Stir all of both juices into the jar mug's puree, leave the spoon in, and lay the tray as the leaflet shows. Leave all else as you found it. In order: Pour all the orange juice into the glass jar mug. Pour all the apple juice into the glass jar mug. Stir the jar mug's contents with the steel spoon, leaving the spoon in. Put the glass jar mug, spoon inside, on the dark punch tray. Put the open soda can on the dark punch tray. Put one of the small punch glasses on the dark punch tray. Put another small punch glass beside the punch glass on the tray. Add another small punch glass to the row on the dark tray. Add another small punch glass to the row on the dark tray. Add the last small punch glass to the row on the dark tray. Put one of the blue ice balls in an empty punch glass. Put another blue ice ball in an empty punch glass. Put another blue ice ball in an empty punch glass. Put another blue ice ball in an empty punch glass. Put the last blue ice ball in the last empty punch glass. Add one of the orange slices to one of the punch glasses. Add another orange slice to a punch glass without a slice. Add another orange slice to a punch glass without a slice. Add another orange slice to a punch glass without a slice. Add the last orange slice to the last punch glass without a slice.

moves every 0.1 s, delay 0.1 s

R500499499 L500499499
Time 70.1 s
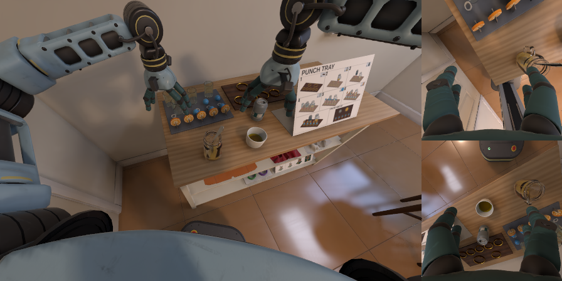C555 R541569331500600500401500515112t519434631i519566631m481566631r481434631e594514275 L465580343500600500599500485112t519566631i519434631m481434631r481566631e403536299 E509555

R500497499 L500497499
R500490499e499492501 L500490499e501491501
R501481499e499483501 L501480499e501482501
R501472498e499475500 L501471498e501474501
R501469498e499473500 L501469498e502473501
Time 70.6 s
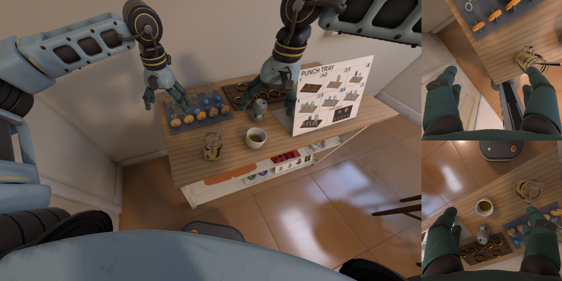C555 R541568332500600500401500516112t519434631i519566631m481566631r481434631e594514276 L465579344500600500599500484112t519566631i519434631m481434631r481566631e404535300 E509555

R500471498e499474501 L500471498e501474501
R500474499e499475502 L500474499e501474501
R500481499e500478502 L500481499e500477501
hold
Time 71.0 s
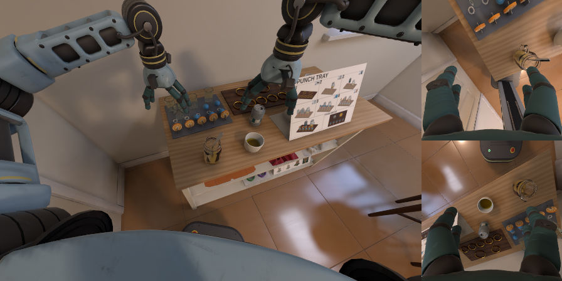C555 R539568328500600500401500515112t519434631i519566631m481566631r481434631e592514272 L463579340500600500599500485112t519566631i519434631m481434631r481566631e401536297 E509555

hold
L500499499
hold
hold
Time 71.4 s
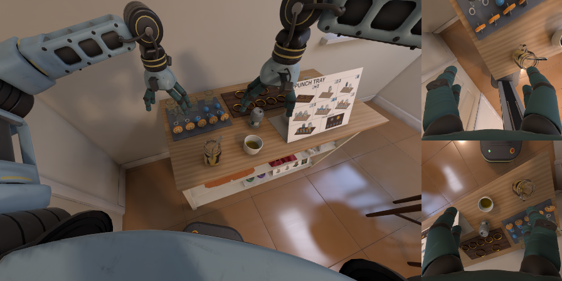C554 R544568332500600500401500516112t519434631i519566631m481566631r481434631e596513277 L468579345500600500599500485112t519566631i519434631m481434631r481566631e406535301 E509555

hold
hold
B500498501
B501493504
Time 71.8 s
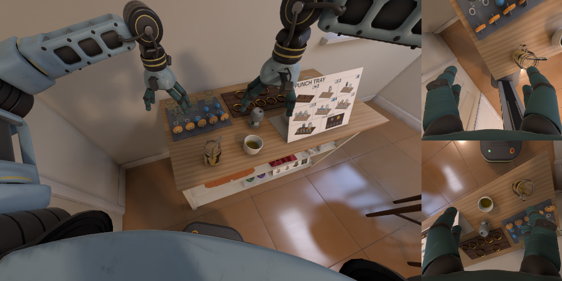C554 R544568332500600500401500515112t519434631i519566631m481566631r481434631e596513276 L468579345500600500599500485112t519566631i519434631m481434631r481566631e406534301 E509555

B502486509
B504478513
B505472516
B506466520
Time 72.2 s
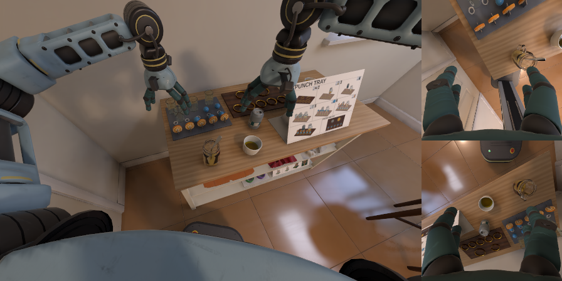C555 R536569331500600500401500514112t519434631i519566631m481566631r481434631e591514276 L460580342500600500599500486112t519566631i519434631m481434631r481566631e400535297 E509555

B507460524
B508454527
B509450530
R502500499 B510445533
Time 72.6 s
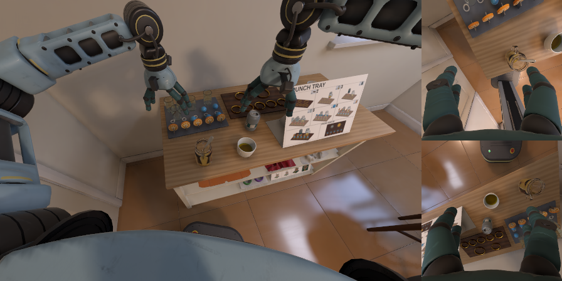C555 R542569332500600500401500515112t519434631i519566631m481566631r481434631e595514276 L465580344500600500599500485112t519566631i519434631m481434631r481566631e404535300 E509555

B511440536
B511436538
B512433540
B513430541
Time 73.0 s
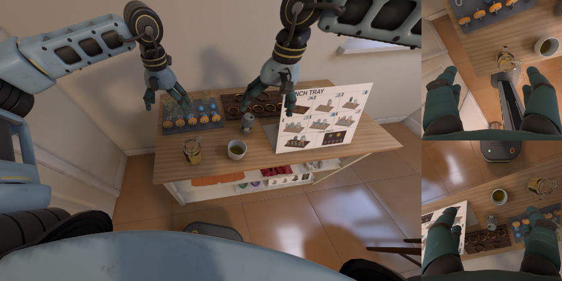C554 R543570337500600500401500513112t519434631i519566631m481566631r481434631e598515283 L467581348500600500599500487112t519566631i519434631m481434631r481566631e407537303 E509555

B514428543
B514426544
B514425545
B514424545
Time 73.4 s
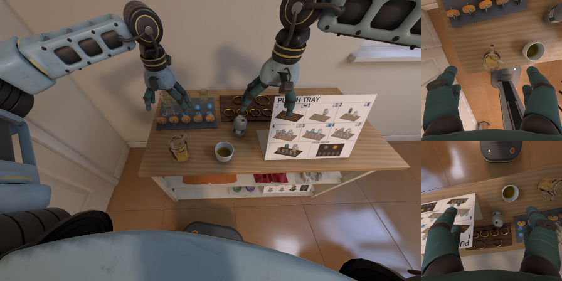C555 R546564330500600500401500515112t519434631i519566631m481566631r481434631e598509275 L470575343500600500599500485112t519566631i519434631m481434631r481566631e408531299 E509555

B514425545
B514425545
B514427544
B514428543
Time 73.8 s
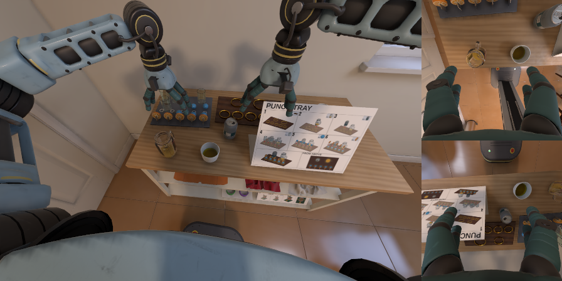C554 R542571332500600500401500513112t519434631i519566631m481566631r481434631e596516277 L466581342500600500599500487112t519566631i519434631m481434631r481566631e405537297 E509555

B513431541
B513434539
B512438537
B511441535
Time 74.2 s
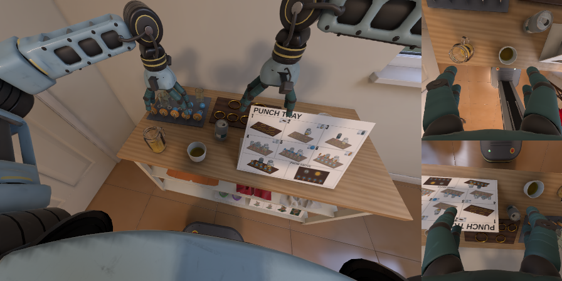C554 R543570332500600500401500514112t519434631i519566631m481566631r481434631e596515277 L467581344500600500599500486112t519566631i519434631m481434631r481566631e405537299 E509555

B509446532
B508451529
B507456526
B507462523
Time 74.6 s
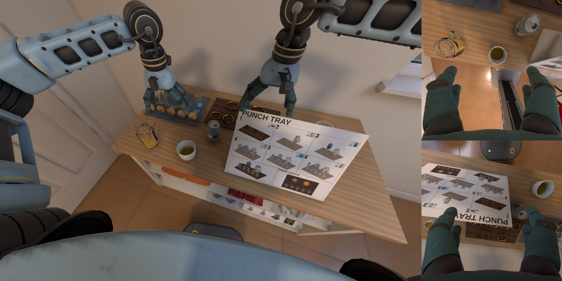C555 R542571331500600500401500515112t519434631i519566631m481566631r481434631e594516276 L465581343500600500599500485112t519566631i519434631m481434631r481566631e403537299 E509555

B506468519
B504474515
B503480512
B502487508
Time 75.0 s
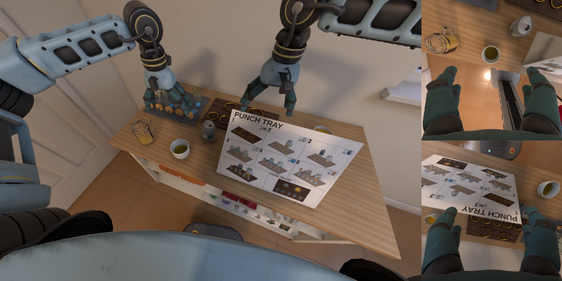C555 R542569329500600500401500515112t519434631i519566631m481566631r481434631e594514273 L466580341500600500599500485112t519566631i519434631m481434631r481566631e403535296 E509555

hold
hold
hold
E495498
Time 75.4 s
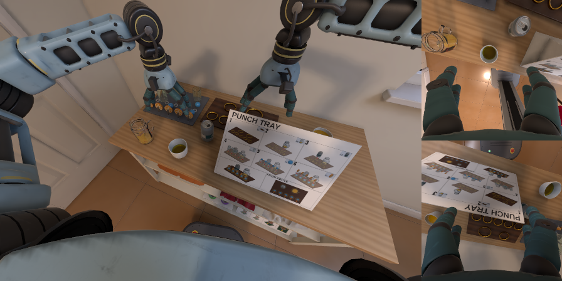C555 R540568329500600500401500515112t519434631i519566631m481566631r481434631e593513273 L464578341500600500599500485112t519566631i519434631m481434631r481566631e402534297 E509555

E475489
E443475
E409460
E381448
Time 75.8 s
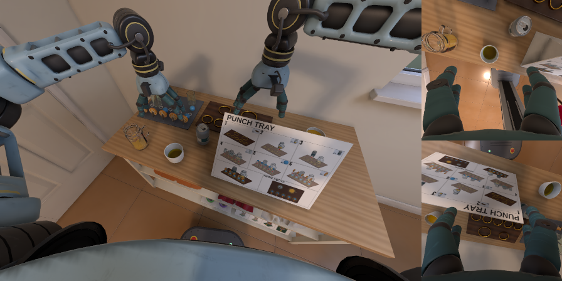C553 R536570333500600500401500511112t519434631i519566631m481566631r481434631e591515280 L460581342500600500599500489112t519566631i519434631m481434631r481566631e400536295 E504553

E368442
E371443
E391452
E425467
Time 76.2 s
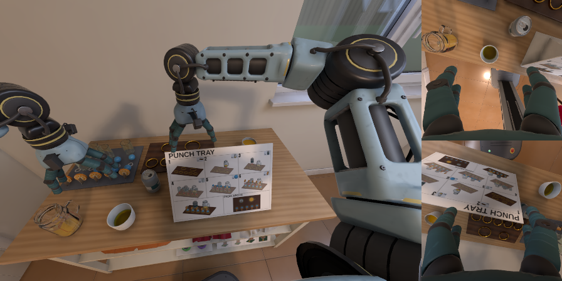C541 R487573335500600500407500464112t519434631i519566631m481566631r481434631e560518313 L415583307500600500593500536112t519566631i519434631m481434631r481566631e383539238 E475540

hold
hold
hold
hold
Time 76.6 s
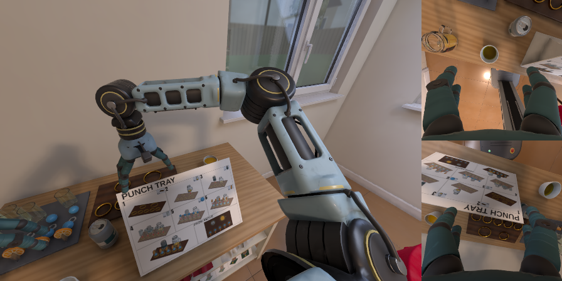C534 R452578322500600500423500437112t519434631i519566631m481566631r481434631e529523324 L392589274500600500577500564112t519566631i519434631m481434631r481566631e384545198 E460533

hold
hold
hold
R500500498499500501500
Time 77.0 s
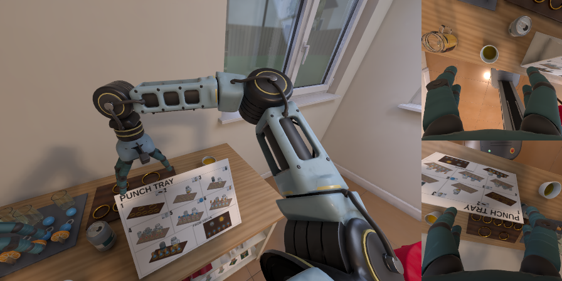C533 R451578322500600500423500436112t519434631i519566631m481566631r481434631e528523325 L392589273500600500577500564112t519566631i519434631m481434631r481566631e384545197 E460533

R497502493496498503500
R491505483489494507500
R483508472481491513500
R475506461472488520500
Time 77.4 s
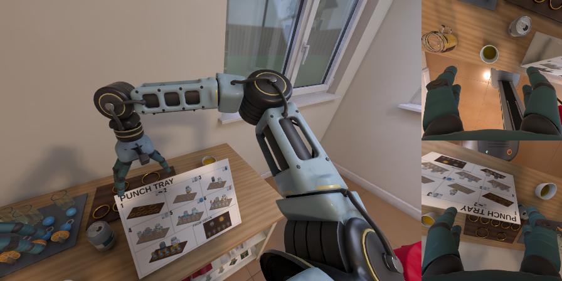C533 R449579320497600496425495434112t519434631i519566631m481566631r481434631e528525325 L392589273500600500577500564112t519566631i519434631m481434631r481566631e384545197 E460533

R469499454465487528500
R464486452459489537500e513544520
R461470459456495544500e519549519
R461453477454503551500e525555517
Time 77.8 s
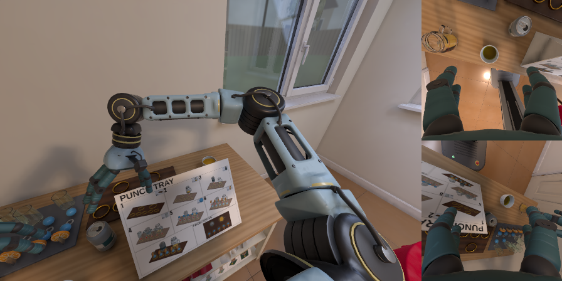C533 R439579304474588459442452434112t519434631i519566631m481566631r481434631e530535331 L392589273500600500577500564112t519566631i519434631m481434631r481566631e384545197 E460533

R463439509456516556500
R469432550461531557500
R480436593469546553500e545557503
R497449627479559544500e545545498
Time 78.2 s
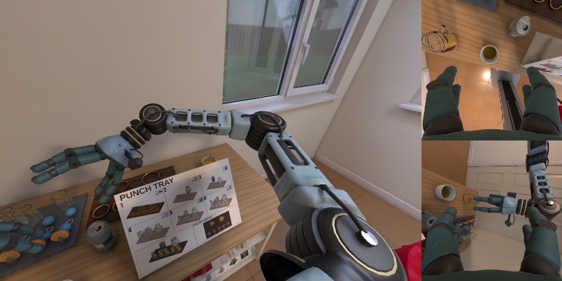C533 R425560302430530435483405475112t519434631i519566631m481566631r481434631e539553336 L392588273500600500577500564112t519566631i519434631m481434631r481566631e384545197 E460533

R520469651486568531500e548536493
R546491662488574518500e548532489
R573507666480575507500e544526487
R597519659461571503500e538522486
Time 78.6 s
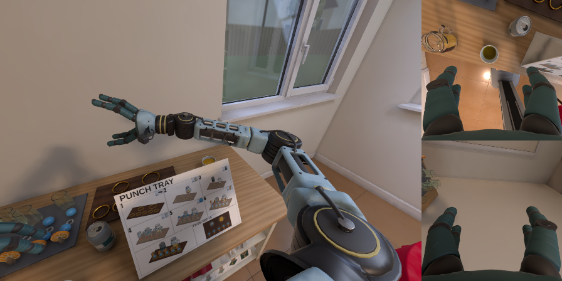C533 R426546349401485497516401495112t519434631i519566631m481566631r481434631e555566334 L392589272500600500577500564112t519566631i519434631m481434631r481566631e384545197 E460533

R610529640442561507500e531520486
R613538611430551515500e524519487
R607545578428543520500e518515489
R596549548432536521500e515513490
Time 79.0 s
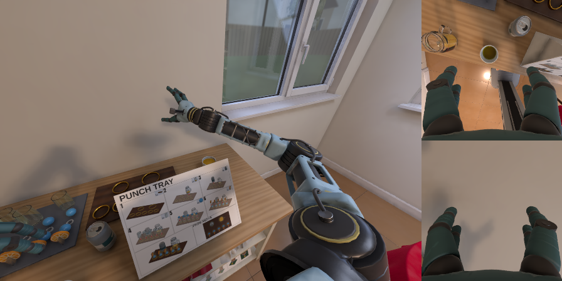C533 R460554400427500568531411533112t519434631i519566631m481566631r481434631e567572329 L392589273500600500577500564112t519566631i519434631m481434631r481566631e384545197 E460533

R583547523438529519500e514511490
R569542505446523517500e513508491
R555534493453517514500e510505493
R542525486462512511500e508504494
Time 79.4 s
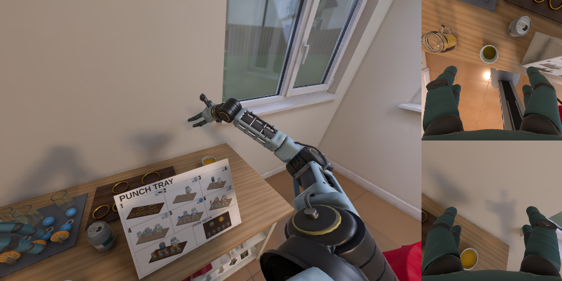C533 R490571413449541575565462566112t519434631i519566631m481566631r481434631e573575326 L391589273500600500577500564112t519566631i519434631m481434631r481566631e384545197 E460533

R530517485470508509500e505503496
R521510487479505506500e503501498
R512505491487503503500e501501499
R506502494494502501500e499502500
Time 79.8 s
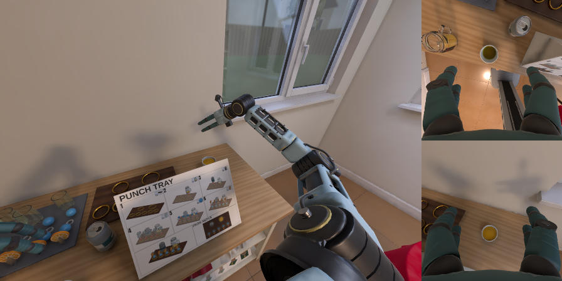C533 R502578408450561561575496566112t519434631i519566631m481566631r481434631e577576323 L391589273500600500577500564112t519566631i519434631m481434631r481566631e383545197 E460533

Re498501501
hold
hold
hold
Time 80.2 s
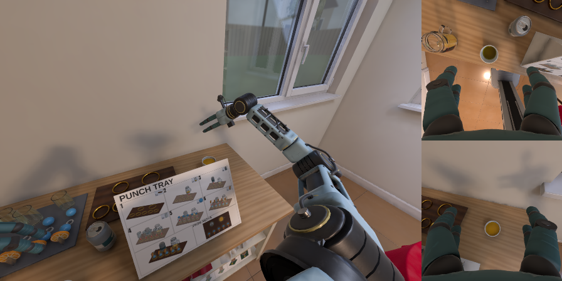C533 R503579407450564558576500565112t519434631i519566631m481566631r481434631e577576323 L391589273500600500577500564112t519566631i519434631m481434631r481566631e384545197 E460533

hold
hold
R501499498
R501498497
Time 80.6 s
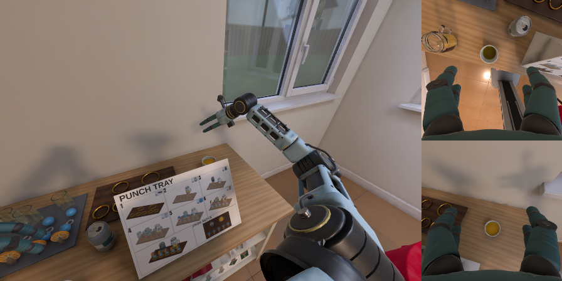C533 R503579407450564558576500565112t519434631i519566631m481566631r481434631e577576323 L391589273500600500577500564112t519566631i519434631m481434631r481566631e384545197 E460533

hold
R500499498
hold
hold
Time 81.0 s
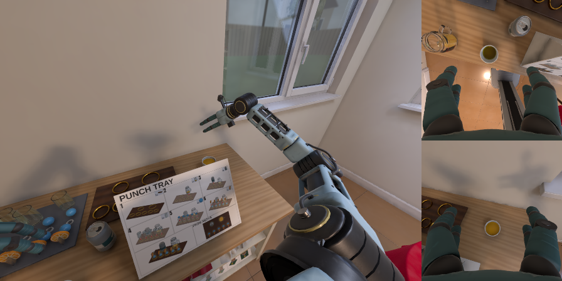C533 R503579407450564558576500565112t519434631i519566631m481566631r481434631e577576323 L391589273500600500577500564112t519566631i519434631m481434631r481566631e384545197 E460533

R501510498500500501500t500503500i500498500m500498500r500503500
R501522498501500501500t500509503i500486504m500486504r500514504
R501540499502500502500t500504500i500496500m500496500r500504500
R501553499503500502500t500508502i500487503m500487503r500513503
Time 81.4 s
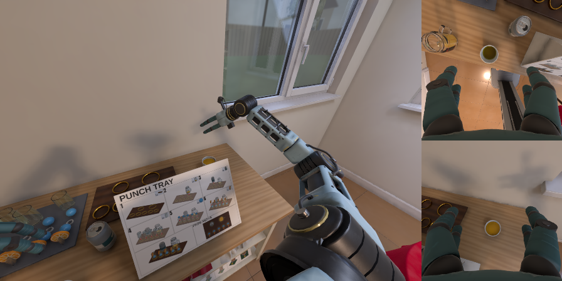C533 R503582407450564558576500565109t519438632i519562632m481562632r481438632e578577322 L391589273500600500577500564112t519566631i519434631m481434631r481566631e384545197 E460533

R501563499503500503500t500519502i500471502m500471502r500529502
R501568499504500503500t500502500i500497500m500497500r500503500
R501570499504500503500t500506500i500489500m500489500r500511500
R501570499504500503500t500487497i500518496m500518496r500481496
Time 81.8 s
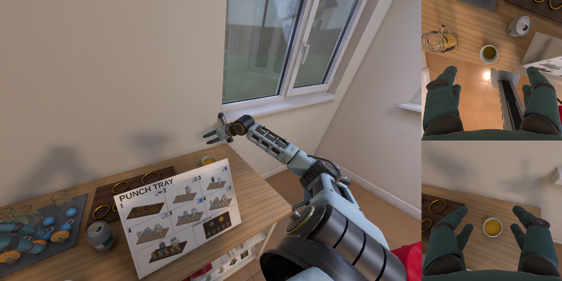C533 R503601407448560561576500565075t519451634i519543635m481543635r481458635e582583317 L391589273500600500577500564112t519566631i519434631m481434631r481566631e384545197 E460533

R502569498504500503500e495528487
R502566498503500503500t500491498i500515497m500515497
R501555498503500503500
R500542499
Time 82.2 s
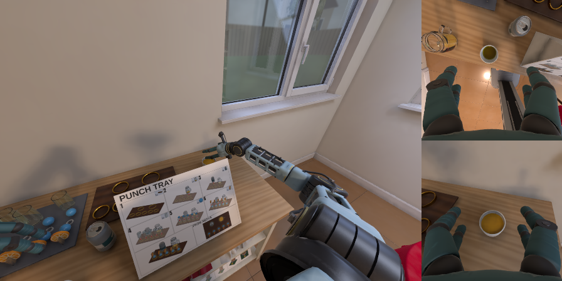C533 R504625408446556563576500565102t519440632i519558632m481558632r481441632e581592312 L391589273500600500577500564112t519566631i519434631m481434631r481566631e384545197 E460533

R500525499502500501500
hold
hold
hold
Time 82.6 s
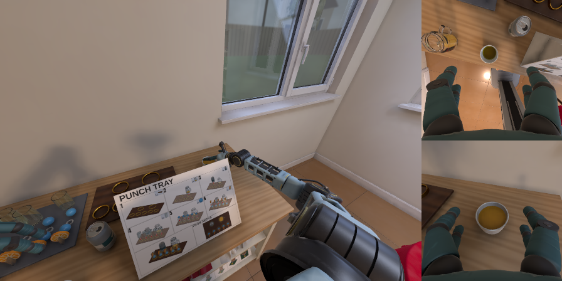C533 R504636408444553564576500565105t519439631i519561632m481561632r481439631e579597310 L391589273500600500577500564112t519566631i519434631m481434631r481566631e384545197 E460533

hold
hold
hold
R500498499
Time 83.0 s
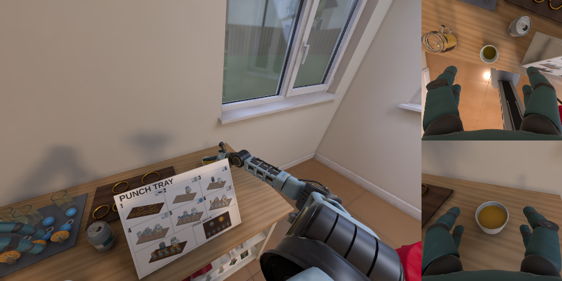C533 R504636408445553564576500565105t519439631i519561632m481561632r481439631e579597310 L391589273500600500577500564112t519566631i519434631m481434631r481566631e384545197 E460533

hold
hold
R497507503
R494517507
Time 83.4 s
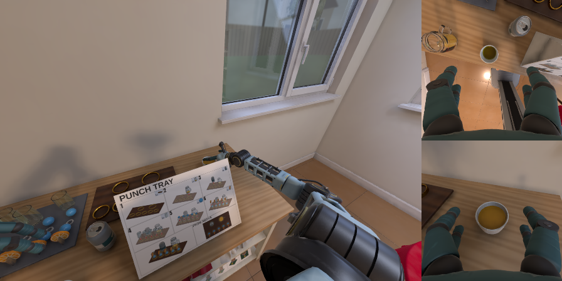C533 R504636408445553564576500565105t519439631i519561632m481561632r481439631e579597310 L391589273500600500577500564112t519566631i519434631m481434631r481566631e384545197 E460533

R490527511
R488531513
R487532513
R488531512
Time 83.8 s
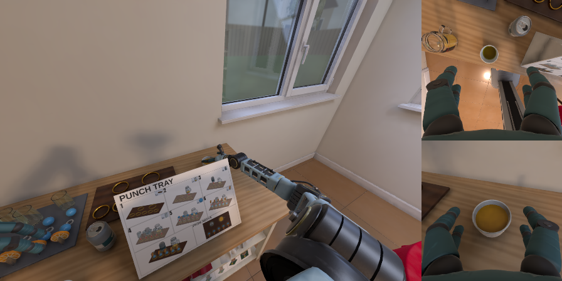C533 R501643411444553564576500566106t519439631i519561632m481561631r481439631e572600312 L391589273500600500577500564112t519566631i519434631m481434631r481566631e384545197 E460533

R491526510
R493520507
R496511504
R498505501
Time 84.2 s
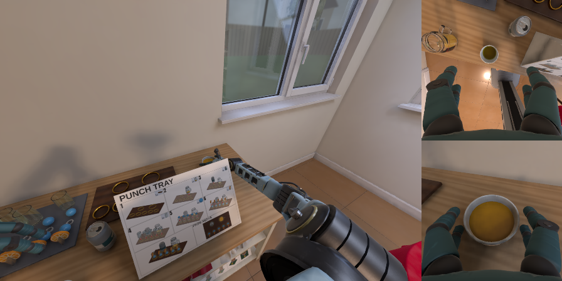C533 R497653415444553564575500566106t519439631i519561631m481561631r481439631e563604315 L391589273500600500577500564112t519566631i519434631m481434631r481566631e384545197 E460533

hold
hold
hold
Rt500505500i500495500m500495500r500505500
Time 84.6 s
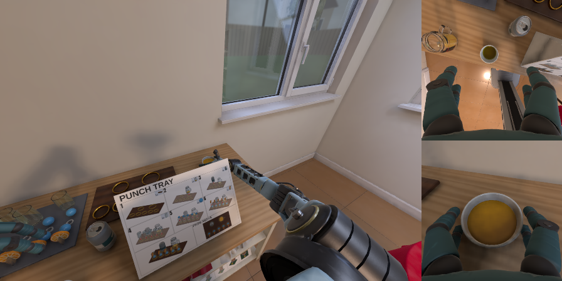C533 R497655416445553564576500565106t519439631i519561631m481561631r481439631e562604315 L391589273500600500577500564112t519566631i519434631m481434631r481566631e384545197 E460533

Rt500511500i500489500m500489500r500511500
Rt500511500i500489500m500489500r500511500
Rt500511499i500490499m500490499r500511499
Rt500510499i500490499m500490499r500511499
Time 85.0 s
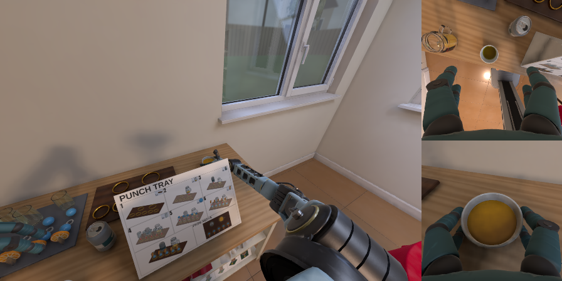C533 R497655416445553564576500565088t519449631i519552632m481552632r481448632e562604315 L391589273500600500577500564112t519566631i519434631m481434631r481566631e384545197 E460533

Rt500502501i500495501m500496501r500504501
Rt500508501i500483501m500487501r500513501
Rt500516500i500471499m500477499r500523499
R500497499t500519499i500470498m500476498r500524498
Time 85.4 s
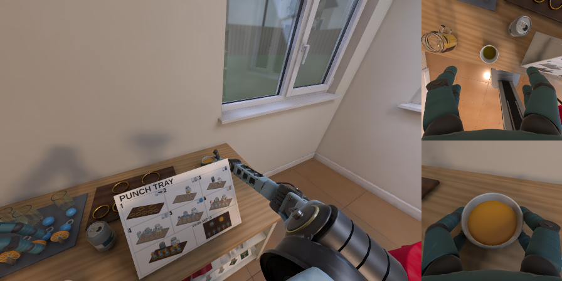C533 R497655416445553564576500565081t519452631i519549631m481544632r481456632e562604315 L392589273500600500577500564112t519566631i519434631m481434631r481566631e384545197 E460533

R500492499t500523498i500467496m500471495r500528495
R501484499i500466496r500528495
R501473499t500523498i500466495r500528495
R500464498i500465495m500470495
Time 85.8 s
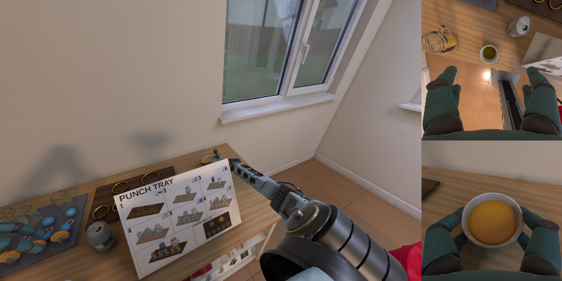C533 R497653416445554564576500565078t519454631i519548631m481543632r481459632e562604315 L391589273500600500577500564112t519566631i519434631m481434631r481566631e384545197 E460533

R500456498
R500450498
R500446498e515483506
R500444498e514481507
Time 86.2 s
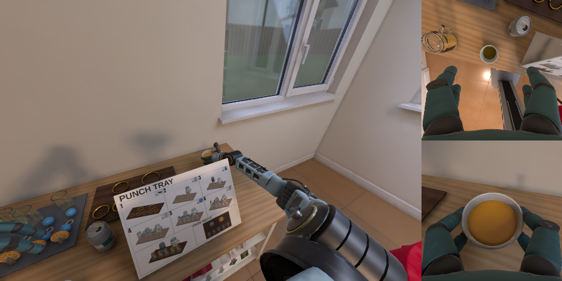C533 R497640416445554564576500565078t519454631i519548631m481543632r481459632e567600315 L391589272500600500577500564112t519566631i519434631m481434631r481566631e384545197 E460533

R500444498
R500444498
R500444499
R500445498
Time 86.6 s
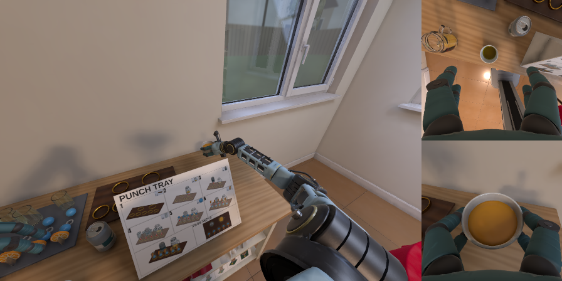C533 R497622415445554564576500565078t519454631i519548631m481543632r481459632e572594317 L391589272500600500577500564112t519566631i519434631m481434631r481566631e384545197 E460533

R501445499
R501445498
R500449498
R500454498
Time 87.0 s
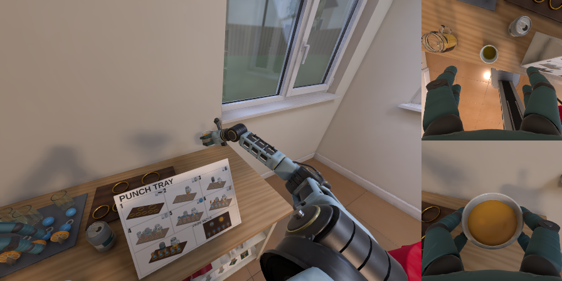C533 R497604415445554564576500565078t519454631i519548631m481543632r481459632e573589320 L392589272500600500577500564112t519566631i519434631m481434631r481566631e384545197 E460533

R500463498
R500472498
R500483498
hold
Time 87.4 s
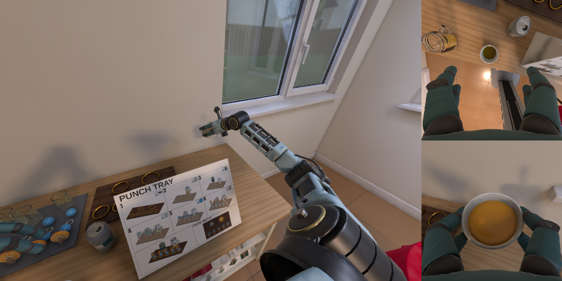C533 R497591415445554564576500565078t519454631i519548631m481543632r481459632e573585322 L391589272500600500577500564112t519566631i519434631m481434631r481566631e384545197 E460533

R501496498
hold
hold
hold
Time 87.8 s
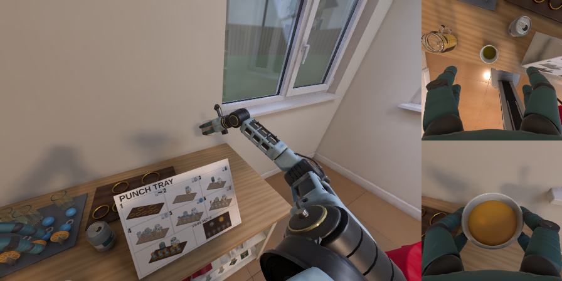C533 R497589415445553564576500565078t519454631i519548631m481543632r481459632e572584323 L392589272500600500577500564112t519566631i519434631m481434631r481566631e384545197 E460533

hold
hold
R500499497
hold
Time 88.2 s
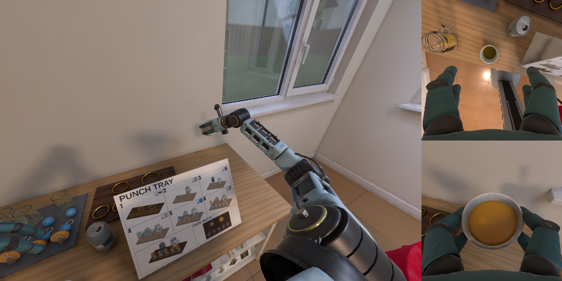C533 R497589415445553564576500565078t519454631i519548631m481543632r481459632e572584323 L391589272500600500577500564112t519566631i519434631m481434631r481566631e384545197 E460533

hold
hold
hold
hold
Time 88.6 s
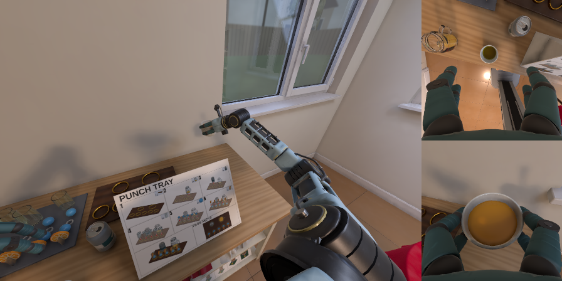C533 R497590415445553564576500565078t519454631i519548631m481543632r481459632e573584323 L391589272500600500577500564112t519566631i519434631m481434631r481566631e384545197 E460533

hold
B500505500
B500512501
B500520501
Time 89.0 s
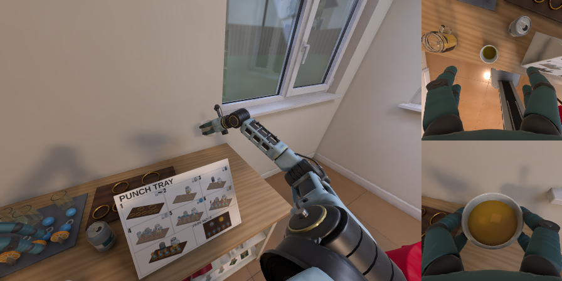C533 R497590415445553564576500565078t519454631i519548631m481543632r481459632e572584322 L391589272500600500577500564112t519566631i519434631m481434631r481566631e383545196 E460533

R497496495501500500500 B500526501
B500533501
B500540501
B500546501
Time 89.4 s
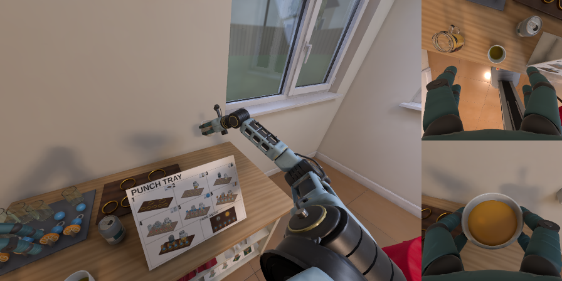C534 R495589415444553564576500565078t519454631i519548631m481543632r481459632e571584322 L390589272500600500576500564112t519566631i519434631m481434631r481566631e382545196 E460533

B500551501
B500556502
B499561502
B499565502
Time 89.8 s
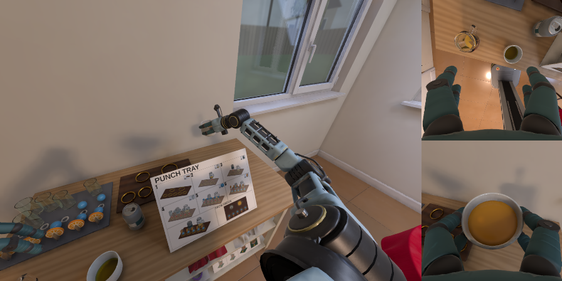C533 R493589416445553564576500565078t519454631i519548631m481543632r481459632e568584322 L387588273500600500577500564112t519566631i519434631m481434631r481566631e378544197 E460533

B500568502
B500571502
R500498499 B500573502
B500575502
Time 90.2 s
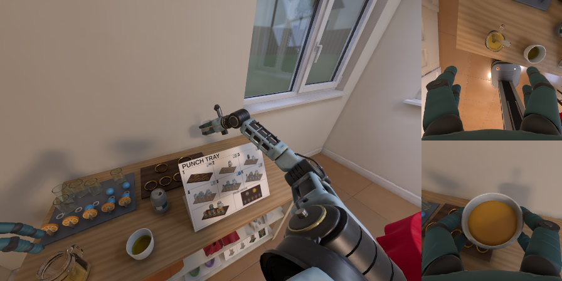C533 R493588415444553564575500566078t519454631i519548631m481543632r481459632e569583322 L388587272500600500576500565112t519566631i519434631m481434631r481566631e380543196 E460533

B500576502
B499577502
B499576502
B500575502
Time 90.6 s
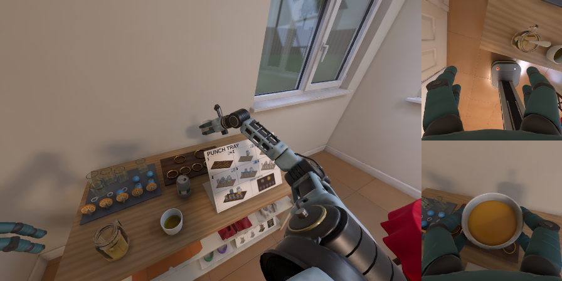C533 R499588417445553564576500565078t519454631i519548631m481543632r481459632e574583324 L393588274500600500577500564112t519566631i519434631m481434631r481566631e385544198 E460533

B500573502
B500571502
B499568502
B499564502
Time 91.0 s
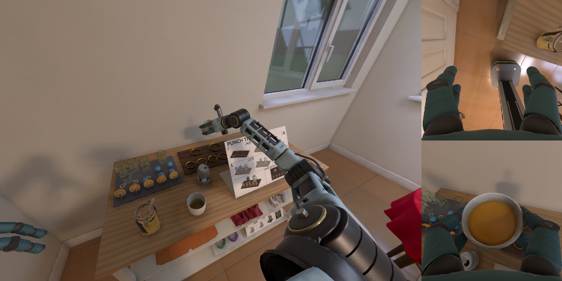C533 R494590414444553564576500566078t519454631i519548631m481543632r481459632e570584322 L389589271500600500576500564112t519566631i519434631m481434631r481566631e382545196 E460533

B500560502
B500555502
B500550501
B500544501
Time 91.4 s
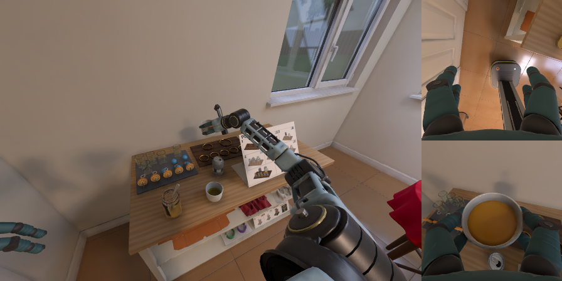C532 R497586416445553564576500565078t519454631i519548631m481543632r481459632e573582323 L392586273500600500577500564112t519566631i519434631m481434631r481566631e384542198 E460533

B500538501
B500532501
B500526501
B500519501
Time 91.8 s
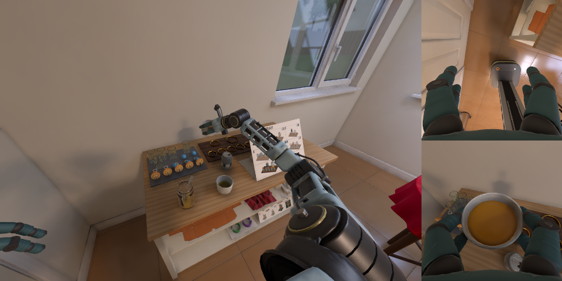C532 R498587416444553564575500566078t519454631i519548631m481543632r481459632e574582324 L393587273500600500576500565112t519566631i519434631m481434631r481566631e386543198 E460533

B500511500
hold
hold
hold
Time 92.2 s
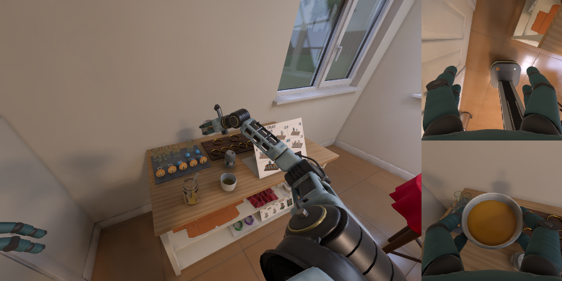C532 R498588418445553564576500565078t519454631i519548631m481543632r481459632e574583325 L392588275500600500577500564112t519566631i519434631m481434631r481566631e385544200 E460533

hold
hold
hold
hold
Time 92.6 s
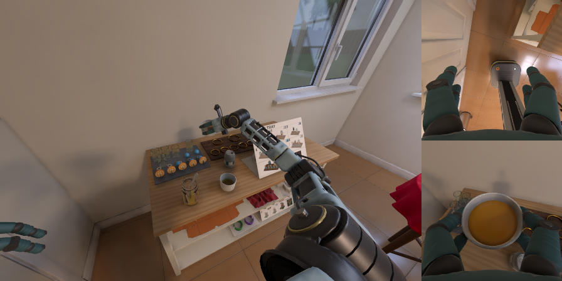C533 R501591417444553564576500566078t519454631i519548631m481543632r481459632e576586324 L395590274500600500576500565112t519566631i519434631m481434631r481566631e388546198 E460533

R498500492
R495502484
R489505474500501500500
R485508465500502500500
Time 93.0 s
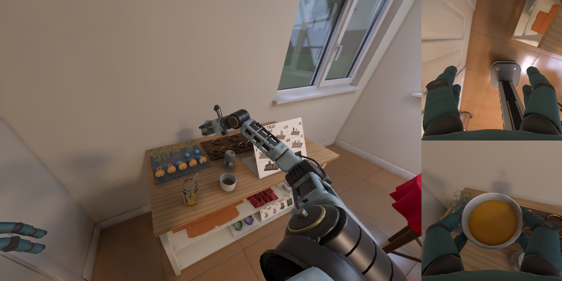C533 R500591415444553564576500565078t519454631i519548631m481543632r481459632e578586324 L396590274500600500576500565112t519566631i519434631m481434631r481566631e388546198 E460533

R481510457500502500500
R479512452500502500500
R478513449500502500500
R478514447
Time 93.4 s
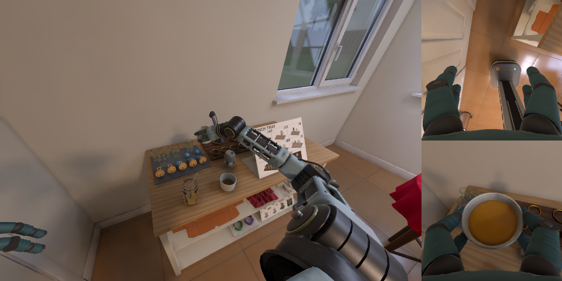C533 R494595403446553566577500564078t519454631i519548631m481543632r481459632e581588321 L396590274500600500576500565112t519566631i519434631m481434631r481566631e388546198 E460533

R477514447500502500500
R477514447e496517492
R477514447500502500500e492519493
R477514447500502500500e489520493
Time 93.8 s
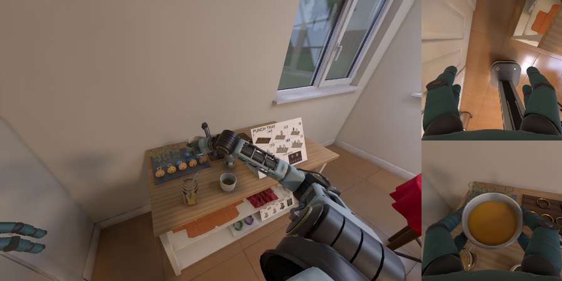C533 R487600386448553567579500561078t519455631i519548631m481543632r481459632e582594317 L396590274500600500576500565112t519566631i519434631m481434631r481566631e388546198 E460533

R477514447e485523492
R477513447500502500500e481524492
R477513447499502500500e478525492
R477513447499502500500e475526491
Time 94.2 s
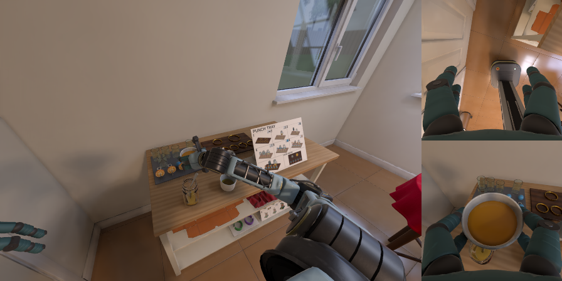C533 R479605369450553569580499559078t519455631i519548631m481543632r481459632e578601314 L396590274500600500576500565112t519566631i519434631m481434631r481566631e388546199 E460533

R477514447499502500500e473526490
R477514448500502500500e471526488
R477514448500502501500e470526486
R477514448500502500500e468525484
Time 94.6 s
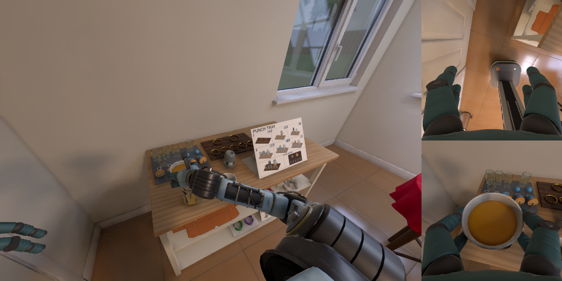C533 R472610352452553570582500557078t519455631i519548631m481543632r481459632e569609311 L396590274500600500576500565112t519566631i519434631m481434631r481566631e388546199 E460533

R478514448500502500500e467523482
R478513448500502500500e467521480
R480513452e469518480
R482511457500501500500e472515481
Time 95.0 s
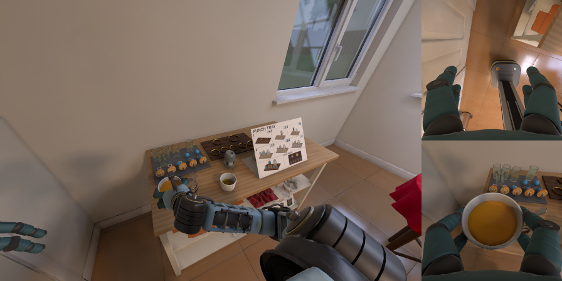C533 R464615335454553571584499555078t519455631i519548631m481543632r481459632e559618305 L396590274500600500576500565112t519566631i519434631m481434631r481566631e388546199 E460533

R486509465499501500500e478511485
R489506473
R494503484
hold
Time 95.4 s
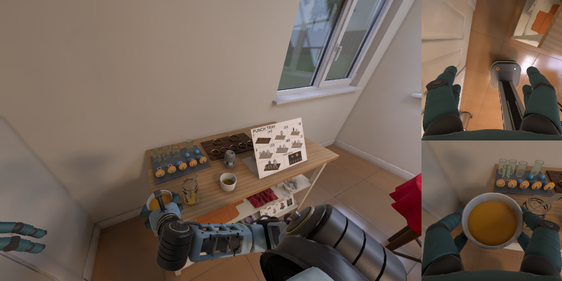C532 R456616323455553572585499553078t519455631i519548631m481543632r481459632e548619300 L392588275500600500577500564112t519566631i519434631m481434631r481566631e385544200 E460533

hold
R501499499
hold
hold
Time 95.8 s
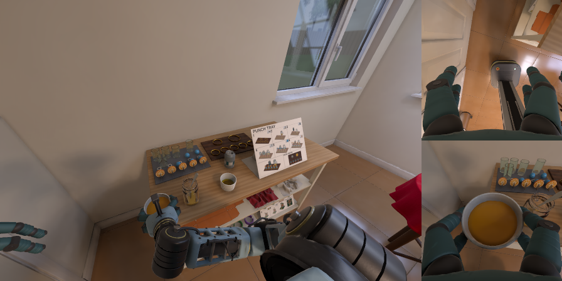C532 R455617321455553572585500553078t519455631i519548631m481543632r481459632e546620299 L392588275500600500577500564112t519566631i519434631m481434631r481566631e385544200 E460533

hold
hold
R502500500
hold
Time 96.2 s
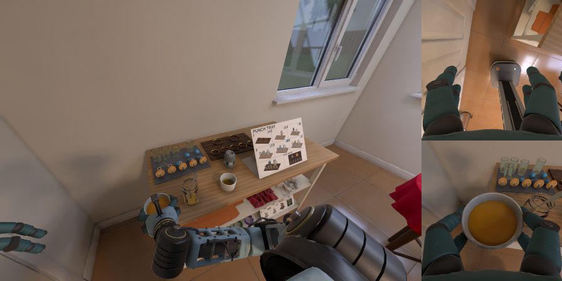C532 R455617321455553572585500553078t519455631i519548631m481543632r481459632e546620299 L392588275500600500577500564112t519566631i519434631m481434631r481566631e385544200 E460533

hold
hold
hold
hold
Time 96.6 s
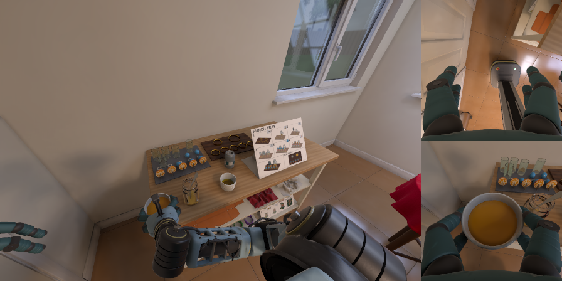C532 R455617321455553572585500553078t519455631i519548631m481543632r481459632e547620299 L392588275500600500577500564112t519566631i519434631m481434631r481566631e384544200 E460533

hold
hold
hold
R502498500
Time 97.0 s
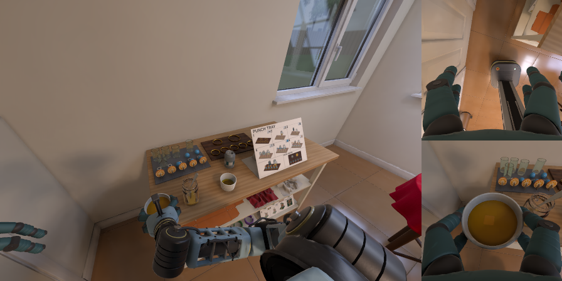C532 R455617321455553572585500553078t519455631i519548631m481543632r481459632e547620299 L392588275500600500577500564112t519566631i519434631m481434631r481566631e385544200 E460533

R505498505
R509498511500501501500
R515498519500502501500
R519498526
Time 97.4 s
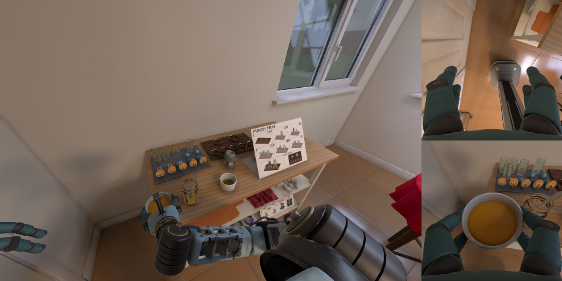C532 R456617322455553572585500553078t519455631i519548631m481543632r481459632e548620299 L392588275500600500577500564112t519566631i519434631m481434631r481566631e385544200 E460533

R524497532500503500500e526489514
R526497537499503500500e529486515
R528497539499503500500e530483515
R528497539499503500500e531482512
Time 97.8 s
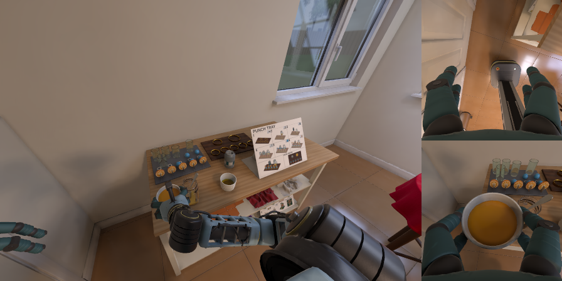C532 R463617333457554573586501551078t519455631i519548631m481543632r481459632e556616303 L392588275500600500577500564112t519566631i519434631m481434631r481566631e384544200 E460533

R526499535e529483510
R523501531500502500500e526484508
R519503525
R514504519500501500500
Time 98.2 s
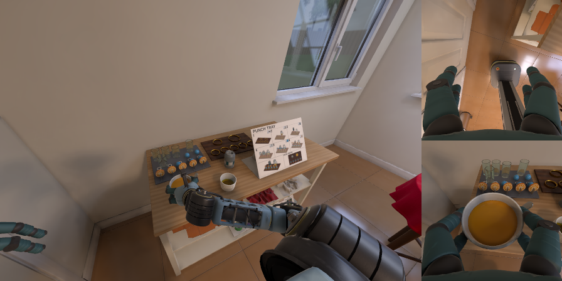C533 R474619345458554573587502549078t519455631i519548631m481543632r481459632e570613306 L396590274500600500576500565112t519566631i519434631m481434631r481566631e388546199 E460533

R509502512496501500500
R505499506492501501500
R502495503488501502500
R501494501484500502500
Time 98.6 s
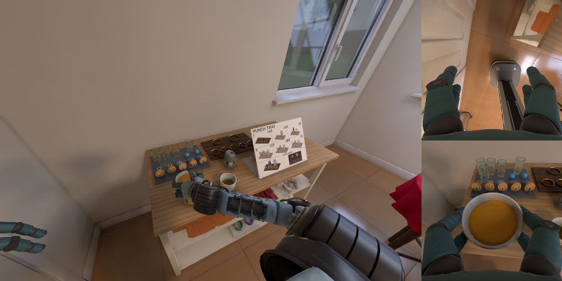C533 R478621350459557571588504548078t519455631i519548631m481543632r481459632e574610307 L395590274500600500576500565112t519566631i519434631m481434631r481566631e388546199 E460533

R501493500480500502500
R501493498477500502500e491497510
R500493495476500503500
R500493491476500503500
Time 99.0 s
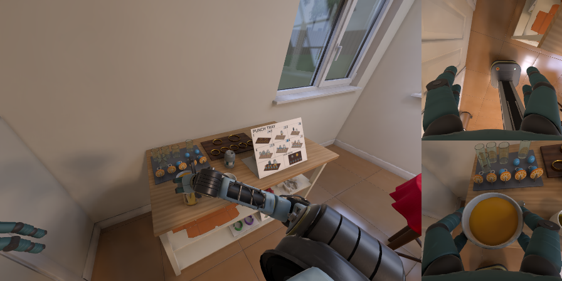C533 R478619350457570557588516545078t519455631i519548631m481543632r481459632e572610309 L396590274500600500576500565112t519566631i519434631m481434631r481566631e388546199 E460533

R500495491480500503500
R500498493485500502500
R500500496488500501500
R501500497490500501500
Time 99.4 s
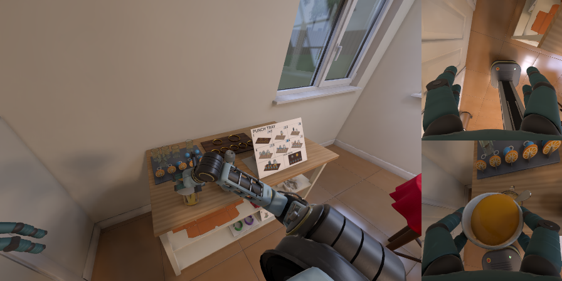C533 R478618347455580539587530540078t519455631i519548631m481543632r481459632e568610311 L396590274500600500576500565112t519566631i519434631m481434631r481566631e388546199 E460533

R501500499490500501500
R501500499490500501500
R501500500490500501500
R501500500490500501500
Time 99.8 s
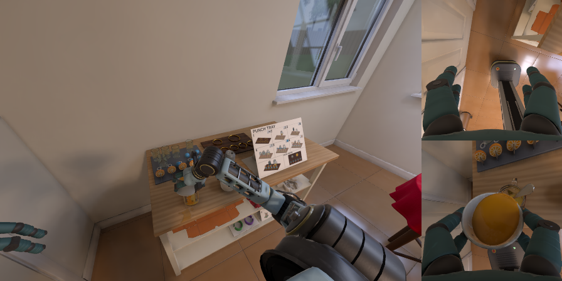C533 R478619347454584528586535536078t519455631i519548631m481543632r481459632e566611311 L396590274500600500576500565112t519566631i519434631m481434631r481566631e388546199 E460533

R501500501490500501500
R501499501490500501500
R501498501490500502500
R501498501490500502500
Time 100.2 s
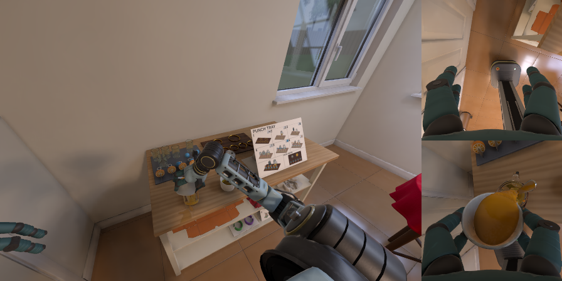C533 R478620347453586518586540531078t519455631i519548631m481543632r481459632e564611312 L396590274500600500576500565112t519566631i519434631m481434631r481566631e388546199 E460533

R501499502490500501500
R501499502490500501500
R501499502490500501500
R501498502490500501500
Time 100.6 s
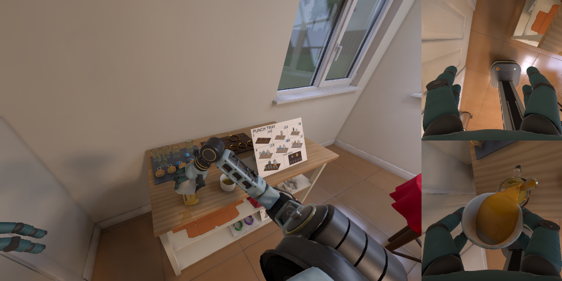C533 R478620348452587507585545526078t519455631i519548631m481543632r481459632e562611313 L396590274500600500576500565112t519566631i519434631m481434631r481566631e388546199 E460533

R501498502490500501500
R501498502490500501500
R501498503489500501500
R501498503488500502500
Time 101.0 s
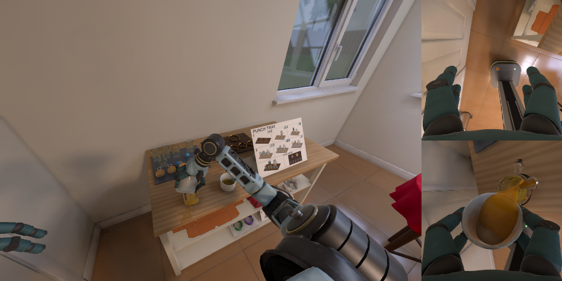C533 R478619349451587497585549521078t519455631i519548631m481543632r481459632e560611314 L396590274500600500576500565112t519566631i519434631m481434631r481566631e388546199 E460533

R501497504486500502500e492496508
R502497505484500502500e495492511
R502495507481500502500e496487515
R502495508479500502500e497483517
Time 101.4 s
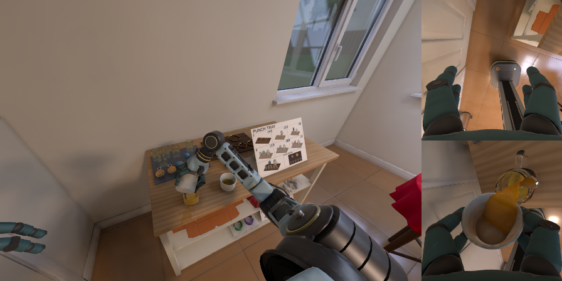C533 R478619350449584483584553513078t519455631i519548631m481543632r481459632e557609316 L396590274500600500576500565112t519566631i519434631m481434631r481566631e388546199 E460533

R502493509478500503500e498480518
R502493510477500503500e498478519
R502493510477500503500e496478518
R502494511476500503500e491481516
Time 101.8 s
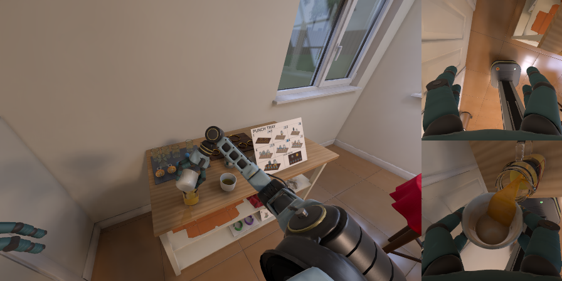C533 R478617352447576462582557499078t519455631i519548631m481543632r481459632e557603322 L396590274500600500576500565112t519566631i519434631m481434631r481566631e388546198 E460533

R502495511476500503500e488482515
R502496511477501503500e484484514
R502497509480501502500e485485511
R502498507484501502500e486488509
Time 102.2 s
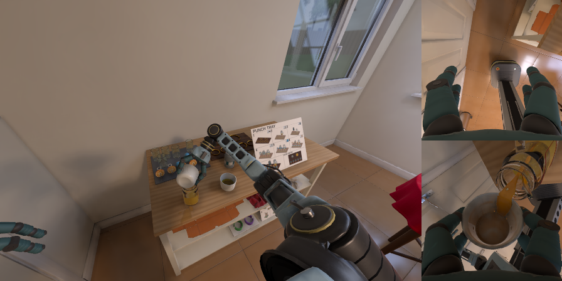C533 R478615356445560442580557483078t519455631i519548631m481543632r481459632e554597327 L396590274500600500576500565112t519566631i519434631m481434631r481566631e388546198 E460533

R501499504490500501500e491490507
R501499501e494494504
hold
hold
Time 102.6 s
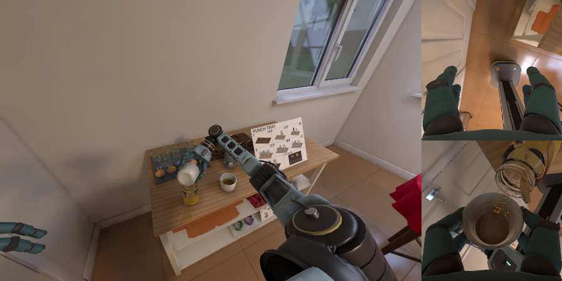C533 R479615358444550434579555474078t519455631i519548631m481543632r481459632e550594329 L396590274500600500576500565112t519566631i519434631m481434631r481566631e388546198 E460533

hold
hold
hold
hold
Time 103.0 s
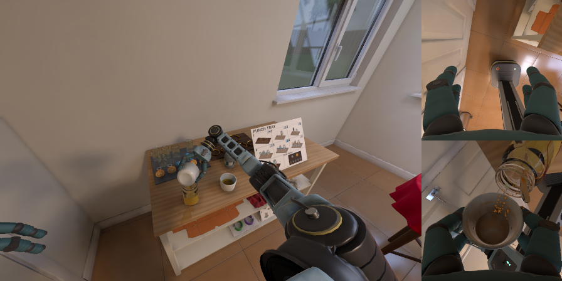C533 R476612358443550434579555473078t519455631i519548631m481543632r481459632e547591329 L392587275500600500577500564112t519566631i519434631m481434631r481566631e384543199 E460533

hold
hold
hold
hold
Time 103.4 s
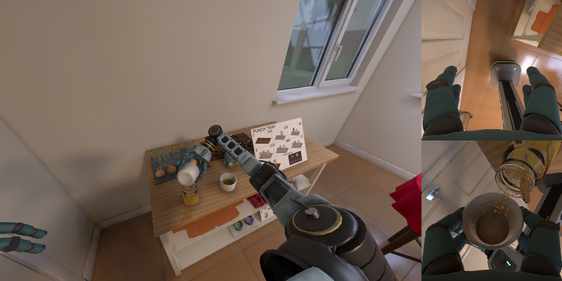C533 R479615358444550434579555474078t519455631i519548631m481543632r481459632e550594329 L396590274500600500576500565112t519566631i519434631m481434631r481566631e388546198 E460533

hold
hold
hold
hold
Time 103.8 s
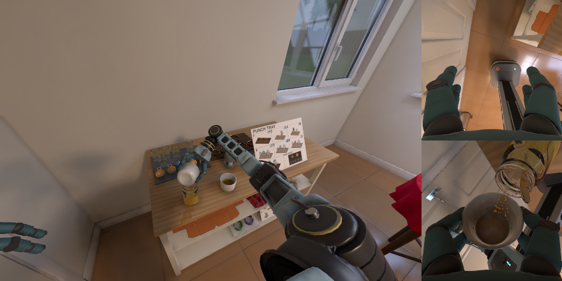C533 R479615358444550434579555474078t519455631i519548631m481543632r481459632e550594329 L396590274500600500576500565112t519566631i519434631m481434631r481566631e388546198 E460533

R499499496504500500500
R498500493509500499500
R498501490516500498500
R499501488520500497500
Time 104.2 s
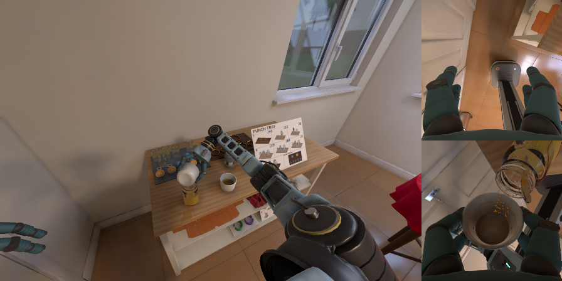C533 R478615357444553436580556476078t519455631i519548631m481543632r481459632e552594329 L396590274500600500576500565112t519566631i519434631m481434631r481566631e388546198 E460533

R499501488522500497500
R499501487523500498500
R499502488523500498500
R500503488523499498500
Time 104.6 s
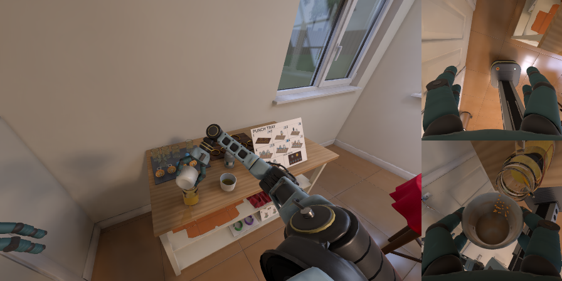C533 R475613354446569452581557489078t519455631i519548631m481543632r481459632e556592326 L392587275500600500577500564112t519566631i519434631m481434631r481566631e384543199 E460533

R500504489523500498500
R500504489523500498500
R499503489523500498500
R500502489522500497500
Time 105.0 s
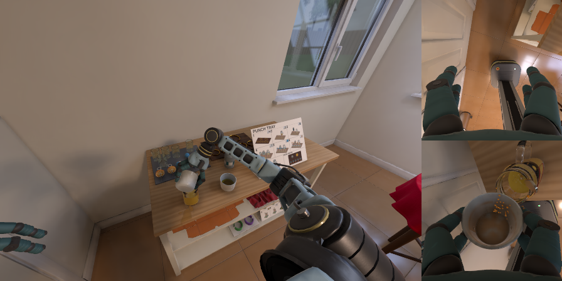C533 R474615351448581473583555505078t519455631i519548631m481543632r481459632e564591324 L392587275500600500577500564112t519566631i519434631m481434631r481566631e384543199 E460533

R500501490522499497500
R500501491522499498500
R499500492523499498500
R500499492523500498500
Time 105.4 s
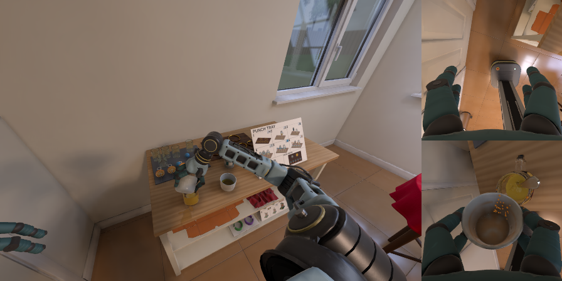C533 R474616349451587495585549519078t519455631i519548631m481543632r481459632e569590323 L392587275500600500577500564112t519566631i519434631m481434631r481566631e384543199 E460533

R501495495523500498500
R503489500522499498500
R505476511521498499500
R509464523519497499500
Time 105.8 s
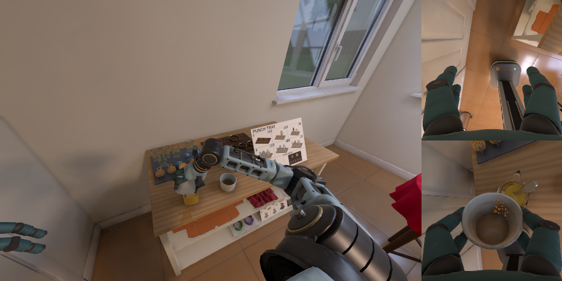C533 R474615348453586518586540532078t519455631i519548631m481543632r481459632e572588322 L392587275500600500577500564112t519566631i519434631m481434631r481566631e384543199 E460533

R512454532517496500500
R515451538516496500500
R516453543516496500500
R518458548517496500500e510479503
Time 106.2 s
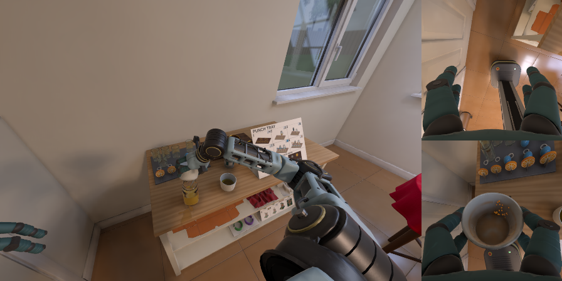C533 R477602358452581534585532543078t519455631i519548631m481543632r481459632e575582324 L392587275500600500577500564112t519566631i519434631m481434631r481566631e384543199 E460533

R520467553517495500500e512480500
R521475557517495500500
R523485560517496500500
R523492561517496500500
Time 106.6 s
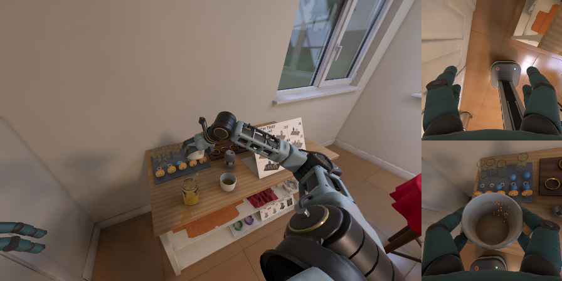C533 R487593375450574546582522553078t519455631i519548631m481543632r481459632e582578325 L396590274500600500576500565112t519566631i519434631m481434631r481566631e388546199 E460533

R524498562516496501500
R523499562516496501500
R523501561516496500500
R522501558516497500500
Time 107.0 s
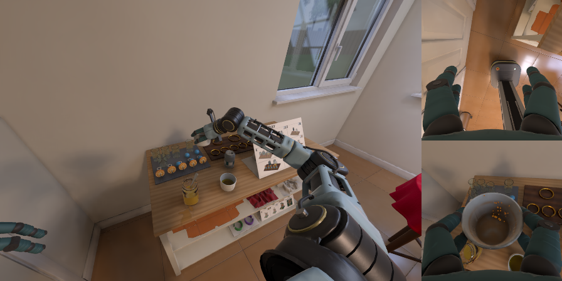C533 R494591397447564555578512561078t519455631i519548631m481543632r481459632e583577324 L396590274500600500576500565112t519566631i519434631m481434631r481566631e388546198 E460533

R519501548513498500500
R514500537510498500500
R508500521506499500500
hold
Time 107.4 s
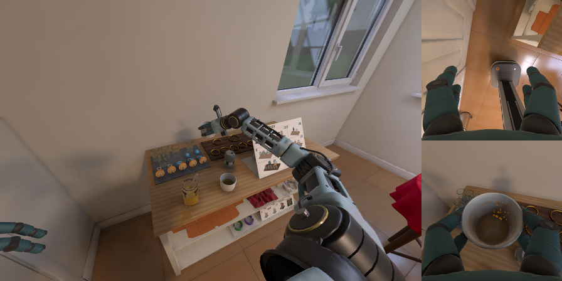C533 R500591415445555562576503565078t519455631i519548631m481543632r481459632e580580325 L396590274500600500576500565112t519566631i519434631m481434631r481566631e388546198 E460533

hold
R500499498
hold
R500498498501500500500
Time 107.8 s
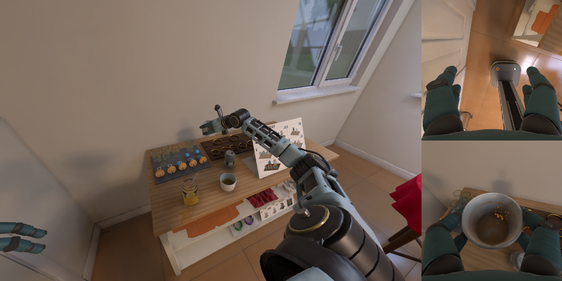C533 R501591417444554563576501565078t519455631i519548631m481543632r481459632e579580325 L396590274500600500576500565112t519566631i519434631m481434631r481566631e388546198 E460533

hold
hold
hold
hold
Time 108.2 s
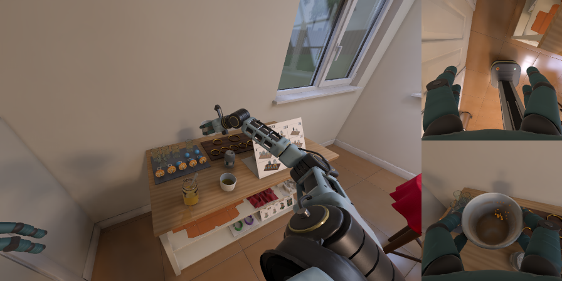C533 R501591417444553564576500565078t519455631i519548631m481543632r481459632e580580325 L396590274500600500576500565112t519566631i519434631m481434631r481566631e388546198 E460533

hold
hold
hold
hold
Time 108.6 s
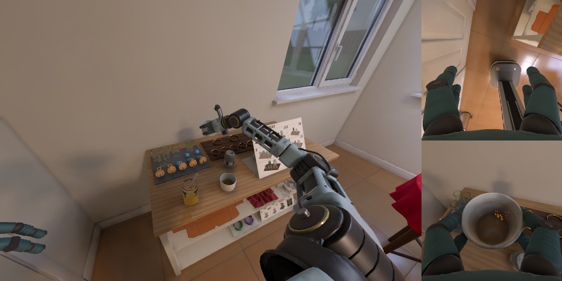C533 R501591417444553564576500565078t519455631i519548631m481543632r481459632e580580325 L396590274500600500576500565112t519566631i519434631m481434631r481566631e388546198 E460533

hold
B500497500
B500492500
B500486500
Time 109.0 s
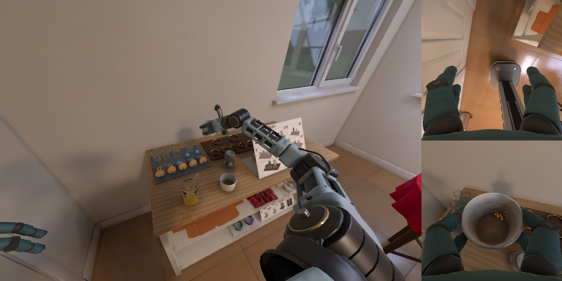C533 R501591417444553564576500565078t519455631i519548631m481543632r481459632e580580325 L396590274500600500576500565112t519566631i519434631m481434631r481566631e388546199 E460533

B500480500
B500474500
B500468500
B500463500
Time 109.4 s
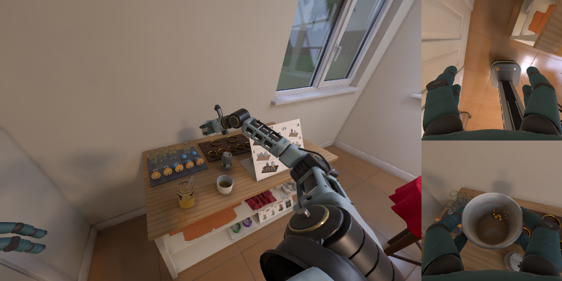C532 R500587419444553564575500566078t519455631i519548631m481543632r481459632e579577327 L395587275500600500576500565112t519566631i519434631m481434631r481566631e388543200 E460533

B500458499
B500453499
B500448500
B499444500
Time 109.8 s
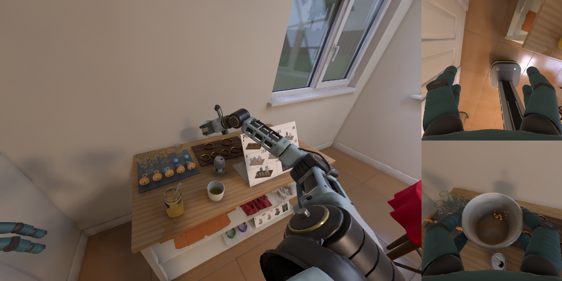C534 R498588418444553564576500566078t519455631i519548631m481543632r481459632e577577326 L393587275500600500576500565112t519566631i519434631m481434631r481566631e385543199 E460533

B499441500
B500437499
B500434499
B500432500
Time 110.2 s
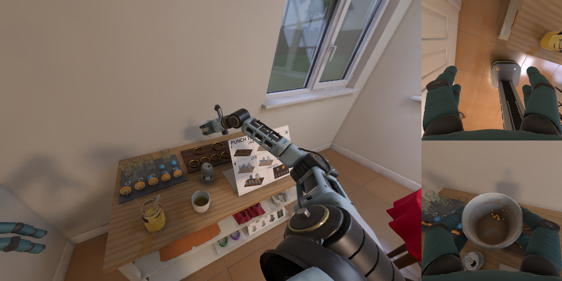C533 R500589419444553564575500566078t519455631i519548631m481543632r481459632e579578327 L395588275500600500576500565112t519566631i519434631m481434631r481566631e388544200 E460533

B500431500
B500429500
B500429499
B500429499
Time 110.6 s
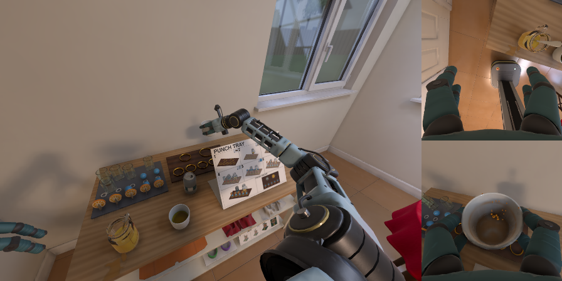C533 R500589419443553563574500567078t519455631i519548631m481543632r481459632e580578328 L397588274500600500575500566112t519566631i519434631m481434631r481566631e391544198 E460533

B499429499
B499430500
B500432500
B500434500
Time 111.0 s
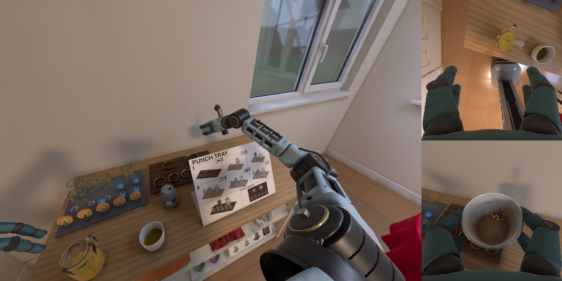C533 R501590420445553564576501565078t519455631i519548631m481543632r481459632e579579327 L395589277500600500577500564112t519566631i519434631m481434631r481566631e387544201 E460533

B500436500
B500439500
B500443499
B500447499
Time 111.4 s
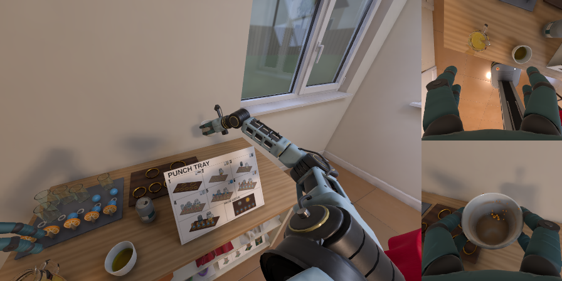C534 R501591420444553563575501566078t519455631i519548631m481543632r481459632e580580328 L397590275500600500576500565112t519566631i519434631m481434631r481566631e389545199 E460533

B500451500
B500456500
B499461500
B500466499
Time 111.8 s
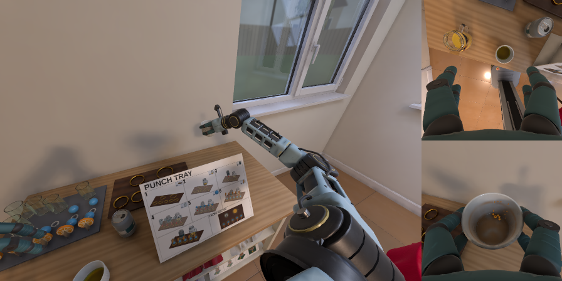C534 R499592418445553564576501565078t519455631i519548631m481543632r481459632e576581325 L391591276500600500577500564112t519566631i519434631m481434631r481566631e383547200 E460533

B500472500
B500478500
B500484500
B500490500
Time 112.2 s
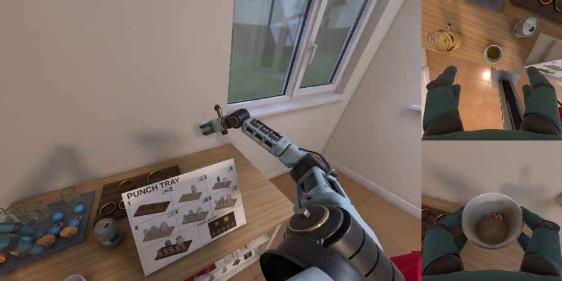C533 R500588420444553564576501566078t519455631i519548631m481543632r481459632e579577327 L395587277500600500576500565112t519566631i519434631m481434631r481566631e387543200 E460533

hold
hold
R500500497
R501508498
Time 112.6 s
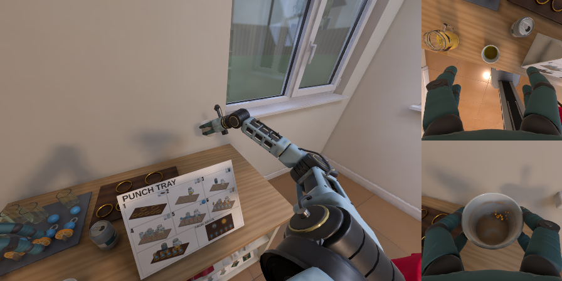C533 R499589417444553564575501566078t519455631i519548631m481543632r481459632e577579325 L393589274500600500576500565112t519566631i519434631m481434631r481566631e386545198 E460533

R503520499
R504536498
R504548497500501500500
R505558496
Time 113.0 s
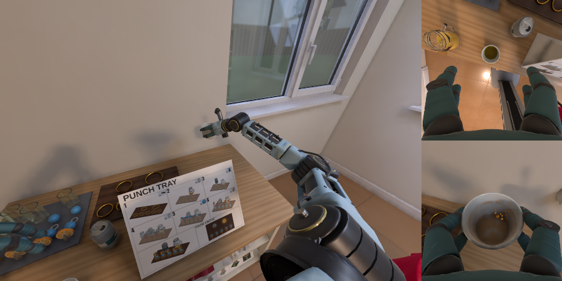C533 R500595418444553564576501566078t519455631i519548631m481543632r481459632e579580324 L394589274500600500576500565112t519566631i519434631m481434631r481566631e386544198 E460533

R505563496
R505565496
R505565496501501500500
R506565496e491522493
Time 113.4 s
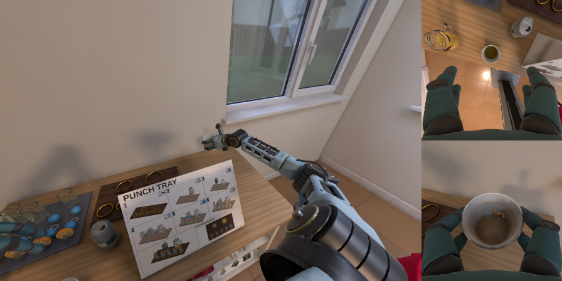C533 R501616417445553564576501565078t519455631i519548631m481543632r481459632e579586321 L394589274500600500576500565112t519566631i519434631m481434631r481566631e386545198 E460533

R506565496e489522494
R505561496500501499500e486521495
R504555496e484520496
R503543497e485515498
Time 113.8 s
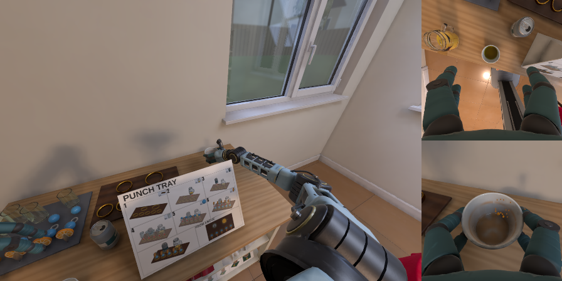C533 R503638416445553565576500564078t519455631i519548631m481543632r481459632e576593319 L394589274500600500576500565112t519566631i519434631m481434631r481566631e386545198 E460533

R502531498500501500500e487511499
R501517499e492506500
hold
hold
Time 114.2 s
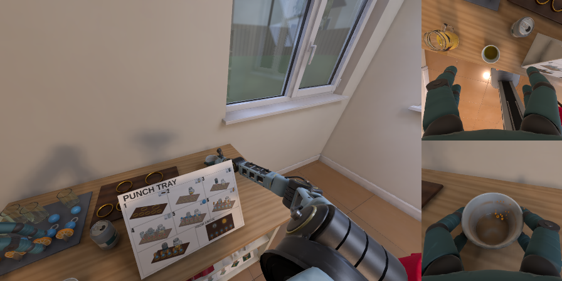C534 R504650415446553565577500564078t519455631i519548631m481543632r481459632e573597317 L395588273500600500576500565112t519566631i519434631m481434631r481566631e387544197 E460533

R500499498
hold
hold
R500500499
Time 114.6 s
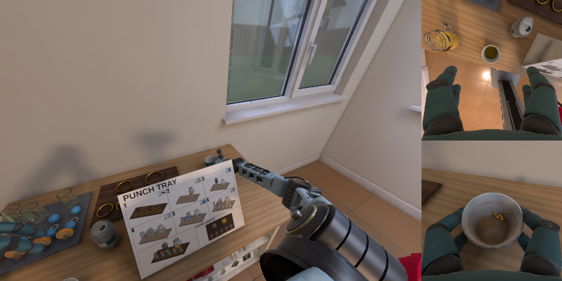C533 R504651416446553565577500564078t519455631i519548631m481543632r481459632e572598318 L394589274500600500576500565112t519566631i519434631m481434631r481566631e386544198 E460533

R500502499
R501504499
R501505499
R501505499
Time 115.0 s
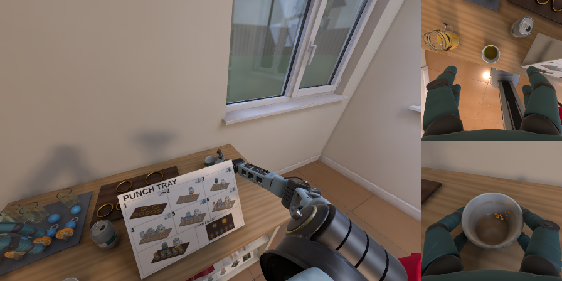C533 R503652416446553565577500564078t519455631i519548631m481543632r481459632e571598318 L394589274500600500576500565112t519566631i519434631m481434631r481566631e386544198 E460533

R500505499
R500503499
hold
hold
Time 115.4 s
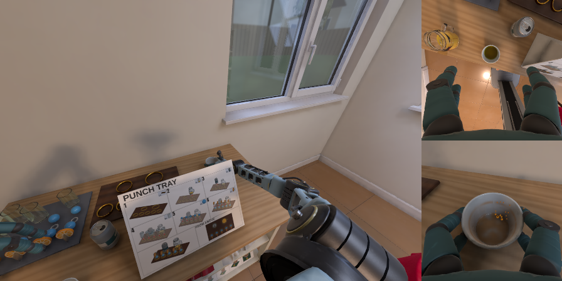C533 R504654416446553565577500564078t519455631i519548631m481543632r481459632e570598318 L394589274500600500576500565112t519566631i519434631m481434631r481566631e386544198 E460533

R500499499
hold
hold
hold
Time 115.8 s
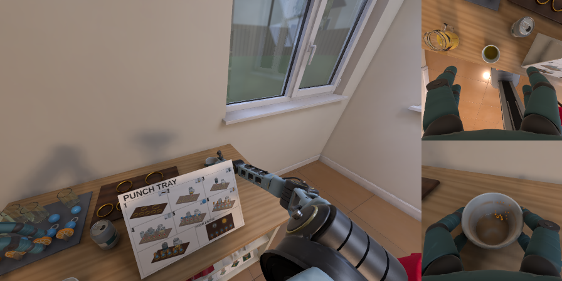C533 R504654416446553565577500564078t519455631i519548631m481543632r481459632e570598318 L394589274500600500576500565112t519566631i519434631m481434631r481566631e386545199 E460533

hold
hold
Rt500517499i500473498m500477497r500521497
R501499499t500506500i500491500m500492500r500507500
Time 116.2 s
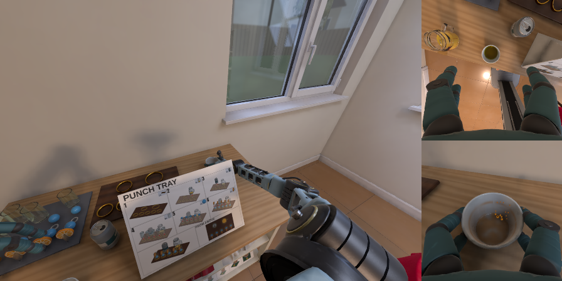C533 R504654416446553565577500564078t519455631i519548631m481543632r481459632e570598318 L394589274500600500576500565112t519566631i519434631m481434631r481566631e386544199 E460533

Rt500499500i500501500m500501500r500499500
Rt500497500i500503500m500503500r500497500
Rt500496500i500504500m500505500r500495500
Rt500486500i500514500m500516499r500482499
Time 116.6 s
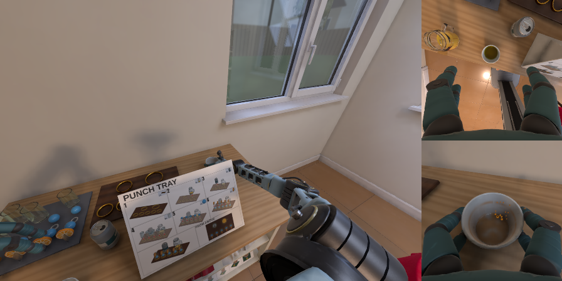C533 R504654416446553565577500564083t519452631i519551631m481546632r481456632e571598318 L394589274500600500576500565112t519566631i519434631m481434631r481566631e386544198 E460533

Rt500485500i500512500m500514500
Rt500491500i500505500m500510499r500488499
Rt500499500
Rt500503500r500499500
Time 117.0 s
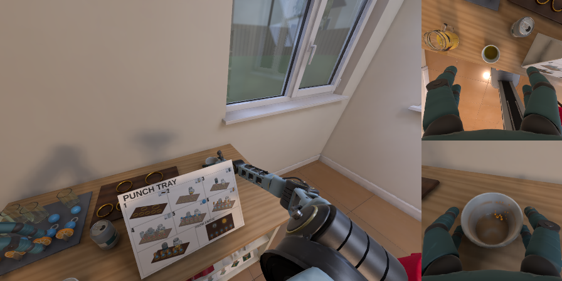C533 R504654416446553565577500564109t519437631i519562631m481559632r481441631e570598318 L394589274500600500576500565112t519566631i519434631m481434631r481566631e386544198 E460533

R500498498
R503490495
R506481491
R510470486
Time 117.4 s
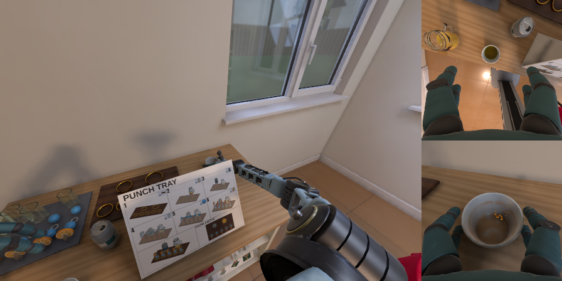C533 R504654416446553565577500564104t519440631i519560631m481560631r481440631e571598318 L394589274500600500576500565112t519566631i519434631m481434631r481566631e386544198 E460533

R513464482
R517456479500503500500
R520451476500505500500
R522447473499508500500
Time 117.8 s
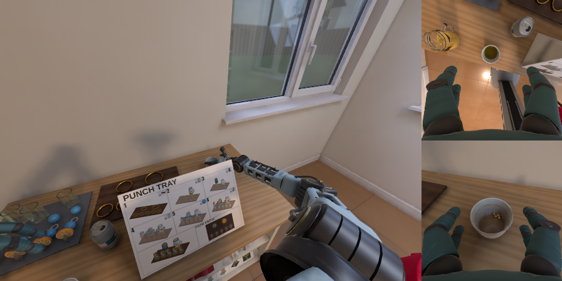C533 R508643411447553566578500563104t519440631i519560631m481560631r481440631e581593315 L394589274500600500576500565112t519566631i519434631m481434631r481566631e386544198 E460533

R524445471499510499500
R525444470499511499500
R526443470499512499500
R527443471499512499500
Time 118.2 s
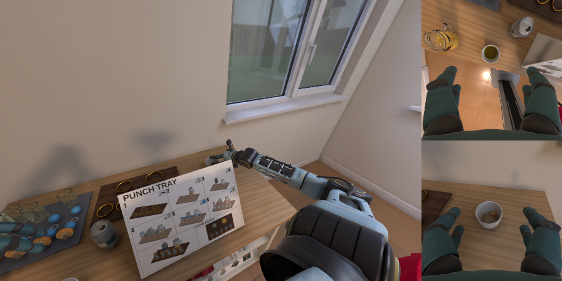C533 R516625402454555570584500554104t519440631i519560631m481560631r481440631e593587307 L394589274500600500576500565112t519566631i519434631m481434631r481566631e386544199 E460533

R528443471499512499500
R528444471499512499500
R528445471499512499500
R527446471499512499500e505503487
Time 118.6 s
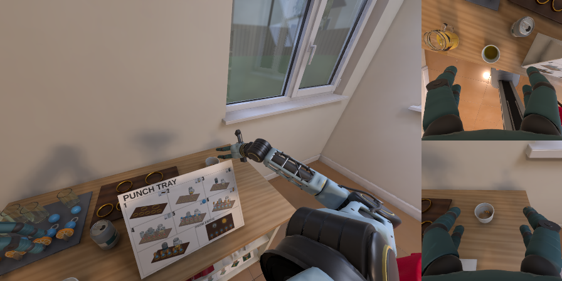C533 R526606393464556575590500543104t519440631i519560631m481560631r481440631e598590297 L394589274500600500576500565112t519566631i519434631m481434631r481566631e386545199 E460533

R526448472499512499500e504500492
R522456476499510500500e502498497
R517467482499508500500
R510480489
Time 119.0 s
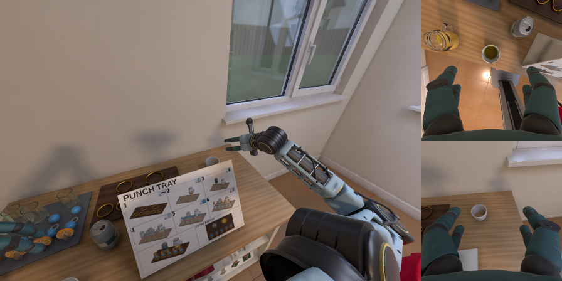C533 R533590382475556579595500530104t519440631i519560631m481560631r481440631e597591291 L391589273500600500577500564112t519566631i519434631m481434631r481566631e383545197 E460533

hold
hold
hold
hold
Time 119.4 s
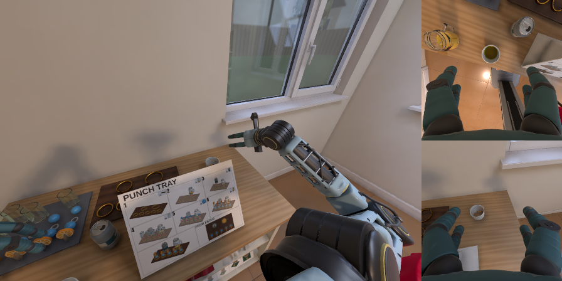C533 R535585379478557579596500526104t519440631i519560631m481560631r481440631e597591291 L391589273500600500577500564112t519566631i519434631m481434631r481566631e383545197 E460533

L501500499
L505502499501500497500
L512506500502501493500
L521510501503502488500
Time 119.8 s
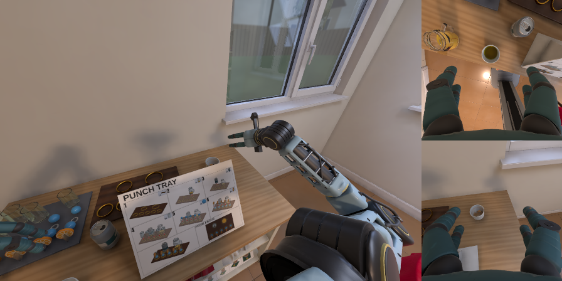C533 R535585379478557579596500526104t519440631i519560631m481560631r481440631e597591291 L392589273501600500577499564112t519566631i519434631m481434631r481566631e383545197 E460533

L530513502505503482500
L540514503506503476500e496524494
L549513503507502470500e496529491
L555508502508500464500e497532490
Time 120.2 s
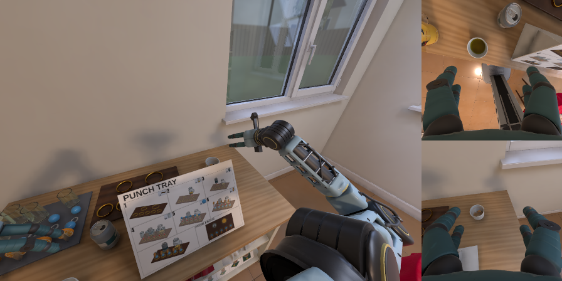C533 R537584381478557579596500527104t519440631i519560631m481560631r481440631e599590294 L403593275518598504577483562112t519566631i519434631m481434631r481566631e385549197 E460533

Re500502502 L559502501510498459500e498535485
L560492500510495455500e500538481
L556482499510491451500e502538475
L548472499509487448500e505538471
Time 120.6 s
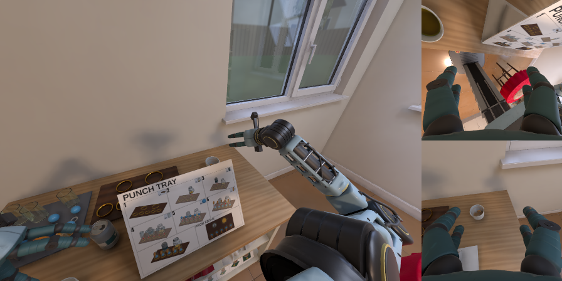C533 R537584381478557579596500527104t519440631i519560631m481560631r481440631e599590294 L423593277558580514560446559112t519566631i519434631m481434631r481566631e384559193 E460533

L537463500507482447500e508537467
L522457501505478446500e511534464
L506455503501475446500e513529461
L490458504497472446500e515523459
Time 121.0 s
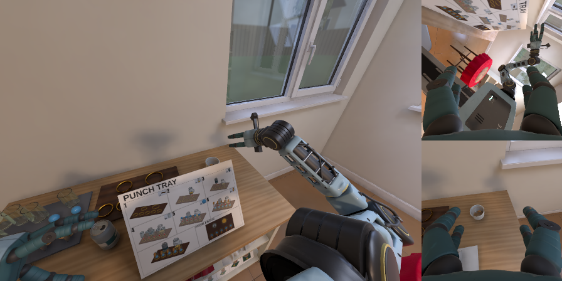C533 R537583383479557579597500526104t519440631i519560631m481560631r481440631e598589295 L438580280588534532509420559112t519566631i519434631m481434631r481566631e385570186 E460533

L475461509491469445500e516517460
L459463519480464437500e517515464
L445465532467464424500e515517475
L437471541456470410500e513525490
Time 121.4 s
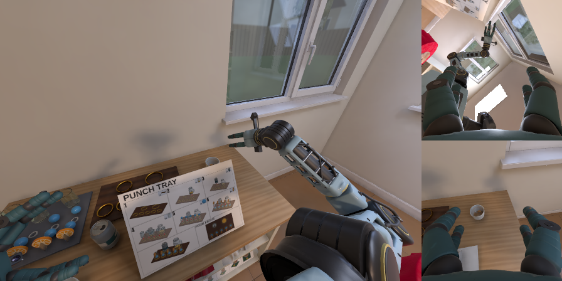C533 R535585380478557579596500526104t519440631i519560631m481560631r481440631e597591292 L430567280576484563442442556112t519566631i519434631m481434631r481566631e389579169 E460533

L436481542454479399500e512532504
L442494536457487394500
L449511526461491392500e514539516
L458529514465492395500e518542515
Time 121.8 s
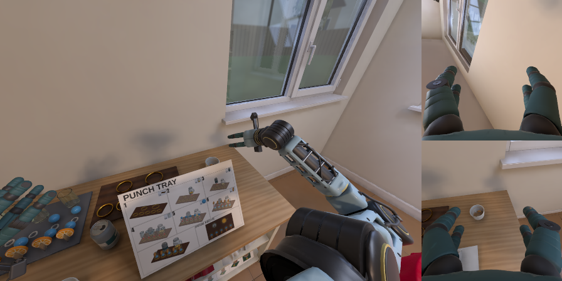C533 R535585380478557579596500526104t519440631i519560631m481560631r481440631e597591292 L408559295523470593423553536112t519566631i519434631m481434631r481566631e392586168 E460533

L463546500467489399500e523543510
L467562484468486407500e530541502
L471575467468484416500e535538492
L478581452469483426500e539533484
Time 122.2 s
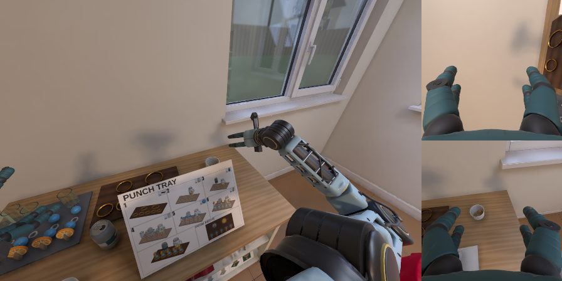C533 R535585380478557579596500526104t519440631i519560631m481560631r481440631e597591292 L393572297494503600523597499112t519566631i519434631m481434631r481566631e398599171 E460533

L485579443470483437500e539526479
L493571440473485447500e536519478
L499560441476487455500e532513479
L504549446479489463500e527508481
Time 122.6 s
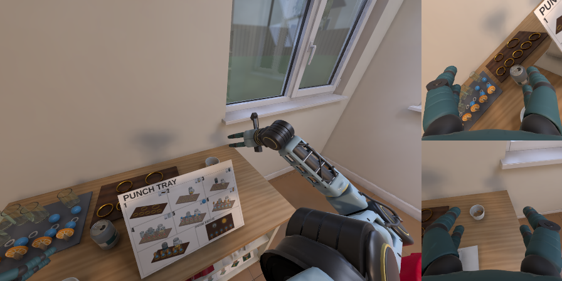C533 R535585380478557579596500526104t519440631i519560631m481560631r481440631e597591292 L387599280494542591586548483112t519566631i519434631m481434631r481566631e411608164 E460533

L507538453482491470500e522504484
L507528462485493477500e516501486
L506519472489495484500e511500491
L504510482493497490500
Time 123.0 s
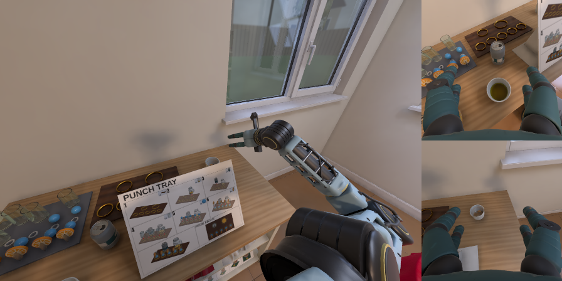C533 R535585380478557579596500526104t519440631i519560631m481560631r481440631e597591292 L389614264504560580599509488112t519566631i519434631m481434631r481566631e420611158 E460533

hold
hold
hold
L500500499
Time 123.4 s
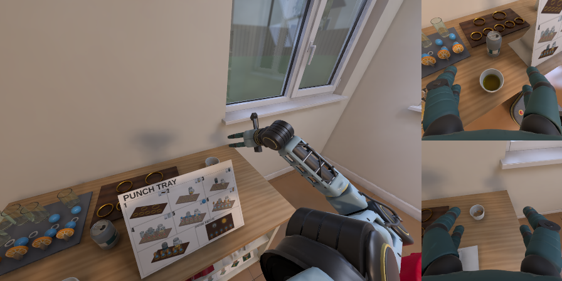C533 R537583383479557579597500526104t519440631i519560631m481560631r481440631e598589295 L392614264508564576599500490112t519566631i519434631m481434631r481566631e423609161 E460533

hold
hold
hold
hold
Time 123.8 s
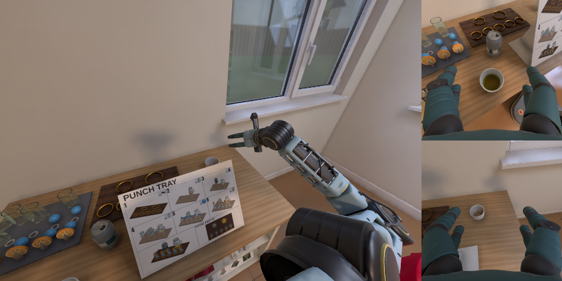C533 R537583383479557579597500526104t519440631i519560631m481560631r481440631e598589295 L392615264508565576599500489112t519566631i519434631m481434631r481566631e423609161 E460533

hold
hold
L501509498502500500500t500497500i500503500m500503500r500498500
L501521498505500500500t500491503i500514504m500514504r500486504
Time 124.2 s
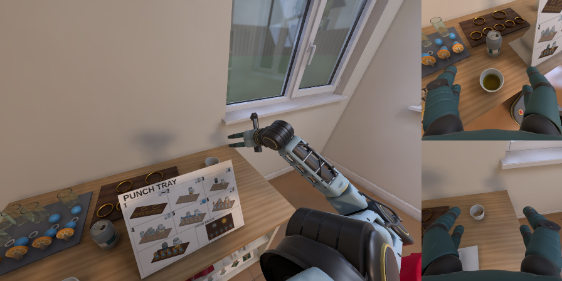C533 R537583383479557579597500526104t519440631i519560631m481560631r481440631e598589295 L392615264508565576599500489112t519566631i519434631m481434631r481566631e423609161 E460533

L501537498508500499500t500496500i500504500m500504500r500496500
L501546498510500499500t500492502i500513503m500513503r500487503
L501546498509500499500t500481502i500529502m500529502r500471502
L500538498508499500500t500499500i500503500m500503500r500497500
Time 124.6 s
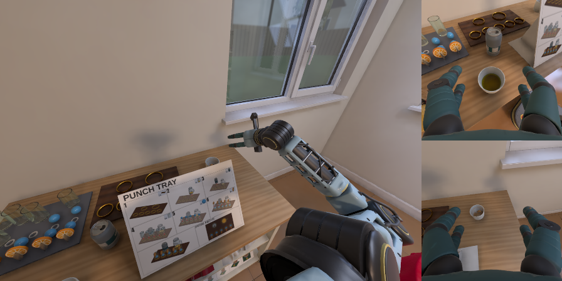C533 R537583383479557579597500526104t519440631i519560631m481560631r481440631e598589295 L392624264509559581599500489100t519559632i519443633m481443633r481558633e431612160 E460533

L500524498t500508497i500488496m500488496r500511496
hold
L501503499500500500500
Lr500505499
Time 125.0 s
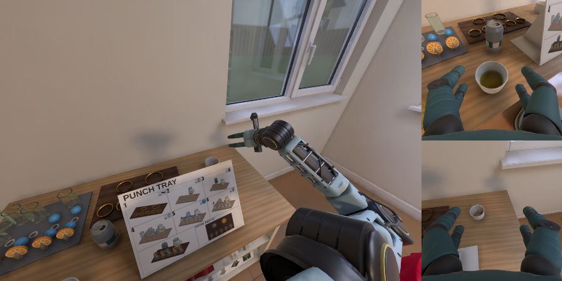C533 R537583383479557579597500526104t519440631i519560631m481560631r481440631e598589295 L392634263509553585599500490099t519559632i519444632m481444632r481556632e437614160 E460533

Li500498500m500498500
hold
L500504502
L500512507
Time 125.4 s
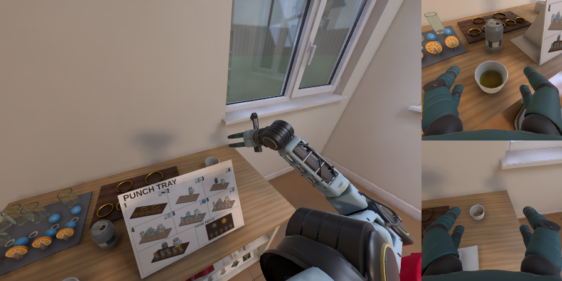C533 R537583383479557579597500526104t519440631i519560631m481560631r481440631e598589295 L392634263509553584599500489106t519561631i519439631m481439631r481561631e437614160 E460533

L501522512
L501530516
L502533518
L502533518
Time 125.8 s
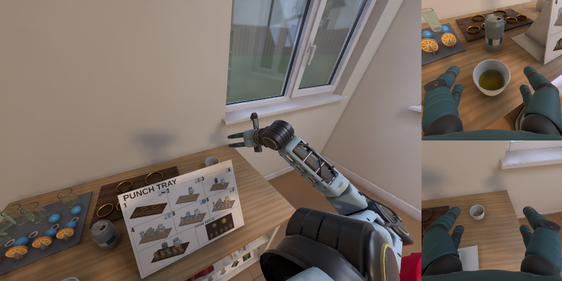C533 R537583383479557579597500526104t519440631i519560631m481560631r481440631e598589295 L392640267509553584599500489106t519561631i519439631m481439631r481561631e437615163 E460533

L502529515500500500500
L501523512
L501516508
hold
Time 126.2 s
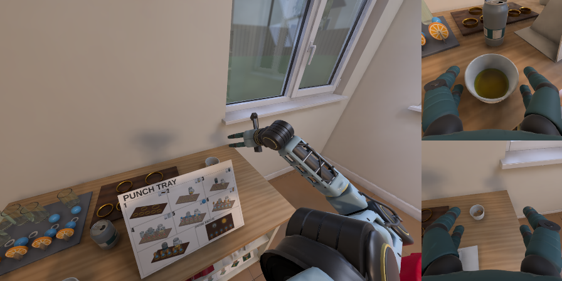C533 R537583383479557579597500526104t519440631i519560631m481560631r481440631e598589295 L393651273509553585599500489106t519561631i519439631m481439631r481561631e437618168 E460533

hold
L500500499
hold
hold
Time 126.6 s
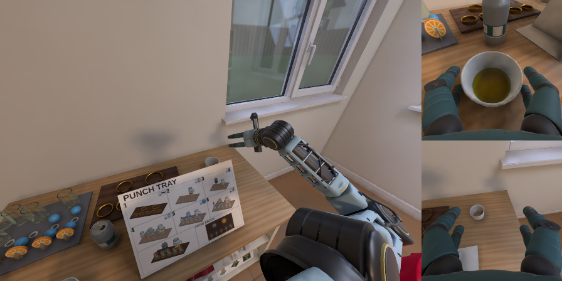C533 R537583383479557579597500526104t519440631i519560631m481560631r481440631e598589295 L393653274509553584599500489106t519561631i519439631m481439631r481561631e437619169 E460533

Lt500487500i500511500m500511500r500488500
hold
Lt500488500i500511500m500511500r500489500
Li500510499m500510499r500489499
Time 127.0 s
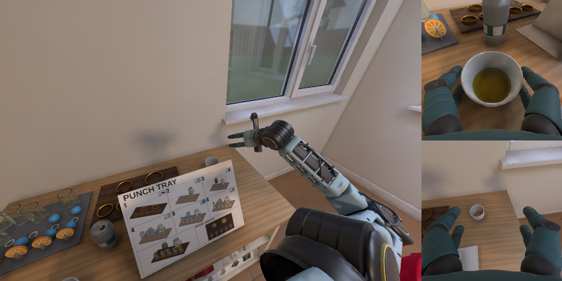C533 R537583383479557579597500526104t519440631i519560631m481560631r481440631e598589295 L393653274509553584599500489089t519551631i519446632m481446632r481553632e437619169 E460533

Lt500499500i500500499m500500499r500499500
Lt500492501i500510501m500509501r500491501
Lt500483500i500522501m500520501r500481500
Lt500479499i500531499m500528499r500472498
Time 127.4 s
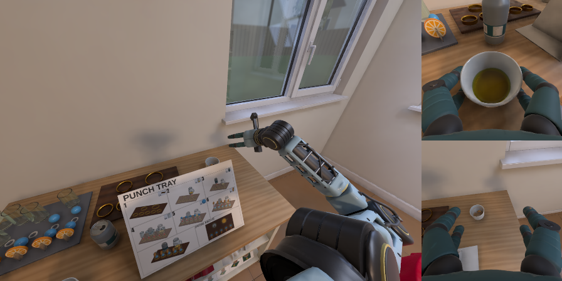C533 R537583383479557579597500526104t519440631i519560631m481560631r481440631e598589295 L393653274509553584599500489082t519548631i519450631m481453631r481546631e437619169 E460533

L500496499m500524498r500477497
L500489499
L499480496
L496473489500501500500
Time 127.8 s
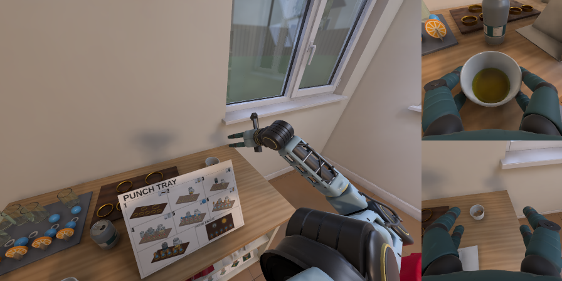C533 R537583383479557579597500526104t519440631i519560631m481560631r481440631e598589295 L393652274509553584599500489078t519546631i519451631m481457632r481541632e437618169 E460533

L492469479500503500500
L487470467500504500500
L483471459501505500500
L481473454501506500500
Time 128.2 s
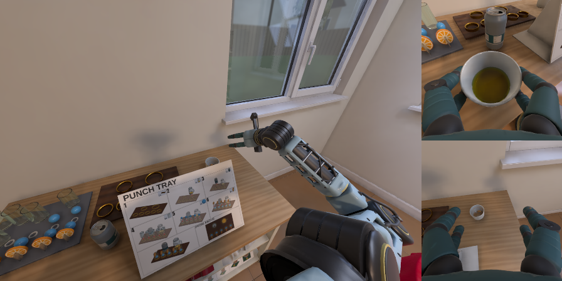C533 R537583383479557579597500526104t519440631i519560631m481560631r481440631e598589295 L390643268511553584599500487078t519546631i519451631m481457632r481541632e435616164 E460533

L480473453501506500500
L480473452500506500500
L480473452500506500500
L481473452500506500500
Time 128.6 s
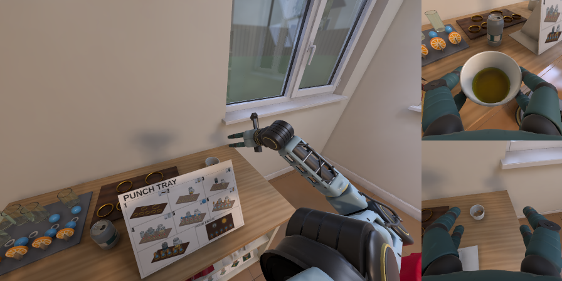C533 R537583383479557579597500526104t519440631i519560631m481560631r481440631e598589295 L384634253516553583598500481078t519546631i519451631m481457632r481541632e433610157 E460533

L481473453500506500500
L481474453500506500500
L481474455500506500500
L483476458500505500500
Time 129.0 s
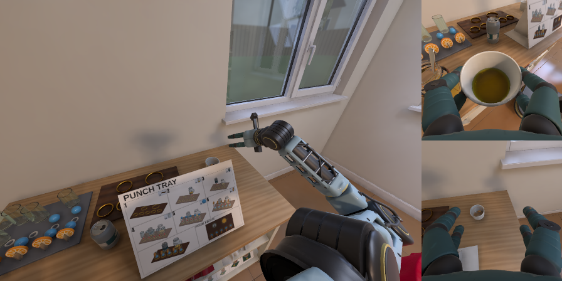C533 R537583383479557579597500526104t519440631i519560631m481560631r481440631e598589295 L378625237522553582597500474078t519546631i519451631m481457632r481541632e430606152 E460533

L485480464500504500500
L488484472500504500500
L492489481
hold
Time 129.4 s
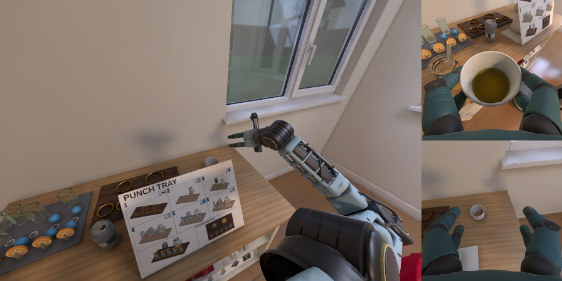C533 R537583383479557579597500526104t519440631i519560631m481560631r481440631e598589295 L372618225526553581595500469078t519546631i519451631m481457632r481541632e427602150 E460533

hold
hold
hold
L496498502499501501500
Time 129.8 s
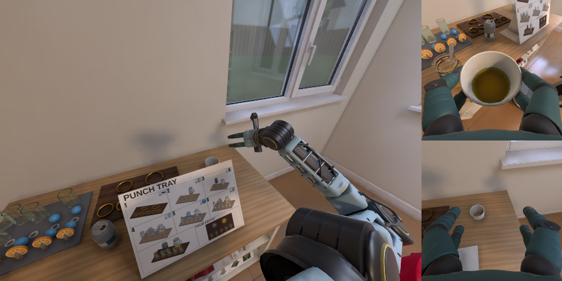C533 R537583383479557579597500526104t519440631i519560631m481560631r481440631e599589295 L371617222527553580595500468078t519546631i519451631m481457632r481541632e426601150 E460533

L490498506498502503500
L482497511497503505500
L477497515496504507500
L471496519495505509500
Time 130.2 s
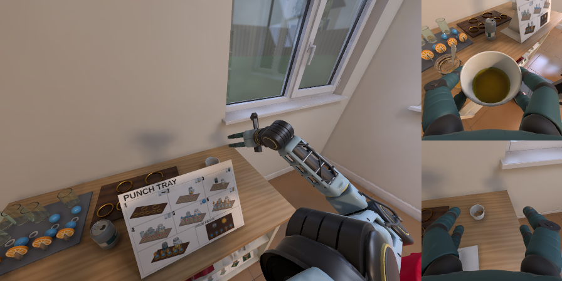C533 R537583383479557579597500526104t519440631i519560631m481560631r481440631e598589295 L368616224527555579594502466078t519546631i519451631m481457632r481541632e422600151 E460533

L467495522494506511500
L464494524494506512500
L463494524494506512500
L462494525494506512500
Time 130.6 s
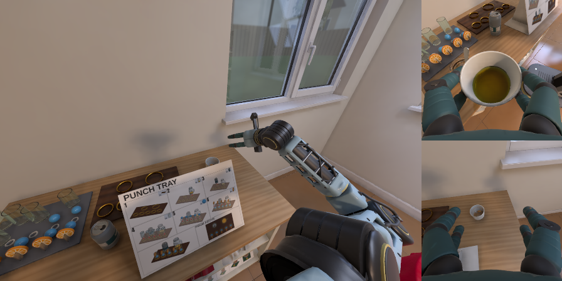C533 R537583383479557579597500526104t519440631i519560631m481560631r481440631e599589295 L358616231527563573591509459078t519546631i519451631m481457632r481541632e410594155 E460533

L462494524493506512500
L462494524493505513500
L463494522494505512500
L467497520495504510500
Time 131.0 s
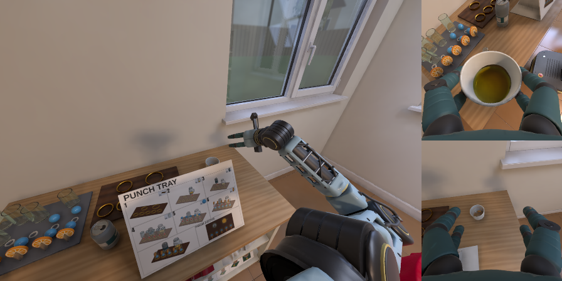C533 R537583383479557579597500526104t519440631i519560631m481560631r481440631e599589295 L345615240524571566585517451078t519546631i519451631m481457632r481541632e398585164 E460533

L472499518497503507500
L478502516498501505500
L483503512
L490503508498500505500
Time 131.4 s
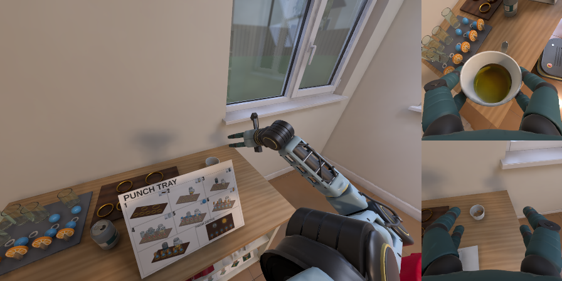C533 R537583383479557579597500526104t519440631i519560631m481560631r481440631e599589295 L335615246520576562581522446078t519546631i519451631m481457632r481541632e391583177 E460533

L497501504497500507500
L501499502496500511500
L503499500495500513500
L503499500494500514500
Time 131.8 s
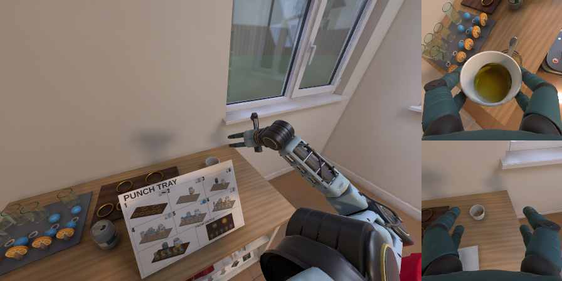C533 R538584381478557579596500527104t519440631i519560631m481560631r481440631e600590293 L334617243514579559580526446078t519546631i519451631m481457632r481541632e393584175 E460533

L502500500494500515500t500477497i500534496m500528495r500473495
L502500500494500513500
L502500500495500512500
L503500500496500510500
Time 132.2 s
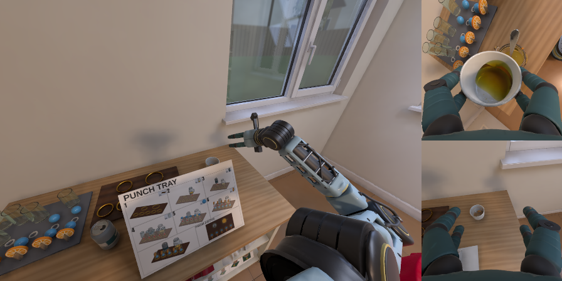C533 R537583383479557579597500526104t519440631i519560631m481560631r481440631e599589295 L332616248501585553575535443078t519545631i519451631m481457632r481540632e392582173 E460533

L503500500496500510500
L503499500496500509500t500476498i500535496m500530495r500472495
L503499500496500509500
L503498500496500509500
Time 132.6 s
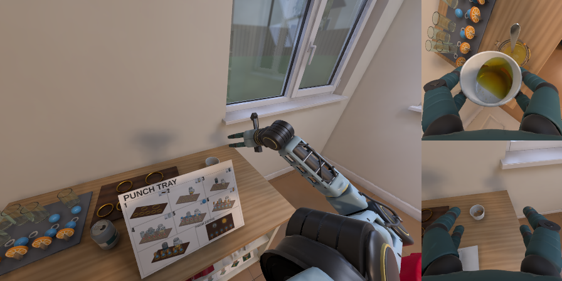C533 R537583383479557579597500526104t519440631i519560631m481560631r481440631e599589295 L332617248490587549570541442078t519545630i519451631m481457632r481540632e393581169 E460533

L504499500496500509500
L504499500496501509500
L504498500496501509500
L503498500496500510500
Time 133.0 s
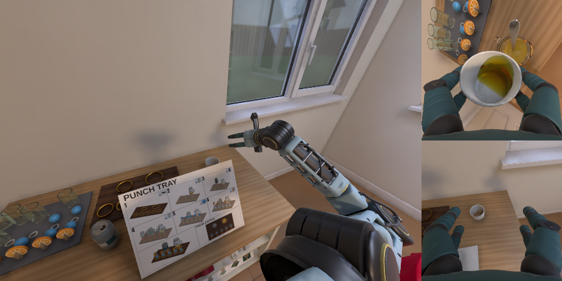C533 R537583383479557579597500526104t519440631i519560631m481560631r481440631e599589295 L333617248481587545566545439077t519545630i519451631m481457632r481540632e394579167 E460533

L503498500496500510500
L504498501496500510500
L505498501496500509500
L505498501495500510500
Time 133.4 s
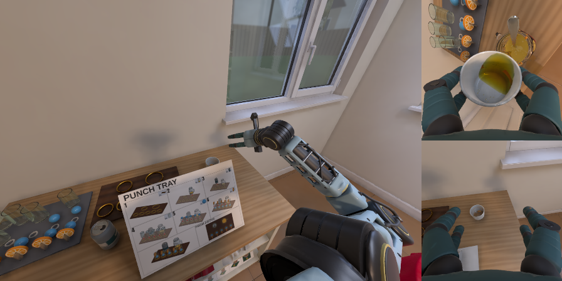C533 R537583383479557579597500526104t519440631i519560631m481560631r481440631e599589295 L334617249471587540560549437077t519545630i519451631m481457632r481540632e394578165 E460533

L505498501495500511500
L506497502494500513500
L507495502493500515500
L509494502492500517500
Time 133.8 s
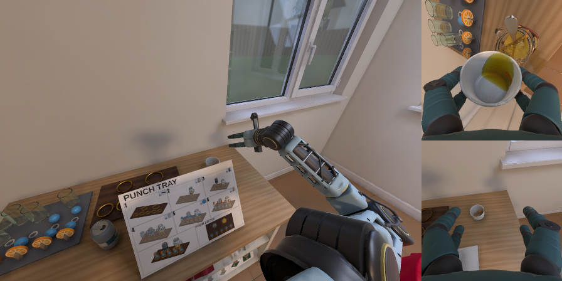C533 R537583383479557579597500526104t519440631i519560631m481560631r481440631e599589295 L335616249460585535553553434077t519545630i519451631m481457632r481540632e394576163 E460533

L510493503491500519500
L511493504491500521500
L511494505491500522500
L512495504491501522500
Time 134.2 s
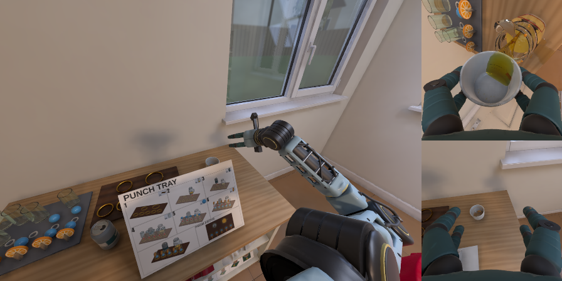C533 R537583383479557579597500526104t519440631i519560631m481560631r481440631e599589295 L337614250443577527542556429077t519545630i519451631m481457632r481540632e394576163 E460533

L512495504490501522500
L513496505490500522500
L512496505491500521500
L510498504493500517500
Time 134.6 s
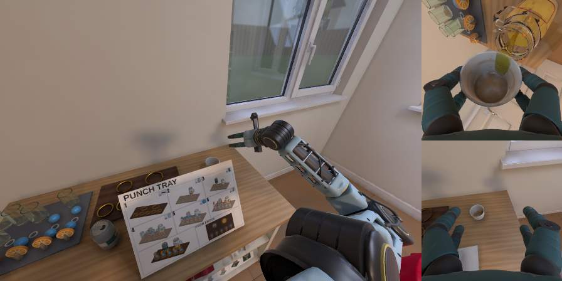C533 R537583383479557579597500526104t519440631i519560631m481560631r481440631e599589295 L340613251424562520526556422077t519545630i519451631m481457632r481540632e395580165 E460533

L507498502495500512500
hold
L502499500
L501499500500500501500
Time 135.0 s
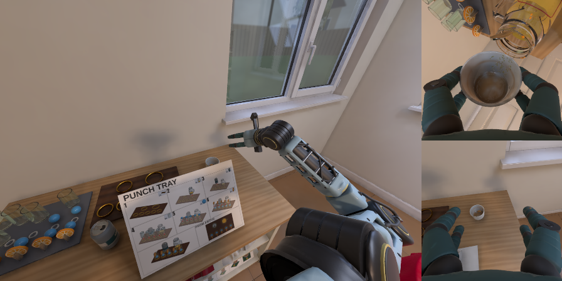C533 R537583383479557579597500526104t519440631i519560631m481560631r481440631e599589295 L343612252415551516517555418077t519545630i519451631m481457632r481540632e395584167 E460533

hold
hold
hold
hold
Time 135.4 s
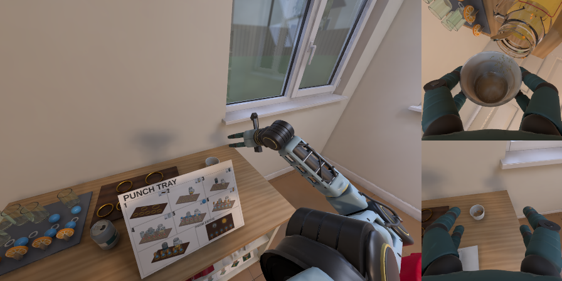C533 R537583383479557579597500526104t519440631i519560631m481560631r481440631e599589295 L343612253415550516517555418077t519545630i519451631m481457632r481540632e395585168 E460533

hold
hold
hold
hold
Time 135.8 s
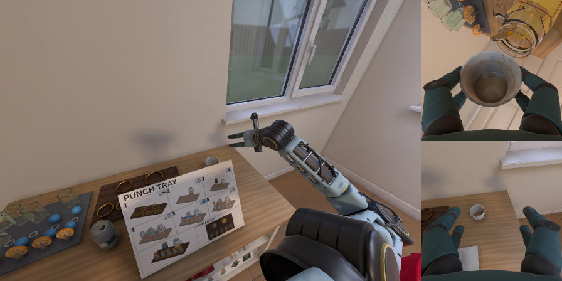C533 R537583383479557579597500526104t519440631i519560631m481560631r481440631e599589295 L343612253415550516517555418077t519545630i519451631m481457632r481540632e395585168 E460533

hold
L498500498502500496500
L496501496504499491500
L493502495507499485500
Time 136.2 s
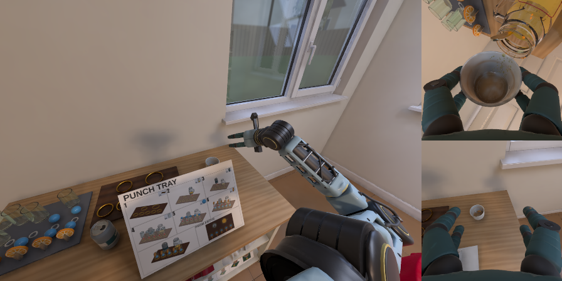C533 R537583383479557579597500526104t519440631i519560631m481560631r481440631e599589295 L343612253415551516517555418077t519545630i519451631m481457632r481540632e395585168 E460533

L491502494508500482500
L490501494509500480500
L490501494510500479500
L490502494510500479500e498483492
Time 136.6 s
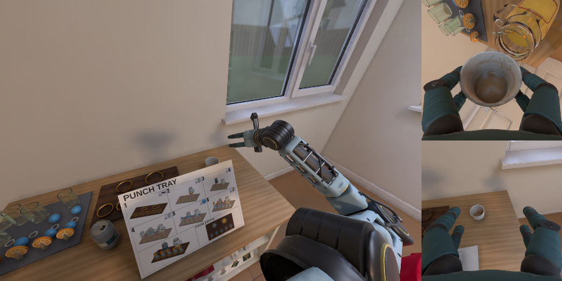C533 R537583383479557579597500526104t519440631i519560631m481560631r481440631e599589295 L340613251426564520529557423077t519545630i519451631m481457632r481540632e395580165 E460533

L490503494510500479500e498484493
L490503494510500479500
L491503495510500478500
L492502495510500478500
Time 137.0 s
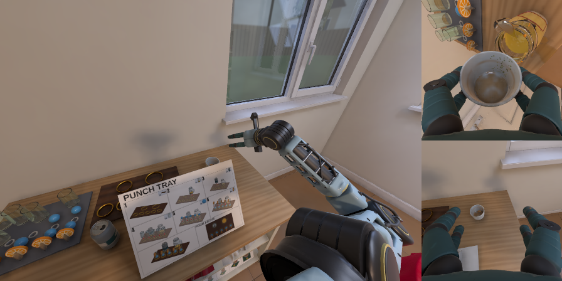C533 R535585380478557579596500526104t519440631i519560631m481560631r481440631e597591292 L335617245444578528544556430077t519545630i519451631m481457632r481540632e393577159 E460533

L492502495510500479500
L493501496510500479500
L494501496510500479500
L494500497510500479500
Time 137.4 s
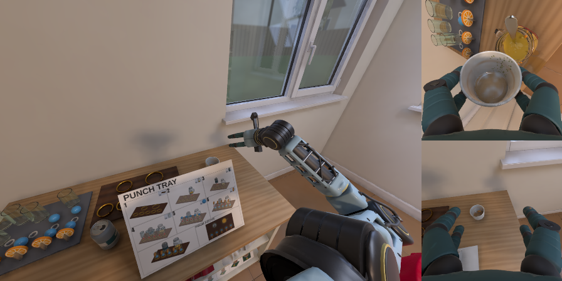C533 R535585380478557579596500526104t519440631i519560631m481560631r481440631e597591292 L333618244465586537557551436077t519545630i519451631m481457632r481540632e393577159 E460533

L496498497510500479500
L500494499510499480500
L506489501510498480500
L518477506510497483500
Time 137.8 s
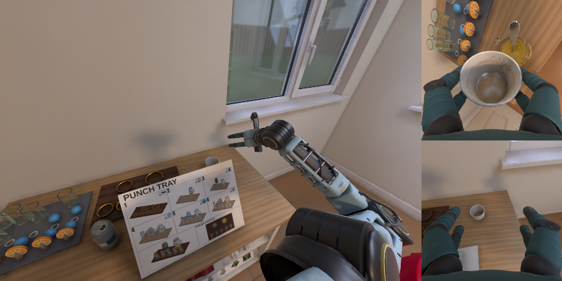C533 R535585380478557579596500526104t519440631i519560631m481560631r481440631e597591292 L332618244487587547569542442077t519545630i519451631m481457632r481540632e392581164 E460533

L529466511509495486500
L540459516508494489500
L547459519508493489500
L554465522508493489500
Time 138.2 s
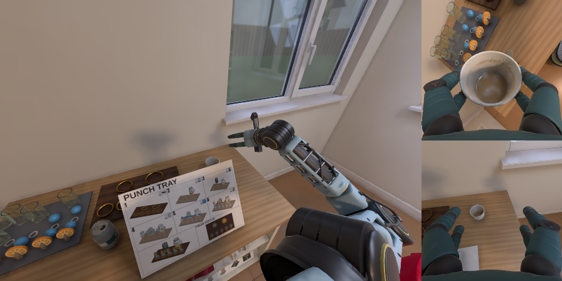C533 R535585379478557579597500526104t519440631i519560631m481560631r481440631e597591292 L340609247500583556579535450077t519545630i519451631m481457632r481540632e392580163 E460533

L558474523508492489500
L561487524509492489500
L562500525509492488500
L559517523509492488500
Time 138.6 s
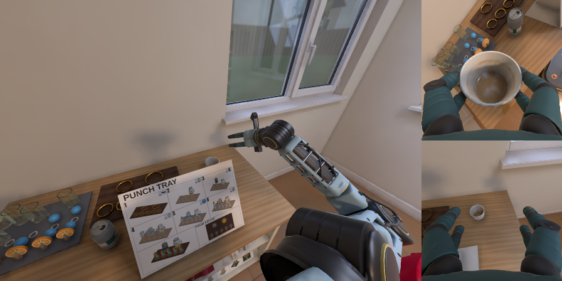C533 R535585380478557579597500526104t519440631i519560631m481560631r481440631e597591292 L357599255503577564587529461077t519545630i519451631m481457632r481540632e394579158 E460533

L553532521509492488500
L543546516509492488500
L534555513509492488500
L528561510509493489500
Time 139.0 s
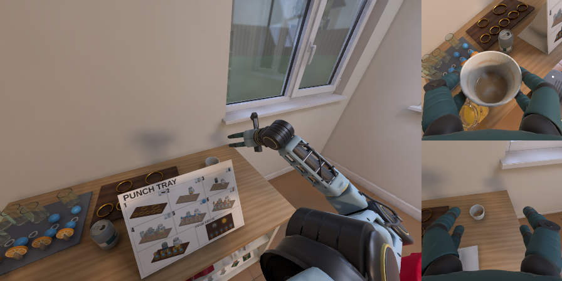C533 R535585380478557579596500526104t519440631i519560631m481560631r481440631e597591292 L375608263507569572594520472077t519545630i519451631m481457632r481540632e401589155 E460533

L526563509508493489500
L525564508508493490500
L525563508508492490500
L523561507507493491500
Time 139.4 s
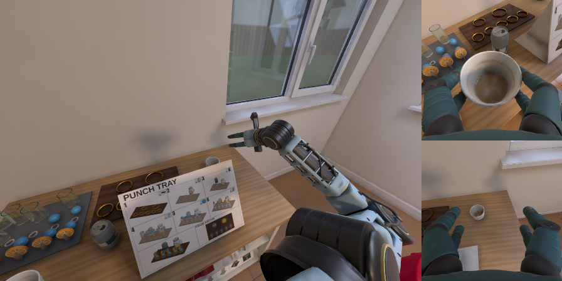C533 R535585380478557579596500526104t519440631i519560631m481560631r481440631e597591292 L384628267509561579598510481077t519545630i519451631m481457632r481540632e412601154 E460533

L520556506506494492500
L514545504504496495500
L508534502502497497500
L504520500
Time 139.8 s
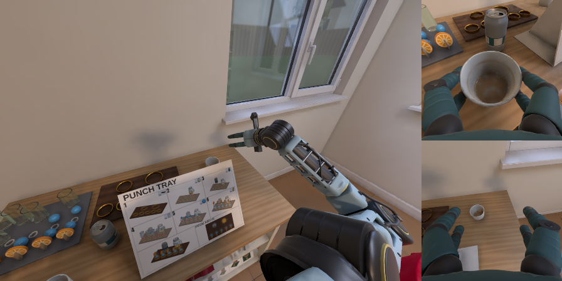C533 R535585380478557579596500526104t519440631i519560631m481560631r481440631e597591292 L391647270509554584599501489077t519545630i519451631m481457632r481540632e422610156 E460533

hold
hold
hold
hold
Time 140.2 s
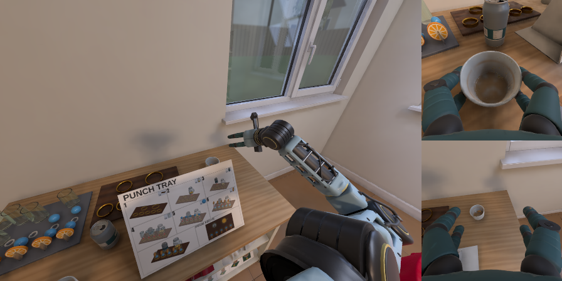C533 R535585380478557579596500526104t519440631i519560631m481560631r481440631e597591292 L391653270508553584600500490077t519545630i519451631m481457632r481540632e424612157 E460533

hold
hold
L500500499
L499502499501501500500
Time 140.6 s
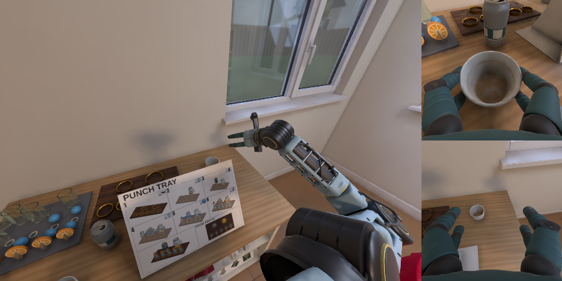C533 R535585380478557579596500526104t519440631i519560631m481560631r481440631e597591292 L391653270508553584600500490077t519545630i519451631m481457632r481540632e423612157 E460533

L499504498
L500505498
L501505499
L501505499
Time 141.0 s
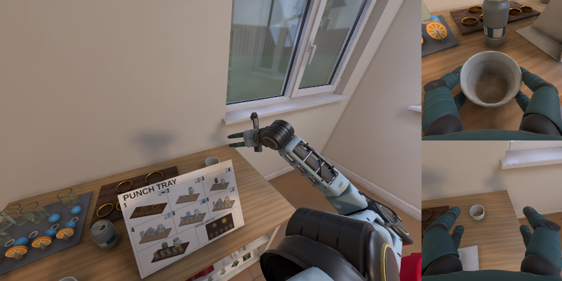C533 R535585380478557579596500526104t519440631i519560631m481560631r481440631e597591292 L391654270509553585599500490077t519545630i519451631m481457632r481540632e424612157 E460533

L500504499
L500502499
L500499499
hold
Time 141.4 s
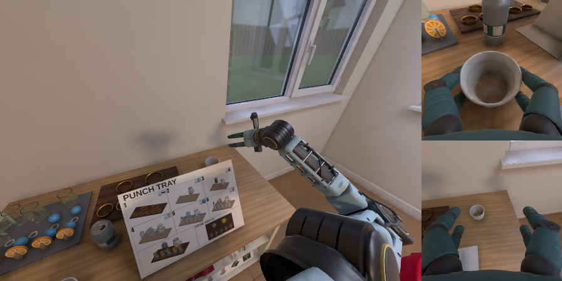C533 R535585380478557579596500526104t519440631i519560631m481560631r481440631e597591292 L391655270509553585599500490077t519545630i519451631m481457632r481540632e424613158 E460533

hold
hold
hold
hold
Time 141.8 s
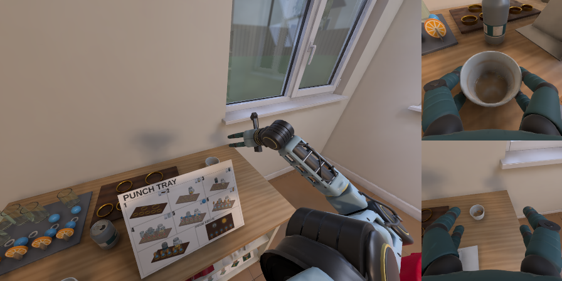C533 R535585380478557579596500526104t519440631i519560631m481560631r481440631e597591292 L391655270509553584599500489077t519545630i519451631m481457632r481540632e424613158 E460533

hold
hold
hold
hold
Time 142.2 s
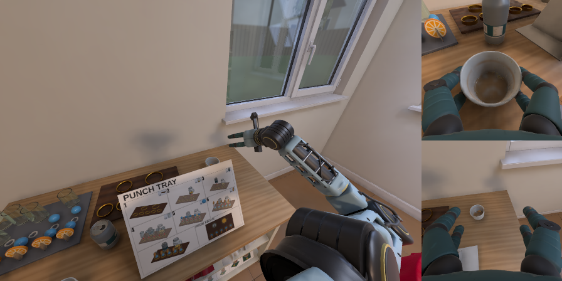C533 R535585380478557579596500526104t519440631i519560631m481560631r481440631e597591292 L391655270509553585599500489077t519545630i519451631m481457632r481540632e424613158 E460533

hold
hold
hold
hold
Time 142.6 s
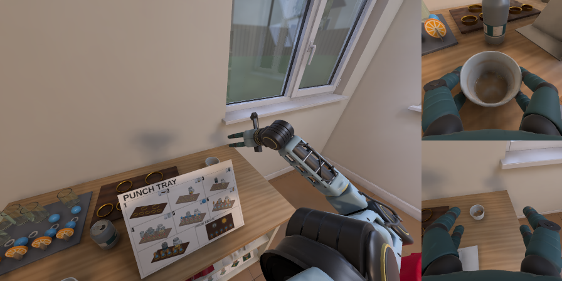C533 R535585380478557579596500526104t519440631i519560631m481560631r481440631e597591292 L391655270509553585599500489077t519545630i519451631m481457632r481540632e424613158 E460533

hold
hold
hold
hold
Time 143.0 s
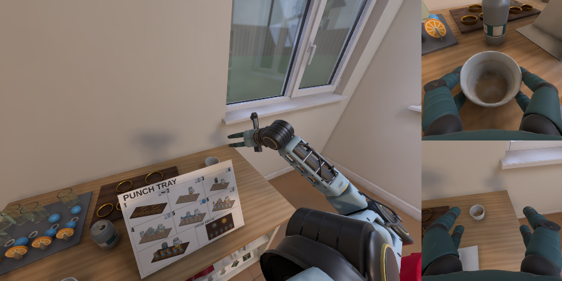C533 R535585380478557579596500526104t519440631i519560631m481560631r481440631e597591292 L391655270509553585599500489077t519545630i519451631m481457632r481540632e424613158 E460533

hold
hold
hold
hold
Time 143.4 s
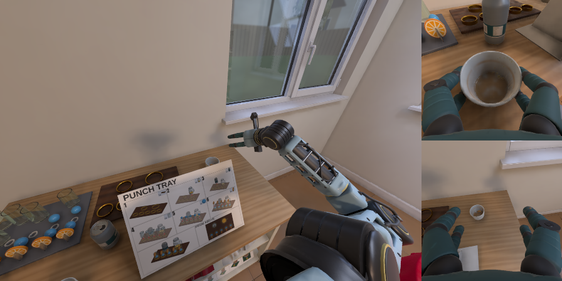C533 R535585380478557579596500526104t519440631i519560631m481560631r481440631e597591292 L391655270509553585599500489077t519545630i519451631m481457632r481540632e424613158 E460533

hold
hold
Lt500484499i500523499m500520498r500482498
Lt500496500i500505500m500505500r500496500
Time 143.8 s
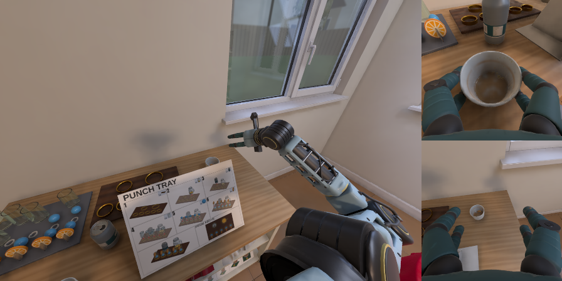C533 R535585380478557579596500526104t519440631i519560631m481560631r481440631e597591292 L391655270509553585599500489077t519545630i519451631m481457632r481540632e424613158 E460533

Lt500502500i500499500m500499500r500502500
Lt500504500i500497500m500497500r500504500
Lt500507500i500494500m500494500r500509500
Lt500516500i500485500m500483499r500520499
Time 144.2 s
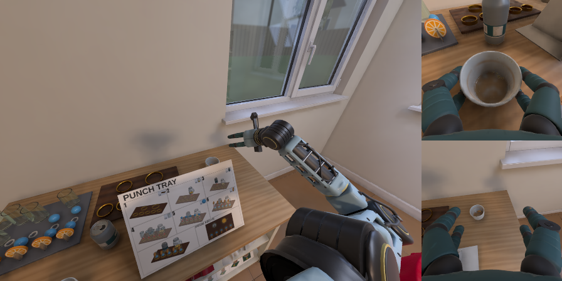C533 R535585380478557579596500526104t519440631i519560631m481560631r481440631e597591292 L391655270509553585599500489083t519548630i519448631m481454632r481543632e424613158 E460533

Lt500512500i500489500m500487499r500516499
Lt500506500i500497500r500510499
hold
Li500503500m500499500
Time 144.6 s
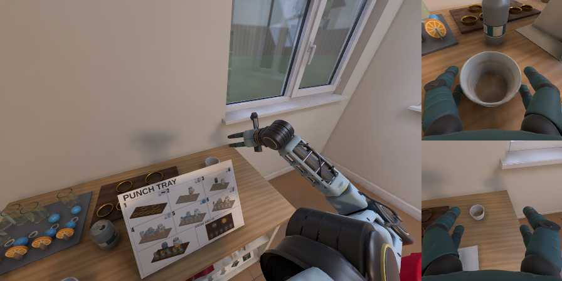C533 R535585380478557579596500526104t519440631i519560631m481560631r481440631e597591292 L391655270509553585599500489108t519561631i519437631m481441631r481559631e424613158 E460533

L500497498
L500489493
L499479487
L498468481
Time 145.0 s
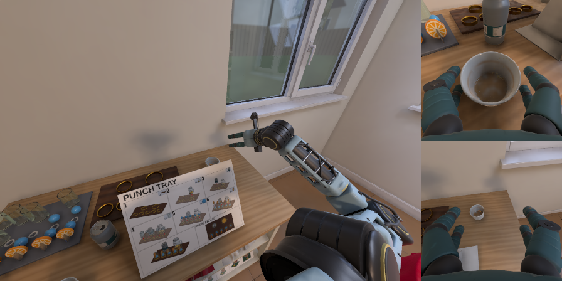C533 R535585380478557579596500526104t519440631i519560631m481560631r481440631e597591292 L391654269509553585599500489105t519561631i519440631m481440631r481560631e424612157 E460533

L498462479
L499463479
L499469483
L500481490
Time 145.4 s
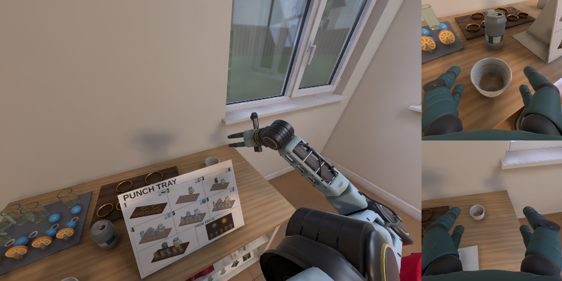C533 R535585380478557579596500526104t519440631i519560631m481560631r481440631e597591292 L390643263508553584599501490105t519561631i519440631m481440631r481560631e423606150 E460533

hold
hold
L500500499
hold
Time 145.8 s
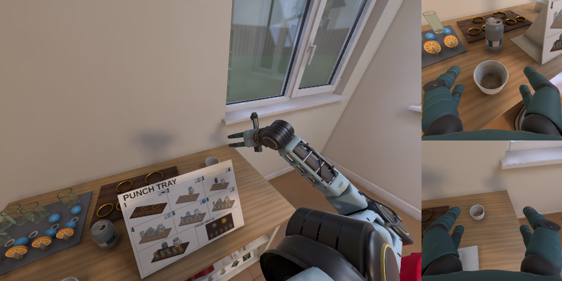C533 R535585380478557579596500526104t519440631i519560631m481560631r481440631e597591292 L390638260509553584599500490105t519561631i519440631m481440631r481560631e423604148 E460533

hold
hold
hold
hold
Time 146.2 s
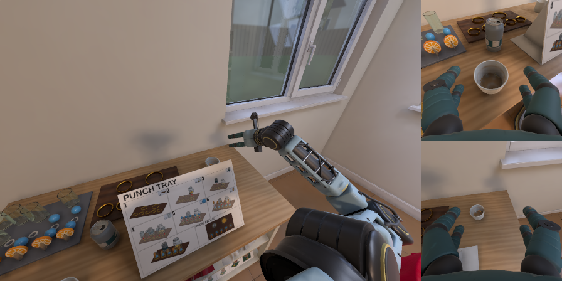C533 R535585380478557579596500526104t519440631i519560631m481560631r481440631e597591292 L390638260509553585599500490105t519561631i519440631m481440631r481560631e423604147 E460533

L498497499499498501500t500492500i500507500m500508500r500493500
L495494499498496502500t500487500i500512500m500512500r500488500
L491490498496492504500t500487500i500512500m500512500r500488500
L488487498495490506500t500487500i500511500m500512500r500489500
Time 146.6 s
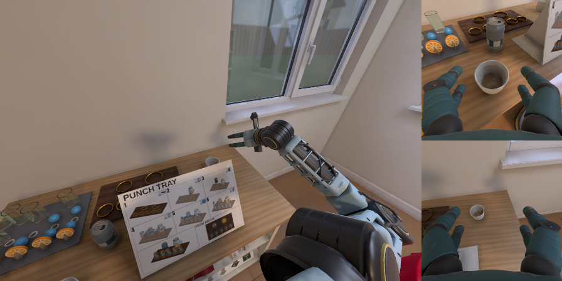C533 R535585380478557579596500526104t519440631i519560631m481560631r481440631e597591292 L390637260507554584600501491092t519553631i519446631m481446631r481555631e423604147 E460533

L486485498495489507500t500487500i500512500m500512500r500489500
L485484498495488508500t500487500i500512500m500512500r500489500
L486484498495488508500t500488500i500512500m500512500r500489500
L485484498494487508500t500488500i500512500m500512500r500488500
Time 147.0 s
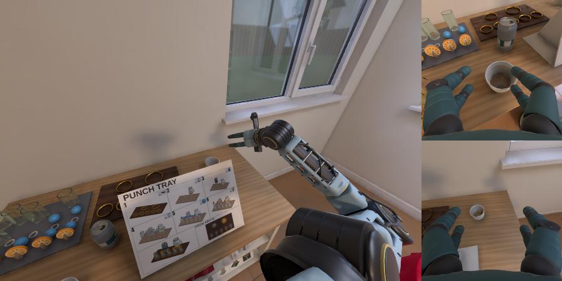C533 R535585380478557579596500526104t519440631i519560631m481560631r481440631e597591292 L385633260493559581600508503061t519537631i519459631m481460631r481541631e422602146 E460533

L485484498494488508500t500488500i500512500m500512500r500488500
L485485498494487507500t500493500i500512500m500512500r500488500
L485485498495488507500t500495500i500507500m500505500r500489500
L485484498495487508500t500497500i500506500m500506500r500494500
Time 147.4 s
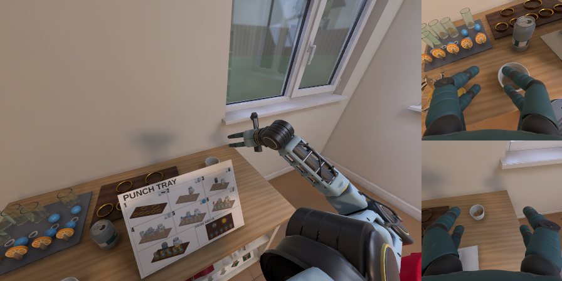C533 R535585380478557579596500526104t519440631i519560631m481560631r481440631e597591292 L379628259476563574597517516034t519523631i519473631m481473631r481528631e422604149 E460533

L485484498494488508500t500499500i500502499m500502499r500498499
L485485498494487508500t500495499i500509498m500510498r500492498
L485485498494487508500t499500500i500501500m500501500r500499500
L485485498494487508500t500496499i500507498m500506498r500493498
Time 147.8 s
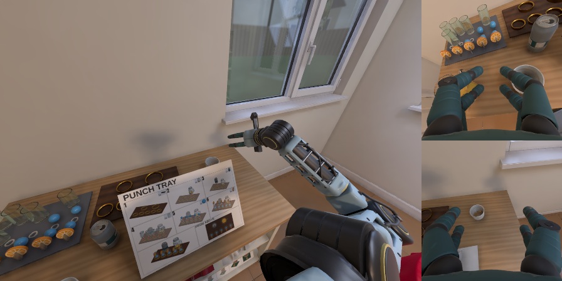C533 R535585380478557579596500526104t519440631i519560631m481560631r481440631e597591292 L374623258461565566592527528025t519520631i519479631m481479631r481521631e420607153 E460533

L485484498495488508500t500501501i500498501m500498501r500501501
L485484498495488507500
L485484498495488507500i500497501r500503501
L486485498494487507500t500501500
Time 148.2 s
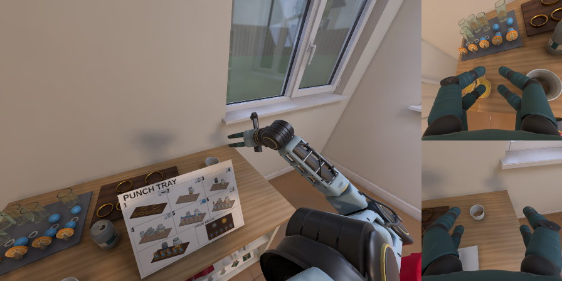C533 R535585380478557579596500526104t519440631i519560631m481560631r481440631e597591292 L368618258446564555584538539022t518519631i519481631m481481631r481518631e417609158 E460533

L486485498494488508500e483499520
L486486498494488508500
L488487499495490506500
L490490499497492505500
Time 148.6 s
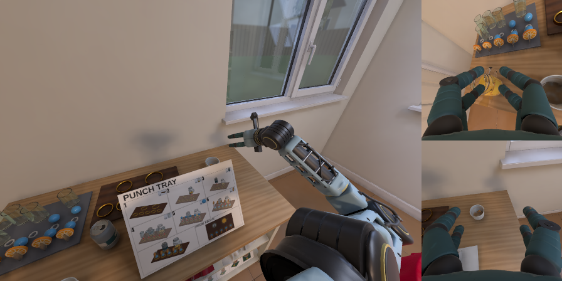C533 R535585380478557579597500526104t519440631i519560631m481560631r481440631e597591292 L363613257434562542574547547024t518520631i519480631m481480631r481520631e412609165 E460533

L494494499498495503500
hold
L500498498
hold
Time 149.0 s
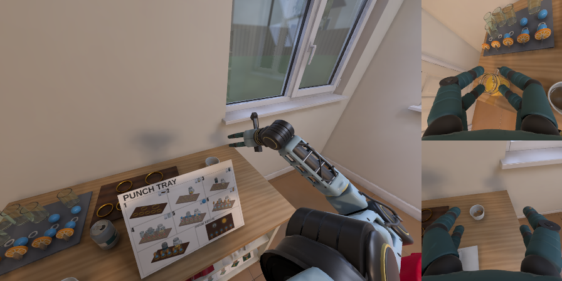C533 R535585380478557579596500526104t519440631i519560631m481560631r481440631e597591292 L360610257428561534568552551024t518520631i519480631m481480631r481520631e409609169 E460533

hold
hold
hold
hold
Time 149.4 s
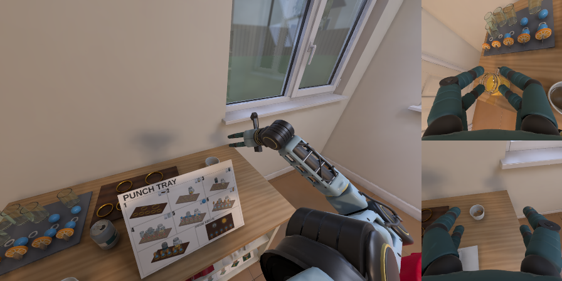C533 R535585380478557579596500526104t519440631i519560631m481560631r481440631e597591292 L360610257428560534568552551024t518520631i519480631m481480631r481520631e409609169 E460533

hold
hold
hold
hold
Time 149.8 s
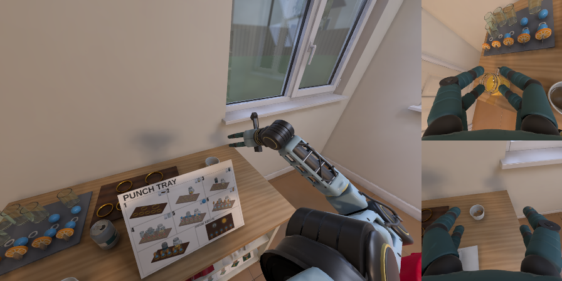C533 R535585380478557579596500526104t519440631i519560631m481560631r481440631e597591292 L360610257428560534568552551024t518520631i519480631m481480631r481520631e409609169 E460533

hold
hold
hold
L499501500
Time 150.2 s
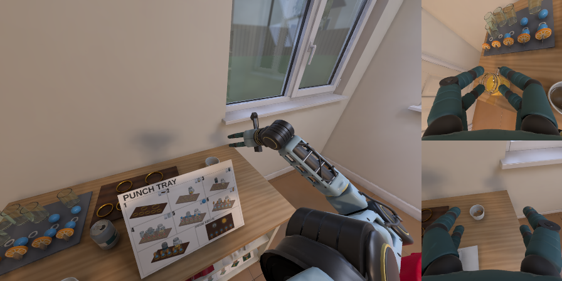C533 R535585380478557579596500526104t519440631i519560631m481560631r481440631e597591292 L360610257428560534568552551024t518520631i519480631m481480631r481520631e409609169 E460533

L494508501
L488516502
L482524503
L480526503
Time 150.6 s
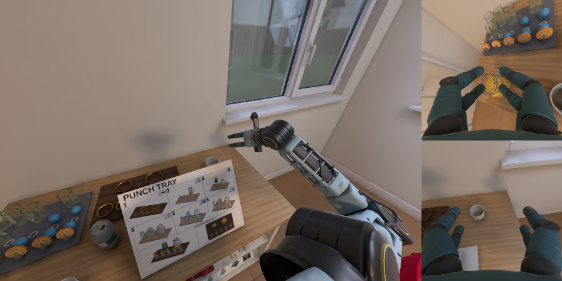C533 R535585380478557579596500526104t519440631i519560631m481560631r481440631e597591292 L359612257428560534568552551024t518520631i519480631m481480631r481520631e409609169 E460533

L482524503
L486518502
L491511501
L496505500
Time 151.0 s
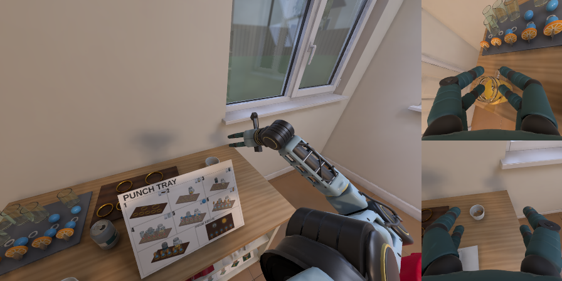C533 R535585380478557579596500526104t519440631i519560631m481560631r481440631e597591292 L352621259428561534568552551024t518520631i519480631m481480631r481520631e411610169 E460533

hold
hold
hold
hold
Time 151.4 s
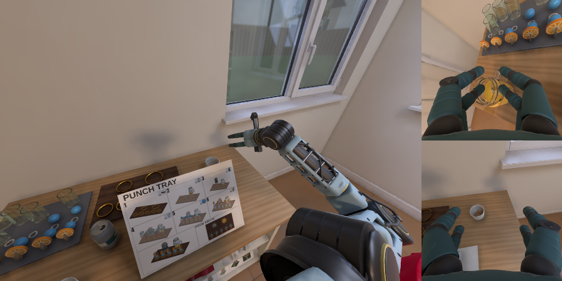C533 R535585380478557579596500526104t519440631i519560631m481560631r481440631e597591292 L351622259428560534568552551024t518520631i519480631m481480631r481520631e411611169 E460533

Lt500495500i500505500m500505500r500495500
hold
Lt500495500i500505500m500505500r500495500
Lt500495500i500505500m500505500r500495500
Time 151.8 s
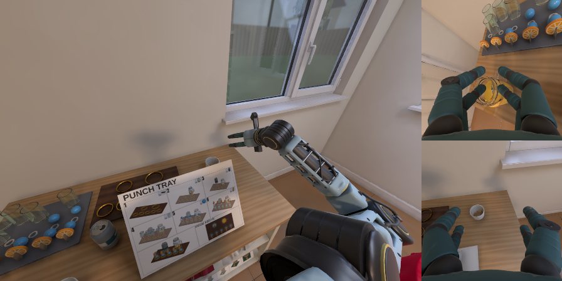C533 R535585380478557579596500526104t519440631i519560631m481560631r481440631e597591292 L351622259428560534568552551018t518517631i519483631m481483631r481517631e411611169 E460533

Lt500495500i500505500m500505500r500495500
Lt500495500i500505500m500505500r500495500
Lt500495500i500505500m500505500r500495500
Lt500495500i500505500m500505500r500495500
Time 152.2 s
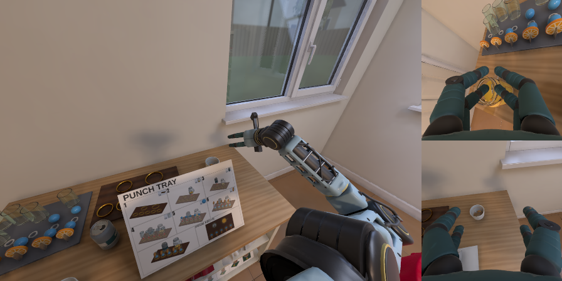C533 R535585380478557579596500526104t519440631i519560631m481560631r481440631e597591292 L351622259428560534568552551006t518511631i519488631m481488631r481512631e411611169 E460533

Lt500495500i500505500m500505500r500495500
Lt500498500i500503500m500503500r500497500
L500499499501501499500t500496498i500506497m500507497r500493497e497497497
L496497496503501496500t500497498i500505497m500506497r500494497e497495495
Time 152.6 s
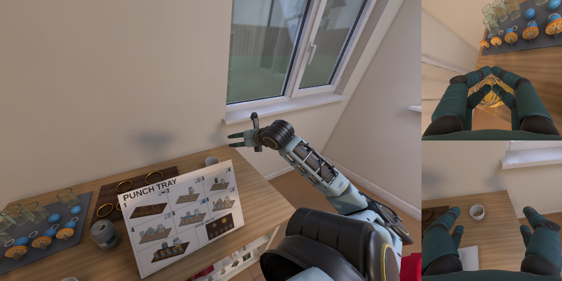C533 R535585380478557579596500526104t519440631i519560631m481560631r481440631e597591292 L351622259428560534568552551000t518506632i519492632m481492632r481508632e411611169 E460533

L492494493506500492500t500498498i500504497m500505497r500495497e497494493
L487492489509500488500i500503498m500504498r500496498
L484491487511500485500t500498499m500504498r500496498
L483491486513500483500
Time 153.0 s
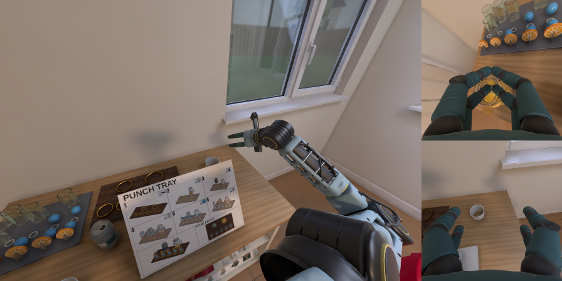C533 R535585380478557579596500526104t519440631i519560631m481560631r481440631e597591292 L349621257433564538572544553000t518506630i519493630m481493631r481508631e410609167 E460533

L483491486513500483500
L485492487512500484500
L487494489510500487500
L492496493
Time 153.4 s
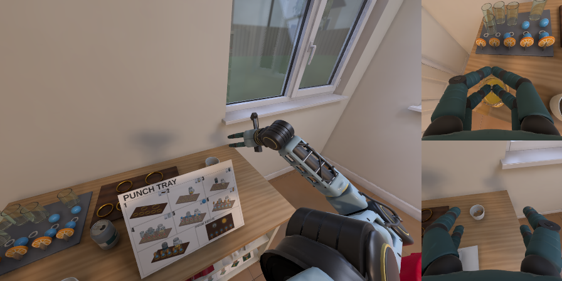C533 R535585380478557579596500526104t519440631i519560631m481560631r481440631e597591292 L344618253446569548579521558000t518506630i519493630m481492631r481508631e410608165 E460533

hold
L500499499501500499500
hold
hold
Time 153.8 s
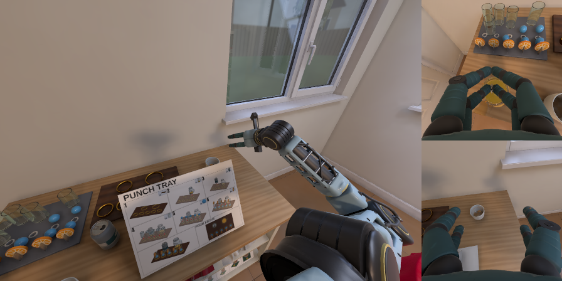C533 R535585380478557579596500526104t519440631i519560631m481560631r481440631e597591292 L342618252451570552580512559000t518506630i519493630m481492631r481508631e409607165 E460533

hold
hold
hold
hold
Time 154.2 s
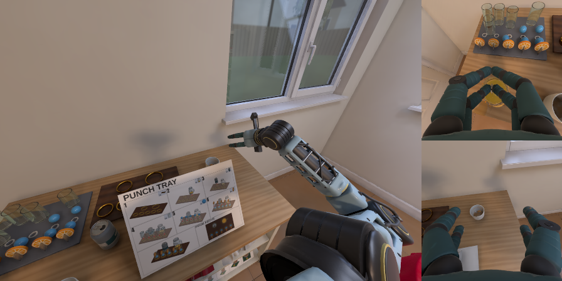C533 R535585380478557579596500526104t519440631i519560631m481560631r481440631e597591292 L342618252451570552580512559000t518506630i519493630m481492631r481508631e409607165 E460533

L500500503
L498500505499499500500
L491500503
L485500497
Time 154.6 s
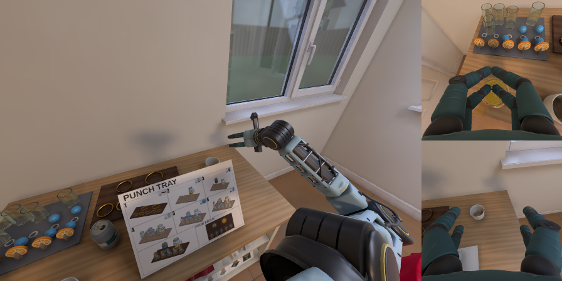C533 R535585380478557579596500526104t519440631i519560631m481560631r481440631e597591292 L342618253451570552580512559000t518506630i519493630m481492631r481508631e409607166 E460533

L487499488
L495499481
L509499481e510499483
L519499488
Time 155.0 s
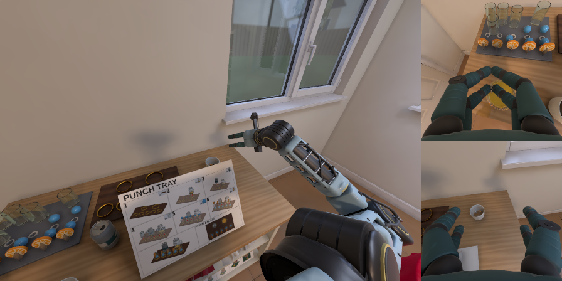C533 R537584382478557579596500527104t519440631i519560631m481560631r481440631e599590294 L340617252451571551579512560000t518506630i519493630m481492631r481508631e411606167 E460533

L524500501
L523500512
L514500520
L503499522
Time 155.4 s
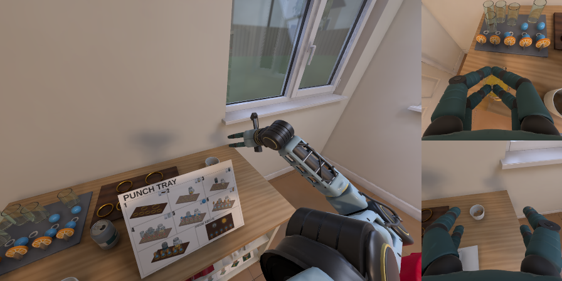C533 R537583383479557579597500526104t519440631i519560631m481560631r481440631e598589295 L346616254451571551580513559000t518506630i519493630m481493631r481508631e412605167 E460533

L490499517
L481499508
L477499495
L479499484
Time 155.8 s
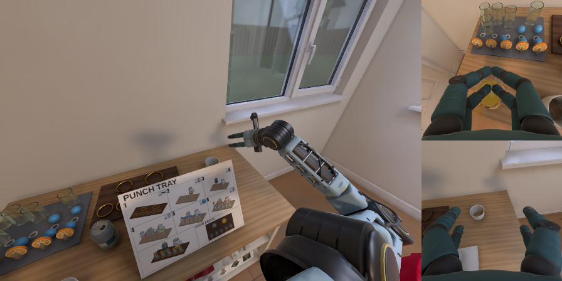C533 R535585380478557579596500526104t519440631i519560631m481560631r481440631e597591292 L343618255451571551579513560000t518506630i519493630m481493631r481508631e408607168 E460533

L489499477
L500499476
L514500483
L522500493e511502487
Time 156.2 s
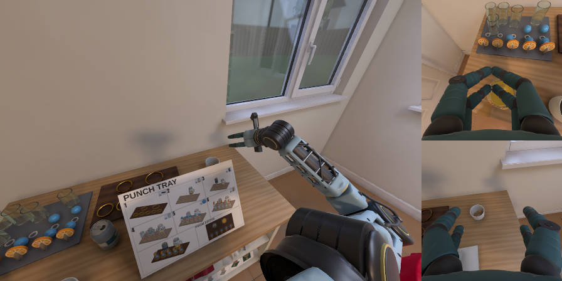C533 R535585379478557579596500526104t519440631i519560631m481560631r481440631e597591292 L338618250451571551580512559000t518506630i519493630m481493631r481508631e409606165 E460533

L524500506
L520499516
L510499522
L498499521
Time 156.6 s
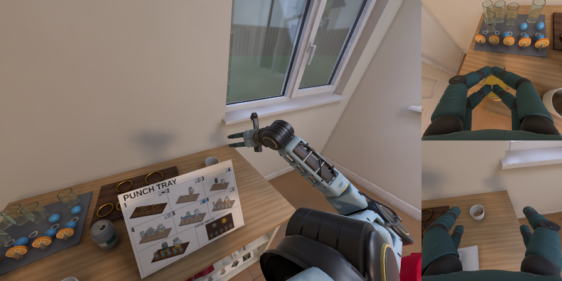C533 R535585380478557579596500526104t519440631i519560631m481560631r481440631e597591292 L345618250451571551579513560000t518506630i519493630m481493631r481508631e411607163 E460533

L486500513
L478500503
L478499490
L482499481
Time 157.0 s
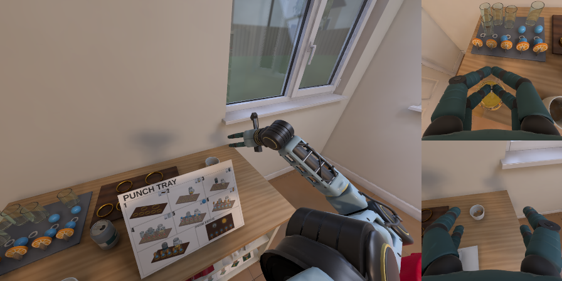C533 R535585380478557579596500526104t519440631i519560631m481560631r481440631e597591292 L342618255451571551579512559000t518506630i519493630m481493631r481508631e407607168 E460533

L494499476
L505499478
L517499487
L524499498
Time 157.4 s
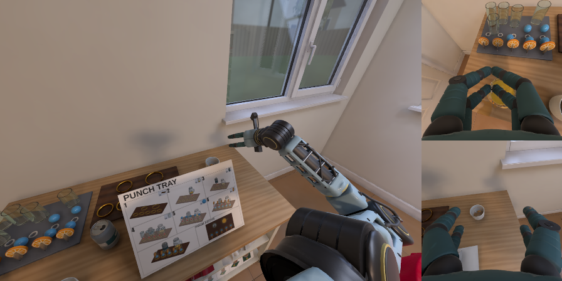C533 R535585380478557579596500526104t519440631i519560631m481560631r481440631e597591292 L338618249451571551579512559000t518506630i519493630m481493631r481508631e409606164 E460533

L523500510
L517500519e497502507
L505500522
L493499519
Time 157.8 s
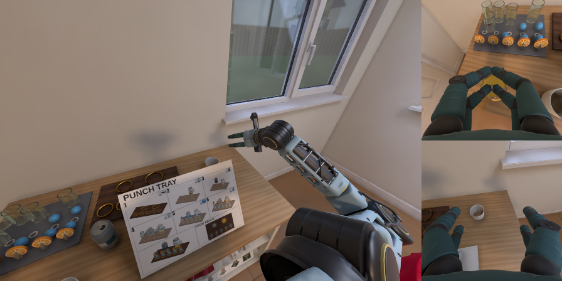C533 R535585380478557579596500526104t519440631i519560631m481560631r481440631e597591292 L345618251451571551579513560000t518506630i519493630m481493631r481508631e411608164 E460533

L482499509
L477499498
L479499486
L486499478
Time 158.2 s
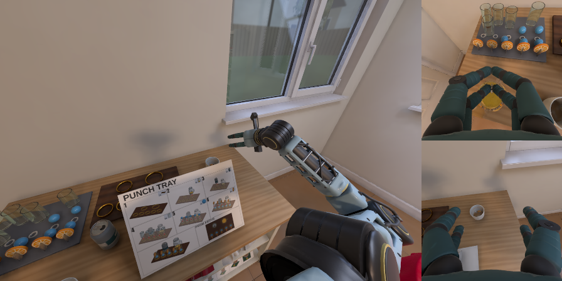C533 R535585380478557579596500526104t519440631i519560631m481560631r481440631e597591292 L341618255451571551579512559000t518506630i519493630m481493631r481508631e407606168 E460533

L499499476
L511499480
L521499491
L524500503
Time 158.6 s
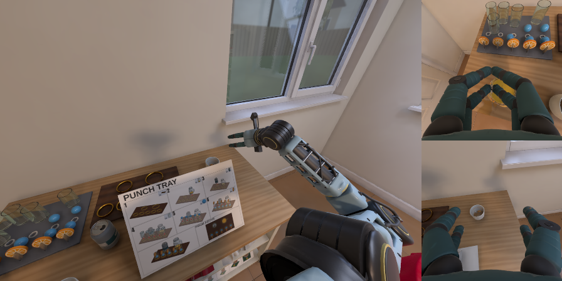C533 R535585380478557579596500526104t519440631i519560631m481560631r481440631e597591292 L339618248451571551580512559000t518506630i519493630m481493631r481508631e409606163 E460533

L521500515
L513500521e494501510
L500499521e488498514
L488499516
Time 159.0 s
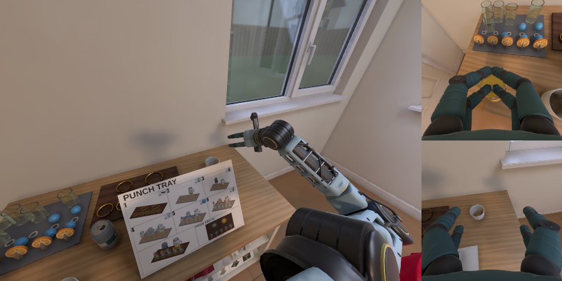C533 R535585380478557579596500526104t519440631i519560631m481560631r481440631e597591292 L345618252451571551579513560000t518506630i519493630m481493631r481508631e410608164 E460533

L479499504
L476499493
L481499482
L490499477
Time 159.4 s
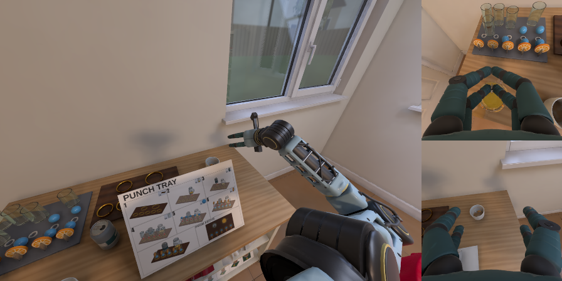C533 R535585380478557579596500526104t519440631i519560631m481560631r481440631e597591292 L340618255451571551579512559000t518506630i519493630m481493631r481508631e407606167 E460533

L504499478
L515499484
L523499496
L524500507
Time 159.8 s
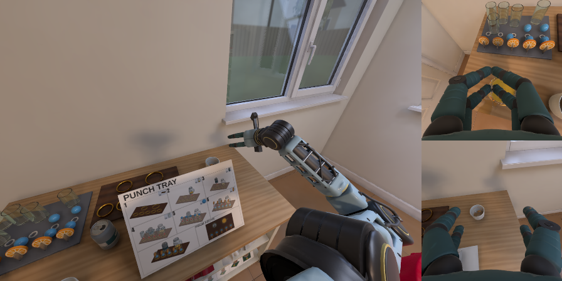C533 R535585380478557579596500526104t519440631i519560631m481560631r481440631e597591292 L340618248451571551580512559000t518506630i519493630m481493631r481508631e409606163 E460533

L518500518
L509500522
L495499519
L484499512e487495512
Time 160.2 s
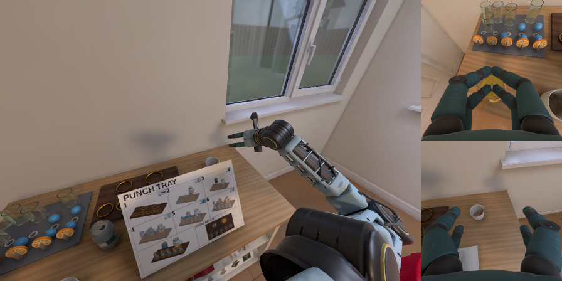C533 R535585380478557579597500526104t519440631i519560631m481560631r481440631e597591292 L345618253451571551579513560000t518506630i519493630m481493631r481508631e410607164 E460533

L478499500e489493505
L477499489
L485499479
L495499476
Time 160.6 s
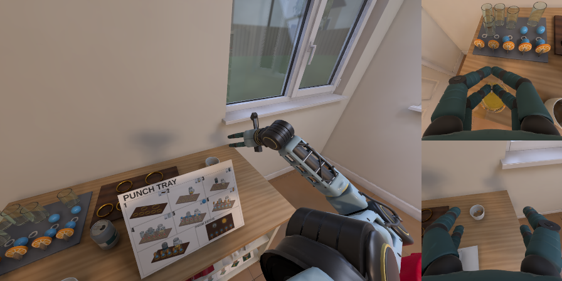C533 R535585379478557579596500526104t519440631i519560631m481560631r481440631e597591292 L340618254451571551579512559000t518506630i519493630m481493631r481508631e406606167 E460533

L509499480
L519499488
L524500501
L523500510
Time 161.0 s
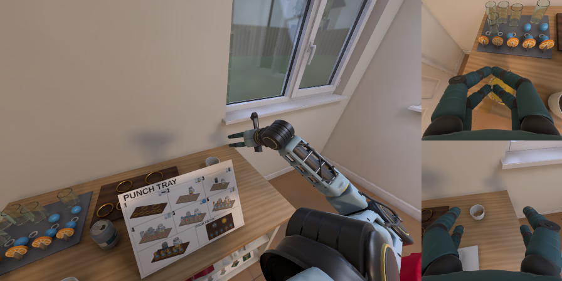C533 R535585380478557579596500526104t519440631i519560631m481560631r481440631e597591292 L340618248451571551579512559000t518506630i519493630m481493631r481508631e410606162 E460533

L516500512
L509500507
hold
hold
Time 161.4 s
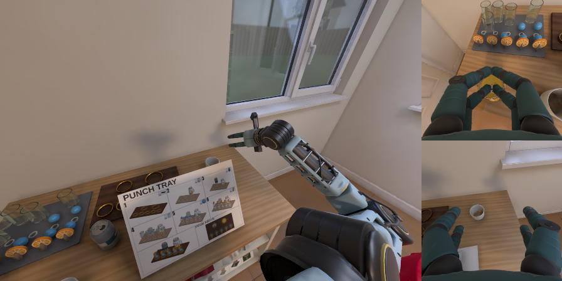C533 R535585380478557579596500526104t519440631i519560631m481560631r481440631e597591292 L346618251451571551579513560000t518506630i519493630m481493631r481508631e411607163 E460533

hold
hold
hold
L498499508
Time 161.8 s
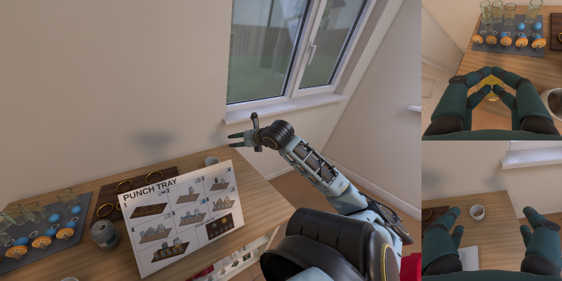C533 R535585380478557579596500526104t519440631i519560631m481560631r481440631e597591292 L346618251451571551579512560000t518506630i519493630m481493631r481508631e411607163 E460533

L495499515
L487499515
L480499507
L477499494e492493501
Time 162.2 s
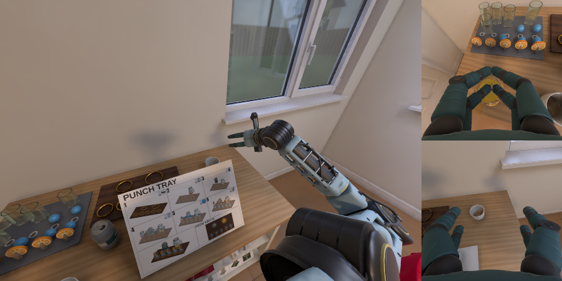C533 R535585380478557579596500526104t519440631i519560631m481560631r481440631e597591292 L345618255451571551579512559000t518506630i519493630m481493631r481508631e408607166 E460533

L479499484e497493493
L489499477e503495486
L500499476e509498483
L513499483
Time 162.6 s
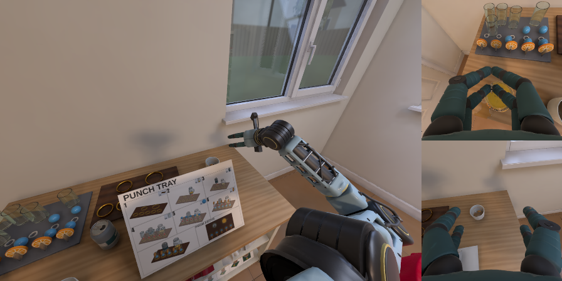C533 R535585379478557579596500526104t519440631i519560631m481560631r481440631e597591292 L338618252451571551580512559000t518506630i519493630m481493631r481508631e407605165 E460533

L522499493
L524500506
L521500516
L510500522
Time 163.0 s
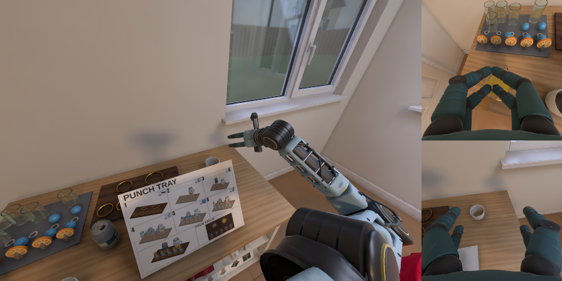C533 R535585380478557579596500526104t519440631i519560631m481560631r481440631e597591292 L343618248451571551579512560000t518506630i519493630m481493631r481508631e411606161 E460533

L498500521
L486499513
L478499503
L478499490
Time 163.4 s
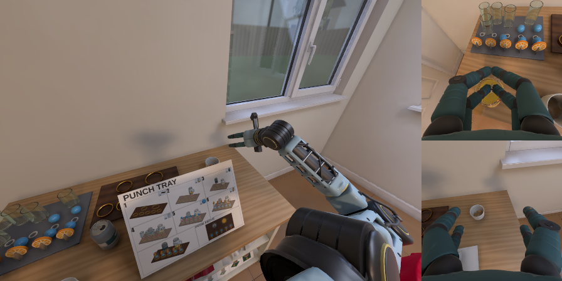C533 R535585380478557579596500526104t519440631i519560631m481560631r481440631e597591292 L344618255451571551579513560000t518506630i519493630m481493631r481508631e408606166 E460533

L482499481
L494499476
L505499478
L517499487e511501484
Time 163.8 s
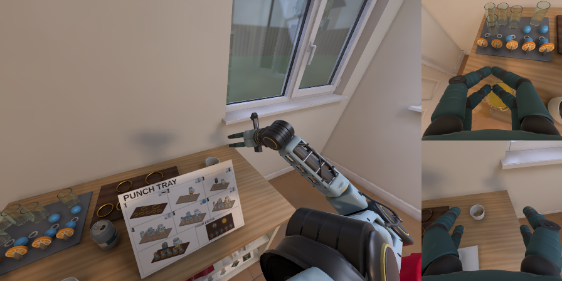C533 R535585379478557579596500526104t519440631i519560631m481560631r481440631e597591292 L338618251451571551580512559000t518506630i519493630m481493631r481508631e407605165 E460533

L524500498
L523500510
L518500519
L505499522
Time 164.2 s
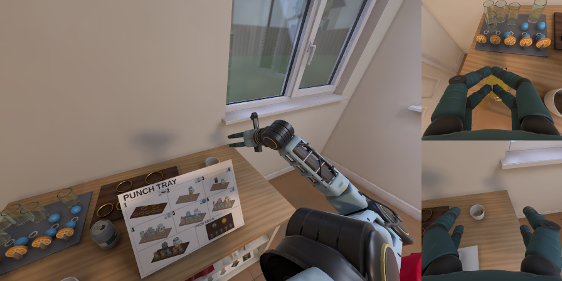C533 R535585380478557579596500526104t519440631i519560631m481560631r481440631e597591292 L344618249451571551579512560000t518506630i519493630m481493631r481508631e410606161 E460533

L493499519
L482499509
L476499498
L479499486
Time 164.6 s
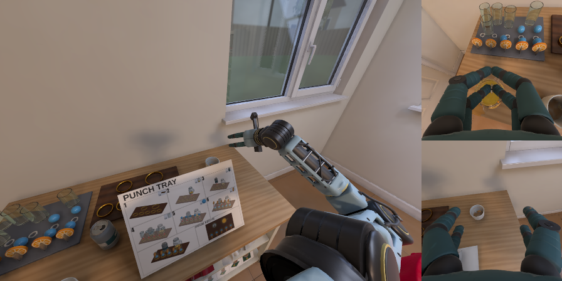C533 R535585380478557579596500526104t519440631i519560631m481560631r481440631e597591292 L343618256451571550579513560000t518506630i519493630m481493631r481508631e407606166 E460533

L486499478
L499499477
L511499480
L521500491e512502487
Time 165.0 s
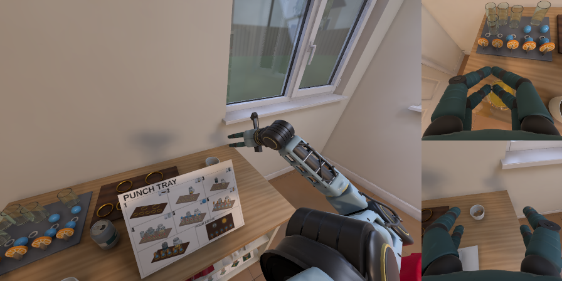C533 R535585379478557579596500526104t519440631i519560631m481560631r481440631e597591292 L338618250451571551579512559000t518506630i519493630m481493631r481508631e407605164 E460533

L525500503e508503493
L521500515
L513500521
L499499521
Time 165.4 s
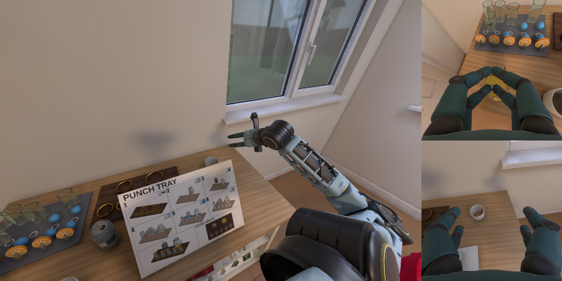C533 R535585380478557579596500526104t519440631i519560631m481560631r481440631e597591292 L345618250451571551579513560000t518506630i519493630m481493631r481508631e410606161 E460533

L488499516
L479499505
L477499493
L482499482
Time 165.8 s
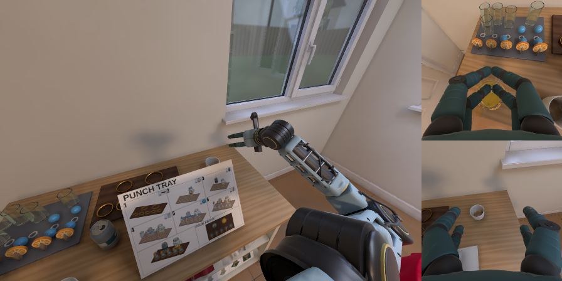C533 R535585380478557579596500526104t519440631i519560631m481560631r481440631e597591292 L342618256451571551579513560000t518506630i519493630m481493631r481508631e407606166 E460533

L490499476
L504499478
L515499484
L523499496
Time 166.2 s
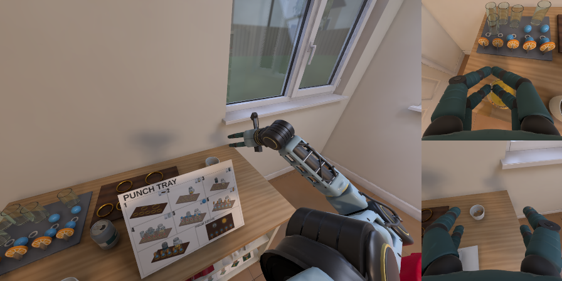C533 R535585379478557579596500526104t519440631i519560631m481560631r481440631e597591292 L338618249451571551580512559000t518506630i519493630m481493631r481508631e408604163 E460533

L524500507e506503497
L518500518e497501506
L508500522
L495500519
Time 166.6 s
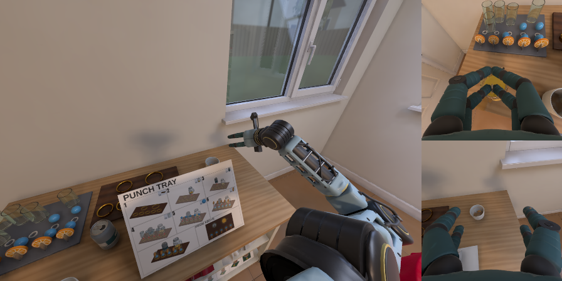C533 R535585380478557579596500526104t519440631i519560631m481560631r481440631e597591292 L345618250451571551579513560000t518506630i519493630m481493631r481508631e410606162 E460533

L484499512
L478499500
L477499488
L485499479
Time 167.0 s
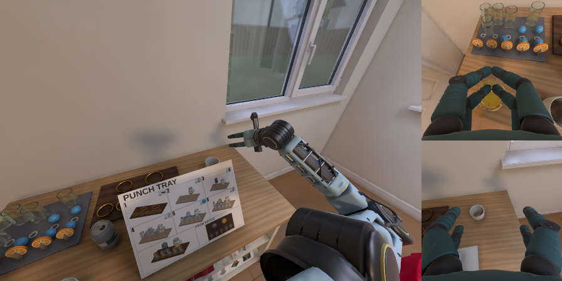C533 R535585380478557579596500526104t519440631i519560631m481560631r481440631e597591292 L341618255451571551579512560000t518506630i519493630m481493631r481508631e406605166 E460533

L495499477
L508499484
L516499495
L514499505
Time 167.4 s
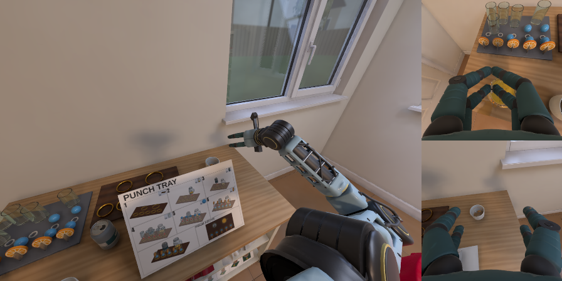C533 R535585379478557579596500526104t519440631i519560631m481560631r481440631e597591292 L338618249451571551580512559000t518506630i519493630m481493631r481508631e408604163 E460533

L509500510
L506501511497500504500
L508502510494500508500
L513504510491500513500
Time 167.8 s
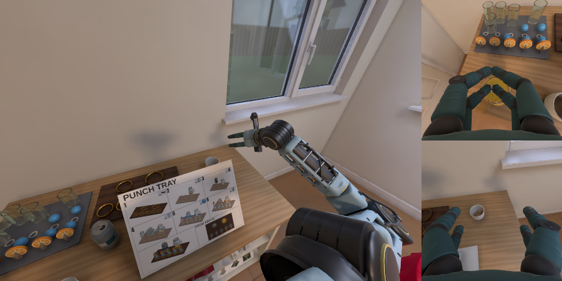C533 R535585380478557579596500526104t519440631i519560631m481560631r481440631e597591292 L342618252450571550579514559000t518506630i519493630m481493631r481508631e408605163 E460533

L517506511489500516500
L519507512488500517500e498502505
L518508512487500517500
L516508511489500515500
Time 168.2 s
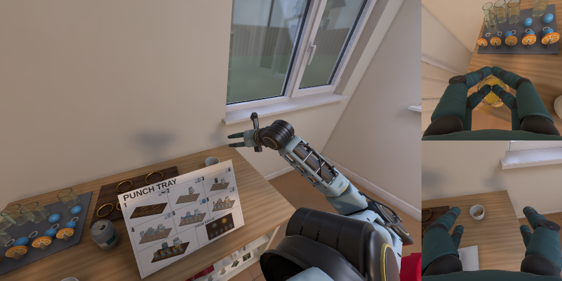C533 R535585380478557579597500526104t519440631i519560631m481560631r481440631e597591292 L347620255439567542575534557000t518506630i519493630m481493631r481508631e408606165 E460533

L513507509491501513500
L509504506494501508500
L505501502
L502500500499500501500
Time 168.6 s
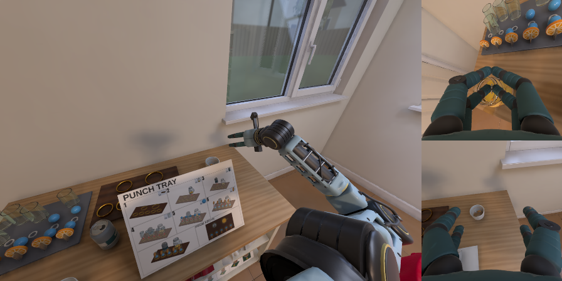C533 R535585380478557579597500526104t519440631i519560631m481560631r481440631e597591292 L351622258429561535569551551000t518506630i519493630m481492631r481508631e408607167 E460533

hold
hold
hold
hold
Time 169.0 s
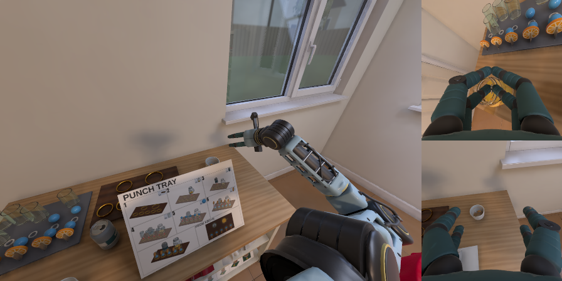C533 R535585380478557579596500526104t519440631i519560631m481560631r481440631e597591292 L351622259428561534568553551000t518506630i519493630m481492631r481508631e408607168 E460533

hold
hold
hold
hold
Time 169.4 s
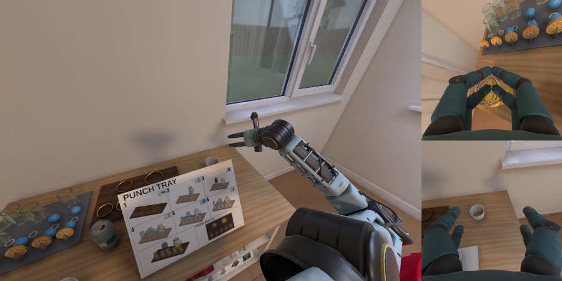C533 R535585380478557579596500526104t519440631i519560631m481560631r481440631e597591292 L351622259428561534568552551000t518506630i519493630m481492631r481508631e408607168 E460533

hold
hold
hold
hold
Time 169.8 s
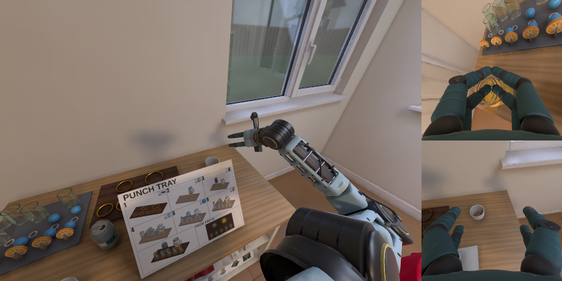C533 R535585380478557579596500526104t519440631i519560631m481560631r481440631e597591292 L351622259428561534568552551000t518506630i519493630m481492631r481508631e408607168 E460533

hold
hold
hold
hold
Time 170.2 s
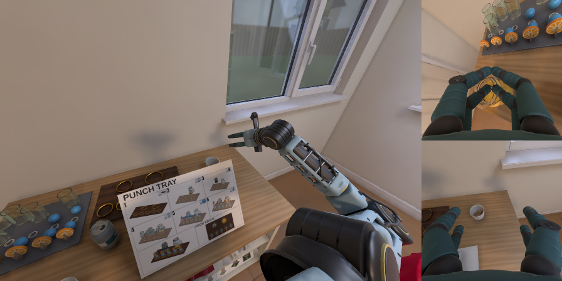C533 R535585380478557579596500526104t519440631i519560631m481560631r481440631e597591292 L351622259428561534568552551000t518506630i519493630m481492631r481508631e408607168 E460533

hold
hold
hold
hold
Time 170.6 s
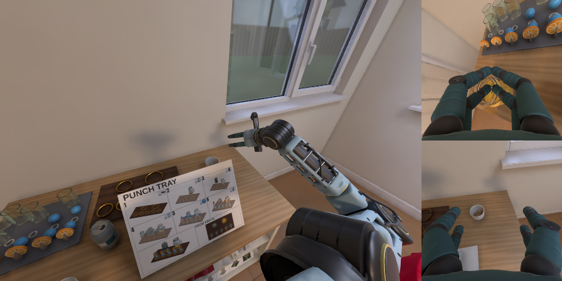C533 R535585380478557579596500526104t519440631i519560631m481560631r481440631e597591292 L351622259428561534568552551000t518506630i519493630m481492631r481508631e408607168 E460533

hold
hold
hold
hold
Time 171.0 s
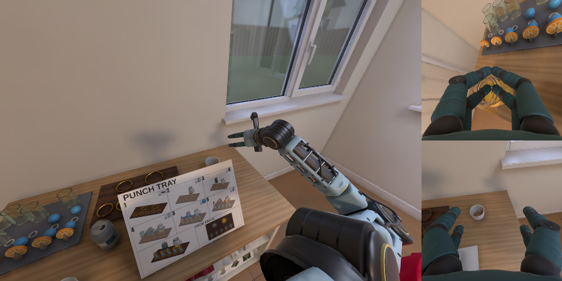C533 R535585380478557579596500526104t519440631i519560631m481560631r481440631e597591292 L351622259428561534568552551000t518506630i519493630m481492631r481508631e408607168 E460533

hold
hold
hold
hold
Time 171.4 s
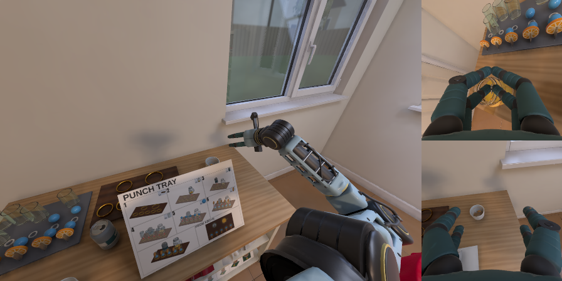C533 R535585380478557579596500526104t519440631i519560631m481560631r481440631e597591292 L351622259428561534568552551000t518506630i519493630m481492631r481508631e408607168 E460533

hold
hold
hold
hold
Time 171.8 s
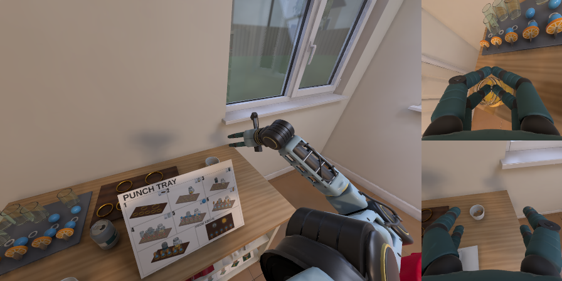C533 R535585380478557579596500526104t519440631i519560631m481560631r481440631e597591292 L351622259428561534568552551000t518506630i519493630m481492631r481508631e408607168 E460533

hold
hold
hold
hold
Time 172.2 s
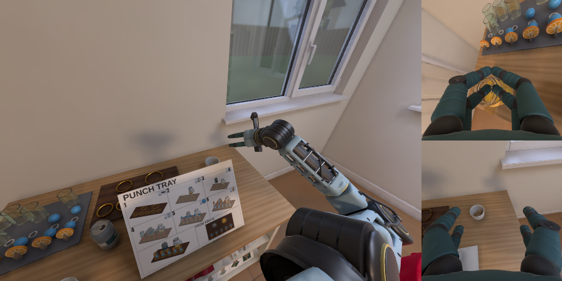C533 R535585380478557579596500526104t519440631i519560631m481560631r481440631e597591292 L351622259428561534568552551000t518506630i519493630m481492631r481508631e408607168 E460533

hold
hold
hold
hold
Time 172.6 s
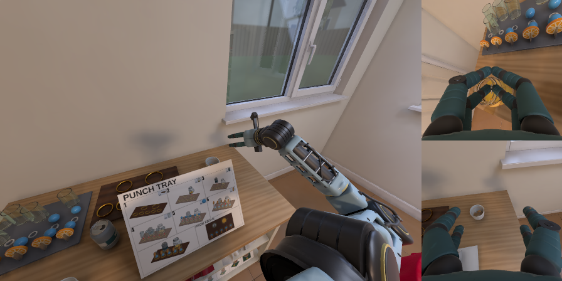C533 R535585380478557579596500526104t519440631i519560631m481560631r481440631e597591292 L351622259428561534568552551000t518506630i519493630m481492631r481508631e408607168 E460533

hold
hold
hold
hold
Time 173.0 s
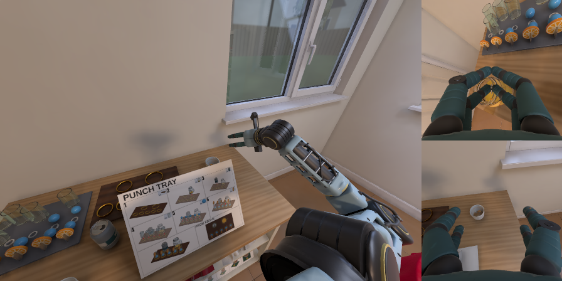C533 R535585380478557579596500526104t519440631i519560631m481560631r481440631e597591292 L351622259428561534568552551000t518506630i519493630m481492631r481508631e408607168 E460533

hold
hold
hold
hold
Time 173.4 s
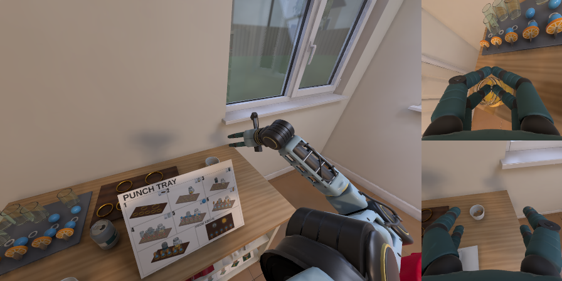C533 R535585380478557579596500526104t519440631i519560631m481560631r481440631e597591292 L351622259428561534568552551000t518506630i519493630m481492631r481508631e408607168 E460533

hold
hold
hold
hold
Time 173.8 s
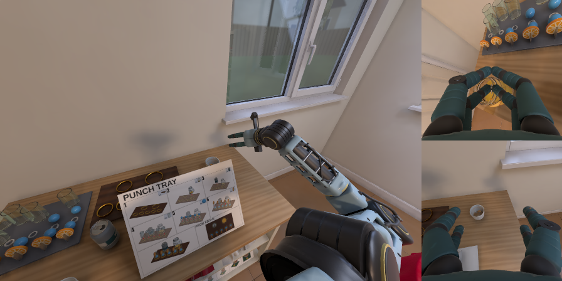C533 R535585380478557579596500526104t519440631i519560631m481560631r481440631e597591292 L351622259428561534568552551000t518506630i519493630m481492631r481508631e408607168 E460533

hold
hold
hold
hold
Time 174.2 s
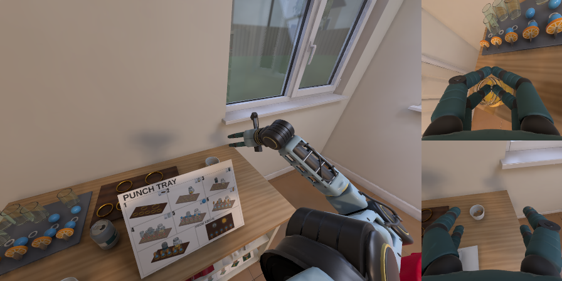C533 R535585380478557579596500526104t519440631i519560631m481560631r481440631e597591292 L351622259428561534568552551000t518506630i519493630m481492631r481508631e408607168 E460533

hold
hold
hold
hold
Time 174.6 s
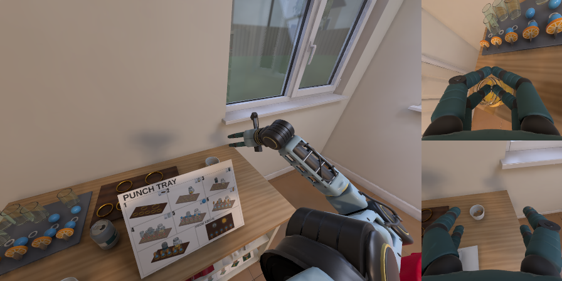C533 R535585380478557579596500526104t519440631i519560631m481560631r481440631e597591292 L351622259428561534568552551000t518506630i519493630m481492631r481508631e408607168 E460533

hold
hold
Lt500502500i500500499m500501499r500499499
Lt500508501i500493501m500494500r500506500
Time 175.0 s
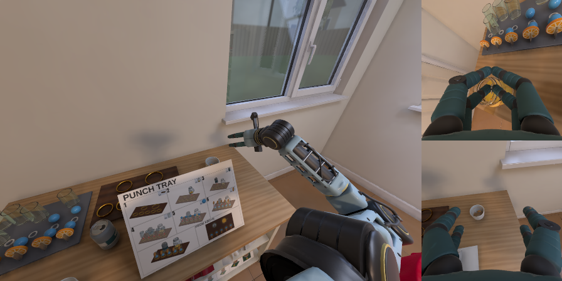C533 R535585380478557579596500526104t519440631i519560631m481560631r481440631e597591292 L351622259428561534568552551000t518506630i519493630m481492631r481508631e408607168 E460533

Lt500513501i500488501m500488500r500511500
Lt500511500i500489501r500511500
Lt500507500m500492500
hold
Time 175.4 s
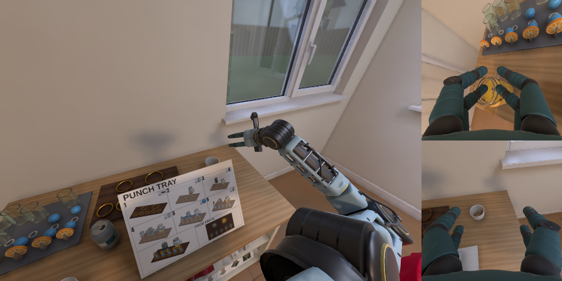C533 R535585380478557579596500526104t519440631i519560631m481560631r481440631e597591292 L351622259428561534568552551018t518517631i519483631m481484631r481516631e408607168 E460533

Li500498500
hold
hold
L501499499
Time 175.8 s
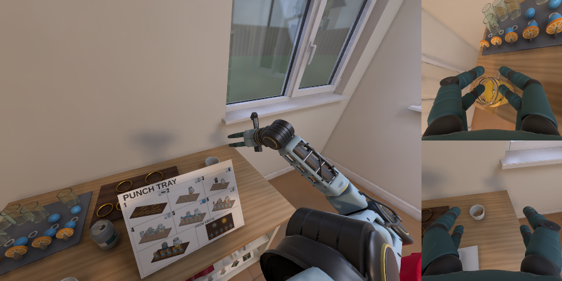C533 R535585380478557579596500526104t519440631i519560631m481560631r481440631e597591292 L351622259428561534568552551024t518520631i519480631m481480631r481520631e408607168 E460533

L504494498
L509488497
L516480496
L521475495
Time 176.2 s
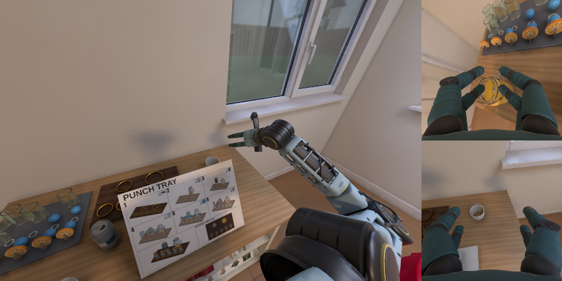C533 R535585380478557579596500526104t519440631i519560631m481560631r481440631e597591292 L352620259428561534568552551024t518520631i519480631m481480631r481520631e408607168 E460533

L521475495
L518478495
L511485496e497496500
hold
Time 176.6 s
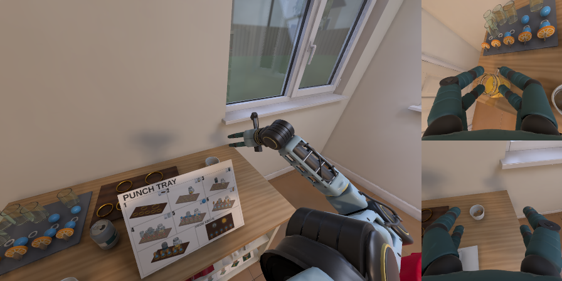C533 R535585380478557579596500526104t519440631i519560631m481560631r481440631e597591292 L359612257428561534568552551024t518520631i519480631m481480631r481520631e407607168 E460533

hold
hold
hold
hold
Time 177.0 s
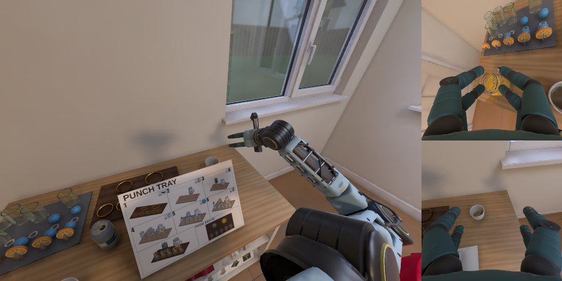C533 R535585380478557579596500526104t519440631i519560631m481560631r481440631e597591292 L360611257428561534568552551024t518520631i519480631m481480631r481520631e407606167 E460533

hold
hold
hold
L500501498501500499500t500505500i500495500m500495500r500505500
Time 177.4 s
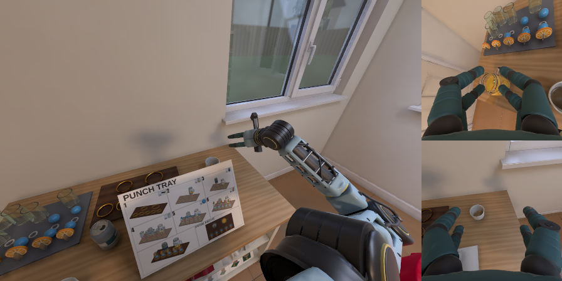C533 R535585380478557579596500526104t519440631i519560631m481560631r481440631e597591292 L360611257428561534568552551024t518520631i519480631m481480631r481520631e407606167 E460533

L499502495501501497500t500517500i500484500m500484500r500517500
L497504492502501495500t500527500i500473500m500472500r500528500
L496506490503502494500t500531500i500468500m500468500r500532500
L494507488504502493500
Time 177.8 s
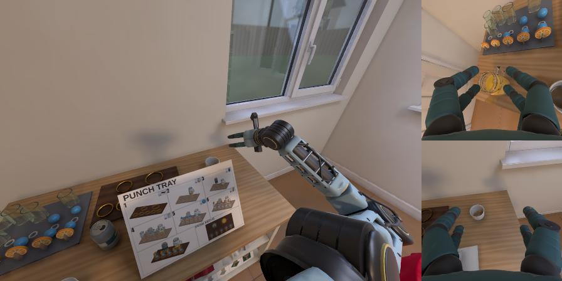C533 R535585380478557579596500526104t519440631i519560631m481560631r481440631e597591292 L360612256430562535570550551053t518536632i519466632m481466632r481534631e407606166 E460533

L494507487504502492500
L493508486504502491500i500495499
L493508486504502491500
L493508486504502491500e507497486
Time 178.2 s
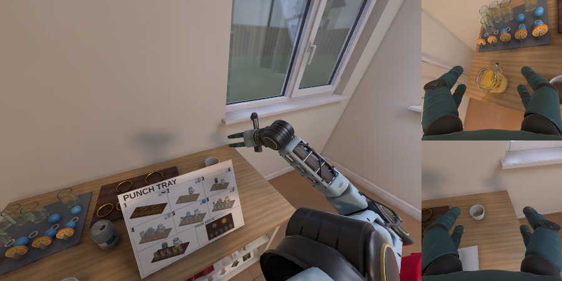C533 R535585380478557579596500526104t519440631i519560631m481560631r481440631e597591292 L358614252437567540575541551097t518557632i519444632m481444631r481556631e410605161 E460533

L494508486504502491500e507497487
L494508485504502491500
L494508485504502491500
L494508486504502491500
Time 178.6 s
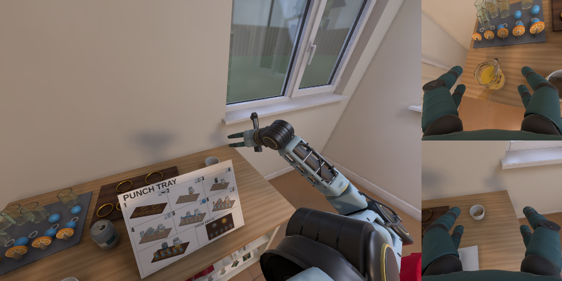C533 R535585380478557579596500526104t519440631i519560631m481560631r481440631e597591292 L356617248445571544581530551098t518557631i519443631m481443631r481557631e413604157 E460533

L493508486504502491500
L493508486504502491500
L493508486504502491500
L493508486504502491500
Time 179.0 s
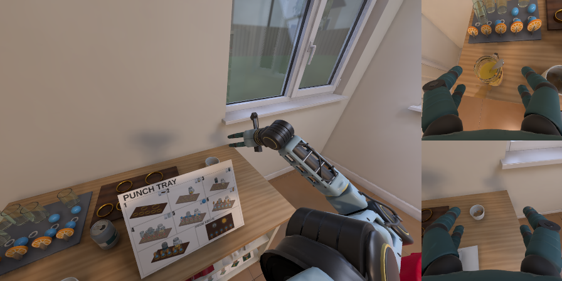C533 R535585380478557579596500526104t519440631i519560631m481560631r481440631e597591292 L354620243455574549585519550098t518557631i519443631m481443631r481557631e415605154 E460533

L493508486504502491500
L494508486504502492500
L495507488503502493500
L496506490503502494500
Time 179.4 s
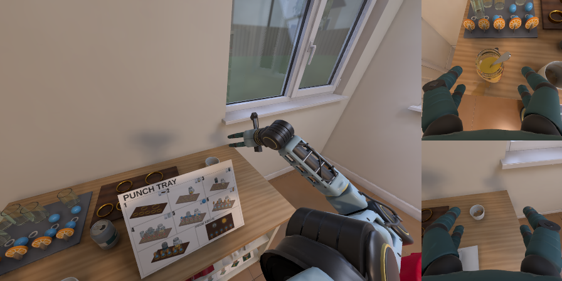C533 R535585380478557579596500526104t519440631i519560631m481560631r481440631e597591292 L351623239464576554587507548098t518557631i519443631m481443631r481557631e417605153 E460533

L496504492502501495500
hold
hold
hold
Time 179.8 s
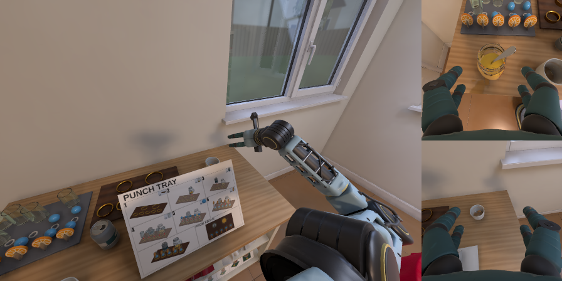C533 R535585380478557579596500526104t519440631i519560631m481560631r481440631e597591292 L350625237470576557588500547098t518557631i519443631m481443631r481557631e418605153 E460533

hold
hold
hold
hold
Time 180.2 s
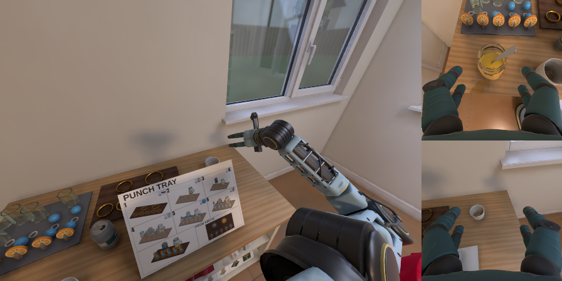C533 R535585380478557579596500526104t519440631i519560631m481560631r481440631e597591292 L350625236470577557588500547098t518557631i519443631m481443631r481557631e418605153 E460533

hold
hold
hold
hold
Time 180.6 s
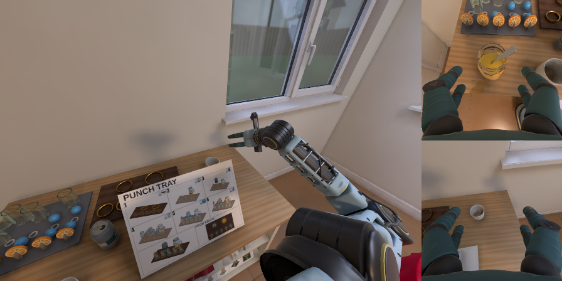C533 R535585380478557579596500526104t519440631i519560631m481560631r481440631e597591292 L350625236470577557588500547098t518557631i519443631m481443631r481557631e418605153 E460533

hold
hold
hold
L498508505e496498501
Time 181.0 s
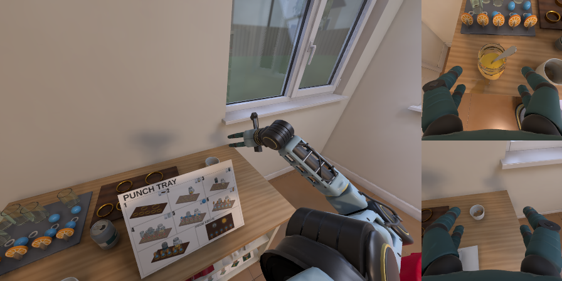C533 R535585380478557579596500526104t519440631i519560631m481560631r481440631e597591292 L350625236470577557588500547098t518557631i519443631m481443631r481557631e418605153 E460533

L495516511
L491525518
L489529521
L489531522
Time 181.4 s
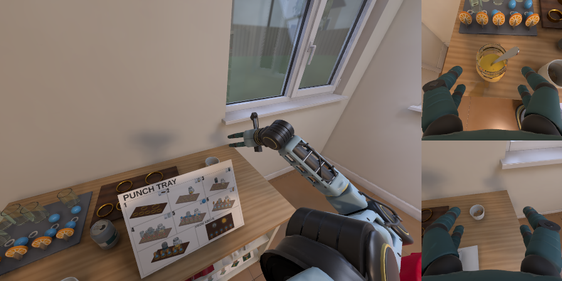C533 R535585380478557579596500526104t519440631i519560631m481560631r481440631e597591292 L348629240470577557588500547098t518557631i519443631m481443631r481557631e416605154 E460533

L489529521
L491524517
L493519513500501500500
L497511508
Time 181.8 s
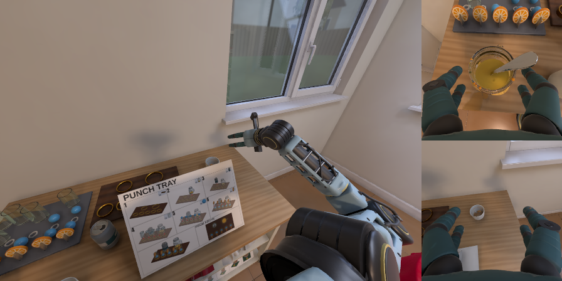C533 R535585380478557579596500526104t519440631i519560631m481560631r481440631e597591292 L345639247470577557588500547098t518557631i519443631m481443631r481557631e413607160 E460533

hold
hold
hold
hold
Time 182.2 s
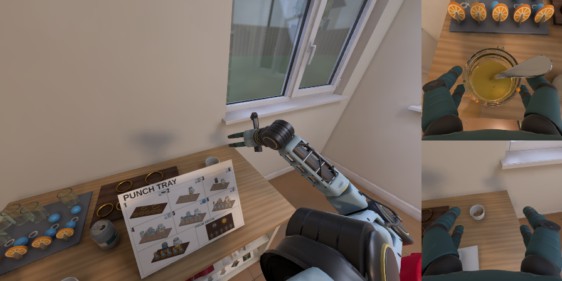C533 R535585380478557579596500526104t519440631i519560631m481560631r481440631e597591292 L344642249471577557589500546098t518557631i519443631m481443631r481557631e412608162 E460533

Li500501500m500501500r500499500
Lt500489500i500512500m500512500r500488500
hold
Lt500490500i500512500m500511500r500488500
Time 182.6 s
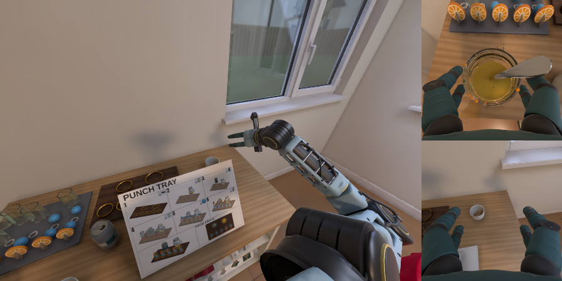C533 R535585380478557579596500526104t519440631i519560631m481560631r481440631e597591292 L344642249471577557589500546093t518555632i519446631m481446631r481554631e412608162 E460533

Lt500490500i500511500m500511500r500489500
Lt500498500i500504500m500504500r500496500
L500500499t500492500i500513500m500514500r500487500
Lt500484498i500524497m500525497r500477497
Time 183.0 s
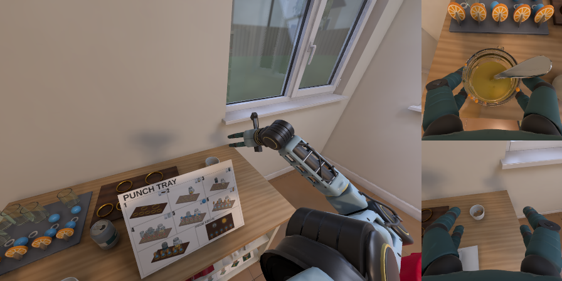C533 R535585380478557579596500526104t519440631i519560631m481560631r481440631e597591292 L344642249471577557589500546071t518544632i519457631m481456631r481542631e412608162 E460533

Lt500480497i500528495m500530495r500472495
L500495499t500481498
L500488499
L498478496
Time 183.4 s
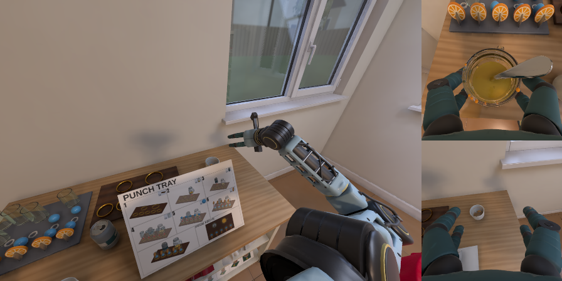C533 R535585380478557579596500526104t519440631i519560631m481560631r481440631e597591292 L344642249471577556589500546067t519543631i519460631m481457631r481540631e412608162 E460533

L494468490
L488463479
L481464470501501500500
L475467464
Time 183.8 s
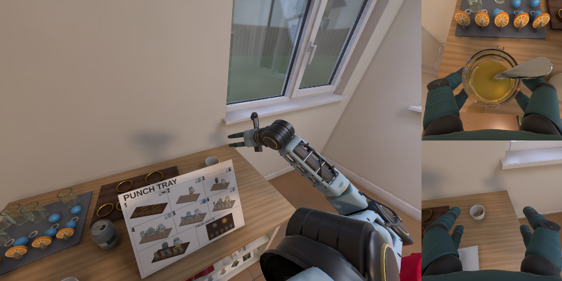C533 R537584382478557579596500527104t519440631i519560631m481560631r481440631e599590294 L344634247470577557589500546067t519543631i519460631m481457631r481540631e413605162 E460533

L473469462500502500500
L473470463
L475472465500502501500
L479475470
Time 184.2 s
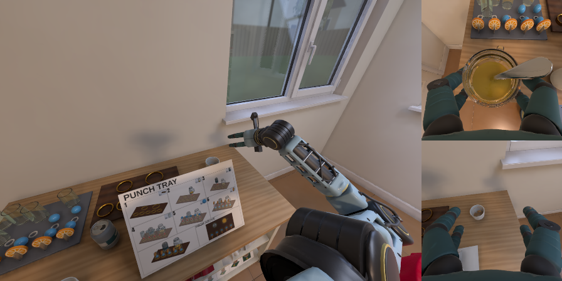C533 R535585380478557579596500526104t519440631i519560631m481560631r481440631e597591292 L333624234472577557590499544067t519543631i519460631m481457631r481540631e408600158 E460533

L484480476
L490486484
L495491491
hold
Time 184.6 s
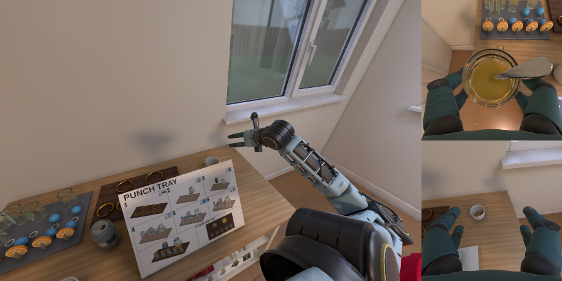C533 R535585380478557579596500526104t519440631i519560631m481560631r481440631e597591292 L327618226473577558590500543067t519543631i519460631m481457631r481540631e406597157 E460533

hold
hold
hold
hold
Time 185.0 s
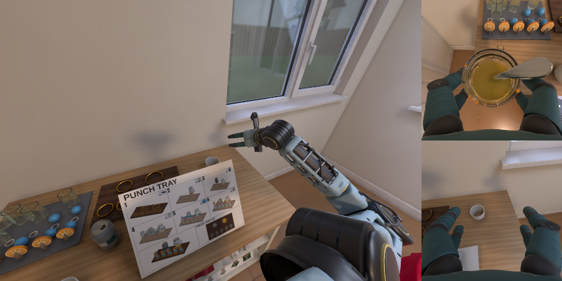C533 R535585380478557579596500526104t519440631i519560631m481560631r481440631e597591292 L326617225472577558590500543067t519543631i519460631m481457631r481540631e405597157 E460533

L503497500
hold
hold
hold
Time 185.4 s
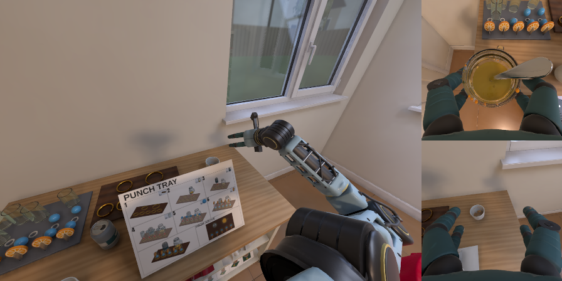C533 R535585380478557579596500526104t519440631i519560631m481560631r481440631e597591292 L326617225472577558590500543067t519543631i519460631m481457631r481540631e405597157 E460533

hold
hold
hold
B500501496
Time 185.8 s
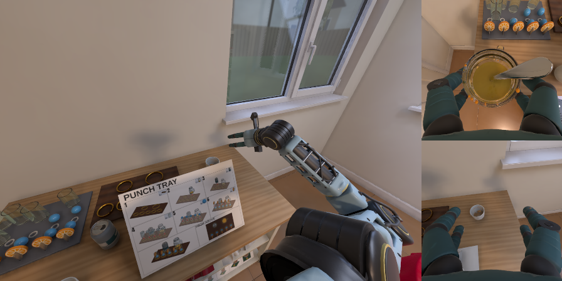C533 R535585380478557579596500526104t519440631i519560631m481560631r481440631e597591292 L326617225472577558590500543067t519543631i519460631m481457631r481540631e405597157 E460533

B499502489
B498503480
B498504472
B497505464
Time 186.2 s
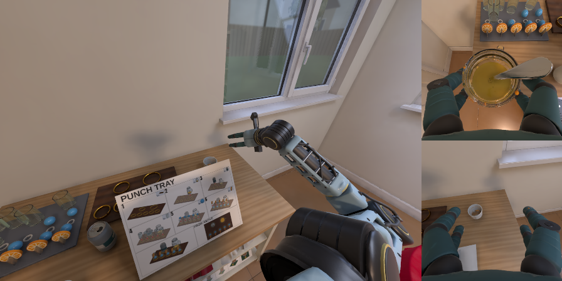C533 R537585379479557579597500525104t519440631i519560631m481560631r481440631e598591291 L326617227473577558590500543067t519543631i519460631m481457631r481540631e405597157 E460533

B496507457
B496508450
B496509443
B495510437
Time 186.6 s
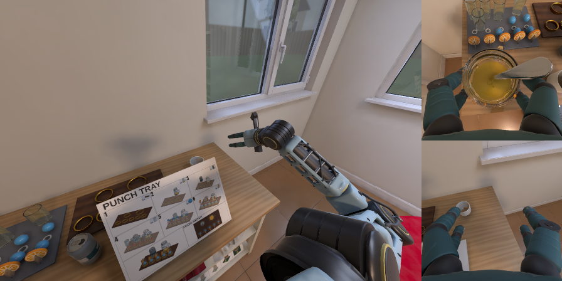C533 R541586380479557579597500525104t519440631i519560631m481560631r481440631e602592291 L331618227473577558591500543067t519543631i519460631m481457631r481540631e409598158 E460533

B495511431
B495512426
B494513422
B493513418
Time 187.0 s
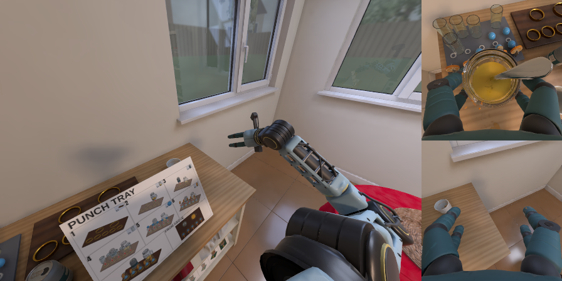C533 R541583380480557580597500524104t519440631i519560631m481560631r481440631e601589291 L328616231474577558591500541067t519543631i519460631m481457631r481540631e406595160 E460533

B494513416
B494514414
B494514413
B493514412
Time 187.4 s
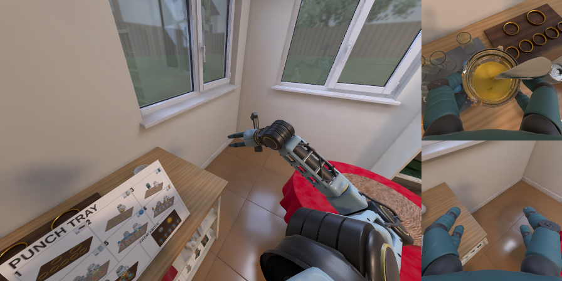C533 R540585378480557580597500524104t519440631i519560631m481560631r481440631e601591289 L328618228473577558591500542067t519543631i519460631m481457631r481540631e406597158 E460533

B494514413
B494514414
B494513416
B494513419
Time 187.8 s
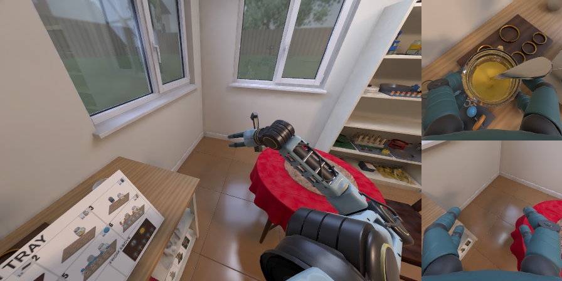C533 R541583380481557580597500523104t519440631i519560631m481560631r481440631e600590290 L327616232474577559591500541067t519543631i519460631m481457631r481540631e404595161 E460533

B494512423
B494512428
B495511433
B495510438
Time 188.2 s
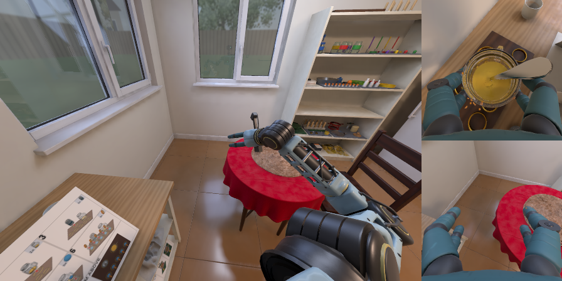C533 R541583378481557580597500524104t519440631i519560631m481560631r481440631e601589288 L328615229474577559591500541067t519543631i519460631m481457631r481540631e405595159 E460533

B496509444
B496508452
B497506459
B497505466
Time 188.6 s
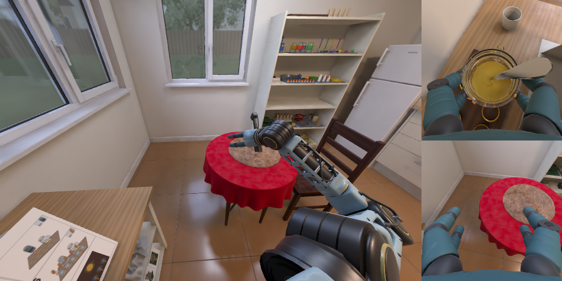C534 R540584380480557580597500524104t519440631i519560631m481560631r481440631e600590291 L328616230473577558591500541067t519543631i519460631m481457631r481540631e405596160 E460533

B498504474
B498503483
L502497499 B499501491
hold
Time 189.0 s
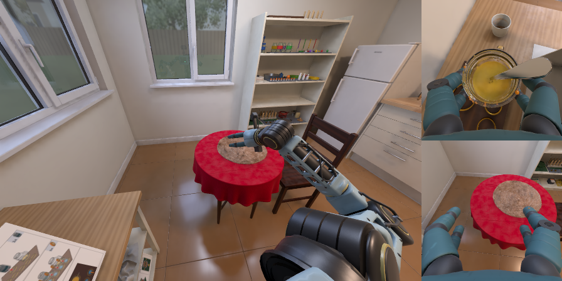C533 R537583380479557579597500526104t519440631i519560631m481560631r481440631e599590293 L328616227472577558590500543067t519543631i519460631m481457631r481540631e407595158 E460533

hold
hold
hold
hold
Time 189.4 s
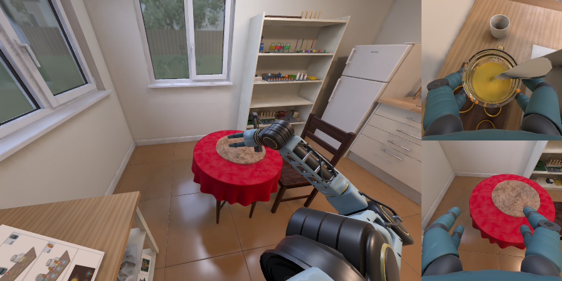C533 R537583381478557579596500526104t519440631i519560631m481560631r481440631e599590293 L328616226472577558590500544067t519543631i519460631m481457631r481540631e407595157 E460533

hold
E502500
E516499
E540497
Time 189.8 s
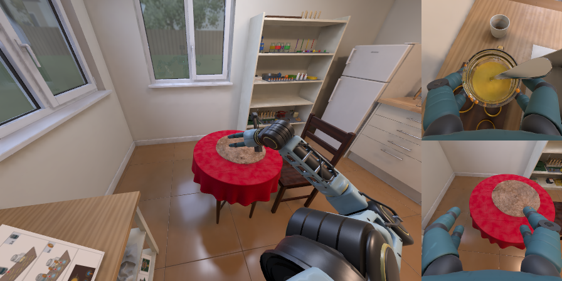C533 R537583381478557579596500526104t519440631i519560631m481560631r481440631e599590293 L328616226472577558590500544067t519543631i519460631m481457631r481540631e407595157 E460533

E571495
E603493
E630492
E650491
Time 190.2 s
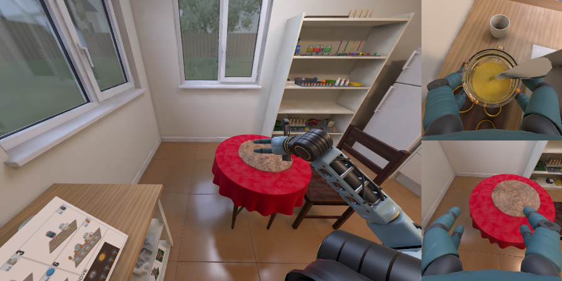C533 R562581373492557582600500510104t519440631i519560631m481560631r481440631e609587277 L331613257482577562596500528067t519543631i519460631m481457631r481540631e397593176 E473532

E662490
E665490
E659490
E644491
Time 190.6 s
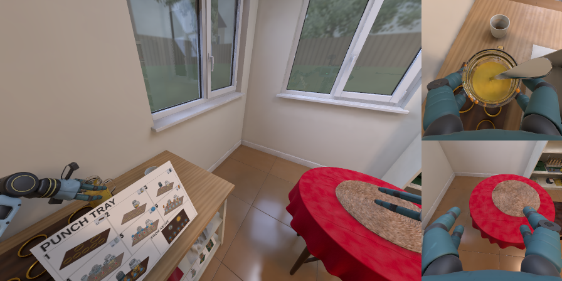C530 R635582307542557571586500449104t519440631i519560631m481560631r481440631e615589201 L379615349522577560594500465067t519543631i519460631m481457631r481540631e384594245 E511530

E621493
E591495
E557497
hold
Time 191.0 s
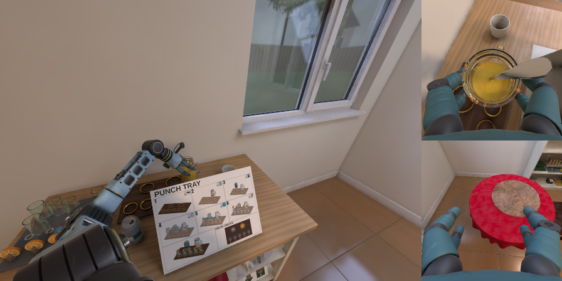C528 R660587220574557536544500410104t519440631i519560631m481560631r481440631e586593143 L470619396552577538560500420067t519543631i519460631m481457631r481540631e417599306 E542528

hold
hold
hold
hold
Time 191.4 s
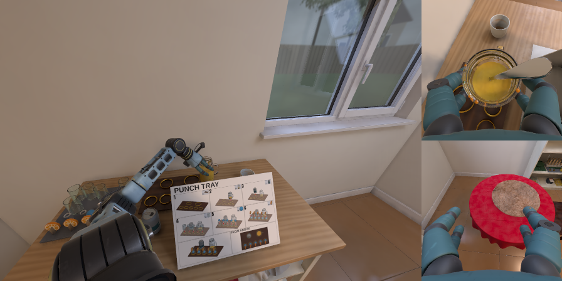C528 R655585198578557525531500405104t519440631i519560631m481560631r481440631e570591132 L491618399557577530548500412067t519543631i519460631m481457631r481540631e426597317 E548528

hold
hold
hold
L493500503
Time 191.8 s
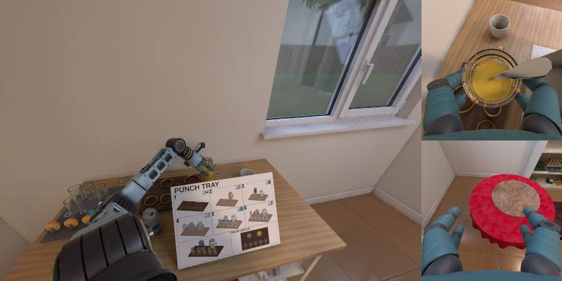C528 R655585197578557525531500405104t519440631i519560631m481560631r481440631e570591131 L492618399557577530547500412067t519543631i519460631m481457631r481540631e426597317 E548528

L486504508500501500500
L476509516
L469513523500502500500
L462517528501502500500
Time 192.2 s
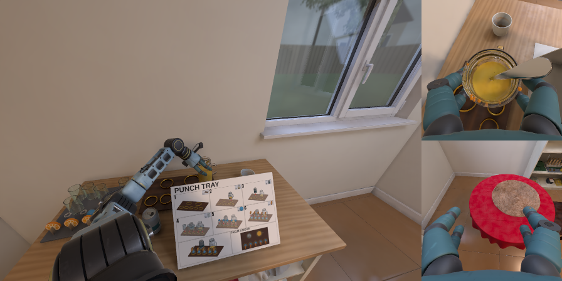C528 R655585198578557525531500405104t519440631i519560631m481560631r481440631e570591132 L488620402557577530547500411067t519543631i519460631m481457631r481540631e427597318 E548528

L459519530501503500500
L459518530
L462517527501502501500
L472517520
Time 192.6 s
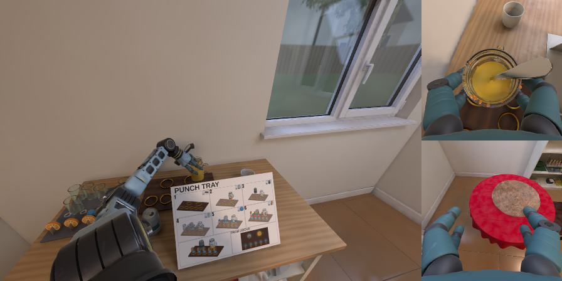C528 R655585195579557524529500404104t519440631i519560631m481560631r481440631e570591130 L479627412559576527542499409067t519543631i519460631m481457631r481540631e432594322 E548528

L482516511
L492510504
hold
L499498499
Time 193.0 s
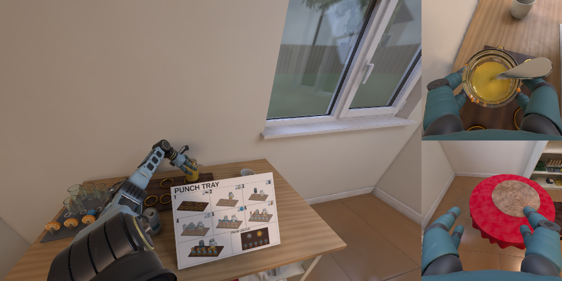C528 R655585195579557524529500404104t519440631i519560631m481560631r481440631e570591130 L472633417559577526541500409067t519543631i519460631m481457631r481540631e435591326 E548528

hold
hold
hold
hold
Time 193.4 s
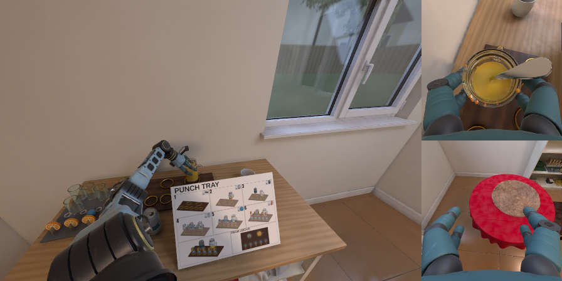C528 R655585195579557524529500404104t519440631i519560631m481560631r481440631e570591130 L471633418558577527541500409067t519543631i519460631m481457631r481540631e435591326 E548528

hold
L500496498
hold
hold
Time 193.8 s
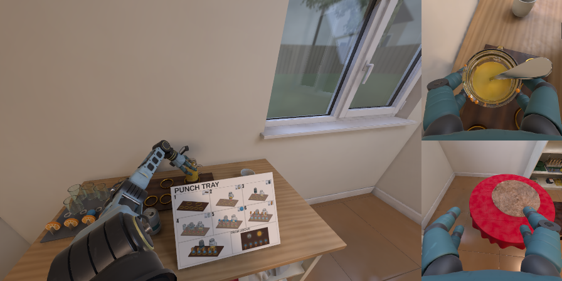C528 R655585195579557524529500404104t519440631i519560631m481560631r481440631e570591130 L471633418558577527541500409067t519543631i519460631m481457631r481540631e435591326 E548528

hold
hold
hold
hold
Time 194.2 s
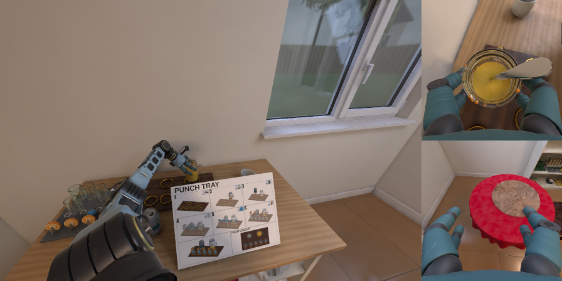C528 R655585195579557524529500404104t519440631i519560631m481560631r481440631e570591130 L472633418558577527541500409067t519543631i519460631m481457631r481540631e435591326 E548528

hold
hold
hold
hold
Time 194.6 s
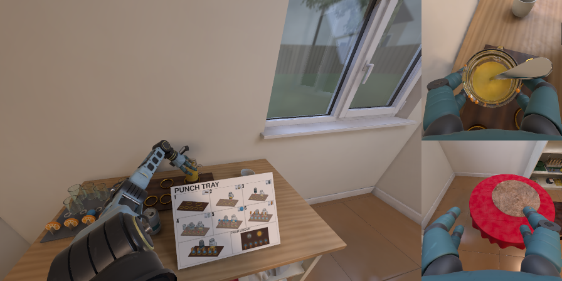C528 R655585195579557524529500404104t519440631i519560631m481560631r481440631e570591130 L472633418558577527541500409067t519543631i519460631m481457631r481540631e435591326 E548528

hold
hold
hold
hold
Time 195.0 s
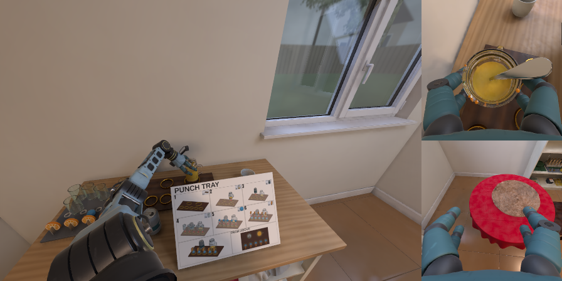C528 R655585195579557524529500404104t519440631i519560631m481560631r481440631e570591130 L472633418558577527541500409067t519543631i519460631m481457631r481540631e435591326 E548528

hold
hold
hold
hold
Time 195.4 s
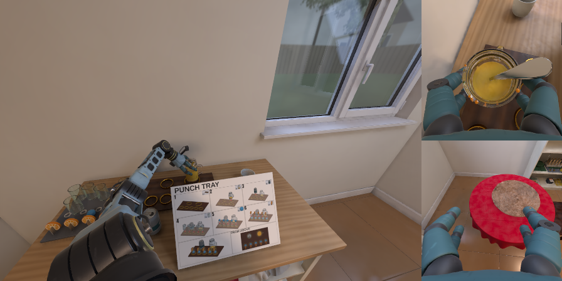C528 R655585195579557524529500404104t519440631i519560631m481560631r481440631e570591130 L472633418558577527541500409067t519543631i519460631m481457631r481540631e435591326 E548528

hold
hold
hold
hold
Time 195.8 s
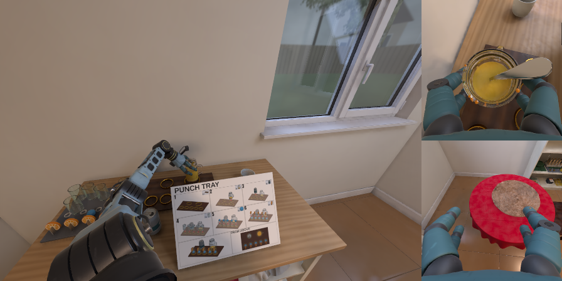C528 R655585195579557524529500404104t519440631i519560631m481560631r481440631e570591130 L472633418558577527541500409067t519543631i519460631m481457631r481540631e435591326 E548528

hold
hold
hold
L500499498500501500500
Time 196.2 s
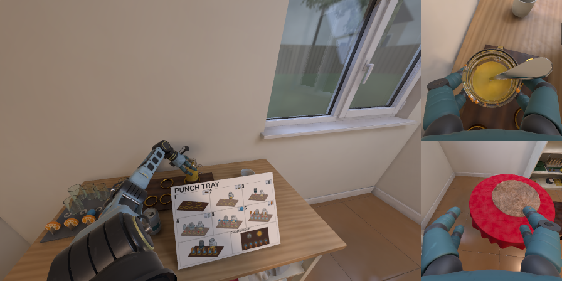C528 R655585195579557524529500404104t519440631i519560631m481560631r481440631e570591130 L472633418558577527541500409067t519543631i519460631m481457631r481540631e435591326 E548528

L500501498
L500502498
L499503498
L499502498
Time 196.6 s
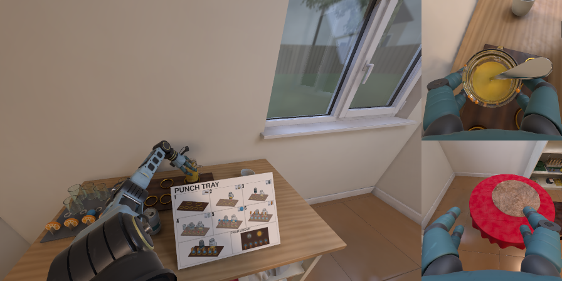C528 R655585195579557524529500404104t519440631i519560631m481560631r481440631e570591130 L472634418558577526541500409067t519543631i519460631m481457631r481540631e436591326 E548528

L499503498
L500503498
L500503498
L500502499
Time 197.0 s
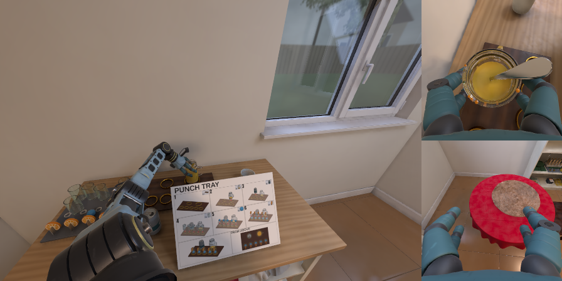C528 R655585195579557524529500404104t519440631i519560631m481560631r481440631e570591130 L472637417558577526541500409067t519543631i519460631m481457631r481540631e436592326 E548528

L499502499
L499502498
L499502498
hold
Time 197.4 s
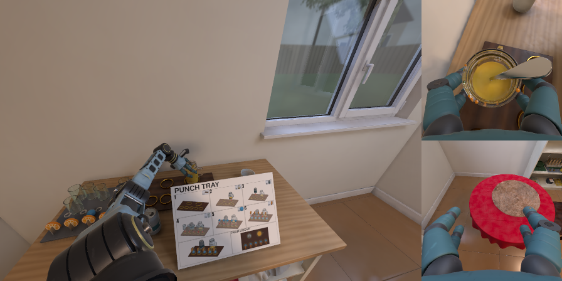C528 R655585195579557524529500404104t519440631i519560631m481560631r481440631e570591130 L471638418558577526541500409067t519543631i519460631m481457631r481540631e437592327 E548528

hold
hold
hold
hold
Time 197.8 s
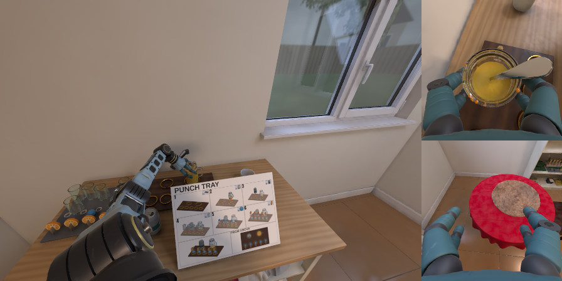C528 R655585198578557525531500405104t519440631i519560631m481560631r481440631e570591132 L468639418558577527542500409067t519543631i519460631m481458631r481540631e435593326 E548528

hold
hold
hold
hold
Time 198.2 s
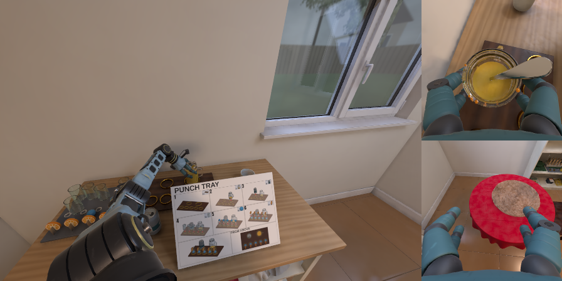C528 R655585198578557525531500405104t519440631i519560631m481560631r481440631e570591132 L468639418558577527542500409067t519543631i519460631m481458631r481540631e435593326 E548528

hold
L499497498
hold
hold
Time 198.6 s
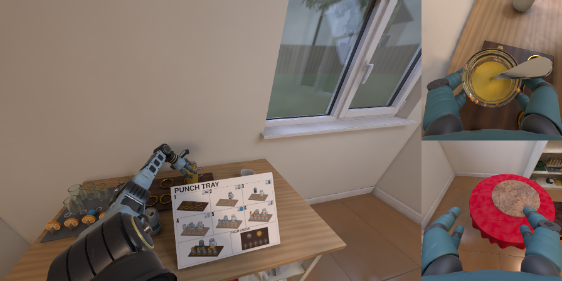C528 R655585198578557525531500405104t519440631i519560631m481560631r481440631e570591132 L468639418558577527542500409067t519543631i519460631m481458631r481540631e435593326 E548528

hold
L500499499t500489500i501516498m501518498r501484498
Lt500498500i500503500m500503500r500497500
Lt500502500i500498500m500498500r500502500
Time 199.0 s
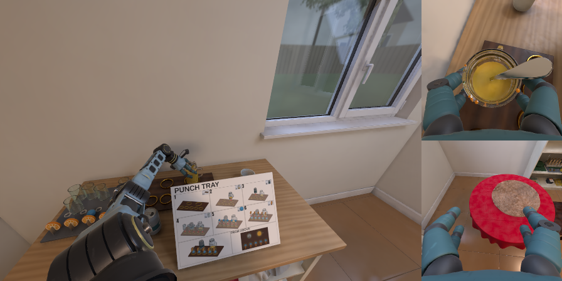C528 R655585197578557525531500405104t519440631i519560631m481560631r481440631e570591131 L468639418558577527542500409067t519543631i519459631m481457631r481540631e435593326 E548528

Lt500504500i500496500m500496500r500504500
Lt500507500i500491500m500493500r500509500
Lt500514500i500483500m500486500r500516500
Lt500510500i500487500m500490500r500513500
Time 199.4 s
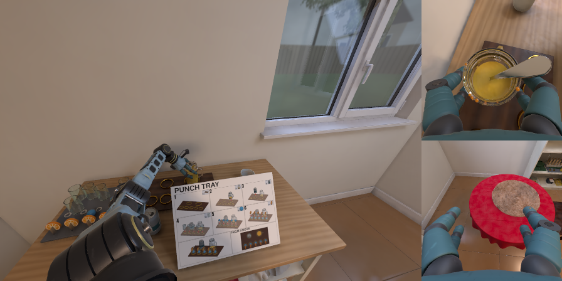C528 R655585198578557525531500405104t519440631i519560631m481560631r481440631e570591132 L468639418558577527542500409077t519548631i519455631m481453631r481545631e435593327 E548528

Lt500505500i500493500r500507500
hold
hold
hold
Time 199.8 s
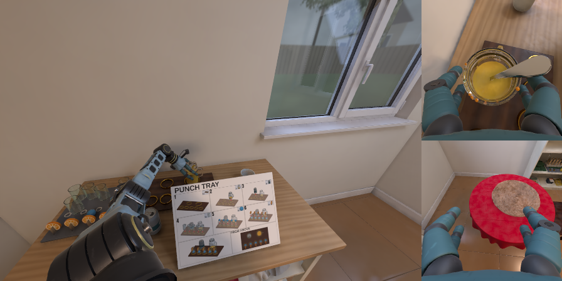C528 R655585198578557525531500405104t519440631i519560631m481560631r481440631e570591132 L468639418558577527542500409098t519557631i519443632m481444631r481557631e435593327 E548528

hold
L498497498
L493491496
L488482493
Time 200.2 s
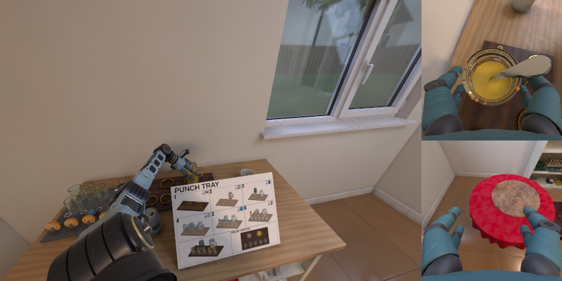C528 R655585198578557525531500405104t519440631i519560631m481560631r481440631e570591132 L468639418558577527542500409098t519557631i519443632m481444631r481557631e435593327 E548528

L484471489
L484461486
L489452482
L494449476
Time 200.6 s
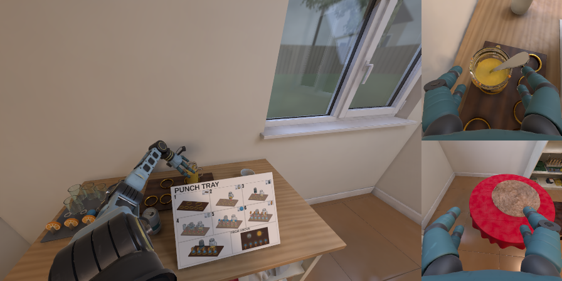C528 R655585198578557525531500405104t519440631i519560631m481560631r481440631e570591132 L463631415558577527542501409098t519557631i519443632m481444631r481557631e429592323 E548528

L498455466
L498467459
L498481461
L498492469
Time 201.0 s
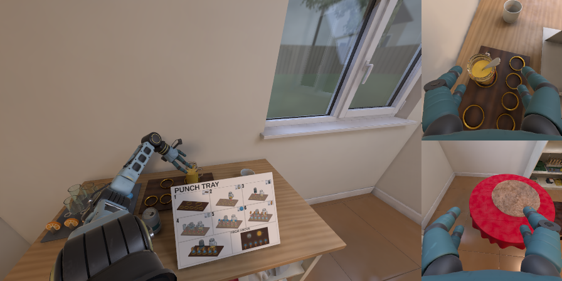C528 R655585198578557525530500405104t519440631i519560631m481560631r481440631e570591132 L462616405557577528542501409098t519557631i519443632m481443631r481557631e422593317 E548528

L499498482
hold
hold
hold
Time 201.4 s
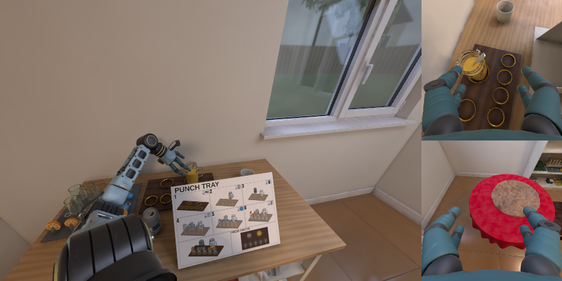C528 R655585198578557525531500405104t519440631i519560631m481560631r481440631e570591132 L462614398558577528542501409098t519557631i519443632m481443631r481557631e420597311 E548528

hold
hold
hold
hold
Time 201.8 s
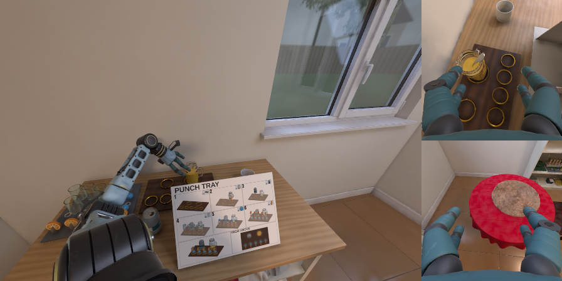C528 R655585198578557525531500405104t519440631i519560631m481560631r481440631e570591132 L462614398558577527542500409098t519557631i519443632m481443631r481557631e420597311 E548528

L499500499
hold
hold
hold
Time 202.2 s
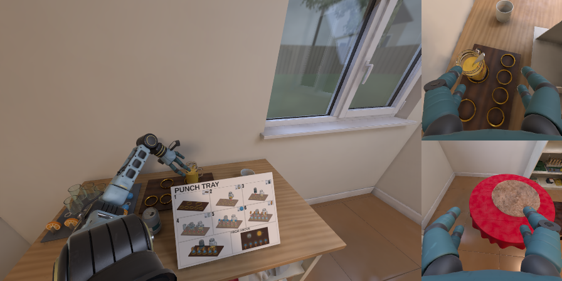C528 R655585198578557525531500405104t519440631i519560631m481560631r481440631e570591132 L461614398558577527542500409098t519557631i519443632m481443631r481557631e420597311 E548528

hold
hold
B495503500
B486509499
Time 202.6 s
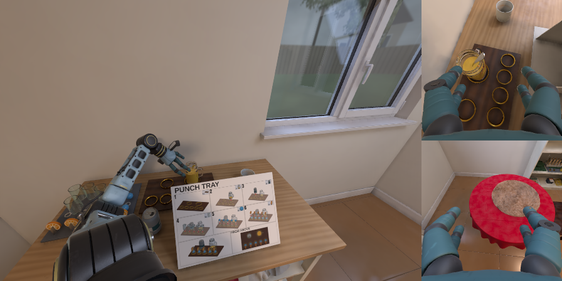C528 R655585198578557525531500405104t519440631i519560631m481560631r481440631e570591132 L461614398558577527542500409098t519557631i519443632m481443631r481557631e420597311 E548528

B474516499
L495500499 B463523499
B455529499
B449533498
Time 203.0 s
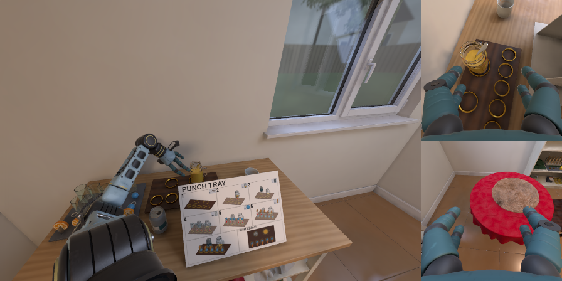C527 R648585193579557523528500404104t519440631i519560631m481560631r481440631e561591129 L460614398558577526540501408098t519557631i519443632m481443631r481557631e415597312 E548528

B445535498
B443535498
B445534498
B449532499
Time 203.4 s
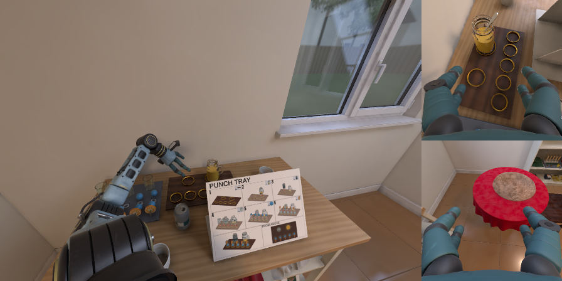C528 R650590193579557524529500404104t519440631i519560631m481560631r481440631e564596129 L460619397558577526541500409098t519557631i519443632m481443631r481557631e417602311 E548528

B455529499
B463523499
B474517499
B485509500
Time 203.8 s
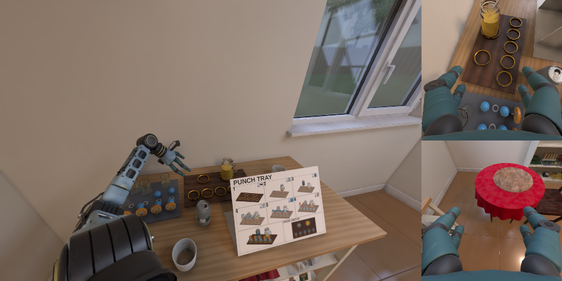C528 R653584195579557524529500404104t519440631i519560631m481560631r481440631e569591131 L463614398559577526541500409098t519557631i519443632m481443631r481557631e421597312 E548528

hold
hold
hold
hold
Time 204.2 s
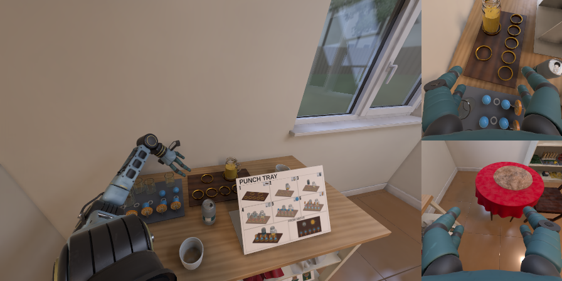C527 R652585198579557524529500404104t519440631i519560631m481560631r481440631e567591134 L462614401558577526541500409098t519557631i519443632m481443631r481557631e419597316 E548528

hold
hold
hold
hold
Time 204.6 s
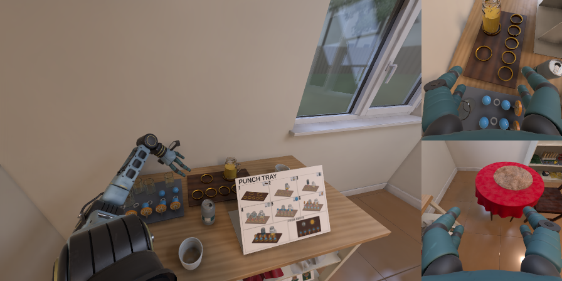C527 R651585198579557524529500404104t519440631i519560631m481560631r481440631e566591134 L461614401558577526541500409098t519557631i519443632m481443631r481557631e418597315 E548528

hold
hold
hold
hold
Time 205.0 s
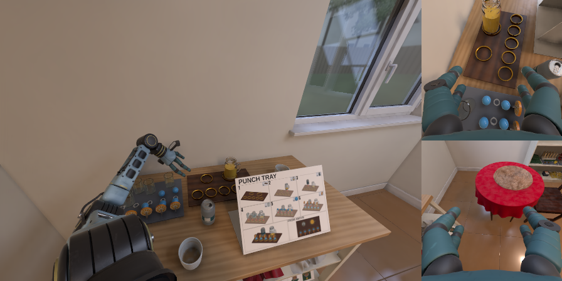C527 R651585198578557524529500404104t519440631i519560631m481560631r481440631e566591134 L461614401558577526541500409098t519557631i519443632m481443631r481557631e418597315 E548528

L506500491499499501500t500496500i500503500m500504500r500496500
L513502482498497503500t500488500i500511500m500511500r500489500
L523504469496494506500m500511500r500489500
L531506459495492508500t500496500i500509500m500504500r500496500
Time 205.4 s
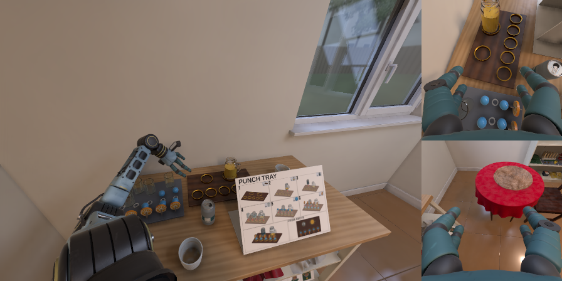C527 R651585198579557524529500404104t519440631i519560631m481560631r481440631e566591134 L462614399557578526542500409090t519552631i519446632m481447631r481553632e418598314 E548528

L537507452494491509500t500497500i500503500m500504500r500496500
L541508448493491510500t500499500i500499500m500501500r500499500
L542509447493491510500t500494500i500507500m500509500r500491500
L542509447493491510500t500499500i500502500m500501500r500498500e498499498
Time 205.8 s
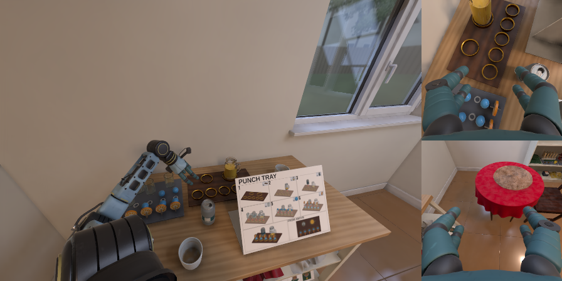C527 R651585198579557524529500404104t519440631i519560631m481560631r481440631e566591134 L473617385546585527551500414076t519546631i519453632m481454631r481546631e417601308 E548528

L541509448493491509500t500494500i500509500m500509500r500491500e499496505
L538508450493491509500t500502500i500499500m500498500r500502500e501493511
L532507458494492507500t500502500
L524505467495494506500
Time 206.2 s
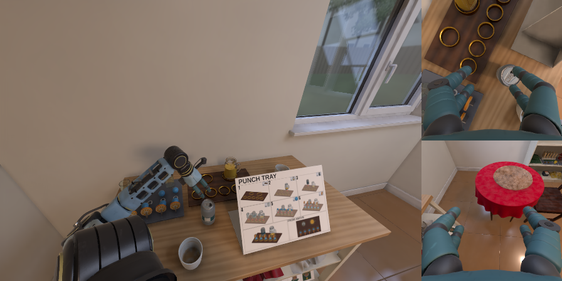C527 R651585198578557524529500404104t519440631i519560631m481560631r481440631e566591134 L487620368532591525560501420067t519542631i519459632m481460632r481540632e416601309 E548528

L514503481
L506501490
hold
hold
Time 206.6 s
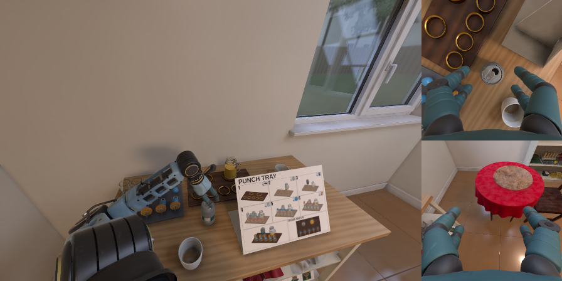C527 R651585198578557524529500404104t519440631i519560631m481560631r481440631e566591134 L493622359526594523565501424072t519545631i519456632m481456631r481544632e417599312 E548528

hold
hold
hold
hold
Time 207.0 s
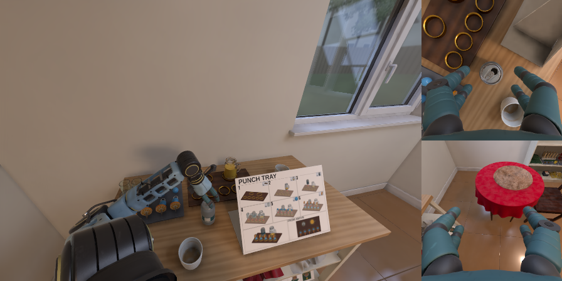C527 R651585198578557524529500404104t519440631i519560631m481560631r481440631e566591134 L493622359526594523564500424073t519545631i519456632m481456631r481544632e418599312 E548528

hold
hold
hold
hold
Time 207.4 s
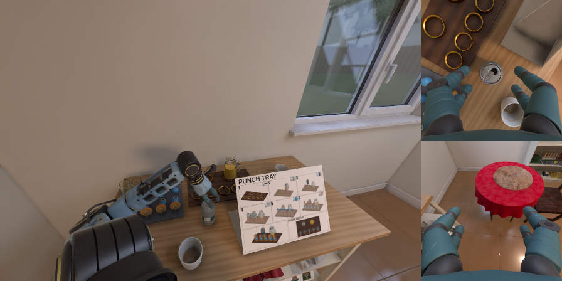C527 R651585198578557524529500404104t519440631i519560631m481560631r481440631e566591134 L493622359526594522564500424073t519545631i519456632m481456631r481544632e418599312 E548528

hold
hold
hold
hold
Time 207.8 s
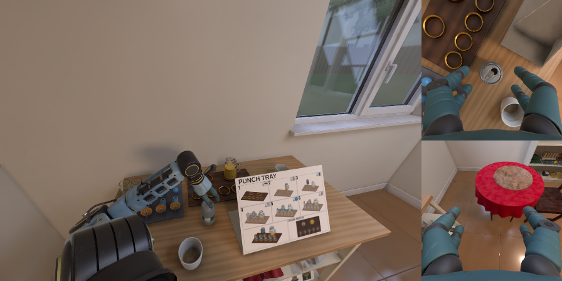C527 R651585198578557524529500404104t519440631i519560631m481560631r481440631e566591134 L493622359526594522564500424073t519545631i519456632m481456631r481544632e418599312 E548528

L499509500
L500519500499500500500
L500530500
L499535500
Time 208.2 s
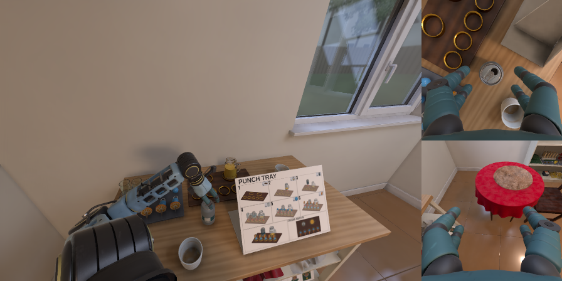C527 R651585198578557524529500404104t519440631i519560631m481560631r481440631e566591134 L493624359526594522564500423073t519545631i519456632m481456631r481544632e417600311 E548528

L499536500
L499533500
L499527500
L499522499
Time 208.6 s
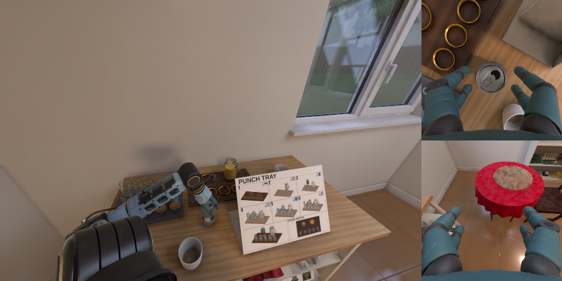C527 R651585198578557524529500404104t519440631i519560631m481560631r481440631e566591134 L494636359526594521564500424073t519545631i519456632m481456631r481544632e417602307 E548528

L499513500e498500496
Le498499499
hold
hold
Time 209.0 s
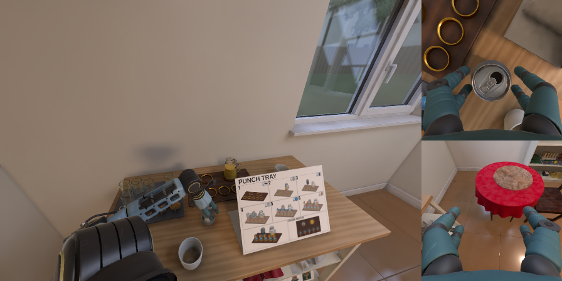C527 R651585198578557524529500404104t519440631i519560631m481560631r481440631e566591134 L493642359526594522564500423073t519545631i519456632m481456631r481544632e417603306 E548528

hold
hold
hold
hold
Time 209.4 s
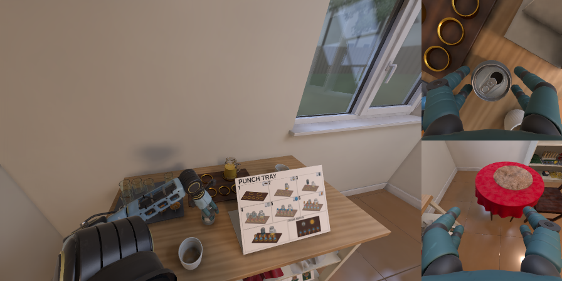C527 R651585198578557524529500404104t519440631i519560631m481560631r481440631e566591134 L493642359526594522564500423073t519545631i519456632m481456631r481544632e416603306 E548528

L499500500
hold
hold
hold
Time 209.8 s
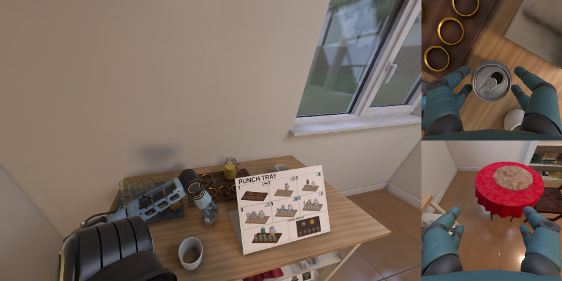C527 R651585198578557524529500404104t519440631i519560631m481560631r481440631e566591134 L493642360526594522564500423073t519545631i519456632m481456631r481544632e416603306 E548528

hold
hold
hold
hold
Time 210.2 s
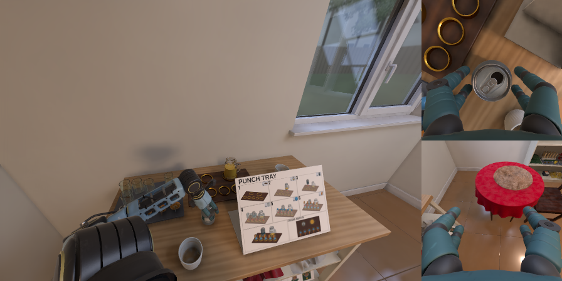C527 R651585198578557524529500404104t519440631i519560631m481560631r481440631e566591134 L493642360526594522564500423073t519545631i519456632m481456631r481544632e416603306 E548528

hold
hold
hold
hold
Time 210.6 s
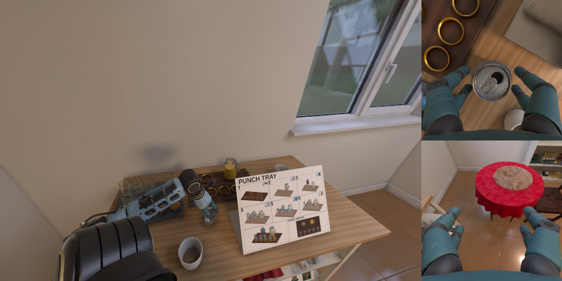C527 R651585198578557524529500404104t519440631i519560631m481560631r481440631e566591134 L493642360526594522564500424073t519545631i519456632m481456631r481544632e416603306 E548528

hold
Lt500489500i500510500m500511500r500489500
hold
Lt500489499i500510499m500511499r500489499
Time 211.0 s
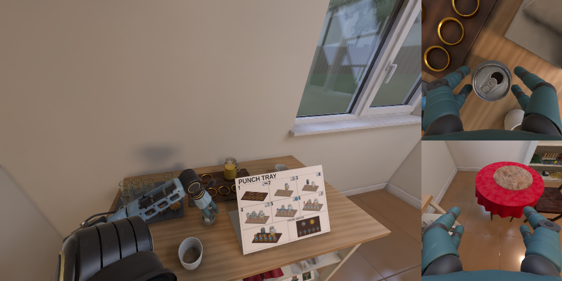C527 R651585198578557524529500404104t519440631i519560631m481560631r481440631e566591134 L493642360526594522564500424069t519542631i519457632m481458632r481542632e416603306 E548528

Li500504499m500505499r500495499
Lt500498499
Lt500495500i500508499m500508499r500493499
Lt500491499i500515498m500514498r500487498
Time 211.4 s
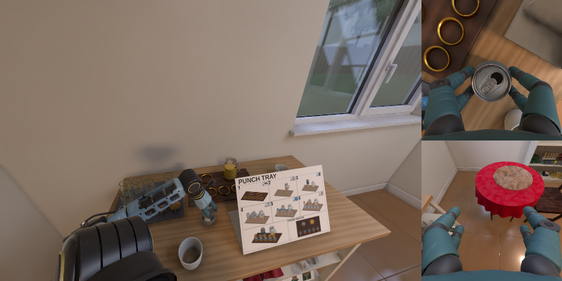C527 R651585198578557524529500404104t519440631i519560631m481560631r481440631e566591134 L493642359526594522564500423055t519535631i519464631m481465631r481534631e416603306 E548528

Lt500490498i500516497m500516497r500485497
L499495500t500490498
L499487500t500489498i500517497m500517497r500484497
L499479506500498499500
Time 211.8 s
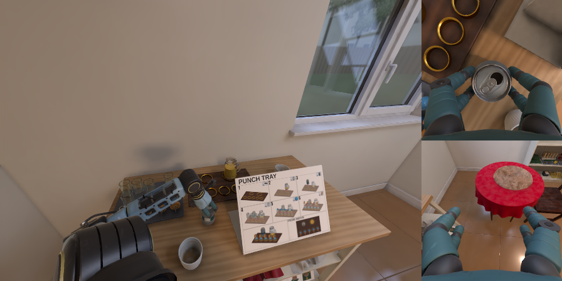C527 R651585198578557524529500404104t519440631i519560631m481560631r481440631e566591134 L493642359526594521564500423052t519534631i519466631m481467631r481532631e416603306 E548528

L499474515500496499500
L499474530500493500500
L498478543500490500500
L497483553500487500500
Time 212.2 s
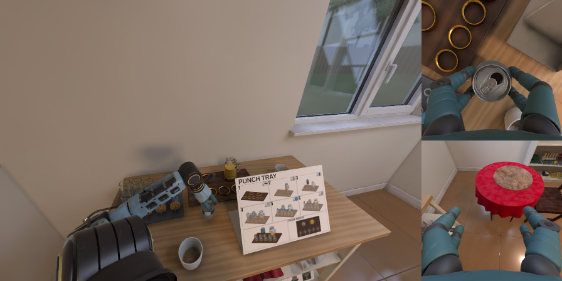C527 R651585198579557524529500404104t519440631i519560631m481560631r481440631e566591134 L493635364526594522567499426051t519533631i519466631m481467631r481532631e418602310 E548528

L497488558500486500500
L497491559500486501500
L496494559501486501500
L496496559501486500500
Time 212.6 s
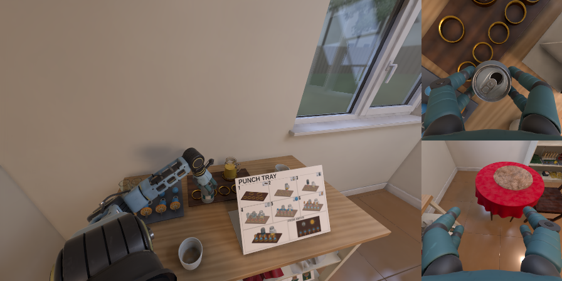C527 R651585198578557524529500404104t519440631i519560631m481560631r481440631e566591134 L493630383521595524578499437051t519533631i519466631m481467631r481532631e425598321 E548528

L496497559501486500500
L497498560501486500500
L497498560501486500500
L497498557501487500500
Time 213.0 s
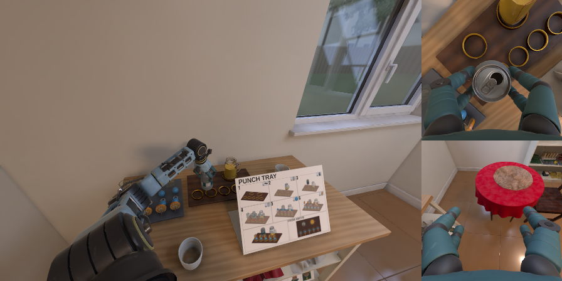C527 R651585198579557524529500404104t519440631i519560631m481560631r481440631e566591134 L491630403517595527587499450051t519533631i519466631m481467631r481532631e435594330 E548528

L498498553502488500500
L498501542502490501500
L499506527502493501500
L500508514
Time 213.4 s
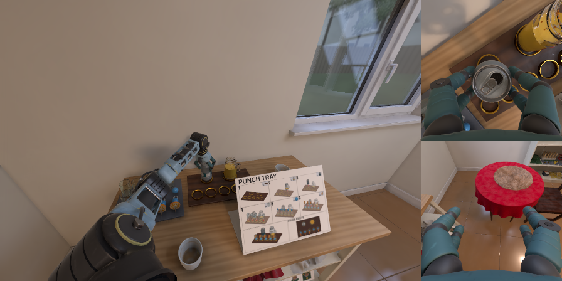C527 R651585198579557524529500404104t519440631i519560631m481560631r481440631e565591133 L490630421513595528593498463051t519533631i519466631m481467631r481532631e450589338 E548528

L500506505
hold
hold
hold
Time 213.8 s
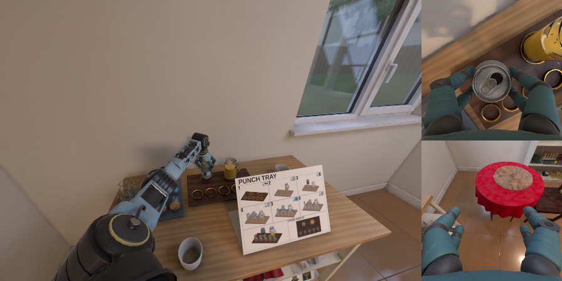C527 R651585198579557524529500404104t519440631i519560631m481560631r481440631e565591133 L490633425511595530594499466051t519533631i519466631m481467631r481532631e454588339 E548528

hold
hold
hold
L500498498
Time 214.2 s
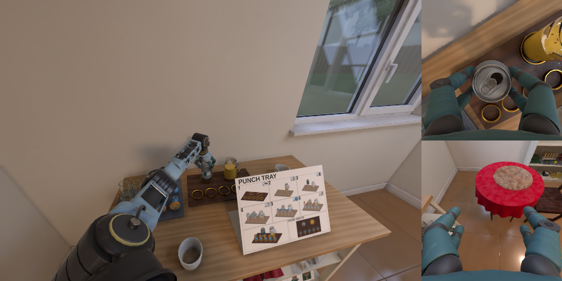C527 R651585198578557524529500404104t519440631i519560631m481560631r481440631e565591133 L490633425511595530594500466051t519533631i519466631m481467631r481532631e454588339 E548528

hold
hold
hold
hold
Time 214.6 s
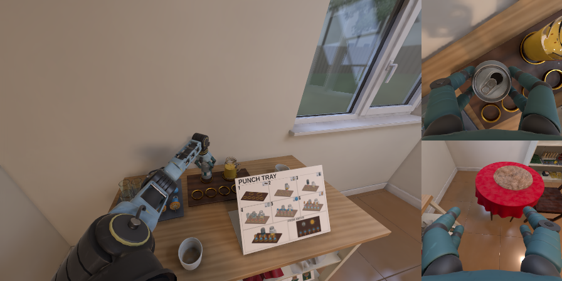C527 R651585198578557524529500404104t519440631i519560631m481560631r481440631e565591133 L491633425511595530594500466051t519533631i519466631m481467631r481532631e454588339 E548528

hold
hold
hold
hold
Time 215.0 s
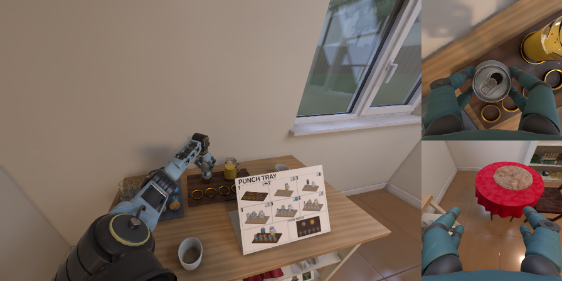C527 R651585198578557524529500404104t519440631i519560631m481560631r481440631e565591133 L491633425511595530594500466051t519533631i519466631m481467631r481532631e454588339 E548528

hold
hold
hold
hold
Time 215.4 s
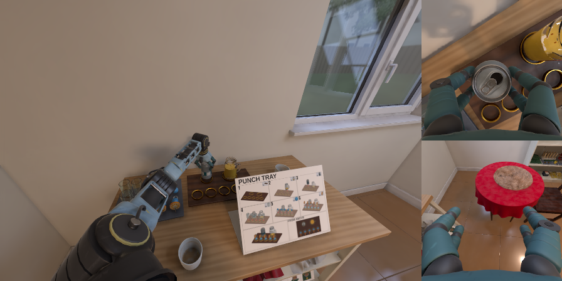C527 R651585198578557524529500404104t519440631i519560631m481560631r481440631e565591133 L491633425511595530594500466051t519533631i519466631m481467631r481532631e454588339 E548528

hold
L499499498
L500501497
L500503497
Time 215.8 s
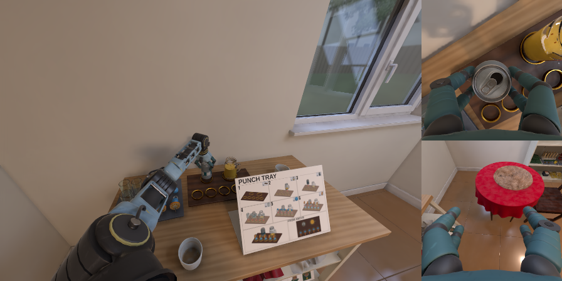C527 R651585198578557524529500404104t519440631i519560631m481560631r481440631e565591133 L491633425511595530594500466051t519533631i519466631m481467631r481532631e454588339 E548528

L500505497
L499505498
L499505498
L500504499
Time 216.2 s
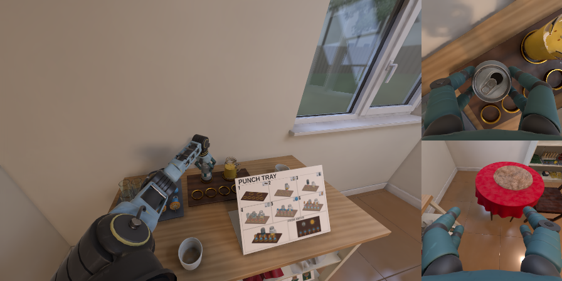C527 R651585198578557524529500404104t519440631i519560631m481560631r481440631e565591134 L491635425511595530594500466051t519533631i519466631m481467631r481532631e453589338 E548528

L500505499
L500505499
L499505498
L499503498
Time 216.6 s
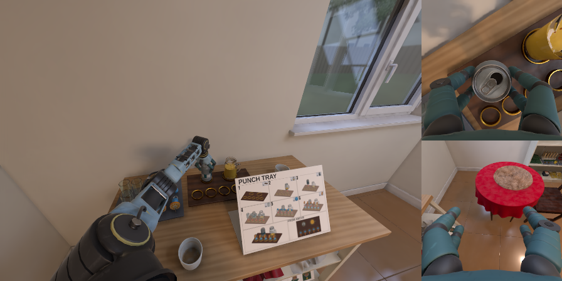C527 R651585198578557524529500404104t519440631i519560631m481560631r481440631e565591133 L491637425511595530594500466051t519533631i519466631m481467631r481532631e454590338 E548528

hold
hold
hold
hold
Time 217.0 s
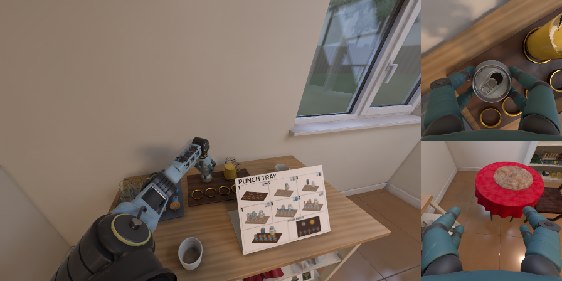C527 R651585198578557524529500404104t519440631i519560631m481560631r481440631e565591134 L491638425511595530594500466051t519533631i519466631m481467631r481532631e454590338 E548528

hold
hold
hold
hold
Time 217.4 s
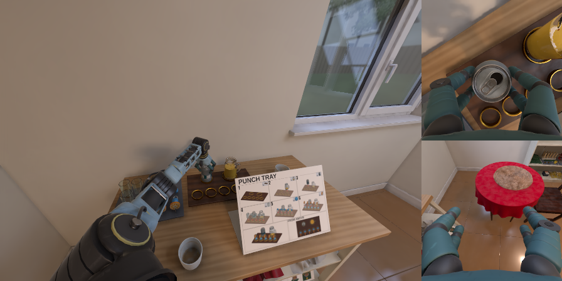C527 R651585198578557524529500404104t519440631i519560631m481560631r481440631e565591134 L491638425511595530594500466051t519533631i519466631m481467631r481532631e454590338 E548528

hold
L500500500t500494500i500509499m500509499r500491499
Lt500499500i500501500m500501500r500499500
Lt500502500i500498500m500498500r500502500
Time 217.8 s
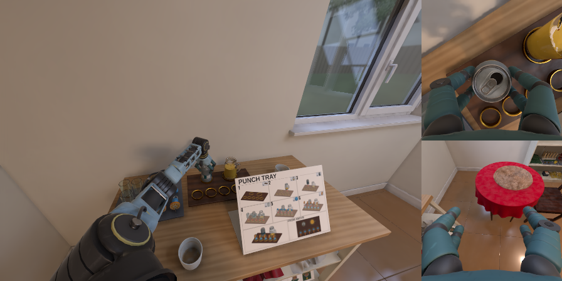C527 R651585198578557524529500404104t519440631i519560631m481560631r481440631e565591134 L491638425511595530594500466052t519534631i519466631m481467631r481532631e454590338 E548528

Lt500504500i500496500m500496500r500504500
Lt500509500i500491500m500491500r500510500
L499500499t500510500i500490500m500488500r500513500
Lt500507500i500493500m500492500r500509500
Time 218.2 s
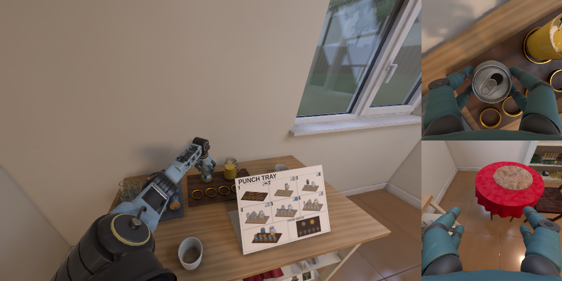C527 R651585198578557524529500404104t519440631i519560631m481560631r481440631e565591134 L491639425511595530594500466061t519539631i519461631m481463631r481537631e454590338 E548528

Lt499502500i500497500r500504500
hold
hold
hold
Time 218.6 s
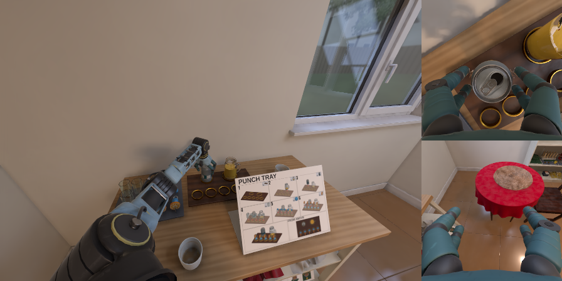C527 R651585198578557524529500404104t519440631i519560631m481560631r481440631e565591134 L491638425511595530594500466074t519545631i519455631m481455631r481545631e454590338 E548528

hold
L500495499
L500485499
L495475497501500500500
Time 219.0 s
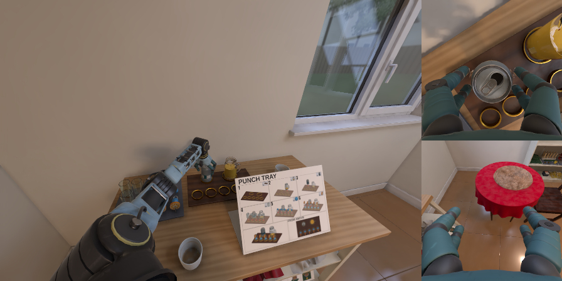C527 R651585198578557524529500404104t519440631i519560631m481560631r481440631e565591134 L491638425511595530594500466074t518545631i519455631m481455631r481545631e454590338 E548528

L485469493502500499500
L470470486503501498500e457497492
L455476480505503497500
L445482474506504497500
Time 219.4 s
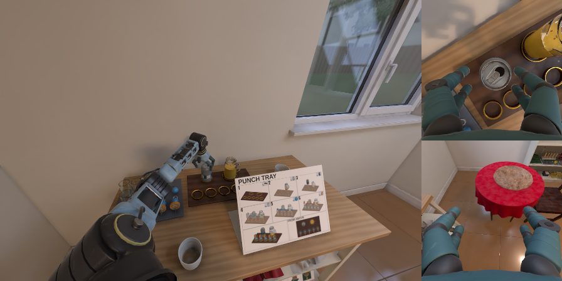C527 R651585198578557524529500404104t519440631i519560631m481560631r481440631e565591134 L487630423512594532594500466074t518545631i519455631m481455631r481545631e447589337 E548528

L441486472506505497500e434500466
L441488471506505497500e446508460
L440490471506505497500
L438492471506505497500
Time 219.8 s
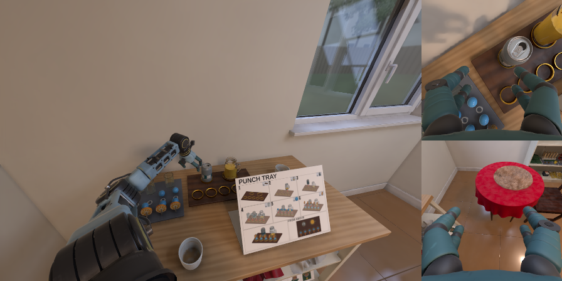C527 R651585198579557524529500404104t519440631i519560631m481560631r481440631e566591134 L469624415517591539592499461074t518545631i519455631m481455631r481545631e425590327 E548528

L435495471507504497500
L434498471507504497500
L434500471507504498500
L434501471506504498500
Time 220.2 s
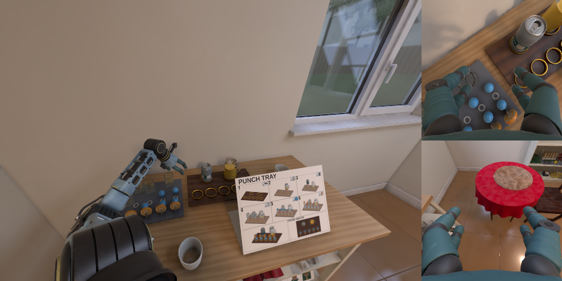C527 R651585198578557524529500404104t519440631i519560631m481560631r481440631e566591134 L448622406524586545590498456074t518545631i519455631m481455631r481545631e416599311 E548528

L435502471506504498500e490512460
L436504471506504497500e492509463
L437506472507504497500e493507466
L437508472507504497500
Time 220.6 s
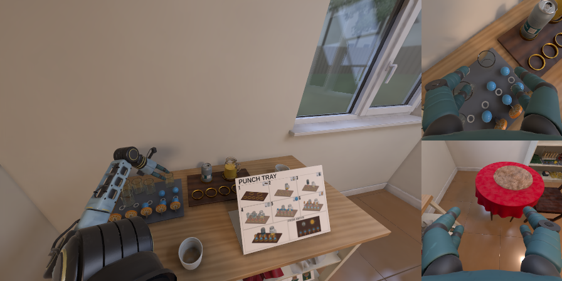C527 R652585198578557524529500404104t519440631i519560631m481560631r481440631e566591134 L427622396529581550587499451074t518545631i519455631m481455631r481545631e413604297 E548528

L437511472507504497500
L438512472507504497500
L439513472507504497500
L445512475506503497500
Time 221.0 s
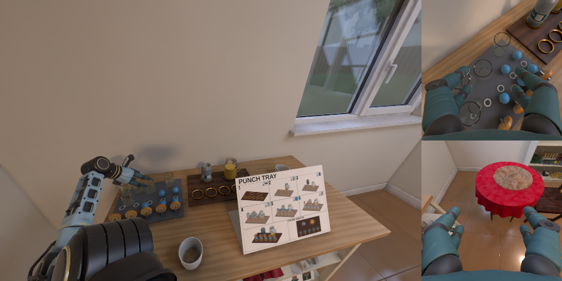C527 R652585198578557524529500404104t519440631i519560631m481560631r481440631e566591134 L406625387535576555585499447074t518545631i519455631m481455631r481545631e412605288 E548528

L456511480505502498500
L470508486503501499500
L484504492
hold
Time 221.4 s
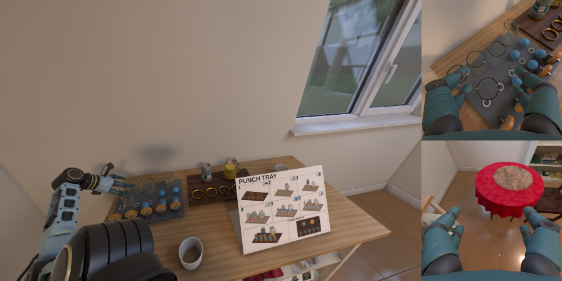C527 R652585198579557524529500404104t519440631i519560631m481560631r481440631e566591134 L391629380540571559583500444074t518545631i519455631m481455631r481545631e410604286 E548528

L498500499500500500500
hold
hold
hold
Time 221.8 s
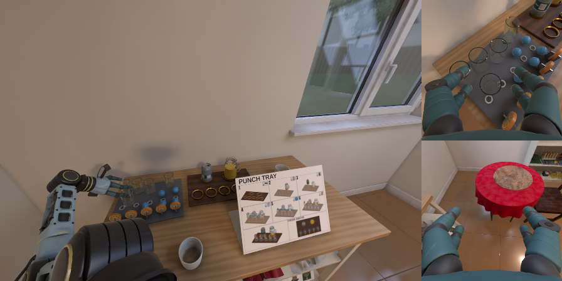C527 R652585198579557524529500404104t519440631i519560631m481560631r481440631e566591134 L389629380540571559582500443074t518545631i519455631m481455631r481545631e410604286 E548528

hold
hold
hold
hold
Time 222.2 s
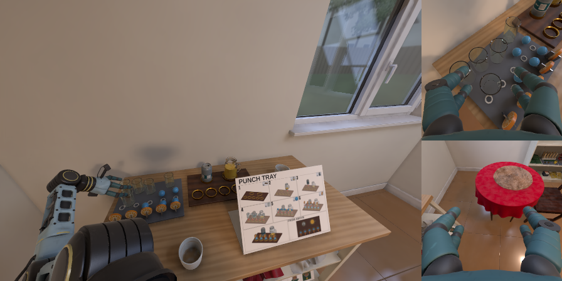C527 R652585198579557524529500404104t519440631i519560631m481560631r481440631e566591134 L389629380540571559582500443074t518545631i519455631m481455631r481545631e410604286 E548528

hold
hold
hold
hold
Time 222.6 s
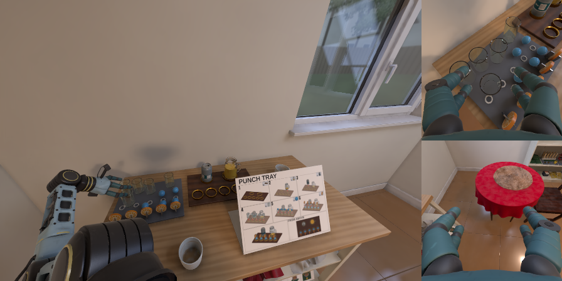C527 R652585198579557524529500404104t519440631i519560631m481560631r481440631e566591134 L389629380540571559583500444074t518545631i519455631m481455631r481545631e410604286 E548528

hold
L500507501t500496500i500503500m500503500r500497500
L500516501t500495500i500505500m500505500r500495500
L500526502500501500500t500495500
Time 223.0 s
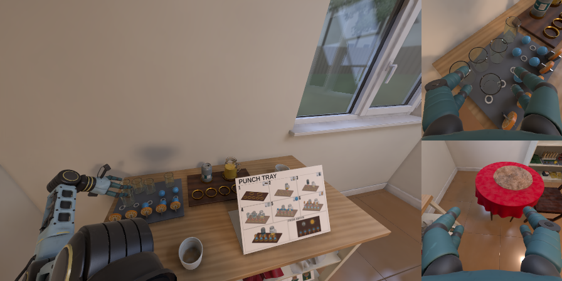C527 R652585198579557524529500404104t519440631i519560631m481560631r481440631e566591134 L389630380540571559583500444072t518544631i519455631m481455631r481545631e410604286 E548528

L500532501t500499500i500501500m500501500r500499500
L500532501t500496500i500506500m500506500r500494500
L500529500t500499500i500503500m500502500r500498500
L500524500t500496500i500506500m500506500r500494500
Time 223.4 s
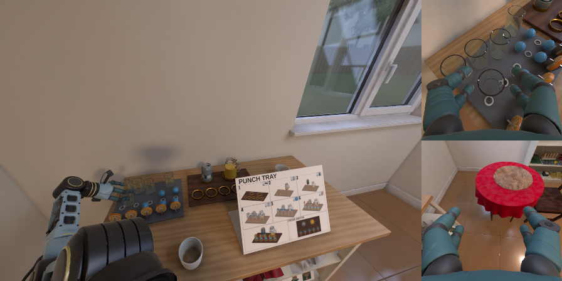C527 R652585198579557524529500404104t519440631i519560631m481560631r481440631e566591134 L389639380541570558582500443064t518539631i519459631m481459631r481540631e412606287 E548528

L500518500t500501500i500499500m500500499r500501500
L500511499i500499500m500499500r500501500
Lm500498500
hold
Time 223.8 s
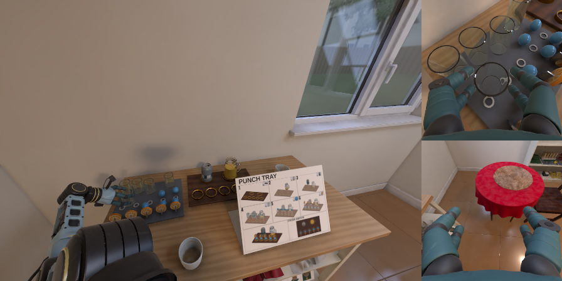C527 R652585198579557524529500404104t519440631i519560631m481560631r481440631e566591134 L389646380541570558582500443060t518538631i519462631m481462631r481538631e413607288 E548528

L500500500
hold
hold
hold
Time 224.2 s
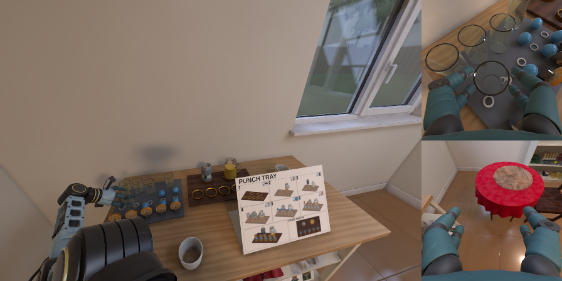C527 R652585198579557524529500404104t519440631i519560631m481560631r481440631e566591134 L388647380540570558582500443061t518539631i519462631m481461631r481539631e413607288 E548528

hold
hold
hold
hold
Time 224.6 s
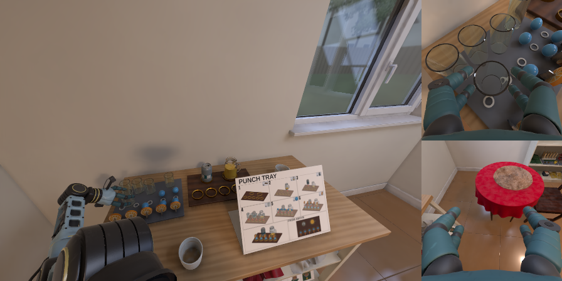C527 R652585198579557524529500404104t519440631i519560631m481560631r481440631e566591134 L388647380540571558582500443061t518539631i519462631m481461631r481539631e413607288 E548528

hold
hold
hold
hold
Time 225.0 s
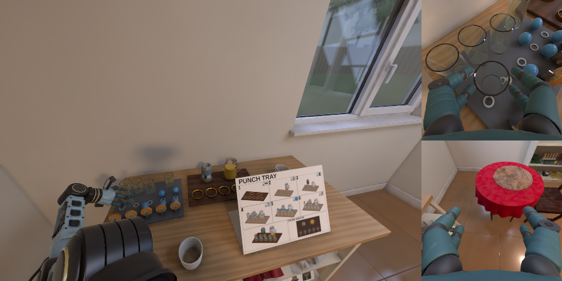C527 R652585198579557524529500404104t519440631i519560631m481560631r481440631e566591134 L388647380540571558582500443061t518539631i519462631m481461631r481539631e413607288 E548528

hold
Lt500489500i500511500m500511500r500489500
Lt500497500i500504500m500504500r500496500
Lt500497500m500503500
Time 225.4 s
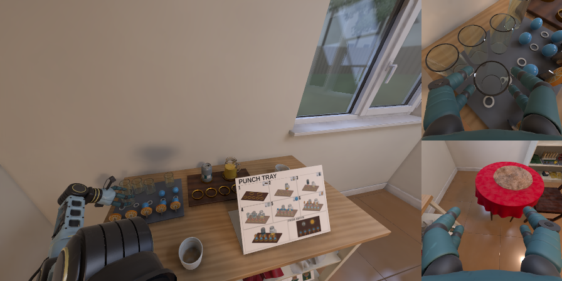C527 R652585198579557524529500404104t519440631i519560631m481560631r481440631e566591134 L388647380540571558582500443057t518536631i519463631m481463631r481537631e413607288 E548528

Lt500495500i500505500m500505500r500495500
Lt500495500
Lt500495500m500505500
Lt500498499i500504499m500504499r500497499
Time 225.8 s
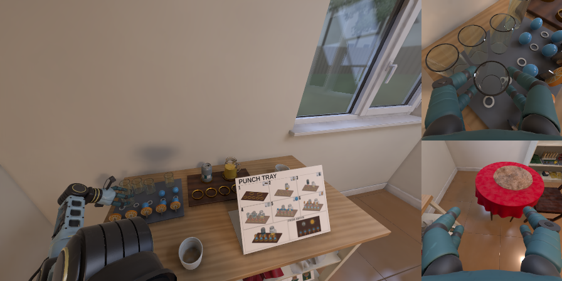C527 R652585198579557524529500404104t519440631i519560631m481560631r481440631e566591134 L388647380540571558582500443045t518531631i519469632m481469631r481531631e413607288 E548528

Lt500494499i500510498m500509498r500491498
Lt500490497i500515496m500515496r500486496
Lt500490498r500485497
L501494500r500486497
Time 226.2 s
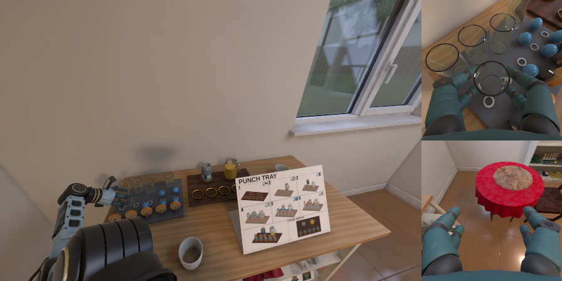C527 R652585198579557524529500404104t519440631i519560631m481560631r481440631e566591134 L388647380540571558582500443043t518529631i519471631m481470631r481530631e413607288 E548528

L501485500i500514497m500514497
L510476501500501500500
L527474504500502500500
L546476507500504500500
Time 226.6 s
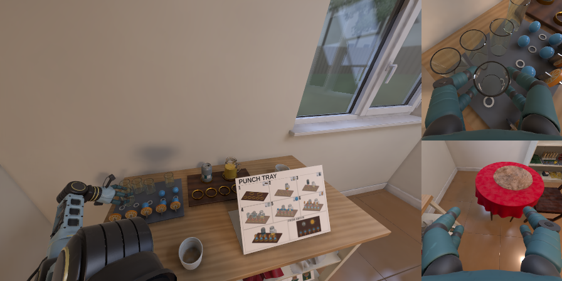C527 R652585198579557524529500404104t519440631i519560631m481560631r481440631e566591134 L389643380540571558582500443042t518529631i519471631m481471631r481529631e413607287 E548528

L561482510500506500500
L567485511500507500500
L570488512500507499500
L571489512500507499500
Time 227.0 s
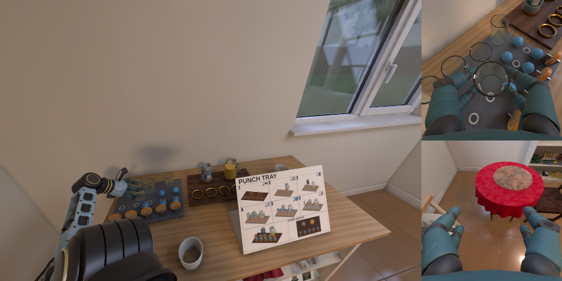C527 R652585198579557524529500404104t519440631i519560631m481560631r481440631e566591134 L407636383543571556579501438042t518529630i519471631m481471631r481529631e416610285 E548528

L571490512500507499500e509506505
L571491512500507499500
L571492511500507499500
L571494511500507500500
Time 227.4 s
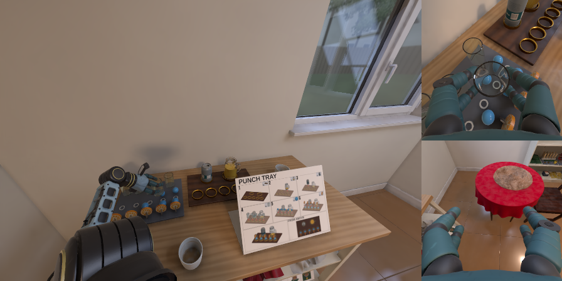C527 R652585198579557524529500404104t519440631i519560631m481560631r481440631e566591134 L430633387547572552574501433042t518529630i519471631m481471631r481529631e419613286 E548528

L572495511500507500500
L572496512500507499500
L571497512500507499500
L571498512500507499500
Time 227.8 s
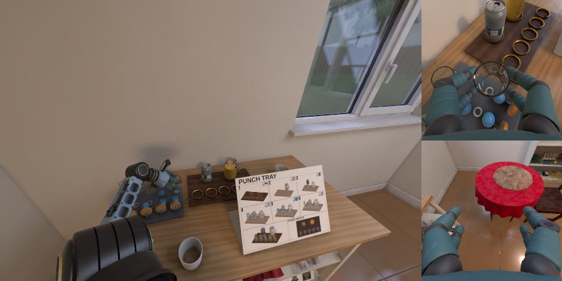C527 R651585198579557524529500404104t519440631i519560631m481560631r481440631e566591134 L454632391550572548569501427042t518529630i519471631m481471631r481529631e423614292 E548528

L571498512500506500500
L571499512500506500500
L571499511500506500500
L570500511500507500500
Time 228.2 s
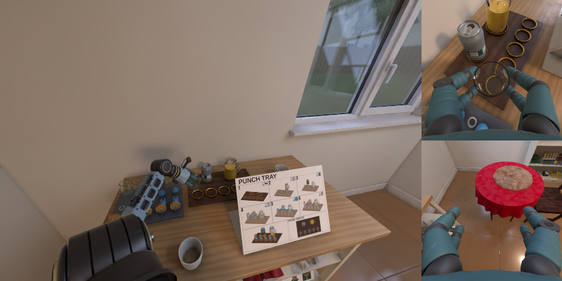C527 R651585198579557524529500404104t519440631i519560631m481560631r481440631e566591134 L478632395554572544563500423042t518529630i519471631m481471631r481529631e429615301 E548528

L570501512500507499500
L570502512500507499500
L570503512501507499500
L570504511501506500500
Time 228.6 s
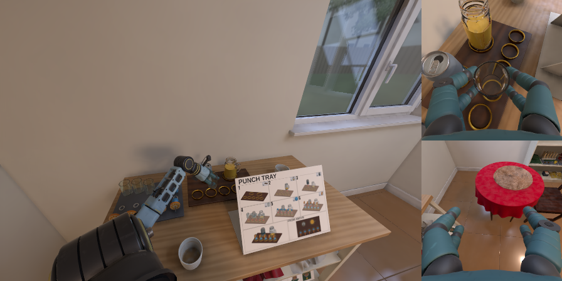C527 R651585198578557524529500404104t519440631i519560631m481560631r481440631e566591134 L502632399557573539557499418042t518529630i519471631m481471631r481529631e438614312 E548528

L570505511501506500500
L570506511500506500500
L570507511500507500500
L569507511500507500500
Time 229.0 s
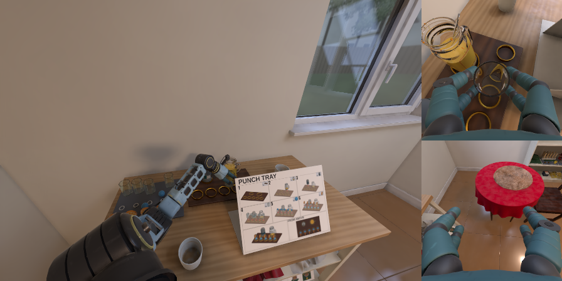C527 R651585198579557524529500404104t519440631i519560631m481560631r481440631e565591134 L526635403559573535551500414042t518529630i519471631m481471631r481529631e453612321 E548528

L566506511501506500500
L556507509501505500500
L539511506
L522512503
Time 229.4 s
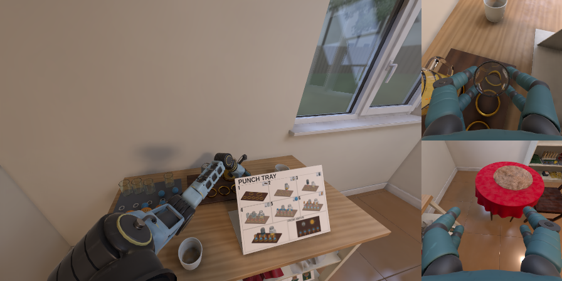C527 R651585198578557524529500404104t519440631i519560631m481560631r481440631e565591134 L548637407562573530544499410042t518529630i519471631m481471631r481529631e471605327 E548528

hold
L502503500
hold
hold
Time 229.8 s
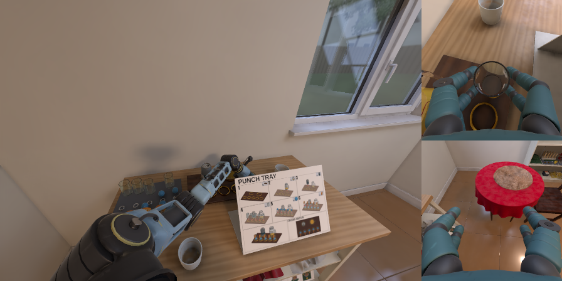C527 R651585198578557524529500404104t519440631i519560631m481560631r481440631e565591134 L554641407562573529543500410042t518529630i519471631m481471631r481529631e477602328 E548528

hold
hold
hold
L499500500
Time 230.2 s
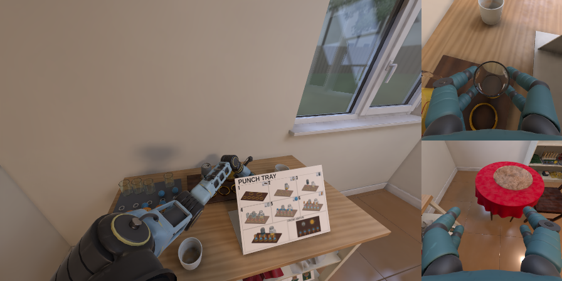C527 R651585198578557524529500404104t519440631i519560631m481560631r481440631e565591134 L554641407562573530543500410042t518529630i519471631m481471631r481529631e477602328 E548528

hold
hold
hold
hold
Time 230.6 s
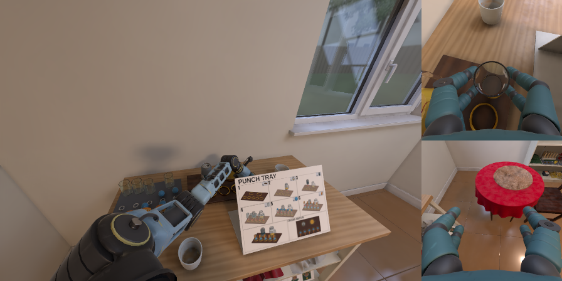C527 R651585198578557524529500404104t519440631i519560631m481560631r481440631e565591134 L554641408562573530543500410042t518529630i519471631m481471631r481529631e477602328 E548528

hold
hold
hold
hold
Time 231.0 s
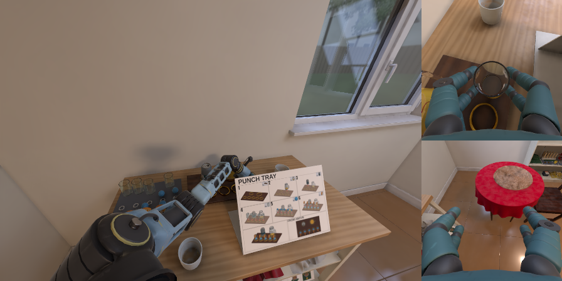C527 R651585198578557524529500404104t519440631i519560631m481560631r481440631e565591134 L554641408562573530543500410042t518529630i519471631m481471631r481529631e477602328 E548528

hold
hold
hold
hold
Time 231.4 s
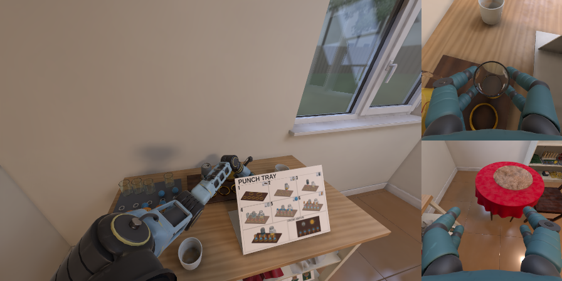C527 R651585198578557524529500404104t519440631i519560631m481560631r481440631e565591134 L554641408562573530543500410042t518529630i519471631m481471631r481529631e477602328 E548528

hold
hold
hold
hold
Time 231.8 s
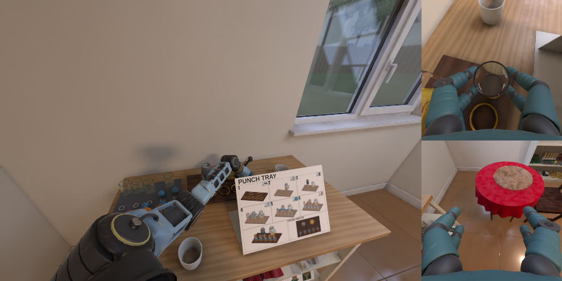C527 R651585198578557524529500404104t519440631i519560631m481560631r481440631e565591134 L554641408562573530543500410042t518529630i519471631m481471631r481529631e477602328 E548528

hold
hold
hold
hold
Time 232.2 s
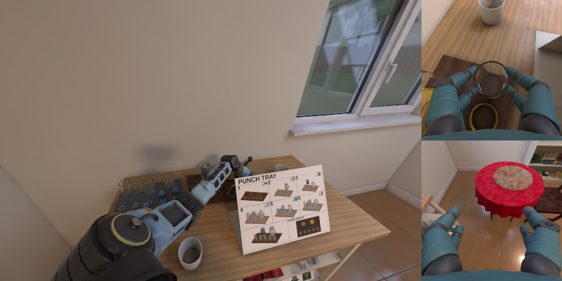C527 R651585198578557524529500404104t519440631i519560631m481560631r481440631e565591134 L554641408562573530543500410042t518529630i519471631m481471631r481529631e477602328 E548528

hold
hold
hold
L498501499500501500500
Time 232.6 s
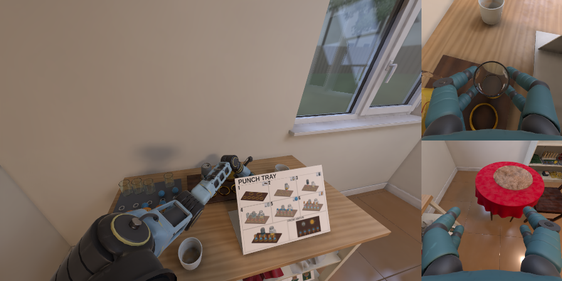C527 R651585198578557524529500404104t519440631i519560631m481560631r481440631e565591134 L554641408562573530543500410042t518529630i519471631m481471631r481529631e477602328 E548528

L498503498
L498504498
L498505498
L499505499
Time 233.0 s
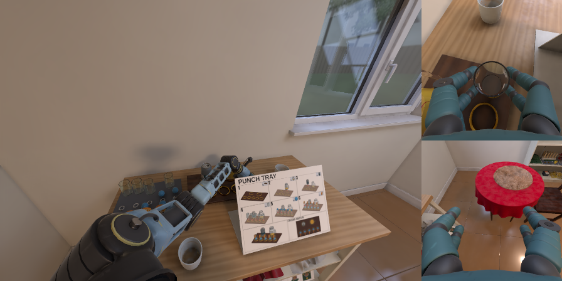C527 R651585198578557524529500404104t519440631i519560631m481560631r481440631e565591134 L554642407562573529542500409042t518529630i519471631m481471631r481529631e477602328 E548528

L499506499
L499506499
L499505499
L499505499
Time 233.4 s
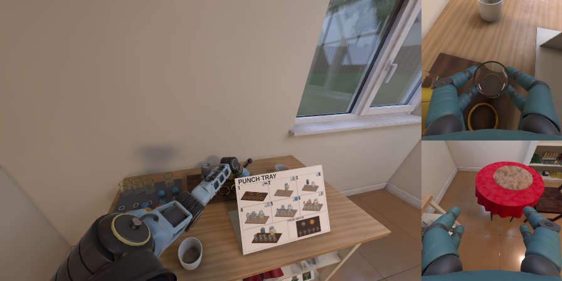C527 R651585198578557524529500404104t519440631i519560631m481560631r481440631e565591134 L554644407562573529542500409042t518529630i519471631m481471631r481529631e477603328 E548528

L499505500
hold
hold
hold
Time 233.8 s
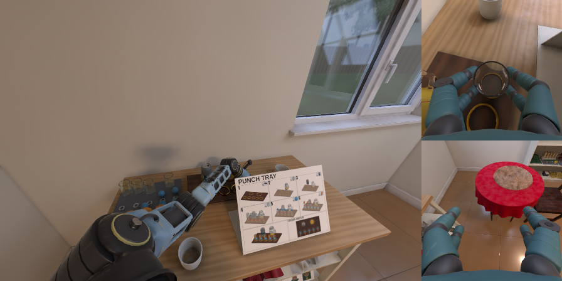C527 R651585198578557524529500404104t519440631i519560631m481560631r481440631e565591134 L554646407562573529542500409042t518529630i519471631m481471631r481529631e477603327 E548528

hold
hold
hold
hold
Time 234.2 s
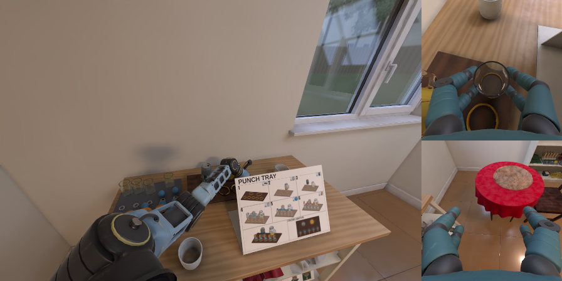C527 R651585198578557524529500404104t519440631i519560631m481560631r481440631e565591134 L554646407562573529542500409042t518529630i519471631m481471631r481529631e478603328 E548528

hold
hold
L499501500t500493499i500511498m500511498r500490498
Lt500498500i500504500m500504500r500497500
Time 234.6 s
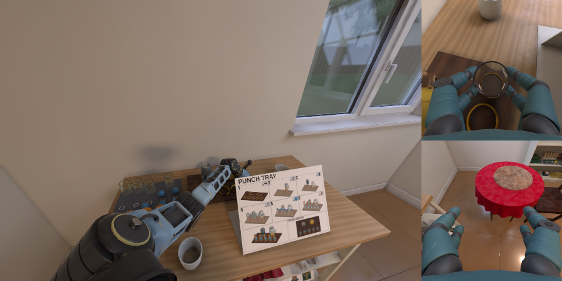C527 R651585198578557524529500404104t519440631i519560631m481560631r481440631e565591134 L554646407562573529542500409042t518529630i519471631m481471631r481529631e478603328 E548528

Lt500501500i500499500m500499500r500501500
Lt500503500i500497500m500497500r500503500
Lt500505500i500495500m500495500r500505500
Lt500509500i500491500m500491500r500508500
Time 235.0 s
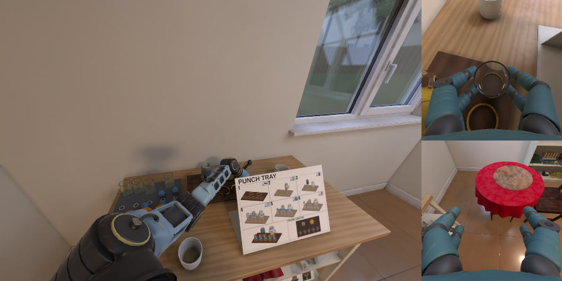C527 R651585198578557524529500404104t519440631i519560631m481560631r481440631e565591134 L554646407562573529542500409046t518531631i519469631m481469631r481531631e478603328 E548528

Lt500506500i500493500m500493500
Lm500496500r500504500
L499499499
hold
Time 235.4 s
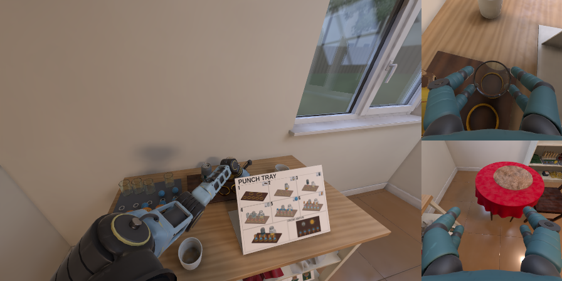C527 R651585198578557524529500404104t519440631i519560631m481560631r481440631e565591134 L554646407562573529542500409060t518538631i519462631m481462631r481538631e478603327 E548528

L499498499
L499489499
L497479499
L488469494499498500500
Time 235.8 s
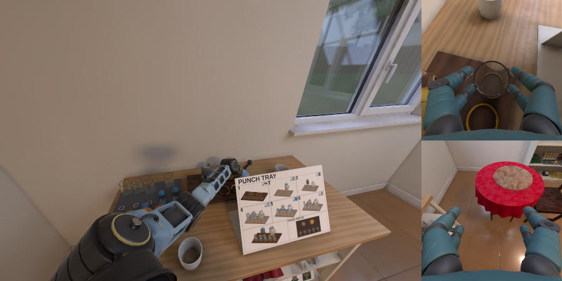C527 R651585198578557524529500404104t519440631i519560631m481560631r481440631e565591134 L554646407562573529542500409061t518538631i519461631m481462631r481538631e477603327 E548528

L477465488498496501500
L462469480496493503500
L450475474495491504500
L442481472494489505500
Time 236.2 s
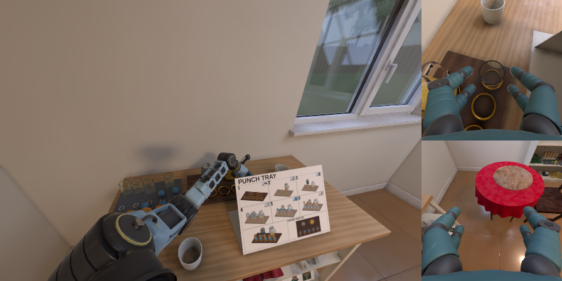C527 R651585198578557524529500404104t519440631i519560631m481560631r481440631e565591134 L548635404560574530546499411061t518538631i519461631m481462631r481538631e470606326 E548528

L438484473494488505500
L436487477493488506500
L434489482493488506500
L432492489493488506500
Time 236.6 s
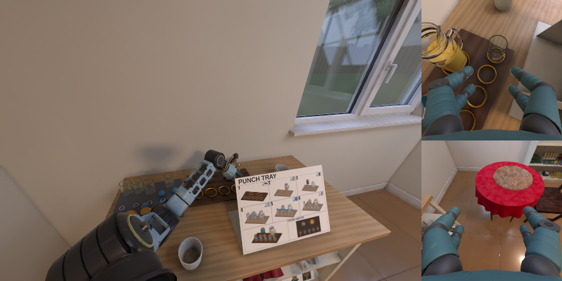C527 R651585198578557524529500404104t519440631i519560631m481560631r481440631e565591134 L528629395551579533558497419061t518538631i519461631m481462631r481538631e455612321 E548528

L431495494493488506500e463498491
L430497499493488506500
L430499501493488506500
L430499504493488506500
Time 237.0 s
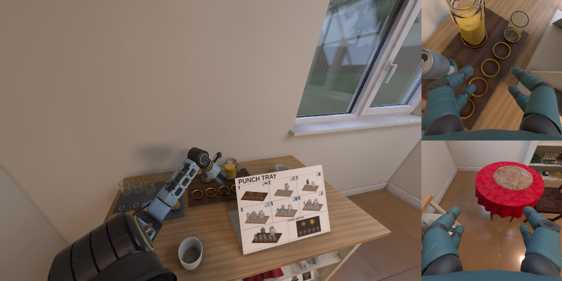C527 R651585198578557524529500404104t519440631i519560631m481560631r481440631e566591134 L505627393542584534569495428061t518538631i519461631m481462631r481538631e442612317 E548528

L430500506493488506500
L431500509494488506500
L431500512494488506500
L432500516494488506500
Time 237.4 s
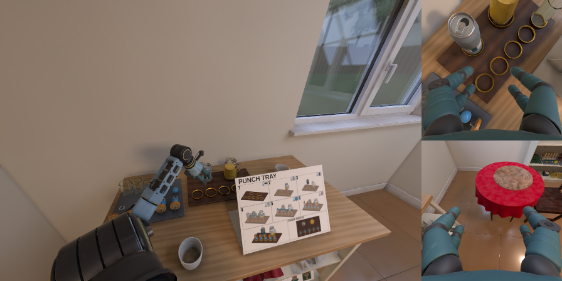C527 R651585198578557524529500404104t519440631i519560631m481560631r481440631e566591134 L482627395532589533578494438061t518538631i519461631m481462631r481538631e434610314 E548528

L432500520493487506500
L433500523493487506500
L435499526494487506500
L438499529494488507500
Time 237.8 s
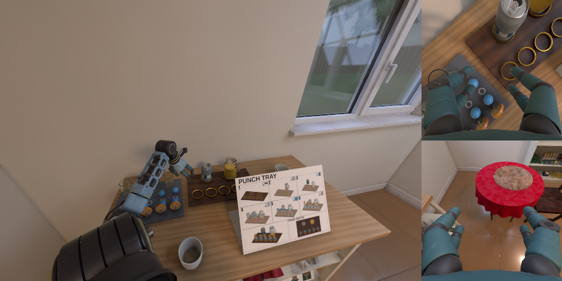C527 R651585198578557524529500404104t519440631i519560631m481560631r481440631e566591134 L459627401522593529587495450061t518538631i519461631m481462631r481538631e430606317 E548528

L442499530495488506500
L452499527496490505500e495470521
L463499521497492504500
L477499513
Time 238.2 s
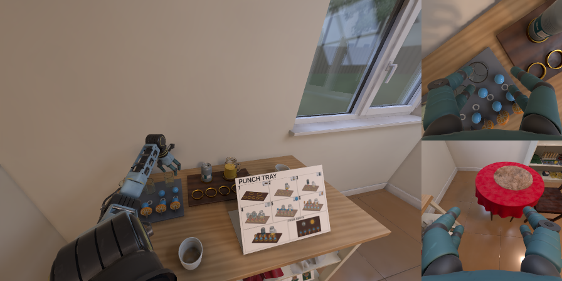C527 R651585198578557524529500404104t519440631i519560631m481560631r481440631e566591134 L440628411513596525593497462061t518538631i519461631m481462631r481538631e428597324 E548528

hold
hold
hold
hold
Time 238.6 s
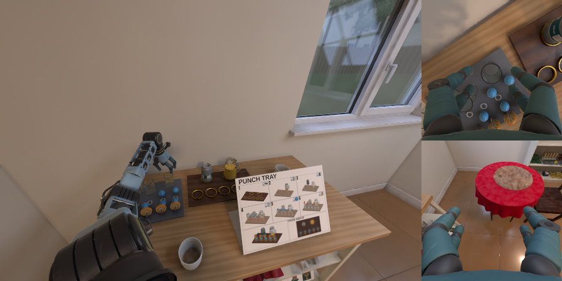C527 R652585198579557524529500404104t519440631i519560631m481560631r481440631e566591134 L435628414510597524594499466061t518538631i519461631m481462631r481538631e427593327 E548528

hold
hold
hold
hold
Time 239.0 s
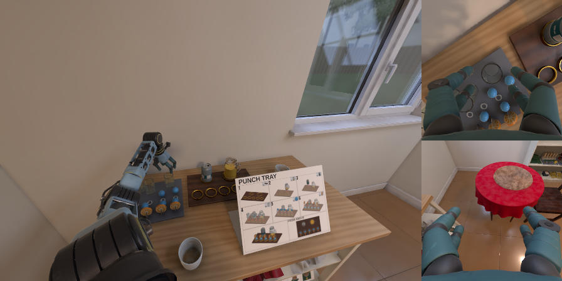C527 R651585198578557524529500404104t519440631i519560631m481560631r481440631e566591134 L434628414509597524594499466061t518538631i519461631m481462631r481538631e427593326 E548528

hold
hold
hold
hold
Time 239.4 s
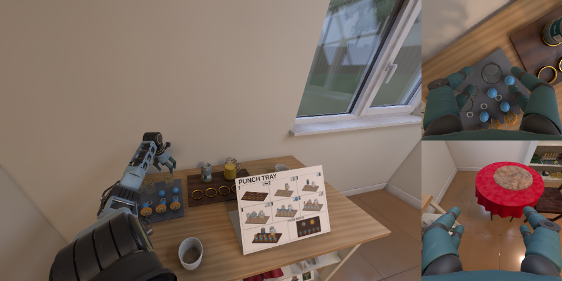C527 R651585198578557524529500404104t519440631i519560631m481560631r481440631e566591134 L434628414509597524594499466061t518538631i519461631m481462631r481538631e427593326 E548528

hold
hold
L500507499t500499500i500501500m500501500r500499500
L500515499t500496500i500506500m500506500r500494500
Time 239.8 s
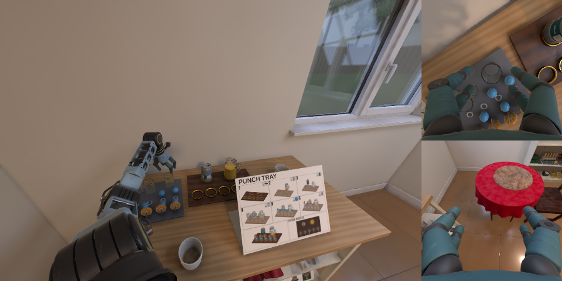C527 R651585198578557524529500404104t519440631i519560631m481560631r481440631e566591134 L434628414509597524594499466061t518538631i519461631m481462631r481538631e427593326 E548528

L500525498500500501500t500499500i500501500m500501500r500499500
L499529498t500495500i500507500m500507500r500493500
L499529499501499501500t500500501i500499500m500499500r500501500
L499526499i500499500m500499500r500501500
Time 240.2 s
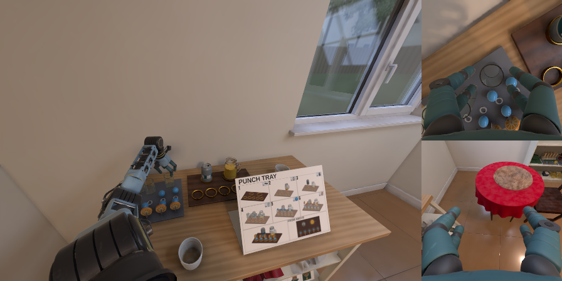C527 R651585198578557524529500404104t519440631i519560631m481560631r481440631e566591134 L435635414509597524594500466055t518536631i519465631m481465631r481535631e428595326 E548528

L500522499t500502500
L500517499
L500511499
hold
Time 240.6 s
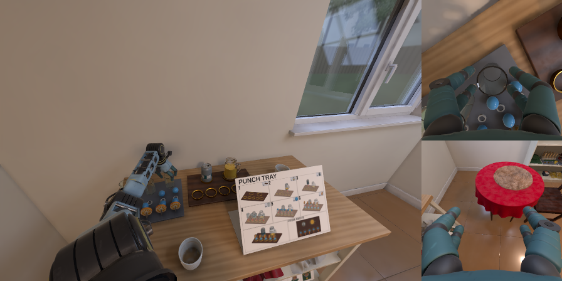C527 R651585198578557524529500404104t519440631i519560631m481560631r481440631e566591134 L434643414508597525594501467056t518536631i519464631m481464631r481536631e429597324 E548528

hold
hold
hold
hold
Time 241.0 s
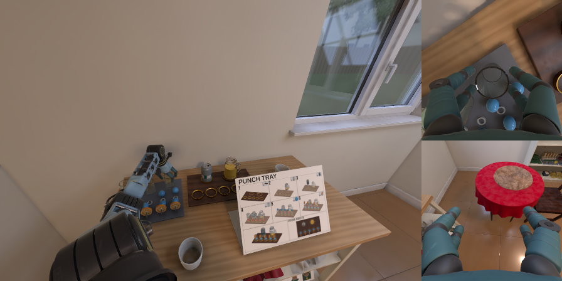C527 R651585198578557524529500404104t519440631i519560631m481560631r481440631e566591134 L434645414508597525594501467056t518536631i519464631m481464631r481536631e430598324 E548528

hold
hold
hold
hold
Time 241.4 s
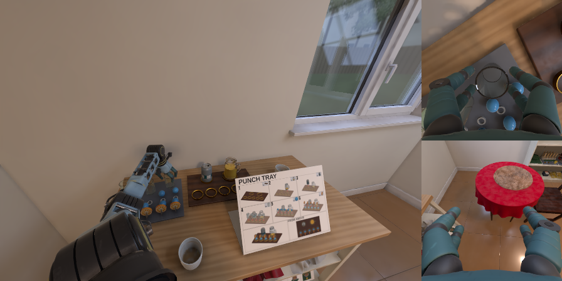C527 R651585198578557524529500404104t519440631i519560631m481560631r481440631e566591134 L434645414508597525594501467056t518536631i519464631m481464631r481536631e429598324 E548528

hold
hold
hold
hold
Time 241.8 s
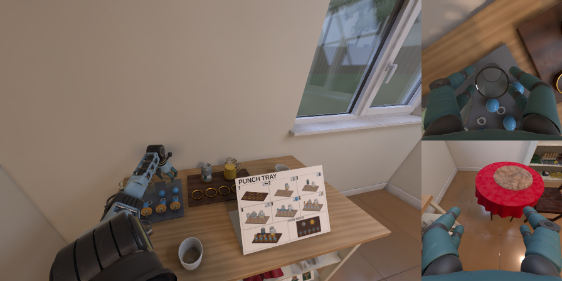C527 R651585198578557524529500404104t519440631i519560631m481560631r481440631e566591134 L434644414508597525594501467056t518536631i519464631m481464631r481536631e429598324 E548528

Lt500499500i500501500m500501500r500499500
Lt500488500i500511500m500511500r500489500
Lt500496500i500506500m500506500r500494500
Lt500496500
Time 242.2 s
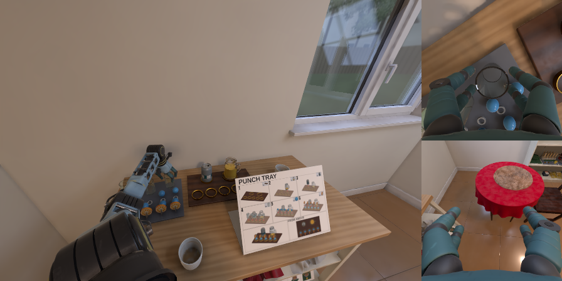C527 R651585198578557524529500404104t519440631i519560631m481560631r481440631e566591134 L434644414508597525594501467051t518533631i519466631m481466631r481534631e429598324 E548528

Lt500498500i500502500m500502500r500498500
Lt500494499i500507499m500507499r500493499
Lt500491498i500513497m500512497r500487497
Lt500490498i500515496m500516496r500484496
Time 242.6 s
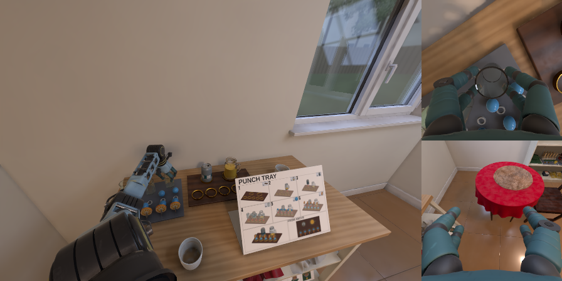C527 R651585198578557524529500404104t519440631i519560631m481560631r481440631e566591134 L434644414508597525594501467041t518528631i519471631m481471631r481529631e429598324 E548528

Lt500491498
L500493499
L500483499
L508475492500502500500
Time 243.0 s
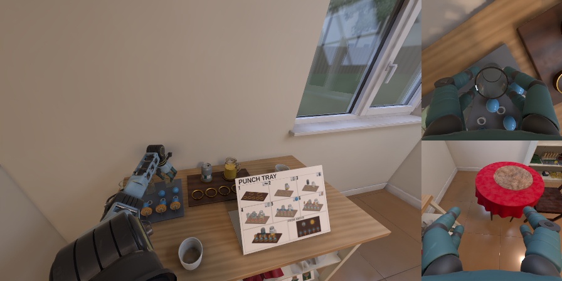C527 R651585198578557524529500404104t519440631i519560631m481560631r481440631e566591134 L434644414508597525594501467037t519527631i519473631m481473631r481528631e429598324 E548528

L520471482500504500500
L534473470499506500500
L543476463499508500500e495515482
L550481460499509500500e498515484
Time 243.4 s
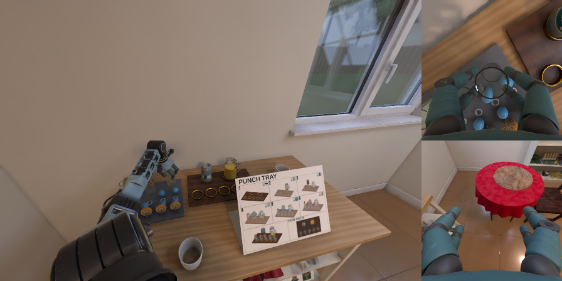C527 R651585198579557524529500404104t519440631i519560631m481560631r481440631e566591134 L440636410509596525593501463037t519527631i519473631m481473631r481528631e428599321 E548528

L554485462499509500500
L558488467499510500500
L562492473498510499500
L565494480498510499500
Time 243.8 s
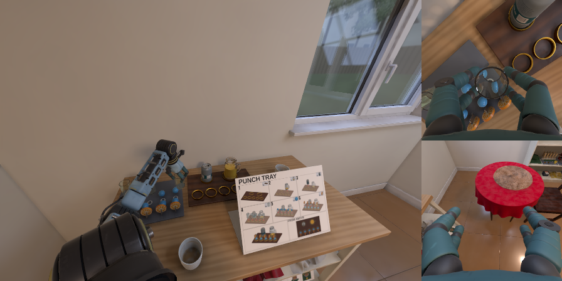C527 R651585198579557524529500404104t519440631i519560631m481560631r481440631e566591134 L457630398510597524589502454037t519527631i519473631m481473631r481528631e428604317 E548528

L567497486498509499500
L568498490499509499500
L568499492499509499500
L568499494500510499500
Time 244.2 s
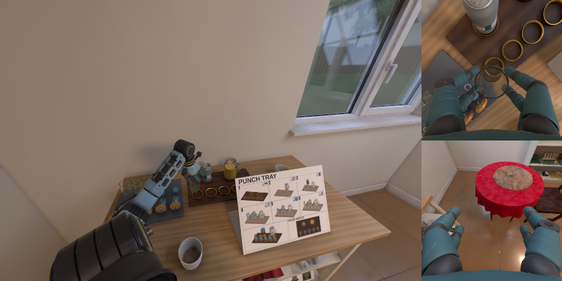C527 R651585198579557524529500404104t519440631i519560631m481560631r481440631e566591134 L479629392512597521584501445037t519527631i519473631m481473631r481528631e435605321 E548528

L568500496500510499500
L568502502500510499500
L567504508500510499500
L565506515500510499500
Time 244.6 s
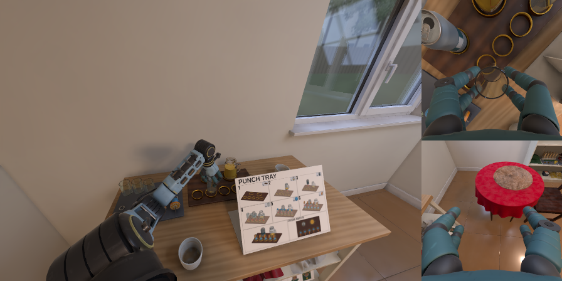C527 R651585198579557524529500404104t519440631i519560631m481560631r481440631e566591134 L502630391514597519577501436037t519527631i519473631m481473631r481528631e447604327 E548528

L563508521500510499500
L559510526500509499500
L555510527501509499500
L543511522501507499500
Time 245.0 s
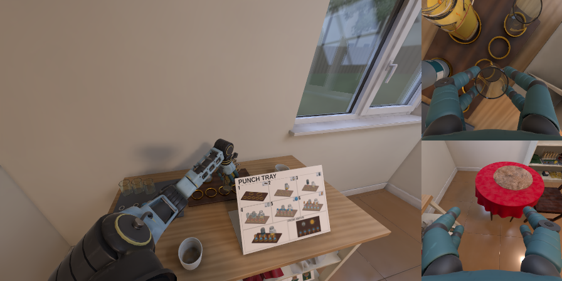C527 R651585198579557524529500404104t519440631i519560631m481560631r481440631e565591134 L523633397516597515570500428037t519527631i519473631m481473631r481528631e466599333 E548528

L529513515
L515512507
L506507503502501499500
hold
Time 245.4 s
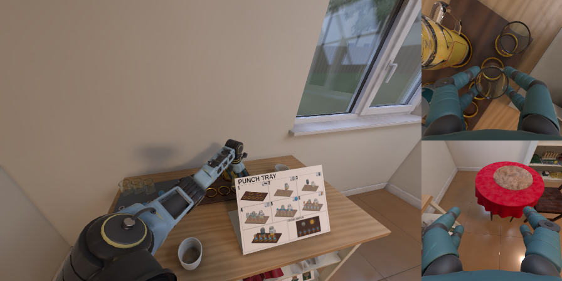C527 R651585198578557524529500404104t519440631i519560631m481560631r481440631e565591134 L535637403517597514565500424037t519527631i519473631m481473631r481528631e478592335 E548528

hold
hold
hold
hold
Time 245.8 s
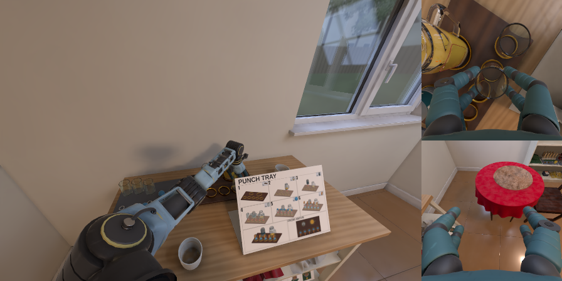C527 R651585198578557524529500404104t519440631i519560631m481560631r481440631e565591134 L536638404518597515565500424037t519527631i519473631m481473631r481528631e479592335 E548528

hold
hold
hold
hold
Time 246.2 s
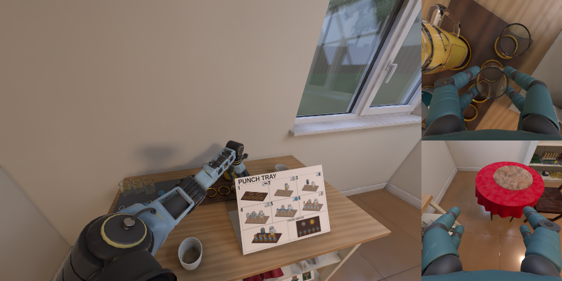C527 R651585198578557524529500404104t519440631i519560631m481560631r481440631e565591134 L536638404518597516565500424037t519527631i519473631m481473631r481528631e479592335 E548528

hold
hold
hold
hold
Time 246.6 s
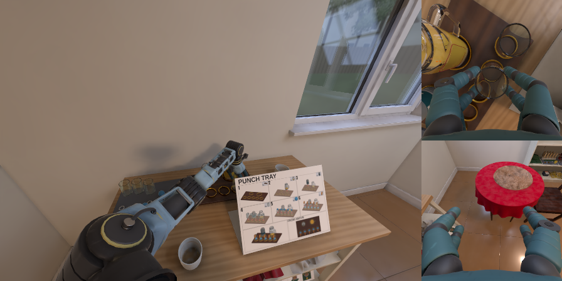C527 R651585198578557524529500404104t519440631i519560631m481560631r481440631e565591134 L535638404518597516565500424037t519527631i519473631m481473631r481528631e479592335 E548528

L499500499
L499502499
L500504499
L500506499
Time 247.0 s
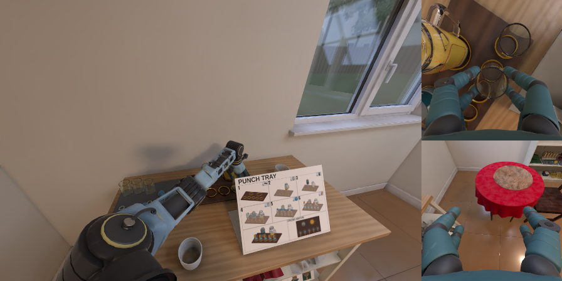C527 R651585198578557524529500404104t519440631i519560631m481560631r481440631e565591134 L536638404518597516565500424037t519527631i519473631m481473631r481528631e479592335 E548528

L499506499
L499506499
L499506499
L499506499
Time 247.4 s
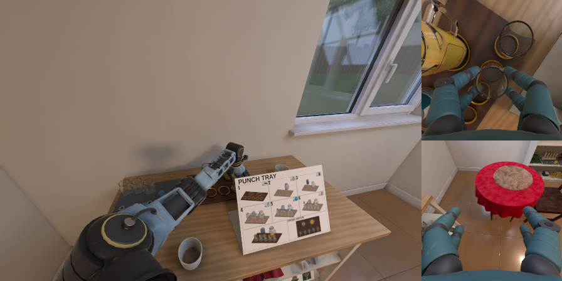C527 R651585198578557524529500404104t519440631i519560631m481560631r481440631e565591134 L536641404518597516565500424037t519527631i519473631m481473631r481528631e479592334 E548528

L499506500
L499506500
L499506499
hold
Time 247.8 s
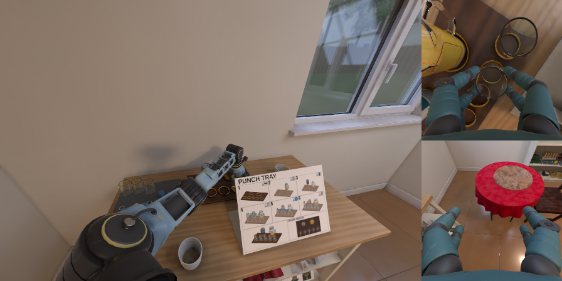C527 R651585198578557524529500404104t519440631i519560631m481560631r481440631e565591134 L536643404518597515565500424037t519527631i519473631m481473631r481528631e480593334 E548528

L499502499500500501500
hold
L499499500500500500500
hold
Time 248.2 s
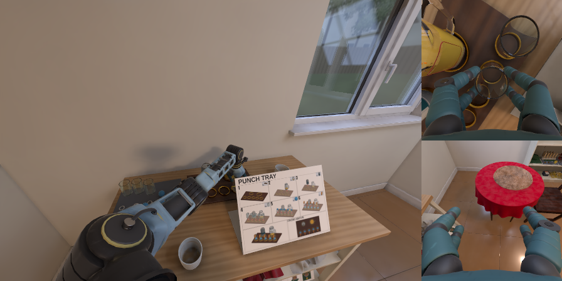C527 R651585198578557524529500404104t519440631i519560631m481560631r481440631e565591134 L536644404518597516565501424037t519527631i519474631m481473631r481528631e480593334 E548528

hold
hold
L499500499
hold
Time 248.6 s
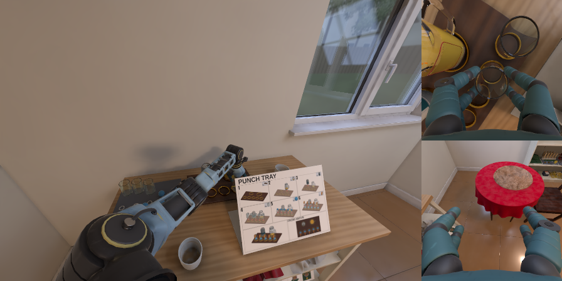C527 R651585198578557524529500404104t519440631i519560631m481560631r481440631e565591134 L536644404518597516565500424037t519527631i519474631m481473631r481528631e480593334 E548528

hold
hold
hold
hold
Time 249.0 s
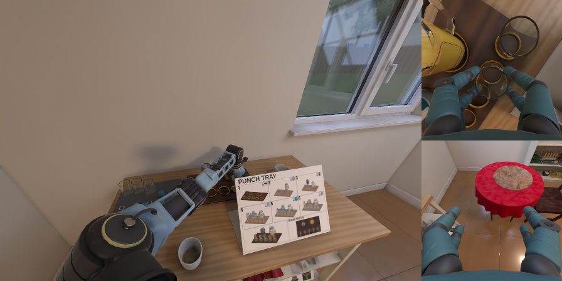C527 R651585198578557524529500404104t519440631i519560631m481560631r481440631e565591134 L536644404518597516565501424037t519527631i519474631m481473631r481528631e480593334 E548528

hold
hold
hold
hold
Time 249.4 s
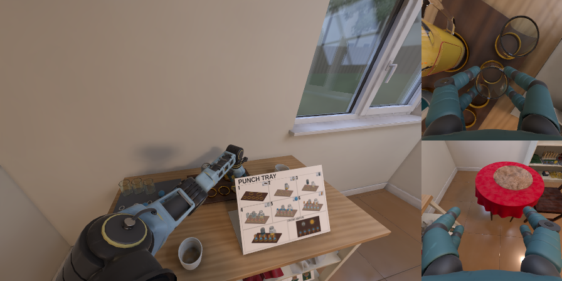C527 R651585198578557524529500404104t519440631i519560631m481560631r481440631e565591134 L536644404518597516565501424037t519527631i519474631m481473631r481528631e480593334 E548528

hold
hold
hold
hold
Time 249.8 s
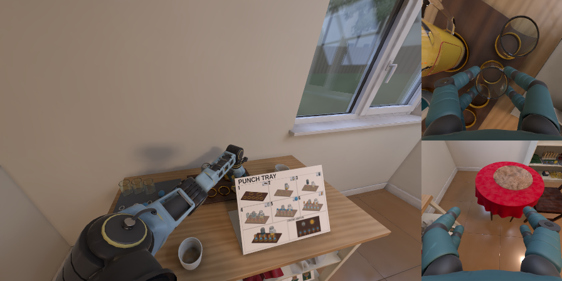C527 R651585198578557524529500404104t519440631i519560631m481560631r481440631e565591134 L536644404518597516565501424037t519527631i519474631m481473631r481528631e480593334 E548528

hold
hold
hold
hold
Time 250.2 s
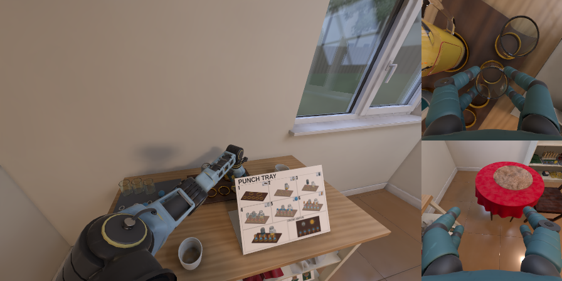C527 R651585198578557524529500404104t519440631i519560631m481560631r481440631e565591134 L536644404518597516565501424037t519527631i519474631m481473631r481528631e480593334 E548528

hold
hold
Li501512497m501515496r501485496
hold
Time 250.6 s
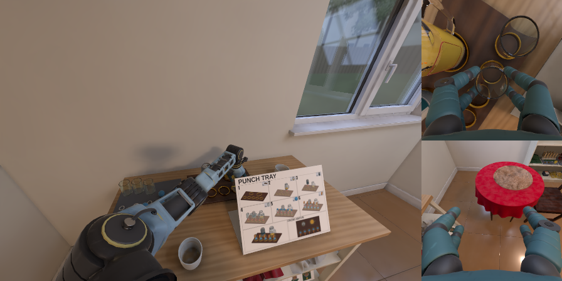C527 R651585198578557524529500404104t519440631i519560631m481560631r481440631e565591134 L536644404518597516565501424037t519527631i519474631m481473631r481528631e480593334 E548528

hold
hold
hold
hold
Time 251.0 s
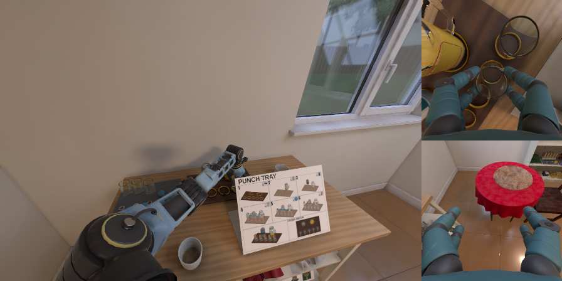C527 R651585198578557524529500404104t519440631i519560631m481560631r481440631e565591134 L536644404518597516565501424037t519527631i519473631m481473631r481528631e480593334 E548528

hold
hold
Li501512497m501515496r501485496
Li501512497m501515496r501485496
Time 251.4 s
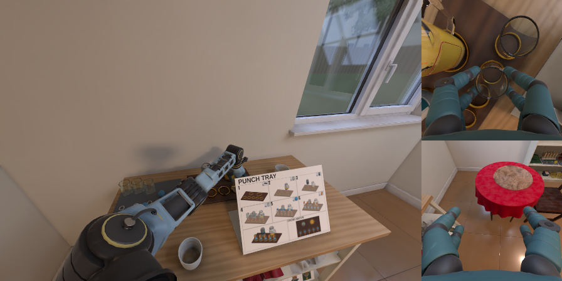C527 R651585198578557524529500404104t519440631i519560631m481560631r481440631e565591134 L536644404518597516565501424037t519527631i519473631m481473631r481528631e480593334 E548528

Li501512497m501515496r501485496
Li501512497m501515496r501485496
Li501512497m501515496r501485496
Li501512497m501515496r501485496
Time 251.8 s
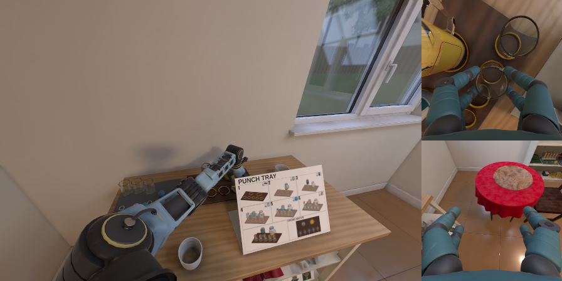C527 R651585198578557524529500404104t519440631i519560631m481560631r481440631e565591134 L536644404518597516565501424037t519527631i519473631m481473631r481528631e480593334 E548528

Li501512497m501515496r501485496
Li501512497m501515496r501485496
Li501512497m501515496r501485496
Li501512497m501515496r501485496
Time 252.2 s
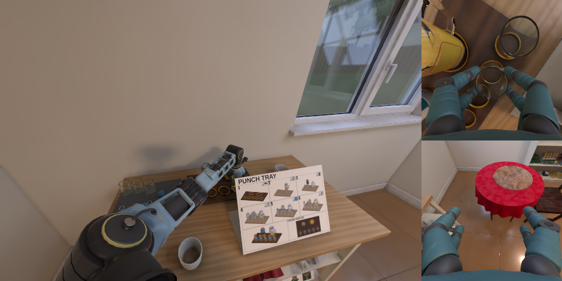C527 R651585198578557524529500404104t519440631i519560631m481560631r481440631e565591134 L536644404518597516565501424037t519527631i519473631m481473631r481528631e480593334 E548528

Li501512497m501515496r501485496
Li501512497m501515496r501485496
Li501512497m501515496r501485496
Li501512497m501515496r501485496
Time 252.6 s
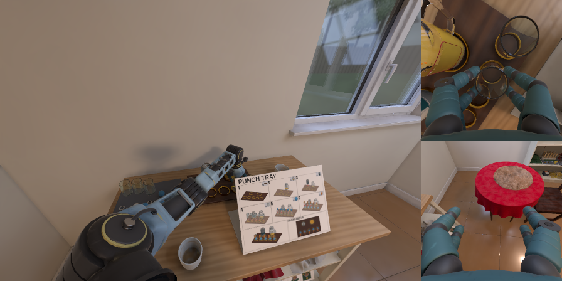C527 R651585198578557524529500404104t519440631i519560631m481560631r481440631e565591134 L536644404518597516565501424037t519527631i519473631m481473631r481528631e480593334 E548528

Li501512497m501515496r501485496
Li501512497m501515496r501485496
Li501512497m501515496r501485496
Lt499494499i501511498m501513497r501487497
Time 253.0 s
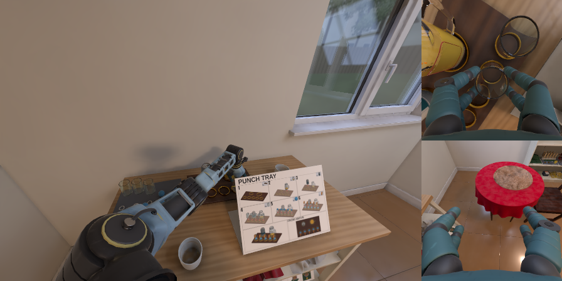C527 R651585198578557524529500404104t519440631i519560631m481560631r481440631e565591134 L536644404518597516565501424037t519527631i519473631m481473631r481528631e480593334 E548528

L499500499499500500500t500497499i501504499m501505499r501495499
Lt500501500i500499500m500499500r500501500
Lt500503500i500497500m500497500r500503500
Lt500504500i500496500m500496500r500505500
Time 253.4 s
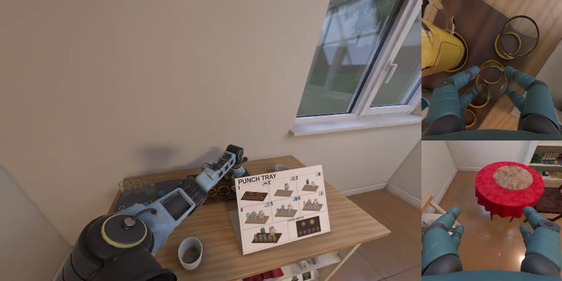C527 R651585198578557524529500404104t519440631i519560631m481560631r481440631e565591134 L536644404518597515565500424039t519528631i519472631m481472631r481529631e480593334 E548528

Lt500508500i500492500m500492500r500508500
Li500492500r500506500
Li500495500m500496500
hold
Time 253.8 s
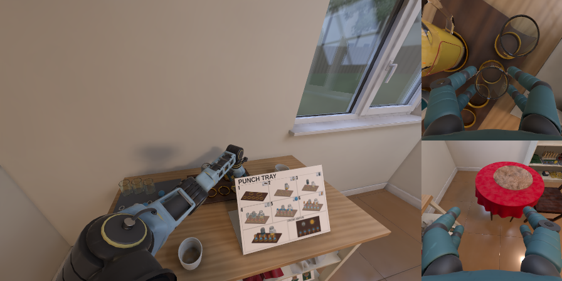C527 R651585198578557524529500404104t519440631i519560631m481560631r481440631e565591134 L536644404518597515565500424053t519535631i519466631m481465631r481535631e480593334 E548528

hold
L499499500
L499491500
L498481500
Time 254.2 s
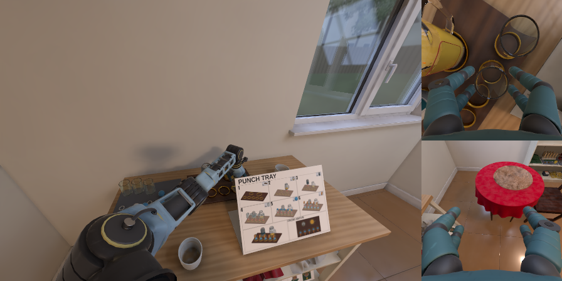C527 R651585198578557524529500404104t519440631i519560631m481560631r481440631e565591134 L536644404518597515565500424056t519536631i519464631m481464631r481536631e480593334 E548528

L489471499500501501500
L477467499500503501500
L459470499499505502500
L445477499498507502500
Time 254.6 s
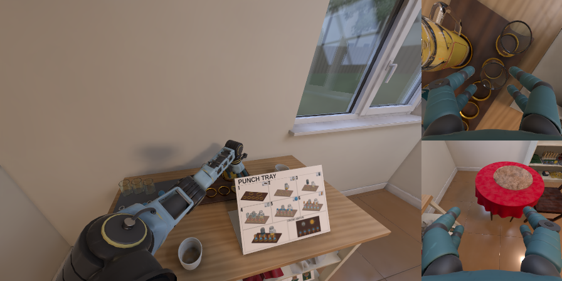C527 R651585198578557524529500404104t519440631i519560631m481560631r481440631e565591134 L533636404517597515564501423056t519536631i519464631m481464631r481536631e477592335 E548528

L435483499498507503500
L431486498498508503500
L431488498498508503500
L430489498498508503500
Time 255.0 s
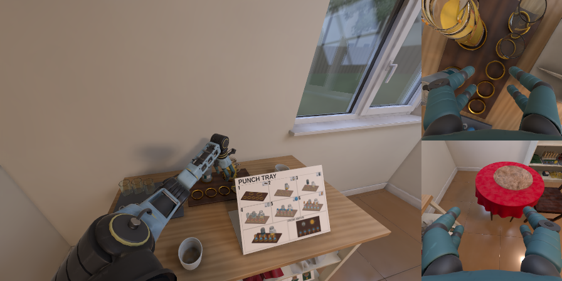C527 R651585198578557524529500404104t519440631i519560631m481560631r481440631e565591134 L514629403516598513558501418056t519536631i519464631m481464631r481536631e463595336 E548528

L430492498498508503500
L430493498498508504500
L430496498497509504500
L430497498497508504500
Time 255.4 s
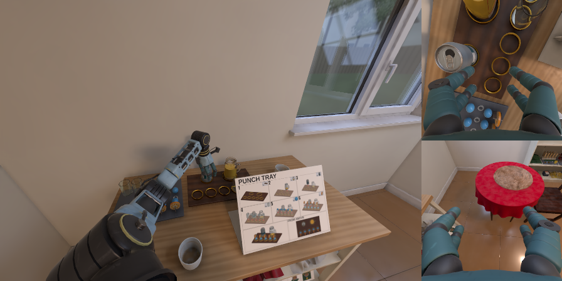C527 R651585198578557524529500404104t519440631i519560631m481560631r481440631e565591134 L491626403514598510550502413056t519536631i519464631m481464631r481536631e447595334 E548528

L429498498498508504500
L429499498498508504500
L429499497498508503500
L430499497498508503500
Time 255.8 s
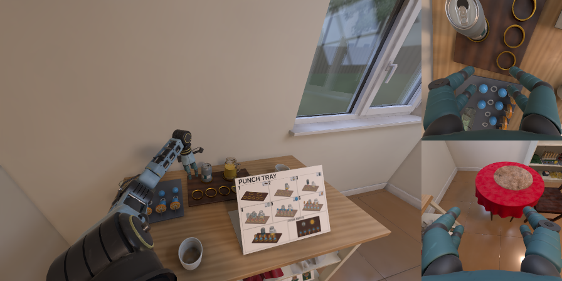C527 R651585198578557524529500404104t519440631i519560631m481560631r481440631e566591134 L468626402511599506541501409056t519536631i519464631m481464631r481536631e434592331 E548528

L430499497498508504500
L430499498498508504500
L430499498498508504500
L430499498499508504500
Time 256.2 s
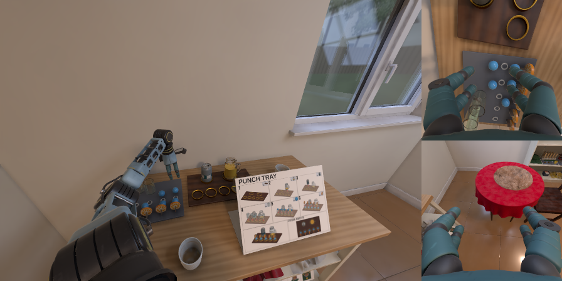C527 R651585198578557524529500404104t519440631i519560631m481560631r481440631e566591134 L445626402509600503532500405056t519536631i519464631m481464631r481536631e425589327 E548528

L431499497499508504500
L433499497499508504500
L442499497499507504500
L454499498499505504500
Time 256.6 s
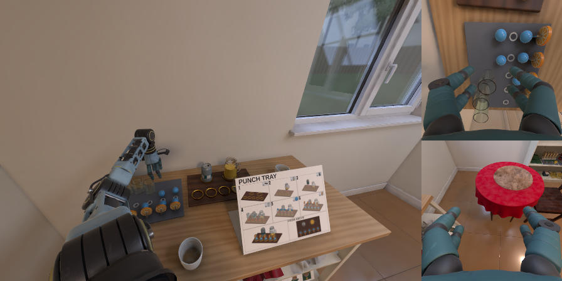C527 R651585198578557524529500404104t519440631i519560631m481560631r481440631e566591134 L422626401506600501523500403056t519536631i519464631m481464631r481536631e420585326 E548528

L471500498499503503500
L485499499
L494499499500501501500
hold
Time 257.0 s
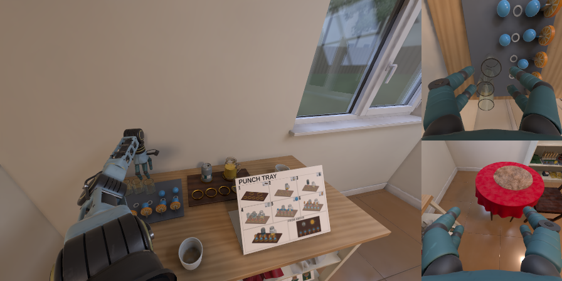C527 R652585198579557524529500404104t519440631i519560631m481560631r481440631e566591134 L410626401504600500518499402056t519536631i519464631m481464631r481536631e419581326 E548528

hold
hold
L500500499
hold
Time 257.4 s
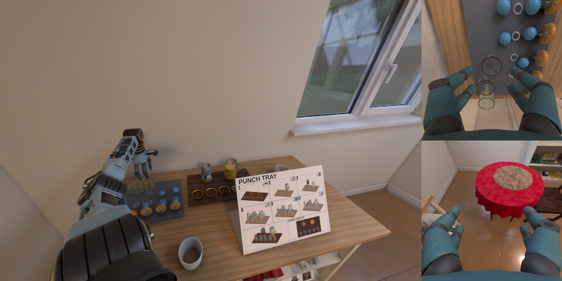C527 R651585198579557524529500404104t519440631i519560631m481560631r481440631e566591134 L409625401503600500518499402056t519536631i519464631m481464631r481536631e419581326 E548528

hold
L500499499
hold
hold
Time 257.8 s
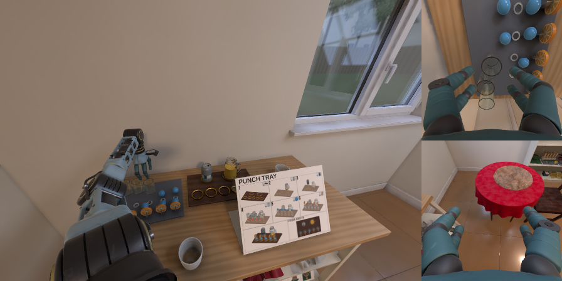C527 R651585198579557524529500404104t519440631i519560631m481560631r481440631e566591134 L409626401503600500518499402056t519536631i519464631m481464631r481536631e419581326 E548528

hold
hold
hold
hold
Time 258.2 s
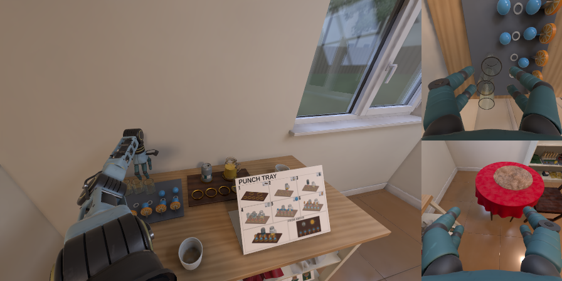C527 R651585198579557524529500404104t519440631i519560631m481560631r481440631e566591134 L409626401503600500518499402056t519536631i519464631m481464631r481536631e419581326 E548528

L500507499
L500516499
L501527499
L501532500501500500500
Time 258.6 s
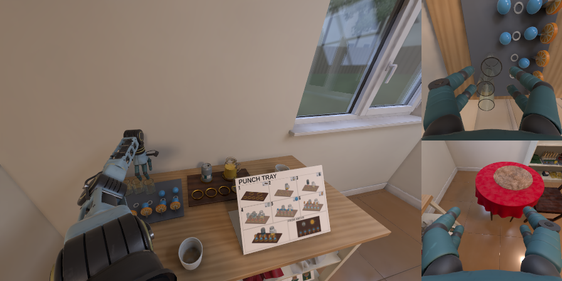C527 R651585198579557524529500404104t519440631i519560631m481560631r481440631e566591134 L409628401503600500518499402056t519536631i519464631m481464631r481536631e419582326 E548528

L500532499
L500529499
L500524499
L500518499
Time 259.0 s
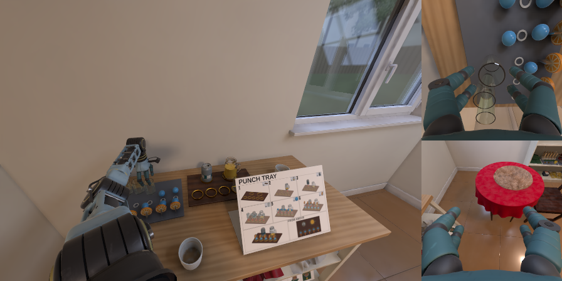C527 R651585198579557524529500404104t519440631i519560631m481560631r481440631e566591134 L410638401503600500518499402056t519536631i519464631m481464631r481536631e421585326 E548528

L500511499
L500505499
hold
hold
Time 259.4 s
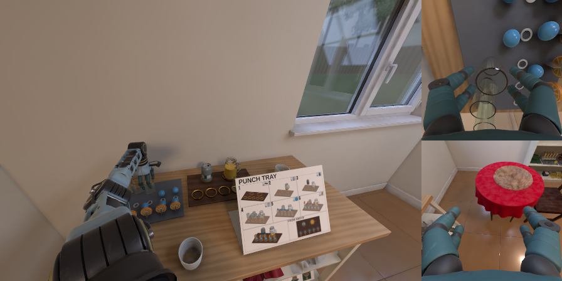C527 R651585198579557524529500404104t519440631i519560631m481560631r481440631e566591134 L410643401503600500518500402056t519536631i519464631m481464631r481536631e421587326 E548528

hold
hold
hold
L501499499
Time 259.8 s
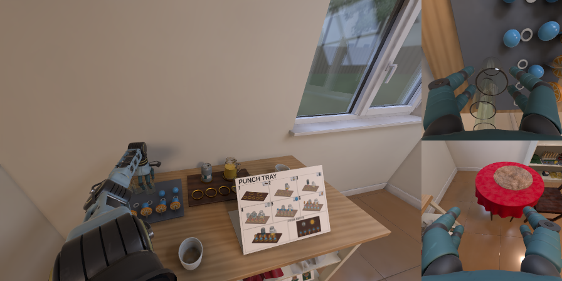C527 R651585198579557524529500404104t519440631i519560631m481560631r481440631e566591134 L410643401503600500518500402056t519536631i519464631m481464631r481536631e421587326 E548528

hold
hold
hold
hold
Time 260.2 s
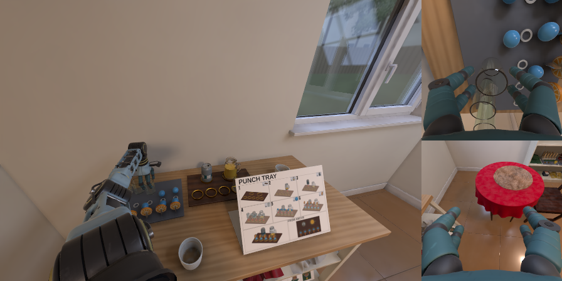C527 R652585198579557524529500404104t519440631i519560631m481560631r481440631e566591134 L410643401503600500518500402056t519536631i519464631m481464631r481536631e421587326 E548528

hold
hold
hold
hold
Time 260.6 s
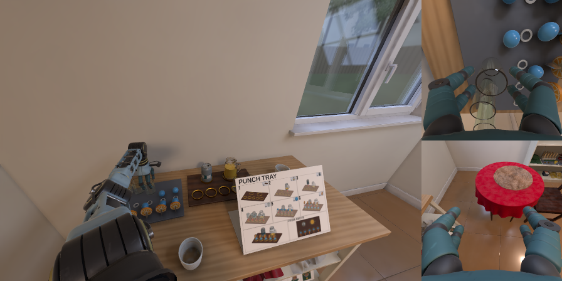C527 R651585198579557524529500404104t519440631i519560631m481560631r481440631e566591134 L410643401503600500518500402056t519536631i519464631m481464631r481536631e421587326 E548528

hold
hold
hold
hold
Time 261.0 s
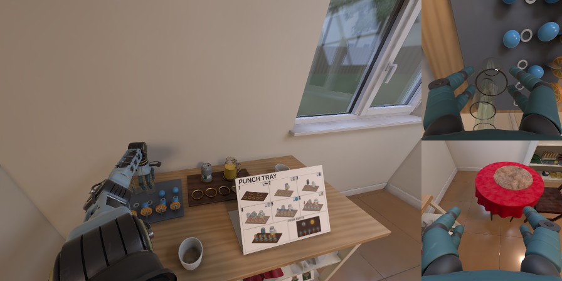C527 R651585198579557524529500404104t519440631i519560631m481560631r481440631e566591134 L410643401503600500518500402056t519536631i519464631m481464631r481536631e421587326 E548528

hold
Lt500495500i500505500m500505500r500495500
Lt500497500i500502500m500502500r500498500
Lt500495500i500507500m500507500r500493500
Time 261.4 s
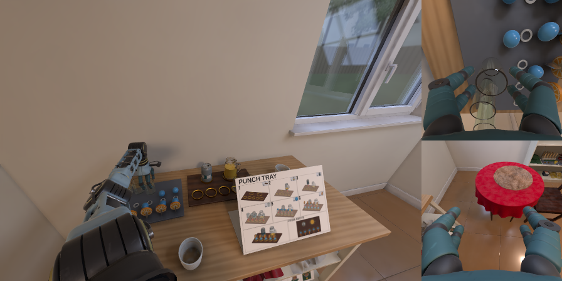C527 R651585198579557524529500404104t519440631i519560631m481560631r481440631e566591134 L410643401503600500518500402055t519535631i519464631m481465631r481536631e421587326 E548528

Lt500495500i500505500m500505500r500495500
Li500505500m500505500r500495500
Lt500496500i500505500m500505500r500495500
Lt500496500i500505500m500505500r500495500
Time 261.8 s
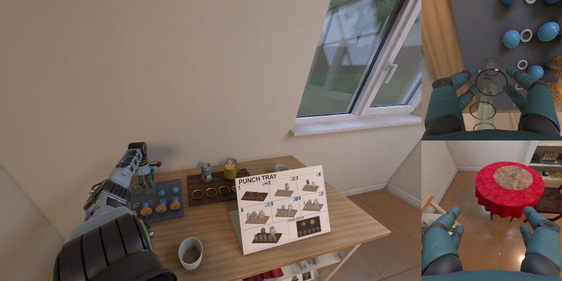C527 R651585198579557524529500404104t519440631i519560631m481560631r481440631e566591134 L410643401503600500518500402043t519529631i519470631m481471631r481530631e421587326 E548528

Lt500499500i500501500m500502500r500498500
Lt500497500i500506499m500507499r500493499
Lt500494498i500510497m500511497r500489497
L500498499t500494499i500510498
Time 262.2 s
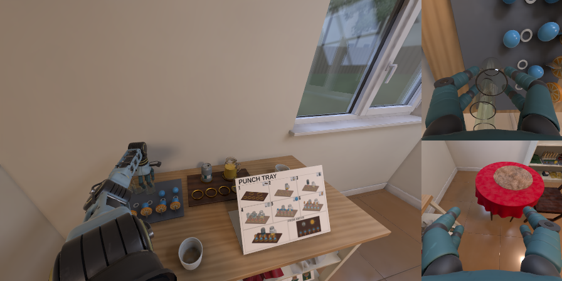C527 R651585198579557524529500404104t519440631i519560631m481560631r481440631e566591134 L410643401503600500518500402039t519527631i519472631m481472631r481528631e421587326 E548528

L500489499
L502479499
L517472499500497500500e495496497
L537471499500494500500e498501497
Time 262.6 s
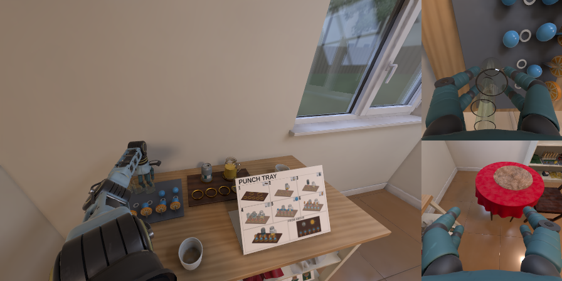C527 R652585198579557524529500404104t519440631i519560631m481560631r481440631e566591134 L410641401503600500518500402036t519526631i519474631m481473631r481527631e421586325 E548528

L555474499500492500500i500510497m500511497r500489497e502504499
L565478499500491500500t500493498i500512497m500513497r500487497e508507503
L570482499500490500500t500492498i500513496m500514496r500486496
L571486498500490500500i500513497
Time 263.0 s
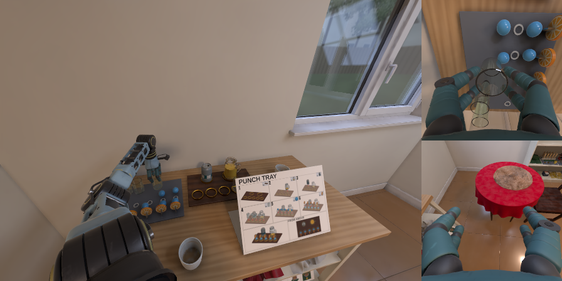C527 R652585198579557524529500404104t519440631i519560631m481560631r481440631e566591134 L425632401502600501526500403036t519526631i519474631m481473631r481527631e421587325 E548528

L572489498500490499500
L572491499500490499500
L573494499500490499500
L573496499500490499500
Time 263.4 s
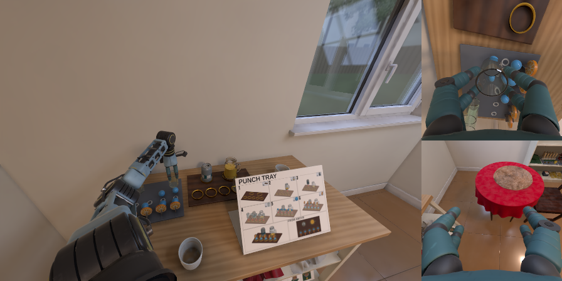C527 R651585198579557524529500404104t519440631i519560631m481560631r481440631e566591134 L449628401501600501537501407035t519526630i519474631m481473631r481527631e427589329 E548528

L573498499500490499500
L574500499500490499500
L574502500500490499500
L574504499500490499500
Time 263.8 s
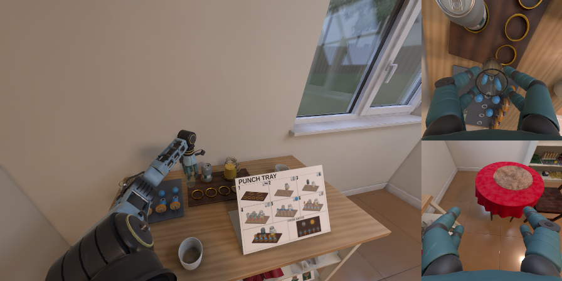C527 R651585198579557524529500404104t519440631i519560631m481560631r481440631e566591134 L473628401501600501547500412035t519526630i519474631m481473631r481527631e440591334 E548528

L573506499501490499500
L572508499501490499500
L570510499501490500500
L565511500501491500500
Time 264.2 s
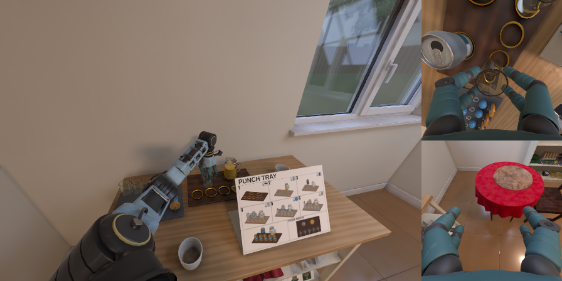C527 R651585198579557524529500404104t519440631i519560631m481560631r481440631e565591134 L497630401501600500557500418035t519526630i519474631m481473631r481527631e457592337 E548528

L550513500501493500500
L533514499
L516511499501498499500
hold
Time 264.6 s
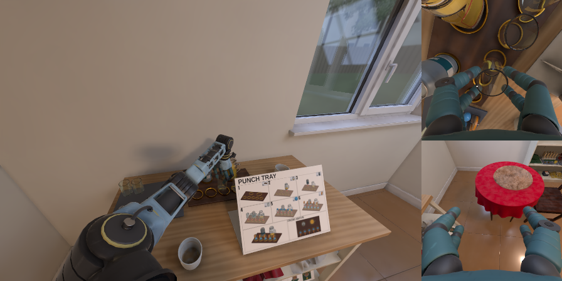C527 R651585198578557524529500404104t519440631i519560631m481560631r481440631e565591134 L515635401500600500565500424035t519526630i519474631m481473631r481527631e472589337 E548528

hold
hold
hold
hold
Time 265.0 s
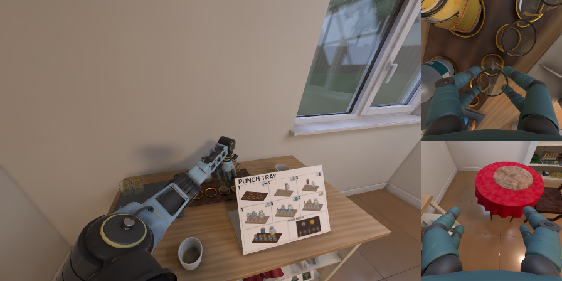C527 R651585198578557524529500404104t519440631i519560631m481560631r481440631e565591134 L517637401501600501565500424035t519526630i519474631m481473631r481527631e474590337 E548528

hold
hold
hold
hold
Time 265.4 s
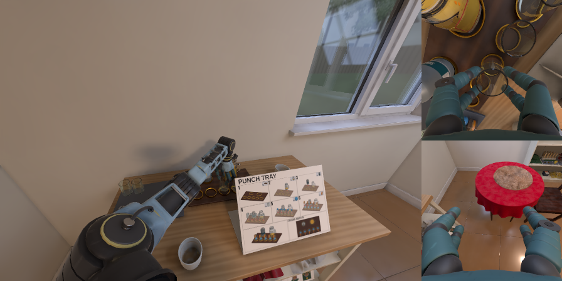C527 R651585198578557524529500404104t519440631i519560631m481560631r481440631e565591134 L517637401501600501565500424035t519526630i519474631m481473631r481527631e474590337 E548528

hold
hold
hold
hold
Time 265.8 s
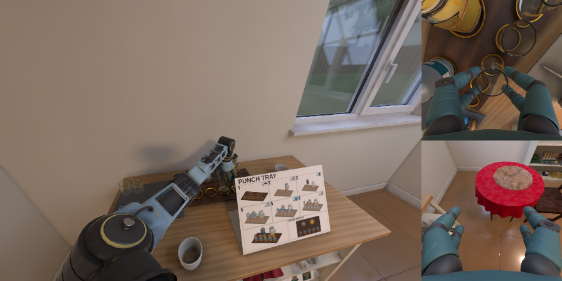C527 R651585198578557524529500404104t519440631i519560631m481560631r481440631e565591134 L517637401501600501565500424035t519526630i519474631m481473631r481527631e474590337 E548528

hold
L499500498
L499501497
L498502497
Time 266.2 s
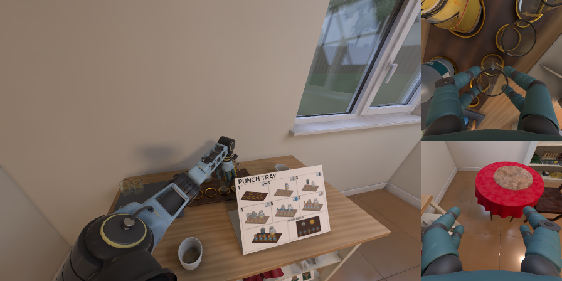C527 R651585198578557524529500404104t519440631i519560631m481560631r481440631e565591134 L517637401501600501565500424035t519526630i519474631m481473631r481527631e474590337 E548528

L498504497
L498505498
L499506499
L499506499
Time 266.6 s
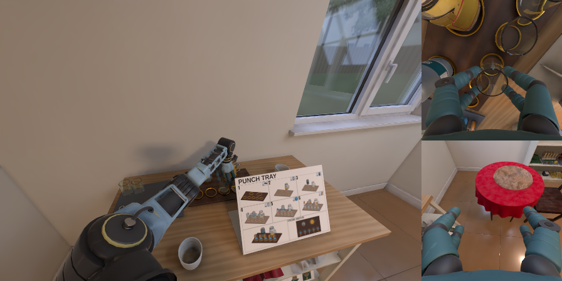C527 R651585198578557524529500404104t519440631i519560631m481560631r481440631e565591134 L517638400501600501565500424035t519526630i519474631m481473631r481527631e473591337 E548528

L500506499
L500506499
L499505499
L499506499
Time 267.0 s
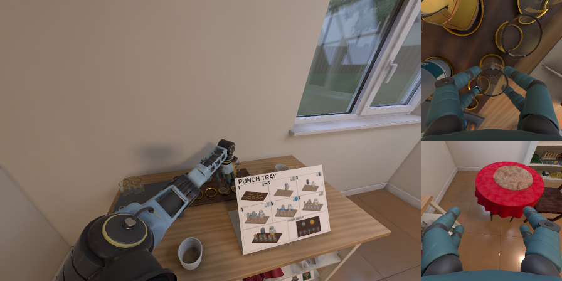C527 R651585198578557524529500404104t519440631i519560631m481560631r481440631e565591134 L517641400501600501565500424035t519526630i519474631m481473631r481527631e473591336 E548528

L499506499
L499505499
L499503500
hold
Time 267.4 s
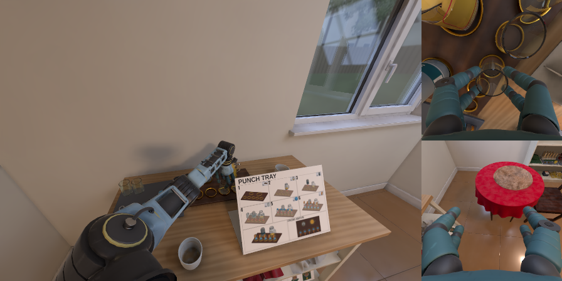C527 R651585198578557524529500404104t519440631i519560631m481560631r481440631e565591134 L517642400501600501565500424035t519526630i519474631m481473631r481527631e473592336 E548528

L499500500
hold
hold
hold
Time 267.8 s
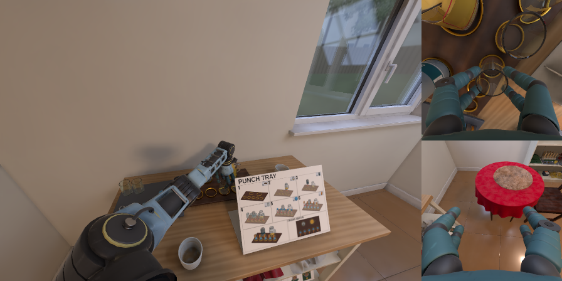C527 R651585198578557524529500404104t519440631i519560631m481560631r481440631e565591134 L517642401501600501565500424035t519526630i519474631m481473631r481527631e474592337 E548528

L499500499
hold
hold
hold
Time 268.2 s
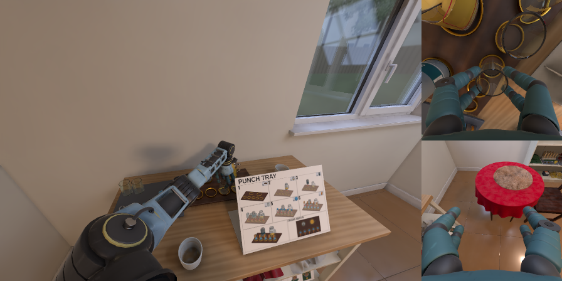C527 R651585198578557524529500404104t519440631i519560631m481560631r481440631e565591134 L517642400501600501565500424035t519526630i519474631m481473631r481527631e473592336 E548528

Lt500496499i501508498m501508498r501491498
Lt500499500i500501500m500501500r500499500
Lt500502500i500498500m500498500r500502500
Lt500504500i500496500m500496500r500504500
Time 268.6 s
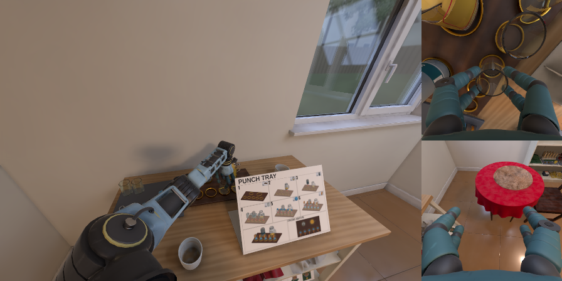C527 R651585198578557524529500404104t519440631i519560631m481560631r481440631e565591134 L517642400501600501565500424036t519526630i519474631m481473631r481527631e473592336 E548528

Lt500508500i500492500m500492500r500508500
Lt500509500i500491500m500492500r500508500
Lt500506500i500494500m500495500r500505500
hold
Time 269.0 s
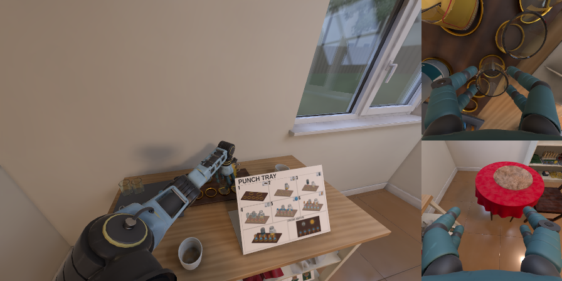C527 R651585198578557524529500404104t519440631i519560631m481560631r481440631e565591134 L517643400501600501565500424051t519534630i519467631m481466631r481534631e473592336 E548528

hold
hold
L499496500
L499488499
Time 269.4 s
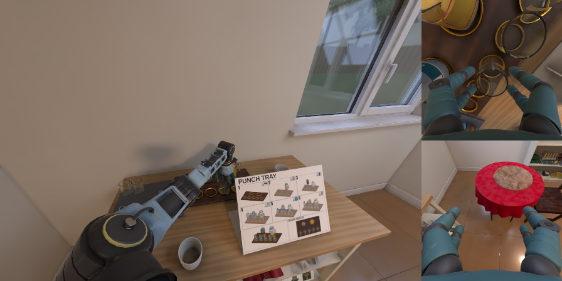C527 R651585198578557524529500404104t519440631i519560631m481560631r481440631e565591134 L517643400501600501565500424056t519536630i519464631m481464631r481536631e473592336 E548528

L499477499
L499465499
L499459499
L499461499
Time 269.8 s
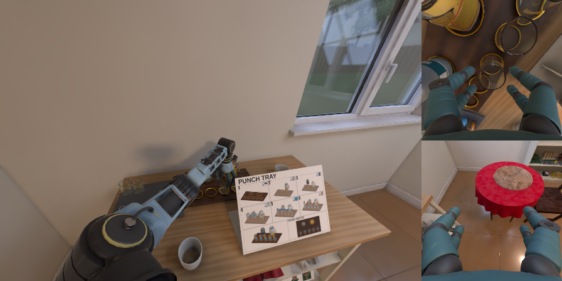C527 R651585198578557524529500404104t519440631i519560631m481560631r481440631e565591134 L517636400501600501565500424056t519536630i519464631m481464631r481536631e473591337 E548528

L499470499500500500500
L499482499
hold
hold
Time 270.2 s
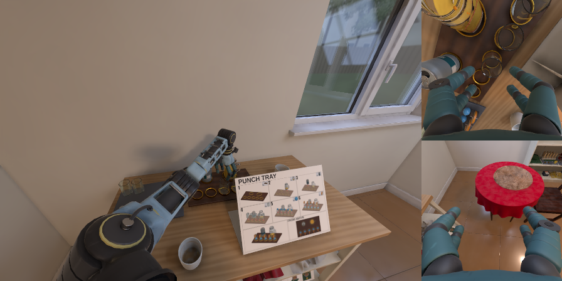C527 R651585198578557524529500404104t519440631i519560631m481560631r481440631e565591134 L517625400501600501565500424056t519536630i519464631m481464631r481536631e473588338 E548528

hold
hold
hold
hold
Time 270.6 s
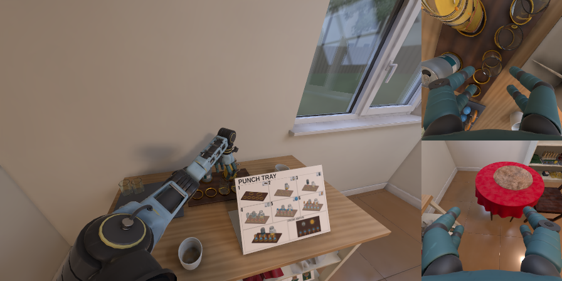C527 R651585198578557524529500404104t519440631i519560631m481560631r481440631e565591134 L516625400501600501565500424056t519536630i519464631m481464631r481536631e473588338 E548528

hold
B494503500
B482510499
B468518498
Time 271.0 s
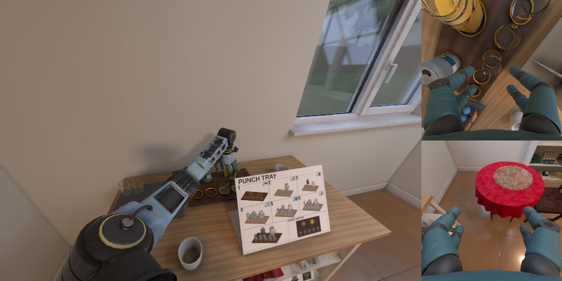C527 R651585198578557524529500404104t519440631i519560631m481560631r481440631e564591134 L516625400501600501565500424056t519536630i519464631m481464631r481536631e472588338 E548528

B457524497
B451527496
B452526496
B459522497
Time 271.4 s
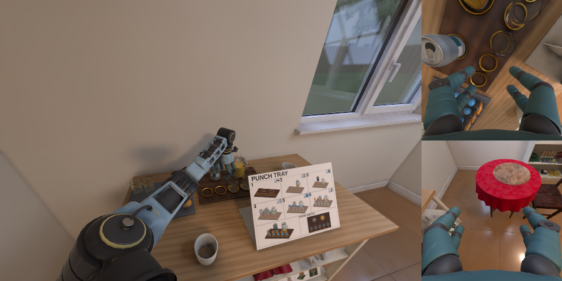C528 R649586192579557524529500404104t519440631i519560631m481560631r481440631e563593128 L515626394501600501565500424056t519536630i519464631m481464631r481536631e472589333 E548528

B471516498
B485508499
hold
hold
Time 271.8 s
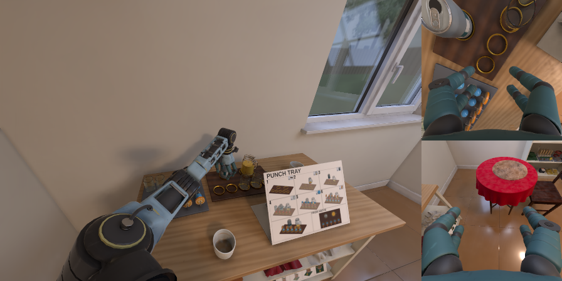C527 R653585192579557524529500404104t519440631i519560631m481560631r481440631e569592128 L520626395502600501565500424056t519536630i519464631m481464631r481536631e477589333 E548528

hold
hold
hold
hold
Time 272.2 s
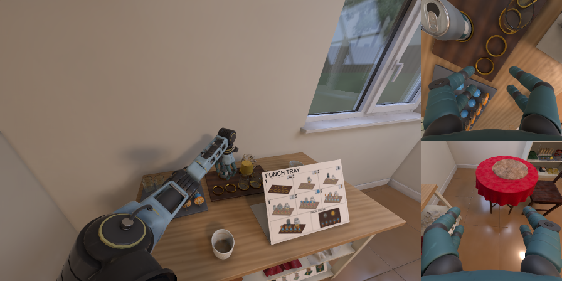C528 R653586197578557525530500405104t519440631i519560631m481560631r481440631e568592132 L517626398501600501566500425056t519536630i519464631m481464631r481536631e473589336 E548528

hold
hold
hold
hold
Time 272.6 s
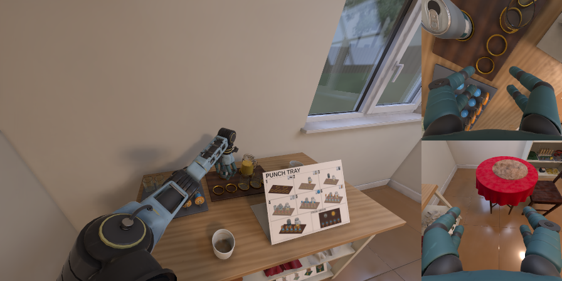C528 R654586197578557525530500405104t519440631i519560631m481560631r481440631e568592132 L517626398501600501566500425056t519536630i519464631m481464631r481536631e474589336 E548528

hold
hold
hold
hold
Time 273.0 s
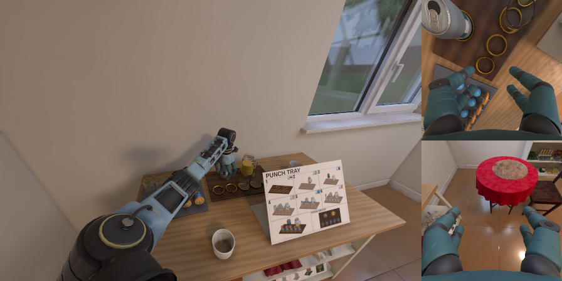C528 R654586197578557525530500405104t519440631i519560631m481560631r481440631e568592132 L517626398501600501566500425056t519536630i519464631m481464631r481536631e474589336 E548528

hold
hold
L490499500500501499500
L479500501501501499500
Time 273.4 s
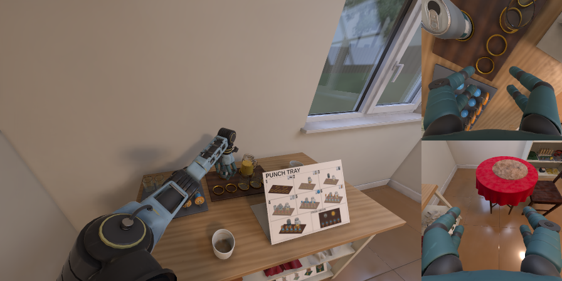C528 R654586197578557525530500405104t519440631i519560631m481560631r481440631e568592132 L517626398501600501566500425056t519536630i519464631m481464631r481536631e474589336 E548528

L463500503502503498500
L450501504502504497500
L441501505502504496500
L436501505502504496500
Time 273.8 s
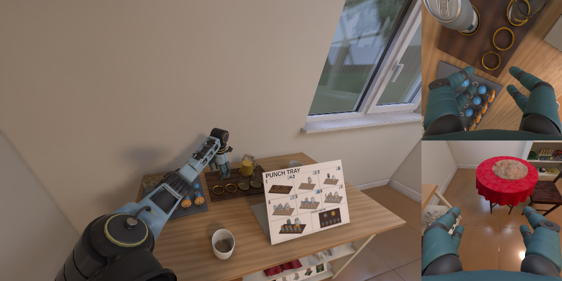C528 R654586197578557525530500405104t519440631i519560631m481560631r481440631e568592132 L507626399503600503564500423056t519536630i519464631m481464631r481536631e465592335 E548528

L435501505502505496500
L435500505502505496500
L435500504502505496500
L435500505503505497500
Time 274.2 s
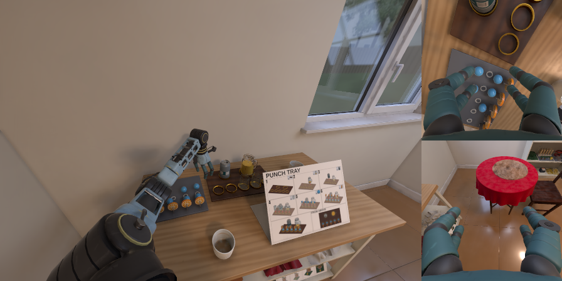C528 R654586197578557525530500405104t519440631i519560631m481560631r481440631e569592132 L486627400509599505559499420056t519536630i519464631m481464631r481536631e449595332 E548528

L435501505503505497500
L435500505503505497500
L435501504502505497500
L435500505502505497500
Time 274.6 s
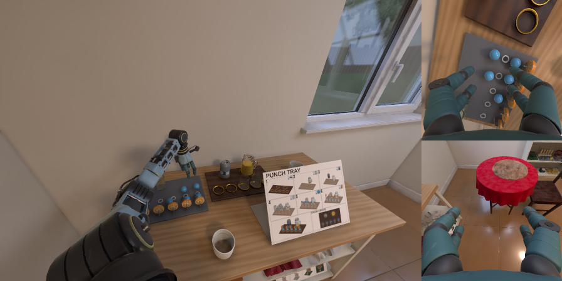C528 R654586197578557525530500405104t519440631i519560631m481560631r481440631e569592132 L465627402514599508555499416056t519536630i519464631m481464631r481536631e435594328 E548528

L435501505502505497500
L436501505503504497500
L437501504503504497500
L440501504503504497500
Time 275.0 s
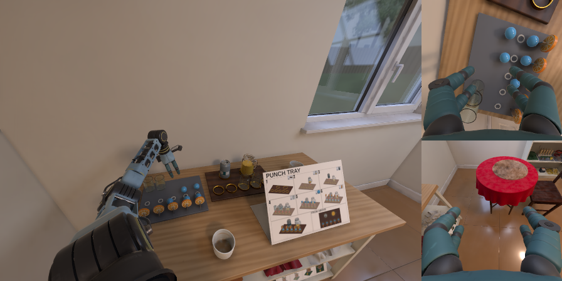C528 R654586197578557525530500405104t519440631i519560631m481560631r481440631e569592132 L443628404519598510549499413056t519536630i519464631m481464631r481536631e428591325 E548528

L450501503502504498500
L462501502
L478500501501501500500
L490500500
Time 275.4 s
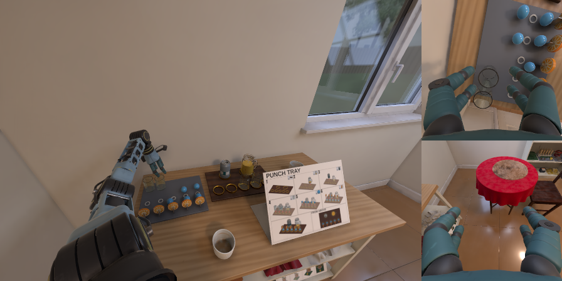C528 R654586197578557525530500405104t519440631i519560631m481560631r481440631e569592132 L426628406523597512545500411056t519536630i519464631m481464631r481536631e425587325 E548528

hold
hold
hold
hold
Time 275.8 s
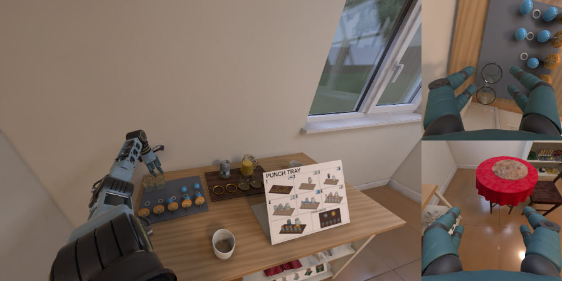C528 R654586197578557525530500405104t519440631i519560631m481560631r481440631e569592132 L423628406523596512545500411056t519536630i519464631m481464631r481536631e424586325 E548528

hold
hold
hold
hold
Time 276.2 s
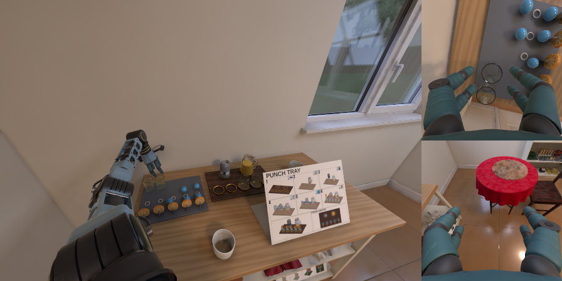C528 R654586197578557525530500405104t519440631i519560631m481560631r481440631e569592132 L423628406523597512545500411056t519536630i519464631m481464631r481536631e424586325 E548528

hold
hold
hold
hold
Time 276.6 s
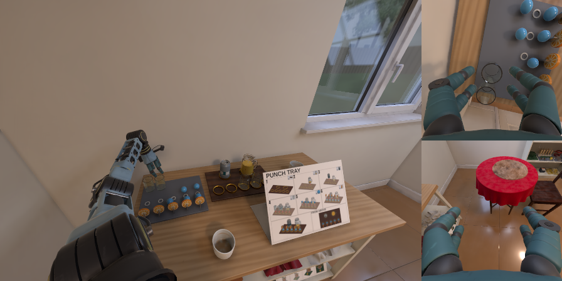C528 R654586197578557525530500405104t519440631i519560631m481560631r481440631e569592132 L423628406523597512545500411056t519536630i519464631m481464631r481536631e424586325 E548528

L499507499
L499516499
L499526498
L500531498
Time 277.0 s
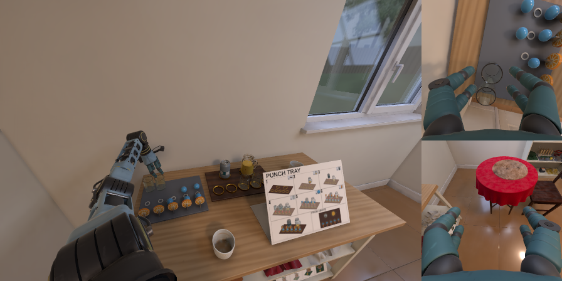C528 R654586197578557525530500405104t519440631i519560631m481560631r481440631e569592132 L423630406523597512545500411056t519536630i519464631m481464631r481536631e425587325 E548528

L500531498
L500528499
L499523499
L499518499500500501500
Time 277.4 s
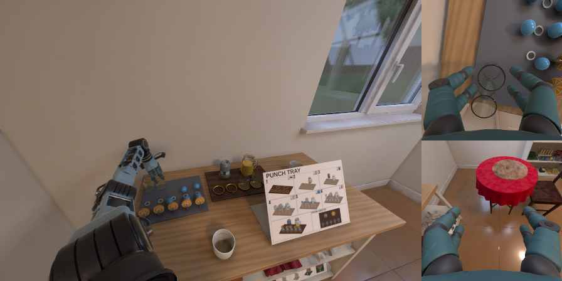C528 R654586197578557525530500405104t519440631i519560631m481560631r481440631e569592132 L423641406523597512545500411056t519536630i519464631m481464631r481536631e426590324 E548528

L499510499
hold
L500501499500500500500
hold
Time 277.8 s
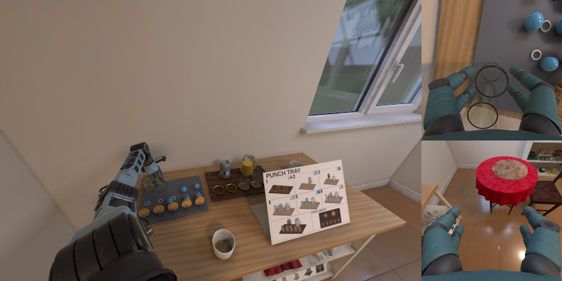C528 R654586197578557525530500405104t519440631i519560631m481560631r481440631e569592132 L423645405523597511545500411056t519536630i519464631m481464631r481536631e427590325 E548528

hold
hold
hold
hold
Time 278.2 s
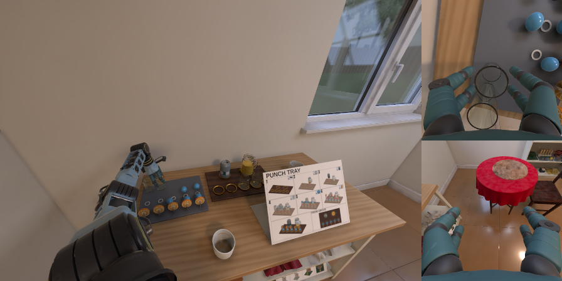C528 R654586197578557525530500405104t519440631i519560631m481560631r481440631e569592132 L423646406523597511545500411056t519536630i519464631m481464631r481536631e427590325 E548528

hold
hold
hold
hold
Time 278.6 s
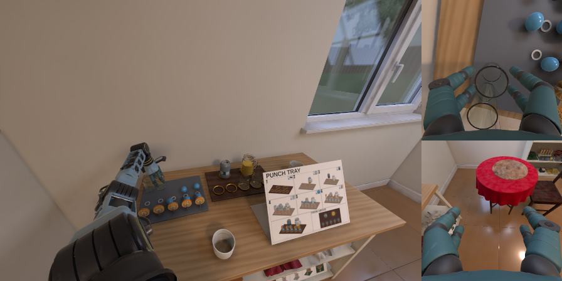C528 R654586197578557525530500405104t519440631i519560631m481560631r481440631e569592132 L423646406523597511545500411056t519536630i519464631m481464631r481536631e427590325 E548528

hold
hold
hold
Lt499497500i500502500m500502500r500498500
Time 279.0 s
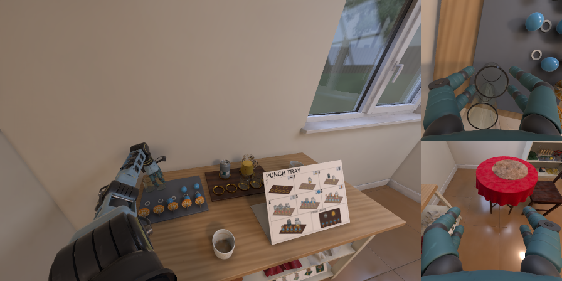C528 R654586197578557525530500405104t519440631i519560631m481560631r481440631e569592132 L423646406523597511545500411056t519536630i519464631m481464631r481536631e427590325 E548528

Lt499492501i500508501m500508501r500492501
Lt500496500i500506500m500506500r500494500
Lt500495500i500505500m500505500r500495500
Lt500495500i500505500m500505500r500495500
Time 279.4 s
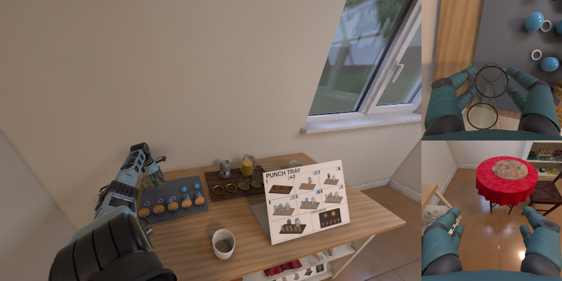C528 R654586197578557525530500405104t519440631i519560631m481560631r481440631e569592132 L423646406523597511545500411045t518531631i519469631m481469631r481531631e427590325 E548528

Li500505500m500505500r500495500
Lt500499500i500502500m500501500r500499500
Lt500496499i500507498m500506498r500494498
Lt500492498i500513497m500512497r500488497
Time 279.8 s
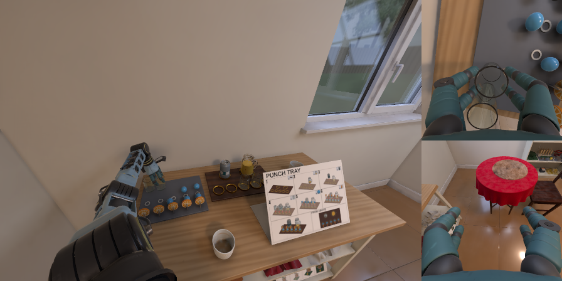C528 R654586197578557525530500405104t519440631i519560631m481560631r481440631e569592132 L423646406523597511545500411041t518528631i519471631m481472631r481528631e427590325 E548528

Lt500490498i500515496m500515496r500486496
Lt500492498i500513497m500513497r500488497
L500491499t500495499i500509498m500508498r500492498
L501481499
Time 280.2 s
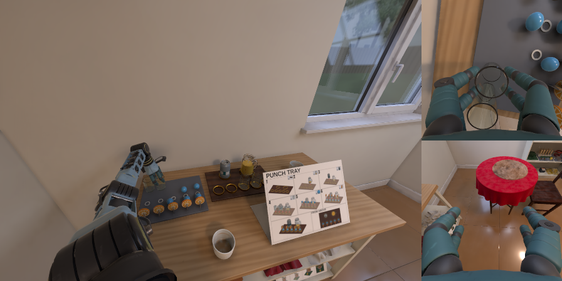C528 R654586197578557525530500405104t519440631i519560631m481560631r481440631e569592132 L423646405523597511545500411038t519527631i519473631m481474631r481526631e427590325 E548528

L513473499500499500500
L531470497500498500500
L550473496500497500500t500494499i500511498m500510498r500490498
L562477496500496500500t500493498i500512497m500511497r500489497e507512497
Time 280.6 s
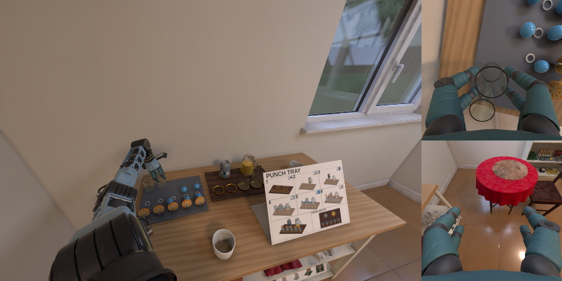C528 R654586197578557525530500405104t519440631i519560631m481560631r481440631e569592132 L427639406522597512546500411039t519527631i519473631m481473631r481526631e427591324 E548528

L568481496500495500500t500492498i500514496m500513497r500487497
L570485496500495499500
L571488496499495499500
L572491496499495499500
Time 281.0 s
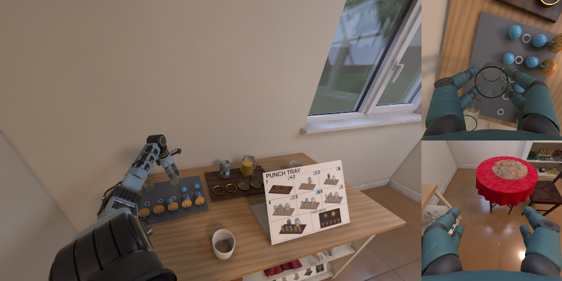C528 R654586197578557525530500405104t519440631i519560631m481560631r481440631e569592132 L448632405520597513551501414038t519527630i519473631m481474631r481526631e430595323 E548528

L572494496500495499500
L572496496500495499500
L572498496500495499500
L573499496500496499500
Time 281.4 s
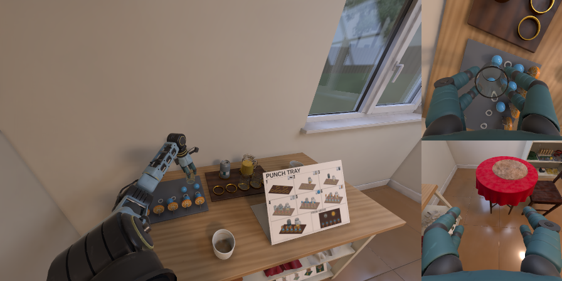C528 R654586197578557525530500405104t519440631i519560631m481560631r481440631e569592132 L471630404519597514556501417038t519527630i519473631m481474631r481526631e438597326 E548528

L573502496500496499500
L572504496501495499500
L572506496501495499500
L571508496501495499500
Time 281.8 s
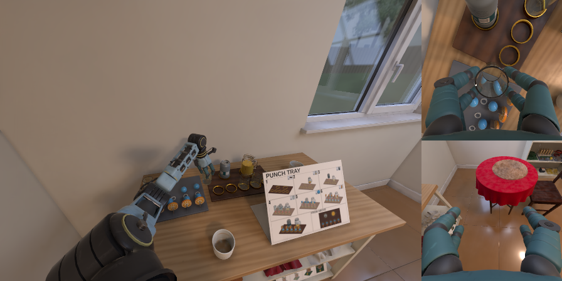C528 R654586197578557525530500405104t519440631i519560631m481560631r481440631e569592132 L495631403518597514560500420038t519527630i519473631m481474631r481526631e451599330 E548528

L569509496500495499500
L566510496500496499500
L553512497501497500500
L536515498501498500500
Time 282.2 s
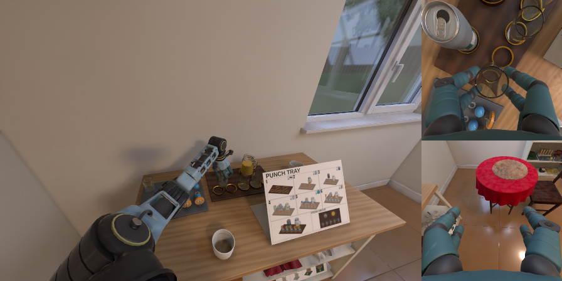C528 R654586197578557525530500405104t519440631i519560631m481560631r481440631e568592132 L518635402518597515565500424038t519527630i519473631m481474631r481526631e468598332 E548528

L518513498
hold
hold
hold
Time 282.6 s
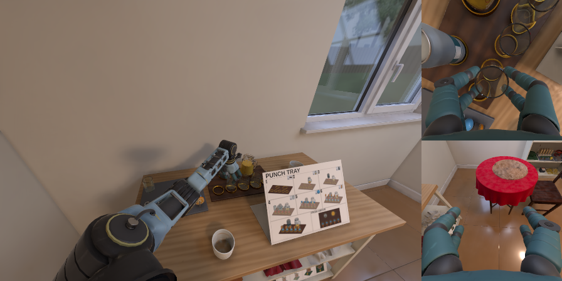C528 R654586197578557525530500405104t519440631i519560631m481560631r481440631e568592132 L527639402517597516566500425038t519527630i519473631m481474631r481526631e474597331 E548528

hold
hold
hold
hold
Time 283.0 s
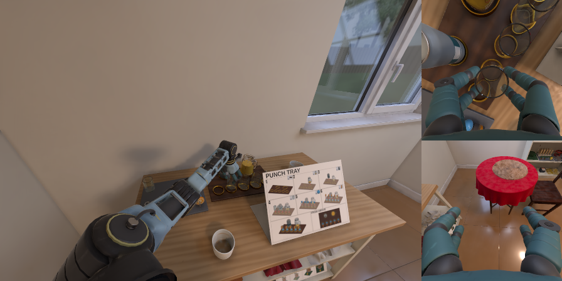C528 R654586197578557525530500405104t519440631i519560631m481560631r481440631e568592132 L528639402517597516566500425038t519527630i519473631m481474631r481526631e475597331 E548528

hold
hold
hold
hold
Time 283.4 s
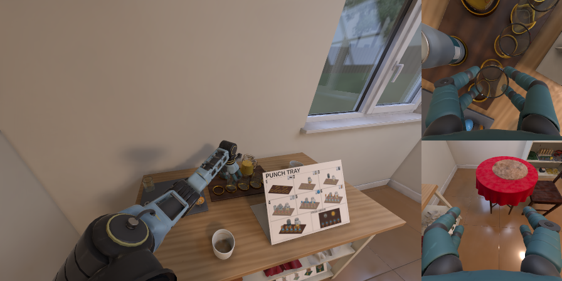C528 R654586197578557525530500405104t519440631i519560631m481560631r481440631e568592132 L528639402517597516566500425038t519527630i519473631m481474631r481526631e475597331 E548528

hold
hold
hold
hold
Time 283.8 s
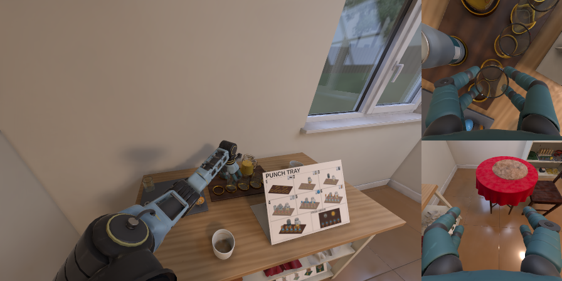C528 R654586197578557525530500405104t519440631i519560631m481560631r481440631e568592132 L528639402517597516566500425038t519527630i519473631m481474631r481526631e475597331 E548528

L499500500
L499502500499499500500
L499504500
L499505500
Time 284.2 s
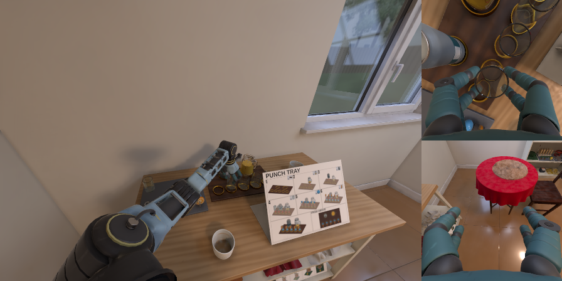C528 R654586197578557525530500405104t519440631i519560631m481560631r481440631e568592132 L528640402517597516566500425038t519527630i519473631m481474631r481526631e475597331 E548528

L500505500
L499505499
L499505499
L499505499
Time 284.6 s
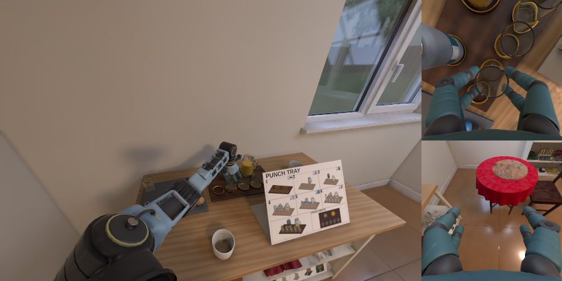C528 R654586197578557525530500405104t519440631i519560631m481560631r481440631e568592132 L528642402517597515567500426038t519527630i519473631m481474631r481526631e475597331 E548528

L499505500
L499505499
L499505499
L499506499
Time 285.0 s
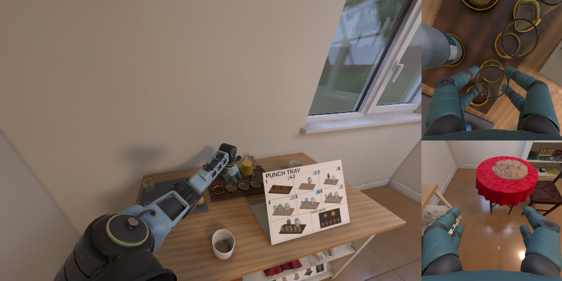C528 R654586197578557525530500405104t519440631i519560631m481560631r481440631e568592132 L528644402517597515567500426038t519527630i519473631m481474631r481526631e475597331 E548528

hold
hold
L499502500
hold
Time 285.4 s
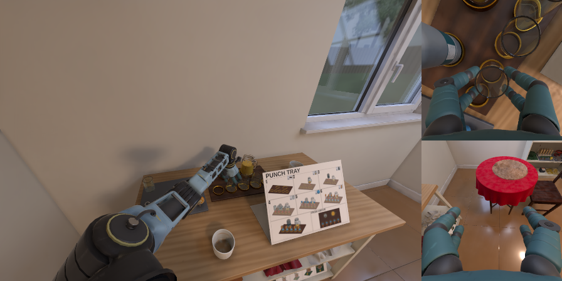C528 R654586197578557525530500405104t519440631i519560631m481560631r481440631e568592132 L528645402517597515567500426038t519527630i519473631m481474631r481526631e476597331 E548528

L499500500
hold
hold
hold
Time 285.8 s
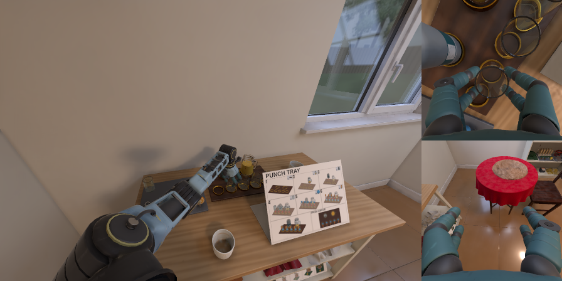C528 R654586197578557525530500405104t519440631i519560631m481560631r481440631e568592132 L528645403517597515567500426038t519527630i519473631m481474631r481526631e476597331 E548528

hold
hold
hold
hold
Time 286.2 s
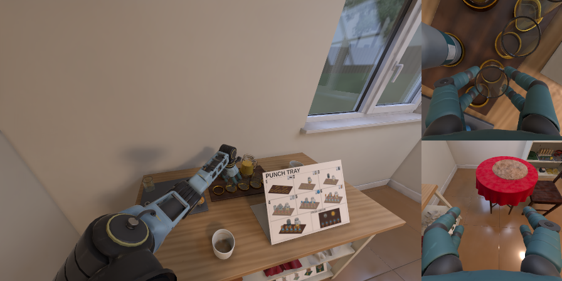C528 R654586197578557525530500405104t519440631i519560631m481560631r481440631e568592132 L528645402517597515567500426038t519527630i519473631m481474631r481526631e476597331 E548528

hold
hold
hold
Lt500495499i501509498m501508498r501492498
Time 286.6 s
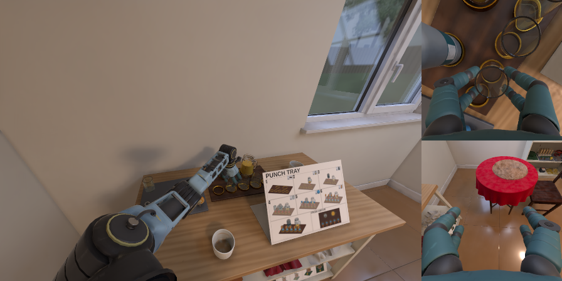C528 R654586197578557525530500405104t519440631i519560631m481560631r481440631e568592132 L528645402517597515567500426038t519527630i519473631m481474631r481526631e476597331 E548528

Lt500499500i500502500m500502500r500498500
Lt500501500i500498500m500498500r500502500
Lt500503500i500496500m500496500r500503500
Lt500506500i500494500m500493500r500507500
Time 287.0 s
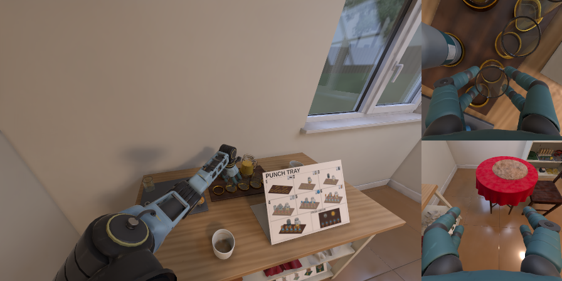C528 R654586197578557525530500405104t519440631i519560631m481560631r481440631e568592132 L528645402517597515567500426040t519528631i519472631m481473631r481528631e476597331 E548528

Lt500509500i500492500m500491500r500509500
Lt500506500i500494500m500494500r500507500
Li500497500r500503500
hold
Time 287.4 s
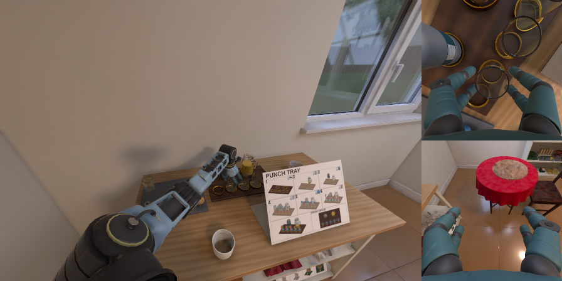C528 R654586197578557525530500405104t519440631i519560631m481560631r481440631e568592132 L528645402517597515567500426055t519536631i519465631m481465631r481535631e476597331 E548528

hold
L499497499
L499488499
L496479499
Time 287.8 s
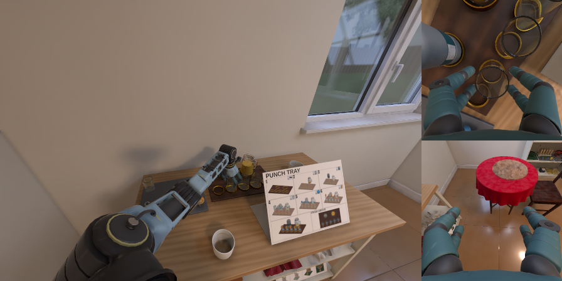C528 R654586197578557525530500405104t519440631i519560631m481560631r481440631e568592132 L528645402517597515567500426056t519537631i519464631m481464631r481536631e476597331 E548528

L486471500500499500500
L473471500500497500500
L456479499500495500500
L444487499500493500500
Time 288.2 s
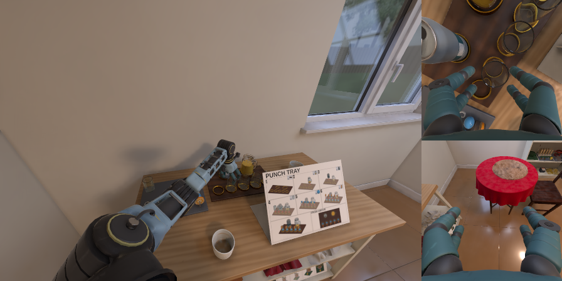C528 R654586197578557525530500405104t519440631i519560631m481560631r481440631e568592132 L524637402517597516568500427056t519537631i519464631m481464631r481536631e472597331 E548528

L436493500500492500500
L433495500500492500500
L432496500500492500500
L433496500500492500500
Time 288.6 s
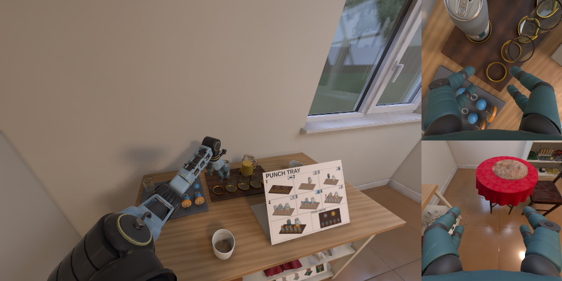C528 R654586197578557525530500405104t519440631i519560631m481560631r481440631e568592132 L505634402516597518574500433056t519537631i519464631m481464631r481536631e458601329 E548528

L433496499500492500500
L433496499500492501500
L433496499500492501500
L433496500500492501500
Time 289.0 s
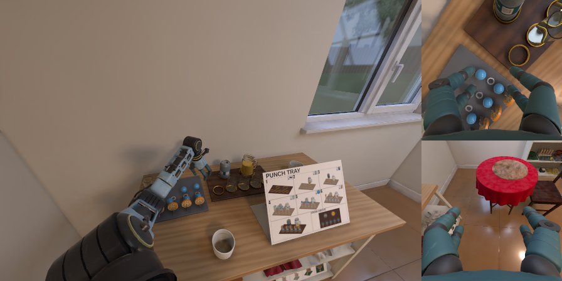C528 R654586197578557525530500405104t519440631i519560631m481560631r481440631e569592132 L483632402515597520580500440056t519537631i519464631m481464631r481536631e444603325 E548528

L433496500500491500500
L433496500500491500500
L433496499500491501500
L433495499500492501500
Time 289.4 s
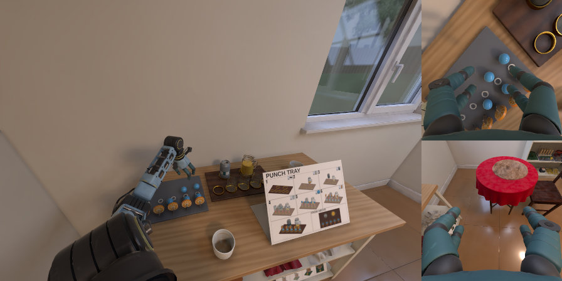C528 R654586197578557525530500405104t519440631i519560631m481560631r481440631e569592132 L461631402513597521585500448056t519537631i519464631m481464631r481536631e435602321 E548528

L433496499500492501500
L433496500500492501500
L433496500500491501500
L433496499501491501500
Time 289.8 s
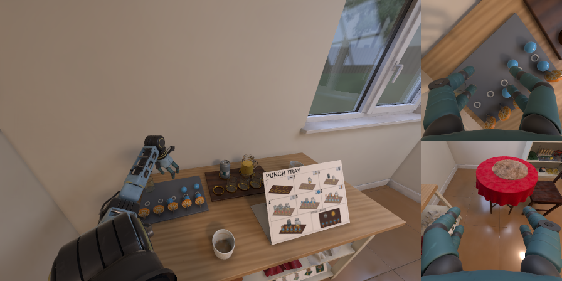C528 R654586197578557525530500405104t519440631i519560631m481560631r481440631e569592132 L439630402511597523590500456056t519537631i519464631m481464631r481536631e428601318 E548528

L435496499501492500500
L440496499501493500500
L450497499500494501500
L464498499500495501500
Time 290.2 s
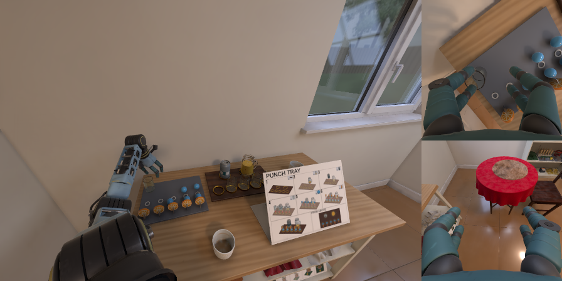C528 R654586197578557525530500405104t519440631i519560631m481560631r481440631e569592132 L417628402510596524593499464056t519537631i519464631m481464631r481536631e424597317 E548528

L479499499
L490499499
hold
hold
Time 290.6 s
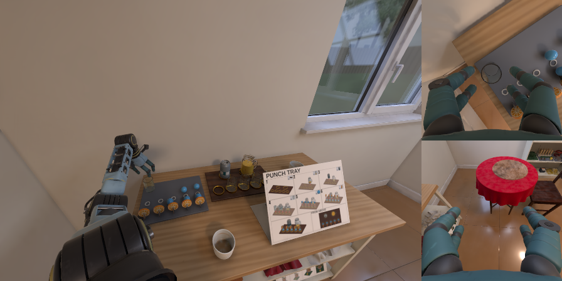C528 R654586197578557525530500405104t519440631i519560631m481560631r481440631e569592132 L408628402509597525595500468056t519537631i519464631m481464631r481536631e422595318 E548528

hold
hold
hold
hold
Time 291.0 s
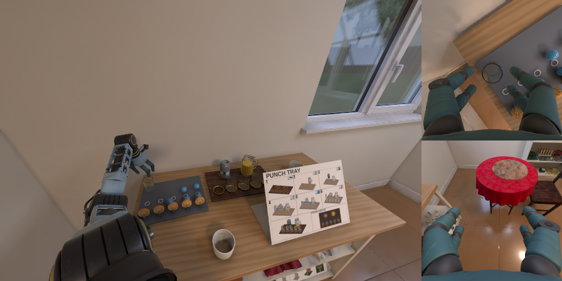C528 R654586197578557525530500405104t519440631i519560631m481560631r481440631e569592132 L407628402508597525595500468056t519537631i519464631m481464631r481536631e422595318 E548528

hold
hold
hold
hold
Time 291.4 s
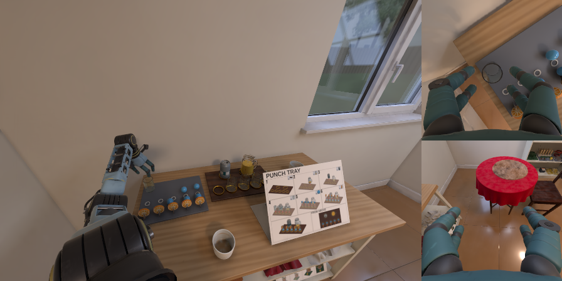C528 R654586197578557525530500405104t519440631i519560631m481560631r481440631e569592132 L407628402508597525595500468056t519537631i519464631m481464631r481536631e422595318 E548528

hold
hold
hold
hold
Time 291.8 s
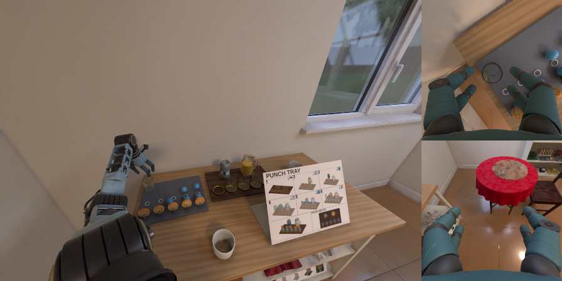C528 R654586197578557525530500405104t519440631i519560631m481560631r481440631e569592132 L407628402508597525595500468056t519537631i519464631m481464631r481536631e422595318 E548528

L500508499e498501497
L500516499
L500526498
L500531498
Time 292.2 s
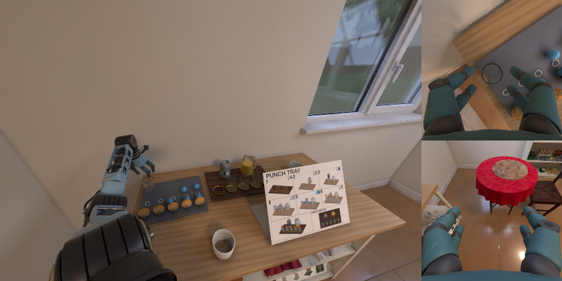C528 R654586197578557525530500405104t519440631i519560631m481560631r481440631e569592132 L407630402508597525595500468056t519537631i519464631m481464631r481536631e422595317 E548528

L500533498500499500500
L500530499
L500524499
L500518499
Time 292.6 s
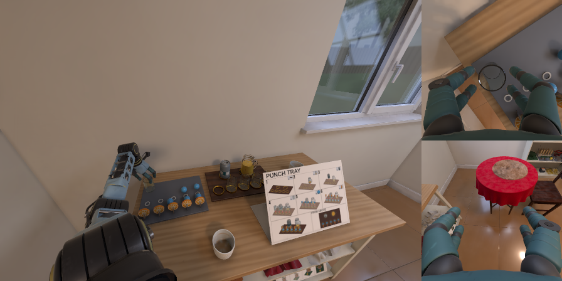C528 R654586197578557525530500405104t519440631i519560631m481560631r481440631e569592132 L407641402508597524595500469056t519537631i519464631m481464631r481536631e423598316 E548528

L500510499
L500505499
hold
hold
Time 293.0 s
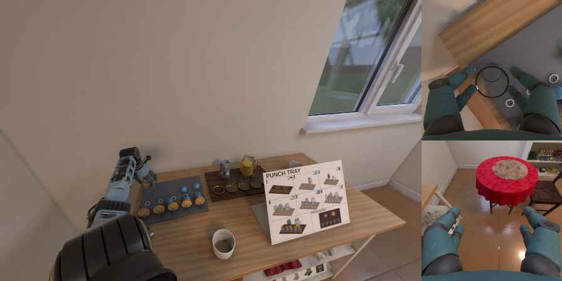C528 R654586197578557525530500405104t519440631i519560631m481560631r481440631e569592132 L407646402508597524595500469056t519537631i519464631m481464631r481536631e424599315 E548528

hold
hold
hold
hold
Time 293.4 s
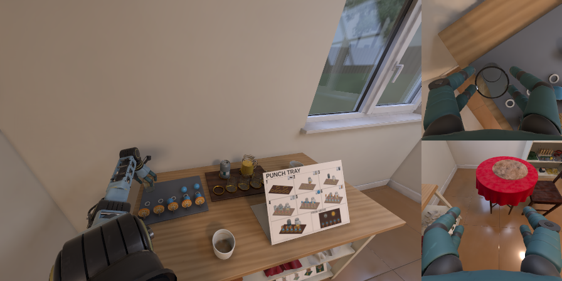C528 R654586197578557525530500405104t519440631i519560631m481560631r481440631e569592132 L408646402508597525595500469056t519537631i519464631m481464631r481536631e424599315 E548528

hold
hold
hold
hold
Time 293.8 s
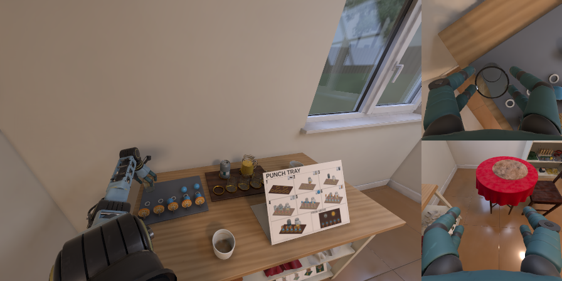C528 R654586197578557525530500405104t519440631i519560631m481560631r481440631e569592132 L408646402508597525595500469056t519537631i519464631m481464631r481536631e424599315 E548528

hold
hold
hold
hold
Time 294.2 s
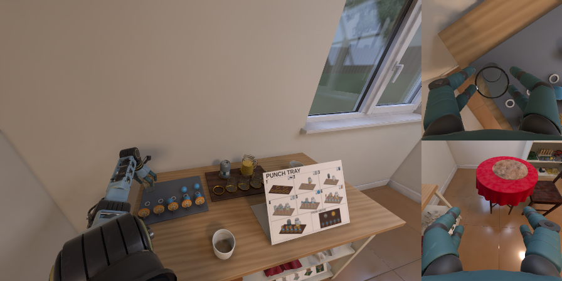C528 R654586197578557525530500405104t519440631i519560631m481560631r481440631e569592132 L408646402508597525595500469056t519537631i519464631m481464631r481536631e424599315 E548528

hold
Lt500490500i500509500m500509500r500491500
Lt500497500i500504500m500504500r500496500
Lt500498500i500502500m500502500r500498500
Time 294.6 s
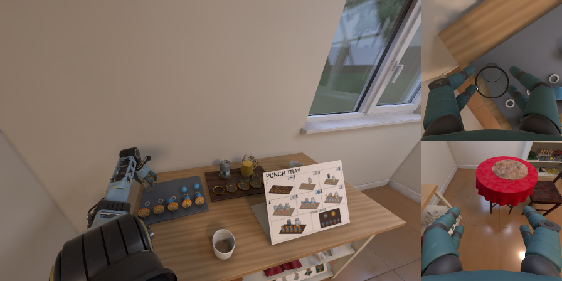C528 R654586197578557525530500405104t519440631i519560631m481560631r481440631e569592132 L408646402508597525595500469053t519535631i519466631m481466631r481534631e424599315 E548528

Lt500496500i500505500m500505500r500495500
hold
hold
Lt499500500i500501500m500501500r500499500
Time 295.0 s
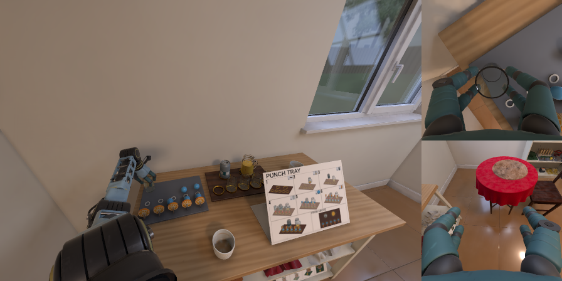C528 R654586197578557525530500405104t519440631i519560631m481560631r481440631e569592132 L408646402508597525595500469042t519529631i519471631m481471631r481529631e424599315 E548528

Lt500496500i500506499m500507499r500493499
Lt500492498i500512497m500513497r500487497
Lt500490498i500515496m500516496r500484496
L500495499
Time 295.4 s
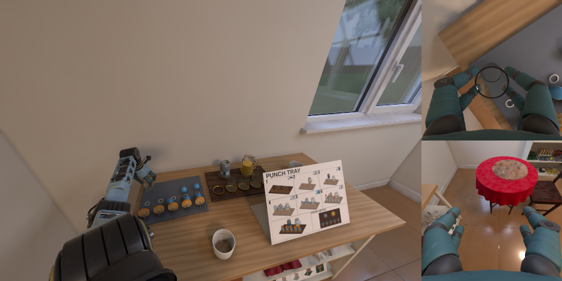C528 R654586197578557525530500405104t519440631i519560631m481560631r481440631e569592132 L408646402508597525595500469039t519528631i519473631m481473631r481528631e424599315 E548528

L500486499m500514496
L507477499500501500500
L522472498500504500500
L540471498500506501500
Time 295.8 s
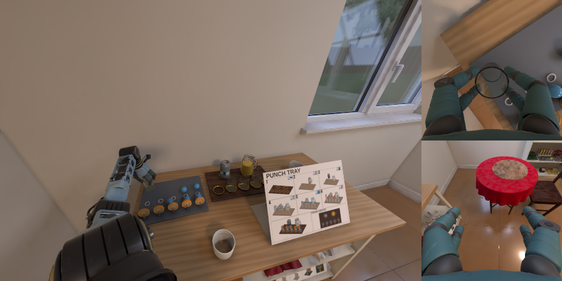C528 R654586197578557525530500405104t519440631i519560631m481560631r481440631e569592132 L408643402508597524595500469037t519527631i519473631m481473631r481527631e424599315 E548528

L555475497500508500500
L564479497499510500500
L567484496499511499500e510505504
L568487496499511500500
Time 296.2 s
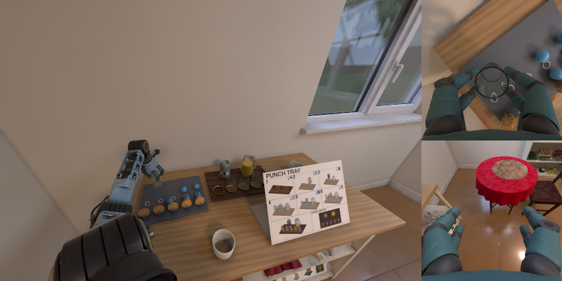C528 R654586197578557525530500405104t519440631i519560631m481560631r481440631e569592132 L424634402509597524592501461037t519527631i519473631m481473631r481527631e426601315 E548528

L569491496499510499500
L569493496499510499500
L570496496500511499500
L570498496500511499500
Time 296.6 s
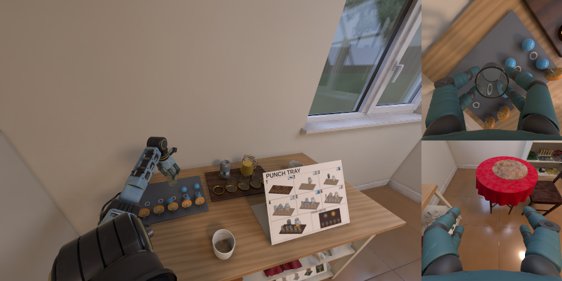C528 R654586197578557525530500405104t519440631i519560631m481560631r481440631e569592132 L447631401511597522587501451037t519527631i519473631m481473631r481527631e430602317 E548528

L570500496500511499500
L570501496499510499500
L569503496499510499500
L569505496500511499500
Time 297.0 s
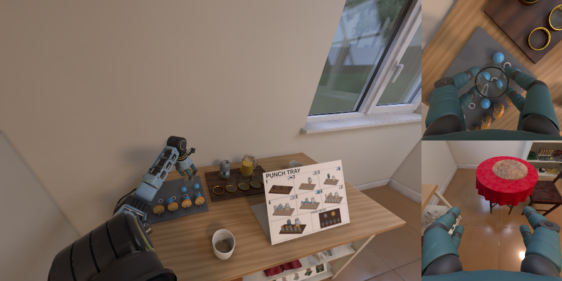C528 R654586197578557525530500405104t519440631i519560631m481560631r481440631e569592132 L470631400513597520580501441037t519527631i519473631m481473631r481527631e437603322 E548528

L569508496500511499500
L568510497500511499500
L565511497500510499500
L556512497500508499500
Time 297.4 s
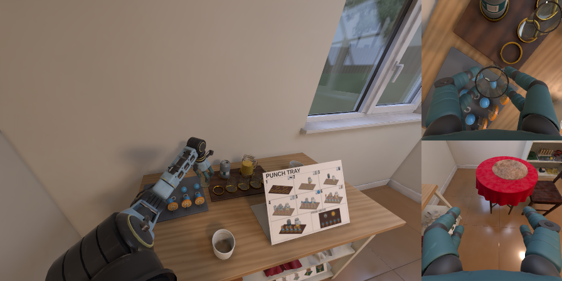C528 R654586197578557525530500405104t519440631i519560631m481560631r481440631e569592132 L493634399515597517573501431037t519527631i519473631m481473631r481527631e449603326 E548528

L539514497501506499500
L523514498
L510510499501502499500
hold
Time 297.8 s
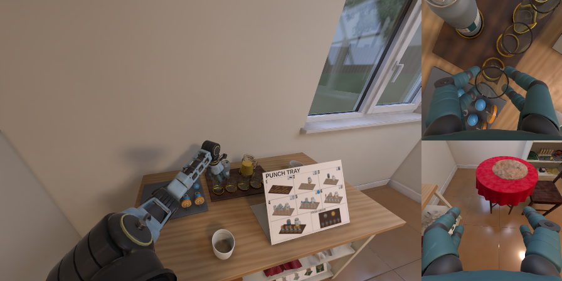C528 R654586197578557525530500405104t519440631i519560631m481560631r481440631e568592132 L508638398517597516567501426037t519527631i519473631m481473631r481527631e458603328 E548528

L500501499
hold
hold
hold
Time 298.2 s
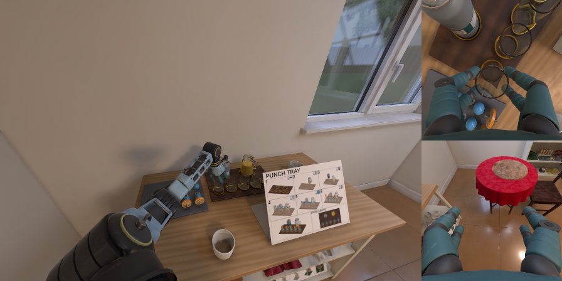C528 R654586197578557525530500405104t519440631i519560631m481560631r481440631e568592132 L509640398517597516567500425037t519527631i519473631m481473631r481527631e458604327 E548528

hold
hold
hold
hold
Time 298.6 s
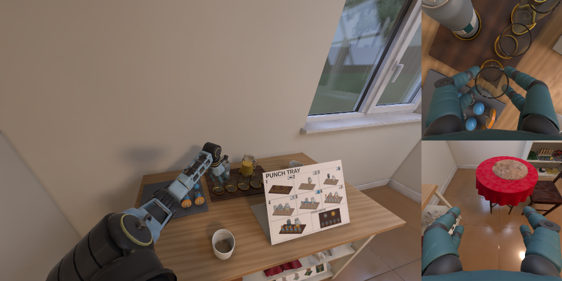C528 R654586197578557525530500405104t519440631i519560631m481560631r481440631e568592132 L509640398517597516567500425037t519527631i519473631m481473631r481527631e458604327 E548528

hold
hold
hold
hold
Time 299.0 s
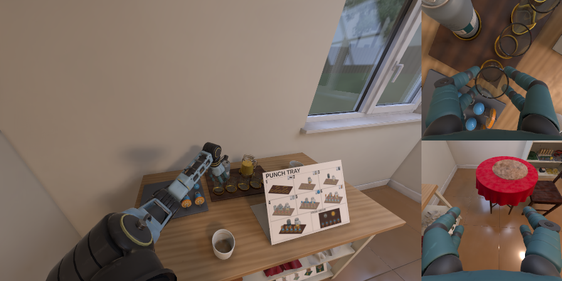C528 R654586197578557525530500405104t519440631i519560631m481560631r481440631e568592132 L509640398517597516567500425037t519527631i519473631m481473631r481527631e458604327 E548528

hold
hold
L499500499
L499502500500500499500
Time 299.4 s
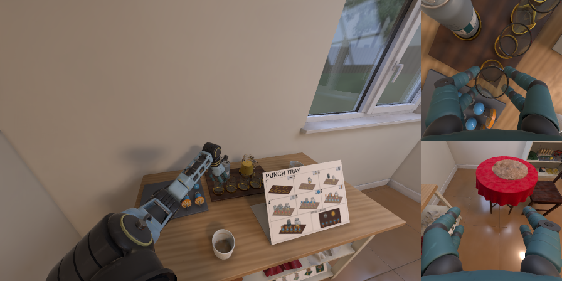C528 R654586197578557525530500405104t519440631i519560631m481560631r481440631e568592132 L509640398517597516567500425037t519527631i519473631m481473631r481527631e458604327 E548528

L498504500501500499500
L499506500
L499506499
L499506499
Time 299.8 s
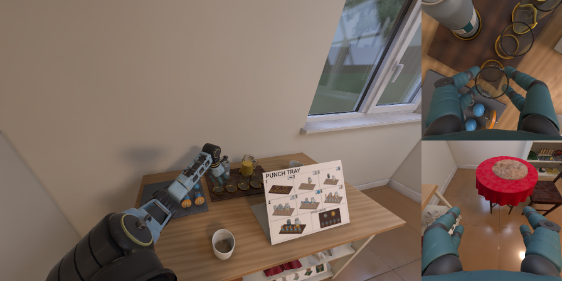C528 R654586197578557525530500405104t519440631i519560631m481560631r481440631e568592132 L509641399518597516567500425037t519527631i519473631m481473631r481527631e458604327 E548528

L499506499
L499506499
L500506499
L499505499
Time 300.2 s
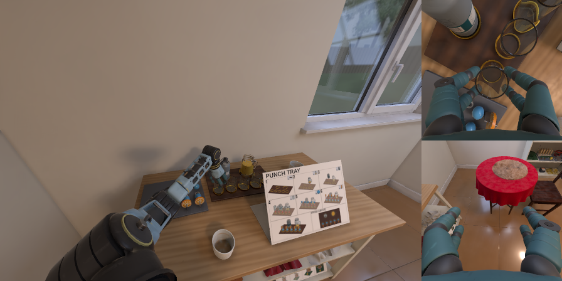C528 R654586197578557525530500405104t519440631i519560631m481560631r481440631e568592132 L509644398518597517567500425037t519527631i519473631m481473631r481527631e458605326 E548528

L499504499
hold
hold
L499502500
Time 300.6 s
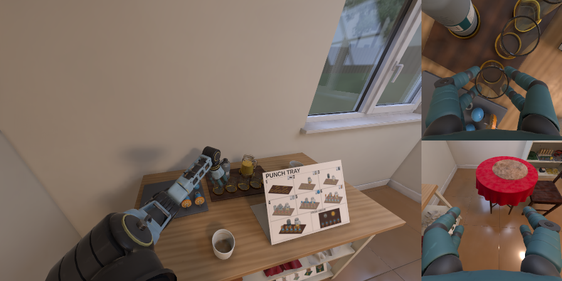C528 R654586197578557525530500405104t519440631i519560631m481560631r481440631e568592132 L509645399518597517567500425037t519527631i519473631m481473631r481527631e458605326 E548528

hold
L499499500
hold
hold
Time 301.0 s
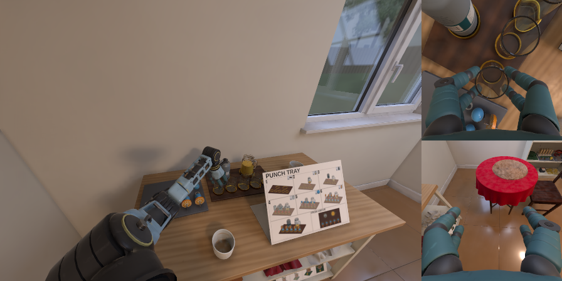C528 R654586197578557525530500405104t519440631i519560631m481560631r481440631e568592132 L509645399518597517567500425037t519527631i519473631m481474631r481527631e458605326 E548528

hold
hold
hold
hold
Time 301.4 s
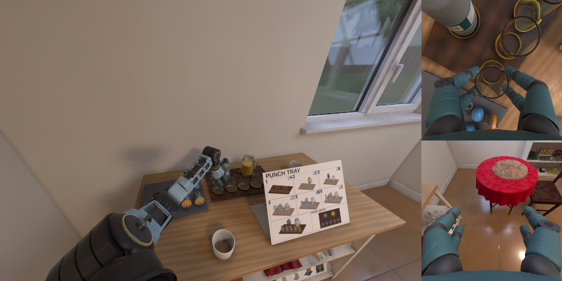C528 R654586197578557525530500405104t519440631i519560631m481560631r481440631e568592132 L509645399518597517567500425037t519527631i519473631m481474631r481527631e458605326 E548528

hold
hold
hold
hold
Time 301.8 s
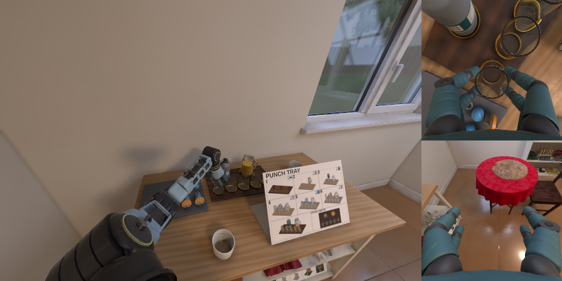C528 R654586197578557525530500405104t519440631i519560631m481560631r481440631e568592132 L509645399518597517567500425037t519527631i519473631m481474631r481527631e458605326 E548528

hold
L499500499t500493499i500511498m500512497r500487497
Lt500497499i500505499m500505499r500495499
Lt500501500i500499500m500499500r500501500
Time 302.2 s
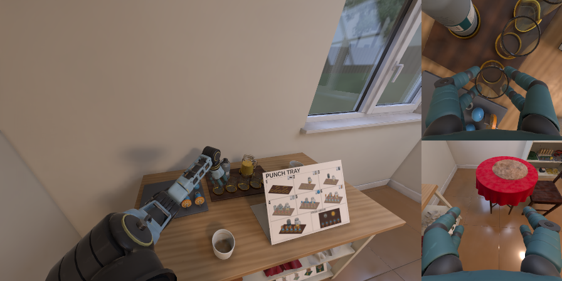C528 R654586197578557525530500405104t519440631i519560631m481560631r481440631e568592132 L509645399518597517567500425037t519527631i519473631m481473631r481527631e458605326 E548528

Lt500503500i500497500m500497500r500503500
Lt500505500i500496500m500496500r500505500
Lt500508500i500492500m500492500r500508500
hold
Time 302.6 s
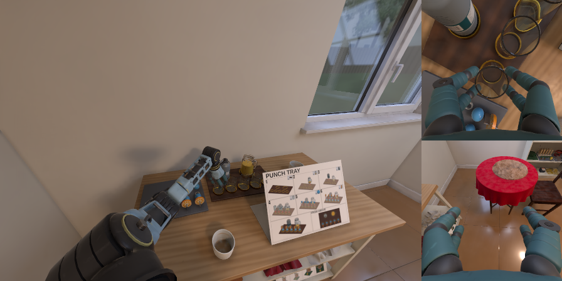C528 R654586197578557525530500405104t519440631i519560631m481560631r481440631e568592132 L509645399518597517567500425043t519530631i519471631m481471631r481530631e458605326 E548528

Lr500504500
hold
hold
hold
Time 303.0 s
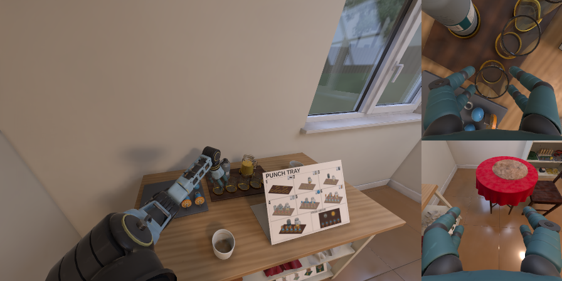C528 R654586197578557525530500405104t519440631i519560631m481560631r481440631e568592132 L509645398518597517567500425056t519536631i519464631m481464631r481536631e458605326 E548528

L500492500
L499483500
L499470500
L499461499
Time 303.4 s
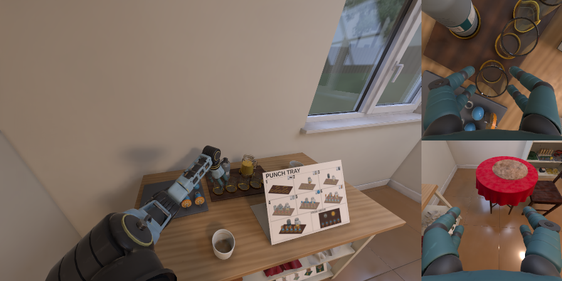C528 R654586197578557525530500405104t519440631i519560631m481560631r481440631e568592132 L509643399518597517567501425056t519536631i519464631m481464631r481536631e458605326 E548528

L500459499
L500464499
L500476500
hold
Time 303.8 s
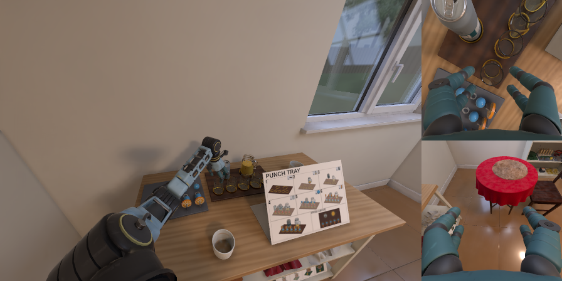C528 R654586197578557525530500405104t519440631i519560631m481560631r481440631e568592132 L509631399518597517567501425056t519537631i519464631m481464631r481536631e458602329 E548528

hold
L499499499
hold
hold
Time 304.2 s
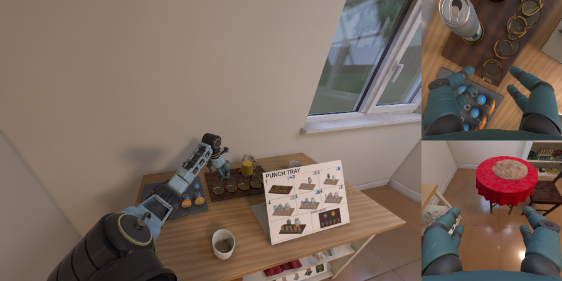C528 R654586197578557525530500405104t519440631i519560631m481560631r481440631e568592132 L509628399518597517567501425056t519537631i519464631m481464631r481536631e459601330 E548528

hold
hold
B502498503
B508492509
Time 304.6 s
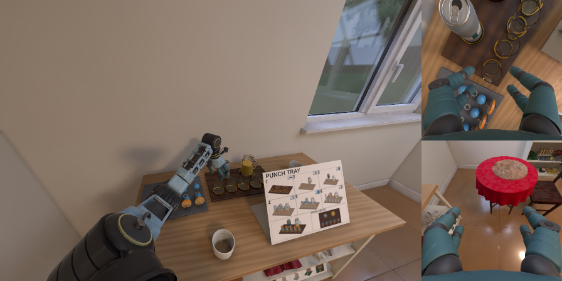C528 R654586197578557525530500405104t519440631i519560631m481560631r481440631e568592132 L509628398518597517567501425056t519537631i519464631m481464631r481536631e459601330 E548528

B516485517
B524478525
B530472532
B537466539
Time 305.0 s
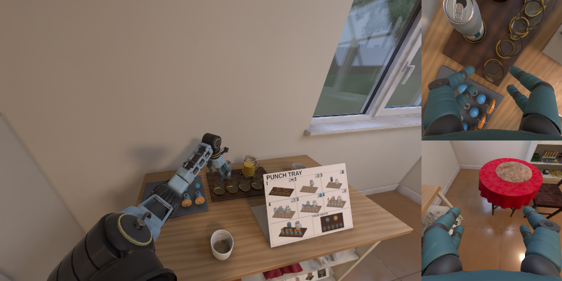C528 R658587196578557525530500405104t519440631i519560631m481560631r481440631e574593130 L513629397518597517567500425056t519537631i519464631m481464631r481536631e464602328 E548528

B543461545
B547458550
B550455553
B553453555
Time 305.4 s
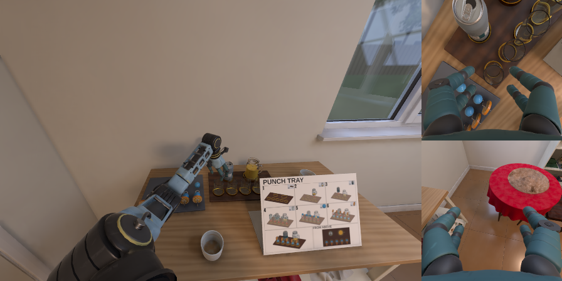C528 R662587198578557526532500405104t519440631i519560631m481560631r481440631e578593131 L513628397518597517568500427056t519537631i519464631m481464631r481536631e465601327 E548528

B554453556
B553453556
B551454554
B549457551
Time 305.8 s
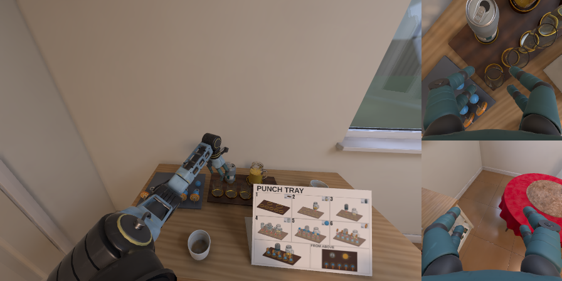C528 R659588199578557526532500405104t519440631i519560631m481560631r481440631e575593133 L511629398518597517568501426056t519537631i519464631m481464631r481536631e462602329 E548528

B545460547
B540464542
B533469536
B526476529
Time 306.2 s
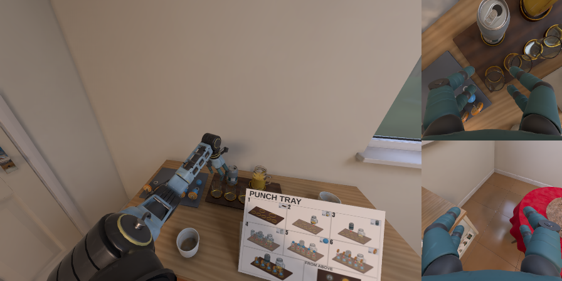C528 R660588198578557526531500405104t519440631i519560631m481560631r481440631e575594132 L512630397518597517568501426056t519537631i519464631m481464631r481536631e463603328 E548528

B519482521
B512489513
hold
hold
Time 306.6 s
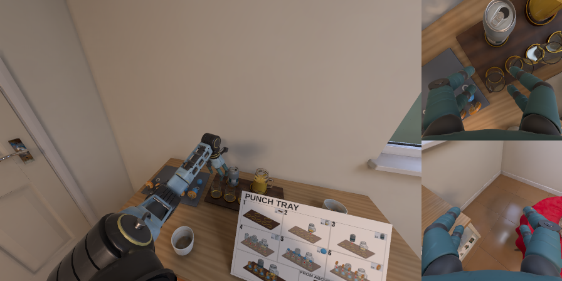C528 R661585197578557525530500405104t519440631i519560631m481560631r481440631e575591132 L516627398518597517567501425056t519537631i519464631m481464631r481536631e465600329 E548528

hold
hold
hold
hold
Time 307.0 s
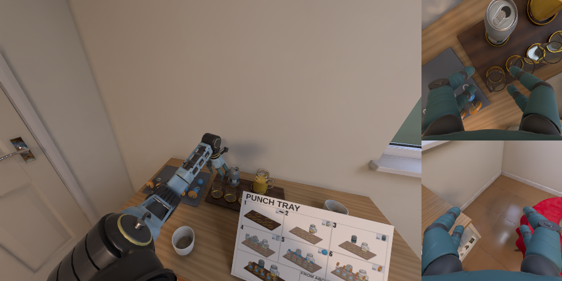C528 R655586195579557524529500404104t519440631i519560631m481560631r481440631e569592130 L512627397518597517566500425056t519537631i519464631m481464631r481536631e462601329 E548528

hold
hold
hold
hold
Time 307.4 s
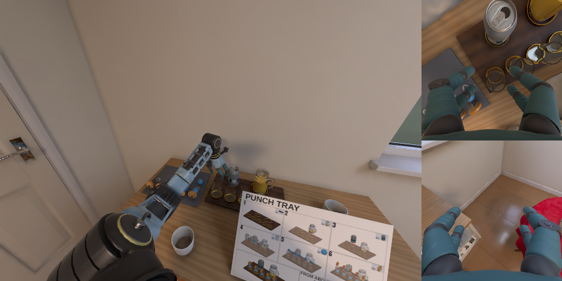C528 R660585196578557525530500405104t519440631i519560631m481560631r481440631e575591131 L516627398518597517566501425056t519537631i519464631m481464631r481536631e466600329 E548528

hold
hold
hold
hold
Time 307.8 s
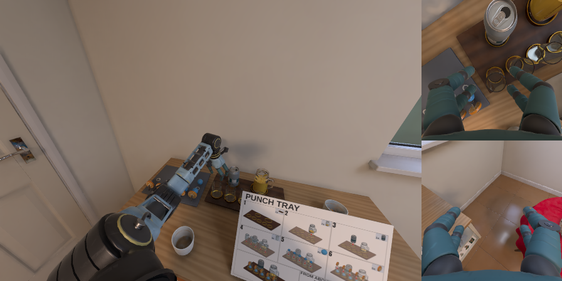C528 R661585196578557524530500405104t519440631i519560631m481560631r481440631e575591131 L516627398518597517566501425056t519537631i519464631m481464631r481536631e466600330 E548528

hold
hold
hold
hold
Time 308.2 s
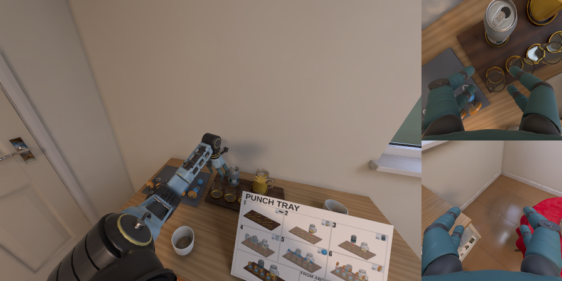C528 R661585196578557525530500405104t519440631i519560631m481560631r481440631e575591131 L516627398518597517566501425056t519537631i519464631m481464631r481536631e466600330 E548528

L492499503501500498500t499495500i500505500m500505500r500496500
L483500508503500496500t499496500r500495500
L470501515506500493500t500496500r500496500
L459503520508500491500t500497500i500505500m500505500r500495500
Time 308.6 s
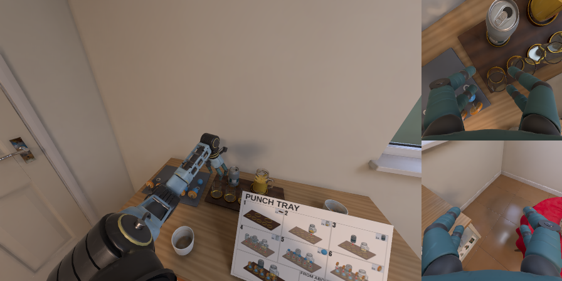C528 R661585196578557525530500405104t519440631i519560631m481560631r481440631e575591131 L514627399520596518566500425050t518533631i519467631m481467631r481533631e464600329 E548528

L452509523510501489500t500500501i500501500m500501500r500499500
L450517524511501488500t500500501
L453526523511501488500
L459531520511500488500m500499500
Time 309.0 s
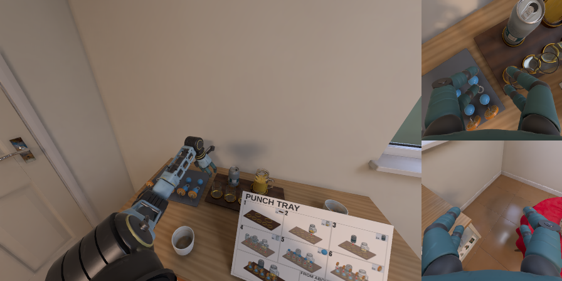C527 R655587198578557524529500404104t519440631i519560631m481560631r481440631e569593134 L496631409532591527565500424046t518532631i519469631m481469631r481531631e450604328 E548528

L468531514509500490500
L477526509507499493500
L488516505
L495508502
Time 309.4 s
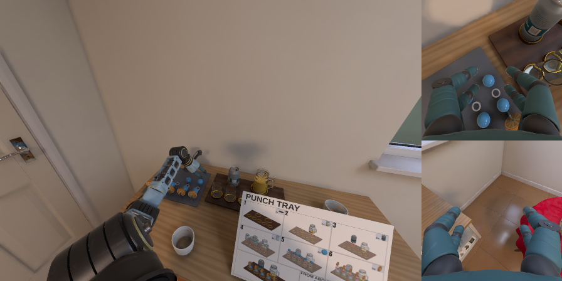C527 R655587198578557524529500404104t519440631i519560631m481560631r481440631e570593134 L485641416543583535565499424047t519532632i519469631m481469631r481531631e445608323 E548528

L499502500501500500500
L499500499
hold
hold
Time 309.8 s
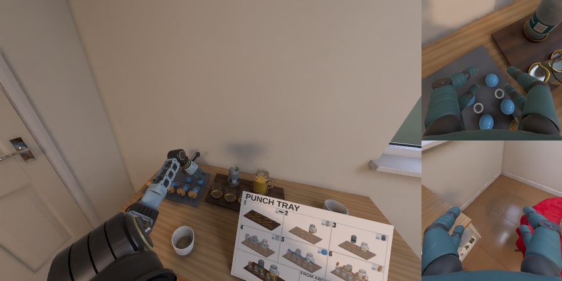C527 R655587198578557524529500404104t519440631i519560631m481560631r481440631e569593134 L484643416543582537565500424047t519532632i519469631m481469631r481531631e445609322 E548528

hold
hold
hold
hold
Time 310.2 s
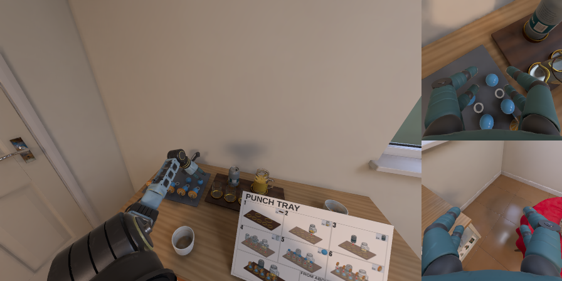C527 R655587198578557524529500404104t519440631i519560631m481560631r481440631e570593134 L484643416543582537565500424047t519532632i519469631m481469631r481531631e445609322 E548528

hold
hold
hold
hold
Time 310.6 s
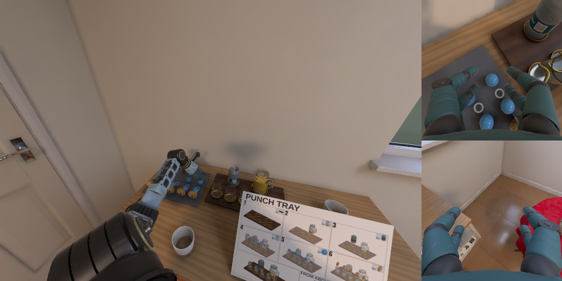C527 R655587198578557524529500404104t519440631i519560631m481560631r481440631e569593134 L484643416543582537565500424047t519532632i519469631m481469631r481531631e445609322 E548528

hold
hold
L502508501
L505518503
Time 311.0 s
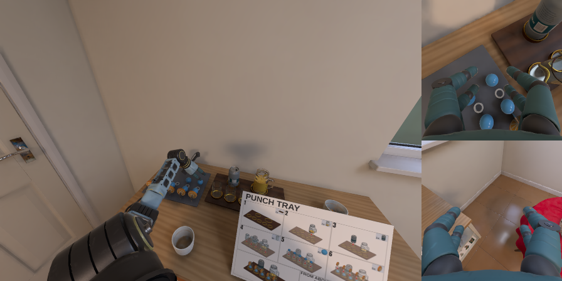C527 R655587198578557524529500404104t519440631i519560631m481560631r481440631e569593134 L484643416543582537565500424047t519532632i519469631m481469631r481531631e445609322 E548528

L507526505
L508528505
L506526504
L505521503
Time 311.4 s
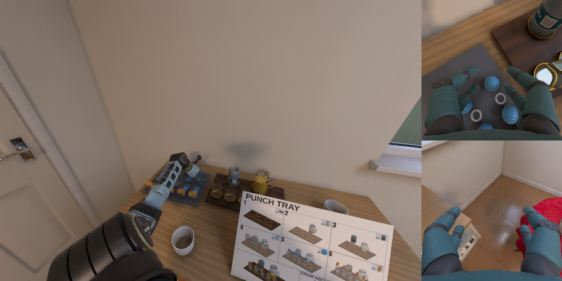C527 R655587199578557524529500404104t519440631i519560631m481560631r481440631e570593134 L486650418544582537565500424047t519532632i519469631m481469631r481531631e447609323 E548528

L502513502
hold
hold
hold
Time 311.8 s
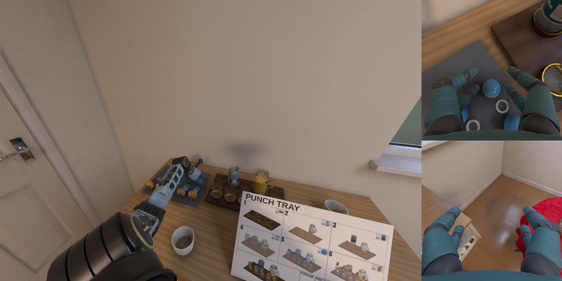C528 R661585196578557525530500405104t519440631i519560631m481560631r481440631e575591131 L491654416543582537565500424047t519532632i519469631m481469631r481531631e454608320 E548528

hold
L500499499
hold
hold
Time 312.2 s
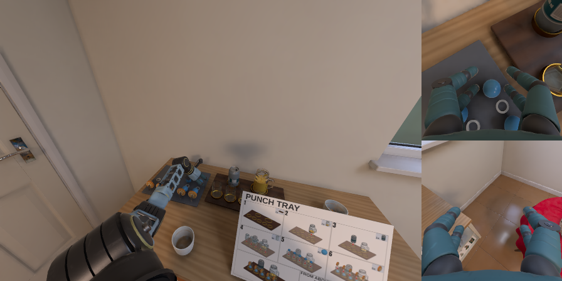C527 R655587198578557524529500404104t519440631i519560631m481560631r481440631e569593134 L487656419543582537565500424047t519532632i519469631m481469631r481531631e450610323 E548528

hold
hold
hold
hold
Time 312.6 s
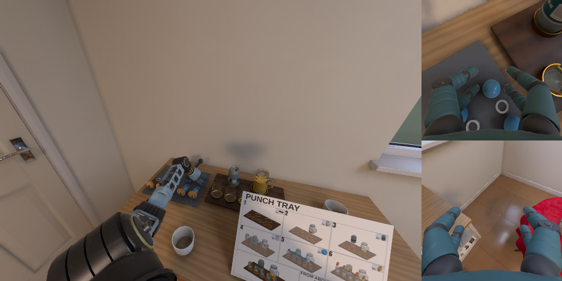C527 R655587198578557524529500404104t519440631i519560631m481560631r481440631e569593134 L487656419543582537565500424047t519532632i519469631m481469631r481531631e450610323 E548528

hold
hold
hold
Lt500494499i500505500m500505500r500495500
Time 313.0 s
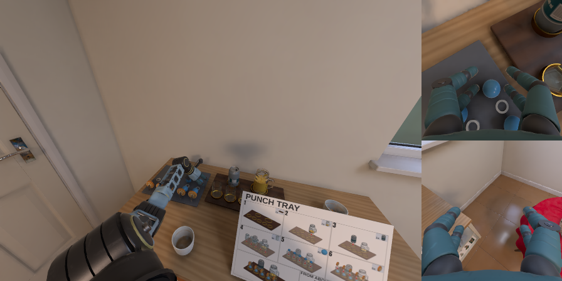C527 R655587198578557524529500404104t519440631i519560631m481560631r481440631e569593134 L487656419543582537565500424047t519532632i519469631m481469631r481531631e450610323 E548528

hold
Lt500494500m500505500r500495500
Lt500495500i500505500m500505500r500495500
Lt500496500m500505500r500495500
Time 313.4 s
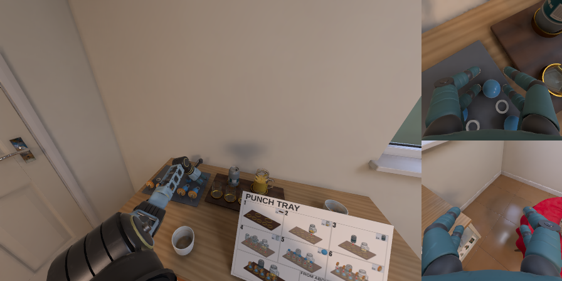C527 R655587198578557524529500404104t519440631i519560631m481560631r481440631e569593134 L487656419543582537565500424037t519526631i519473631m481473631r481527631e450610323 E548528

Lt500499500i500502500m500501500r500499500
Lt500497499i500505499m500505499r500495499
Lt500494498i500509497m500510497r500490497
Lt500492498i500512497m500513496r500487496
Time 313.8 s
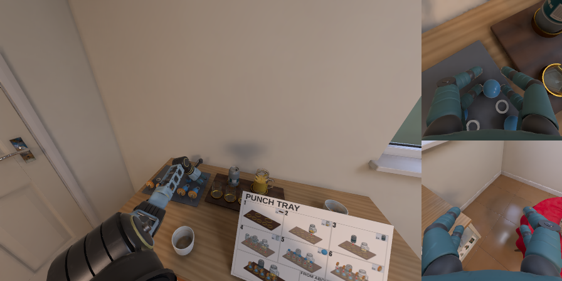C527 R655587198578557524529500404104t519440631i519560631m481560631r481440631e569593134 L487656419543582537565500424030t519523631i519477631m481476631r481524631e450610323 E548528

hold
L499494499t500504502i500495503m500501501r500499501
L498485498i500492503
L502474495501501499500m500502500
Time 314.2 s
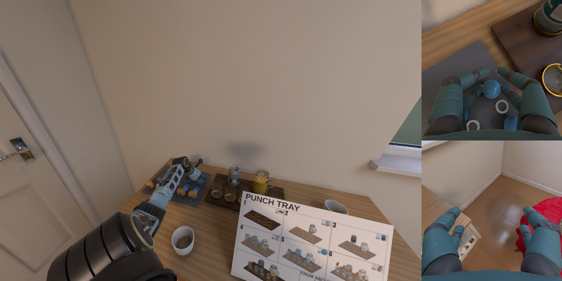C527 R655587198578557524529500404104t519440631i519560631m481560631r481440631e569593134 L487655419543582537565500424014t519517630i519486629m481477631r481523631e450610323 E548528

L511464490501504498500m500503500r500497500
L523458484501507497500m500504500
L535457480501510497500r500496499
L544459477501512496500m500504499
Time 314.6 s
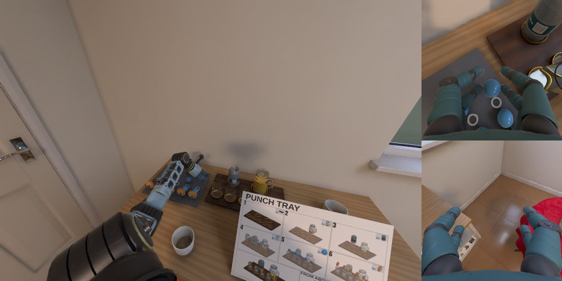C527 R655587198579557524529500404104t519440631i519560631m481560631r481440631e570593134 L490645416546581537562500422026t519521631i519479631m481476632r481524632e448610322 E548528

L549461475501513496500m500504499
L552464473501514495500m500505499r500495499
L554468472501514495500m500505498r500495498
L556473472501514495500
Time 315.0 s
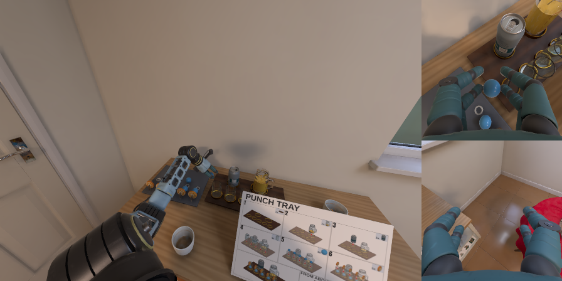C527 R655587198578557524529500404104t519440631i519560631m481560631r481440631e569593134 L505632408553579531551499414027t518522631i519479631m481477632r481524632e450610323 E548528

L558479471501514495500m500505498r500494498
L559485470501514495500m500506498
L560490470501514494500
L560495470501514494500r500494498
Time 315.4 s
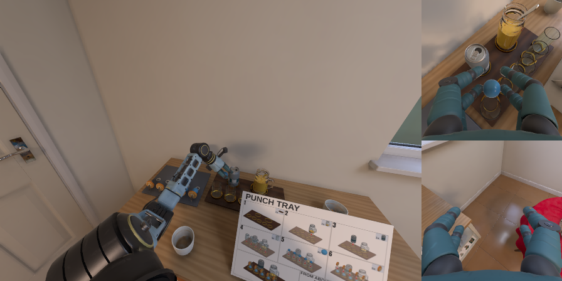C527 R655587198578557524529500404104t519440631i519560631m481560631r481440631e569593134 L525625399561576523537498407027t518522631i519479631m481477631r481523631e457611324 E548528

L560498470501514495500r500493498
L560501470501513495500m500507499
L561503470502513495500
L561505470502513495500r500493498
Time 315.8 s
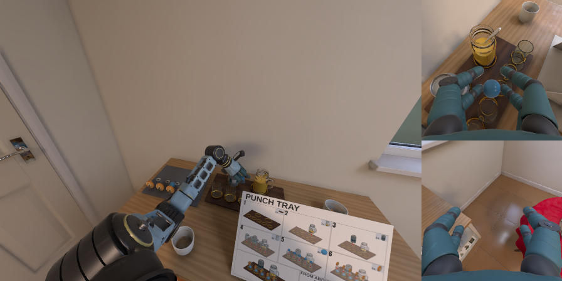C527 R655587198578557524529500404104t519440631i519560631m481560631r481440631e569593134 L545624389568572513522498402027t518522631i519479631m481477631r481523631e466612323 E548528

L560507469502513495500
L560509470501513495500m500508498r500492498
L559510470501513495500
L555513473501512495500
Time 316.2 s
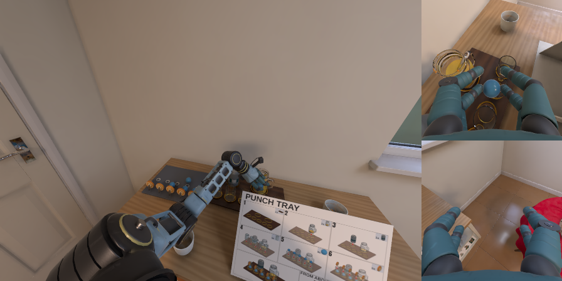C528 R660585196578557524530500405104t519440631i519560631m481560631r481440631e575591131 L570624376573568505507499400027t518522631i519479631m481477632r481523631e481610319 E548528

L547516476502511496500
L533519483502508497500m500509497r500492498
L518521490r500491498
L506518496m500509497
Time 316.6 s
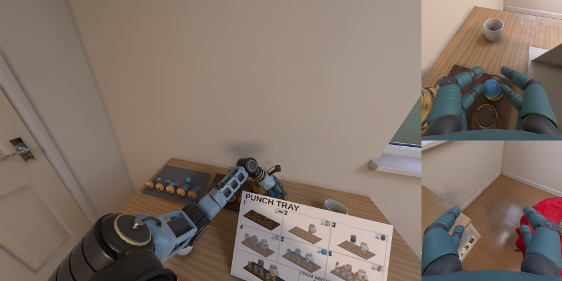C528 R660585196578557524530500405104t519440631i519560631m481560631r481440631e575591131 L587629368576565496494500400027t519522631i519479631m481477631r481523631e491608318 E548528

L501511499
Lm500509497
L499501500r500490498
hold
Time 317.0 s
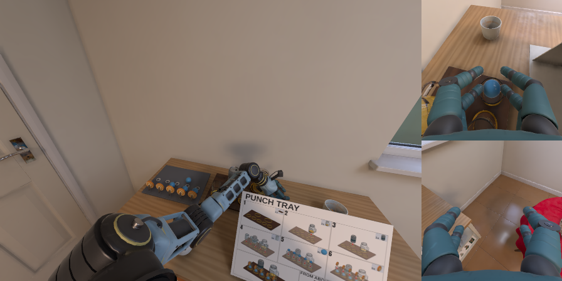C528 R660585196578557525530500405104t519440631i519560631m481560631r481440631e575591131 L589634367576564495493501400027t518522631i519479631m481477631r481523631e493608317 E548528

Lm500510498
Lr500489498
hold
L498500500r500489497
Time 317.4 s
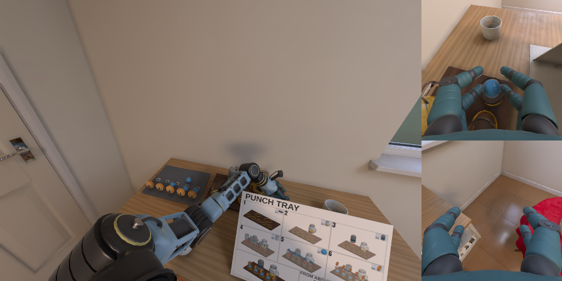C528 R660585196578557525530500405104t519440631i519560631m481560631r481440631e575591131 L589634367576564495493501400027t518522631i519479631m481477631r481523632e493608317 E548528

hold
Lm500511497
L498499500
hold
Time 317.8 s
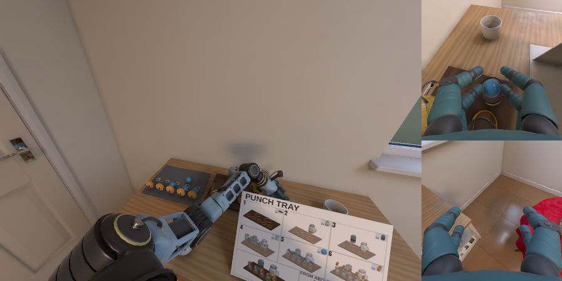C528 R660585196578557525530500405104t519440631i519560631m481560631r481440631e575591131 L589634367576564495493501400027t518522631i519479631m481477631r481522632e492608316 E548528

Lm500512497
Lr500489496
Lm500512496
hold
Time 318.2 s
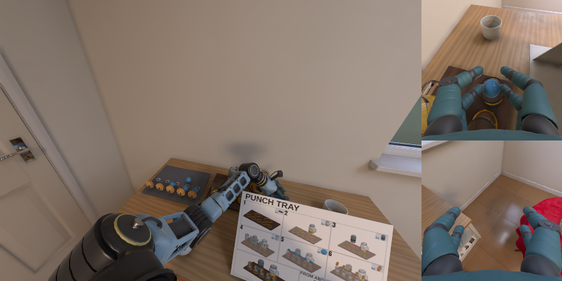C528 R660585196578557525530500405104t519440631i519560631m481560631r481440631e575591131 L589634367576564495493501400027t519522631i519479631m481477631r481522632e492608316 E548528

Lr500488496
Lm500512496
hold
Lm500513496
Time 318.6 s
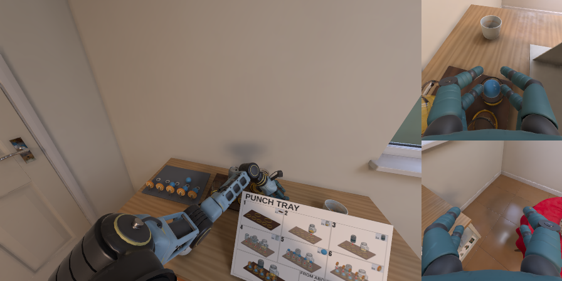C528 R660585196578557525530500405104t519440631i519560631m481560631r481440631e575591131 L589634367576564495493501400027t518522631i519479631m481477631r481523631e492608316 E548528

hold
hold
Lr500487496
hold
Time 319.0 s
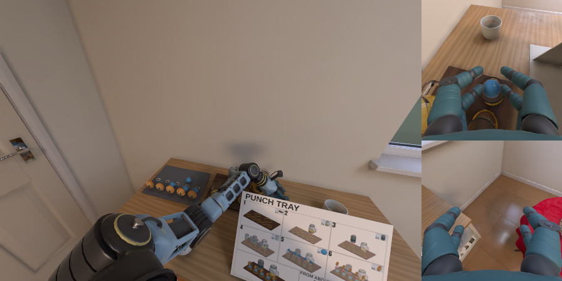C528 R660585196578557525530500405104t519440631i519560631m481560631r481440631e575591131 L589634367576564495493501400027t518522631i519479631m481478631r481523631e492608316 E548528

Lt500506500i500494500m500508497r500493497
Lt500510500i500490500m500502498r500498497
Lm500500498r500500498
Lm500499499r500501499
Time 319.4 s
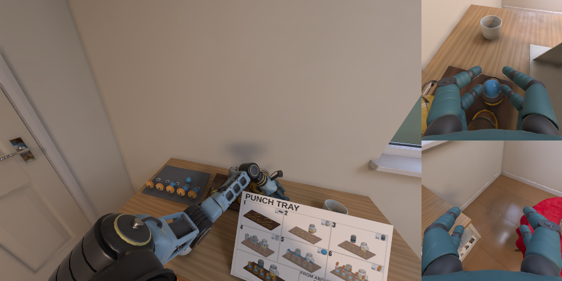C528 R660585196578557525530500405104t519440631i519560631m481560631r481440631e575591131 L589634367576564495493501400036t518527631i519474631m481477631r481523631e492608316 E548528

Lm500498499r500502499
Lm500497500r500503500
Lm500495501r500505501
Lm500494502r500505502
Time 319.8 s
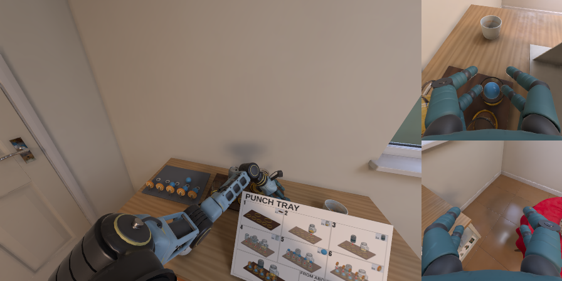C528 R660585196578557525530500405104t519440631i519560631m481560631r481440631e575591131 L589634367576564495493501400046t519531631i519469631m481475630r481526629e492608316 E548528

Lm500495501r500505501
Lr500503501
hold
hold
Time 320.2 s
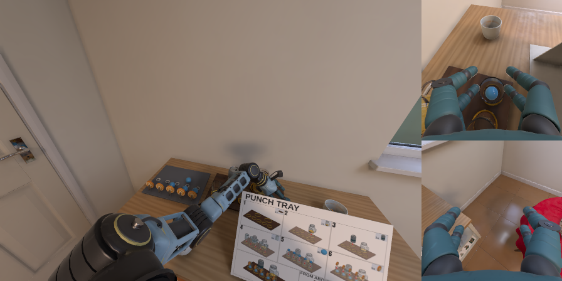C527 R655587198578557524529500404104t519440631i519560631m481560631r481440631e569593134 L584636369576564495492501400046t518531631i519469631m481469631r481531631e488610319 E548528

hold
hold
hold
hold
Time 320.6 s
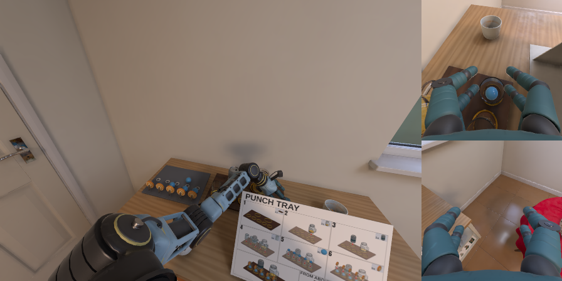C527 R655587198578557524529500404104t519440631i519560631m481560631r481440631e569593134 L584636369576564495492501400046t518531631i519469631m481469631r481532631e488610319 E548528

hold
hold
hold
hold
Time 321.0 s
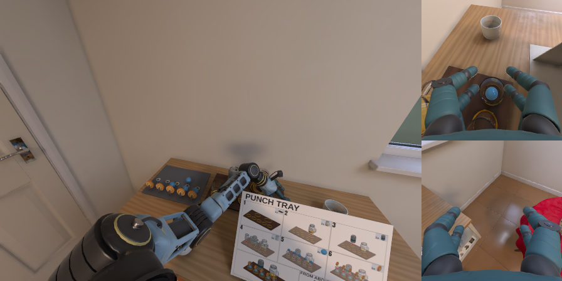C527 R655587198578557524529500404104t519440631i519560631m481560631r481440631e569593134 L584636369576564495492501400046t518531631i519469631m481469631r481532631e488610319 E548528

hold
hold
hold
hold
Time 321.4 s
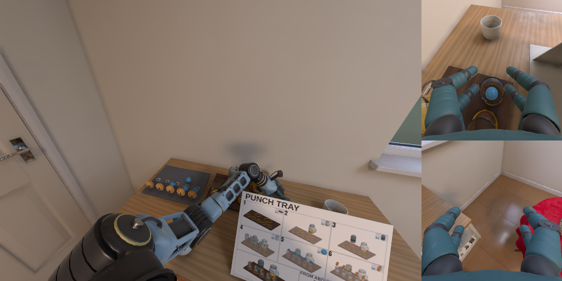C527 R655587198578557524529500404104t519440631i519560631m481560631r481440631e569593134 L584636369576564495492501400046t518531631i519469631m481469631r481532631e488610319 E548528

hold
hold
hold
hold
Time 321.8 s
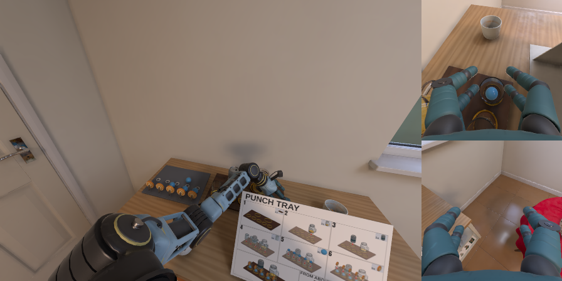C527 R655587198578557524529500404104t519440631i519560631m481560631r481440631e569593134 L584636369576564495492501400046t518531631i519469631m481469631r481532631e488610319 E548528

L494490500
L488481502
L476474506499498500500
L464475511499496501500
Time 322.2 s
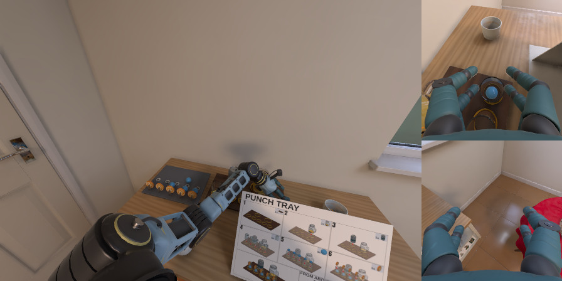C528 R660585196578557525530500405104t519440631i519560631m481560631r481440631e575591131 L588632367576564495493501400046t518531631i519469631m481469631r481532631e491609317 E548528

L451482517499493502500
L443491522499490503500
L438497526498489504500
L436499527498488504500
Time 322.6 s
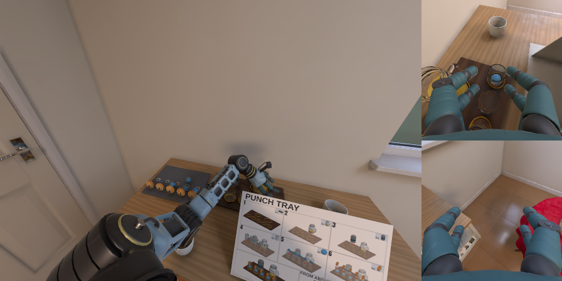C527 R655587198578557524529500404104t519440631i519560631m481560631r481440631e569593134 L569627374575566500500500400046t518531631i519469631m481469631r481532631e477612321 E548528

L435500527498488504500
L435500527498488504500
L435500527498488504500
L435500528498488505500
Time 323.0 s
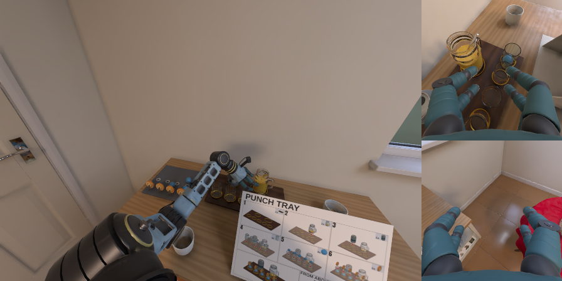C528 R661585196578557525530500405104t519440631i519560631m481560631r481440631e575591131 L552625381572569509514498401046t518531631i519469631m481469631r481532631e470612318 E548528

L435500528499488505500
L435501528499488505500
L435502528499488504500
L435504527498488504500
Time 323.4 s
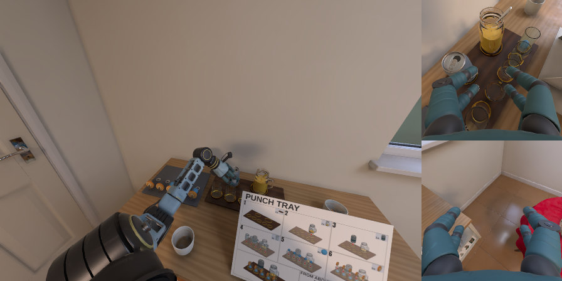C527 R655587198578557524529500404104t519440631i519560631m481560631r481440631e569593134 L527627393567572517527498404046t519531631i519469631m481469631r481532631e455613321 E548528

L435507527498487505500
L436509527498487505500
L437513527499487505500
L437515527499487505500
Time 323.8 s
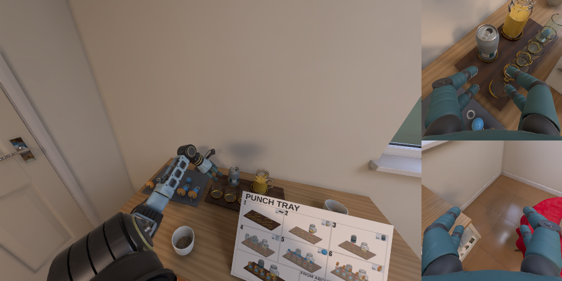C527 R655587198578557524529500404104t519440631i519560631m481560631r481440631e569593134 L505629403560576525541497409046t518531631i519469631m481469631r481532631e447611321 E548528

L437518526499487505500
L438521526499487505500
L440523525499488505500
L444523524499488504500
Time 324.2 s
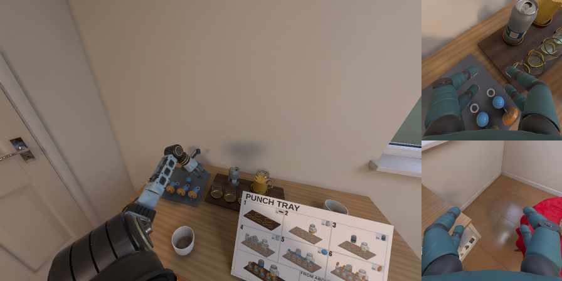C527 R655587198578557524529500404104t519440631i519560631m481560631r481440631e569593134 L484635412553579531554498416046t518531631i519469631m481469631r481532631e442608321 E548528

L452520519499490504500
L463516514499492503500
L477510508
L489505504
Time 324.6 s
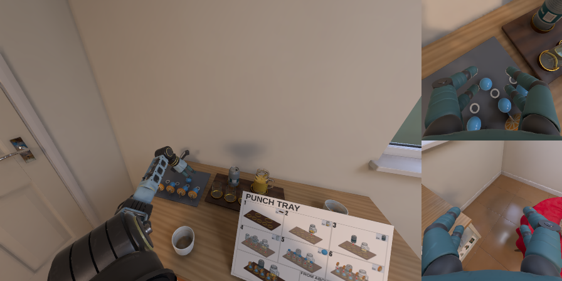C527 R655587198578557524529500404104t519440631i519560631m481560631r481440631e570593134 L468642419546581536563499422046t518531631i519469631m481469631r481532631e440605323 E548528

hold
L499500500501499501500
hold
hold
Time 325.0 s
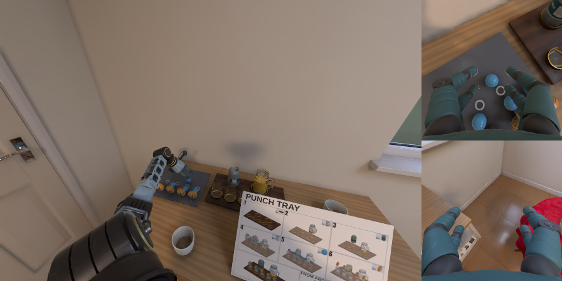C527 R655587199578557524529500404104t519440631i519560631m481560631r481440631e570593134 L465643420544582536564499424046t518531631i519469631m481469631r481532631e440604324 E548528

hold
hold
hold
hold
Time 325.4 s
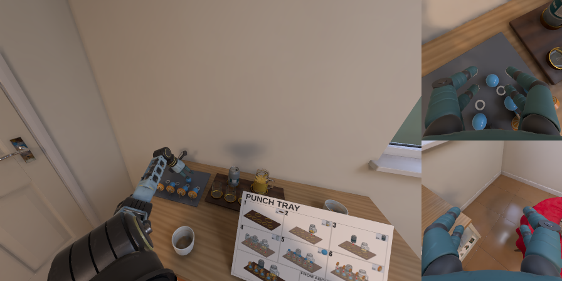C527 R655587199578557524529500404104t519440631i519560631m481560631r481440631e570593134 L465643421544582537565500424046t518531631i519469631m481469631r481532631e440605324 E548528

hold
hold
hold
hold
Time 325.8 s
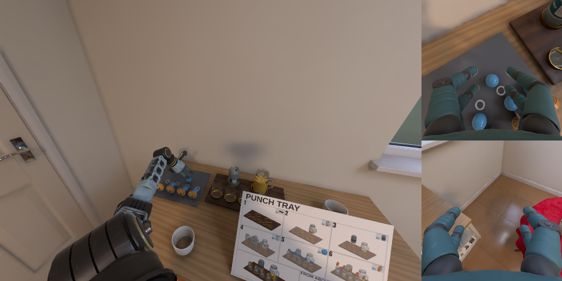C527 R655587198578557524529500404104t519440631i519560631m481560631r481440631e570593134 L465643420544582537565500424046t518531631i519469631m481469631r481532631e440605324 E548528

hold
hold
L500500499
L502508501
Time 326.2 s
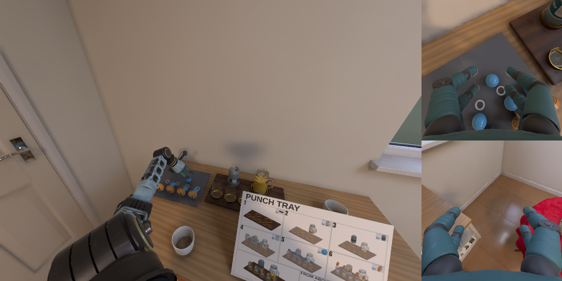C527 R655587198578557524529500404104t519440631i519560631m481560631r481440631e570593134 L465643420544582537565500424046t518531631i519469631m481469631r481532631e440605324 E548528

L505517502
L507525504
L507527504
L506524504
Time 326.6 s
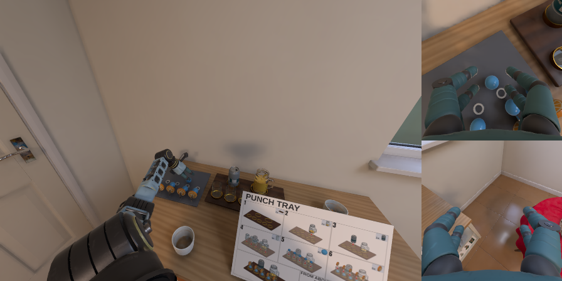C527 R655587199578557524529500404104t519440631i519560631m481560631r481440631e570593134 L467648421544582537565500424046t518531631i519469631m481469631r481532631e442605325 E548528

L504519502
L502512501
hold
hold
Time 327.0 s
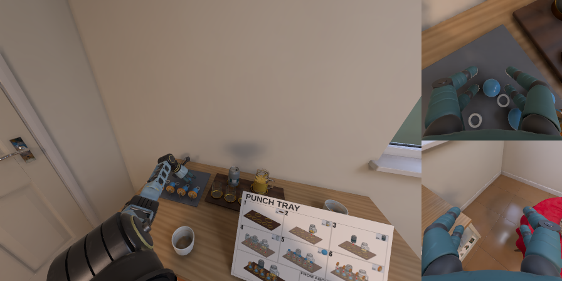C528 R661585196578557524530500405104t519440631i519560631m481560631r481440631e575591131 L473654419544582537565500424046t518531631i519469631m481469631r481532631e450603323 E548528

hold
hold
hold
L500499499
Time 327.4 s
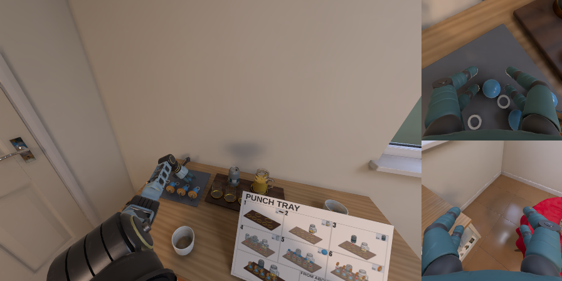C527 R655587198578557524529500404104t519440631i519560631m481560631r481440631e570593134 L468656423544582537565500424046t519531631i519469631m481469631r481532631e445605326 E548528

hold
hold
hold
hold
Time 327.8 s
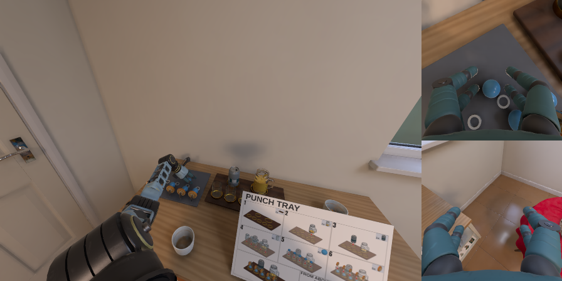C527 R655587198578557524529500404104t519440631i519560631m481560631r481440631e570593134 L469656423544582537565500424046t518531631i519469631m481469631r481532631e445605326 E548528

hold
hold
hold
hold
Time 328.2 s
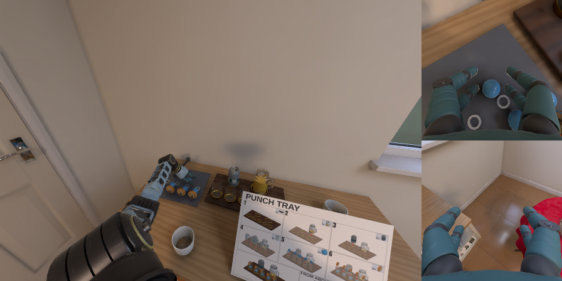C527 R655587198578557524529500404104t519440631i519560631m481560631r481440631e570593134 L469656423544582537565500424046t518531631i519469631m481469631r481532631e445605326 E548528

hold
hold
hold
Lt500498500i500501500m500501500r500499500
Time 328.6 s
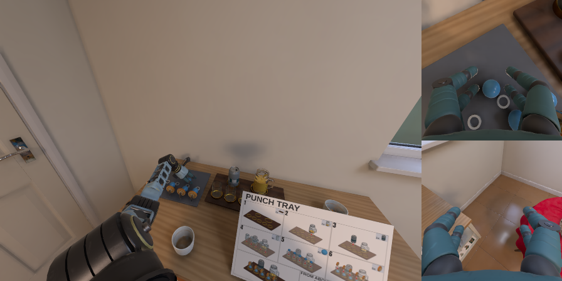C527 R655587198578557524529500404104t519440631i519560631m481560631r481440631e570593134 L469656423544582537565500424046t518531631i519469631m481469631r481532631e445605326 E548528

Lt500495500i500505500m500505500r500495500
Lt500495500
Lt500495500i500505500m500505500r500495500
Lt500494500i500505500m500505500r500494500
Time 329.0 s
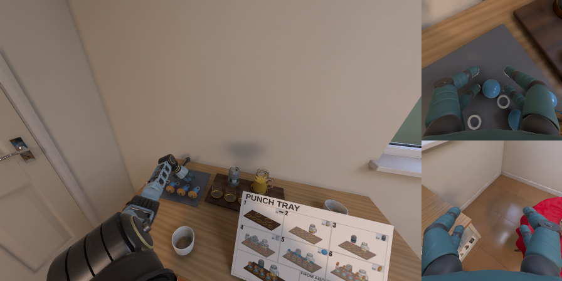C527 R655587198578557524529500404104t519440631i519560631m481560631r481440631e570593134 L469656423544582537565500424039t518528631i519472631m481472631r481529631e445605326 E548528

Li500505500m500505500r500494500
Lt500498499i500503499m500502499r500497499
Lt500496498i500507498m500507498r500493498
L500499499t500499500i500501500m500503500r500498500
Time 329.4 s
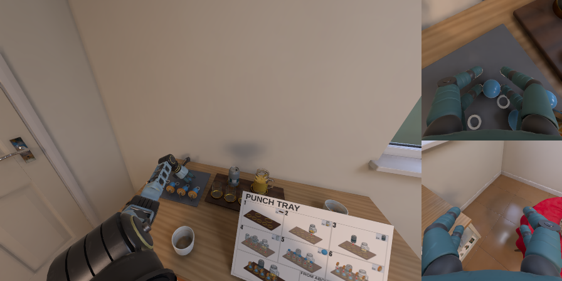C527 R655587198578557524529500404104t519440631i519560631m481560631r481440631e570593134 L469656423544582537565500424029t518522631i519477631m481476631r481524631e445605326 E548528

L500493498t500500501r500498500
L499483497m500503501
L505472494500501500500t500501500m500504500r500497499
L517463488500503500500r500496500
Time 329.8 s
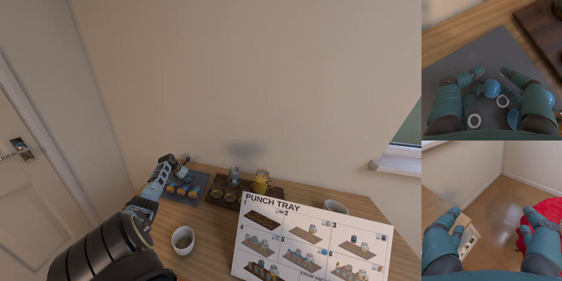C528 R661585196578557524530500405104t519440631i519560631m481560631r481440631e575591131 L473652419543582537565500424026t518521631i519479631m481476631r481524631e449604322 E548528

L533461482500506500500m500504499
L546462477500508500500m500505499r500495499e499506494
L555466474500509499500e503505496
L559470472500510499500
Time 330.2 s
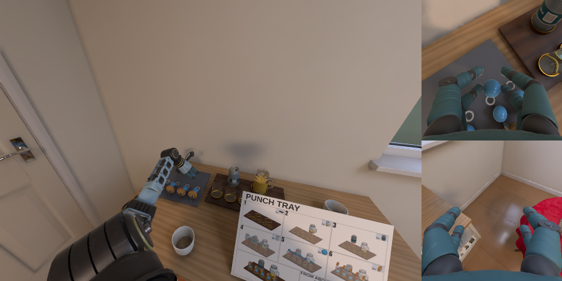C527 R655587198579557524529500404104t519440631i519560631m481560631r481440631e570593134 L477642418545582535561501421027t519522631i519478631m481477632r481524632e443607323 E548528

L561474471499510499500r500495499
L563479471499510499500m500506498
L564484470499510499500r500494498
L565489470500511499500
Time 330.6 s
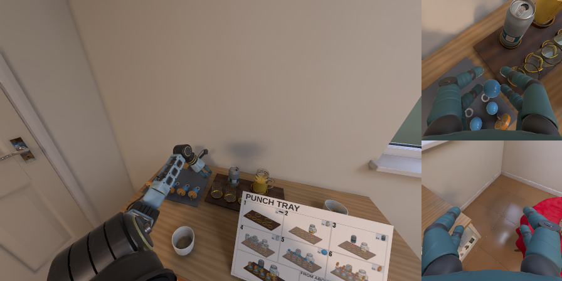C527 R655587199579557524529500404104t519440631i519560631m481560631r481440631e569593134 L497633408548582530553500415027t519522631i519478631m481477632r481523632e446609323 E548528

L565493470500511499500m500506498
L565496470500510499500r500493498
L565498470500510499500m500507498
L566499469500510499500
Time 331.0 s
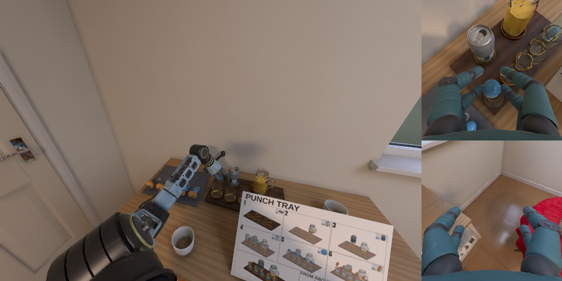C527 R655587198578557524529500404104t519440631i519560631m481560631r481440631e569593134 L519630398551582524542500409027t519522631i519478631m481477631r481523631e453610323 E548528

L566499470500510499500
L565499470500510499500m500508498r500492498
L565499470500510499500
L565499470500510499500
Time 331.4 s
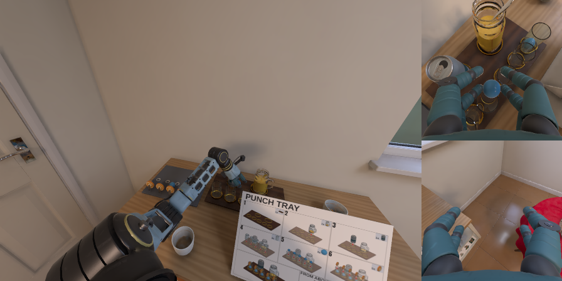C527 R655587198578557524529500404104t519440631i519560631m481560631r481440631e569593134 L541630388554582518532500405027t519522631i519478631m481477631r481523631e464611324 E548528

L561501472500509499500
L553505475500508499500m500509498r500491498
L538512482500506500500
L521518489
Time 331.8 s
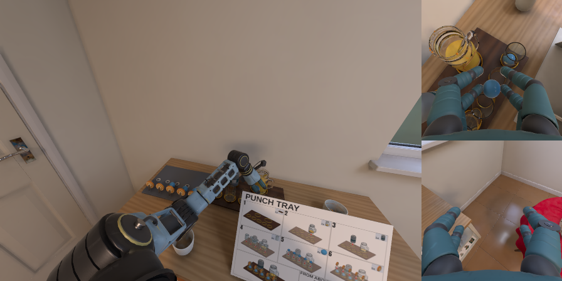C528 R661585196578557524530500405104t519440631i519560631m481560631r481440631e575591131 L567629376556582513522500403027t519522631i519478631m481477631r481523631e482608321 E548528

L508516496
L501511498r500490498
L499504500500500499500m500510498
hold
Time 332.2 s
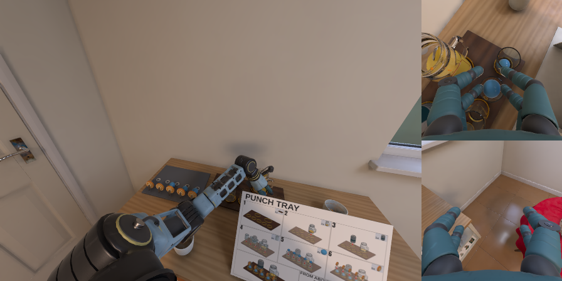C528 R660585196578557525530500405104t519440631i519560631m481560631r481440631e574591131 L572635374556582511519500402027t519522631i519478631m481477631r481523631e485609320 E548528

Lr500490497
hold
hold
Lm500511497
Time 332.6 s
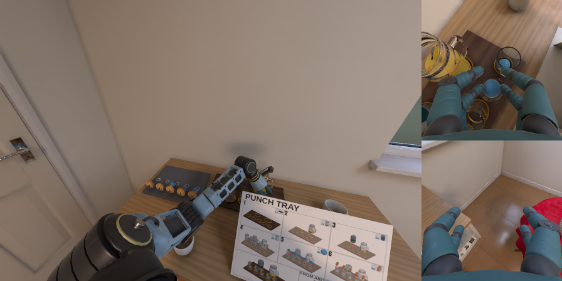C527 R655587198578557524529500404104t519440631i519560631m481560631r481440631e569593134 L568637376556582510519500402027t519522631i519478631m481477632r481523632e480610322 E548528

L498499500r500489497
hold
hold
Lm500512496
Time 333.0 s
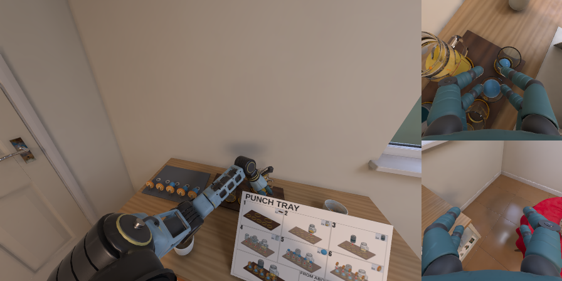C528 R660585196578557525530500405104t519440631i519560631m481560631r481440631e575591131 L572635374556582511519500402027t519522631i519478631m481477632r481522631e485609319 E548528

Lr500489496
hold
Lm500512496
Lr500488496
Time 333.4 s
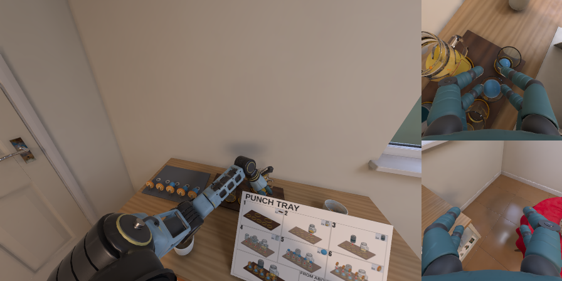C528 R660585196578557525530500405104t519440631i519560631m481560631r481440631e575591131 L572635374556582511519500402027t519522631i519478631m481478631r481523631e485609319 E548528

hold
Lm500512496
hold
Lr500487496
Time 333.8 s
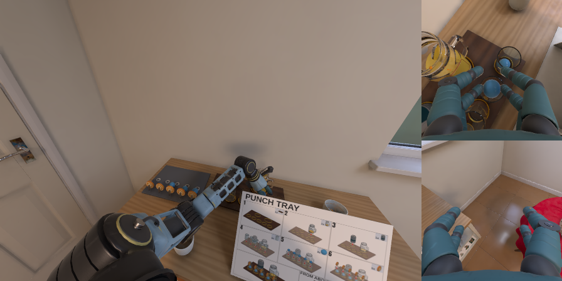C528 R660585196578557525530500405104t519440631i519560631m481560631r481440631e575591131 L572635374556582511519500402027t519522631i519478631m481478631r481523631e485609319 E548528

Lm500513496
hold
hold
Lr500486496
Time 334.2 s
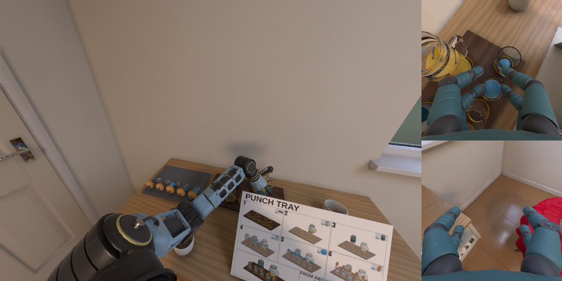C528 R660585196578557525530500405104t519440631i519560631m481560631r481440631e575591131 L572635374556582511519500402027t519522631i519478631m481478631r481523631e485609319 E548528

hold
Lt500509500i500491500m500504498r500495498
Lt500510500i500490500m500501498r500498498
Lm500500498r500499498
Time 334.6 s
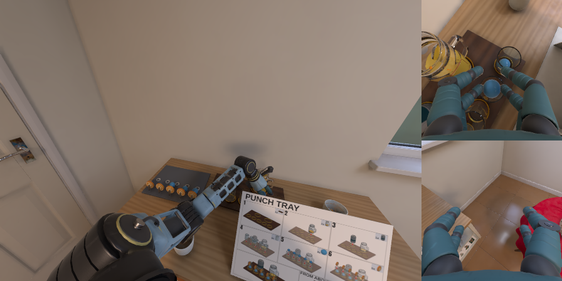C528 R660585196578557525530500405104t519440631i519560631m481560631r481440631e575591131 L572635374556582511519500402031t519524631i519477631m481477631r481523631e485609319 E548528

Lm500499499r500501499
Lm500498499r500502499
Lm500497500r500503500
Lm500495501r500505501
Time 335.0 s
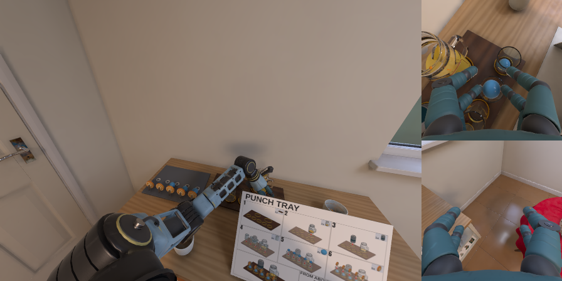C528 R660585196578557525530500405104t519440631i519560631m481560631r481440631e575591131 L572635374556582511519500402047t519532631i519469631m481475630r481524630e485609319 E548528

Lm500495501r500506501
Lm500496501r500505501
Lm500497501
hold
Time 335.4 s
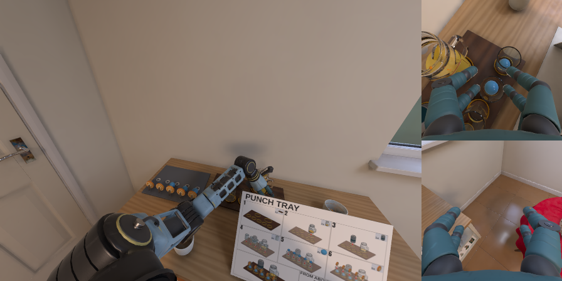C527 R655587198578557524529500404104t519440631i519560631m481560631r481440631e569593134 L568637376556582510519500402047t519532631i519468631m481470631r481530630e480610322 E548528

hold
hold
hold
hold
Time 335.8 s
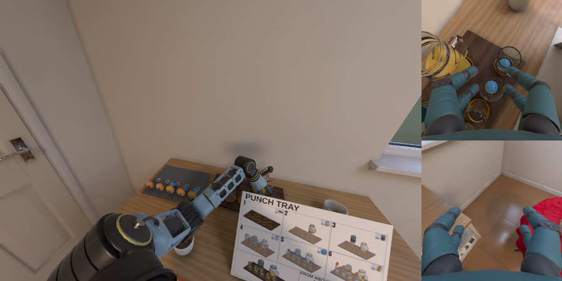C527 R655587198578557524529500404104t519440631i519560631m481560631r481440631e569593134 L568637376556582510519500402047t519532631i519468631m481468631r481531631e480610322 E548528

hold
hold
hold
hold
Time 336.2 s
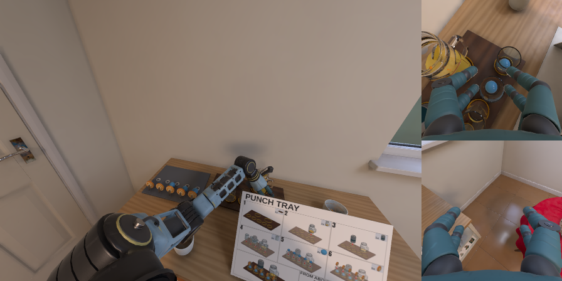C527 R655587198578557524529500404104t519440631i519560631m481560631r481440631e569593134 L568637376556582510519500402047t519532631i519468631m481468631r481531631e480610322 E548528

hold
hold
hold
hold
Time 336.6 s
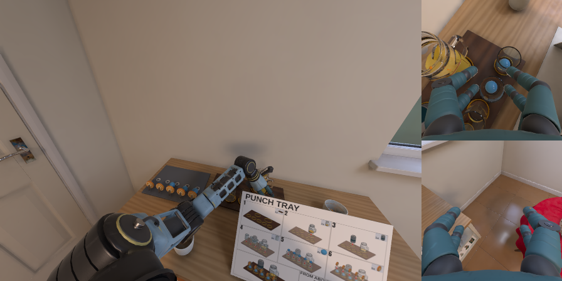C527 R655587198578557524529500404104t519440631i519560631m481560631r481440631e569593134 L568637376556582510519500402047t519532631i519468631m481468631r481531631e480610322 E548528

L495490499
L490480499
L478473502500497500500
L466473506499494501500
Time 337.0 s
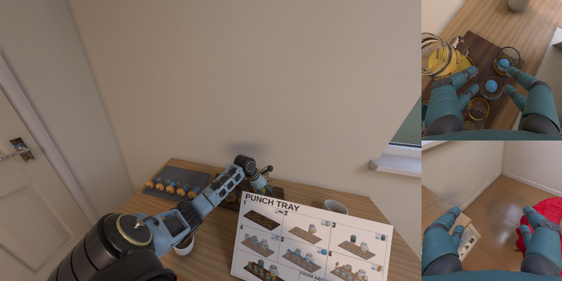C528 R660585196578557525530500405104t519440631i519560631m481560631r481440631e575591131 L571632374556582511519500402047t519532631i519468631m481468631r481531631e484609320 E548528

L451481511498490502500
L441490516497487503500
L434497519497485503500
L432500520497484504500
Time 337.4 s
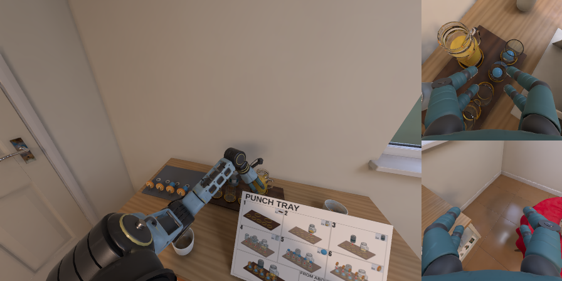C527 R655587198578557524529500404104t519440631i519560631m481560631r481440631e569593134 L553627379554583515528499404047t519532631i519468631m481468631r481531631e471611324 E548528

L432501520497484504500
L433500520497484504500
L432500519497484504500
L432500520497484504500
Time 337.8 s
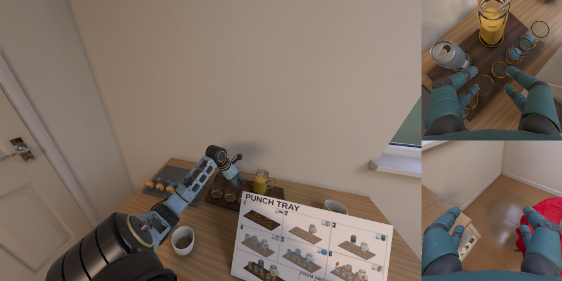C527 R655587198578557524529500404104t519440631i519560631m481560631r481440631e569593134 L531627386548585521545497411047t519532631i519468631m481468631r481531631e459613322 E548528

L432500520497483504500
L432501520497483504500
L432502520497483504500
L432505519497483504500
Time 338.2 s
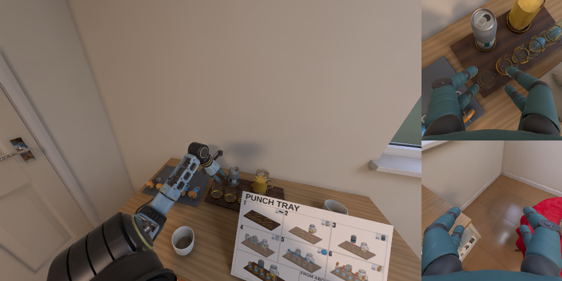C527 R655587198578557524529500404104t519440631i519560631m481560631r481440631e569593134 L508627393540588527561496421047t519532631i519468631m481468631r481531631e449612320 E548528

L432507520497483504500e477494497
L432510519497483504500
L433512519497483504500
L434515519497483504500
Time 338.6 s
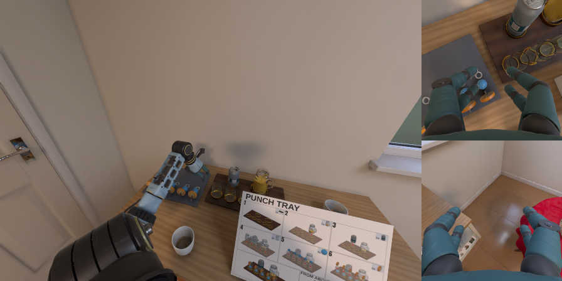C527 R655587199578557524529500404104t519440631i519560631m481560631r481440631e569593134 L485629400531590530575496434047t519532631i519468631m481468631r481531631e442611319 E548528

L434518519497483504500
L435521519497483504500
L437523518497484504500
L440524517498485504500
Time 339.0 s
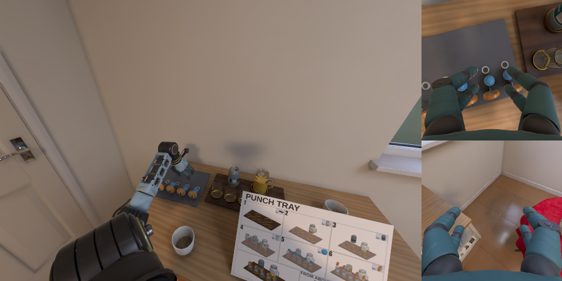C527 R655587199578557524529500404104t519440631i519560631m481560631r481440631e570593134 L464634407522592532586497450047t519532631i519468631m481468631r481531631e438608318 E548528

L450520514498487504500
L461516510499489503500
L476509506
L488505502
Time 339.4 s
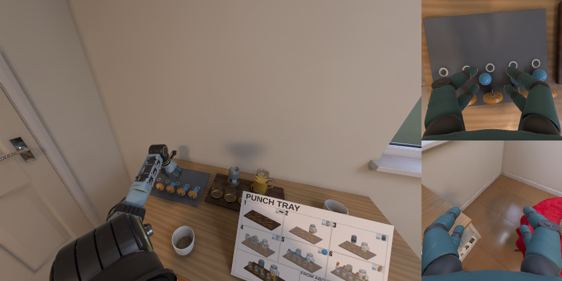C527 R655587199578557524529500404104t519440631i519560631m481560631r481440631e570593134 L446641412514594532593498464047t519532631i519468631m481468631r481531631e436606320 E548528

hold
hold
L500500499500500501500
hold
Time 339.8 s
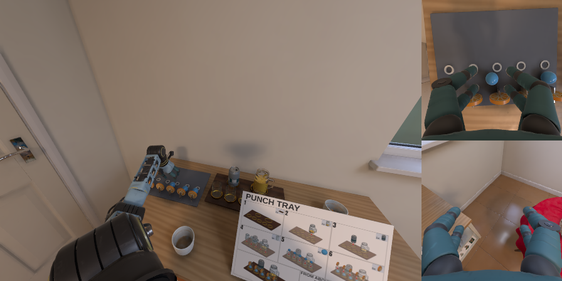C527 R655587199578557524529500404104t519440631i519560631m481560631r481440631e570593134 L443643413512594532594499466047t519532631i519468631m481468631r481531631e435606320 E548528

hold
hold
hold
hold
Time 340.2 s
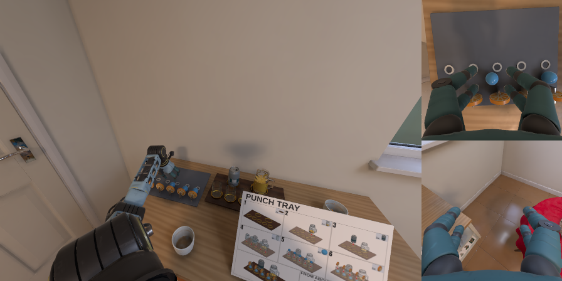C527 R655587199578557524529500404104t519440631i519560631m481560631r481440631e570593134 L443643413511594532594500466047t519532631i519468631m481468631r481531631e435606320 E548528

L500499499
hold
hold
hold
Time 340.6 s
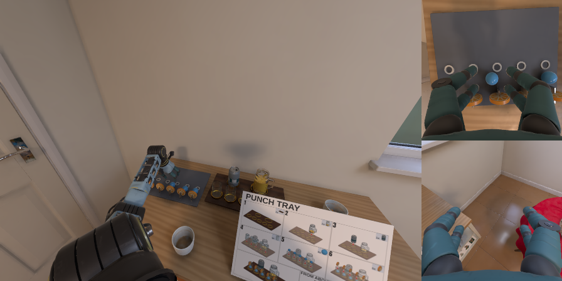C527 R655587199578557524529500404104t519440631i519560631m481560631r481440631e570593134 L443643413512594532594500466047t519532631i519468631m481468631r481531631e435606320 E548528

hold
hold
hold
hold
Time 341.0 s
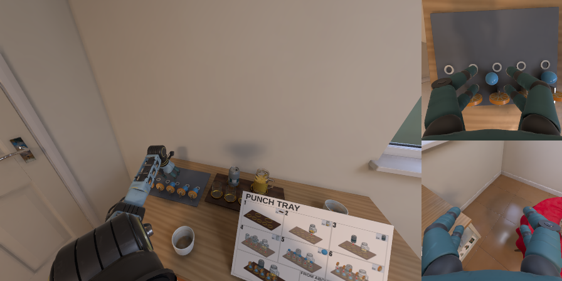C527 R655587199578557524529500404104t519440631i519560631m481560631r481440631e570593134 L443643413512594532594500466047t519532631i519468631m481468631r481531631e435606320 E548528

hold
hold
hold
hold
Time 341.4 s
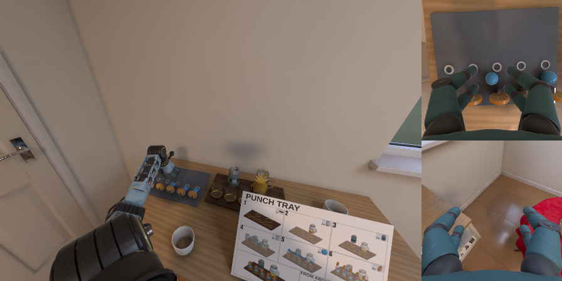C527 R655587199578557524529500404104t519440631i519560631m481560631r481440631e570593134 L443643413512594532594500466047t519532631i519468631m481468631r481531631e435606320 E548528

L500501499
L501509500
L501518501
L501526503
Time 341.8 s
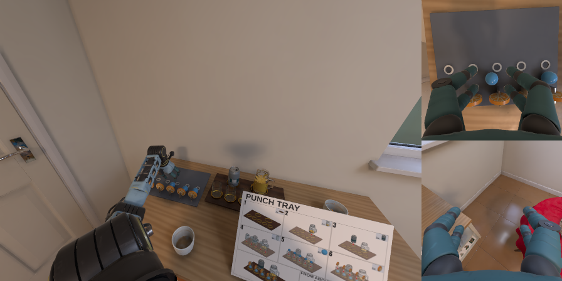C527 R655587199578557524529500404104t519440631i519560631m481560631r481440631e570593134 L444644413512594532594500466047t519532631i519468631m481468631r481531631e436606320 E548528

L501529503501499500500
L501526503
L501521502
L501512501
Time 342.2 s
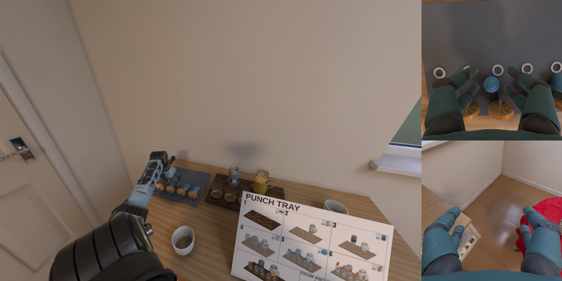C527 R655587199578557524529500404104t519440631i519560631m481560631r481440631e570593134 L444653414511594532594500467047t519532631i519468631m481468631r481531631e438607320 E548528

L500506500
hold
hold
hold
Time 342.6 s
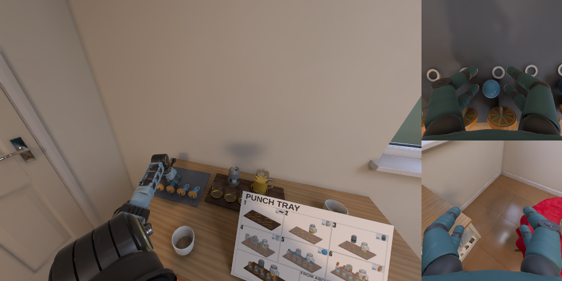C527 R655587199578557524529500404104t519440631i519560631m481560631r481440631e570593134 L444656415511594533594500467047t519532631i519468631m481468631r481531631e439607320 E548528

hold
hold
hold
hold
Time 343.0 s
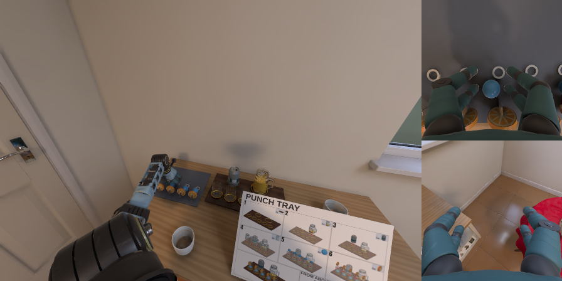C527 R655587199578557524529500404104t519440631i519560631m481560631r481440631e570593134 L444656415511594533594500467047t519532631i519468631m481468631r481531631e439607320 E548528

hold
hold
hold
hold
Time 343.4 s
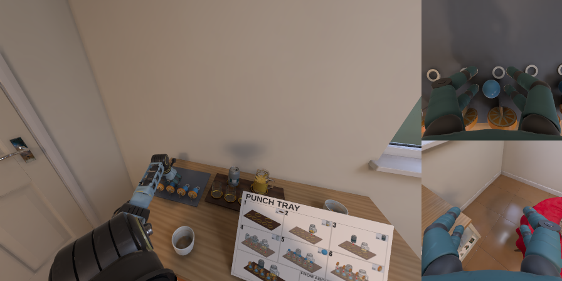C527 R655587199578557524529500404104t519440631i519560631m481560631r481440631e570593134 L444656415511594533594500467047t519532631i519468631m481468631r481531631e439607320 E548528

hold
Lt500499500i500501500m500501500r500499500
Lt500490500i500510500m500505500r500495500
Li500505500
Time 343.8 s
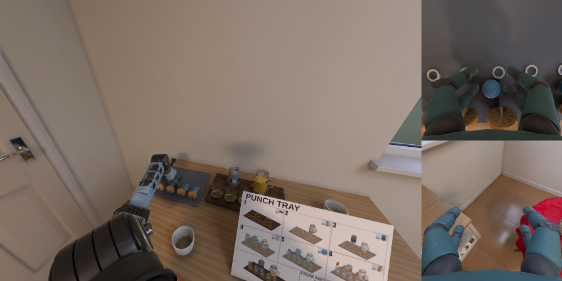C527 R655587199578557524529500404104t519440631i519560631m481560631r481440631e570593134 L444656415511594533594500467047t519532631i519468631m481468631r481531631e439607320 E548528

Lt500495500i500505500m500505500r500495500
Lt500497500i500504500m500506500r500495500
Li500504500m500506500r500496500
Li500502500m500502500r500499500
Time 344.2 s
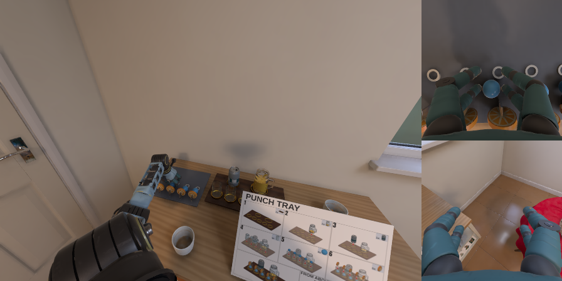C527 R655587199578557524529500404104t519440631i519560631m481560631r481440631e570593134 L444656415511594533594500467032t519523631i519475631m481474631r481526631e439607320 E548528

Lt500496499i500506498m500507498r500494499
Lt500493498i500511497m500511496r500489497
L500493499t500501500i500500501m500502499r500497500
L499483498i500497501m500501500
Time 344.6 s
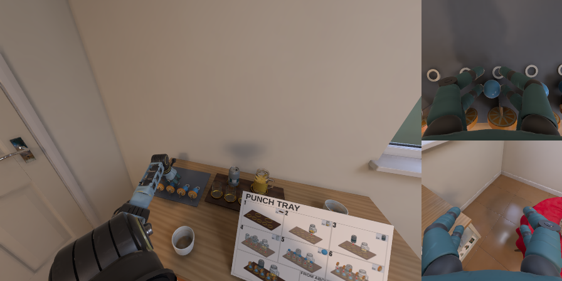C527 R655587199578557524529500404104t519440631i519560631m481560631r481440631e570593134 L444656415511594533594500467020t519518630i519482630m481478631r481523631e439607320 E548528

L507471495500501500500r500497500e493497499
L520464491500503500500r500496500
L536462487500506500500m500503500r500496500
L549463484499508500500m500504500r500496500
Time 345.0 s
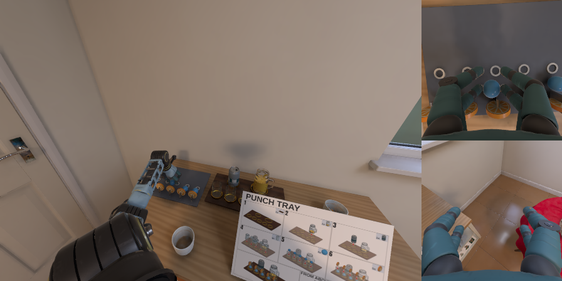C527 R655587198578557524529500404104t519440631i519560631m481560631r481440631e570593134 L447649414511594533594501466026t519521631i519479631m481476631r481523631e437607320 E548528

L558467482499509499500
L562470482499510499500m500505499r500496499
L564475481499510499500m500505499
L565479481499511499500r500495498
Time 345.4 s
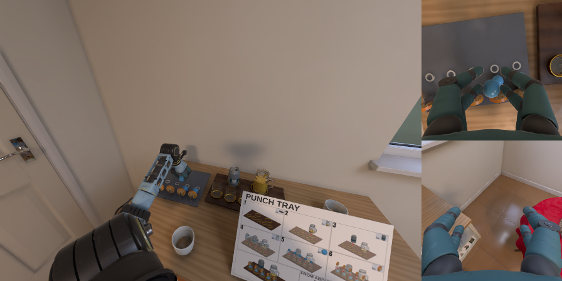C527 R655587199578557524529500404104t519440631i519560631m481560631r481440631e570593134 L464637408514594532591501457027t519522631i519479631m481476632r481523632e439608320 E548528

L567484480500510499500m500506499
L568489480500510499500e522501508
L569493480500510499500e524501508
L569496480500510499500m500507498r500494498
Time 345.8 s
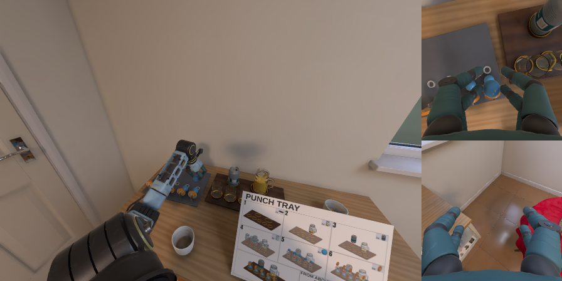C527 R655587198578557524529500404104t519440631i519560631m481560631r481440631e570593134 L486632402517594530585501447027t519522631i519479631m481477632r481523631e446609322 E548528

L569498480500510499500
L569499480500510499500
L569499480499510499500m500507498
L570499480499510499500r500493498
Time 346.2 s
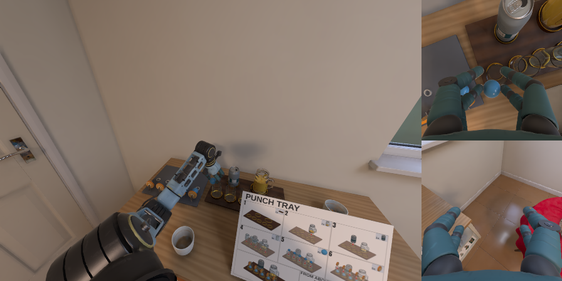C527 R655587198578557524529500404104t519440631i519560631m481560631r481440631e569593134 L509631395520594527579501438027t519522631i519479631m481477632r481523631e455610325 E548528

L569498480500510499500m500507498
L569499480500510499500
L564501481500510499500r500492498
L556505483500509499500
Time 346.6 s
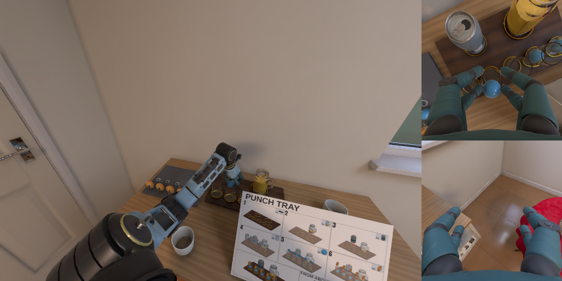C528 R661585196578557524530500405104t519440631i519560631m481560631r481440631e575591131 L537630386523594524572500430027t519522631i519479631m481477631r481523631e474607323 E548528

L540511488m500508497
L523517493
L509516497r500491498
L502511499500501499500
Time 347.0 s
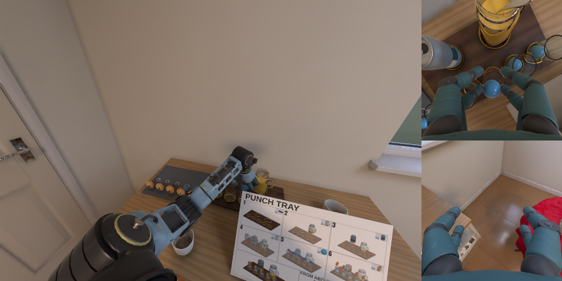C528 R660585196578557524530500405104t519440631i519560631m481560631r481440631e574591131 L552633382525594522566500425027t519522631i519479631m481478631r481523631e483606323 E548528

Lm500508498
Lr500491498
L499499499m500509498r500490498
hold
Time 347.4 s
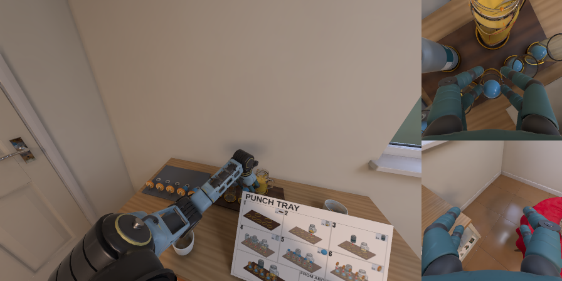C528 R660585196578557525530500405104t519440631i519560631m481560631r481440631e575591131 L553636382526594522565500424027t519522631i519479631m481477631r481523631e484607322 E548528

hold
hold
Lm500510498r500490498
hold
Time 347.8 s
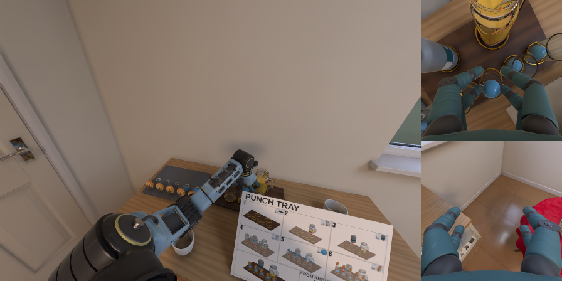C528 R660585196578557525530500405104t519440631i519560631m481560631r481440631e575591131 L553636382526594522565500424027t519522631i519479631m481477631r481522631e483607322 E548528

hold
Lm500511497r500490497
hold
hold
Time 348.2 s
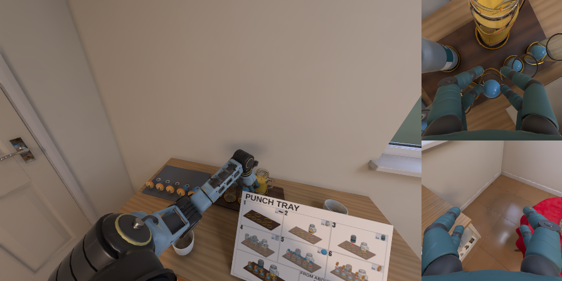C528 R660585196578557525530500405104t519440631i519560631m481560631r481440631e575591131 L553636382526594522565500424027t519522631i519479631m481477631r481522632e483607322 E548528

hold
Lm500512496
hold
Lt500508500i500492500m500504497r500497497
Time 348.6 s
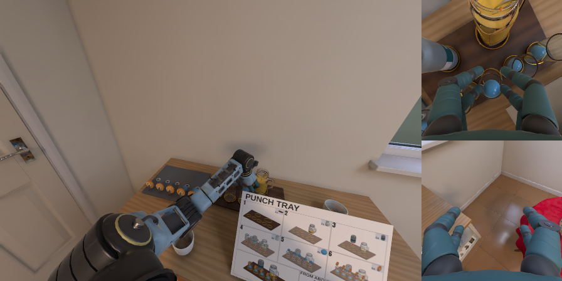C528 R660585196578557525530500405104t519440631i519560631m481560631r481440631e575591131 L553636382526594522565500424027t519522631i519479631m481477631r481522632e483607322 E548528

Lt500510500i500490500m500500498r500501497
Lm500498498r500502497
Lm500497499r500503499
Lm500496500r500504500
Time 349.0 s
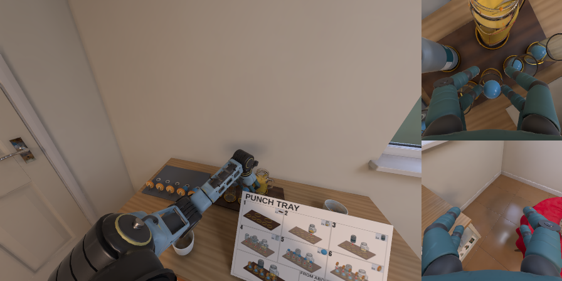C528 R660585196578557525530500405104t519440631i519560631m481560631r481440631e575591131 L553636382526594522565500424044t519530631i519471631m481476630r481525630e483607322 E548528

Lm500494501r500505501
Lm500494502r500505502
hold
hold
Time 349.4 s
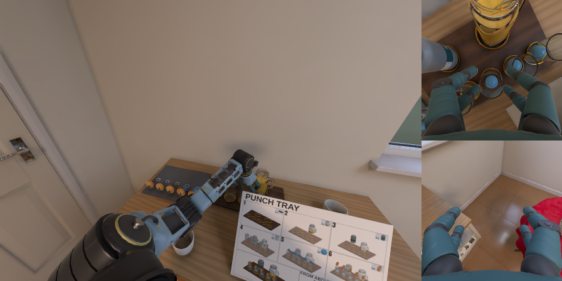C528 R660585196578557525530500405104t519440631i519560631m481560631r481440631e575591131 L553636382526594522565500424046t519531631i519469631m481471630r481529630e483607322 E548528

hold
hold
L499500500
L498500500
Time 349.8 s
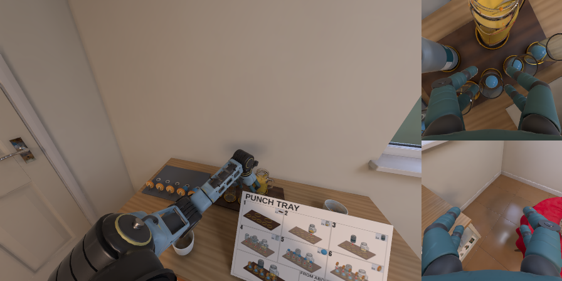C528 R660585196578557525530500405104t519440631i519560631m481560631r481440631e575591131 L553636382526594522565500424046t519531631i519469631m481469631r481531631e483607322 E548528

hold
hold
hold
hold
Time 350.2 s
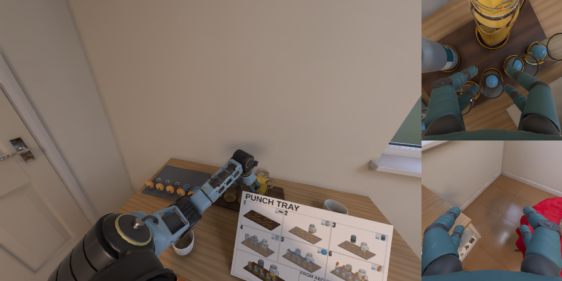C528 R660585196578557525530500405104t519440631i519560631m481560631r481440631e575591131 L553636382526594522565499424046t519531631i519469631m481469631r481531631e483607322 E548528

hold
hold
hold
hold
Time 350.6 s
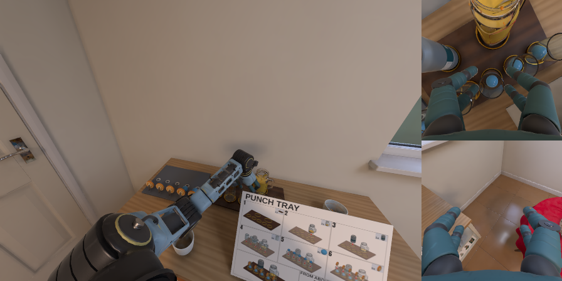C528 R660585196578557525530500405104t519440631i519560631m481560631r481440631e575591131 L553636382526594522565500424046t519531631i519469631m481469631r481531631e483607322 E548528

hold
hold
hold
hold
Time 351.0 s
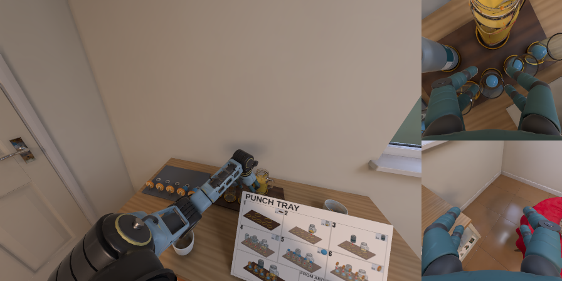C528 R660585196578557525530500405104t519440631i519560631m481560631r481440631e575591131 L553636382526594522565500424046t519531631i519469631m481469631r481531631e483607322 E548528

hold
hold
hold
hold
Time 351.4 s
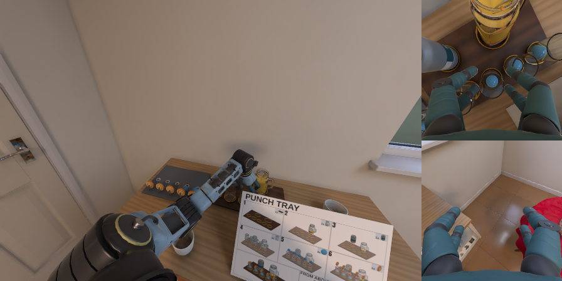C528 R660585196578557525530500405104t519440631i519560631m481560631r481440631e575591131 L553636382526594522565500424046t519531631i519469631m481469631r481531631e483607322 E548528

hold
hold
L498490499
L495481498
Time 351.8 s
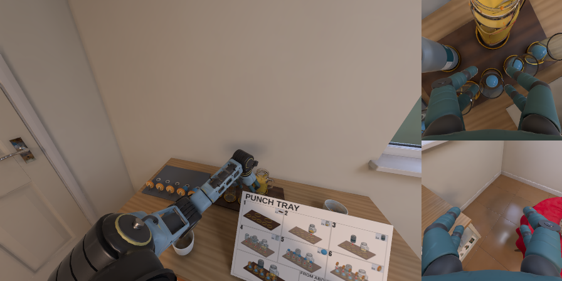C528 R660585196578557525530500405104t519440631i519560631m481560631r481440631e575591131 L553636382526594522565499424046t519531631i519469631m481469631r481531631e483607322 E548528

L485472500500499501500
L472472503499497501500
L457480509498495502500
L445489514496494503500e471497508
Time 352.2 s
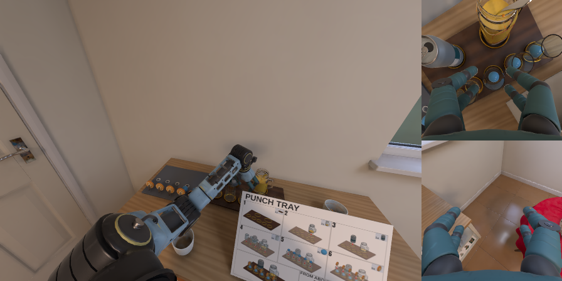C528 R660585196578557525530500405104t519440631i519560631m481560631r481440631e575591131 L549628382525594522566500425046t519531631i519469631m481469631r481531631e482606323 E548528

L437497517495493504500
L434499519495492504500
L434500518495492504500
L434501518496492504500
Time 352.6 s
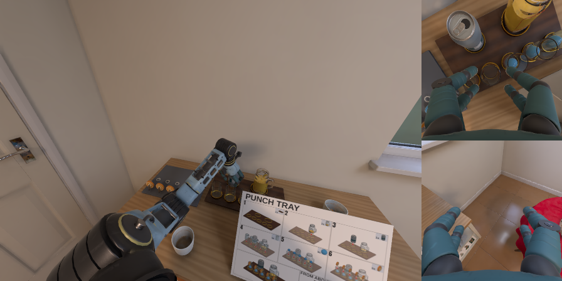C527 R655587198578557524529500404104t519440631i519560631m481560631r481440631e569593134 L526627389521596519571499430046t519531631i519469631m481469631r481531631e467607328 E548528

L434503518496492505500
L434506518496492505500
L436510518495492505500
L437514518495492504500
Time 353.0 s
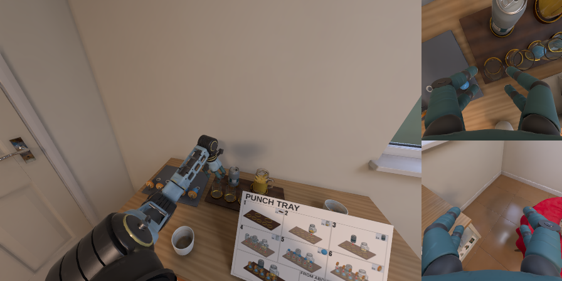C527 R655587198578557524529500404104t519440631i519560631m481560631r481440631e569593134 L504628395515597516577499437046t519531631i519469631m481469631r481531631e456606329 E548528

L438519517496492504500
L439522516496492504500
L441525515496493505500
L446527515496493505500
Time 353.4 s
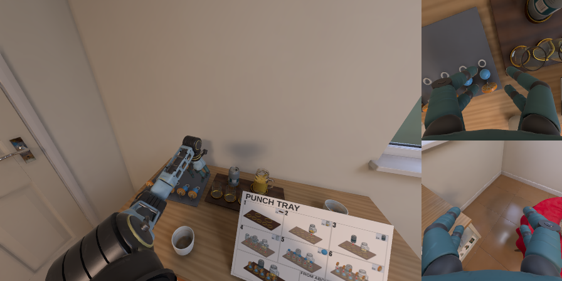C528 R661585196578557525530500405104t519440631i519560631m481560631r481440631e575591131 L488632398510599512583498444046t519531631i519469631m481469631r481531631e453602325 E548528

L455524512497494504500
L467520509498495503500
L480512505
hold
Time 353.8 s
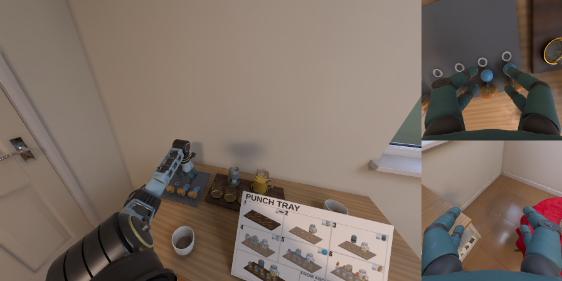C528 R661585196578557525530500405104t519440631i519560631m481560631r481440631e575591131 L472641403505600508587499451046t519531631i519469631m481469631r481531631e450600326 E548528

hold
hold
hold
hold
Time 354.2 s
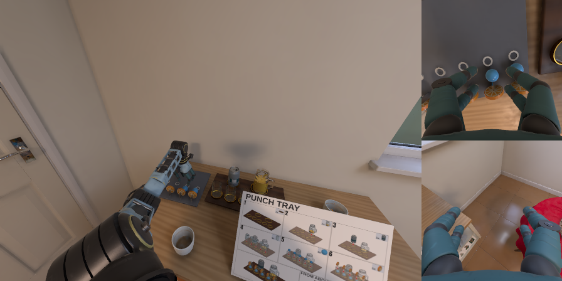C527 R655587198578557524529500404104t519440631i519560631m481560631r481440631e570593134 L465644407504600508587500451046t519531631i519469631m481469631r481531631e445601329 E548528

hold
L500499499
hold
hold
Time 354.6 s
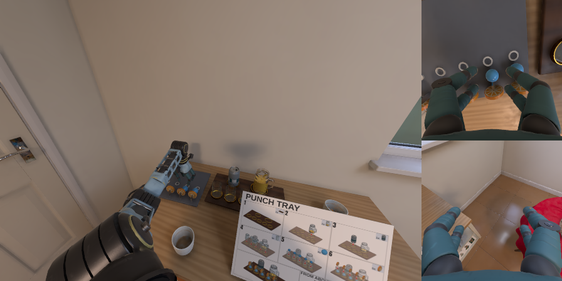C527 R655587198578557524529500404104t519440631i519560631m481560631r481440631e570593134 L465644407504600508587500451046t519531631i519469631m481469631r481531631e445601329 E548528

hold
hold
hold
hold
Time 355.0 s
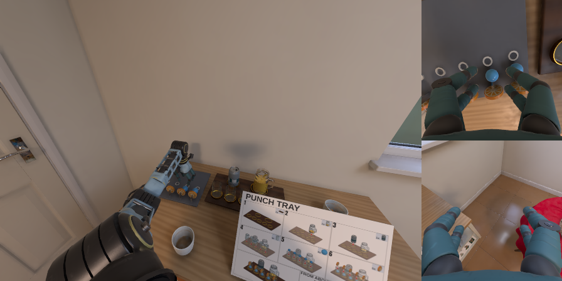C527 R655587198578557524529500404104t519440631i519560631m481560631r481440631e569593134 L465644406504600508587500451046t519531631i519469631m481469631r481531631e445601329 E548528

hold
hold
hold
hold
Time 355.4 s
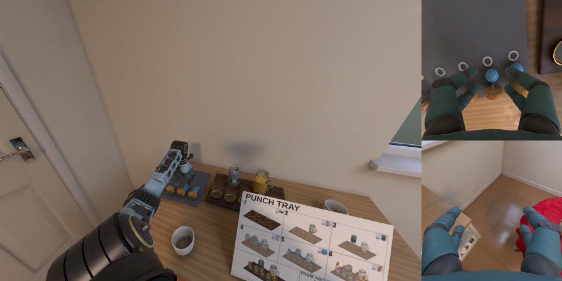C527 R655587198578557524529500404104t519440631i519560631m481560631r481440631e570593134 L465644406504600508587500451046t519531631i519469631m481469631r481531631e445601329 E548528

hold
L500501499
L500509499
L500519499
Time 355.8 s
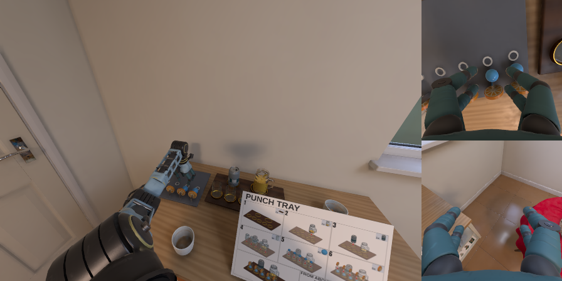C527 R655587198578557524529500404104t519440631i519560631m481560631r481440631e570593134 L465644407504600508587500451046t519531631i519469631m481469631r481531631e445601329 E548528

L501527499
L501530500
L501527500
L500522500
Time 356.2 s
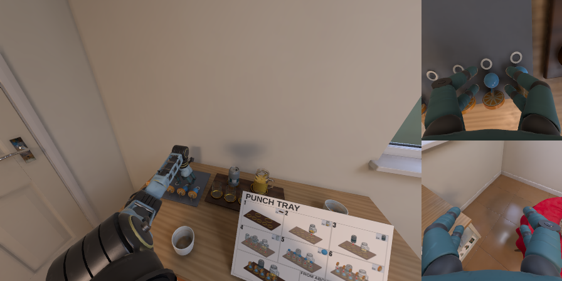C527 R655587198578557524529500404104t519440631i519560631m481560631r481440631e570593134 L466652407504600508587500451046t519531631i519469631m481469631r481531631e446603328 E548528

L500514499
hold
hold
hold
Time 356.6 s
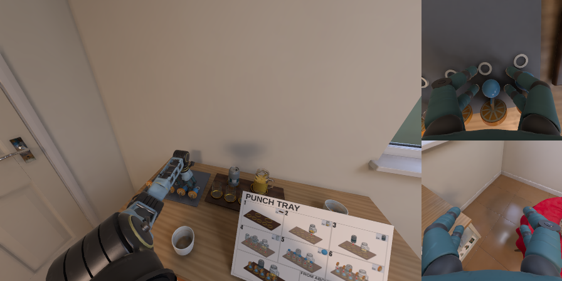C528 R661585196578557525530500405104t519440631i519560631m481560631r481440631e575591131 L470656404504600508587500451046t519531631i519469631m481469631r481531631e452602324 E548528

hold
hold
hold
hold
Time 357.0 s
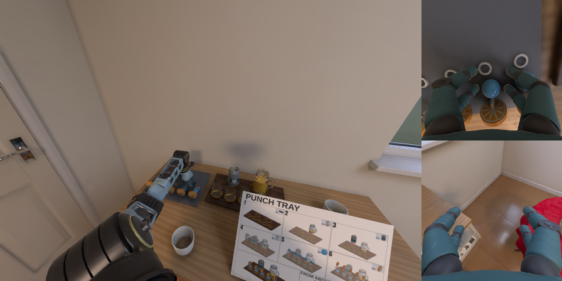C527 R655587198578557524529500404104t519440631i519560631m481560631r481440631e569593134 L466658407504600508587500451046t519531631i519469631m481469631r481531631e447604328 E548528

hold
hold
hold
hold
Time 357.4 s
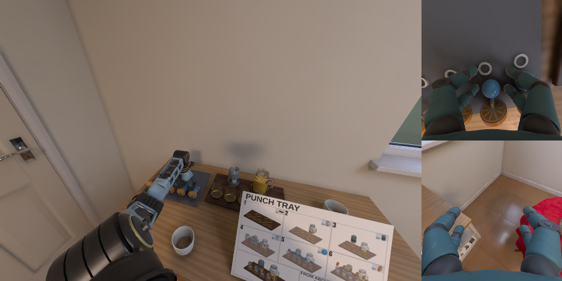C527 R655587198578557524529500404104t519440631i519560631m481560631r481440631e569593134 L466658407504600508587500451046t519531631i519469631m481469631r481531631e447604327 E548528

hold
hold
Lt500498500i500502500m500503500r500497500
Lt500490500i500505500m500505500r500495500
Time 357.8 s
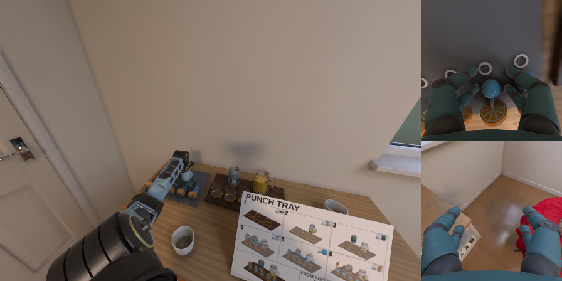C527 R655587198578557524529500404104t519440631i519560631m481560631r481440631e569593134 L466658407504600508587500451046t519531631i519469631m481469631r481531631e447604327 E548528

Lt500493500m500505500r500495500
Li500505500m500505500r500495500
Lt500497500i500505500m500505500r500495500
Li500505500m500505500r500495500
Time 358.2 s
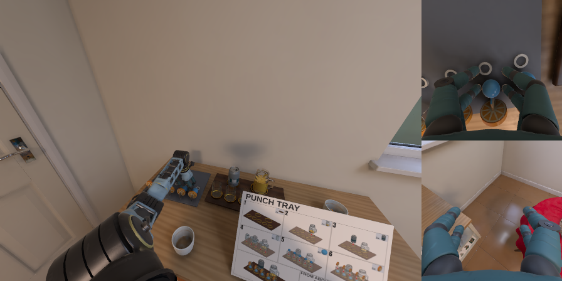C527 R655587198578557524529500404104t519440631i519560631m481560631r481440631e569593134 L466658407504600508587500451035t519524631i519473631m481473631r481526631e447604327 E548528

Lm500504499r500496499
Lt500496499i500507498m500508498r500492498
L499499500t500493498i500511497m500513496r500487496
L499492500t500501501i500499501m500502500r500498500
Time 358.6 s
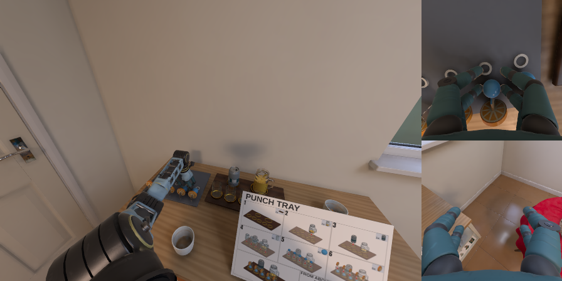C527 R655587198578557524529500404104t519440631i519560631m481560631r481440631e569593134 L466658407504600508587500451026t519521631i519479631m481477631r481523631e447604327 E548528

L500482499t500503501i500496501
L507469497501502499500i500495502m500502500e494495502
L516460494502503498500r500497500e494496502
L529455491503506497500m500504499
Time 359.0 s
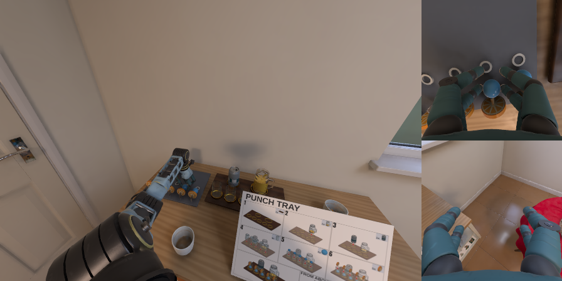C528 R661585196578557524530500405104t519440631i519560631m481560631r481440631e575591131 L471652404504600508587500451025t519521631i519479631m481476631r481524631e451602324 E548528

L540455488504508497500r500496499
L550458486504509496500
L556464485505510495500m500505499r500495499
L561474484505510494500
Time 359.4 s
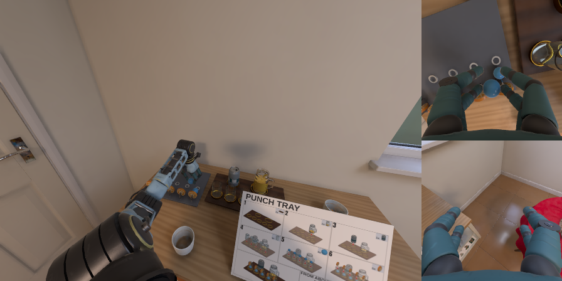C527 R655587198579557524529500404104t519440631i519560631m481560631r481440631e570593134 L478638404508599513583500444027t519521631i519479631m481476631r481523632e447603328 E548528

L564483483505510494500r500495499
L566491483505510495500m500506499
L567496482505510495500
L567498482505510495500r500494498
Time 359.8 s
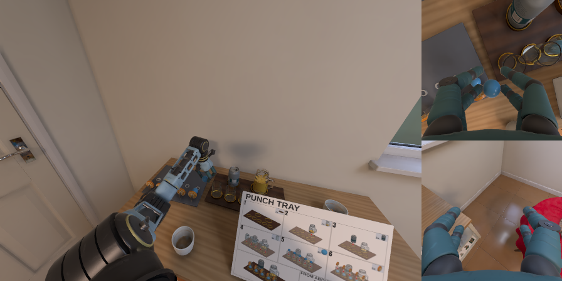C527 R655587198578557524529500404104t519440631i519560631m481560631r481440631e569593134 L499632399515597517576500435027t519521631i519479631m481477631r481523632e454606328 E548528

L567500482505510494500m500506499
L561502484505509495500
L552507486504507495500m500507498r500493498
L536513490503505496500
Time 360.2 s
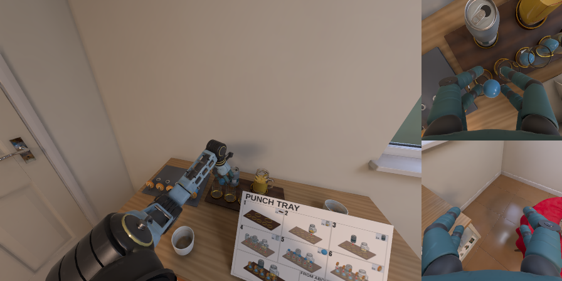C528 R661585196578557524530500405104t519440631i519560631m481560631r481440631e575591131 L526630390522595521569500427027t519521631i519479631m481477632r481523631e468606324 E548528

L519518494m500508498
L506516498
L500510499
Lm500508498r500492498
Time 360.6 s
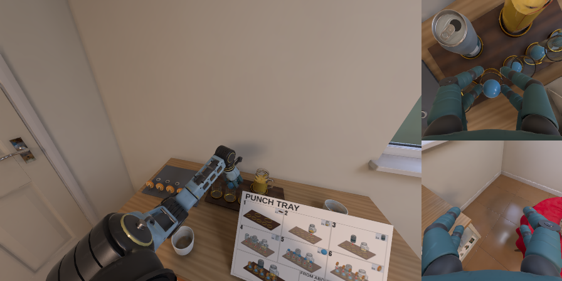C528 R660585196578557525530500405104t519440631i519560631m481560631r481440631e575591131 L535635388526594522565500424027t519521631i519479631m481477632r481523631e472608322 E548528

hold
Lm500509498
hold
Lm500509497r500491498
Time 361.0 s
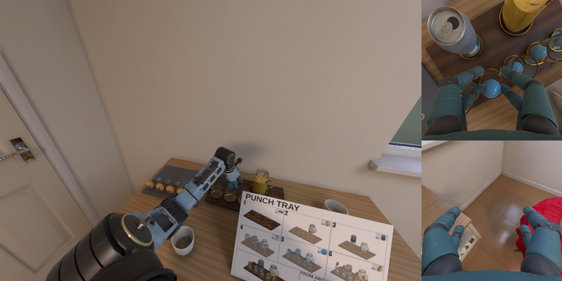C527 R655587198578557524529500404104t519440631i519560631m481560631r481440631e569593134 L531637391526594522565500424027t519521631i519479631m481477632r481523631e467610325 E548528

hold
Lm500510497
hold
hold
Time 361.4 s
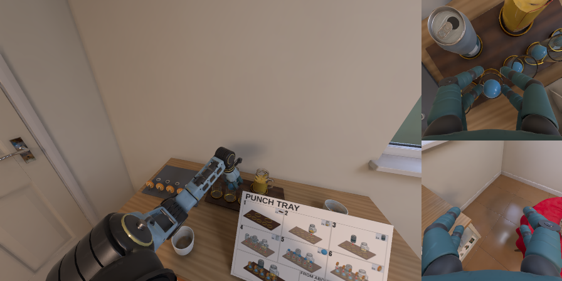C528 R661585196578557525530500405104t519440631i519560631m481560631r481440631e575591131 L535636388526594522565500424027t519521631i519479631m481477631r481523631e472608322 E548528

Lr500490497
hold
Lm500510497r500489497
hold
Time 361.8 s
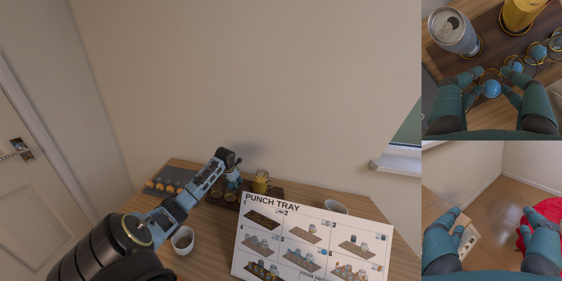C528 R661585196578557525530500405104t519440631i519560631m481560631r481440631e575591131 L535636388526594522565500424027t519521631i519479631m481477631r481523631e472608322 E548528

hold
Lm500511497r500489497
Lr500488497
hold
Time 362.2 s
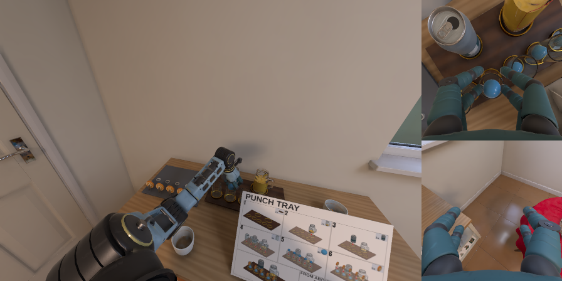C528 R661585196578557525530500405104t519440631i519560631m481560631r481440631e575591131 L535636388526594522565500424027t519521631i519479631m481477631r481523631e472608322 E548528

hold
hold
Lt500510500i500490500m500501498r500498498
Lm500499498r500500498
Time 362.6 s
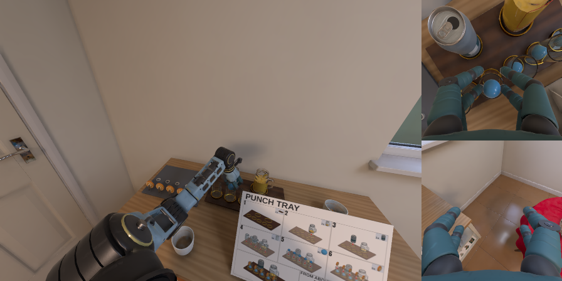C528 R661585196578557525530500405104t519440631i519560631m481560631r481440631e575591131 L535636388526594522565500424027t519521631i519479631m481477631r481523631e472608322 E548528

Lm500498498r500501498
Lm500497499r500502499
Lm500497500r500504500
Lm500495501r500506501
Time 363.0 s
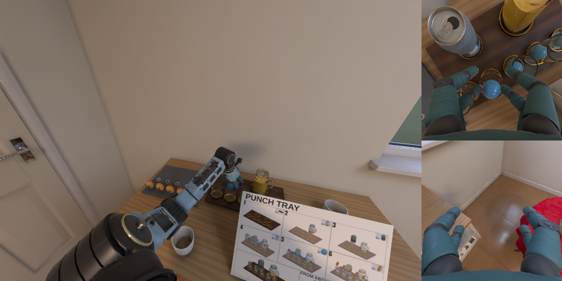C528 R661585196578557525530500405104t519440631i519560631m481560631r481440631e575591131 L535636388526594522565500424046t519531631i519469631m481475629r481524630e472608322 E548528

Lm500495501r500506501
Lm500496501
hold
hold
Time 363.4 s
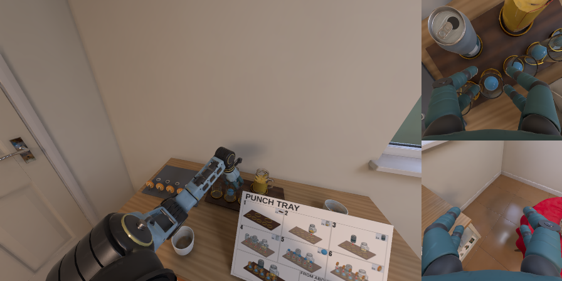C527 R655587198578557524529500404104t519440631i519560631m481560631r481440631e569593134 L531637391526594522565500424046t519531631i519469631m481470630r481530630e467610325 E548528

hold
hold
hold
hold
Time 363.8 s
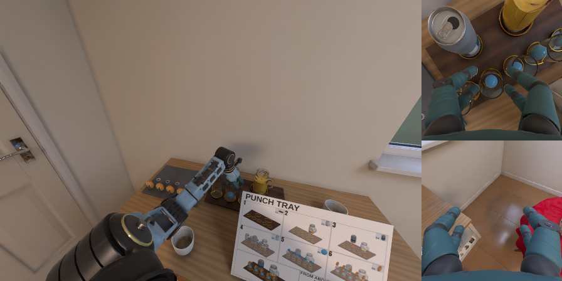C527 R655587198578557524529500404104t519440631i519560631m481560631r481440631e569593134 L531637391526594522565500424046t519531631i519469631m481469631r481531631e467610325 E548528

hold
hold
hold
hold
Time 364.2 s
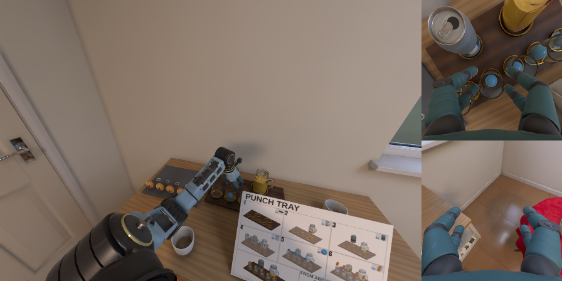C527 R655587198578557524529500404104t519440631i519560631m481560631r481440631e569593134 L531637391526594522565500424046t519531631i519469631m481469631r481531631e467610325 E548528

hold
hold
hold
L497490499
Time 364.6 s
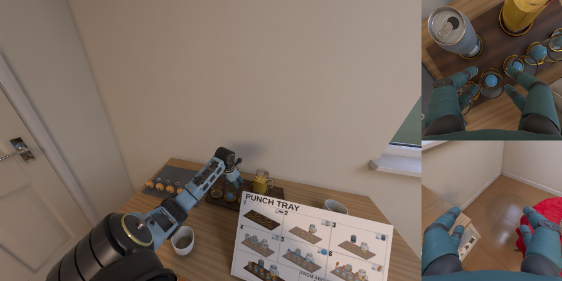C527 R655587198578557524529500404104t519440631i519560631m481560631r481440631e569593134 L531637391526594522565500424046t519531631i519469631m481469631r481531631e467610325 E548528

L494481498
L484473499500499500500
L472472501500497500500e483494506
L456480506500495500500
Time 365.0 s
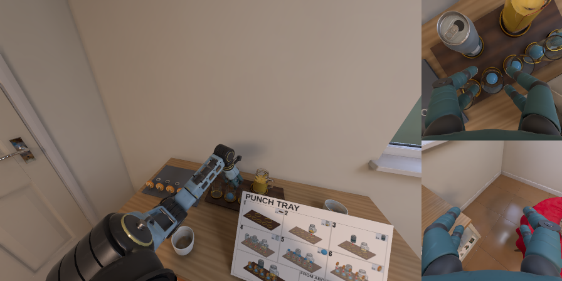C528 R661585196578557525530500405104t519440631i519560631m481560631r481440631e575591131 L533631388526594523566500425047t519531631i519469631m481469631r481531631e471608323 E548528

L443490510500493501500
L436499513500491501500
L434505514500491501500
L435512514500490500500
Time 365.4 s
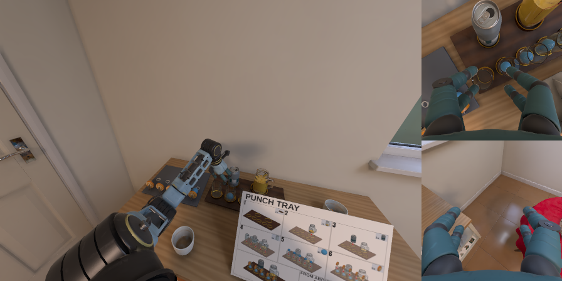C527 R655587198578557524529500404104t519440631i519560631m481560631r481440631e569593134 L513628393525594524570500429047t519531631i519469631m481469631r481531631e456609326 E548528

L437519513500490500500
L441527512500490501500
L446532510500491501500
L457532508500493501500
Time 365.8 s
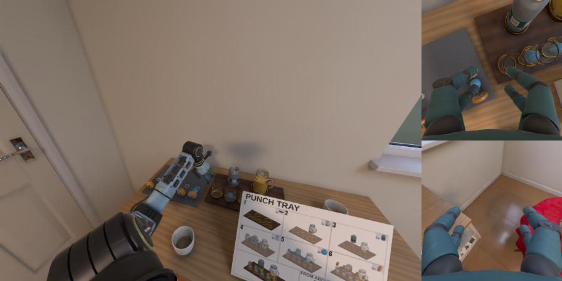C527 R655587198578557524529500404104t519440631i519560631m481560631r481440631e569593134 L492633398522594527578500437047t519531631i519469631m481469631r481531631e446610321 E548528

L469527506500495501500
L482517503500497501500
hold
hold
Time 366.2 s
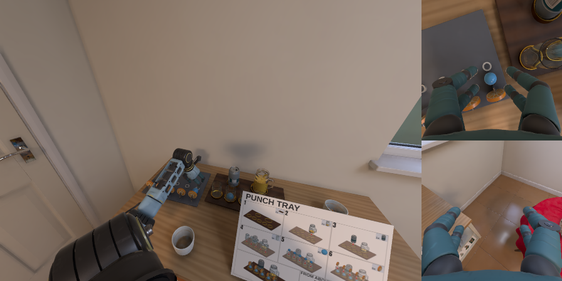C527 R655587199578557524529500404104t519440631i519560631m481560631r481440631e570593134 L480643401520594528582500443047t519531631i519469631m481469631r481531631e442612317 E548528

hold
hold
hold
hold
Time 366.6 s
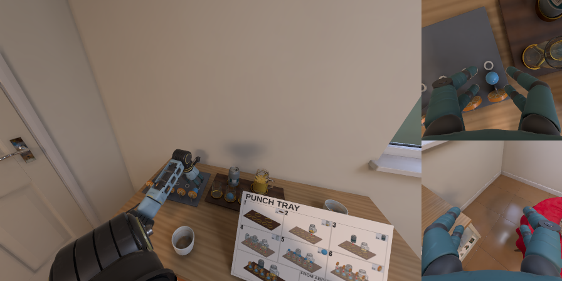C527 R655587199578557524529500404104t519440631i519560631m481560631r481440631e569593134 L479643401519594528582500443047t519531631i519469631m481469631r481531631e442612317 E548528

hold
hold
hold
hold
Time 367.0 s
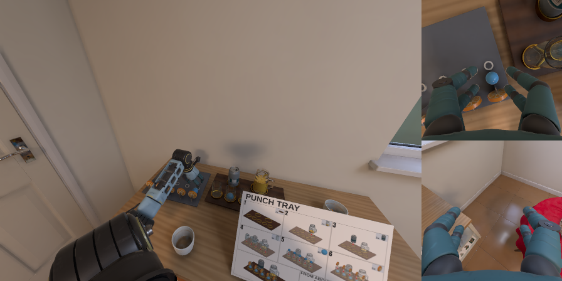C527 R655587198578557524529500404104t519440631i519560631m481560631r481440631e570593134 L479643400519594528582500443047t519531631i519469631m481469631r481531631e442612317 E548528

hold
hold
hold
hold
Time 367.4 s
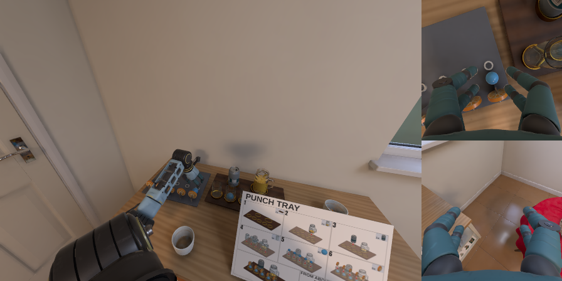C527 R655587199578557524529500404104t519440631i519560631m481560631r481440631e570593134 L479643400519594528582500443047t519531631i519469631m481469631r481531631e442612317 E548528

hold
hold
hold
hold
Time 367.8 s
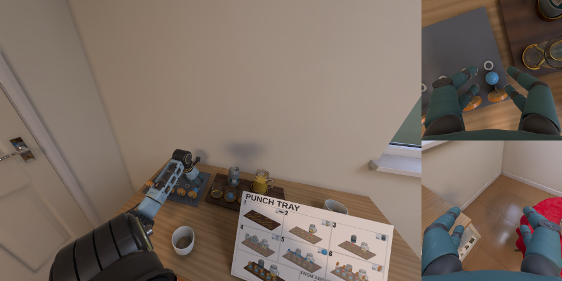C527 R655587199578557524529500404104t519440631i519560631m481560631r481440631e570593134 L479643400519594528582500443047t519531631i519469631m481469631r481531631e442612317 E548528

L501509501
L502519502
L503528503500499500500
L503530503
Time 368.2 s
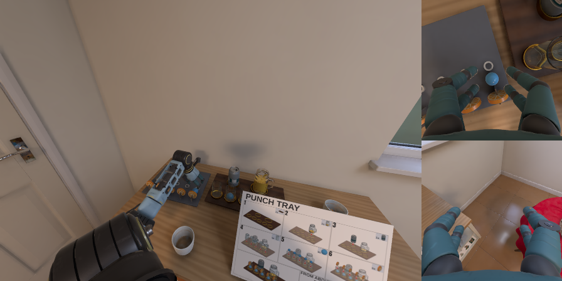C527 R655587199578557524529500404104t519440631i519560631m481560631r481440631e570593134 L480646401519594528582500443047t519531631i519469631m481469631r481531631e442613316 E548528

L502527503
L502521502
L501513501
hold
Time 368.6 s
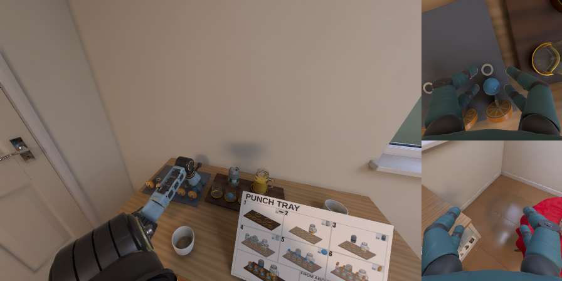C527 R655587198578557524529500404104t519440631i519560631m481560631r481440631e569593134 L481655402519594528583500444047t519531631i519469631m481469631r481531631e444614316 E548528

hold
hold
hold
hold
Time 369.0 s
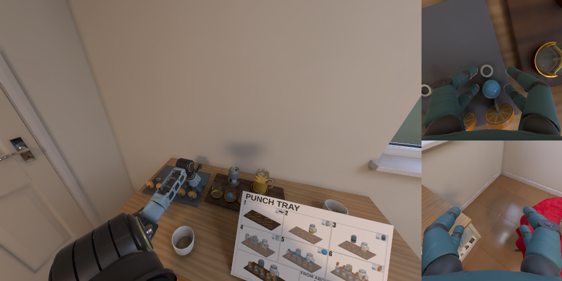C527 R655587198578557524529500404104t519440631i519560631m481560631r481440631e569593134 L481657402519594528583500444047t519531631i519469631m481469631r481531631e445614315 E548528

hold
hold
hold
hold
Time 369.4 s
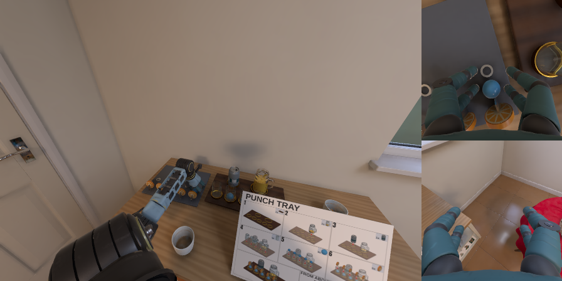C527 R655587198578557524529500404104t519440631i519560631m481560631r481440631e570593134 L481657402519594528583500444047t519531631i519469631m481469631r481531631e445614315 E548528

hold
hold
hold
hold
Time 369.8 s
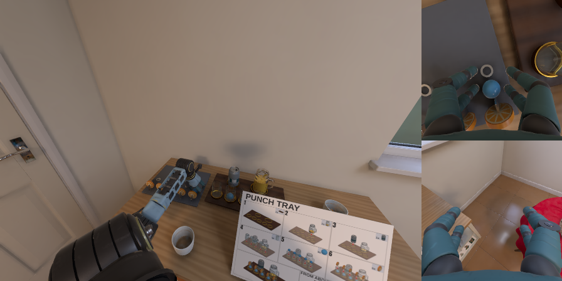C527 R655587199578557524529500404104t519440631i519560631m481560631r481440631e570593134 L481657402519594528583500444047t519531631i519469631m481469631r481531631e445614315 E548528

hold
Lt500495500i500505499m500505500r500496500
hold
Lt500495500i500505500r500496500
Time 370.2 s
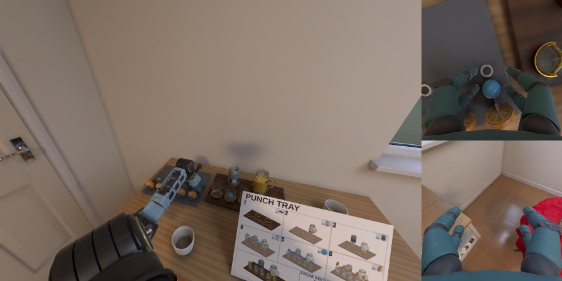C527 R655587199578557524529500404104t519440631i519560631m481560631r481440631e570593134 L481657402519594528583500444045t519530631i519469631m481470631r481530631e445614315 E548528

Lt500495500i500504500m500505500r500496500
Lt500495500i500504500r500496500
Li500504500m500504500r500496500
Lt500499500i500501500m500501500r500500501
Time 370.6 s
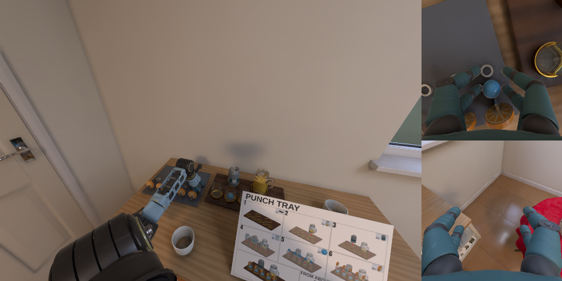C527 R655587198578557524529500404104t519440631i519560631m481560631r481440631e570593134 L481657402519594528583500444032t519524631i519475631m481475631r481526631e445614315 E548528

Lt500497499i500505499m500505499r500495499
Lt500494498i500510497m500510497r500490497
Lt500492497i500512496m500513496r500487496
L499494499
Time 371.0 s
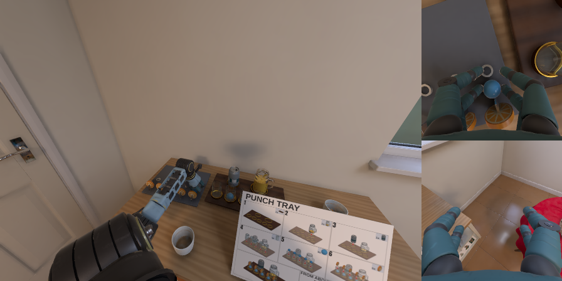C527 R655587199578557524529500404104t519440631i519560631m481560631r481440631e570593134 L481657402519594528583500444023t519520630i519480630m481477631r481524631e445614315 E548528

L499484498t500505502i500494503m500501501r500498501
L502469497500502500500
L509456496500504500500i500492503
L520448495500507500500r500496500
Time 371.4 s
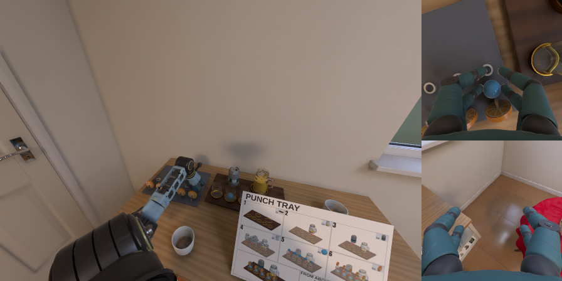C527 R655587198578557524529500404104t519440631i519560631m481560631r481440631e570593134 L481652402519594528583500444021t519520630i519482630m481476631r481524631e444614316 E548528

L533446495500511500500e508485521
L545453494500513499500m500504499
L557468492500514499500r500496499
L561484491499513499500
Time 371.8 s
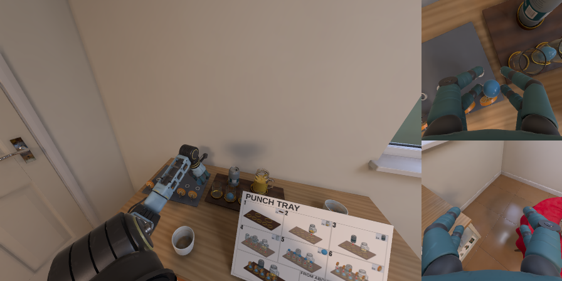C527 R655587199579557524529500404104t519440631i519560631m481560631r481440631e570593134 L491636401522594527576501435027t519522631i519479631m481476632r481523632e446610322 E548528

L558498491500512499500m500505499r500495499
L544508493500509499500
L526516495r500495498
L511517498m500506498
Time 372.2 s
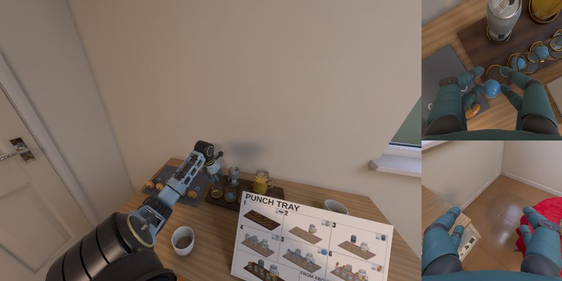C528 R661585196578557524530500405104t519440631i519560631m481560631r481440631e575591131 L514631395525594523567500426027t519522631i519479631m481476632r481523632e460607323 E548528

Lr500495498
Lr500494498
Lm500506498
Lm500507498
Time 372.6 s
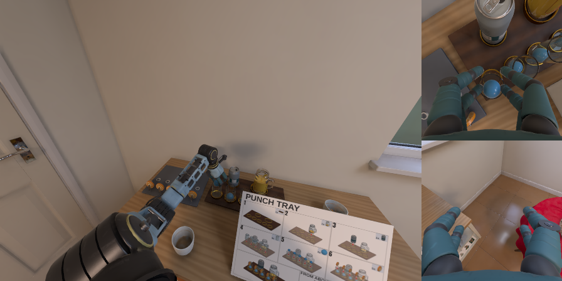C528 R661585196578557525530500405104t519440631i519560631m481560631r481440631e575591131 L517636395526594523566500425027t519522631i519479631m481477631r481523631e461608322 E548528

hold
Lr500493498
hold
Lm500508498
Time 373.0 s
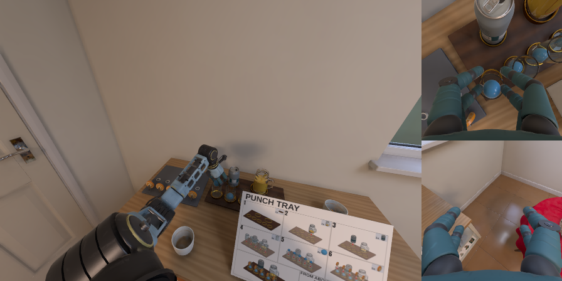C527 R655587198578557524529500404104t519440631i519560631m481560631r481440631e569593134 L512638397526594523565500424027t519522631i519479631m481477631r481523631e457609325 E548528

Lr500492498
hold
hold
Lm500509498
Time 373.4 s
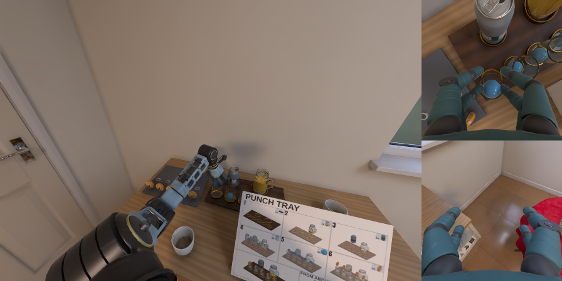C527 R655587198578557524529500404104t519440631i519560631m481560631r481440631e569593134 L512638397526594523565500424027t519522631i519479631m481477631r481523631e457610325 E548528

hold
Lr500491498
hold
Lm500510498
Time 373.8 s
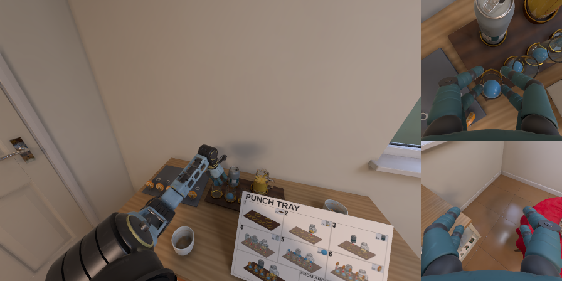C527 R655587198578557524529500404104t519440631i519560631m481560631r481440631e569593134 L512638397526594523565500424027t519522631i519479631m481477631r481523631e457609325 E548528

Lt500510500i500490500m500499499r500501499
Lm500497499r500503499
Lm500496499r500504499
Lm500496500r500504500
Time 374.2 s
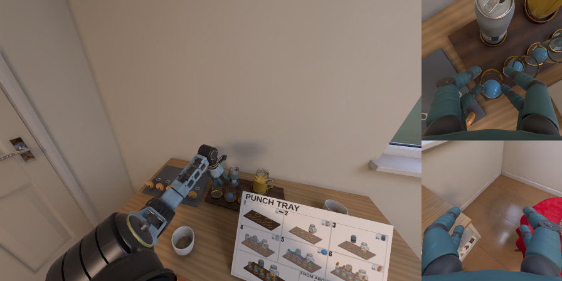C527 R655587198578557524529500404104t519440631i519560631m481560631r481440631e569593134 L512638397526594523565500424040t519529631i519472631m481476631r481525631e457609325 E548528

Lm500495501r500505501
Lm500495501r500505501
hold
Lr500502500
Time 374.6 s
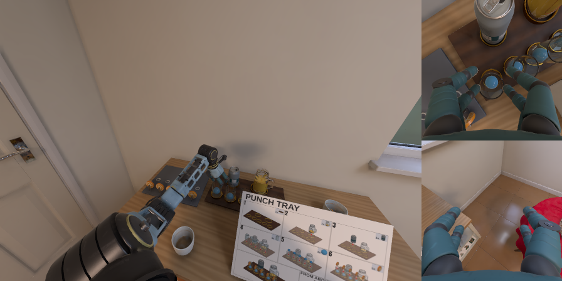C527 R655587198578557524529500404104t519440631i519560631m481560631r481440631e569593134 L512637397526594523565500424046t519532631i519469631m481471631r481529631e457609325 E548528

hold
hold
hold
hold
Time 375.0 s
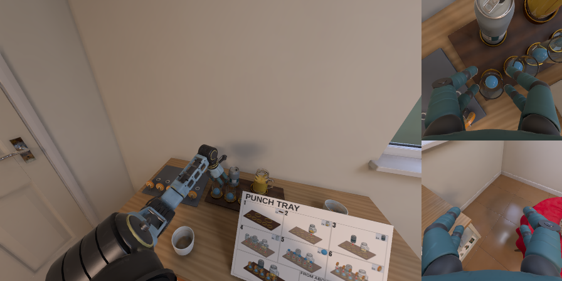C527 R655587198578557524529500404104t519440631i519560631m481560631r481440631e569593134 L512637397526594523565500424047t519532631i519469631m481469631r481531631e457609325 E548528

hold
hold
hold
hold
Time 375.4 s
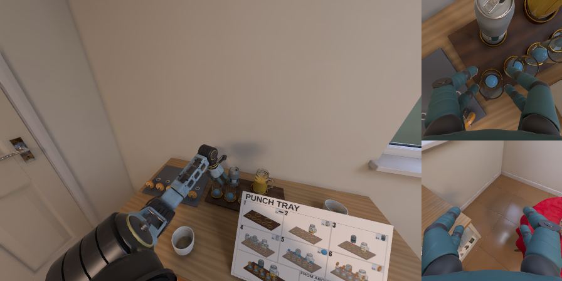C527 R655587198578557524529500404104t519440631i519560631m481560631r481440631e569593134 L512637397526594523565500424047t519532631i519469631m481469631r481531631e457609325 E548528

hold
hold
hold
hold
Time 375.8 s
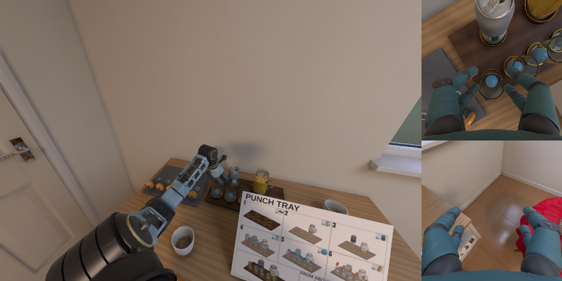C527 R655587198578557524529500404104t519440631i519560631m481560631r481440631e569593134 L512637397526594523565500424047t518532631i519469631m481469631r481531631e457609325 E548528

hold
hold
hold
L498493498
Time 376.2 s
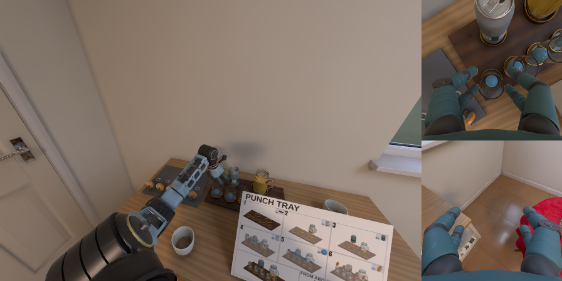C527 R655587198578557524529500404104t519440631i519560631m481560631r481440631e569593134 L512637397526594523565500424047t519532631i519469631m481469631r481531631e457609325 E548528

L498486497
L496476496
L496470496
L495470497
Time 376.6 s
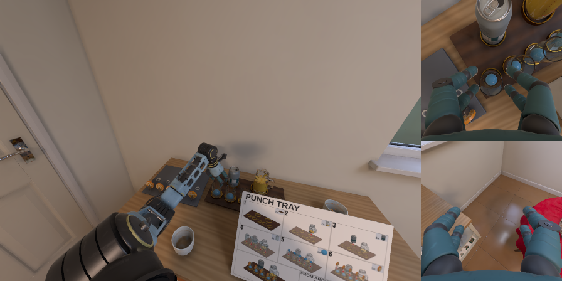C528 R661585196578557524530500405104t519440631i519560631m481560631r481440631e575591131 L516632394526594523566500425047t519532631i519469631m481469631r481531631e461607322 E548528

L496475497
L497485498
hold
hold
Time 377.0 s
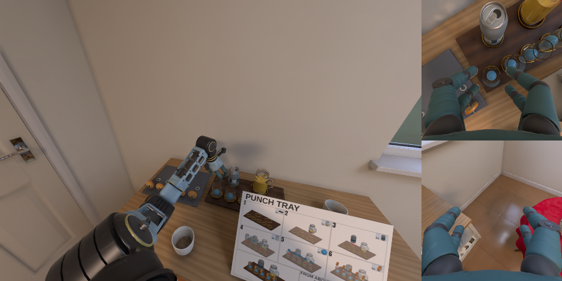C527 R655587198578557524529500404104t519440631i519560631m481560631r481440631e569593134 L511625396526594523565500424047t519532631i519469631m481469631r481531631e456607327 E548528

hold
hold
hold
hold
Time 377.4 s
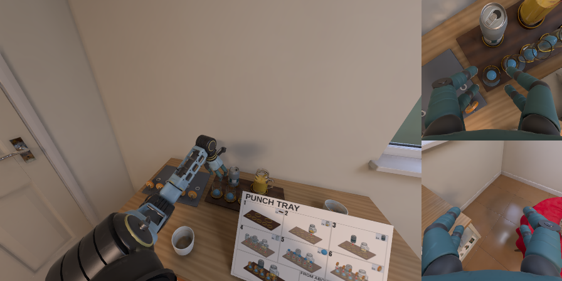C527 R655587198578557524529500404104t519440631i519560631m481560631r481440631e569593134 L511625396526594523565500424047t519532631i519469631m481469631r481531631e456607328 E548528

hold
hold
L493501498500505499500t500489500i500511500m500511500r500489500
L486503497500511498500t500488500i500512500m500512500r500488500
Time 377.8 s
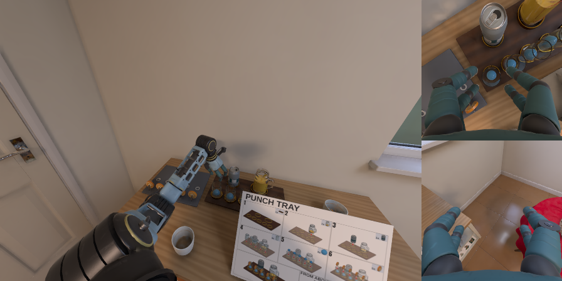C527 R655587198578557524529500404104t519440631i519560631m481560631r481440631e569593134 L511625396526594523565500424047t518532631i519469631m481469631r481531631e456607328 E548528

L478506496500517497500t500497500i500502500m500503500r500498500
L474508495501520497500t500496499i500508498m500508498r500492498
L472509495501522497500t500497500i500504500m500503500r500496500
L471509495501523496500t500496499i500506499m500506499r500494499
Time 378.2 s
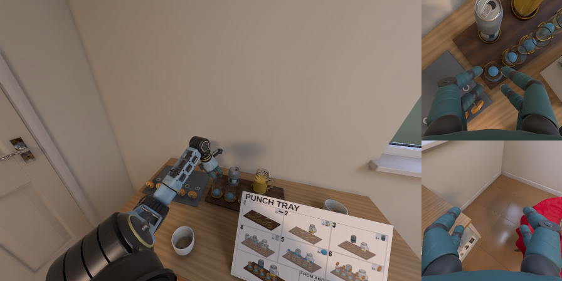C527 R655587198578557524529500404104t519440631i519560631m481560631r481440631e569593134 L505627395532593518552498415030t519523631i519477631m481478631r481523631e451607326 E548528

L471509495501524496500t500494499i500508498m500509498r500491498
L471509495501524496500t500499500i500502500m500502500r500498500
L470509495501523496500t500496499i500506498m500506498r500495498
L470509495500523496500t500502501i500496501m500496501r500504501
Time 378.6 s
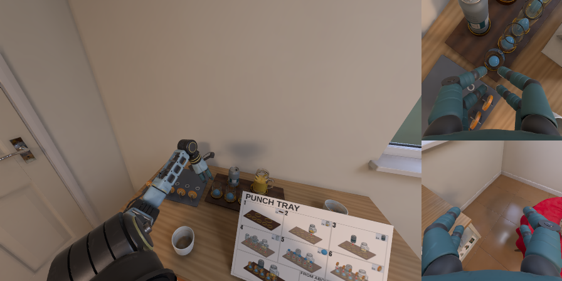C527 R655587198578557524529500404104t519440631i519560631m481560631r481440631e569593134 L496630393540591510527498404016t519517630i519485630m481486630r481515630e444607323 E548528

L471509495500523496500
L471509495501523496500
L471509495501523496500m500497501
L472509494501523497500
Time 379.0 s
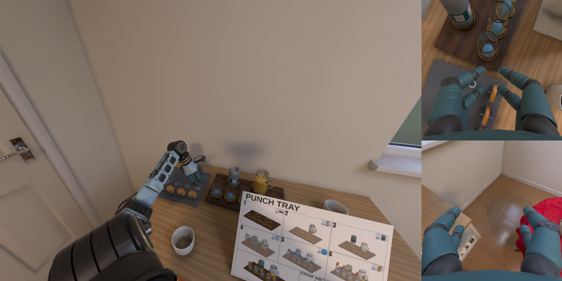C527 R655587199578557524529500404104t519440631i519560631m481560631r481440631e569593134 L487633391546589498500498400020t519519631i519482630m481483631r481518630e439606322 E548528

L475508495501521497500e486486505
L479506496500518498500e485484505
L485504497500511499500e488487504
hold
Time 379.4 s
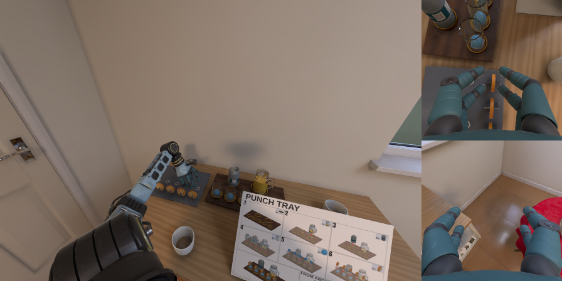C527 R655587199578557524529500404104t519440631i519560631m481560631r481440631e570593134 L478636390548587488475500403021t518519631i519481631m481481631r481519631e435602323 E548528

L497500499500502500500
hold
hold
hold
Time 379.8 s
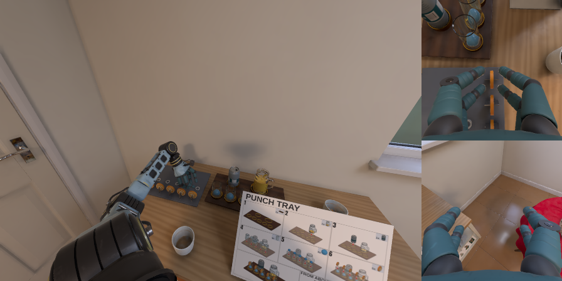C527 R655587199578557524529500404104t519440631i519560631m481560631r481440631e570593134 L476636389548587485470500405021t518519631i519481631m481481631r481519631e433600324 E548528

hold
hold
hold
hold
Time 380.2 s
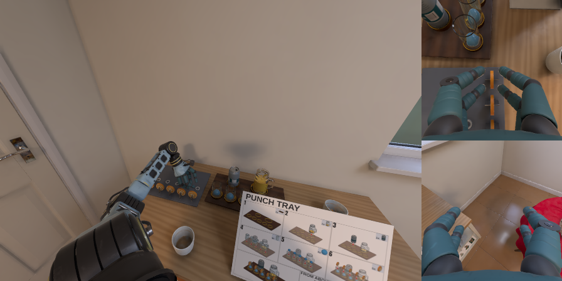C527 R655587199578557524529500404104t519440631i519560631m481560631r481440631e570593134 L476636389547587485470500405021t518519631i519481631m481481631r481519631e433600324 E548528

hold
hold
hold
hold
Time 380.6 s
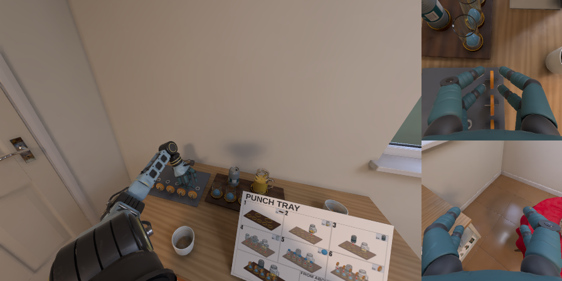C527 R655587199578557524529500404104t519440631i519560631m481560631r481440631e570593134 L476636389547587485470500405021t518519631i519481631m481481631r481519631e433600324 E548528

hold
hold
L502508498
L504516497500499500500
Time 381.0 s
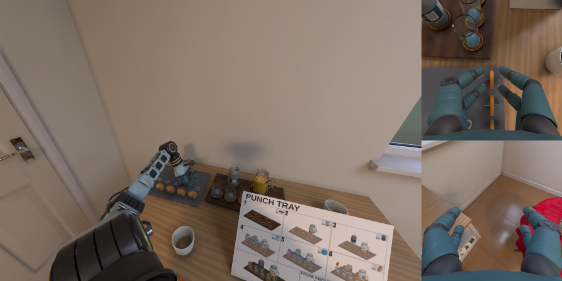C527 R655587199578557524529500404104t519440631i519560631m481560631r481440631e570593134 L476636389547587485470500405021t518519631i519481631m481481631r481519631e433600324 E548528

L506524497
L507526497501499500500
L506524497
L505520497
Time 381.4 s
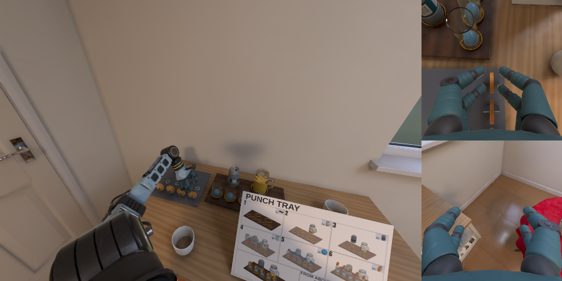C527 R655587199578557524529500404104t519440631i519560631m481560631r481440631e570593134 L478643389548587485471499404021t518519631i519481631m481481631r481519631e435602323 E548528

L503512498
hold
L500501499
hold
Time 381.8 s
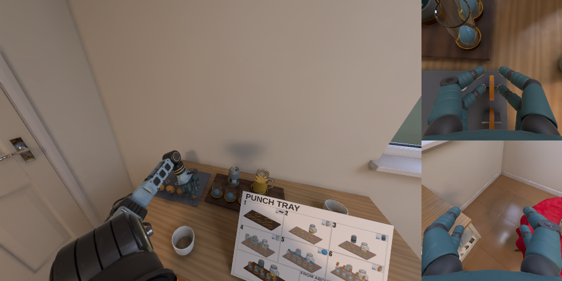C527 R655587198578557524529500404104t519440631i519560631m481560631r481440631e570593134 L479649388548587486471500404021t518519631i519481631m481481631r481519631e436604322 E548528

hold
hold
hold
hold
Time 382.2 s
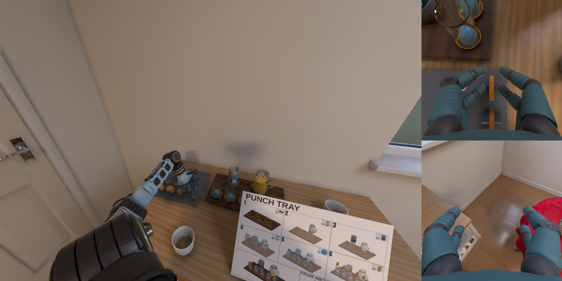C527 R655587199578557524529500404104t519440631i519560631m481560631r481440631e570593134 L480649388548587486471500404021t518519631i519481631m481481631r481519631e436604322 E548528

hold
hold
hold
hold
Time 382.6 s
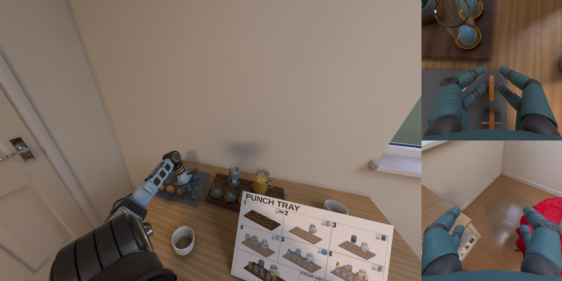C527 R655587199578557524529500404104t519440631i519560631m481560631r481440631e570593134 L480649388548587486471500404021t518519631i519481631m481481631r481519631e436604322 E548528

hold
hold
hold
Lt500495500i500504501m500505500r500496501
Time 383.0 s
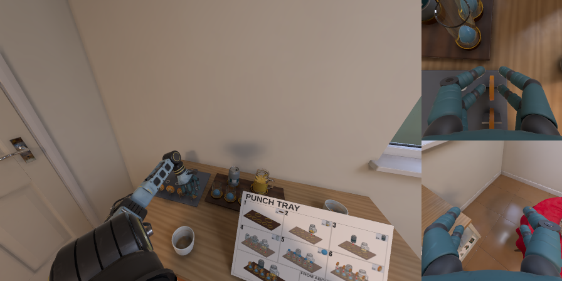C527 R655587199578557524529500404104t519440631i519560631m481560631r481440631e570593134 L480649388548587486471500404021t518519631i519481631m481481631r481519631e436604322 E548528

hold
Lt500495500i500504500m500505500r500496500
Lt500495500i500506500m500505500r500494500
Lt500495500i500506500m500505500r500494500
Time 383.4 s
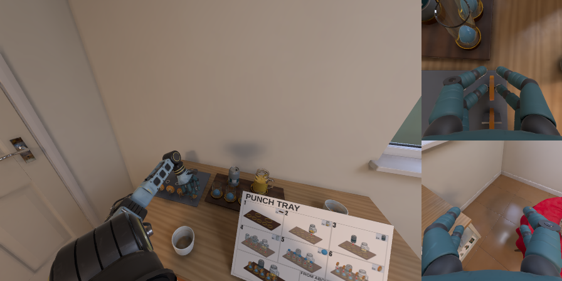C527 R655587199578557524529500404104t519440631i519560631m481560631r481440631e570593134 L480649388548587486471500404013t518514631i519484631m481486631r481515631e436604322 E548528

Lt500495500i500505500m500505500r500495500
Lt500495500i500505500m500505500r500494500
Lt500495500i500506500m500501500r500499500
L499496499t500496500m500500499r500500499
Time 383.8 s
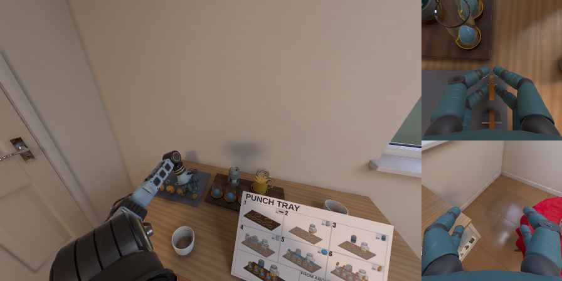C527 R655587199578557524529500404104t519440631i519560631m481560631r481440631e570593134 L480649388548587486471500404001t518508631i519491631m481489632r481511632e436604322 E548528

L499487499t500498499i500504498m500507497r500493497
L503478499500498499500t500498498i500504497m500508497r500492497
L512470497500494499500
L525469494500489499500
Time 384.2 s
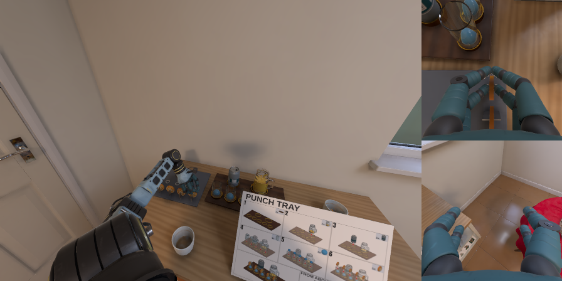C527 R655587199578557524529500404104t519440631i519560631m481560631r481440631e570593134 L480645388548587486472500404000t518506631i519493631m481490631r481510631e435604322 E548528

L537473491500484500500
L545479489500481500500
L549482489500480499500
L550483489500479499500
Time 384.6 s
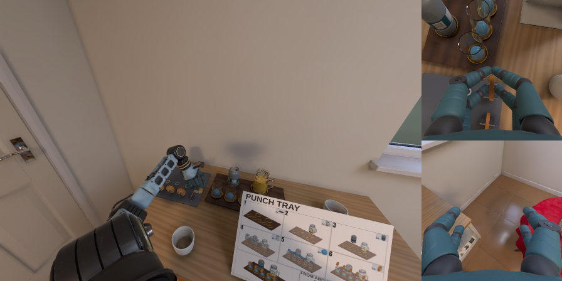C527 R655587199578557524529500404104t519440631i519560631m481560631r481440631e570593134 L490636386549587494487500401000t518506630i519493630m481490631r481510631e436606320 E548528

L550483489500479499500
L550483489500478499500
L550483489500478499500
L550483489500478499500
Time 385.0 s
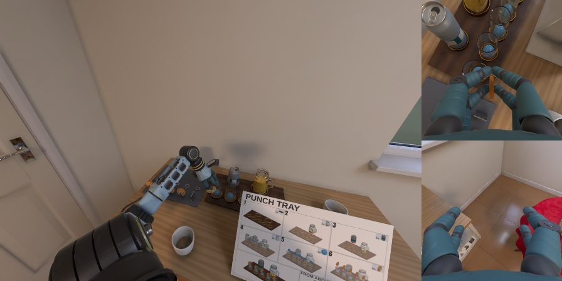C527 R655587199578557524529500404104t519440631i519560631m481560631r481440631e570593134 L507631383549587506512500401000t518506630i519493630m481490631r481510631e442610319 E548528

L550483489500479499500
L546484490500481499500
L538487491500484499500
L526491494500488499500
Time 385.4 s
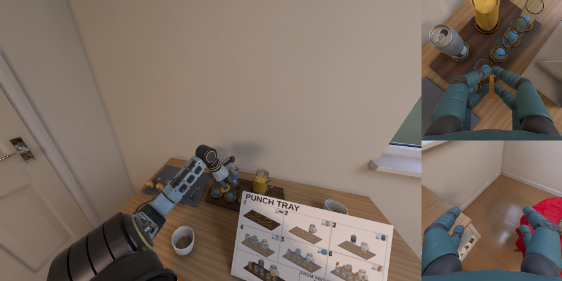C527 R655587198578557524529500404104t519440631i519560631m481560631r481440631e569593134 L524626380546587518536500407000t518506630i519493630m481490631r481510632e451612321 E548528

L514495496
hold
hold
L499499500
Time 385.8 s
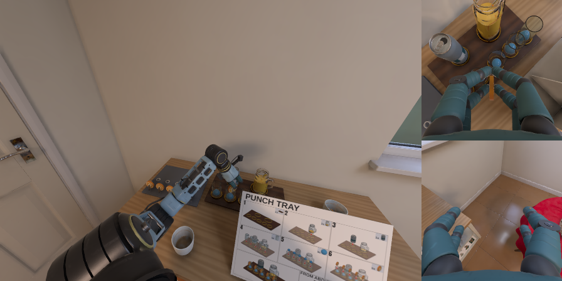C527 R655587198578557524529500404104t519440631i519560631m481560631r481440631e569593134 L531623378544587523546500411000t518506630i519493630m481490631r481510632e456612322 E548528

hold
hold
hold
hold
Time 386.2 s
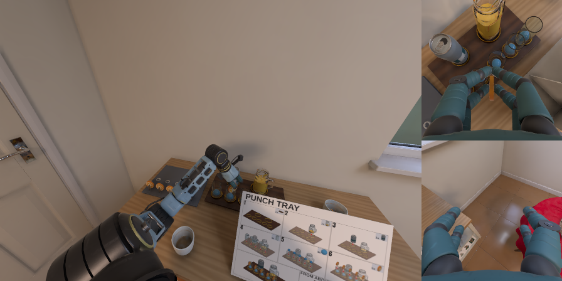C527 R655587198578557524529500404104t519440631i519560631m481560631r481440631e569593134 L531623378544587523546500411000t518506630i519493630m481490631r481510632e456612322 E548528

hold
R499494500e501494500 L499494500e499494500
R499485500e501486500 L499486499e499486500
R499475499e502477500 L499475499e500477501
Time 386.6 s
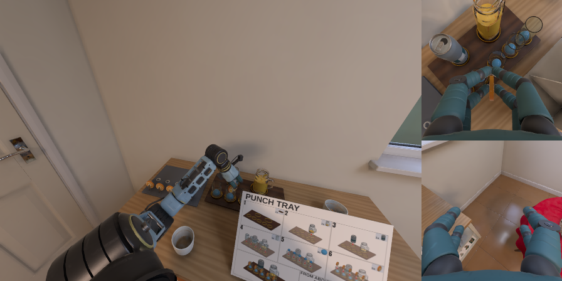C527 R655587198578557524529500404104t519440631i519560631m481560631r481440631e569593134 L531623379544587523546500411000t518506630i519493630m481490631r481510632e456612322 E548528

R499469499e503473500 L499469499e501473502
R499468499e503472500 L499468500e502472502
R499470500e502472500 L499470500e501473501
R499473500e501473500 L499473500e500473500
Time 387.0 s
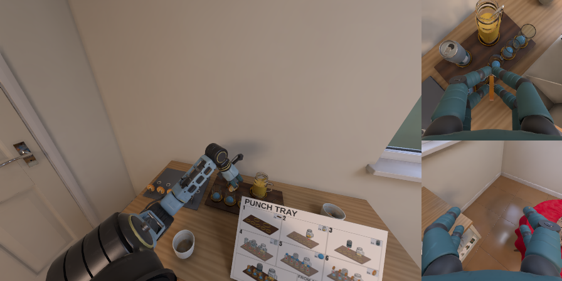C528 R656582194578557525530500405104t519440631i519560631m481560631r481440631e572589129 L530619373544587523546500411000t518506630i519493630m481490631r481510632e456609317 E548528

R499478499e498475500 L499478499e499475498
R499486499e497482500 L499486499e499482497
hold
hold
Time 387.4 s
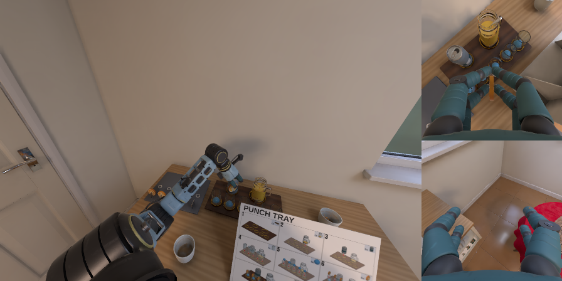C528 R652584200578557524529500404104t519440631i519560631m481560631r481440631e566590135 L527620380544587523546500411000t518506630i519493630m481490631r481510632e452610323 E548528

hold
hold
L499499500
hold
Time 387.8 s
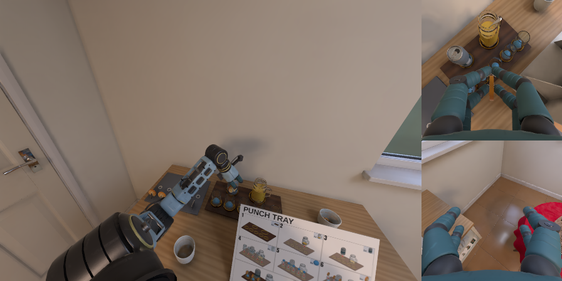C528 R655587196578557525530500405104t519440631i519560631m481560631r481440631e569593131 L529624375544587523546500411000t518506630i519493630m481490631r481510632e454613319 E548528

hold
E499500
E486504
E458512
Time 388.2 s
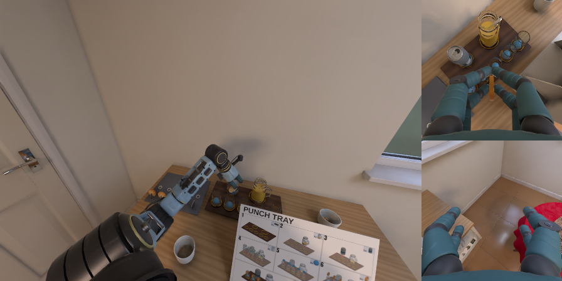C528 R655587196578557525530500405104t519440631i519560631m481560631r481440631e569593131 L529624376544587523546500411000t518506630i519493630m481490631r481510632e454612319 E548528

E426521
E403528
E399529
E418524
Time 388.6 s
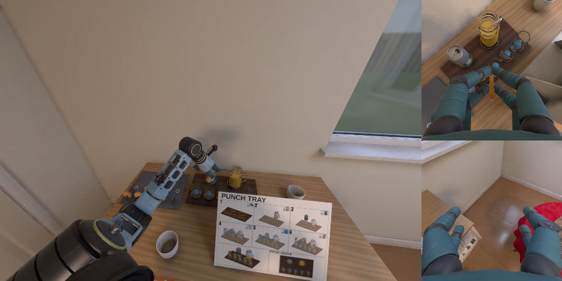C531 R658585228573557538546500411104t519440631i519560631m481560631r481440631e585592149 L502622382539587530561500421000t518506630i519493630m481490631r481510632e439611313 E534532

hold
hold
hold
hold
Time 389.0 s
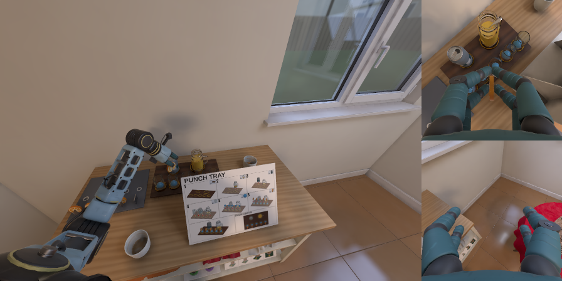C536 R653581279556557560573500432104t519440631i519560631m481560631r481440631e611588180 L456618373527587542584500446000t518506630i519493630m481490631r481510632e419607287 E519536

hold
hold
hold
hold
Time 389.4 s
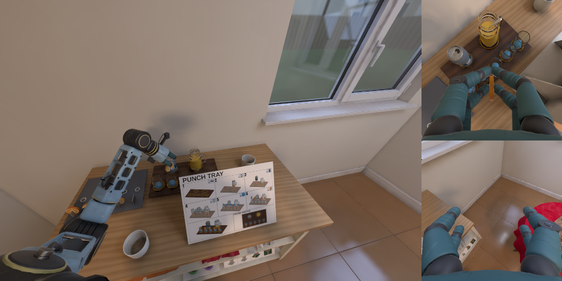C536 R653581281555557561574500433104t519440631i519560631m481560631r481440631e612587182 L454618372527587542585500447000t518506630i519493630m481490631r481510632e418607285 E518536

L508503502500496500500
L519506505500492500500
L533511509500486500500t500499499i500503498
L543515512500482500500
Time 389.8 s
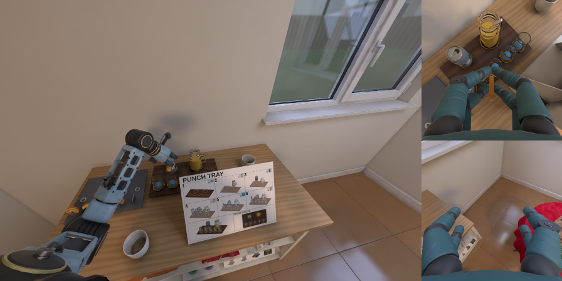C536 R652581282555557561574500433104t519440631i519560631m481560631r481440631e612587182 L456619373525587543587500450000t518506630i519493630m481490631r481510632e420607286 E518536

L550517513501479500500i500503499
L553518514501477500500t500498499
L554518515501477500500
L554518515501477500500t500498500
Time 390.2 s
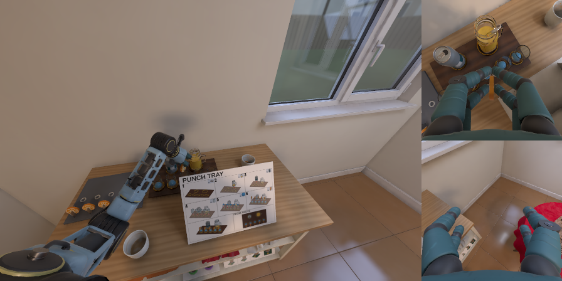C536 R653581282555557561574500433104t519440631i519560631m481560631r481440631e612587182 L471624378515587547596500471000t518506630i519493630m481490631r481510632e431609291 E518536

L554519515501477500500
L554518515501477500500
L553518515501477500500t500498499
L550517513501479500500
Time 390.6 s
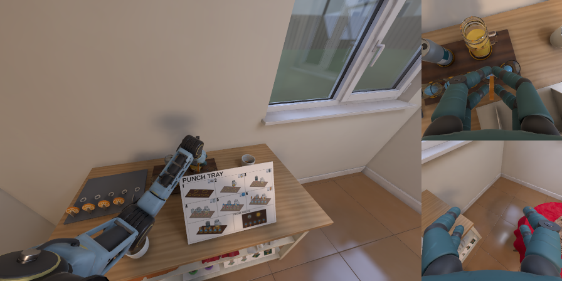C536 R652581281555557561574500433104t519440631i519560631m481560631r481440631e611587182 L488631384501587549600500497000t518506631i519493630m481490631r481510632e449608296 E518536

L538518509501484500500
L523517505501490500500
L510513501
L503507500501498499500
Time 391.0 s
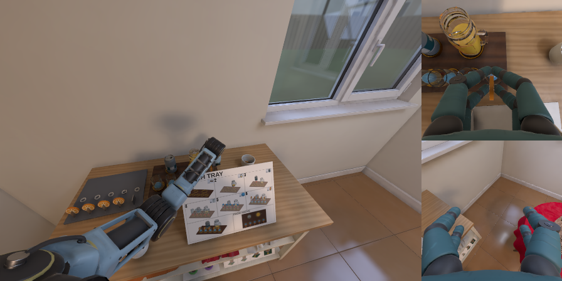C537 R648582278556557560573500432104t519440631i519560631m481560631r481440631e605588179 L499638387491587549599501516000t518506630i519493630m481490631r481510632e459603298 E518536

hold
hold
hold
hold
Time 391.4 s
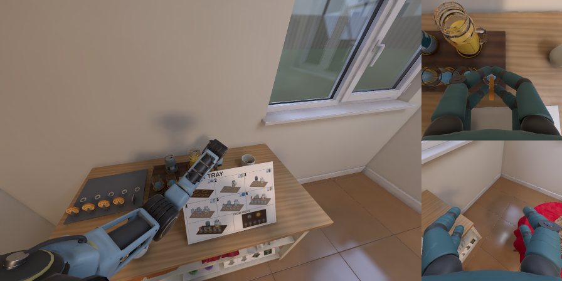C536 R652581281555557561574500433104t519440631i519560631m481560631r481440631e611588182 L503639389490587549598500520000t518506630i519493630m481490631r481510632e465602299 E518536

hold
L497499499
hold
hold
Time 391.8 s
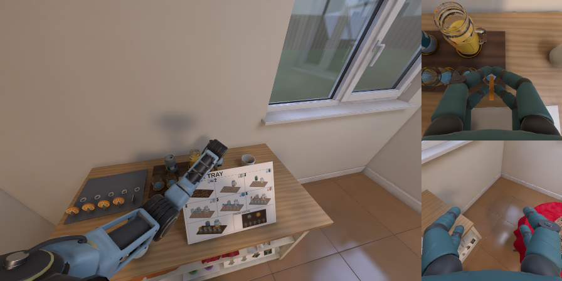C536 R652581281555557561574500433104t519440631i519560631m481560631r481440631e611588182 L503639389490587549598500520000t518506630i519493630m481490631r481510632e465602299 E518536

hold
hold
hold
hold
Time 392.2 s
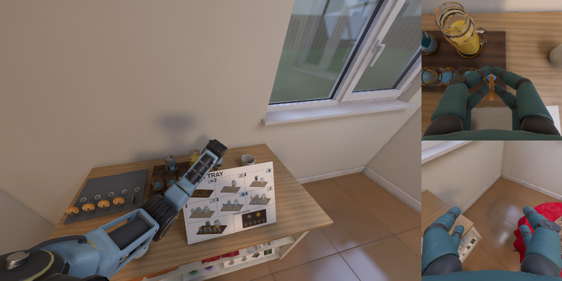C536 R652581281555557561574500433104t519440631i519560631m481560631r481440631e611588182 L503639388490587549598500520000t518506630i519493630m481490631r481510632e464602299 E518536

hold
hold
hold
hold
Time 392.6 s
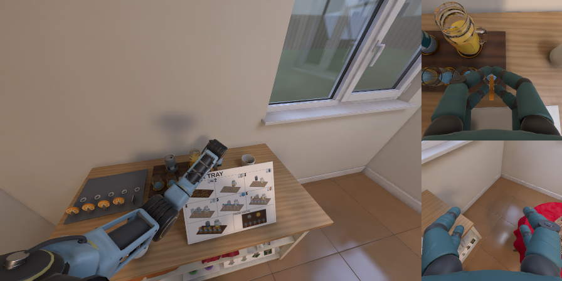C536 R652581281555557561574500433104t519440631i519560631m481560631r481440631e611588182 L503639388490587549598500520000t518506630i519493630m481490631r481510632e464602299 E518536

hold
hold
hold
hold
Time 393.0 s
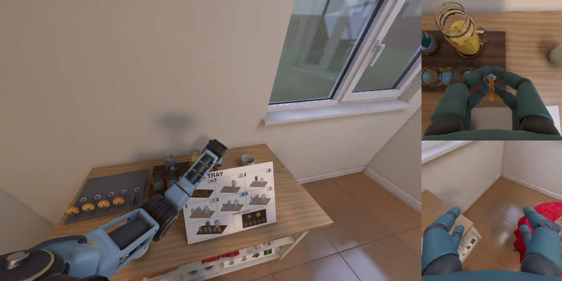C536 R652581281555557561574500433104t519440631i519560631m481560631r481440631e611588182 L503639388490587549598500520000t518506630i519493630m481490631r481510632e464602299 E518536

L498504500
L499508499
L499512499
L499513499
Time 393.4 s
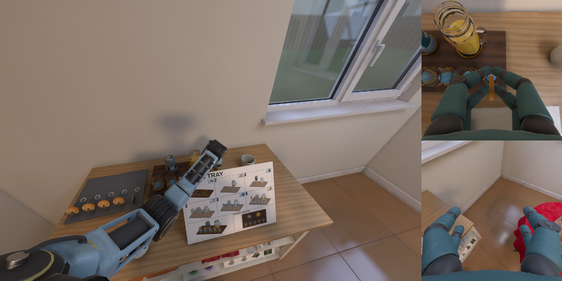C536 R652581281555557561574500433104t519440631i519560631m481560631r481440631e611588182 L503640389490587549598500520000t518506630i519493630m481490631r481510632e464602299 E518536

L499513499
L499514499
L499514499
L499513499
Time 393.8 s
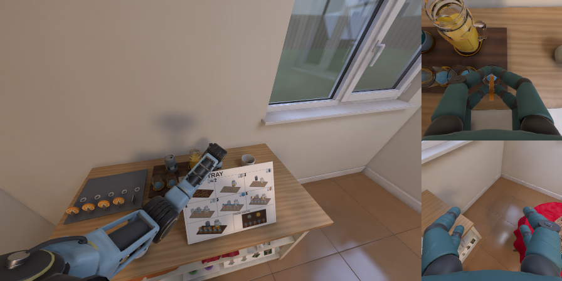C536 R652581281555557561574500433104t519440631i519560631m481560631r481440631e611588182 L503645388490587549598500520000t518506630i519493630m481490631r481510632e465603298 E518536

hold
hold
hold
L498500500
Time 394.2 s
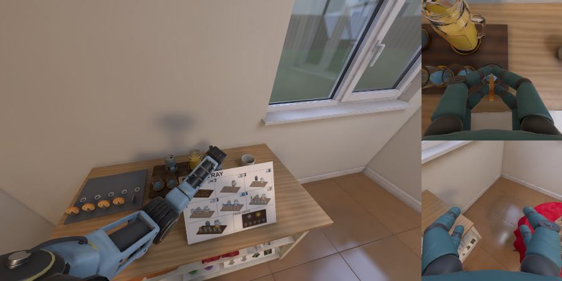C536 R652581281555557561574500433104t519440631i519560631m481560631r481440631e611588182 L503648388490587549598500520000t518506630i519493630m481490631r481510632e465603298 E518536

hold
hold
hold
hold
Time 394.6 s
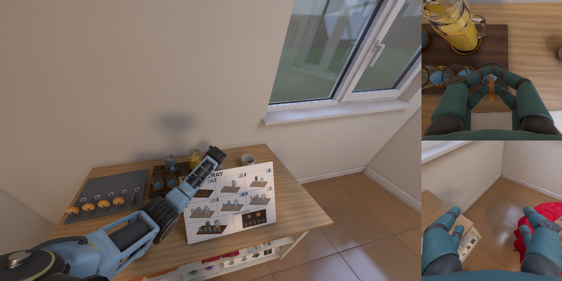C536 R652581281555557561574500433104t519440631i519560631m481560631r481440631e611588182 L503649389490587549598500520000t518506630i519493630m481490631r481510632e465603298 E518536

L499500499
hold
hold
hold
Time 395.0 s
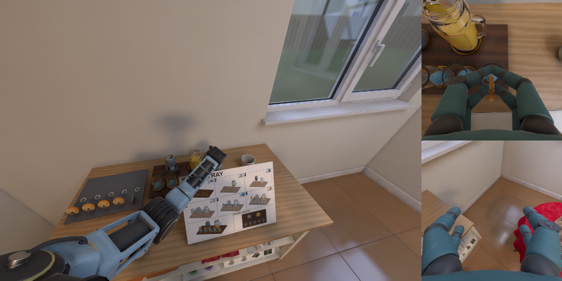C536 R652581281555557561574500433104t519440631i519560631m481560631r481440631e611588182 L503649389490587549598500520000t518506630i519493630m481490631r481510632e465603298 E518536

hold
hold
hold
hold
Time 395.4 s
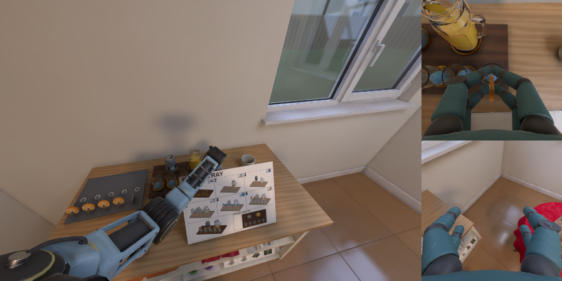C536 R652581281555557561574500433104t519440631i519560631m481560631r481440631e611588182 L503649389490587549598500520000t518506630i519493630m481490631r481510632e465603298 E518536

hold
hold
hold
hold
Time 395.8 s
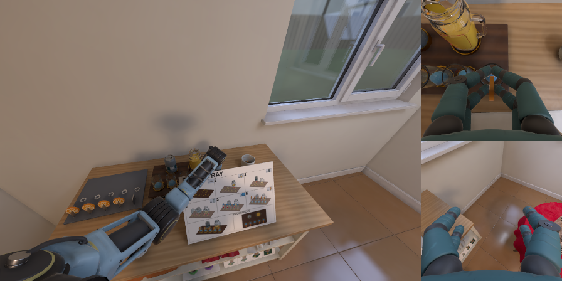C536 R652581281555557561574500433104t519440631i519560631m481560631r481440631e611588182 L503649389490587549598500520000t518506630i519493630m481490631r481510632e465603298 E518536

hold
hold
hold
Lt500499500i500502499m500505498r500495498
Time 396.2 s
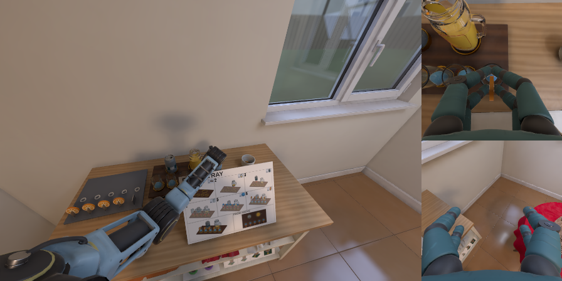C536 R652581281555557561574500433104t519440631i519560631m481560631r481440631e611588182 L503649389490587549598500520000t518506630i519493630m481490631r481510632e465603298 E518536

Lt500505500i500496500m500499499r500500499
Lt500511501i500490501m500493500r500507500
Lt500512501i500489501m500492500r500509500
Lm500492500r500508500
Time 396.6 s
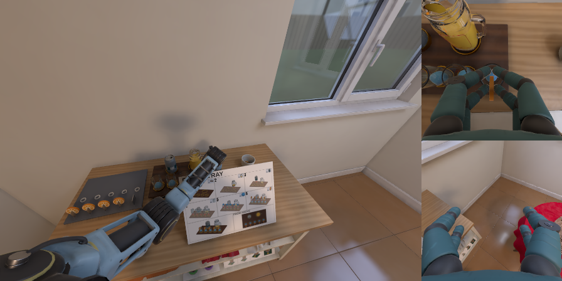C536 R652581281555557561574500433104t519440631i519560631m481560631r481440631e611588182 L503649389490587549598500520005t518511631i519489631m481488631r481512631e465603298 E518536

Lm500496500r500504500
hold
hold
hold
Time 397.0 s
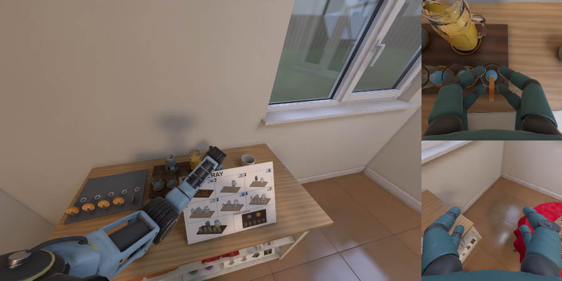C536 R652581281555557561574500433104t519440631i519560631m481560631r481440631e611588182 L503649388490587549598500520021t518519632i519482632m481481631r481519631e465603298 E518536

hold
L499494498e497498503
L499484496
L493477492499503500500
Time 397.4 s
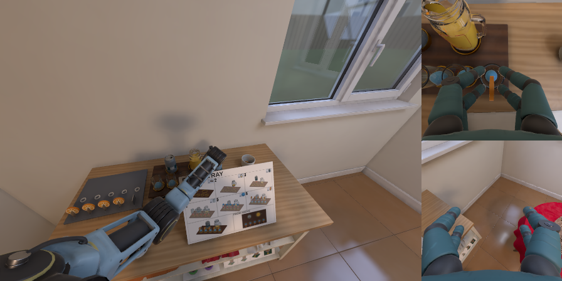C536 R652581281555557561574500433104t519440631i519560631m481560631r481440631e611588182 L503648388490587549598500520022t518519632i519481632m481481631r481519631e465603298 E518536

L481474487498507501500
L465480483497513501500
L449490481497518502500
L440499481496521502500
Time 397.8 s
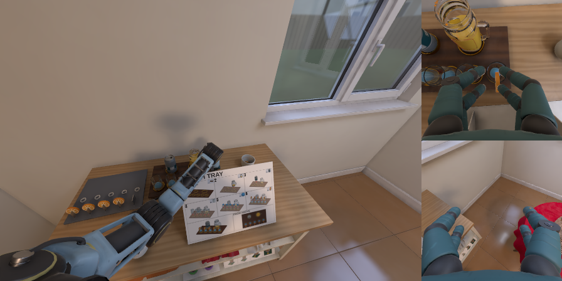C537 R648582278556557560573500432104t519440631i519560631m481560631r481440631e605588179 L496642383494587549599501512022t518519632i519481632m481481631r481519631e454607296 E518536

L435504481496523503500
L434505482496523503500e440508481
L434505482496524503500e440502480
L434505482496524502500e442497480
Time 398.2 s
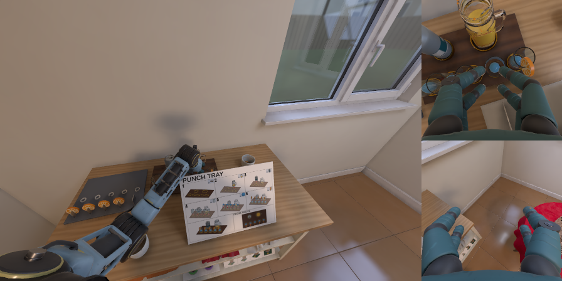C536 R652582281555557561574500433104t519440631i519560631m481560631r481440631e611588182 L479641378503589545599503488022t518519632i519481632m481481631r481519631e440612289 E518536

L434505481496524502500e445493479
L434505481496523502500
L435505481496523502500
L435505482496524503500
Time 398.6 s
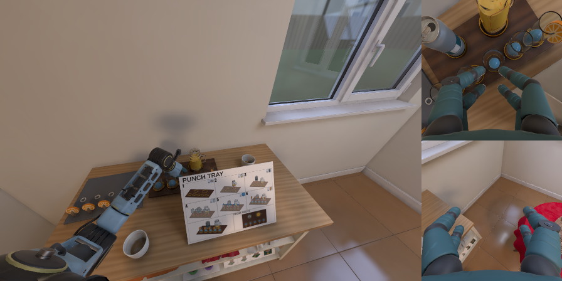C536 R652581281555557561574500433104t519440631i519560631m481560631r481440631e612588182 L458643372512591540592505461022t518519632i519481632m481481631r481519631e421611282 E518536

L435504482496524503500
L435504482496524503500
L435505481496523502500
L436505481496523502500
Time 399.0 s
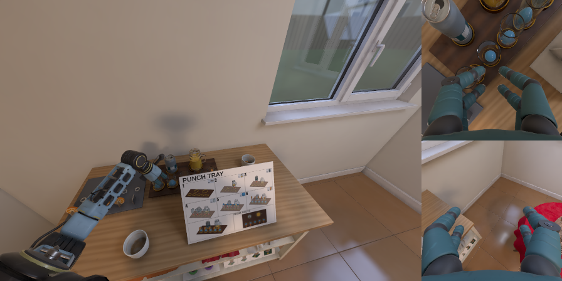C536 R653581282555557561574500433104t519440631i519560631m481560631r481440631e612587182 L436645365519593531578505437022t518519632i519481632m481481631r481519631e407605275 E518536

L436505482496523503500
L436504482496523503500
L436504482496523503500
L437504482496523503500
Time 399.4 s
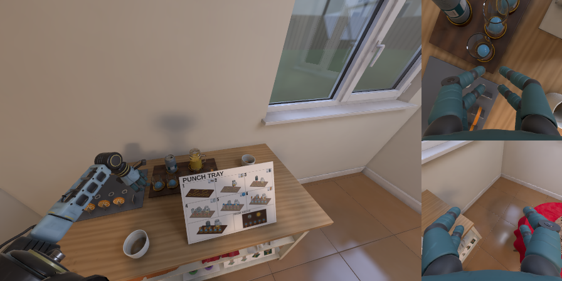C536 R653581282555557561574500433104t519440631i519560631m481560631r481440631e612587182 L415647359524595521558504418022t518519632i519481632m481481631r481519631e399598271 E518536

L438505482496523503500
L445504483496521503500
L455503486497517502500
L469502490498511502500
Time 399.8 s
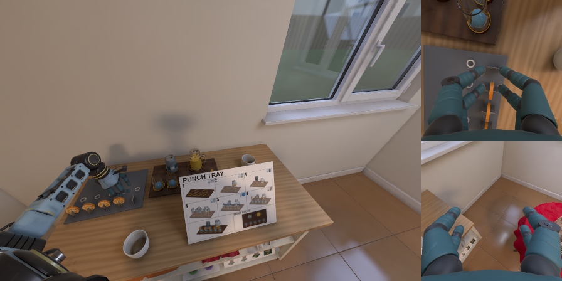C536 R653581282555557561574500433104t519440631i519560631m481560631r481440631e612587182 L395648353526596511534501406022t518519632i519481632m481481631r481519631e394592272 E518536

L483501494499506502500
hold
hold
hold
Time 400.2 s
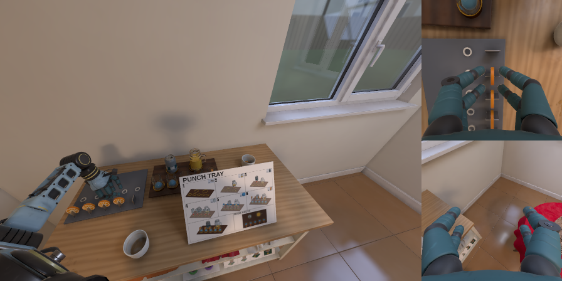C536 R653581282555557561574500433104t519440631i519560631m481560631r481440631e612587182 L387649350526596506524500403022t518519632i519481632m481481631r481519631e393590273 E518536

hold
hold
hold
L501500499
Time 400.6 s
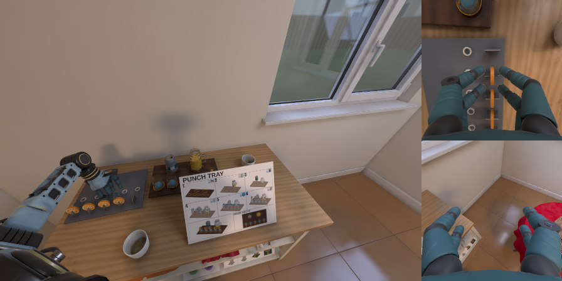C536 R653581282555557561574500433104t519440631i519560631m481560631r481440631e612587182 L387649350525597506524500403022t518519632i519481632m481481631r481519631e393590273 E518536

hold
hold
hold
hold
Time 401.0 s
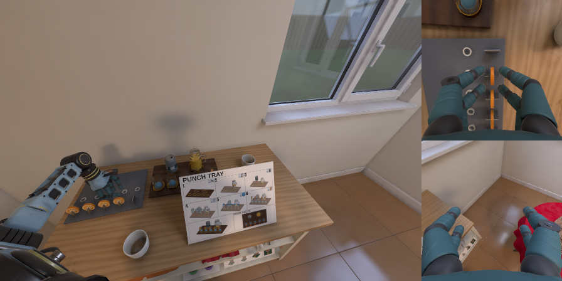C536 R653581282555557561574500433104t519440631i519560631m481560631r481440631e612587182 L387649350525597506524500403022t518519632i519481632m481481631r481519631e393590273 E518536

L500499499
hold
hold
hold
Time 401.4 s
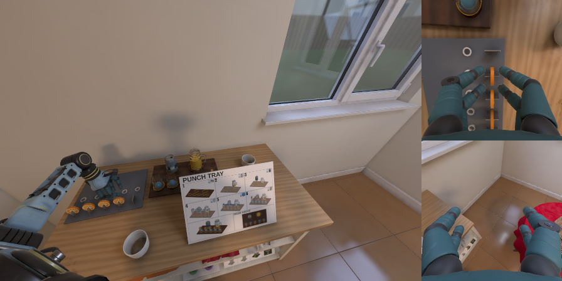C536 R653581282555557561574500433104t519440631i519560631m481560631r481440631e612587182 L387649350525597506524500403022t518519632i519481632m481481631r481519631e393590273 E518536

hold
hold
hold
hold
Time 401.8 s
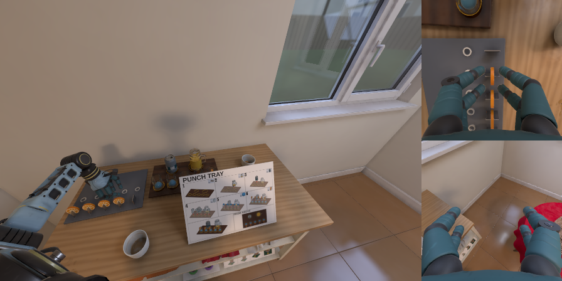C536 R653581282555557561574500433104t519440631i519560631m481560631r481440631e612587182 L387649350525597506524500403022t518519632i519481632m481481631r481519631e393590273 E518536

hold
L502508499
L503516499
L504524499
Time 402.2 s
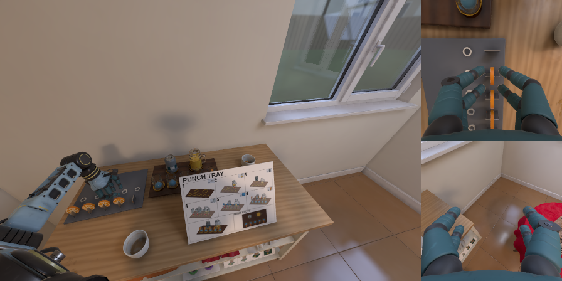C536 R653581282555557561574500433104t519440631i519560631m481560631r481440631e612587182 L387650350525597506524500403022t518519632i519481632m481481631r481519631e394590273 E518536

L504526499
L504524499
L503519499
L502512499
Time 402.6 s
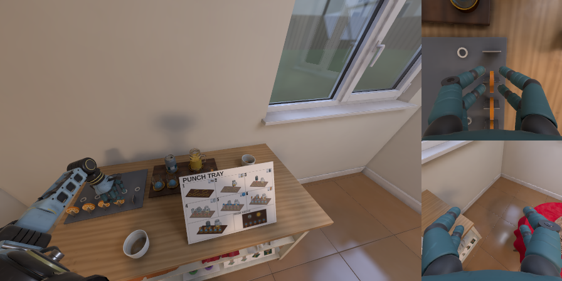C536 R653581282555557561574500433104t519440631i519560631m481560631r481440631e612587182 L388658350525597506524500403022t518519632i519481632m481481631r481519631e396593275 E518536

hold
hold
hold
hold
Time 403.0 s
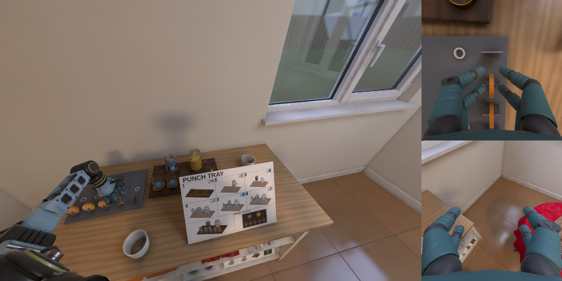C536 R653581282555557561574500433104t519440631i519560631m481560631r481440631e612587182 L389661350525597506524500403022t518519632i519481632m481481631r481519631e397594275 E518536

hold
hold
hold
hold
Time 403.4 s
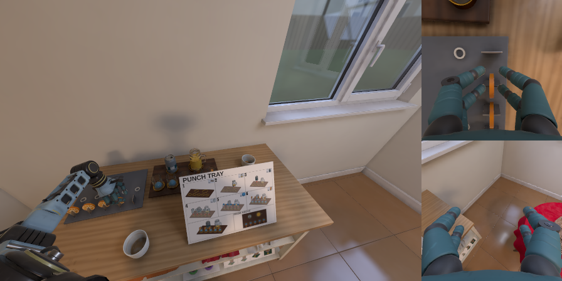C536 R653581282555557561574500433104t519440631i519560631m481560631r481440631e612587182 L389661350525597506524500403022t518519632i519481632m481481631r481519631e397594275 E518536

hold
hold
hold
hold
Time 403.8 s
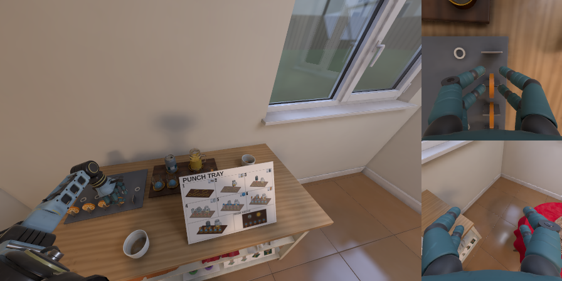C536 R653581282555557561574500433104t519440631i519560631m481560631r481440631e612587182 L389661350525597506524500403022t518519632i519481632m481481631r481519631e397594275 E518536

hold
Lt500494500i500506500m500505500r500494500
hold
Lt500494500i500506500m500506500r500494500
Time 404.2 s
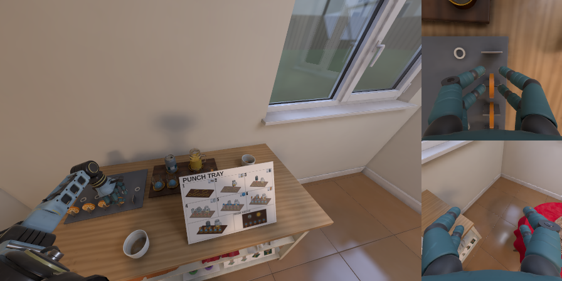C536 R653581282555557561574500433104t519440631i519560631m481560631r481440631e612587182 L389661350525597506524500403020t518518632i519482632m481482631r481518631e397594275 E518536

Lt500494500i500506500m500506500r500494500
Lt500494500i500506500m500506500r500494500
Lt500494500i500506500m500506500r500494500
L500497499t500494499i500506499m500501499r500499499
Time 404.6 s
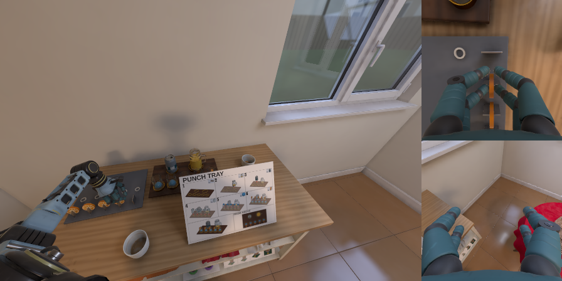C536 R653581282555557561574500433104t519440631i519560631m481560631r481440631e612587182 L389661350525597506524500403004t518510632i519490632m481489632r481511632e397594275 E518536

L500489499t500497498i500505497m500506497r500494497
L502478500500499500500t500495497i500508495m500511495r500489495
L511468503500494500500t500499499i500503498m500506498r500494498
L523464507500488500500t500499499r500494498
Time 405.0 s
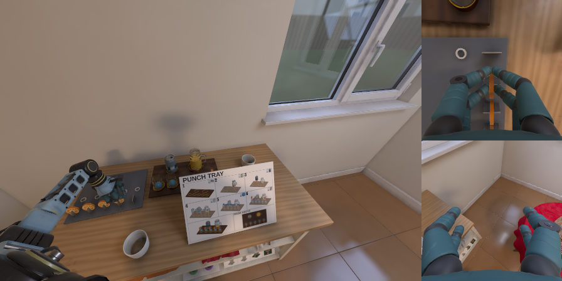C536 R653581282555557561574500433104t519440631i519560631m481560631r481440631e612587182 L389658350525597506525500403000t518506631i519494630m481490631r481510631e396593274 E518536

L536466511500483500500i500503499
L544470514500479499500
L548473515500477499500
L549476516500476499500
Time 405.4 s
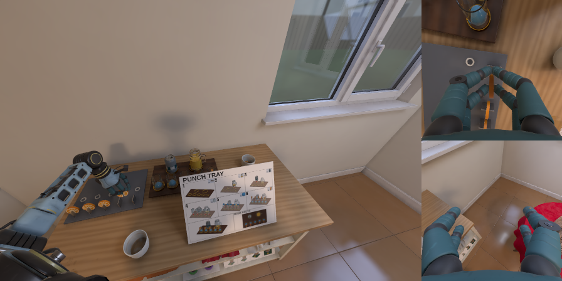C536 R653581282555557561574500433104t519440631i519560631m481560631r481440631e612587182 L399647354523597510541500409000t518507630i519493630m481490631r481510631e395593273 E518536

L549479516500476499500
L550482516500476499500
L551486517500476499500
L552489517500477499500
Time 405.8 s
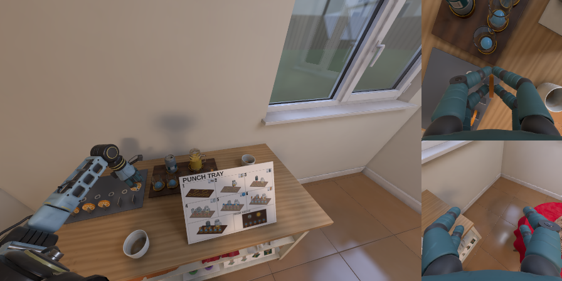C536 R653581282555557561574500433104t519440631i519560631m481560631r481440631e612587182 L415640360519597516564500423000t518507630i519493630m481490631r481510631e398595276 E518536

L554493517501477499500
L554495518501476499500
L555497518501476500500
L554498518501476500500
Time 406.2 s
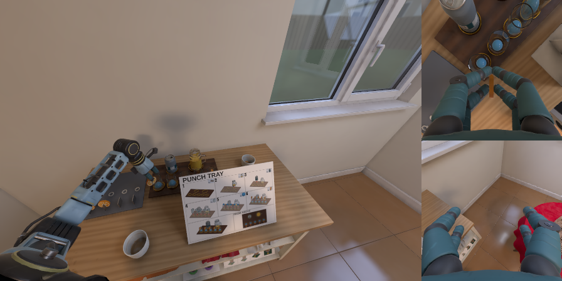C536 R653581282555557561574500433104t519440631i519560631m481560631r481440631e612587182 L433637367515597521583500444000t518507630i519493630m481490631r481510631e406599282 E518536

L555499518501476500500
L554499518501476499500
L555499518501476499500
L554499518501477500500
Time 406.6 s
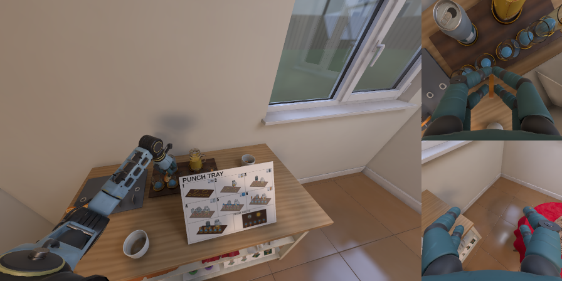C536 R653581281555557561574500433104t519440631i519560631m481560631r481440631e612587182 L451637373508597524595500469000t518507630i519493630m481489631r481510631e419603291 E518536

L554499518501477500500
L554499518501477500500
L554499518501477500500
L550500516500478500500
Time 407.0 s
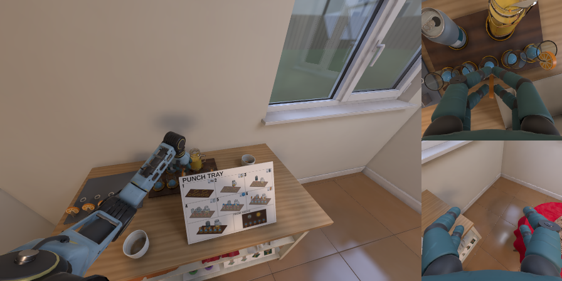C536 R652581281555557561574500433104t519440631i519560631m481560631r481440631e612587182 L469637380501597525600500496000t518507630i519493630m481489631r481510631e435603299 E518536

L538505512501483500500
L524510507501489499500
L511510503
hold
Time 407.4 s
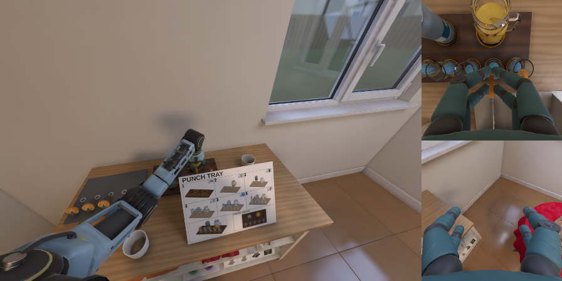C537 R648582278556557560573500432104t519440631i519560631m481560631r481440631e606588179 L480639384496597525599500516000t518507630i519493630m481489631r481510631e445600304 E518536

hold
L498500499500500500500
hold
hold
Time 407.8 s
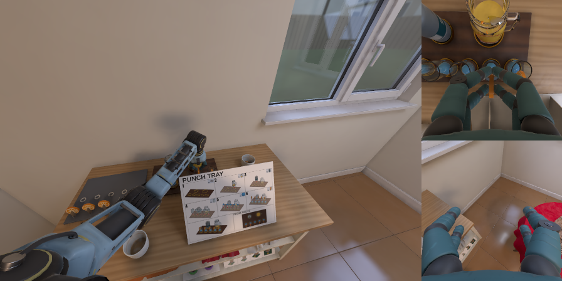C536 R652581281555557561574500433104t519440631i519560631m481560631r481440631e611588182 L484640385496597526598499519000t518507630i519493630m481489631r481510631e451599305 E518536

hold
hold
hold
hold
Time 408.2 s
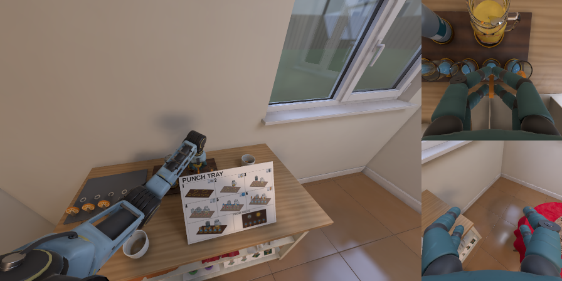C536 R652581281555557561574500433104t519440631i519560631m481560631r481440631e611587182 L484640385495597525598500519000t518507630i519493630m481489631r481510631e451599305 E518536

hold
hold
hold
hold
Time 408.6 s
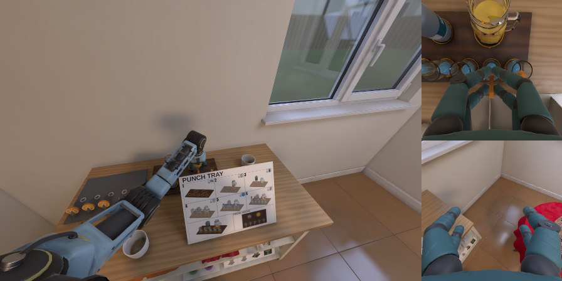C536 R652581281555557561574500433104t519440631i519560631m481560631r481440631e611587182 L484640385495597525598500519000t518507630i519493630m481489631r481510631e451599305 E518536

hold
L499500499
L499504499
L499508499
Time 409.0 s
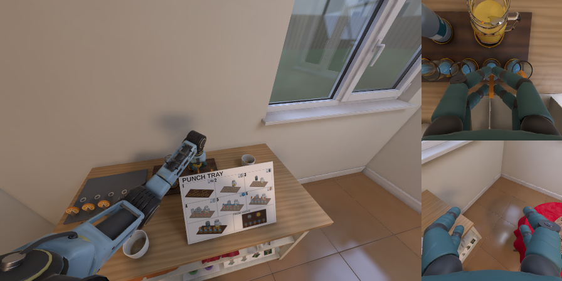C536 R652581281555557561574500433104t519440631i519560631m481560631r481440631e611587182 L484640385495597525598500519000t518507630i519493630m481489631r481510631e451599305 E518536

L499512499
L499513499e499500500
L499514499
L499514499
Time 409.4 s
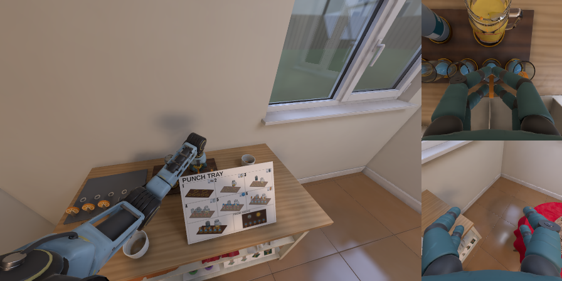C536 R652581281555557561574500433104t519440631i519560631m481560631r481440631e611587182 L484643385495597525598500519000t518507630i519493630m481489631r481510631e451599304 E518536

L499514499500500500500
L499513499
L499509499
L499504499
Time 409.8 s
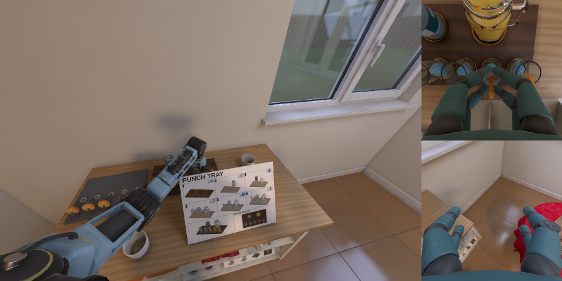C536 R652581281555557561574500433104t519440631i519560631m481560631r481440631e611588182 L484648385495597525598500519000t518507630i519493630m481489631r481510631e451600304 E518536

hold
hold
hold
hold
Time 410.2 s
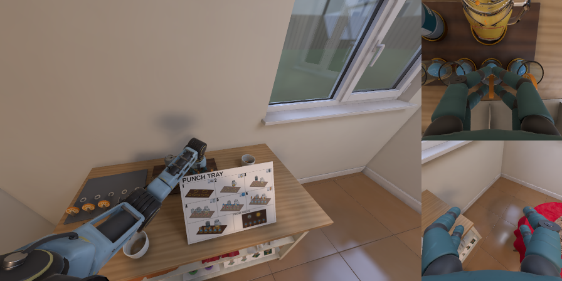C536 R652581281555557561574500433104t519440631i519560631m481560631r481440631e611588182 L484649385495597525598500519000t518507630i519493630m481489631r481510631e451600304 E518536

hold
L498499500
hold
hold
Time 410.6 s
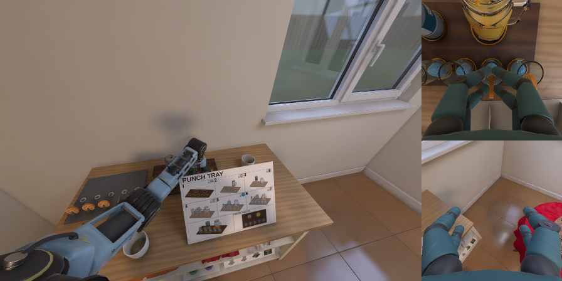C536 R652581281555557561574500433104t519440631i519560631m481560631r481440631e611588182 L484649385495597525598500519000t518507630i519493630m481489631r481510631e451600304 E518536

hold
hold
hold
hold
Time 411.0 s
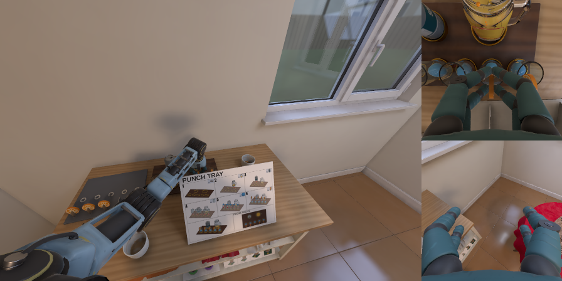C536 R652581281555557561574500433104t519440631i519560631m481560631r481440631e611588182 L484649385495597525598500519000t518507630i519493630m481489631r481510631e451600304 E518536

hold
hold
hold
hold
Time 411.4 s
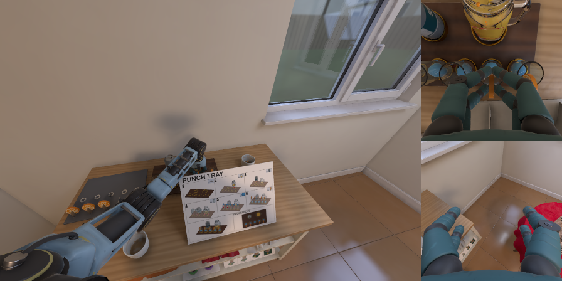C536 R652581281555557561574500433104t519440631i519560631m481560631r481440631e611588182 L484649385495597525598500519000t518507630i519493630m481489631r481510631e451600304 E518536

hold
hold
hold
hold
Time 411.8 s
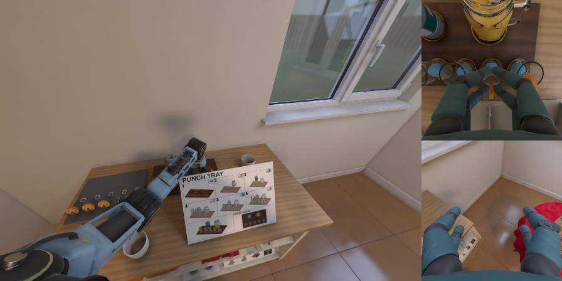C536 R652581281555557561574500433104t519440631i519560631m481560631r481440631e611588182 L484649385495597525598500519000t518507630i519493630m481489631r481510631e451600304 E518536

hold
hold
hold
hold
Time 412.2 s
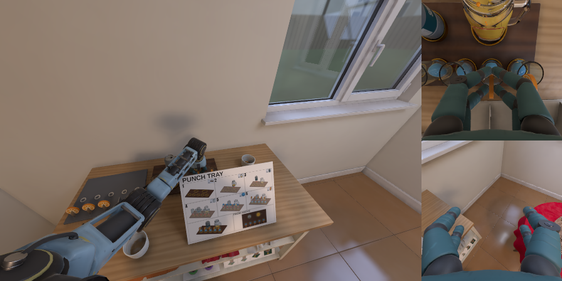C536 R652581281555557561574500433104t519440631i519560631m481560631r481440631e611588182 L484649385495597525598500519000t518507630i519493630m481489631r481510631e451600304 E518536

hold
hold
hold
hold
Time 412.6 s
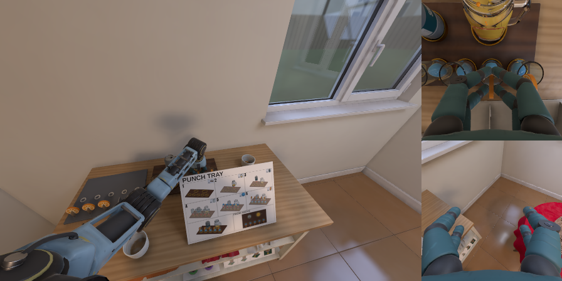C536 R652581281555557561574500433104t519440631i519560631m481560631r481440631e611588182 L484649385495597525598500519000t518507630i519493630m481489631r481510631e451600304 E518536

hold
hold
hold
hold
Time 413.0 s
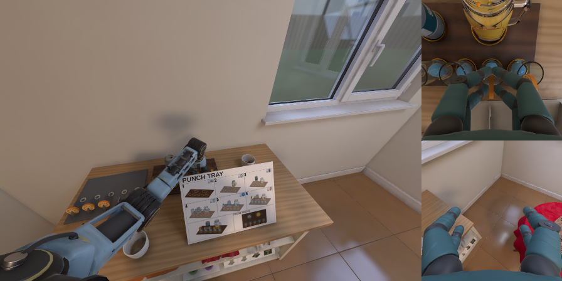C536 R652581281555557561574500433104t519440631i519560631m481560631r481440631e611588182 L484649385495597525598500519000t518507630i519493630m481489631r481510631e451600304 E518536

hold
hold
hold
hold
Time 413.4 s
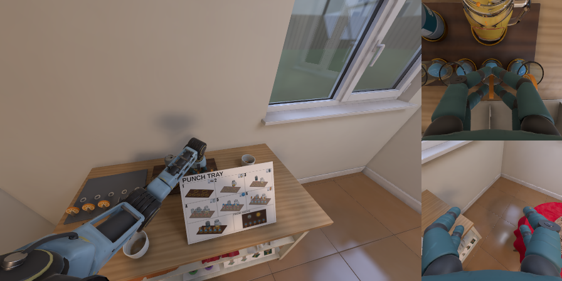C536 R652581281555557561574500433104t519440631i519560631m481560631r481440631e611588182 L484649385495597525598500519000t518507630i519493630m481489631r481510631e451600304 E518536

hold
hold
hold
hold
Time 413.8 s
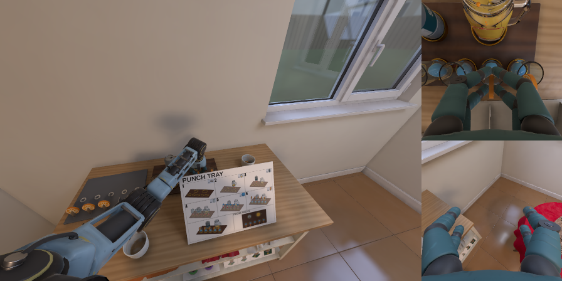C536 R652581281555557561574500433104t519440631i519560631m481560631r481440631e611588182 L484649385495597525598500519000t518507630i519493630m481489631r481510631e451600304 E518536

hold
hold
hold
hold
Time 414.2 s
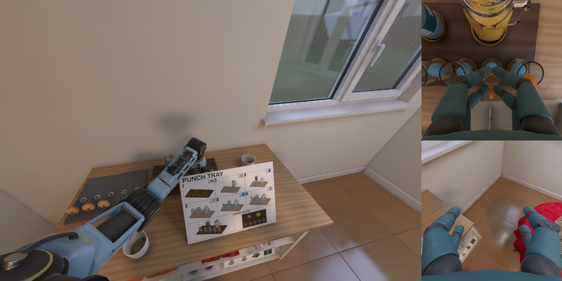C536 R652581281555557561574500433104t519440631i519560631m481560631r481440631e611588182 L484649385495597525598500519000t518507630i519493630m481489631r481510631e451600304 E518536

hold
hold
hold
hold
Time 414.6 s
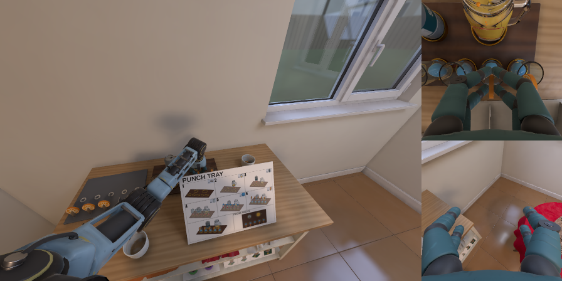C536 R652581281555557561574500433104t519440631i519560631m481560631r481440631e611588182 L484649385495597525598500519000t518507630i519493630m481489631r481510631e451600304 E518536

hold
hold
hold
hold
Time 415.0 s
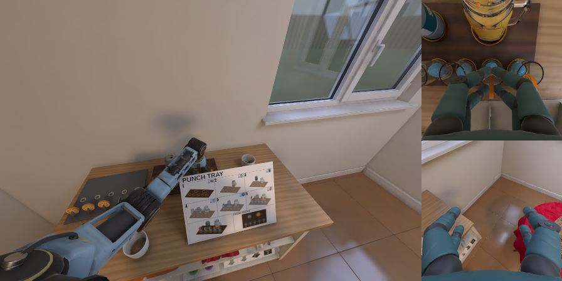C536 R652581281555557561574500433104t519440631i519560631m481560631r481440631e611588182 L484649385495597525598500519000t518507630i519493630m481489631r481510631e451600304 E518536

hold
hold
hold
hold
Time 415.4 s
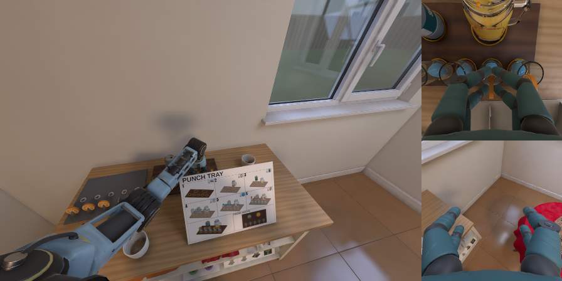C536 R652581281555557561574500433104t519440631i519560631m481560631r481440631e611588182 L484649385495597525598500519000t518507630i519493630m481489631r481510631e451600304 E518536

hold
hold
hold
hold
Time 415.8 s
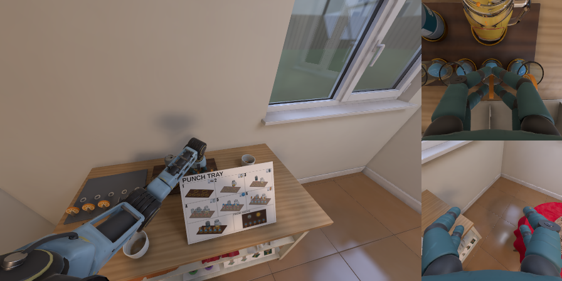C536 R652581281555557561574500433104t519440631i519560631m481560631r481440631e611588182 L484649385495597525598500519000t518507630i519493630m481489631r481510631e451600304 E518536

Lt500501500i500500499m500503498r500497498
Lt500506500i500494500m500497499r500503499
Lt500511501i500489501m500493500r500508500
Lt500510501i500489501m500492500r500509500
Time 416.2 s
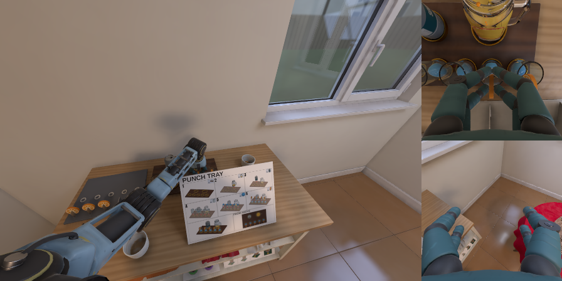C536 R652581281555557561574500433104t519440631i519560631m481560631r481440631e611588182 L484649385495597525598500519000t518509630i519492630m481489631r481511631e451600304 E518536

hold
hold
Lm500499500r500501500
hold
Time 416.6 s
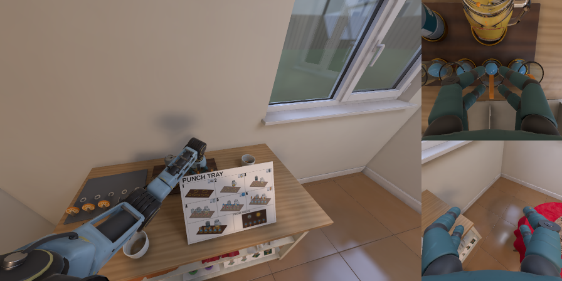C536 R652581281555557561574500433104t519440631i519560631m481560631r481440631e611588182 L484649385495597525598500519020t518518631i519482631m481481631r481519631e451600304 E518536

hold
hold
L499492498
L498482497
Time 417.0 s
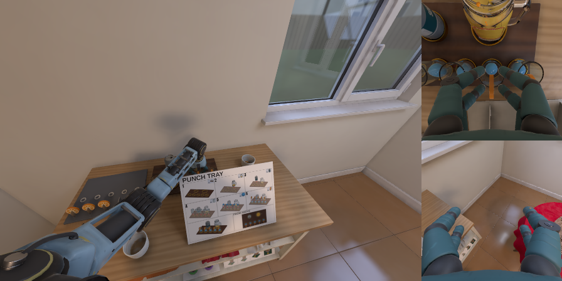C536 R652581281555557561574500433104t519440631i519560631m481560631r481440631e611588182 L484649385495597525598500519021t518519631i519481631m481481631r481519631e451600304 E518536

L489475493499504500500
L477474488499508501500
L461482484498515501500
L449493481497519502500
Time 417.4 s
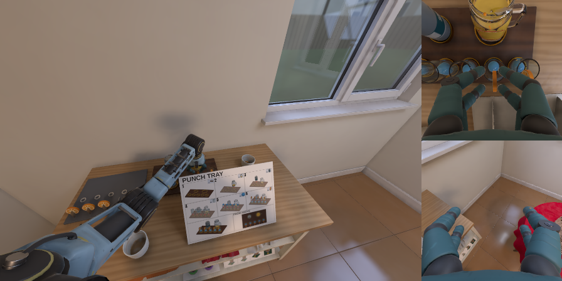C537 R648582278556557560573500432104t519440631i519560631m481560631r481440631e606588179 L479643382496597525599500514021t518519631i519481631m481481631r481519631e443602302 E518536

L441501481496522502500
L438505480495523503500e449502483
L438506480495523503500
L438506479495524503500
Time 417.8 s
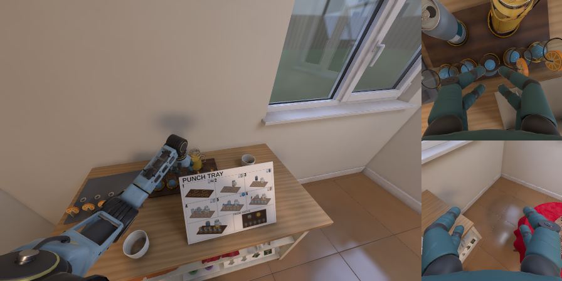C536 R652581281555557561574500433104t519440631i519560631m481560631r481440631e611588182 L464641377499597523600503493021t518519631i519481631m481481631r481519631e432604297 E518536

L438506479495524503500
L438505480496524502500
L438505480496523502500
L438505480496523502500
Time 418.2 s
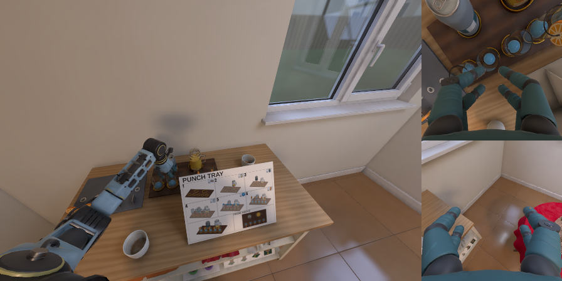C536 R652581281555557561574500433104t519440631i519560631m481560631r481440631e612587182 L444643370502598518594505465021t518519631i519481631m481481631r481519631e416602290 E518536

L439505480496523503500
L439505480496523503500
L440505480496523503500
L439505480496523503500
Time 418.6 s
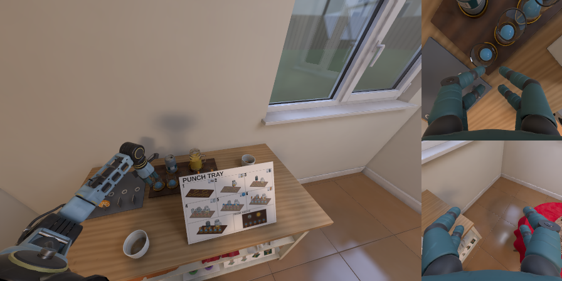C536 R653581282555557561574500433104t519440631i519560631m481560631r481440631e612587182 L423645364503599513581505441021t518519631i519481631m481481631r481519631e404597282 E518536

L439505480496523503500
L440505480496523503500
L440505479496523503500
L440505479496523503500
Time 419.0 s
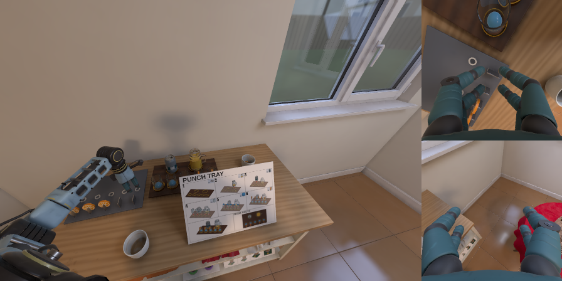C536 R653581282555557561574500433104t519440631i519560631m481560631r481440631e612587182 L403647357503600508562504422021t518519631i519481631m481481631r481519631e395591276 E518536

L440505480496523503500
L442505480496523503500
L450504483497520503500
L460503486497516503500
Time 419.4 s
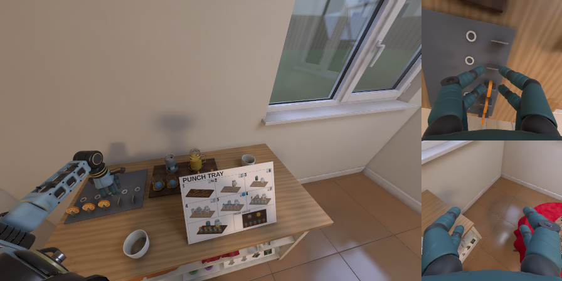C536 R653581282555557561574500433104t519440631i519560631m481560631r481440631e612587182 L383649350502600503539502408021t518519631i519481631m481481631r481519631e391586273 E518536

L474501491498510502500
L487500495
hold
hold
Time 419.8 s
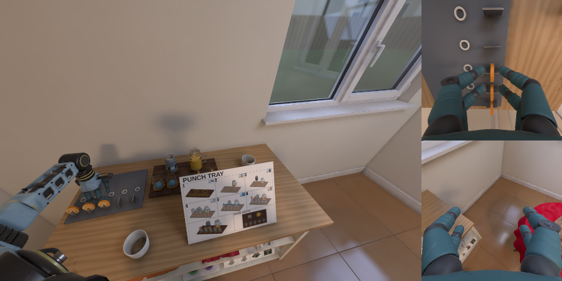C536 R653581282555557561574500433104t519440631i519560631m481560631r481440631e612587182 L372650346501600500525500403021t518519631i519481631m481481631r481519631e390583273 E518536

hold
hold
hold
hold
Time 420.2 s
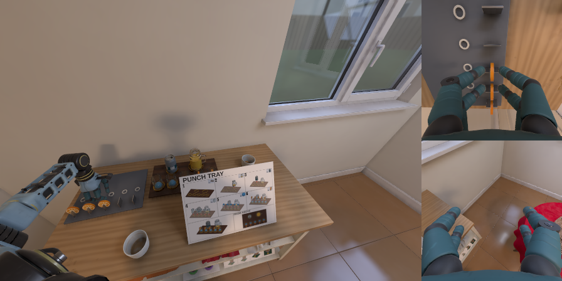C536 R653581282555557561574500433104t519440631i519560631m481560631r481440631e612587182 L372650346500600500525500403021t518519631i519481631m481481631r481519631e390583273 E518536

L501499499
hold
hold
hold
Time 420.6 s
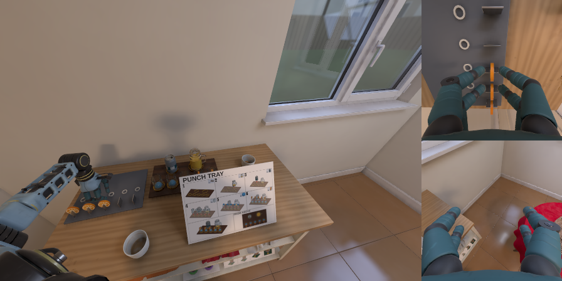C536 R653581282555557561574500433104t519440631i519560631m481560631r481440631e612587182 L372650346500600500525500403021t518519631i519481631m481481631r481519631e390583273 E518536

hold
hold
hold
hold
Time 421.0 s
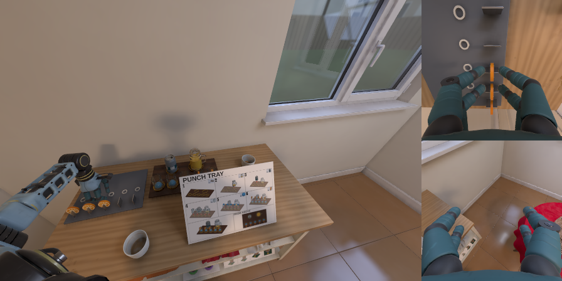C536 R653581282555557561574500433104t519440631i519560631m481560631r481440631e612587182 L372650346500600500525500403021t518519631i519481631m481481631r481519631e390583273 E518536

hold
hold
hold
hold
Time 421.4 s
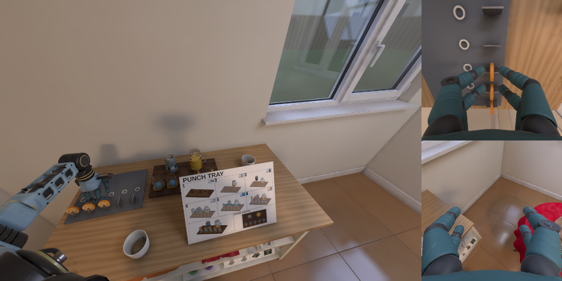C536 R653581282555557561574500433104t519440631i519560631m481560631r481440631e612587182 L372650346500600500525500403021t518519631i519481631m481481631r481519631e390583273 E518536

hold
hold
L501508498
L501517498
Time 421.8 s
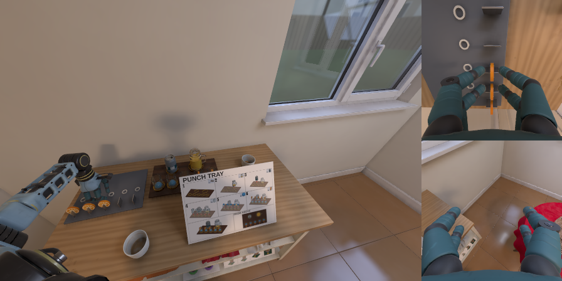C536 R653581282555557561574500433104t519440631i519560631m481560631r481440631e612587182 L372650346500600500525500403021t518519631i519481631m481481631r481519631e390583273 E518536

L501526498
L501528499
L501525500
L501520499
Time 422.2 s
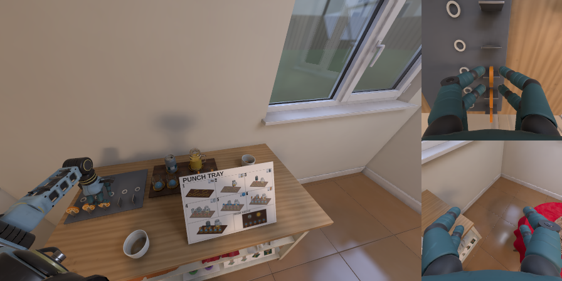C536 R653581282555557561574500433104t519440631i519560631m481560631r481440631e612587182 L372657346500600500525500403021t518519631i519481631m481481631r481519631e392586274 E518536

L500512499
hold
hold
hold
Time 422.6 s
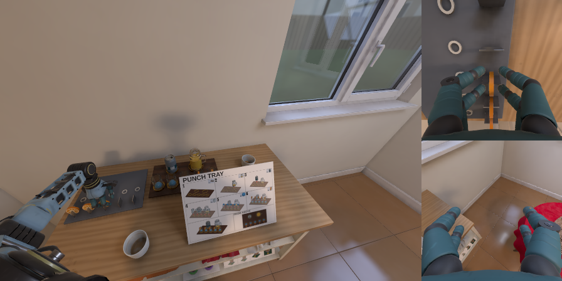C536 R653581282555557561574500433104t519440631i519560631m481560631r481440631e612587182 L373663346500600500525500403021t518519631i519481631m481481631r481519631e393589275 E518536

hold
hold
hold
hold
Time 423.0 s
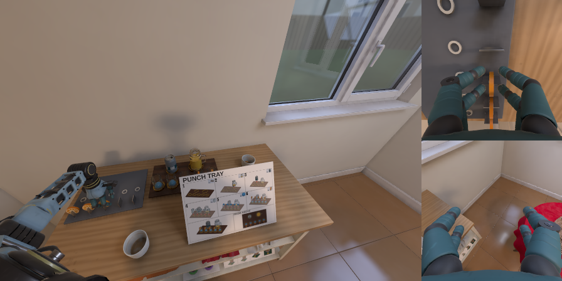C536 R653581282555557561574500433104t519440631i519560631m481560631r481440631e612587182 L373663346500600500525500403021t518519631i519481631m481481631r481519631e393589275 E518536

hold
hold
hold
hold
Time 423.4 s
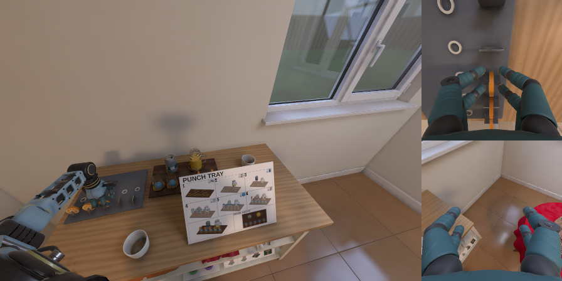C536 R653581282555557561574500433104t519440631i519560631m481560631r481440631e612587182 L373663346500600500525500403021t518519631i519481631m481481631r481519631e393589275 E518536

hold
hold
Lt500494500i500505500m500505500r500495500
hold
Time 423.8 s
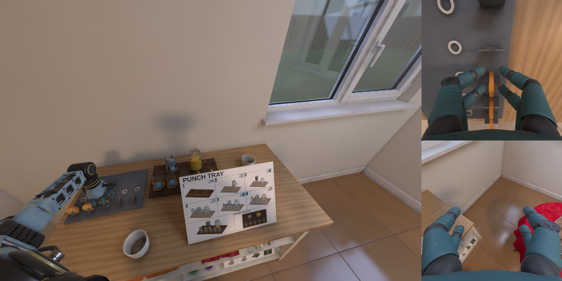C536 R653581282555557561574500433104t519440631i519560631m481560631r481440631e612587182 L373663346500600500525500403021t518519631i519481631m481481631r481519631e393589275 E518536

Lt500494500i500505500m500505500r500495500
Lt500494500i500505500m500505500r500495500
Lt500494500i500505500m500505500r500495500
Lt500494500i500505500m500505500r500495500
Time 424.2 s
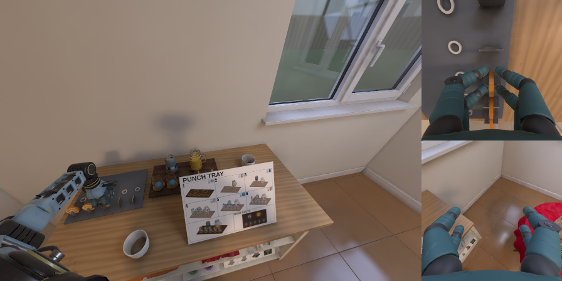C536 R653581282555557561574500433104t519440631i519560631m481560631r481440631e612587182 L373663346500600500525500403008t518511632i519487631m481487631r481513631e393589275 E518536

Lt500495500i500505500m500505500r500495500
Li500505500m500500499r500499500
L500497499t500498499i500501499m500502499r500498499
L500489499t500495498i500506497m500507497r500493497
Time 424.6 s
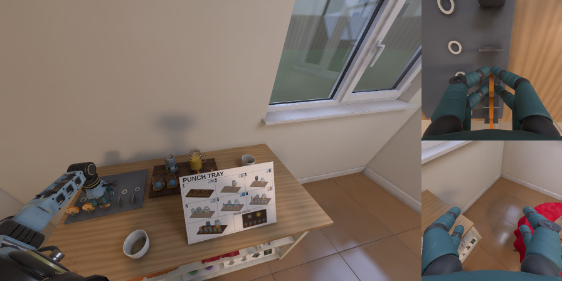C536 R653581282555557561574500433104t519440631i519560631m481560631r481440631e612587182 L373663346500600500525500403000t518506632i519492632m481489632r481511632e393589275 E518536

L503478500500499500500t500496498i500505498
L512468503500495500500i500505498
L523464507500489500500m500506498e492487497
L534465511500483500500
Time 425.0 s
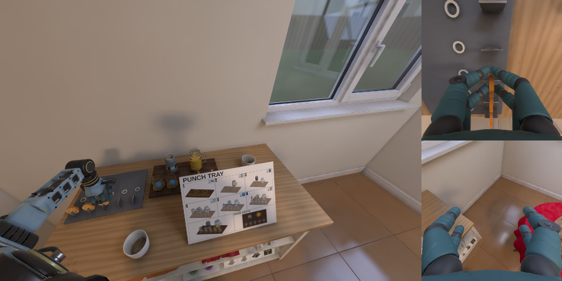C536 R653581282555557561574500433104t519440631i519560631m481560631r481440631e612587182 L374657346500600500526500404000t518504631i519492631m481490631r481510631e392586274 E518536

L542470514500479500500
L546473516500477500500
L548476516500476499500i500504498
L548479517500476499500
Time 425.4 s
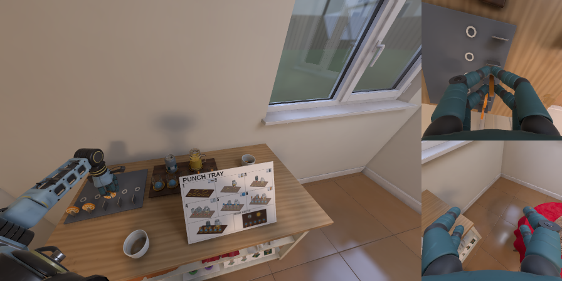C536 R653581282555557561574500433104t519440631i519560631m481560631r481440631e612587182 L386646351499600500546500411000t518504631i519492631m481490631r481510631e391584275 E518536

L549482517501476499500t500498499
L549486517501476499500
L550489517501476499500
L551493518500476499500
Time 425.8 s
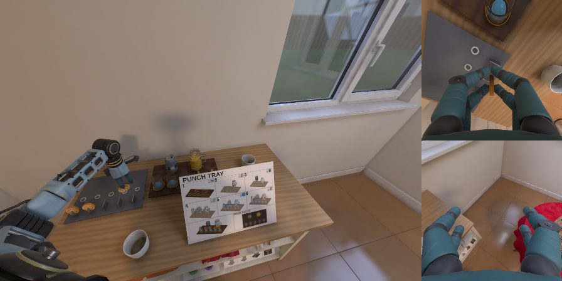C536 R653581282555557561574500433104t519440631i519560631m481560631r481440631e612587182 L402640357499600500569501428000t518505631i519492631m481490631r481510631e396587281 E518536

L552496518500477500500
L553498519500477500500
L553499518501477500500
L553499518501476499500
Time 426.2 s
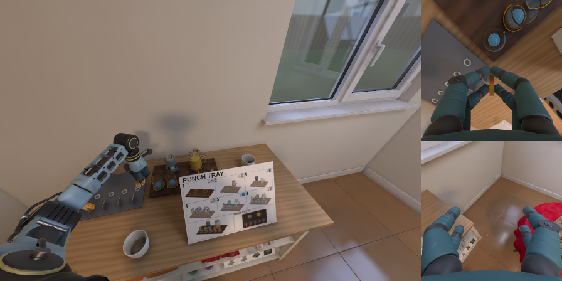C536 R653581282555557561574500433104t519440631i519560631m481560631r481440631e612587182 L420639364499600500586500450000t518505631i519492631m481490631r481510631e405592289 E518536

L552499518501476499500
L552499518501476499500
L552500519501477500500i500503499
L552500518501477500500
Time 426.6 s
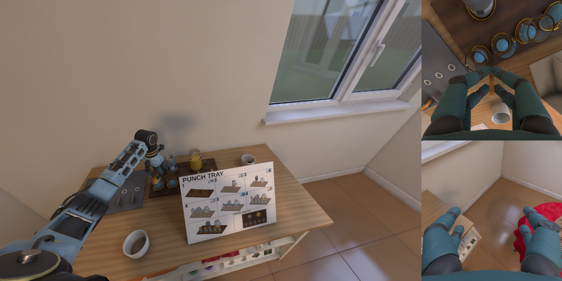C536 R653581281555557561574500433104t519440631i519560631m481560631r481440631e612587182 L437638371500600500597500476000t518505631i519492631m481490631r481510631e417596297 E518536

L552499518501477500500
L552499518501477500500
L548500517501478500500i500503498
L537506512501483500500
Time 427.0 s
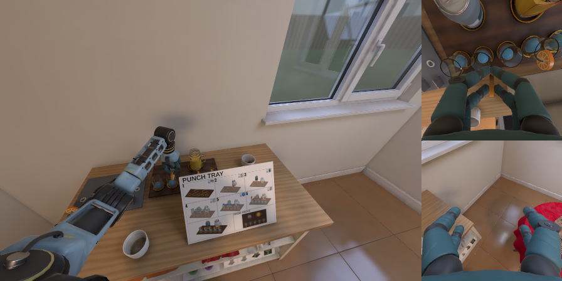C536 R652581281555557561574500433104t519440631i519560631m481560631r481440631e612587182 L455639377500600500600500503000t518505631i519492631m481490631r481510631e432595305 E518536

L524510508501489500500
L511509503
hold
hold
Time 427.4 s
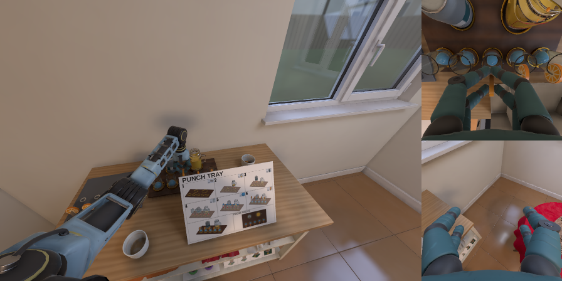C537 R648582278556557560573500432104t519440631i519560631m481560631r481440631e606588179 L462642380499600500598500517000t518505631i519491630m481490631r481510631e437594308 E518536

hold
hold
hold
hold
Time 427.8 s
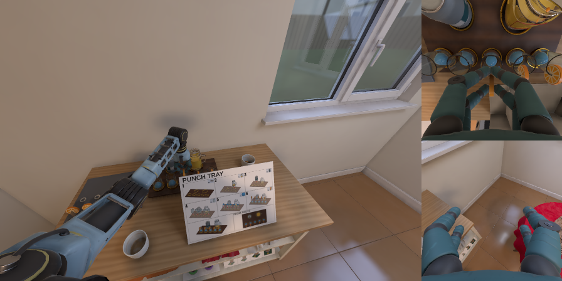C536 R652581281555557561574500433104t519440631i519560631m481560631r481440631e612587182 L465641381500600501598500519000t518505631i519491630m481490631r481510631e441593308 E518536

hold
L498500499
hold
hold
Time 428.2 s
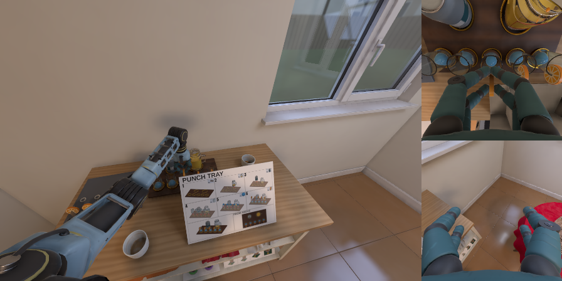C536 R652581281555557561574500433104t519440631i519560631m481560631r481440631e611587182 L465642381500600501598500519000t518505631i519491630m481490631r481510631e441593308 E518536

hold
hold
L499499499
hold
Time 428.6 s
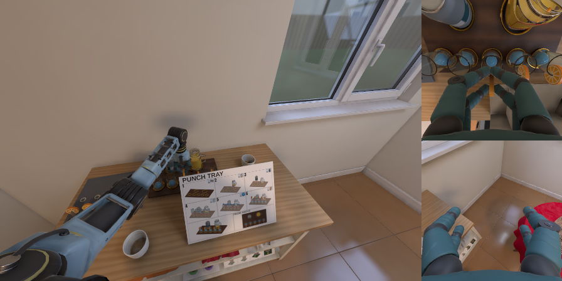C536 R652581281555557561574500433104t519440631i519560631m481560631r481440631e611587182 L465642381500600501598500519000t518505631i519491630m481490631r481510631e441594308 E518536

hold
hold
hold
Li500504499
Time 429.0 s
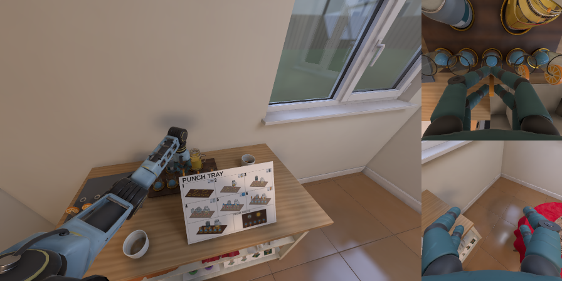C536 R652581281555557561574500433104t519440631i519560631m481560631r481440631e611587182 L465642381500600501598500519000t518505631i519491630m481490631r481510631e441594308 E518536

hold
hold
hold
L499503500500499499500
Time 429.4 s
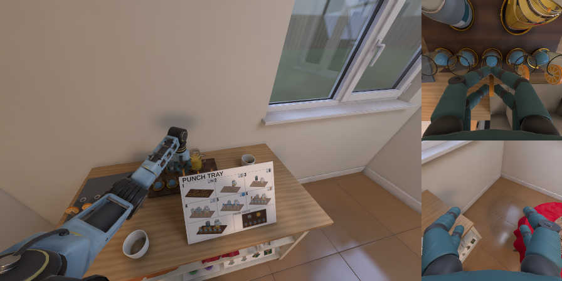C536 R652581281555557561574500433104t519440631i519560631m481560631r481440631e611587182 L465642381500600501598500519000t518505631i519491631m481490631r481510631e441594308 E518536

L498507501499499499500
L498511501
L499512501
L499513500
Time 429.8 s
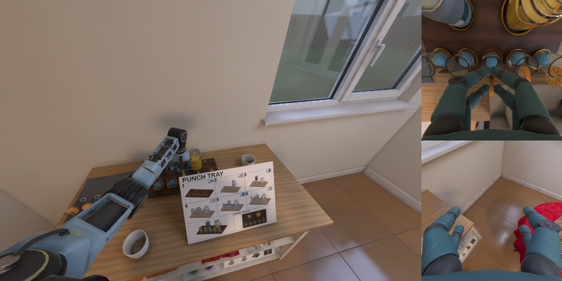C536 R652581281555557561574500433104t519440631i519560631m481560631r481440631e611587182 L465644382500600500598500520000t518505631i519492631m481490631r481510631e442593308 E518536

L499513499
L499513499
L499512499
L499509499
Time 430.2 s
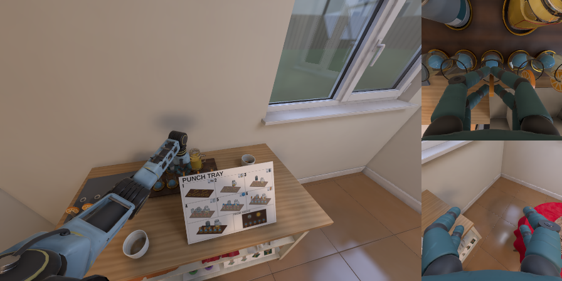C536 R652581281555557561574500433104t519440631i519560631m481560631r481440631e611587182 L465648382500600500598500520000t518505631i519492631m481490631r481510631e443594308 E518536

hold
hold
hold
hold
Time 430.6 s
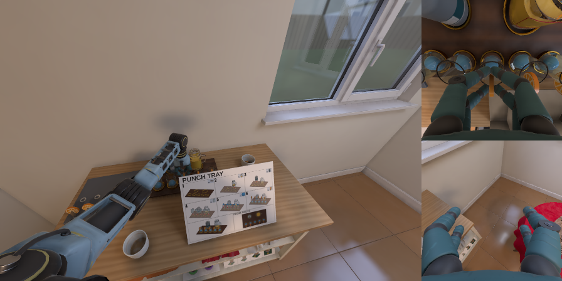C536 R652581281555557561574500433104t519440631i519560631m481560631r481440631e611587182 L465651382500600500598500520000t518505631i519492631m481490631r481510631e443594308 E518536

hold
hold
hold
Lt500499499
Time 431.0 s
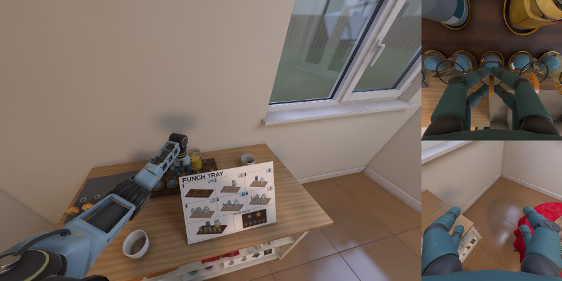C536 R652581281555557561574500433104t519440631i519560631m481560631r481440631e611587182 L465651382500600500598500520000t518505631i519492631m481490631r481510631e443594308 E518536

hold
hold
Lt500498499
hold
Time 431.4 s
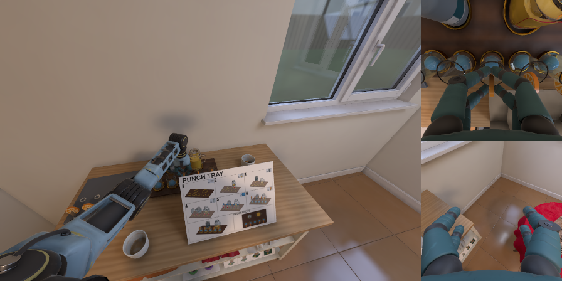C536 R652581281555557561574500433104t519440631i519560631m481560631r481440631e611587182 L465651382500600500598500520000t518505631i519492631m481490631r481510631e443594308 E518536

hold
hold
Lt500500499i500501499m500504498r500496498
Lt500507500i500495500m500499499r500501499
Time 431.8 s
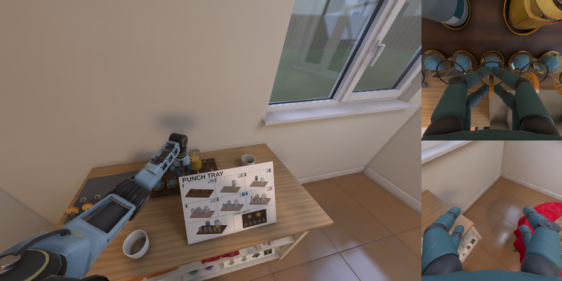C536 R652581281555557561574500433104t519440631i519560631m481560631r481440631e611587182 L465651382500600500598500520000t518505631i519492631m481490631r481510631e443594308 E518536

Lt500513501i500490501m500493500r500507500
Lt500513501i500489501m500492500r500508500
Lt500508500m500493500r500507500
hold
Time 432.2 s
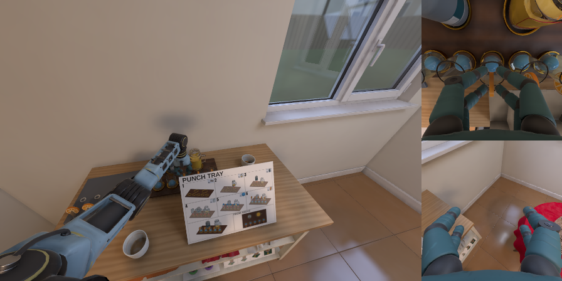C536 R652581281555557561574500433104t519440631i519560631m481560631r481440631e611587182 L465651382500600500598500520016t518516631i519484631m481485631r481515631e443594308 E518536

hold
Li500500499
Lt500499500i500501500
hold
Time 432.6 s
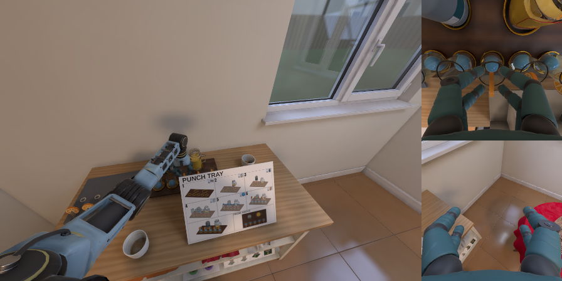C536 R652581281555557561574500433104t519440631i519560631m481560631r481440631e611587182 L465651382500600500598500520023t518520631i519481631m481481631r481519631e443594308 E518536

L500494499
L500485499
L499472499
L499462499
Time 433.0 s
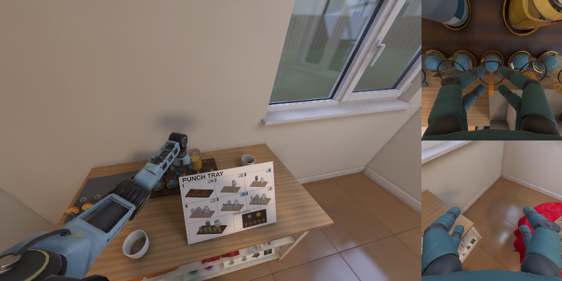C536 R652581281555557561574500433104t519440631i519560631m481560631r481440631e611587182 L465649382500600500598500520021t518519631i519481631m481481631r481519631e443594308 E518536

L499459499
L499463499
L499474499e497491505
L499486499e497493503
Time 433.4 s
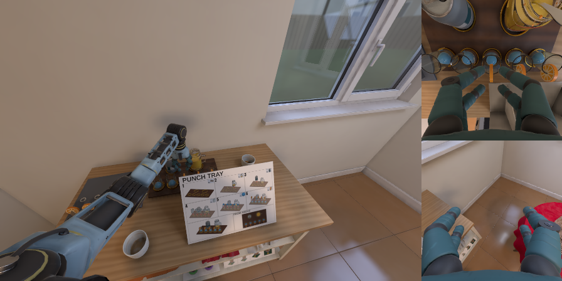C536 R652581281555557561574500433104t519440631i519560631m481560631r481440631e612587182 L465636382500600500598499520021t518519631i519481631m481481631r481519631e441592309 E518536

hold
hold
hold
hold
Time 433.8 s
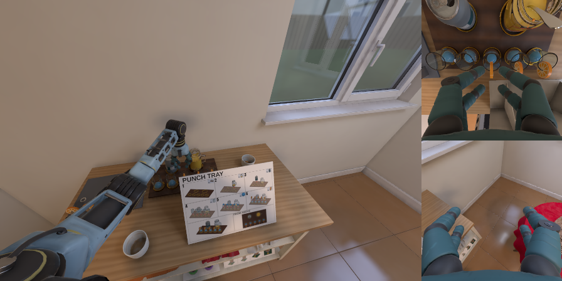C536 R652581281555557561574500433104t519440631i519560631m481560631r481440631e611587182 L465633382500600500598500520021t519519631i519481631m481481631r481519631e440591310 E518536

hold
B498503500
B493511500
B485523500
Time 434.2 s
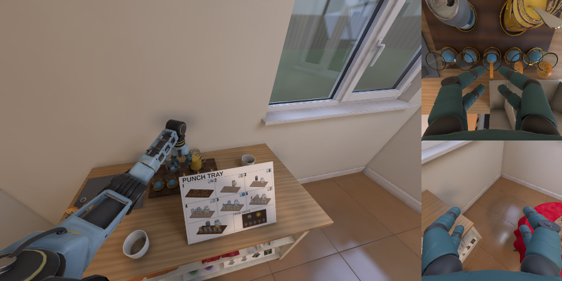C536 R652581281555557561574500433104t519440631i519560631m481560631r481440631e611587182 L464633382500600500598500520021t518519631i519481631m481481631r481519631e440591310 E518536

B477535501
B471545501
L495499498 B468551501
B466553501
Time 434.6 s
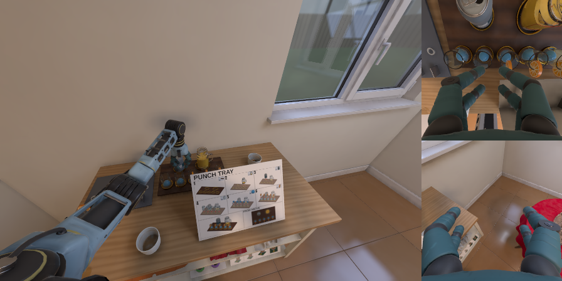C536 R643586277556557560573500432104t519440631i519560631m481560631r481440631e600593179 L457638381500600500598500518021t518519631i519481631m481481631r481519631e431596309 E518536

B467551501
B470546501
B475538501
B482528501
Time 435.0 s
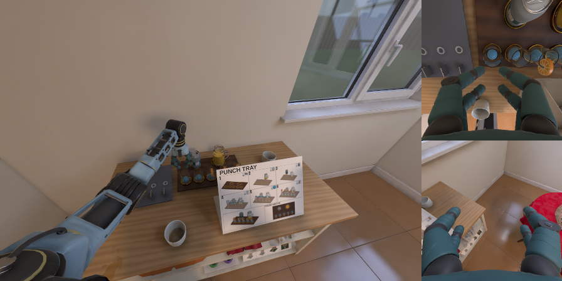C536 R647582279556557561574500432104t519440631i519560631m481560631r481440631e606589180 L460634381501600500598499519021t518519631i519481631m481481631r481519631e436592309 E518536

B490516500
hold
hold
hold
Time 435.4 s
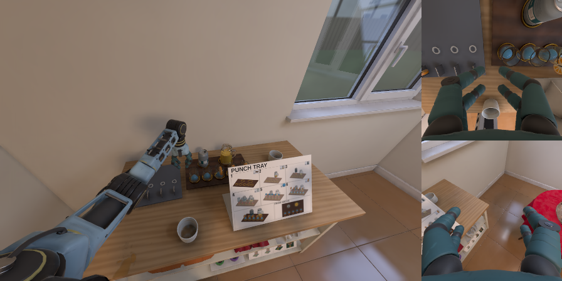C536 R648583281556557560574500432104t519440631i519560631m481560631r481440631e608590183 L462636383501600500598499519021t518519631i519481631m481481631r481519631e438593312 E518536

hold
hold
hold
hold
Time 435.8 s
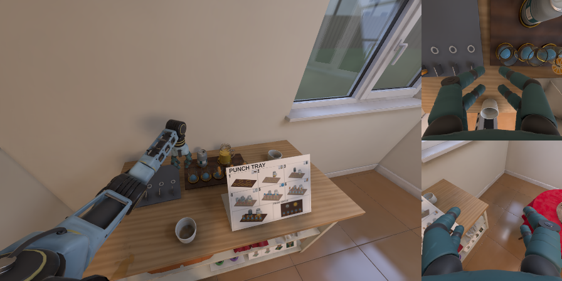C536 R649586277556557560573500432104t519440631i519560631m481560631r481440631e607593178 L463638379500600500598500519021t518519631i519481631m481481631r481519631e437596308 E518536

hold
hold
hold
hold
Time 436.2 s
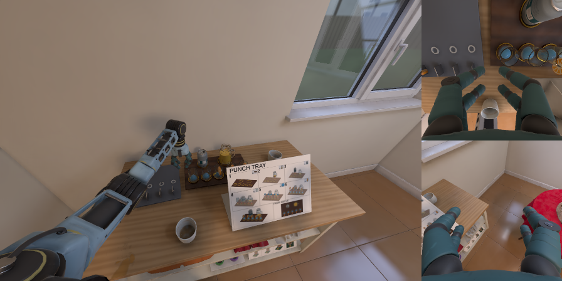C536 R649584281556557560573500432104t519440631i519560631m481560631r481440631e607590182 L462635383500600500598500519021t518519631i519481631m481481631r481519631e437593311 E518536

hold
hold
hold
hold
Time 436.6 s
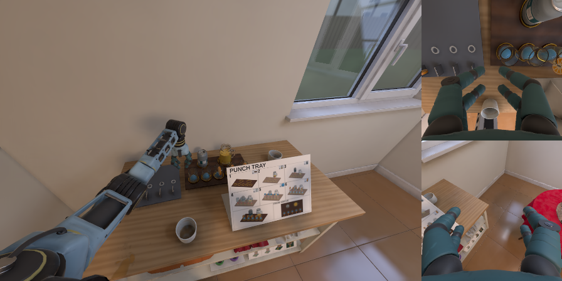C536 R649584281556557560573500432104t519440631i519560631m481560631r481440631e607590182 L462635383500600500598500519021t518519631i519481631m481481631r481519631e437593311 E518536

L492501496502505499500
L484503492503510498500
L474505489505516497500
L469507486506519496500
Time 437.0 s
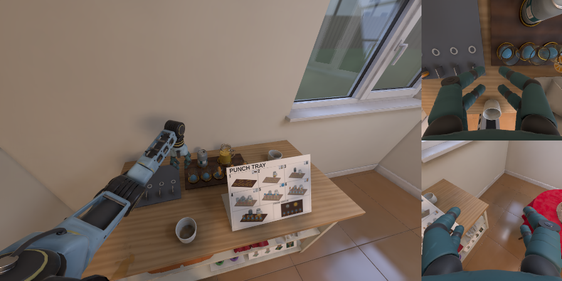C536 R649584281556557560573500432104t519440631i519560631m481560631r481440631e607590182 L460636382501600502599499514021t518519631i519481631m481481631r481519631e434594310 E518536

L465507485507521495500
L465508485507522495500
L464508485507523495500
L465508485507523495500
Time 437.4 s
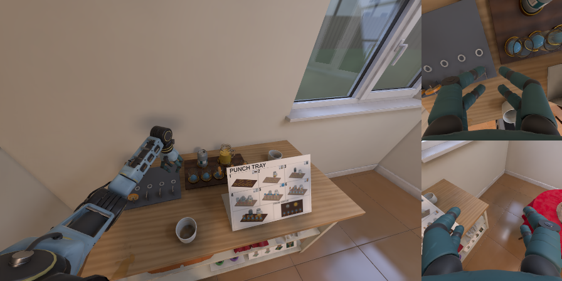C536 R649583281556557560573500432104t519440631i519560631m481560631r481440631e607590182 L450638378507599508599494491021t518519631i519481631m481481631r481519631e422600302 E518536

L465507485507522495500
L465507485507522495500
L464508485507522495500
L465508485507522495500
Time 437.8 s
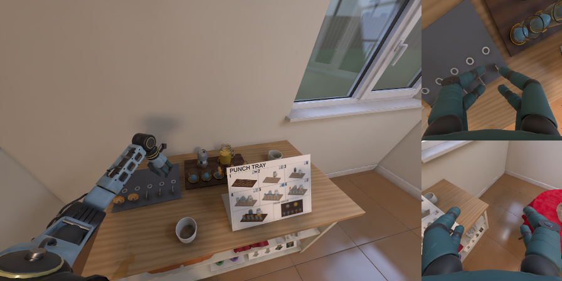C536 R649584281556557560573500432104t519440631i519560631m481560631r481440631e607590182 L439641373516598514593490464021t518518631i519481631m481481631r481519631e410601293 E518536

L465508485507522496500
L465508485507522496500
L465508485507522496500
L465508486507522495500
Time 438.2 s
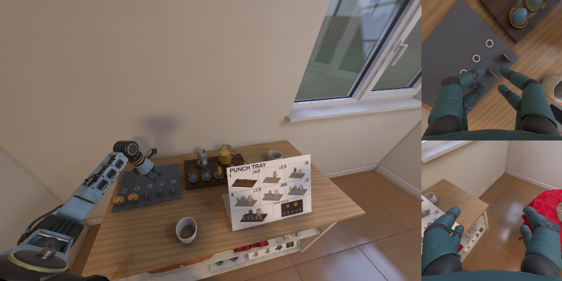C536 R649583281556557560573500432104t519440631i519560631m481560631r481440631e607590182 L427644369525595517580489441021t518518631i519481631m481481631r481519631e401600284 E518536

L465507486507522495500
L465507486507522496500
L465508485507523496500
L465508485507523496500
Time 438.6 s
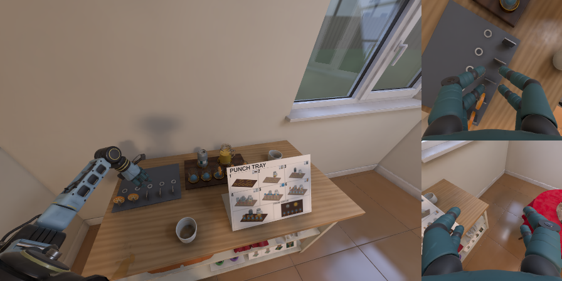C536 R649583281556557560573500432104t519440631i519560631m481560631r481440631e608590182 L416646364535592517561491422021t518518631i519481631m481481631r481519631e396599278 E518536

L465508485507522496500
L466508486507522496500
L470507487507520496500
L475506489506517497500
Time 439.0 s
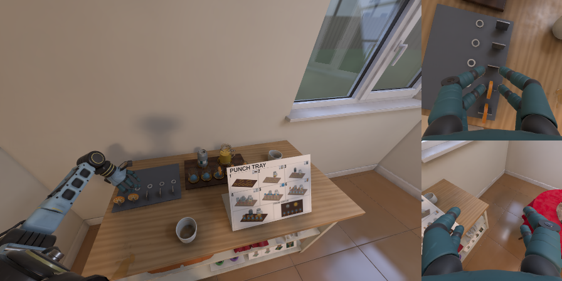C536 R649583281556557560573500432104t519440631i519560631m481560631r481440631e608590182 L404649359544589514539496408021t518518631i519481631m481481631r481519631e394597276 E518536

L484503493504511498500
L492501496
hold
hold
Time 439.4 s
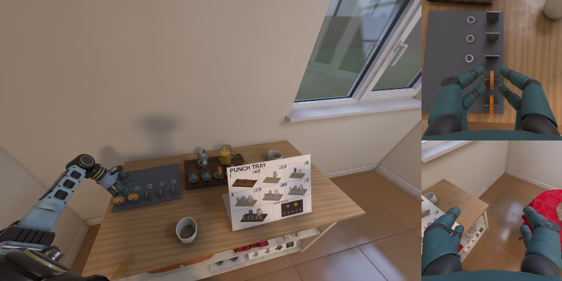C536 R649583281556557560573500432104t519440631i519560631m481560631r481440631e608590182 L398651357549586512524500403021t518518631i519481631m481481631r481519631e393596277 E518536

hold
hold
hold
hold
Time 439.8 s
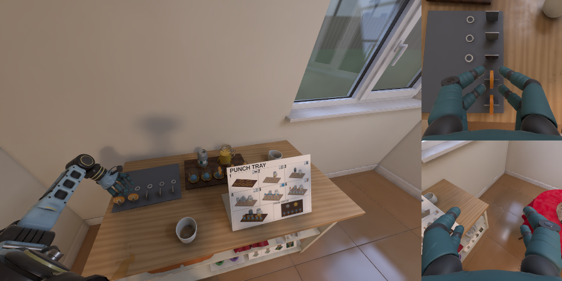C536 R649583281556557560573500432104t519440631i519560631m481560631r481440631e608590182 L398651357549586512523500403021t518518631i519481631m481481631r481519631e393596277 E518536

hold
hold
hold
hold
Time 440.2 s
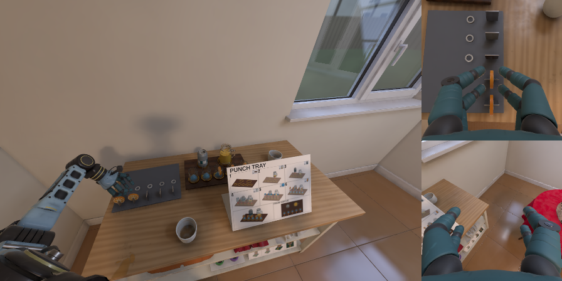C536 R649583281556557560573500432104t519440631i519560631m481560631r481440631e608590182 L398651357549587512523500403021t518518631i519481631m481481631r481519631e393596277 E518536

hold
hold
hold
hold
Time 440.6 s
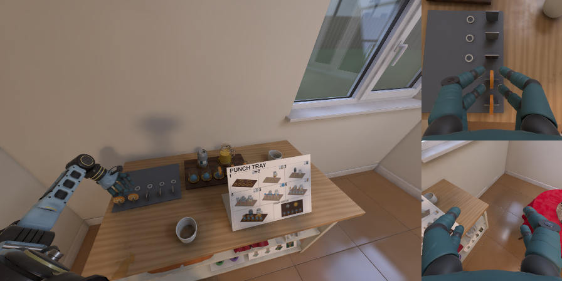C536 R649583281556557560573500432104t519440631i519560631m481560631r481440631e608590182 L398651357549587512524500403021t518518631i519481631m481481631r481519631e393596277 E518536

hold
hold
L501501499
L503508500
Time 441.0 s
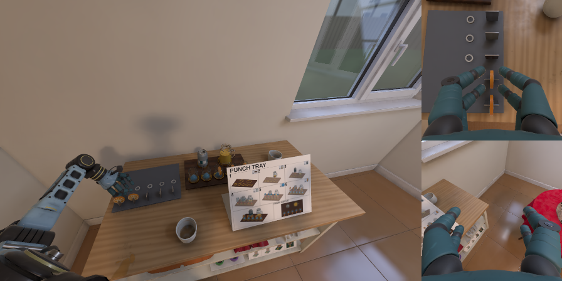C536 R649583281556557560573500432104t519440631i519560631m481560631r481440631e608590182 L398651357549587512524500403021t519518631i519481631m481481631r481519631e393596277 E518536

L505516500
L507523501
L508525501
L507523501
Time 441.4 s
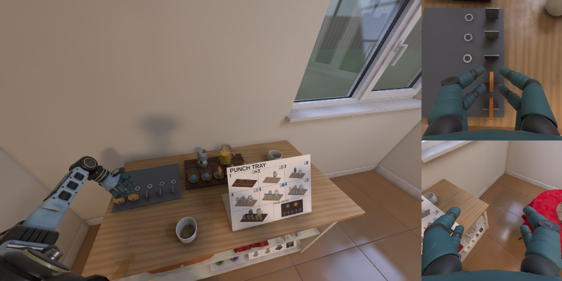C536 R649583281556557560573500432104t519440631i519560631m481560631r481440631e608590182 L399655357549586512523500403021t518518631i519481631m481481631r481519631e395597278 E518536

L506519500
L503512500
hold
hold
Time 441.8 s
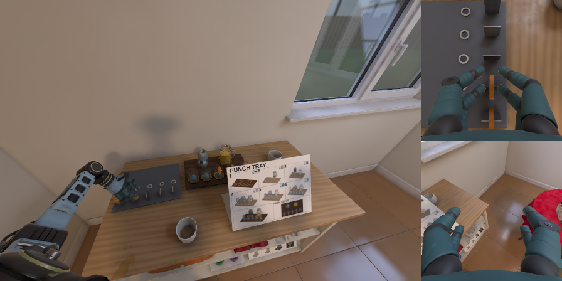C536 R649583281556557560573500432104t519440631i519560631m481560631r481440631e608590182 L401662357549586512523500403021t518518631i519481631m481481631r481519631e397599280 E518536

hold
hold
hold
hold
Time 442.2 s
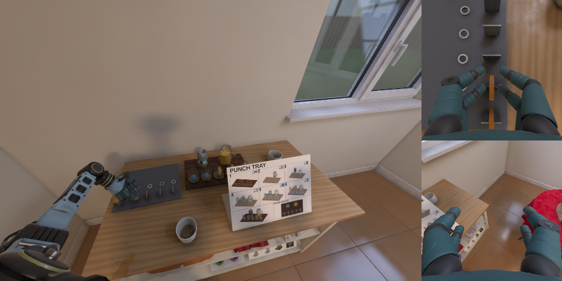C536 R649583281556557560573500432104t519440631i519560631m481560631r481440631e608590182 L401663357549587512523500403021t518518631i519481631m481481631r481519631e398600280 E518536

hold
hold
hold
hold
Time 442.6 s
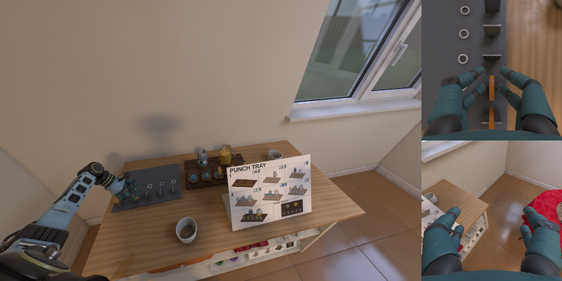C536 R649583281556557560573500432104t519440631i519560631m481560631r481440631e608590182 L401663357549587512524500403021t518518631i519481631m481481631r481519631e398600280 E518536

hold
hold
hold
Lt500498500i500503500m500502500r500498500
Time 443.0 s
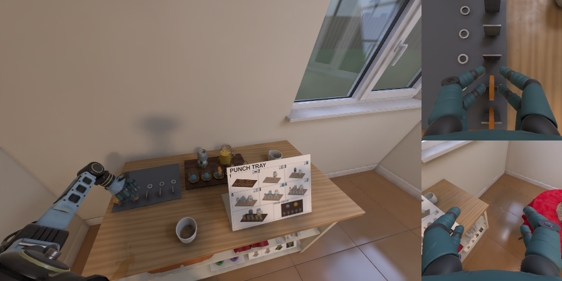C536 R649583281556557560573500432104t519440631i519560631m481560631r481440631e608590182 L401663357549587512524500403021t518518631i519481631m481481631r481519631e398600280 E518536

Lt500495500i500506500m500505500r500495500
hold
Lt500495500i500506500m500505500r500495500
Lt500495500i500506500m500505500r500495500
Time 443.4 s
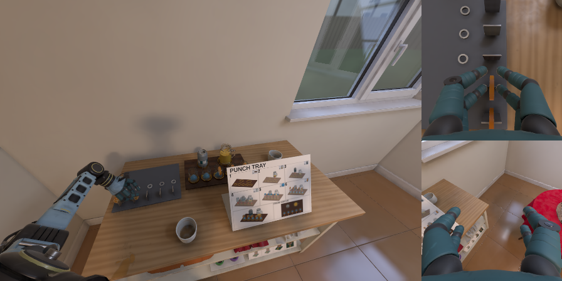C536 R649583281556557560573500432104t519440631i519560631m481560631r481440631e608590182 L401663357549587512524500403013t518515631i519486631m481484631r481516631e398600280 E518536

Lt500495500i500506500m500505500r500495500
Lt500495500i500506500m500505500r500495500
Lt500495500i500505500m500505500r500495500
L500499499t500497500i500502500m500501500r500499500
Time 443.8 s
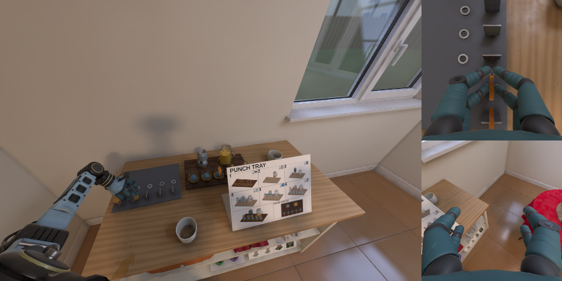C536 R649583281556557560573500432104t519440631i519560631m481560631r481440631e608590182 L401663357549587512524500403000t518509631i519492631m481489631r481511631e398600280 E518536

L500492499t500498498i500505497m500506497r500494497
L500482499m500505497
L507471501500496500500
L518465504500491500500t500498499r500495498
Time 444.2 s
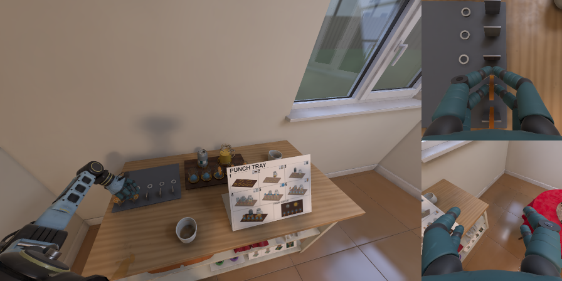C536 R649583281556557560573500432104t519440631i519560631m481560631r481440631e608590182 L401661358549587512524500403000t518507630i519494631m481490631r481510631e397599279 E518536

L530465509500485500500
L539468513500481500500
L544472514500478499500e501505491
L547475515500477499500
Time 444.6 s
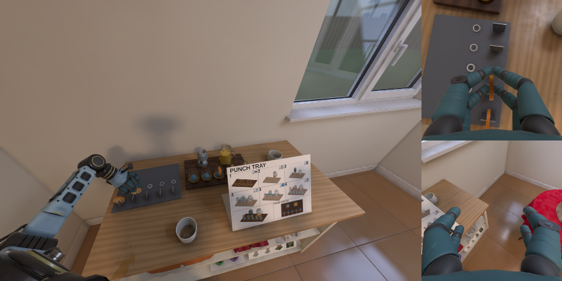C536 R649583281556557560573500432104t519440631i519560631m481560631r481440631e608590182 L409650360546587519537500407000t518508630i519495630m481490631r481510631e395599275 E518536

L548478515500476499500
L549481515501476499500
L549484516501476499500
L550488516501476499500
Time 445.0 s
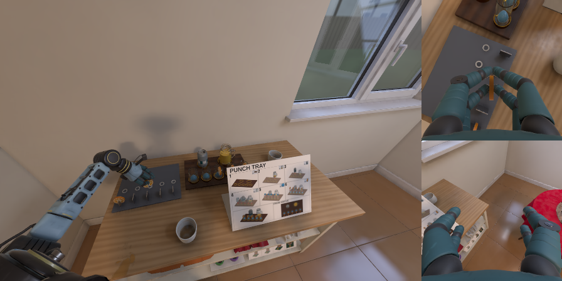C536 R649584281556557560573500432104t519440631i519560631m481560631r481440631e608590182 L425642366539587530561500421000t518508630i519495630m481490631r481510631e397602274 E518536

L551491517501476499500
L552495517501476499500
L552497517501476499500
L552498517501476499500
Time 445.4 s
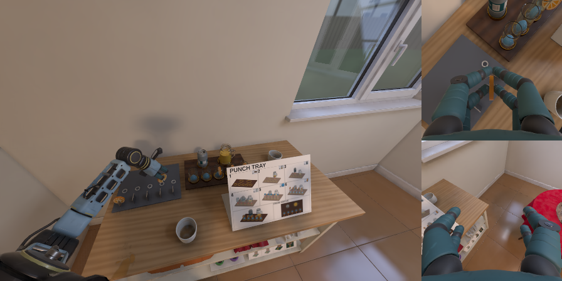C536 R649584281556557560573500432104t519440631i519560631m481560631r481440631e607590182 L442639372529587540581500441000t518508630i519495630m481490631r481510631e403606279 E518536

L553498518501477500500
L553499518501477500500
L553499518500476500500
L553500518500476500500
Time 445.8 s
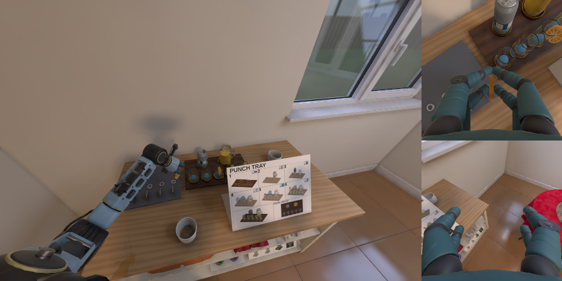C536 R649584281556557560573500432104t519440631i519560631m481560631r481440631e607590182 L459639379517587547594500465000t518508630i519495630m481490631r481510631e417610287 E518536

L553499517501476500500
L553500517501476500500
L552499517501476500500
L551500517500477500500
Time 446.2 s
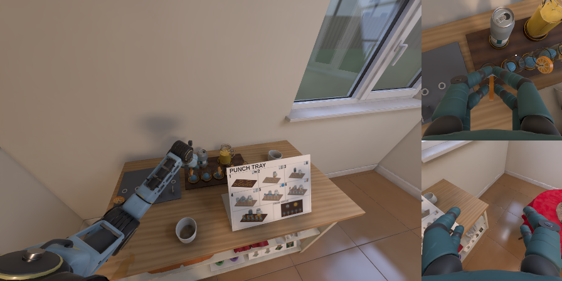C536 R649584281556557560573500432104t519440631i519560631m481560631r481440631e607590182 L477639385504587550600500492000t518508630i519495630m481490631r481510631e435611295 E518536

L542503514501481500500
L530509509501487500500
L515510504501493500500
L505508500500497500500
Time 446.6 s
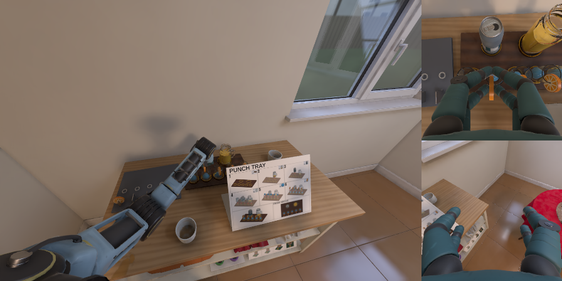C536 R649584281556557560573500432104t519440631i519560631m481560631r481440631e607590182 L491640391492586550599500516000t518508630i519495630m481490631r481510631e452606301 E518536

hold
Lt500499499
hold
hold
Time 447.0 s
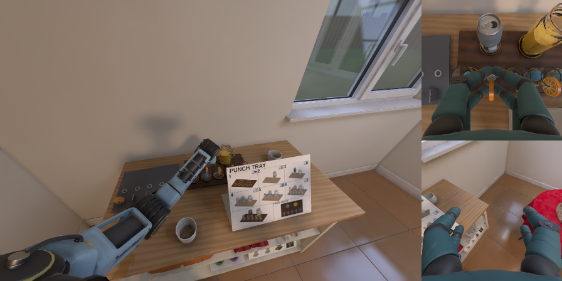C536 R649584281556557560573500432104t519440631i519560631m481560631r481440631e607590182 L493642391490586549598500519000t518508630i519495630m481490631r481510631e455605302 E518536

Lt500498500i500503499
hold
L497500500
hold
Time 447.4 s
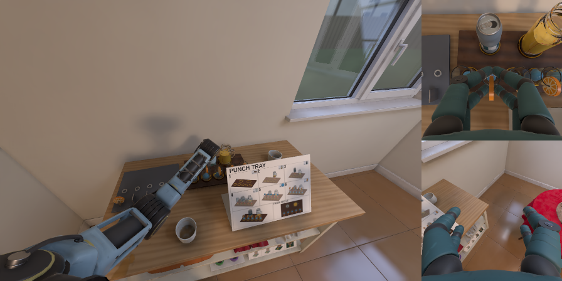C536 R649584281556557560573500432104t519440631i519560631m481560631r481440631e607590182 L493642391491586549598500518000t518508630i519494630m481490631r481510631e455605302 E518536

Lt500498499i500504498
hold
hold
hold
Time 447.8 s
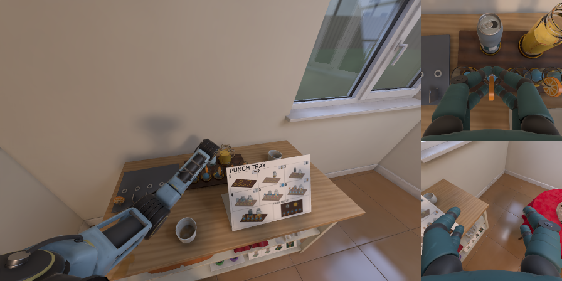C536 R649584281556557560573500432104t519440631i519560631m481560631r481440631e607590182 L493642391491587549598500518000t518508630i519495630m481490631r481510631e454605302 E518536

hold
hold
hold
hold
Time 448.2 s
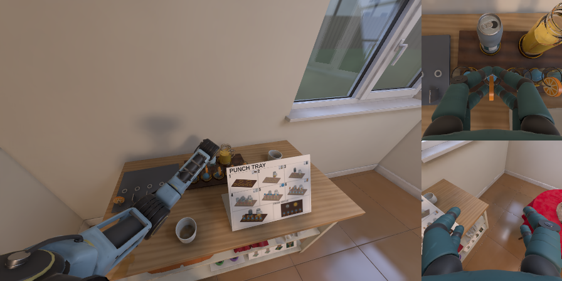C536 R649584281556557560573500432104t519440631i519560631m481560631r481440631e607590182 L493642391491587549598500518000t518508630i519495630m481490631r481510631e454605302 E518536

hold
hold
hold
hold
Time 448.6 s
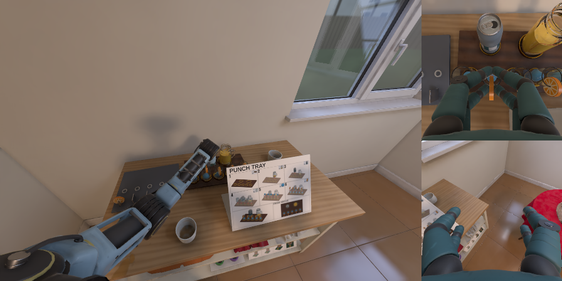C536 R649584281556557560573500432104t519440631i519560631m481560631r481440631e607590182 L493642391491587549598500518000t518508630i519495630m481490631r481510631e454605302 E518536

hold
L499503499
L499507498i500503498
L499511498
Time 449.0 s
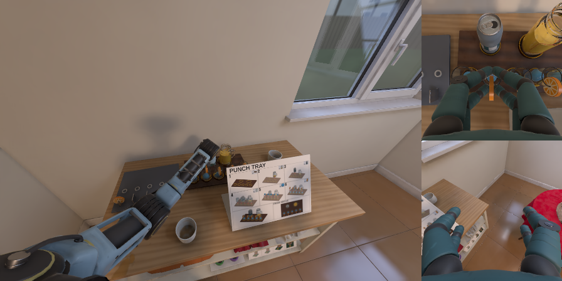C536 R649584281556557560573500432104t519440631i519560631m481560631r481440631e607590182 L493642391491586549598500518000t518508630i519495630m481490631r481510631e454605302 E518536

L499513499
L499513499i500503499
L499514499e498501501
L499513499e498501501
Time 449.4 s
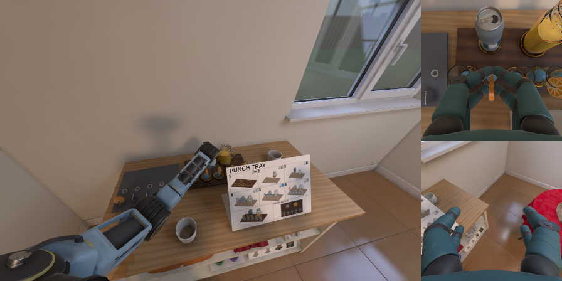C536 R649584281556557560573500432104t519440631i519560631m481560631r481440631e607590182 L493646391490587549598500519000t518507630i519494630m481490631r481510631e455606301 E518536

L498512499
L498508499
Li500504498
hold
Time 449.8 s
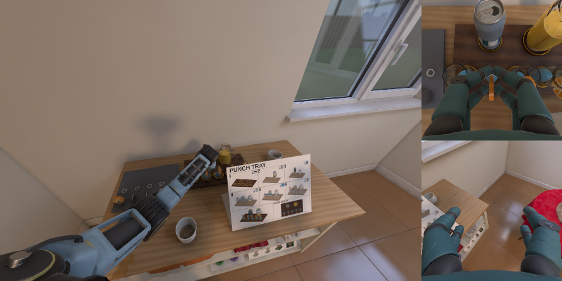C536 R649583281556557560573500432104t519440631i519560631m481560631r481440631e607590182 L493650391490587549598500519000t518507630i519494630m481490631r481510631e454606301 E518536

hold
Li500504499
hold
hold
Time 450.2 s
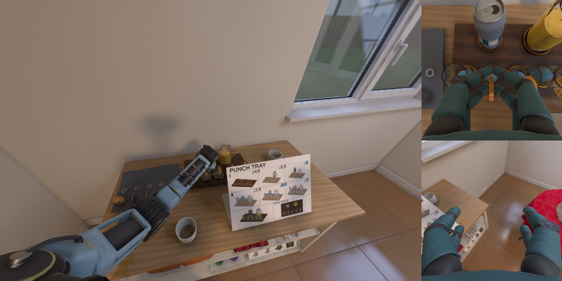C536 R649583281556557560573500432104t519440631i519560631m481560631r481440631e607590182 L493651391491587549598500518000t518507630i519494630m481490631r481510631e454606301 E518536

hold
hold
hold
hold
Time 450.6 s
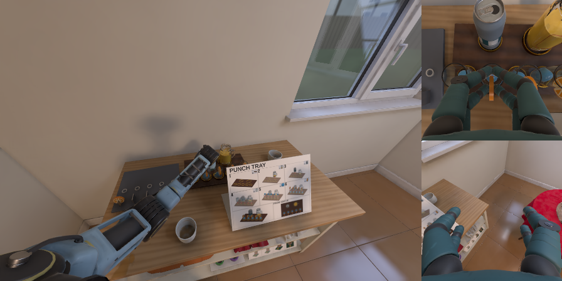C536 R649583281556557560573500432104t519440631i519560631m481560631r481440631e607590182 L493650391491587549598500518000t518508630i519495631m481490631r481510631e454606301 E518536

hold
Li500503498
hold
hold
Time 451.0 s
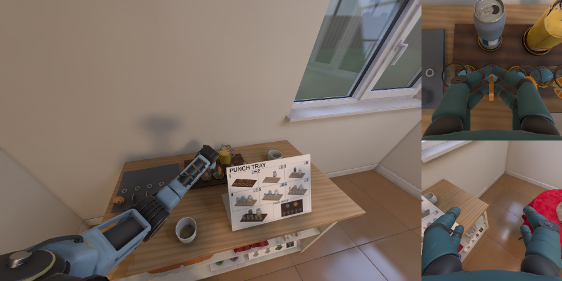C536 R649583281556557560573500432104t519440631i519560631m481560631r481440631e607590182 L493650391491587549598500518000t518508630i519495631m481490631r481510631e454606301 E518536

hold
hold
hold
Li500504499
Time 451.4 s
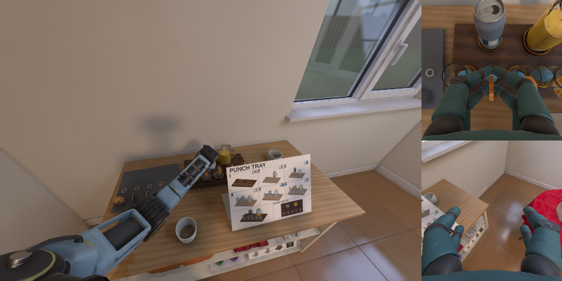C536 R649583281556557560573500432104t519440631i519560631m481560631r481440631e607590182 L493650391491587549598500518000t518508630i519494630m481490631r481510631e454606301 E518536

hold
hold
hold
Lt500502500i500499499m500501499r500499499
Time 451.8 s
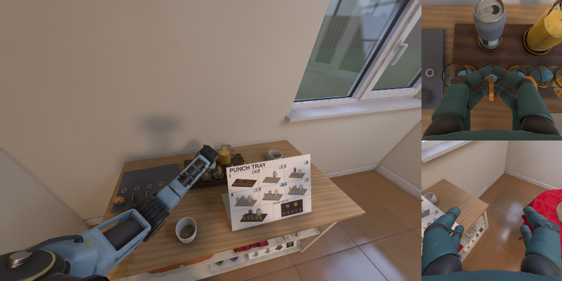C536 R649583281556557560573500432104t519440631i519560631m481560631r481440631e607590182 L493650391491587549598500518000t518508630i519494631m481490631r481510631e454606301 E518536

Lt500508501i500491500m500495500r500505500
Lt500511501i500487501m500492500r500509500
Lm500492500
Lm500495500
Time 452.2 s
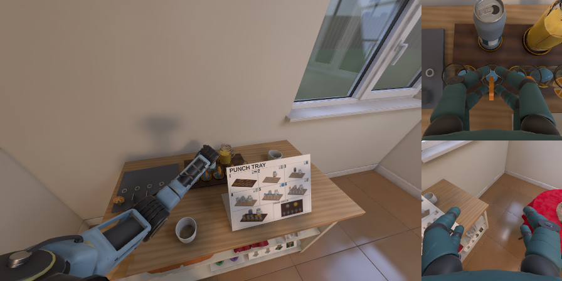C536 R649583281556557560573500432104t519440631i519560631m481560631r481440631e607590182 L493650391491587549598500518010t518514631i519488631m481486631r481514631e454606301 E518536

Li500497500
hold
hold
hold
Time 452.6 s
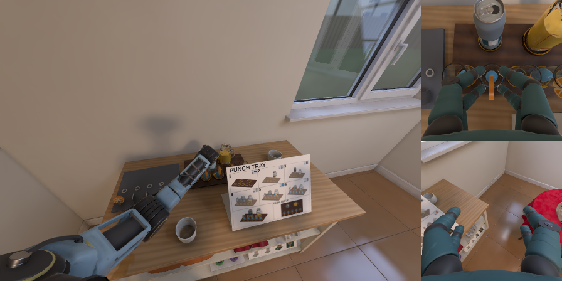C536 R649583281556557560573500432104t519440631i519560631m481560631r481440631e607590182 L493650391491587549598500518021t518519631i519481631m481481631r481519631e454606301 E518536

L499497499
L500489497
L497480493500501500500
L487475488499505500500
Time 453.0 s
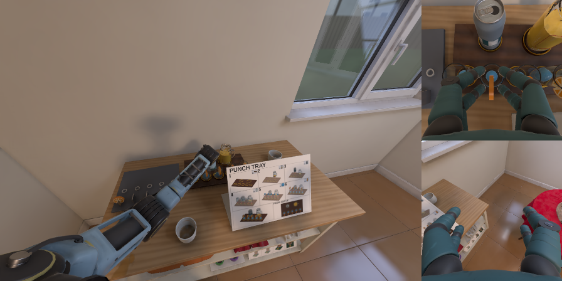C536 R649583281556557560573500432104t519440631i519560631m481560631r481440631e607590182 L493650391491587549598500518022t518519631i519481631m481481631r481519631e454606301 E518536

L473476484498510501500
L458486482497516502500
L447496482497520502500
L441503481496522502500
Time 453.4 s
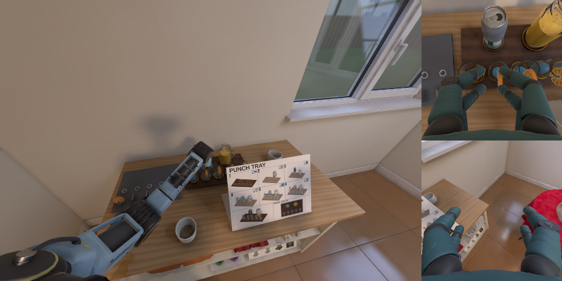C536 R650586277556557560573500432104t519440631i519560631m481560631r481440631e607593178 L487645383495587549600501509022t518519631i519481631m481481631r481519631e446612295 E518536

L438505481496523503500e440503480
L438505481496523503500
L439505481496524503500
L439505481495524502500
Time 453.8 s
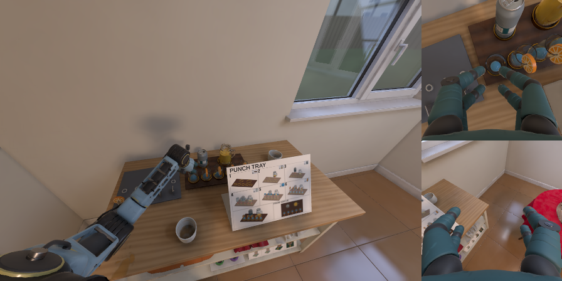C536 R649583281556557560573500432104t519440631i519560631m481560631r481440631e607590182 L467643380504589546598504483022t518519631i519481631m481481631r481519631e426612291 E518536

L439505481495524502500
L439505481496523502500
L439505481496523502500
L439505481496523503500
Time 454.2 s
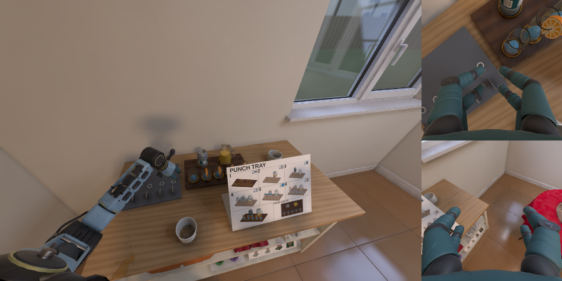C536 R649583281556557560573500432104t519440631i519560631m481560631r481440631e607590182 L448645374514591539590505457022t518519631i519481631m481481631r481519631e410608283 E518536

L440505481496523503500
L440505482496523503500
L440505482496523502500
L440504482496523502500
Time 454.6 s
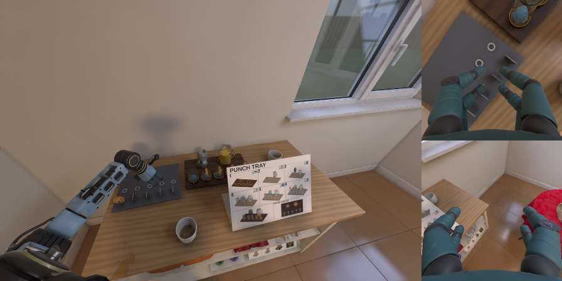C536 R649583281556557560573500432104t519440631i519560631m481560631r481440631e608590182 L428647367520593530575505434022t518519631i519481631m481481631r481519631e398602277 E518536

L440504481496523503500
L441505481496523503500
L441505481496523503500
L442505481496523503500
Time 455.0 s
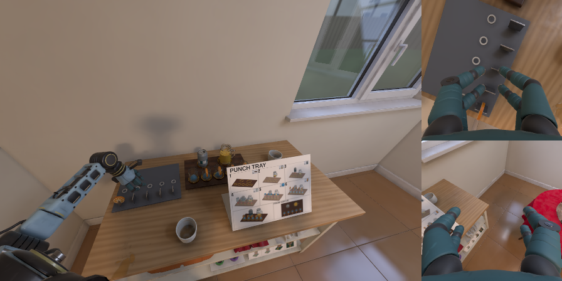C536 R649583281556557560573500432104t519440631i519560631m481560631r481440631e608590182 L408649361525595520554504416022t518519631i519481631m481481631r481519631e392596273 E518536

L445505482496522503500
L453504484497519503500
L464502487497514502500
L478501492498509502500
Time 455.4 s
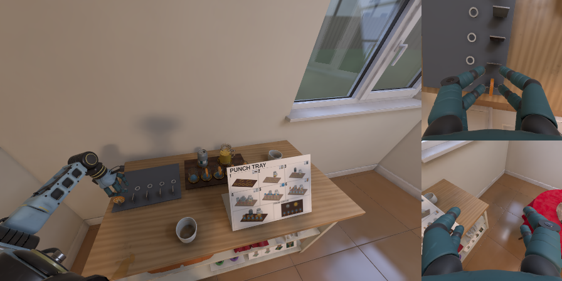C536 R649583281556557560573500432104t519440631i519560631m481560631r481440631e608590182 L389651355526596510531501405022t518519631i519481631m481481631r481519631e389591275 E518536

hold
hold
hold
hold
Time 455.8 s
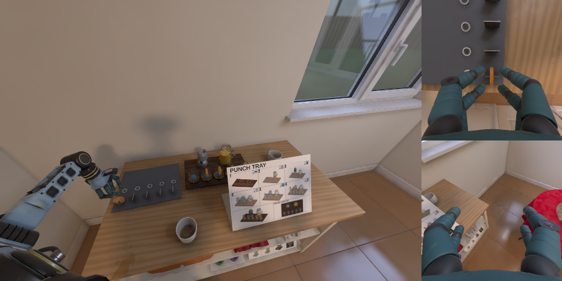C536 R649583281556557560573500432104t519440631i519560631m481560631r481440631e608590182 L384652353526596506524500403022t518519631i519481631m481481631r481519631e389589276 E518536

hold
hold
L502499499
hold
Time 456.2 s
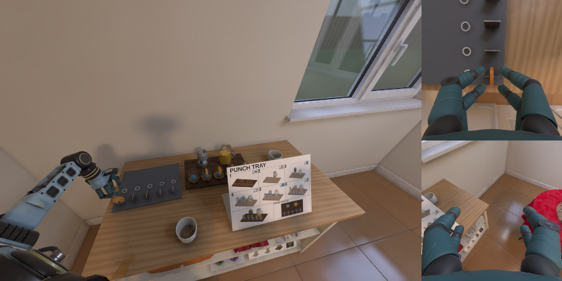C536 R649583281556557560573500432104t519440631i519560631m481560631r481440631e608590182 L384651353525597506524500403022t518519631i519481631m481481631r481519631e389589276 E518536

hold
hold
hold
hold
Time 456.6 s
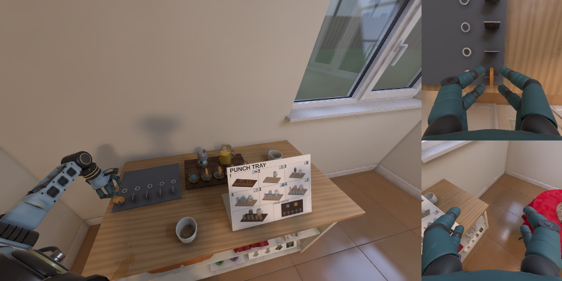C536 R649583281556557560573500432104t519440631i519560631m481560631r481440631e608590182 L384651353525597506524500403022t518519631i519481631m481481631r481519631e389589276 E518536

hold
hold
hold
hold
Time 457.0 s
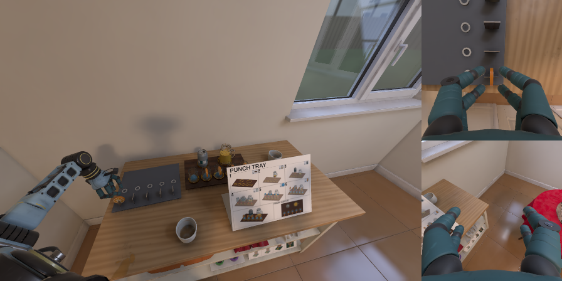C536 R649583281556557560573500432104t519440631i519560631m481560631r481440631e608590182 L384651353525597506524500403022t518519631i519481631m481481631r481519631e389589276 E518536

hold
hold
hold
hold
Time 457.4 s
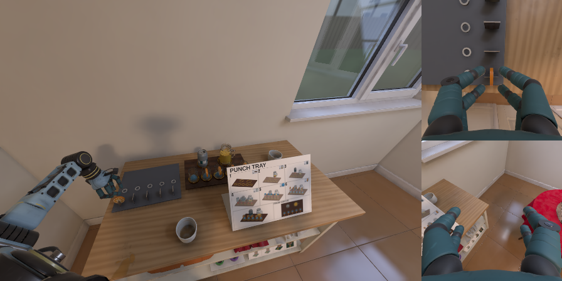C536 R649583281556557560573500432104t519440631i519560631m481560631r481440631e608590182 L384651353525597506524500403022t518519631i519481631m481481631r481519631e389589276 E518536

L501508499
L502517500
L503524500
L503526500
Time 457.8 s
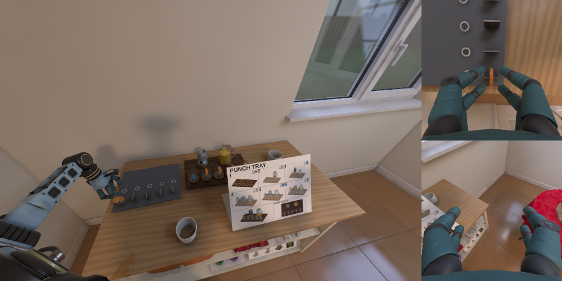C536 R649583281556557560573500432104t519440631i519560631m481560631r481440631e608590182 L384654353525597506524500403022t518519631i519481631m481481631r481519631e389590277 E518536

L502524500
L502520500
hold
L501505499
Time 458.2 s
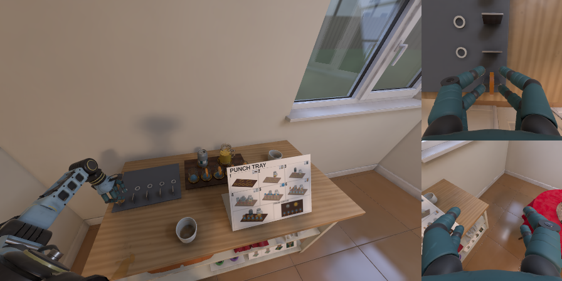C536 R649583281556557560573500432104t519440631i519560631m481560631r481440631e608590182 L385662354526596506524499403022t518519631i519481631m481481631r481519631e392593278 E518536

hold
hold
hold
hold
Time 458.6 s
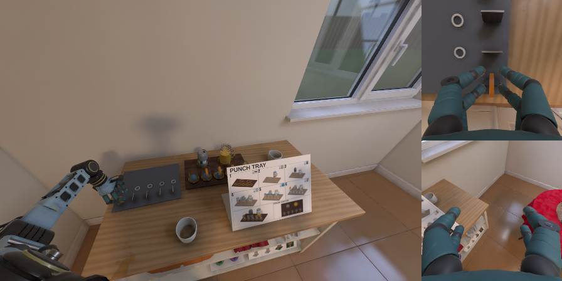C536 R649583281556557560573500432104t519440631i519560631m481560631r481440631e608590182 L386664354525597506524500403022t518519631i519481631m481481631r481519631e393594279 E518536

hold
hold
hold
hold
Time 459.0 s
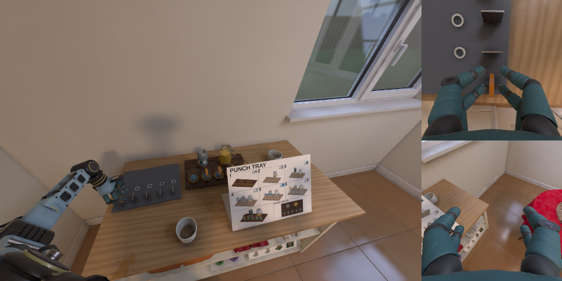C536 R649583281556557560573500432104t519440631i519560631m481560631r481440631e608590182 L386664354525597506524500403022t518519631i519481631m481481631r481519631e393594279 E518536

hold
hold
hold
hold
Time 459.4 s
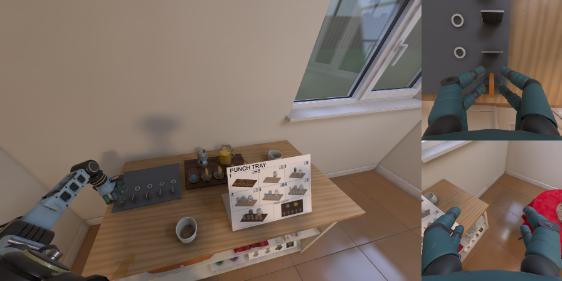C536 R649583281556557560573500432104t519440631i519560631m481560631r481440631e608590182 L386664354525597506524500403022t518519631i519481631m481481631r481519631e393594279 E518536

hold
Lt500494500i500506500m500504500r500495500
hold
Lt500494500m500504500r500495500
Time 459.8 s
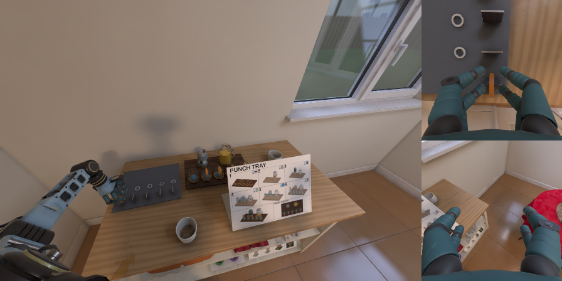C536 R649583281556557560573500432104t519440631i519560631m481560631r481440631e608590182 L386664354525597506524500403020t518518631i519482631m481481631r481518631e393594279 E518536

Lt500494500i500506500m500504500r500495500
Lt500494500i500506500m500504500r500495500
Lt500494500i500506500m500504500r500495500
Lt500494500i500506500m500504500r500495500
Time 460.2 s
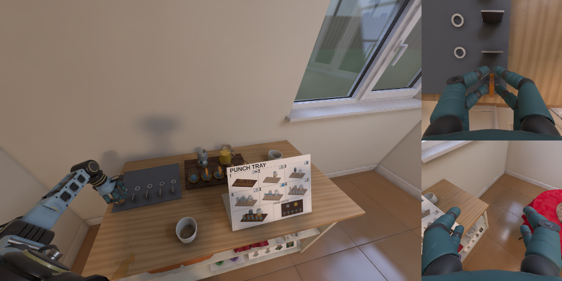C536 R649583281556557560573500432104t519440631i519560631m481560631r481440631e608590182 L386664354525597506524500403004t518510631i519489631m481486631r481512631e393594279 E518536

Li500505500m500504500r500495500
L500498499t500498498i500504498m500503499r500496498
L500489499t500497498i500505497m500504498r500495497
L502480500500499500500
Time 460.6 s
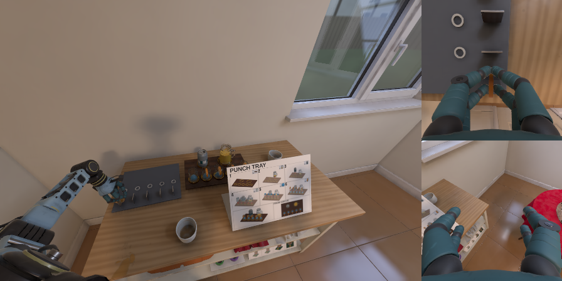C536 R649583281556557560573500432104t519440631i519560631m481560631r481440631e608590182 L386663354525597506524500403000t518506632i519493632m481488631r481509632e393594279 E518536

L511473504500494500500
L523472508500489500500
L535477512500483500500
L543483515500479500500
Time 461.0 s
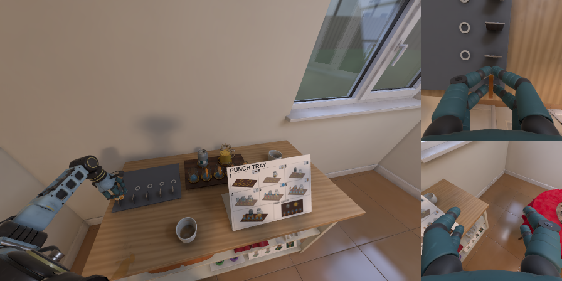C536 R649583281556557560573500432104t519440631i519560631m481560631r481440631e608590182 L389656355525597507529500404000t518506631i519493631m481488631r481509631e391592277 E518536

L547489517501477499500e505506502
L548491518501477499500
L548491517501477499500
L548491517501477499500
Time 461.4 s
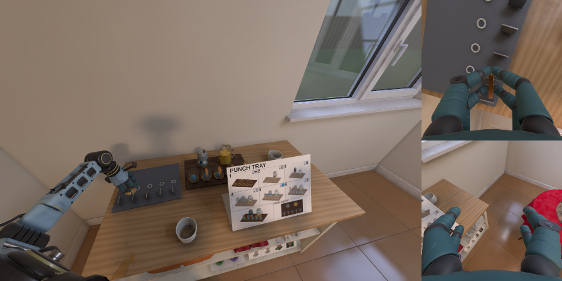C536 R649583281556557560573500432104t519440631i519560631m481560631r481440631e608590182 L403652361522597513552500415000t518506631i519493631m481488631r481509631e392594277 E518536

L548491517501476499500t500498499i500504498
L549491518501476499500
L549491518500476500500
L548491518500477500500
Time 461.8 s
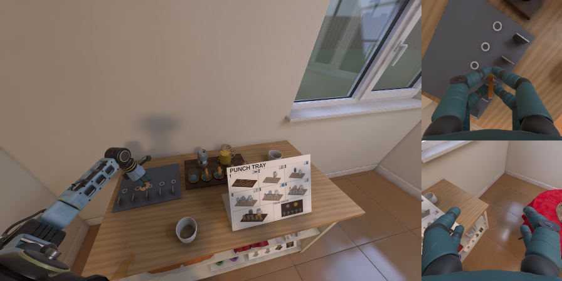C536 R649584281556557560573500432104t519440631i519560631m481560631r481440631e608590182 L419649367517597519573500432000t518506631i519493631m481488631r481509631e397598281 E518536

L548491518501477500500
L548491518501477499500
L548491518501476499500
L548491517501476500500
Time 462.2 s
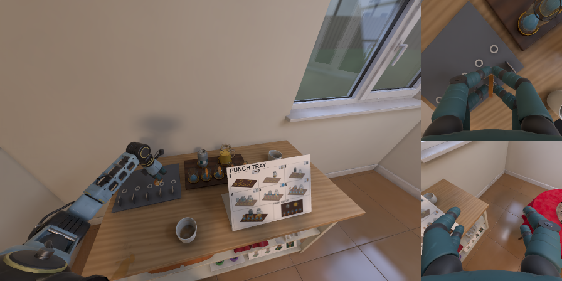C536 R649584281556557560573500432104t519440631i519560631m481560631r481440631e607590182 L435646374511597523589500454000t518506631i519493631m481488631r481509631e406602288 E518536

L549491517501476500500
L549491517501477500500
L548491518501477500500
L548491518501477500500
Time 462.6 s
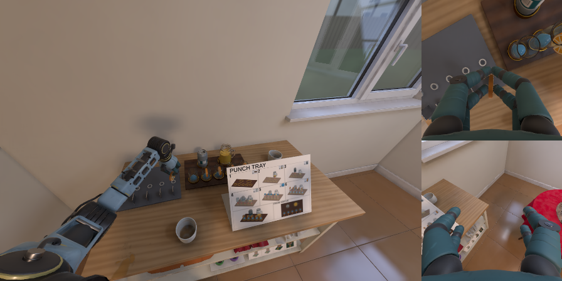C536 R649584281556557560573500432104t519440631i519560631m481560631r481440631e607590182 L452644380505597526598500481000t518506631i519493631m481488631r481509631e419604296 E518536

L547491518500477500500i500503498
L546492517501478500500
L536498513501482500500
L524505508501488500500
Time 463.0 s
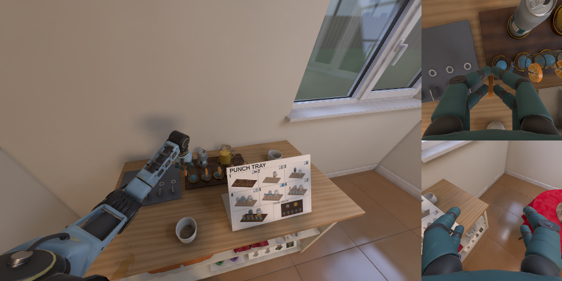C536 R649584281556557560573500432104t519440631i519560631m481560631r481440631e607590182 L467641386498597526600500508000t518506631i519493631m481488631r481509631e435602305 E518536

L511507503t500499499
hold
hold
Lt500498499
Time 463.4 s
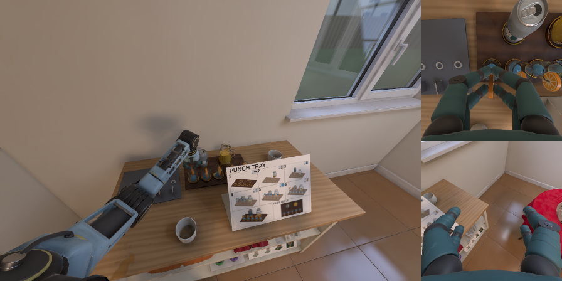C536 R649584281556557560573500432104t519440631i519560631m481560631r481440631e607590182 L474643389495596526598501518000t518506631i519493630m481488631r481509631e442600307 E518536

L499500499
hold
hold
Li500504499
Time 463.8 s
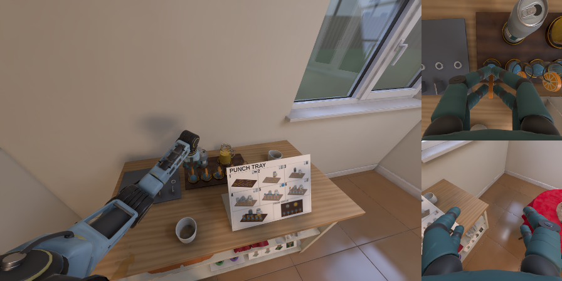C536 R649584281556557560573500432104t519440631i519560631m481560631r481440631e607590182 L474643389495596526598500518000t518506630i519493630m481488631r481509631e442600307 E518536

L498500499
hold
hold
hold
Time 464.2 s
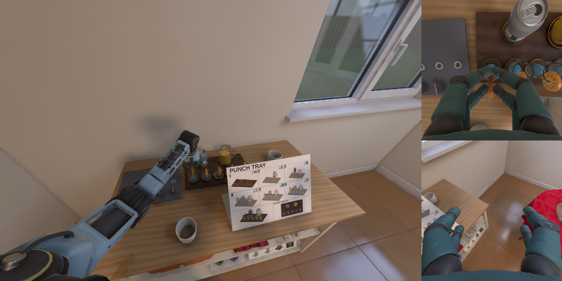C536 R649584281556557560573500432104t519440631i519560631m481560631r481440631e607590182 L474643389495596526598500518000t518506630i519493631m481488631r481509631e442601307 E518536

hold
hold
hold
hold
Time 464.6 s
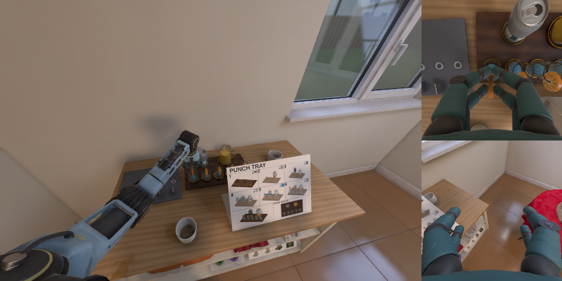C536 R649584281556557560573500432104t519440631i519560631m481560631r481440631e607590182 L474643388495596526598500518000t518506630i519493631m481488631r481509631e442601306 E518536

hold
hold
hold
hold
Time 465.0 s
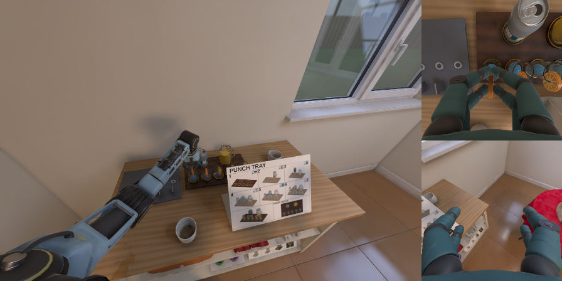C536 R649584281556557560573500432104t519440631i519560631m481560631r481440631e607590182 L474643388495596526598500518000t518506630i519493631m481488631r481509631e442601306 E518536

hold
hold
L499503499500499499500
L499507499
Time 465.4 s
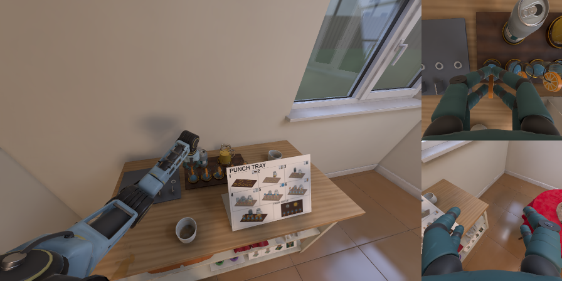C536 R649584281556557560573500432104t519440631i519560631m481560631r481440631e607590182 L474643388495596526598500518000t518506630i519493631m481488631r481509631e442601307 E518536

L499511498
L499513499
L499513499i500503498
L499513499
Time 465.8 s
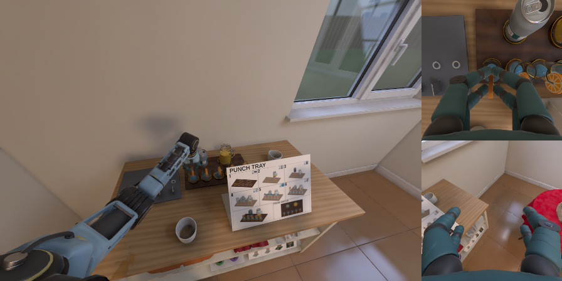C536 R649584281556557560573500432104t519440631i519560631m481560631r481440631e607590182 L474646388495596526598500519000t518506630i519493631m481488631r481509631e442601306 E518536

L499513499
L499512499
L499508499
hold
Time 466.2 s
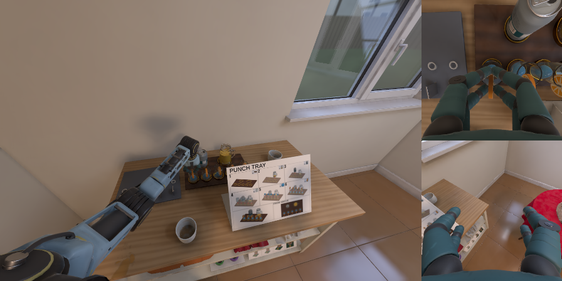C536 R649584281556557560573500432104t519440631i519560631m481560631r481440631e607590182 L473651388495596526598500519000t518506630i519493630m481488631r481509631e443602305 E518536

hold
hold
hold
hold
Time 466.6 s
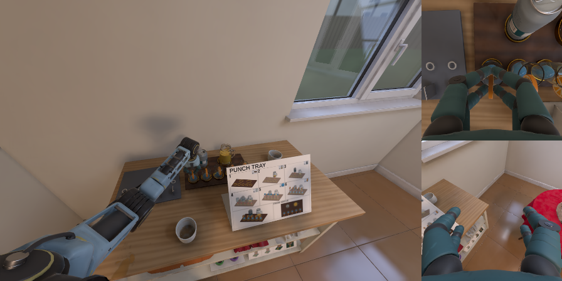C536 R649584281556557560573500432104t519440631i519560631m481560631r481440631e607590182 L474652388495596526598500519000t518506630i519493630m481488631r481509631e443602305 E518536

hold
hold
hold
hold
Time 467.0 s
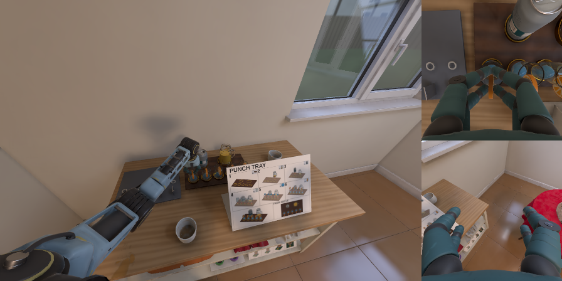C536 R649584281556557560573500432104t519440631i519560631m481560631r481440631e607590182 L473652388495596526598500519000t518506630i519493630m481488631r481509631e443602305 E518536

hold
hold
hold
hold
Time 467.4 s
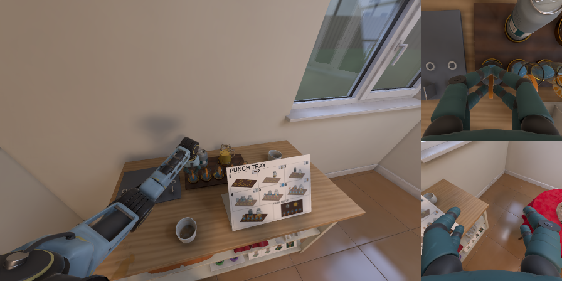C536 R649584281556557560573500432104t519440631i519560631m481560631r481440631e607590182 L473652388495596526598500519000t518506630i519493630m481488631r481509631e443602305 E518536

hold
hold
hold
hold
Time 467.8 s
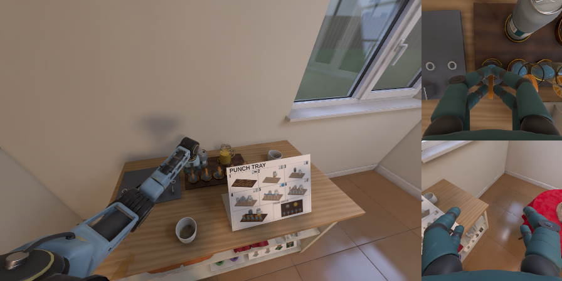C536 R649584281556557560573500432104t519440631i519560631m481560631r481440631e607590182 L473652388495596526598500519000t518506630i519493630m481488631r481509631e443602305 E518536

hold
hold
Lt500501500i500501500m500503499r500498499
Lt500507501i500495501m500498500r500504500
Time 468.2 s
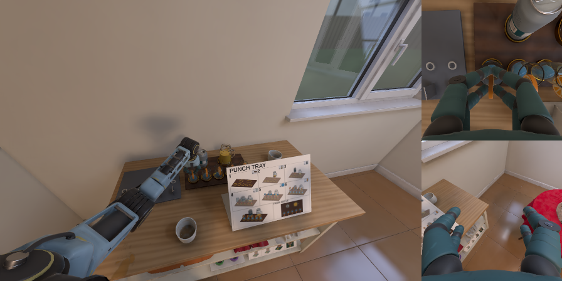C536 R649584281556557560573500432104t519440631i519560631m481560631r481440631e607590182 L473652388495596526598500519000t518506630i519493630m481488631r481509631e443602305 E518536

Lt500512501i500489501m500494500r500509500
Lt500512500i500488500m500493500r500509500
Lt500507500i500492500
hold
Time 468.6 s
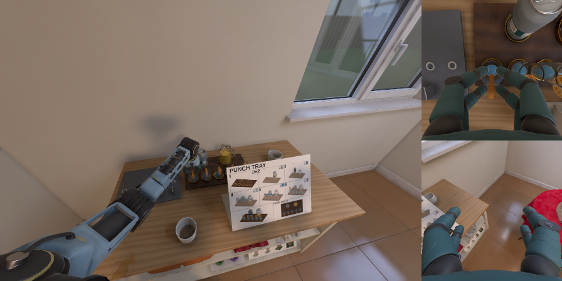C536 R649584281556557560573500432104t519440631i519560631m481560631r481440631e607590182 L473652388495596526598500519016t518517631i519485631m481484631r481516631e443602305 E518536

hold
hold
hold
hold
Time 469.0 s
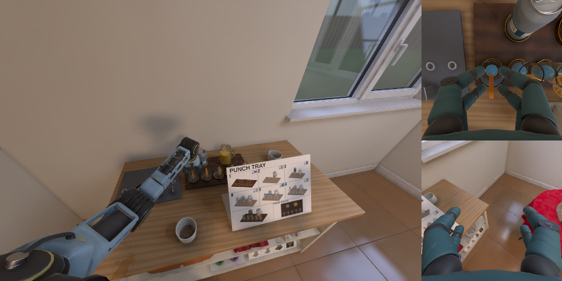C536 R649584281556557560573500432104t519440631i519560631m481560631r481440631e607590182 L473652388495596526598500519022t518519631i519481631m481481631r481519631e443602305 E518536

L499492498
L499482497
L499472490504502500500e485504496
L498467481508504500500
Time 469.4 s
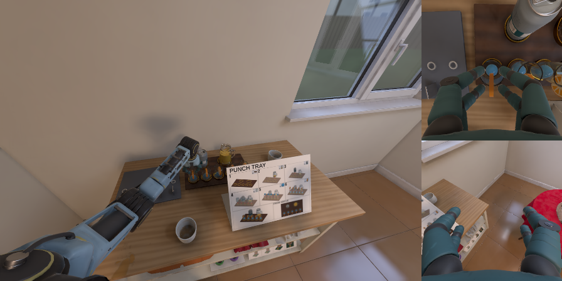C536 R649584281556557560573500432104t519440631i519560631m481560631r481440631e607590182 L473650388495596526598500519022t518519631i519481631m481481631r481519631e442602305 E518536

L495470470514506500500
L493477463518508500500
L493483459520510500500
L493486458521510501500
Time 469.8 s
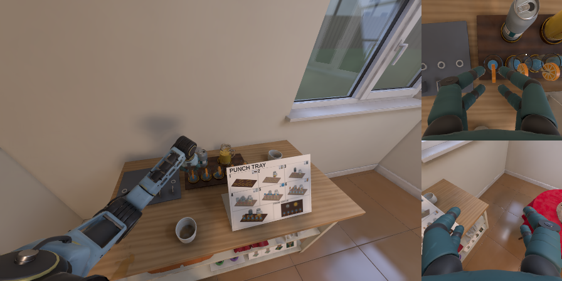C536 R649583280556557560573500432104t519440631i519560631m481560631r481440631e607590182 L472639380497592539599498513022t518519631i519481631m481481631r481519631e431608298 E518536

L493487458521510501500
L493487458522510501500e454504454
L493487458522510500500e453497454
L494487458522511500500
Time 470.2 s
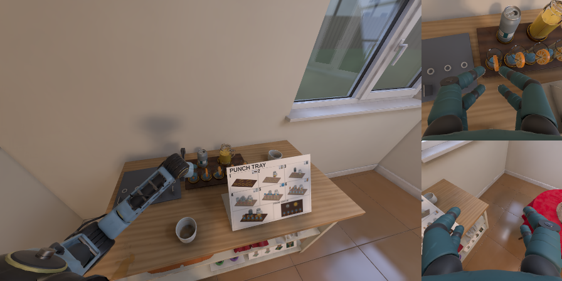C536 R649583281556557560573500432104t519440631i519560631m481560631r481440631e607590182 L471634367502579561600497501022t518519631i519481631m481481631r481519631e417613283 E518536

L494488461520510500500
L495489465518509501500
L497492475513506500500
hold
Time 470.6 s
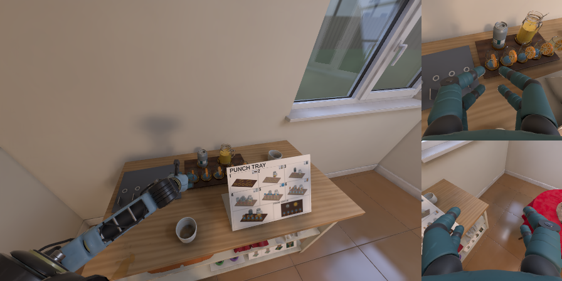C536 R649584281556557560573500432104t519440631i519560631m481560631r481440631e607590182 L469630355510562578599499489022t518519631i519481631m481481631r481519631e403610268 E518536

hold
hold
hold
hold
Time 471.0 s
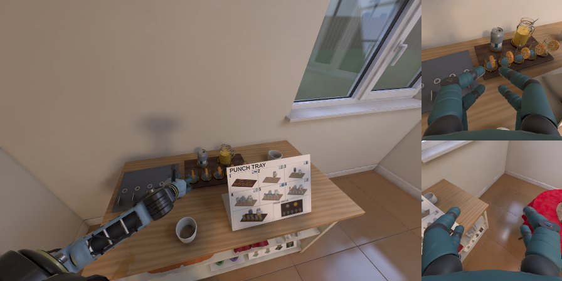C536 R649584281556557560573500432104t519440631i519560631m481560631r481440631e607590182 L469629352512557581599499486022t518519631i519481631m481481631r481519631e400609264 E518536

hold
hold
hold
hold
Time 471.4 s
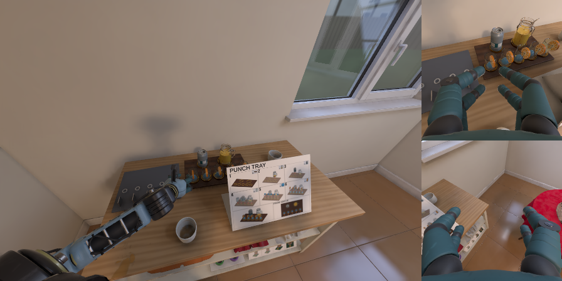C536 R649584281556557560573500432104t519440631i519560631m481560631r481440631e607590182 L469629352512557581599499486022t518519631i519481631m481481631r481519631e400609264 E518536

hold
hold
hold
hold
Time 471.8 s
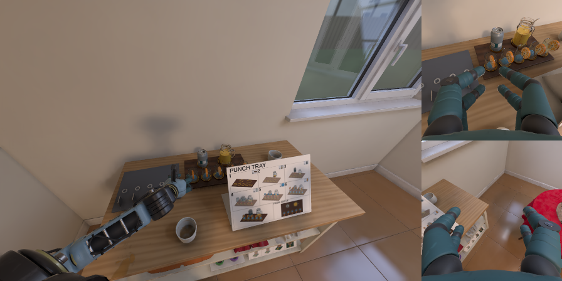C536 R649584281556557560573500432104t519440631i519560631m481560631r481440631e607590182 L469629352512557581599499486022t518519631i519481631m481481631r481519631e400608264 E518536

hold
hold
hold
hold
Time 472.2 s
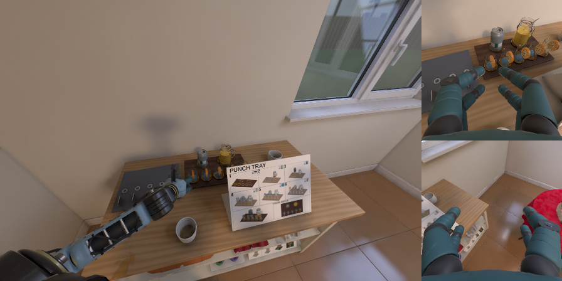C536 R649584281556557560573500432104t519440631i519560631m481560631r481440631e607590182 L469629352512557581599499486022t518519631i519481631m481481631r481519631e400608264 E518536

hold
hold
hold
hold
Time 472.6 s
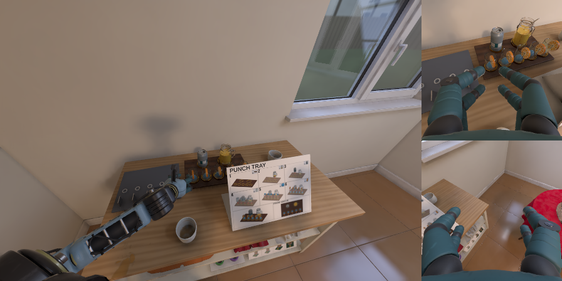C536 R649584281556557560573500432104t519440631i519560631m481560631r481440631e607590182 L469629352512557581599499486022t518519631i519481631m481481631r481519631e400608264 E518536

hold
hold
hold
hold
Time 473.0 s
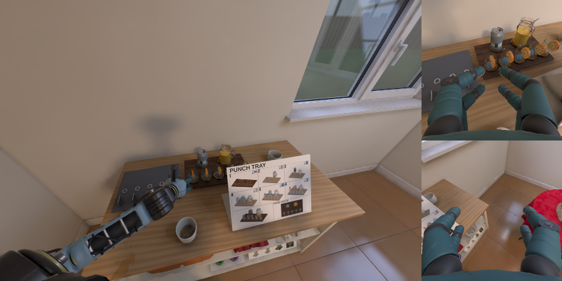C536 R649584281556557560573500432104t519440631i519560631m481560631r481440631e607590182 L469629352512557581599499486022t518519631i519481631m481481631r481519631e400608264 E518536

hold
hold
hold
hold
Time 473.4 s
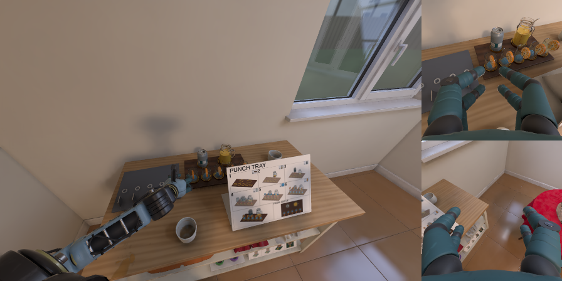C536 R649584281556557560573500432104t519440631i519560631m481560631r481440631e607590182 L469629352512557581599499486022t518519631i519481631m481481631r481519631e400608264 E518536

hold
hold
hold
hold
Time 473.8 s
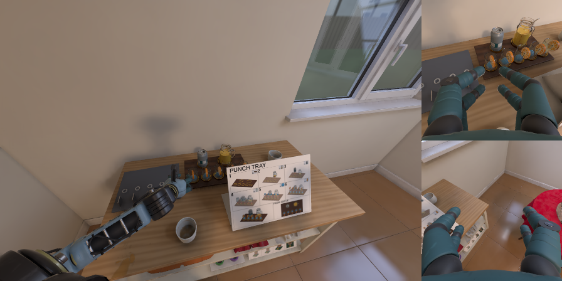C536 R649584281556557560573500432104t519440631i519560631m481560631r481440631e607590182 L469629352512557581599499486022t518519631i519481631m481481631r481519631e400608264 E518536

hold
hold
hold
hold
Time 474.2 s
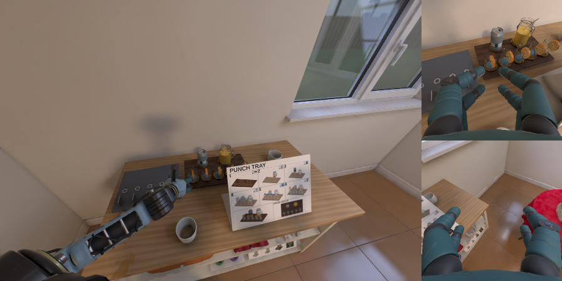C536 R649584281556557560573500432104t519440631i519560631m481560631r481440631e607590182 L469629352512557581599499486022t518519631i519481631m481481631r481519631e400608264 E518536

hold
hold
hold
hold
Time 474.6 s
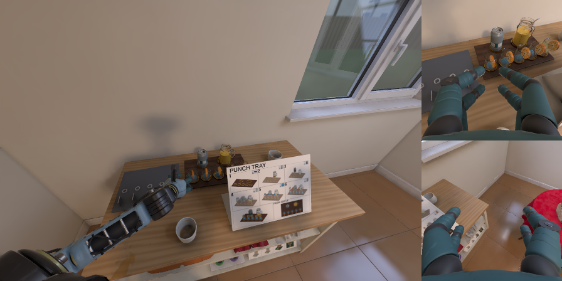C536 R649584281556557560573500432104t519440631i519560631m481560631r481440631e607590182 L469629352512557581599499486022t518519631i519481631m481481631r481519631e400608264 E518536

hold
hold
hold
hold
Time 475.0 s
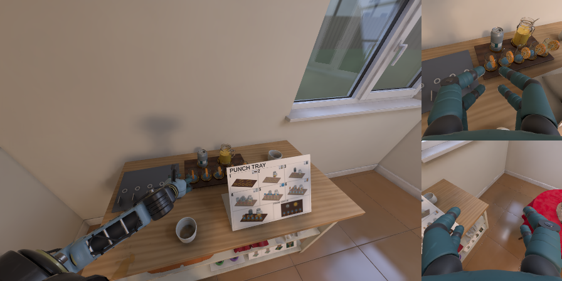C536 R649584281556557560573500432104t519440631i519560631m481560631r481440631e607590182 L469629352512557581599499486022t518519631i519481631m481481631r481519631e400608264 E518536

hold
hold
hold
hold
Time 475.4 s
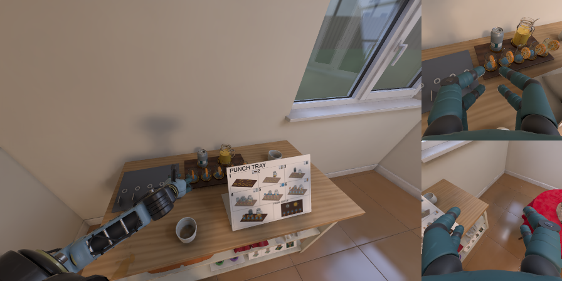C536 R649584281556557560573500432104t519440631i519560631m481560631r481440631e607590182 L469629352512557581599499486022t518519631i519481631m481481631r481519631e400608264 E518536

hold
hold
hold
hold
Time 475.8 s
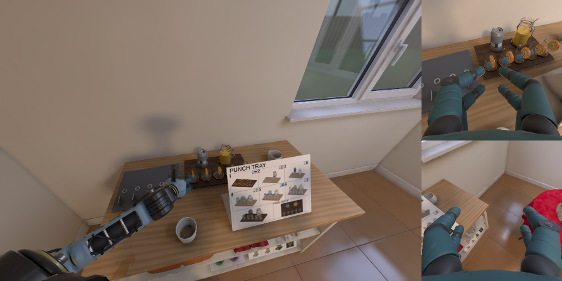C536 R649584281556557560573500432104t519440631i519560631m481560631r481440631e607590182 L469629352512557581599499486022t518519631i519481631m481481631r481519631e400608264 E518536

hold
hold
hold
hold
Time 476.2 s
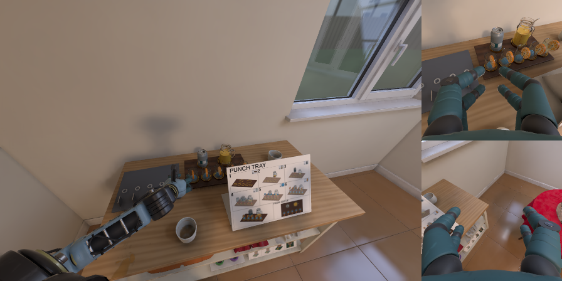C536 R649584281556557560573500432104t519440631i519560631m481560631r481440631e607590182 L469629352512557581599499486022t518519631i519481631m481481631r481519631e400608264 E518536

hold
hold
hold
hold
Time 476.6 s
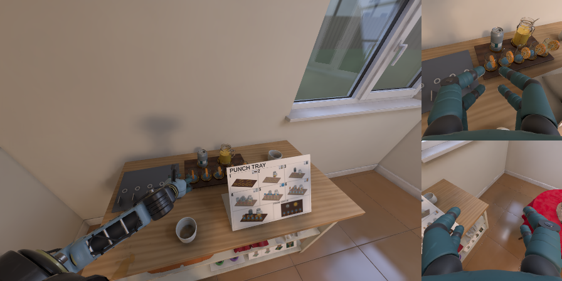C536 R649584281556557560573500432104t519440631i519560631m481560631r481440631e607590182 L469629352512557581599499486022t518519631i519481631m481481631r481519631e400608264 E518536

hold
hold
hold
hold
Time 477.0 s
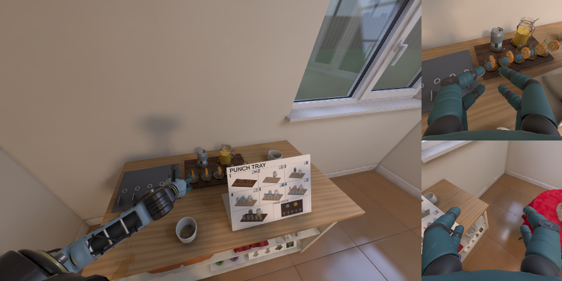C536 R649584281556557560573500432104t519440631i519560631m481560631r481440631e607590182 L469629352512557581599499486022t518519631i519481631m481481631r481519631e400608264 E518536

hold
hold
hold
hold
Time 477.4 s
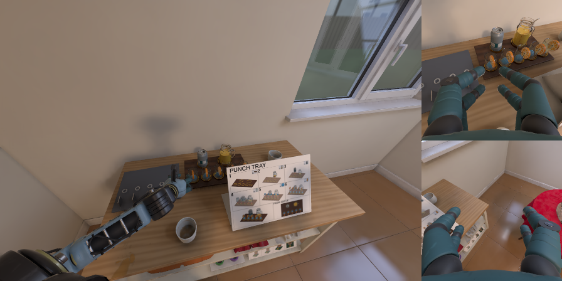C536 R649584281556557560573500432104t519440631i519560631m481560631r481440631e607590182 L469629352512557581599499486022t518519631i519481631m481481631r481519631e400608264 E518536

hold
hold
hold
hold
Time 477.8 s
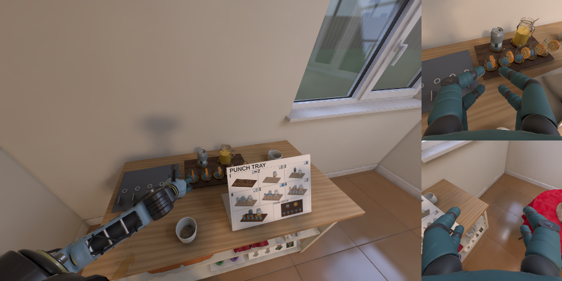C536 R649584281556557560573500432104t519440631i519560631m481560631r481440631e607590182 L469629352512557581599499486022t518519631i519481631m481481631r481519631e400608264 E518536

hold
hold
hold
hold
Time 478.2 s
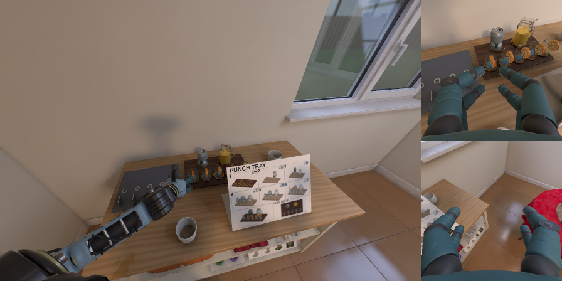C536 R649584281556557560573500432104t519440631i519560631m481560631r481440631e607590182 L469629352512557581599499486022t518519631i519481631m481481631r481519631e400608264 E518536

done
